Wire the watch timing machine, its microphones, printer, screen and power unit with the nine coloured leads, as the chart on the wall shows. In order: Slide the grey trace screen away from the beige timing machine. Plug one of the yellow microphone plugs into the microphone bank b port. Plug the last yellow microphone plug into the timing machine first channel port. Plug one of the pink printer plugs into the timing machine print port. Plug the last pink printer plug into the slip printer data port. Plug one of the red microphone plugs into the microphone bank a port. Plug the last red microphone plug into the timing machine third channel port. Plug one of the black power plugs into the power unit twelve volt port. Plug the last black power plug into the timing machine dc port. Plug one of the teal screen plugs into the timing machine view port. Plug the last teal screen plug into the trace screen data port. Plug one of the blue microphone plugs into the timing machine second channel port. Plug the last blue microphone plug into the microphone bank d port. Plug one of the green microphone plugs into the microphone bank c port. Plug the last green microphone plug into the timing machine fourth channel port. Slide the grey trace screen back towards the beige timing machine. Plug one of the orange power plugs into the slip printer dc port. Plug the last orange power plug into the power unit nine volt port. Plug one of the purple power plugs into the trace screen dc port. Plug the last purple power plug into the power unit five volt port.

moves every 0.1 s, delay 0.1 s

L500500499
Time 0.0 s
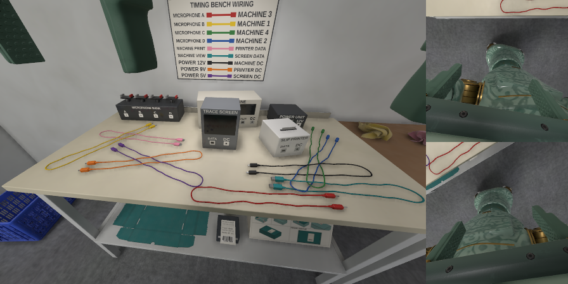C536 R539507260500600500594500467110e597484231 L472503277500600500594500466110e412485287 E520536

R500500499
L500500500499500499500
L501501501498500498500
L502502502498499496500
L503503502496498495500e496508507
L504503502494498494500
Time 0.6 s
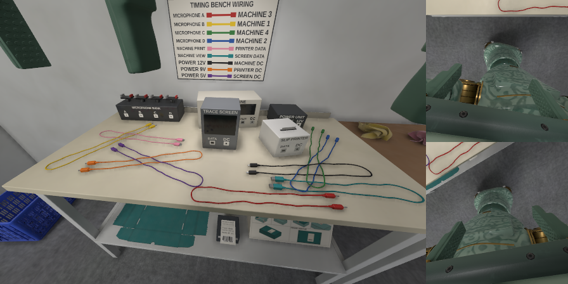C536 R539507259500600500594500467110e597484231 L473504278503600498594496467110e411487290 E520536

L505504502493498492500
L507504502491497490500e492518513
L508503501489495488500e490519511
L509501499486493486500
L510498498482491485500
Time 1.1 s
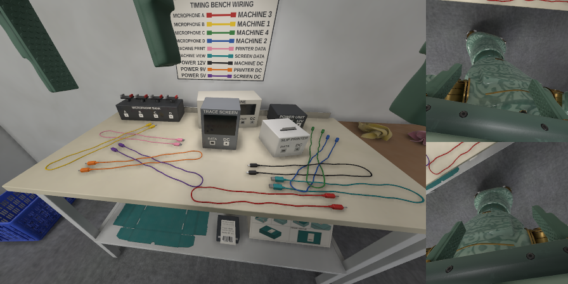C536 R539507260500600500594500467110e597484231 L476506279521596483594475475110e408495296 E520536

L510495497479490485500
L510490496476488484500
L509484496471485484500
L506478498466484485500e484536507
L503471501462484485500e483537504
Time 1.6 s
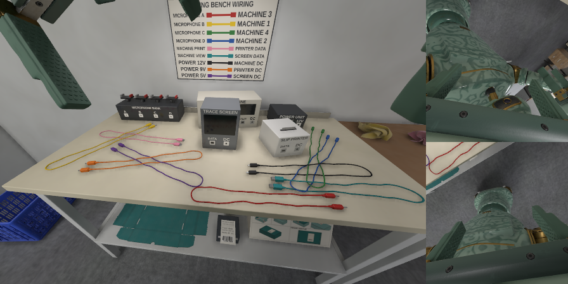C536 R539507260500600500594500467110e597484231 L482502277553571454583446513110e400511301 E520536

L499464506457483486500e479535498
L494459512453483488500e479536494
L489456520449485489500e479534491
L484454529445487490500e476530485
L478456538442489491500e477526482
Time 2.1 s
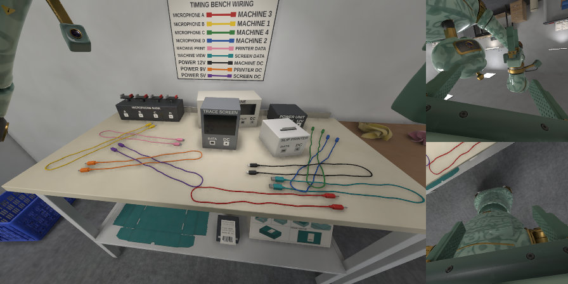C536 R539507260500600500594500467110e597484231 L481482282581508442557470577110e390530300 E520536

L473460548439491491500e477524479
L469467554438493490500e477521476
L467475559437496488500e479513474
L466485564438498487500e480507473
L466497565439498486500e482502473
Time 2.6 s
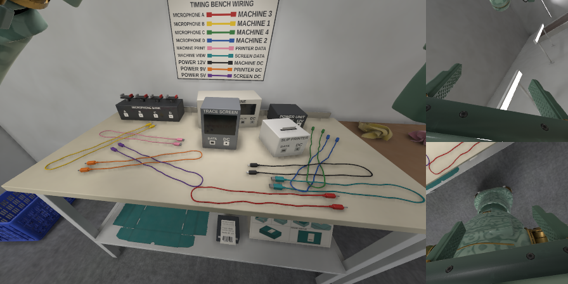C536 R539507260500600500594500467110e597484230 L466462309584447487547557567110e377541288 E520536

L467509564439498484500e485497473
R500499500 L470519560442497482500
L472528556446495482500
L473539551450492484500
L474547546455487487500e495482483
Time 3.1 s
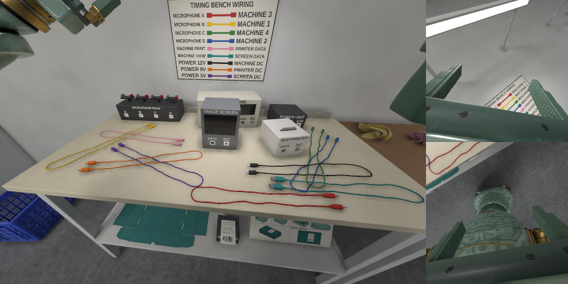C536 R539507260500600500594500467110e597484231 L450469343566449555568572487110e369539274 E520536

L475551537459484491500e497482488
L477555528462484494500e499480490
L479556519465484497500e500479492
L481556511467484499500e502477494
L483553503470484501500e504476496
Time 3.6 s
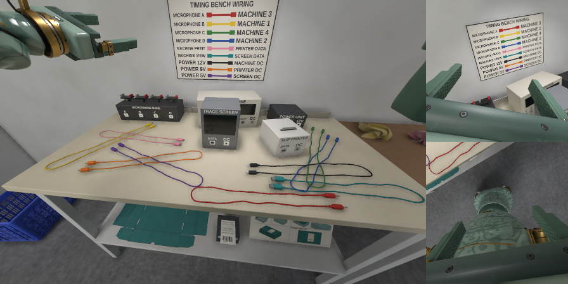C536 R539507260500600500594500467110e597484231 L437498363538499592585539465110e367529268 E520536

L485549497473485503500e505477498
L488544493476487504500e506478500
L489538489478488505500e507480502
L490533487480490505500e507482502
L492528487483491505500e507484502
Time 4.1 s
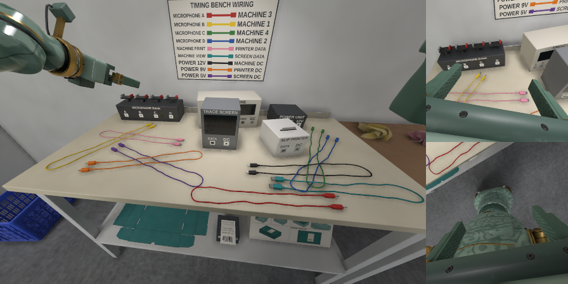C536 R539507260500600500594500467110e597484231 L429524361512546588592528473110e370518268 E520536

L493523487486492505500e507486503
L495519488488494505500e506489504
L496514489490495505500e505491504
L497510491492496504500e504493503
L498507494495498502500
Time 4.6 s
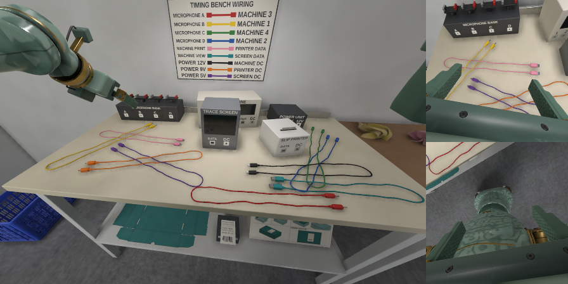C536 R539507260500600500594500467110e597484231 L426537355494567574593531479110e373512269 E520536

L498503497497499501500
L499501498
hold
hold
hold
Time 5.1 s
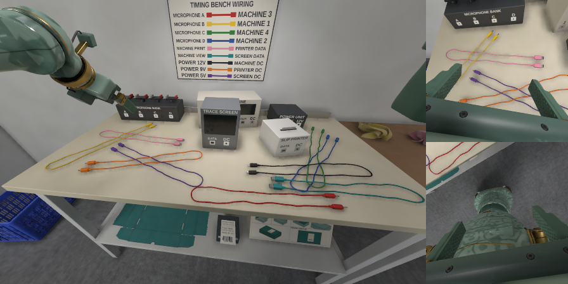C536 R539507260500600500594500467110e597484230 L425539353491571570592532479110e374510270 E520536

hold
R500500499500500501500
R499500498499500502500
R498501497499499504500
R498501496499499507500e508506499
R498501495498499509500e510507497
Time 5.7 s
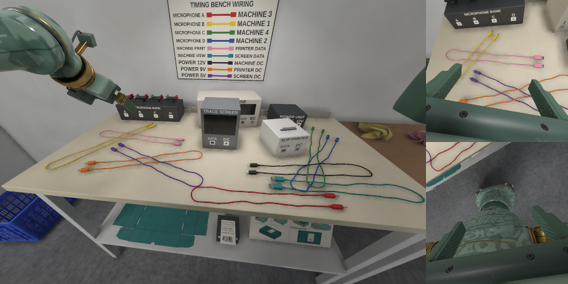C536 R538507259496600499595504468110e598485231 L425539353491571570592532479110e374510270 E520536

R496500494497499511500e512510499
R495500492496499513500e514513500
R494498490496499515500e516515499
R493496488495500517500e517517499
R492493486493501519500e518519498
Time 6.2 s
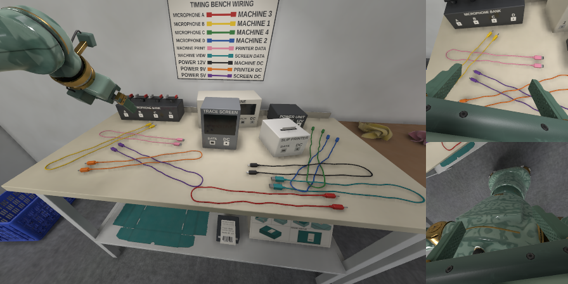C536 R535507255472596492592525468110e606491230 L425539353491571570592532479110e374511270 E520536

R491490485492502522500e520522496
R491486483490504524500e521524494
R492481481487505526500e521526492
R494474481485506528500e521528490
R496467484482508530500e521530487
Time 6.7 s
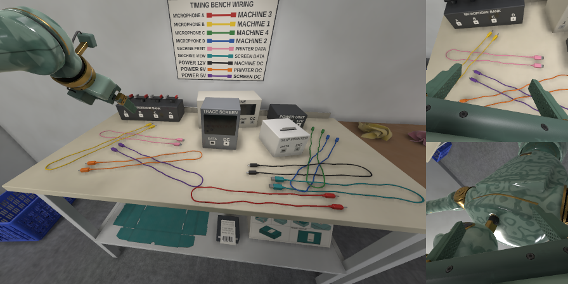C536 R531499246432571480571554455110e616504228 L425539353491571570592532479110e374511270 E520536

R499462489479510532500e520533487
R504458497477512533500e518533485
R510456509475514532500e516531483
R516458521474516532500e513531485 Le500500500
R522460532473518532500e511531485
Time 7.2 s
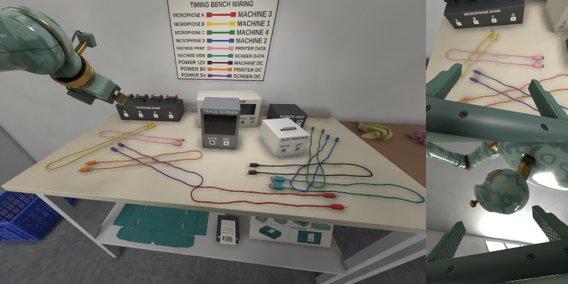C536 R533477245402510482520556419110e626520220 L425539353491571570592532479110e374511270 E520536

R530466542472518532500e509529485
R539472551472519532500e507526485
R547480557472520532500e506525484
R556489558472520532500e504522484
R564498557471519534500e503520483
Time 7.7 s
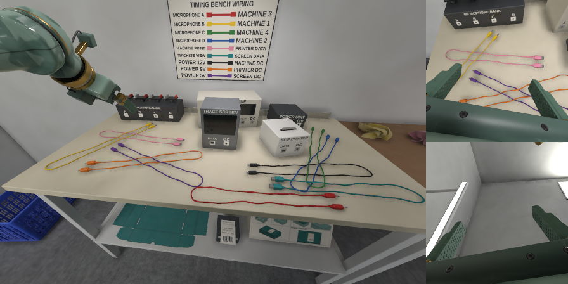C536 R554462271415454527469502405110e631535212 L425539353491571570592532479110e374511270 E520536

R570507553470518536500e503519480
R576517547470516538500
R580526537469513543500
R580534526468509550500e500511473
R571538515471504554500
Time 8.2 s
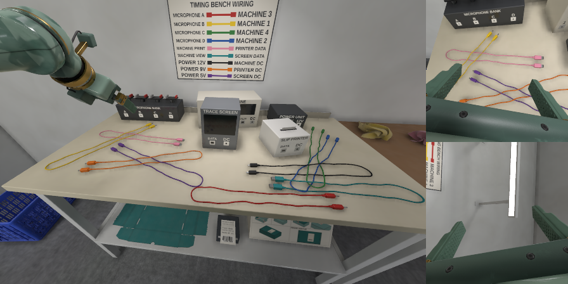C536 R595470296471443577475426437110e632544201 L425539353491571570592532479110e374511270 E520536

R557539506475500555500
R543539500479498554500e497495477
R533538496481498552500e497494480
R525539494482500550500e497491481
R520543492482504547500e496487482
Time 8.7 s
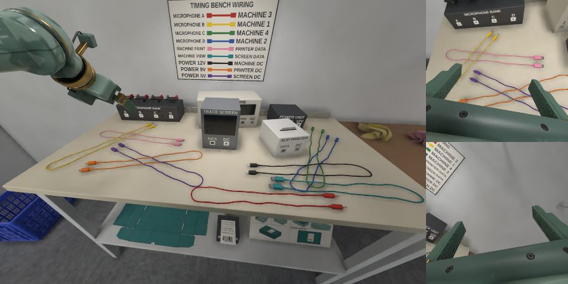C536 R621492298512477597562426475110e631544187 L425539353491571570592532479110e374511270 E520536

R518545488481508542500
R517546485480512535500e495480484 Le500500500
R515545483479515527500e495477488
R513544482478515519500e495476492
R512538480479515513500e494473494
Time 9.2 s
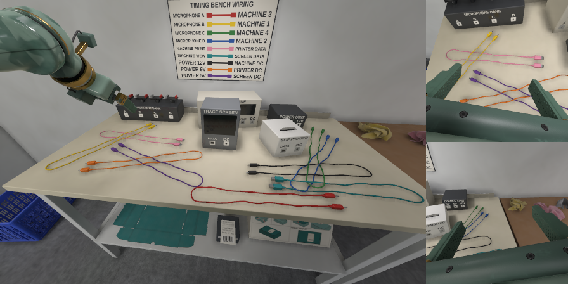C536 R631517292531527591593473476110e628534178 L425539353491571570592532479110e374511270 E520536

R511532480480515509500e494471497
R509527480481514505500e494471500
R507522482483511503500e494474502
R505517484485510502500e494476504
R503514486487508501500e495481506
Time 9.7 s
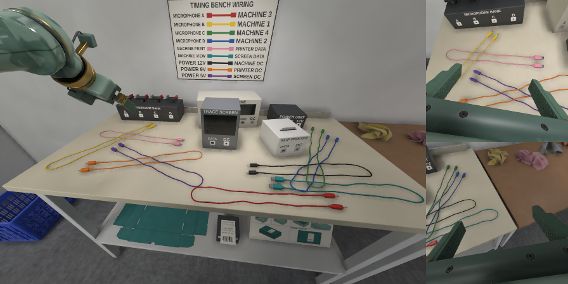C536 R636534281545560566589475462110e625521177 L425539353491571570592532479110e374511270 E520536

R501511488489506500500e496485506
R501507490491505499500e497488506
R501505493493504499500e498490505
R500503496496503500500e499494504
R500501497498502500500
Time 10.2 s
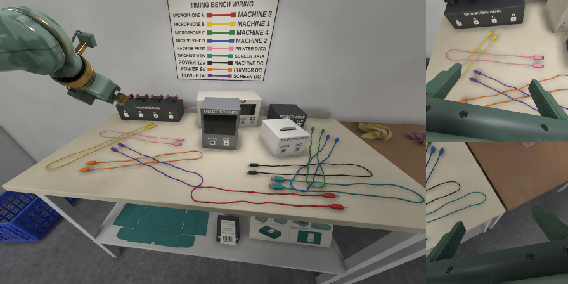C536 R636538276552570549584467458110e624513180 L425539353491571570592532479110e374511270 E520536

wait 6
R500499499
hold
hold
hold
E488507
E464521
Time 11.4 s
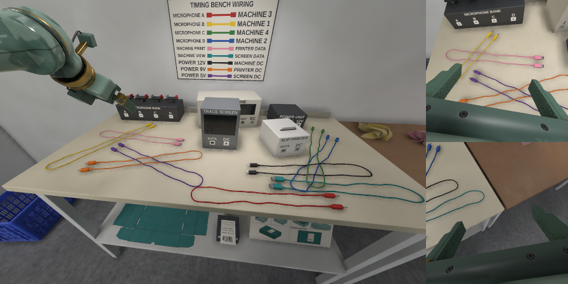C536 R636538276552571548584467457110e623512180 L425539353491571570593532479110e374511269 E519536

E439535
E427542
E438535
hold
hold
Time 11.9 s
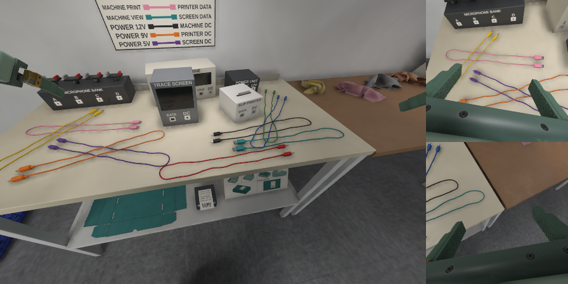C546 R615534317535571561593467484110e631508222 L390535327471571564594532508110e366506232 E502546

hold
hold
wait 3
R500498499 L500498499
R500494499e497487496 L500494499e503488496
R500489498e494475492 L500488499501500500500e506476493
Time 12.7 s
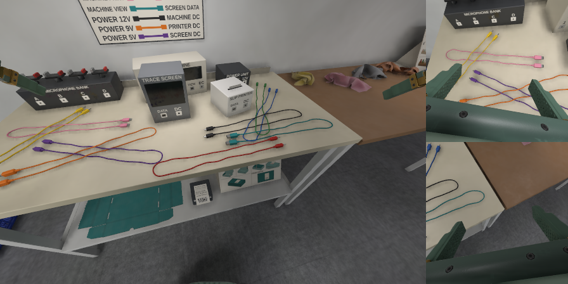C547 R612534321533571563594467488110e631508227 L387534323468571563594532511110e366506228 E500547

R500484497e492468491 L500483497e508469492
R500481498e491464491 L500480497e509465492
R500477499e490462491 L499477499e510463493
R500474499e490463492 L499474499e510464494
R500477499e492467493 L500477499e508468495
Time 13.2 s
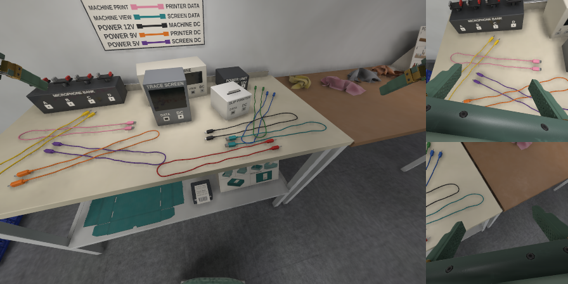C547 R612533325533570563593467488110e627498227 L387533327468571563594532512110e371497228 E500547

R500480499501500500500e494471495 L500480499501500500500e506472496
R500480499e495472495 L500480499e505472497
R500479499e494471496 L500479499e506471497
R500479499e494471497 L500479499e506472498
R500479500e494472497 L500479500e506473498
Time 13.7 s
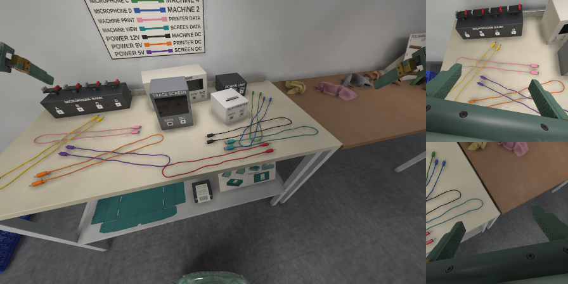C547 R612532331533570563593467487110e622492230 L387532333468570564594532512110e375491231 E500547

R500480500e494473498 L500479500e505474498
R500481500e495475498 L500481499e504475499
R500480500e495474498 L500480499500500501500e505474499
R500479499e495474498 L499479500e505474499
R500479499e495474498 L500479500e505474499
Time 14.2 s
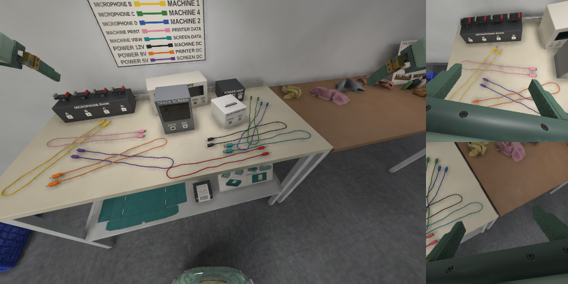C547 R612532336533570563593467487110e619488234 L387533338468570564594532512110e378488236 E500547

R500479500e494473499 L500479500e505474499
R500480500e495474499 L500480500e505475499
R500479500e495475499 L500479500e505475499
R500481500e495476500 L500480500e504476499
R500481500e495475500 L500480500e504476499
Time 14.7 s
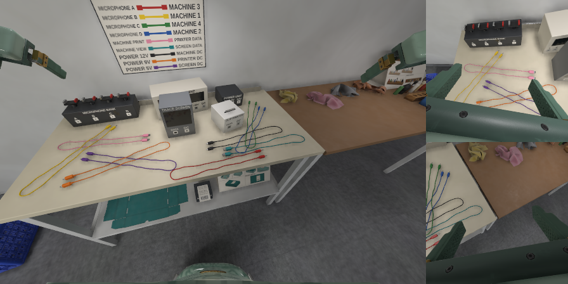C547 R612533341533570563593467487110e616485238 L387533343468570563594532512110e381485240 E500547

R500479500e494474500 L500480500e505475499
R500479500499499500500e494475500 L500480500e506475499
R500483500e495477500 L500482500e505477500
R500487500e496478501 L500486500e504478501
R500491500e496482501 L500492500499500500500e503483501
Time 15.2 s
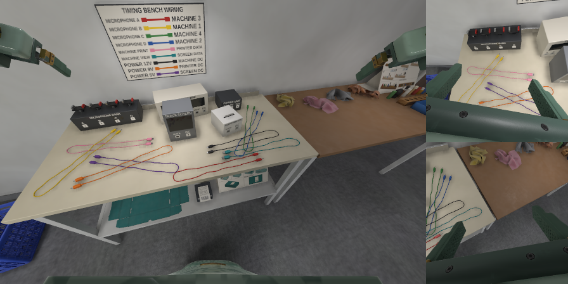C547 R612534345533571563594467488110e613483242 L387534347468570564594532512110e384483244 E500547

Re497491501 Le503491501
R500500500
hold
R500498500 L500498500
hold
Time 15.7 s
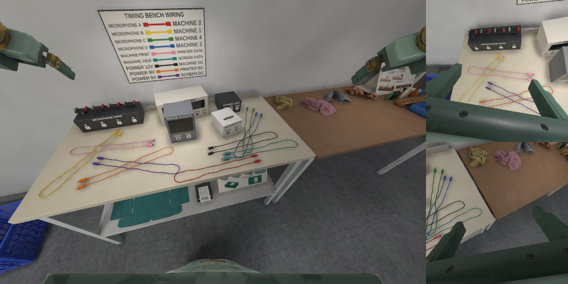C547 R612536346533571562594467488110e612482244 L387536349468571563594532512110e385482245 E500547

hold
B501500501
B504500503
B508500504
B511499506
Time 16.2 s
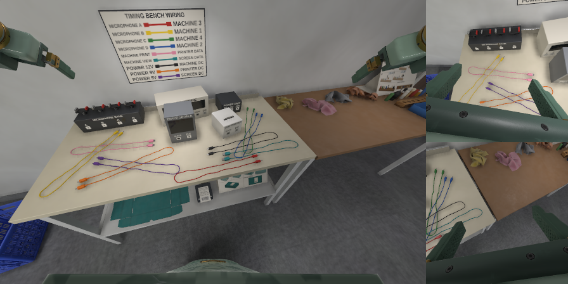C547 R612536346533571563594467488110e612482244 L387536349468571563594532512110e385482246 E500547

B514499508
B517500510
B519500512
B521499513
B524499514
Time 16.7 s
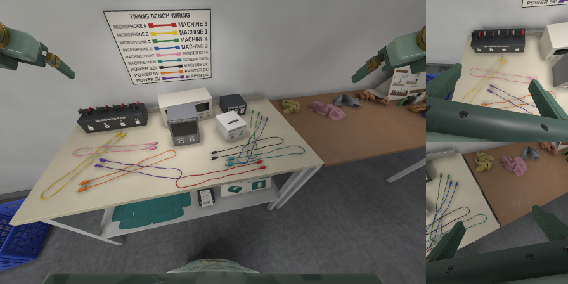C547 R612536346533571563594467488110e612482244 L387536349468571563594532512110e385482246 E500547

B526499516
B527499517
B529499517
B530499517
B530499518
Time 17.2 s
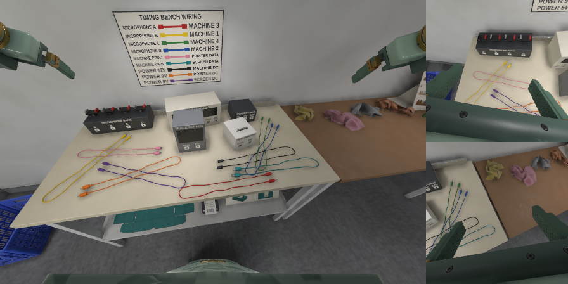C547 R612536346533571563594467488110e612482244 L387536349468571563594532512110e385482246 E500547

B530499518
B530499518
B529499518
B528499517
B527500516
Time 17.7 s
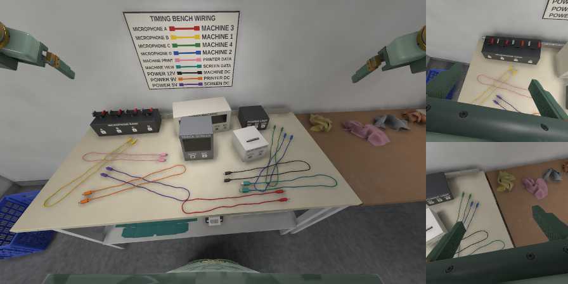C547 R612536346533571563594467488110e612482244 L387536349468571563594532512110e385482245 E500547

B525500515
B523499514
B521499513
B519499511
B516499509
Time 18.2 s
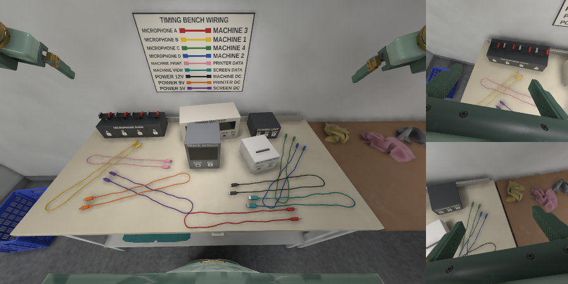C547 R612536346533571563594467488110e612482244 L387536349468571563594532512110e385482245 E500547

B513500508
B510500506
B506500504
B503500502
hold
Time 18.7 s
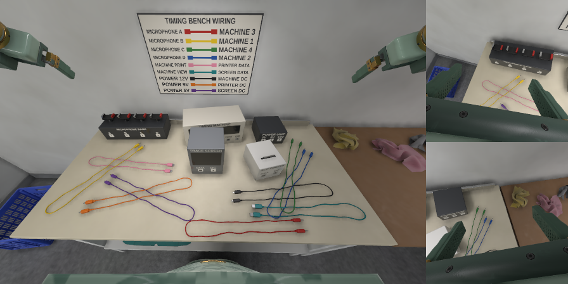C547 R612536346533571563594467488110e612482243 L387536349468571563594532512110e385482245 E500547

hold
hold
hold
L498500499
L492500496500498499500
L482501490501495498500
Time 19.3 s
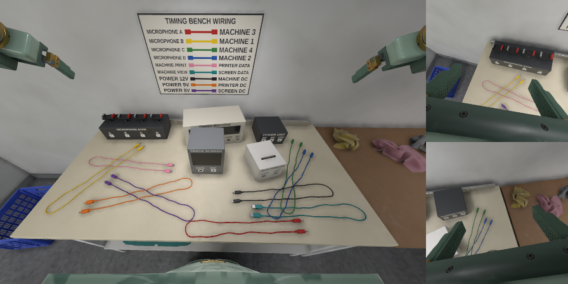C547 R612536346533571563594467488110e612482244 L387536349468571563594532512110e385483245 E500547

L471504484501492496500e485511485
L462509478501489494500e479518480
L457517473501487492500e476524477
L458526470500486490500e474532476
L463535470499486488500e474539478
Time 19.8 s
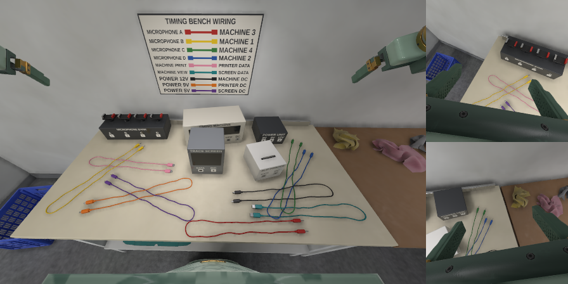C547 R612536346533571563594467488110e612482244 L370540339465573559593523528110e376491236 E500547

L472546472498488486500e475546482
L486556477496490485500e476553488
L502562486495493485500e480558498
L520563497494497485500e485561509
L539560507494501486500e490561519
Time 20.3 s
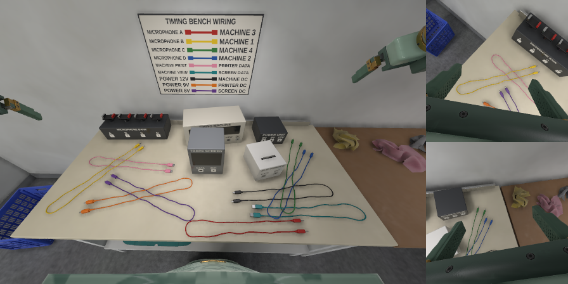C547 R612535346533571563594467488110e612482244 L358566326475584549589500546110e362518228 E500547

L555552515494505489500e497557530
L567542522495509492500e504551540
L572530525496512495500e510540545
L575516526497515498500e515529549
L573507524498515501500e519518550
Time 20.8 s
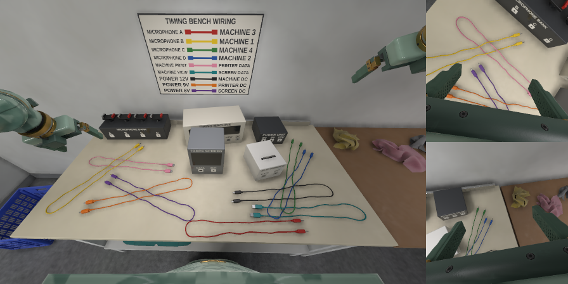C547 R612536346533571563594467488110e612482244 L388592335497591541592487536110e362547246 E500547

L569499521500515504500e521510548
L561493517502514506500e522503543
L552491513502513507500e521498537
L541490509503511506500e518494529
L532491506503508505500e515494522
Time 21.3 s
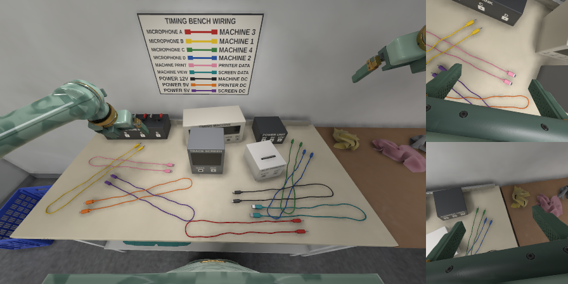C547 R612536346533571563594467488110e612482244 L423592346500591541599495510110e374551272 E500547

L522493504502506504500e512495516
L512495502501504503500e507496509
L505498501
hold
L499500499
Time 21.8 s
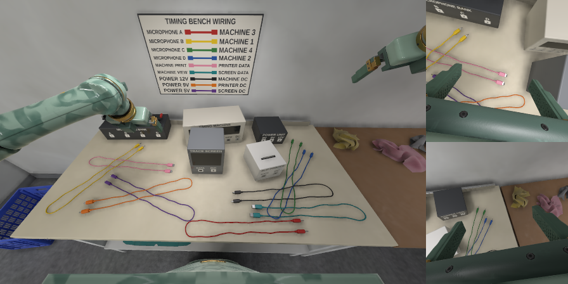C547 R612536346533571563594467488110e612482244 L434589348498590544600502500110e380549279 E500547

hold
hold
hold
R501500499
R505500497500502501500
R514501493501504502500
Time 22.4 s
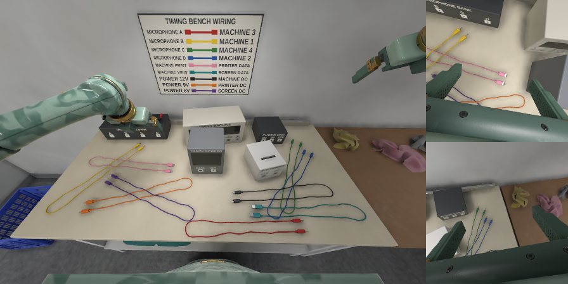C547 R612536346533571562594467488110e612482244 L434589348498590544600502500110e380549279 E500547

R524504487501507504500e514512487
R532509482501510507500e520518483
R537514478502512509500e522522480
R538522475501513510500e524528479
R535532474500514512500e526536480
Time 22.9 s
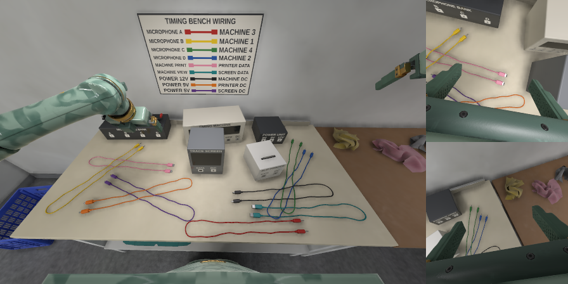C547 R628541337534573559594479471110e620490236 L434589348498590544600502500110e379549279 E500547

R528542475499514514500e526544482
R517551478498512516500e524550487
R502558485497509517500e521556495
R485562494496506517500e517560505
R467561503495503517500e512563515
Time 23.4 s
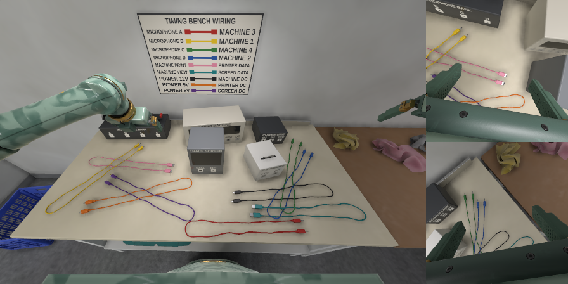C547 R636568327522584550588506453110e634515228 L434589348498590544600502500110e379549279 E500547

R450556512494498515500
R435547519494494512500e498555537
R425537522495491510500e491548544
R419523525497488506500e485537549
R418514523498486503500e479527553
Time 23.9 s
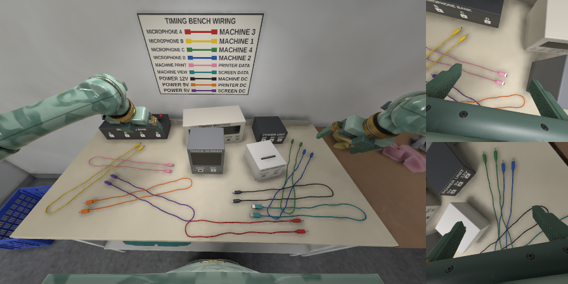C547 R603594336496591541589522460110e635546244 L434589348498590544600502500110e379549279 E500547

R420504520499485500500e475516553
R425496516500485496500e473506551
R432491512502486494500e472500546
R441489508503487494500e473496539
R451489505504488494500e475492532
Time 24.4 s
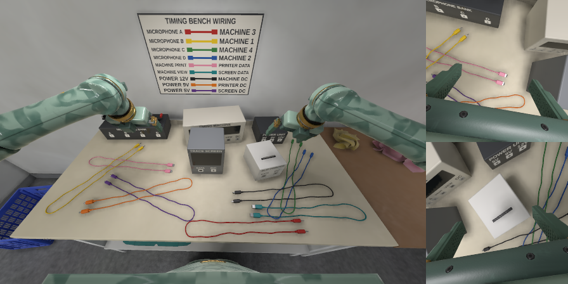C547 R561594346491592539598516486110e621554273 L434589348498590544600502500110e380549279 E500547

R461489504504490494500e478490526
R470490502503493494500e483491520
R480493501503495496500e487493514
R489496500502497498500
R496498499
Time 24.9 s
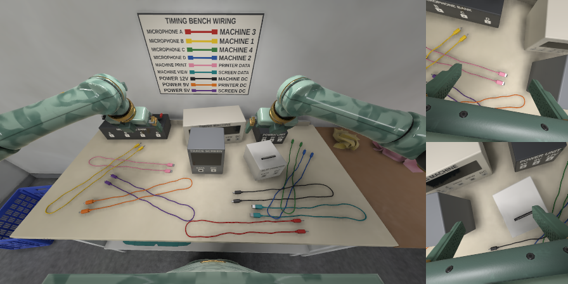C547 R544589347494590544600506501110e610550286 L434589348498590544600502500110e380549279 E500547

hold
hold
hold
R499502500499496500500 L502502500499503500500
R497505501498492499500 L505505500498507500500
R494508501498488498500 L509509501497513501500
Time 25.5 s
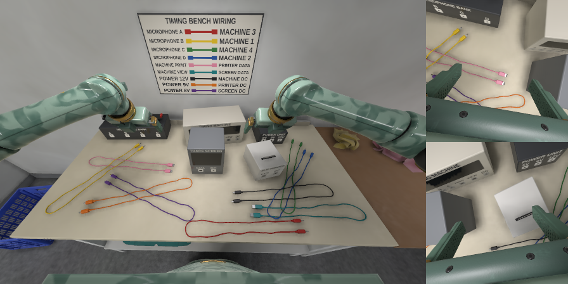C547 R543589347493590543600506504110e609550287 L434589348499590543600502498110e380549279 E500547

R491512501497483498500 L512513502496518501500
R490516502496477499500 L515516502495523501500
R488519503496473499500 L517518502495527500500
R487520503497471499500 L518520502495530499500
R486520502498470501470 L519521502497530498470
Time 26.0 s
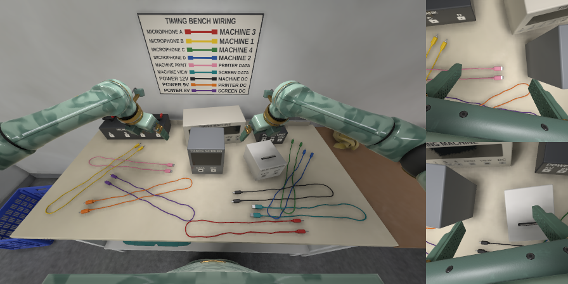C547 R538597349482593533592504540110e606555288 L441597349512593533592502461110e383554282 E500547

R486520502499469502500 L519520502498530497500
R487520502501470502500 L519519502499531497500
R487519502502470503500 L519519502501530496500
R487519503503470505500 L518520502502530494500
R486519503504471506500 L518520502503529493500
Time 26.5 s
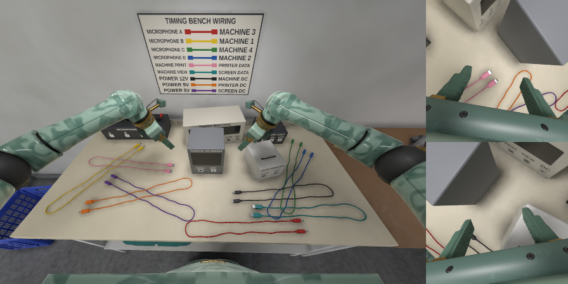C547 R530608350465592516554506584080e600563289 L451608351532593516555496416080e390562285 E500547

R487519502504472506500 L518518502504528493500
R489516502504476505500 L516515501505524493500
R491512502505481505500 L513513501505520494500
R494509500504487504500 L509509501504514495500
R496505500502491503500 L505506500502508497500
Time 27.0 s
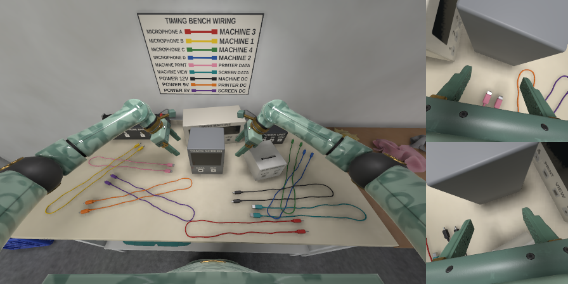C547 R524618352451587502508502600080e592571290 L460618352549587502508498400080e399570288 E500547

L502502499501504499500
hold
R500500499501500500500
hold
hold
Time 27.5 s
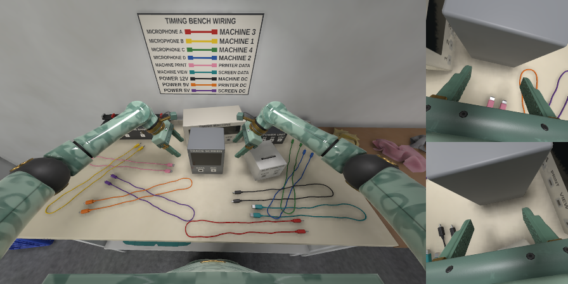C547 R523620352449586500500500600080e591572291 L462620352552586500499500400080e401572288 E500547

R498503500 L502503500
R496508500 L503508501
R493514501 L505515501
R491519502500501500500 L507520501
R489522501 L508523501
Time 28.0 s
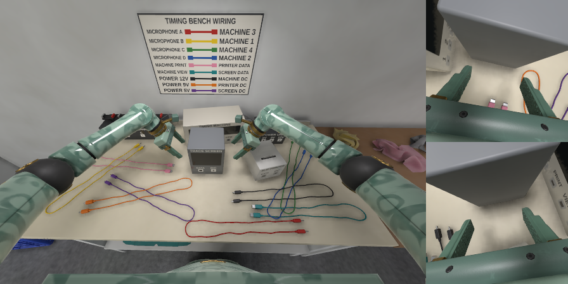C547 R521623352449586500500500600080e588574291 L463624353552586500500500400080e403573289 E500547

R489523501 L509523501
R488520501 L509520501
R489515500 L508515500
R491510500 L508510500
R492506500 L508505500
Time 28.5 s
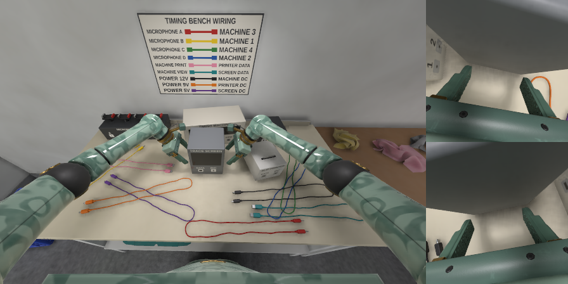C547 R514635353448586500501500600080e580579291 L468635353552586500500500400080e410578289 E500547

R492504500500501500500 L508503499
R493503500 L507503499
R495502499 L506503500
R494501499 L507501500
hold
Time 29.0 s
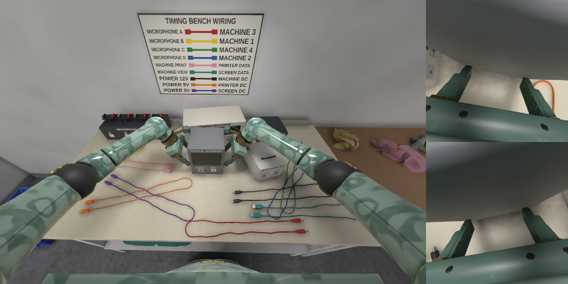C547 R512638353449586501502500600080e578580292 L470638354551586500499500400080e413579290 E500547

hold
hold
R494499498 L507498498
R494499496 L508498497
R495498494 L508498495500499498500
R496498491 L509498493
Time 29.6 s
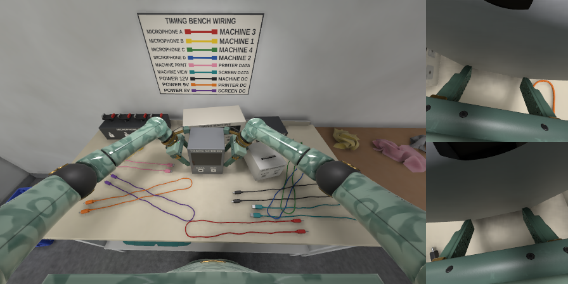C547 R512638353450586501502500600080e578580291 L470638353550587499499500400080e412579289 E500547

R497499488 L510498489
R498499486 L511498486
R499499484 L513499483
R500498482 L514499481
R500498480 L514498479
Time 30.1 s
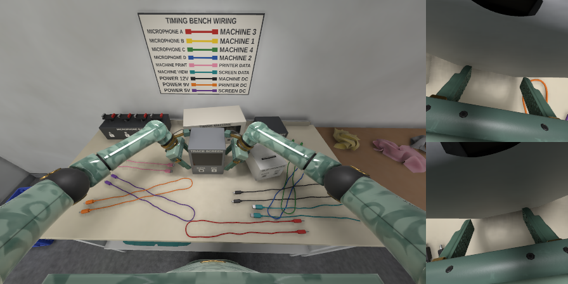C547 R513638347450586501501500600080e583581288 L471638348550587500500501400081e408581286 E500547

R500499478 L513498478
R499500478 L512498477
R499500477 L511498476
R498499475 L510498475
R497499475 L510498475
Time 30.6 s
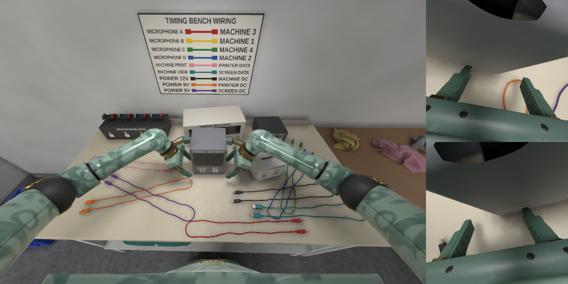C547 R514638337450586502503500600080e592583283 L473638337550587501502500400080e401582281 E500547

R497499475 L509499474
R496499474 L509499474
R496499475 L509499474
R496499475 L509498475
R496499475 L508499477
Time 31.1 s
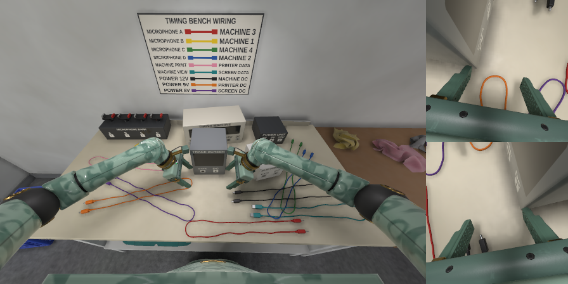C547 R514638325450586502504499600081e598585277 L473638325550587501502500400080e395583275 E500547

R500499480 L505500479
R501499486 L501499486
R500500493 L499500492
L499500497
R500500501 L500499501
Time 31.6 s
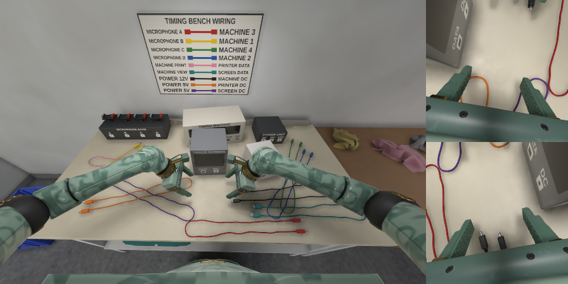C547 R513638316449586501502500600080e601585274 L475638316551586500500500400080e392584271 E500547

R504499501 L497499502
R508499501 L492499501
R511497500 L489497500
R511494499 L488495499
R507496499 L492496499
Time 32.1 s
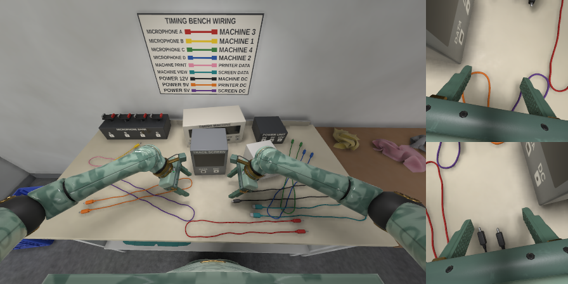C547 R516637316448586501502500600080e603584273 L472637317551586499499500400080e390583270 E500547

R503499500
hold
hold
R501497506501497501530 L499500506502502499530
R503494514503493502500 L498499513503505497500
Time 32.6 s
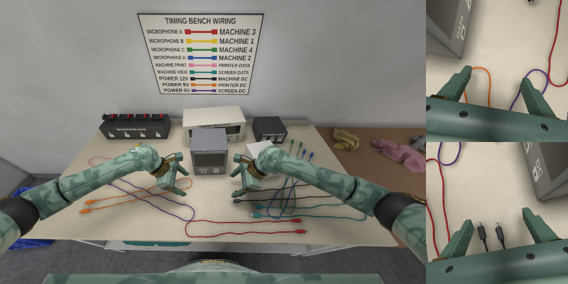C547 R518637316448586501502500600080e604583272 L470636316551586499499500400080e388582270 E500547

R505491524505489503500 L497499522505508495500
R506489533506486504500 L496500529507511494500
R507488536506485505500 L495499532507512494500
R507488536507486505500 L495499532508512494500
R506490535506489504500 L495499531507510495500
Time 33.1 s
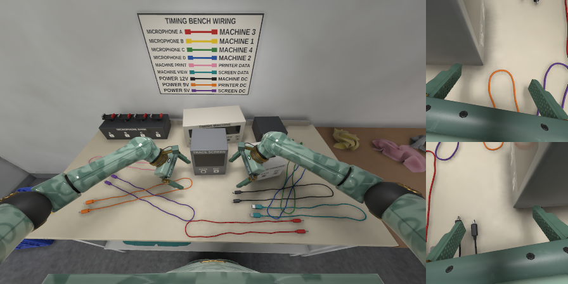C547 R521632331443582496480491598110e601581278 L468636330559581498483511402110e393583274 E500547

R504492534504492502500 L496499531505506497500
R501496533503496501500 L498500531503503499500
R499499532 L498500531
R499500530 L499500530
R498500528 L500500527
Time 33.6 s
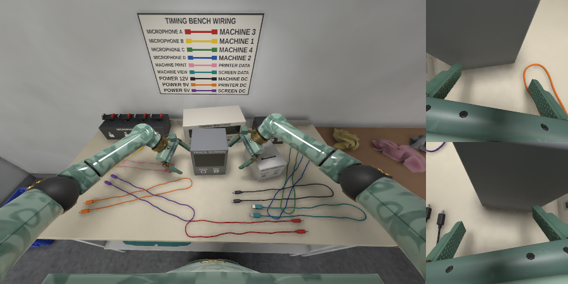C547 R522628350440580494468483593110e589578288 L466636348564577498473519406110e404582283 E500547

R495502521 L504502520
R491504512 L508504513
R489506505 L511505506
R488506501 L513506502
R487507499 L513506500
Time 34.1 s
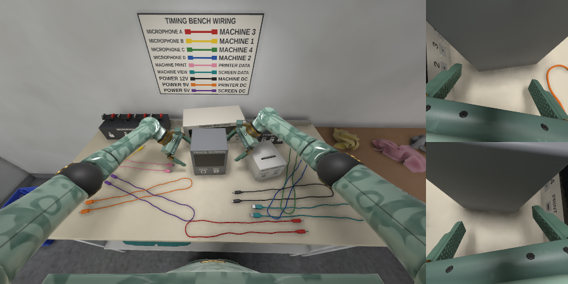C547 R518630359440580494468483593110e576575295 L469638358564577498473520406110e416580291 E500547

R488507498 L513506499
R491505496 L509505496
R495503493 L507503493
R498501490 L503501491
R500500489 L501500489
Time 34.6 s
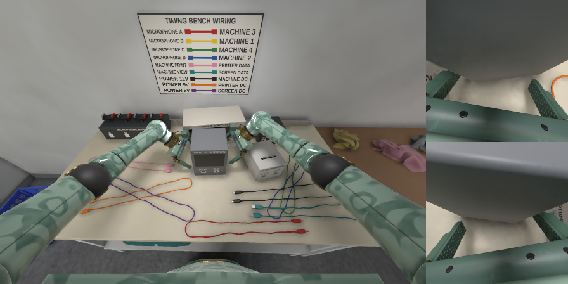C547 R513633357440580495468483593110e574577294 L475641356563577498473520406110e419581290 E500547

R500499486500499500500 L500500487
R501500484 L500500484
R500499484 L500500484
R500499486 L500500487e490500495
R500500488 L500500489
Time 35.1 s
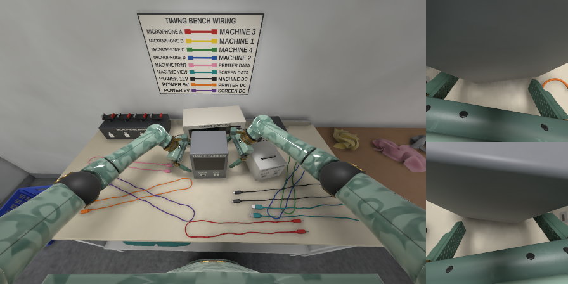C547 R513633352440580496469482593110e580580290 L476641351563577499474520405110e413584286 E500547

R500500491 L500499491
hold
R500500496
hold
hold
R500500494 L500500495
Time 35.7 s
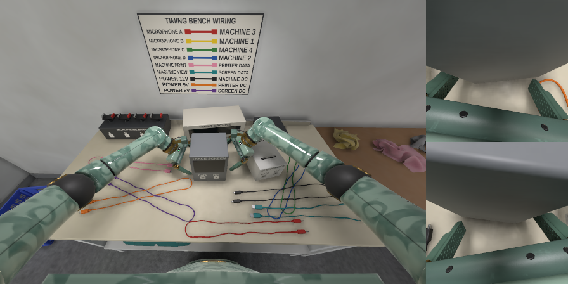C547 R513633349440580496469482593110e582581289 L476641348563577499474520405110e411584285 E500547

R500500492 L500500492
R500500488 L500500488
R500500484 L500499484
R500500481 L500499481
R500499479e514500493 L500499480
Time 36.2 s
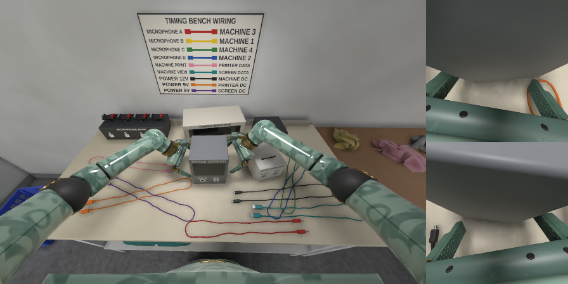C547 R513633345440580496469482593110e585582287 L476641344563577499474520405110e408585282 E500547

R500499478 L500500479
R500499477 L500500478
R500499478 L499499478
R500499478 L499499478
R500499478 L500499479
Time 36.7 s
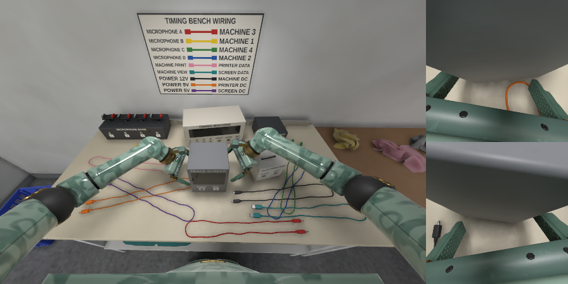C547 R513634335441580495469482593110e593583282 L475641333563578499474519406110e401586277 E500547

R500499478 L500500479
R499499479 L499499479
R499499479 L499499479
R500499481 L500499482
R500499484 L500499484
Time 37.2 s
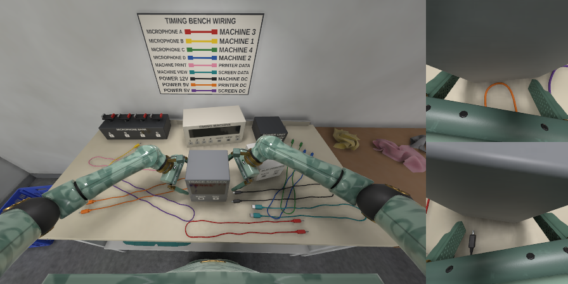C547 R513633325440580496469482593110e598584277 L475641324563578499474520405110e395587271 E500547

R500500486 L500501486
R500499490 L500500491
R500499497 L500500497
R500498502 L499499501
R504496504 L495497504
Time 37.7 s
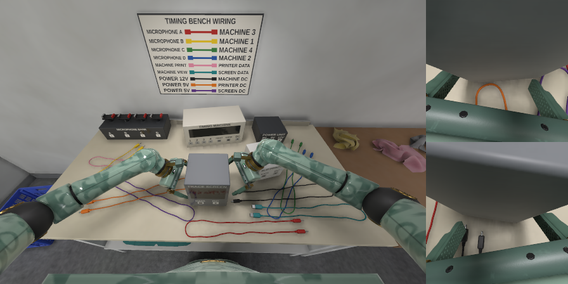C547 R513633321440580495468483593110e600584275 L475641320563578498473520406110e393587269 E500547

R509493506 L491493505
R516490505 L485489504
R519487502 L480487501
R516488500 L483489499
R511492500 L489492499500500499500
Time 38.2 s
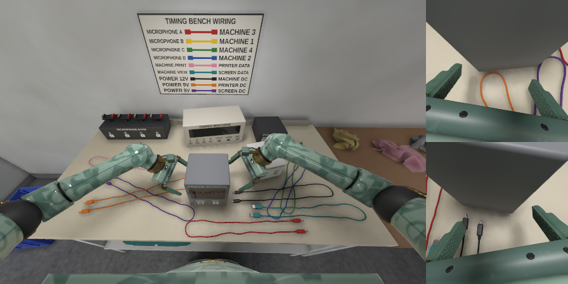C547 R520629323440580495468482593110e604581275 L468636322563578498473519406110e389584268 E500547

R506496501 L494496500
hold
hold
hold
R500497499 L500496500
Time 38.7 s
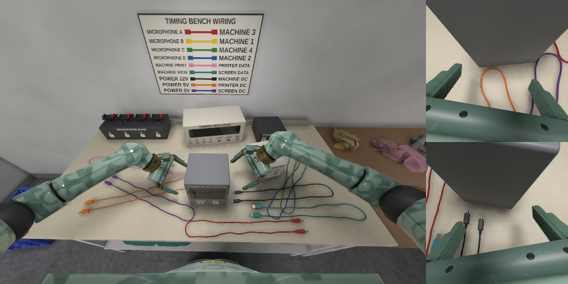C547 R523627324440580495468482593110e606579274 L466635322564577498473520406110e387582267 E500547

R501493499 L499492500
R503487500 L497487500
R504482501 L496482500
R505478501 L495477500500500501500
R507474502501499500500 L494474500501500502500
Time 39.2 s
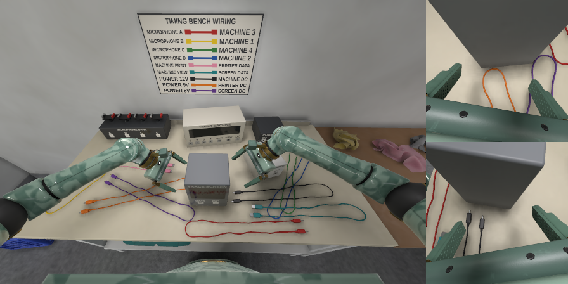C547 R524621324440580495468482593110e608577275 L464628322563577498473520406110e385580268 E500547

R511471506504497498500 L493473502503499505500
R515471511508495496460 L493474504505498509500
R521475518513492494460 L492475506508498514500
R526480524517489492460 L491477508510497519500
R532486531521486489500 L490478509512496523500
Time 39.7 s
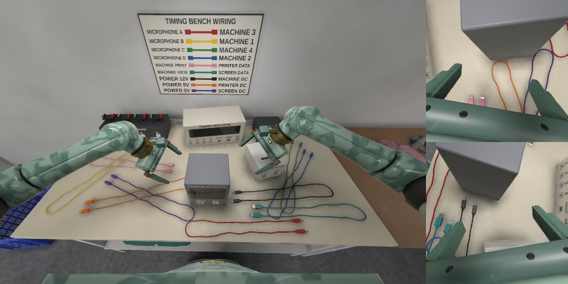C547 R533606330447585503457471585110e612568277 L460614324548587508472524407110e381571270 E500547

R536492535523484487500 L490478510514495524500
R537496537523483485460 L491480510513496521500
R538499537524482483470 L492484508511497518500
R538500537523482482500 L494489506507497513500
R538500537522483481500 L497493503504498508500
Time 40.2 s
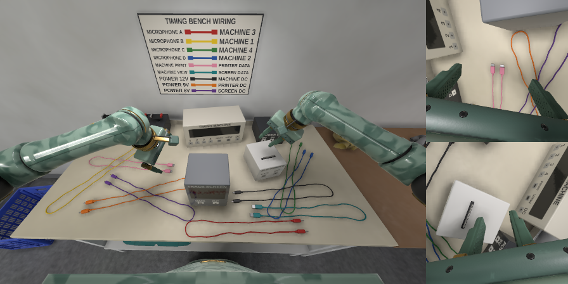C547 R553603350466590527424457549040e614565277 L455604329511594532468534411110e384562280 E500547

R538501538521483479500 L499496501502500505500
R538503537519483478500
R535508535517484479500 L500500499500500500500
R532513531516485480500
R526519525513488483500
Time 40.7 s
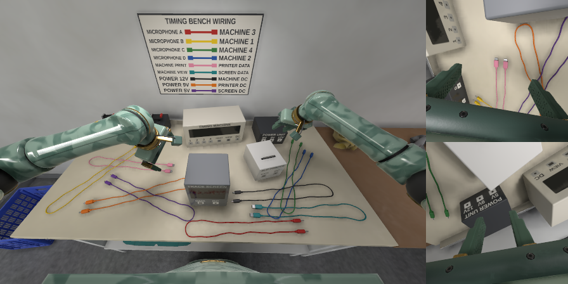C547 R573605370488585551402481508040e613566277 L454603329505594535467534412110e386561282 E500547

R520524518509492486500
R512524511506495491500 L500500500
R506522506504497495500
R503516502
R500511500
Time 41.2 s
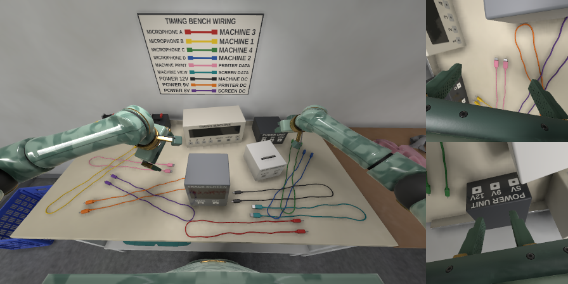C547 R581617378497579561400500495040e610571277 L454603329505594535467534412110e386561282 E500547

hold
R500501499
hold
hold
R499503501
R499507502
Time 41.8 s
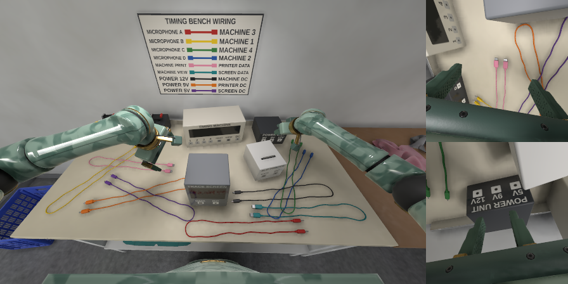C547 R582619378497579561400500495040e610572277 L454603329505594535467534412110e386561282 E500547

R499513503
R500518504
R500520504
R499521504
R499520504501501500500
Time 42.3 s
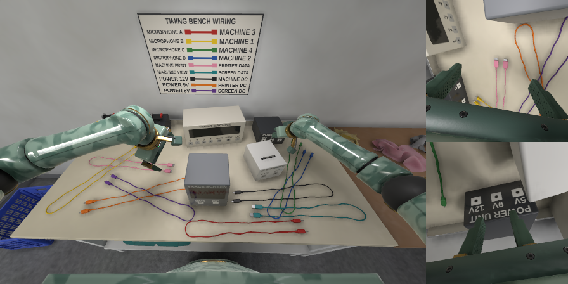C547 R581627380497579561400500495040e606575278 L454603329505594535467534412110e386561282 E500547

R499518504
R500514504
R500511504
R500507505
R500503507
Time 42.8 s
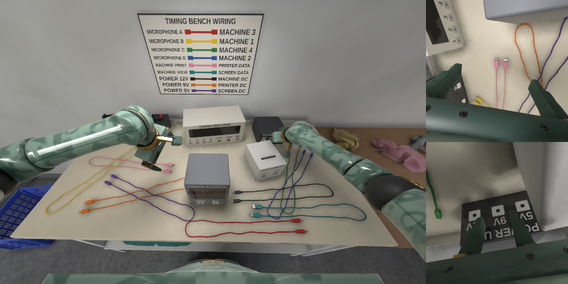C547 R581637383497579562400500496040e601578280 L454603329505594535467534412110e386561282 E500547

R500500508
R499500508
R500500510
R499498513
R498498515
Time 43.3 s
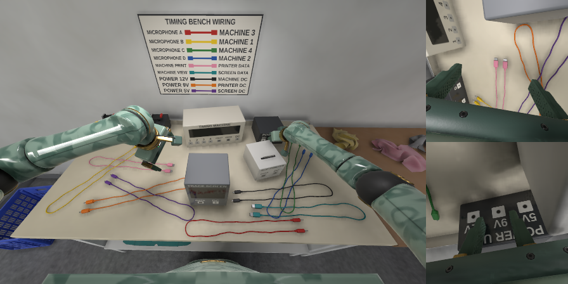C547 R581638387498579561400500497040e597578284 L454603330505594535467535412110e386561283 E500547

R498498515
R498498512
R500501501500500500500
hold
R500500501
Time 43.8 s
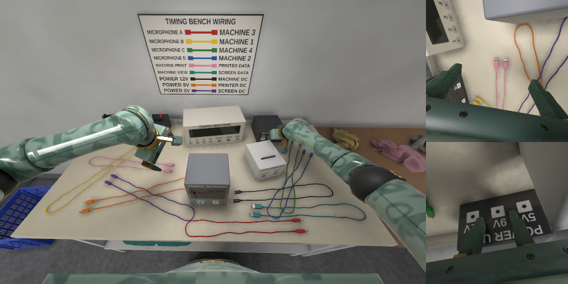C547 R581638389498580560400500497040e594577286 L454603330505594535467535412110e386561283 E500547

hold
hold
R500497499 L497500503500497499500
R500495497 L493500506501493498500
R500491494 L488500510501488497500
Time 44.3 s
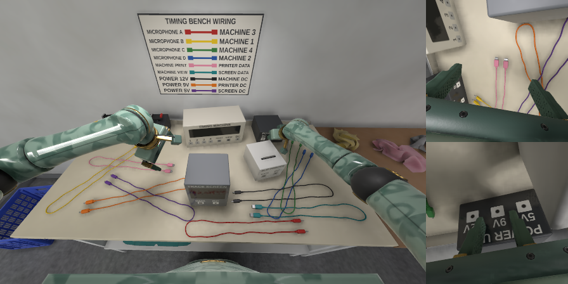C547 R581637388498580561400500497040e595577285 L453603330505594535470535411110e386561282 E500547

R500486492 L484500513502483495500
R501481491 L479501518503478493500
R500477490 L474501522503474492500
R501472492498500500500 L473501523503472491500
R502468494495500499486 L472501523503471490460
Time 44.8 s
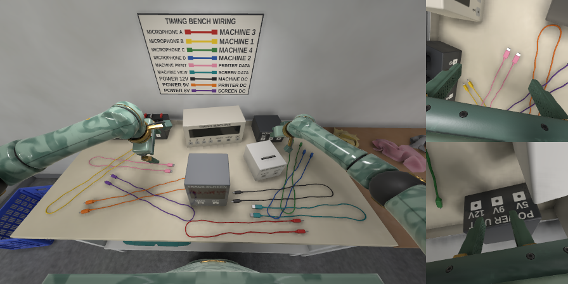C547 R581628384498580561400500497040e602575281 L442604340501592540512540409110e383561279 E500547

R503464495491500498500 L472501523502471490460
R504462497488501497500 L472501523501472490460
R505464499487501497500 L472502523499472490460
R505469500486501497500 L473501522498472489473
R504476500488501497500 L474501521498472490500
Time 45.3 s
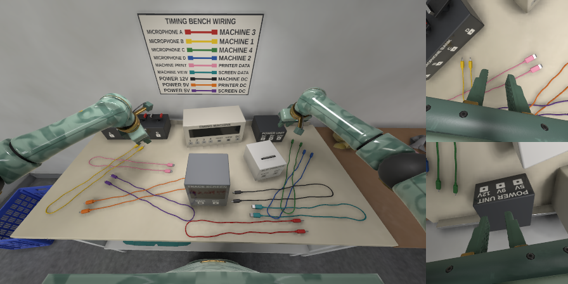C547 R583609382502589545400504497026e604565286 L427605354497592540565532431025e382561278 E500547

R503483500492501497500 L475501520498473491500
R502492500 L478501517498477493500
R500497500499500500500 L483501513498481494500
R500499499 L488500509499486496500
L492499506499491498500
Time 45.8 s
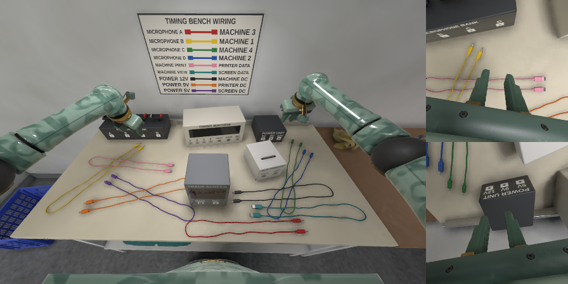C547 R584603382505593535400507497026e599559292 L415606363495594533593517467025e385560281 E500547

L496499502
L499500500
L500500499501500500500
hold
hold
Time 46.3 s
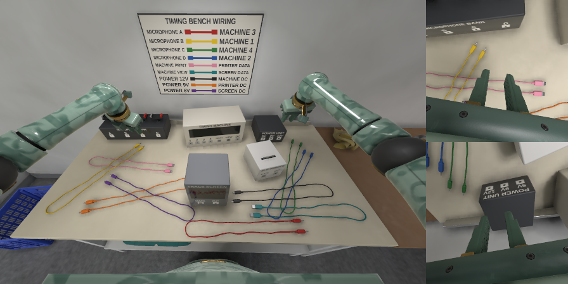C547 R584603382505593535400507497026e599559292 L413606364494594533595516472025e385560282 E500547

hold
hold
hold
L501499500
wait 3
B499502498
B498508493
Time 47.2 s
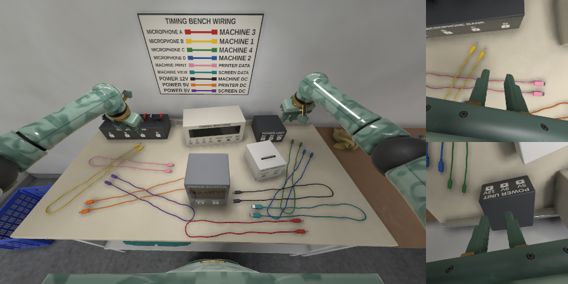C547 R584603382505593535400507497026e599559292 L413606365494594533595516472025e386560282 E500547

B496516487
B494524481
B493532475
B492539470
B491543467
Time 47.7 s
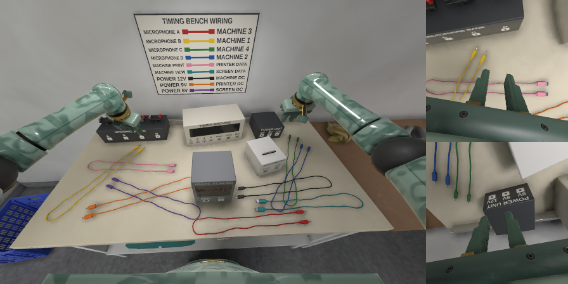C547 R584603382505593535400507497026e600559294 L413606365494594533595516472025e387560282 E500547

L499500499 B490546464
B490548463
B490548462
B490547463
B491544466
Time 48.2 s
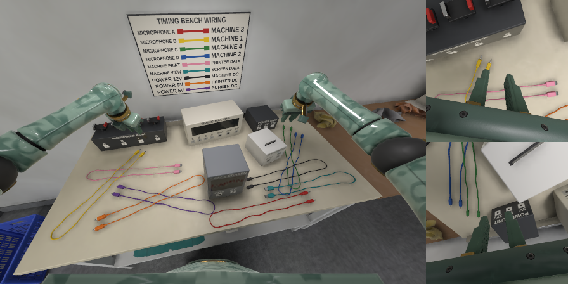C547 R584603382505593535400507497026e600559294 L414606364494594533595516472025e387560281 E500547

B492539470
B492533475
L501499500 B494526480
B496518486
B498509493
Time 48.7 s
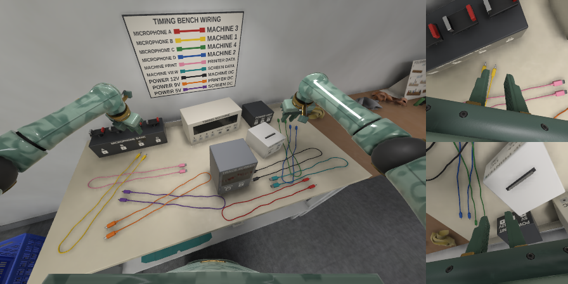C547 R584603382506593536400507497026e600559293 L414606365494594533595516472025e386560282 E500547

hold
hold
hold
hold
hold
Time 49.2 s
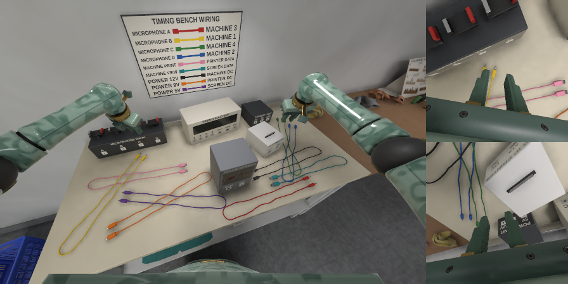C547 R584603382505593535400507497026e599559292 L413606364494594533595516472025e385560282 E500547

hold
L500500499
L496504498500500499500
L492509497501500498500
L487516495501499496500
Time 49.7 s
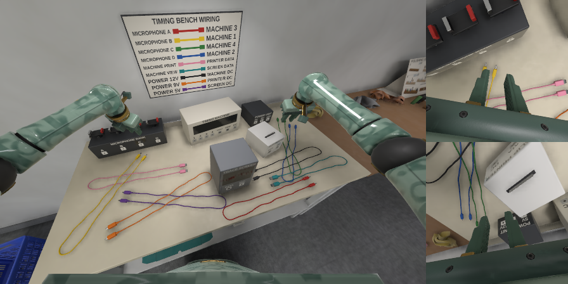C547 R584603382505593535400507497026e599559292 L412607364495594533595515472025e385560282 E500547

L481523493501499494500
L477530492502500493500
L475535492502500493500
L478536493501499493500
L484534495501499495500
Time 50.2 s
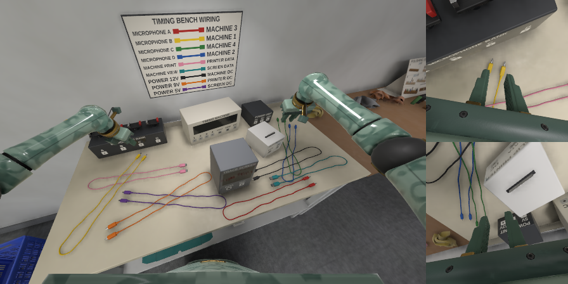C547 R584603382505593535400507497026e599559292 L401623361506593535596504473025e380565273 E500547

L491528498501499497500
L496522500
L499515501
L500509500
hold
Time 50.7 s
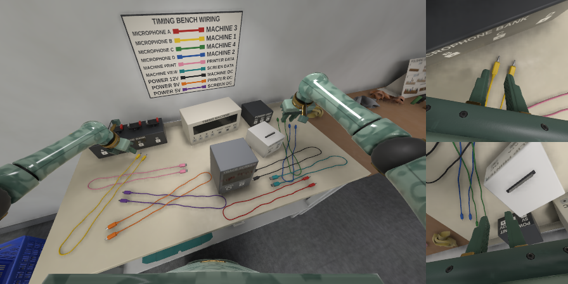C547 R584603382505593535400507497026e599559292 L398636360509593536597500474025e381571271 E500547

L500500500
hold
hold
L501504500500502500500
L501510502500503499500
L501517504500504499500
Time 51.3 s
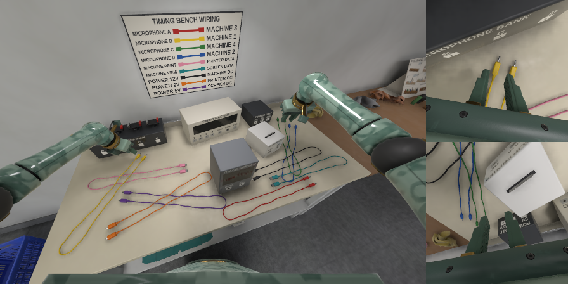C547 R584603382505593535400507497026e599559292 L398637361510593536596501473025e382571272 E500547

L501521505501505500500
L502521505
L501518503500502500500
L501514501
L501510501
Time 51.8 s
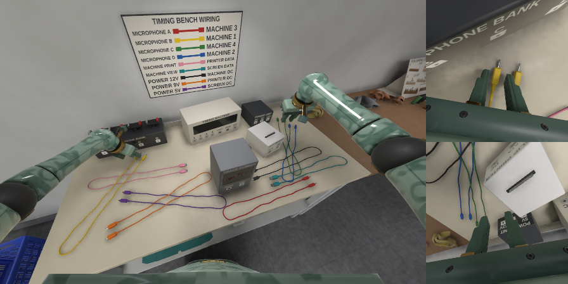C547 R584603382505593535400507497026e599559292 L398648363513593535594499466025e388576275 E500547

L500506500
hold
L499503499
hold
hold
L499501499
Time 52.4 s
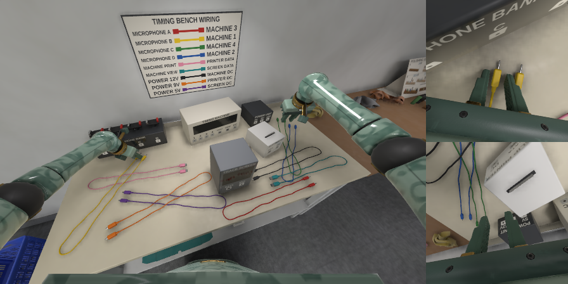C547 R584603382505593535400507497026e599559292 L398650364513592536594500466025e390577276 E500547

L499500499500500500475
hold
L500499500
hold
hold
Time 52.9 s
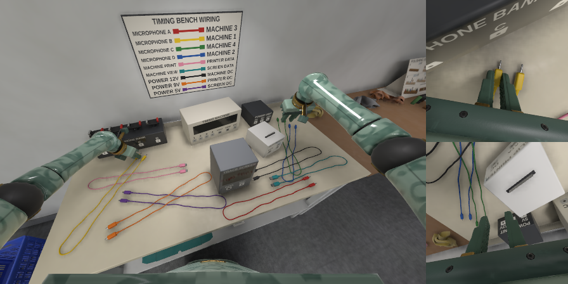C547 R584603382505593535400507497026e599559292 L398650364513592536594500466011e390577276 E500547

L500497499
L500495498
L499490498
L499486497
L499483497
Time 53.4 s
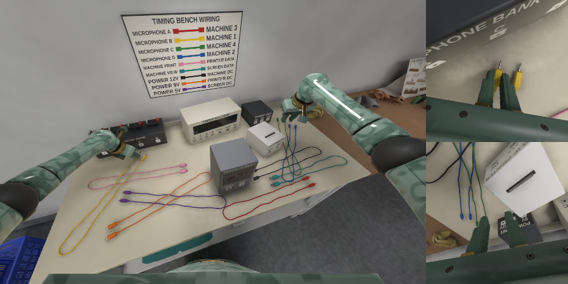C547 R584603382505593535400507497026e599559292 L398647363513592536594500466011e388576275 E500547

L499483497
L499486498
L500491499
L500495499
hold
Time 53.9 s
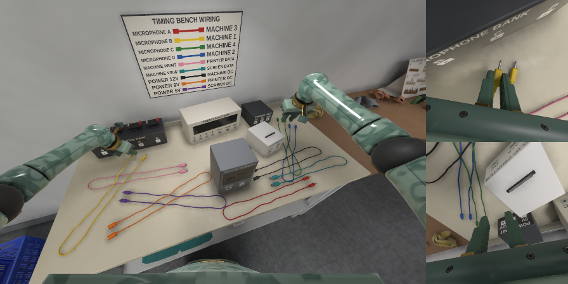C547 R584603382505593535400507497026e599559292 L398640362513593536594500466011e384573273 E500547

hold
hold
R500494499501500500500 L500496499
R500488499502500500500 L500491499
R501480499504500499500 L502484497
R501475499505500499500 L505476496501500501500
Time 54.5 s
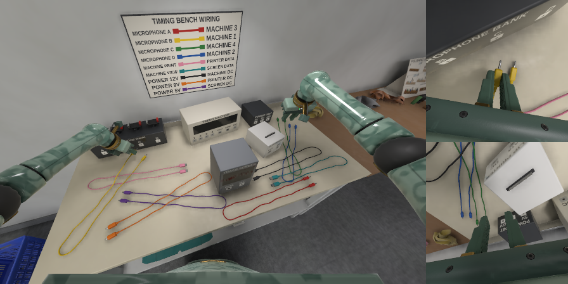C547 R584601382505593537400507497026e600558291 L398638362513593536594500466011e383572272 E500547

R501472499505500499500 L510466494502499502500
R500473499504500499500 L516458493503499501500
R501479499503500499500 L522452492504500502500
R500486500503500500500 L526449491505500503500e489480496
R500493500 L529447491505499503500
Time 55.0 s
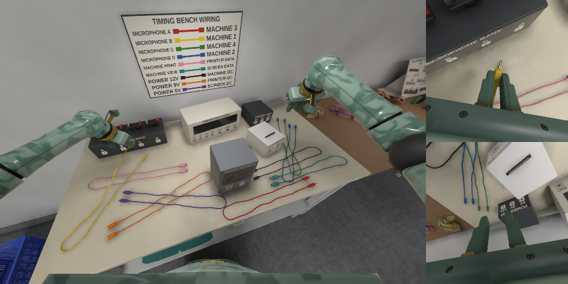C547 R585587382508589544400509498026e604555290 L405618358509591541594505467011e377565268 E500547

R501498499500500500500 L530447491505499502500
L530446491505499503500
L529446490505499503500
L530446490506499503500
L529448491505499503500
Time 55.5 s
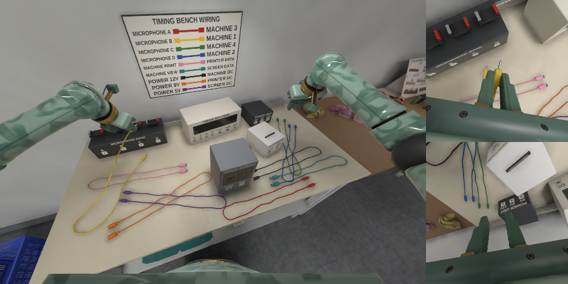C547 R585586382507589545400509498026e604554290 L421589353503586550594514470011e375556271 E500547

L525455492504500503500
L521463493504500502500
R499499500 L515473495503500501500
L509483497502500501500
L505491498
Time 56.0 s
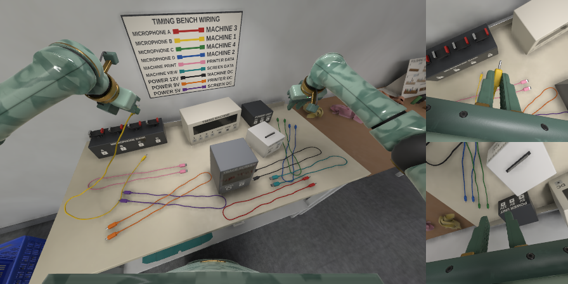C547 R585586382507589545400509498026e604554290 L433567349498582558594521473011e378547279 E500547

hold
hold
hold
hold
hold
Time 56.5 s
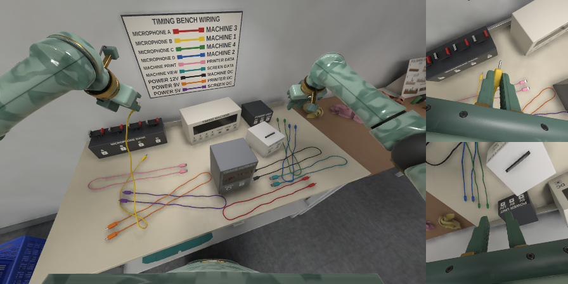C547 R585585382507589545400509498026e604554290 L434565348498581558594522473011e379546280 E500547

B497502504
B490507514
B480513528
B471519540
B465522548
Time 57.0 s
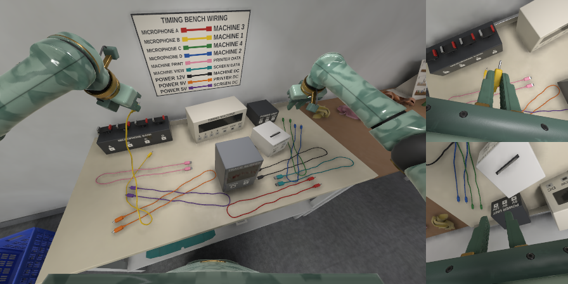C547 R584586381507589545400509498026e603554289 L434565348498581558594522473011e378546279 E500547

B461524553
B461525554
B463523551
B468520545
B476516534
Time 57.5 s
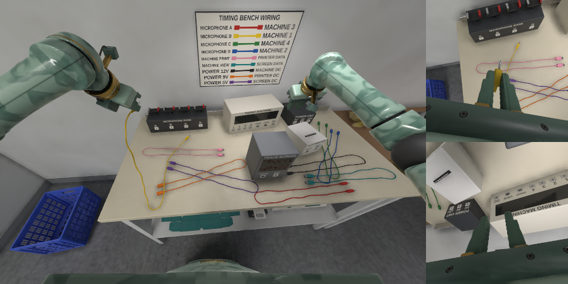C547 R585585382507589545400509498026e605554290 L434565348498581558594521473011e380546280 E500547

B485510521
L503500502499499501500
hold
L502500502
hold
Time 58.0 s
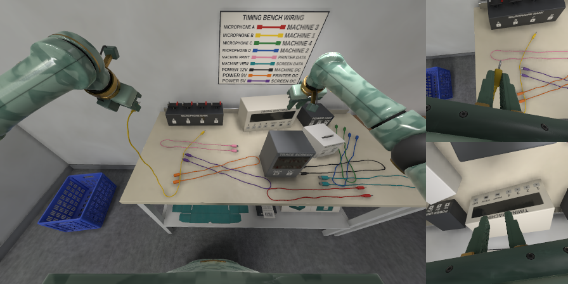C547 R585586382507589545400509498026e604554290 L434565348497581558594522474011e379546280 E500547

hold
hold
hold
hold
hold
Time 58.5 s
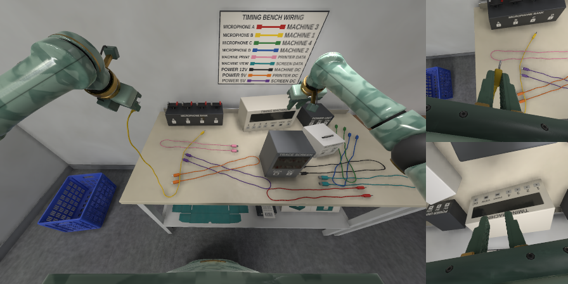C547 R585585382507589545400509498026e604554290 L434565348497581558594522474011e379546280 E500547

R492500498500498501500 L502493501502501499500
R484502498500495502500 L506485503504503498500
R473504497501492504500 L511475506507505496500
R461506496502489506500 L516465509511506494500
R449507495502486508500 L520454511515507493500
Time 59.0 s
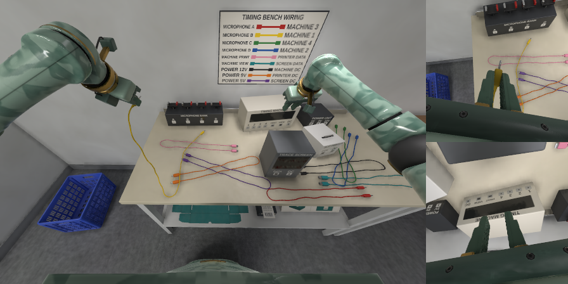C547 R578587381501589546401506491026e604556290 L437559350503578563593520471011e380545280 E500547

R441508494503483509500 L523446513517509492500
R437509494505482509500 L522442512519509491500
R437509493506482510516 L520439510521508491500
R437508489507482510500 L516437505522508489500
R440508485508483509500 L513436501522507487500
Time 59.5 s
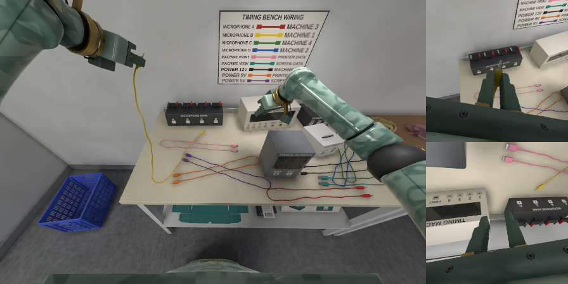C547 R545591378472583548408492461026e598564291 L448529357524552582591518463011e383542284 E500547

R443508478508484509500 L508434496524506485500
R447507471509486509500 L504434492524505483500e502510501
R450506465510486508500 L502433490524505482500
R453506460510487508500 L502433489525505483500
R454506458510488508500 L502434488525505483500
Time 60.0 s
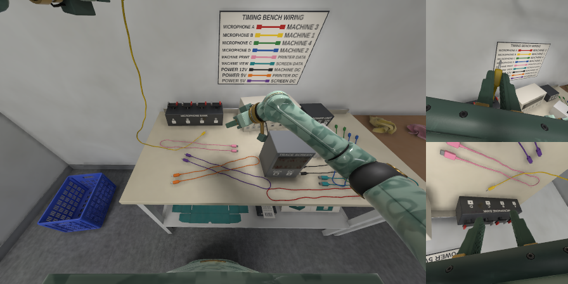C547 R515596365446568549426488434042e594576287 L453493354542504591590508458011e385544286 E500547

R454506457511488508500 L501434487524505483500
R455506457512488508500e489530480 L500439488523505484500
R456505458512489508500e486530479 L500446489520504486500
R462504464510492508500e487522483 L500456491516502489500
R469503471508494506500e493511491 L500465493512501492500
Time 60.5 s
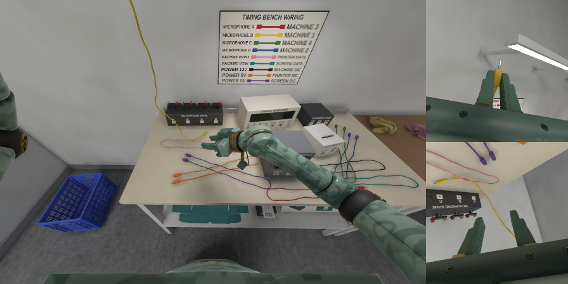C547 R489599341426548548443495418042e589591276 L453459348544454577587502451011e395546293 E500547

R478503478506495504500e498503498 L500476496507501495500
R486502486504497503500e501499501 L500485498504501497500
R494501493 L500488499
R499499498501499500500 L501489500501500499500
L501489499501500499500
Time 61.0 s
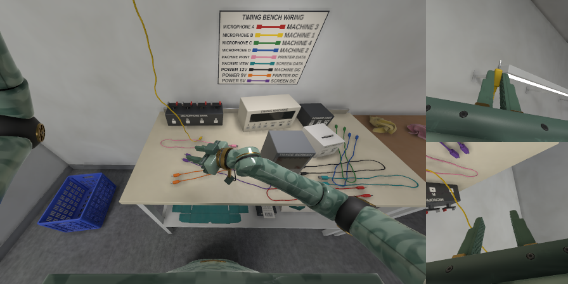C547 R479600331420538547449500414042e587594274 L453446346541441570587500450011e401543297 E500547

L500490499
L500490499501500500500
L500489499
L500489499501500499500
L501489499
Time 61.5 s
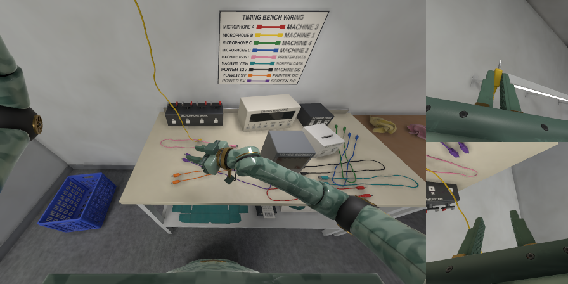C547 R479600331420538546450501413042e587594275 L453440346540440569587500450011e403539298 E500547

L500489500501500499500
L500490499502500499500
L500489499
L500488499
L501487499501500500500
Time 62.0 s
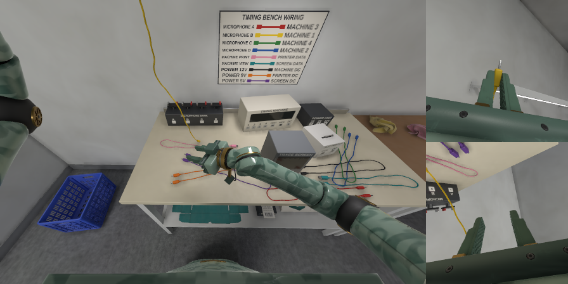C547 R479600331420538546450500413042e587594275 L453435346539437567587500450011e405535299 E500547

L500487499
L500487499501500499500
L500486499501500499500
L500485499502499499500
L500484499
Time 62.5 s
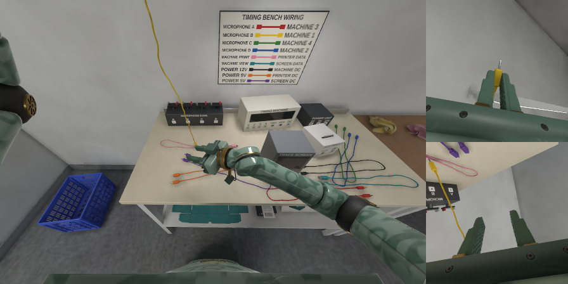C547 R479600331420538546450500413042e587594275 L453427346538436566586500450011e407529300 E500547

L501481499501500499500
L501478498502500499500
L500473498
L500470499502500499500
L500468499
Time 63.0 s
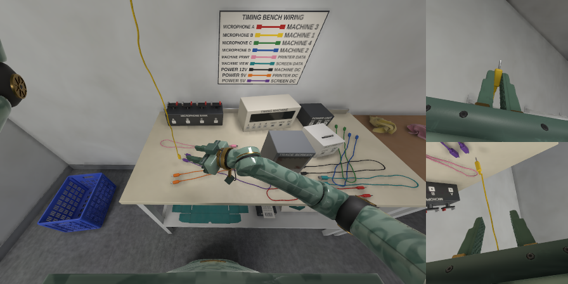C547 R479600331420538546450500413042e587594275 L453416346537433565587500450011e410520300 E500547

L501467499502500499500
L501467498502500499500
L500468498502500499500
L500472499
L499477499501499499500
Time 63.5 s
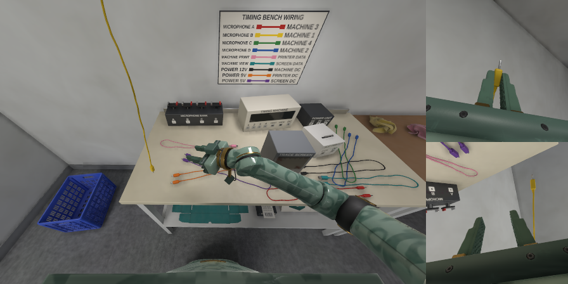C547 R479600331420538546450500413042e587594275 L453398346536430562586500450011e416504296 E500547

L500484499
L500490499
L500495499
hold
hold
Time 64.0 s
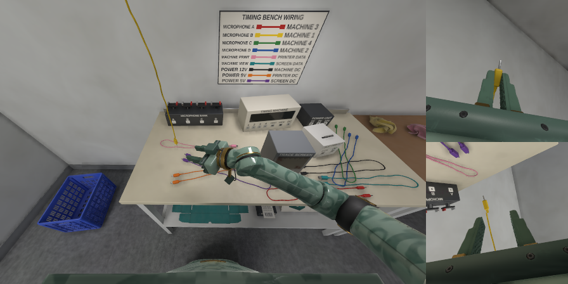C547 R479600331420538546450500413042e587594275 L453390346535429562587500450011e420496292 E500547

hold
hold
hold
hold
hold
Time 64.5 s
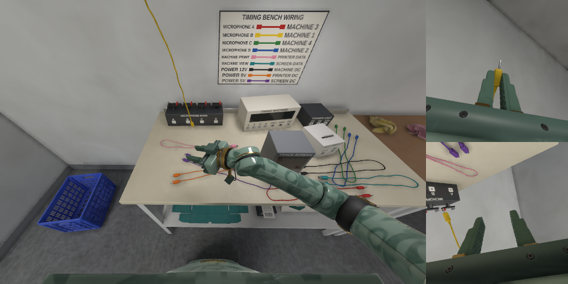C547 R479600331420538546450500413042e587594275 L453390346535429562587500450011e420496292 E500547

hold
hold
hold
hold
hold
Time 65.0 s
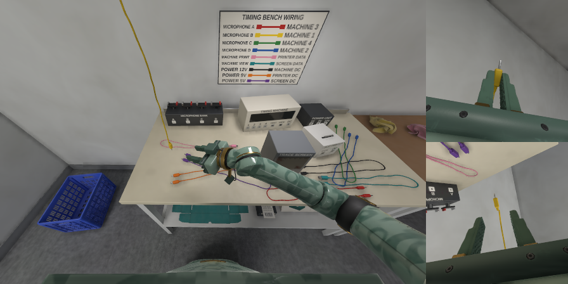C547 R479600331420538546450500413042e587594275 L453390346535430562587500450011e420496293 E500547

hold
hold
hold
hold
hold
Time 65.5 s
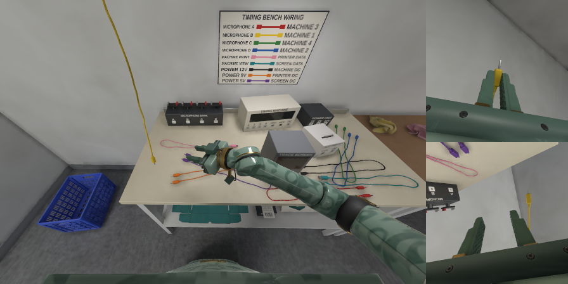C547 R479600331420538546450500413042e587594275 L453390346535430562587500450011e420496293 E500547

hold
hold
hold
hold
hold
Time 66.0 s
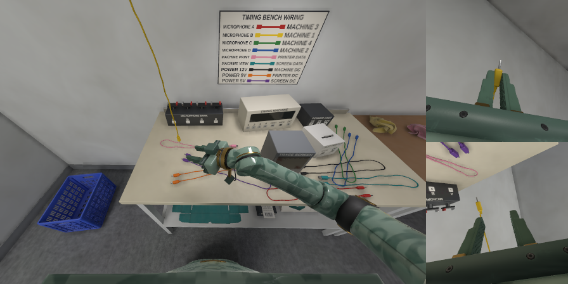C547 R479600331420538546450500413042e587594275 L453390346535430562587500450011e420496293 E500547

hold
hold
hold
hold
hold
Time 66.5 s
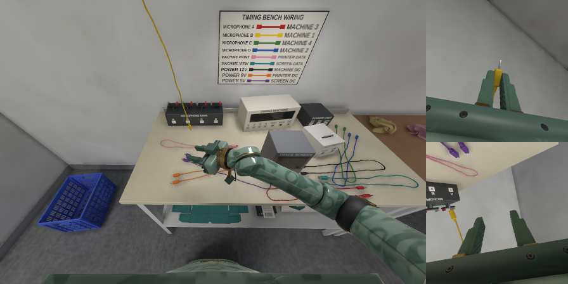C547 R479600331420538546450500413042e587594275 L453390346535429562587500450011e420496293 E500547

hold
hold
hold
hold
hold
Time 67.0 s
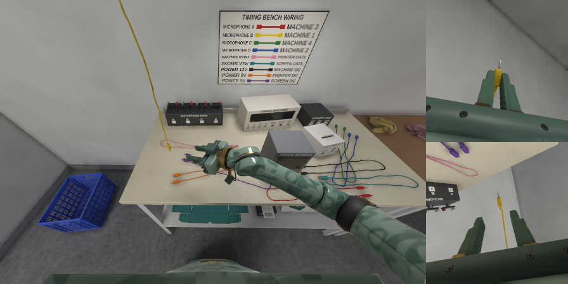C547 R479600331420538546450500413042e587594275 L453390346535430562587500450011e420496293 E500547

hold
hold
hold
hold
hold
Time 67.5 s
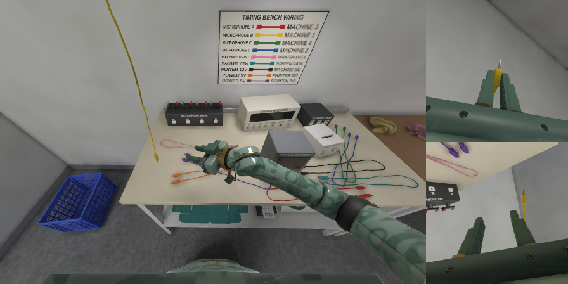C547 R479600331420538546450500413042e587594275 L453390346535430562587500450011e420496293 E500547

hold
hold
hold
hold
hold
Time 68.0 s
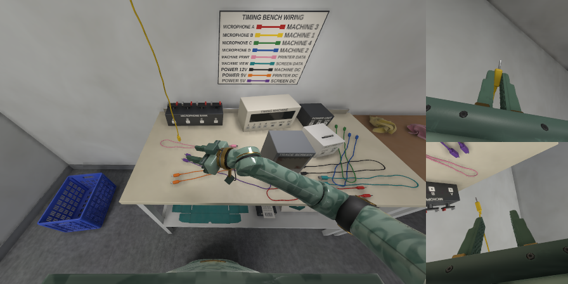C547 R479600331420538546450500413042e587594275 L453390346535430562587500450011e420496293 E500547

hold
hold
hold
hold
hold
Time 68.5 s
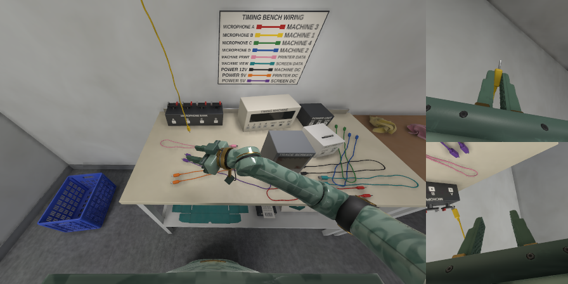C547 R479600331420538546450500413042e587594275 L453390346535430562587500450011e420496293 E500547

hold
hold
hold
hold
hold
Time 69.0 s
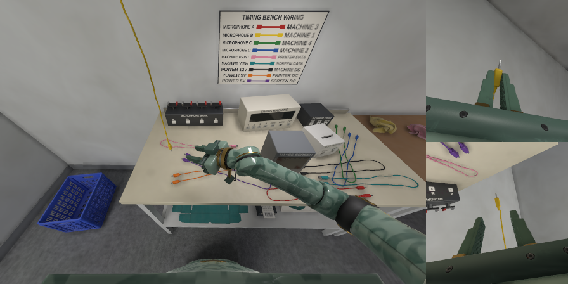C547 R479600331420538546450500413042e587594275 L453390346535430562587500450011e420496293 E500547

hold
hold
hold
hold
hold
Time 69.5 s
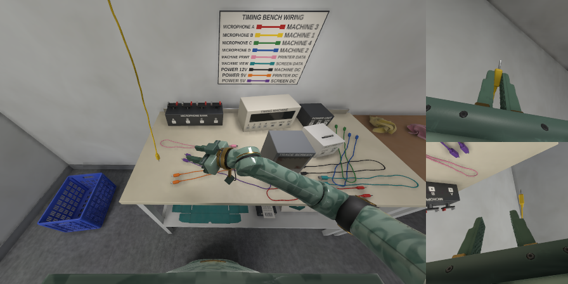C547 R479600331420538546450500413042e587594275 L453390346535430562587500450011e420496293 E500547

hold
hold
hold
hold
hold
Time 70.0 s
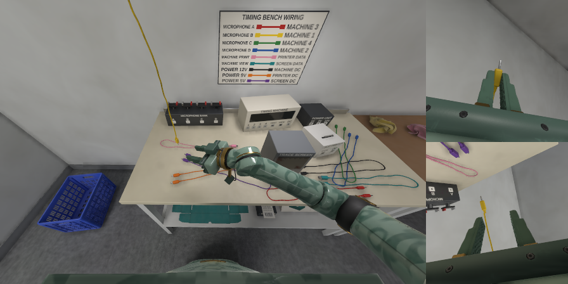C547 R479600331420538546450500413042e587594275 L453390346535430562587500450011e420496293 E500547

hold
hold
hold
hold
hold
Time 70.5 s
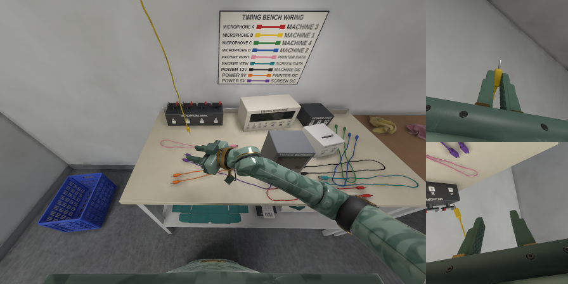C547 R479600331420538546450500413042e587594275 L453390346535430562587500450011e420496293 E500547

hold
hold
hold
hold
L498499497
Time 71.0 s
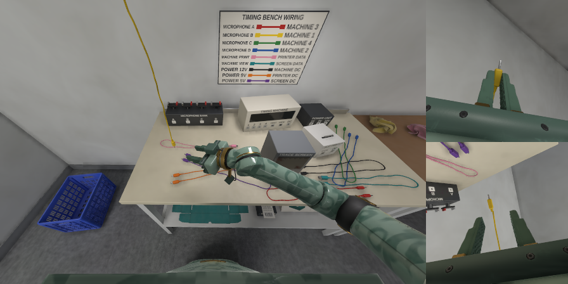C547 R479600331420538546450500413042e587594275 L453390346535430562587500450011e420496293 E500547

L497499494
L494499490
L492499487
L490500485
L490500484
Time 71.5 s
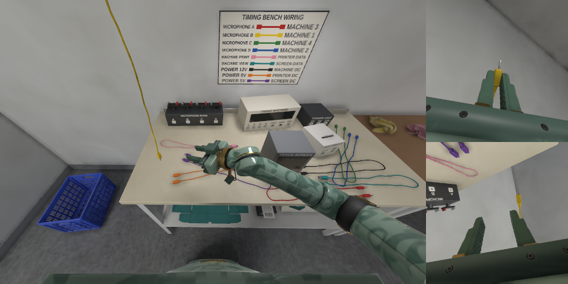C547 R479600331420538546450500413042e587594275 L451390342535429562587500450011e417497292 E500547

L491499486501501500500
L494499490
L497499496500500500500
L500499501
L504499505
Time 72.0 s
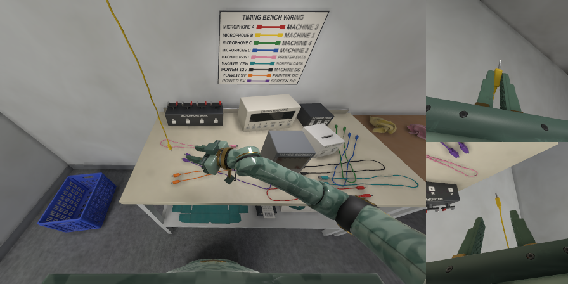C547 R479600331420538546450500413042e587594275 L447390336535429561587500450011e413498292 E500547

L507500509
L509500511
L509500512
L507499509
L504499506
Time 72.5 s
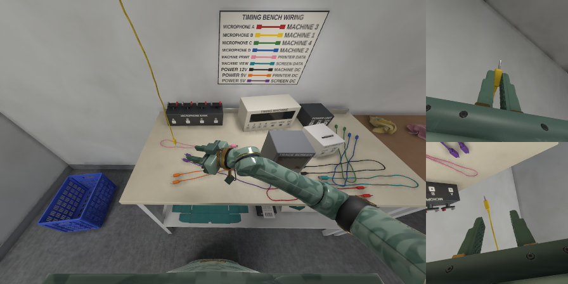C547 R479600331420538546450500413042e587594275 L450390342535429561587500450011e417498292 E500547

L502499502
hold
hold
hold
L500500500
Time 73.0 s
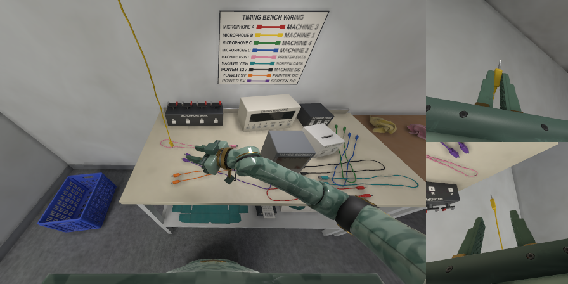C547 R479600331420538546450500413042e587594275 L451390343535429561587500450011e418497292 E500547

hold
hold
hold
hold
hold
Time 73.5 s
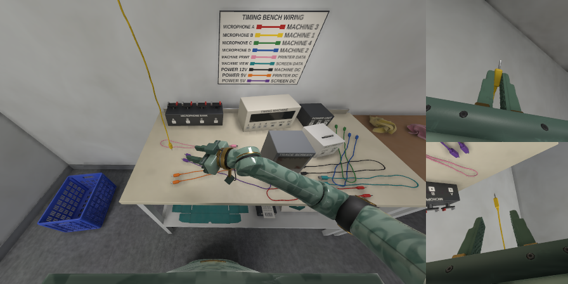C547 R479600331420538546450500413042e587594275 L451390344535429561587500450011e418497292 E500547

hold
hold
hold
hold
hold
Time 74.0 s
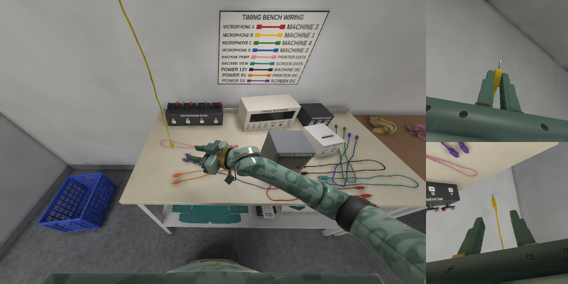C547 R479600331420538546450500413042e587594275 L451390344535429561587500450011e418497292 E500547

hold
hold
hold
R495501503e498496507
R489503509e494491514
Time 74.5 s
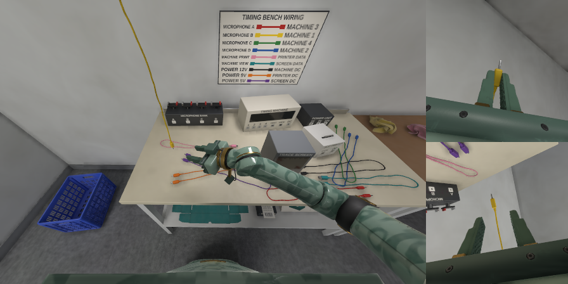C547 R478600331420538546450500413042e587594275 L451390344535429561587500450011e418497293 E500547

R481505516500499499500e486488520
R474506520500498498500e479483526
R472507523501498498500e476478529
R472507523501498499500e475476528
R475507519e475480522
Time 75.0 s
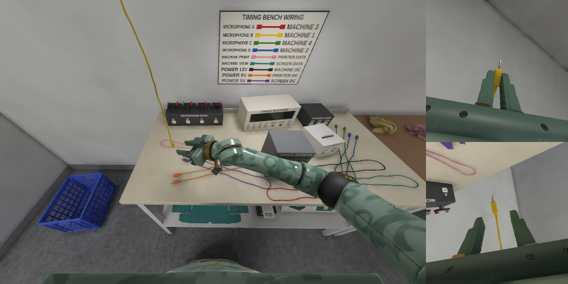C547 R465604342419539544453502412042e578586287 L451390344535429561587500450011e418497292 E500547

R479507514500499499500
R483507510
R486506507e484492507
R490504505e488493506
R494502503e492497502
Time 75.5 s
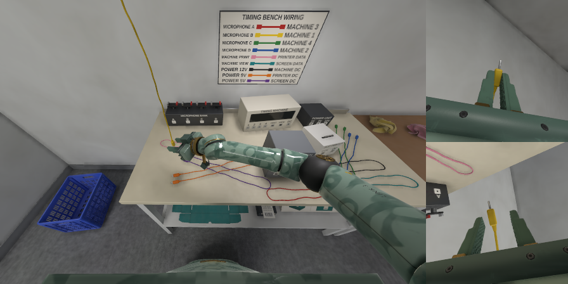C547 R455608348419540543454503411042e565577295 L451390344535429561587500450011e418497292 E500547

R497501501e496500500
Re499500500
hold
hold
hold
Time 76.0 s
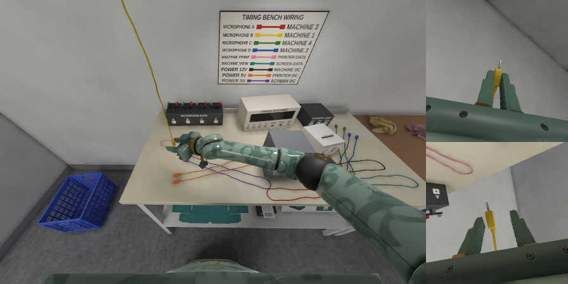C547 R454608349419540543454502411042e564577295 L451390344535429561587500450011e418497292 E500547

hold
hold
hold
hold
hold
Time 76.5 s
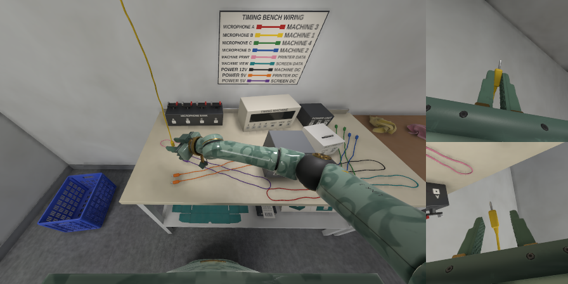C547 R454608349419540543454502411042e564577295 L451390344535429561587500450011e418497292 E500547

hold
hold
R501500502
R502500504
R502500505
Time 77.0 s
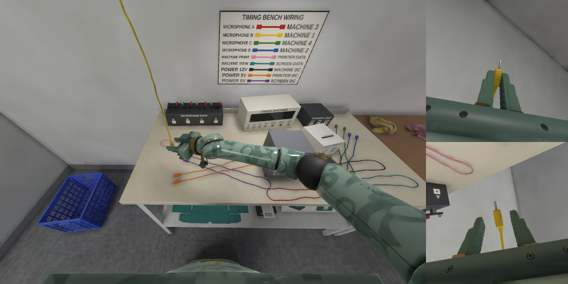C547 R454608350419540543454503411042e564577296 L451390344535429561587500450011e418497293 E500547

R502500505e500493504
Re500494503
hold
hold
R500499500500500500460
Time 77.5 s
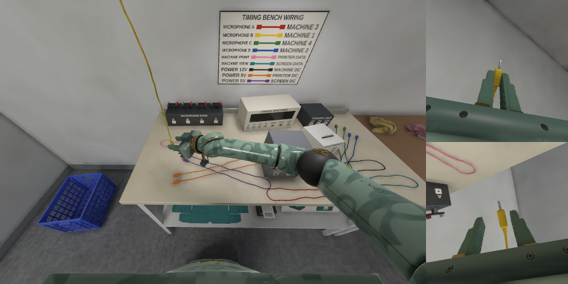C547 R455609351419540543454502411042e564575297 L451390344535429561587500450011e418497293 E500547

R500499500500500500460
R500500499500500500475
R500500499
hold
hold
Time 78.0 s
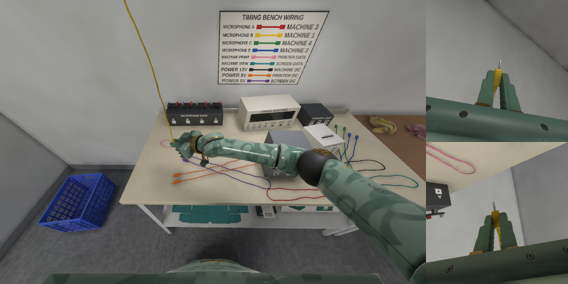C547 R455609351419540543454502411011e564575297 L451390344535429561587500450011e418497293 E500547

hold
hold
hold
hold
hold
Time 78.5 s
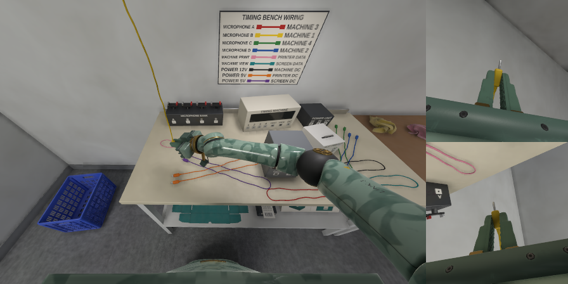C547 R455609351419540543454502411011e564575297 L451390344535429561587500450011e418497293 E500547

R504497499498502501500 L500506498499500501500
R508494499495504501500 L500514497498500501500
R513492499491507502500 L500525497497500502500
R518488500487509503500 L500535496495500503500
R524485499483512504500 L500546495493501504500
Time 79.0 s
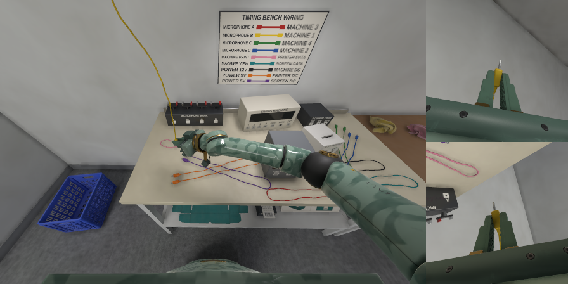C547 R459606351422543545447492416011e567576296 L451399343537433564587500450011e415503295 E500547

R529482499481515505500 L501554494492501504500
R531480499480517506500 L501558494492500505500
R532479499480518506500 L500560494491500505500
R532480499481519506500 L500560494491501505500
R532480499481520507500 L498559495490500506500e469531486
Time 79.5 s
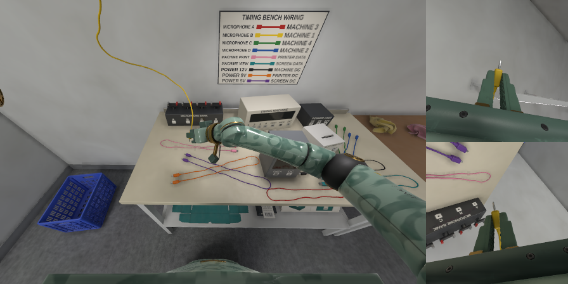C547 R476596351431552550428458444011e579575294 L451430340542446573587500451011e401524296 E500547

R533480499481520508500 L495557497487499506500
R533479499482521508500 L491554500485499507500
R533479499484521508500 L486549503482497508500
R532480500484522508500 L480546506479495508500
R532479500485522508500 L476543508477492509500
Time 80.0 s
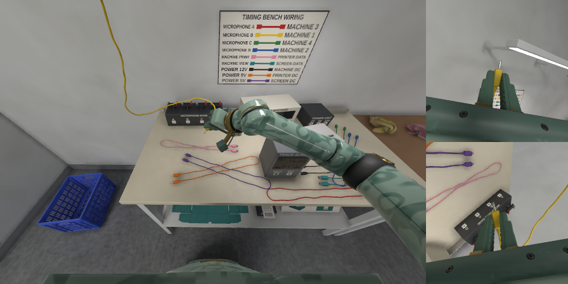C547 R494584350443560556424435492011e589572292 L446461340543474586589497455011e385535286 E500547

R533479499486522509500 L474541509476490509500
R534479499487523509500 L472540508477489509500
R533479500487523509500 L472540508478488509500
R533479500488524510500 L471540508479486509500
R533479499489524510500e513487497 L470540507480484509500
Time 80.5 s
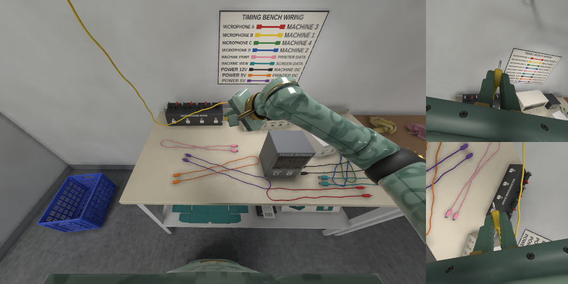C547 R513573350457566561444427540011e598565290 L431484345524520595597497476011e376530276 E500547

R533479499490524510500 L471539506481484509500
R534478500491525511500 L471537505483484510500
R533478500492525511500 L475531504486485509500
R533478499493525511500 L480525503489487507500
R533478499494525512500 L486518502493490506500
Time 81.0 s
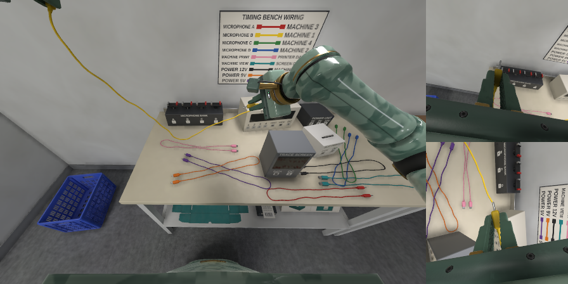C547 R531561350472570566486429569011e606556288 L416504348491550586599510504011e375526274 E500547

R534479499495525512500 L491510501496494504500
R534479499496525512500 L495504500498497502500
R533478499497524512500
R533478499498524513500
R533478498499525513500
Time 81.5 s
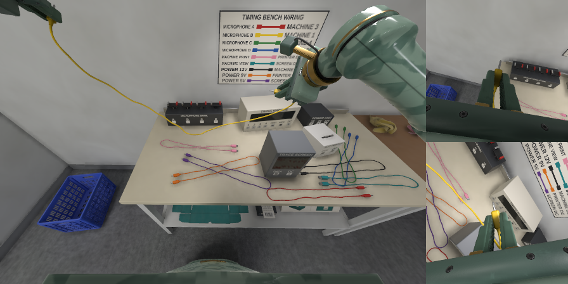C547 R550550349487570570536438569011e614546283 L412508349482554582598516511011e376525274 E500547

R533478498500525513500
R533478499501524513500
R533478499502524513500
R533478499503524513500
R533479499504523514500
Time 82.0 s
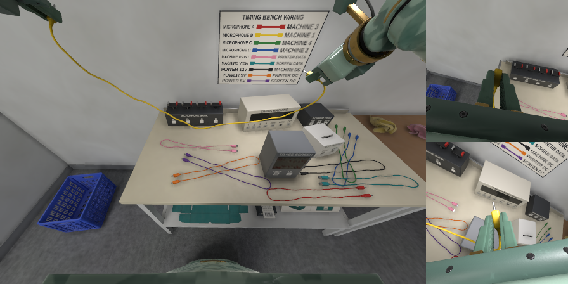C547 R568538348503568573578453541011e620538277 L412508349482554582598516511011e376525274 E500547

R531479498504522513500
R527481498504519511500
R521485499504516509500
R516490499503511506500
R510493499502507504500
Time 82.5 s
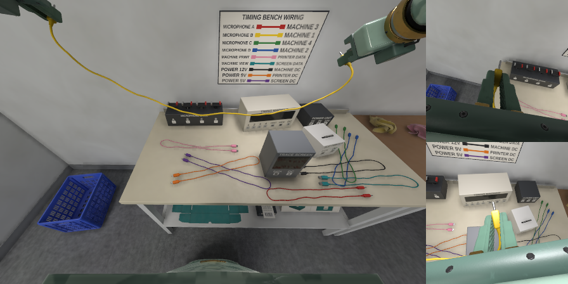C547 R583528348515565575595471507011e624533271 L412508349482554582598516511011e376525274 E500547

R505496500502503502500
hold
R499500499500500500500
hold
hold
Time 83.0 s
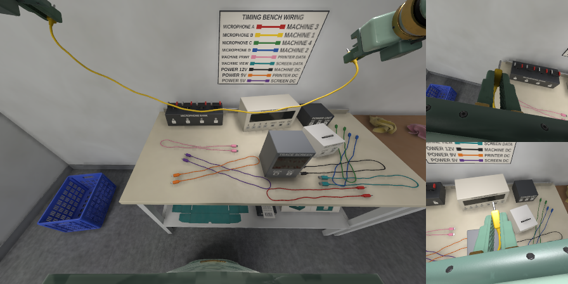C547 R585527348516564575596473502011e625532270 L412508349482554582598516511011e376525274 E500547

hold
B501499500
B504497500
B508494500
B513491500
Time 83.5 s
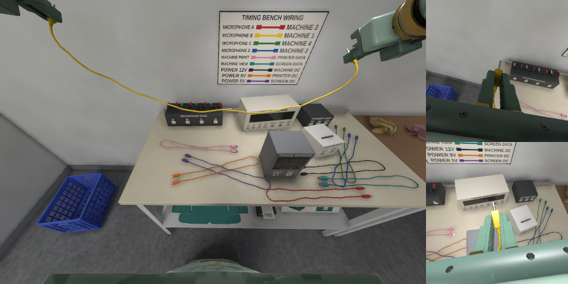C547 R585527348516564575596473502011e625532270 L412508349482554582598516511011e376525274 E500547

B517488499
R501500501 B520486499
B522484500
B524482500
B526481499
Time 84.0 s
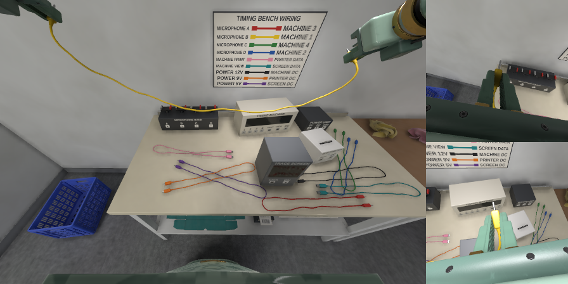C547 R585527348516564575596473502011e624532269 L412508349482554582598516511011e375525273 E500547

B527481499
B526481500
B525482500
B523484499
B520486499
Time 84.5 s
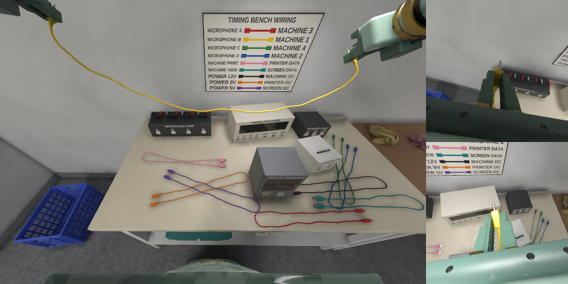C547 R585527348516564575596473502011e624532269 L412508349482554582598516511011e375525273 E500547

B517488500
B513490500
B509493500
B505497500
hold
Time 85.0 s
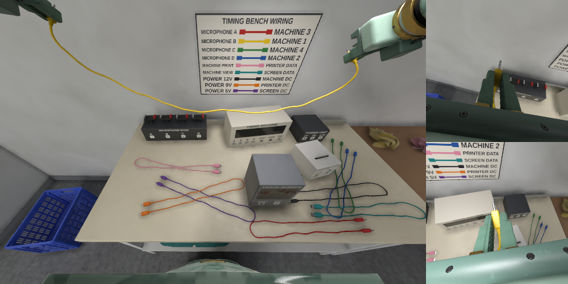C547 R585527348516564575596474502011e624532270 L412508349482554582598516511011e375525274 E500547

hold
hold
hold
L501500500
hold
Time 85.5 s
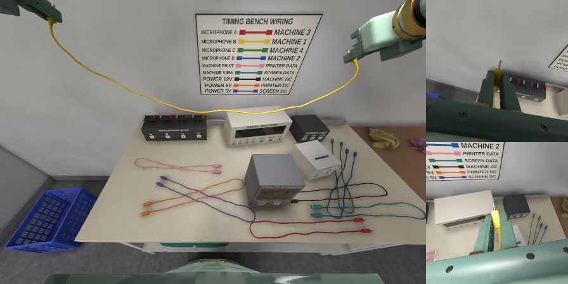C547 R585527348516564575596473502011e624532270 L412508349482554582598516511011e376525274 E500547

hold
hold
hold
hold
R500503500 L500503500
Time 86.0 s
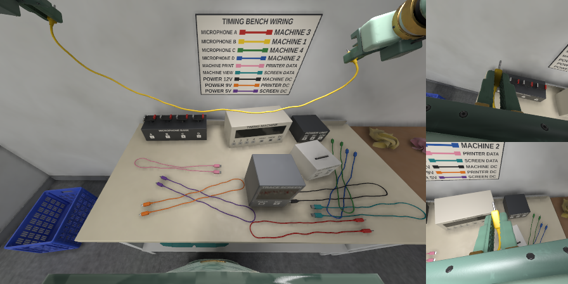C547 R585527348516564575596473502011e625532270 L412508349482554582598516511011e376525274 E500547

R500510500e501507500 L500510500e498506499
R500518500e503513499 L500518501e497512498
R500524501e503518500 L500524501e496518499
R500523501e502519501 L500522501e497519500
R500520500e502518502 L499519500e498518501
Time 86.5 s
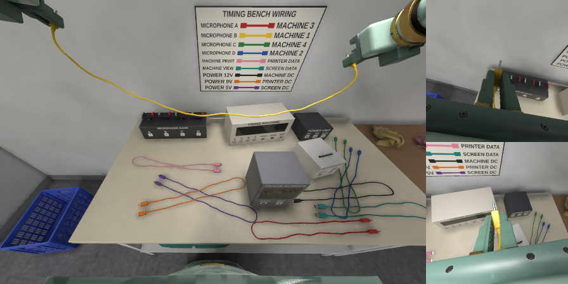C547 R585529346516564575596473502011e626531268 L412511347482554582598516511011e374523271 E500547

R500520499e502519502 L500520499e498518501
R500521499e502520502 L500521499e498519502
R500519499e502518502 L500519499e498518502
R500514499e501516503 L500514498e499516502
R500507498e500511503 L500506497e500510502
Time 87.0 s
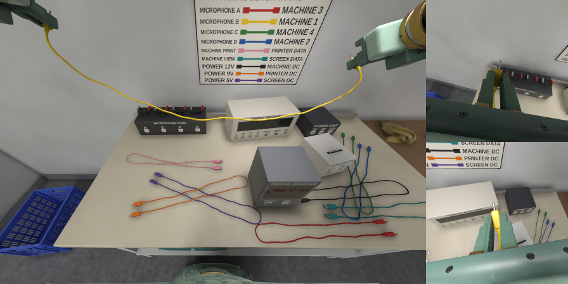C547 R585528342516564575596473502011e627529264 L412510343482554582598516511011e373522268 E500547

R500501498
L500499498
hold
hold
hold
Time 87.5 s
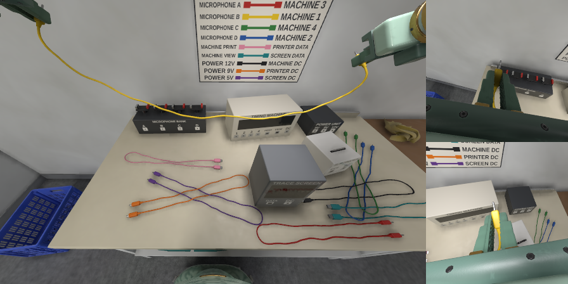C547 R585526341516564575596473502011e627529264 L412508341482554582598516511011e373522268 E500547

hold
hold
hold
R495504502499500501500 L501505502499500500500
R488508504498499502500 L503512505498500499500
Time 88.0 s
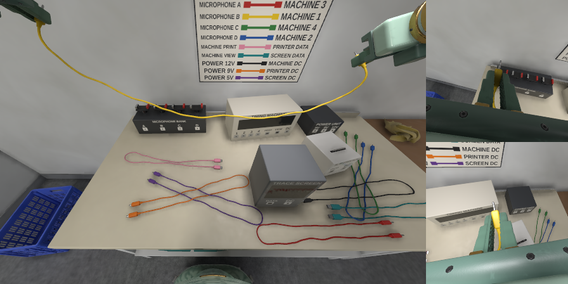C547 R584527341516564575596474502011e627529264 L412508342482554582598516511011e373522267 E500547

R478515509498498503500 L505521509496500499500
R470521512497498505500 L507530511495501498500
R461527516495498506500 L509539515493501497500
R454531519494497507500 L511546518491501497500
R452532520494497508500 L512551519491501497500
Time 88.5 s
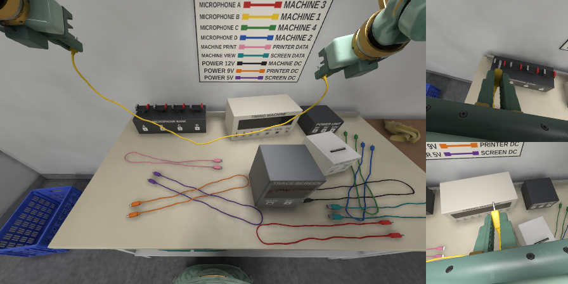C547 R568538348508571570598482507011e621531273 L416525348485563576599513509011e374526271 E500547

R453532519495497508500 L513552519491501497500
R458528516496497507500 L513551519491501497500
R466523513497497506500 L513551519491500496500
R476516509498498505500 L514552519491501496500
R485510505498499503500 L514552519491501497500
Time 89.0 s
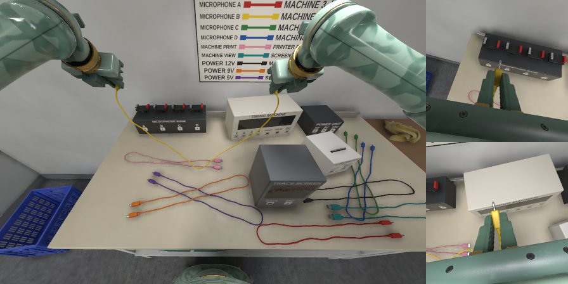C547 R546554357495577563599496513011e608538287 L423554359490577563600508506011e379536278 E500547

R493504502 L513551519491501497500
L513551518491501497500
L513550517491501497500
R500499499 L511548516492501497500
L509544513494501497500
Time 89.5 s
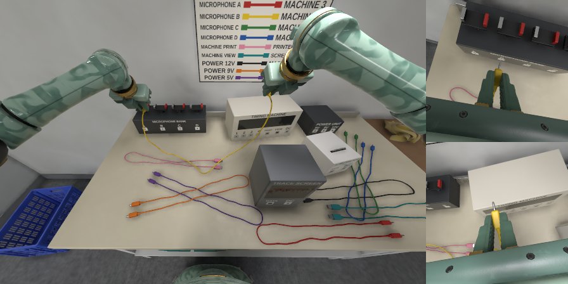C547 R543556358493578562599498513011e605539289 L430582370496588548600503503011e389547287 E500547

L507539509496500498500
L504531505498500499500
L502523503499500499500
L501515501
L500509500
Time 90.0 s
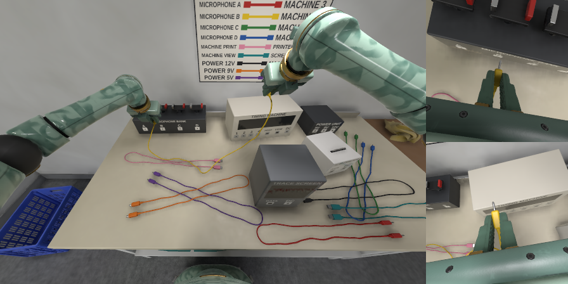C547 R543556358493578562599498513011e605539289 L433601374499591542600500503011e396555290 E500547

L500504499
hold
hold
hold
hold
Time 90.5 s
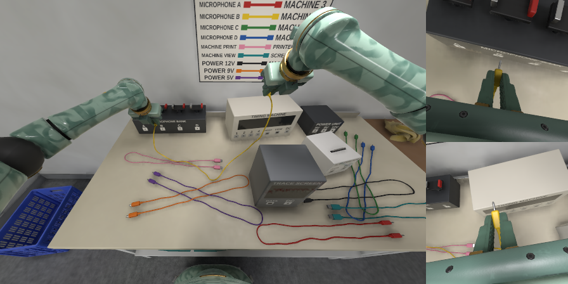C547 R543556358493578562599498513011e605539289 L433603374499591542600500503011e396557290 E500547

hold
hold
hold
hold
hold
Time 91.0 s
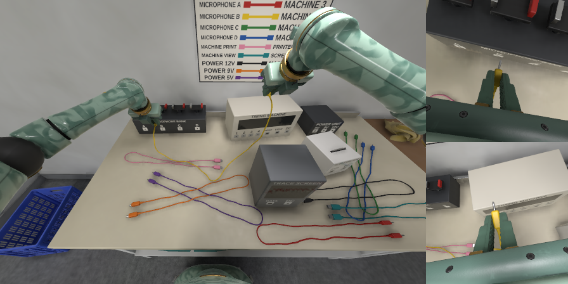C547 R543556358493578562599498513011e605539289 L433603374499591542600500503011e396556290 E500547

L500500500
L500504500
L501509500499500500500
L500516502498500501500
L500522503497500501500
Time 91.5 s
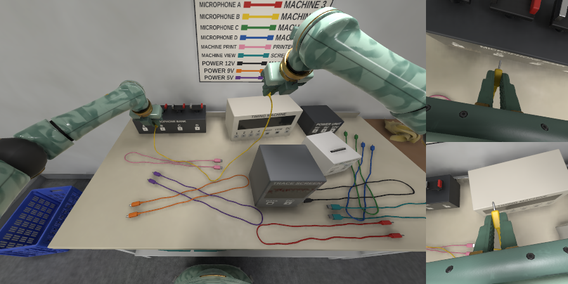C547 R543556358493578562599498513011e605539289 L433606375499591541600500503011e397557290 E500547

L501525503497500500500
L500524502498500500500
L500521502
L499518501
L500512502500500500500
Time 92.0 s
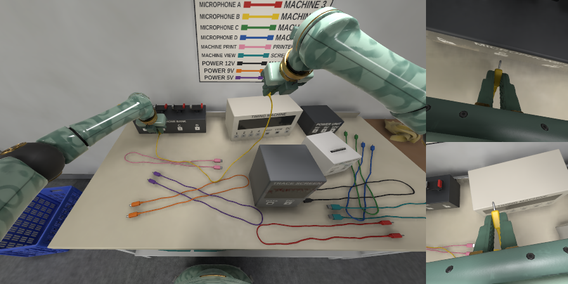C547 R543556358493578562599498513011e605539289 L433619376499593537600501502011e402562292 E500547

L500506504
L500502505
L500500505
L500499505
L500499505
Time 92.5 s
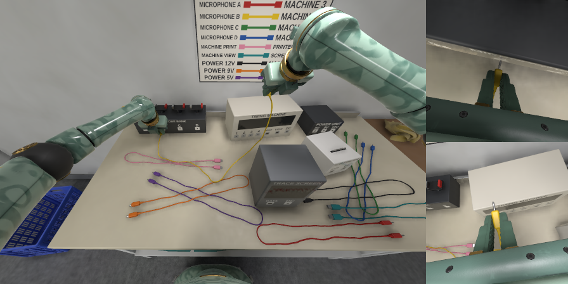C547 R543556358493578562599498513011e605539289 L433622379499593537600500502011e405564293 E500547

L500499504
L500499503
hold
hold
L500499501
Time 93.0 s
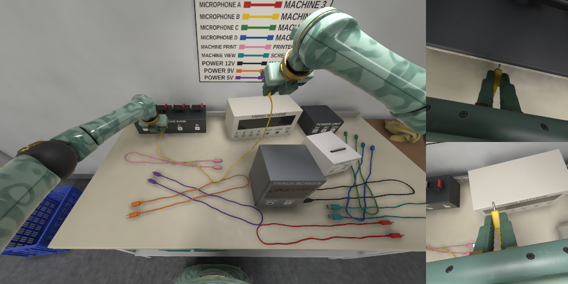C547 R543556358493578562599498513011e605539289 L433622381499593537600501503011e407563294 E500547

hold
L500499501
L500499504
L500499507
L499499510
L499499511
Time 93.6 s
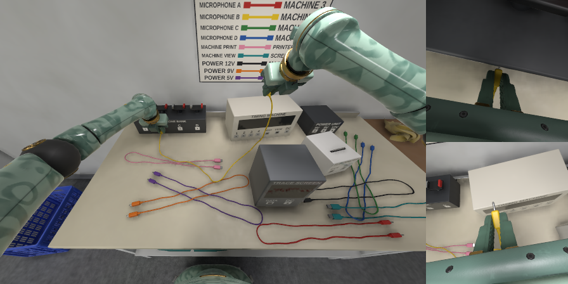C547 R543556358493578563599498513011e605539290 L433622383499593536600500502011e409563295 E500547

L499499508
L499499507502500500500
hold
hold
hold
L500499504
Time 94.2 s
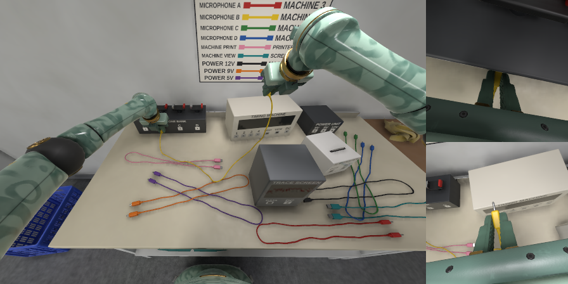C547 R543555358493578563599498513011e605539290 L433622384499593536600500502011e411563297 E500547

L500499500
L500499498
L500499497
hold
hold
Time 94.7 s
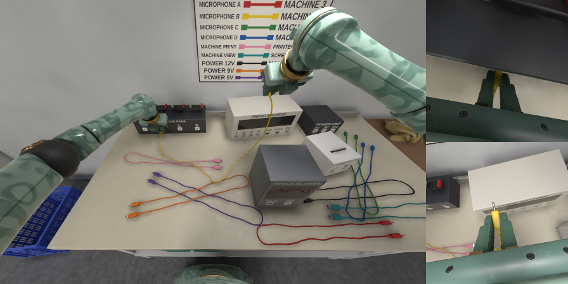C547 R543556358493578562599498513011e605539289 L433622382499593538600500502011e409563294 E500547

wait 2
Re503493498
Re505479496
Re507470493 Le498497501
R500498498500500501500e507468491
Re503468492
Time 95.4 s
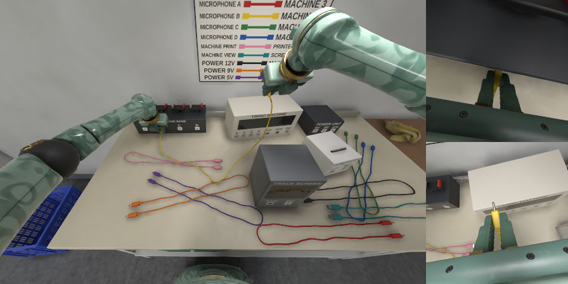C547 R543556358494578563599497513011e607531287 L433621382499593538600500502011e408563295 E500547

Re502469492
Re499468491
Re497468491
Re494468491
Re491467491
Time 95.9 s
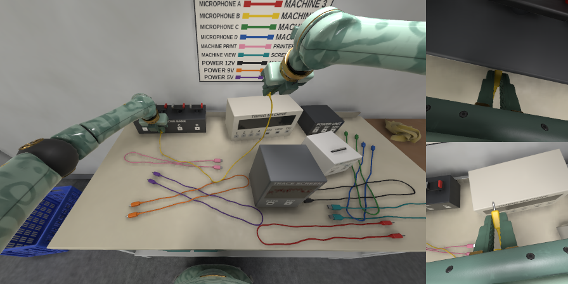C547 R543556358493578563599498513011e607513283 L433621382499593538600500502011e408562294 E500547

Re489468491
Re487468490
Re483468490
Re483471490
Re489483494
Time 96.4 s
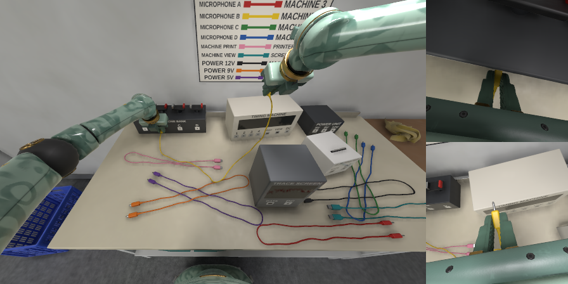C547 R543556358493578563599498513011e600495278 L433622382499593538600500502011e408562295 E500547

hold
R501499499
hold
hold
L500499498
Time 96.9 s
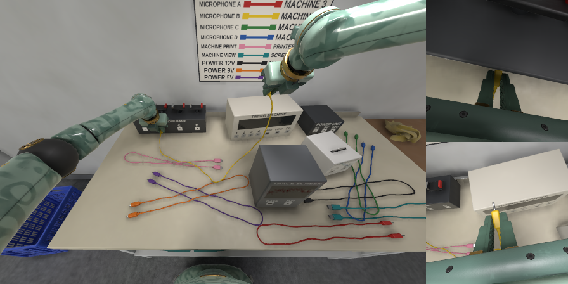C547 R543556358493578562599498513011e598491276 L433622382499593538600500502011e408562295 E500547

R500499498 L500499499499500500514
L500499499499500500511
hold
hold
R500500499
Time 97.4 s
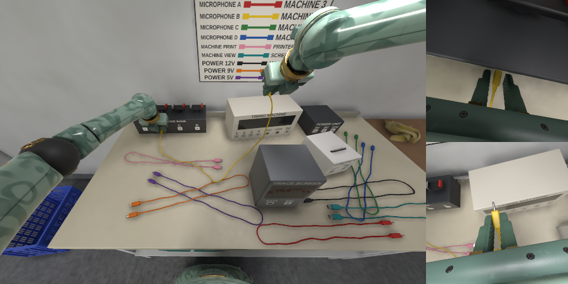C547 R543556358493578563599498513011e598491276 L433621383499593537600500502022e409562295 E500547

R498505500499500500500 L500496499
R495511500498500500500e499508508 L500493498
R492520500496500500500e500518515 L500489496
R489529501495500500500e499527521 L500484494
R485538502493499500500e496532524 L500477492
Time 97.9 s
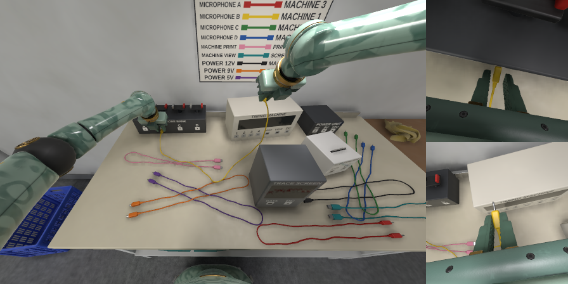C547 R540563358494581559599498513011e597495280 L433618381499593537600500502022e407561295 E500547

R483544502492499500500e487529525 L500472491501500500500
R483548501492500500500 L500466491
R483547501493500500500 L500459492502500499500
R486543501494500500500 L500453495503500499500
R490538500495499500500 L500450497505500500500
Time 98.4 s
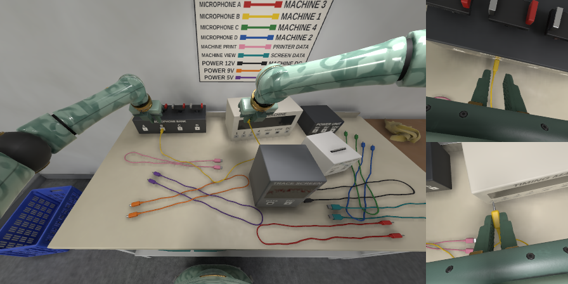C547 R531588360494589546599500514011e590511293 L433599377499592540600500502022e399555293 E500547

R494531500497499500500 L500449498506500500500
R497523499 L501451499507500500500
R499515499 L500457499508500500500
R500508500 L500466499507500500500
L500476499505500500500
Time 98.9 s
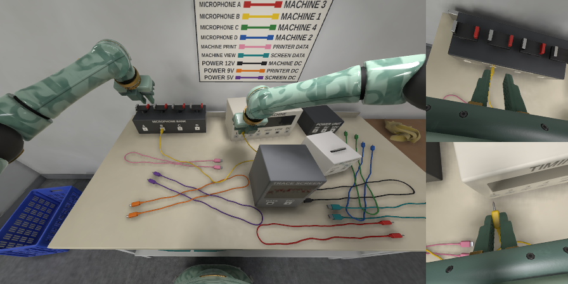C547 R528602360493590542599501515011e585520298 L433574376499585552600500502022e394546291 E500547

R500500499 L501484500504500500500
L500491500
hold
hold
hold
R500504501499500500500
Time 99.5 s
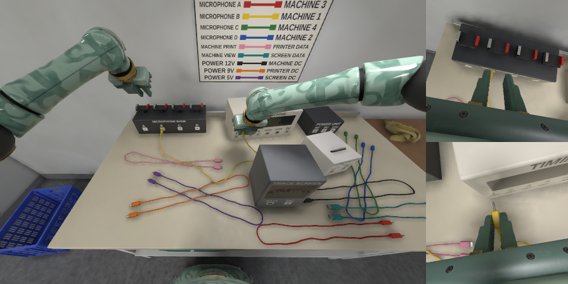C547 R528602360493590542599501515011e585521298 L433568376499583556600500502022e393543290 E500547

R499509502
R498516503498501499500
R499522504497501499500
R499524505
R498524504498500500500
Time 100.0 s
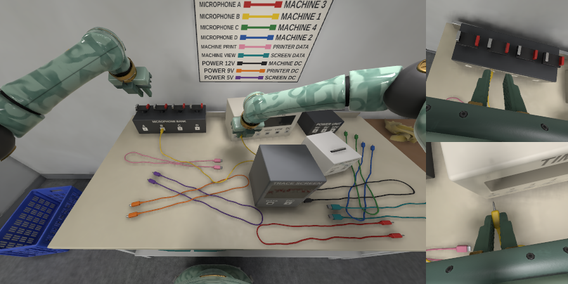C547 R528610361494592539599500514011e582526300 L433568376499583556600500502022e393543290 E500547

R499521503
R500518502
R500512502500500499500
R499506504
R499502505
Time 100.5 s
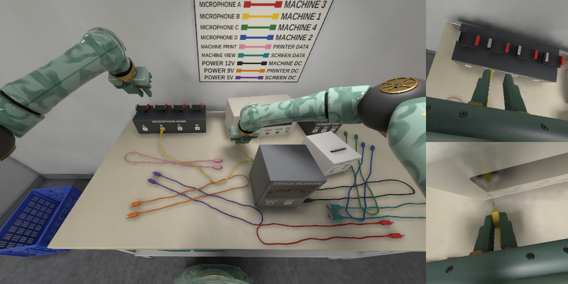C547 R527621363495593537599500514011e578534302 L433568376499583556600500502022e393543290 E500547

R499500505
R499499506
R499500505
R500500504
R500500503
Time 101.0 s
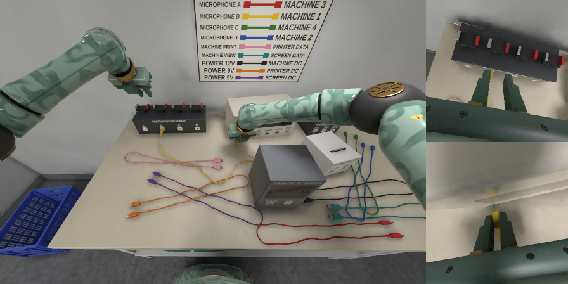C547 R527621367495593537599500514011e576536303 L433568376499583556600500502022e393543291 E500547

R500500503
hold
hold
R500500504
R499500508
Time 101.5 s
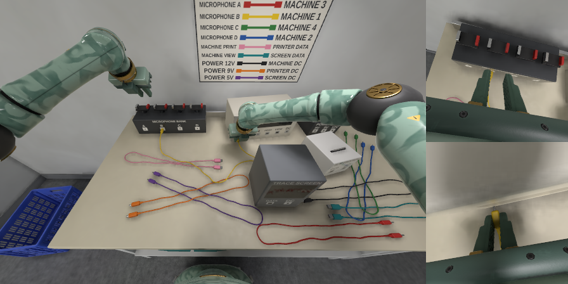C547 R527621367495593537599500514011e576536303 L433568376499583556600500502022e393543291 E500547

R499500509503501501500
R499500510505500501500
R500499509502500500500
R500499506498500500500
R500499506496500499500
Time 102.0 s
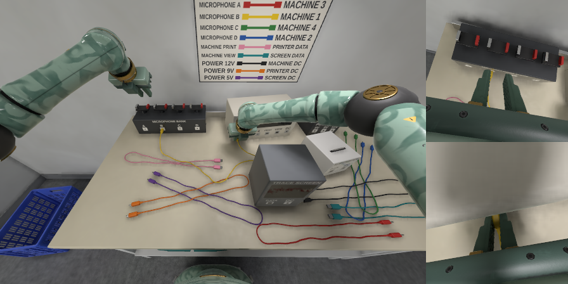C547 R526621369495592538599500514011e575537303 L433568376499583556600500502022e393543291 E500547

R500499506497501499500
R500499507501501500500
R500499509504500501500
R500499509504500501500
hold
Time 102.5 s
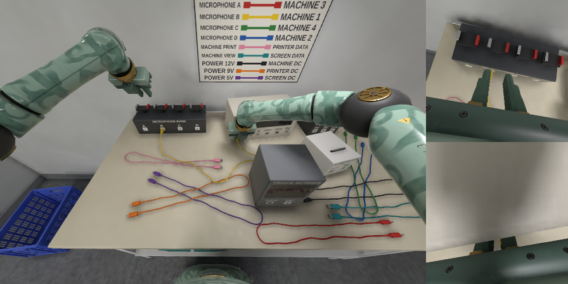C547 R526622370496594534599500514011e574538304 L433568376499583556600500502022e393543291 E500547

hold
hold
R501498503
R501498500
R501498498502501500500
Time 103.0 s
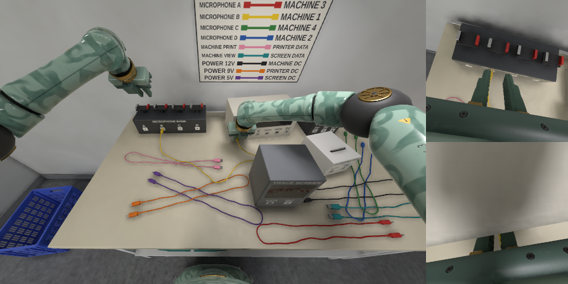C547 R526622370495593536599500514011e574538304 L433568376499583556600500502022e393543291 E500547

R501498497
hold
hold
R500498499
R500498500500500500514
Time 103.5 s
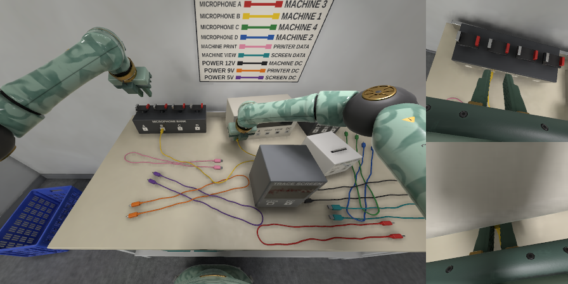C547 R526622369495593537599500513011e575537303 L433568376499583556600500502022e393543290 E500547

R501498500500500500511
hold
hold
R500499499 L501500499
R500496498 L505502497499503501500
R500493498 L509504494498506502500
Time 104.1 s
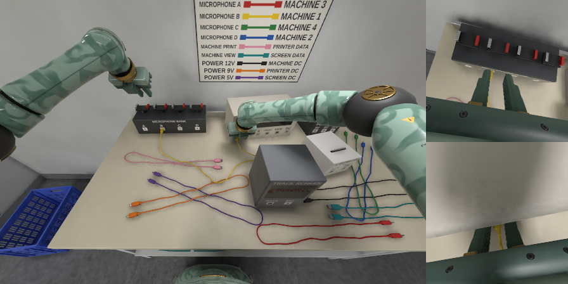C547 R526621370495593537599500513022e575537303 L433568376499583556600500502022e393543290 E500547

R501488496 L516508491496510504500
R501482493e506483498 L524513488494515505500
R503477490500502501500 L532517484493520505500e508502505
R504472489500505503500 L536519480492524506500
R506467489501510505500 L539520478492526505500
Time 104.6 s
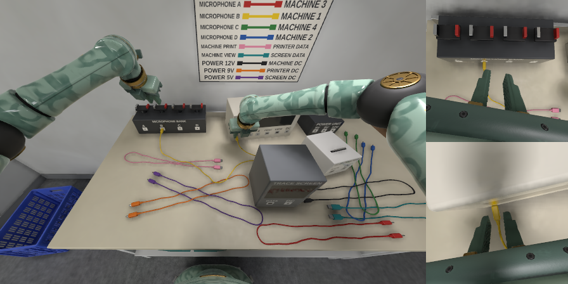C547 R527613367495593537599500512022e578530302 L444574370505588548597506478022e396545292 E500547

R509464489501515507500 L541522478492527504500
R512460490501520509500 L541522479493528503500
R514456492501524511509 L541522479494528503509
R515455493502527513500 L541522478495528501500
R515454494504528514500e518470480 L541522477496528500500
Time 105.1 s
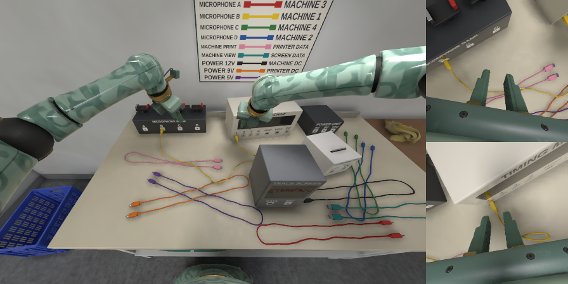C547 R532593361494591541597515481027e588516296 L466587359518594529572508431031e404550296 E500547

R515455494506527514500e521477479 L540521478497528499500
R514457495507525514500e523486480 L540520478497528498500
R512463496506521513500 L539521479498527497500
R510470497505517510500 L535523481499524496500
R507479498504512507500 L529524484499520496500
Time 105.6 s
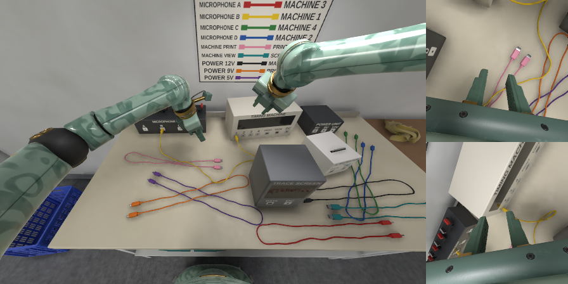C547 R540569358493584554570543443031e599505285 L489599347531595510525502403031e416559299 E500547

R504487498503507505500 L523524488500515496500
R502493499 L516522493500509498500
L510519496500505499500
R500499500500500500500 L505514498
L502509499
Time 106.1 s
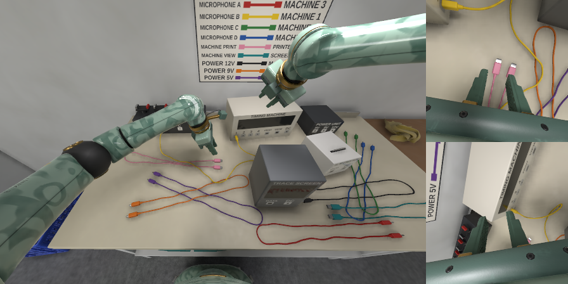C547 R543563358493581559558551437031e602502281 L500612342537593500500500400031e424568298 E500547

L501504499
hold
hold
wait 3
L499499500
hold
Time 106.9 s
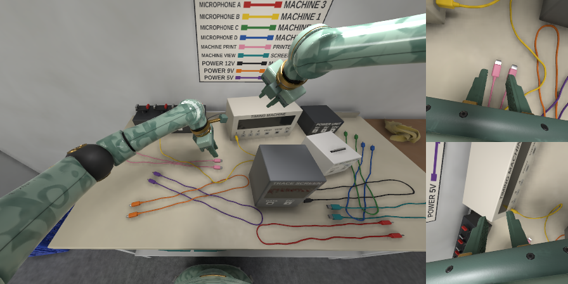C547 R543563358493581559558551437031e602502281 L501615341537593500500500400031e425570297 E500547

hold
hold
L500504499500500500497
L501509499
L502516499500501500500
L503522499
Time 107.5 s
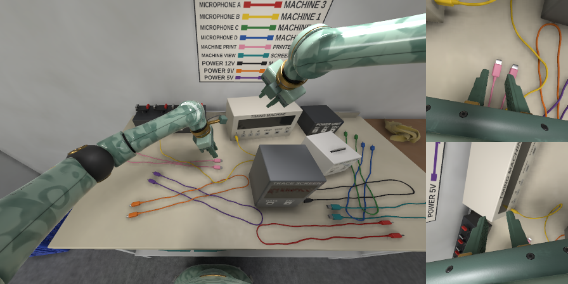C547 R543563358493581559558551437031e602502281 L501616342537593500500500400028e425570297 E500547

L503522499
L502518499
L501513499
L501509499
L501506499
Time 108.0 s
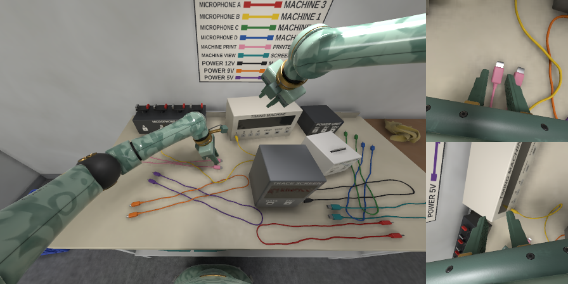C547 R543563358493581559558551437031e602502281 L502627341537593499499500400028e428575295 E500547

L500503500
hold
hold
L500501500
L500503499
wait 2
L500501499
L500499499
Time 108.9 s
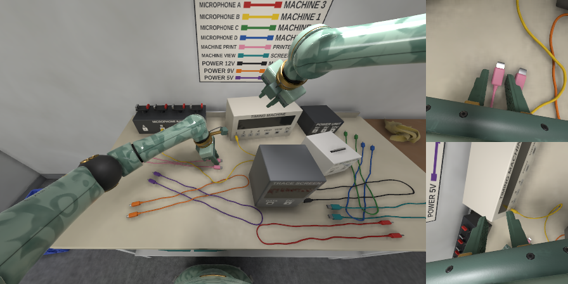C547 R543563358493581559558551437031e602502281 L502629341537593500499500400027e428576294 E500547

hold
L501499500
hold
hold
L500499499500500499472
hold
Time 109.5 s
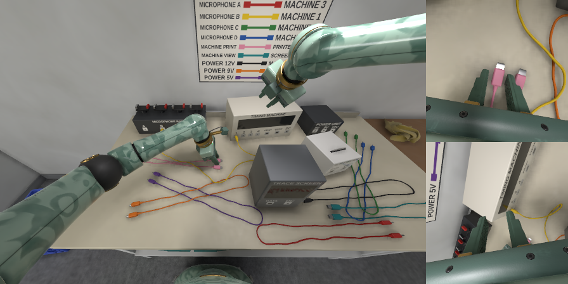C547 R543563358493581559558551437031e602502281 L503629341537593500499500400027e429576294 E500547

hold
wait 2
L500498500
L499495500
L498490500
L497485499
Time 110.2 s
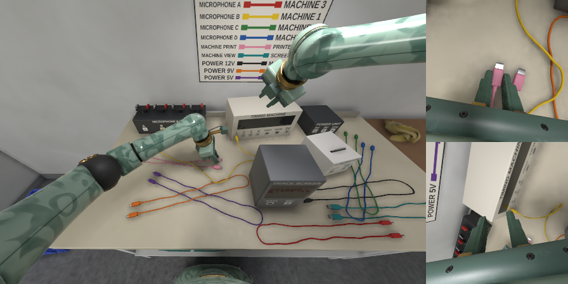C547 R543563358493581559558551437031e602502281 L502627341538592500499500400016e428576294 E500547

L497483499
L497483500
L497487500
L499491499
hold
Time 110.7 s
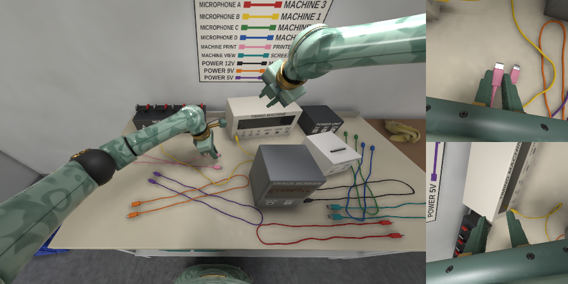C547 R543563358493581559558551437031e602502281 L501619341538593500499500400016e425572296 E500547

hold
hold
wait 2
Re494489497
Re487479495
R499499499e485477494
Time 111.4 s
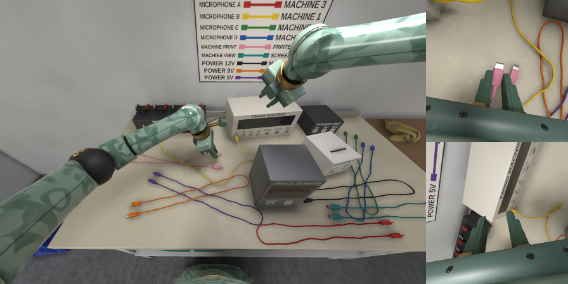C547 R543563358493581559558551437031e601500281 L501619341538593500499500400016e425572296 E500547

Re483477494
Re485482495
hold
hold
hold
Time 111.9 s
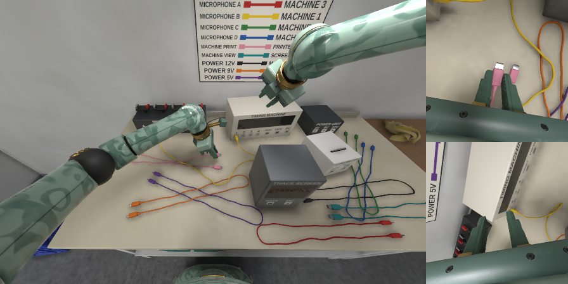C547 R543563358493581559558551437031e594490278 L501619341538593500499500400016e425572296 E500547

hold
R499500499500498498500 L499496500
R498502498500494495500e502505503 L498492500
R496503497499489491500e506512507 L494488500500498501500
R495505496499485488500e507518510 L488485501500495502500
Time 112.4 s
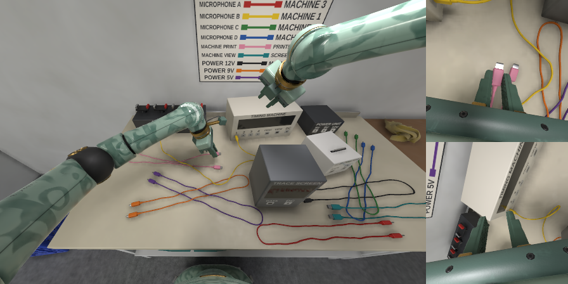C547 R542563357494581558565547441031e594491279 L500616341538593500500500400016e425571296 E500547

R493507496499480484500e507522512 L479483503499490503500
R492508496498476481500e504523513 L470481505498484504500
R491507495497475481500e498515511 L461482508499479504500
R491508495497474481500e493507509 L454484509499475505500
R491508495497473481500e490503508 L450484509499472505500
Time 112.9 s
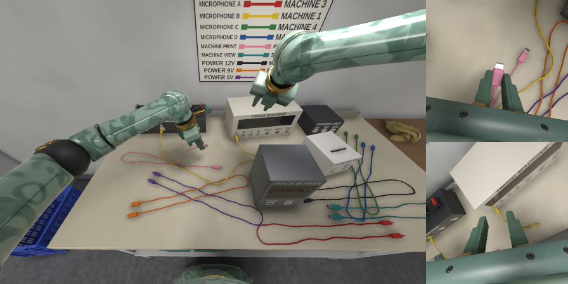C547 R538567355498585553595518474031e596501285 L484607344530595509529500404016e413565296 E500547

R491508494496473482500 L449484509500471504500
R491508494496473482500 L448485510501471503500
R491508495496473482500 L448485510502471503500
R491508495496473483500 L449485509503471502500
R491508494495472483500 L448484509504470501500
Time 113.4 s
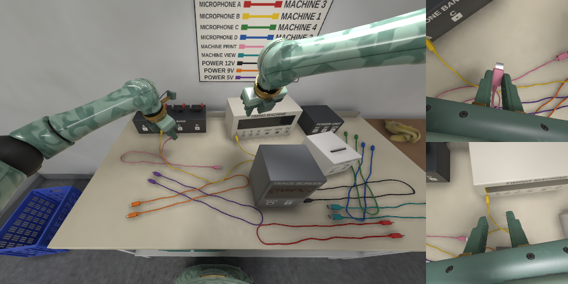C547 R533572352503588547595483526031e591503289 L456599350515596524576504435016e396556290 E500547

R491508494495472484500 L448484510505471500500
R491508495494472484500 L449484509506471499500
R492508495494472484500 L450484509507472498500
R492508495494472485500 L451485509508473498500
R491508495494472486500 L458487507507477498500
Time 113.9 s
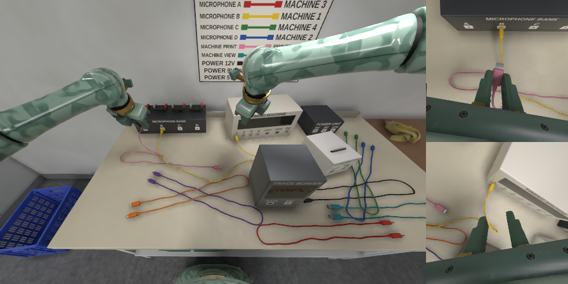C547 R528577350508591540558464573031e586507293 L427590355500592538599506486016e383550281 E500547

R491508495494471486500 L466489506506482498500
R491507494493471486500 L476492504505487498500
R492507494493472486500 L485495502503492499500
R492508495493471487500 L493497501501496500500
R492508495492471487500 L498499500
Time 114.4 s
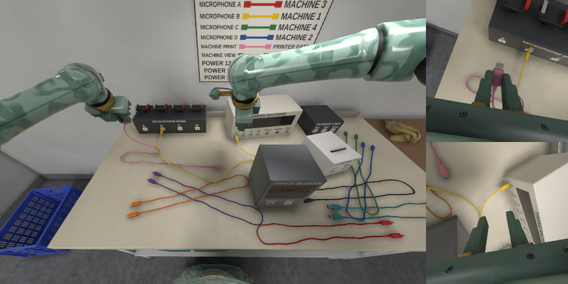C547 R523582347513593533500466594031e580511297 L413586358491589545599503513016e377548275 E500547

R491508495491471488500
R491508494491471489500e488507505
R491508495492470489500
R492508495491470489500
R492508495490471489500
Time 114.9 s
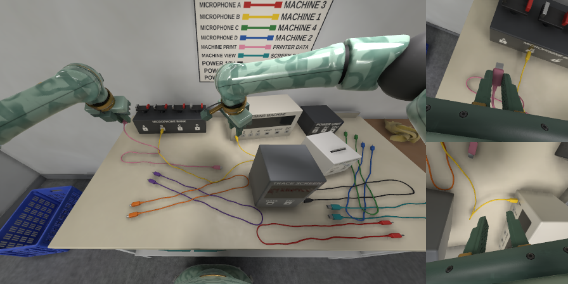C547 R518587344518595526442488581031e573516301 L413586358491589545599503514016e377548275 E500547

R491507495491471490500
R491507494490470491500
R491507494490470491500
R491508495489470491500
R491508495489470492500
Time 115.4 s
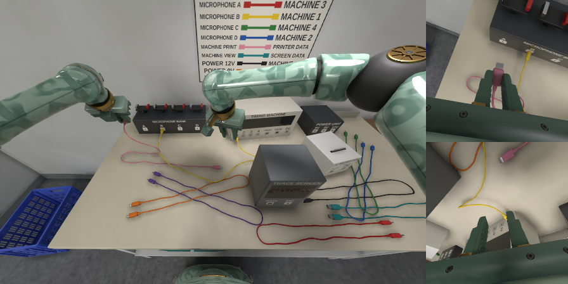C547 R513591342523595519408515535031e567523303 L413586358491589545599503514016e377548275 E500547

R492508495489471493500
R492508494488471493500
R492508494488470493500
R491507495488470494500
R491507495488471494500
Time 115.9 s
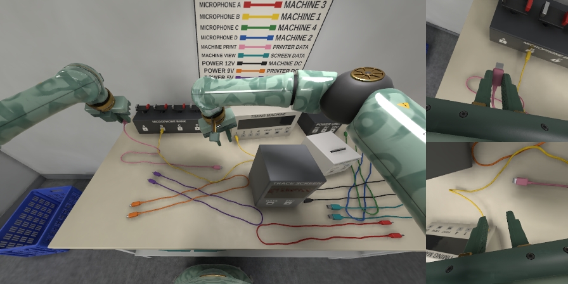C547 R508596339528595512408530475031e560531304 L413586358491589545599503514016e377548275 E500547

R491508495487470494500
R491508495487470495500
R491508494487471496500
R492507494486471496500
R492507495486471496500
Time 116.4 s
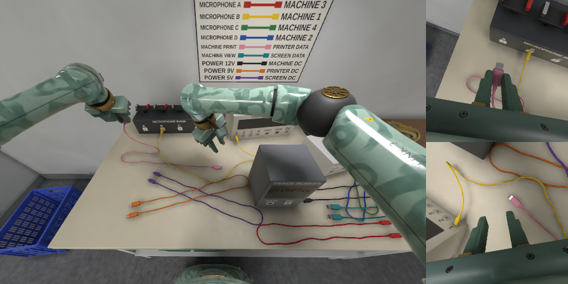C547 R503600336533594505441524423031e552539304 L413586358491589545599503514016e377548275 E500547

R492509495486472497500
R492510495487474498500
R495514496489478498500
R498517496492483498500
R500518497495489499500
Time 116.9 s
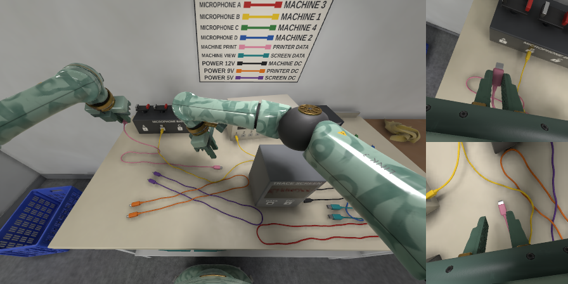C547 R499607334537593499486504401031e545547303 L413586358491589545599503514016e377548275 E500547

R501518498497494500500
R502514499
R502509500
R501505500
hold
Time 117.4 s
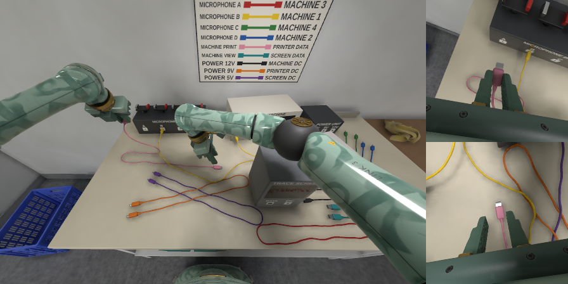C547 R500615333538593498494500400031e544554301 L413586358491589545599503514016e377548275 E500547

R500499499
hold
R500500499
R500504499
R501509499500501500500
R502516498500502500500
R502521497500502500500
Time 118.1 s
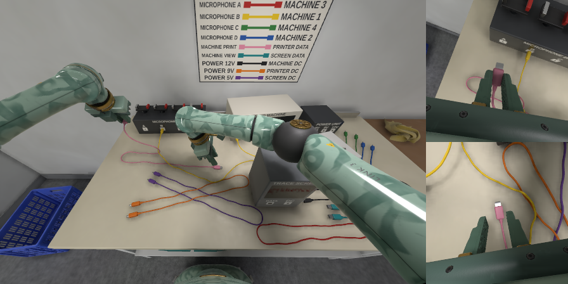C547 R500617333537593498493500400031e544556301 L413586358491589545599503514016e377548275 E500547

R503521498
R503518498500501500500e500508498
R502513499
R501508500
R501505499
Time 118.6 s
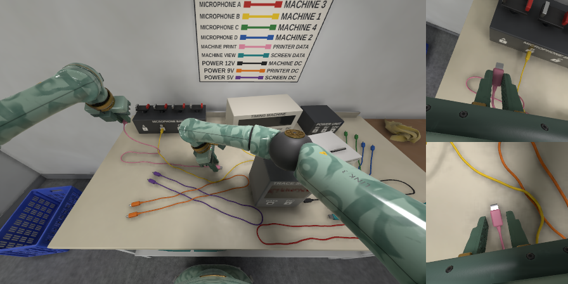C547 R501627332538593496491500400031e543561299 L413586358491589545599503514016e377548275 E500547

R500503499
hold
hold
hold
R500500499
R500499499500500500469
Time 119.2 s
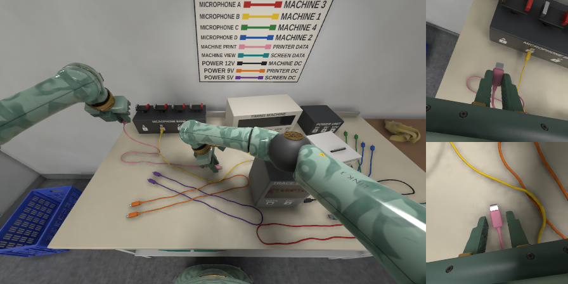C547 R501628332538593497491500400031e543562299 L413586358491589545599503514016e377548275 E500547

hold
hold
hold
R500499500
R500497500
R500494500
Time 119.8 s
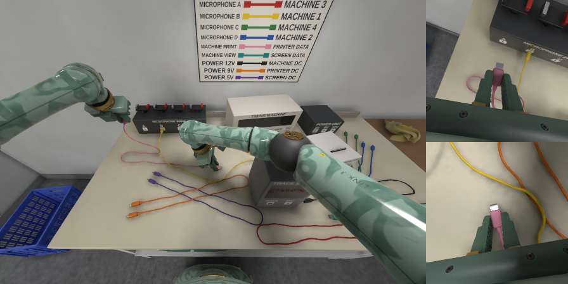C547 R501628332538593497491500400016e543562299 L413586358491589545599503514016e377548275 E500547

R499490500
R497486500
R497483500
R497483500
R498486500
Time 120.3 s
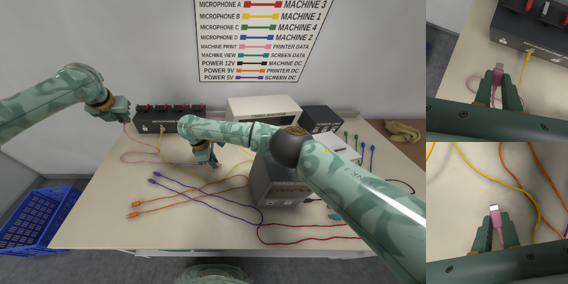C547 R500622332537593497491500400016e543558300 L413586358491589545599503514016e377548275 E500547

R499491499
hold
R500499500
hold
hold
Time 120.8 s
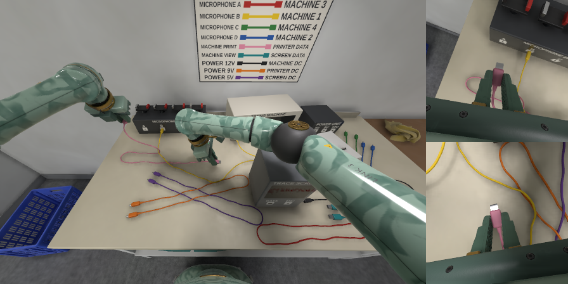C547 R500618333538593497491500400016e543556301 L413586358491589545599503514016e377548275 E500547

hold
Re500490502
Re498481503
Re497479503
Re496479502
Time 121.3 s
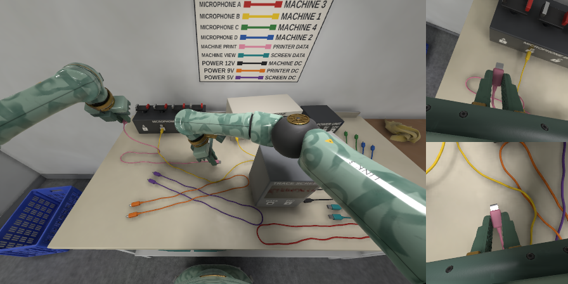C547 R500618333538592497491501400016e542552301 L413586358491589545599503514016e377548275 E500547

Re495480501
hold
hold
hold
R500496500 L503493498502500499500
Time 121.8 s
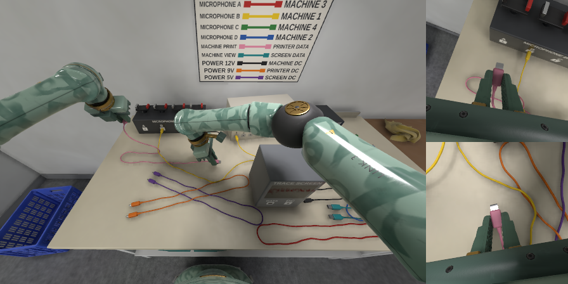C547 R500618332538593497491500400016e540544302 L413586358491589545599503514016e377547275 E500547

R499491500 L505487496503499498500
R500485499501503500500 L509478492504499497500
R501479499503506500500e506490502 L513469490505499496500
R504471501507511500500e509482503 L516460487507498495500
R507466501510516500500e512471502 L519453485509497494500
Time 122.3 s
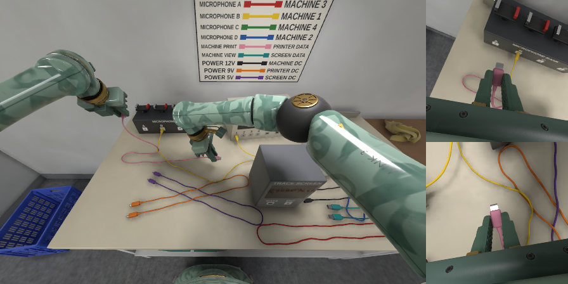C547 R500610333537593498484504401016e542541303 L418574354495585552599496516016e375545273 E500547

R509462501512522501500e513465501 L521449484509498494500
R513461501514526501500e515462499 L522448483509498493500
R516461501516528501500e518460496 L522447483510498493500
R516462501516529502500e517459493 L522446483510498493500
R519465502517528503500 L522446483509498492500
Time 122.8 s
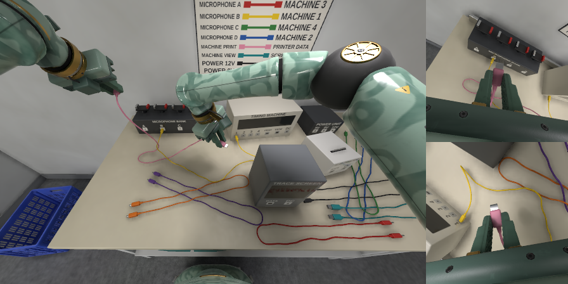C547 R506590333536593506442527423016e550522303 L429546345502574567597481518016e374536271 E500547

R522468503518528504500 L522446483509498492500
R524472502518528505500 L523447482509499493500
R527476502519527506500 L523447482509499493500
R528478503520526507500 L522446483509499492500
R529479503520526508500 L521447483509499492500
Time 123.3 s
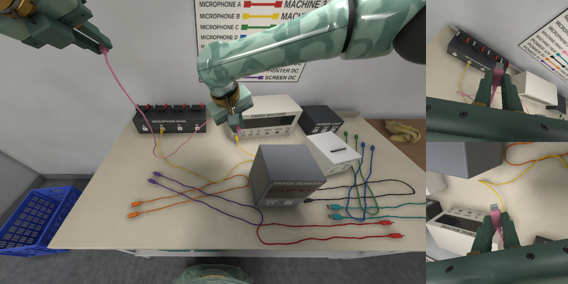C547 R519574335533592521410538476016e563502296 L441517335510561579592464516016e377522273 E500547

R529479503519526509500e524474480 L521448482509498493500
R529479503519526510500 L521450482509499493500
R528478502519526511500 L517457485508499494500
R528478502519526512500 L514465488507500495500
R527477502518525513500e529490480 L510475492505500496500
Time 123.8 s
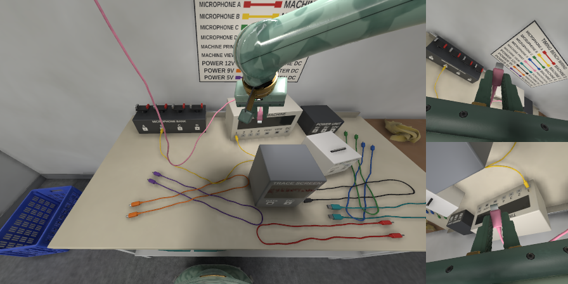C547 R535562337530587539408516535016e577489285 L451491327515546588586450512016e384507274 E500547

R526475503518524515500e532497482 L506484495503500497500
R525474503517524515500e533502484 L503492497
R524472502516524516500e532506485
R523471502516524517500e530507484
R523471502517524518500e528508484
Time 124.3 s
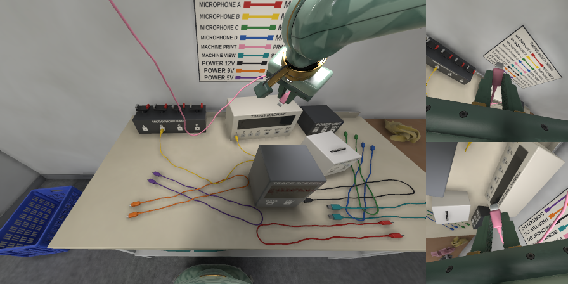C547 R550548338526580554435473571016e595488275 L454485325516542589584447509016e386503274 E500547

R523472503516523518500e526508484
R524471502516523519500e525510485
R524470502516522520500e523509483 L500500500e502502503
R523471502515521521500e521510484
R523471502515521521500e519512486
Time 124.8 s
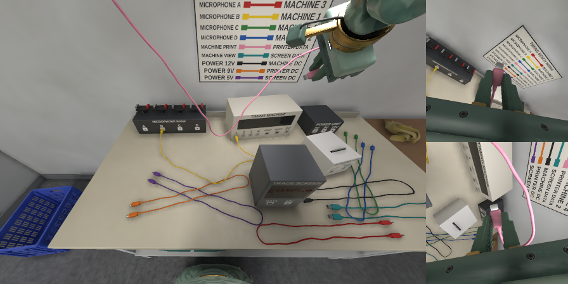C547 R563532340524571566486435574016e610493266 L454485325516542589584447509016e386503275 E500547

R523471502515520522500
R523471502515519523500e517513486
R523470502515519523500e516514488
R523471502515518524500
R521472502514516523500
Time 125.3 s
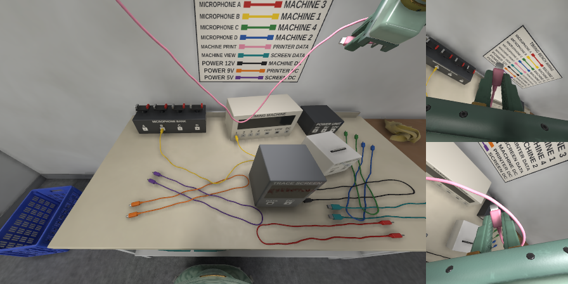C547 R576515341521560577544424548016e620500258 L454485325516542589584447509016e386503275 E500547

R519475501512514520500e510512494
R516479501510511517500
R511486501507508513500
R507491500505505508500
R503495500
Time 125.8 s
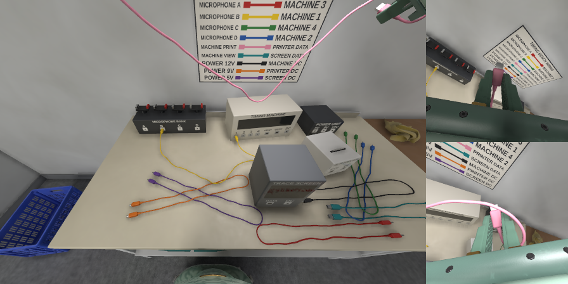C547 R584504342520552583575437522016e625505254 L454485325516542589584447509016e386503275 E500547

R501498499501500501500
hold
hold
hold
B500498499
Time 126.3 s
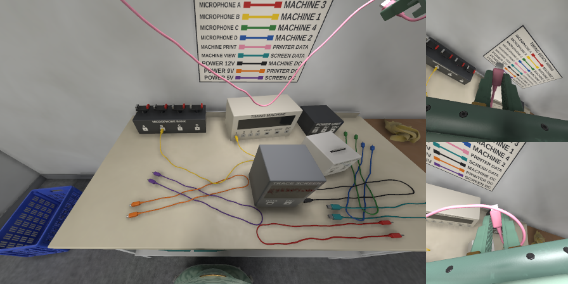C547 R585504342519551584576439520016e625506253 L454485325516542589584447510016e386503275 E500547

B499491492
R501500500 B498480482
B497470474
B496463468
B496460465
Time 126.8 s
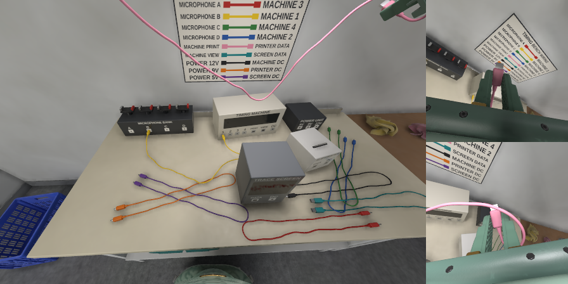C547 R585504342519551584576439520016e623506255 L454485325516542589584447509016e384503273 E500547

B497463468
B497470474
B498481484
B500491492
B501488490
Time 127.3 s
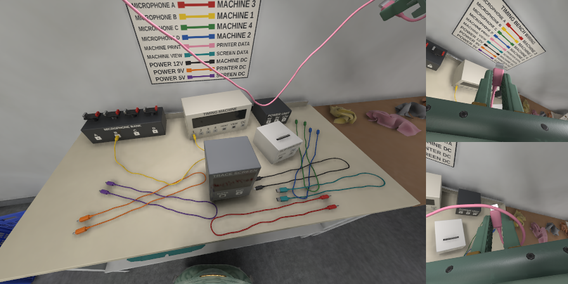C547 R585504342519551584577439520016e624506254 L454485325516542589584447510016e385503275 E500547

B503477481
B505466472
B505459466
B505458465
B505463469
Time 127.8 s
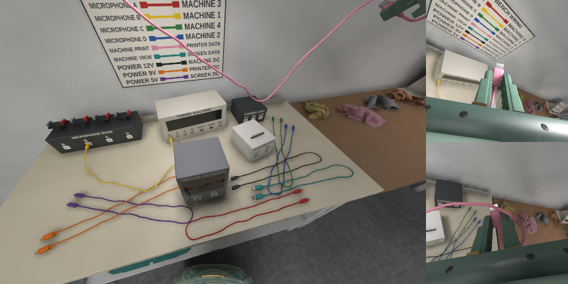C547 R585504342519551584577439520016e621506254 L454485325516542589584447510016e382503273 E500547

B504473478
B502487489
hold
hold
hold
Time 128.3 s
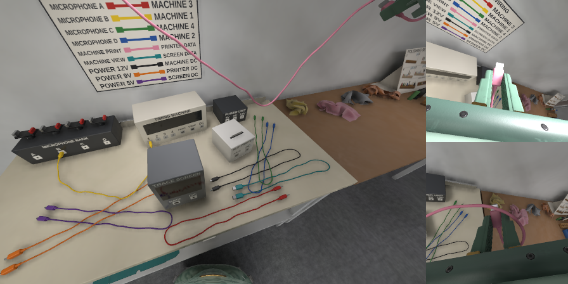C547 R585504342519551584576439520016e626506253 L454485325516542589584447510016e387503275 E500547

hold
hold
hold
hold
hold
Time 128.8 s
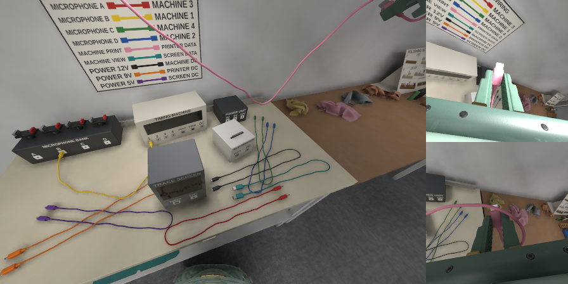C547 R585504342519551584576439520016e625506253 L454485325516542589584447510016e387503275 E500547

hold
hold
hold
hold
hold
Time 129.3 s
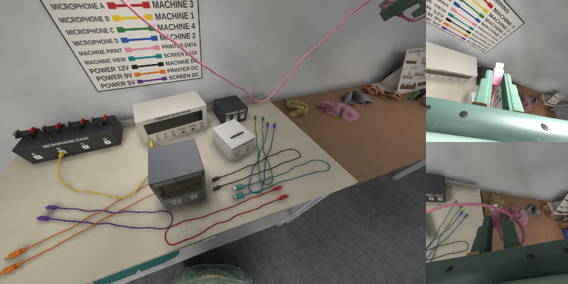C547 R585504342519551584576439520016e625506253 L454485325516542589584447510016e387503275 E500547

R497506499497499502500 L500506502499500500500
R492513498494499504500 L500513506498500501500
R485523497491498506500 L500523511496500501500
R480532496488497508500 L500533516494500501500
R474541496487497508500 L500543520492500502500
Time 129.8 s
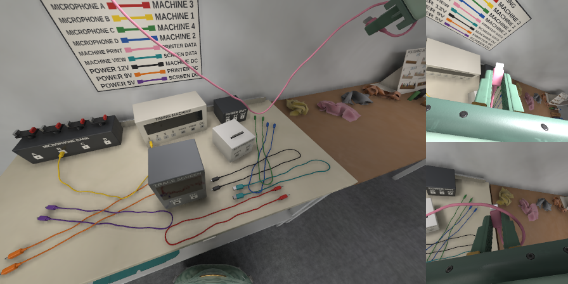C547 R580512341513561578580447528016e625506254 L454493329516546587585448512016e386506276 E500547

R470548496488497508500 L500550524491499503500
R469552495491497507500 L499553526490499503500
R469551495493498505500 L500554525490500502500e502528514
R469551495494499504500 L500555524490500502500e504530513
R469551496495499504500e490504519 L499554525491499503500
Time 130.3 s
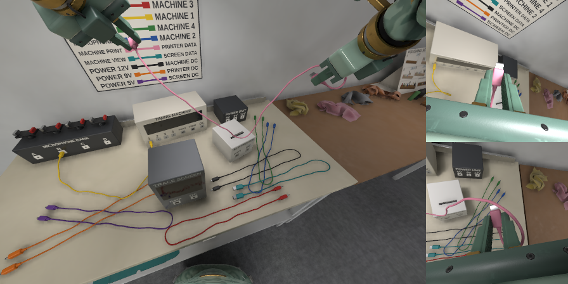C547 R564539339502575566584463540016e623509261 L454522343513562577587456522016e386519282 E500547

R468552496495498504500 L500554525491499503500
R468551495494498504500 L500552523491500502500
R469551495493498505500 L500545520492500502500
R468551495492497506500 L500536516494499502500
R469551495490497507500 L500525511496500501500
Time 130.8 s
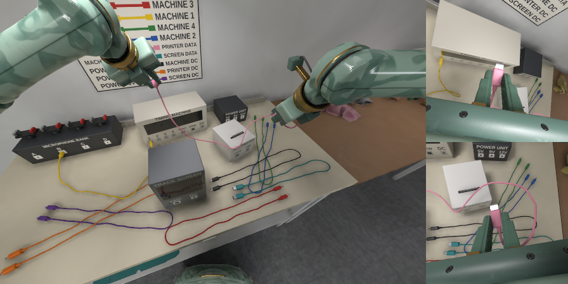C547 R546569337494583556585475546016e616513274 L454549356509575565589464530016e390533288 E500547

R471550494489497508500 L500515507497500501500
R475546494489497508500 L500506503
R481542496490497508500
R488535497493498506500e495518508 L500499499
R494526498497499503500
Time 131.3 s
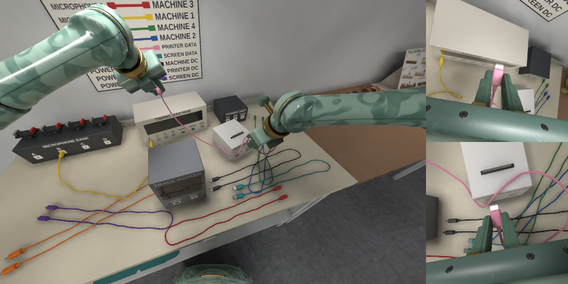C547 R532595335479590538585497553016e609526286 L454556359507578562589467531016e392536290 E500547

R498517499499499501500
R500510500
R500504500
hold
hold
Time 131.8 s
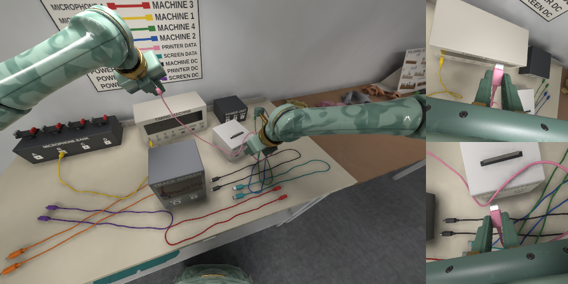C547 R531603334477591536584500554016e607531287 L454556359507578563589466531016e392537290 E500547

hold
Le498495499
Le495484496
L500498500e495474494
Le497469493
Le497470492
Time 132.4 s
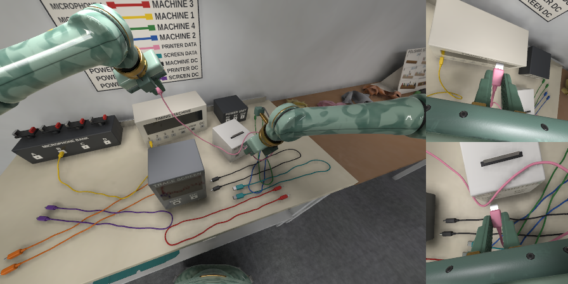C547 R531602334477591536584500554016e608531287 L454555359507578563589466531016e390530288 E500547

Re500500500 L499499499501500500500e499469491
Le501469491
L499498499e503470491
L500498499e506469491
Le508469491
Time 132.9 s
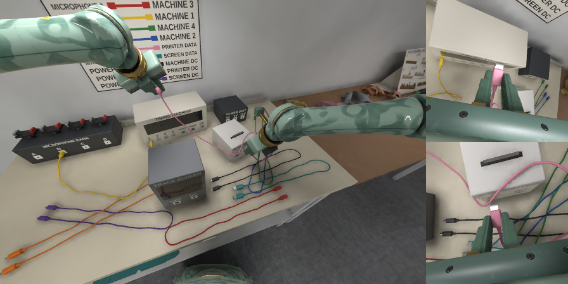C547 R531602334477591536584500554016e608531287 L454556359508577563589466531016e391513284 E500547

L499498500e510470491
Le508479493
hold
R500500500
hold
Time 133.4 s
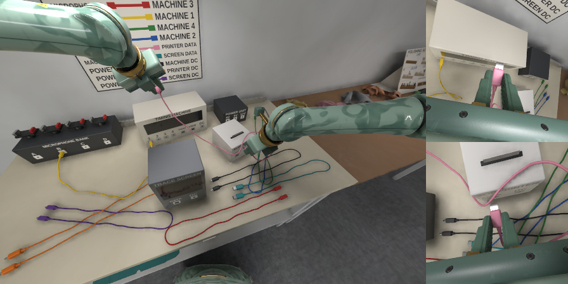C547 R531602334477591536584500554016e607531287 L454555358508578562589466531016e394500280 E500547

hold
R502493500501501500500 L502504501499500501500
R503486502502501499500 L504511503498499503500
R506476504504501498500 L506520506496499504500
R509467505506501497500 L509529509494498506500
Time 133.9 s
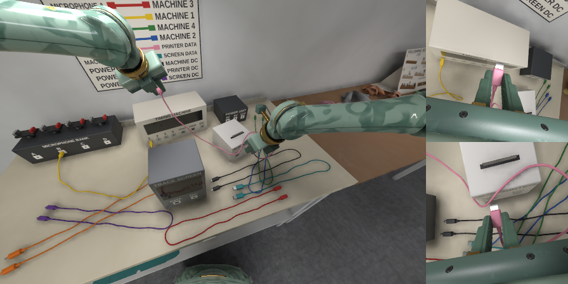C547 R532599335478590537584498554016e608529287 L455558359506579561589468532016e397501282 E500547

R511456506508501497500 L513538512492498507500
R512449507510502496500 L515544514491498509500
R513446508510503495500 L514547514490497509500
R512447508509502496500e503473486 L513546513491497508500e542523525
R511453507508502496500 L511543511493498507500
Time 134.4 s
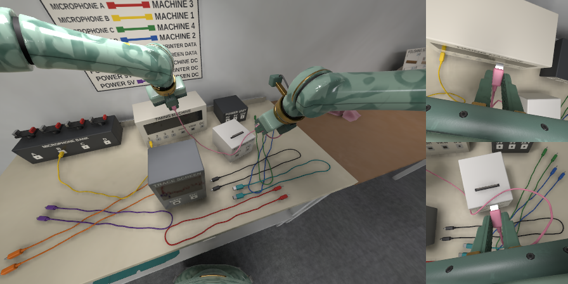C547 R538574338485584552586484549016e612518280 L461580366491588547591488540016e415509296 E500547

R509461505507502497500 L509539508495499505500
R506473503506501498500 L506532504497499503500
R504483502 L503523502e506523507
R502491501502500499500 L501515500500500501500
L499510500
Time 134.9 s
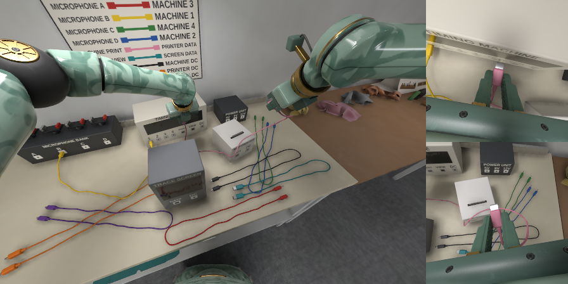C547 R542556341490578562586475545016e613509275 L465599371482591538590499543016e428522303 E500547

hold
hold
hold
hold
L499504500499500499500
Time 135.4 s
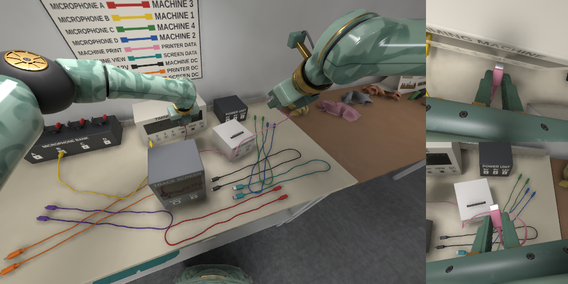C547 R543555341491578562585474545016e613509275 L465602371482590539590500543016e428524303 E500547

L499510500
L499517500499500499500
L498523500498500499500
L498526500498500499500
L498526501498501499500
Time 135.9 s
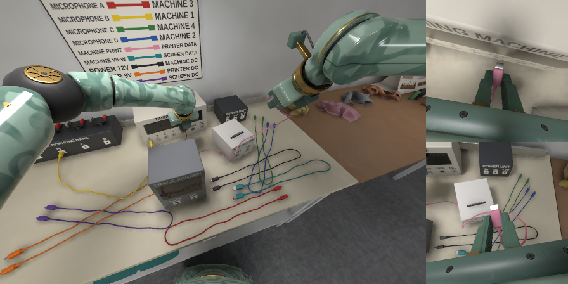C547 R543555341491578562585474545016e613509275 L464611371483592536590500543016e428530304 E500547

L499524501
L500520500
L499514501500500500500
L499508503
L498504504
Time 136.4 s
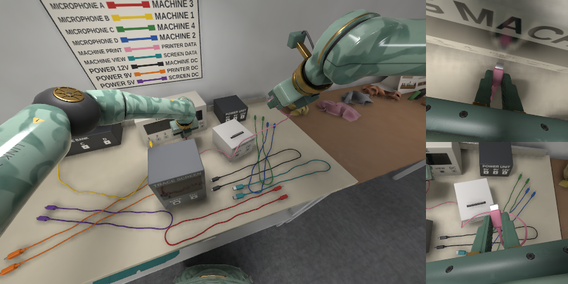C547 R543555341491578562585474545016e613509275 L464622372484593534590500543016e430539305 E500547

L497501505
L497499505
L497499505
L498499503
L498500503
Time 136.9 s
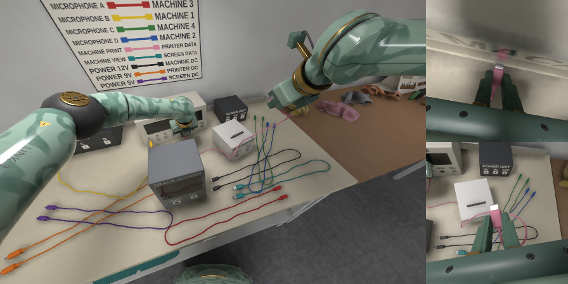C547 R543555341491578562585474545016e613509275 L463623375484593534590500543016e431541305 E500547

hold
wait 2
L498500503
L497500505
L496500507
L495500509
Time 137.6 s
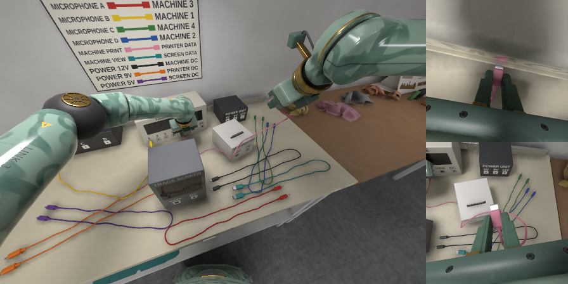C547 R543555341491578562585474545016e613509275 L462623375484593533590500543016e432542305 E500547

L495500508
hold
hold
L498500503
L499500500
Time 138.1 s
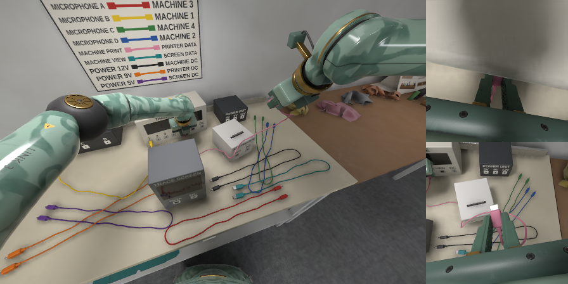C547 R543555341491578562585474545016e613509276 L462622377485593533591500542016e432542305 E500547

L500500498
L501500497
hold
hold
L500500498
L500500499499500500515
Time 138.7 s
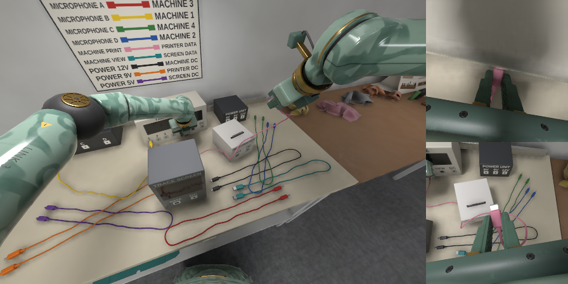C547 R543555341491578562585474545016e613509275 L462622376484592535591500542016e431541305 E500547

L500500500499500500511
R500500499 L500499500
R500504495498500500500 L500496498
R500511490495500500500 L501493497
R499519482491500501500 L502489496
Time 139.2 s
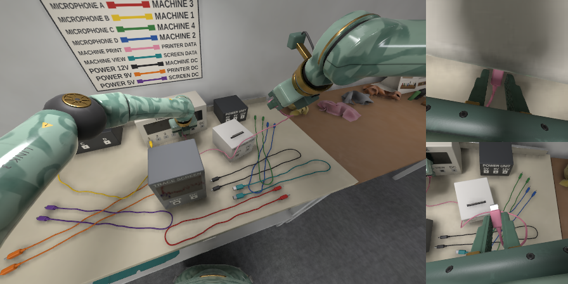C547 R543556340491578561585475545016e613509275 L462622376484593534591500542027e431541305 E500547

R499528475488499502500 L502484495e498485500
R500536468484498502500 L504478494500499499500
R500541463482498502500 L506471494501500498500
R499544464483499502500 L507466495502501497500
R498542468486499502500 L508460497504501495500
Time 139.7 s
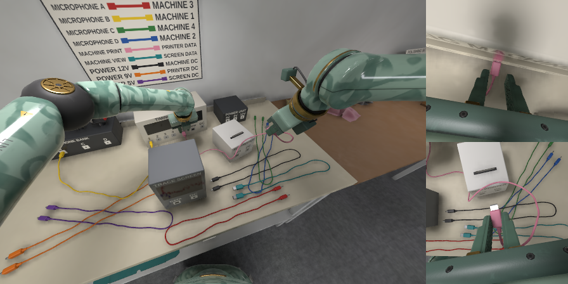C547 R542574326487591540585489552016e616515275 L464612374485593535591498542027e428533304 E500547

R499539474490499501500 L510454500506502492500
R499537480494499501500 L512450503507502490500
R499535486 L512448505507502490500e486474491
R499533491500500501500 L512449505508503490500
R498530495501500501500e499515505 L511456504507502491500
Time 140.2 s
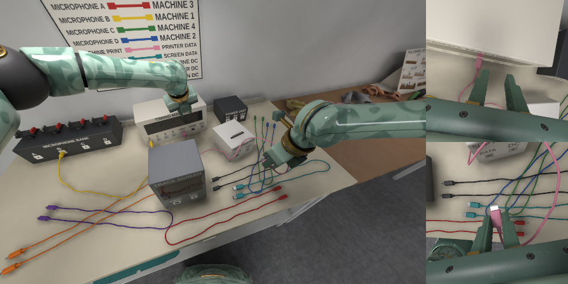C547 R542596313485596524584500554016e617525277 L470586374500589546590480538027e420519301 E500547

R496526498502500501500 L508464503505501493500
R494519505503500501500 L505475502504501495500
R492511513503500502500 L503484501503501496500
R489503520504500503500 L502493500
R488496525504500503500 L501497500
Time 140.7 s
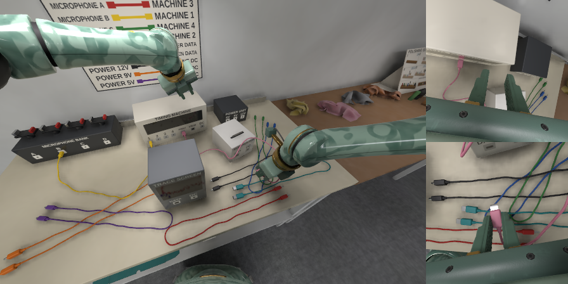C547 R539608315482595527584500554016e615532281 L474569376513583554588465533027e415513297 E500547

R488491528504500502500 L500499500
R488488528504500502500
R490488524504500502500
R493489520503500502500
R495492514
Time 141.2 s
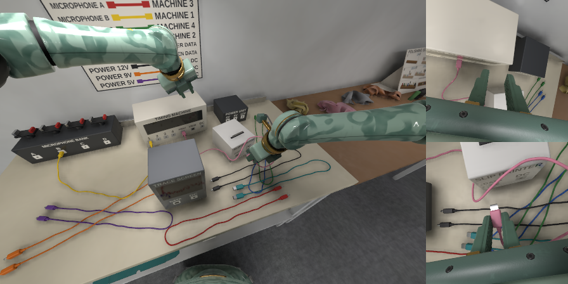C547 R533604329478592534584500554016e609531286 L474568376513583554588465533027e415512297 E500547

R496494508
R498497504501500500500
hold
R500499499
hold
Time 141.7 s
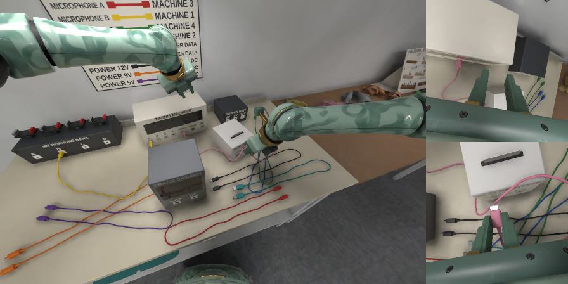C547 R531602334477591535584500554016e607531287 L474568376513583554588465533027e415512297 E500547

R500500499
R501502498
R502506496
R503511495
R503516494
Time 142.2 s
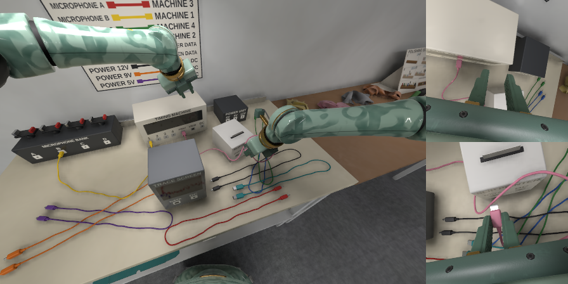C547 R531604333477591535584500554016e608531287 L474568376513583554588465533027e415513297 E500547

R502521495499501499500
R501523496498501499500
R500523497498500499500e494509504
R499522498498500499500
R500516498
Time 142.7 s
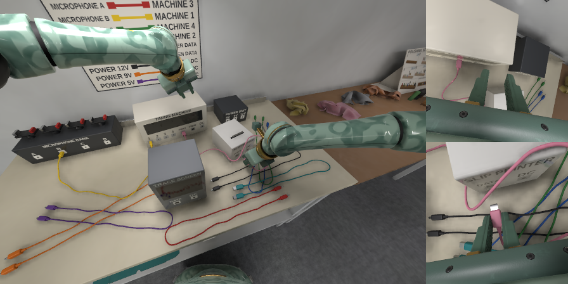C547 R532616331479592533585500553016e607538288 L474568376513583554588465533027e415513297 E500547

R500510498
R500504499
R500500500500500499500
hold
hold
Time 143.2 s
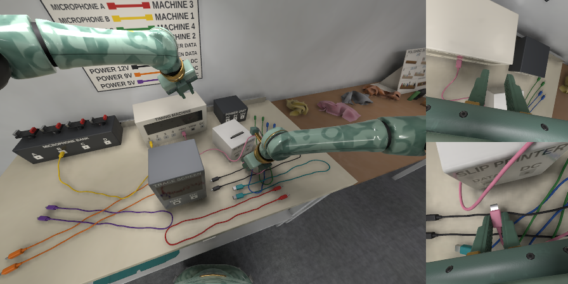C547 R532620331480593532585500553016e605541289 L474569376513583554588465533027e415513298 E500547

R498500502
R496500505
R494501509
R493501512499500500500
R493501511
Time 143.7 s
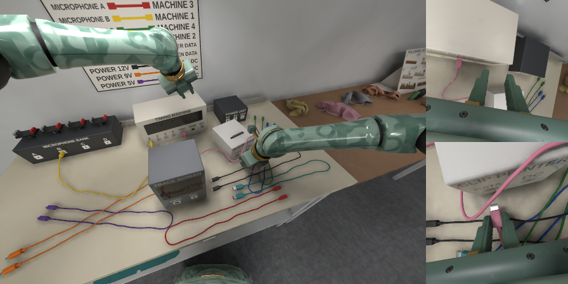C547 R530621334480593532585500553016e603541291 L474569376513583554588465533027e415513298 E500547

R494500509
R495499507
R496499506
R496500505
R497500504
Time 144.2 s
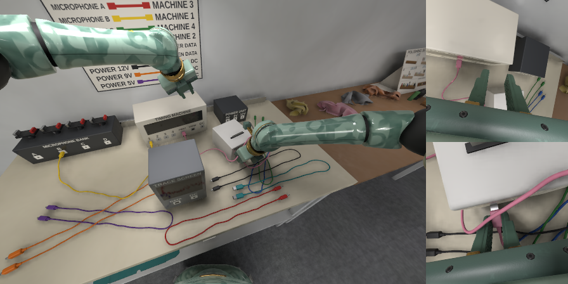C547 R527621339480593531585500553016e599541294 L474569376513583554588465533027e415513298 E500547

R498500504
R498500504
hold
hold
R498500504
R497500506
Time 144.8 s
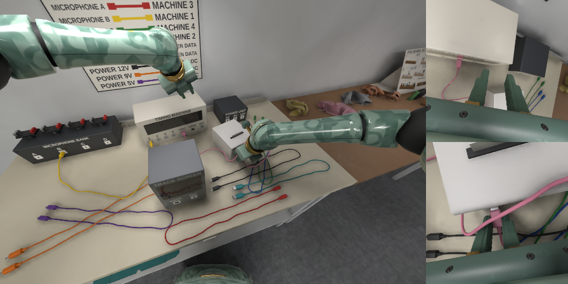C547 R526621340480593531585500553016e598541295 L474569376513583554588465533027e415513298 E500547

R495500508
R494500510
hold
hold
R497500506
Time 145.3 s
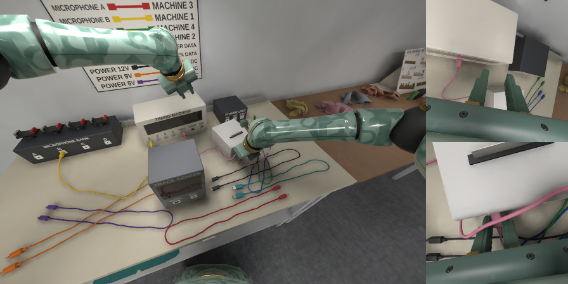C547 R525621342481593530585501553016e596542296 L474568376513583554588465533027e415513298 E500547

hold
hold
R498500503502500501500
R500500500
R500500499
R501500498
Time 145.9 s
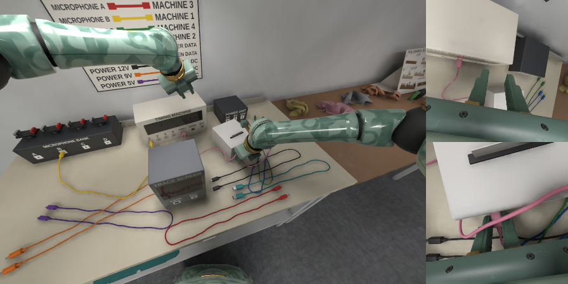C547 R525621341480593531585500553016e597542295 L474569376513583554588465533027e415513298 E500547

hold
hold
R500500499
R499500500500500500515
R499500500500500500511
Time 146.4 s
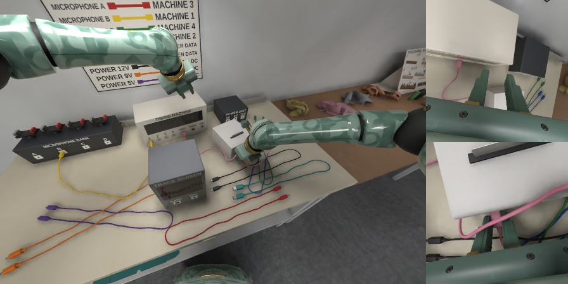C547 R526621341480593532585500553016e597542295 L474569376513583554588465533027e415513298 E500547

hold
hold
R500498499
R501496499
R501493498
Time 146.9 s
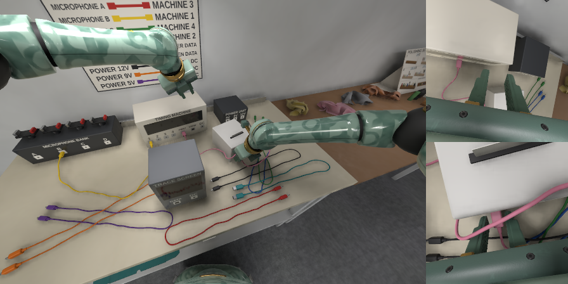C547 R525621341480593532585500553027e597542295 L474569376513583554588465533027e415513298 E500547

R502487496
R504482495500500499500
R507478494501498498500
R509475494502494497500e509481494
R514475495504489494500
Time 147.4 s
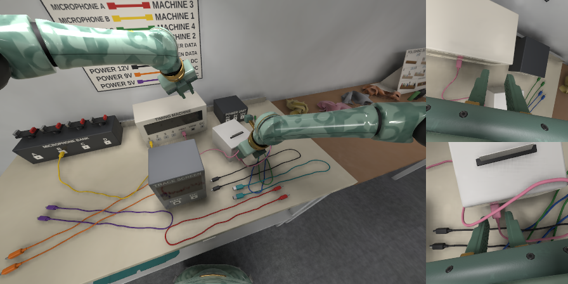C547 R528612338481593532583498555027e600537293 L474569376513583554588465533027e415513298 E500547

R519476497505484491500
R523477499506479488500
R525478501507475485500
R526478502508473484500
R527478502507472483500
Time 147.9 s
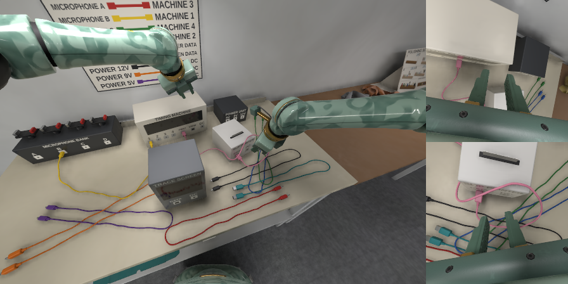C547 R540599338488592538554474580027e608528287 L474569376513583554588465533027e415513297 E500547

R528478502506473482500
R527479503506473482500
R527479503506473482500
R526479502505475482500
R522482502504479484500
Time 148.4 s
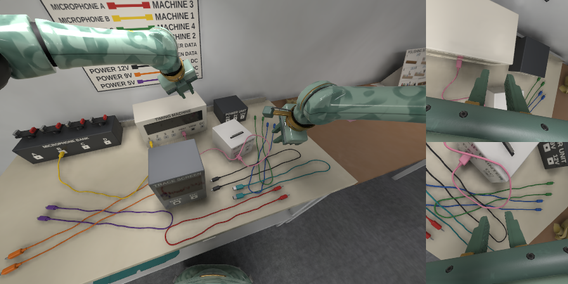C547 R555587339497589545495455589027e616523277 L474569376513583554588465533027e415513297 E500547

R518485502503482487500
R513490501502487491500
R509493500501492494500
hold
R501499500500499499500
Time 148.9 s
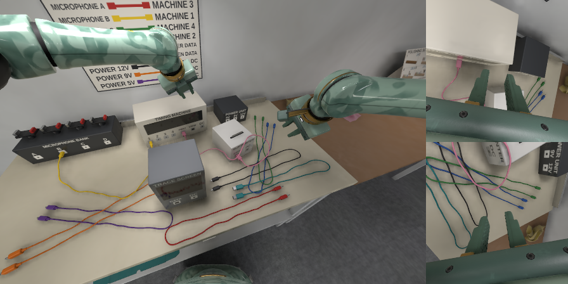C547 R563581340502587549464455582027e621522272 L474569376513583554588465533027e415513298 E500547

R500500500500500499500
hold
hold
B500499500
B500493500
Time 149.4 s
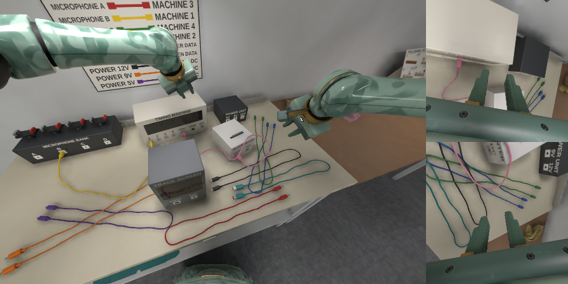C547 R563581340502587549464455582027e621522272 L474569376513583554588465533027e415513298 E500547

R500499499 B499483500
B499472499
R503500499 B499463498
B498457499
B498454499
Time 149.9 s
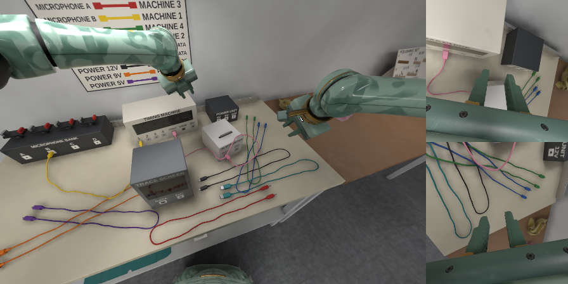C547 R563581340502587549464455582027e618521272 L474569376513583554588465533027e413513298 E500547

B498454498
B498457498
B498465499
B499475500
B500486500
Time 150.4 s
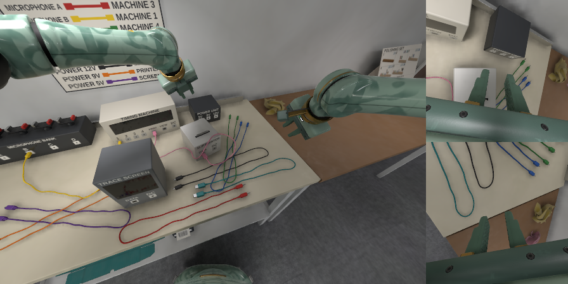C547 R563581340502587549464455582027e618522272 L474568376513583554588465533027e413513298 E500547

hold
hold
hold
hold
hold
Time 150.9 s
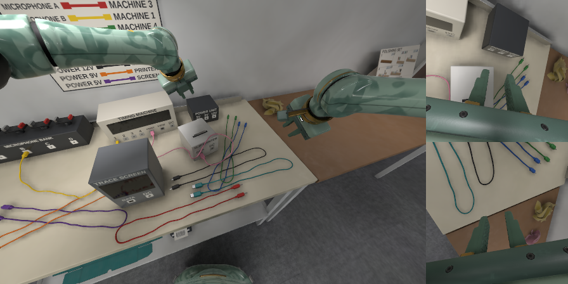C547 R563581340502587549464455582027e621522272 L474569376513583554588465533027e415513298 E500547

hold
hold
Le503494499
Le507484496
Le510480495
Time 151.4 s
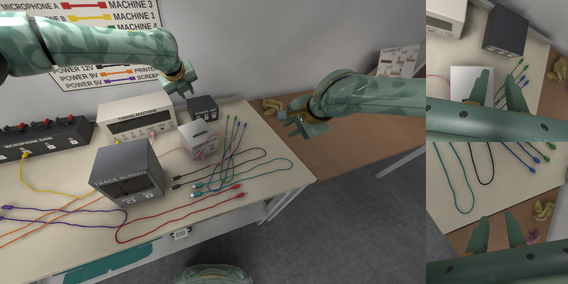C547 R563581340502587549464455582027e621522272 L474569376513583554588465533027e416512297 E500547

L500498499e512479494
Le515480495
L499498500e512483494
Le507491497
hold
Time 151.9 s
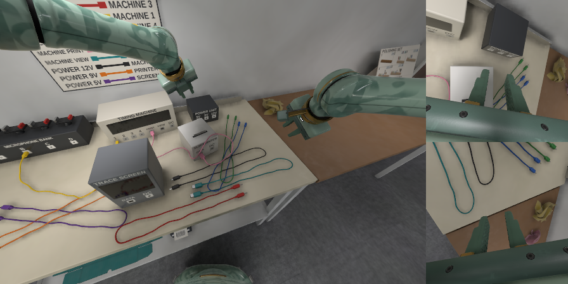C547 R563581340502587549464455582027e620521272 L474568376513583554587465533027e422501294 E500547

hold
L503502495500503501500
L507505490500506503500e495504501
L511509483499510505500e491510503
L515514476497515507500e490512503
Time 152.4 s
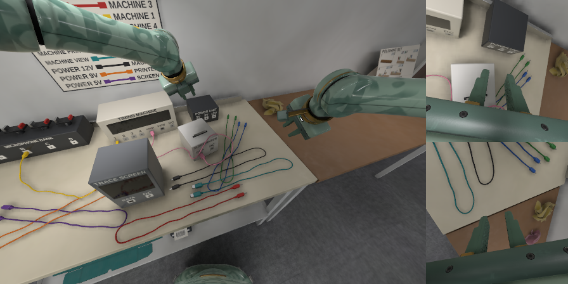C547 R563581340502587549464455582027e621522272 L476570373514584553591468527027e422501294 E500547

L519517469497520508500e493510503
L523520463497524509500
L526522460498526509500
L527523459498527509500
L527523459498528508500
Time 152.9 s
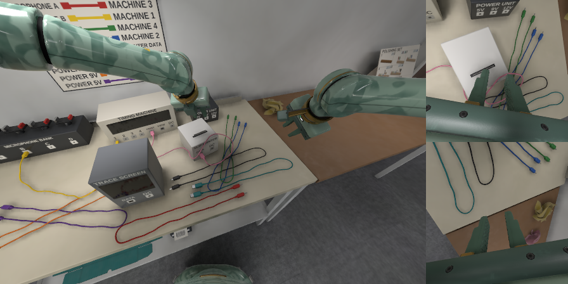C547 R563581340502587549464455582027e621521272 L488581354521588542598484486027e419506296 E500547

L527523459498528507500
L527522458499528507500
L527522458500528506500
L527522458500528504500e512510506
L526523459500528503500
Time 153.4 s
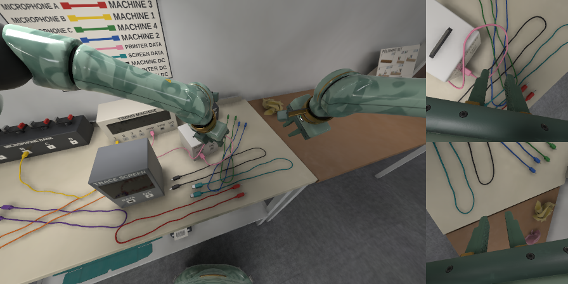C547 R563581340502587549464455582027e621521272 L503593331528592528578495437027e424512299 E500547

L524523461501527503500
L523523464501524502500
L520524471501519501500
L517525478501515500500
L511522487500510500500
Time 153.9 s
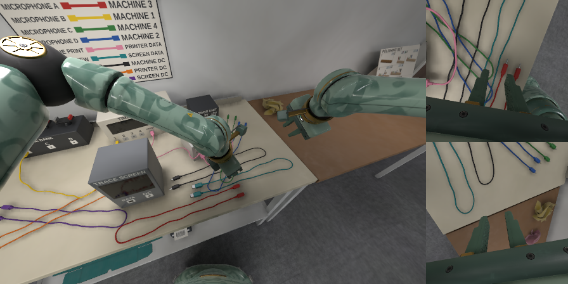C547 R563581340502587549464455582027e621521272 L515606312534593515542500409027e433520303 E500547

L507518494500505500500
L504514498
L501509499
L500504499
hold
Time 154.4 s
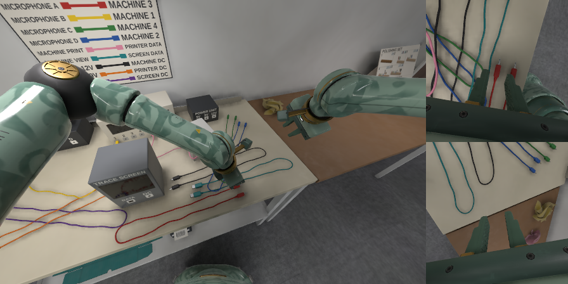C547 R563581340502587549464455582027e621521272 L518615310535593513536500407027e437528304 E500547

hold
L500504499500501500500
L500510499
L501516499501501500500
L502521498
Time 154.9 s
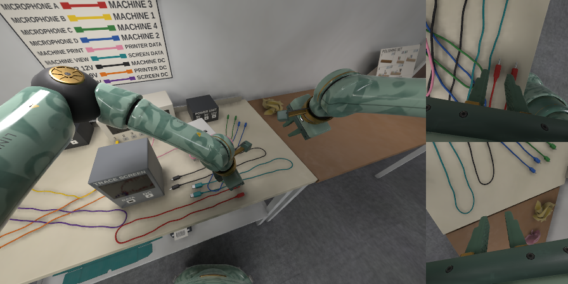C547 R563581340502587549464455582027e621521272 L519618309535593513535500406027e438530305 E500547

L503522498
L502519499
L501513500500501500500
L501509500
L501505500
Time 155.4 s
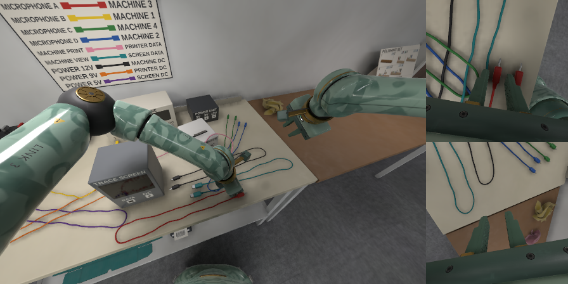C547 R563581340502587549464455582027e621521272 L520628309535593513534500406027e440539305 E500547

L500503499
hold
L500502499500500500497
hold
L500502499
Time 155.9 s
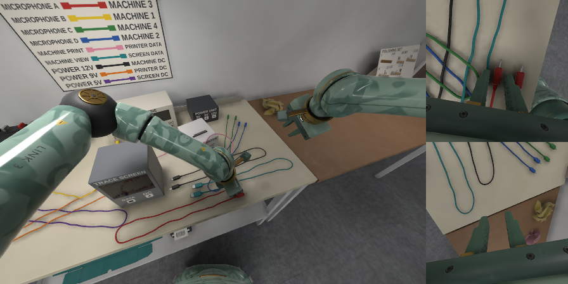C547 R563581340502587549464455582027e621522272 L520629309535593514534501406024e440540305 E500547

hold
hold
L500501499
L500500499
L499500498
L498500498
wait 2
L500500499499499500476
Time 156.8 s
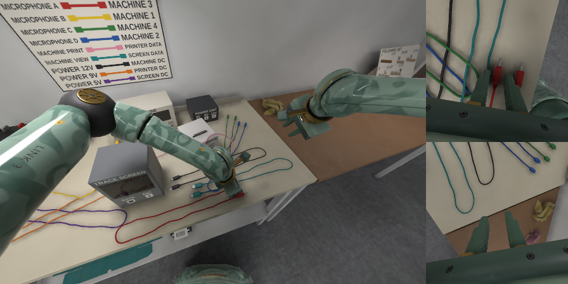C547 R563581340502587549464455582027e621521272 L519629309535593513534501406024e440539305 E500547

hold
L500500499500500500500
hold
hold
L499498499
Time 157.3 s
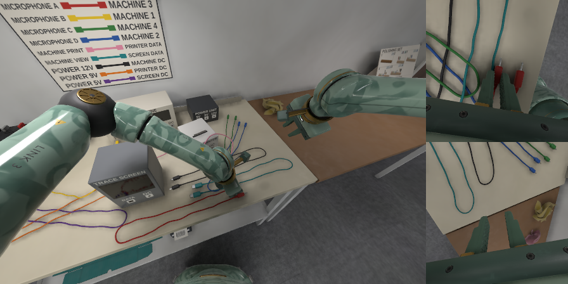C547 R563581340502587549464455582027e621521272 L520629309535593513535500406011e440539305 E500547

L499495499
L498490500
L498486500
L497483499
L497483499
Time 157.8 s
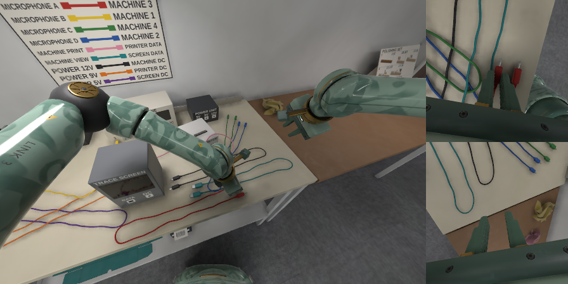C547 R563581340502587549464455582027e621521272 L519624309535593513534500406011e438536305 E500547

L498487499e498486499
L499491499
hold
hold
hold
hold
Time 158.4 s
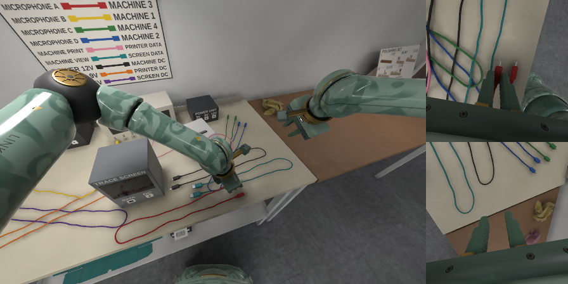C547 R563581340502587549464455582027e621522272 L518619309535593513534500406011e437531305 E500547

L499496499
L498492500
L497487503500497500500
L495482508499494500500
L492476516499489499500
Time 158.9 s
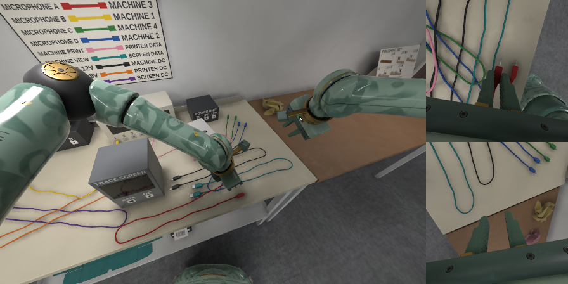C547 R563581340502587549464455582027e621522272 L517615310535593514537500407011e436528305 E500547

L490473524499484498500
L488471533498478498500
L487470540498474497500
L486470543499472495500
L486471545499471494500
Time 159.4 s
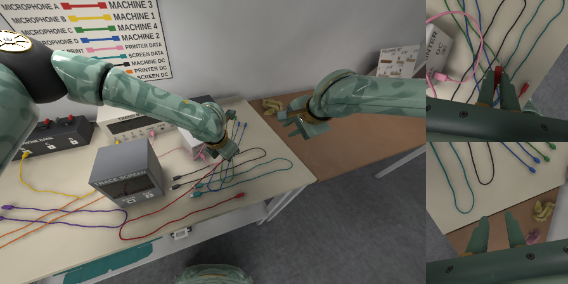C547 R563581340502587549464455582027e621522272 L511600327531592524570495429011e431519302 E500547

L486470545499470494500
R499500499 L485470545500471493500e501484495
R496502496499500499500 L485470545501472492500
R492504492498500498500 L485470545501471491500
R485507486496501497500 L485470544501472490500
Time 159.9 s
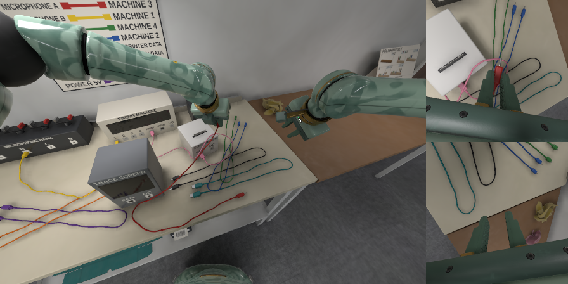C547 R562582339503588548463457582027e620521272 L503583352526588539596482477011e429511300 E500547

R478511480495501496500 L486471542502474490500
R471515473493502495500 L488475537502478490500
R466518468491502494500 L491480530502482492500
R463519466491502494500 L493485521502487494500
R462520465490502493500 L495490513501492496500
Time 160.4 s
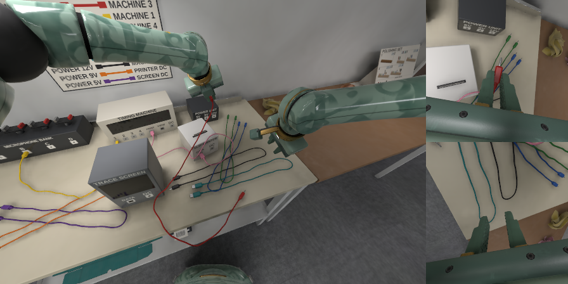C547 R547590325513592536462471588027e608517283 L496570373521584550592466519011e431509299 E500547

R462520464490501493500 L498495506501496498500
R462520465490501494500
R465520467491502494500
R469521470492502494500
R476523476493501496500
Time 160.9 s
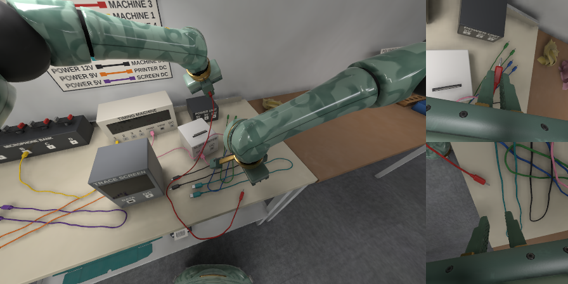C547 R527602306526595519463492593027e579514298 L496568375520583552590463523011e432509299 E500547

R483523483495501498500
R491521490497501499500
R497518495498500499500
R500513498 L500499499
R501508500
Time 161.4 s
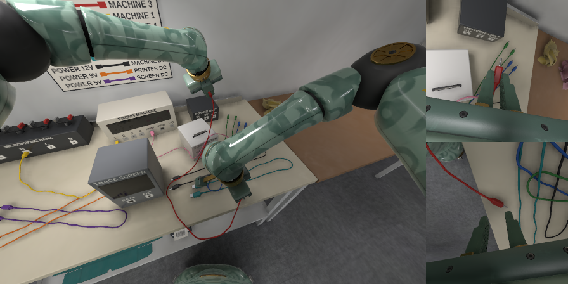C547 R520613300531594512464500593027e564522303 L496568375520583552590463523011e432509299 E500547

R501504500
hold
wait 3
L501500499
hold
hold
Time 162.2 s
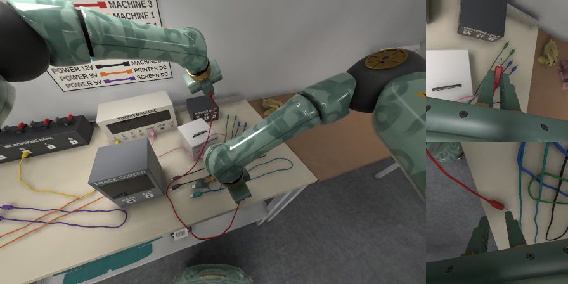C547 R520615300531595512464500593027e564524303 L496568375520583552590463523011e432509299 E500547

hold
R500500499500497500500
R501500499500493501500
R502500499499489501500
R502500499499485501500
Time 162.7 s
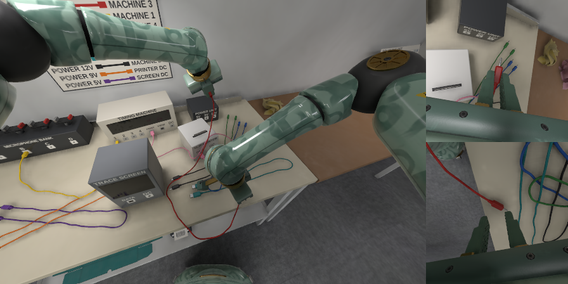C547 R521615300529595514458500591027e565524303 L496568375520583552590463523011e432509299 E500547

R502500500500479501500
R503500499500475501500
R503499499500474501500
R503499499500475500500
R502500499501478499500
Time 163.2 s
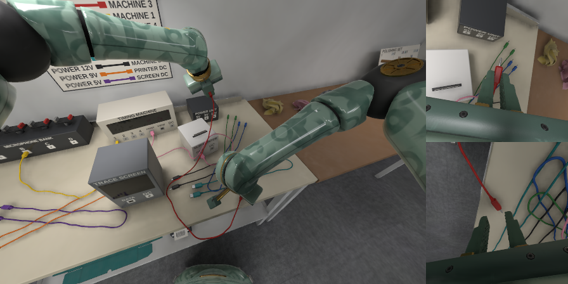C547 R522615300519595524423500564027e572527303 L496568375520583552590463523011e432509299 E500547

R502500499501482499500
R502500499501488500500
R501500499501493500500
R500499499500496500500
hold
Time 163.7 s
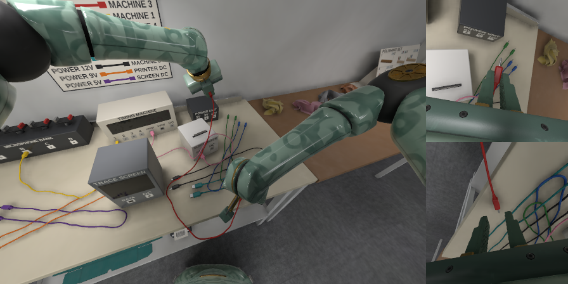C547 R523615299514595530409500542027e576528302 L496568375520583552590463523011e432509299 E500547

hold
hold
R501505500
R501510501
R502516503
R502521504
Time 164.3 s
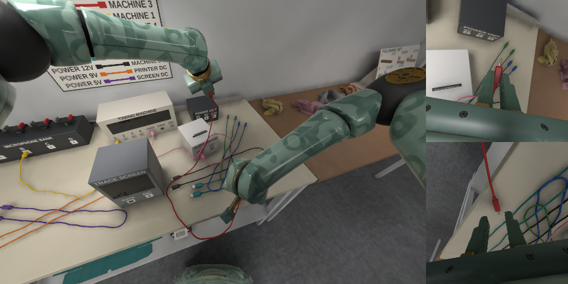C547 R523617300513595529409500542027e577530302 L496568375520583552590463523011e432509299 E500547

R502521504
R501518503
R501514501501500500500
R501509500
R500505500
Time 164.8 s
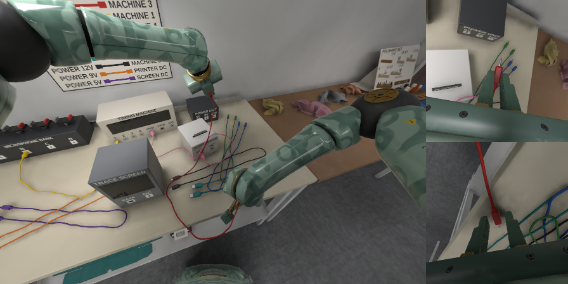C547 R524628302513595530409500542027e577539303 L496568375520583552590463523011e432509299 E500547

R500503499
R500502499
hold
hold
R500501499
R500499499
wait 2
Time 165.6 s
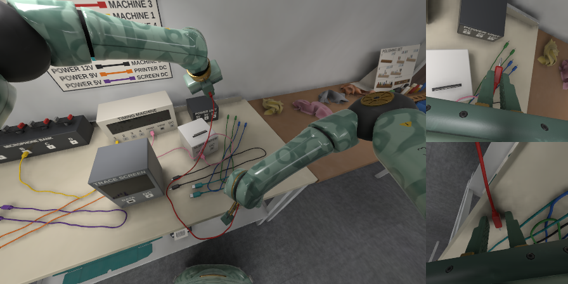C547 R524629302513594530409500542027e577540303 L496568375520583552590463523011e432509299 E500547

hold
R500499500500500499473
hold
R500500499500500500500
R500500499
hold
R500498499
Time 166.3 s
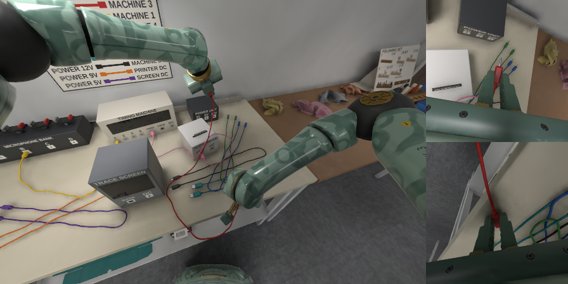C547 R524629302514594530409500541011e576540303 L496568375520583552590463523011e432509299 E500547

R500495499
R499490498
R499485498
R498483497
R498483497
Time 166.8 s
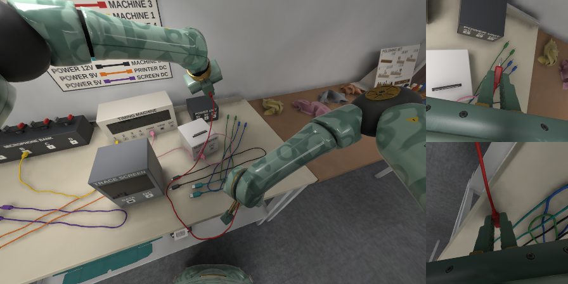C547 R524625301514594530409500541011e577536303 L496568375520583552590463523011e432509299 E500547

R499487497
R500491499
hold
hold
hold
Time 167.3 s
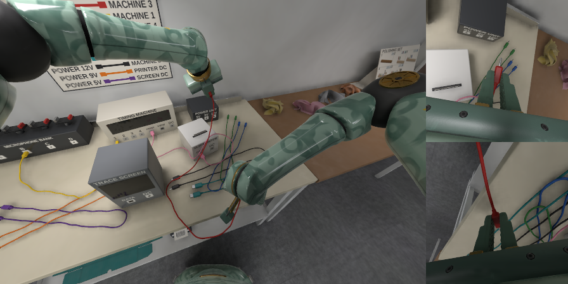C547 R524619300514594530409500541011e576531302 L496568375520583552590463523011e432509299 E500547

R499496499 L496495497501500501500
R499492499 L490489494502501502500e492487494
R500486500 L482482490504501503500
R502480503501499500500 L475475487505501505500
R504472510503497500500 L467469483507502507500
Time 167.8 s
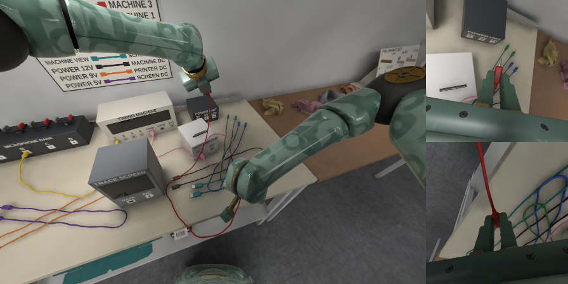C547 R523616300514594530409500541011e577529302 L491564373519581555591465521011e428504297 E500547

R506466517504496499500 L462463480508502507500
R510461524505495498500e521477488 L459460478508502508500
R512458530507494499500 L458460478508502509500
R515457535508493499500 L458460478508502509500e463487469
R515457536508493498500 L458460478508501509500e462494469
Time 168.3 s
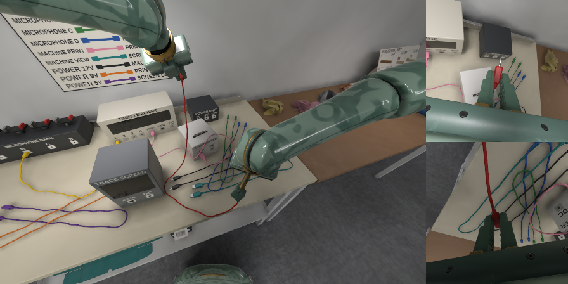C547 R528597312512591539406498533011e588517296 L471545362511574567596475512011e410490282 E500547

R514456536508493497500 L458459478509501509500e462501471
R515455536508493497500 L458459478508501509500e463506472
R516455534509494497500 L458459478508501509500e465511474
R517455531509494497500 L461460478508501509500e468515477
R518453526509493497500 L466466481507500508500e475514481
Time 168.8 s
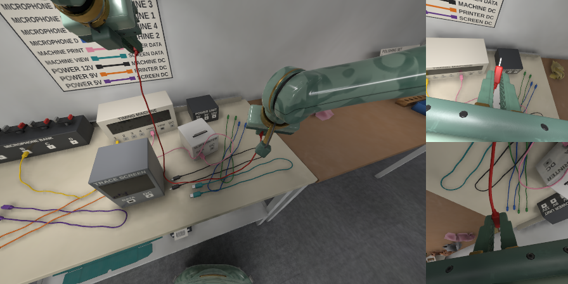C547 R536572331510584554402498520011e600509286 L448522350502562578599490505011e388492266 E500547

R520451520509493497500 L472472485505500507500e482512486
R522450513509493496500 L480480489503500505500e487511492
R523449508510493495500 L487487493502500503500e492508495
R524448505510494495500 L493493497
R525447503510494495500
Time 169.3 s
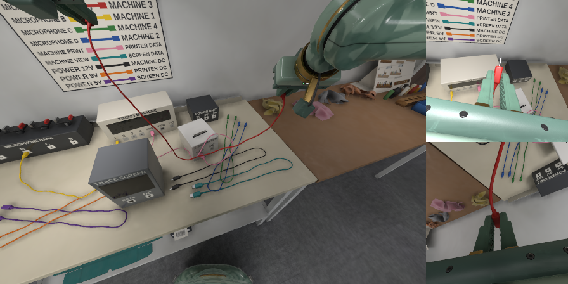C547 R548544341507572569400503506011e611506275 L434509343497555584600500504011e379498259 E500547

R525448502510494495500
R524450501509494495500
R520457501508495496500
R516465501507497497500
R511475501505498497500
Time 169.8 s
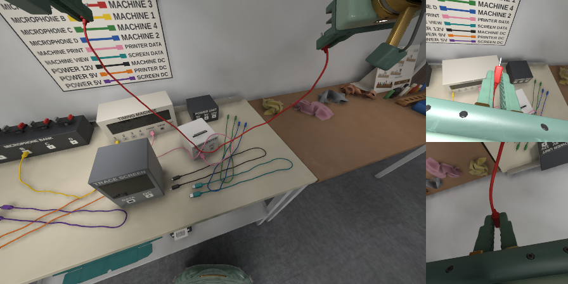C547 R561516342504559581401512496011e620505264 L434508343497554584600500504011e378498259 E500547

R508484501503499498500
R504493500
R501497500501500500500
hold
R499500499
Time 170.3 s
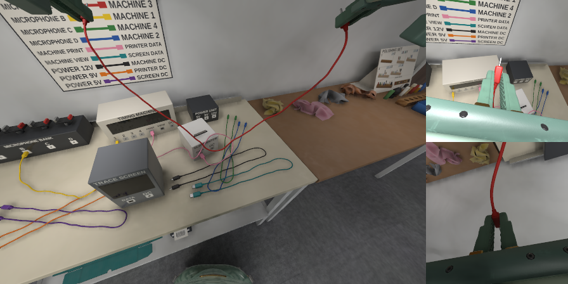C547 R565508343504554584401515495011e621505262 L434508343497555584600500504011e378498259 E500547

hold
hold
B500504502
B500510504
B500517506
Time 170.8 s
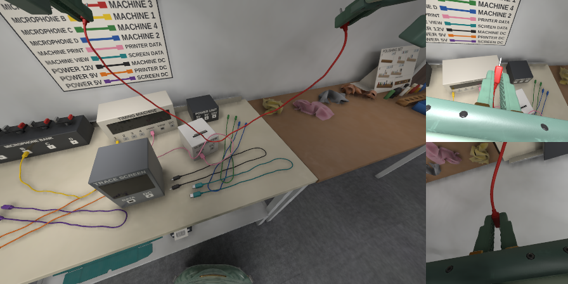C547 R564509343504554584401515495011e620505262 L434508343497555584600501504011e378498259 E500547

L497500499501500500500 B500523509
B499529512
L499500499500500500500 B499535514
R499499499 B500539515
B499544517
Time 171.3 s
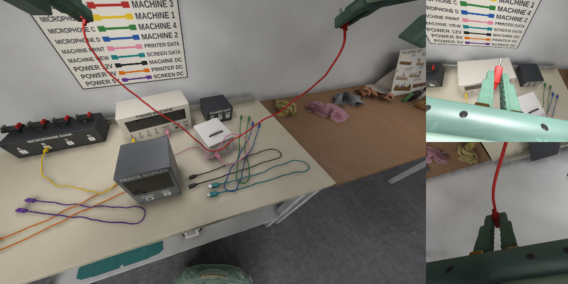C547 R564509343504554584401515495011e620505262 L434508342496554584600501504011e378498259 E500547

B499548519
B499552521
B499554522
B499556522
B499558522
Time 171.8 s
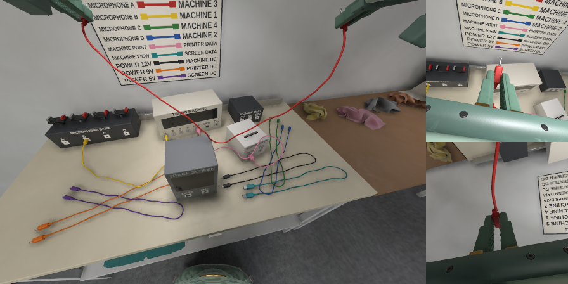C547 R564509343504554584401515495011e621506262 L434508343496554584600501504011e378498259 E500547

B498559523
B498558523
B499557523
B499556522
B499553521
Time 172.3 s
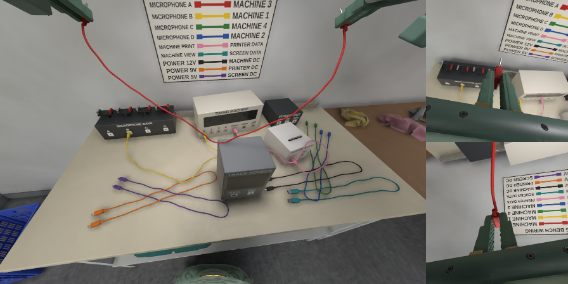C547 R564508343504554584401515495011e621505262 L434508343496554584600501504011e378498259 E500547

B499550520
B499547518
B499543516
B499537515
B499532513
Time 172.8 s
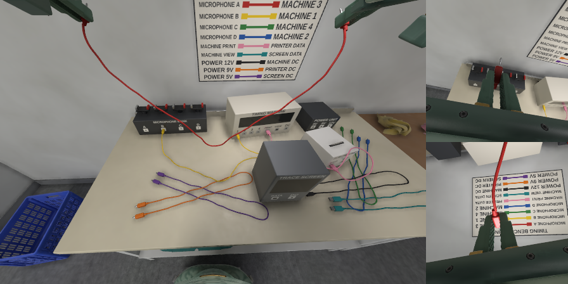C547 R564508343504554584401515495011e621505262 L434509343497554584600501504011e379498259 E500547

B500527511
B500521508
B500514505
B500508503
hold
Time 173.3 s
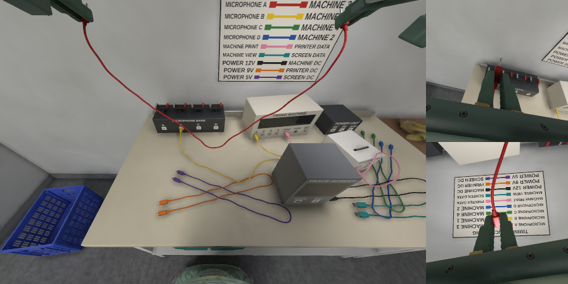C547 R564508343504554584401515495011e621505262 L434509343497554584600500504011e379498259 E500547

hold
hold
hold
hold
hold
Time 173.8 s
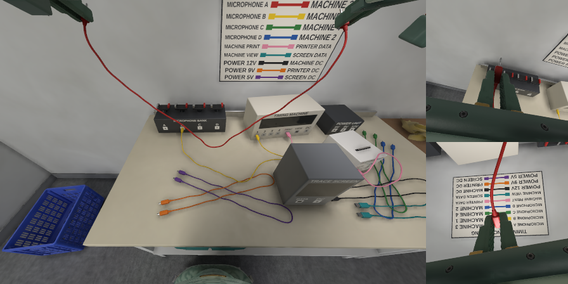C547 R564509343504554584401515495011e621505262 L434508343496554584600501504011e378498259 E500547

hold
hold
R497506501499500500500 L500506502499500500500
R494514504497500501500 L500514505497500500500
R489524508495499502500 L501525510495500500500
R485533511494499502500 L501535514494500500500
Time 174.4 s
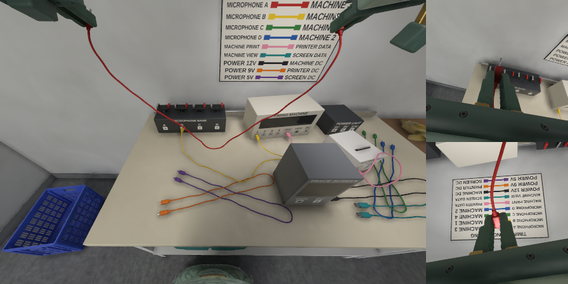C547 R563512344503556583401515494011e620506264 L434512344496556583600501504011e378499260 E500547

R481543514492499503500 L501545518492500500500
R477550516490498504500 L501553520490501499500
R476553517490498504500 L501557521489501499500
R476553516490498504500e485512523 L502557522489500499500e509513522
R479545514491498503500 L502557522490500500500e512513523
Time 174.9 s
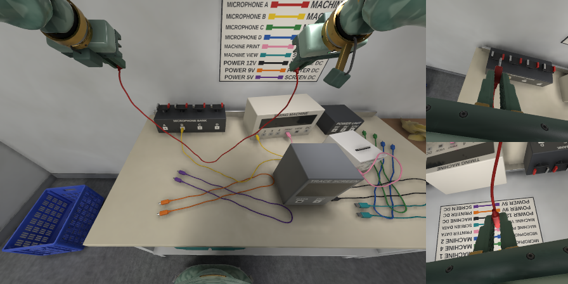C547 R552536352498569572401507490011e615511275 L435538354497569572600500503011e381506270 E500547

R484537511493498503500 L502557521490501500500e512518524
R488526507495499502500 L502556521489501499500e514520525
R492516504497500501500 L502556521489500499500e516519524
R496508501 L502556520490500499500
L502554518491500499500
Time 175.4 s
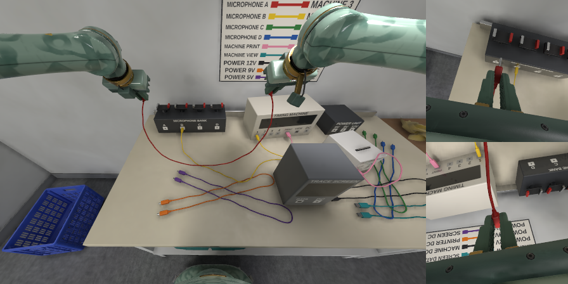C547 R544555358493577563401502487011e608516283 L436570366498583555600500503011e389515284 E500547

L501551515492500500500
L501546512494500500500
L501537508497500500500
L500527504499501500500
L500517501
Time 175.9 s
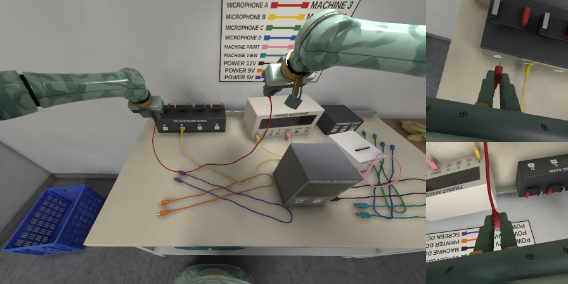C547 R543556358493577563401502487011e608516283 L436597374498590543600500503011e398529294 E500547

L500510500500500499500
R501499500 L500504500
hold
hold
hold
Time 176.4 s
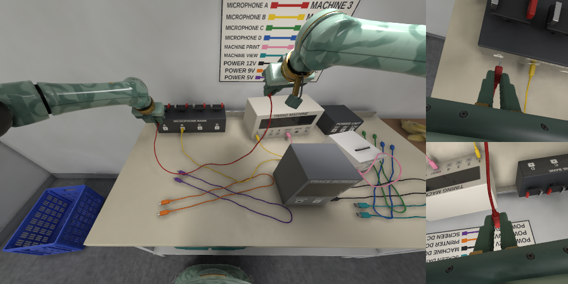C547 R544556358493577563401502487011e608517283 L436603375500590543600499502011e399533294 E500547

hold
hold
L499499499
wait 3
L500504500499500501500
L501510501
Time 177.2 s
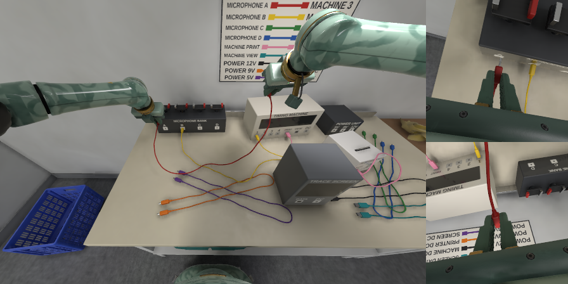C547 R544556358493577563401502487011e608517283 L436603375499590543600499502011e398533294 E500547

L501517502498500500500
L501522502498500500500e510509507
L501526502498500500500
L501526502498500500500
L501523501
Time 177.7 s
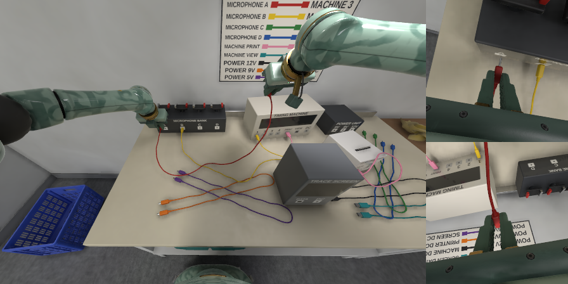C547 R544556358493577563401502487011e608516283 L437613376499592539600500502011e403537297 E500547

L501518501499500500500
L500512502
L500508503
L500503505
L500500506
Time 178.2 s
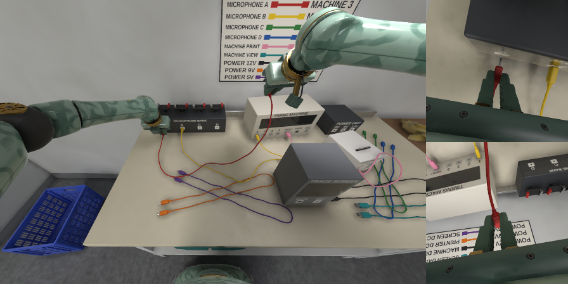C547 R544555358493577563401502487011e608516283 L437622377499593537600500503011e407544298 E500547

L500499506
L500499506
L499499508
hold
L499500508
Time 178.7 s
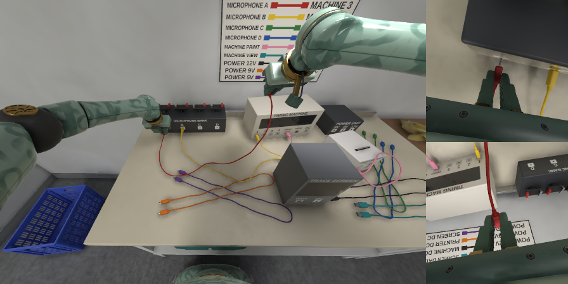C547 R544555358493577563401502487011e608516284 L437623379499594535600500502011e409545300 E500547

hold
hold
L499500502
L499499498502501500500
L500498498
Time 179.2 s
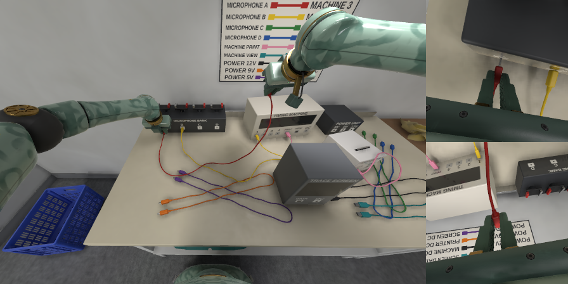C547 R544555358493577563401502487011e608516284 L437623379499593536600500503011e409545300 E500547

L500497498
L500497500
L499498502
L500499504
L500499505
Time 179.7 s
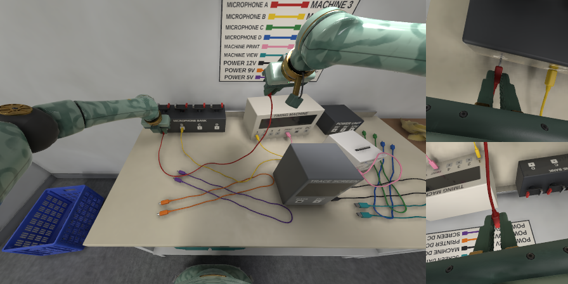C547 R544555358493577563401502487011e608516283 L436622379499593537600500502011e408544299 E500547

L501499505
L501500505
hold
hold
L500500505504500500500
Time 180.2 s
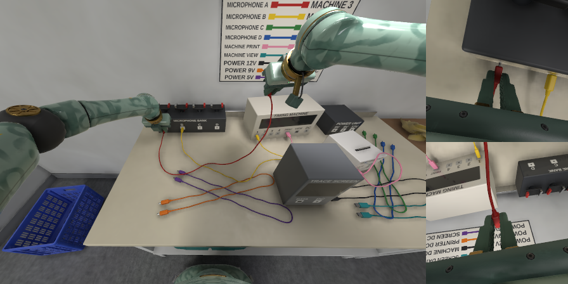C547 R544555358493577563401502487011e608516284 L436622381499593537600501502011e410545300 E500547

L500500509507501500500
L500500510507501500500
L500499510506500500500
L500499508503500499500
L500499507499500499500
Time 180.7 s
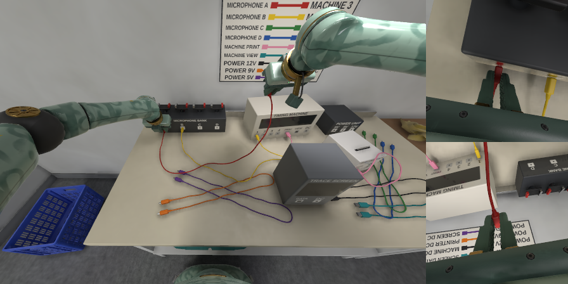C547 R544555358493577563401502487011e608516284 L436622383498590543600501501011e410546300 E500547

L500499506497500500500
L500499506498500500500
L501500508502500500500
L501500509505500500500
L501500509505500499500
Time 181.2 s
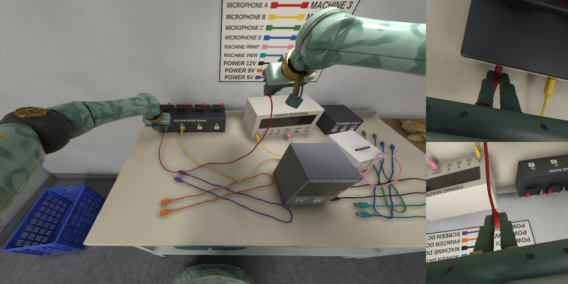C547 R544555358493577563401502487011e608516284 L436622384499592538600501501011e412547301 E500547

hold
hold
hold
L501500503
L500500500e495494499
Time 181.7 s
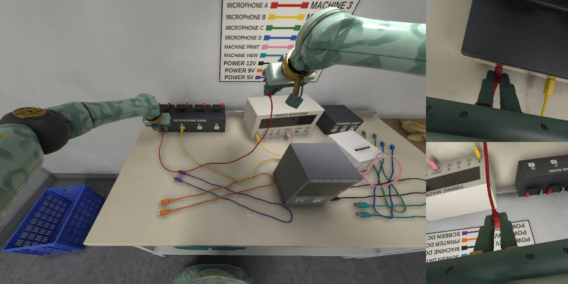C547 R544555358493577563401502487011e608516284 L436622384499592540600501501011e411547300 E500547

L500500498502501500500
L501500497
hold
hold
L501500499
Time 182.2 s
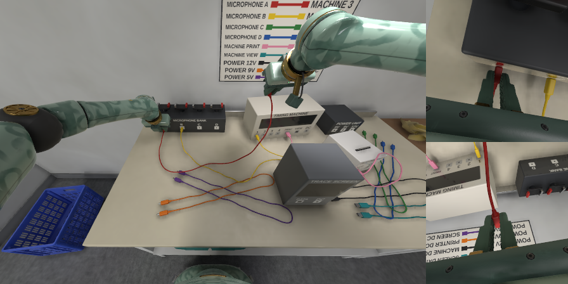C547 R544555358493577563401502487011e608516283 L436622383499590543600501501011e409545299 E500547

L501500500499500499514
L501500500499500499511
L500500499500500500500
hold
hold
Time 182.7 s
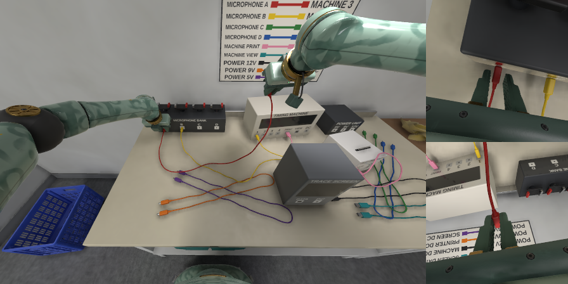C547 R544555358493577563401502487011e608516283 L436622383499591542600500501022e410545299 E500547

L500499500
hold
hold
hold
L500495498499500500500
L500490497498500500500
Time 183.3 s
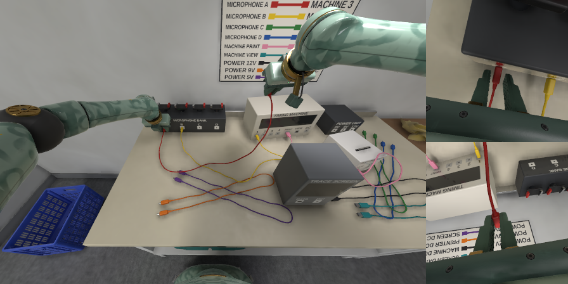C547 R544555358493577563401502487011e608516283 L436622384499591542600500501022e410545299 E500547

L500482494497500500500
L500475490497500500500
L500470486499500500500
L500470484502499500500
L501476486503498500500
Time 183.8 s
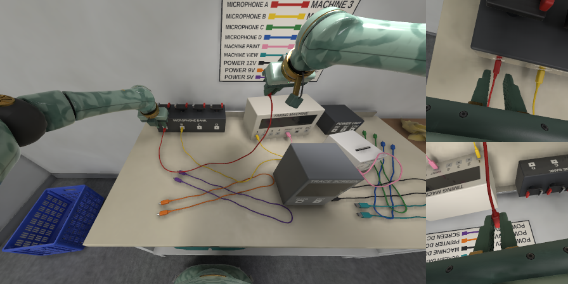C547 R544555358493577563401501487011e608516283 L436611379499592539600500500022e405538298 E500547

L501484491503499500500
L500492496
L500497498
hold
hold
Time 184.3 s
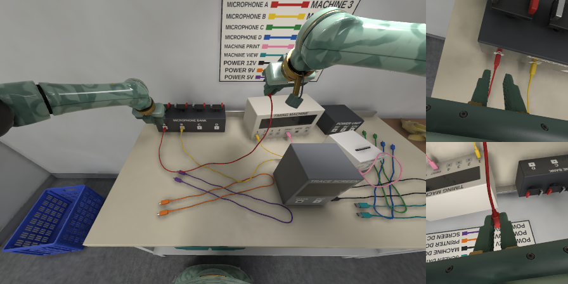C547 R544555358493577563401502487011e608516283 L436604375499590543600500502022e399532295 E500547

hold
R499499499e498488497
Re495476494
Re493473493
R500500499499499501500e492473492
Re490473492
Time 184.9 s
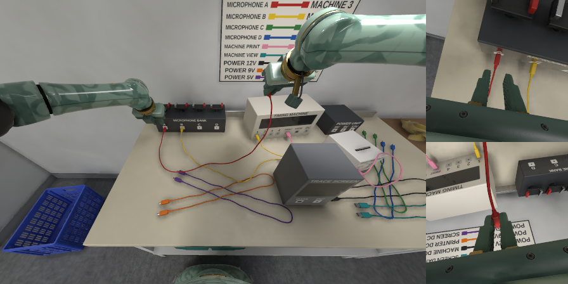C547 R543555358493577563401502487011e606508281 L436604375499590543600500502022e399533295 E500547

R500499499500500500500e487471491
Re485471491
R500498499e486476492
Re492487496
hold
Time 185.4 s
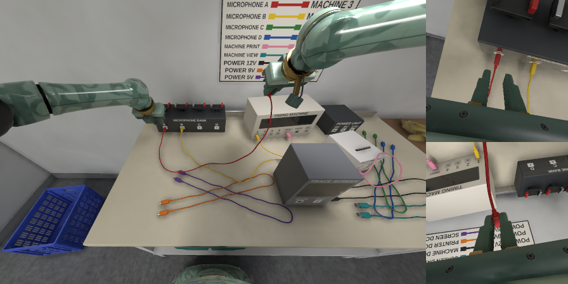C547 R543555358493577563401501487011e600493277 L436604375499590543600500502022e399532295 E500547

hold
hold
hold
R504504500e507508501 L500495500500499500500
R510510500e513517503 L500489500
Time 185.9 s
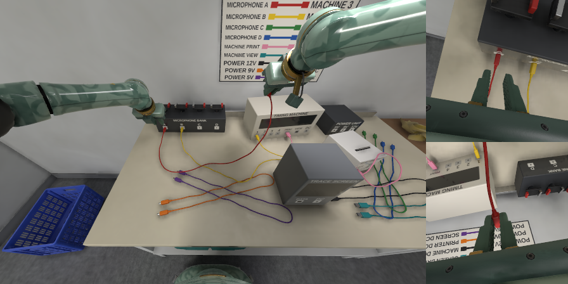C547 R544556358493578563401501487011e599493277 L436604375499591542600500502022e399533295 E500547

R516517501e521525502 L500479500502500500500
R522524502501500501500e526535502 L498467500503500500500
R529532503e528539499 L496456499505499500500e492476492
R534538504e526540496 L496449500506499500500
R536541504e525538492 L496450500507500500500
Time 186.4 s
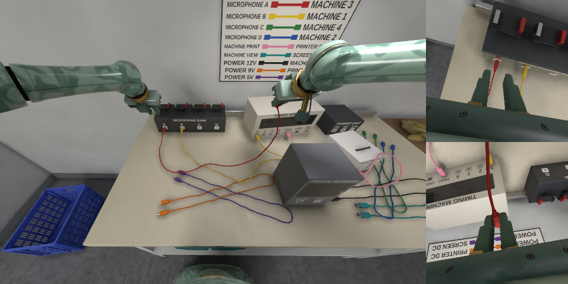C547 R556569360492577563401501487011e611508277 L435587375498588548600500503022e397525292 E500547

R534541503 L497456500506500500500
R527539502501499501500 L497468500504500500500
R521536502 L498480499503500500500
R514530501 L499490500
R507523500
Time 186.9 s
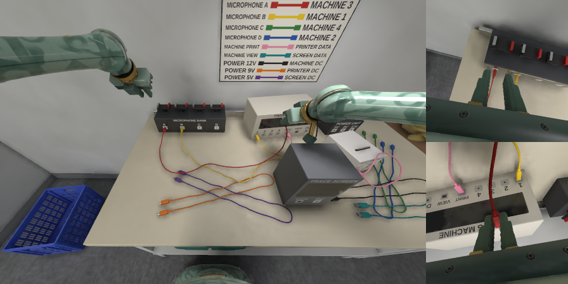C547 R571591362491577563401499486011e620525274 L434569375498583556600500503022e393517287 E500547

R502515500 L500499500
R500509499
R500504499
hold
hold
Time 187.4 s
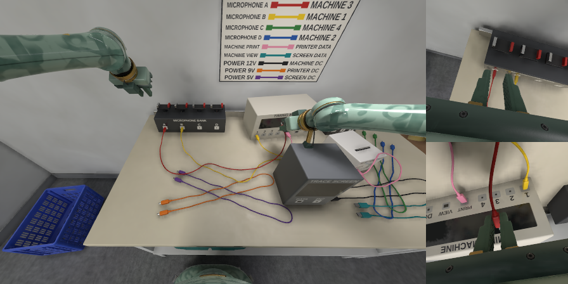C547 R572598362491577564401499486011e620529274 L434569376498583556600500503022e393516287 E500547

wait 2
R500503501498500499500
R499508502495500499500
R499516505491501499500e489506514
R499522507487501498500e483507520
R499525507485500498500
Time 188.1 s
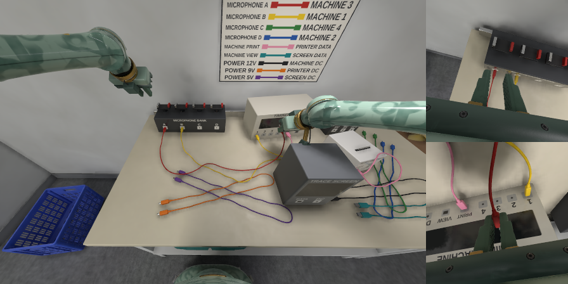C547 R572603364492583555401500487011e617529278 L434568376498583556600500503022e393516287 E500547

R499524507485500498500
R499524506487501498500
R498523505490501498500
R499519503494500498500
R500515502497500499500
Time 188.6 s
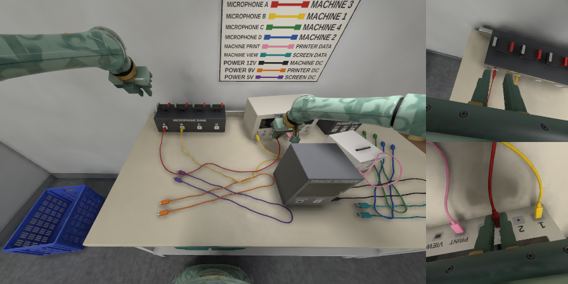C547 R571617368496594533401500487011e605535290 L434568375498583556600500503022e393516287 E500547

R500510503
R500505504
R499502505
R499500506
R499499506
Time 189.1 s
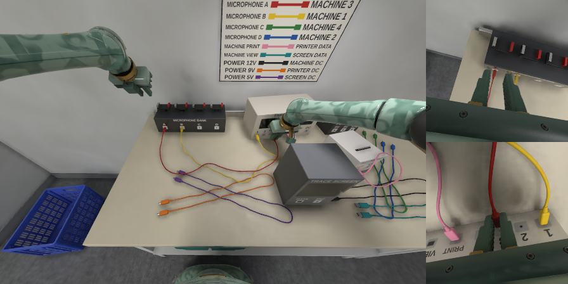C547 R571621370496595532401500487011e601539292 L434568376498583556600500503022e393516287 E500547

R499499505
R499498504
R500498504
hold
hold
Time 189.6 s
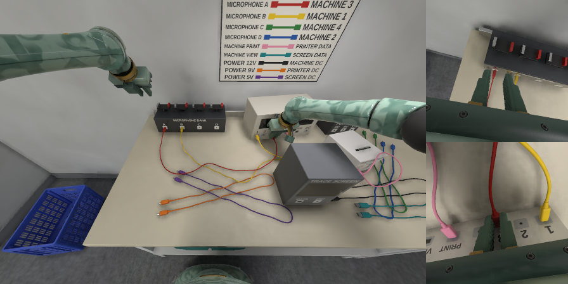C547 R570621372496595531401500487011e599540294 L434568376498583556600500503022e393516287 E500547

R499499505
R499500509
R498500511
R498500512
R499500510
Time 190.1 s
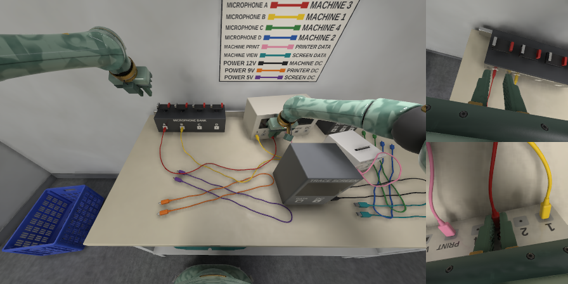C547 R570621374496595530401500487011e597541295 L434568376498583556600500503022e393516288 E500547

hold
hold
R500499505
R500499500e506494497
R500499498e505494497
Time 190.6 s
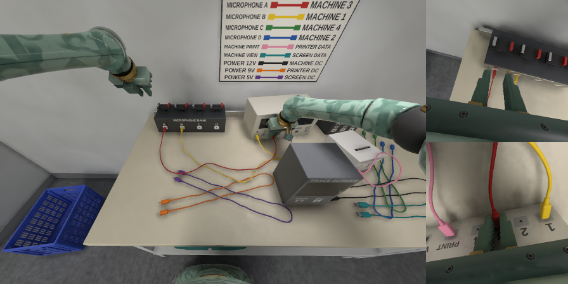C547 R570621374496595531401500488011e597541295 L434568376498583556600500503022e393516287 E500547

R500499497e503497498
hold
hold
hold
R499499499
R499499500500499500514
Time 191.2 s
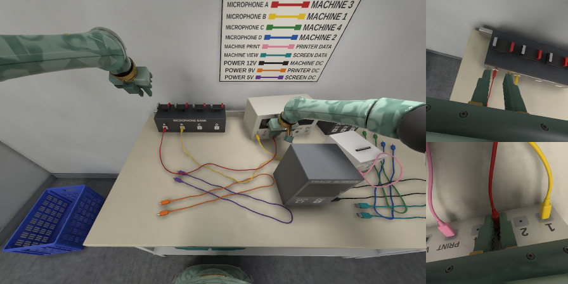C547 R570621374496595532401500488011e598540294 L434569376498583556600500503022e393516287 E500547

R500499500500500500511
R500499499500500500500
hold
hold
R500496499
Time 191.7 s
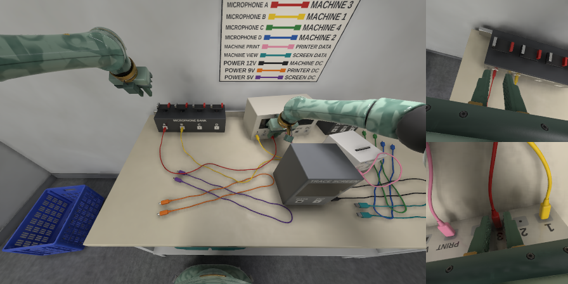C547 R570621374496595532401500487022e598540294 L434569376498583556600500503022e393516287 E500547

R500492498
R501487496
R501481493
R500473491500501501500
R498467490501502502500
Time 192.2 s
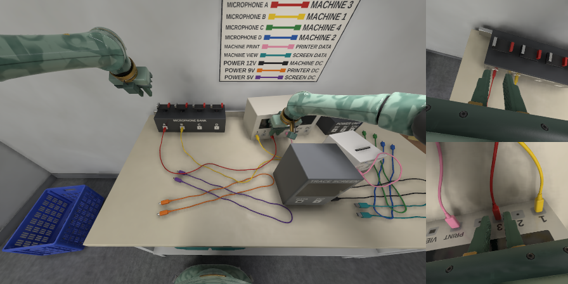C547 R570614372496595532401500487022e601537293 L434569376498583556600500503022e393516287 E500547

R495460491502504503500e511474490
R493454493502506504500
R489448495503509505500
R485445497504511506505
R479449498504513507500e497471493
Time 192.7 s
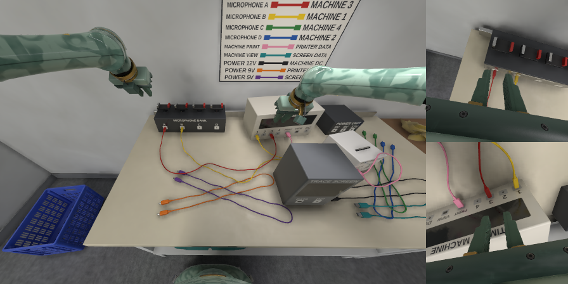C547 R566589368493592538400493499025e607523287 L434569376498583556600500503022e393516287 E500547

R472457497504515508500
R462469495504518509500
R454479493504520511500
R447489491502521512500
R442496490500522513500e465482513
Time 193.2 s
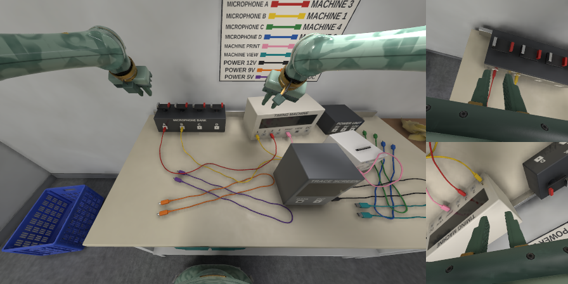C547 R546571365492588548408475530027e601509286 L434568375498583556600500503022e393516287 E500547

R440500490499523515500e460484514
R441502489497523516500e459488513
R445508489495522516500e462495512
R450514490494522516500e463501512
R460519492494520515500e472506510
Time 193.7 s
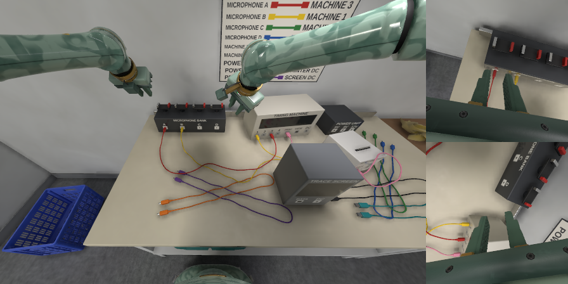C547 R514574359487588547440456567027e580503293 L434568376498583556600500503022e393516287 E500547

R470520494494516514500e479509509
R480518495496511511500
R489513497498507507500
R495507498499504503500
hold
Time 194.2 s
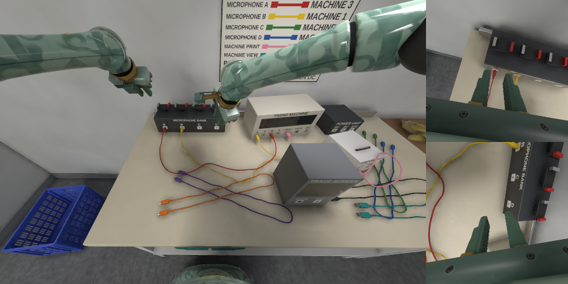C547 R502583357481588543467453582027e569506297 L434568376498583556600500503022e393516287 E500547

hold
hold
R500497499e505504501 L500497499
R500490499e510507502 L500490498e497502500
R500482499e512506502 L501482498e498502499
R500476499e510502500 L500476498e500496498
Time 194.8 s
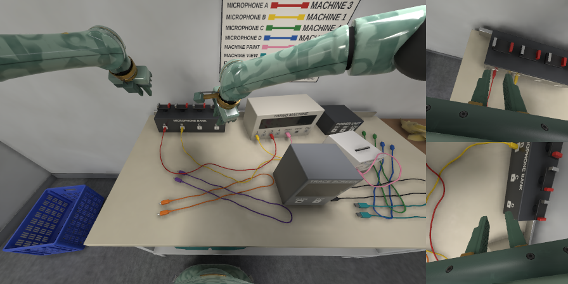C547 R501583357481588543467453582027e571509298 L434568376498583556600500503022e392518287 E500547

R501473499e508499499 L500473498e502494499
R501475499e506497498 L500475499e503492499
R500477500e504495498 L501478500e504490499
R500479500e502495498 L501480500e504491499
R500481500e502497498 L500481500e504492499
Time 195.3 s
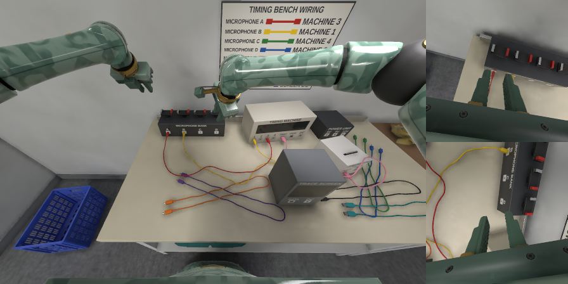C547 R502581361481588543467453582027e575521302 L434566380498583556600500503022e393526291 E500547

R500485500e501499498 L500485500e504494499
R500492500e501505499 L501492500500500500500e502501499
R500498500500500500500e501509500 L500499500e502506502
hold
L500499500500500500500
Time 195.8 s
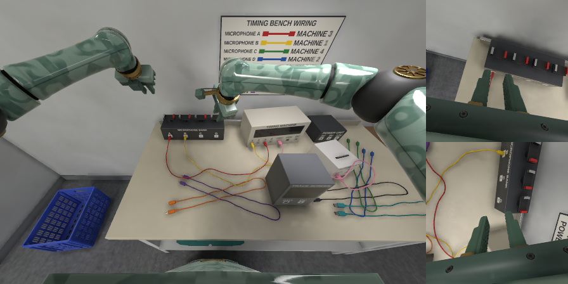C547 R502584364481588543468453582027e575531305 L434569383498583556600500503022e395534294 E500547

hold
hold
B500499499
B500493497
B500485494
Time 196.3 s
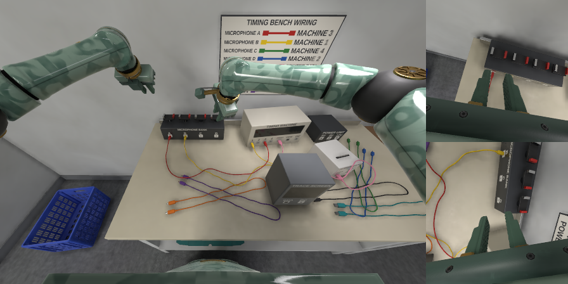C547 R502584364481588543467453582027e576531304 L434569383498583556600500503022e395534294 E500547

B500478491
B500471488
B501464486
B501458483
B500453480
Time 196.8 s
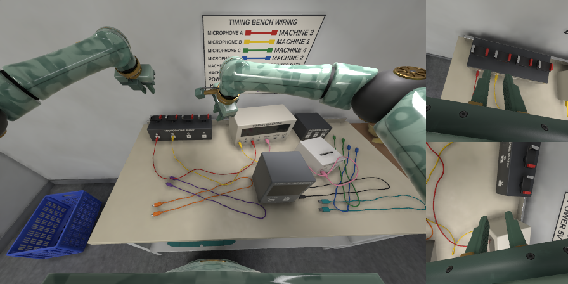C547 R502584364481588543467453582027e576531305 L434569383498583556600500503022e396534294 E500547

L502498499 B500448478
B500444477
B500441476
B500438475
B500437474
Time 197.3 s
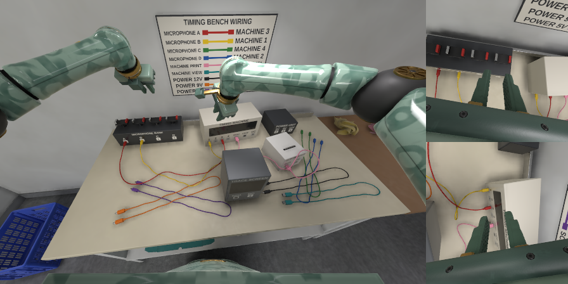C547 R502584364481588543467453582027e576530304 L434569383498583556600500503022e395534294 E500547

B499438474
B499439475
B500440475
B500442476
B500446478
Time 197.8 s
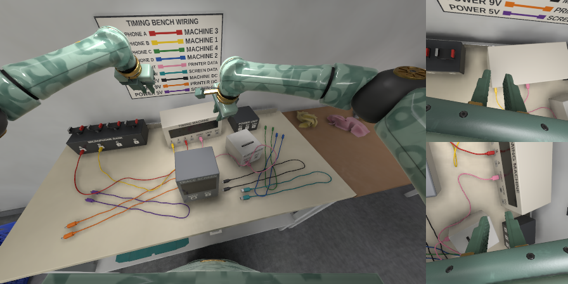C547 R502583364481588543468453582027e575531305 L434569383498583556600500503022e395534294 E500547

B500451480
R498499499 B500455481
B500461484
B501468487
B501475489
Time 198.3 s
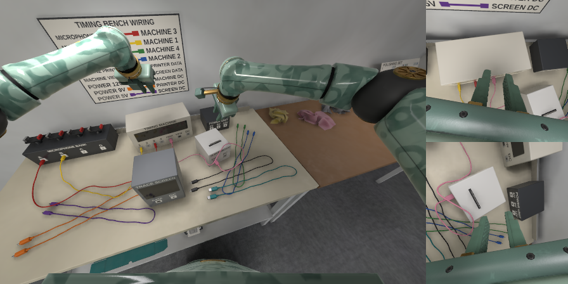C547 R501584364480588543468453582027e575531304 L434568383498583556600500503022e395534294 E500547

B500482493
B500490496
hold
hold
R495505496498500500500
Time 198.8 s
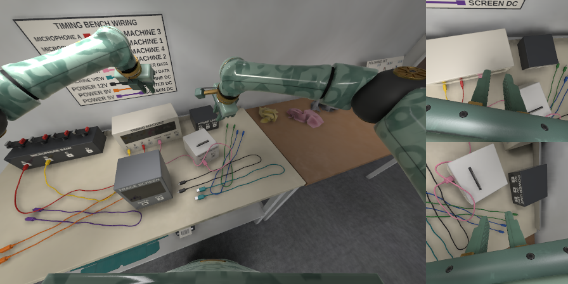C547 R501584364480588543468453582027e575531305 L434568383498583556600500503022e395534294 E500547

R492511490496499501500
R487519483493498502500
R480526477490498502500
R473534472487498503500
R469540467484497504500
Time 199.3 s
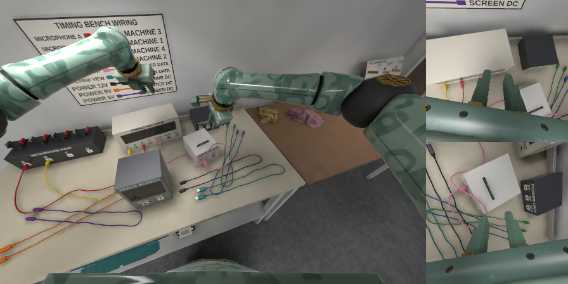C547 R495592358478592533467461586027e572535305 L434569383498583556600500503022e395534294 E500547

R468542464484496504500
R468542463484497504500
R468541464484497504500
R469541466485497504500
R473540471488497503500
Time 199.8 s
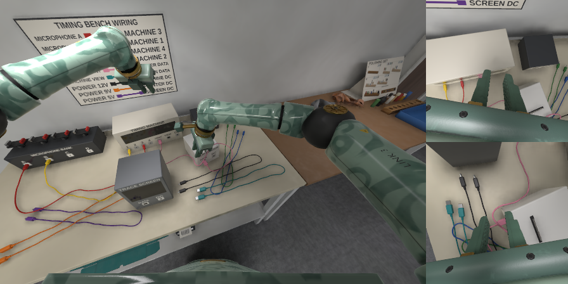C547 R478615339470595502463486592027e559551305 L434569383498583556600500503022e395534294 E500547

R478537477490498503500
R485531484494499502500
R491525490497499501500e487514493
R496518495e491508495
R498511498e496505497
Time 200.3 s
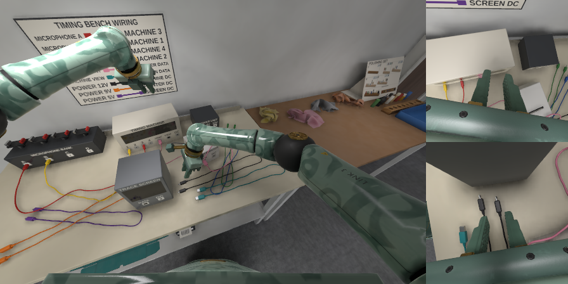C547 R467635328466593485460500592027e546565301 L434569383498583556600500503022e395534294 E500547

hold
R500501500
hold
hold
hold
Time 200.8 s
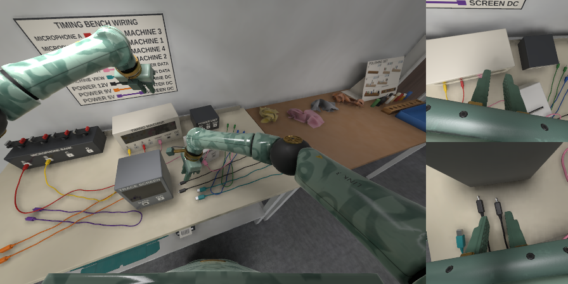C547 R466638327466593485460500592027e545566300 L434568383498583556600500503022e395534294 E500547

hold
R501499500
hold
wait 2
R499504499
R497509499
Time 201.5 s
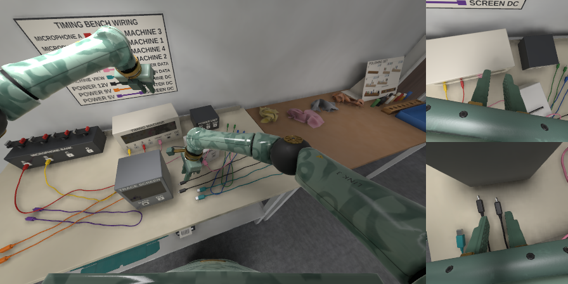C547 R466638327466593485460500592027e545566300 L434569383498583556600500503022e395534294 E500547

R494516498500500501500
R492521497
R493521498
R495518498
R497513498
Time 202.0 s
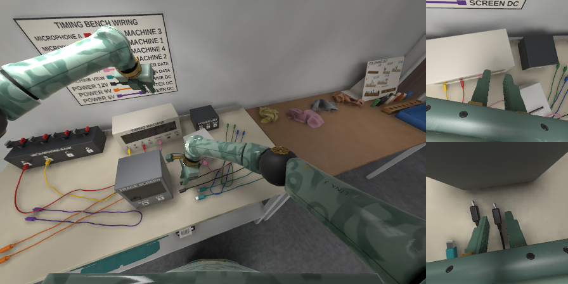C547 R463648326465593485460500592027e539572296 L434569383498583556600500503022e395534294 E500547

R499509499
R500506500
R500504500
hold
hold
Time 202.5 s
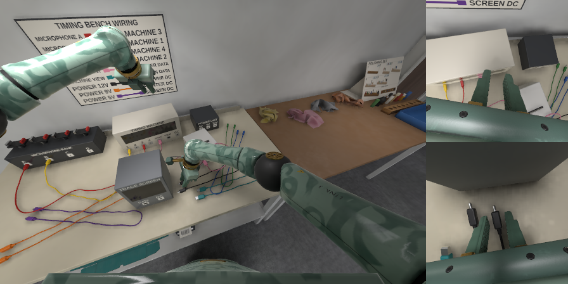C547 R462651327465593485460499592027e535574294 L434568383498583556600500503022e395534294 E500547

R500501500
R500500500500500500474
R500499500
hold
hold
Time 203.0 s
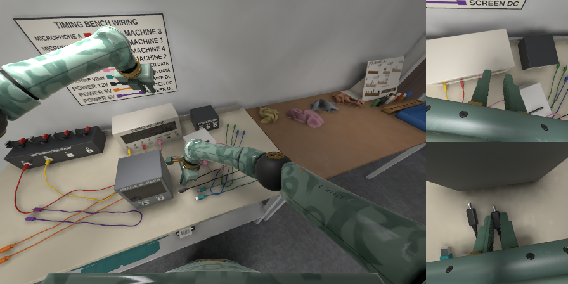C547 R462651326465593485460500592012e536574294 L434569383498583556600500503022e395534294 E500547

hold
R501497500
R501495500
R502490501
R502486501
R503483501
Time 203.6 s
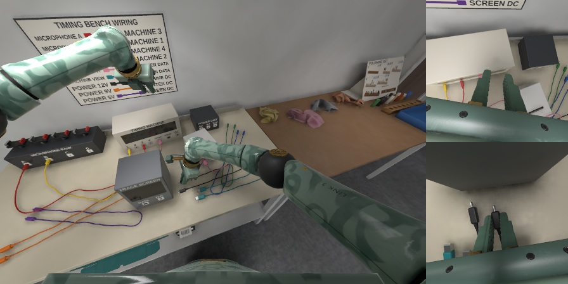C547 R463648327465593485460499592012e538573295 L434568383498583556600500503022e395534294 E500547

R503483501
R502487500
R502491500
hold
R500498499
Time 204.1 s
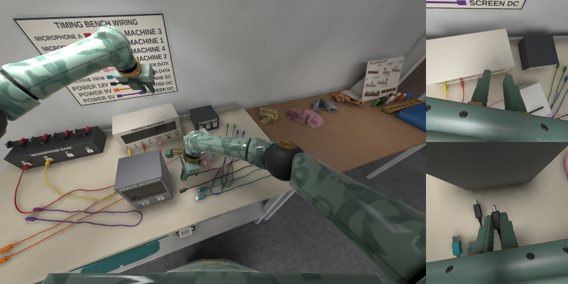C547 R464641327465593485460499592012e542569298 L434569383498583556600500503022e395534294 E500547

hold
hold
R501497500 L500500499500503502500
R502492500e502492505 L499500499500506504500
R505485501500503499500 L497501500499510507500
R509479503500506499500 L496502500499515511500
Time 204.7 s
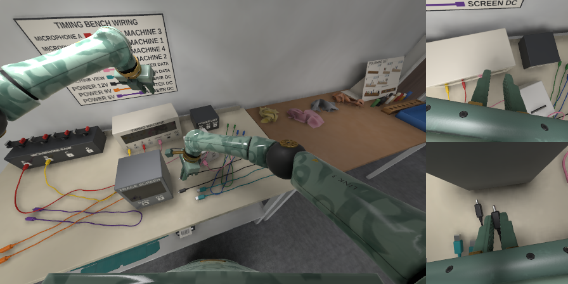C547 R464639327465593485460499592012e543567299 L434569383498583556600503498022e395534294 E500547

R515471505501510499500 L496502499499519514500
R521464507503515498500 L495503499498522516500
R528459508504519498500 L494503499498525517500
R532456510505520499500 L494503499498526517521
R535455510507520500500 L494503499498525517500
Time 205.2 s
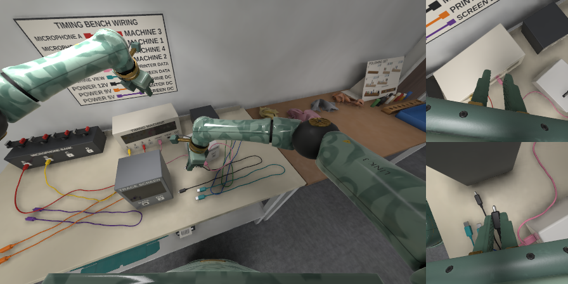C547 R474622330465594498483496598012e559554305 L431571383497584555588528461022e394535293 E500547

R536454511508519501500 L494503499498525517500
R537452511509517502500 L493503499498526517500
R537451511510517502500 L493503499498526517500
R537452511510517503500e536465487 L494503499498526517500
R537452511510516504500 L494504499498526517500
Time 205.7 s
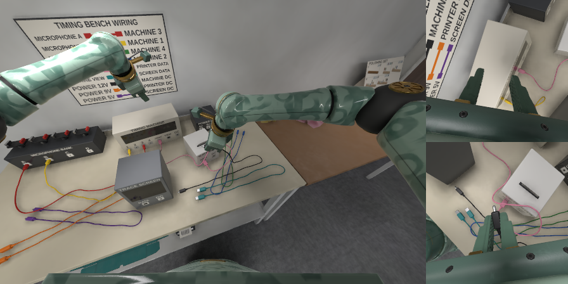C547 R494596337467591526518479596012e582535303 L427573383496585553545549425043e393537293 E500547

R537451512509517506500 L493504499498526517500
R537451512509517507500 L493503499498526517500
R538450512510518508500 L493503500498526517500
R537450511510518509500 L494503499498526516500
R537450511509517510500 L494503499498526516500
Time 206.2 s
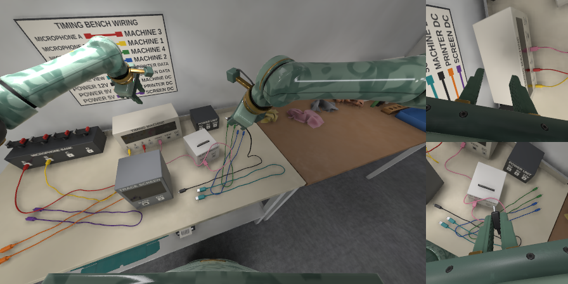C547 R515570343469579552551468580012e601521292 L423575383495585552486551415043e392538292 E500547

R537450511509516512500 L494503499498526517500
R538450511510516513500 L494503500497526517500
R537450511510515513500 L493503500497526516500e499498500
R533449510511513514500 L493503499498526516500
R528447508513510515500e518499476 L493503499498526516500
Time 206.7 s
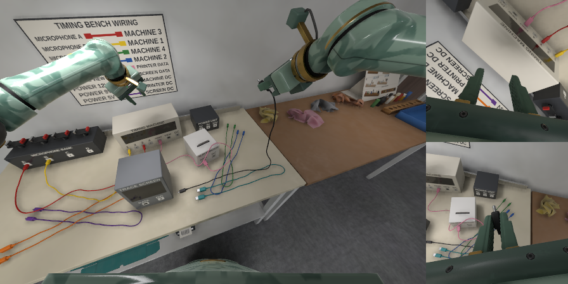C547 R536542349472561574579471554012e617517277 L420577383494586551433534434043e391539292 E500547

R521443506515506517500 L493504499497527516500
R514441504517502517500 L494504499497526516500
R505438502520498517500 L494504499497526516500
R498435500522496518500 L493503499497526516500
R495433498524495518500 L492503499497526516500
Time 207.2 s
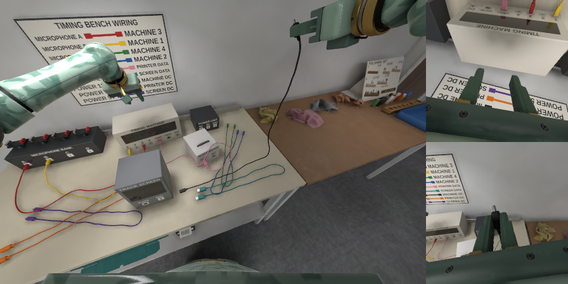C547 R546510352464526590590486540012e624519267 L416579383493587550403505477043e390540291 E500547

R494432496525494518500e501505501 L493503500497525515500
R494431495525494517500e497504507 L495503500497522512500
R494432495525495517500e492507516 L496502499498518510500
R495438495523495516500 L497501499499512507500
R496444495521496514500 L498501500499508505500
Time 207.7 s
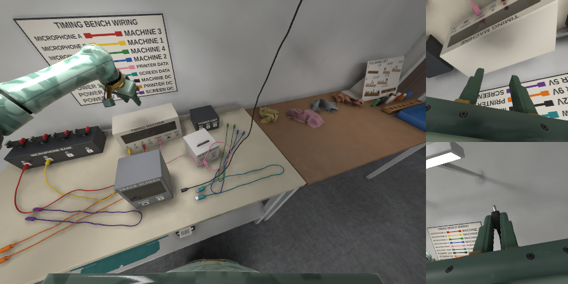C547 R543472349456472585589497545012e623521269 L413581383492587549404480521043e390540290 E500547

R498455496517497511500
R499466497512498508500
R499476498507499505500
R498484499504500503500
R499488499 L500499499
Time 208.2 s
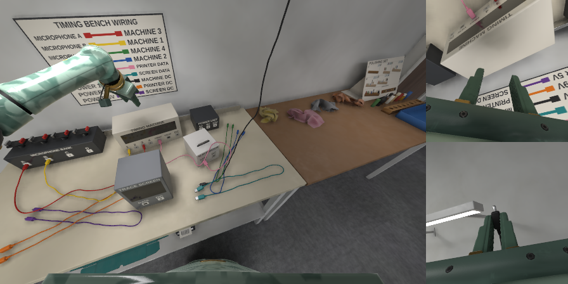C547 R543450347459443572587500550012e616524279 L412581383492587548407476528043e390541290 E500547

R500489499502500501500
R500489499e497493501
R500489500501500500500e499492499
R500490499501500500500
R499490499501500501500
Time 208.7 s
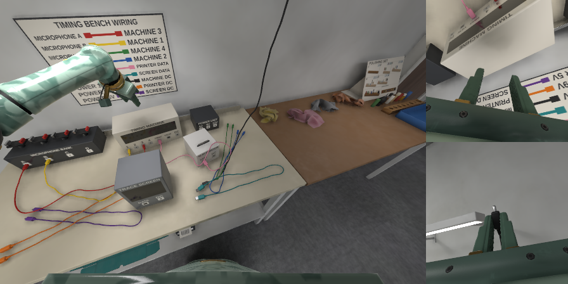C547 R542444348460440570587500550012e614521281 L412581383492587548407476528043e390541290 E500547

R500489500501500501500
R500489500
R500489499501500500500
R500489498502500501500
R500489499
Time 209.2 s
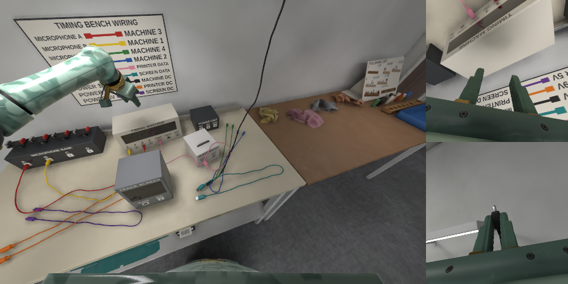C547 R542438348461439569587500550012e613518282 L412581383492587548407476528043e390541290 E500547

R500488500501500501500
R500487499
R500487498501500501500
R501487499
R501486499502500500500
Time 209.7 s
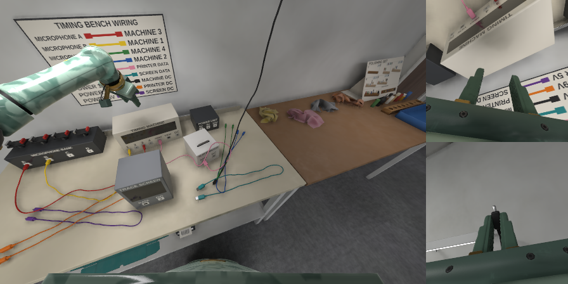C547 R542432348461437567587500550012e610515283 L412581383492587548407476528043e390541290 E500547

R500485500
R500484500501500501500
R500481499501500501500e494488499
R500476498502500501500e492483498
R500473499502500501500e490481498
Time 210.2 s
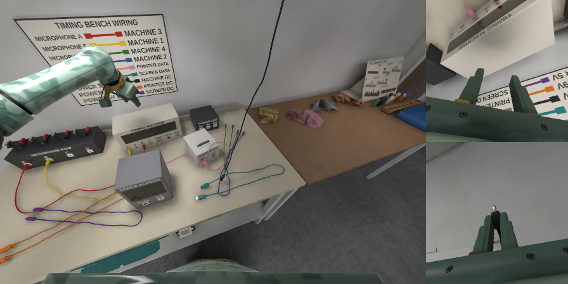C547 R542423348462435566587500550012e607509283 L412581383492587548407476528043e390541290 E500547

R500472499502500501500
R500482499
hold
R501500499
hold
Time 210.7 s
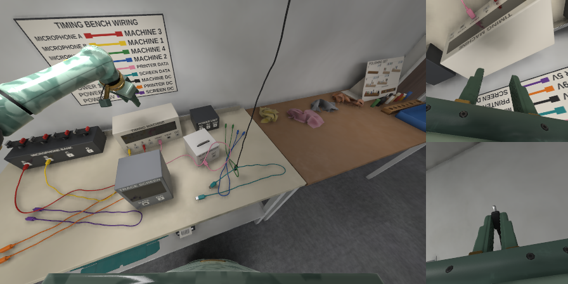C547 R542412348462433564587500550012e603502282 L412581383492587548407476528043e390541290 E500547

hold
hold
hold
R499500498 L501499499
hold
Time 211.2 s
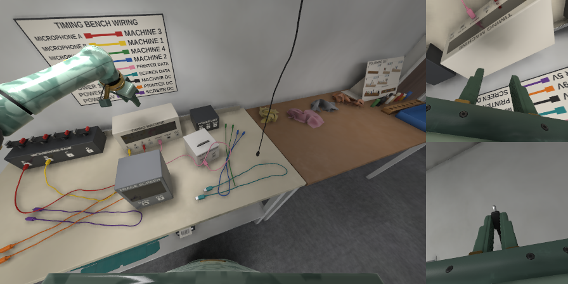C547 R542412348463433564587500550012e603502282 L412581383492587548407476528043e390541290 E500547

R500499499
L500500500
hold
R500496499
R500483499501500501500
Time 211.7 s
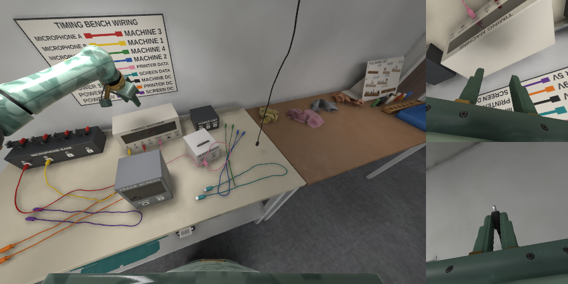C547 R542412347463433564587500550012e603502282 L413581383492587548407476528043e390541290 E500547

R500471499 L500499499
R500467499501500501500
R500468498502501501500
R501472499502501501500
R501477499501500501500
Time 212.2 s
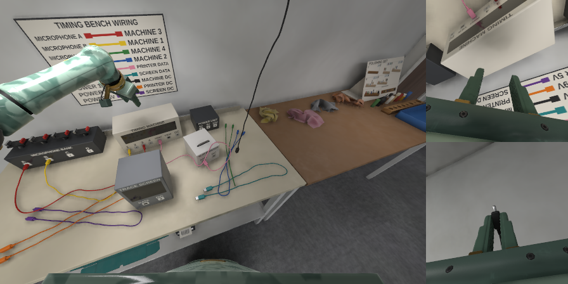C547 R542399348464431563587499550012e596492280 L413581383492587548407476528043e390541290 E500547

R501484499501500501500
R500490498
R500495498
R500498499
hold
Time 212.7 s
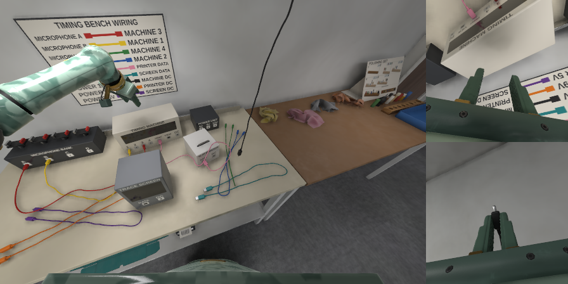C547 R542391347465430562587500550012e591486278 L413581383492587548407476528043e390541290 E500547

hold
hold
hold
hold
hold
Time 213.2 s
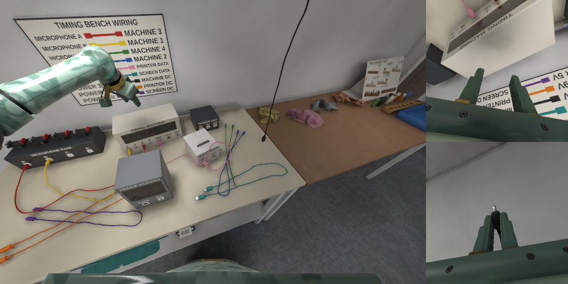C547 R542391347465430562587500550012e591486278 L413581383492587548407476528043e390541290 E500547

hold
hold
hold
hold
hold
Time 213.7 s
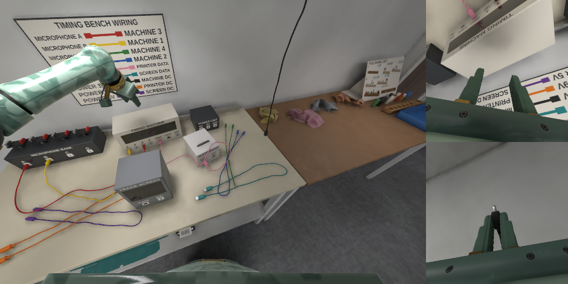C547 R542391347465430562587500550012e591486278 L413581383492587548407476528043e390541290 E500547

hold
hold
hold
hold
hold
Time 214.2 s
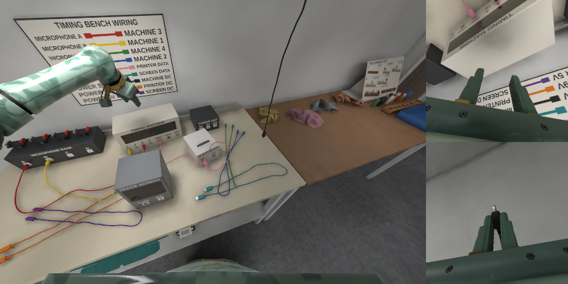C547 R542391347465430562587500550012e591486278 L413581383492587548407476528043e390541290 E500547

hold
hold
hold
hold
hold
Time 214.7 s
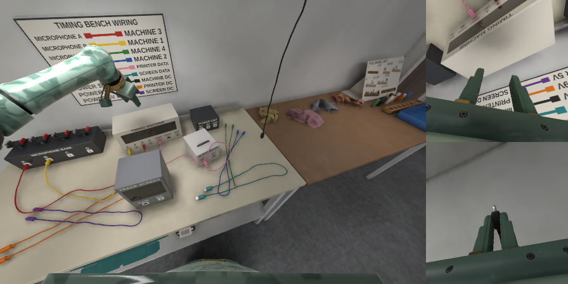C547 R542391347465430562587500550012e591486278 L413581383492587548407476528043e390541290 E500547

hold
hold
hold
hold
hold
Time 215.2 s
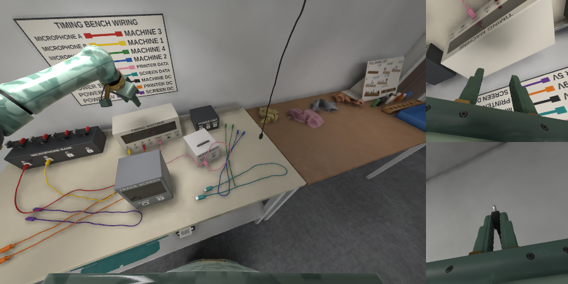C547 R542391347465430562587500550012e591486278 L413581383492587548407476528043e390541290 E500547

hold
hold
hold
hold
hold
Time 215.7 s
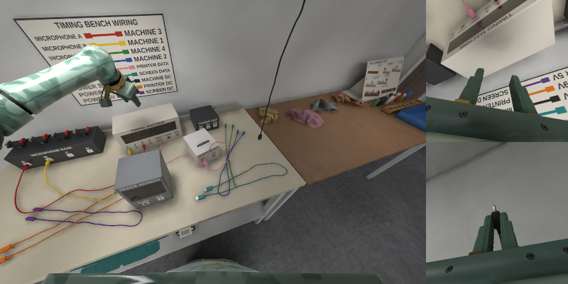C547 R542391347465430562587500550012e591486278 L413581383492587548407476528043e390541290 E500547

hold
hold
hold
hold
hold
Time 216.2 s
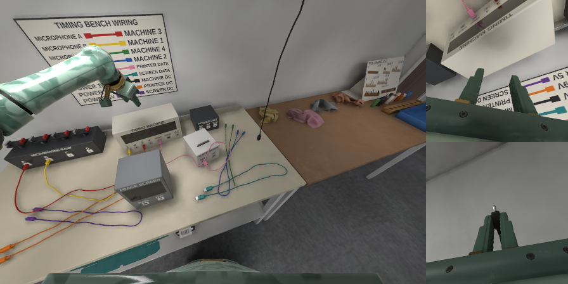C547 R542391347465430562587500550012e591486278 L413581383492587548407476528043e390541290 E500547

hold
hold
hold
hold
hold
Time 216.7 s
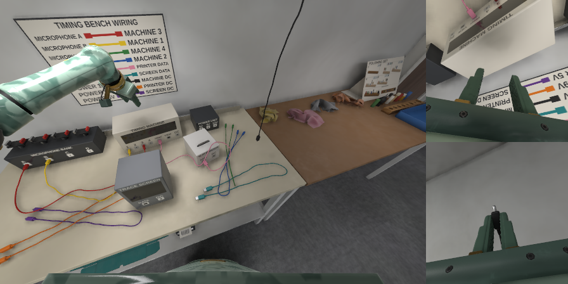C547 R542391347465430562587500550012e591486278 L413581383492587548407476528043e390541290 E500547

hold
hold
hold
hold
hold
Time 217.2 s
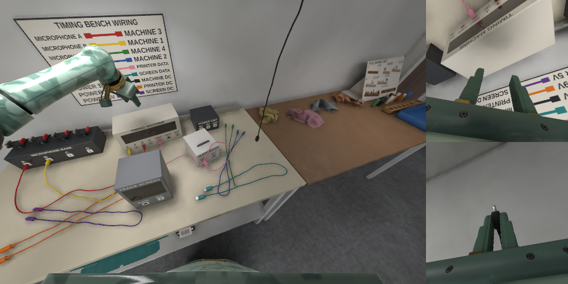C547 R542391347465430562587500550012e591486278 L413581383492587548407476528043e390541290 E500547

hold
hold
hold
hold
hold
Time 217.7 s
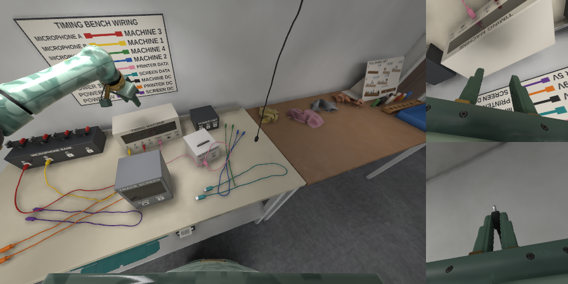C547 R542391347465430562587500550012e591486278 L413581383492587548407476528043e390541290 E500547

hold
hold
hold
hold
hold
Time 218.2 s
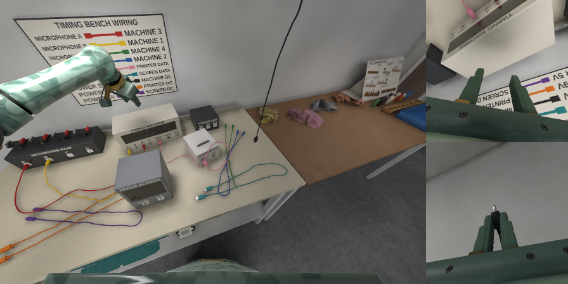C547 R542391347465430562587500550012e591486278 L413581383492587548407476528043e390541290 E500547

hold
hold
hold
hold
hold
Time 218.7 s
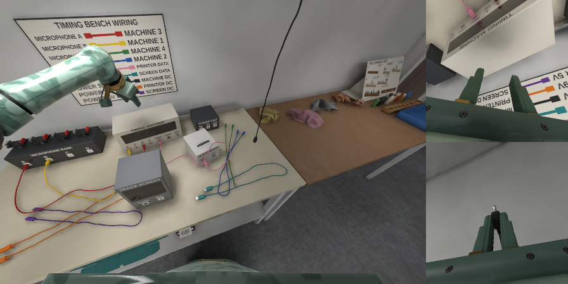C547 R542391347465430562587500550012e591486278 L413581383492587548407476528043e390541290 E500547

hold
hold
hold
hold
hold
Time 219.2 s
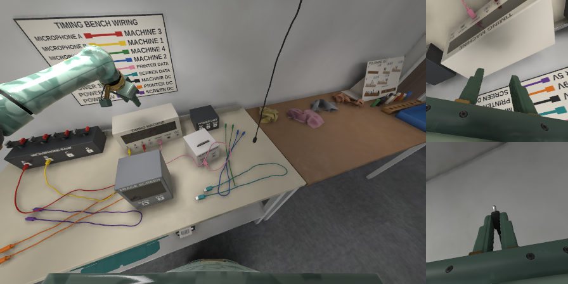C547 R542391347465430562587500550012e591486278 L413581383492587548407476528043e390541290 E500547

Le499495499
Le498485498
L500498500e500479500
Le501477500
L500498500e502475499
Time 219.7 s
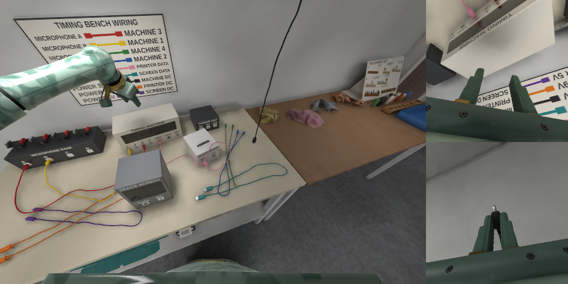C547 R542391347465430562587500550012e591486278 L413582383492587548407476528043e390535290 E500547

L499498500e503476499
L499497500501501501500e503477500
Le506477499
L500498499500500500500e508476499
L500498499e509479500
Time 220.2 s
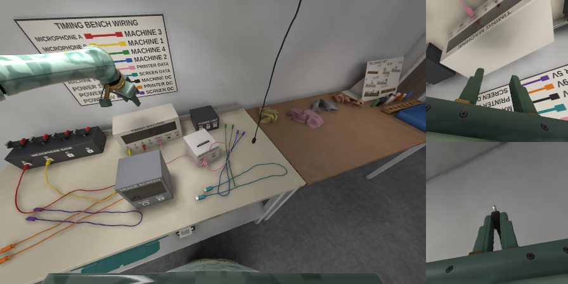C547 R542391347465430562587500550012e591486278 L413582383492587549407475528043e392522290 E500547

L500498500e511479500
R500499499 L500498500e514479502
Le515479501
L500498500e511486500
Le506493500
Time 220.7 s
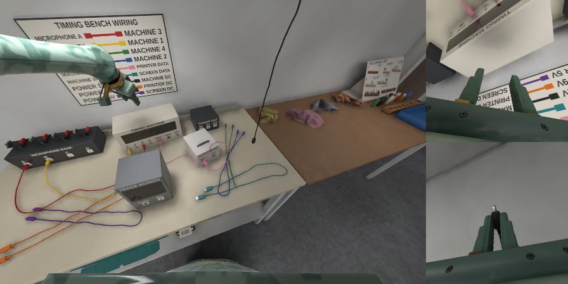C547 R542391347465430562587500550012e591486278 L413582383492587548407476528043e399510291 E500547

hold
hold
hold
L500499499
L502500498501501500500
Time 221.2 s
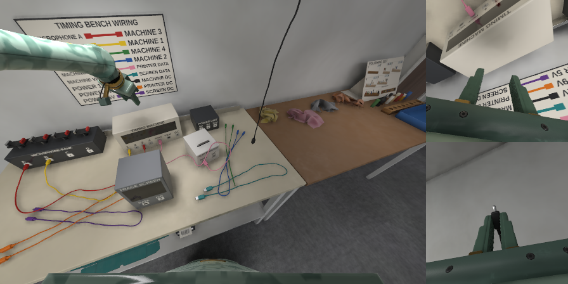C547 R542391348465430562587500550012e591486278 L413581383492587548407476528043e400509291 E500547

L508501496501502499500
L516504493501504497500e491505496
L526506489501506495500e485510494
L535508485502508492500e483514495
L545509482503510490500e481519494
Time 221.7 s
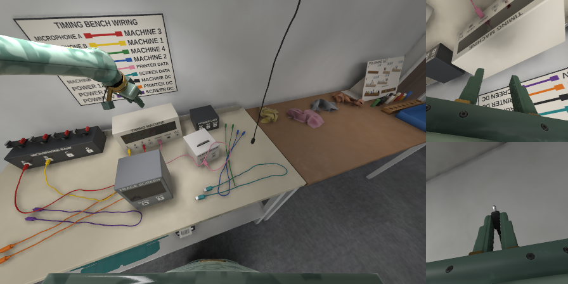C547 R542391348464430562587500550012e590486278 L420583380499587550408480533043e397510289 E500547

L552511479504512490500e480526494
L554510479505513489500e486523497
L555510478506513489500e492518499
L556510477507512489500e498516503
L556510477507512489500e501515505
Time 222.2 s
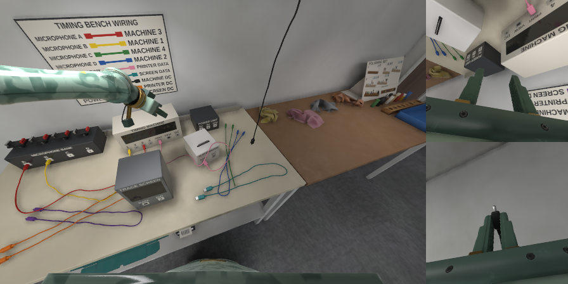C547 R542391347465430562587500550012e591486278 L448588369526580555415492551043e389521287 E500547

L556509477508512489500
L556510476509512489500
L556510476509512489500
L556509476509511489500
L555509477510510489500
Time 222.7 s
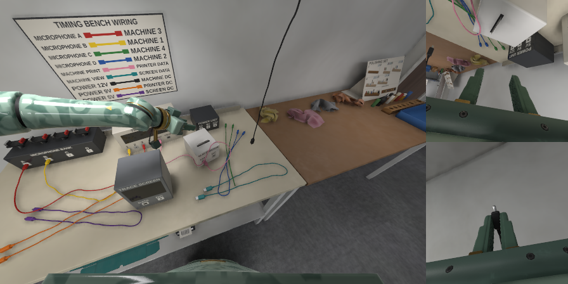C547 R542390347464430562587500550012e590485277 L478592356552563557427499568043e391534291 E500547

L555509476511510489500
L555509475512509489500
L553508478512508490500
L551508483511507491500
L547508487509505492500
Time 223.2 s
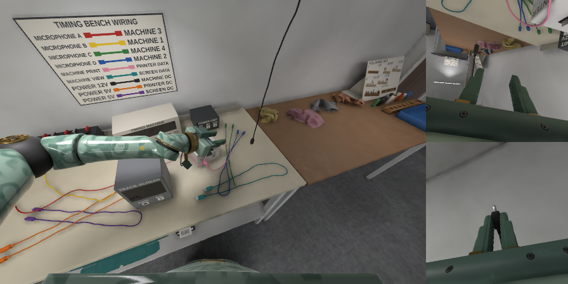C547 R542390347465430562587500550012e590485277 L508596344572539557439496580043e401561293 E500547

L538508493507504494500
L529507497505503496500
L520505500
L511503502501500499500
L504502501
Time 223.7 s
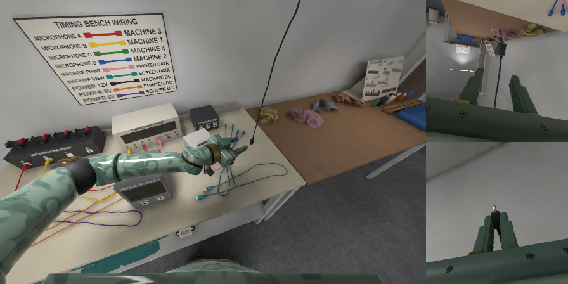C547 R542390347465430562587500550012e590485277 L527600341579526556444492583043e415576292 E500547

hold
hold
hold
L503504504
L507509508499500500500
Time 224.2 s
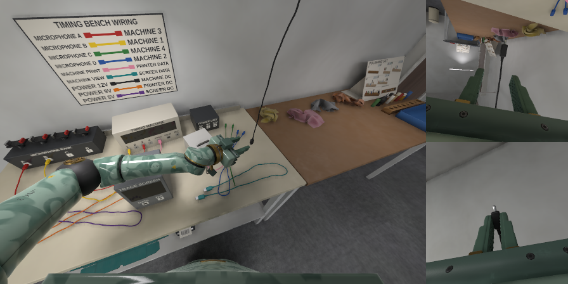C547 R542390347465430562587500550012e590485277 L528601342579525556444492583043e416577292 E500547

L511514513498500500500
L514517516
L516516516499500501500
L516512515
L515508512499499500500
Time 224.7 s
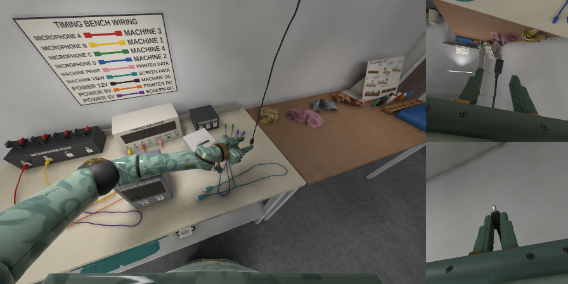C547 R542390347465430562587500550012e590485277 L535609350579527555444494583043e426580293 E500547

L513505509
L509502506
L505501504
L503500502
L501500500
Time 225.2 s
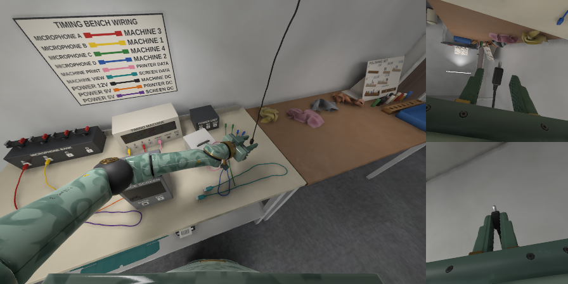C547 R542390347465430562587500550012e590485277 L541611355579527555444495583043e434580294 E500547

hold
hold
L500499500499500502500
L500500500497500504500
L500500500495500504500
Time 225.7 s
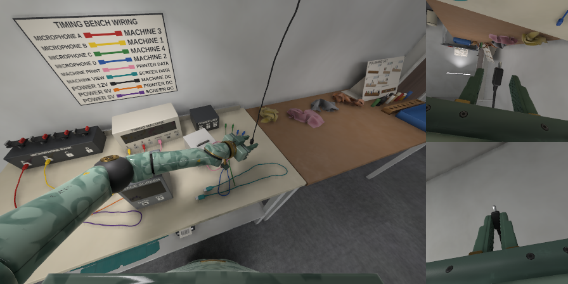C547 R542390347465430562587500550012e590485277 L541611355578529555444495583043e435579295 E500547

L500500501495500504500
hold
hold
L499500499
L499499499500500500460
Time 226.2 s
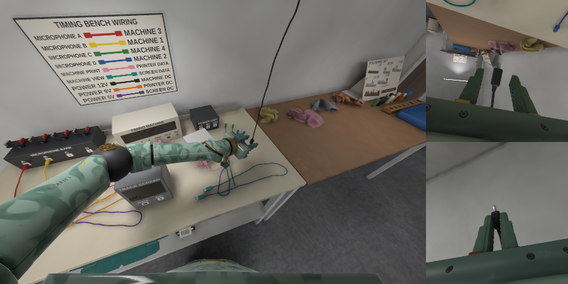C547 R542390347465430562587500550012e590485277 L541612355577535553444497583043e436572299 E500547

L500499499500500500460
L500500500500500500478
L500500500
hold
L500499499
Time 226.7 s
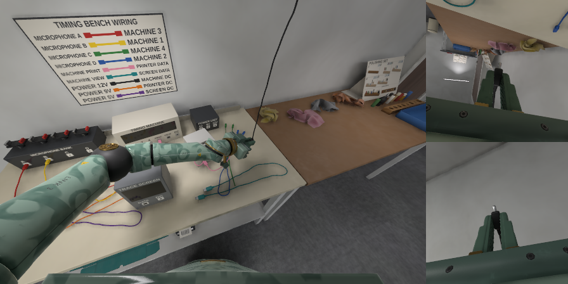C547 R542390347465430562587500550012e590485277 L541612355577536553444497583012e435572299 E500547

hold
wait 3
R500506498499500500500 L496497499498498499500
R500514498498500499500 L492495499494496498500
R501525497497500498500e522513500 L487491499490494496500e487494501
R501536496495499497500 L481487500486491495500e482493500
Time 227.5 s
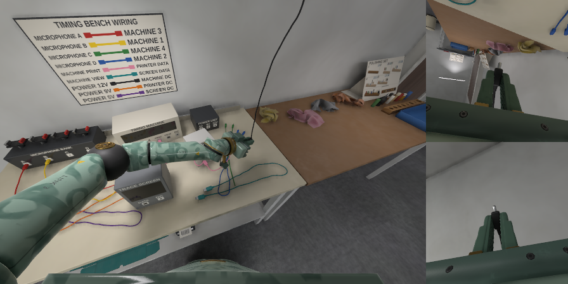C547 R542395347464431563587500549012e593488278 L538610355575537554440504580012e434571299 E500547

R500547495493499496500 L475483499483488493500e477491501
R500555495492500495500 L471481499480486491500
R500559495492500495500 L469480499479484490500
R500560494491499495500 L468479499479482490500
R500559494491499494500e527522484 L468478499480482489500
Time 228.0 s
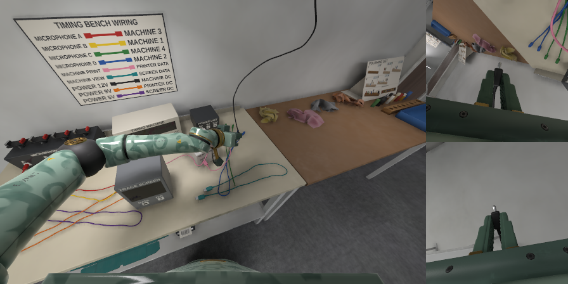C547 R543424344459443572587500550012e610502275 L523601354567546558426539555012e421567299 E500547

R501559495490500494500e524518482 L468478499481481489500
R505557497488501494500e522515479 L468479499481481489500
R510555500485502493500 L468479500482480488500
R515550502482504491500 L468478500483479488500
R519546503480505490500 L467478499483479488500
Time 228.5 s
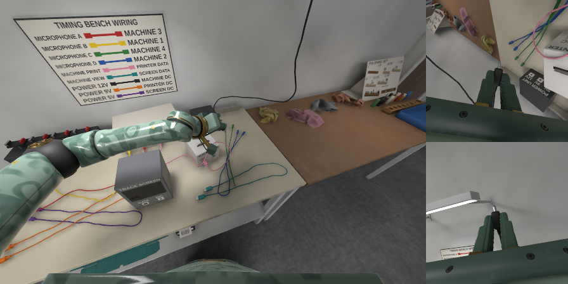C547 R547456343456466583588501547012e623512265 L505589354556555562426567507012e408564296 E500547

R524544505478507490500 L467478499484479488500
R527542507477510490500 L467478499485478487500
R528542507477512490500 L467478500486477487500
R529542506478513489500 L467478500487477487500
R530540505479514489500e497490497 L467478499487477487500
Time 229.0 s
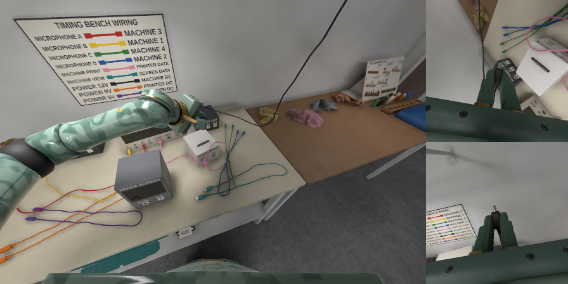C547 R561481347470511595595500530012e627512256 L487577353543561566451578460012e399560293 E500547

R530539505480515489500 L467478499488477487500
R530539504481516489500 L467478499490476486500
R530537504483516489500 L467477500491476486500
R526531503486514490500 L467477500491476486500
R521524502489512492500 L467478499492475486500
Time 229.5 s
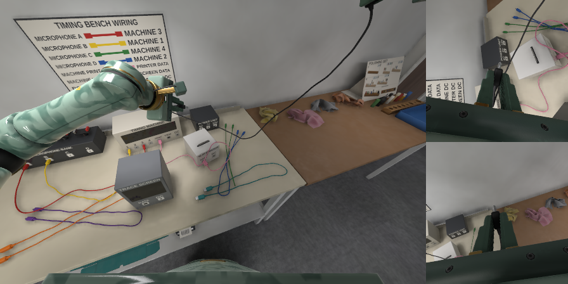C547 R578502349502546589599485505012e626508256 L469565352530565570496574432012e390553289 E500547

R515517501493510494500 L467478499493475486500
R509510501496506496500 L466477499494475485500
R504505500498503498500 L466476499495475485500
L467477498496476486500
R500499499 L467477498497476485500
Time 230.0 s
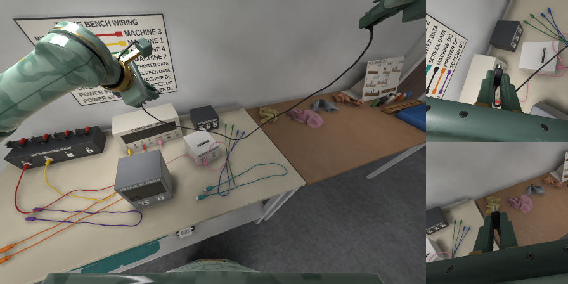C547 R584510350517554582597477495012e624506259 L451553351515568572548559435012e383544284 E500547

L467477498498475485500
L467477498498475485500
L467477499499475485500
L467478498501476485500
L467478498502476485500
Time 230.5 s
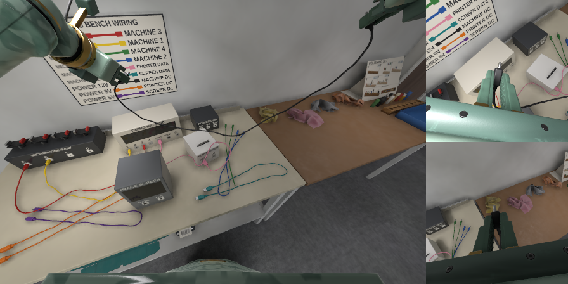C547 R584509350517554582597478495012e624506259 L432541350500567574587537466012e378536278 E500547

L467477498503476485500
L469478498504477486500
L473481498504480487500
L478484498503484490500
L485489499502489493500
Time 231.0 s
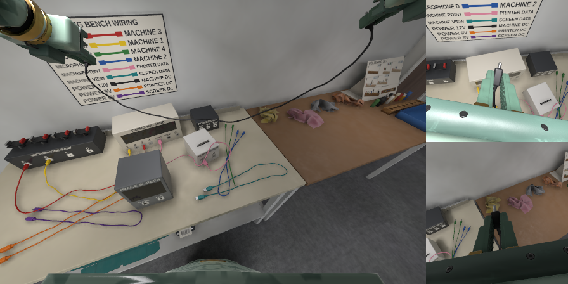C547 R584509350517554582597478495012e624506259 L416529350487565575599511508012e373531272 E500547

L490493499502493495500
L495496499
L499498500501499500500
hold
hold
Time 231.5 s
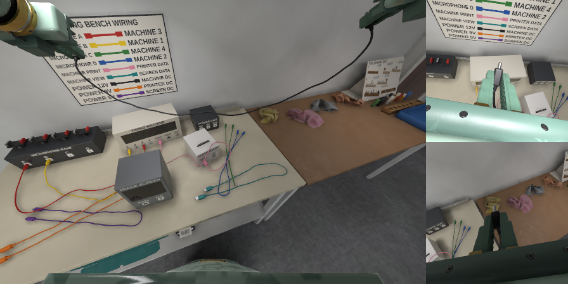C547 R584509350517554582597478495012e624506259 L412527350483564575598505517012e373529271 E500547

hold
hold
L500500499 B501499501
B504495508
B509488521
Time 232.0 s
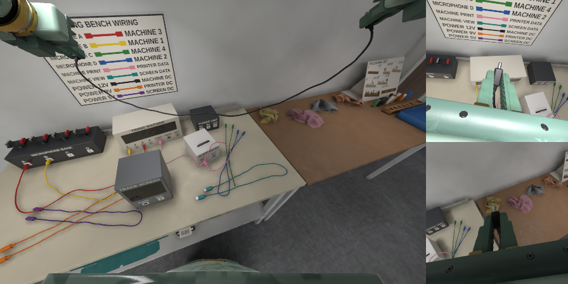C547 R584509350517554582597477495012e624506258 L412527350483564575598505517012e373529272 E500547

B515481533
B520476543
B523473551
B525471554
B525472553
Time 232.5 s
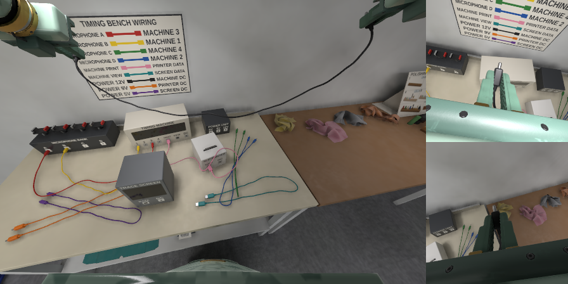C547 R584509350517554582597478495012e623506255 L412527349483564575598505517012e372529272 E500547

B522474548
B518478540
B513484529
B507492515
hold
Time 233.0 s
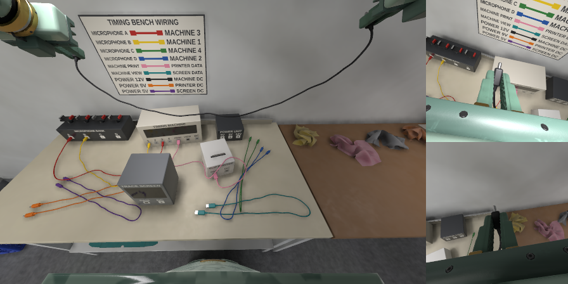C547 R584510350517554582597478495012e623506257 L412527349483564575598505517012e372529271 E500547

hold
hold
hold
hold
hold
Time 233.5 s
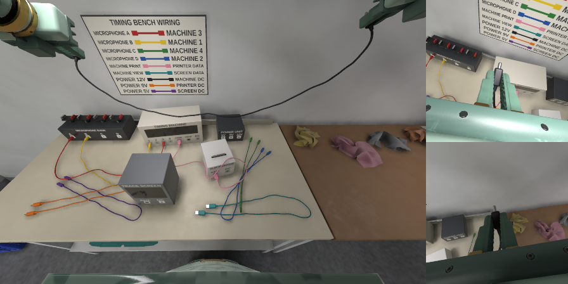C547 R584509350517554582597478495012e624506259 L412527349483564575598505517012e373529271 E500547

hold
hold
hold
hold
R500501500 L500501500
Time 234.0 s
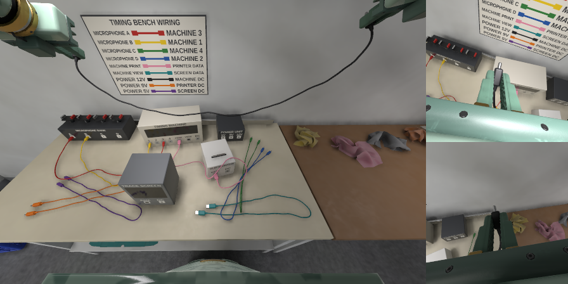C547 R584509350517554582597478495012e624506259 L412527349483564575598505517012e373529271 E500547

R500506500e501512506 L500506500e500506501
R500514500e502526511 L500514500e499513501
R501522501e502532511 L500521501e498519501
R501526502e502534511 L500525502e498522501
R500521501e501529509 L500521500e498519502
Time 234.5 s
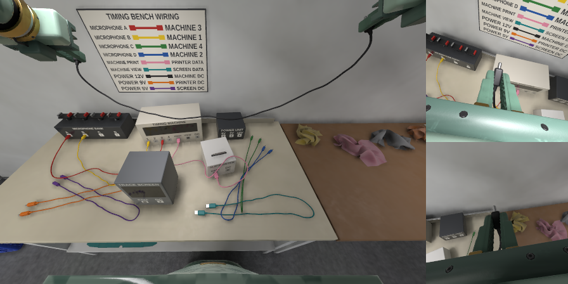C547 R584511349517554582597478495012e625510260 L412529348483564575598505517012e372529270 E500547

R500519499e501527508 L499519499e498519502
R500517498e501525508 L499518499499500500500e498519503
R500515500e500521507 L500516499e499516503
R500515500e500521507 L501515499e498515503
R500516498e500524508 L500515499e498517502
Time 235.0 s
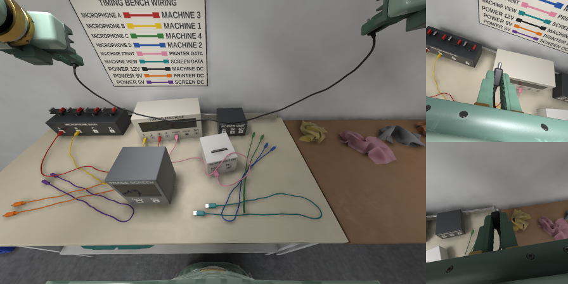C547 R584512346517554582597478495012e626515261 L412529345483564575598505517012e371529267 E500547

R500512498e500522508 L500512499501500500500e498516502
R500504498e499515507 L500505498e499509502
hold
hold
L500499499
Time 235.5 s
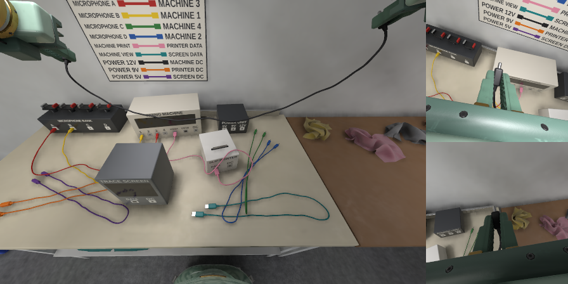C547 R584508342517554582597478495012e626517262 L412526342483564575598505517012e371528266 E500547

hold
hold
hold
R500500499
hold
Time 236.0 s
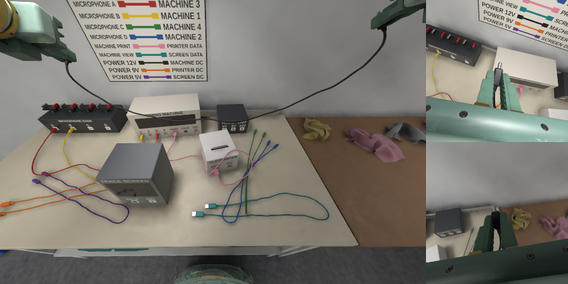C547 R584509342517554582597478495012e626517262 L412526342483564575598505517012e371528266 E500547

hold
R498504501499500500500 L504503501
R495509503498500500500 L510507503499501498500
R490518507497500501500 L519513508497501497500
R484528511495499502500 L528519512496502495500
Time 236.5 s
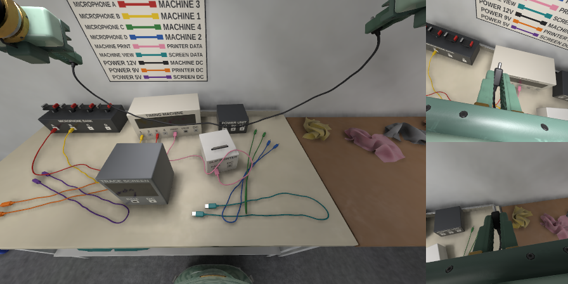C547 R582512344517556581597478495012e625517263 L415529343485565575599503517012e371529267 E500547

R480537515493499503500 L537525516496503494500
R476544517492499503500 L544530519495503493500
R473549518491499503500 L548532520494503492500
R472549519491499504500 L549533519494504492500
R472549518491499504500 L545530517496504492500
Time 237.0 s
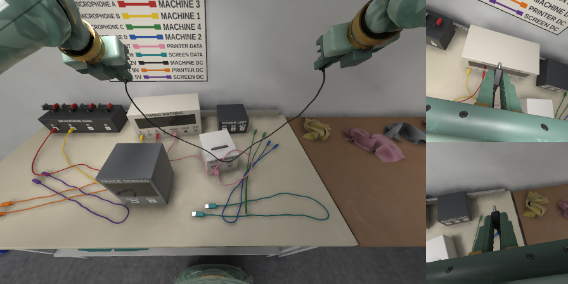C547 R569535353512568572599483499012e620521273 L438544353497574567599493512012e382532281 E500547

R472549518491499504500 L537525514497503493500
R472550518491499504500 L527518510497502495500
R472549518491498504500 L518511507498501497500
R472549519491498504500 L510506503499501498500
R472549519492499504500
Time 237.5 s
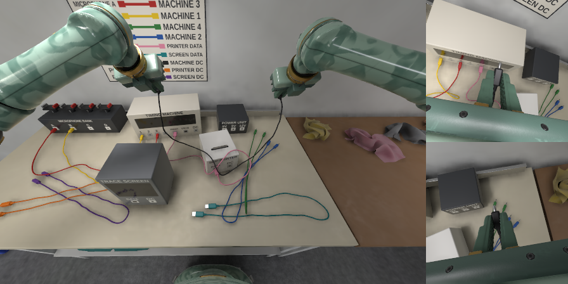C547 R553563364505581558599491504012e609530286 L454555359507578563598484509012e392538290 E500547

R472549518492499504500 L500499500
R474548517492499504500
R478545514493499503500
R483542511495499502500
R488536508497499502500
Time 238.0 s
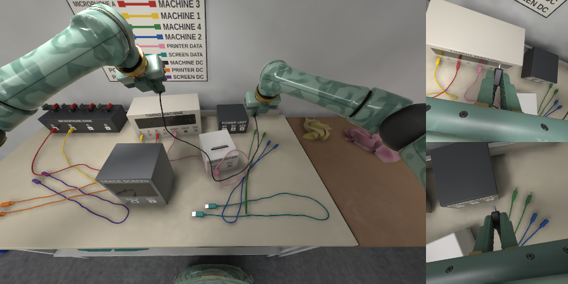C547 R540590373499590544600498506012e593542297 L454555360508578563598483508012e393538291 E500547

R493528504
R497519501500500501500
R500512500
R500506500
L500500499
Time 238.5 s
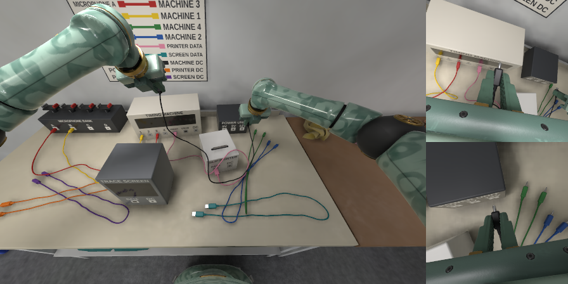C547 R537603375497591542600500507012e588550298 L454555360508578563598483508012e393538291 E500547

hold
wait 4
R501499500
hold
R500499500
hold
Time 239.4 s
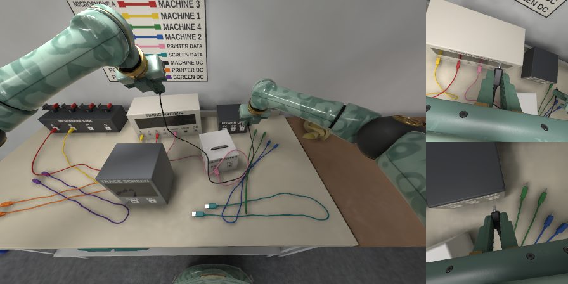C547 R537603376497590542600500507012e588550298 L454556360508578563598483508012e393538291 E500547

hold
R499503500499500500500
R499508501
R498515503498500500500
R498521504497500500500
R497524504497500500500
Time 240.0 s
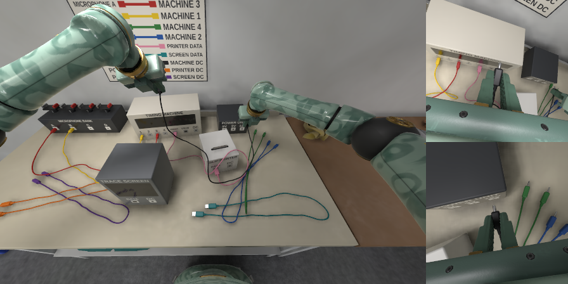C547 R536607377497591540600500507012e585552299 L454555360508578563598483508012e393538291 E500547

R498524504e487507502
R499521502499501500500e490506501
R499516501
R500511502500500500500
R500506504
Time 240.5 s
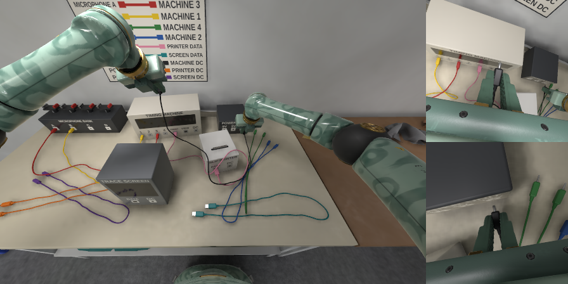C547 R535619379498593537600500506012e579557300 L454556360508578563598483508012e393539291 E500547

R499502505
R500499506
R500498506
R499499505
R499499504
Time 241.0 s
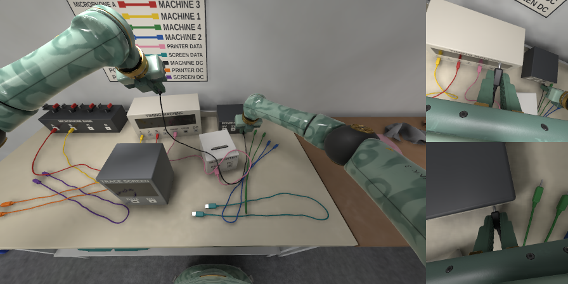C547 R535621381498593537600500506012e575558300 L454556360508578563598483508012e393539291 E500547

R499499504
hold
hold
R500499504
R500499506
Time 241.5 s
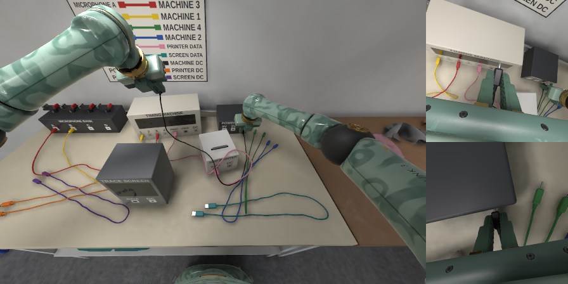C547 R535621382498593536600500506012e573558301 L454556360508577563598483508012e393539291 E500547

R499499508
R499499509
R499499507
hold
R500499507
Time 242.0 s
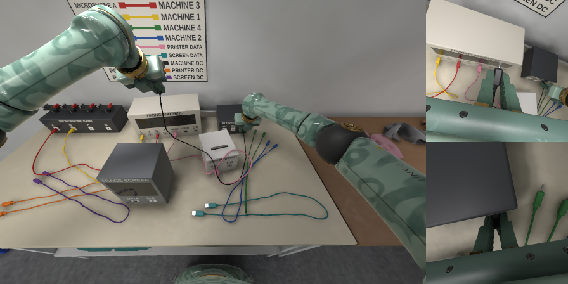C547 R535621384498593535600500506012e570558302 L454555360508577563598483508012e393539292 E500547

hold
hold
R500499503
R500499500
R500499498
R500499497
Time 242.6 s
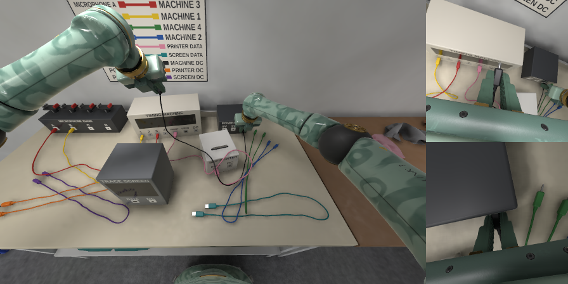C547 R535621383498593536600500506012e572558301 L454556360508578563598483508012e393539291 E500547

hold
R499499496
hold
hold
hold
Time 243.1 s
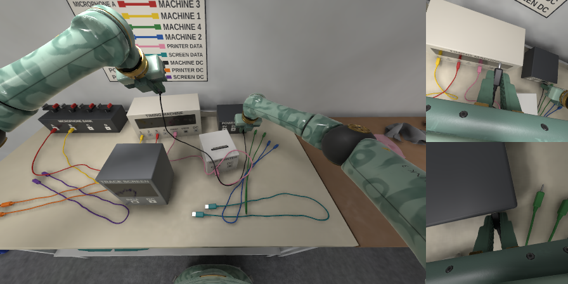C547 R535621383498593538600500506012e574558300 L454556360508578563598483508012e393538290 E500547

L500498498e497489498
Le494475495
Le494469493
R500499496 L500498499e496471493
L499497499501500500500e498471493
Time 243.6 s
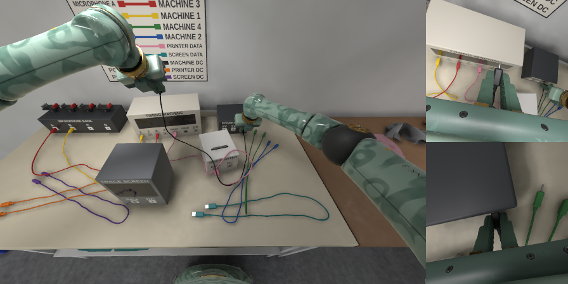C547 R535621383498593538600500506012e574558300 L454556360508578563598483508012e391530289 E500547

Le499469492
Le501469491
L500498498e503469491
Le506471492
L500497499e508469491
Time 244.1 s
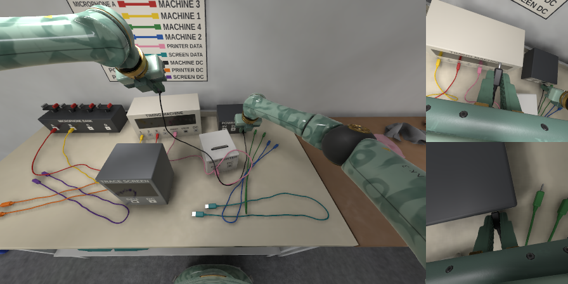C547 R535621383498593538600500506012e574558300 L454556360508577563598483508012e391513284 E500547

Le510473493
R500499497 L499498498
hold
hold
hold
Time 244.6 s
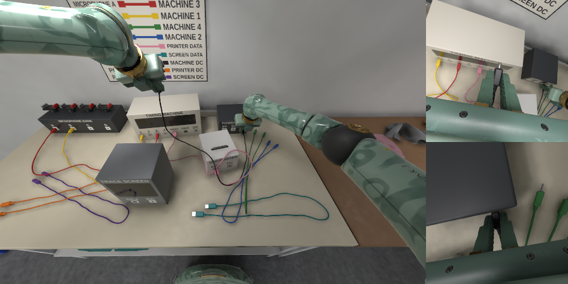C547 R535621383498593538600500506012e574558300 L454556360508578562598483509012e394503281 E500547

R500499498
R500499500499500500514
R500499500499500500511
hold
hold
R500499499 L501500500
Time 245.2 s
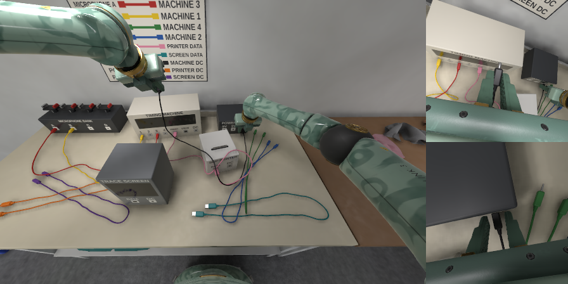C547 R535621383497593537600500506026e573558301 L454556360508578563598483509012e394503281 E500547

R500495498 L504504501499500501500
R500491498 L508510503498500502500
R501486496 L513519506497499502500
R501481494 L518528509495499503500
R502472492501500500500 L524536512493499504500e535508524
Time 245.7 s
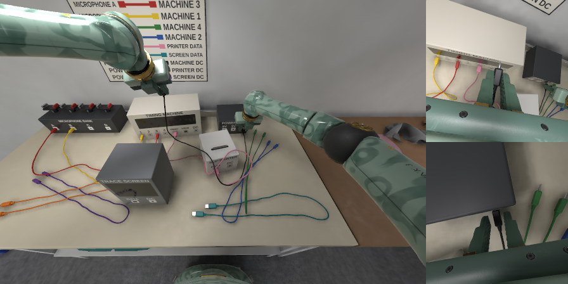C547 R535617382498593537600500506023e575556301 L458561361506580560598485510012e399504285 E500547

R503464492502500500500 L529542513492499505500
R506456492504500501500 L531545513492498505500
R508449493506500501500e525475495 L529545513493498504500
R510444495507500501500e525472493 L523543510494499503500
R511441497508499502500 L518540507496500503500
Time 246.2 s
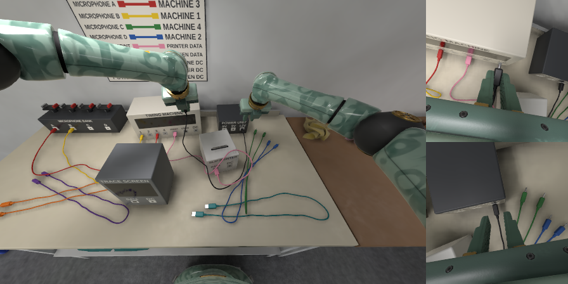C547 R538596378497590543600501506023e587547299 L472584369497588547599496514012e421514299 E500547

R510447497507499502500 L512533505498500502500
R509456498506500501500 L506525503499500501500
R506468499505500501500 L502516501
R503479499503500500500 L500510500
R501490499 L500505499
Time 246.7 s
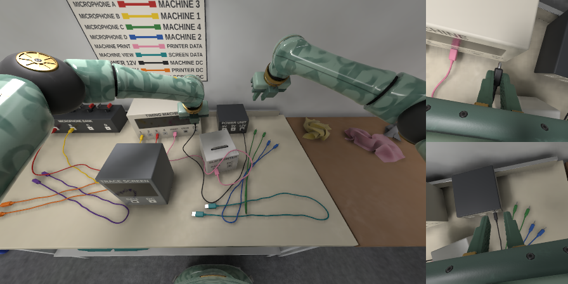C547 R543569377494583555600502507023e597536295 L478601372494590542599500515012e432526304 E500547

hold
hold
R500499499
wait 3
L499499500
hold
L500499499
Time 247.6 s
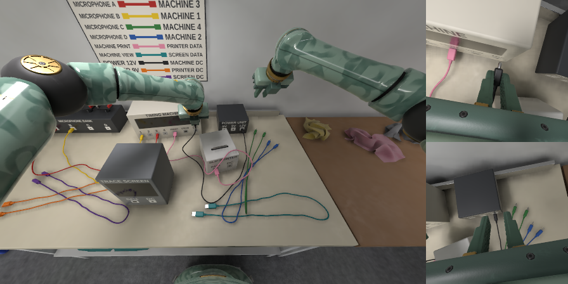C547 R543568377494583555600502507023e597535295 L478602372494590542599500515012e432526304 E500547

hold
hold
L500504500499500500500
L500509500
L500517501498500499500
L500524501497500499500
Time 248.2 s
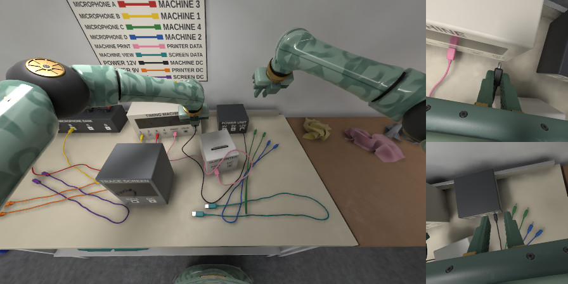C547 R543568377494583555600502507023e597535295 L478604372494591541599500514012e432527304 E500547

L500526501498500499500
L500526501498500500500e508517501
L500523501e510515501
L500519501
L499513502
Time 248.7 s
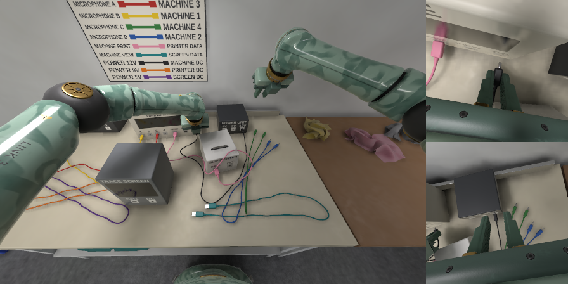C547 R543568377494583555600502507023e597535295 L478618373494593537599500515012e436537305 E500547

L499508503
L499504505
L499500506
L499499505
L499499505
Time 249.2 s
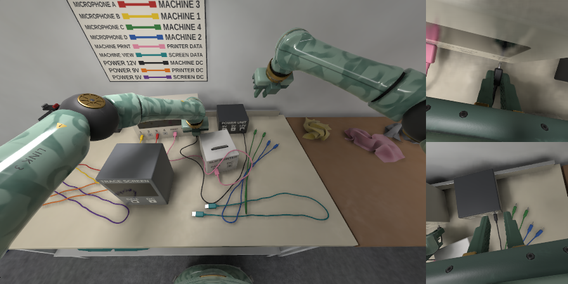C547 R543568377494583555600502507023e597535295 L477623375494593537599500515012e438542305 E500547

L500499504
L500498503
hold
hold
L500499503
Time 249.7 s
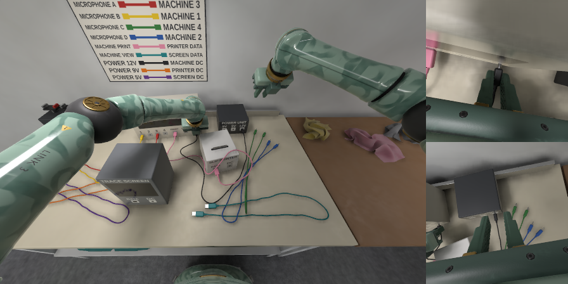C547 R543568377494583555600502507023e597535295 L477623377494593536599500515012e440544305 E500547

L499499505
L499499505503500500500
L499499506505500500500
L499499506502500500500
L499498505498500500500
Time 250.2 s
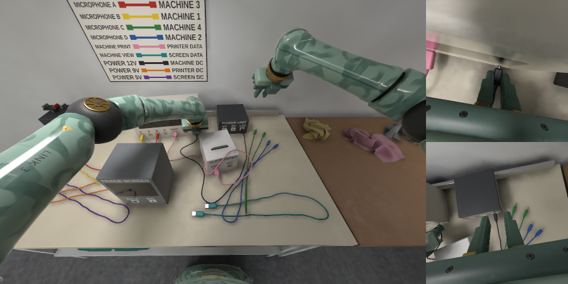C547 R543568377494583555600502507023e597535295 L477623378494592539599500515012e440544305 E500547

L499498504496500499500
L499498503496500499500
L499499504501500500500
L499500505505500501500
R500500500
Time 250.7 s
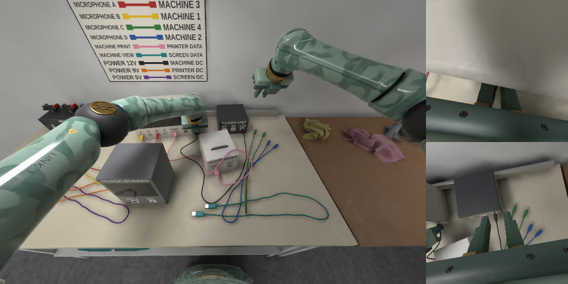C547 R543568377494583555600502507023e597535295 L477623379495594534599500515012e442546305 E500547

L499499504
hold
hold
L500499502
L500499499
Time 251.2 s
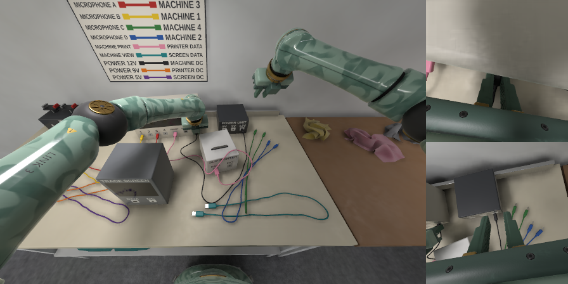C547 R543568377494583555600502507023e597535295 L477623379495593536599500515012e441545305 E500547

L500499498
L501499497
L501499496
hold
hold
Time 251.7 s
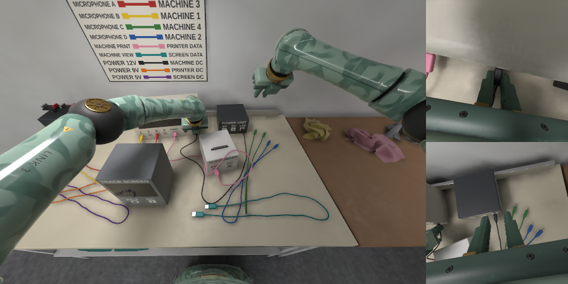C547 R543568377494583555600502507023e597535295 L477623378494593537599500515012e440544304 E500547

L501499498
L501499499499500499514
L500499499500500499511
L500499499500500500500
hold
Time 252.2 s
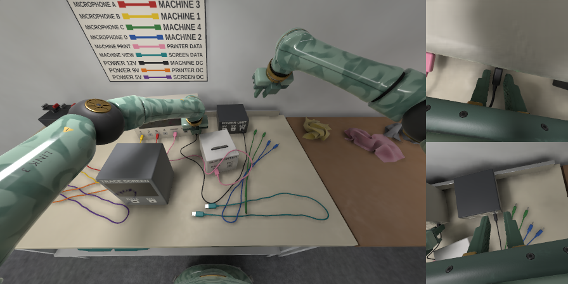C547 R543568377494583555600502507023e597535295 L477623379495593537599499515023e440545305 E500547

L500499499
L500496498
L500492497
L500486495
L501480493e493480501
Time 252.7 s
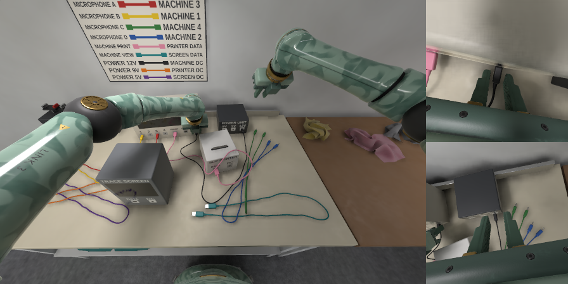C547 R543568377494583555600502507023e597535295 L477620378495593537599500515023e439543305 E500547

L501473491
L501465491501500499500
L500457493501500498500
L499450496501500498500
L499444499502500498500e488467493
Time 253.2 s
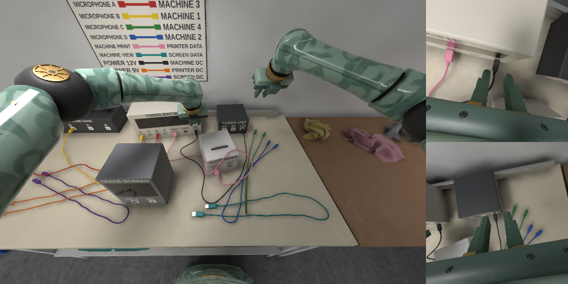C547 R543568377494583555600502507023e597535295 L477601374497592538599498514023e432529304 E500547

L498441501504501497507e487467492
L497443503506502495500e482470491
L496449504508501493500
L495458505509501492500
L496467504508502492500
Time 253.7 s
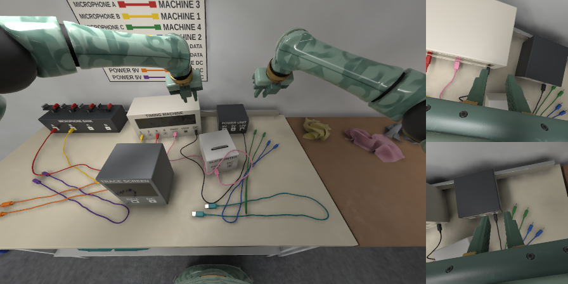C547 R543568377494583555600502507023e597535295 L476572375506587549598487512030e423513300 E500547

L496477504507502494500
L497485503506501495500
L499492501
hold
hold
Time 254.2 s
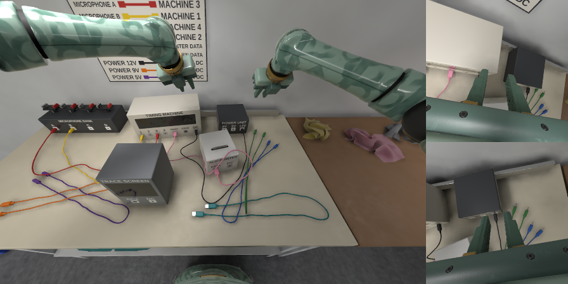C547 R543568377494583555600502507023e597535295 L475563377515581557597477508030e415510296 E500547

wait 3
R500497499 L500497499
R500490499e499496498 L500490498e497502500
R500481499501500500500e497491497 L500482498e496502500
R500475498e495487497 L500476498e498499500
R500474498e495485497 L500475498e500496499
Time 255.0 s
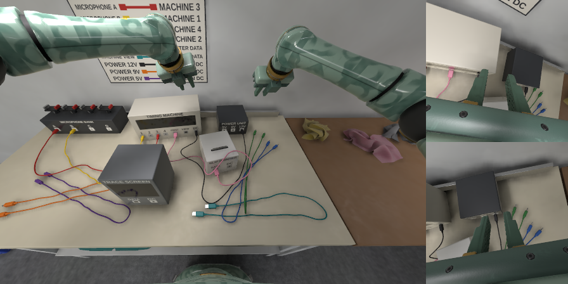C547 R543567378494583555600502507023e596536295 L475561378515581557597477508030e414513297 E500547

R500479500e495485497 L500480500e501494499
R500482500e495486497 L500482500e502493499
R500480500e495485497 L500480500e502492498
R500480499e495485497 L500480499e502492498
R500481499e495486497 L500482499e503494499
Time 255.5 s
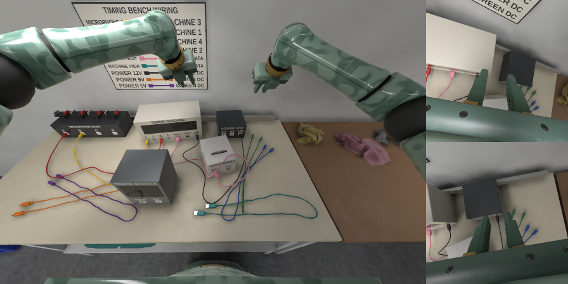C547 R543566382494583556600502507023e593539298 L475560382515581557597477507030e415521301 E500547

R500486500e495488497 L500487500500500500500e503497499
Re495496499 Le502504501
hold
R500501500
R500498500500500500500 L501498500500500500500
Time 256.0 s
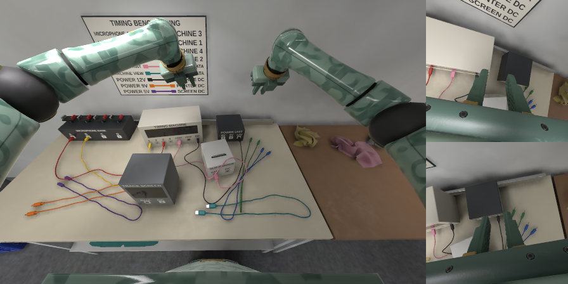C547 R543569384494583555600502507023e591543300 L474564385515581557597477508030e416529303 E500547

hold
L500498499
B497501494
B490504480
B482508463
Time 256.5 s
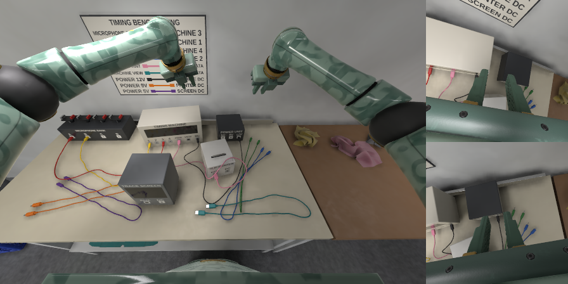C547 R543569384494583555600502507023e591543299 L475563385515581557597477508030e417529303 E500547

B475512450
B471514441
B469515438
B470514441
B475512449
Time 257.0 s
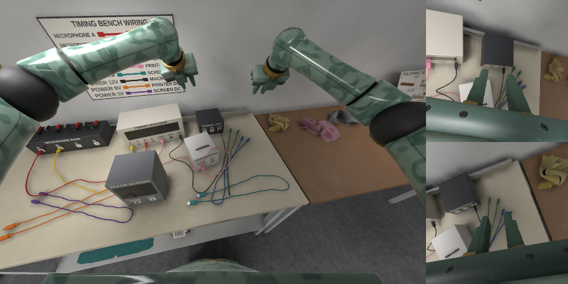C547 R543568384494583555600502507023e591543300 L475563385515581557597477508030e416529303 E500547

B481509462
B489504479
hold
hold
hold
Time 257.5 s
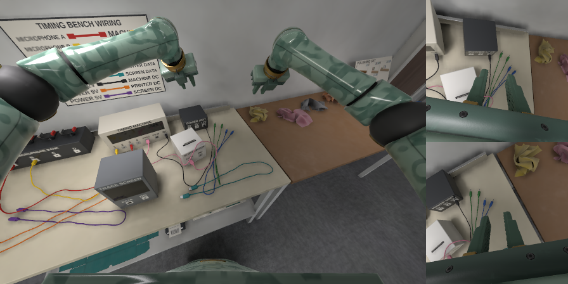C547 R543568384494583555600502507023e591543300 L475563385514581557597477508030e416529304 E500547

hold
hold
hold
hold
hold
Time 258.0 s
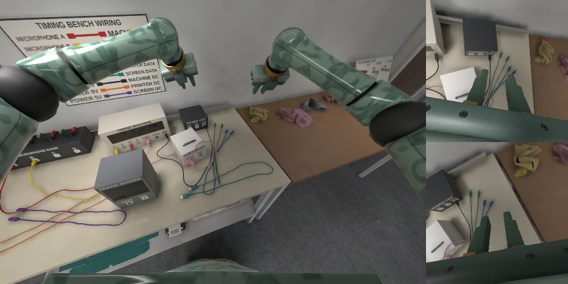C547 R543568384494583555600502507023e591543300 L475563385515581557597477508030e416529303 E500547

hold
R496503495499497499500
R491507490498494497500
R485513483496490496500
R478519476495485495500
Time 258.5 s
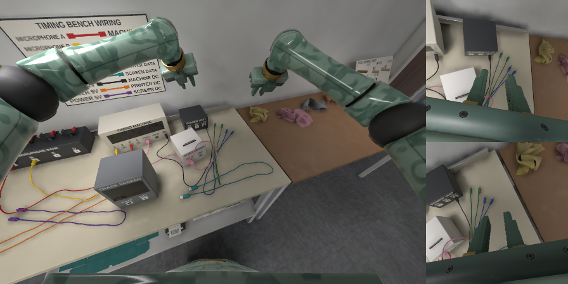C547 R541570382494584554599500512023e591544299 L475563385515581557597477508030e416529303 E500547

R471525470494480493500
R466529465493476492500
R464530462492474493500
R464531461492473494507
R463531460493472495500
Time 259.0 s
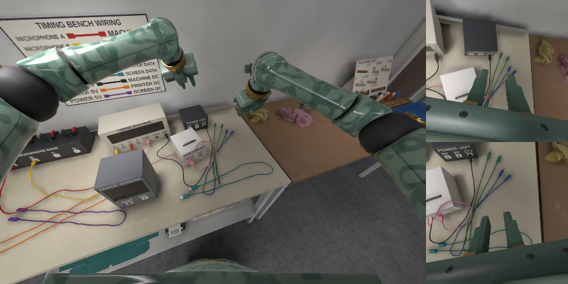C547 R525584366486591540586491550023e589550299 L475563385515581557597477508030e416529303 E500547

R463531460494472496500
R463531460494472497500
R463530460494472499500
R463531461495472500500
R463531461496472501500
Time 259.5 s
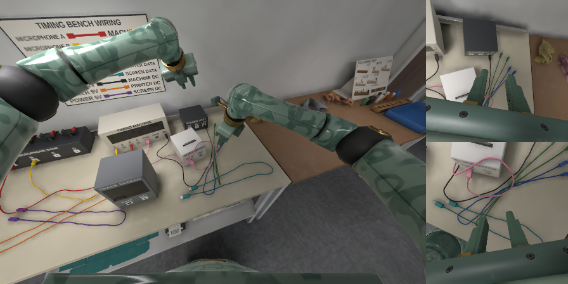C547 R505602344477595519547494588030e581560300 L475563385515581557597477508030e416529303 E500547

R463530460497472502500
R464530461497472503500
R465530462497473504500
R467530465498476505500
R472530470499480505500
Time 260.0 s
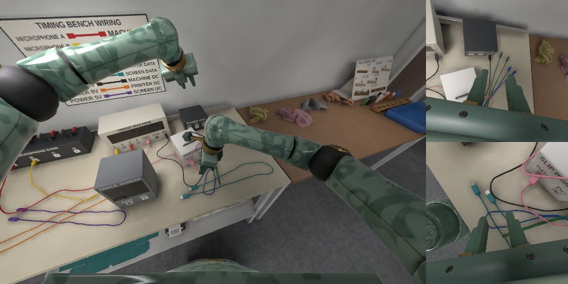C547 R484619322469595498495500600030e569573297 L475563385514581557597477508030e416529303 E500547

R478529477500485504500
R484526484500490503500
R490522491500494502500
R495515496
R499510498
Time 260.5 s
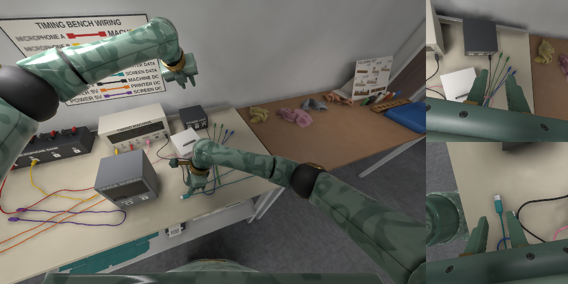C547 R473635311465593488469500595030e561583292 L475563385515581557597477508030e416529303 E500547

hold
R500501500
hold
hold
R498503499
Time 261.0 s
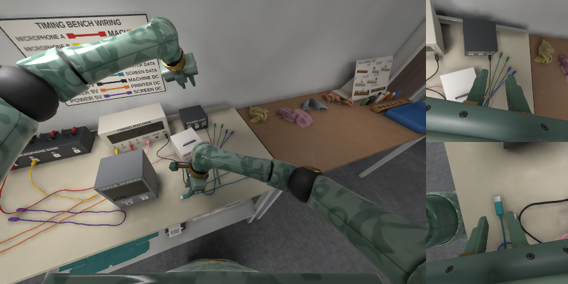C547 R472638311464593489469500595030e560585291 L475563385515581557597477508030e416529303 E500547

R497509499500501500500
R494516500500502500500
R492521500500503500500
R493521499
R495518499
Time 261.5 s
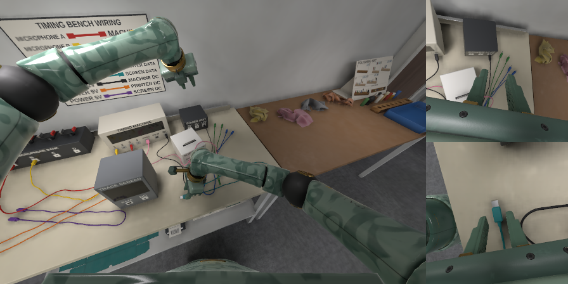C547 R469646311464593489472500596030e556587288 L475563385515581557597477508030e416529303 E500547

R498513499
R499509499
R499506499
R500503500
hold
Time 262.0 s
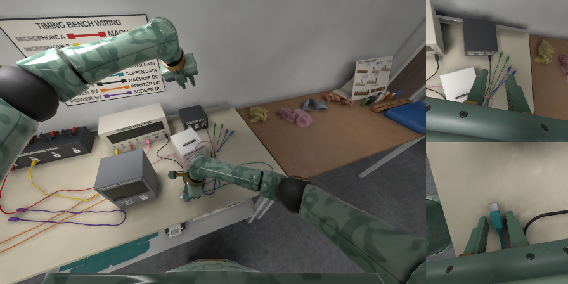C547 R468651311464593490472500596030e553590286 L475563385515581557597477508030e416529303 E500547

hold
R500501499
R500499499500500500470
hold
hold
hold
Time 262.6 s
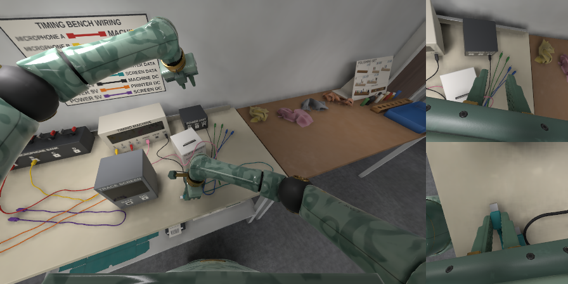C547 R468651311464593490472500596015e554590286 L475563385515581557597477508030e416529303 E500547

R500499500
R501497500
R501494500
R502490500
R502486501
R503483501
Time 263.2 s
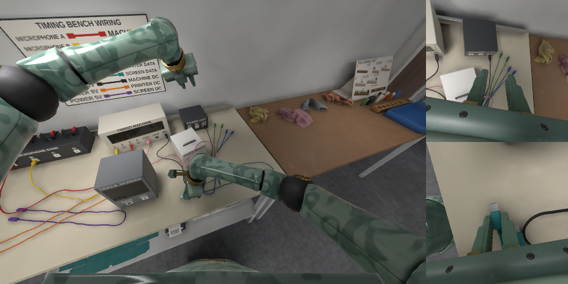C547 R469648311464593490472500596015e555589287 L475563385515581557597477508030e416529303 E500547

R503483500
R502487500
R501491500
hold
hold
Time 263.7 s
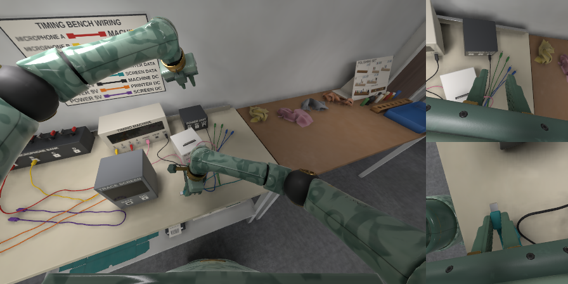C547 R470641311464593490472500596015e557586289 L475563385515581557597477508030e416529303 E500547

hold
R501496500 L499500499500503502500
R502492500500501499500 L497501499501506505500
R504485502500503499500 L495502499502510508500
R508479504500506498500 L493502499502515511500
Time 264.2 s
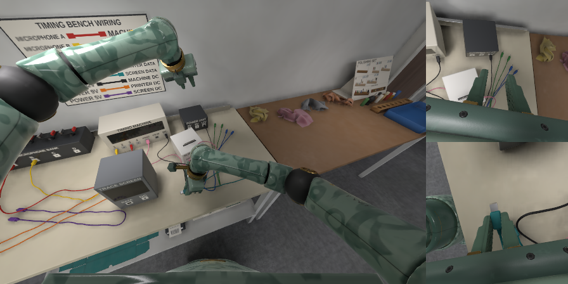C547 R470639311464593490473500596015e558585290 L474564385514581557598481503030e416529303 E500547

R514472507501510496500 L491503499502519515500
R519466510502515495500 L490504499503522517500
R524461513503521495500 L489505499503524518500
R527459515505526494500e520475512 L488505499502525519516
R530458517506528495500 L488505499502525519500
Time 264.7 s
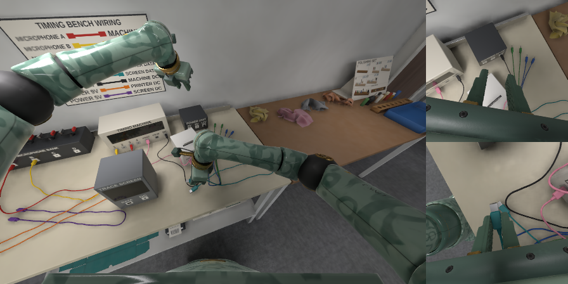C547 R479623316469595501497498600015e566576296 L469566384512582556593509466030e413531302 E500547

R531457517506529496500 L488505499503525519500
R531457517507529497500 L488504499503526519500
R531456518508529499500 L488504499502526518500
R531456518508529501500 L488505498502525518500
R531456517509529502500 L489505498502525519500
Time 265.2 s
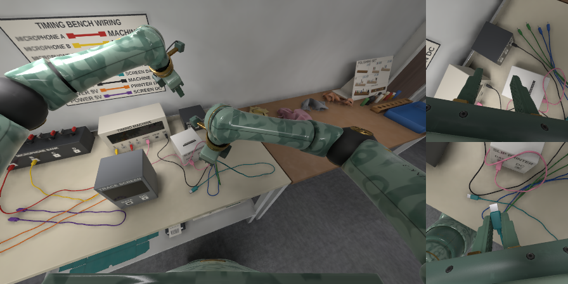C547 R496599325482594528549484586015e578558301 L462569384510583555557540428046e409533301 E500547

R531456517510528503500 L489504499502525519500
R531455517511528505500 L488504499501525518500
R531455517512528506500e516467496 L488505499501526518500
R531455517513527507500 L489505499501526518500
R530455517514525509500 L489505499501526518500
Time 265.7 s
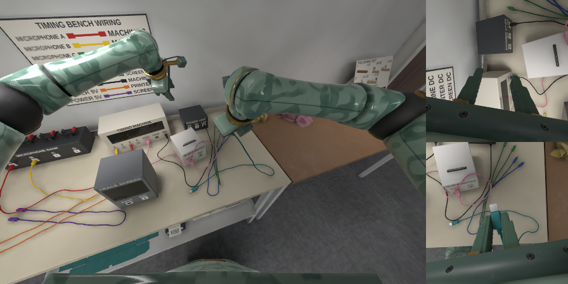C547 R513574335496586552587478544015e588538301 L456571384507584553499553416046e406535300 E500547

R531454517514524510500 L488505499501526518500e494499497
R531454516515524511500 L488505499501526518500
R530454516516523512500 L488504499501526517500
R530454516516521514500 L488505498500526517500
R530454516517520514500e516489488 L488504499500526518500
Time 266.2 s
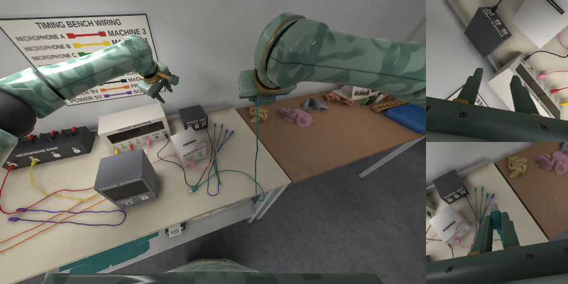C547 R530549344509569572600493495015e597523295 L449575383505585552442545432046e403536299 E500547

R528452514519517512500 L489504499501527518500
R524450511520515508500 L489504499500527517500
R517445508521513502500 L488504499500526517500
R512442505522510495500 L487505499500526517500
R506438501523509488500 L488505498500526517500
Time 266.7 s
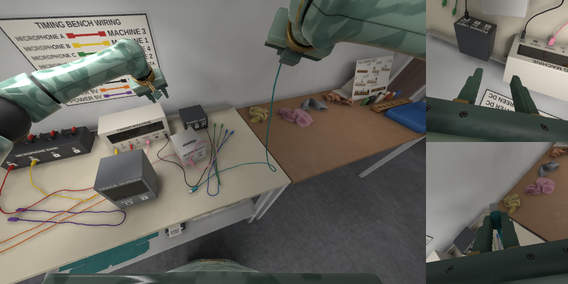C547 R544521351523542588592519467015e601514289 L443577383502586551405518473046e400537297 E500547

R501435499523508484500 L488505499499526517500
R498433497523508482500 L488504499499526517500
R497433495524508481500 L489504499499526516500
R497432494524507480500 L490504499499522514500
R497434494523507481500e491482494 L492503499499518511500
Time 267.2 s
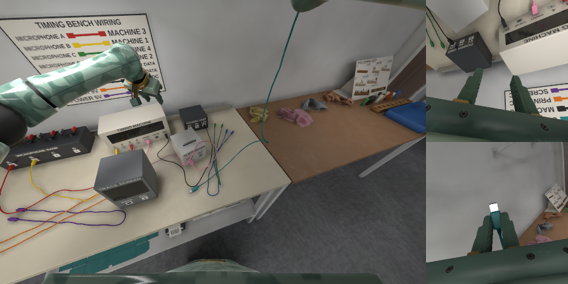C547 R545486351542492590591510459015e593502289 L436580383500587549404487523046e398539296 E500547

R497439494522506483500e493480491 L495502499500513508500
R496447494519505485500e495480489 L497501499500508505500
R496458495515503488500e496483489
R498468497510502491500e497487491
R499478499506501495500e498491493 L500499500500500500500
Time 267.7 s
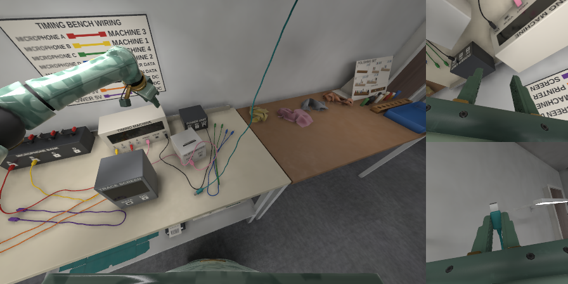C547 R544455348543448574587501451015e589492284 L433582383499587549414474543046e397540295 E500547

R500485499503500497500
R500489499
R500490499 L500499499
R499489499501500500500
R499489499502500499500
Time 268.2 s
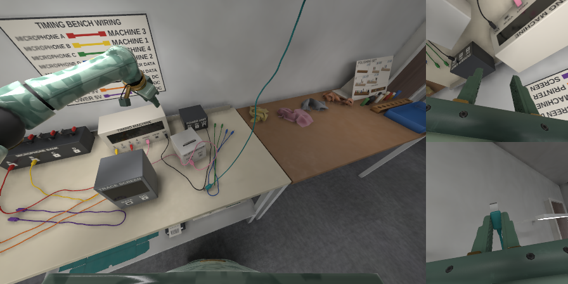C547 R544446348540441570586499450015e588488282 L433581383499587549414475543046e397540295 E500547

R500490500
R501490500
R500489499501500500500
R500489499502500499500
R500490499e499494495
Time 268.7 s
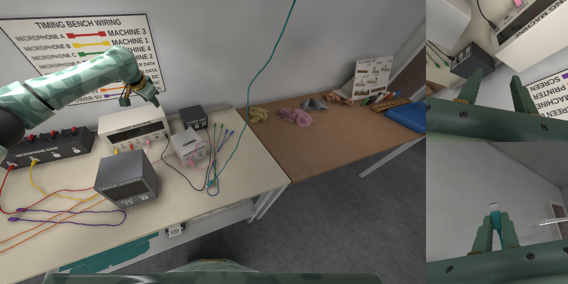C547 R543440348540439569586500449015e587486281 L433581383499587549414474543046e397540295 E500547

R501489499e498493494
R500489499501500499500
R500489499
R500487499
R500486499501499500500
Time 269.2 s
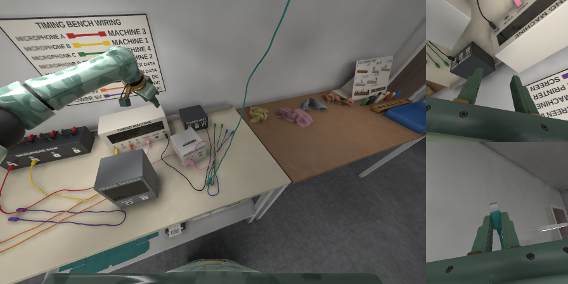C547 R543434348539437567586499449015e586484279 L433581383499587549414475543046e397540295 E500547

R500487499502499499500
R500487499
R500485499501500499500e495493495
R500483499e494492494
R500481499501500499500e493493495
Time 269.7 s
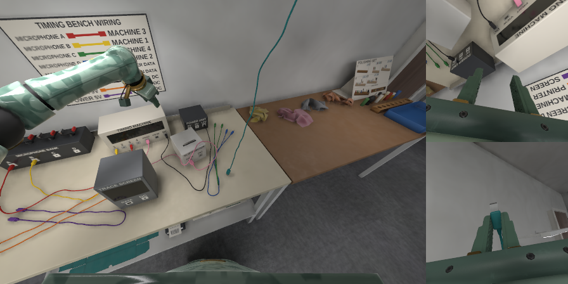C547 R543427348538435566586499450015e584481277 L433581383499587549414474543046e397540295 E500547

R500480499502500499500e493493496
R500487499
hold
hold
hold
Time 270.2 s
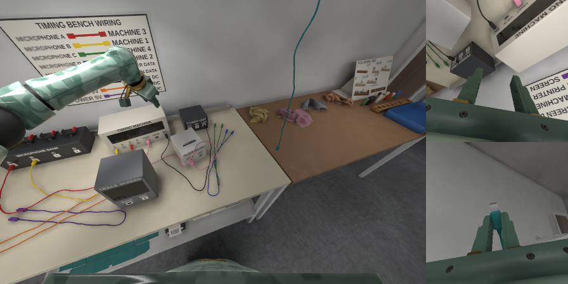C547 R543419348537434565586500450015e581479275 L433582383499587549414474543046e397540295 E500547

R500499499
hold
R500491499
R500478499501500499500
R500469499502500499500
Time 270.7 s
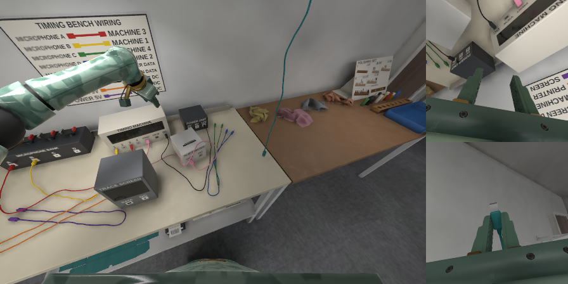C547 R543418348538434565586500450015e580478275 L433582383499587549414475543046e397540295 E500547

R500467499502500499500e484491494
R500467499502500499500e483491493
R500467499502499498500e482492495
R500470499e482494496
R500475499501500499500e483496498
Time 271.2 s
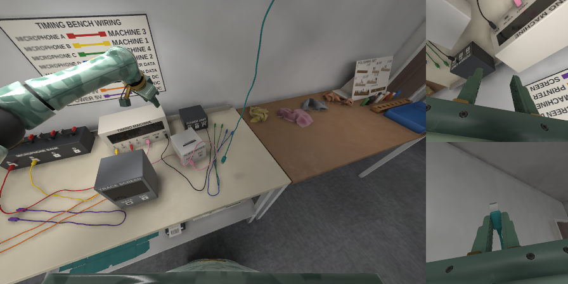C547 R543400348536431562586500449015e571474272 L433581383499587549414474543046e397540295 E500547

R500481499501500499500e486497499
R500487499
R500493499
R500497499501500500500
hold
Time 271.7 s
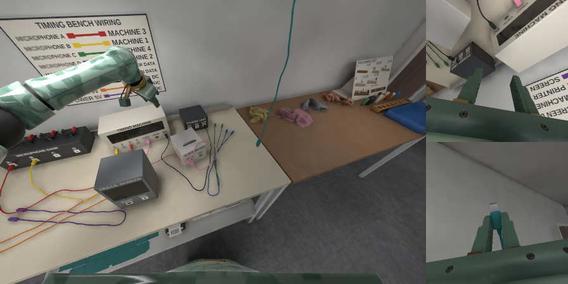C547 R543391348536430562586499450015e564473271 L433581383499587549414475543046e397540295 E500547

R500500499
hold
hold
hold
hold
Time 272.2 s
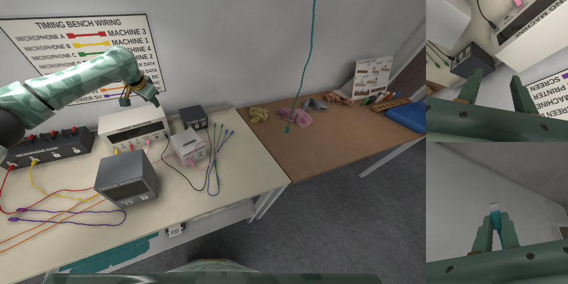C547 R543391348536429561586500450015e564473272 L433581383499587549414475543046e397540295 E500547

hold
hold
hold
hold
hold
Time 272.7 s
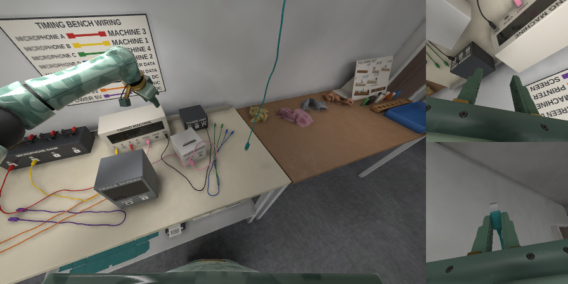C547 R543391348536429561586500450015e564473272 L433581383499587549414475543046e397540295 E500547

hold
hold
hold
hold
hold
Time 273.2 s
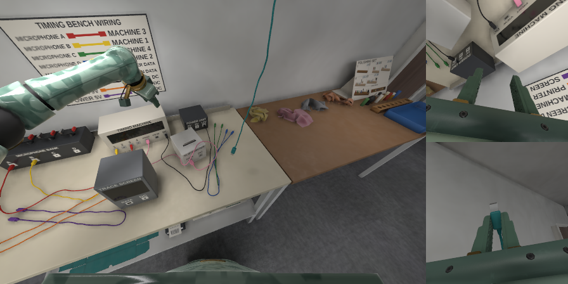C547 R543391348536429561586500450015e564473272 L433581383499587549414475543046e397540295 E500547

hold
hold
hold
hold
hold
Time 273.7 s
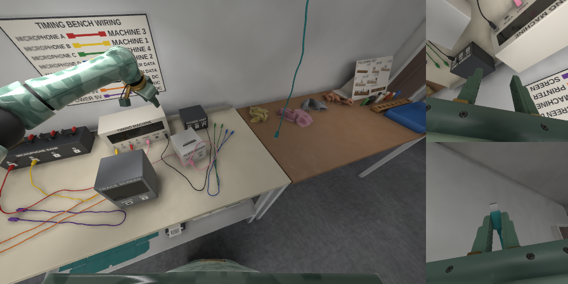C547 R543391348536429561586500450015e564473272 L433581383499587549414475543046e397540295 E500547

hold
hold
hold
hold
hold
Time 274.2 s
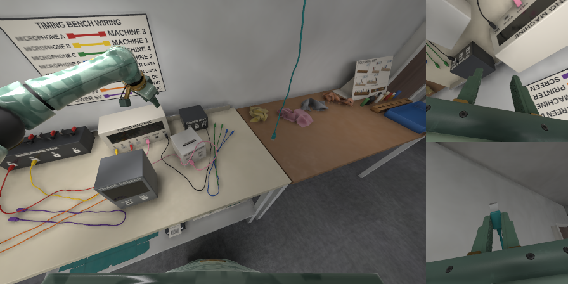C547 R543391348536429561586500450015e564473272 L433581383499587549414475543046e397540295 E500547

hold
hold
hold
hold
hold
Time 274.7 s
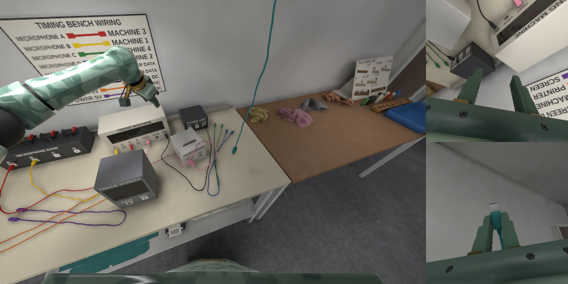C547 R543391348536429561586500450015e564473272 L433581383499587549414475543046e397540295 E500547

hold
hold
hold
hold
hold
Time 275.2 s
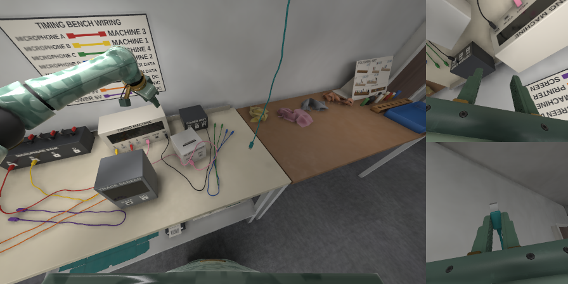C547 R543391348536429561586500450015e564473272 L433581383499587549414475543046e397540295 E500547

hold
hold
hold
hold
hold
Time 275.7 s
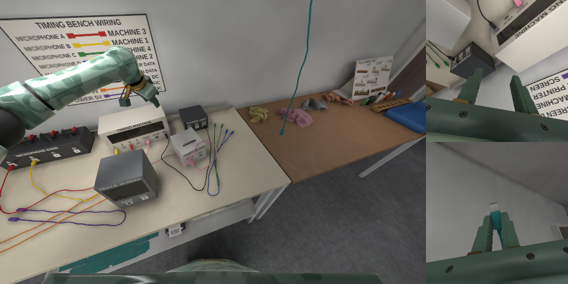C547 R543391348536429561586500450015e564473272 L433581383499587549414475543046e397540295 E500547

hold
hold
hold
hold
hold
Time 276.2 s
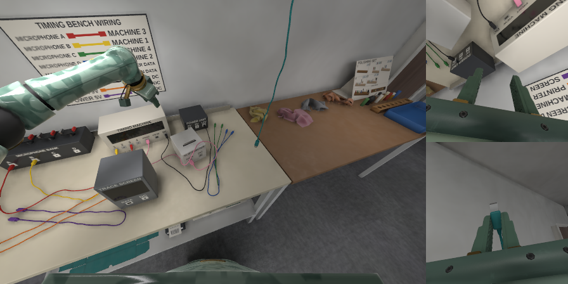C547 R543391348536429561586500450015e564473272 L433581383499587549414475543046e397540295 E500547

hold
hold
hold
hold
hold
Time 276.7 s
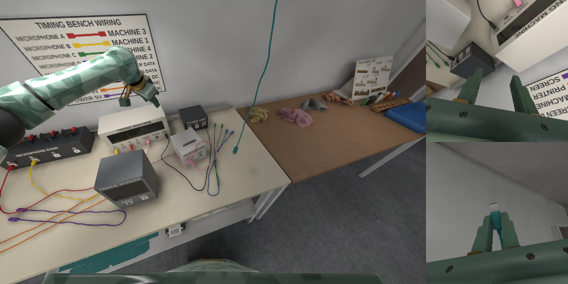C547 R543391348536429561586500450015e564473272 L433581383499587549414475543046e397540295 E500547

hold
hold
hold
hold
hold
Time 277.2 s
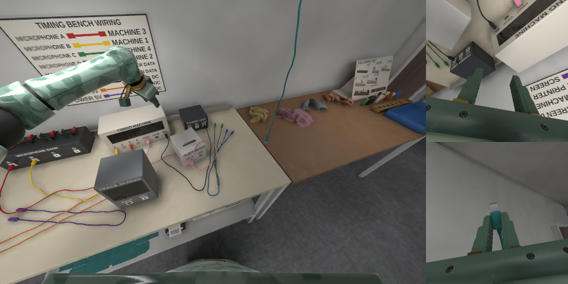C547 R543391348536429561586500450015e564473272 L433581383499587549414475543046e397540295 E500547

hold
hold
hold
hold
hold
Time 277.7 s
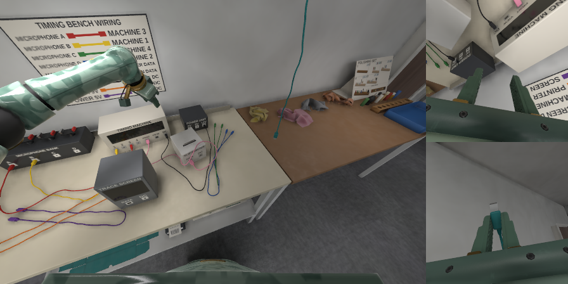C547 R543391348536429561586500450015e564473272 L433581383499587549414475543046e397540295 E500547

hold
hold
hold
hold
hold
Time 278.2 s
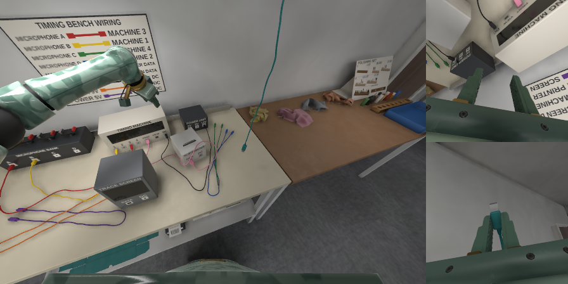C547 R543391348536429561586500450015e564473272 L433581383499587549414475543046e397540295 E500547

hold
hold
hold
hold
hold
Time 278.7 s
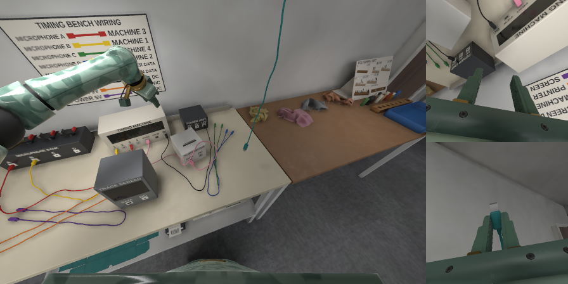C547 R543391348536429561586500450015e564473272 L433581383499587549414475543046e397540295 E500547

hold
hold
R504499501
R508499503
R513500505
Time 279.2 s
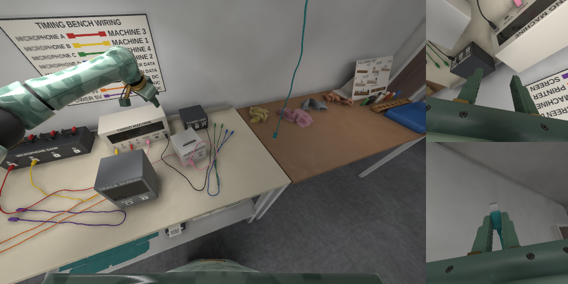C547 R544391348536429561586500450015e564473272 L433581383499587549414475543046e397540295 E500547

R515500506
R514500506
R511500504
R504499501
R497499497
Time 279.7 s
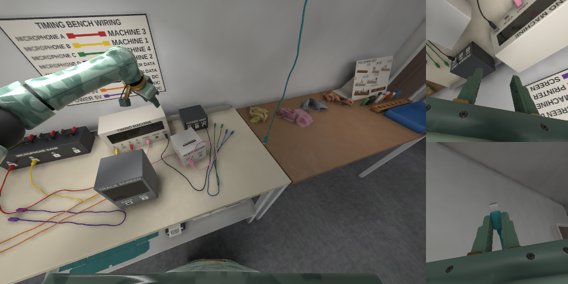C547 R551391352536429561586500450015e567474273 L433581383499587549414475543046e397540295 E500547

R488499493
R481499489
R477499488e490495495
R477499488e488495495
R481499490e489497497
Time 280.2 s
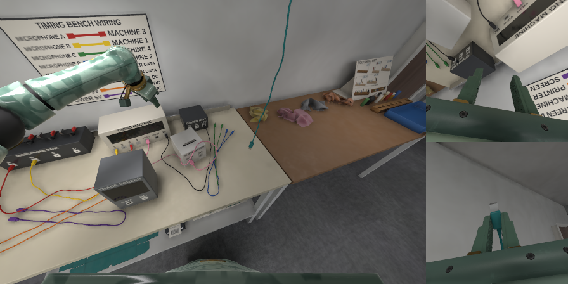C547 R544391348535429561586500450015e565473272 L433582383499587549414475543046e397540295 E500547

R485499492e491499498
R492499495
R496499497
hold
hold
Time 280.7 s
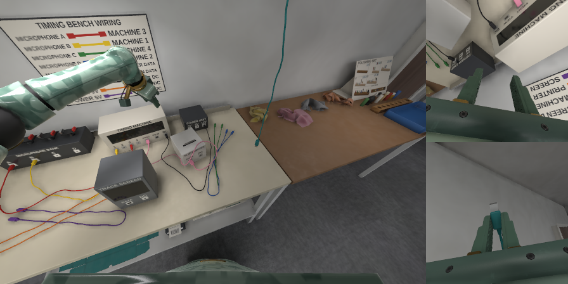C547 R536391345536429561586500450015e560472271 L433582383499587549414475543046e397540295 E500547

hold
hold
hold
R501500499
hold
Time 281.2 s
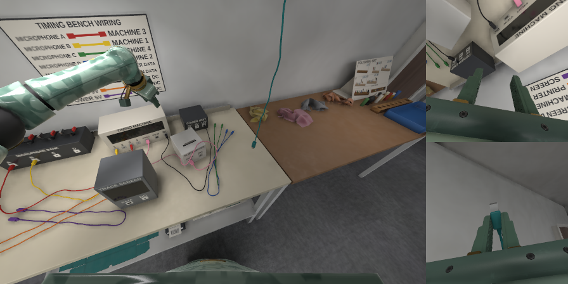C547 R536391345536429561586500450015e560472271 L433581383499587549414475543046e397540295 E500547

hold
hold
hold
hold
hold
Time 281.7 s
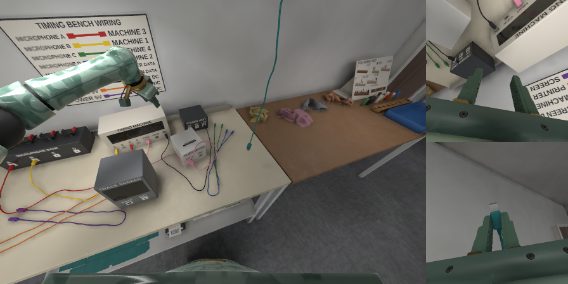C547 R537391345536429561586500450015e561472271 L433582383499587549414475543046e397540295 E500547

hold
hold
hold
hold
hold
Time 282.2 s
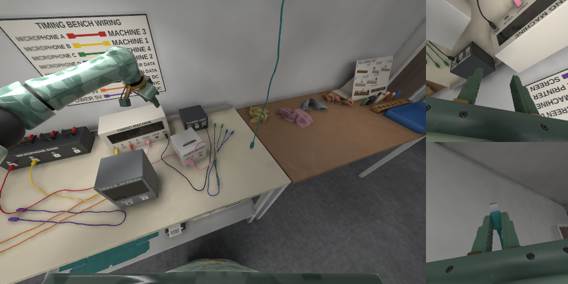C547 R537391345536429561586500450015e561472271 L433582383499587549414475543046e397540295 E500547

hold
hold
hold
hold
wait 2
Le500491501
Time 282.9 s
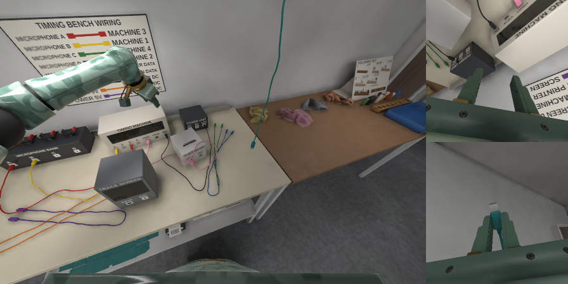C547 R537391345536429561586500450015e561472271 L433582383499587549414475543046e397540295 E500547

L500499500e499483499
Le499480498
R500500498 L500498499e501480500
L500498499e502481500
R500499499 Le502483499
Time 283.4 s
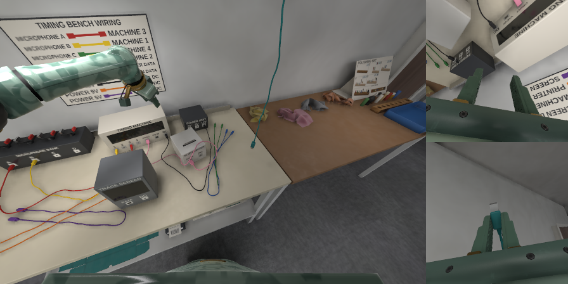C547 R537391344536429561586500450015e561472271 L433581383499588548414475543046e397532295 E500547

L499498500501500500500
Le500496500
hold
hold
hold
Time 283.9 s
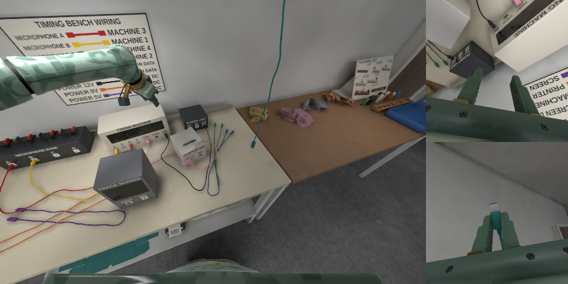C547 R537390344536430561586500449015e560472270 L433581382499587549413475543046e397526294 E500547

hold
L507501498
L515503497500500499500
L525506494500501497500
L534508492500501496500
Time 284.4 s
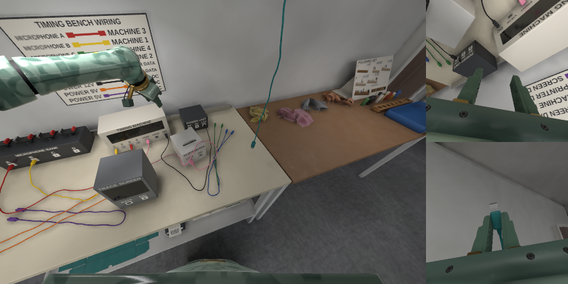C547 R537390344536429561586500450015e560472270 L438582382500587549413476543046e398526295 E500547

L544510490500500495500e515500508
L553512488500500494500e520499510
L557513487500501494500
L558514487500501494500
L557513486501501493500
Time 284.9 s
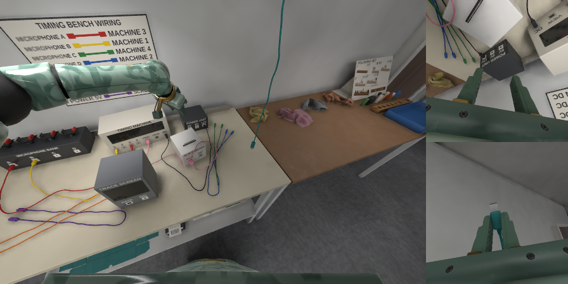C547 R537391345536430561586500450015e561472271 L465589376509587549412485544046e407528300 E500547

L555513482503501493500
L551511477507501492500
L548511472510501491500
L544510467513501490500
L541509462516501490500
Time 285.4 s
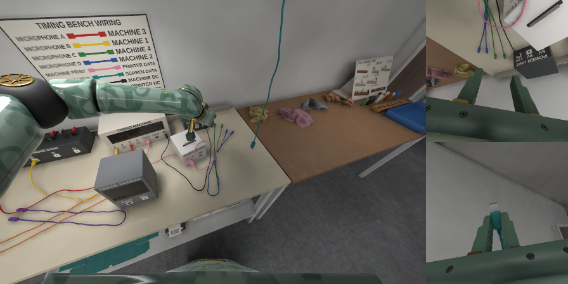C547 R537391344536429561586500450015e561472271 L493596364522578558410492544046e418533304 E500547

L540508459518501489500
L540508458518501488500
L539507458519500488500
L538506458519500488500
L537506463518501489500
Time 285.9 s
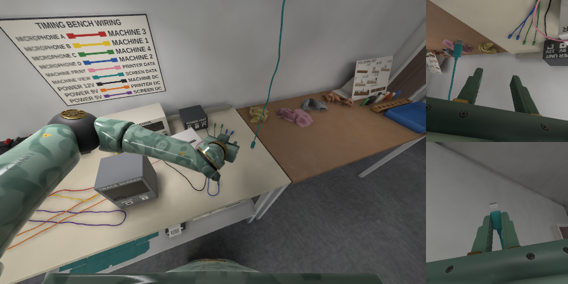C547 R537391344536430561586500450015e561472271 L515600341536548580410497543046e426551305 E500547

L534506470516501491500
L528507481513500493500
L522506491509500495500
L514504499506500497500e516506497
L508502504
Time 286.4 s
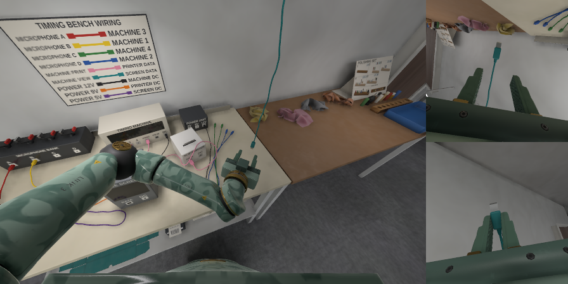C547 R537391344536430561586500450015e561472271 L531604330542523588410500543046e441571300 E500547

L504501503
hold
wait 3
L500500500
L500501500
hold
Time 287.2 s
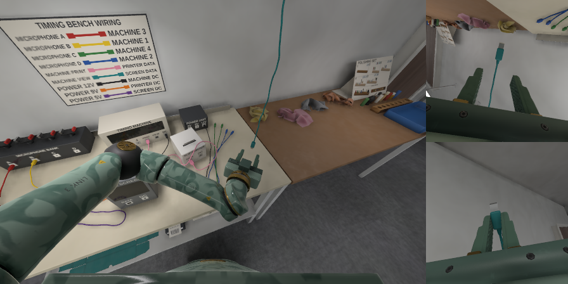C547 R537391344536429561586500450015e561472271 L533604331542522588410500543046e444570299 E500547

hold
hold
L501501504499500500500
L503503509497500501500
L506505515495501502500
L509508520494501502500
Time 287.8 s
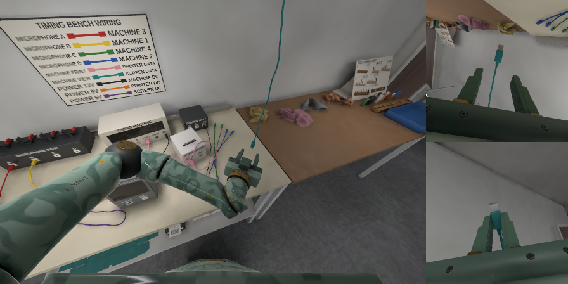C547 R537391344536429561586500450015e561472271 L533605333542524588410500543046e444569300 E500547

L510509523494501503500
L509509523494501503500
L509507520
L507506516498500500500
L506505513499500500500
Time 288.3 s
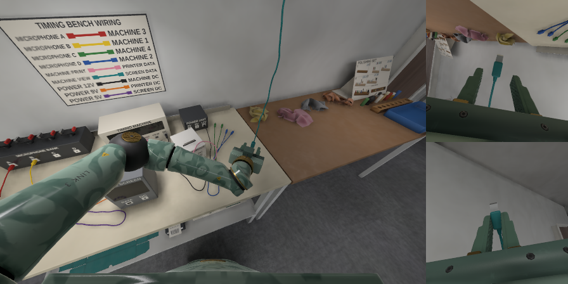C547 R537391344536430561586500450015e561472271 L538610345542533584410501544046e450564301 E500547

L505504511
L504503507
L503501504
L501500502
hold
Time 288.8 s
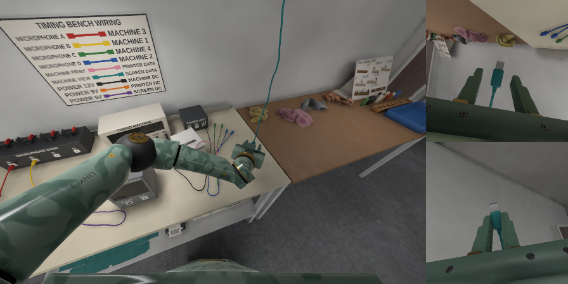C547 R537391344536429561586500450015e561472271 L541613351542534584410501544046e453564301 E500547

hold
L499500498
L499499497
L499499498
hold
hold
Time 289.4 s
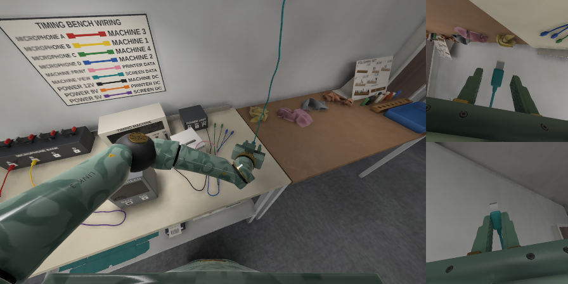C547 R537391344536429561586500450015e561472271 L541612350542534584410501544046e453564301 E500547

L500499500500500500460
L500499500500500500460
L500500499500500500460
L500500499
hold
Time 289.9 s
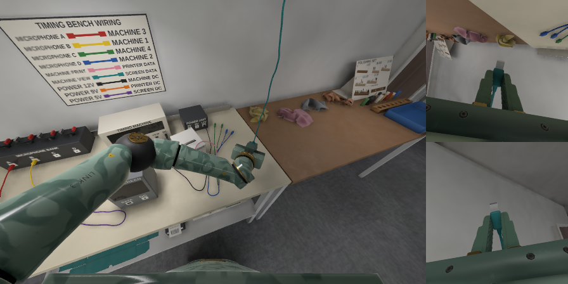C547 R537391344536429561586500450015e561472271 L541613350542534584410501544015e453564301 E500547

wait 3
R500506499499500500500 L495497500498499498500
R501515498498500501500 L490495500496497495500e490497503
R501527497496500503500 L483492500493494490500e483498503
R502537496495500504500 L476489500490491487500
R502548495493500504500e527507504 L470486499487489483500
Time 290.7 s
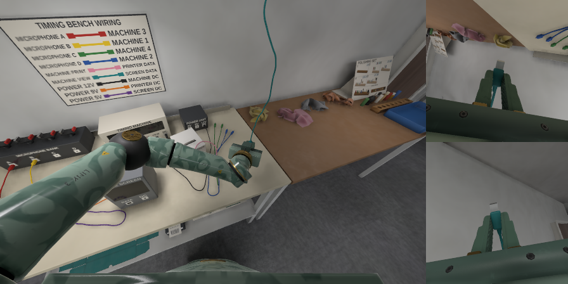C547 R537398344537432564586499450015e567472271 L536611350541536584409511539015e448563302 E500547

R503557495492500505500e526510505 L465484500485486480500
R503560494491501506500e522513509 L462482500485484479500
R503561494491501506500e518515512 L461482500486484479500
R504562494491501506500e516517514 L460482501486483479500
R506562495490501506500e514519515 L461482500486482479500
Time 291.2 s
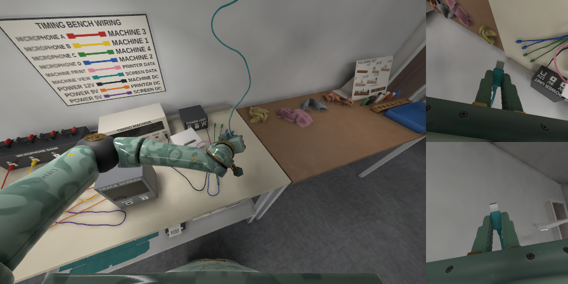C547 R538429341541446573587499450015e581479275 L517601350534545583415551507015e428566301 E500547

R511560498488500508500e514520514 L462482500487482479500
R516560501486499510500e516520511 L461482500487481479500
R522559504483499511500e520518506 L461481500487480479500
R527558506481498512500e525518501 L461481500488480480500
R532558508480497514500e529519496 L461482500489479480500
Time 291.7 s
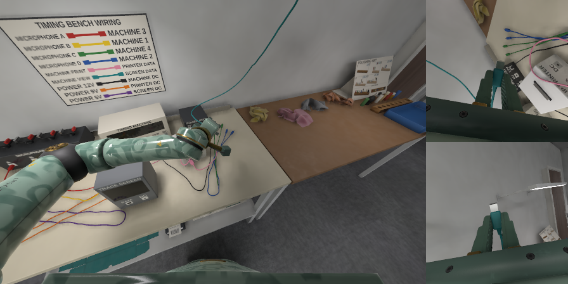C547 R546463340546471584588500452015e592489280 L496590350525554580447577465015e412568295 E500547

R533557508479497515500e532521494 L461482500490479480500e477496490
R533557508479497515500 L461481500490478480500
R532556507479496515500 L460481500490478480500
R532556506479495514500 L461482499491478481500
R531555506480495514500 L461481499492477481500
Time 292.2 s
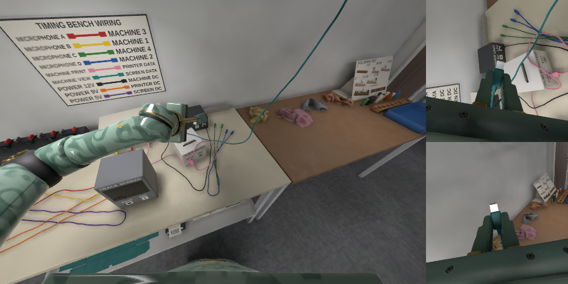C547 R564495345541518590590507457015e609503277 L474580350516561577498578438015e399567290 E500547

R531554506480495514500 L461481500493476481500
R529553505481495514500 L461481500493476481500
R525546503484496513500 L460481500494476482500
R521536502487497510500 L460481500494476482500
R514525501490497507500 L460481499495475482500
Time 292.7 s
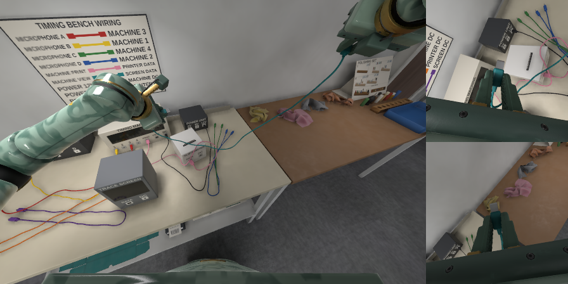C547 R580524348523557579591516462015e624520268 L452570350506567574552561440015e388561284 E500547

R509516500493498505500 L460480499496475482500
R504507500 L461480499497475483500
R501502500 L460480499497475484500
L460481500498475484500
L462482499499475485500
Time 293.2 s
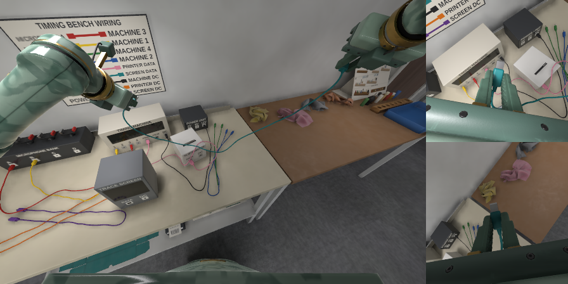C547 R585532349516567573591519463015e627524265 L430559349495572569590533471015e379552278 E500547

L467483499500478487500
L474486499500482489500
L481490499500487493500
L488493500500492496500
L494497500500496498500
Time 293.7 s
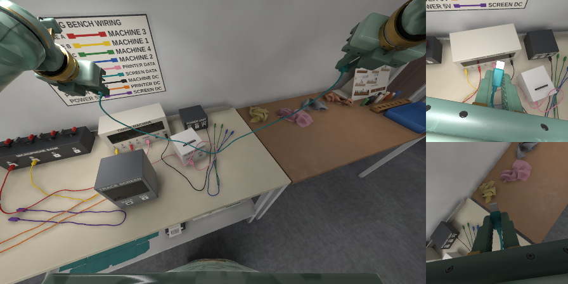C547 R585532349516567573591519463015e627524265 L414551349487575565599510508015e374545273 E500547

hold
hold
hold
hold
hold
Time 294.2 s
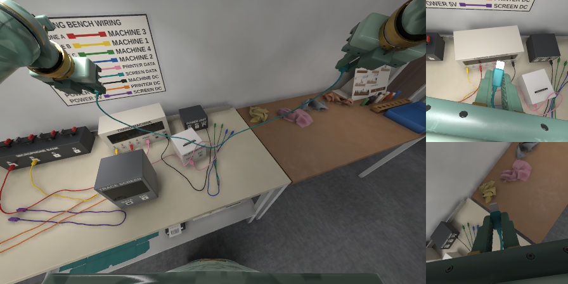C547 R585532349516567573591519463015e627524265 L412550349486575564599508511015e373545272 E500547

B500500502
B501500509
B502500519
B503499528
B505499537
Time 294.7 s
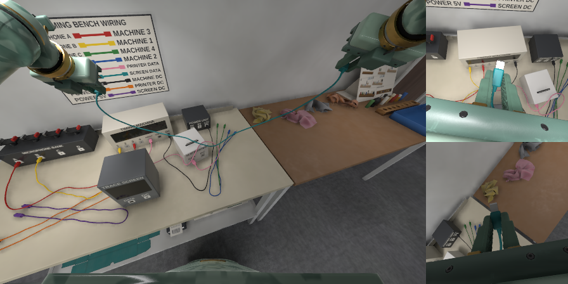C547 R585532349516567573591519463015e626524265 L412550349486575564599509511015e373545272 E500547

B506500547
B506499555
B507499561
B508499567
B509499571
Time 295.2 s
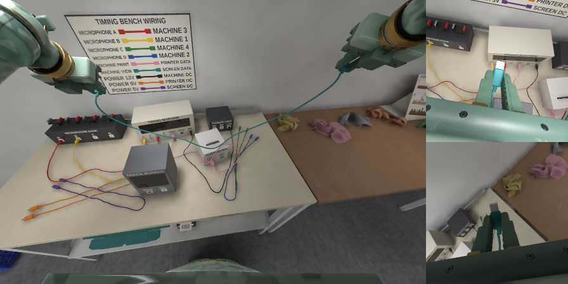C547 R585532349516567573591519463015e627524265 L412550349486575564599508511015e373545272 E500547

B509499575
B509499578
B510499578
B510500578
B509500576
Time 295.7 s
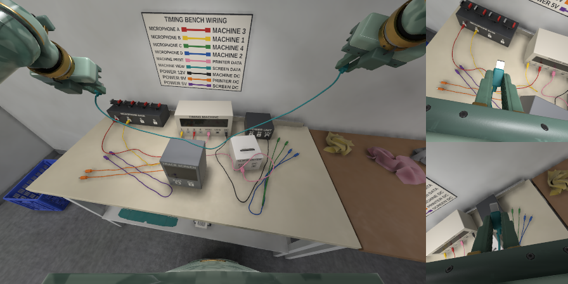C547 R585532349516567573591519463015e627524265 L412550349486575565599508511015e373545272 E500547

B509499573
R500499498 B508499568
B507499563
B507499558
B506499550
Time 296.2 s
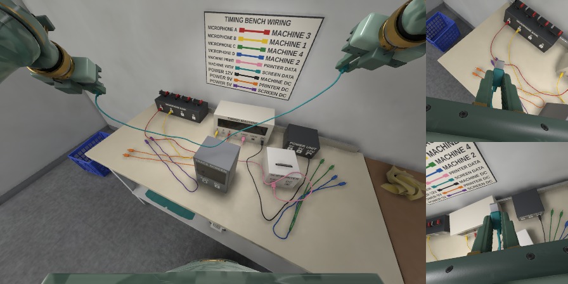C547 R585532349516567573591519463015e627524265 L412550349486575564599508511015e373545272 E500547

B505500541
B504500532
B503499523
B502500513
hold
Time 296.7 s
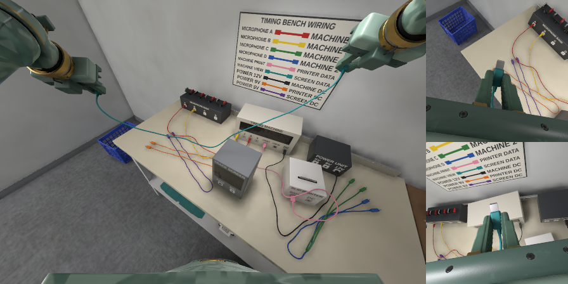C547 R585532349516567573591519463015e627524265 L412551349487575564599508511015e374545272 E500547

hold
hold
hold
hold
hold
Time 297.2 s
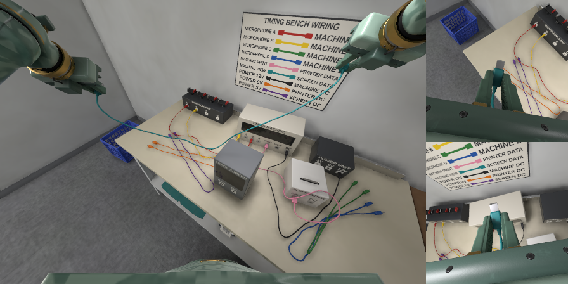C547 R585532349516567573591519463015e627524265 L412550349486575564599508511015e373545272 E500547

hold
hold
R500506500499500500500 L505502498499501500500
R499514502498500500500 L512505496498503501500
R499524504497500500500 L520508494498506502500
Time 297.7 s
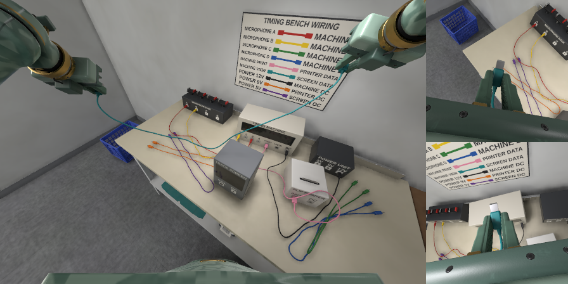C547 R585534349516567572591519463015e627524265 L413551349487576564599508510015e374545273 E500547

R498533506495501500500 L528512492497508502500
R497544507493501500500 L538517489495511502500
R497552508492500500500 L545520487494513502500
R497556509492501500500 L549522486494515502500
R497557509492501499500 L550522485495516501500
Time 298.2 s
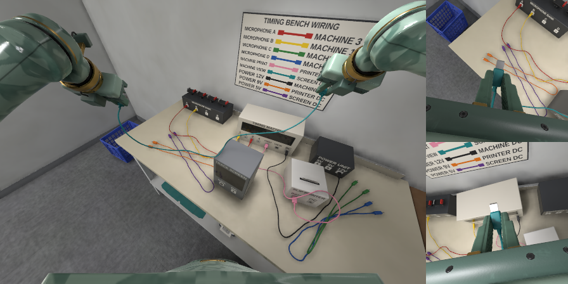C547 R583555353516575564590515460015e626530269 L431559344494580560599513492015e378547278 E500547

R496557509492500499500 L551522484495516501500e521513519
R496557509492501500500 L550522484495516501500e525515520
R497557509492501500500 L549522485496515501500e525515518
R497557509492501500500 L547521486497515501500e526515516
R497556508492501500500 L540517488498513501500e523514513
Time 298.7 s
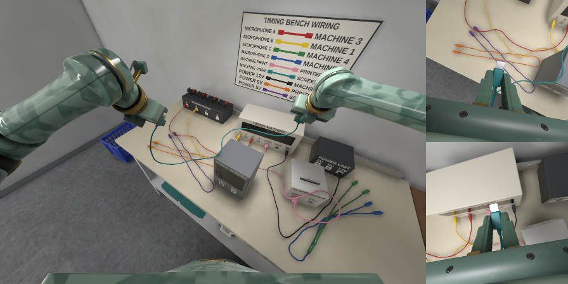C547 R581587359518584551590507456015e620540277 L458572335509585552592514462015e391553289 E500547

R497554508493500500500 L532514490499510500500
R497550507494500500500e484516514 L523510492499507499500
R498544505496500500500e485515512 L514506495499505500500
R498534502498500500500 L506502497
R499526501499500500500 L502500498
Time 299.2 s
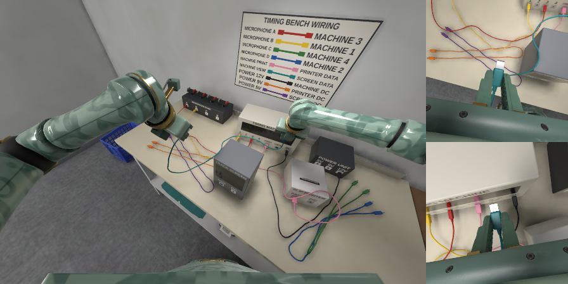C547 R580616363519590539589501455015e612550285 L474579331517587547583513446015e400559294 E500547

R500517500
R500509500
R500504499
hold
R500499500
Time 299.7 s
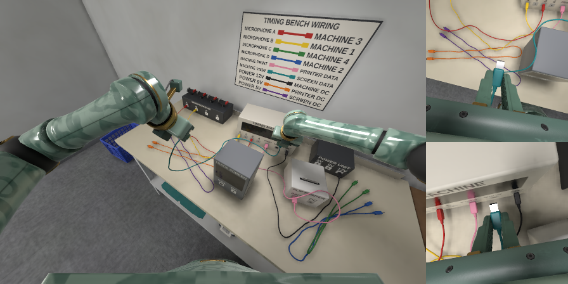C547 R580626364519591538589500455015e609555286 L475579331517587547583513446015e401559294 E500547

hold
hold
hold
hold
hold
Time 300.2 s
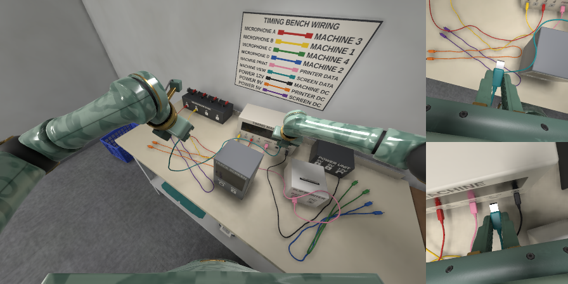C547 R580625364519591538589500455015e609555286 L475579331517587547583513446015e401559294 E500547

R500500500
R500504500499500500500
R500509501
R500516503498501501500
R500521504498501501500
R500524505498501501500
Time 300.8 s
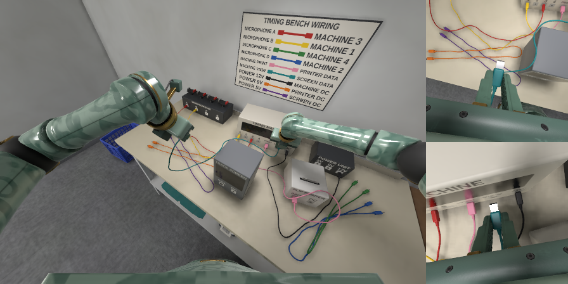C547 R580631365519592535589500454015e607557287 L475579331517587547583513446015e401559294 E500547

R500524504498501501500
R500521503
R501517502
R502511502500500500500
R501507503
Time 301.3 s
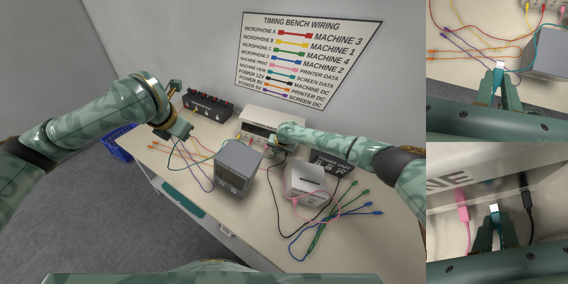C547 R580643367518593533588500453015e601563289 L475579331517587547583513446015e401559294 E500547

R502502504
R503500505
R503499505
R503499505
R502499504
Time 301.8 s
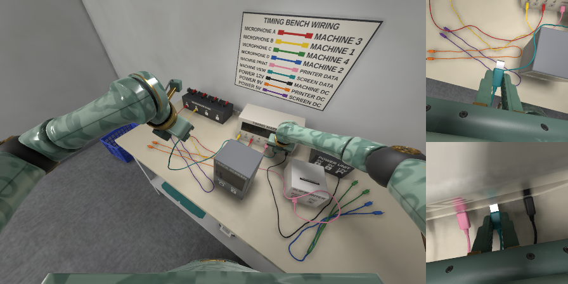C547 R581644370518593533588500453015e598565290 L475579331517587547583513446015e401559294 E500547

R502499503
R501499502
hold
hold
R502499504
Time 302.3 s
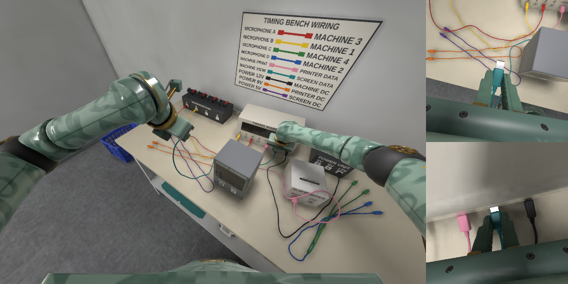C547 R582644371518593532588500453015e598565291 L475579331517587547583513446015e401559294 E500547

R504499507
R505499509
R506499511
hold
R505499508
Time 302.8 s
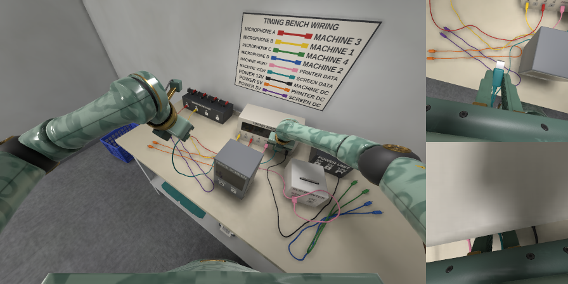C547 R583644373517593531588499453015e596565293 L475579331517587547583513446015e401559295 E500547

hold
hold
R502499504
R500499500
R499499498
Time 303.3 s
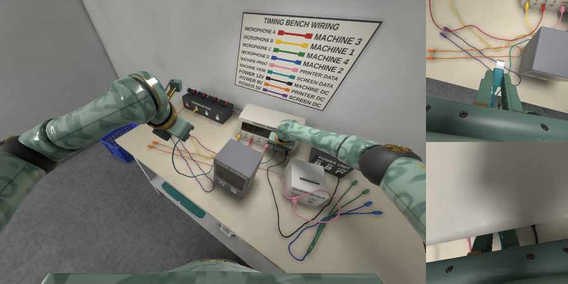C547 R582644372518593532588499453015e596565292 L475579331517587547583513446015e401559294 E500547

R499499498
R498499498
hold
hold
R499499499
R500499500500500500515
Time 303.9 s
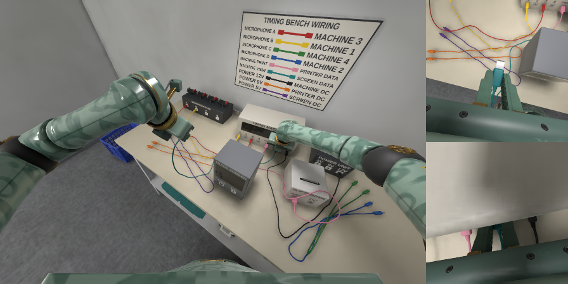C547 R582644372518593533588500453015e597565291 L475579331517587547583513446015e400559294 E500547

R500499500500500500511
hold
hold
L501500499
R500496499 L504503496500500499500
R499492498 L510505492499500499500
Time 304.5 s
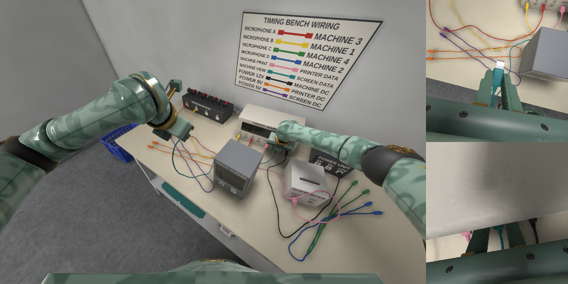C547 R582644372518593533588500453026e597565291 L475579331517587547583513446015e401559294 E500547

R498488496500499500500 L518507486497501499500
R498483494e511488498 L526509480496501498500
R497476492500500501500e515484496 L532514476496501497500
R496469491501500501500e517483494 L534520474495502497500
R496461492502499501500 L531527475495501498500
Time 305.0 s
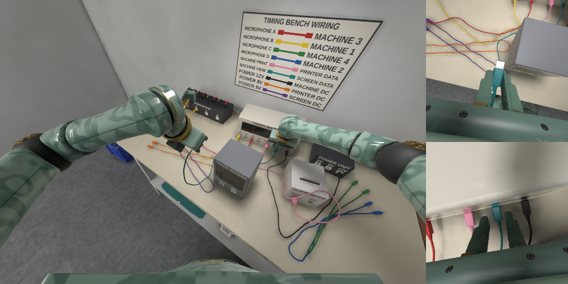C547 R581636369517593534589500454026e602560290 L486584322520588542583507445015e408561297 E500547

R498455494502499502500 L525535479496501498500e520529495
R500449497503500502500 L519543485498501498500e513539486
R500445499505500503500 L513549489499501498500e508541480
R503448499505499503500 L508549492499501499500e503536478
R505454499503499503500 L506545494
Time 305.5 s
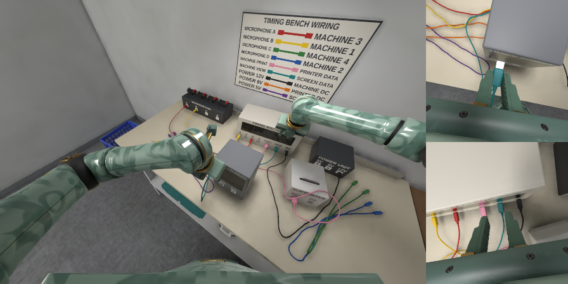C547 R580610367513591540589507455026e612548284 L499606313524590536582501443015e418577293 E500547

R506463499502499503500 L504537497
R507473498501499503500 L501528498
R506483497499500502500 L500518499
R505491497497500502500 L500511500
R502496499498500501500 L499505500
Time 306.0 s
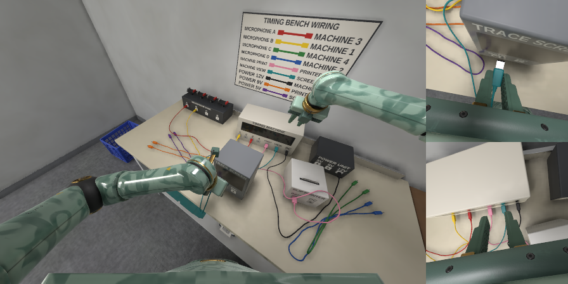C547 R584593366508590543589512457026e617542280 L501624311524590535582500442015e418588285 E500547

L499501500
hold
R500499499
L500500500
L500504500499500500500
L500509501
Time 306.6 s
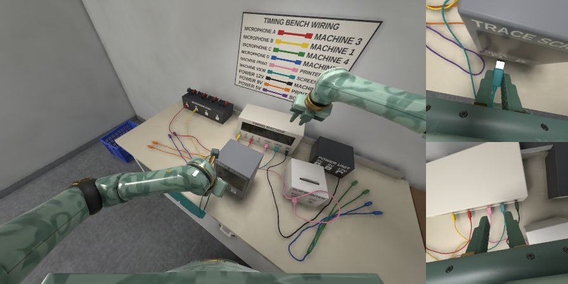C547 R584592365507591541589513457026e618541280 L501626311524590535582500442015e418589284 E500547

L500516502499500501500
L500522503498500502500
L501525502498500501500
L501525502498500501500
L500523502
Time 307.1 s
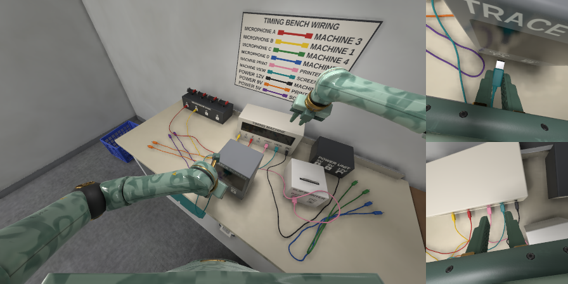C547 R584592365508591541589512457026e618541280 L502636312523592532582500443015e419591282 E500547

L500519501
L501512502
L503506503
L503502504
L504500505
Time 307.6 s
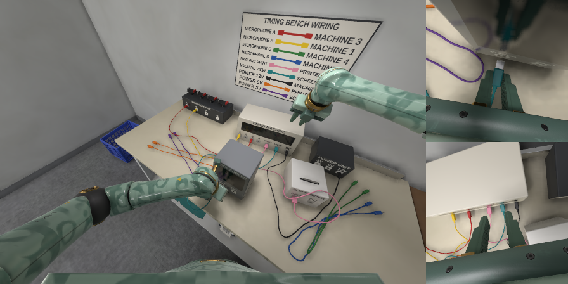C547 R584592365508591541589512457026e618541280 L502645314522593531582500443015e421594280 E500547

L503499505
L503499504
L503499503
L502499503
hold
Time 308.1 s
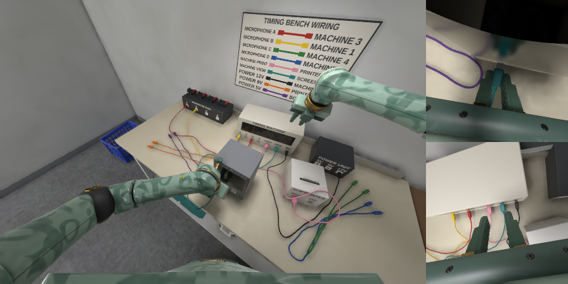C547 R584592365508591542589512457026e618541280 L504645316522593530582500443015e423593282 E500547

hold
hold
L503499503
L504499506
L505499507502500499500
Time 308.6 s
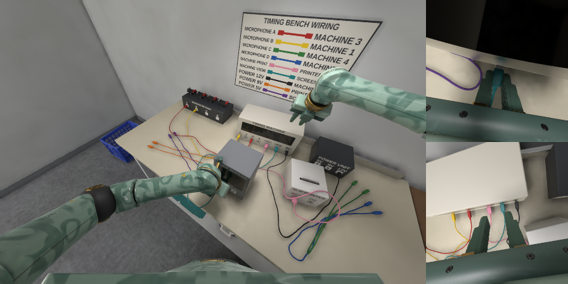C547 R584591365508591542589512457026e618541280 L505645317522593530582500443015e424593282 E500547

L505500507504500497500
L504499505502500499500
L502499504499500501500
L502499503497500502500
L503499504497500502500
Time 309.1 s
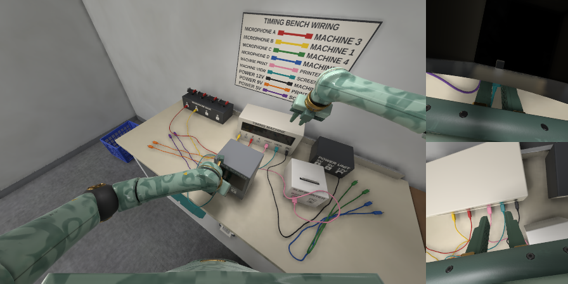C547 R584591365508591542589512457026e618541280 L505645318521593530582500442015e425593283 E500547

L504499505500500500500
L504500506504500498500
L504500505
hold
hold
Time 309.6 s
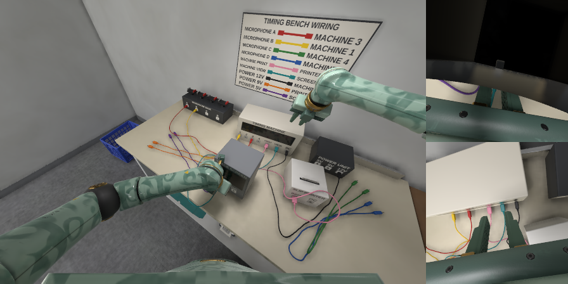C547 R584591365508591542589512457026e618541280 L506645319521593530582500442015e426593283 E500547

L502499502501500498500
L500500500501501498500
L499500499501501499500
L498499498
hold
hold
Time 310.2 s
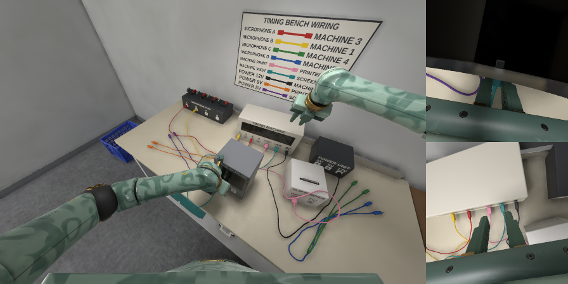C547 R584592365507591541589513457026e617541280 L505645318522593530581499441015e424593282 E500547

hold
L499499499
L500499500500500501514
L500499500500500501511
hold
hold
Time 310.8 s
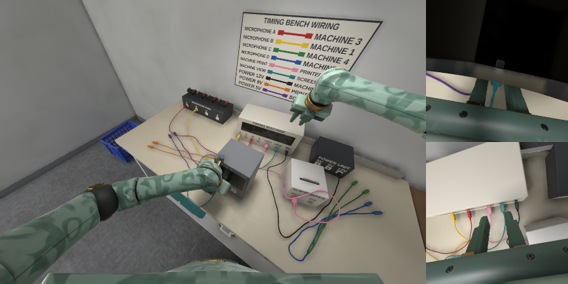C547 R584592365508591541589512457026e618541280 L505645319522593530581500441026e425593283 E500547

L500500499
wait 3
L499495499
L498490497
L496482494500500499500
L494475492
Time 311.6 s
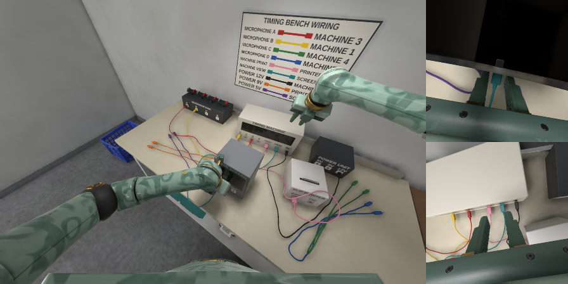C547 R584592365507591541589513457026e618541280 L505643318522593530581500441026e424592283 E500547

L492471489501499499500
L492470487502499499500
L494476489503499498500
L496483493503499498500
L498491497
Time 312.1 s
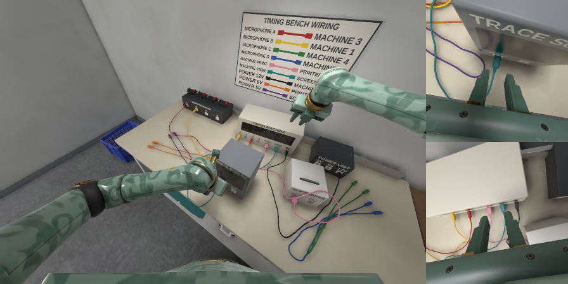C547 R584592365507591541589513457026e618541280 L501628312524591534582500442026e418590283 E500547

hold
hold
L500496500
L499492499
L498484499
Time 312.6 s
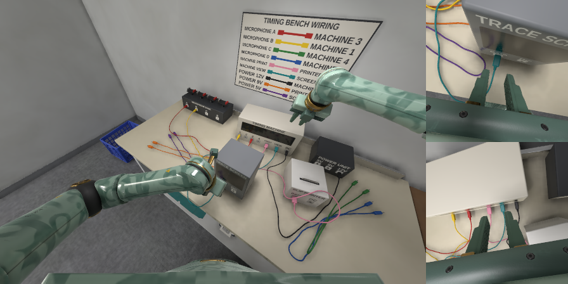C547 R584592365507591541589512457026e618541280 L501626312525590535582500443026e417589284 E500547

L497476501e499486512
L496466501
L495457501
L494452501501500500500
L493451501501500499500
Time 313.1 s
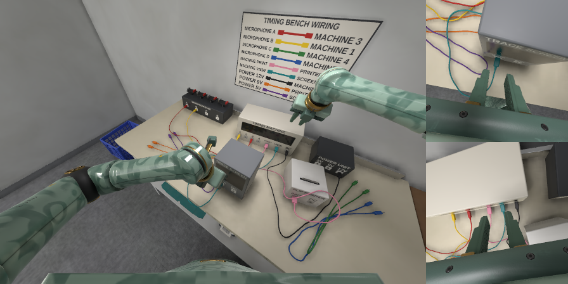C547 R584592365507591541589512457026e618541280 L499610312525590535582500442026e417581290 E500547

L494456501501499499500
L495464501
L496474501
L498483500
L499492499500500500500
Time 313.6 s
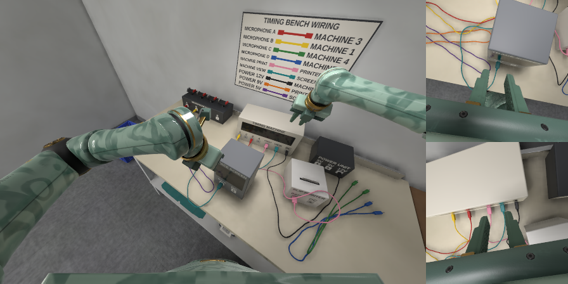C547 R584592365507591541589513457026e618541280 L496589313526589537582500443026e415564298 E500547

hold
hold
L500499500
B500500499
B499497490
B498492475
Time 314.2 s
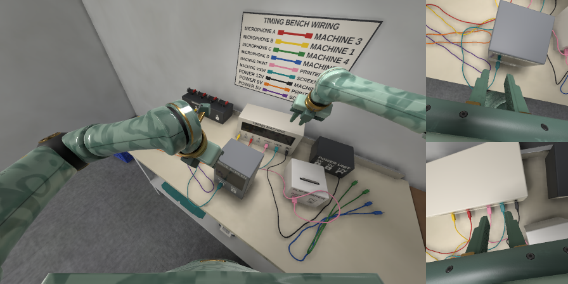C547 R584592365508591541589512457026e618541280 L496586312526589537582500443026e415562299 E500547

B497488459
B495484446
L501500499 B495482440
B495483439
B495485445
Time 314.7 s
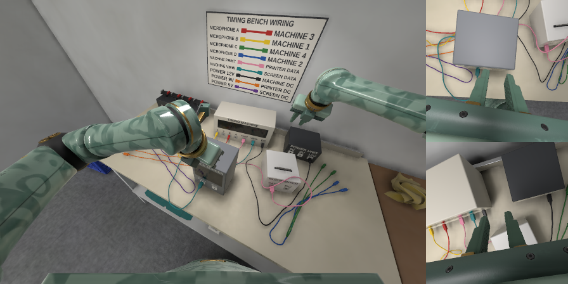C547 R584592365508591541589512456026e617541280 L495586312526589537582500443026e414562299 E500547

B496487456
B498491471
hold
hold
hold
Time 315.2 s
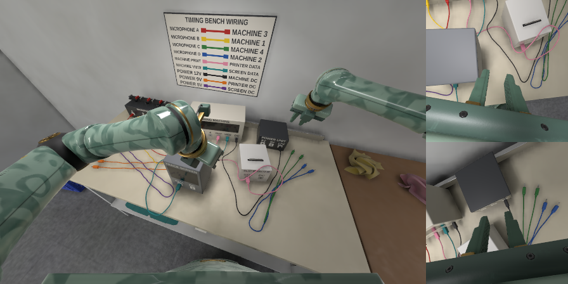C547 R584592365507591542589513457026e617541280 L495587313525589537582500443026e414562299 E500547

hold
hold
hold
hold
hold
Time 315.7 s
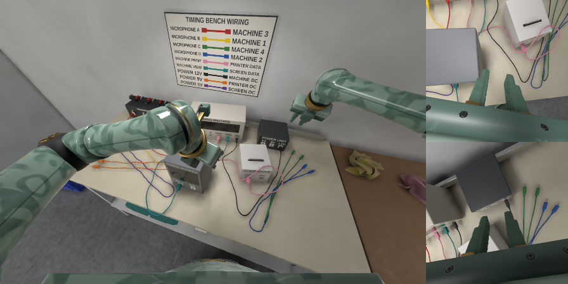C547 R584592365507591541589513457026e617541280 L495587312526589537582500443026e414562299 E500547

hold
R501500499
R504504497499502500500
R507508493499505500500
R513514488498509500500
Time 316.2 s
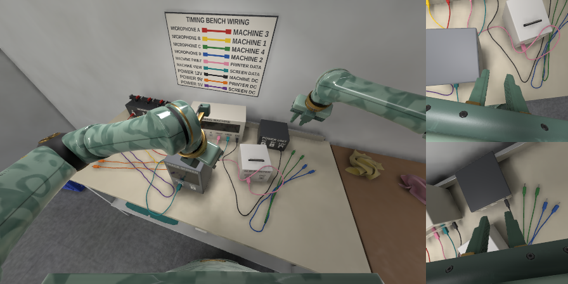C547 R585592365508591541589512455026e618541280 L495587312526589537582500443026e415562299 E500547

R520521484497512500500
R527528479496515499500
R531534475495518499500
R533536473496521498500
R534536472496521497500
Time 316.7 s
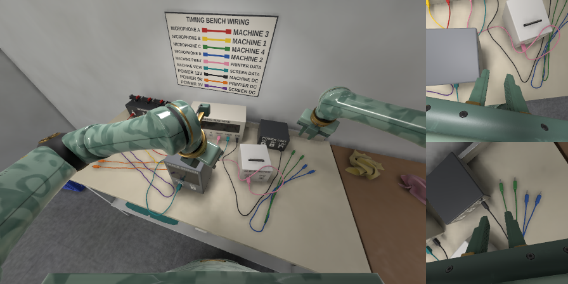C547 R597606355518593532575508434026e622545274 L495587312526589537582500443026e415562299 E500547

R532536474497520497500
R530536477498518497500
R525534482499514497500
R520532486499511497500
R513527491499507498500
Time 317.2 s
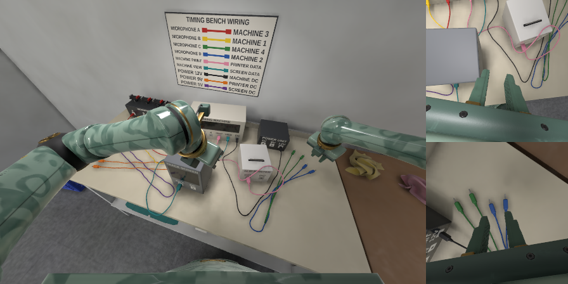C547 R614626343531593518547501412026e624551269 L495587312526589537582500443026e415562299 E500547

R507521496500503499500
R504514499
R502508500
R501503500
hold
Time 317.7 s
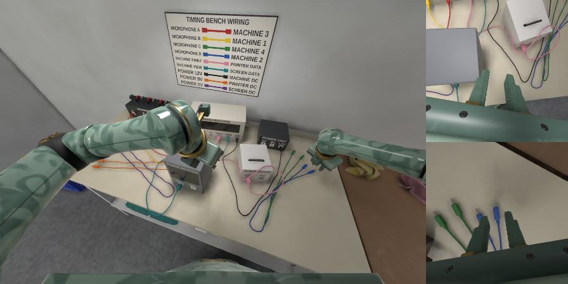C547 R619637340534593515540500409026e622555270 L495587313526589537582500443026e415562299 E500547

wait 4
R499499500
hold
hold
hold
R500504500500502500500
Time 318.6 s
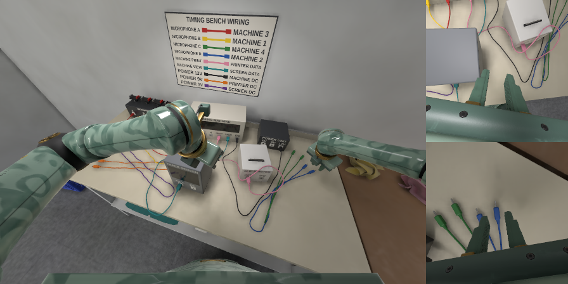C547 R618637341534593515541500409026e622555270 L495587312526589537582500443026e415562299 E500547

R499510501500503500500e495502506
R499517501500503500500
R501521502500504500500
R501521501500504500500
R501517501
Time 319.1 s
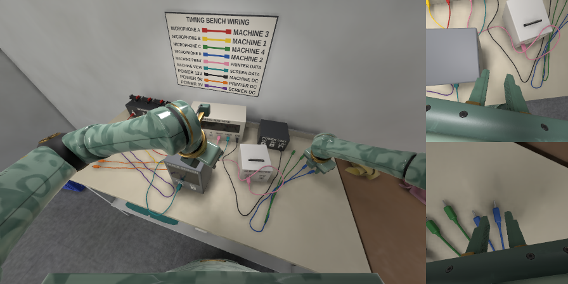C547 R619646341535593513535500406026e619558273 L495587312526589537582500443026e415562299 E500547

R501513500
R501509500
R501505500
R500502500
R500501500
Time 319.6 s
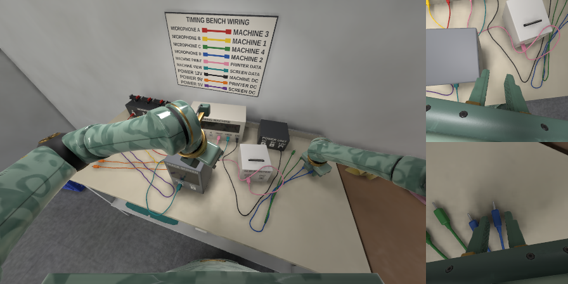C547 R619652342535593512534500406026e616562275 L495587313526589537582500443026e415562299 E500547

hold
hold
R500500500
R500499500500500500474
hold
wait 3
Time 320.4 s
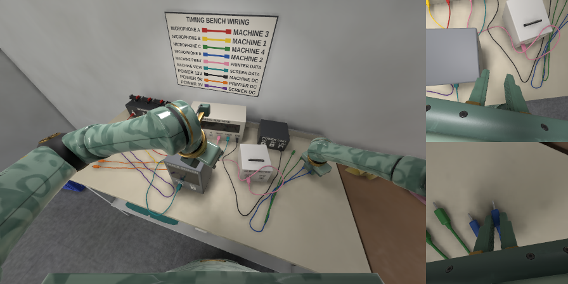C547 R619652342535593513534500406011e616562275 L495587313526589537582500443026e415562299 E500547

R500498499
R499495499
R498490499
R497486499
R497483498
R497483499
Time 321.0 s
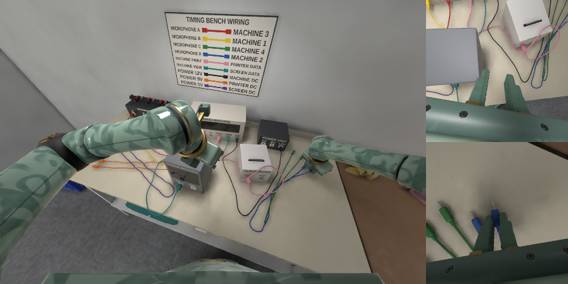C547 R618648342535593513534500406011e618560274 L495587313526589537582500443026e415562299 E500547

R498486499
R498492499
R499496500
hold
hold
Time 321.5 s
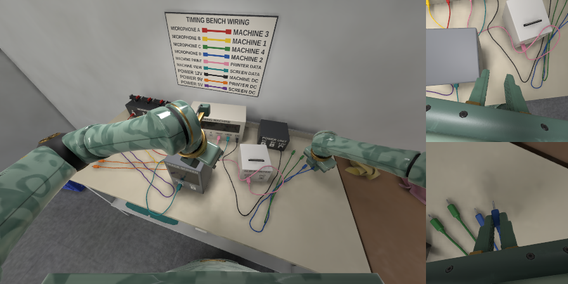C547 R617642341535593513534500406011e620557273 L495587313526589537582500443026e415562299 E500547

hold
R499496499
R498492499
R496486500501500501500
R493479500502500501500
R487471501503500502500
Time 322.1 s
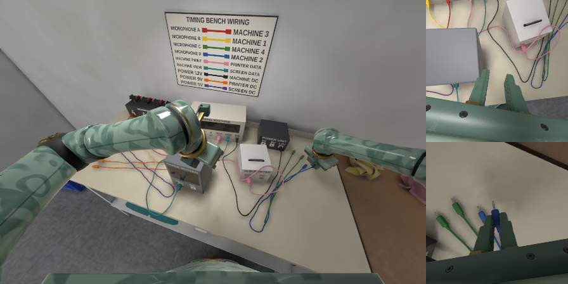C547 R616637341534593514534501406011e621556272 L495587313526589537582500443026e415562299 E500547

R482463503505499504500e508481495
R476457504507498506500e509482492
R472454505508498506500e508484491
R470452506508498507500
R469451507509498507500
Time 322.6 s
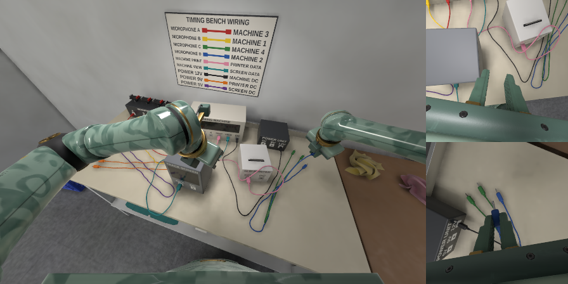C547 R604615343526593527536516408011e626547268 L495587313526589537582500443026e415562299 E500547

R469451507509498507500
R471452506509498507500
R475459505508498506500
R479467505507499505500
R485477504505499504500
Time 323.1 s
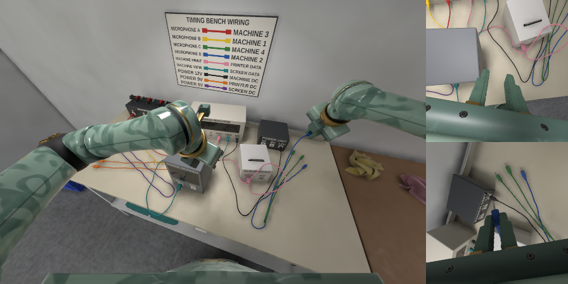C547 R588590346513590542536536414011e627541266 L495587313526589537582500443026e415562299 E500547

R491485502503499502500
R496492501
hold
hold
hold
B498499497
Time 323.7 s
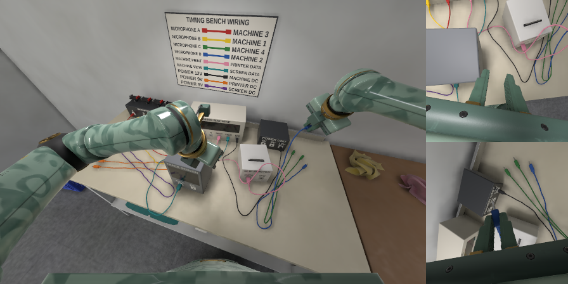C547 R585584347510588546536540416011e627539267 L495587313526589537582500443026e415562299 E500547

B491495488
R500499498 B482490476
B474485464
B467482455
B462481450
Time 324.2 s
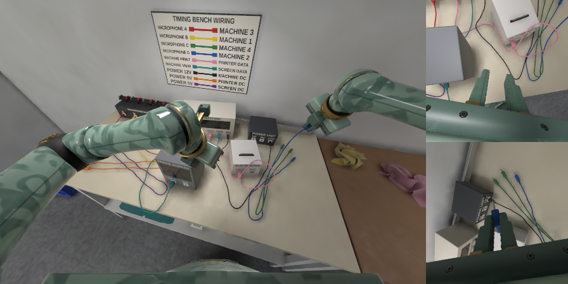C547 R585584347511588546536539415011e627539266 L496587312526589537582500443026e415562299 E500547

B461480448
B462480449
B465481453
B472484461
B480489472
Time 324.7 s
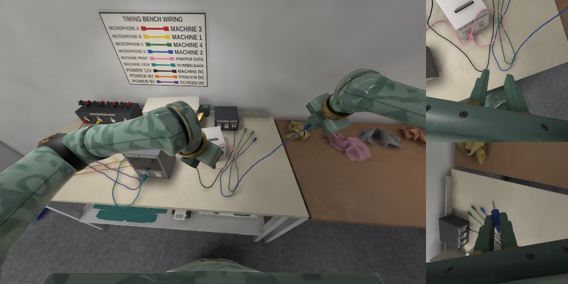C547 R585584347510588546536540416011e627539267 L495587313525589537582500443026e414562299 E500547

B489494485
hold
hold
hold
hold
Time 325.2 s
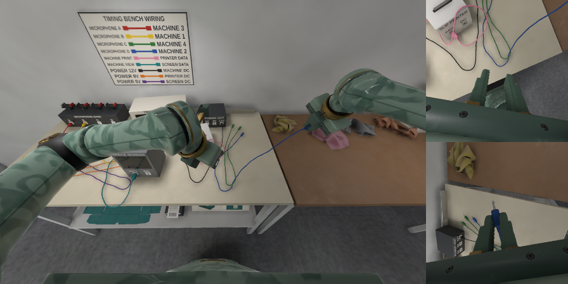C547 R585584347510588546536540416011e627539267 L495587313526589537582500443026e415562299 E500547

hold
hold
hold
R497496501501497499500 L501500500501503501500
R494491501502493498500 L502501501503507501500
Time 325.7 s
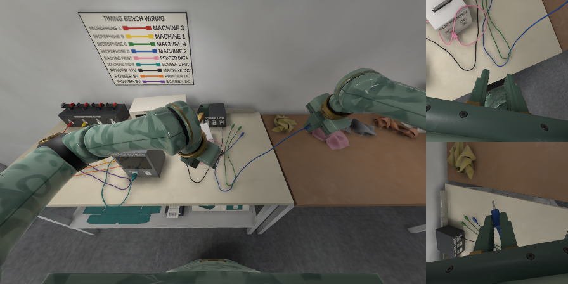C547 R585584347510588546536540416011e627539267 L495587313526589537582500443026e415562299 E500547

R490484502503488497500 L503502502505512502500
R485479504504483496500 L504502503506517503500
R480473506506478493500 L505503504509522504500
R478468507508474491500 L506505505511526505500e500521490
R477466508509473490500 L507504505512527506500e501521490
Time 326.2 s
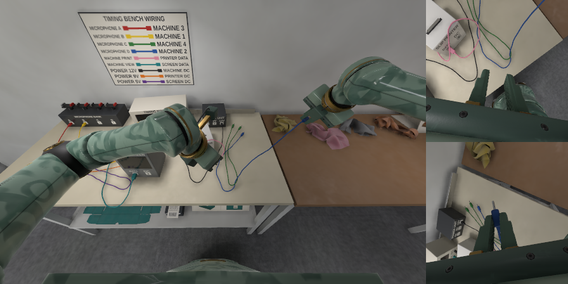C547 R578574349504584554560541432011e626537268 L498588314532587538563511423026e414568297 E500547

R476466507510474490500 L508504505513527506516
R476465507511475489500 L508505506515527506500
R476465508512475487500 L507505506516527506500
R476464508513476486500 L506504505516526506500
R476464507513477486500 L506504505516526506500
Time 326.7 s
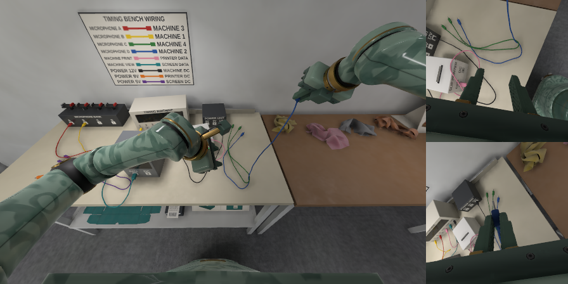C547 R565555354490572569592532479011e624534271 L502591318543581541515538409042e414577292 E500547

R476465506514478485500 L507504505517526506500
R477465507515479485500 L507504505518525506500
R477463506516480485500 L507504506519524507500e496507494
R479461505517483487500 L507504506519523507500e496506494
R482456503520486492500 L507504505519523507500
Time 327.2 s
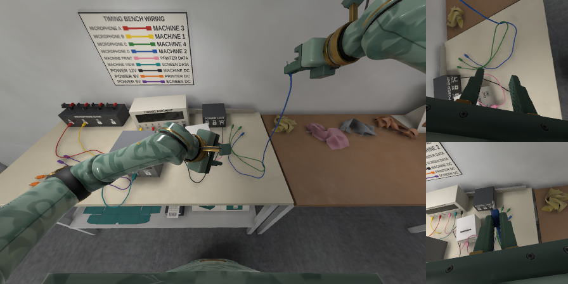C547 R552535357478556580597503524011e621531276 L506593321553573543468565431042e411581288 E500547

R486450500521489497500 L507504505520523507500
R490444496522491504500e505498493 L507504505521522507500e496499498
R493439493524493511500e507500491 L506504505522522507500e494500497
R497434491525494515500 L507504505522521507500
R498433490525494517500 L507504505522520508500
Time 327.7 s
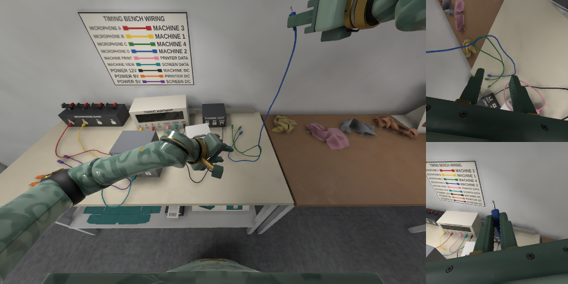C547 R545506356462520590591488540011e621529275 L510596324563564544437575480042e408581287 E500547

R499432489525495518500 L506504505523520508500
R500432488525495518500 L506504505524519507500
R500436488523495517500 L506503505524518507500
R501441489522496516500 L506503506524518508500
R501450491518497513500 L507504505525517508500
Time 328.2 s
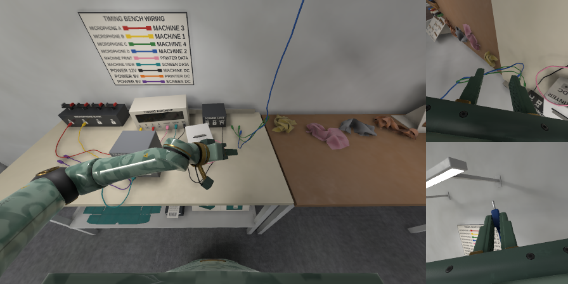C547 R544469350456466583589497546011e619533278 L514598327571553546430561537042e406578287 E500547

R501460493514497510500 L506504505526516508500
R501472495509498507500e489500511 L506503505525515508500
R501481498505499504500 L506503505524514507500
R500487499503500502500 L506503504522512506500
R500489499 L504503503518510506500
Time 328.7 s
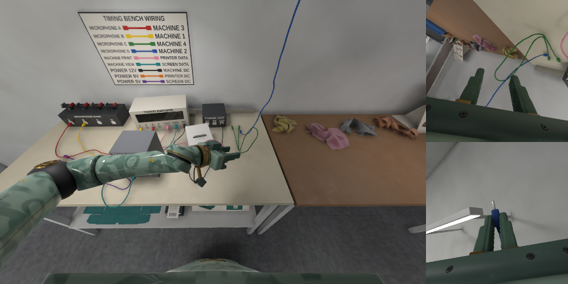C547 R545450347460442571587500550011e613534285 L518600330578543546442522578042e405575289 E500547

R500489499501500501500 L502501502513507504500
R500489500 L502500500508504502500
R500489500501500501500 L501501500504501501500
R500489499 L500500500
R500490499501500500500
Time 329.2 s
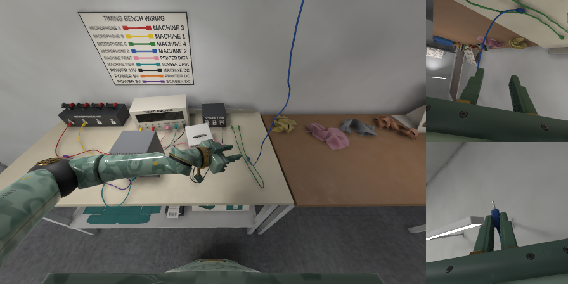C547 R545444347461440569587500550011e610531287 L519601332580537546450500587042e406574290 E500547

R500490499501500500500
R500489499501500501500
R500489499501500501500
R500488499502500501500
R500488500
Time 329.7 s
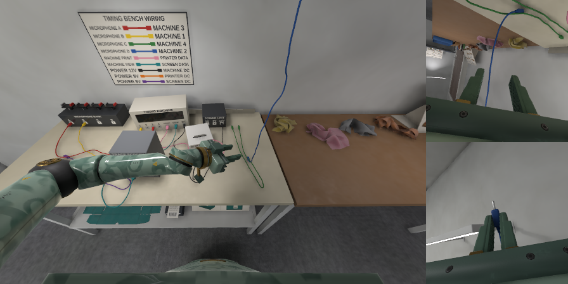C547 R545438347461438568587500550011e609527288 L519601332580537546450500587042e406575290 E500547

R500488499
R500487499501500501500
R500486499
R500485499501500501500
R500485499501500501500
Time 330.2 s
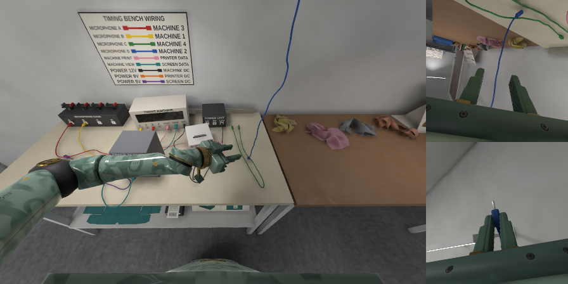C547 R545431347462436567587500550011e606523289 L519601332580537546450500587042e406575290 E500547

R500484499502501500500
R500482500502501500500
R500478499501500501500
R500473499501500501500
R500470499502500501500e491476497
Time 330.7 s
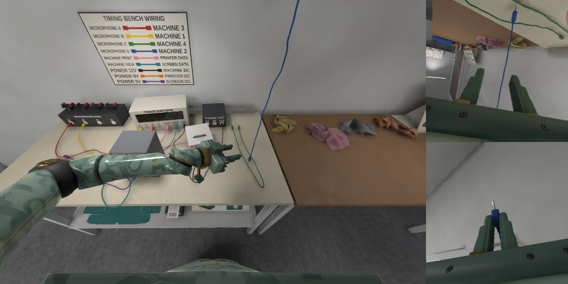C547 R545421347463434565587500549011e602516289 L519601332580537546450500587042e406575289 E500547

R501467499502500501500
R501466499502500502500
R501466499
R500467499502500501500
R500471498502500501500
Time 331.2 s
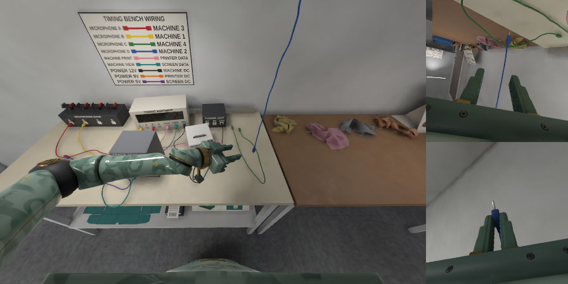C547 R545403347464431563587500550011e596502287 L519602332580537546450500587042e406575289 E500547

R500477499
R501483499501500501500
R501489499
R500494499
hold
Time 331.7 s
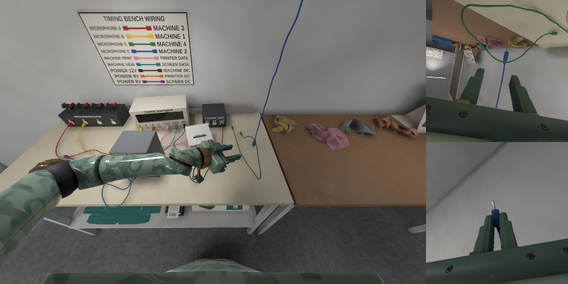C547 R545392347465429561587500550011e590492284 L519602332580537546450500587042e406575290 E500547

hold
hold
hold
hold
R501500498
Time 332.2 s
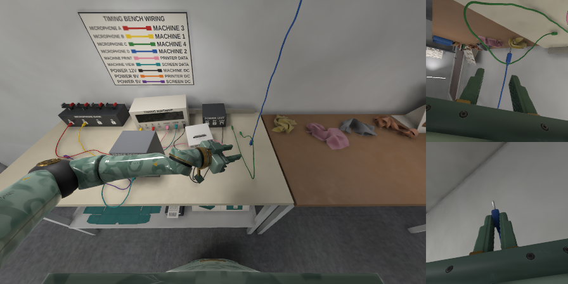C547 R545392347465429562587500550011e590492284 L519602332580537546450500587042e406575290 E500547

hold
hold
hold
hold
hold
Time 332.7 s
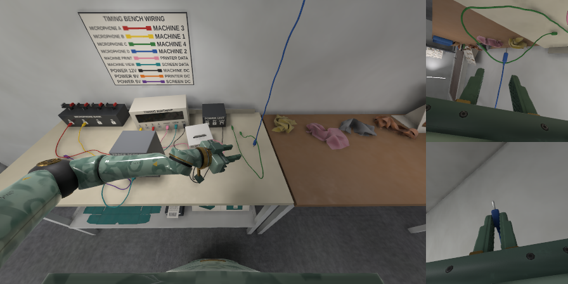C547 R545392347465429562587500550011e590492284 L519602332580537546450500587042e406575290 E500547

hold
hold
hold
hold
hold
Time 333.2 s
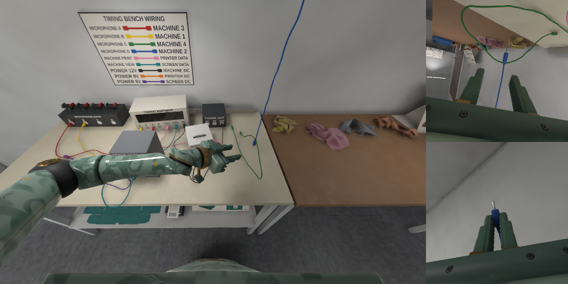C547 R545392347465429562587500550011e590492284 L519602332580537546450500587042e406575290 E500547

hold
hold
hold
hold
hold
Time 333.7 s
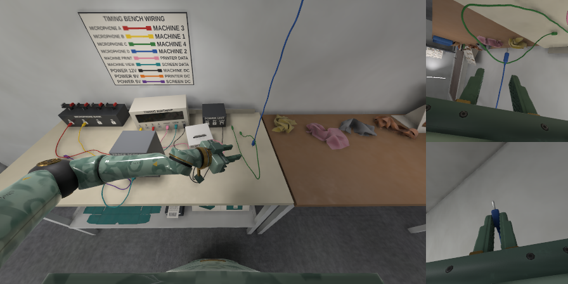C547 R545392347465429562587500550011e590492284 L519602332580537546450500587042e406575290 E500547

hold
hold
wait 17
L504501503
L508503508499500501500
L514505514498500502500
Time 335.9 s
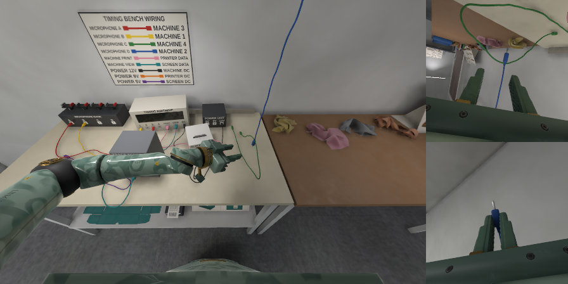C547 R545392347465429562587500550011e590492284 L520602333580538546450500587042e407575290 E500547

L519508520498500503500e524493514
L524509524498500503500e531491516
L526510526497500503500e535487517
L524510524497500503500e534488514
L522510521498500503500e532489511
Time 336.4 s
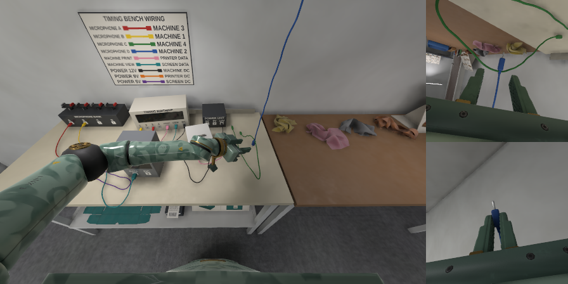C547 R545392347465429562587500550011e590492284 L532607346578544544450502587042e421570298 E500547

L519509516e529492507
L516508511
L514507508
L512506506
L508504504
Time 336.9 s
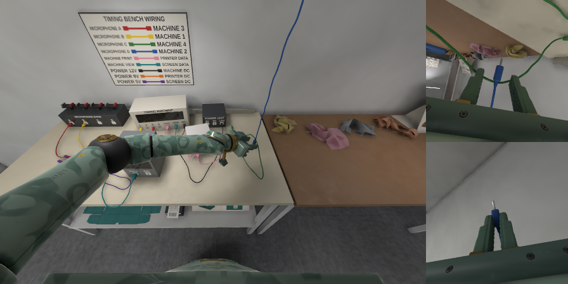C547 R545392347465429562587500550011e590492284 L542613353578546543450502587042e436566301 E500547

L504502502
L502501501
hold
hold
hold
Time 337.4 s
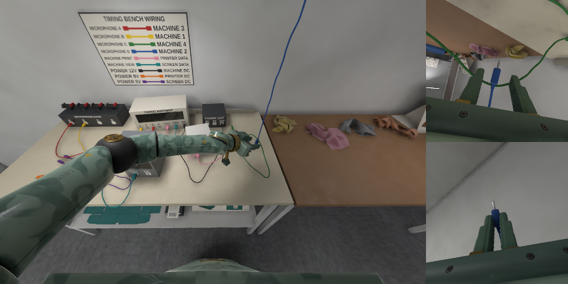C547 R545392347465429562587500550011e590492284 L544614354577546543450502587042e440566301 E500547

hold
hold
L500499499
hold
hold
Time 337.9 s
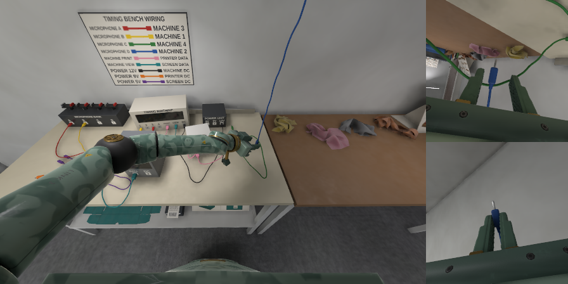C547 R545392347465429562587500550011e590492284 L544614354577546543450502587042e440566301 E500547

L500500499
hold
hold
hold
hold
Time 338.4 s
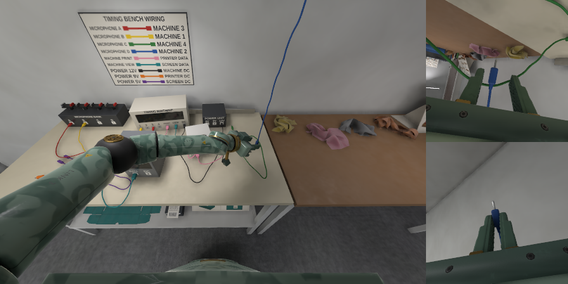C547 R545392347465429562587500550011e590492284 L544614354577546543450502587042e440566301 E500547

hold
hold
hold
hold
L503500499
L507500500
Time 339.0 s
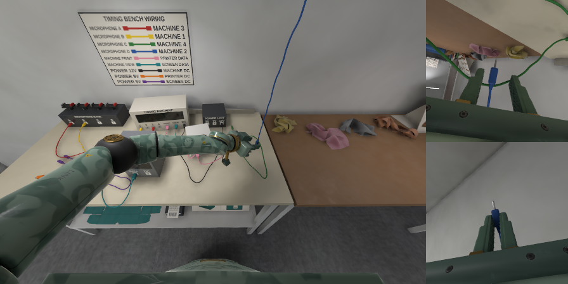C547 R545392347465429562587500550011e590492284 L544614354577546544450502587042e440566301 E500547

L508501500
L507501500
hold
hold
L500499500500500500460
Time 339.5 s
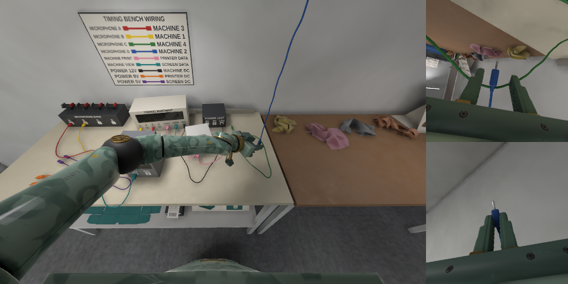C547 R545392347465429562587500550011e590492284 L548614354577546543450502587042e444567301 E500547

L500499500500500500460
L500499499500500500470
hold
hold
hold
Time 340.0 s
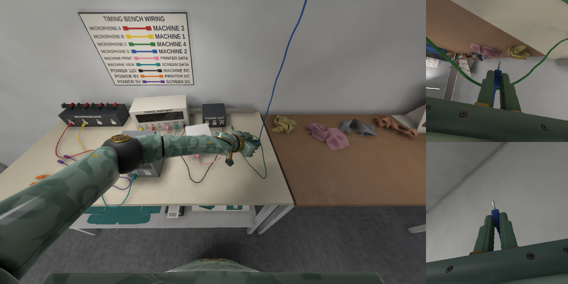C547 R545392347465429562587500550011e590492284 L548614354577546543450502587011e444566301 E500547

hold
hold
hold
hold
hold
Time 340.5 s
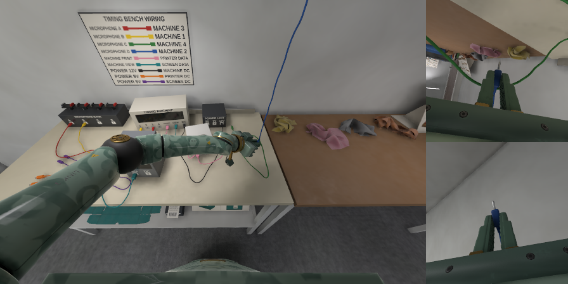C547 R545392347465429562587500550011e590492284 L548614354577546543450502587011e444566301 E500547

hold
R499506498499500499500 L497497500498498500500
R499514498498500499500 L493493500495495499500
R500525497497500498500 L488489499491493497500
R499536496495500497500e524522500 L484485499488490495500
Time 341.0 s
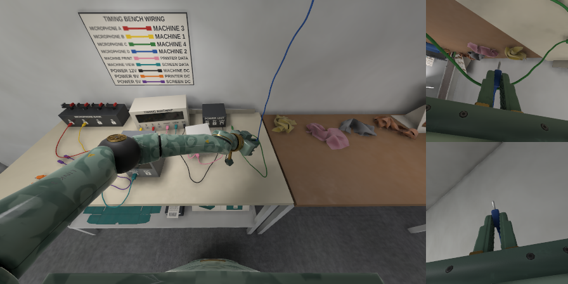C547 R545397346464431563587500550011e592495285 L546612354576548545446507584011e442566301 E500547

R498547495493500496500 L478480499485486494500
R498555494492500495500 L474476499482483493500
R498559493492499495500 L473474499481482492500
R498560494491499494500 L473475499481481491500
R499560494490500494500e527525485 L472474499482480490500
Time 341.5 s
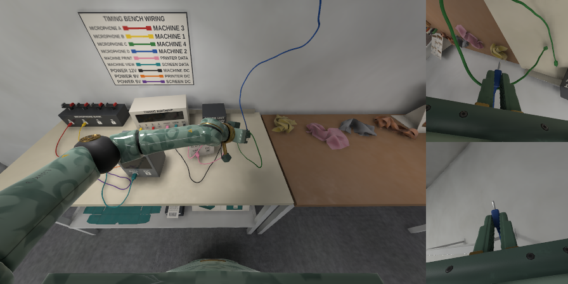C547 R545425343460443572587500549011e607511284 L532600354568553550428539557011e429566301 E500547

R499558495490500494500e526520481 L472474499483480490500
R501555497488501493500 L472474499483479490500
R504550500485503493500 L472473499484479490500
R509544503482505492500 L472473499485479489500
R511539506480506490500 L471473500485479488500
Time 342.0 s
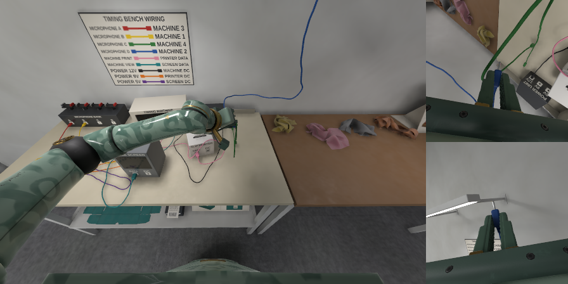C547 R546456342457466584589501546011e620521274 L516585353558558557424565510011e418565299 E500547

R514535508478508489500 L471474500486478488500
R516532509477511489500 L471474499486478488500
R517531508478513489500 L472473499487478488500
R517531507479513489500 L472473500488478488500
R519530507480514489500 L471473500489477487500
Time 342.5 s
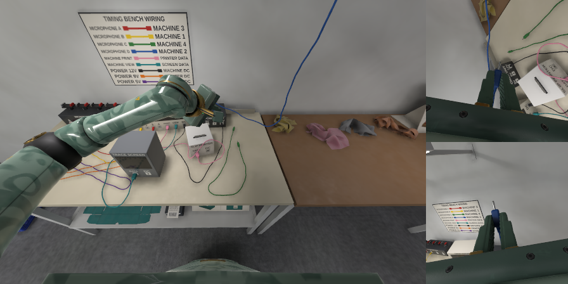C547 R555475347472511595596498528011e622515269 L500571353547561564447577464011e410561298 E500547

R518528506482515489500 L471473499489477486500
R516524505485514490500 L471472499490478486500
R513519504488512492500e491485502 L471473499491478486500
R509513502492508494500 L472473499492477485500
R506507501495505496500 L472472499493477485500
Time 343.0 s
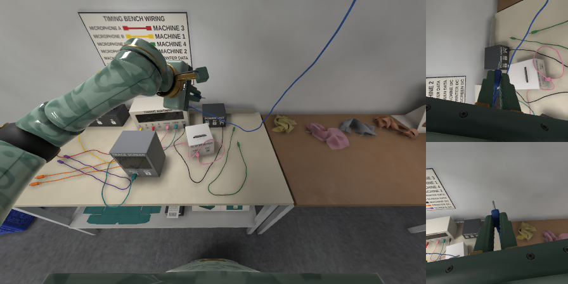C547 R563489350500541591599485507011e617507271 L484556352535563570490576436011e403553297 E500547

R503503500498503498500 L472472499493477484500
L471472499494477484500
L471472499495478484500
L471472499495478484500
L471472499496477483500
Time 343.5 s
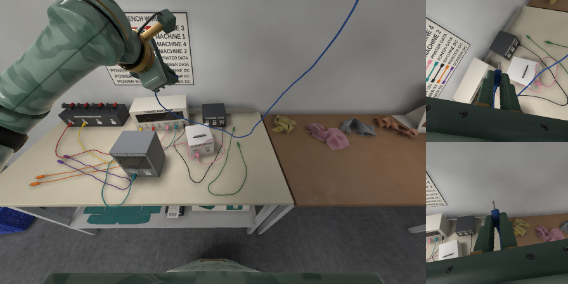C547 R565490351504543590598482504011e616506271 L468541352523562575542563435011e396542294 E500547

L471472499498477483500
L471472499499478483500
L471473499499479483500
L472472499499479482500
L471472499500479482500
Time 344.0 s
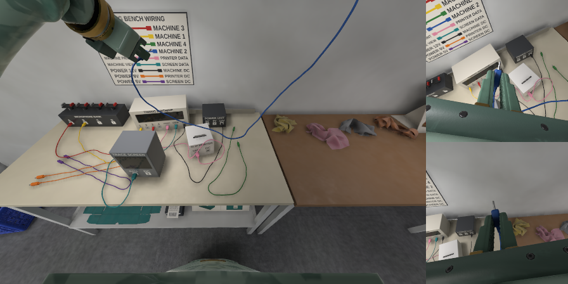C547 R564490351504543590598483504011e616506271 L452525352510559580583540460011e389532290 E500547

L471472498502479482500
L473473498502480482500
L476477499502483485500
L481482499502486488500
L487487499502490491500
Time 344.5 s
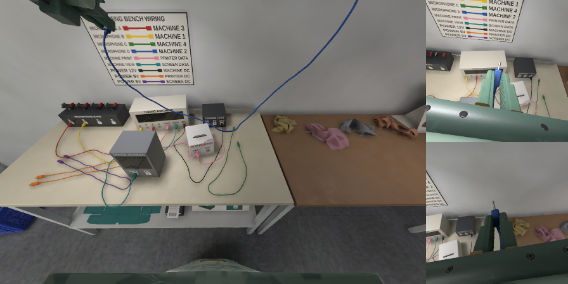C547 R564490351504543590598483504011e616506271 L437512351499556583599510494011e384524284 E500547

L491491499502494494500
hold
hold
hold
hold
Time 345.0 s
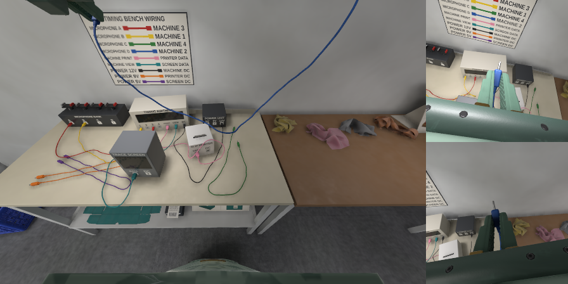C547 R564490351504543590598483504011e616506271 L434509351497554584600502502011e383522282 E500547

hold
hold
hold
hold
hold
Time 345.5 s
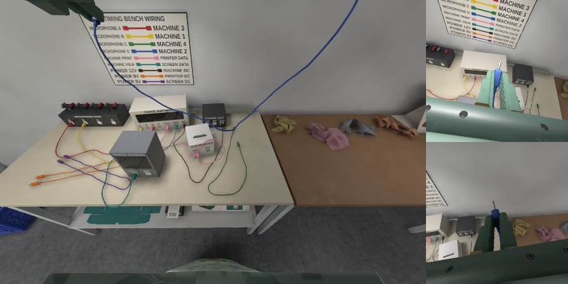C547 R564490351504543590598483504011e616506271 L434509351497554584600502502011e383522282 E500547

hold
hold
hold
hold
hold
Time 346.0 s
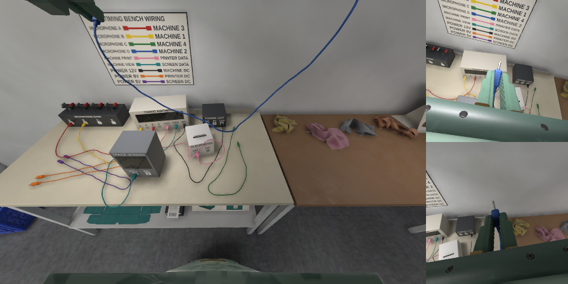C547 R564490351504543590598483504011e616506271 L434509351497554584600502502011e383522282 E500547

hold
hold
B501505500
B503513500
B506521500
B508529500
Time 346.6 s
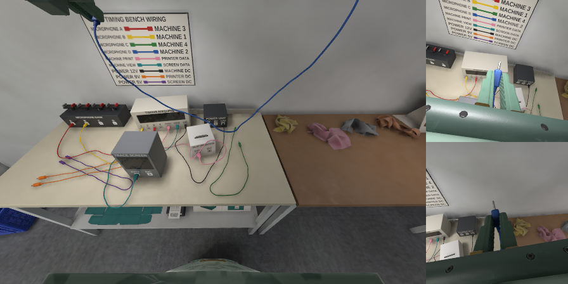C547 R565490351504543590598483504011e616506271 L434508351497554584600503502011e383522282 E500547

R497500501 L497500501 B510537500
B512544500
B514550499
B516555499
B517559500
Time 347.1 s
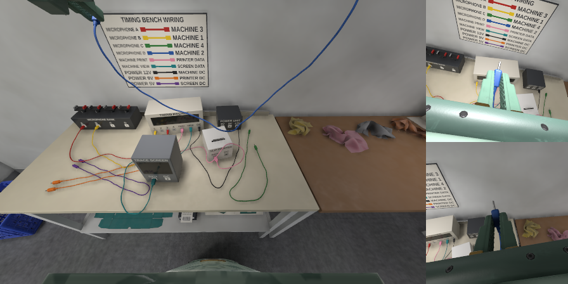C547 R565490351504543590598483504011e619506271 L434508351497554584600502502011e386522282 E500547

B517563500
B518565500
B518565500
B518566500
B518564500
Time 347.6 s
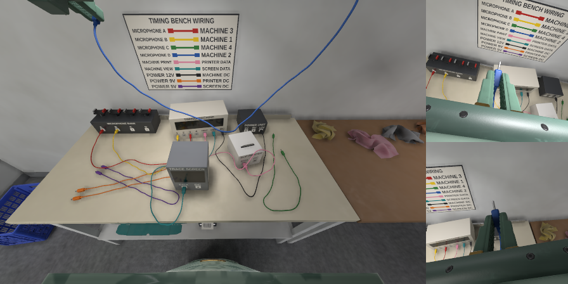C547 R565490351504543590598483504011e620506270 L434509351497554584600502502011e387522281 E500547

B517562500
B516559500
B515554500
B513548500
L502499499 B511542500
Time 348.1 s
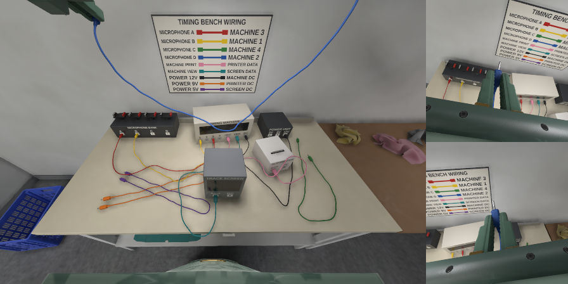C547 R565490351504543590598482504011e619506270 L434509351497554584600502502011e387522282 E500547

B510534500
B508527500
B505519500
B503511500
hold
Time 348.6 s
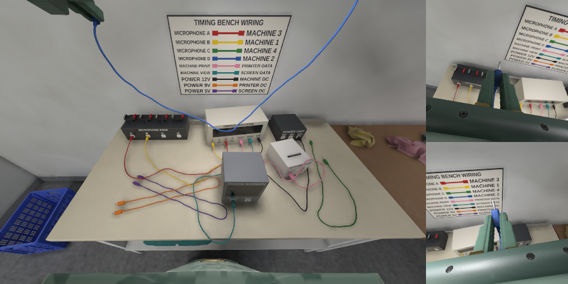C547 R565490351504543590598482504011e617506271 L434509351497554584600502502011e384522282 E500547

hold
hold
hold
hold
hold
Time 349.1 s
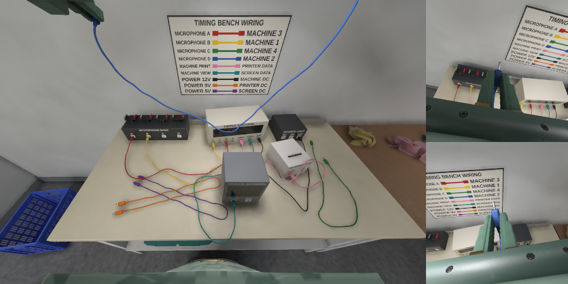C547 R565490351504543590598483504011e616506271 L434509351497554584600502502011e383522282 E500547

hold
hold
R500502500 L500502500
R499508500e500511504 L500508500e498503498
R500516501e499521508 L500516501e496509497
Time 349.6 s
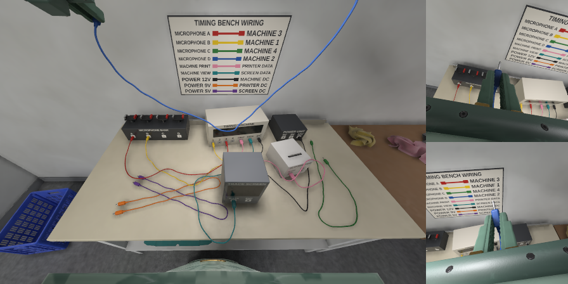C547 R565491351504543590598483504011e616506271 L434509351497554584600502502011e383522282 E500547

R500523502e500527508 L500522501e495515498
R500527502e502528507 L500526501e495518498
R500525500e502525506 L500524500e496518500
R500518499e501519505 L499517499e498515500
R500515498499500500500e500517504 L500515498e498513501
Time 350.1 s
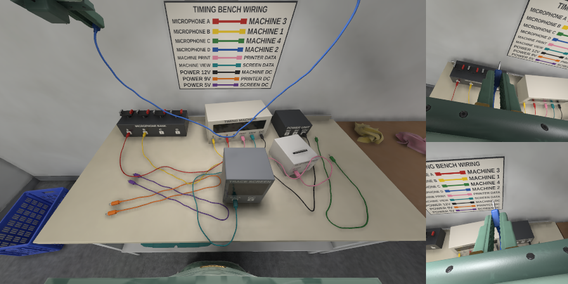C547 R564493348504543590598483504011e617509272 L434511348497554584600502502011e381519278 E500547

R500517499e500519504 L500517499e498515501
R501518500e501521505 L500519499e498516501
R500514498e501519504 L500515499e498514501
R500507497501500500500e499513503 L500506498e499508501
R500501497e499506502 L500500497e499502500
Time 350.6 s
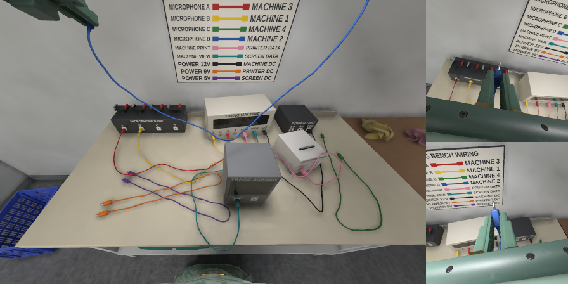C547 R565491343504544590598482504011e617508270 L434509344497554584600502502011e379516274 E500547

hold
hold
hold
hold
R500500500
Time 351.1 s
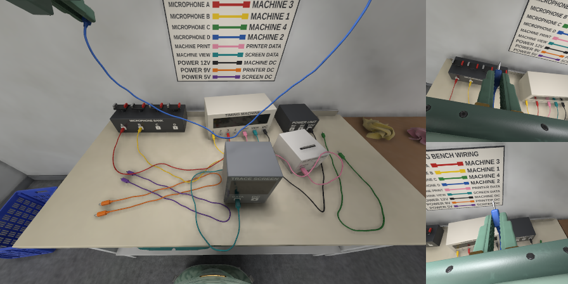C547 R565490343504543590598483504011e617509270 L434508343497554584600502502011e379516274 E500547

hold
hold
Re501495495
Re503489488
Re503485484
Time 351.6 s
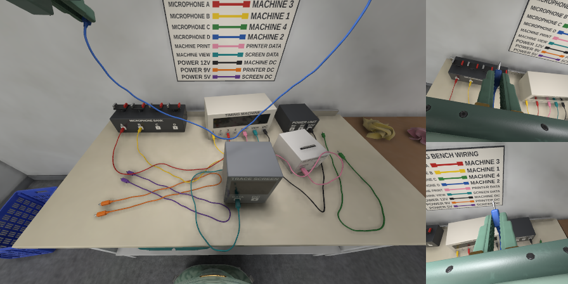C547 R564490343504543590598482504011e617508269 L434508343497554584600502502011e379516274 E500547

Re503484482
Re502484482
Re500483482
Re499483482
Re498483482
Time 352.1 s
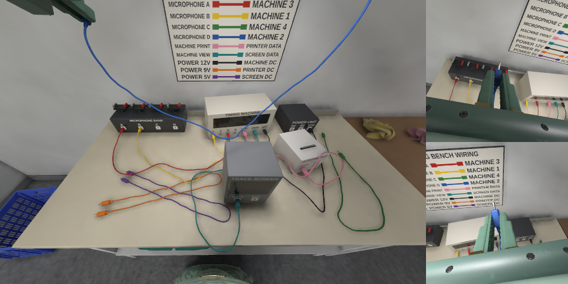C547 R565490343505543590598482504011e618499260 L434508343497554584600502502011e379516274 E500547

Re497482481
Re495482481
Re496487486
hold
hold
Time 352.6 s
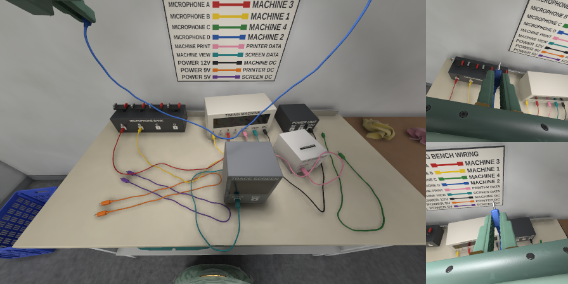C547 R565490343504543590598482504011e616490251 L434508343497554584600502502011e379516274 E500547

hold
hold
R497505500497499502500
R493513501493499503500e499505511
R487523504489498504500e497509520
R482532506487497505500e496511525
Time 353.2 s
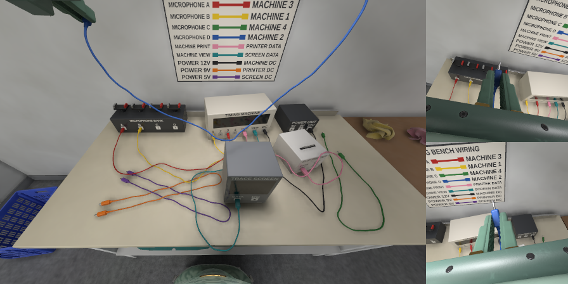C547 R563493343503548588599485505011e616491253 L434508343497554584600502502011e379516274 E500547

R477541508486497505500e494511527
R473547509486497505500
R471550510489497505500 L499500499
R470551511493498504500
R471552512495499503500
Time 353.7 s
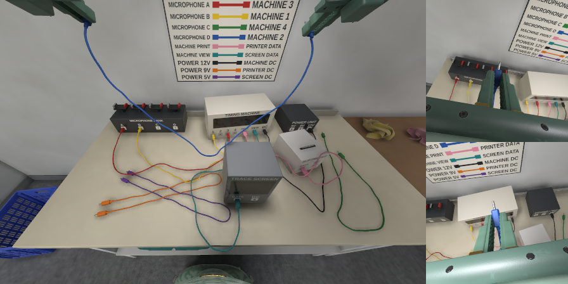C547 R550516348493568573599496513011e611496267 L434508343497554584600502502011e379516274 E500547

R471552512495499502500
R470551512495498501500
R470551512496499501500
R471551512496500500500e474512527
R472551512496500499500e472513526
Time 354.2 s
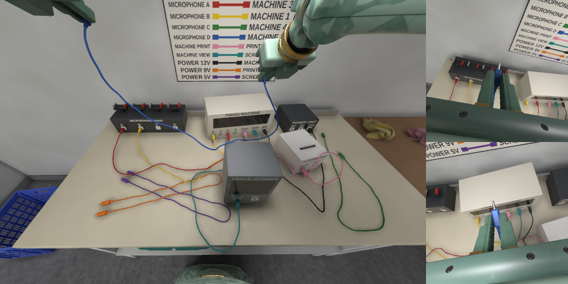C547 R533546356490575565599501515011e602502282 L434508343497554584600502502011e379516274 E500547

R472551512495499499500
R472551512494500498500
R473551511492500498500
R474550509491500498500
R478547507490500499500
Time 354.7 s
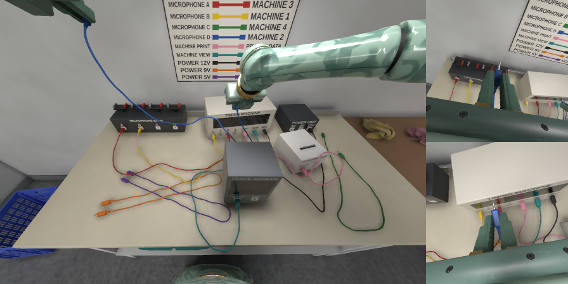C547 R518575362492583555599500514011e584513297 L434508343497554584600502502011e379516274 E500547

R483544506491500499500
R490536504493499499500
R495527501496499499500
R498517500
R500510500e497503501
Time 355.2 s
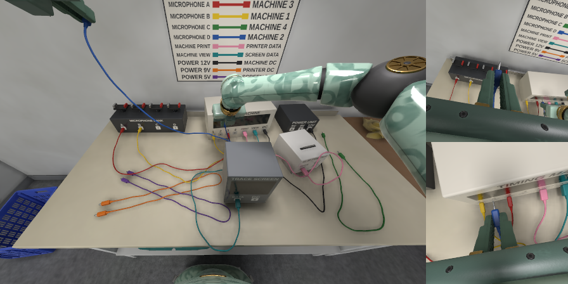C547 R509597365494591542599500515011e571527303 L434508343497554584600502502011e379516274 E500547

R500504500
hold
hold
hold
hold
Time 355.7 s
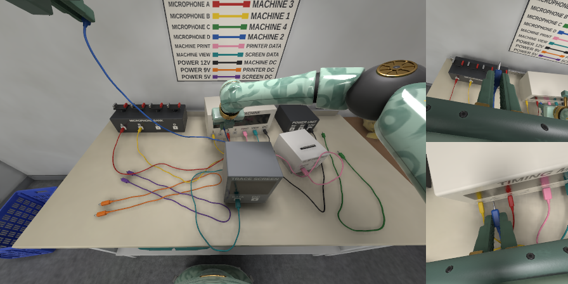C547 R509600365494591542599500515011e570528303 L434508343497554584600502502011e379516274 E500547

hold
hold
R500499500
hold
hold
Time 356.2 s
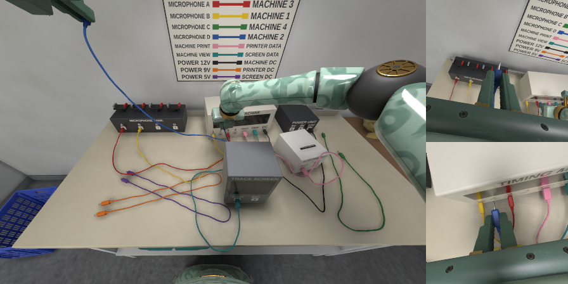C547 R509600365494591542599500515011e570528303 L434508343497554584600502502011e379516274 E500547

R499502502499500500500
R498506503497501500500
R497511504497501500500
R497515505497500499500
R498516503
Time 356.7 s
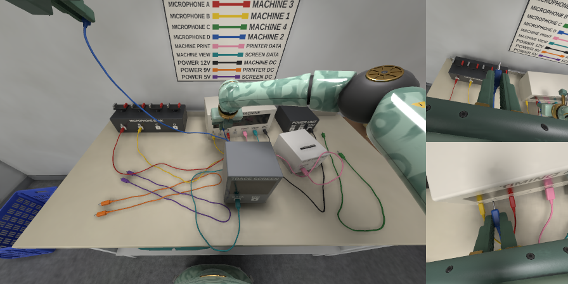C547 R508603367494592539599500514011e567531304 L434508343497554584600502502011e379516274 E500547

R499517501499500500500
R500518500
R500518499
R500518499
R501517500
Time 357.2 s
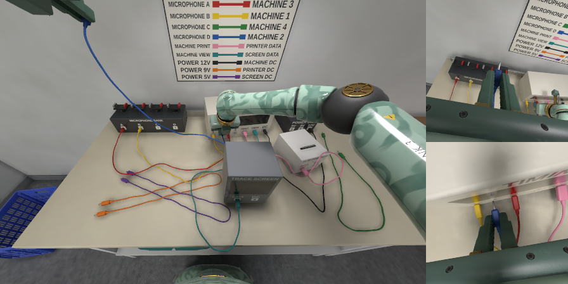C547 R507613368495593536599500514011e564538305 L434508343497554584600502502011e379516274 E500547

R500515500
R500512501
R500508502
R499504504
R499500505
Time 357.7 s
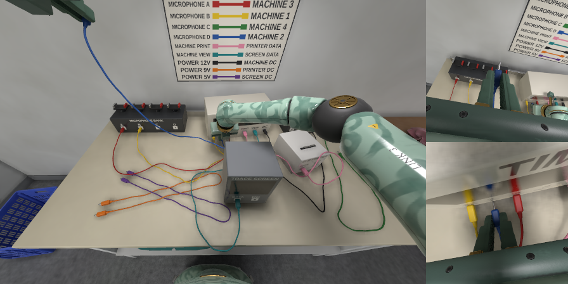C547 R508621369495593537599500514011e562543304 L434508343497554584600502502011e379516274 E500547

R499500504
R499500504
R499500503
hold
hold
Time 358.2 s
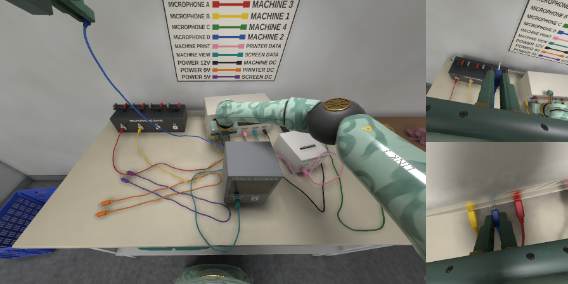C547 R507621371495593537599500514011e560545305 L434508343497554584600502502011e379516274 E500547

R499500505
R499500508
R499500511
R498500512
R499500510
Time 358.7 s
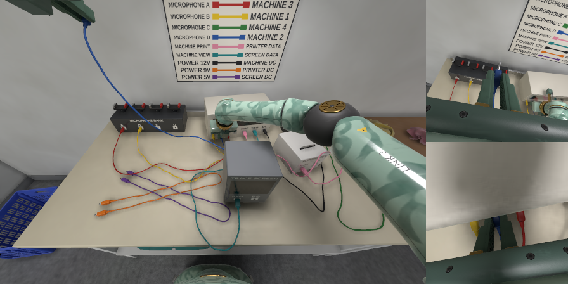C547 R507621373495593536599500514011e558546305 L434508343497554584600502502011e379516274 E500547

hold
hold
hold
R499500508
R500499504
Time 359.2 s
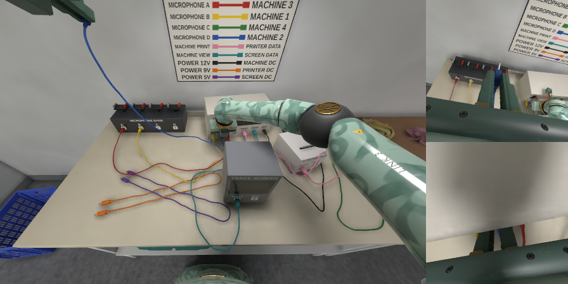C547 R507621374495594535599500514011e557547305 L434508343497554584600502502011e379516275 E500547

R500499500
R500499498e504493501 L500500501
R501499497
R500499497
hold
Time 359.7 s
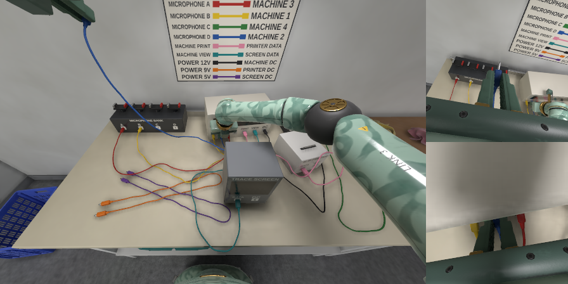C547 R507621372495593537599500514011e559545304 L434508343497554584600502502011e379516274 E500547

hold
R500499498
R500499500500500500514
R500499500500500500511
hold
hold
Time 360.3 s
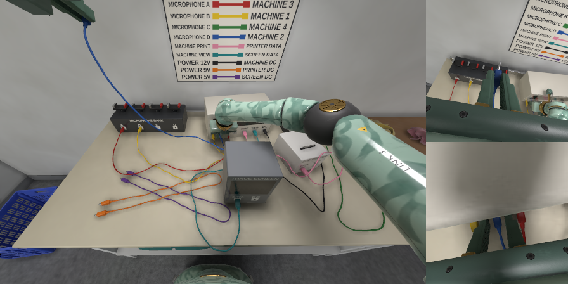C547 R507621373494593537599500514022e559545304 L434508343497554584600502502011e379516274 E500547

hold
hold
Re498496500
Re494490501
Re492486501
Re491484500
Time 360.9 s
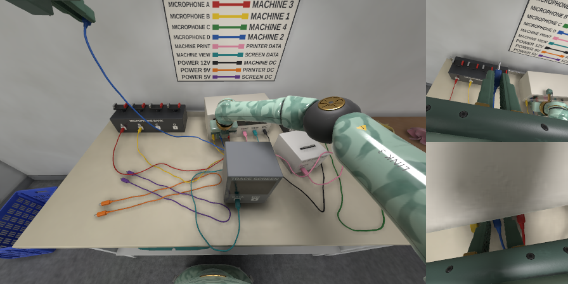C547 R507621373495593537599500514022e557543305 L434508343497554584600502502011e379516274 E500547

Re490486500
hold
hold
hold
R501496499 L501506502499500500500
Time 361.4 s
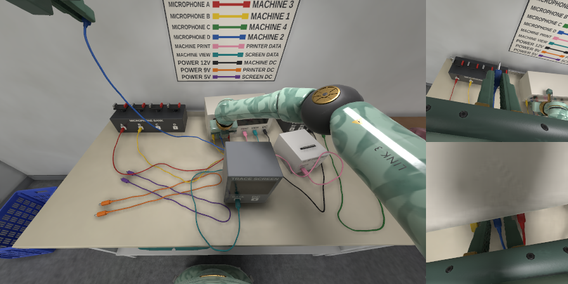C547 R507621373495593537599500514022e554538305 L434508343497554584600502502011e379516274 E500547

R501491498 L503514505498500500500
R501485496 L505524509496500500500
R501481495e511492501 L506533513494500500500
R501475494e515490500 L508544518492500500500
R502469494e513482499 L510552521491500499500
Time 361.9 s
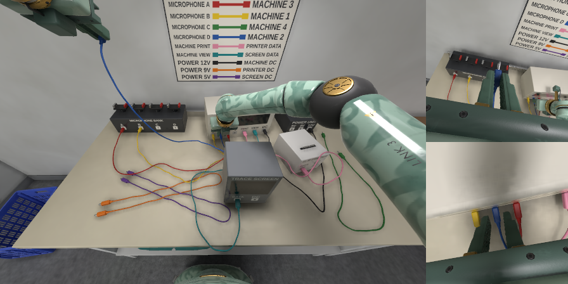C547 R507615371495593537599500514022e557534305 L436519347497560580600502502011e380519277 E500547

R502462495 L511555522491500499500
R503457496501500500500 L510555522491500500500
R506451498502500501500 L510555521490500500500
R508446501503500502500 L511556521490501499500
R513447505504500502500 L511556522491501499500
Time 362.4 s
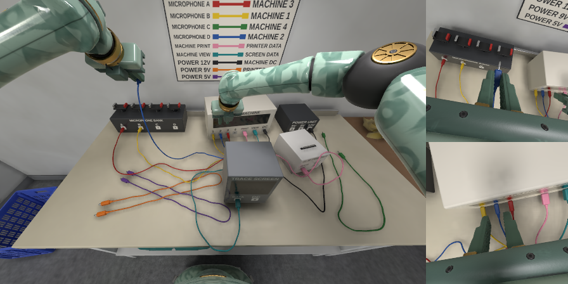C547 R509593369494592539599500514022e565520302 L442549360498574567600502502011e387531285 E500547

R518453508506500503500e520476490 L510555522491500499500
R521462510508500503500 L510555521491500500500
R522473510508500503500 L510553519491500500500
R518484508507500503500 L509550516493500499500
R513491506505499502500 L506545512495500499500
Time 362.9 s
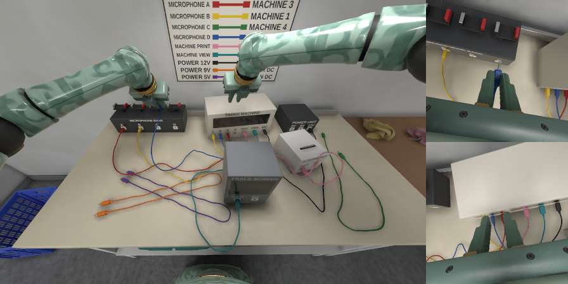C547 R519570374489586550599504515022e577509297 L447580372499585552600501501011e398544294 E500547

R507496503503499501500 L503536507497500500500
R502498500 L502527504498500500500
L501518502
L500510500
L500505499
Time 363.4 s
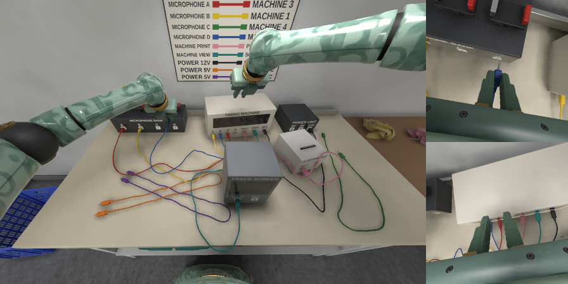C547 R522568375487583555599505516022e581509296 L449599376499589546600500501011e404552296 E500547

hold
hold
hold
hold
hold
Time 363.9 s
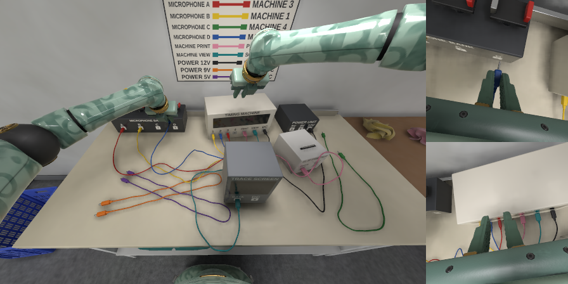C547 R522568375487583554599505516022e581509296 L449600376499588547600500501011e404553296 E500547

L500498500
hold
hold
hold
L500504500
L500510501
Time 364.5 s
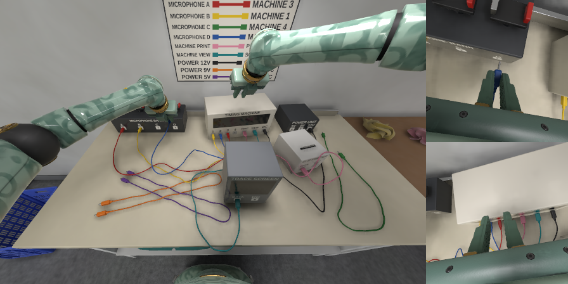C547 R522568375487583554599505516022e581509296 L449600377499588547600500501011e404553296 E500547

L500518502
L500524502500501500500
L500526502
L500526502
L500524502
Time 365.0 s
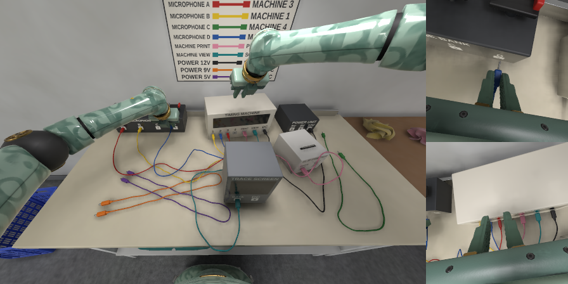C547 R522568375487583554599505516022e581509296 L449610378500589546600500500011e406558295 E500547

L500520501
L500514502
L500509503
L501503505
L500500506
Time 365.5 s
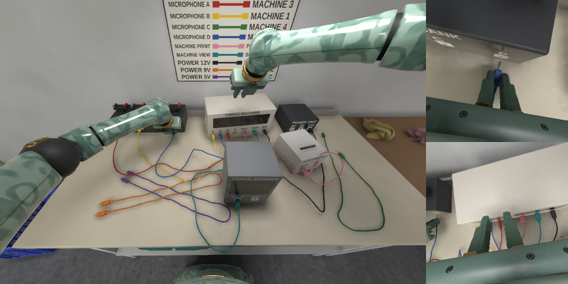C547 R522568375487583554599505516022e581509296 L449621380500589546600500501011e410563295 E500547

L500499506
L500498505
L500498504
L500499504
hold
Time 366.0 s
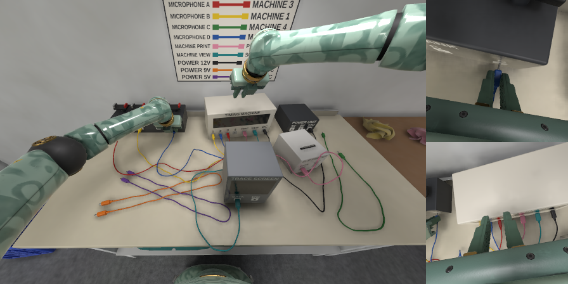C547 R522568375487583555599505516022e581509296 L449621383500589546600500501011e413562297 E500547

hold
L500499500501500500500
hold
L500499501
L500499504
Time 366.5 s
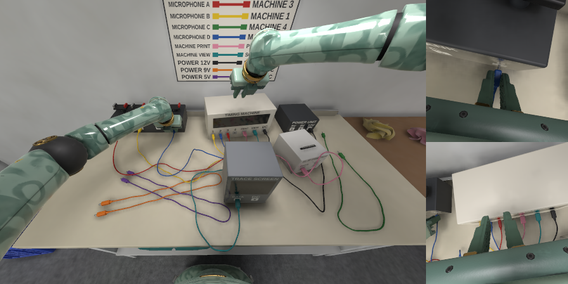C547 R522568375487583554599505516022e581509296 L449621383500588547600500501011e413562297 E500547

L500499507
L500499507503500500500
L500500508505500500500e499498500
L500499506502500500500
L500499504498500500500
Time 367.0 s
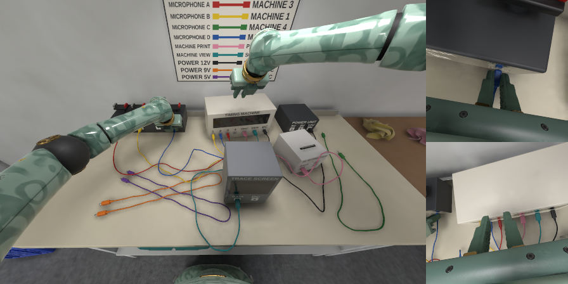C547 R522568375487583555599505516022e581509296 L449621385500587548600500500011e414562297 E500547

L500499504497500500500
L500499504497500500500
L500499505500500500500
L500500507504500500500
hold
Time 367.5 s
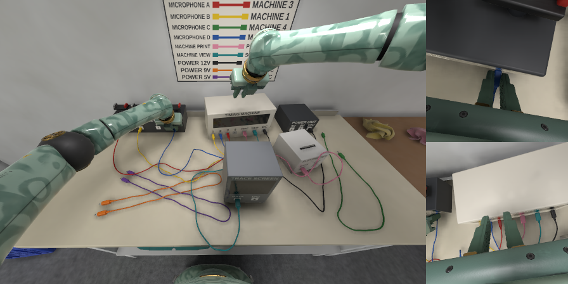C547 R522568375487583555599505516022e581509296 L449621386500590544600500500011e417561299 E500547

hold
hold
L499499502
L499499500
L500499498
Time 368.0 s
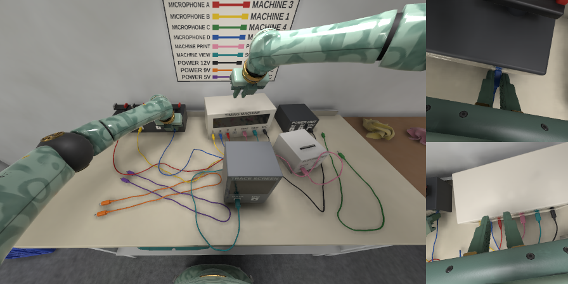C547 R522568375487583555599505516022e581509296 L449621386500589545600500500011e416561298 E500547

L500499497
hold
hold
L500499499
L500499500500500500515
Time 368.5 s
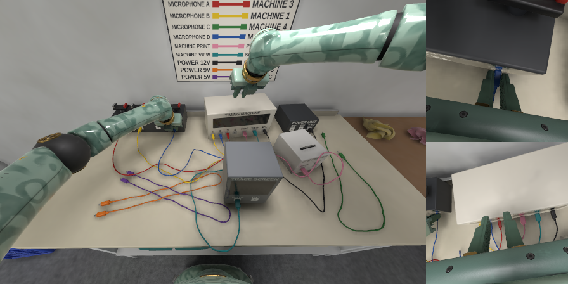C547 R522568375487583554599505516022e581509296 L449621385500588547600500500011e415561297 E500547

L499499500500500500511
hold
hold
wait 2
L501496498
L501493497500499500500
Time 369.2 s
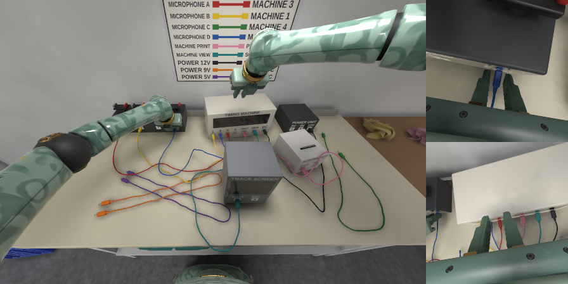C547 R522568375487583554599505516022e581509296 L449621386500588547600500500022e415561298 E500547

L500487495
L500481492
L501477488
L500475486
L500473487
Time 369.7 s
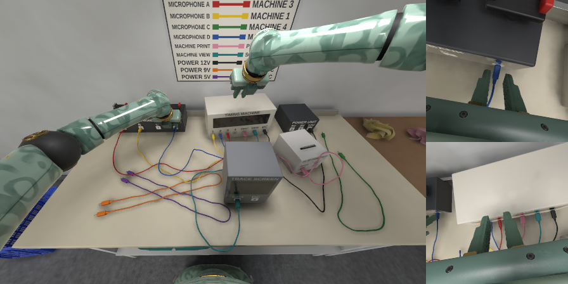C547 R522568375487583554599505516022e581509296 L449613382499588547600500501022e410558297 E500547

L501474488
L501480491
L501486495
L500493497
L500498499
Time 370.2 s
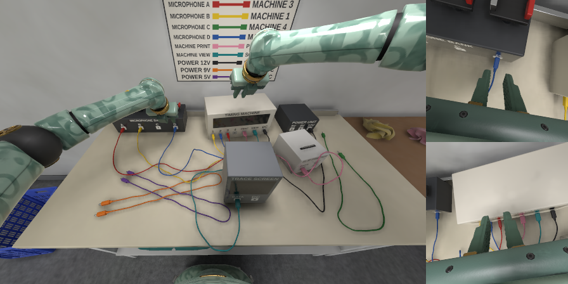C547 R522568375487583554599505516022e581509296 L449601377499588547600500501022e404554296 E500547

hold
hold
L501496499e499495501
L501491498
L501484495501500499500
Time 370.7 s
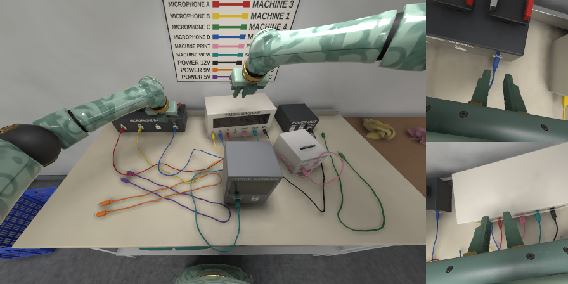C547 R522568375487583554599505516022e581509296 L450600376499589547600500501022e404552296 E500547

L502478491502500498500
L503469486503500498500
L505461481503500497500
L506457477504500497500
L506457474504500497504
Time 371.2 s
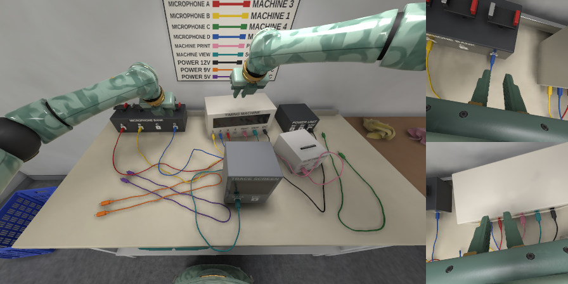C547 R522568375487583554599505516022e581509296 L451586370502586551600497501022e398546294 E500547

L506462476504500497500
L505468481503500497500
L504478487502500498500
L502486491501500499500
L501493495
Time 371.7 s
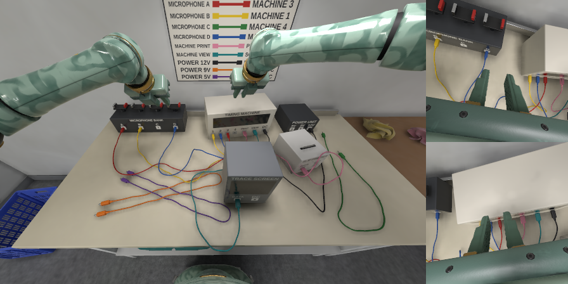C547 R522568375487583554599505516022e581509296 L454567359507582557600492500026e392538290 E500547

L501498498500500499500
hold
L500499500500500500500
hold
B500494498
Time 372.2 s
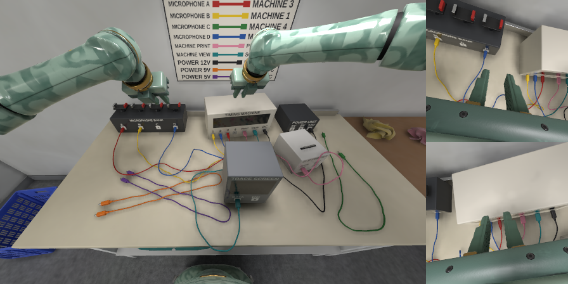C547 R522568375487583554599505516022e581509296 L454565358507582557600491500026e391538290 E500547

B501483494
B501472490
B501462486
R503500499 B502454483
B502447481
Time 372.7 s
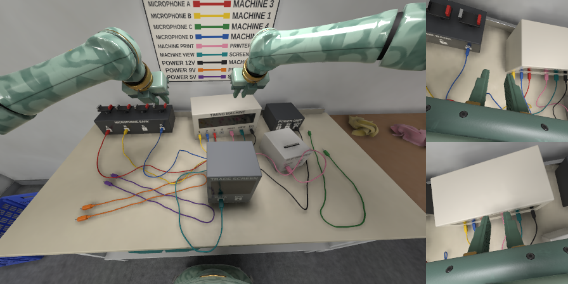C547 R523568375487583555599505516022e578509296 L454565358508582557600491500026e388538289 E500547

B501443479
B501442478
B501443479
B502446481
B502452483
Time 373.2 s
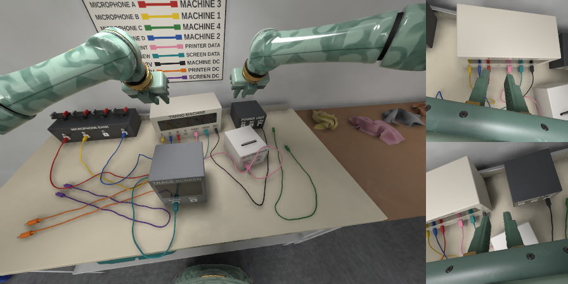C547 R522568375487583554599505516022e578509296 L454565358507582557600491500026e388538289 E500547

B501460485
B501471489
B501482494
B500491497
B502491497
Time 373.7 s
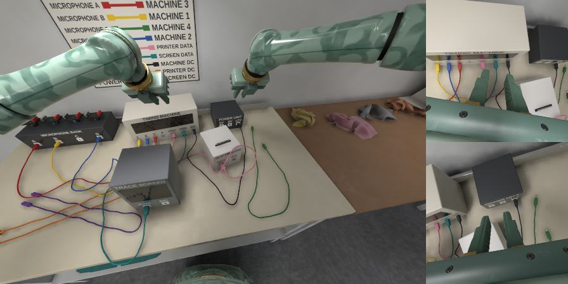C547 R522568375487583554599506516022e580509296 L454565358507582557600491500026e390538290 E500547

B506482493
B509470488
B511460484
B513452482
B515445480
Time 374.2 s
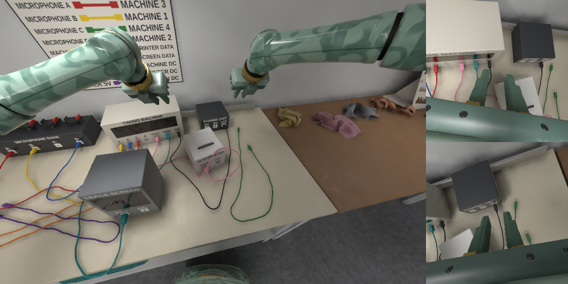C547 R523568375487583554599505516022e578509295 L454565358507582557600491500026e388538288 E500547

B516442478
B516442477
B515444478
B514449481
B512457484
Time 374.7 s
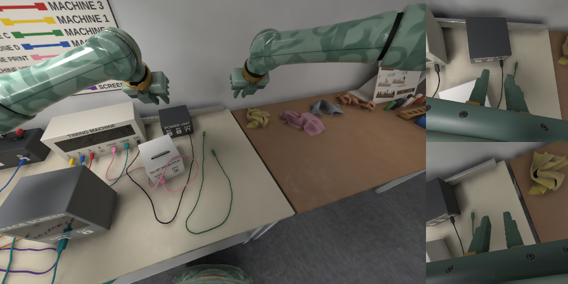C547 R522568375487583554599505516022e578509295 L454565358507582557600491500026e388538288 E500547

B509466487
B506478492
B503490497
hold
hold
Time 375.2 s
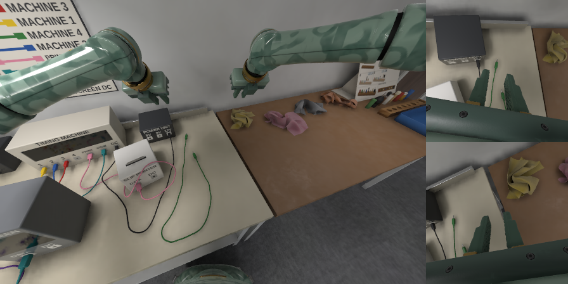C547 R522568375487583554599505516022e581509296 L454565358507582557600491500026e391538290 E500547

hold
hold
hold
hold
L501505502
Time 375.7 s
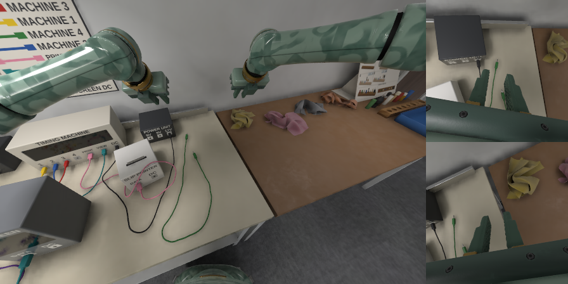C547 R522568375487583554599505516022e581509296 L454565358507582557600491500026e391538290 E500547

L504512505499500501500
L506522508498499502500
L507530512498499502500
L510539516497499502500
L512546518497499503500
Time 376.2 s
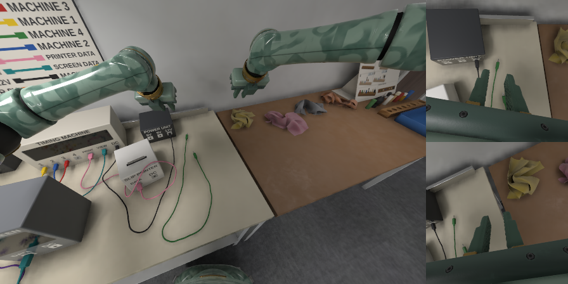C547 R522568375487583554599505516022e581509296 L457577363505584554600493502026e396542292 E500547

L513550519497499504500
L512549519497499503500
L509545516498499502500
L507541513499499502500
L505533509
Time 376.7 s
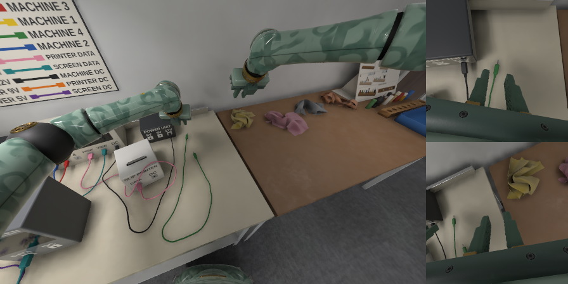C547 R522568375487583554599505516022e581509296 L463603373499587549600499504026e410554298 E500547

L502525506500500501500
L500516503
L500510501
hold
L500501500
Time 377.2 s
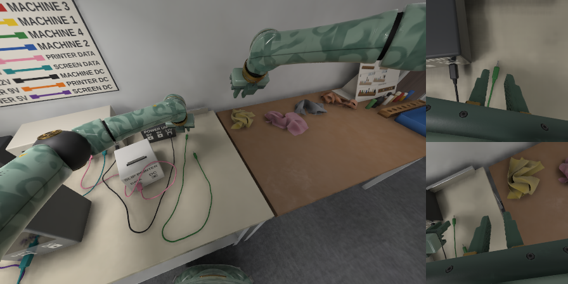C547 R522568375487583554599505516022e581509296 L464614376497588548600500505026e416560298 E500547

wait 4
L501499499
hold
hold
hold
L500504500
L501510500
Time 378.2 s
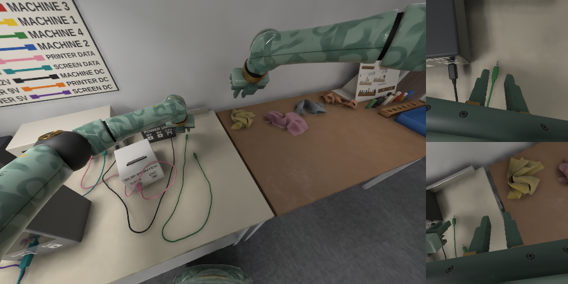C547 R522568375487583554599505516022e581509296 L464614376498587549600500505026e416560298 E500547

L501516501500501499500
L500520502
L500521502
L500518502
L500513501
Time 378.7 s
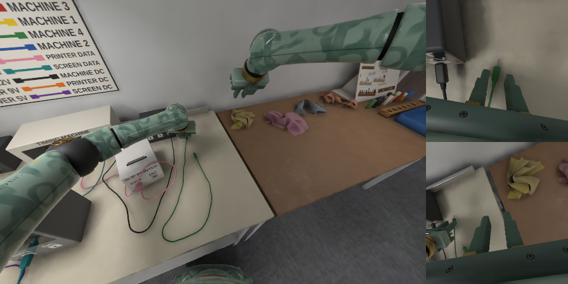C547 R522568375487583554599505516022e581509296 L465625377499588548600499504026e418565298 E500547

L499509500
L500505500
L500502500
hold
hold
L500502500
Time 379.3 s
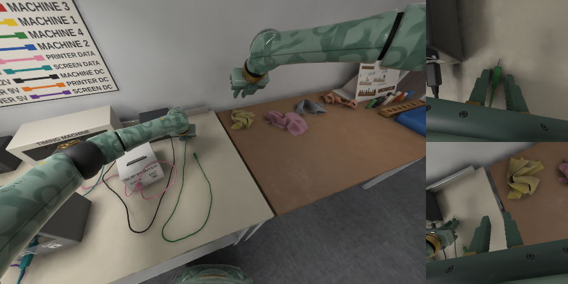C547 R522568375487583554599505516022e581509296 L465629378499587548600499504026e420567297 E500547

L500503500
hold
hold
L500501499
L500500500
L500499501
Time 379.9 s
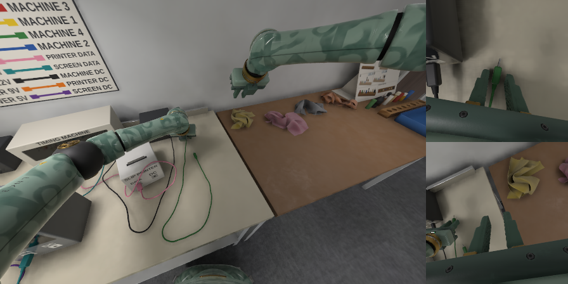C547 R522568375487583554599505516022e581509296 L465628378499587549600499504026e420567297 E500547

L500499502
hold
hold
hold
L500499499500500500474
hold
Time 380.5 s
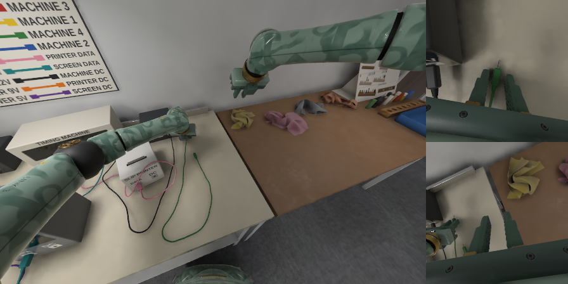C547 R522568375487583554599505516022e581509296 L465628378499587548600499504026e421567297 E500547

hold
hold
hold
L500497499
L500492498e497493502
L500487498
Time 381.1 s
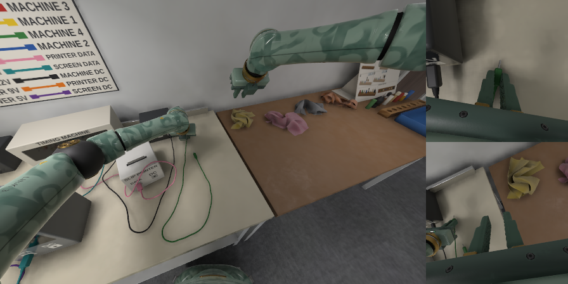C547 R522568375487583554599505516022e581509296 L465628378499588548600499504011e420567297 E500547

L500484497
L500483496
L500484497
L500489498
L500494499
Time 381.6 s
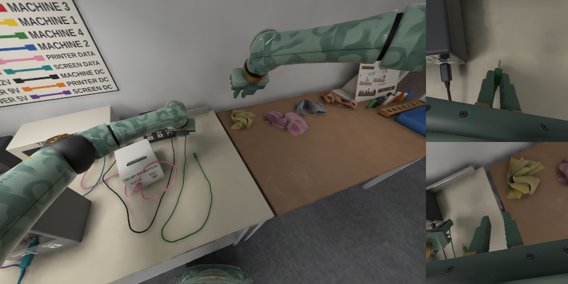C547 R522568375487583554599505516022e581509296 L465620377499587548600499504011e417563298 E500547

L500497499
hold
hold
L500496499
L500491499
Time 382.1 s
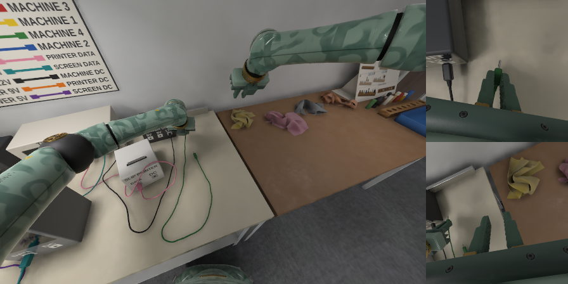C547 R522568375487583554599505516022e581509296 L465619376499588548600499504011e417562298 E500547

L498482498
L495474497500499500500
L490466497
R499500499 L485459498499498499500
R495503496499499500500 L475460498499496499500
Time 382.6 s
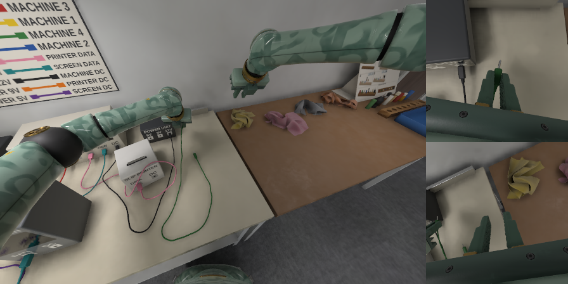C547 R522568375487583554599505516022e581509296 L461605375498587549600499505011e412557298 E500547

R490508491499498499504 L465466498499494499500e476480494
R482515486498497498500 L455475499499493498500
R474521481497496498500 L447484500499492497500
R466528475496495497500 L442490500499491497500
R462532471495494497500 L442492499499491498500
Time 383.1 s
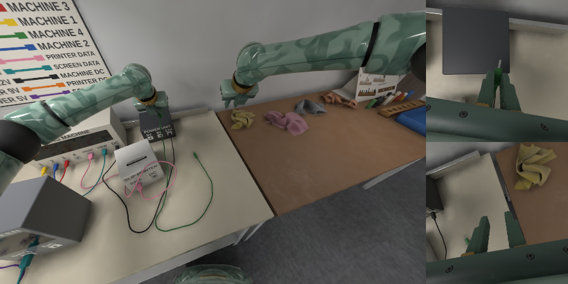C547 R513576368486585550598503521026e577510297 L438590375496588547598495517011e399548294 E500547

R460534469495493497500 L449492498500492499500
R459535468495492497500 L459491499500493499500
R460535469495493497500e467513506 L471492499500495499500
R462534472495493498500e466515505 L482494500500497499500
R468534477496494499500 L491496500
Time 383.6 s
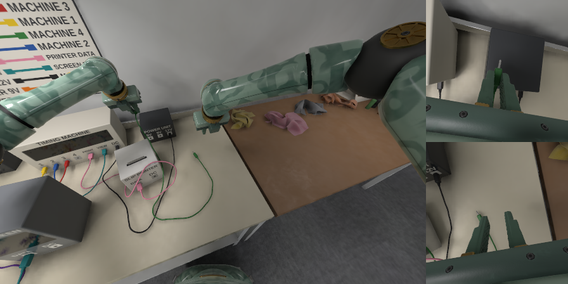C547 R490596351486591540594500534026e561517302 L415587375493589546595493529011e388547286 E500547

R475534483497495499500
R483529490498497499500
R490524495 L501499499
R495517498499499500500
R499510500
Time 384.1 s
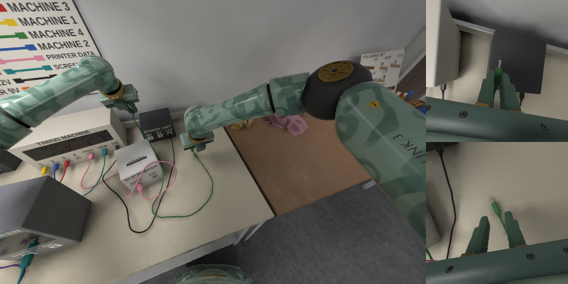C547 R480613345485593535592500540026e549528303 L414586375493589546595492530011e387546286 E500547

R500505500
R500501500
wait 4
R501499499
hold
hold
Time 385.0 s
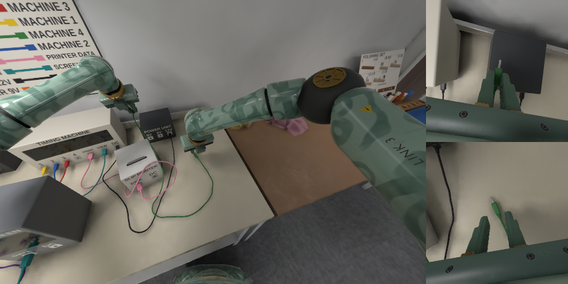C547 R480615345485593534592500540026e548530304 L414586375493589546595492530011e387546286 E500547

R501500500
hold
R500500500
R499504501500497500500
R498509502500494500500
R497515504500490500500
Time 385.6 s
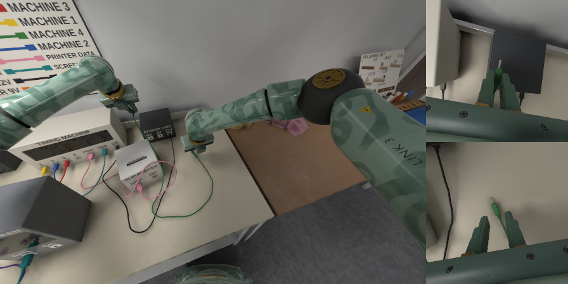C547 R479616346485593534591500542026e548531304 L414586375493589546595492530011e387546286 E500547

R496521505501488500500
R497521505501490500500
R497518504500494501500
R498514502500497501500
R499509500
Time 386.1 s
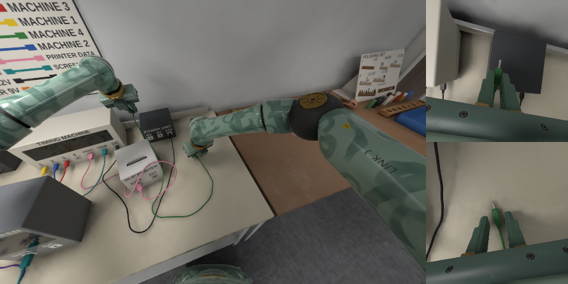C547 R478626348479593531582500557026e548542304 L414586375493589546595492530011e387546286 E500547

R500505500
R500503500
hold
hold
R500501500e497497500
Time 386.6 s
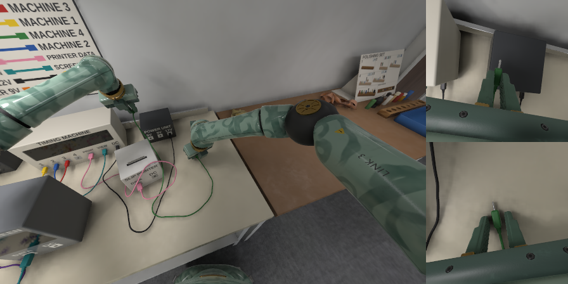C547 R477628349478593531582500557026e548544304 L414586375493589546595492530011e387546286 E500547

R500500500500500499474
hold
hold
R501499500
hold
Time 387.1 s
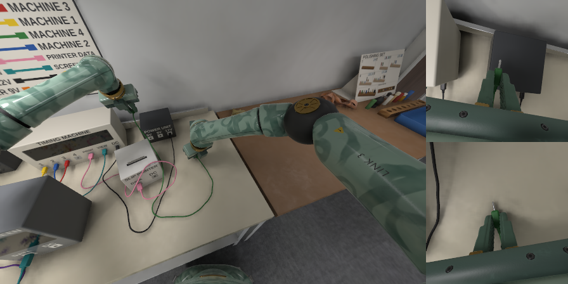C547 R477628349479593531582500557011e547543304 L414586375493589546595492530011e387546286 E500547

R501497499
R501495499
R501490498
R501485497
R501483497
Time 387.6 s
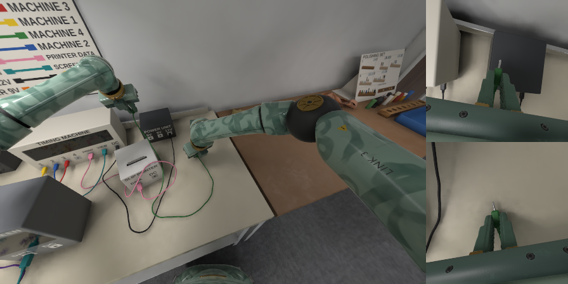C547 R478626348479593531582500557011e548541304 L414586375493589546595492530011e387546286 E500547

R501483497
R501486498
R502491499
R501496499
hold
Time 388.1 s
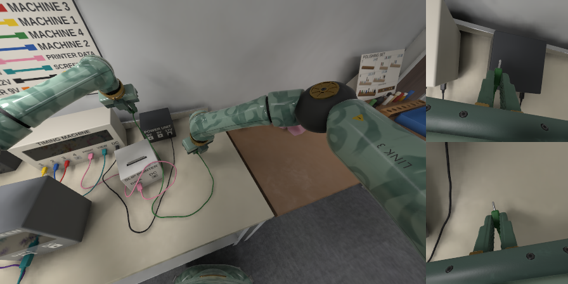C547 R478618347479593531582500557011e550536304 L414586375493589546595492530011e387546286 E500547

hold
hold
R500496499 L502494497501500501500
R501491498 L503487494502501501500
R505484497501501500500 L505477491504503501500
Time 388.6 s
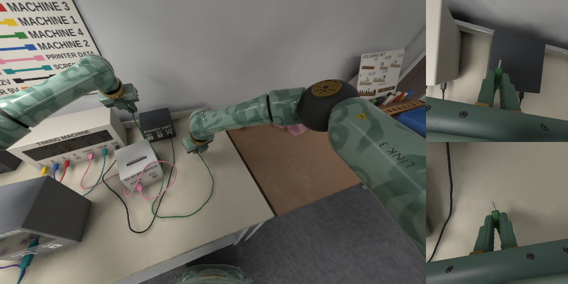C547 R478617347479593531582500557011e550535304 L415584374492588547595493530011e387546285 E500547

R510478497502502500500 L508469488505503501500
R517469497503503500500 L511460483507504502500
R524462497504504499500e521463495 L514453481509505502500
R531457497505505499500 L514449479509505502500
R536455497506506499500 L513447478509505503500e491479490
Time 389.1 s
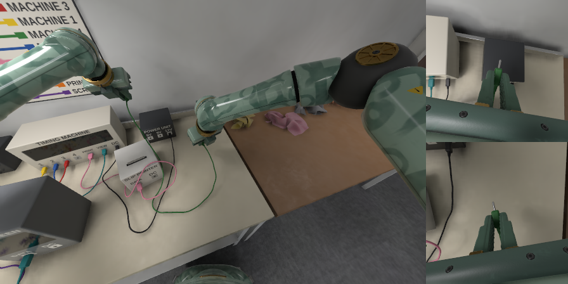C547 R487601346481591538585496553011e558522303 L420563365493581559597492521011e381540280 E500547

R539454498507507499500 L514447478509505503500
R540453498508507499500 L515446478509505503500
R540452498508507499500 L515446478509505504500
R540452498508508499500 L514446478510505504500
R541453498508507500500 L514447479510505504500
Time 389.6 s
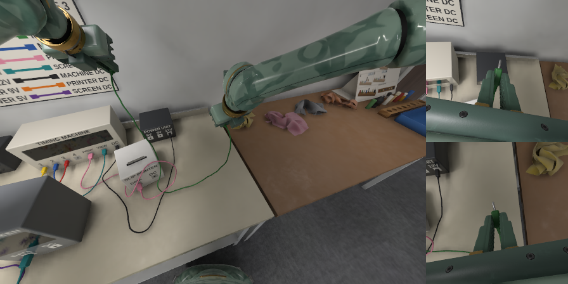C547 R509575345487584553591488540011e577501294 L428534353495568573599496511011e378529276 E500547

R541453497508507500500 L513450479509504504500
R541453498508507500500e530478467 L512456482508503503500
R540452498508507500500e531484467 L509465485506503503500
R540452498508507500500e536497471 L506475490504502502500
R540452498509506501500e537507474 L505484494503501501500
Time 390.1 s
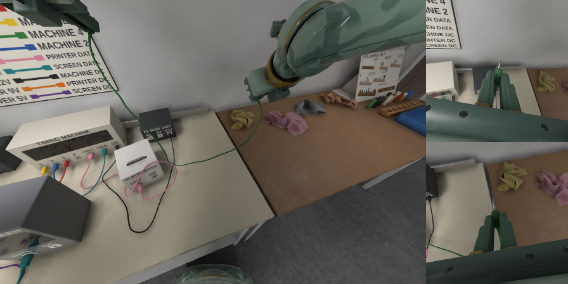C547 R531549343494574567595484526011e595490277 L434511344496556583600501503011e379518275 E500547

R541453498509506501500e534510475 L503492497
R541452498509507501500e531512476
R540452498509506501500e527512477
R539454499509506501500e522510478
R534459499508505501500e518511484
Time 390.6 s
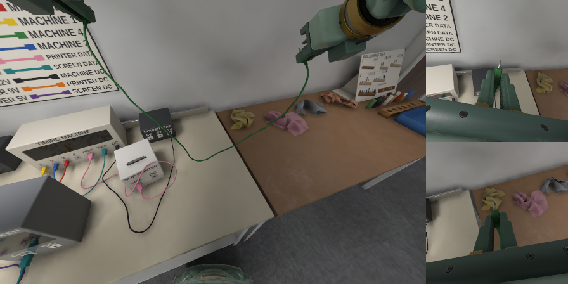C547 R553523342500562579598484513011e614495262 L434508343497554584600502503011e380516275 E500547

R528467498506504501500e513511490
R520476499505503500500e508507493
R512485500503502500500e505506497
R506492500
L500499499
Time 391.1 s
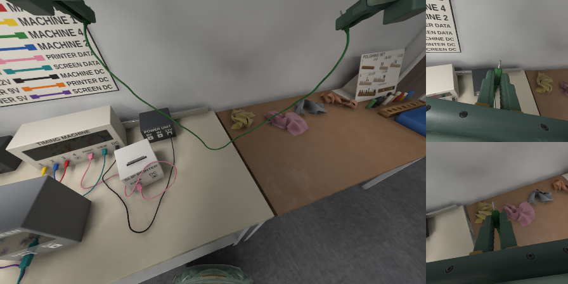C547 R565509341504554584599484506011e621500257 L434508343497554584600502503011e380516275 E500547

R500499499501500500500
hold
hold
hold
hold
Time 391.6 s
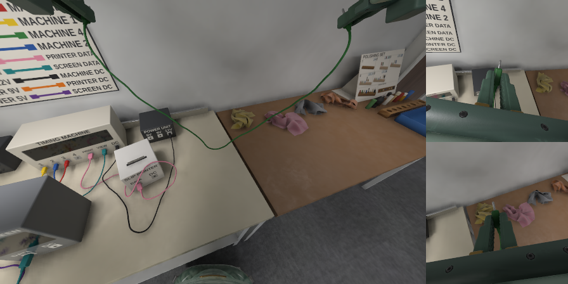C547 R565508341504554584599484506011e621500256 L434508342497554584600502503011e380516275 E500547

hold
B499502501
B498508503
R499499499 B496516506
B493525510
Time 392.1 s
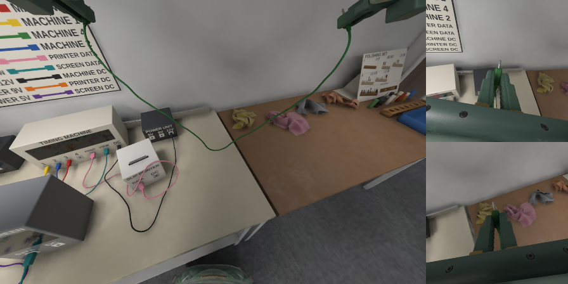C547 R565509341503554584599485506011e621500256 L434508342496554584600502503011e380516275 E500547

B490532513
B489537515
B488541516
B486545518
B486546519
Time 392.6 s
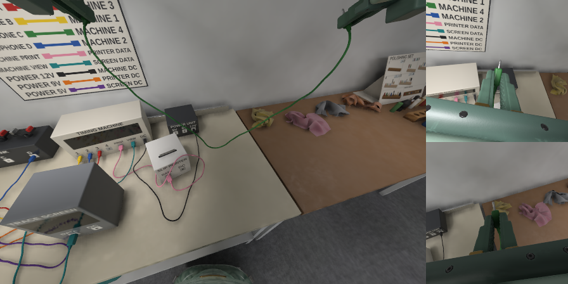C547 R565509341504554584599484506011e623500256 L434508342496554584600502503011e382516276 E500547

B486546518
B487544517
B488541516
B489536515
B491530512
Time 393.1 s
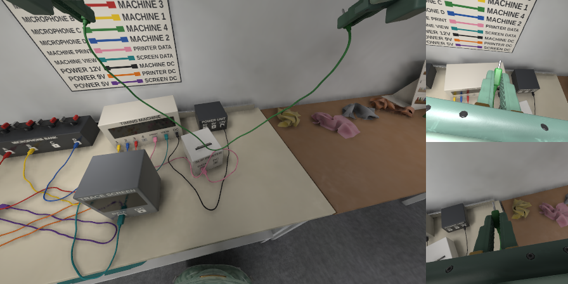C547 R565508341504554584599484506011e623500256 L434508342497554584600502503011e382516276 E500547

B494522509
B496515506
hold
B499506502
B499513505
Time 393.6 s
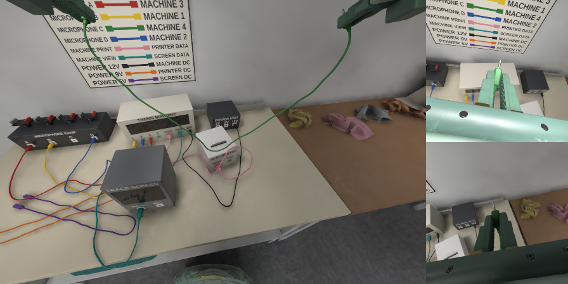C547 R565508341504554584599484506011e621500256 L434508343497554584600502503011e380516275 E500547

B499522508
B498531512
B497538515
B497544516
B497548518
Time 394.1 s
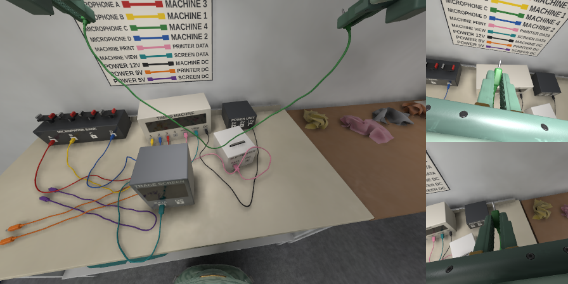C547 R565509341504554584599484506011e624500256 L434508342496554584600502503011e383516275 E500547

B497550519
B497551519
B496549518
B497544517
B498539515
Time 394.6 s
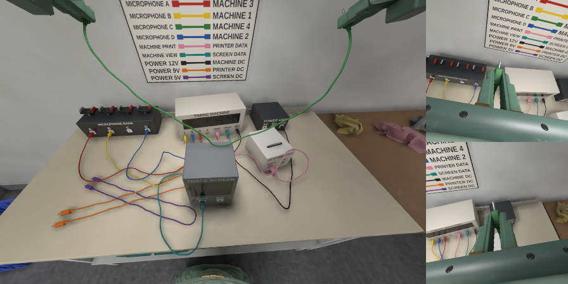C547 R565508341504554584599484506011e624500256 L434508343497554584600502503011e383516276 E500547

B498531511
B498522508
B499512505
hold
hold
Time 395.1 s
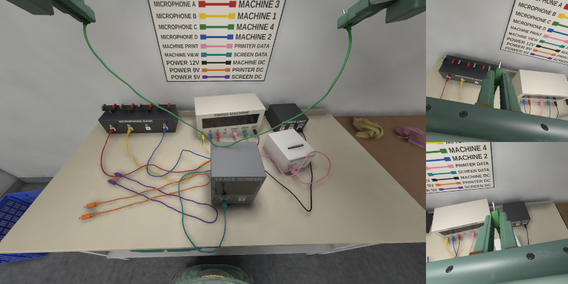C547 R565508341504554584599484506011e622500257 L434508343497554584600501503011e381516275 E500547

hold
hold
hold
hold
hold
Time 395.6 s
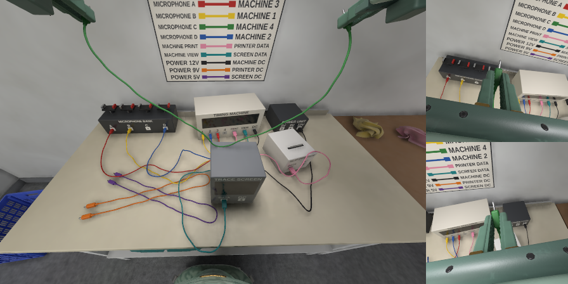C547 R565508341504554584599484506011e621501256 L434508342497554584600502503011e380516275 E500547

hold
R495504501499500501500 L498506502499500500500
R490510503498499501500 L496514505498500500500
R483519507496499502500 L493524509496500500500
R477526510494498503500 L491534513494500500500
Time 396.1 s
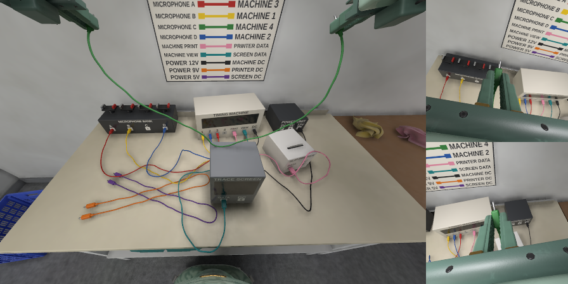C547 R562512343502556583599486507011e620500258 L433513344496556583600502503011e379518275 E500547

R470534513493497504500 L489544517492500499500
R464540515492497505500 L487552520491500499500
R462542515492497505500 L486555521491500499500
R461543515491497505500 L486556521491500499500
R461542515491497505500 L486556521491500500500
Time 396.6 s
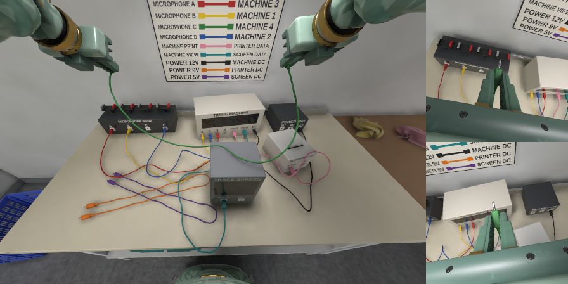C547 R544533350494568573599495513011e611500271 L427539355497569572600501503011e377530275 E500547

R462541515492497505500 L486556521491500500500
R468536513493497505500e478511524 L486556520491500499500
R474528510494498504500e481508518 L486555520491500499500
R481519506496498503500 L487554519491500500500
R488512504498499502500 L488554518492500500500
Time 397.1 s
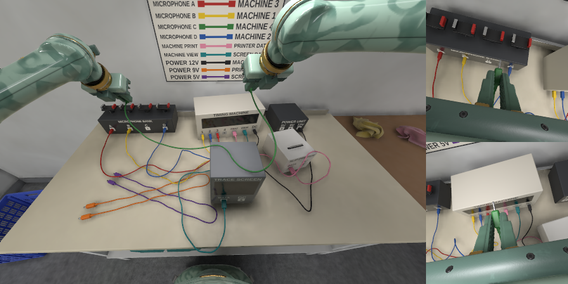C547 R526552358485577562598505517011e598505286 L419571367498581558600500503011e379542278 E500547

R495506502 L490550515493500500500
L492545512495500500500
L495536508497500500500
L497527504
L499518501500500500500
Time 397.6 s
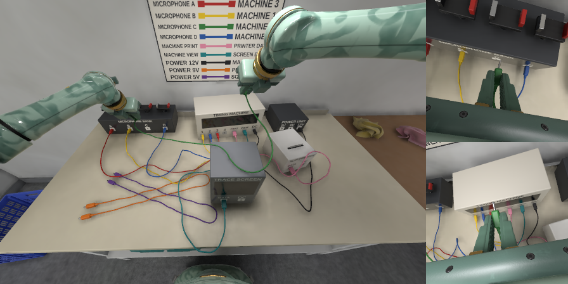C547 R524555359484577561598507518011e596507289 L414596374499587549600500503011e385551282 E500547

L500511500
L500504500
hold
hold
hold
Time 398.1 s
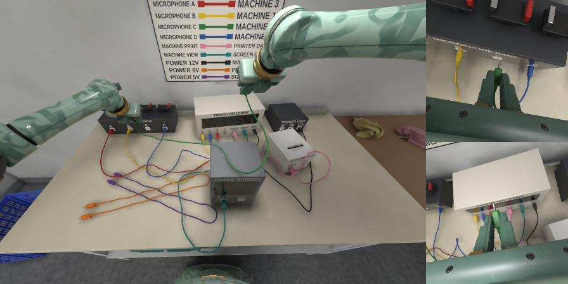C547 R524555359484577561598507518011e596507289 L414600374499587549600500503011e385554282 E500547

hold
R499499499
L499499499
hold
hold
hold
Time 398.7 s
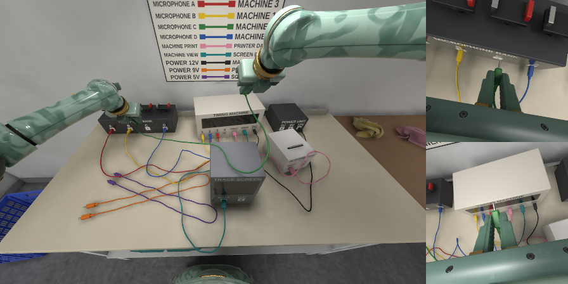C547 R523555359484577561598507518011e595507289 L414600374499587549600500503011e385554282 E500547

L500504500
L500510501
L501517502
L501523503500499500500
L501527503
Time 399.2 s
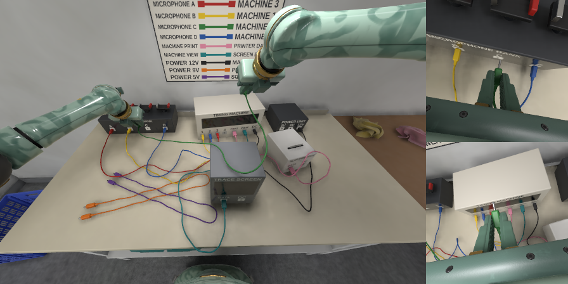C547 R523555359484577561598507518011e595507289 L414606375498587548600500503011e386556282 E500547

L501526503
L501524502
L500520501e504504502
L500515502e505503503
L500508503
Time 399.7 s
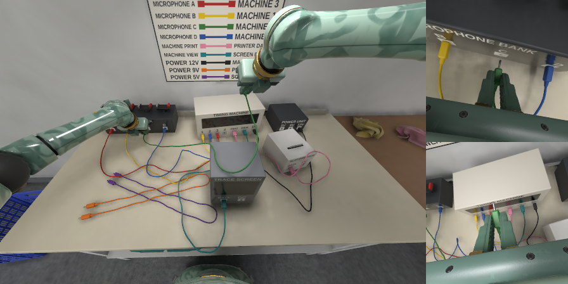C547 R523555359484577561598507518011e595507289 L414619377498587548600500504011e390561284 E500547

L500504504
L500500506
L500498506
L500499505
L500499505
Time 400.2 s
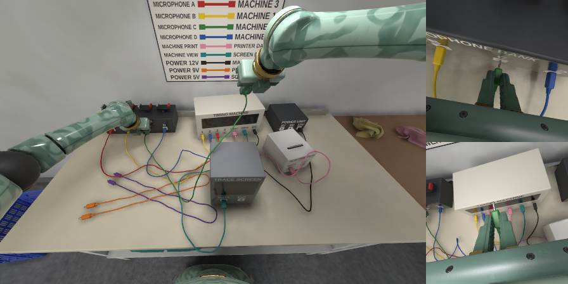C547 R523555359484577561598507518011e595507289 L414621380498588548600500504011e393562286 E500547

L500500504
hold
hold
hold
L500500504
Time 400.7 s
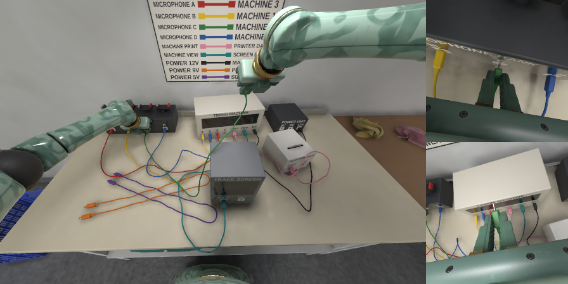C547 R523555359484577561598507518011e595507289 L414621381498587549600500504011e394562287 E500547

L500500508
L500500510
L500500511500500500500
L500500508
hold
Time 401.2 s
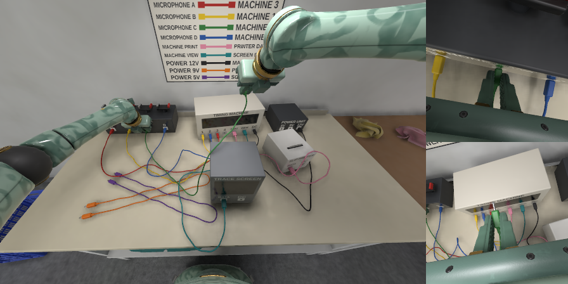C547 R523555359484577562598507518011e595507289 L414621384498588547600500504011e397562290 E500547

R499501502 L499500507502500500500
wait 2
L500500503
L500500500
L500500498
L501500497
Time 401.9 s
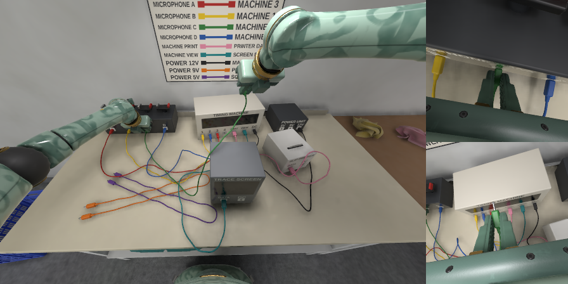C547 R523555359484577561598507518011e595507289 L414621383498588548600500504011e396562288 E500547

hold
hold
hold
hold
Re498494498
Re495485495
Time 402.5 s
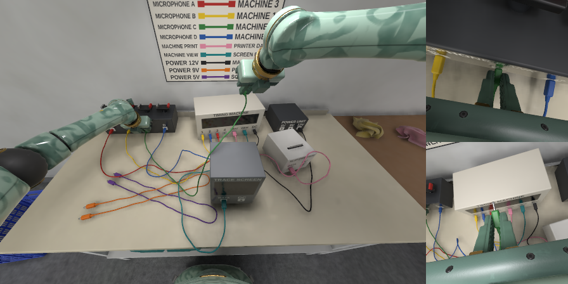C547 R523555359484577561598507518011e595507289 L414621382498587549600500504011e395562287 E500547

Re492478492
Re490476491
Re489477491
hold
Re497495498
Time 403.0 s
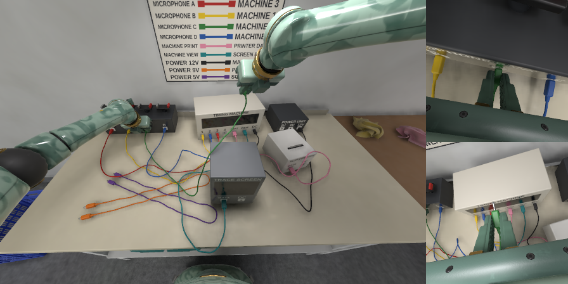C547 R523555359484577562598506518011e591496285 L414621382498587549600500504011e395562287 E500547

hold
hold
hold
L500499498
L500499499499500500514
L500499499499500500511
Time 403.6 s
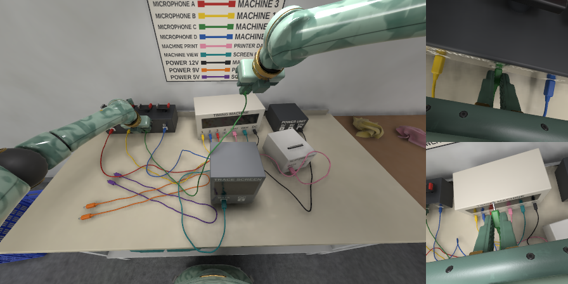C547 R523555359484577561598506518011e590495284 L414621383498588548600500504011e395562288 E500547

L500499500500500500500
hold
R500500500
R499505501499500500500 L500497498
R497511502498500499500 L500493497
R495520503496500498500 L500488496
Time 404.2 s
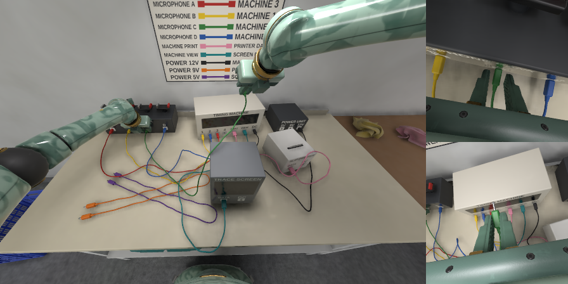C547 R523556359484578561598507518011e589495285 L414620383498588548600500504022e395562288 E500547

R493528505495500498500 L500484494
R491538508493500497500 L500478492
R490545509492500496500e475520520 L501472491
R490548509492500496500 L500465492
R490547508493500497500 L500459493
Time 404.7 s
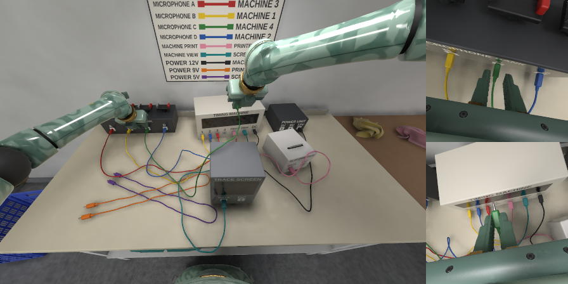C547 R519574363488585551598503517011e580503294 L414610379498587548600500504022e390558285 E500547

R492544506494501497500 L500453495500500501500e492478498
R494538504496500498500e486529512 L500448497501500501500e495475501
R497531502498500499500e495528509 L500447499502500501500
R499523501e499520505 L500450500502500502500
R500515500500500500500 L500457500503499503500
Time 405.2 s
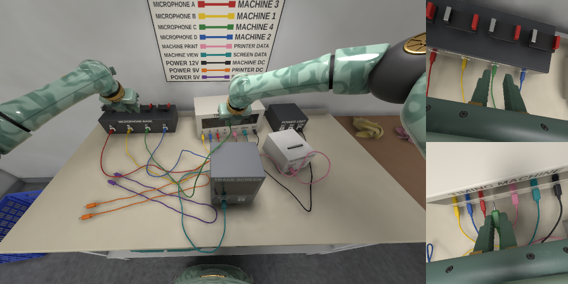C547 R515597366493591542599500516011e571520302 L414585377497586550600502504022e386547285 E500547

R500508500 L501466500503499503500
R500503500 L500477500503499503500
L500486500503499503500
R500500499 L500494500
hold
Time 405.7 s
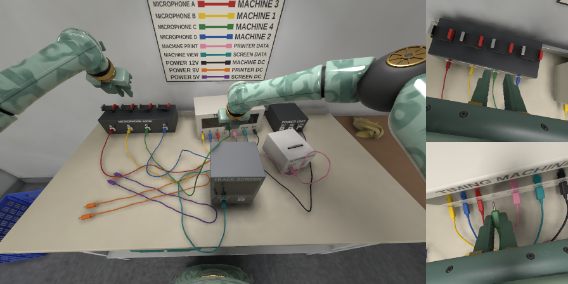C547 R514602367493591542599500516011e571523302 L414568377491583555600507505022e386540286 E500547

hold
hold
R500503501499500500500
R500508502
R499515503499500499500
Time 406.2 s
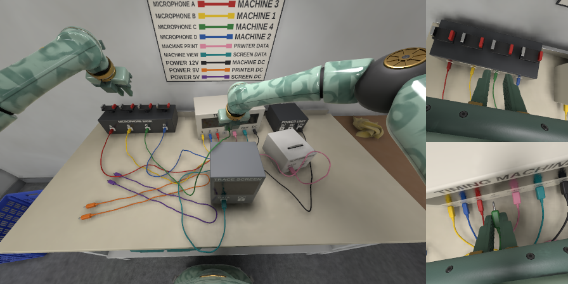C547 R514603367493591541599501516011e570523303 L414568377491583555600507506022e386540286 E500547

R498519504498501499500
R498522504498501499500
R498523504498500499500
R499522503
R499519503
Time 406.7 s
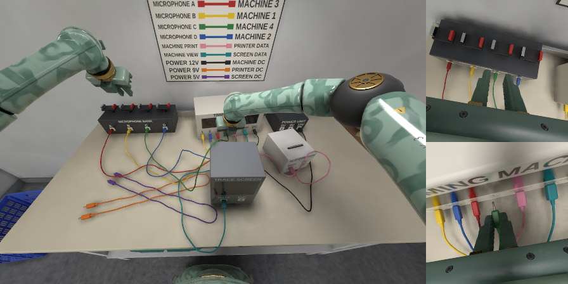C547 R513615369495593537599499515011e566532304 L414568377491583555600507506022e386540286 E500547

R499513503
R500509502
R500504504
R499501505
R499500505
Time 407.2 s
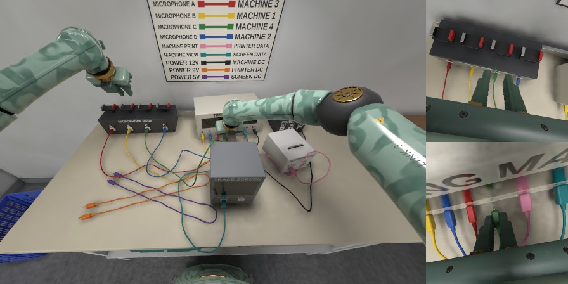C547 R513621371495593537599500515011e563539305 L414568377491583555600507506022e386540286 E500547

R499500505
R500499504
R500499503
R500499503
hold
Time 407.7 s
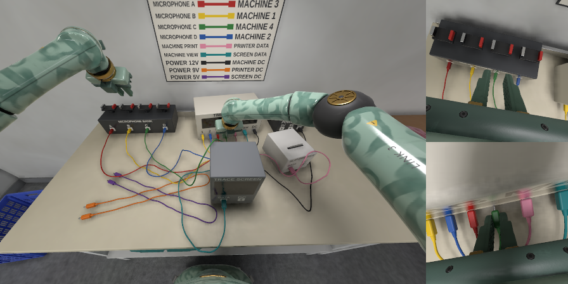C547 R513621373495593537599500515011e561540305 L414568377491583555600507506022e386540286 E500547

hold
R500499504
R499499508
R499499511
R499499512
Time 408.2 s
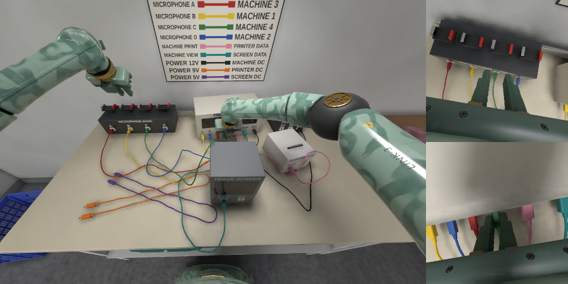C547 R512621375495593536599500515011e560542305 L414568377491583555600507506022e386540286 E500547

R499499509
hold
hold
hold
R500499505
R501499501
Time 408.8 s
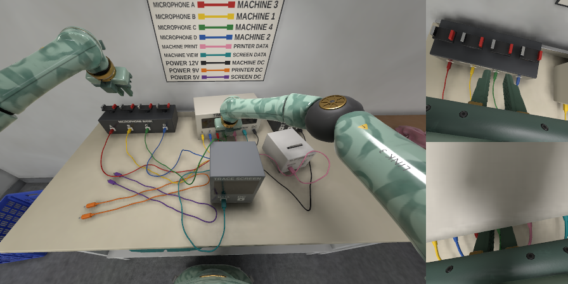C547 R512621376495593536599499515011e558543305 L414568377491583555600507506022e386540286 E500547

R501499498
R501499497e501493501
Re499496501
hold
hold
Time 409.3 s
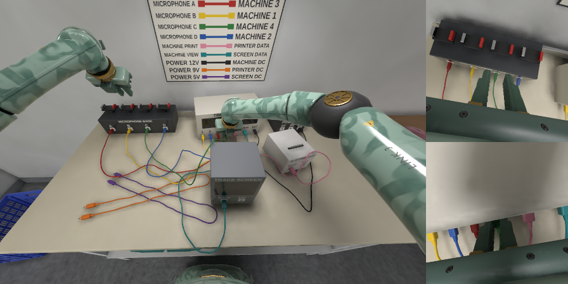C547 R513621375495593537599500515011e560540304 L414568377491583555600507506022e386540285 E500547

R500499499
R500499500499500500514
R500499500500501500511
hold
R500499500500500500500
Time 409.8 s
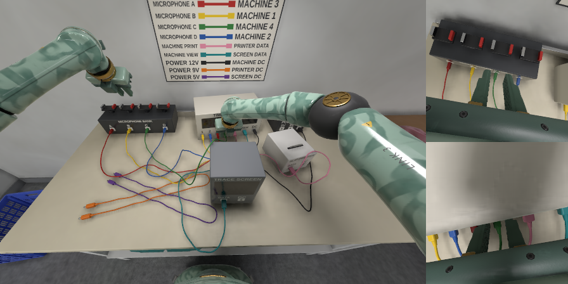C547 R512621375495593537599500515022e560541305 L414568377491583555600507506022e386540286 E500547

hold
R500496499
R501492497
R501487495
R501483493 L500499499
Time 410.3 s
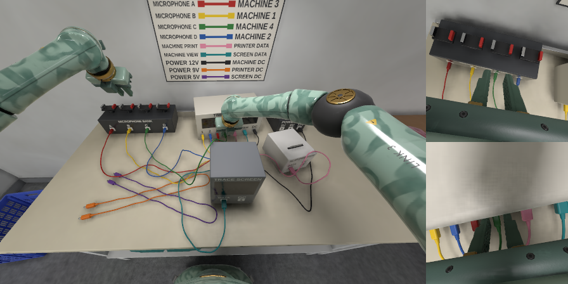C547 R513618374495593537599500515022e560540305 L414568377491583555600507506022e386540286 E500547

R501475493500500501500
R500468493
R499460494501501502500e510472497
R498454496502501503500e510468495
R496449499503501504500
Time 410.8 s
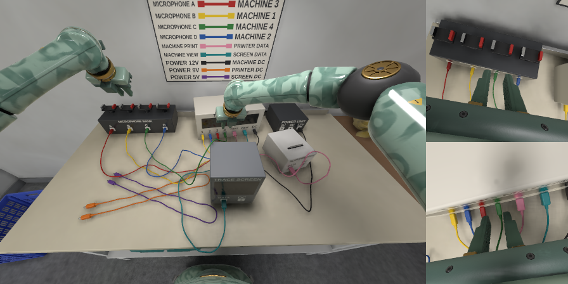C547 R512601371493592539599502514022e566528304 L414568377491583555600507506022e386540285 E500547

R494446502504502505540
R491446505505503506540
R488450507506504507540
R486460509506504508540
R487469509505504508500
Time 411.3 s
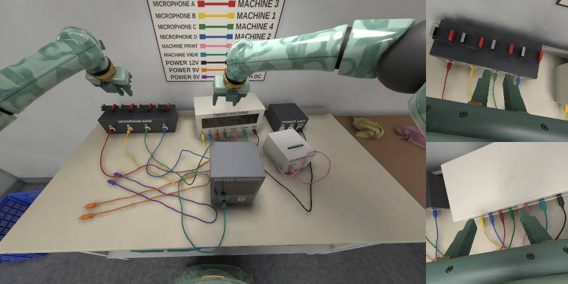C547 R508573373485587548599512509085e570513300 L414568377491583555600507506022e386540286 E500547

R489480507504503506500e496490496
R492487505504502504500e496493498
R495493502
R499498500501501501500
hold
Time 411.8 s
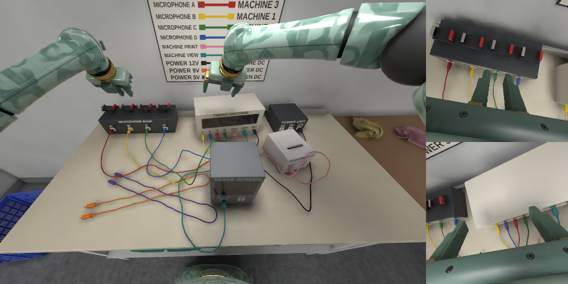C547 R503565377480582554598520506101e568510299 L414568377491583555600507506022e386540286 E500547

hold
B499500500
B492497500
R500499499 B479492501
B465486502
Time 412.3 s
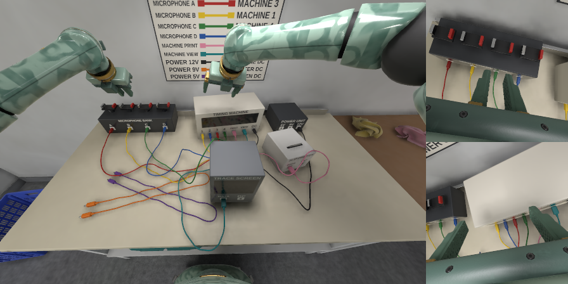C547 R503566376480582553598520506101e568510299 L414569377491583555600507506022e387540286 E500547

B456482502
B452479504
B454481502
B462484501
B473489500
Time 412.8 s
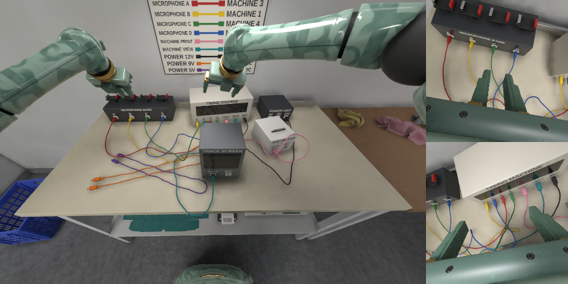C547 R503565377480582554598520506101e567510302 L414568377491583555600507506022e385540288 E500547

B487496500
hold
hold
hold
hold
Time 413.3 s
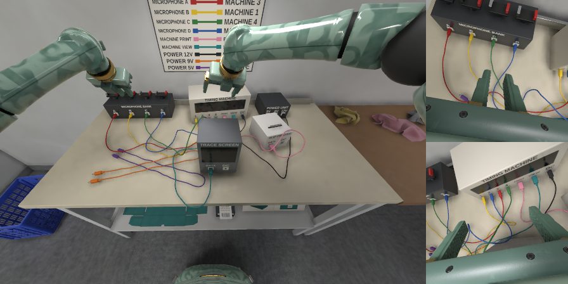C547 R503566376480582554598520506101e568510299 L414569377491583555600507506022e387540285 E500547

hold
hold
R500500494499500499500
R500499485
R501499474498501498500
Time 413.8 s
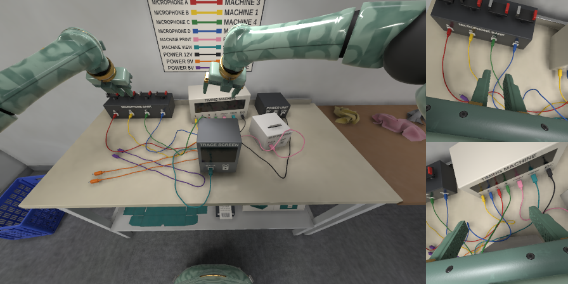C547 R503566374481582553598519506101e568509299 L414568377491583555600507506022e386540285 E500547

R501499464496501496500
R500500454495501495500
R500500446494501494500e502473485
R500500441494501494500
R500503441494501494500
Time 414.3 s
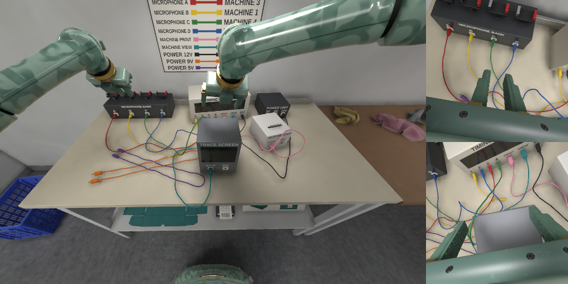C547 R503566351488587547599512503101e571499293 L414568377491583555600507505022e386540286 E500547

R501510446494501494500
R501518452494501494500
R500528461495501495500
R500536469496500496500
R500540478497500498500
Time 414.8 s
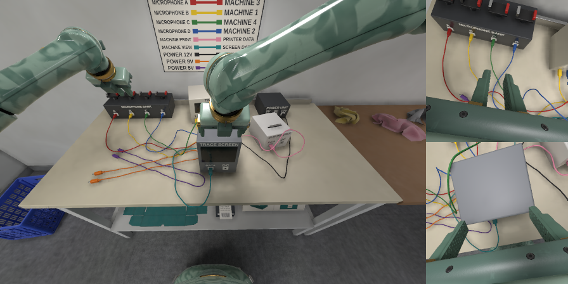C547 R504576325498592540600502500101e568490288 L414568377491583555600507506022e386540286 E500547

R501541485
R501535491499500499500
R500526495
R500517497
R500510499
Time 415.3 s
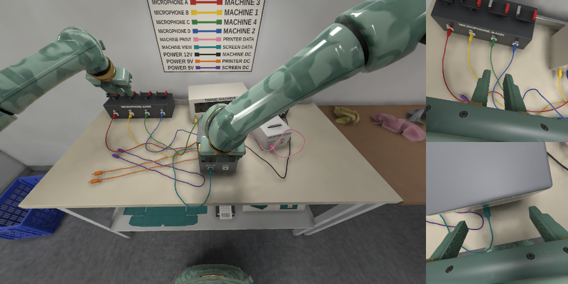C547 R504595320500593538600500500101e560498294 L414568377491583555600507506022e386540286 E500547

R500504499
hold
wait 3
R501500500
hold
hold
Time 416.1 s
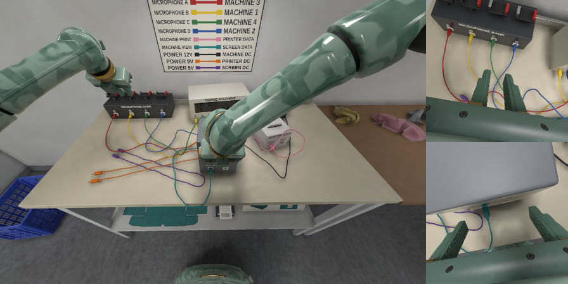C547 R504597319500593538600500500101e560499295 L414568377491583555600507506022e386540286 E500547

hold
R500502500
R500506501
R500512501
R499517502
R498519503
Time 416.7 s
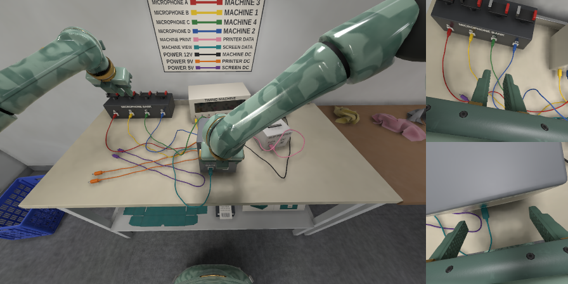C547 R504601320500593537600500500101e559501296 L414568377491583555600507506022e386540286 E500547

R499520503
R499520503
R499519502e500520508
R500517501e505523509
R500514502e505518506
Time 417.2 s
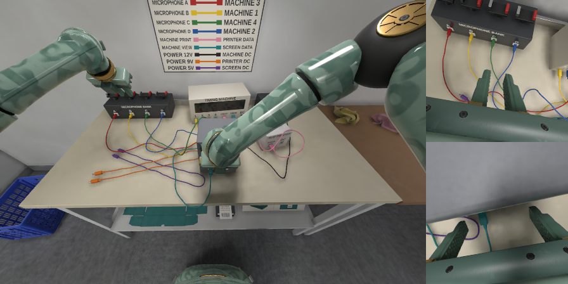C547 R503612322500593537600500500101e557512300 L414568377491583555600507506022e386541286 E500547

R500510504e504513504
R500506505e504511503
R500504505e506512503
R500501507e506509502
R501500510e504505501
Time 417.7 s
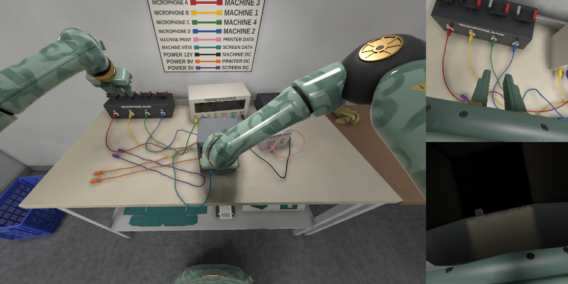C547 R503617324500593537600500500100e559520303 L414568377491583555600507506022e386541286 E500547

R501500514e503505501
R501500516
R501500516
R501500514
R501500513
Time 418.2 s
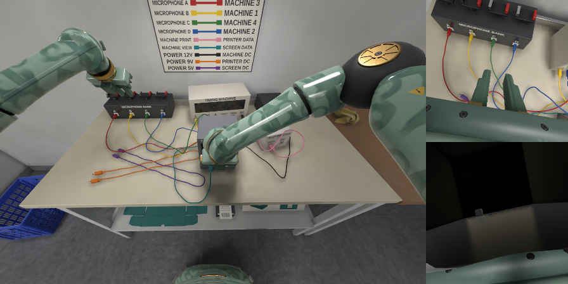C547 R503617329500593537600500501101e561522303 L414568377491583555600507506022e386540286 E500547

R501500514
R501500514
R501500516
R501499515
R501500515
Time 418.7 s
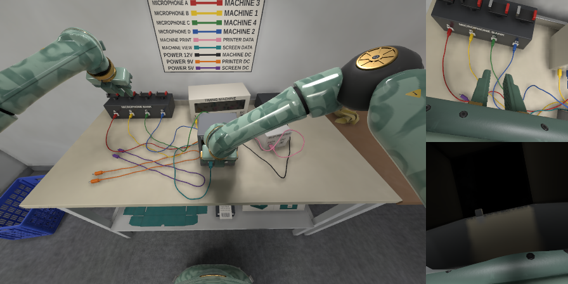C547 R503617333500593537600500501101e561523304 L414568377491583555600507506022e386540286 E500547

R501500514
R501500514
R501500514
R501500514
R501500513
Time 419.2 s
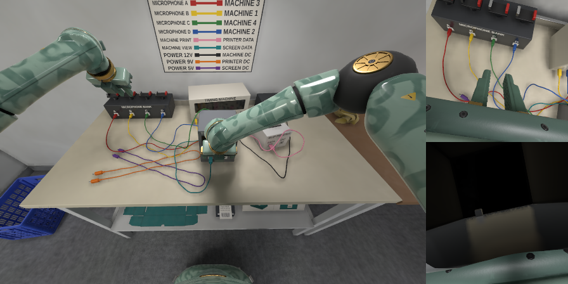C547 R503617339500593537600500501101e561525304 L414568377491583555600507506022e386541286 E500547

R501500514
R501500514
R501500514
R501500513
R501500514
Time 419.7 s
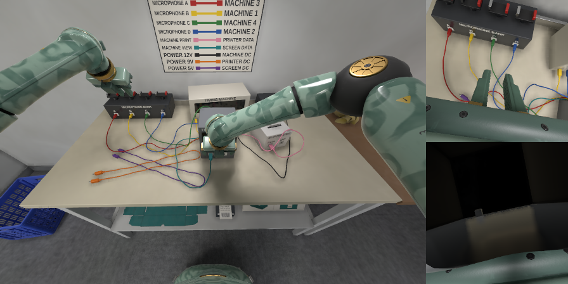C547 R503617343500593537600500501101e561526304 L414568377491583555600507506022e386541286 E500547

R501500514
R501500514
R501500514
R501500514
R501500513
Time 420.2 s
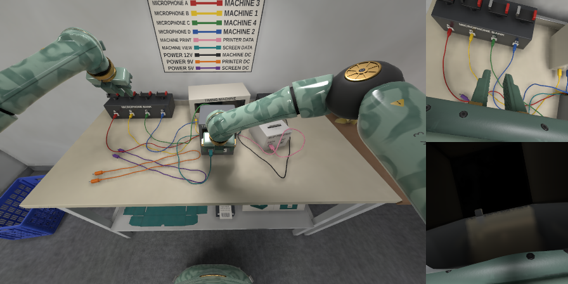C547 R503617348500593537600500501101e561528305 L414568377491583555600507506022e386541286 E500547

R501500513
R501500513
R501500512
R501500510
hold
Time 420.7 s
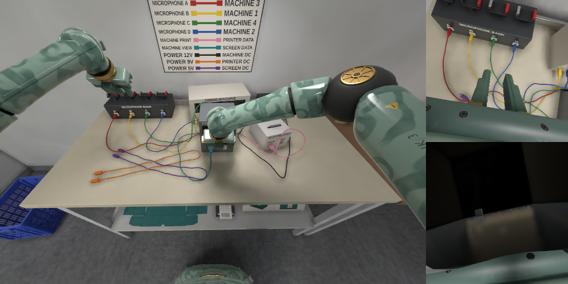C547 R503617352500593537600500501101e560530305 L414568377491583555600507506022e386540286 E500547

hold
R501499504
R501497501
R501492499
R501487496
R500481493
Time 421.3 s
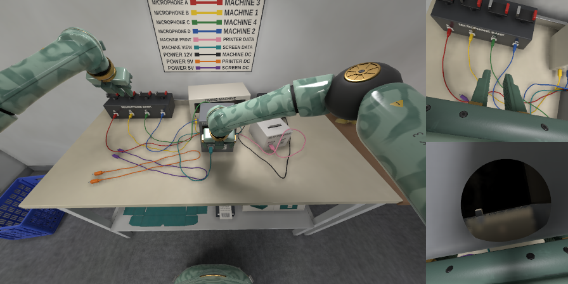C547 R503614351500593537600500501101e561528304 L414568377491583555600507506022e386540285 E500547

R500476491
R500473492e505477495
R499471491500500501500e506476494
R499470485500500504500e512476493
R499469479501499506500
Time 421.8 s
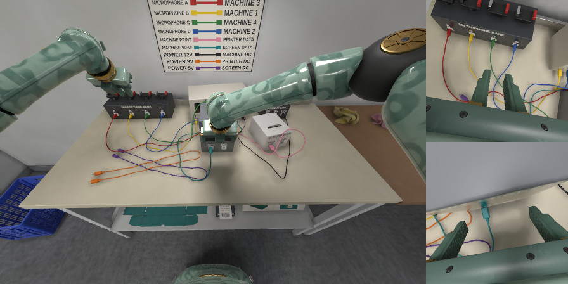C547 R503601347498592538600502500101e564518302 L414569377491583555600507506022e386541286 E500547

R499469471502498508500
R498471465502498511500
R498475466502498511500
R498479470502498509500
R498485477501499507500
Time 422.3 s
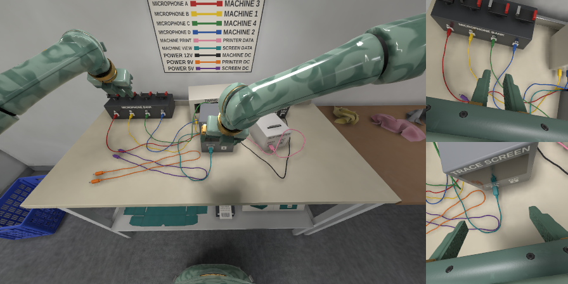C547 R502586330481589542598519504101e576507296 L414569377491583555600507505022e386541286 E500547

R499491485500499505500
R499495493
R500498498
R500500499500500500500
hold
hold
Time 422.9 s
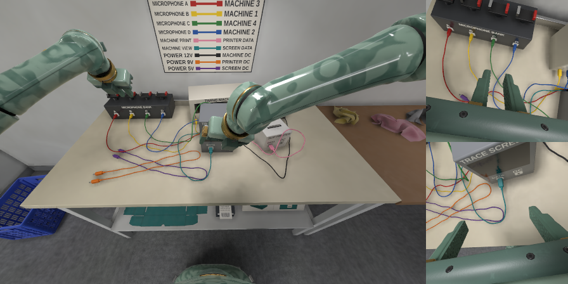C547 R502582325475587542597525506101e581504294 L414569377491583555600507506022e387541286 E500547

R500499500 L500498499
R500494499 L500493499
R500486499501500500500e502493498 L500485499e503496500
R500479499e504489497 L501478498e506491499
R500474498e504486496 L501474498e507485499
R501476499e503486496 L500476499e506484499
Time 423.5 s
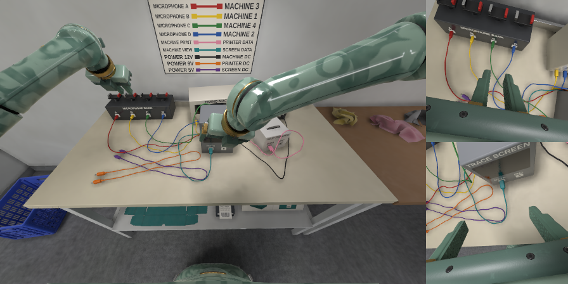C547 R502580326475587543597525506101e582505294 L414566378491583555600507505022e388542287 E500547

R501481500e502487497 L500481500e505486498
R500482500e501487498 L500483500e505486498
R500480500e501487498 L501481499e505484498
R500481499e502488498 L500481499e506485499
R500486500e501492500 L501486500e506488499
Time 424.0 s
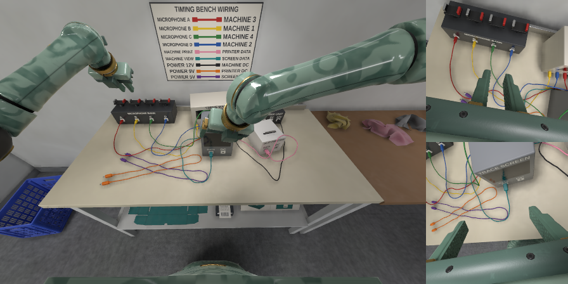C547 R502580330475587543597525506101e584508296 L414566382491583555600507506022e391544290 E500547

Re501498501 Le505495500
R500499500
hold
R500498500500500500500 L500498500500500500500
hold
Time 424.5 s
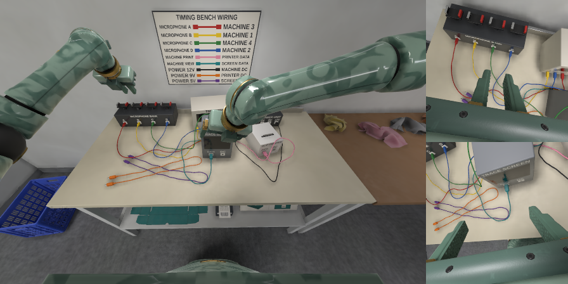C547 R502582332475587542597525506101e584512298 L414569384491583555600507506022e393547292 E500547

hold
B499494500
B499481499
B498469499
B498461498
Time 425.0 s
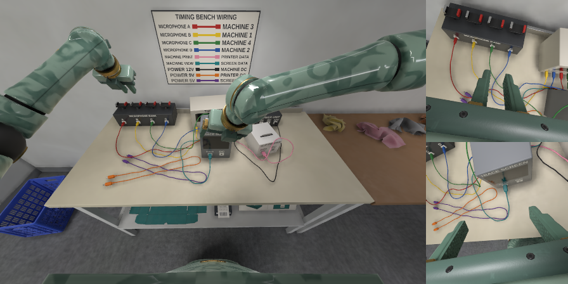C547 R502582332476587542597524506101e586512298 L414569384491583555600507505022e395547292 E500547

B498458498
B498461499
B499470499
B499483499
hold
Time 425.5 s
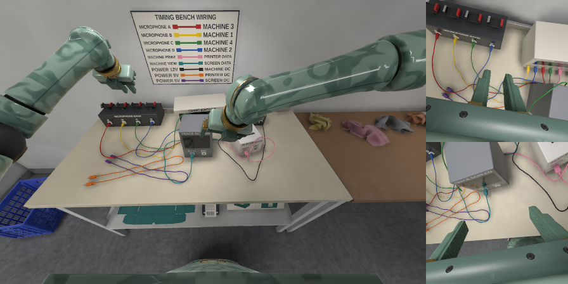C547 R502582332475587542597525506101e583512298 L414568384490583555600508506022e392547292 E500547

hold
hold
hold
L501500499
L496505496499497499500
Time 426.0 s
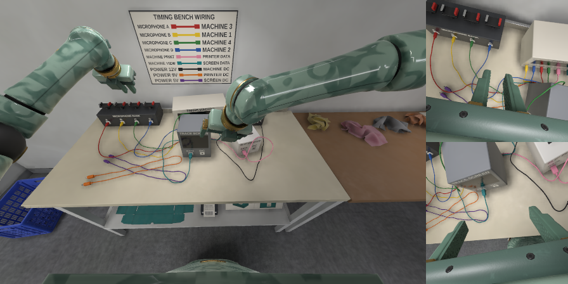C547 R502582332475587542597525506101e584512298 L414568384491583555600507506022e393547292 E500547

L491511493498494498500
L485520488497489496500
L479528483496484495500
L473536479495480494500
L468543475494476494500
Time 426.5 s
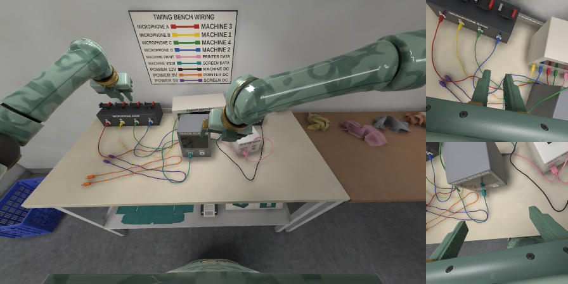C547 R502582332475587542597525506101e584512298 L408577379487586550598503522022e389550288 E500547

L467546473495475495500
L467547473495474495497
L466546473496473496497
L466546473496473498500
L467545473497474499500
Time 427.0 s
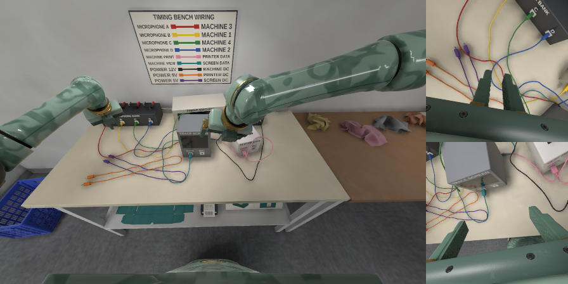C547 R502582332475587542597525506101e584512298 L389603365476592532576497565019e382558280 E500547

L470545474498475500500
L475543478499479500500
L480539483499484501500
L487533488499489501500
L493526493500494501500
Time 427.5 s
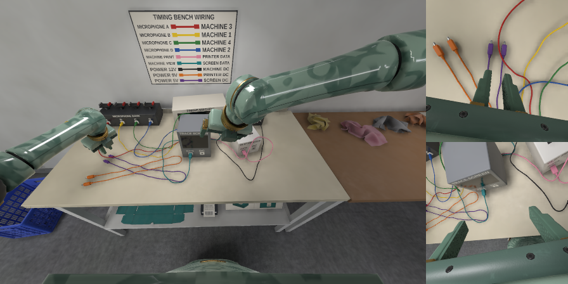C547 R502582332475587542597525506101e584512298 L374627353466593515541500591019e381566275 E500547

L497518497
L499510499
L500504500
L501501500
hold
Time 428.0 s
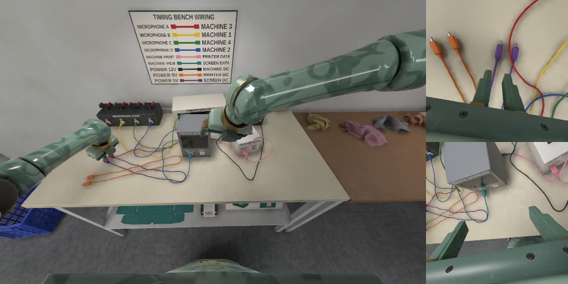C547 R502582332475587542597525506101e584512298 L372636352465593513536500593019e383569275 E500547

hold
L499503499
L498507499
L496513500500499500500
L495517501
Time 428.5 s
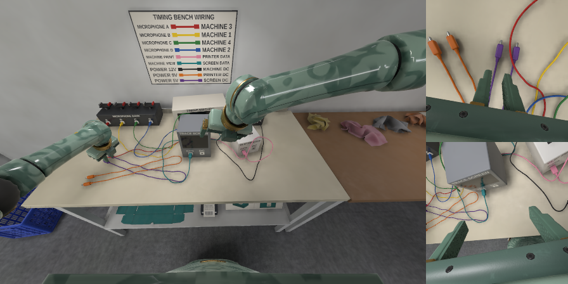C547 R502582332475587542597525506101e584512298 L371638351465593513536500593019e384570275 E500547

L495518500
L496518500
L497515500
L498511500
L499507500
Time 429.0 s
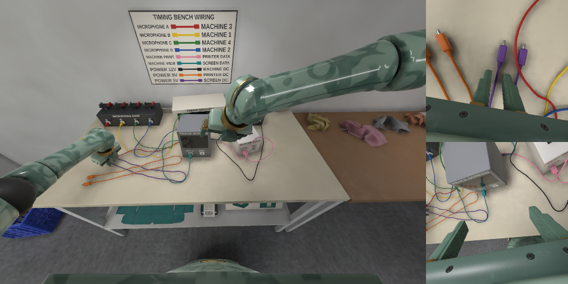C547 R502582332475587542597525506101e584512298 L369648352465593513535500594019e388574277 E500547

L499504500
L500502500
hold
hold
L500501499500500499481
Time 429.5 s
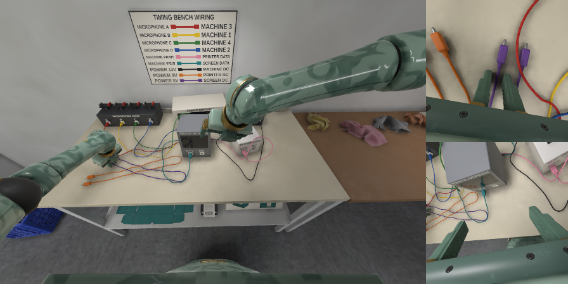C547 R502582332475587542597525506101e584512298 L369650352465593513535500594019e389575278 E500547

hold
hold
hold
hold
L500498499e498496501
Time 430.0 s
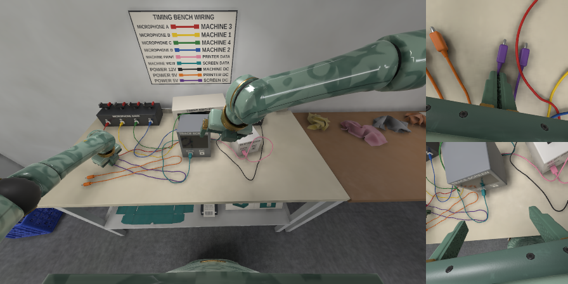C547 R502582332475587542597525506101e584512298 L369650352465593514535499594003e389575277 E500547

L499494498
L500489497
L500486497
L500487498
L500491498
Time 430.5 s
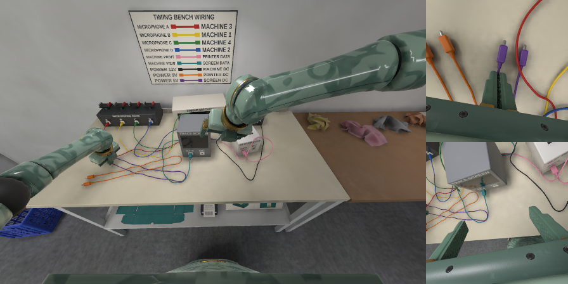C547 R502582332475587542597525506101e584512298 L369646351465593513535500594003e386572276 E500547

L500496499
hold
L500499500
hold
hold
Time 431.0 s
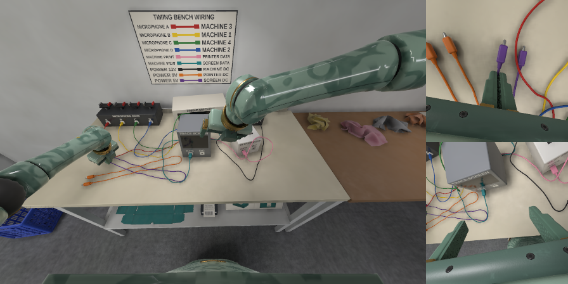C547 R502582332475587542597525506101e584512298 L369644351465593513535500594003e385571275 E500547

hold
L497499496500498500500
L494499491500495500500
L489498484500492500500
L485498478500489499500
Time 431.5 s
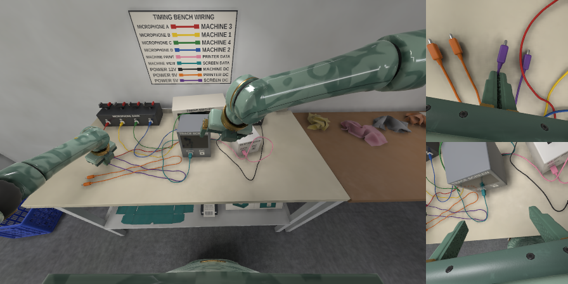C547 R502582332475587542597525506101e584512298 L367644348465593511530500595003e384571274 E500547

L483498475500488499500
L481497474500487499500
L480498475499486500500
L479499477499487500500
L477501478500487500500
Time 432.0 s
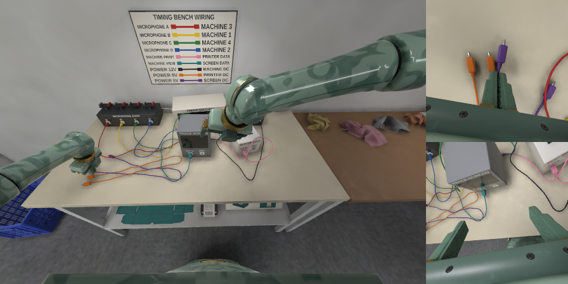C547 R502582332475587542597525506101e584512298 L357643335464593502506500600003e377569266 E500547

L475501479500487501500
L477502480499487501500
L479503482500489501500
L484505487500492501500
L490508492500495501500
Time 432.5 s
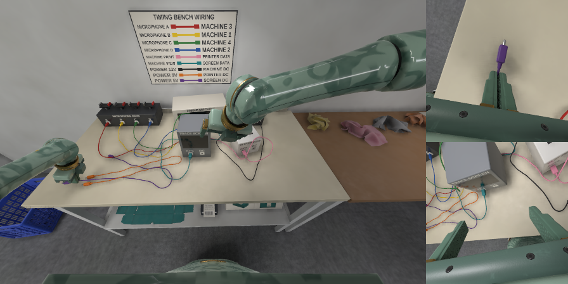C547 R502582332475587542597525506101e584512298 L344644324463593494483500599003e374567262 E500547

L496510496500497501500
L499510498
L500508500
L500505500500501500515
hold
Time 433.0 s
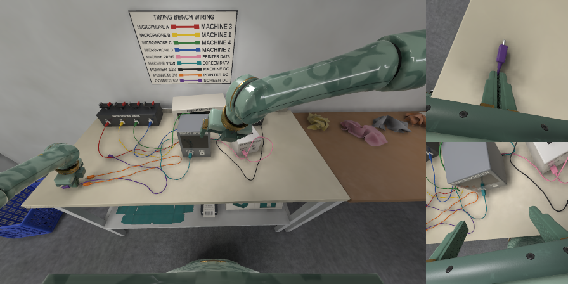C547 R502582332475587542597525506101e584512298 L342649323463592492479500598008e375570263 E500547

L501500500
L501500500
L501499500
L501494500
L502487500
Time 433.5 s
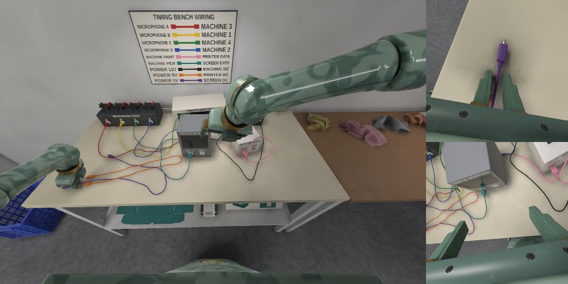C547 R502582332475587542597525506101e584512298 L342650323463593492480500598018e375570263 E500547

L503479500
L504474501
L504478501e493487497
L503484500
L501492500
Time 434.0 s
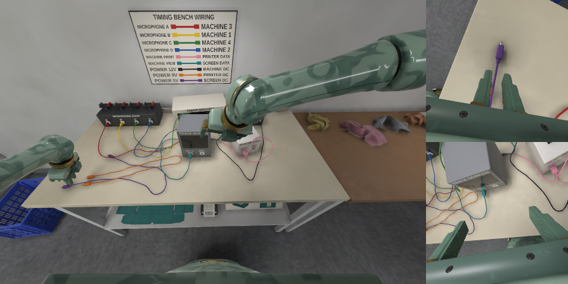C547 R502582332475587542597525506101e584512298 L344639323463592493480500598018e372565260 E500547

hold
L500499500
hold
hold
hold
L505496503500499500500
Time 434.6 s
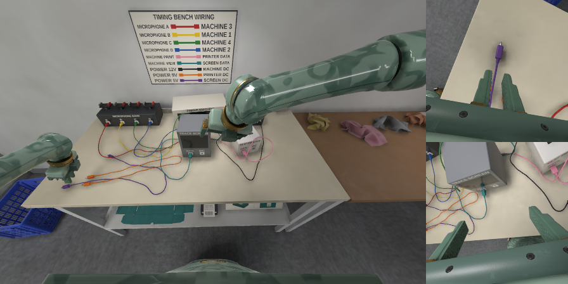C547 R502582332475587542597525506101e584512298 L344637323463592492480500598018e371563260 E500547

L510492507501498500500
L516489512501498500500
L520487515500497499500
L521490516500497499500
L519497514500498500500
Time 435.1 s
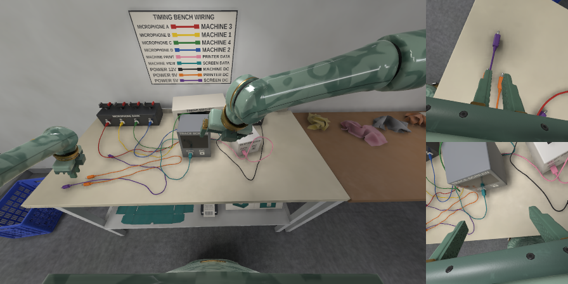C547 R502582332475587542597525506101e584512298 L351633328464593492477500597018e373563264 E500547

L511504509500498500500
L505509505500499500509
L502511502
L500509500
L499505499
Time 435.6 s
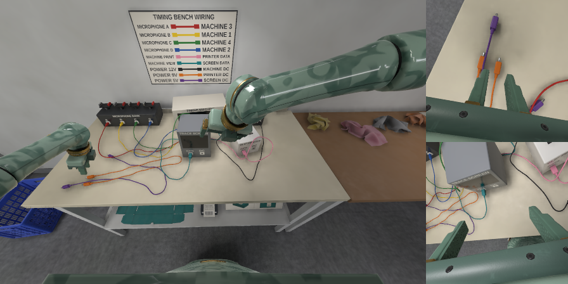C547 R502582332475587542597525506101e584512298 L356635333464593491474500597027e377566269 E500547

hold
hold
hold
L499504500500499500500
L497509500
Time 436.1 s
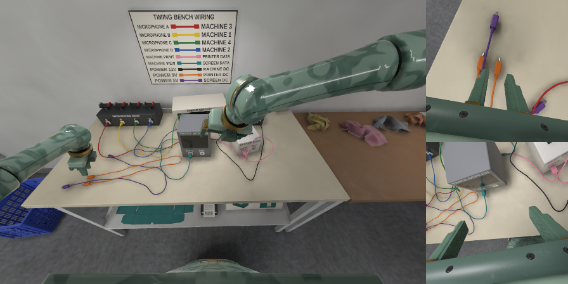C547 R502582332475587542597525506101e584512298 L356637333464593491474500597027e378567269 E500547

L495515500
L494520500500499501500
L495521499
L496518499
L497513499500500500500
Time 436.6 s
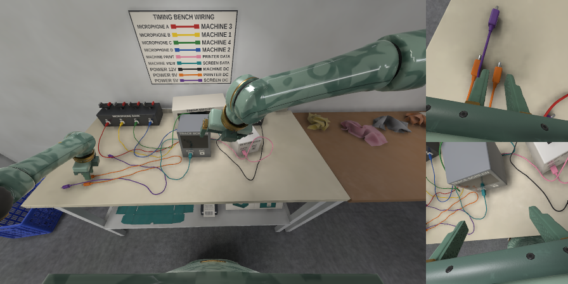C547 R502582332475587542597525506101e584512298 L353647333464593490472500596027e382571272 E500547

L499509499
L500505500
L500503500
hold
hold
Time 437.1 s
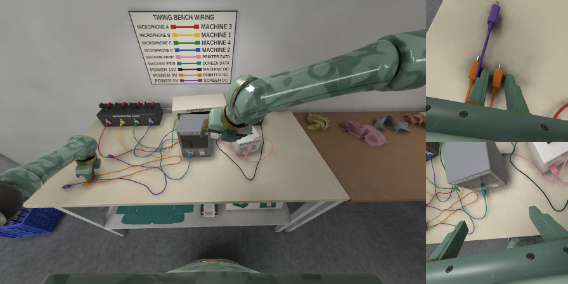C547 R502582332475587543597525506101e584512298 L352650333464593490472500596026e384573274 E500547

L500501500
L501499500
hold
L502499500
hold
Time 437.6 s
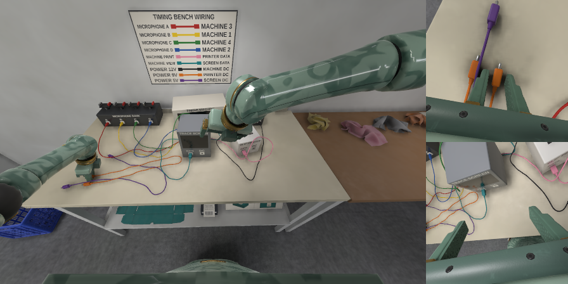C547 R502582332475587542597525506101e584512298 L353650333464593490472500596027e384573273 E500547

hold
L500499499500500500473
hold
hold
L500500500
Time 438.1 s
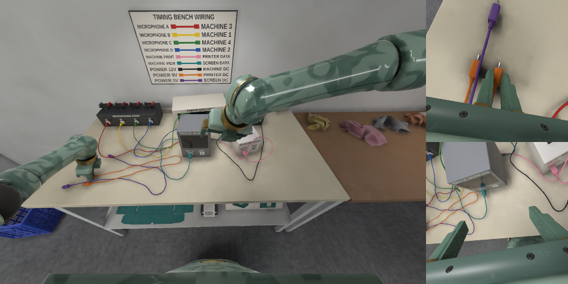C547 R502582332475587542597525506101e584512298 L353650333464593490472500596012e384573273 E500547

hold
L501498500
L501495500
L501490500
L502485500
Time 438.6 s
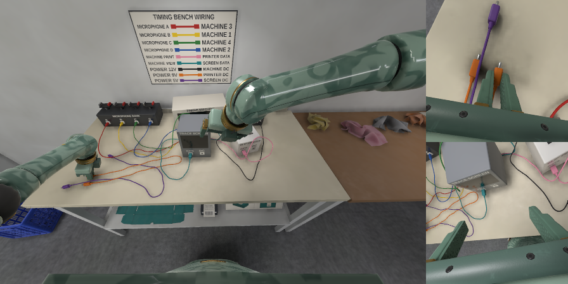C547 R502582332475587542597525506101e584512298 L353649333464593490472500596012e383572273 E500547

L503483500
L503483501
L502486501
L501491501
L501496500
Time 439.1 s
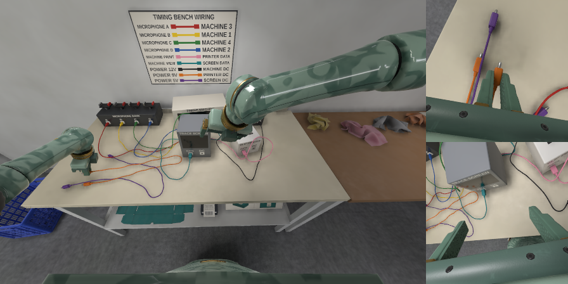C547 R502582332475587542597525506101e584512298 L355641334464593490472500596012e380569271 E500547

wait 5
L501500500
hold
hold
hold
R500501499499502503500 L501496499
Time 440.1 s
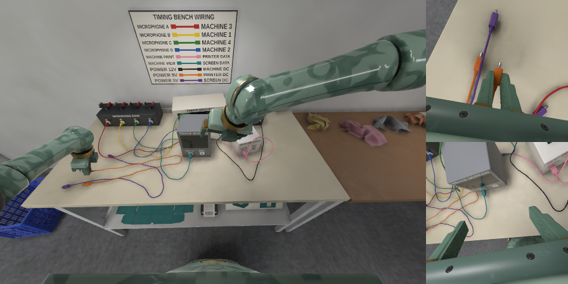C547 R502582332475587542597525506101e584512298 L355640334464593490472500596012e380569271 E500547

R499503499497505507500 L502491500
R499505499495509512500 L505484501500502499500
R499507498492513516500 L510477501501505498500
R499509498489517520500 L517470502502511497500e485484488
R499511498487519524500 L523463503504516496500
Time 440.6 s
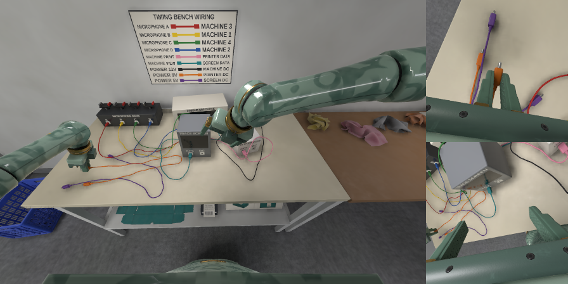C547 R501584332464585539589544486101e589517297 L359632334465593493478499598012e377566269 E500547

R499512498485519525500 L530457504505520495500
R499511498483519525460 L535453505506525495500
R498511498482518525460 L537452505507527496500
R498511498481518524460 L538451505508528497500
R499511498479517524483 L539451506508528499500
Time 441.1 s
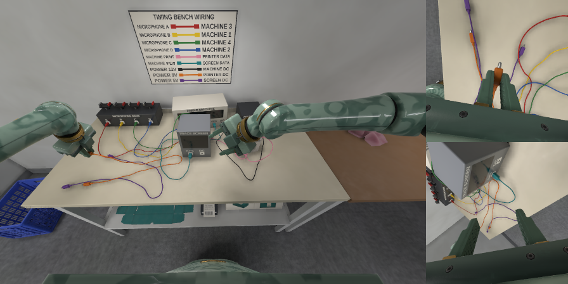C547 R500591331438573531547565441047e601534294 L377607336474595519523487597012e368556259 E500547

R499510497478515524500 L539451506509528501500
R499510498477514523500 L539449506510528502500
R499510498475513522500 L539449505511527504500
R499510497474512521500 L539449505512526506500
R500509498475511520500 L539449505512526507500
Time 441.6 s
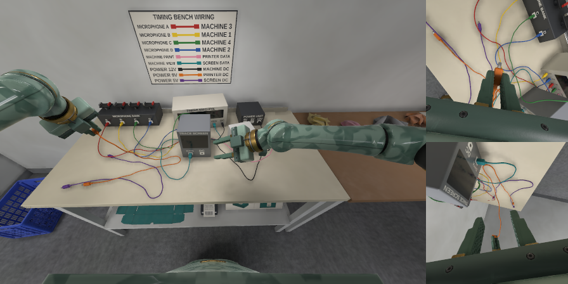C547 R499597330418553522501540408043e608549288 L398580339486587547568474568012e366549256 E500547

R500508498478509518500 L540448505513525509500
R500507498482506515500 L540448504514524510500
R500505499487504511500 L539448504515523511500
R499502499491502507500 L538449504515522512500
L538448504515521514500
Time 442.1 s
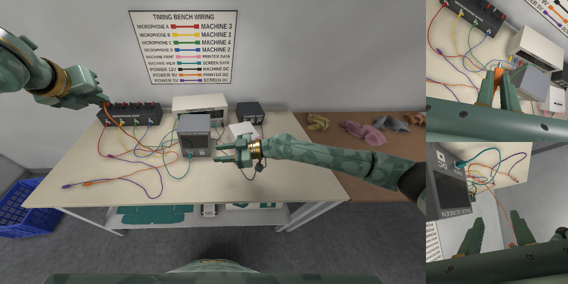C547 R500600330408535517483503402043e610566281 L420552341498570571595479523012e368546264 E500547

R500500499 L539448503516519515500
R500500499500500500500 L537447502518515513500
L535445500518512510500
L532443498519509507500
R500499500 L529442497520506503500
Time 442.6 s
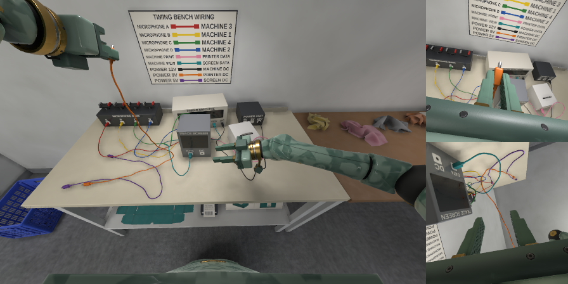C547 R499601330407534517482500402043e609567280 L440522342508545589599502490012e378540278 E500547

L527441496520504499500
L526440495520502496500e524485521
L525439494520502495500e527486521
L524439494520502495500e526485518
L524439494520502495500
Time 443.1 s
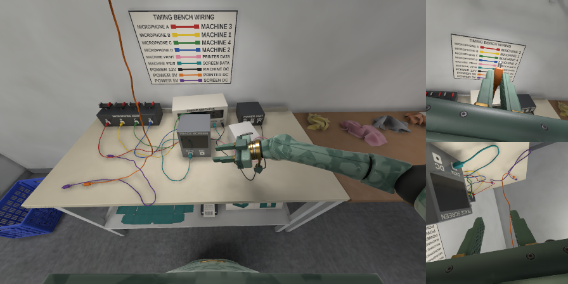C547 R499601330407534517482500402043e609568280 L455489340514509599599504485012e390531290 E500547

L524440493520501495500
L523443493519501495500
L521447493517502495500
L516455494515502496500
L511464496512501497500
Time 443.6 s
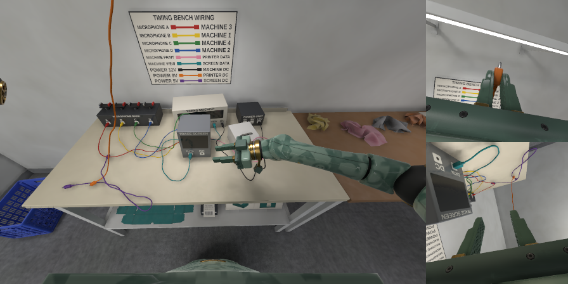C547 R499601330407534517482500402043e609568280 L467458337516474595599501483012e405521297 E500547

L506475498508500498500
L502483499504500499500
L500487500502500499500
L499489500502500499500
L500490499
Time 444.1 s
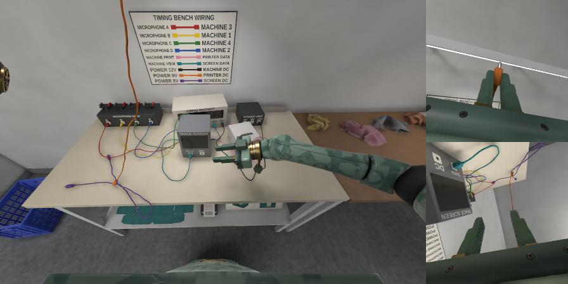C547 R499601330407534517482500402043e609568280 L470447336516464592599500483012e410516299 E500547

L500489499501500500500
L500489499501501500500
L500489499
L500490500502500500500
L500490499e499494497
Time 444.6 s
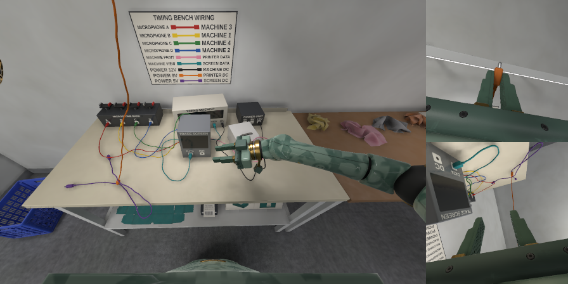C547 R499601330407534517482500402043e609568280 L470441336516462591598500482012e412513298 E500547

L500490499501500499500
L500489499501500499500
L500488499502500500500
L500488499
L499488499501500500500
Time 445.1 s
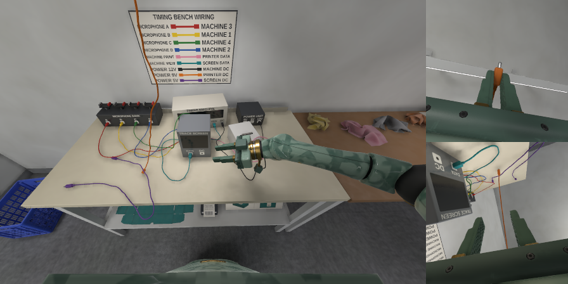C547 R499600330407534517482500402043e609567280 L470434336516460590598500482012e412509297 E500547

L500487499502500500500
L500486499
L500486499
L500486499501500499500
L500484499502500499500
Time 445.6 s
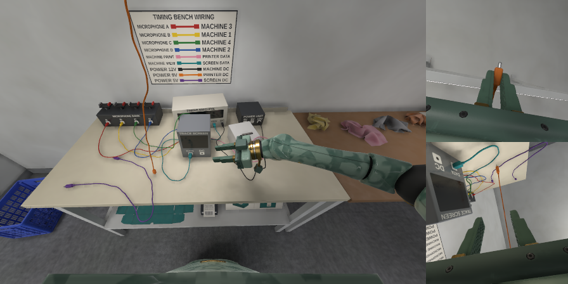C547 R499601330407534517482500402043e609567280 L469427336516458589598500482012e415505296 E500547

L500481499502500500500
L500478499502500500500
L500473498502500500500
L500472499502500500500
L500483499
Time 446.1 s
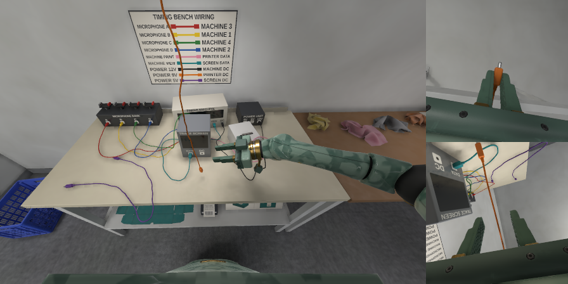C547 R499601330407534517482500402043e609567280 L469415336516455588598500483012e419498293 E500547

L500495499e499496497
hold
L499499499
hold
L500490499501500500500
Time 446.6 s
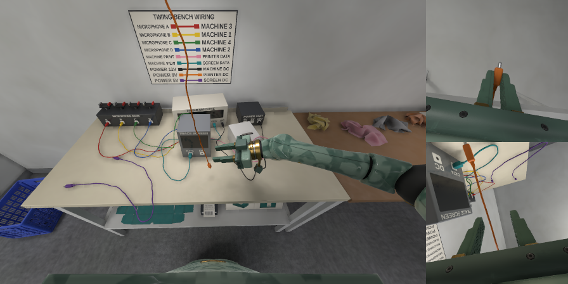C547 R499600330407534517482500402043e609567280 L470412336516454588598500482012e420495292 E500547

L500477500502500500500
L500468499502500500500
L501466498502500499500
L501469497502500499500
L500475498502500500500
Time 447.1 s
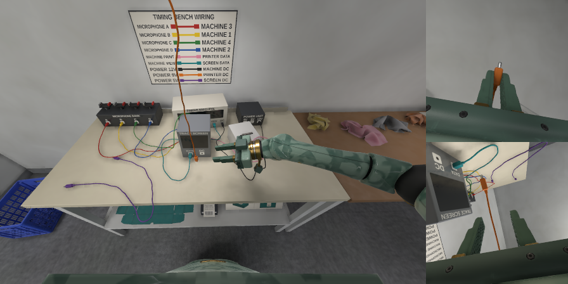C547 R499600330407534517482500402043e609567280 L469398336515452586598500482012e425488287 E500547

L499481499502500500500
L500487499
L500493499
L500497499501500500500
hold
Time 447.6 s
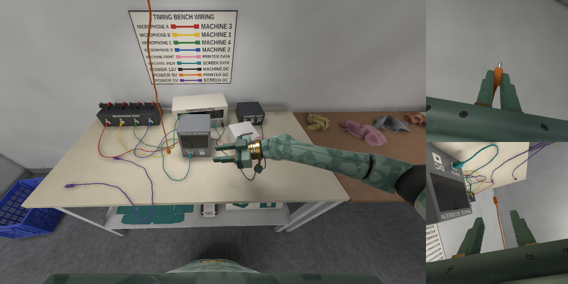C547 R499600330407534517482500402043e609567280 L469390336515450585598500482012e430482283 E500547

hold
hold
hold
hold
hold
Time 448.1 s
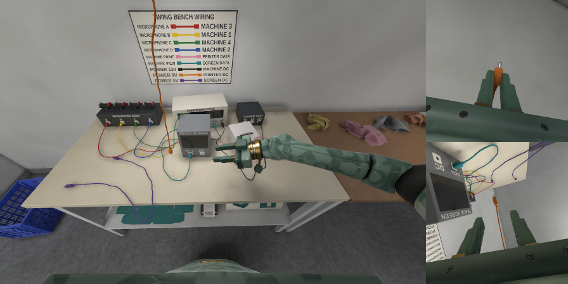C547 R499600330407534517482500402043e609567280 L469390336515450585598500482012e430482283 E500547

hold
hold
hold
hold
hold
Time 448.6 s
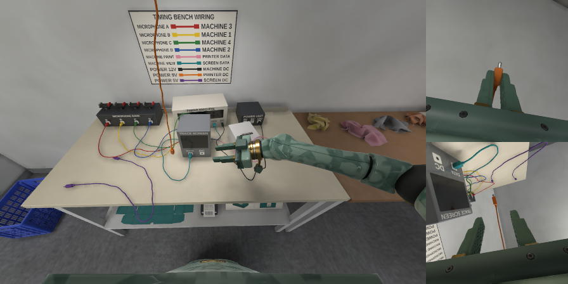C547 R499600330407534517482500402043e609567280 L469390336515450585598500482012e430482283 E500547

hold
hold
hold
hold
hold
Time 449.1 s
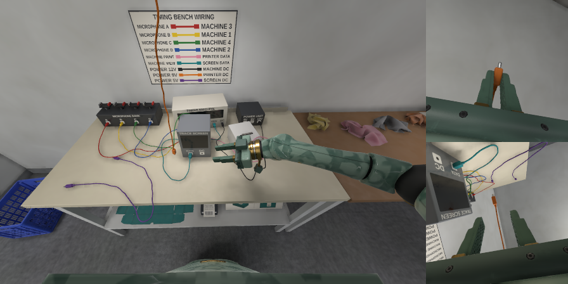C547 R499600330407534517482500402043e609567280 L469390336515450585598500482012e430482283 E500547

hold
hold
hold
hold
hold
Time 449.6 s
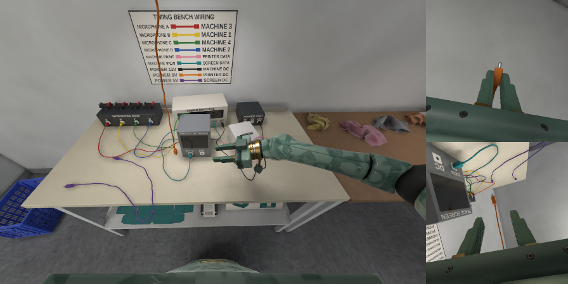C547 R499600330407534517482500402043e609567280 L469390336515450585598500482012e430482283 E500547

hold
hold
hold
hold
hold
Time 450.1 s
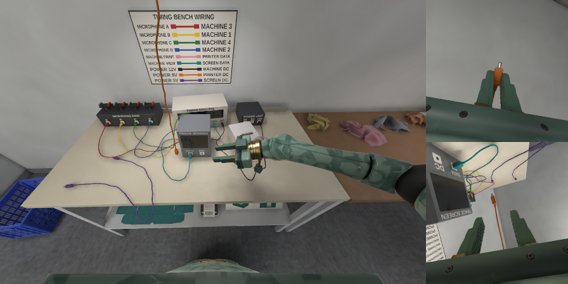C547 R499600330407534517482500402043e609567280 L469390336515450585598500482012e430482283 E500547

hold
hold
hold
hold
hold
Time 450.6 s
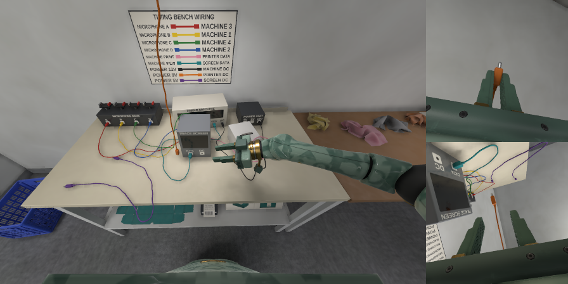C547 R499600330407534517482500402043e609567280 L469390336515450585598500482012e430482283 E500547

hold
hold
hold
hold
hold
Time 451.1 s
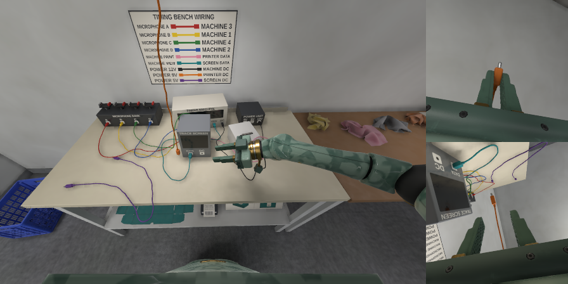C547 R499600330407534517482500402043e609567280 L469390336515450585598500482012e430482283 E500547

hold
hold
hold
hold
hold
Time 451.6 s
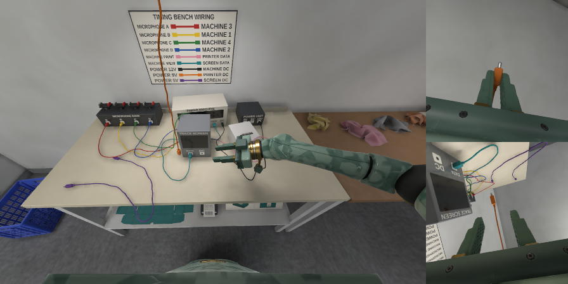C547 R499600330407534517482500402043e609567280 L469390336515450585598500482012e430482283 E500547

hold
hold
hold
hold
hold
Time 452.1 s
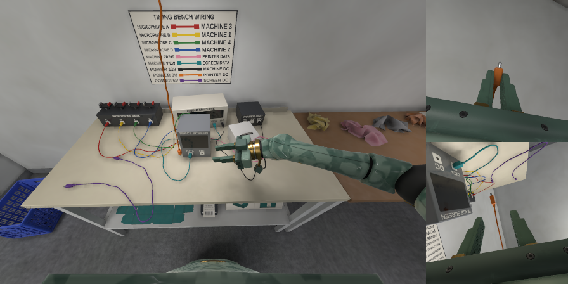C547 R499600330407534517482500402043e609567280 L469390336515450585598500482012e430482283 E500547

hold
hold
hold
hold
hold
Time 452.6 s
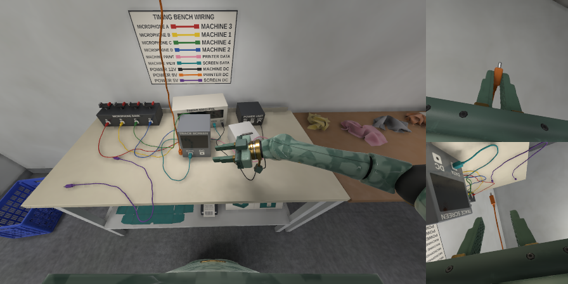C547 R499600330407534517482500402043e609567280 L469390336515450585598500482012e430482283 E500547

hold
hold
hold
hold
hold
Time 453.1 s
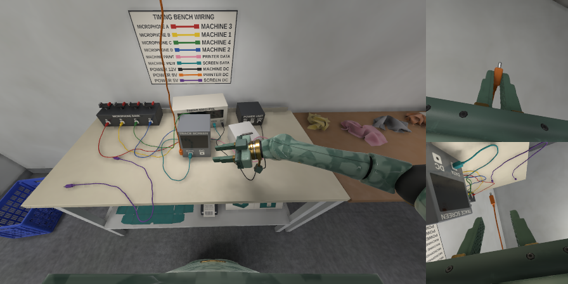C547 R499600330407534517482500402043e609567280 L469390336515450585598500482012e430482283 E500547

hold
hold
hold
hold
hold
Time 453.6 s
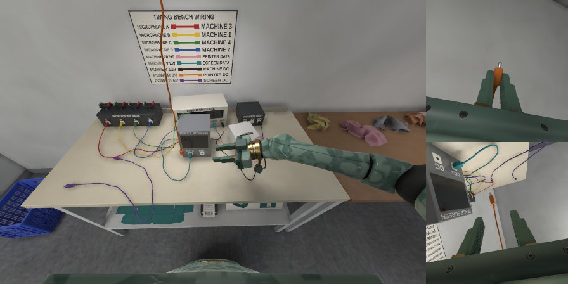C547 R499600330407534517482500402043e609567280 L469390336515450585598500482012e430482283 E500547

hold
hold
hold
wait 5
R495501501
R489503503501501501500
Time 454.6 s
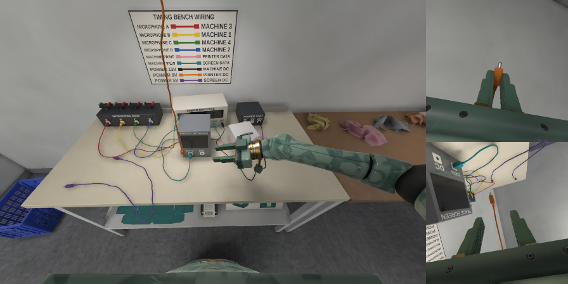C547 R499600330407534517482500402043e609567280 L469390336515450585598500482012e430482283 E500547

R481505506501501502500
R474507509501501503500
R468509512502501503500
R465509513503501503500
R466509511502501503500
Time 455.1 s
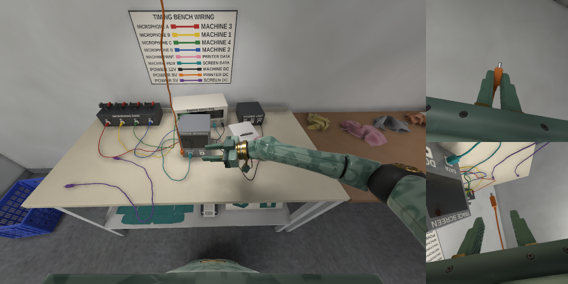C547 R487604334406530518481501402043e599573285 L469390336515450585598500482012e430482283 E500547

R469508509501501502500
R475507507501501501500
R479505505
R483504504
R487503503
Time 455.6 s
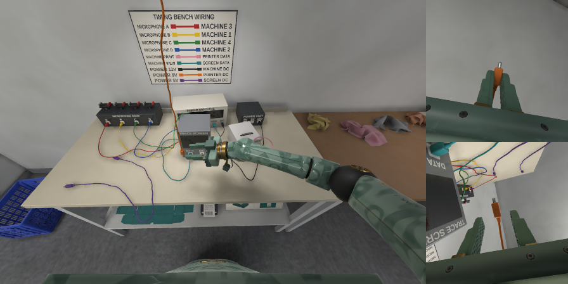C547 R472608339405526520480503402043e584581289 L469390336515450585598500482012e430482283 E500547

R491502502
R494502501
R497501500
hold
hold
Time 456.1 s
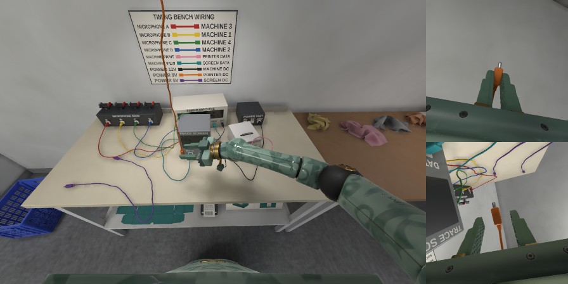C547 R467609340406526520480503402043e579582290 L469390336515450585598500482012e430482283 E500547

R499499500500500497500
R499500500500500494500
R500500500500500495500
hold
hold
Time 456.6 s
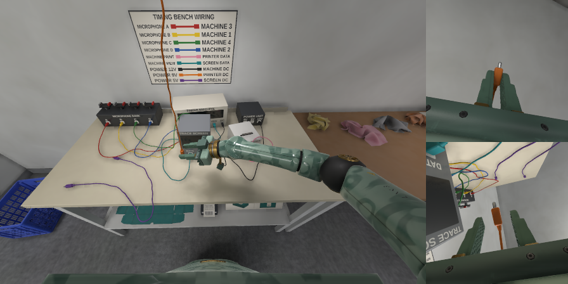C547 R466610340407532520480504402043e579576293 L469390336515450585598500482012e430482283 E500547

hold
R500499500500500500460
R500499500500500500460
R500500499500500500468
R500500499
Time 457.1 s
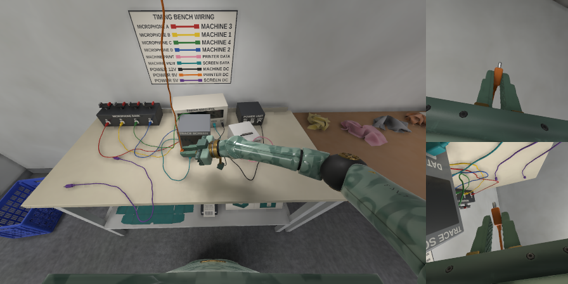C547 R466609340407532520480504402012e579575294 L469390336515450585598500482012e430482283 E500547

hold
hold
hold
hold
hold
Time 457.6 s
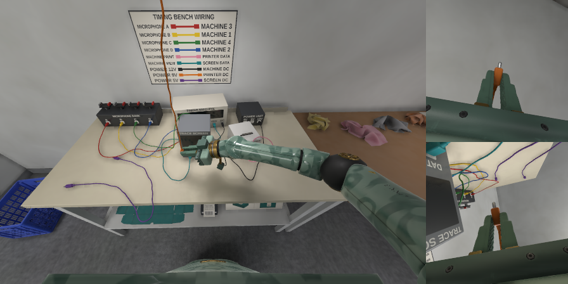C547 R466610340407532520480504402012e579575294 L469390336515450585598500482012e430482283 E500547

R499499499e499510494
Re497519489
Re496522486
Re494523485
Re491525483
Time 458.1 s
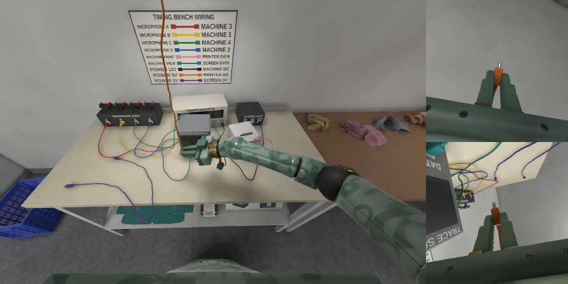C547 R466609340407532520481504402012e578582290 L469390336515450585598500482012e430482283 E500547

Re489525482
R499500499e486524481
R501498500502500499500e488518484 L500502498
R506494502504500497500e498506494 L500509498499500500500
R512487504508500493500 L500518498497500500500
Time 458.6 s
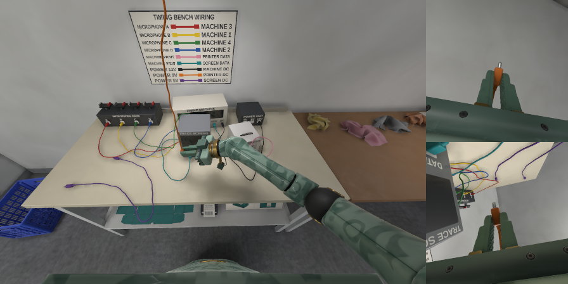C547 R467609340408533520481506402012e572594280 L469391335515450585598500482012e430482283 E500547

R520480507512500489500 L500529497495500501500e485514510
R527472509517499485500 L501540496494500501500e480519512
R534464512521497480500 L500551495493500501500
R539460514523496477500 L500558494491500502500
R541458514523495475500 L500561494490500502500
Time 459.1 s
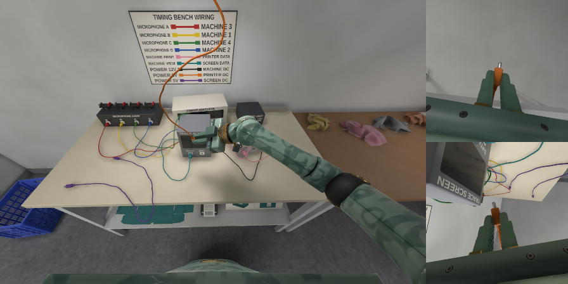C547 R482594345419550532489541409012e583585286 L470413333516459590598500482012e421492290 E500547

R542457514523495474500 L500562494490500501500e482527510
R543456512522494474500 L499562494490500501500e482525507
R543457508520493473500 L496562495488500502500e484523505
R545458503519493473500 L492561496486499502500e482521502
R545459497517493474500 L487561498484498502500e479518498
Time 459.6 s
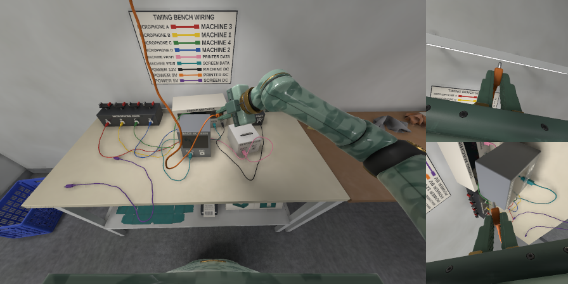C547 R505571351444566550527571435012e596562293 L468448330517477596598500482012e410508295 E500547

R546461489515493474500 L482560500482498503500e475515493
R547462484514493474500 L476559501479497503500
R546463482512493475500 L472559502477496503500
R547463480511493474500 L470559502477496503500
R547463479510493474500 L469559502477496503500
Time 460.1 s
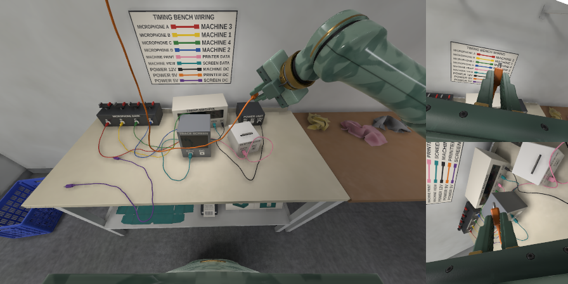C547 R531550344471570565567564462012e610541288 L456482330512513598599500488012e395517291 E500547

R547463480509494474500 L469558501477495504500
R547462480508494473500 L469558500478495504500e477512480
R544465481507494474500 L471554500480495504500e482514484
R537470484506495478500 L475545500482495503500e486510486
R530476487504497483500 L481536500486496503500e489508488
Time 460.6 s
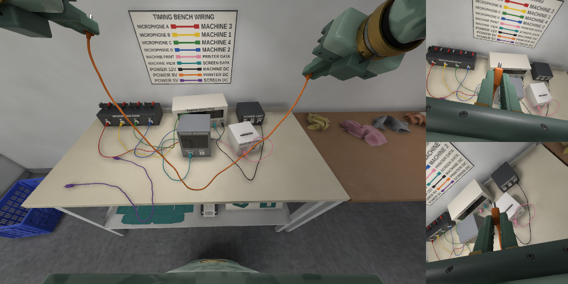C547 R557530334496565576593529480012e621527275 L439514331501551586600504496012e380525280 E500547

R521484490502498488500 L487525500490497502500e493506493
R512490495501499492500 L492514500494498501500e497503497
R505496498 L496506499
hold
hold
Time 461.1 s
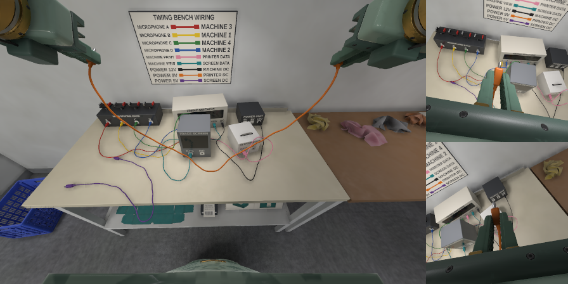C547 R565523330505562578597514483012e624523269 L434524331497562578600506500012e377528276 E500547

hold
hold
hold
B502495503
B505486509
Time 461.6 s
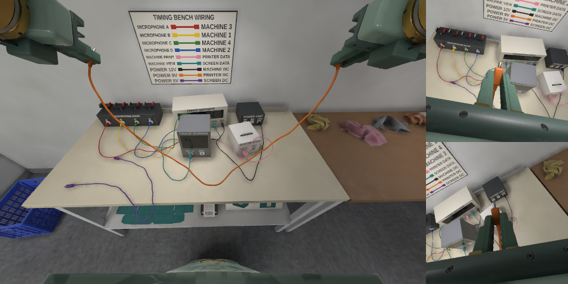C547 R564523330505562578597514483012e624523269 L434524331497562578600506500012e377528276 E500547

B508476517
B512465523
R503500500500499500500 B516456529
B519450534
L501500501 B522445538
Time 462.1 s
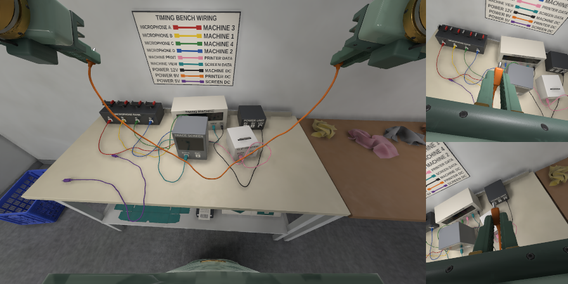C547 R564523330504562578598514484012e622523267 L434524331497562578600506500012e375528277 E500547

B523442540
B522441540
B521442538
B520446536
B518452532
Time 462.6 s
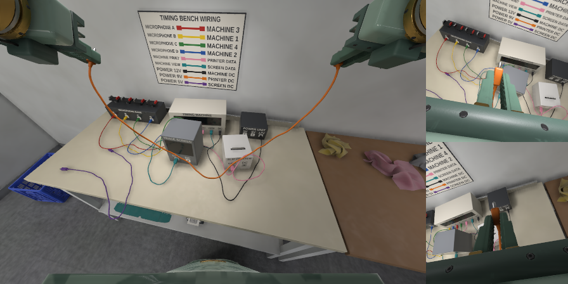C547 R564523330504562578598514484012e621523266 L434524331497562578600506500012e374528277 E500547

B515460527
B511470520
L497499498500500500500 B507480513
B503491506
hold
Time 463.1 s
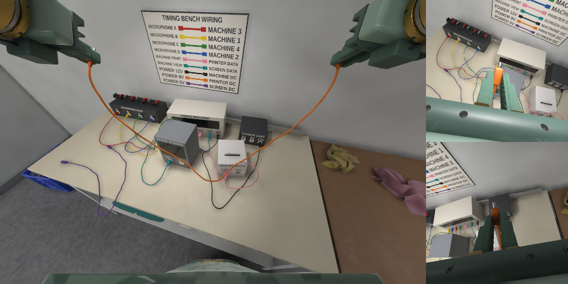C547 R564524330504562578598514484012e623523268 L434523331496562578600506500012e376527276 E500547

hold
hold
hold
hold
L505504499499500500500
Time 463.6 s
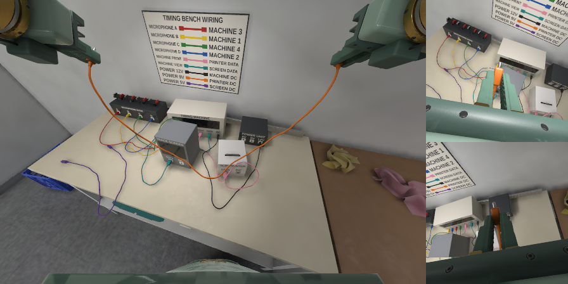C547 R564523330504562578598514484012e624523269 L434524331496562578600506500012e376527276 E500547

L510510498
L519518498498500500500
L527525498496500500500
L535533497495501499500
L541539496494501499500
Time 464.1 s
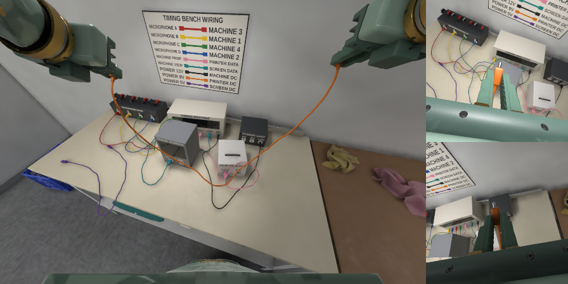C547 R564523330504562578598514484012e624523269 L444533330496566575600506500012e380527281 E500547

L543542495494500499500e531506528
L543542495494501499500e532511527
L544542495493501499500e534513526
L544543495493501499500e539514524
L544542496494501499500e540517521
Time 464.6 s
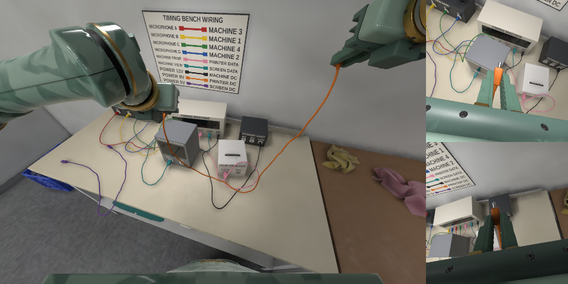C547 R564523330504562578598514484012e624523269 L468557328498575566600504498012e397531295 E500547

L544542495494501499500e540524519
L544543495494501499500e541527515
L543542496494501499500e541529510
L543541495494501499500e540531506
L543542494494501498500e540534502
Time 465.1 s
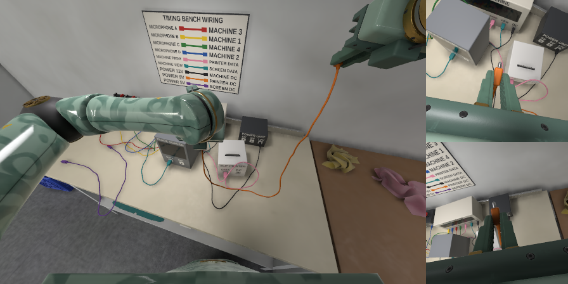C547 R564524330504562578598514484012e624523269 L492581326499582557600503497012e421543305 E500547

L544542495494501498500e538533499
L543542496494501499500e539533495
L542541496494501499500e538533491
L539540496495501498500
L533539496496501498500
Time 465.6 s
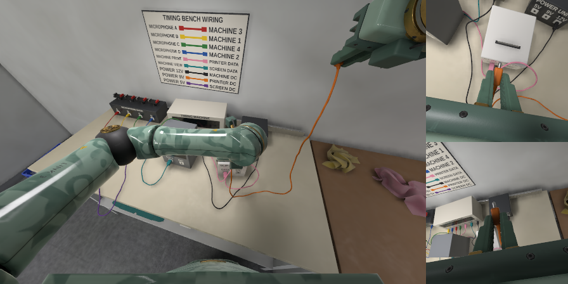C547 R564523330504562578598514484012e624523269 L516604324500589546600502496012e443561303 E500547

L525537497497501499500
L516532499498500499500
L508525500
L502517500
L500510500
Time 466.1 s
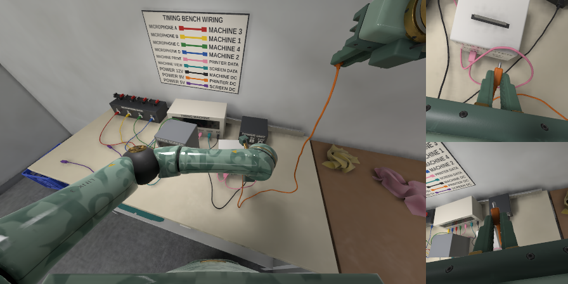C547 R564523330504562578598514484012e624523269 L527622323501590543600500496012e455572297 E500547

L500505500
hold
hold
hold
hold
L499499501
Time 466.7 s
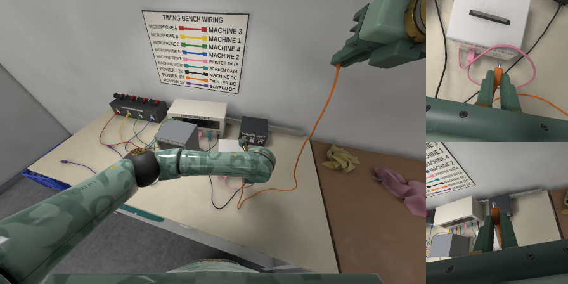C547 R564523330504562578598514484012e624523269 L527624323502590543600500496012e455573296 E500547

hold
hold
L499500500
hold
hold
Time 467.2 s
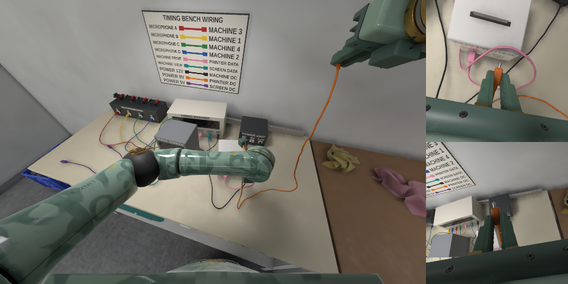C547 R564523330504562578598514484012e624523269 L526624323502590543600500496012e454573296 E500547

L500504500499500500500
L500509501
L500516503499500500500
L500523504498501500500
L500526504498501500500
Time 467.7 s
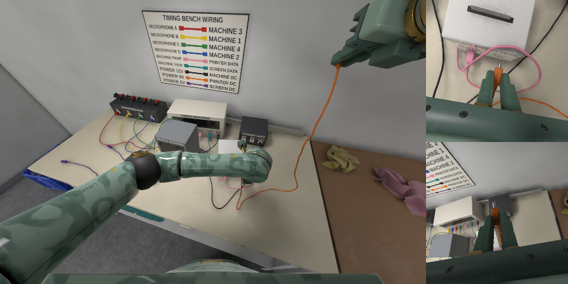C547 R564523330504562578598514484012e624523269 L527630324501591541600500496012e455575295 E500547

L500526504498500500500
L501523502
L500519502
L499513503
L500508503
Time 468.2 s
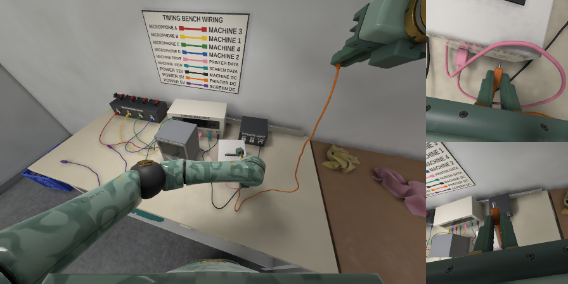C547 R564523330504562578598514484012e624523269 L527643326501592538600500496012e457579292 E500547

L500503505
L500500506
L500499506
L500500506
L500500506500500500500
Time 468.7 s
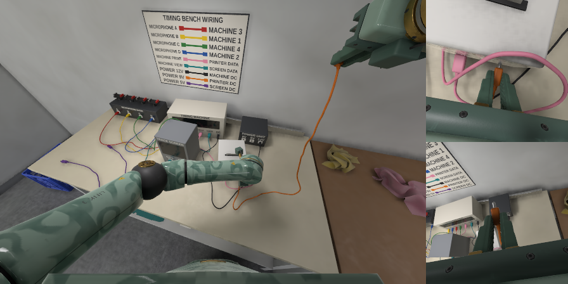C547 R564523330504562578598514484012e624523269 L527644329501592538600500496012e458580292 E500547

L500500505
hold
hold
L500500505
L500499507
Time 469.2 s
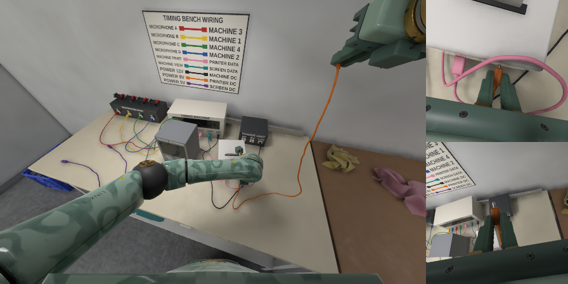C547 R564523330504562578598514484012e624523269 L527644330501593537600500496012e459579292 E500547

L500499509
L500499511
L500499509
hold
hold
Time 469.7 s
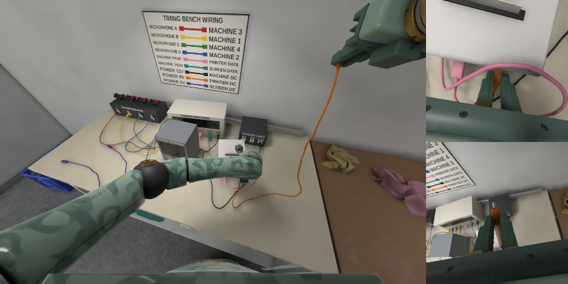C547 R564523330504562579598514484012e624523270 L527644332502593536600500496012e459579292 E500547

hold
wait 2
L499499503
L499499500502499500500
L499499498
L499499497
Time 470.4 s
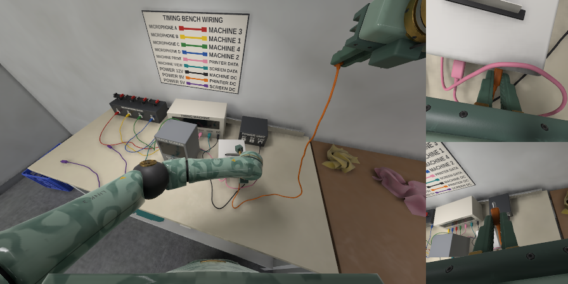C547 R564523330504562578598514484012e624523269 L527644331501593537600500497012e459579291 E500547

hold
L499499497
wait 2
L499499498
L499499499500500500514
L499499500500500500511
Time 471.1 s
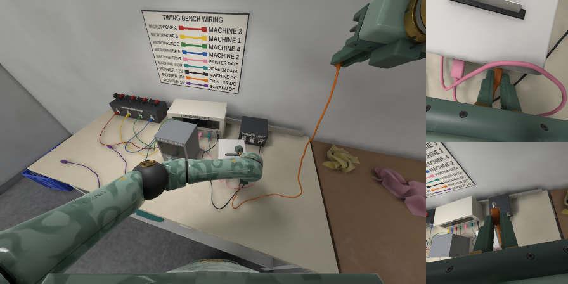C547 R564523330504562578598514484012e624523269 L527644331502592538600500497012e459579291 E500547

hold
hold
R500501500
R499505502499500500500 L500496499
R497512505498500500500 L500492498
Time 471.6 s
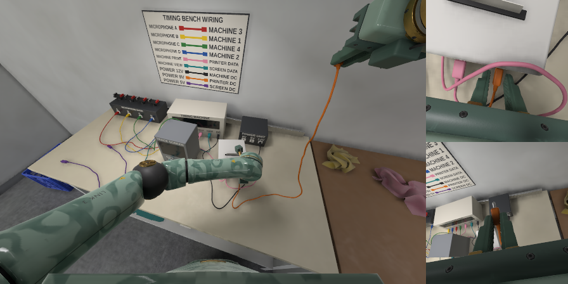C547 R564524330504562578598514484012e624523269 L527644331502592538600500497023e459579291 E500547

R495523511497500500500 L499487496
R494532515495500499500 L498482494e496492506
R493541519494501499500 L495475493e491490509
R492549523493501500500 L491468493499499499500e484490510
R491553525492500499500 L483464495499500497500e475489511
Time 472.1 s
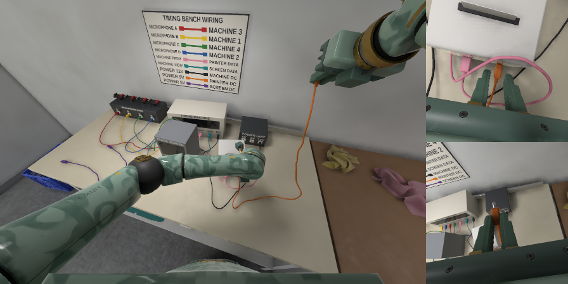C547 R562538338505568573598512482012e622530274 L526635329502592539600499497023e455576294 E500547

R491553524492500499500 L476460498499501496500e467486512
R490553524492501499500 L469457501499501495500
R491553524493501499500 L465455503499501494500
R491553525493500499500 L463453504500501494500
R491553525492500500500 L464454504500501494500
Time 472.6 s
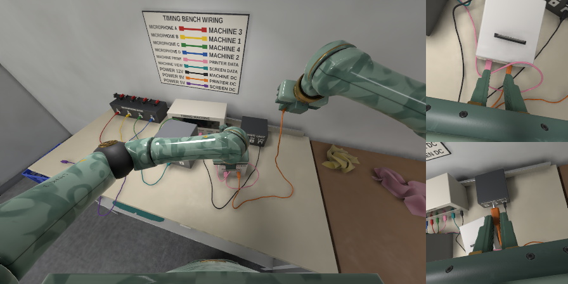C547 R557569352507579561597507479012e614543283 L512613328511592538599490495023e436569300 E500547

R491553525492500500500 L469460503499501495500
R491553524493500499500 L474467502499500496500
R492553523493501499500 L481476502499500497500
R492550522494501499500 L488485501499500498500
R493547519495500500500 L494493501
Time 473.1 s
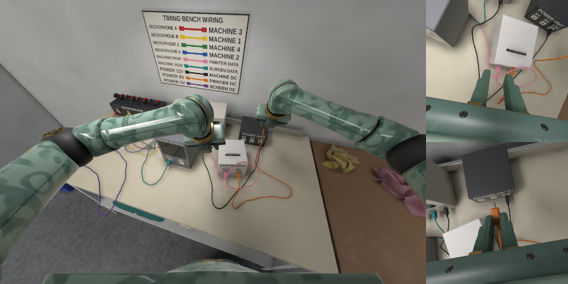C547 R552599366509587548597502477012e601557291 L497593330520590537598481494023e417559301 E500547

R495543514496500500500 L499497500
R497535509498500500500
R499527505499500500500
R500517502
R499510500
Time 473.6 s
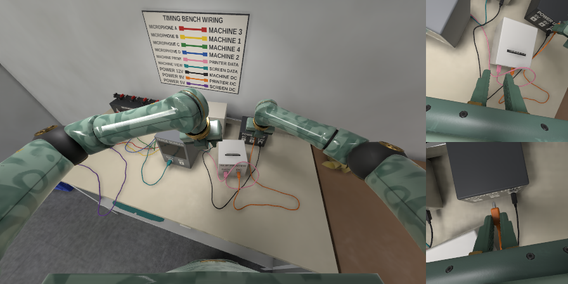C547 R550621373510591541597500477012e590566294 L495591330521591537598480494023e415558301 E500547

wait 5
L500500499
hold
hold
hold
R501504501499500500500
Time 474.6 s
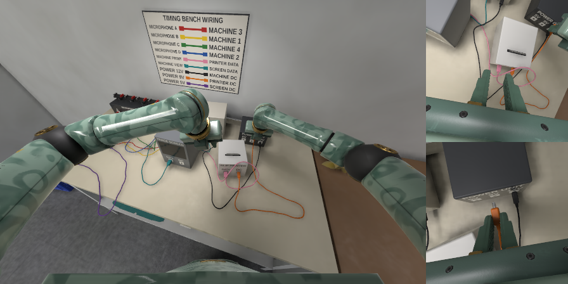C547 R549624374510591541597500477012e589567294 L495591330521591537598480494023e415558301 E500547

R501509502
R500516503498501501500
R500522505496501501500
R500524506496501501500
R500524505497501500500
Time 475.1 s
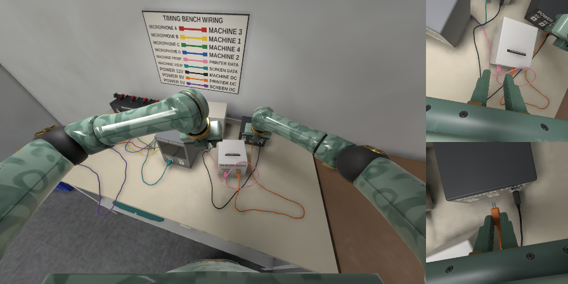C547 R550631375509592537597500476012e585569295 L495591330521591537598480494023e415558301 E500547

R500522504
R500518502500500500500
R501512502
R502506504
R502502505
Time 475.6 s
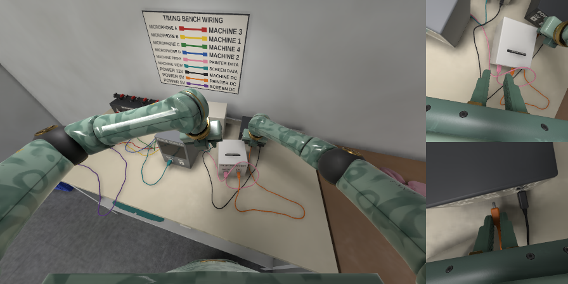C547 R550642378509594534597500475012e577573296 L495591330521591537598480494023e415558301 E500547

R501500506500500500500
R501499506
R501499506
R502500506
R502500505
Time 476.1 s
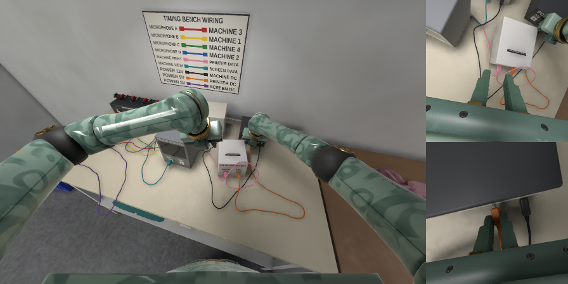C547 R551643381509594533597500475012e572572298 L495591330521591537598480494023e415558301 E500547

hold
hold
hold
hold
R502500504
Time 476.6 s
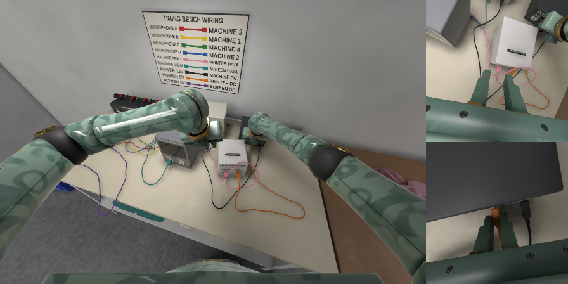C547 R551643381509594533597500475012e571572298 L495591330521591537598480494023e415558301 E500547

R502500505
R502500506503500499500
R502501506505500499500
R503500507502500500500
R503500507499500500500
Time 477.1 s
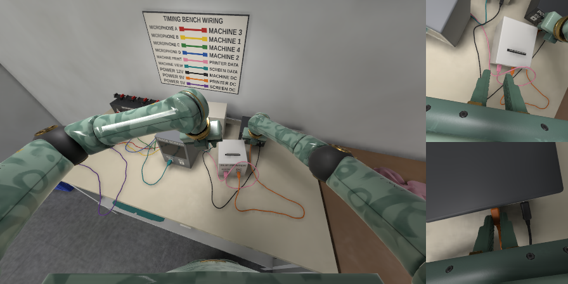C547 R551643382509593535597500475012e571572298 L495591330521590537598480494023e415558301 E500547

R503499507497501500500
R502500507498501501500
R503500508502501500500
R503500509505500499500
R504500508505500499500
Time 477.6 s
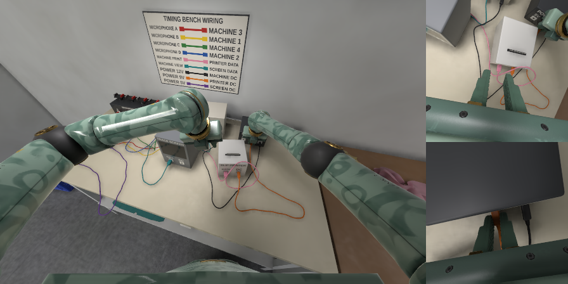C547 R551643383508595530597499475012e566570300 L495591330521590537598480494023e415558301 E500547

hold
hold
R502500504
R501500500
R501500498
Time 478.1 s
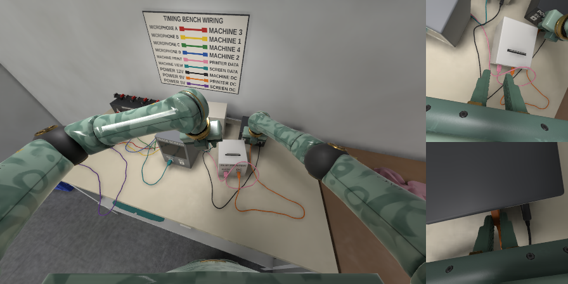C547 R551643382509594532597500475012e568571299 L495591330521591537598480494023e415558301 E500547

R500500497
hold
R500499497
hold
hold
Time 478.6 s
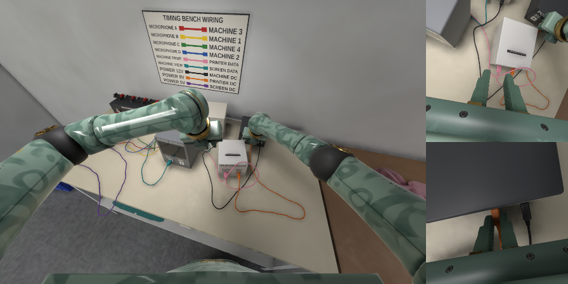C547 R551643381509593534597500475012e572572297 L495591330521591537598480494023e415558300 E500547

R501499498
R501499499499500500515
R501499500499500500511
hold
R500500499
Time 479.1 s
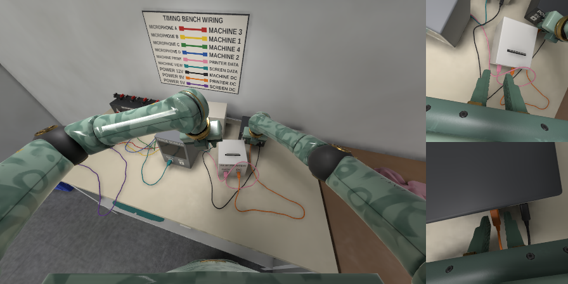C547 R551643382509594534597500475023e571571298 L495591330521591537598480494023e415558301 E500547

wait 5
R499499500
hold
hold
R500500500
hold
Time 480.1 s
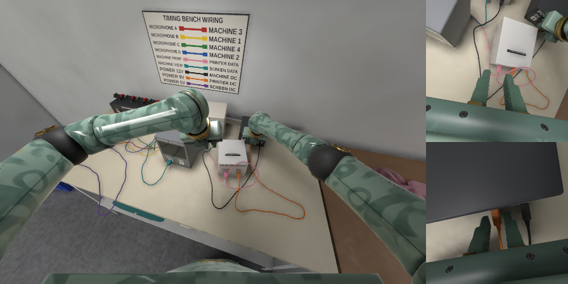C547 R551643382509594533597500475023e571571298 L495591330521591537598480494023e415558301 E500547

R500499500
R500495499
R500489498e511494501
R499482495501501500500
R498475492
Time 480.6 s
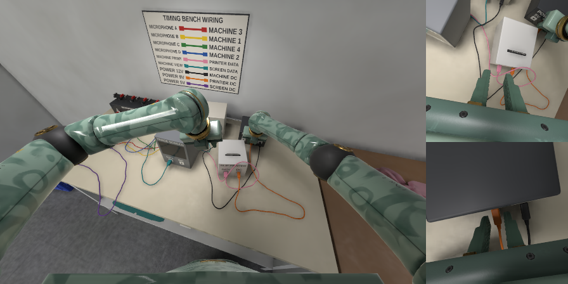C547 R551641382509594534597500475023e573570298 L495591330521591537598480494023e415558301 E500547

R498470488502500499500
R497469486504500499500
R497475489505500499500
R498483493504500499500
R499492496
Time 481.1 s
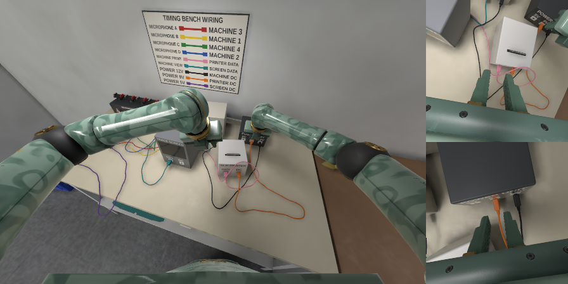C547 R549626376510591540597500475023e586567296 L495591330521591537598480494023e415558301 E500547

hold
R500499500
hold
L500499500
R499496499 L498497505500497499500
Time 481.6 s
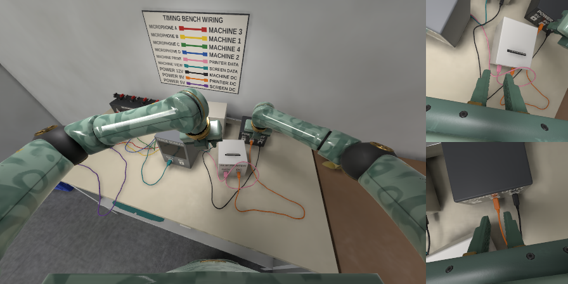C547 R549624375511591541597500474023e588566295 L495591330521591537598480494023e415558301 E500547

R499492498500499499500 L495494511500494497500
R499484496501496499500 L491490520500489496500
R498476493501492498500 L488486530500483494500
R498467488501488497500 L486481539500478492500
R496460484502485497500 L482478546501475490500
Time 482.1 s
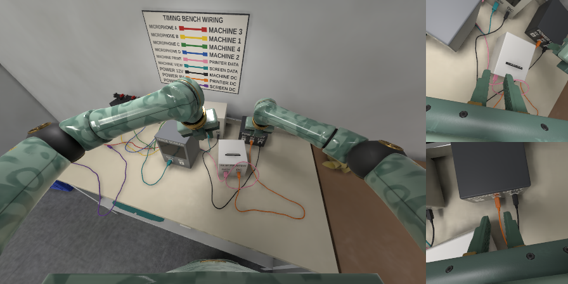C547 R549617373510590543598498481023e591564295 L492586339520589540596474511023e414556301 E500547

R495454480503481495500 L480476549501474488500e501493502
R494450477503478493504 L480476550501473488504e505494503
R494449476503477493500 L481476549501473488500
R494448476504477493500 L482477548502474487500
R494449476505478492500 L484480541502478488500
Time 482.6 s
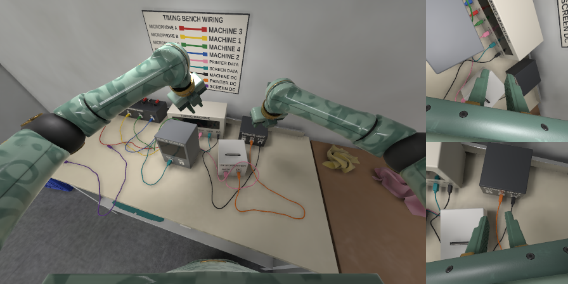C547 R546591362502586551598488517027e603554291 L481574366516586549571456554027e416550303 E500547

R495452477505479492500 L486483533502483491500
R495458480504482493500 L491488523502488494500
R496466484503486494500 L495492515502492496500
R497476488502490495500 L498496507502496498500
R498484492502493497500 L499498502501499499500
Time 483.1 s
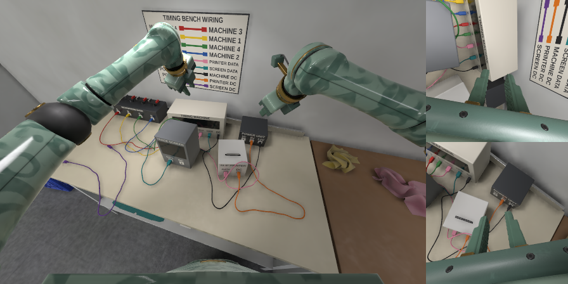C547 R543567351494581558583472548027e610543288 L475566383514582555544445571027e421546304 E500547

R499492496
hold
hold
hold
B501506503
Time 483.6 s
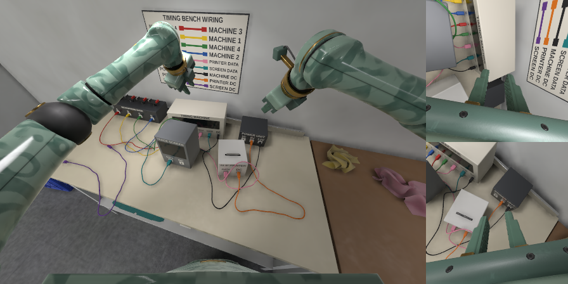C547 R543563348492581559579469553027e610541287 L475566383514582556543444571027e421546304 E500547

B502517507
B503529510
B504539514
B505547518
B505553520
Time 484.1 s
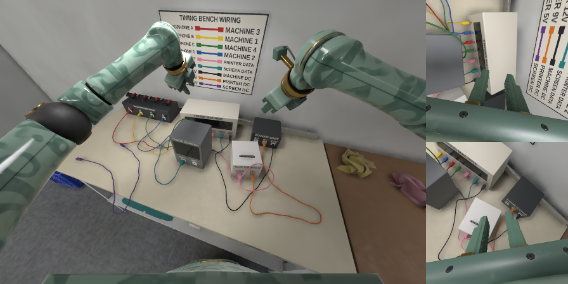C547 R543563348492581559579469553027e613541286 L475566383514582556543444571027e424546305 E500547

B505557521
B505558521
B505556520
B505551519
B505544517
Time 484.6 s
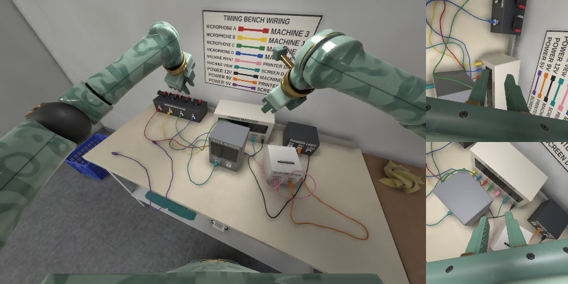C547 R543563348492581559579469553027e614541286 L475566383514582556543444571027e425546305 E500547

B504535513
B502524508
B501512504
B502507503
B505514506
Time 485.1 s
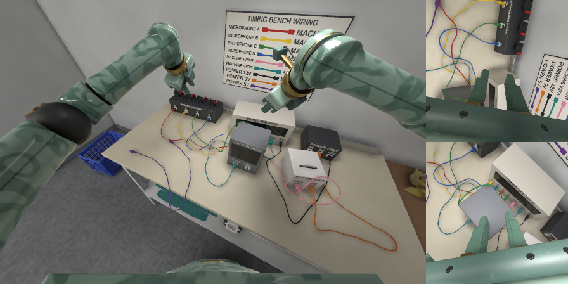C547 R543563348492581559579469553027e611541287 L475566383514582556543444571027e422546305 E500547

B509526510
B512537514
B515546518
B517552521
B518556522
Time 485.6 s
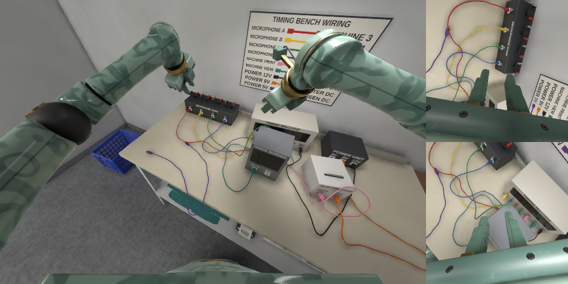C547 R543563348492581559579469553027e614541285 L475566383514582556543444571027e425546304 E500547

R499499500 B518557522
B518555521
B516549519
R503500499500500500500 B513541516
R503499498 B510530512
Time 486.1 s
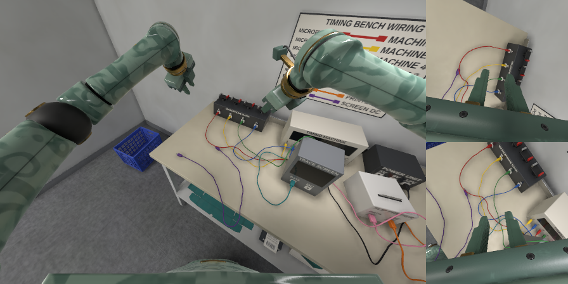C547 R543563348493581559579469553027e614541285 L475566383514582556543444571027e424546304 E500547

B507519508
hold
R503500499
hold
hold
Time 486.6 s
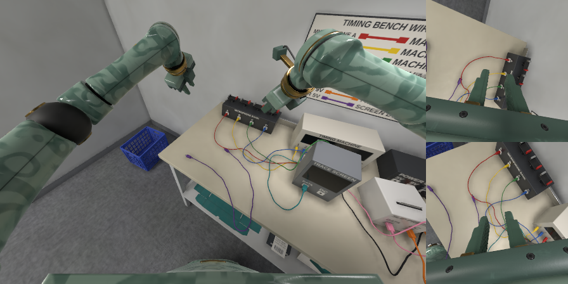C547 R543563349492581559579469553027e610541287 L475566383514582556543444571027e420546304 E500547

hold
hold
hold
hold
R500503500 L500503500
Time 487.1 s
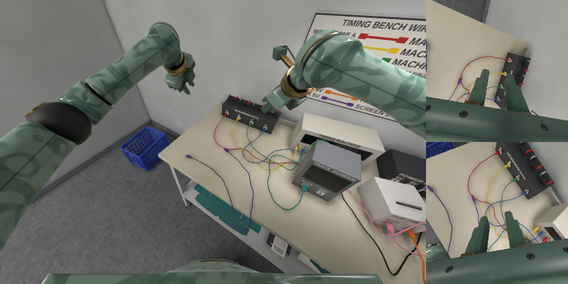C547 R543563349492581559579469553027e610541287 L475566383514582556543444571027e421546304 E500547

R499510500e502505501 L499511500e501514502
R500518500e503511502 L500519500e501526504
R500524501e503517503 L501525501499500500500e500531504
R500527501e503520503 L501527501e500531504
R500524499e503520503 L500524499e498529504
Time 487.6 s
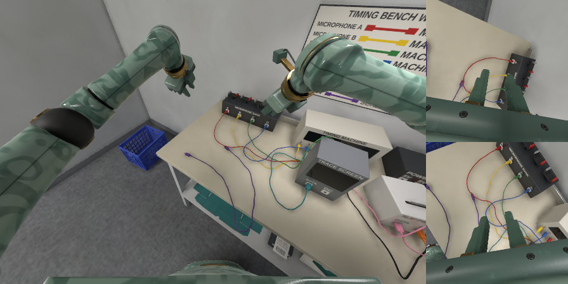C547 R543565346492581559579469553027e611538285 L475567381514582555543445571027e421548303 E500547

R500520499e502518504 L499521499e497526504
R500520499e502517504 L499519499e497524504
R500519499e502516504 L500518499e498523505
R500512499e502512504 L501512499e498520506
R500504498 L500503499501500500500e499510504
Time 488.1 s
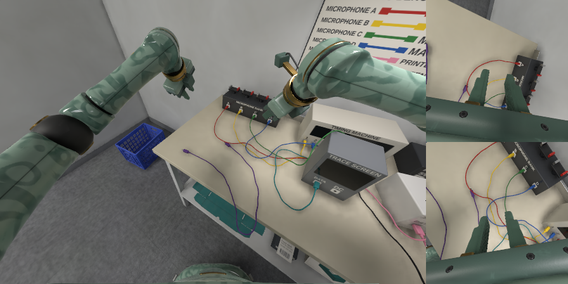C547 R543564342492581559579469553027e613536283 L475567377514582555543445571027e420550301 E500547

hold
L500498498
hold
hold
L499506497498500502500
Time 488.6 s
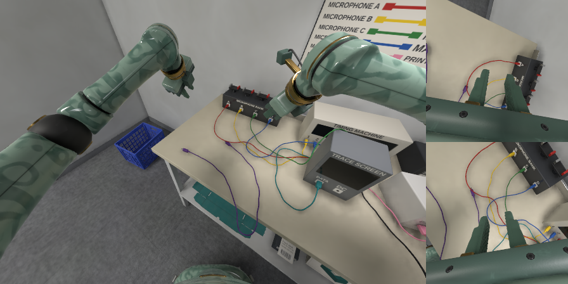C547 R543563341492581559579469553027e613535283 L475565376514582556543444571027e419551302 E500547

L498513492496499504500
R500499499 L498522487493498507500
L496531482490497510500
L495541477488496514500
L494547473486495517500
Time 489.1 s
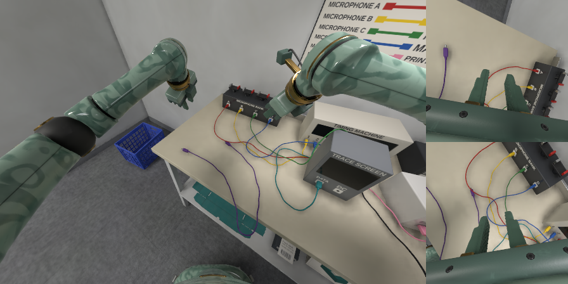C547 R543563341492581559579469553027e613535283 L473578369501589546547459578027e421553302 E500547

L493549472485495517500
L493549474485496516500
L493546479488496513500
L494540485491497510500
L495532490494499506500
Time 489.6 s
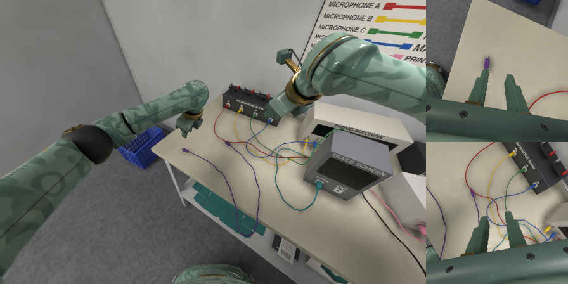C547 R543563341492581559579469553027e613535283 L470605357472594521547494588027e428558302 E500547

L496525494497499504500
L497517498
L498509500
L499504500
hold
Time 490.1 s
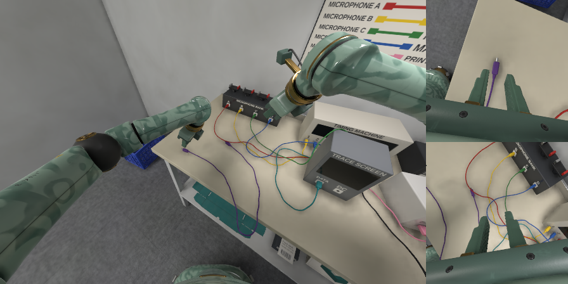C547 R543563341492581559579469553027e613535283 L468615355466593517546501589027e431564300 E500547

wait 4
L499499500
hold
hold
hold
L499504499
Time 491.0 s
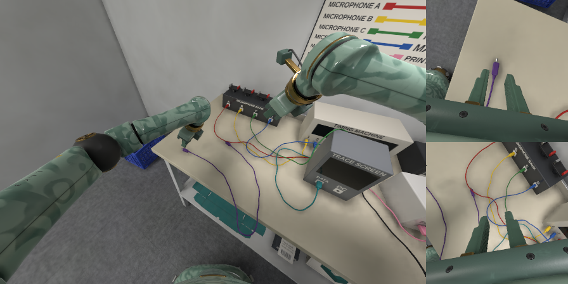C547 R543563341492581559579469553027e613535283 L468615355467593517546500589027e431564300 E500547

L498510499500499500500
L497516500500497500500
L497521501501497500500
L497521501501498500500
L497518501
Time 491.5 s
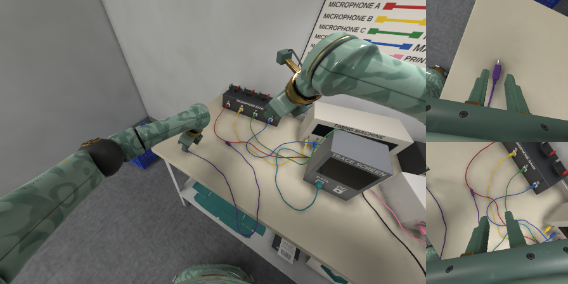C547 R543563341492581559579469553027e613535283 L467623355466593516543500590027e432567299 E500547

L498513500
L499509500
L500505500
L500503499
hold
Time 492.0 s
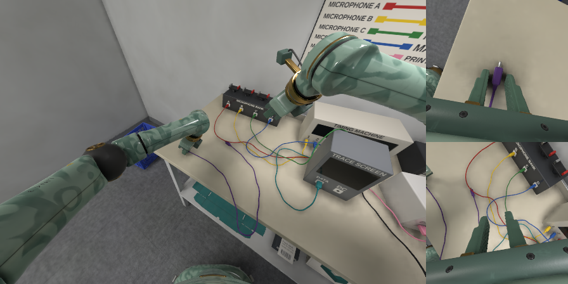C547 R543563341492581559579469553027e613535283 L466629356466593516542500591027e433570298 E500547

hold
L500502500
L500504500
hold
hold
L499502499
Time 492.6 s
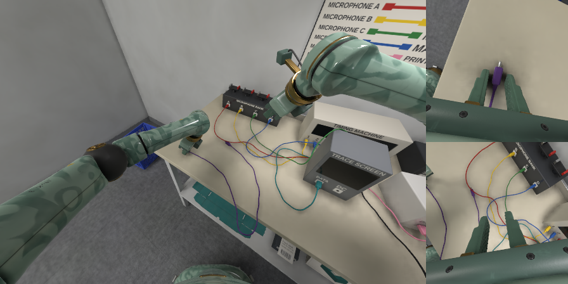C547 R543563341492581559579469553027e613535283 L466629356466593516542500591027e433570298 E500547

L499500499
L499500500
L498500500
hold
hold
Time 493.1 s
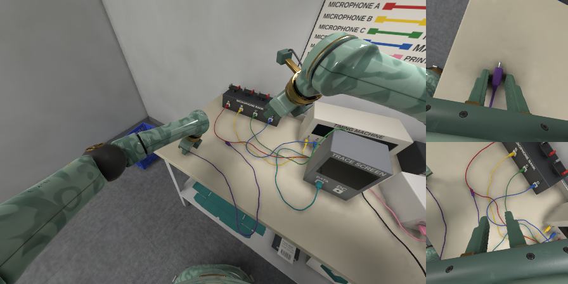C547 R543563341492581559579469553027e613535283 L465629356466593516542500591027e433570298 E500547

L499499500500499500473
hold
hold
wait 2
L500498499
L501495499
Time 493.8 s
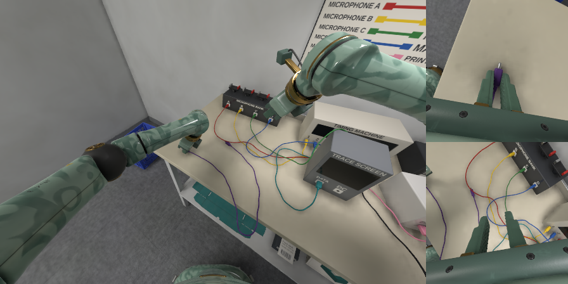C547 R543563341492581559579469553027e613535283 L465629356466593516542500591012e433570298 E500547

L502490499
L502486499
L502483498
L503482498
L502487499
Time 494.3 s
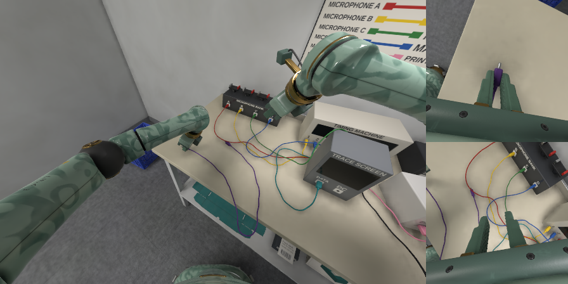C547 R543563341492581559579469553027e613535283 L466623355466593516542500591012e432568299 E500547

L501492499
L500495499
hold
hold
L500500500
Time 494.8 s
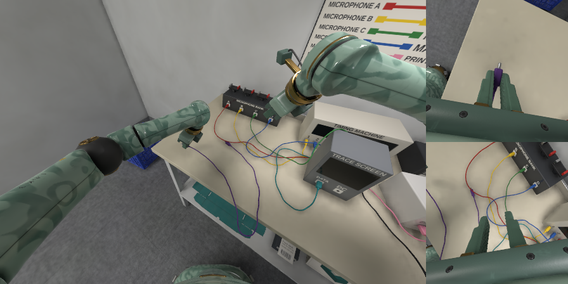C547 R543563341492581559579469553027e613535283 L467619355466593516542500591012e431566299 E500547

R499500500 L500499500
R497504502499500500500 L501496499
R494510504497500501500 L501493499500501500500
R491518509495500501500 L501489499499503500500
R487525513493499501500 L500485499499505499500
R482533517491499502500 L499482500499510499500
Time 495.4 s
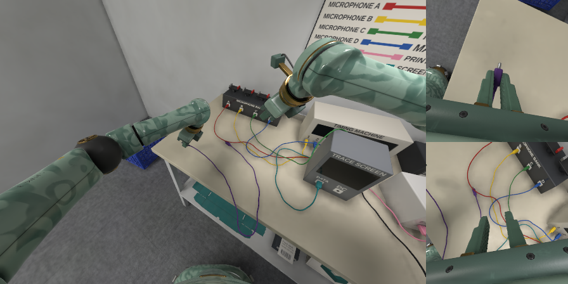C547 R540568344492583555579472554027e610537285 L467616355466593516544500590012e431565300 E500547

R478539520489499502500 L498481500497515499500
R476543522488499502500 L495482501497521500500
R476544522488499503500 L494484502497525500500
R477543521489499503500 L493485502497527500500
R479541520490499502500 L492485502498529500500
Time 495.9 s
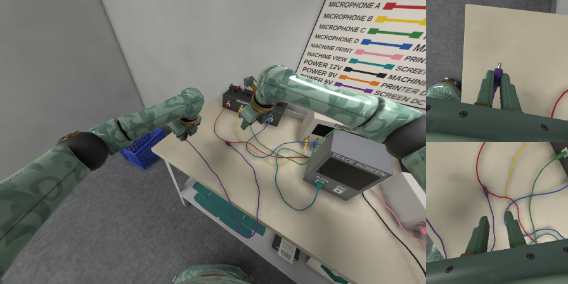C547 R528590355487593535579488560027e595548295 L465606355474594523571503570012e423562300 E500547

R483539516492499502500 L492485502499529501500
R486536513494499502500 L492485502499529502500
R491529509497500501500 L493485501500529502500
R494522505499500500500 L493485502501529503500e484505493
R497514503 L492485502502529504500
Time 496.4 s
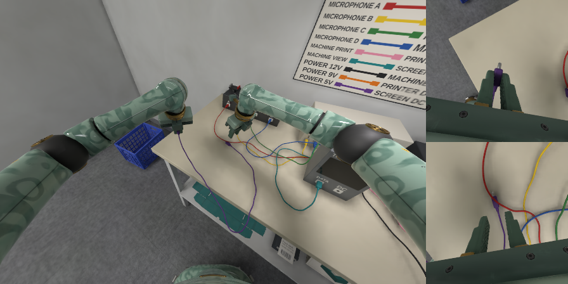C547 R520610364484597520578500562027e579557299 L461598356487594532598506521012e412562297 E500547

R499509501 L493485502503529504500
L493484502504529504500
R500501500 L493485501504527505500
L493487501504523505500
L495490501504519504500
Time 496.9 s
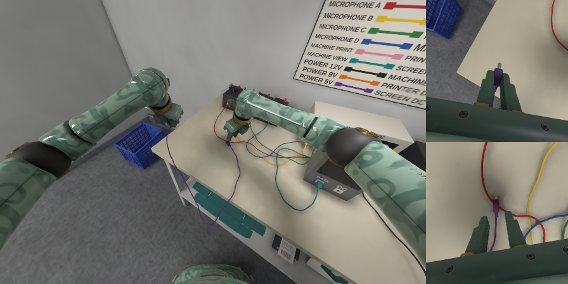C547 R519615365484597520578500563027e577559300 L457589358500591542593515468012e404563293 E500547

L497493501503513503500
L497495500502508502500
L499497500501504501500
hold
hold
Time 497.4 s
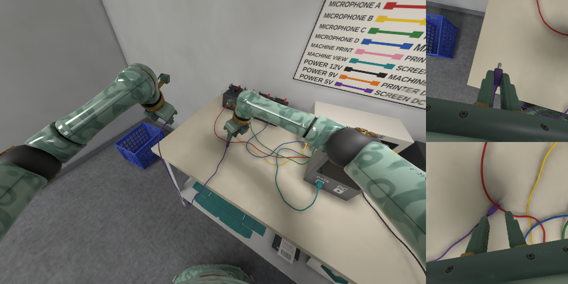C547 R519615365484597520578500563027e577559299 L455586358505589545583521448012e401563291 E500547

L500499499
hold
hold
hold
R500499499499503500500
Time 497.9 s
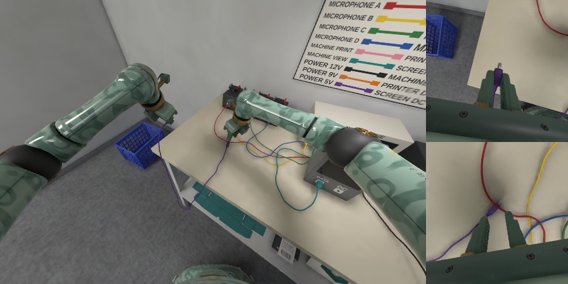C547 R519615365484597520578500563027e577559299 L455586358505589545583521448012e401563291 E500547

R499499499499507500500
R498499499499511500500
R497499498499516500500
R497499498499521499500
R496499498499525499500
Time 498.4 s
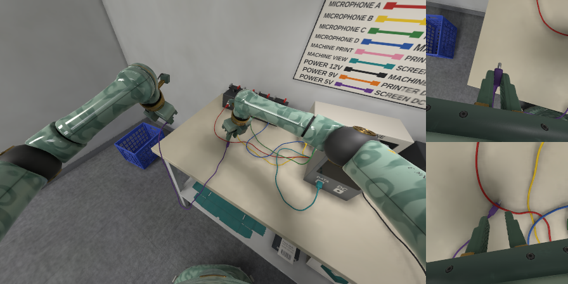C547 R518615364488597521588501548027e575559300 L455586358505589545583521448012e401563291 E500547

R496499498500527499500
R496499498500528499500
R496499498501528500500
R496499497502526500500
R497499497502523500500
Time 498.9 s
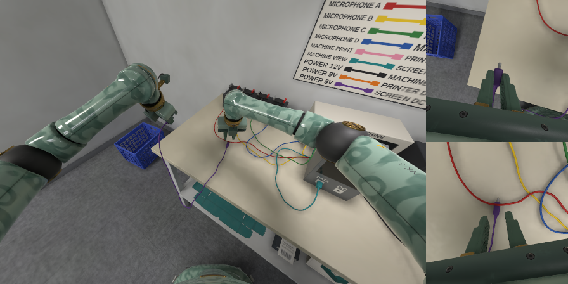C547 R516615363500597523600500498027e570557302 L455586358505589545583521448012e401563291 E500547

R497499498501518500500
R498499499501513500500
R499499499501508500500
R499499499501504500500
hold
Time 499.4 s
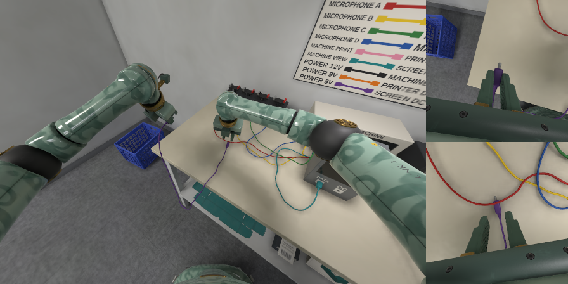C547 R515615363508597524595501468027e566556302 L455586358505589545583521448012e401563291 E500547

hold
hold
R501504501
R502510502
R502516503500499499500
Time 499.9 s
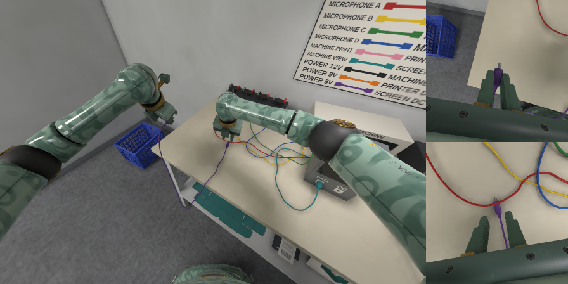C547 R515616363508597524594501467027e566556302 L455586358505589545583521448012e401563291 E500547

R502521504
R502522503
R502519503e494505498
R502514502e495503499
R500508500500500500500
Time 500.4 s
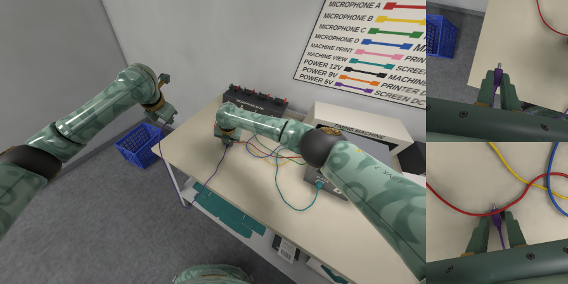C547 R516627365509597524594500467027e562561301 L455586358505589545583521448012e401563291 E500547

R499505499
R500503500
hold
hold
R500501500
R500499500500500500474
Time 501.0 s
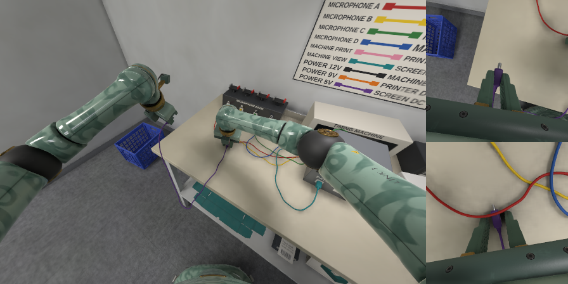C547 R516629366508597524595500467027e561562301 L455586358505589545583521448012e401563291 E500547

hold
hold
hold
hold
R500497499
R500495499
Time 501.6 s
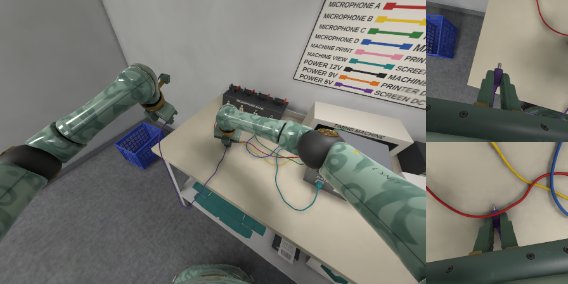C547 R516629365508597524595500467012e561562301 L455586358505589545583521448012e401563291 E500547

R500490498
R499485497
R499482497
R499483497
R500487497
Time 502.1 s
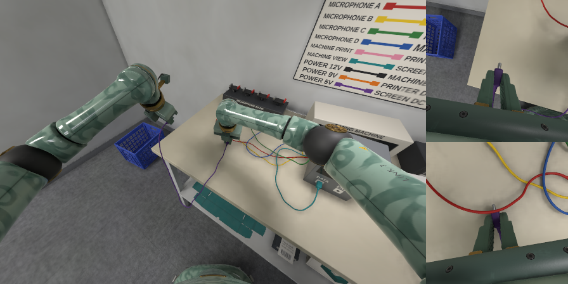C547 R515622364508597525595500467012e563559302 L455586358505589545583521448012e401563291 E500547

R500491498
hold
hold
hold
R499499495
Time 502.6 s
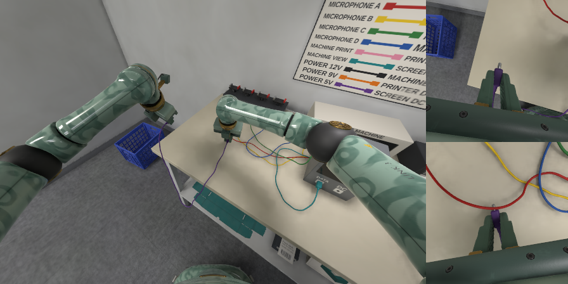C547 R515619364508597524595500467012e565557302 L455586358505589545583521448012e401563291 E500547

R497498491
R495498486
R494498481
R493498478
R493497479
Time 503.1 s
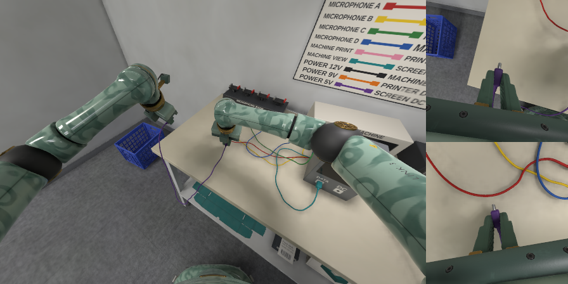C547 R513618357508597525595500467012e567557302 L455586358505589545583521448012e401563291 E500547

R495498485
R497499490
R498499495
hold
hold
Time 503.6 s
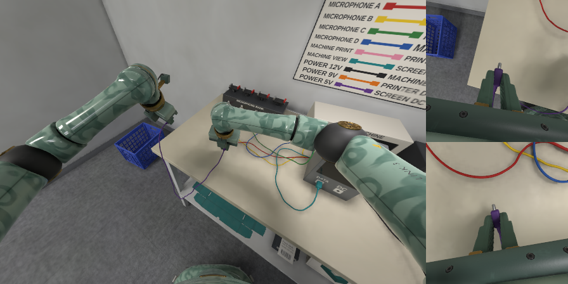C547 R511617351508597524595500467012e569557302 L455586358505589545583521448012e401563291 E500547

hold
hold
hold
R500496499 L498494497501500500500
R500492499 L496486493502499499500
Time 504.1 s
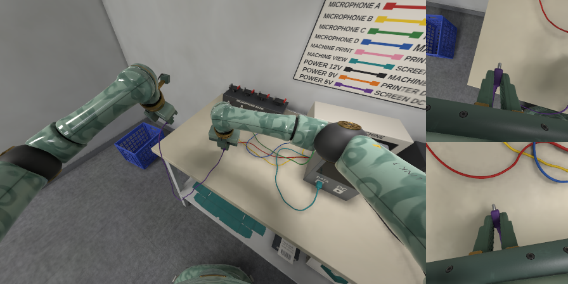C547 R511617351508597524595500467012e569557302 L455586358505589545583521448012e401563291 E500547

R502486498501500500500 L493476489504497499500
R505479497502500500500 L490468485506496499500
R511471495503499500500 L487459480507494499500
R515464493505499500500 L485451477509493499500e480476493
R520459490507499499500 L484447475510494498500e480473491
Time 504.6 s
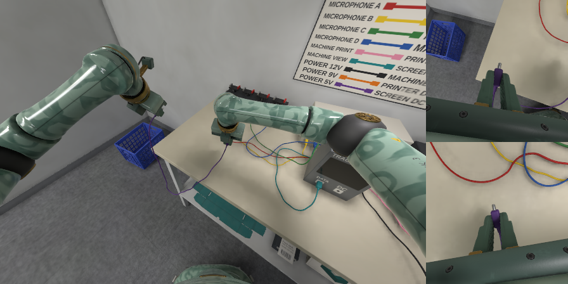C547 R514606349508595529595502468012e574552302 L450569350503583556587525458012e393556288 E500547

R525455488508498499500 L484446474509494498500e479469489
R527453488509498500500 L483446474509493497500e482466488
R529452487509498500500 L484446474510493497500
R529452486509498499500 L484447475510494497500
R529451486510499499500 L484448476509495497500
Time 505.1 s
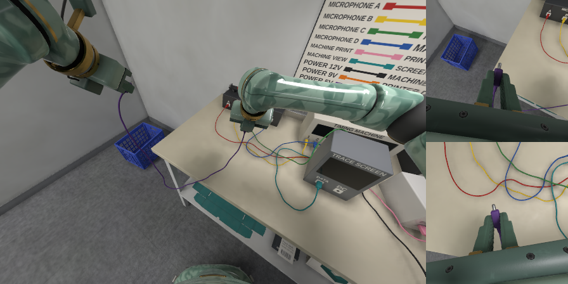C547 R528580343507589545596507473012e592538297 L441540336499570571593527474012e382539282 E500547

R528451487510499499500 L486455478508495498500
R528452487510498499500 L488463482507496498500
R529452487510498499500 L492473488505497498500
R529451487509499499500 L495483492503498499500
R529451487509499499500 L498491496
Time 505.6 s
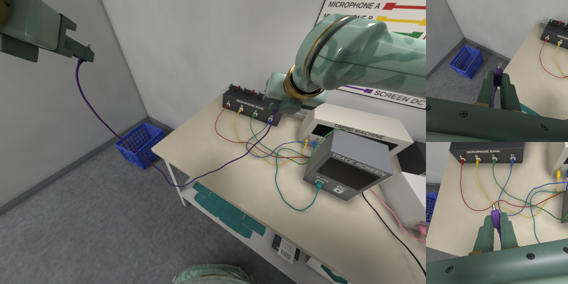C547 R544554335506578562597511478012e609525285 L435520327497560580595526484012e376525274 E500547

R529451487510498499500 L499497498
R528452487510498499500
R527454487510499499500
R523460489508499499500
R519467491506499499500
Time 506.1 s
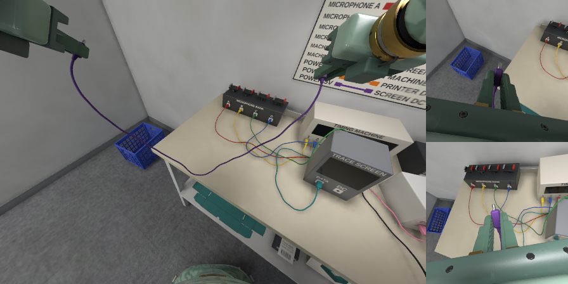C547 R559528328505565576598513483012e622518269 L434519326496560580595526485012e376524273 E500547

R514477494505500500500
R509485496504500500500
R504493498
hold
hold
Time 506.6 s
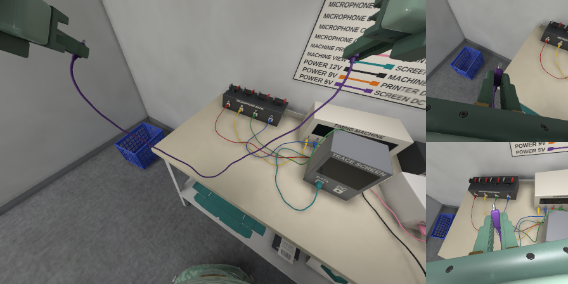C547 R565519325504560580598513485012e625517262 L434519326496560580595526485012e376524273 E500547

hold
R500499499
hold
B500494495
B500484487
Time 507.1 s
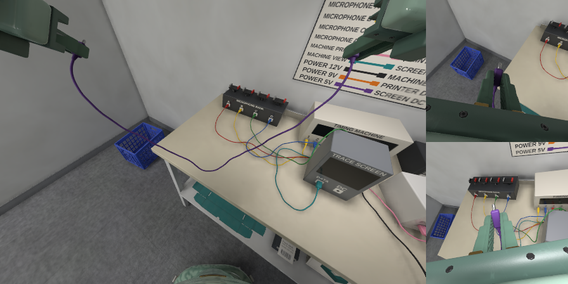C547 R565519325504560580598513485012e625517263 L434519326496560580595526485012e376524273 E500547

B500475480
B500466473
B499458467
B498453463
B498450459
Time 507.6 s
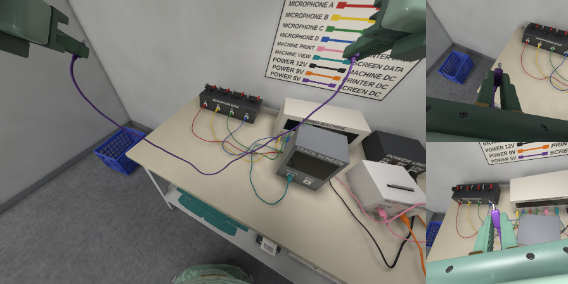C547 R565519325504560580598513485012e622517264 L434519326497560580595526485012e373524271 E500547

B499448458
B499448459
B498453462
B499458466
B500464472
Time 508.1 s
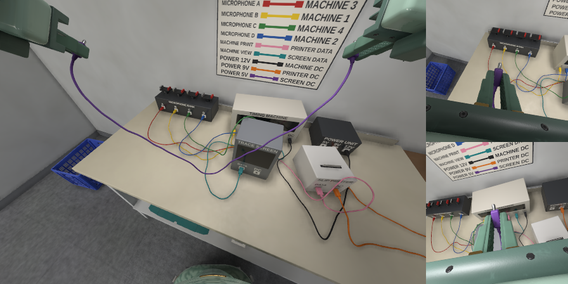C547 R565519325504560580598514485012e622517264 L434519326496560580595526485012e372524271 E500547

L498500500 B499473479
B499483486
hold
hold
hold
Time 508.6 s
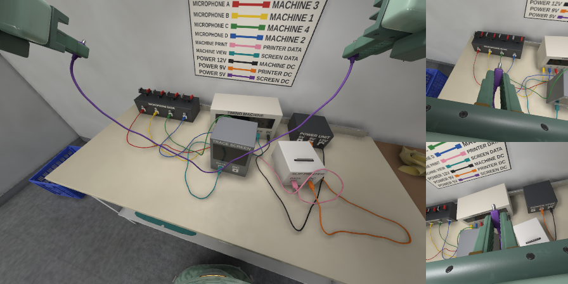C547 R565519325504560580598514485012e625517262 L434519326496560580595526485012e376524273 E500547

hold
hold
hold
hold
hold
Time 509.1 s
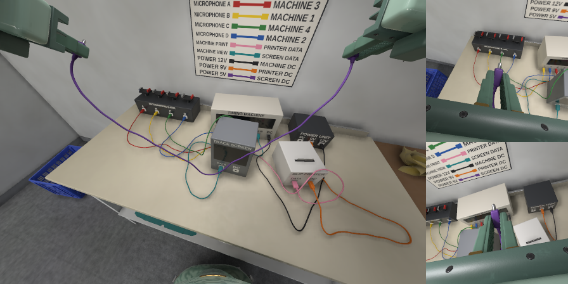C547 R565519325504560580598513485012e625517262 L434519326496560580595526485012e376524273 E500547

hold
hold
hold
hold
hold
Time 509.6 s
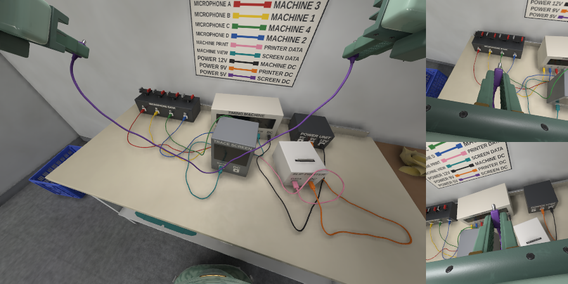C547 R565519325504560580598513485012e625517262 L434519326496560580595526485012e376524273 E500547

L504503499497501498500
L509507497494502496500
L516513496491503493500
L523520495489504491500
L532527494488505491500
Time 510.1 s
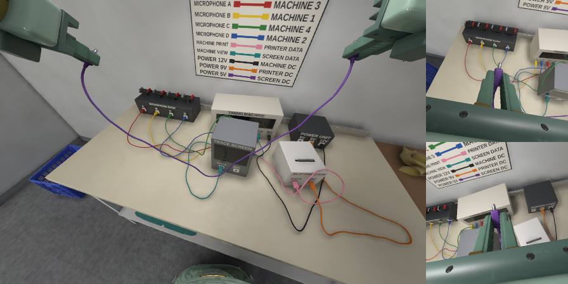C547 R565519325504560580598513485012e625517262 L440523325504568573596516479012e377524274 E500547

L540532493489505491500
L544536493491504492500e519515523
L546539493493503494500
L547539493495502496500
L548539493496502497500
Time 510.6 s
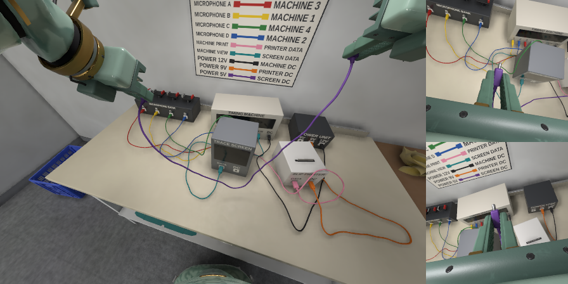C547 R565519325504560580598513485012e625517262 L462543321519578559596499471012e386530285 E500547

L548539492496502498500e535517526
L548538492497501499500e540517525
L549537493497500500500e546517524
L548536493497500502500e549515521
L548536493497500503500e551514517
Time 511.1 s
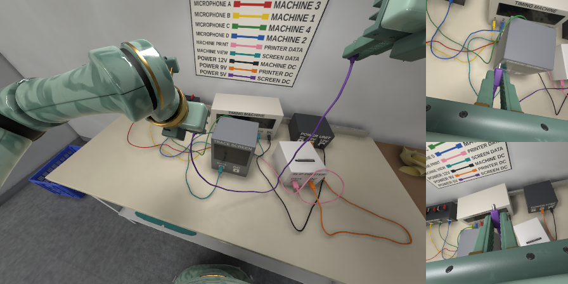C547 R565519325504560580598513485012e625517262 L489564318521583553595495470012e407538299 E500547

L547536493497500503500e550515512
L544538493496500503500e547519507
L539541493495500503500e543524502
L531541494495500503500e534527498
L523539495495500503500e525528495
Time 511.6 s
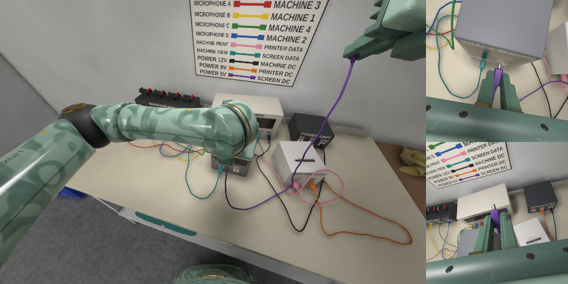C547 R565519325504560580598513485012e625517262 L513586314514588545596499471012e434547304 E500547

L514534497496500502500
L506527499
L502519500
L500511500500500500500
L499505500
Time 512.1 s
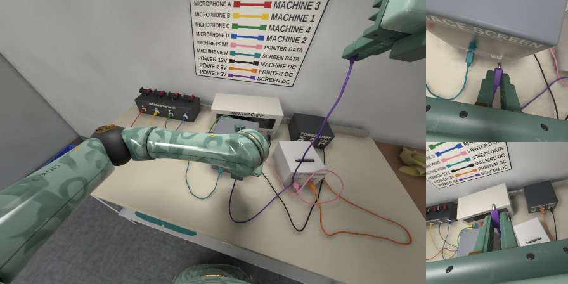C547 R565519326504560580598513485012e625517262 L519602313512591541596500472012e442559302 E500547

hold
hold
hold
L500504500
L500509501499500500500
L499516502498500501500
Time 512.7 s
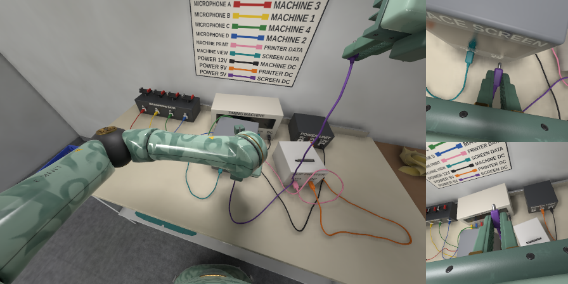C547 R565519326504560580598513485012e625517262 L519603313512591541596500472012e442561301 E500547

L499523503498501501500
L499526503498501500500
L499526502498500500500
L499522502498500500500
L500518501
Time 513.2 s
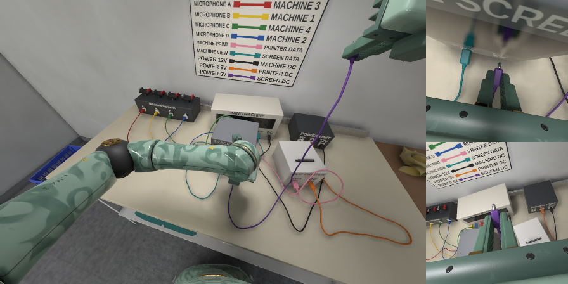C547 R565519326504560580598513485012e625517262 L518616315511592537596500471012e441568299 E500547

L501513502500500500500
L501507504
L501503505
L502500505
L502499505
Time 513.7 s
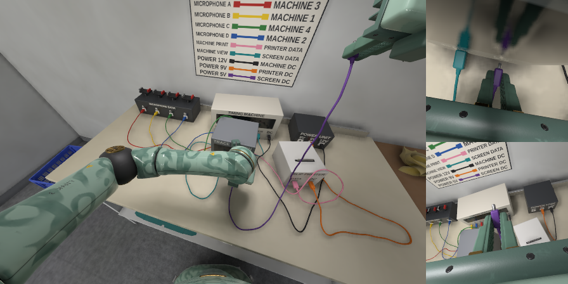C547 R565519326504560580598513485012e625517262 L519622317511593536596500471012e441572297 E500547

L502499505
L501499505
L501499504
hold
hold
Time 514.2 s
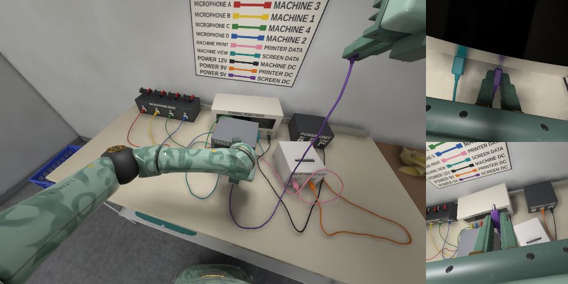C547 R565519326504560580598513485012e625517262 L519622319511593535596500471012e442572297 E500547

L501499504
L502499506
L502499508
L503499510
hold
hold
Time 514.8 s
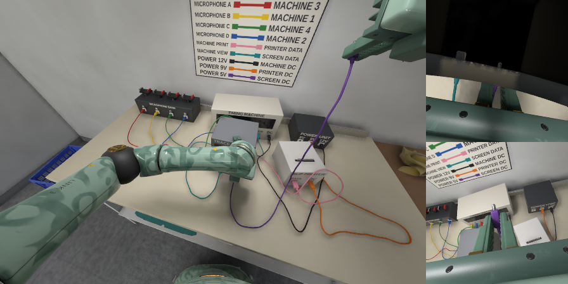C547 R565519326504560580598513485012e625517263 L520622321511593534596500471012e443571298 E500547

hold
L500499505
hold
L500499504
L500499501502499500500
L499499499
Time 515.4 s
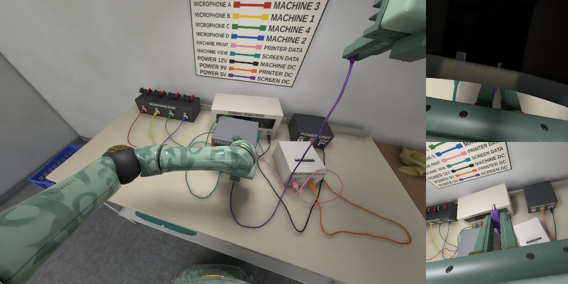C547 R565519326504560580598513485012e625517263 L520622321511593535596500471012e443571298 E500547

L499499497
hold
L499499497
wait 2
L499499498
L500499500499500500515
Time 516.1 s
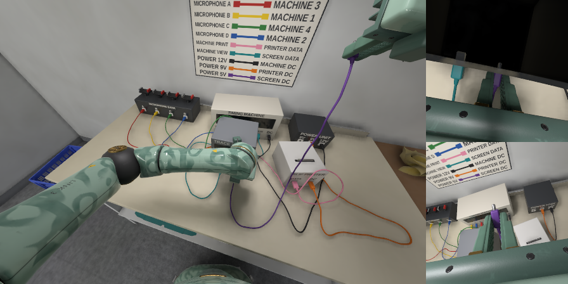C547 R565519325504560580598513485012e625517262 L520622320511592537596500472012e443572297 E500547

L500499500499500500511
hold
hold
R500500500 L500499499
R502505501499500500500 L499496498
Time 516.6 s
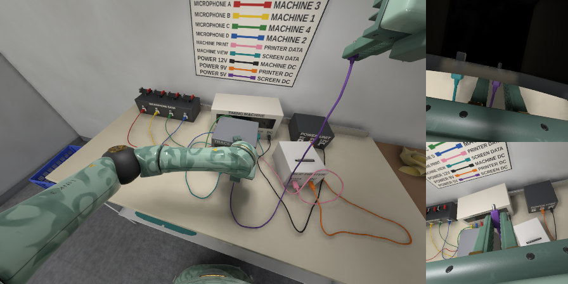C547 R565519326504560580598513485012e625517262 L520622321511593536596500472023e443571297 E500547

R506511504498500500500 L499492498
R511520508496500500500 L499487496500499500500
R515529512494501500500 L498482493
R519538515492501499500 L498475491
R523545518491501499500 L497470489501500500500
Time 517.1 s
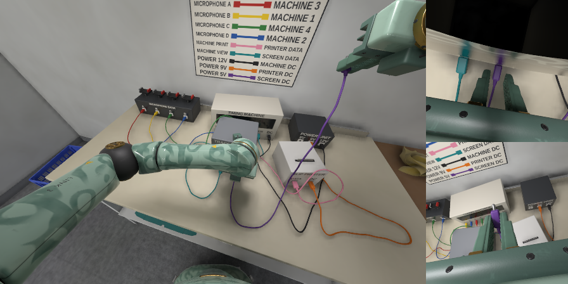C547 R569528329505565576598512484012e627522261 L519617319511593536596500472023e442569299 E500547

R525548519491501499500 L498470489502499500500
R525549519490501499500 L499473490502499500500
R525549520490501499500 L499479492502500499500
R525550520490501499500 L499485494502500499500
R525550520490501499500 L499492497
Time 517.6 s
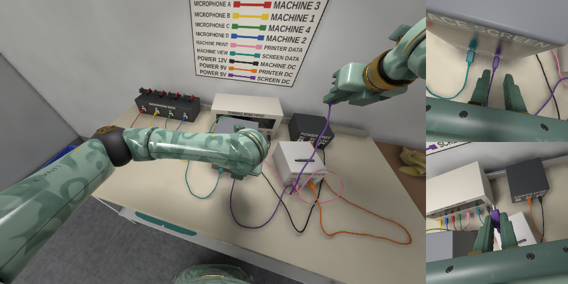C547 R583555341507578562598507480012e630533259 L518602313512591539596500473023e442559302 E500547

R525549519491500499500 L500497499
R524548518491500499500
R522547517491501499500
R517543515493501499500
R514540511495501499500
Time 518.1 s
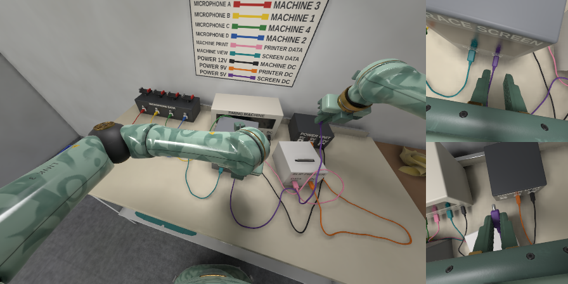C547 R596582352509588546598502478012e628541263 L518600313512591540596500473023e442558302 E500547

R509533507
R504524504499500500500
R501516501
R500510500
hold
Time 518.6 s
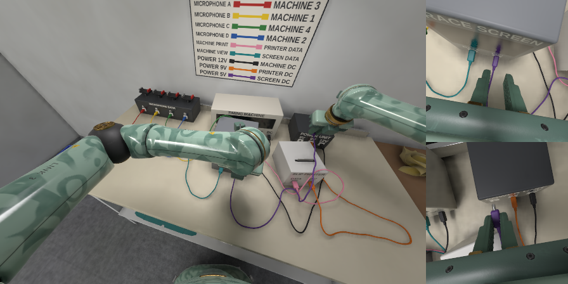C547 R601599356510591541597500477012e625547267 L518600313512591540596500473023e442558302 E500547

hold
hold
hold
R500500499
hold
L501500499
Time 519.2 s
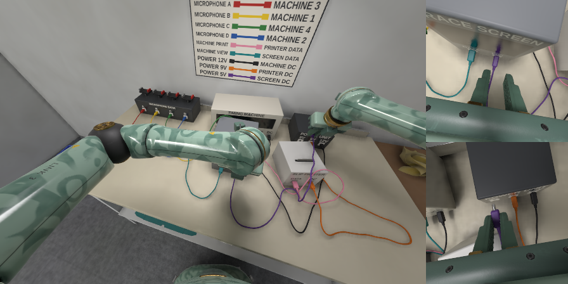C547 R601600356510591541597500477012e625547266 L518600313512591540596500473023e442558302 E500547

hold
hold
hold
R499502502497500501500
R499505505494501502500
R498509506491501502500e488499519
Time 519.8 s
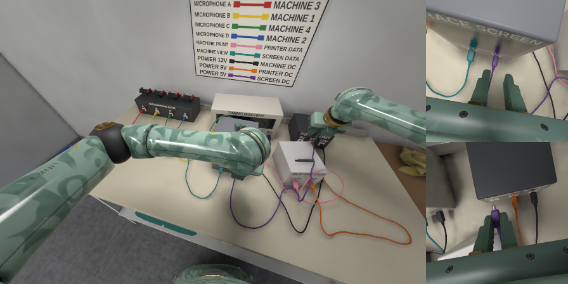C547 R601601356509591540597500477012e625547268 L519600313512591540596500473023e442558302 E500547

R498513506490501502500e486500520
R500515505493501501500
R500517502497500501500
R500519501
R500521500500500500500
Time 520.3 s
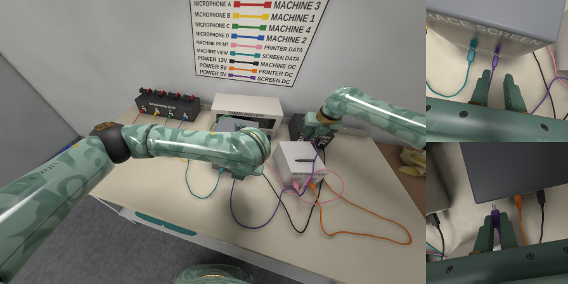C547 R600608359506596526597500476012e619549275 L519600313512591540596500473023e443558303 E500547

R500520499
R500517499
R500515500
R500513501
R500509503
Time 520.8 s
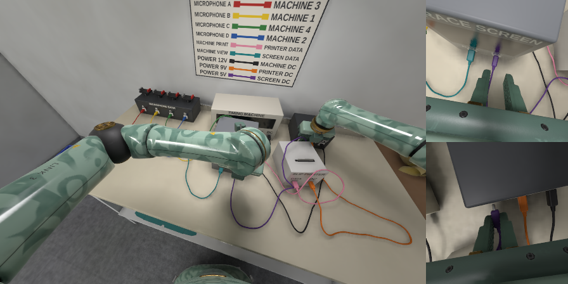C547 R600619359506596526597500476012e617553276 L519600313512591540596500473023e442558302 E500547

R501504504
R501500505
R501499505
R501499505
R501499504
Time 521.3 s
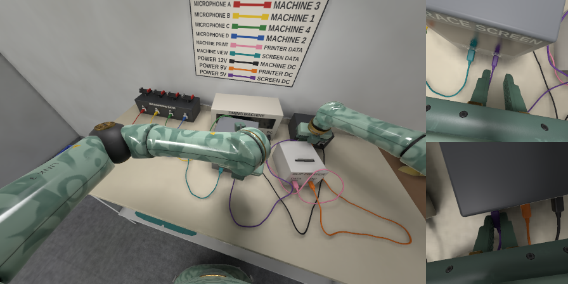C547 R601622361506597525597500476012e615555278 L519600313512591540596500473023e442558303 E500547

R501499504
hold
hold
R501499505
R501499506
R501499508504500499500
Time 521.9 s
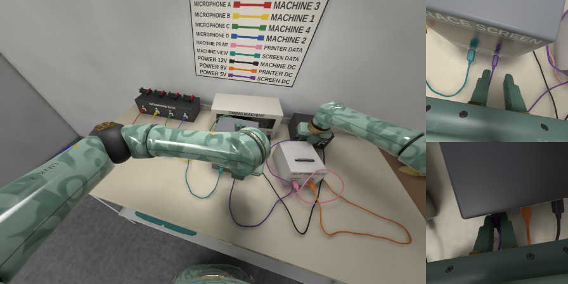C547 R601622362506597525597500476012e615555279 L519600313512591540596500473023e442558303 E500547

R501499507505500499500
R501498506502500500500
R501498505499500500500 L500500501
R501498505497500501500
R501498505497500501500
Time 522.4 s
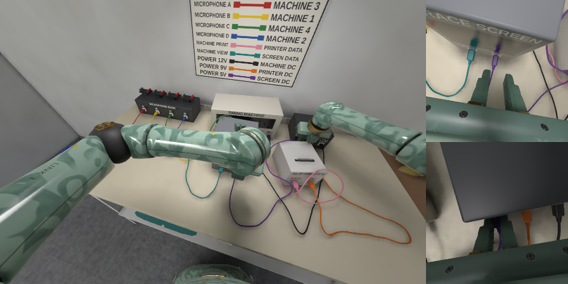C547 R601622363507597525597500476012e614555279 L519600313512591540596500473023e442558303 E500547

R502499506501500500500
R502499507505500499500
hold
hold
L500500501
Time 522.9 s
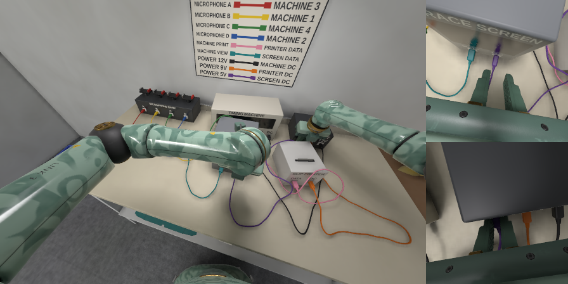C547 R601622364506597525597501476012e613555280 L519600313512591540596500473023e443558303 E500547

hold
hold
R502498502
R502498500
R501498498
R501498497
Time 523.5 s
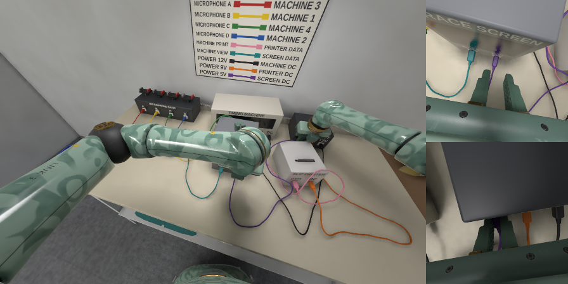C547 R601622363506597525597501476012e614555279 L519600313512591540596500473023e442557302 E500547

hold
hold
R501498498
R501498500500500499514
R502498500500501499511
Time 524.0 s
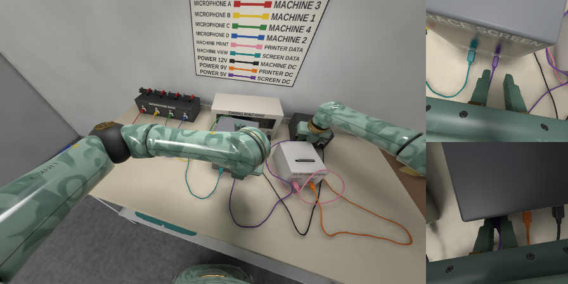C547 R601622363506596526597501476012e614555278 L519600313512591540596500473023e442557302 E500547

hold
R500500499500500500500
hold
hold
hold
R499495499
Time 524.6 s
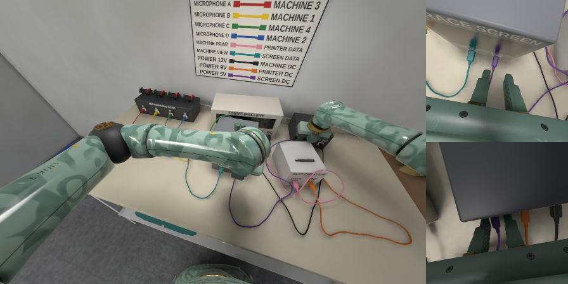C547 R601622363506596526597500476023e614555279 L519600313512591540596500473023e442557302 E500547

R499491498
R499485496
R499478494
R499473493
R498470493501500500500
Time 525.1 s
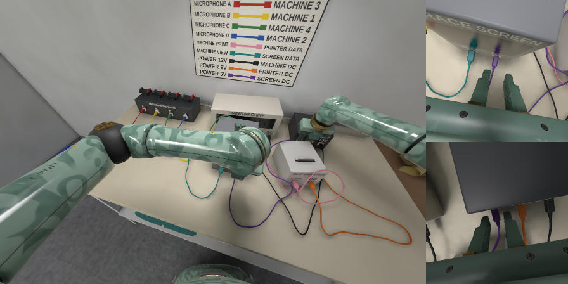C547 R601615361507596526597500476023e617552277 L519600313512591540596500473023e442557302 E500547

R498472493505500499500e512486489
R498476492509500498500
R498483493509500497500
R499489495508500498500
R499495498
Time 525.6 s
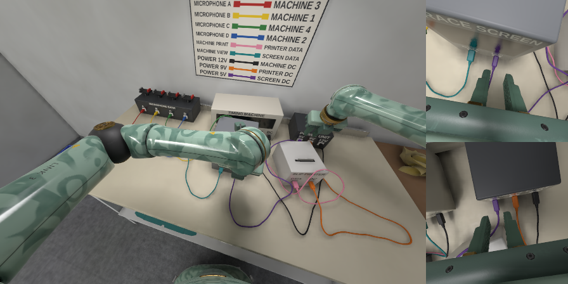C547 R600601358510592537597500476023e623546270 L519600313512591540596500473023e442557303 E500547

R499498499501500500500
hold
hold
R501496499 L500493500
R501491497 L500486502e501493502
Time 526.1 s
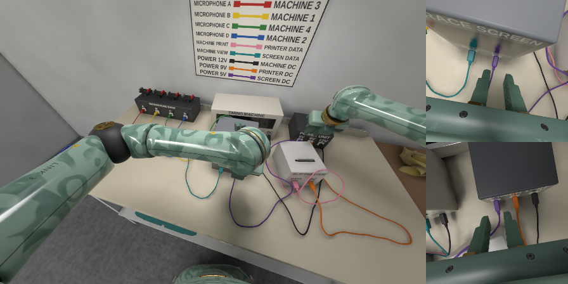C547 R599600357510591541597500476023e624546268 L519600313512591540596500473023e442557302 E500547

R502484491500498500500 L500476503e501486503
R504480483500497499500 L500466505501500499500e500477504
R508479472499495499500 L500455506e500468505
R510480462498493499500 L499448507501500499500e500463504
R513485452498491499500 L500444509501500499500e501461502
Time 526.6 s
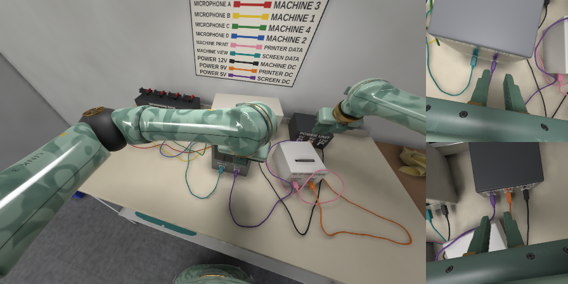C547 R602592349509591541598499480023e629543261 L519584315513590541596499473023e442547304 E500547

R514491445498489499540 L499444511501500498540e500462500
R515497440497489499540 L499451516502500497540e499472499
R515499439497489498540 L498459524504500496540e497485499
R515500440497488499540 L498470534505501495540e496502501
R515501442497489499533 L497480543506501494540e497515501
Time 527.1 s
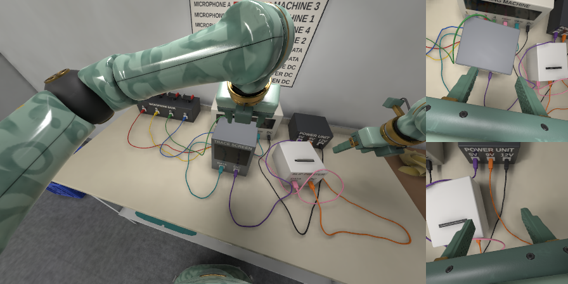C547 R610588320505592540600495500077e637537232 L518557324517588544596495472064e441531305 E500547

R513501450497490499500 L497490550507501493516
R510500458498492499500e491495455 L497496553507501492500
R507500469498494500500 L496500549507501493500
R505500481499496500500 L497500541507501494500
R503500491 L498500529505500495500
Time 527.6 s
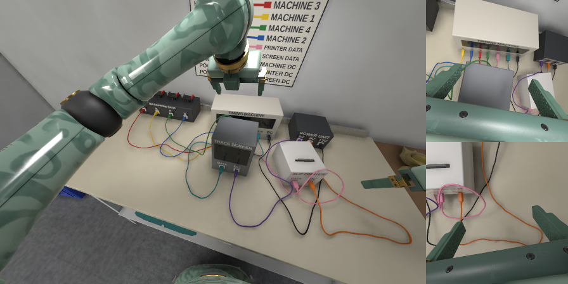C547 R616587295500593537598493517110e634533204 L517550350529580553594486469110e441541305 E500547

R501500497 L499500517503500497500
L499500508
L500501502502500499500
hold
hold
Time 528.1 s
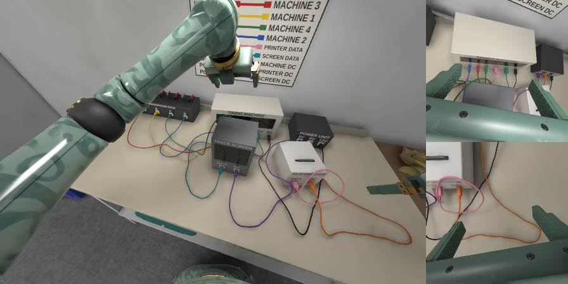C547 R617588292500593537598493518110e633533201 L516550359533575556593483467110e440544305 E500547

hold
hold
hold
L499499500
hold
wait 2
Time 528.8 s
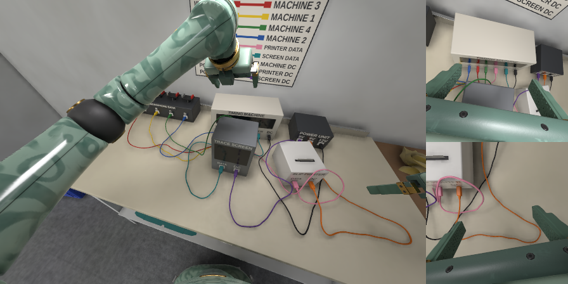C547 R617588292500593537598493518110e633533201 L516550359534575557593483467110e440545305 E500547

hold
hold
hold
hold
hold
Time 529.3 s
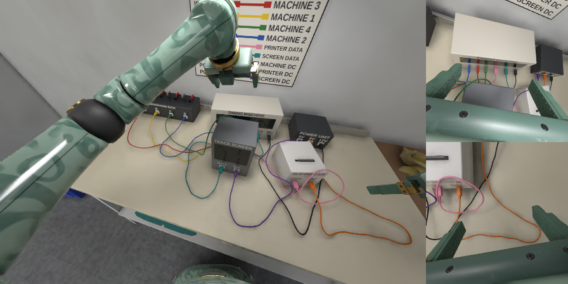C547 R617588292500593537598493518110e633533201 L516550359534575557593483467110e440544305 E500547

hold
hold
hold
hold
hold
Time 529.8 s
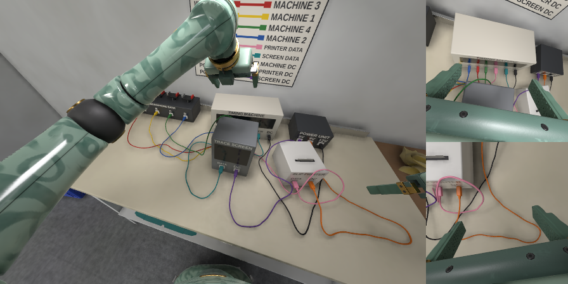C547 R617588292500593537598493518110e633533201 L516550359534575557593483467110e440544305 E500547

done
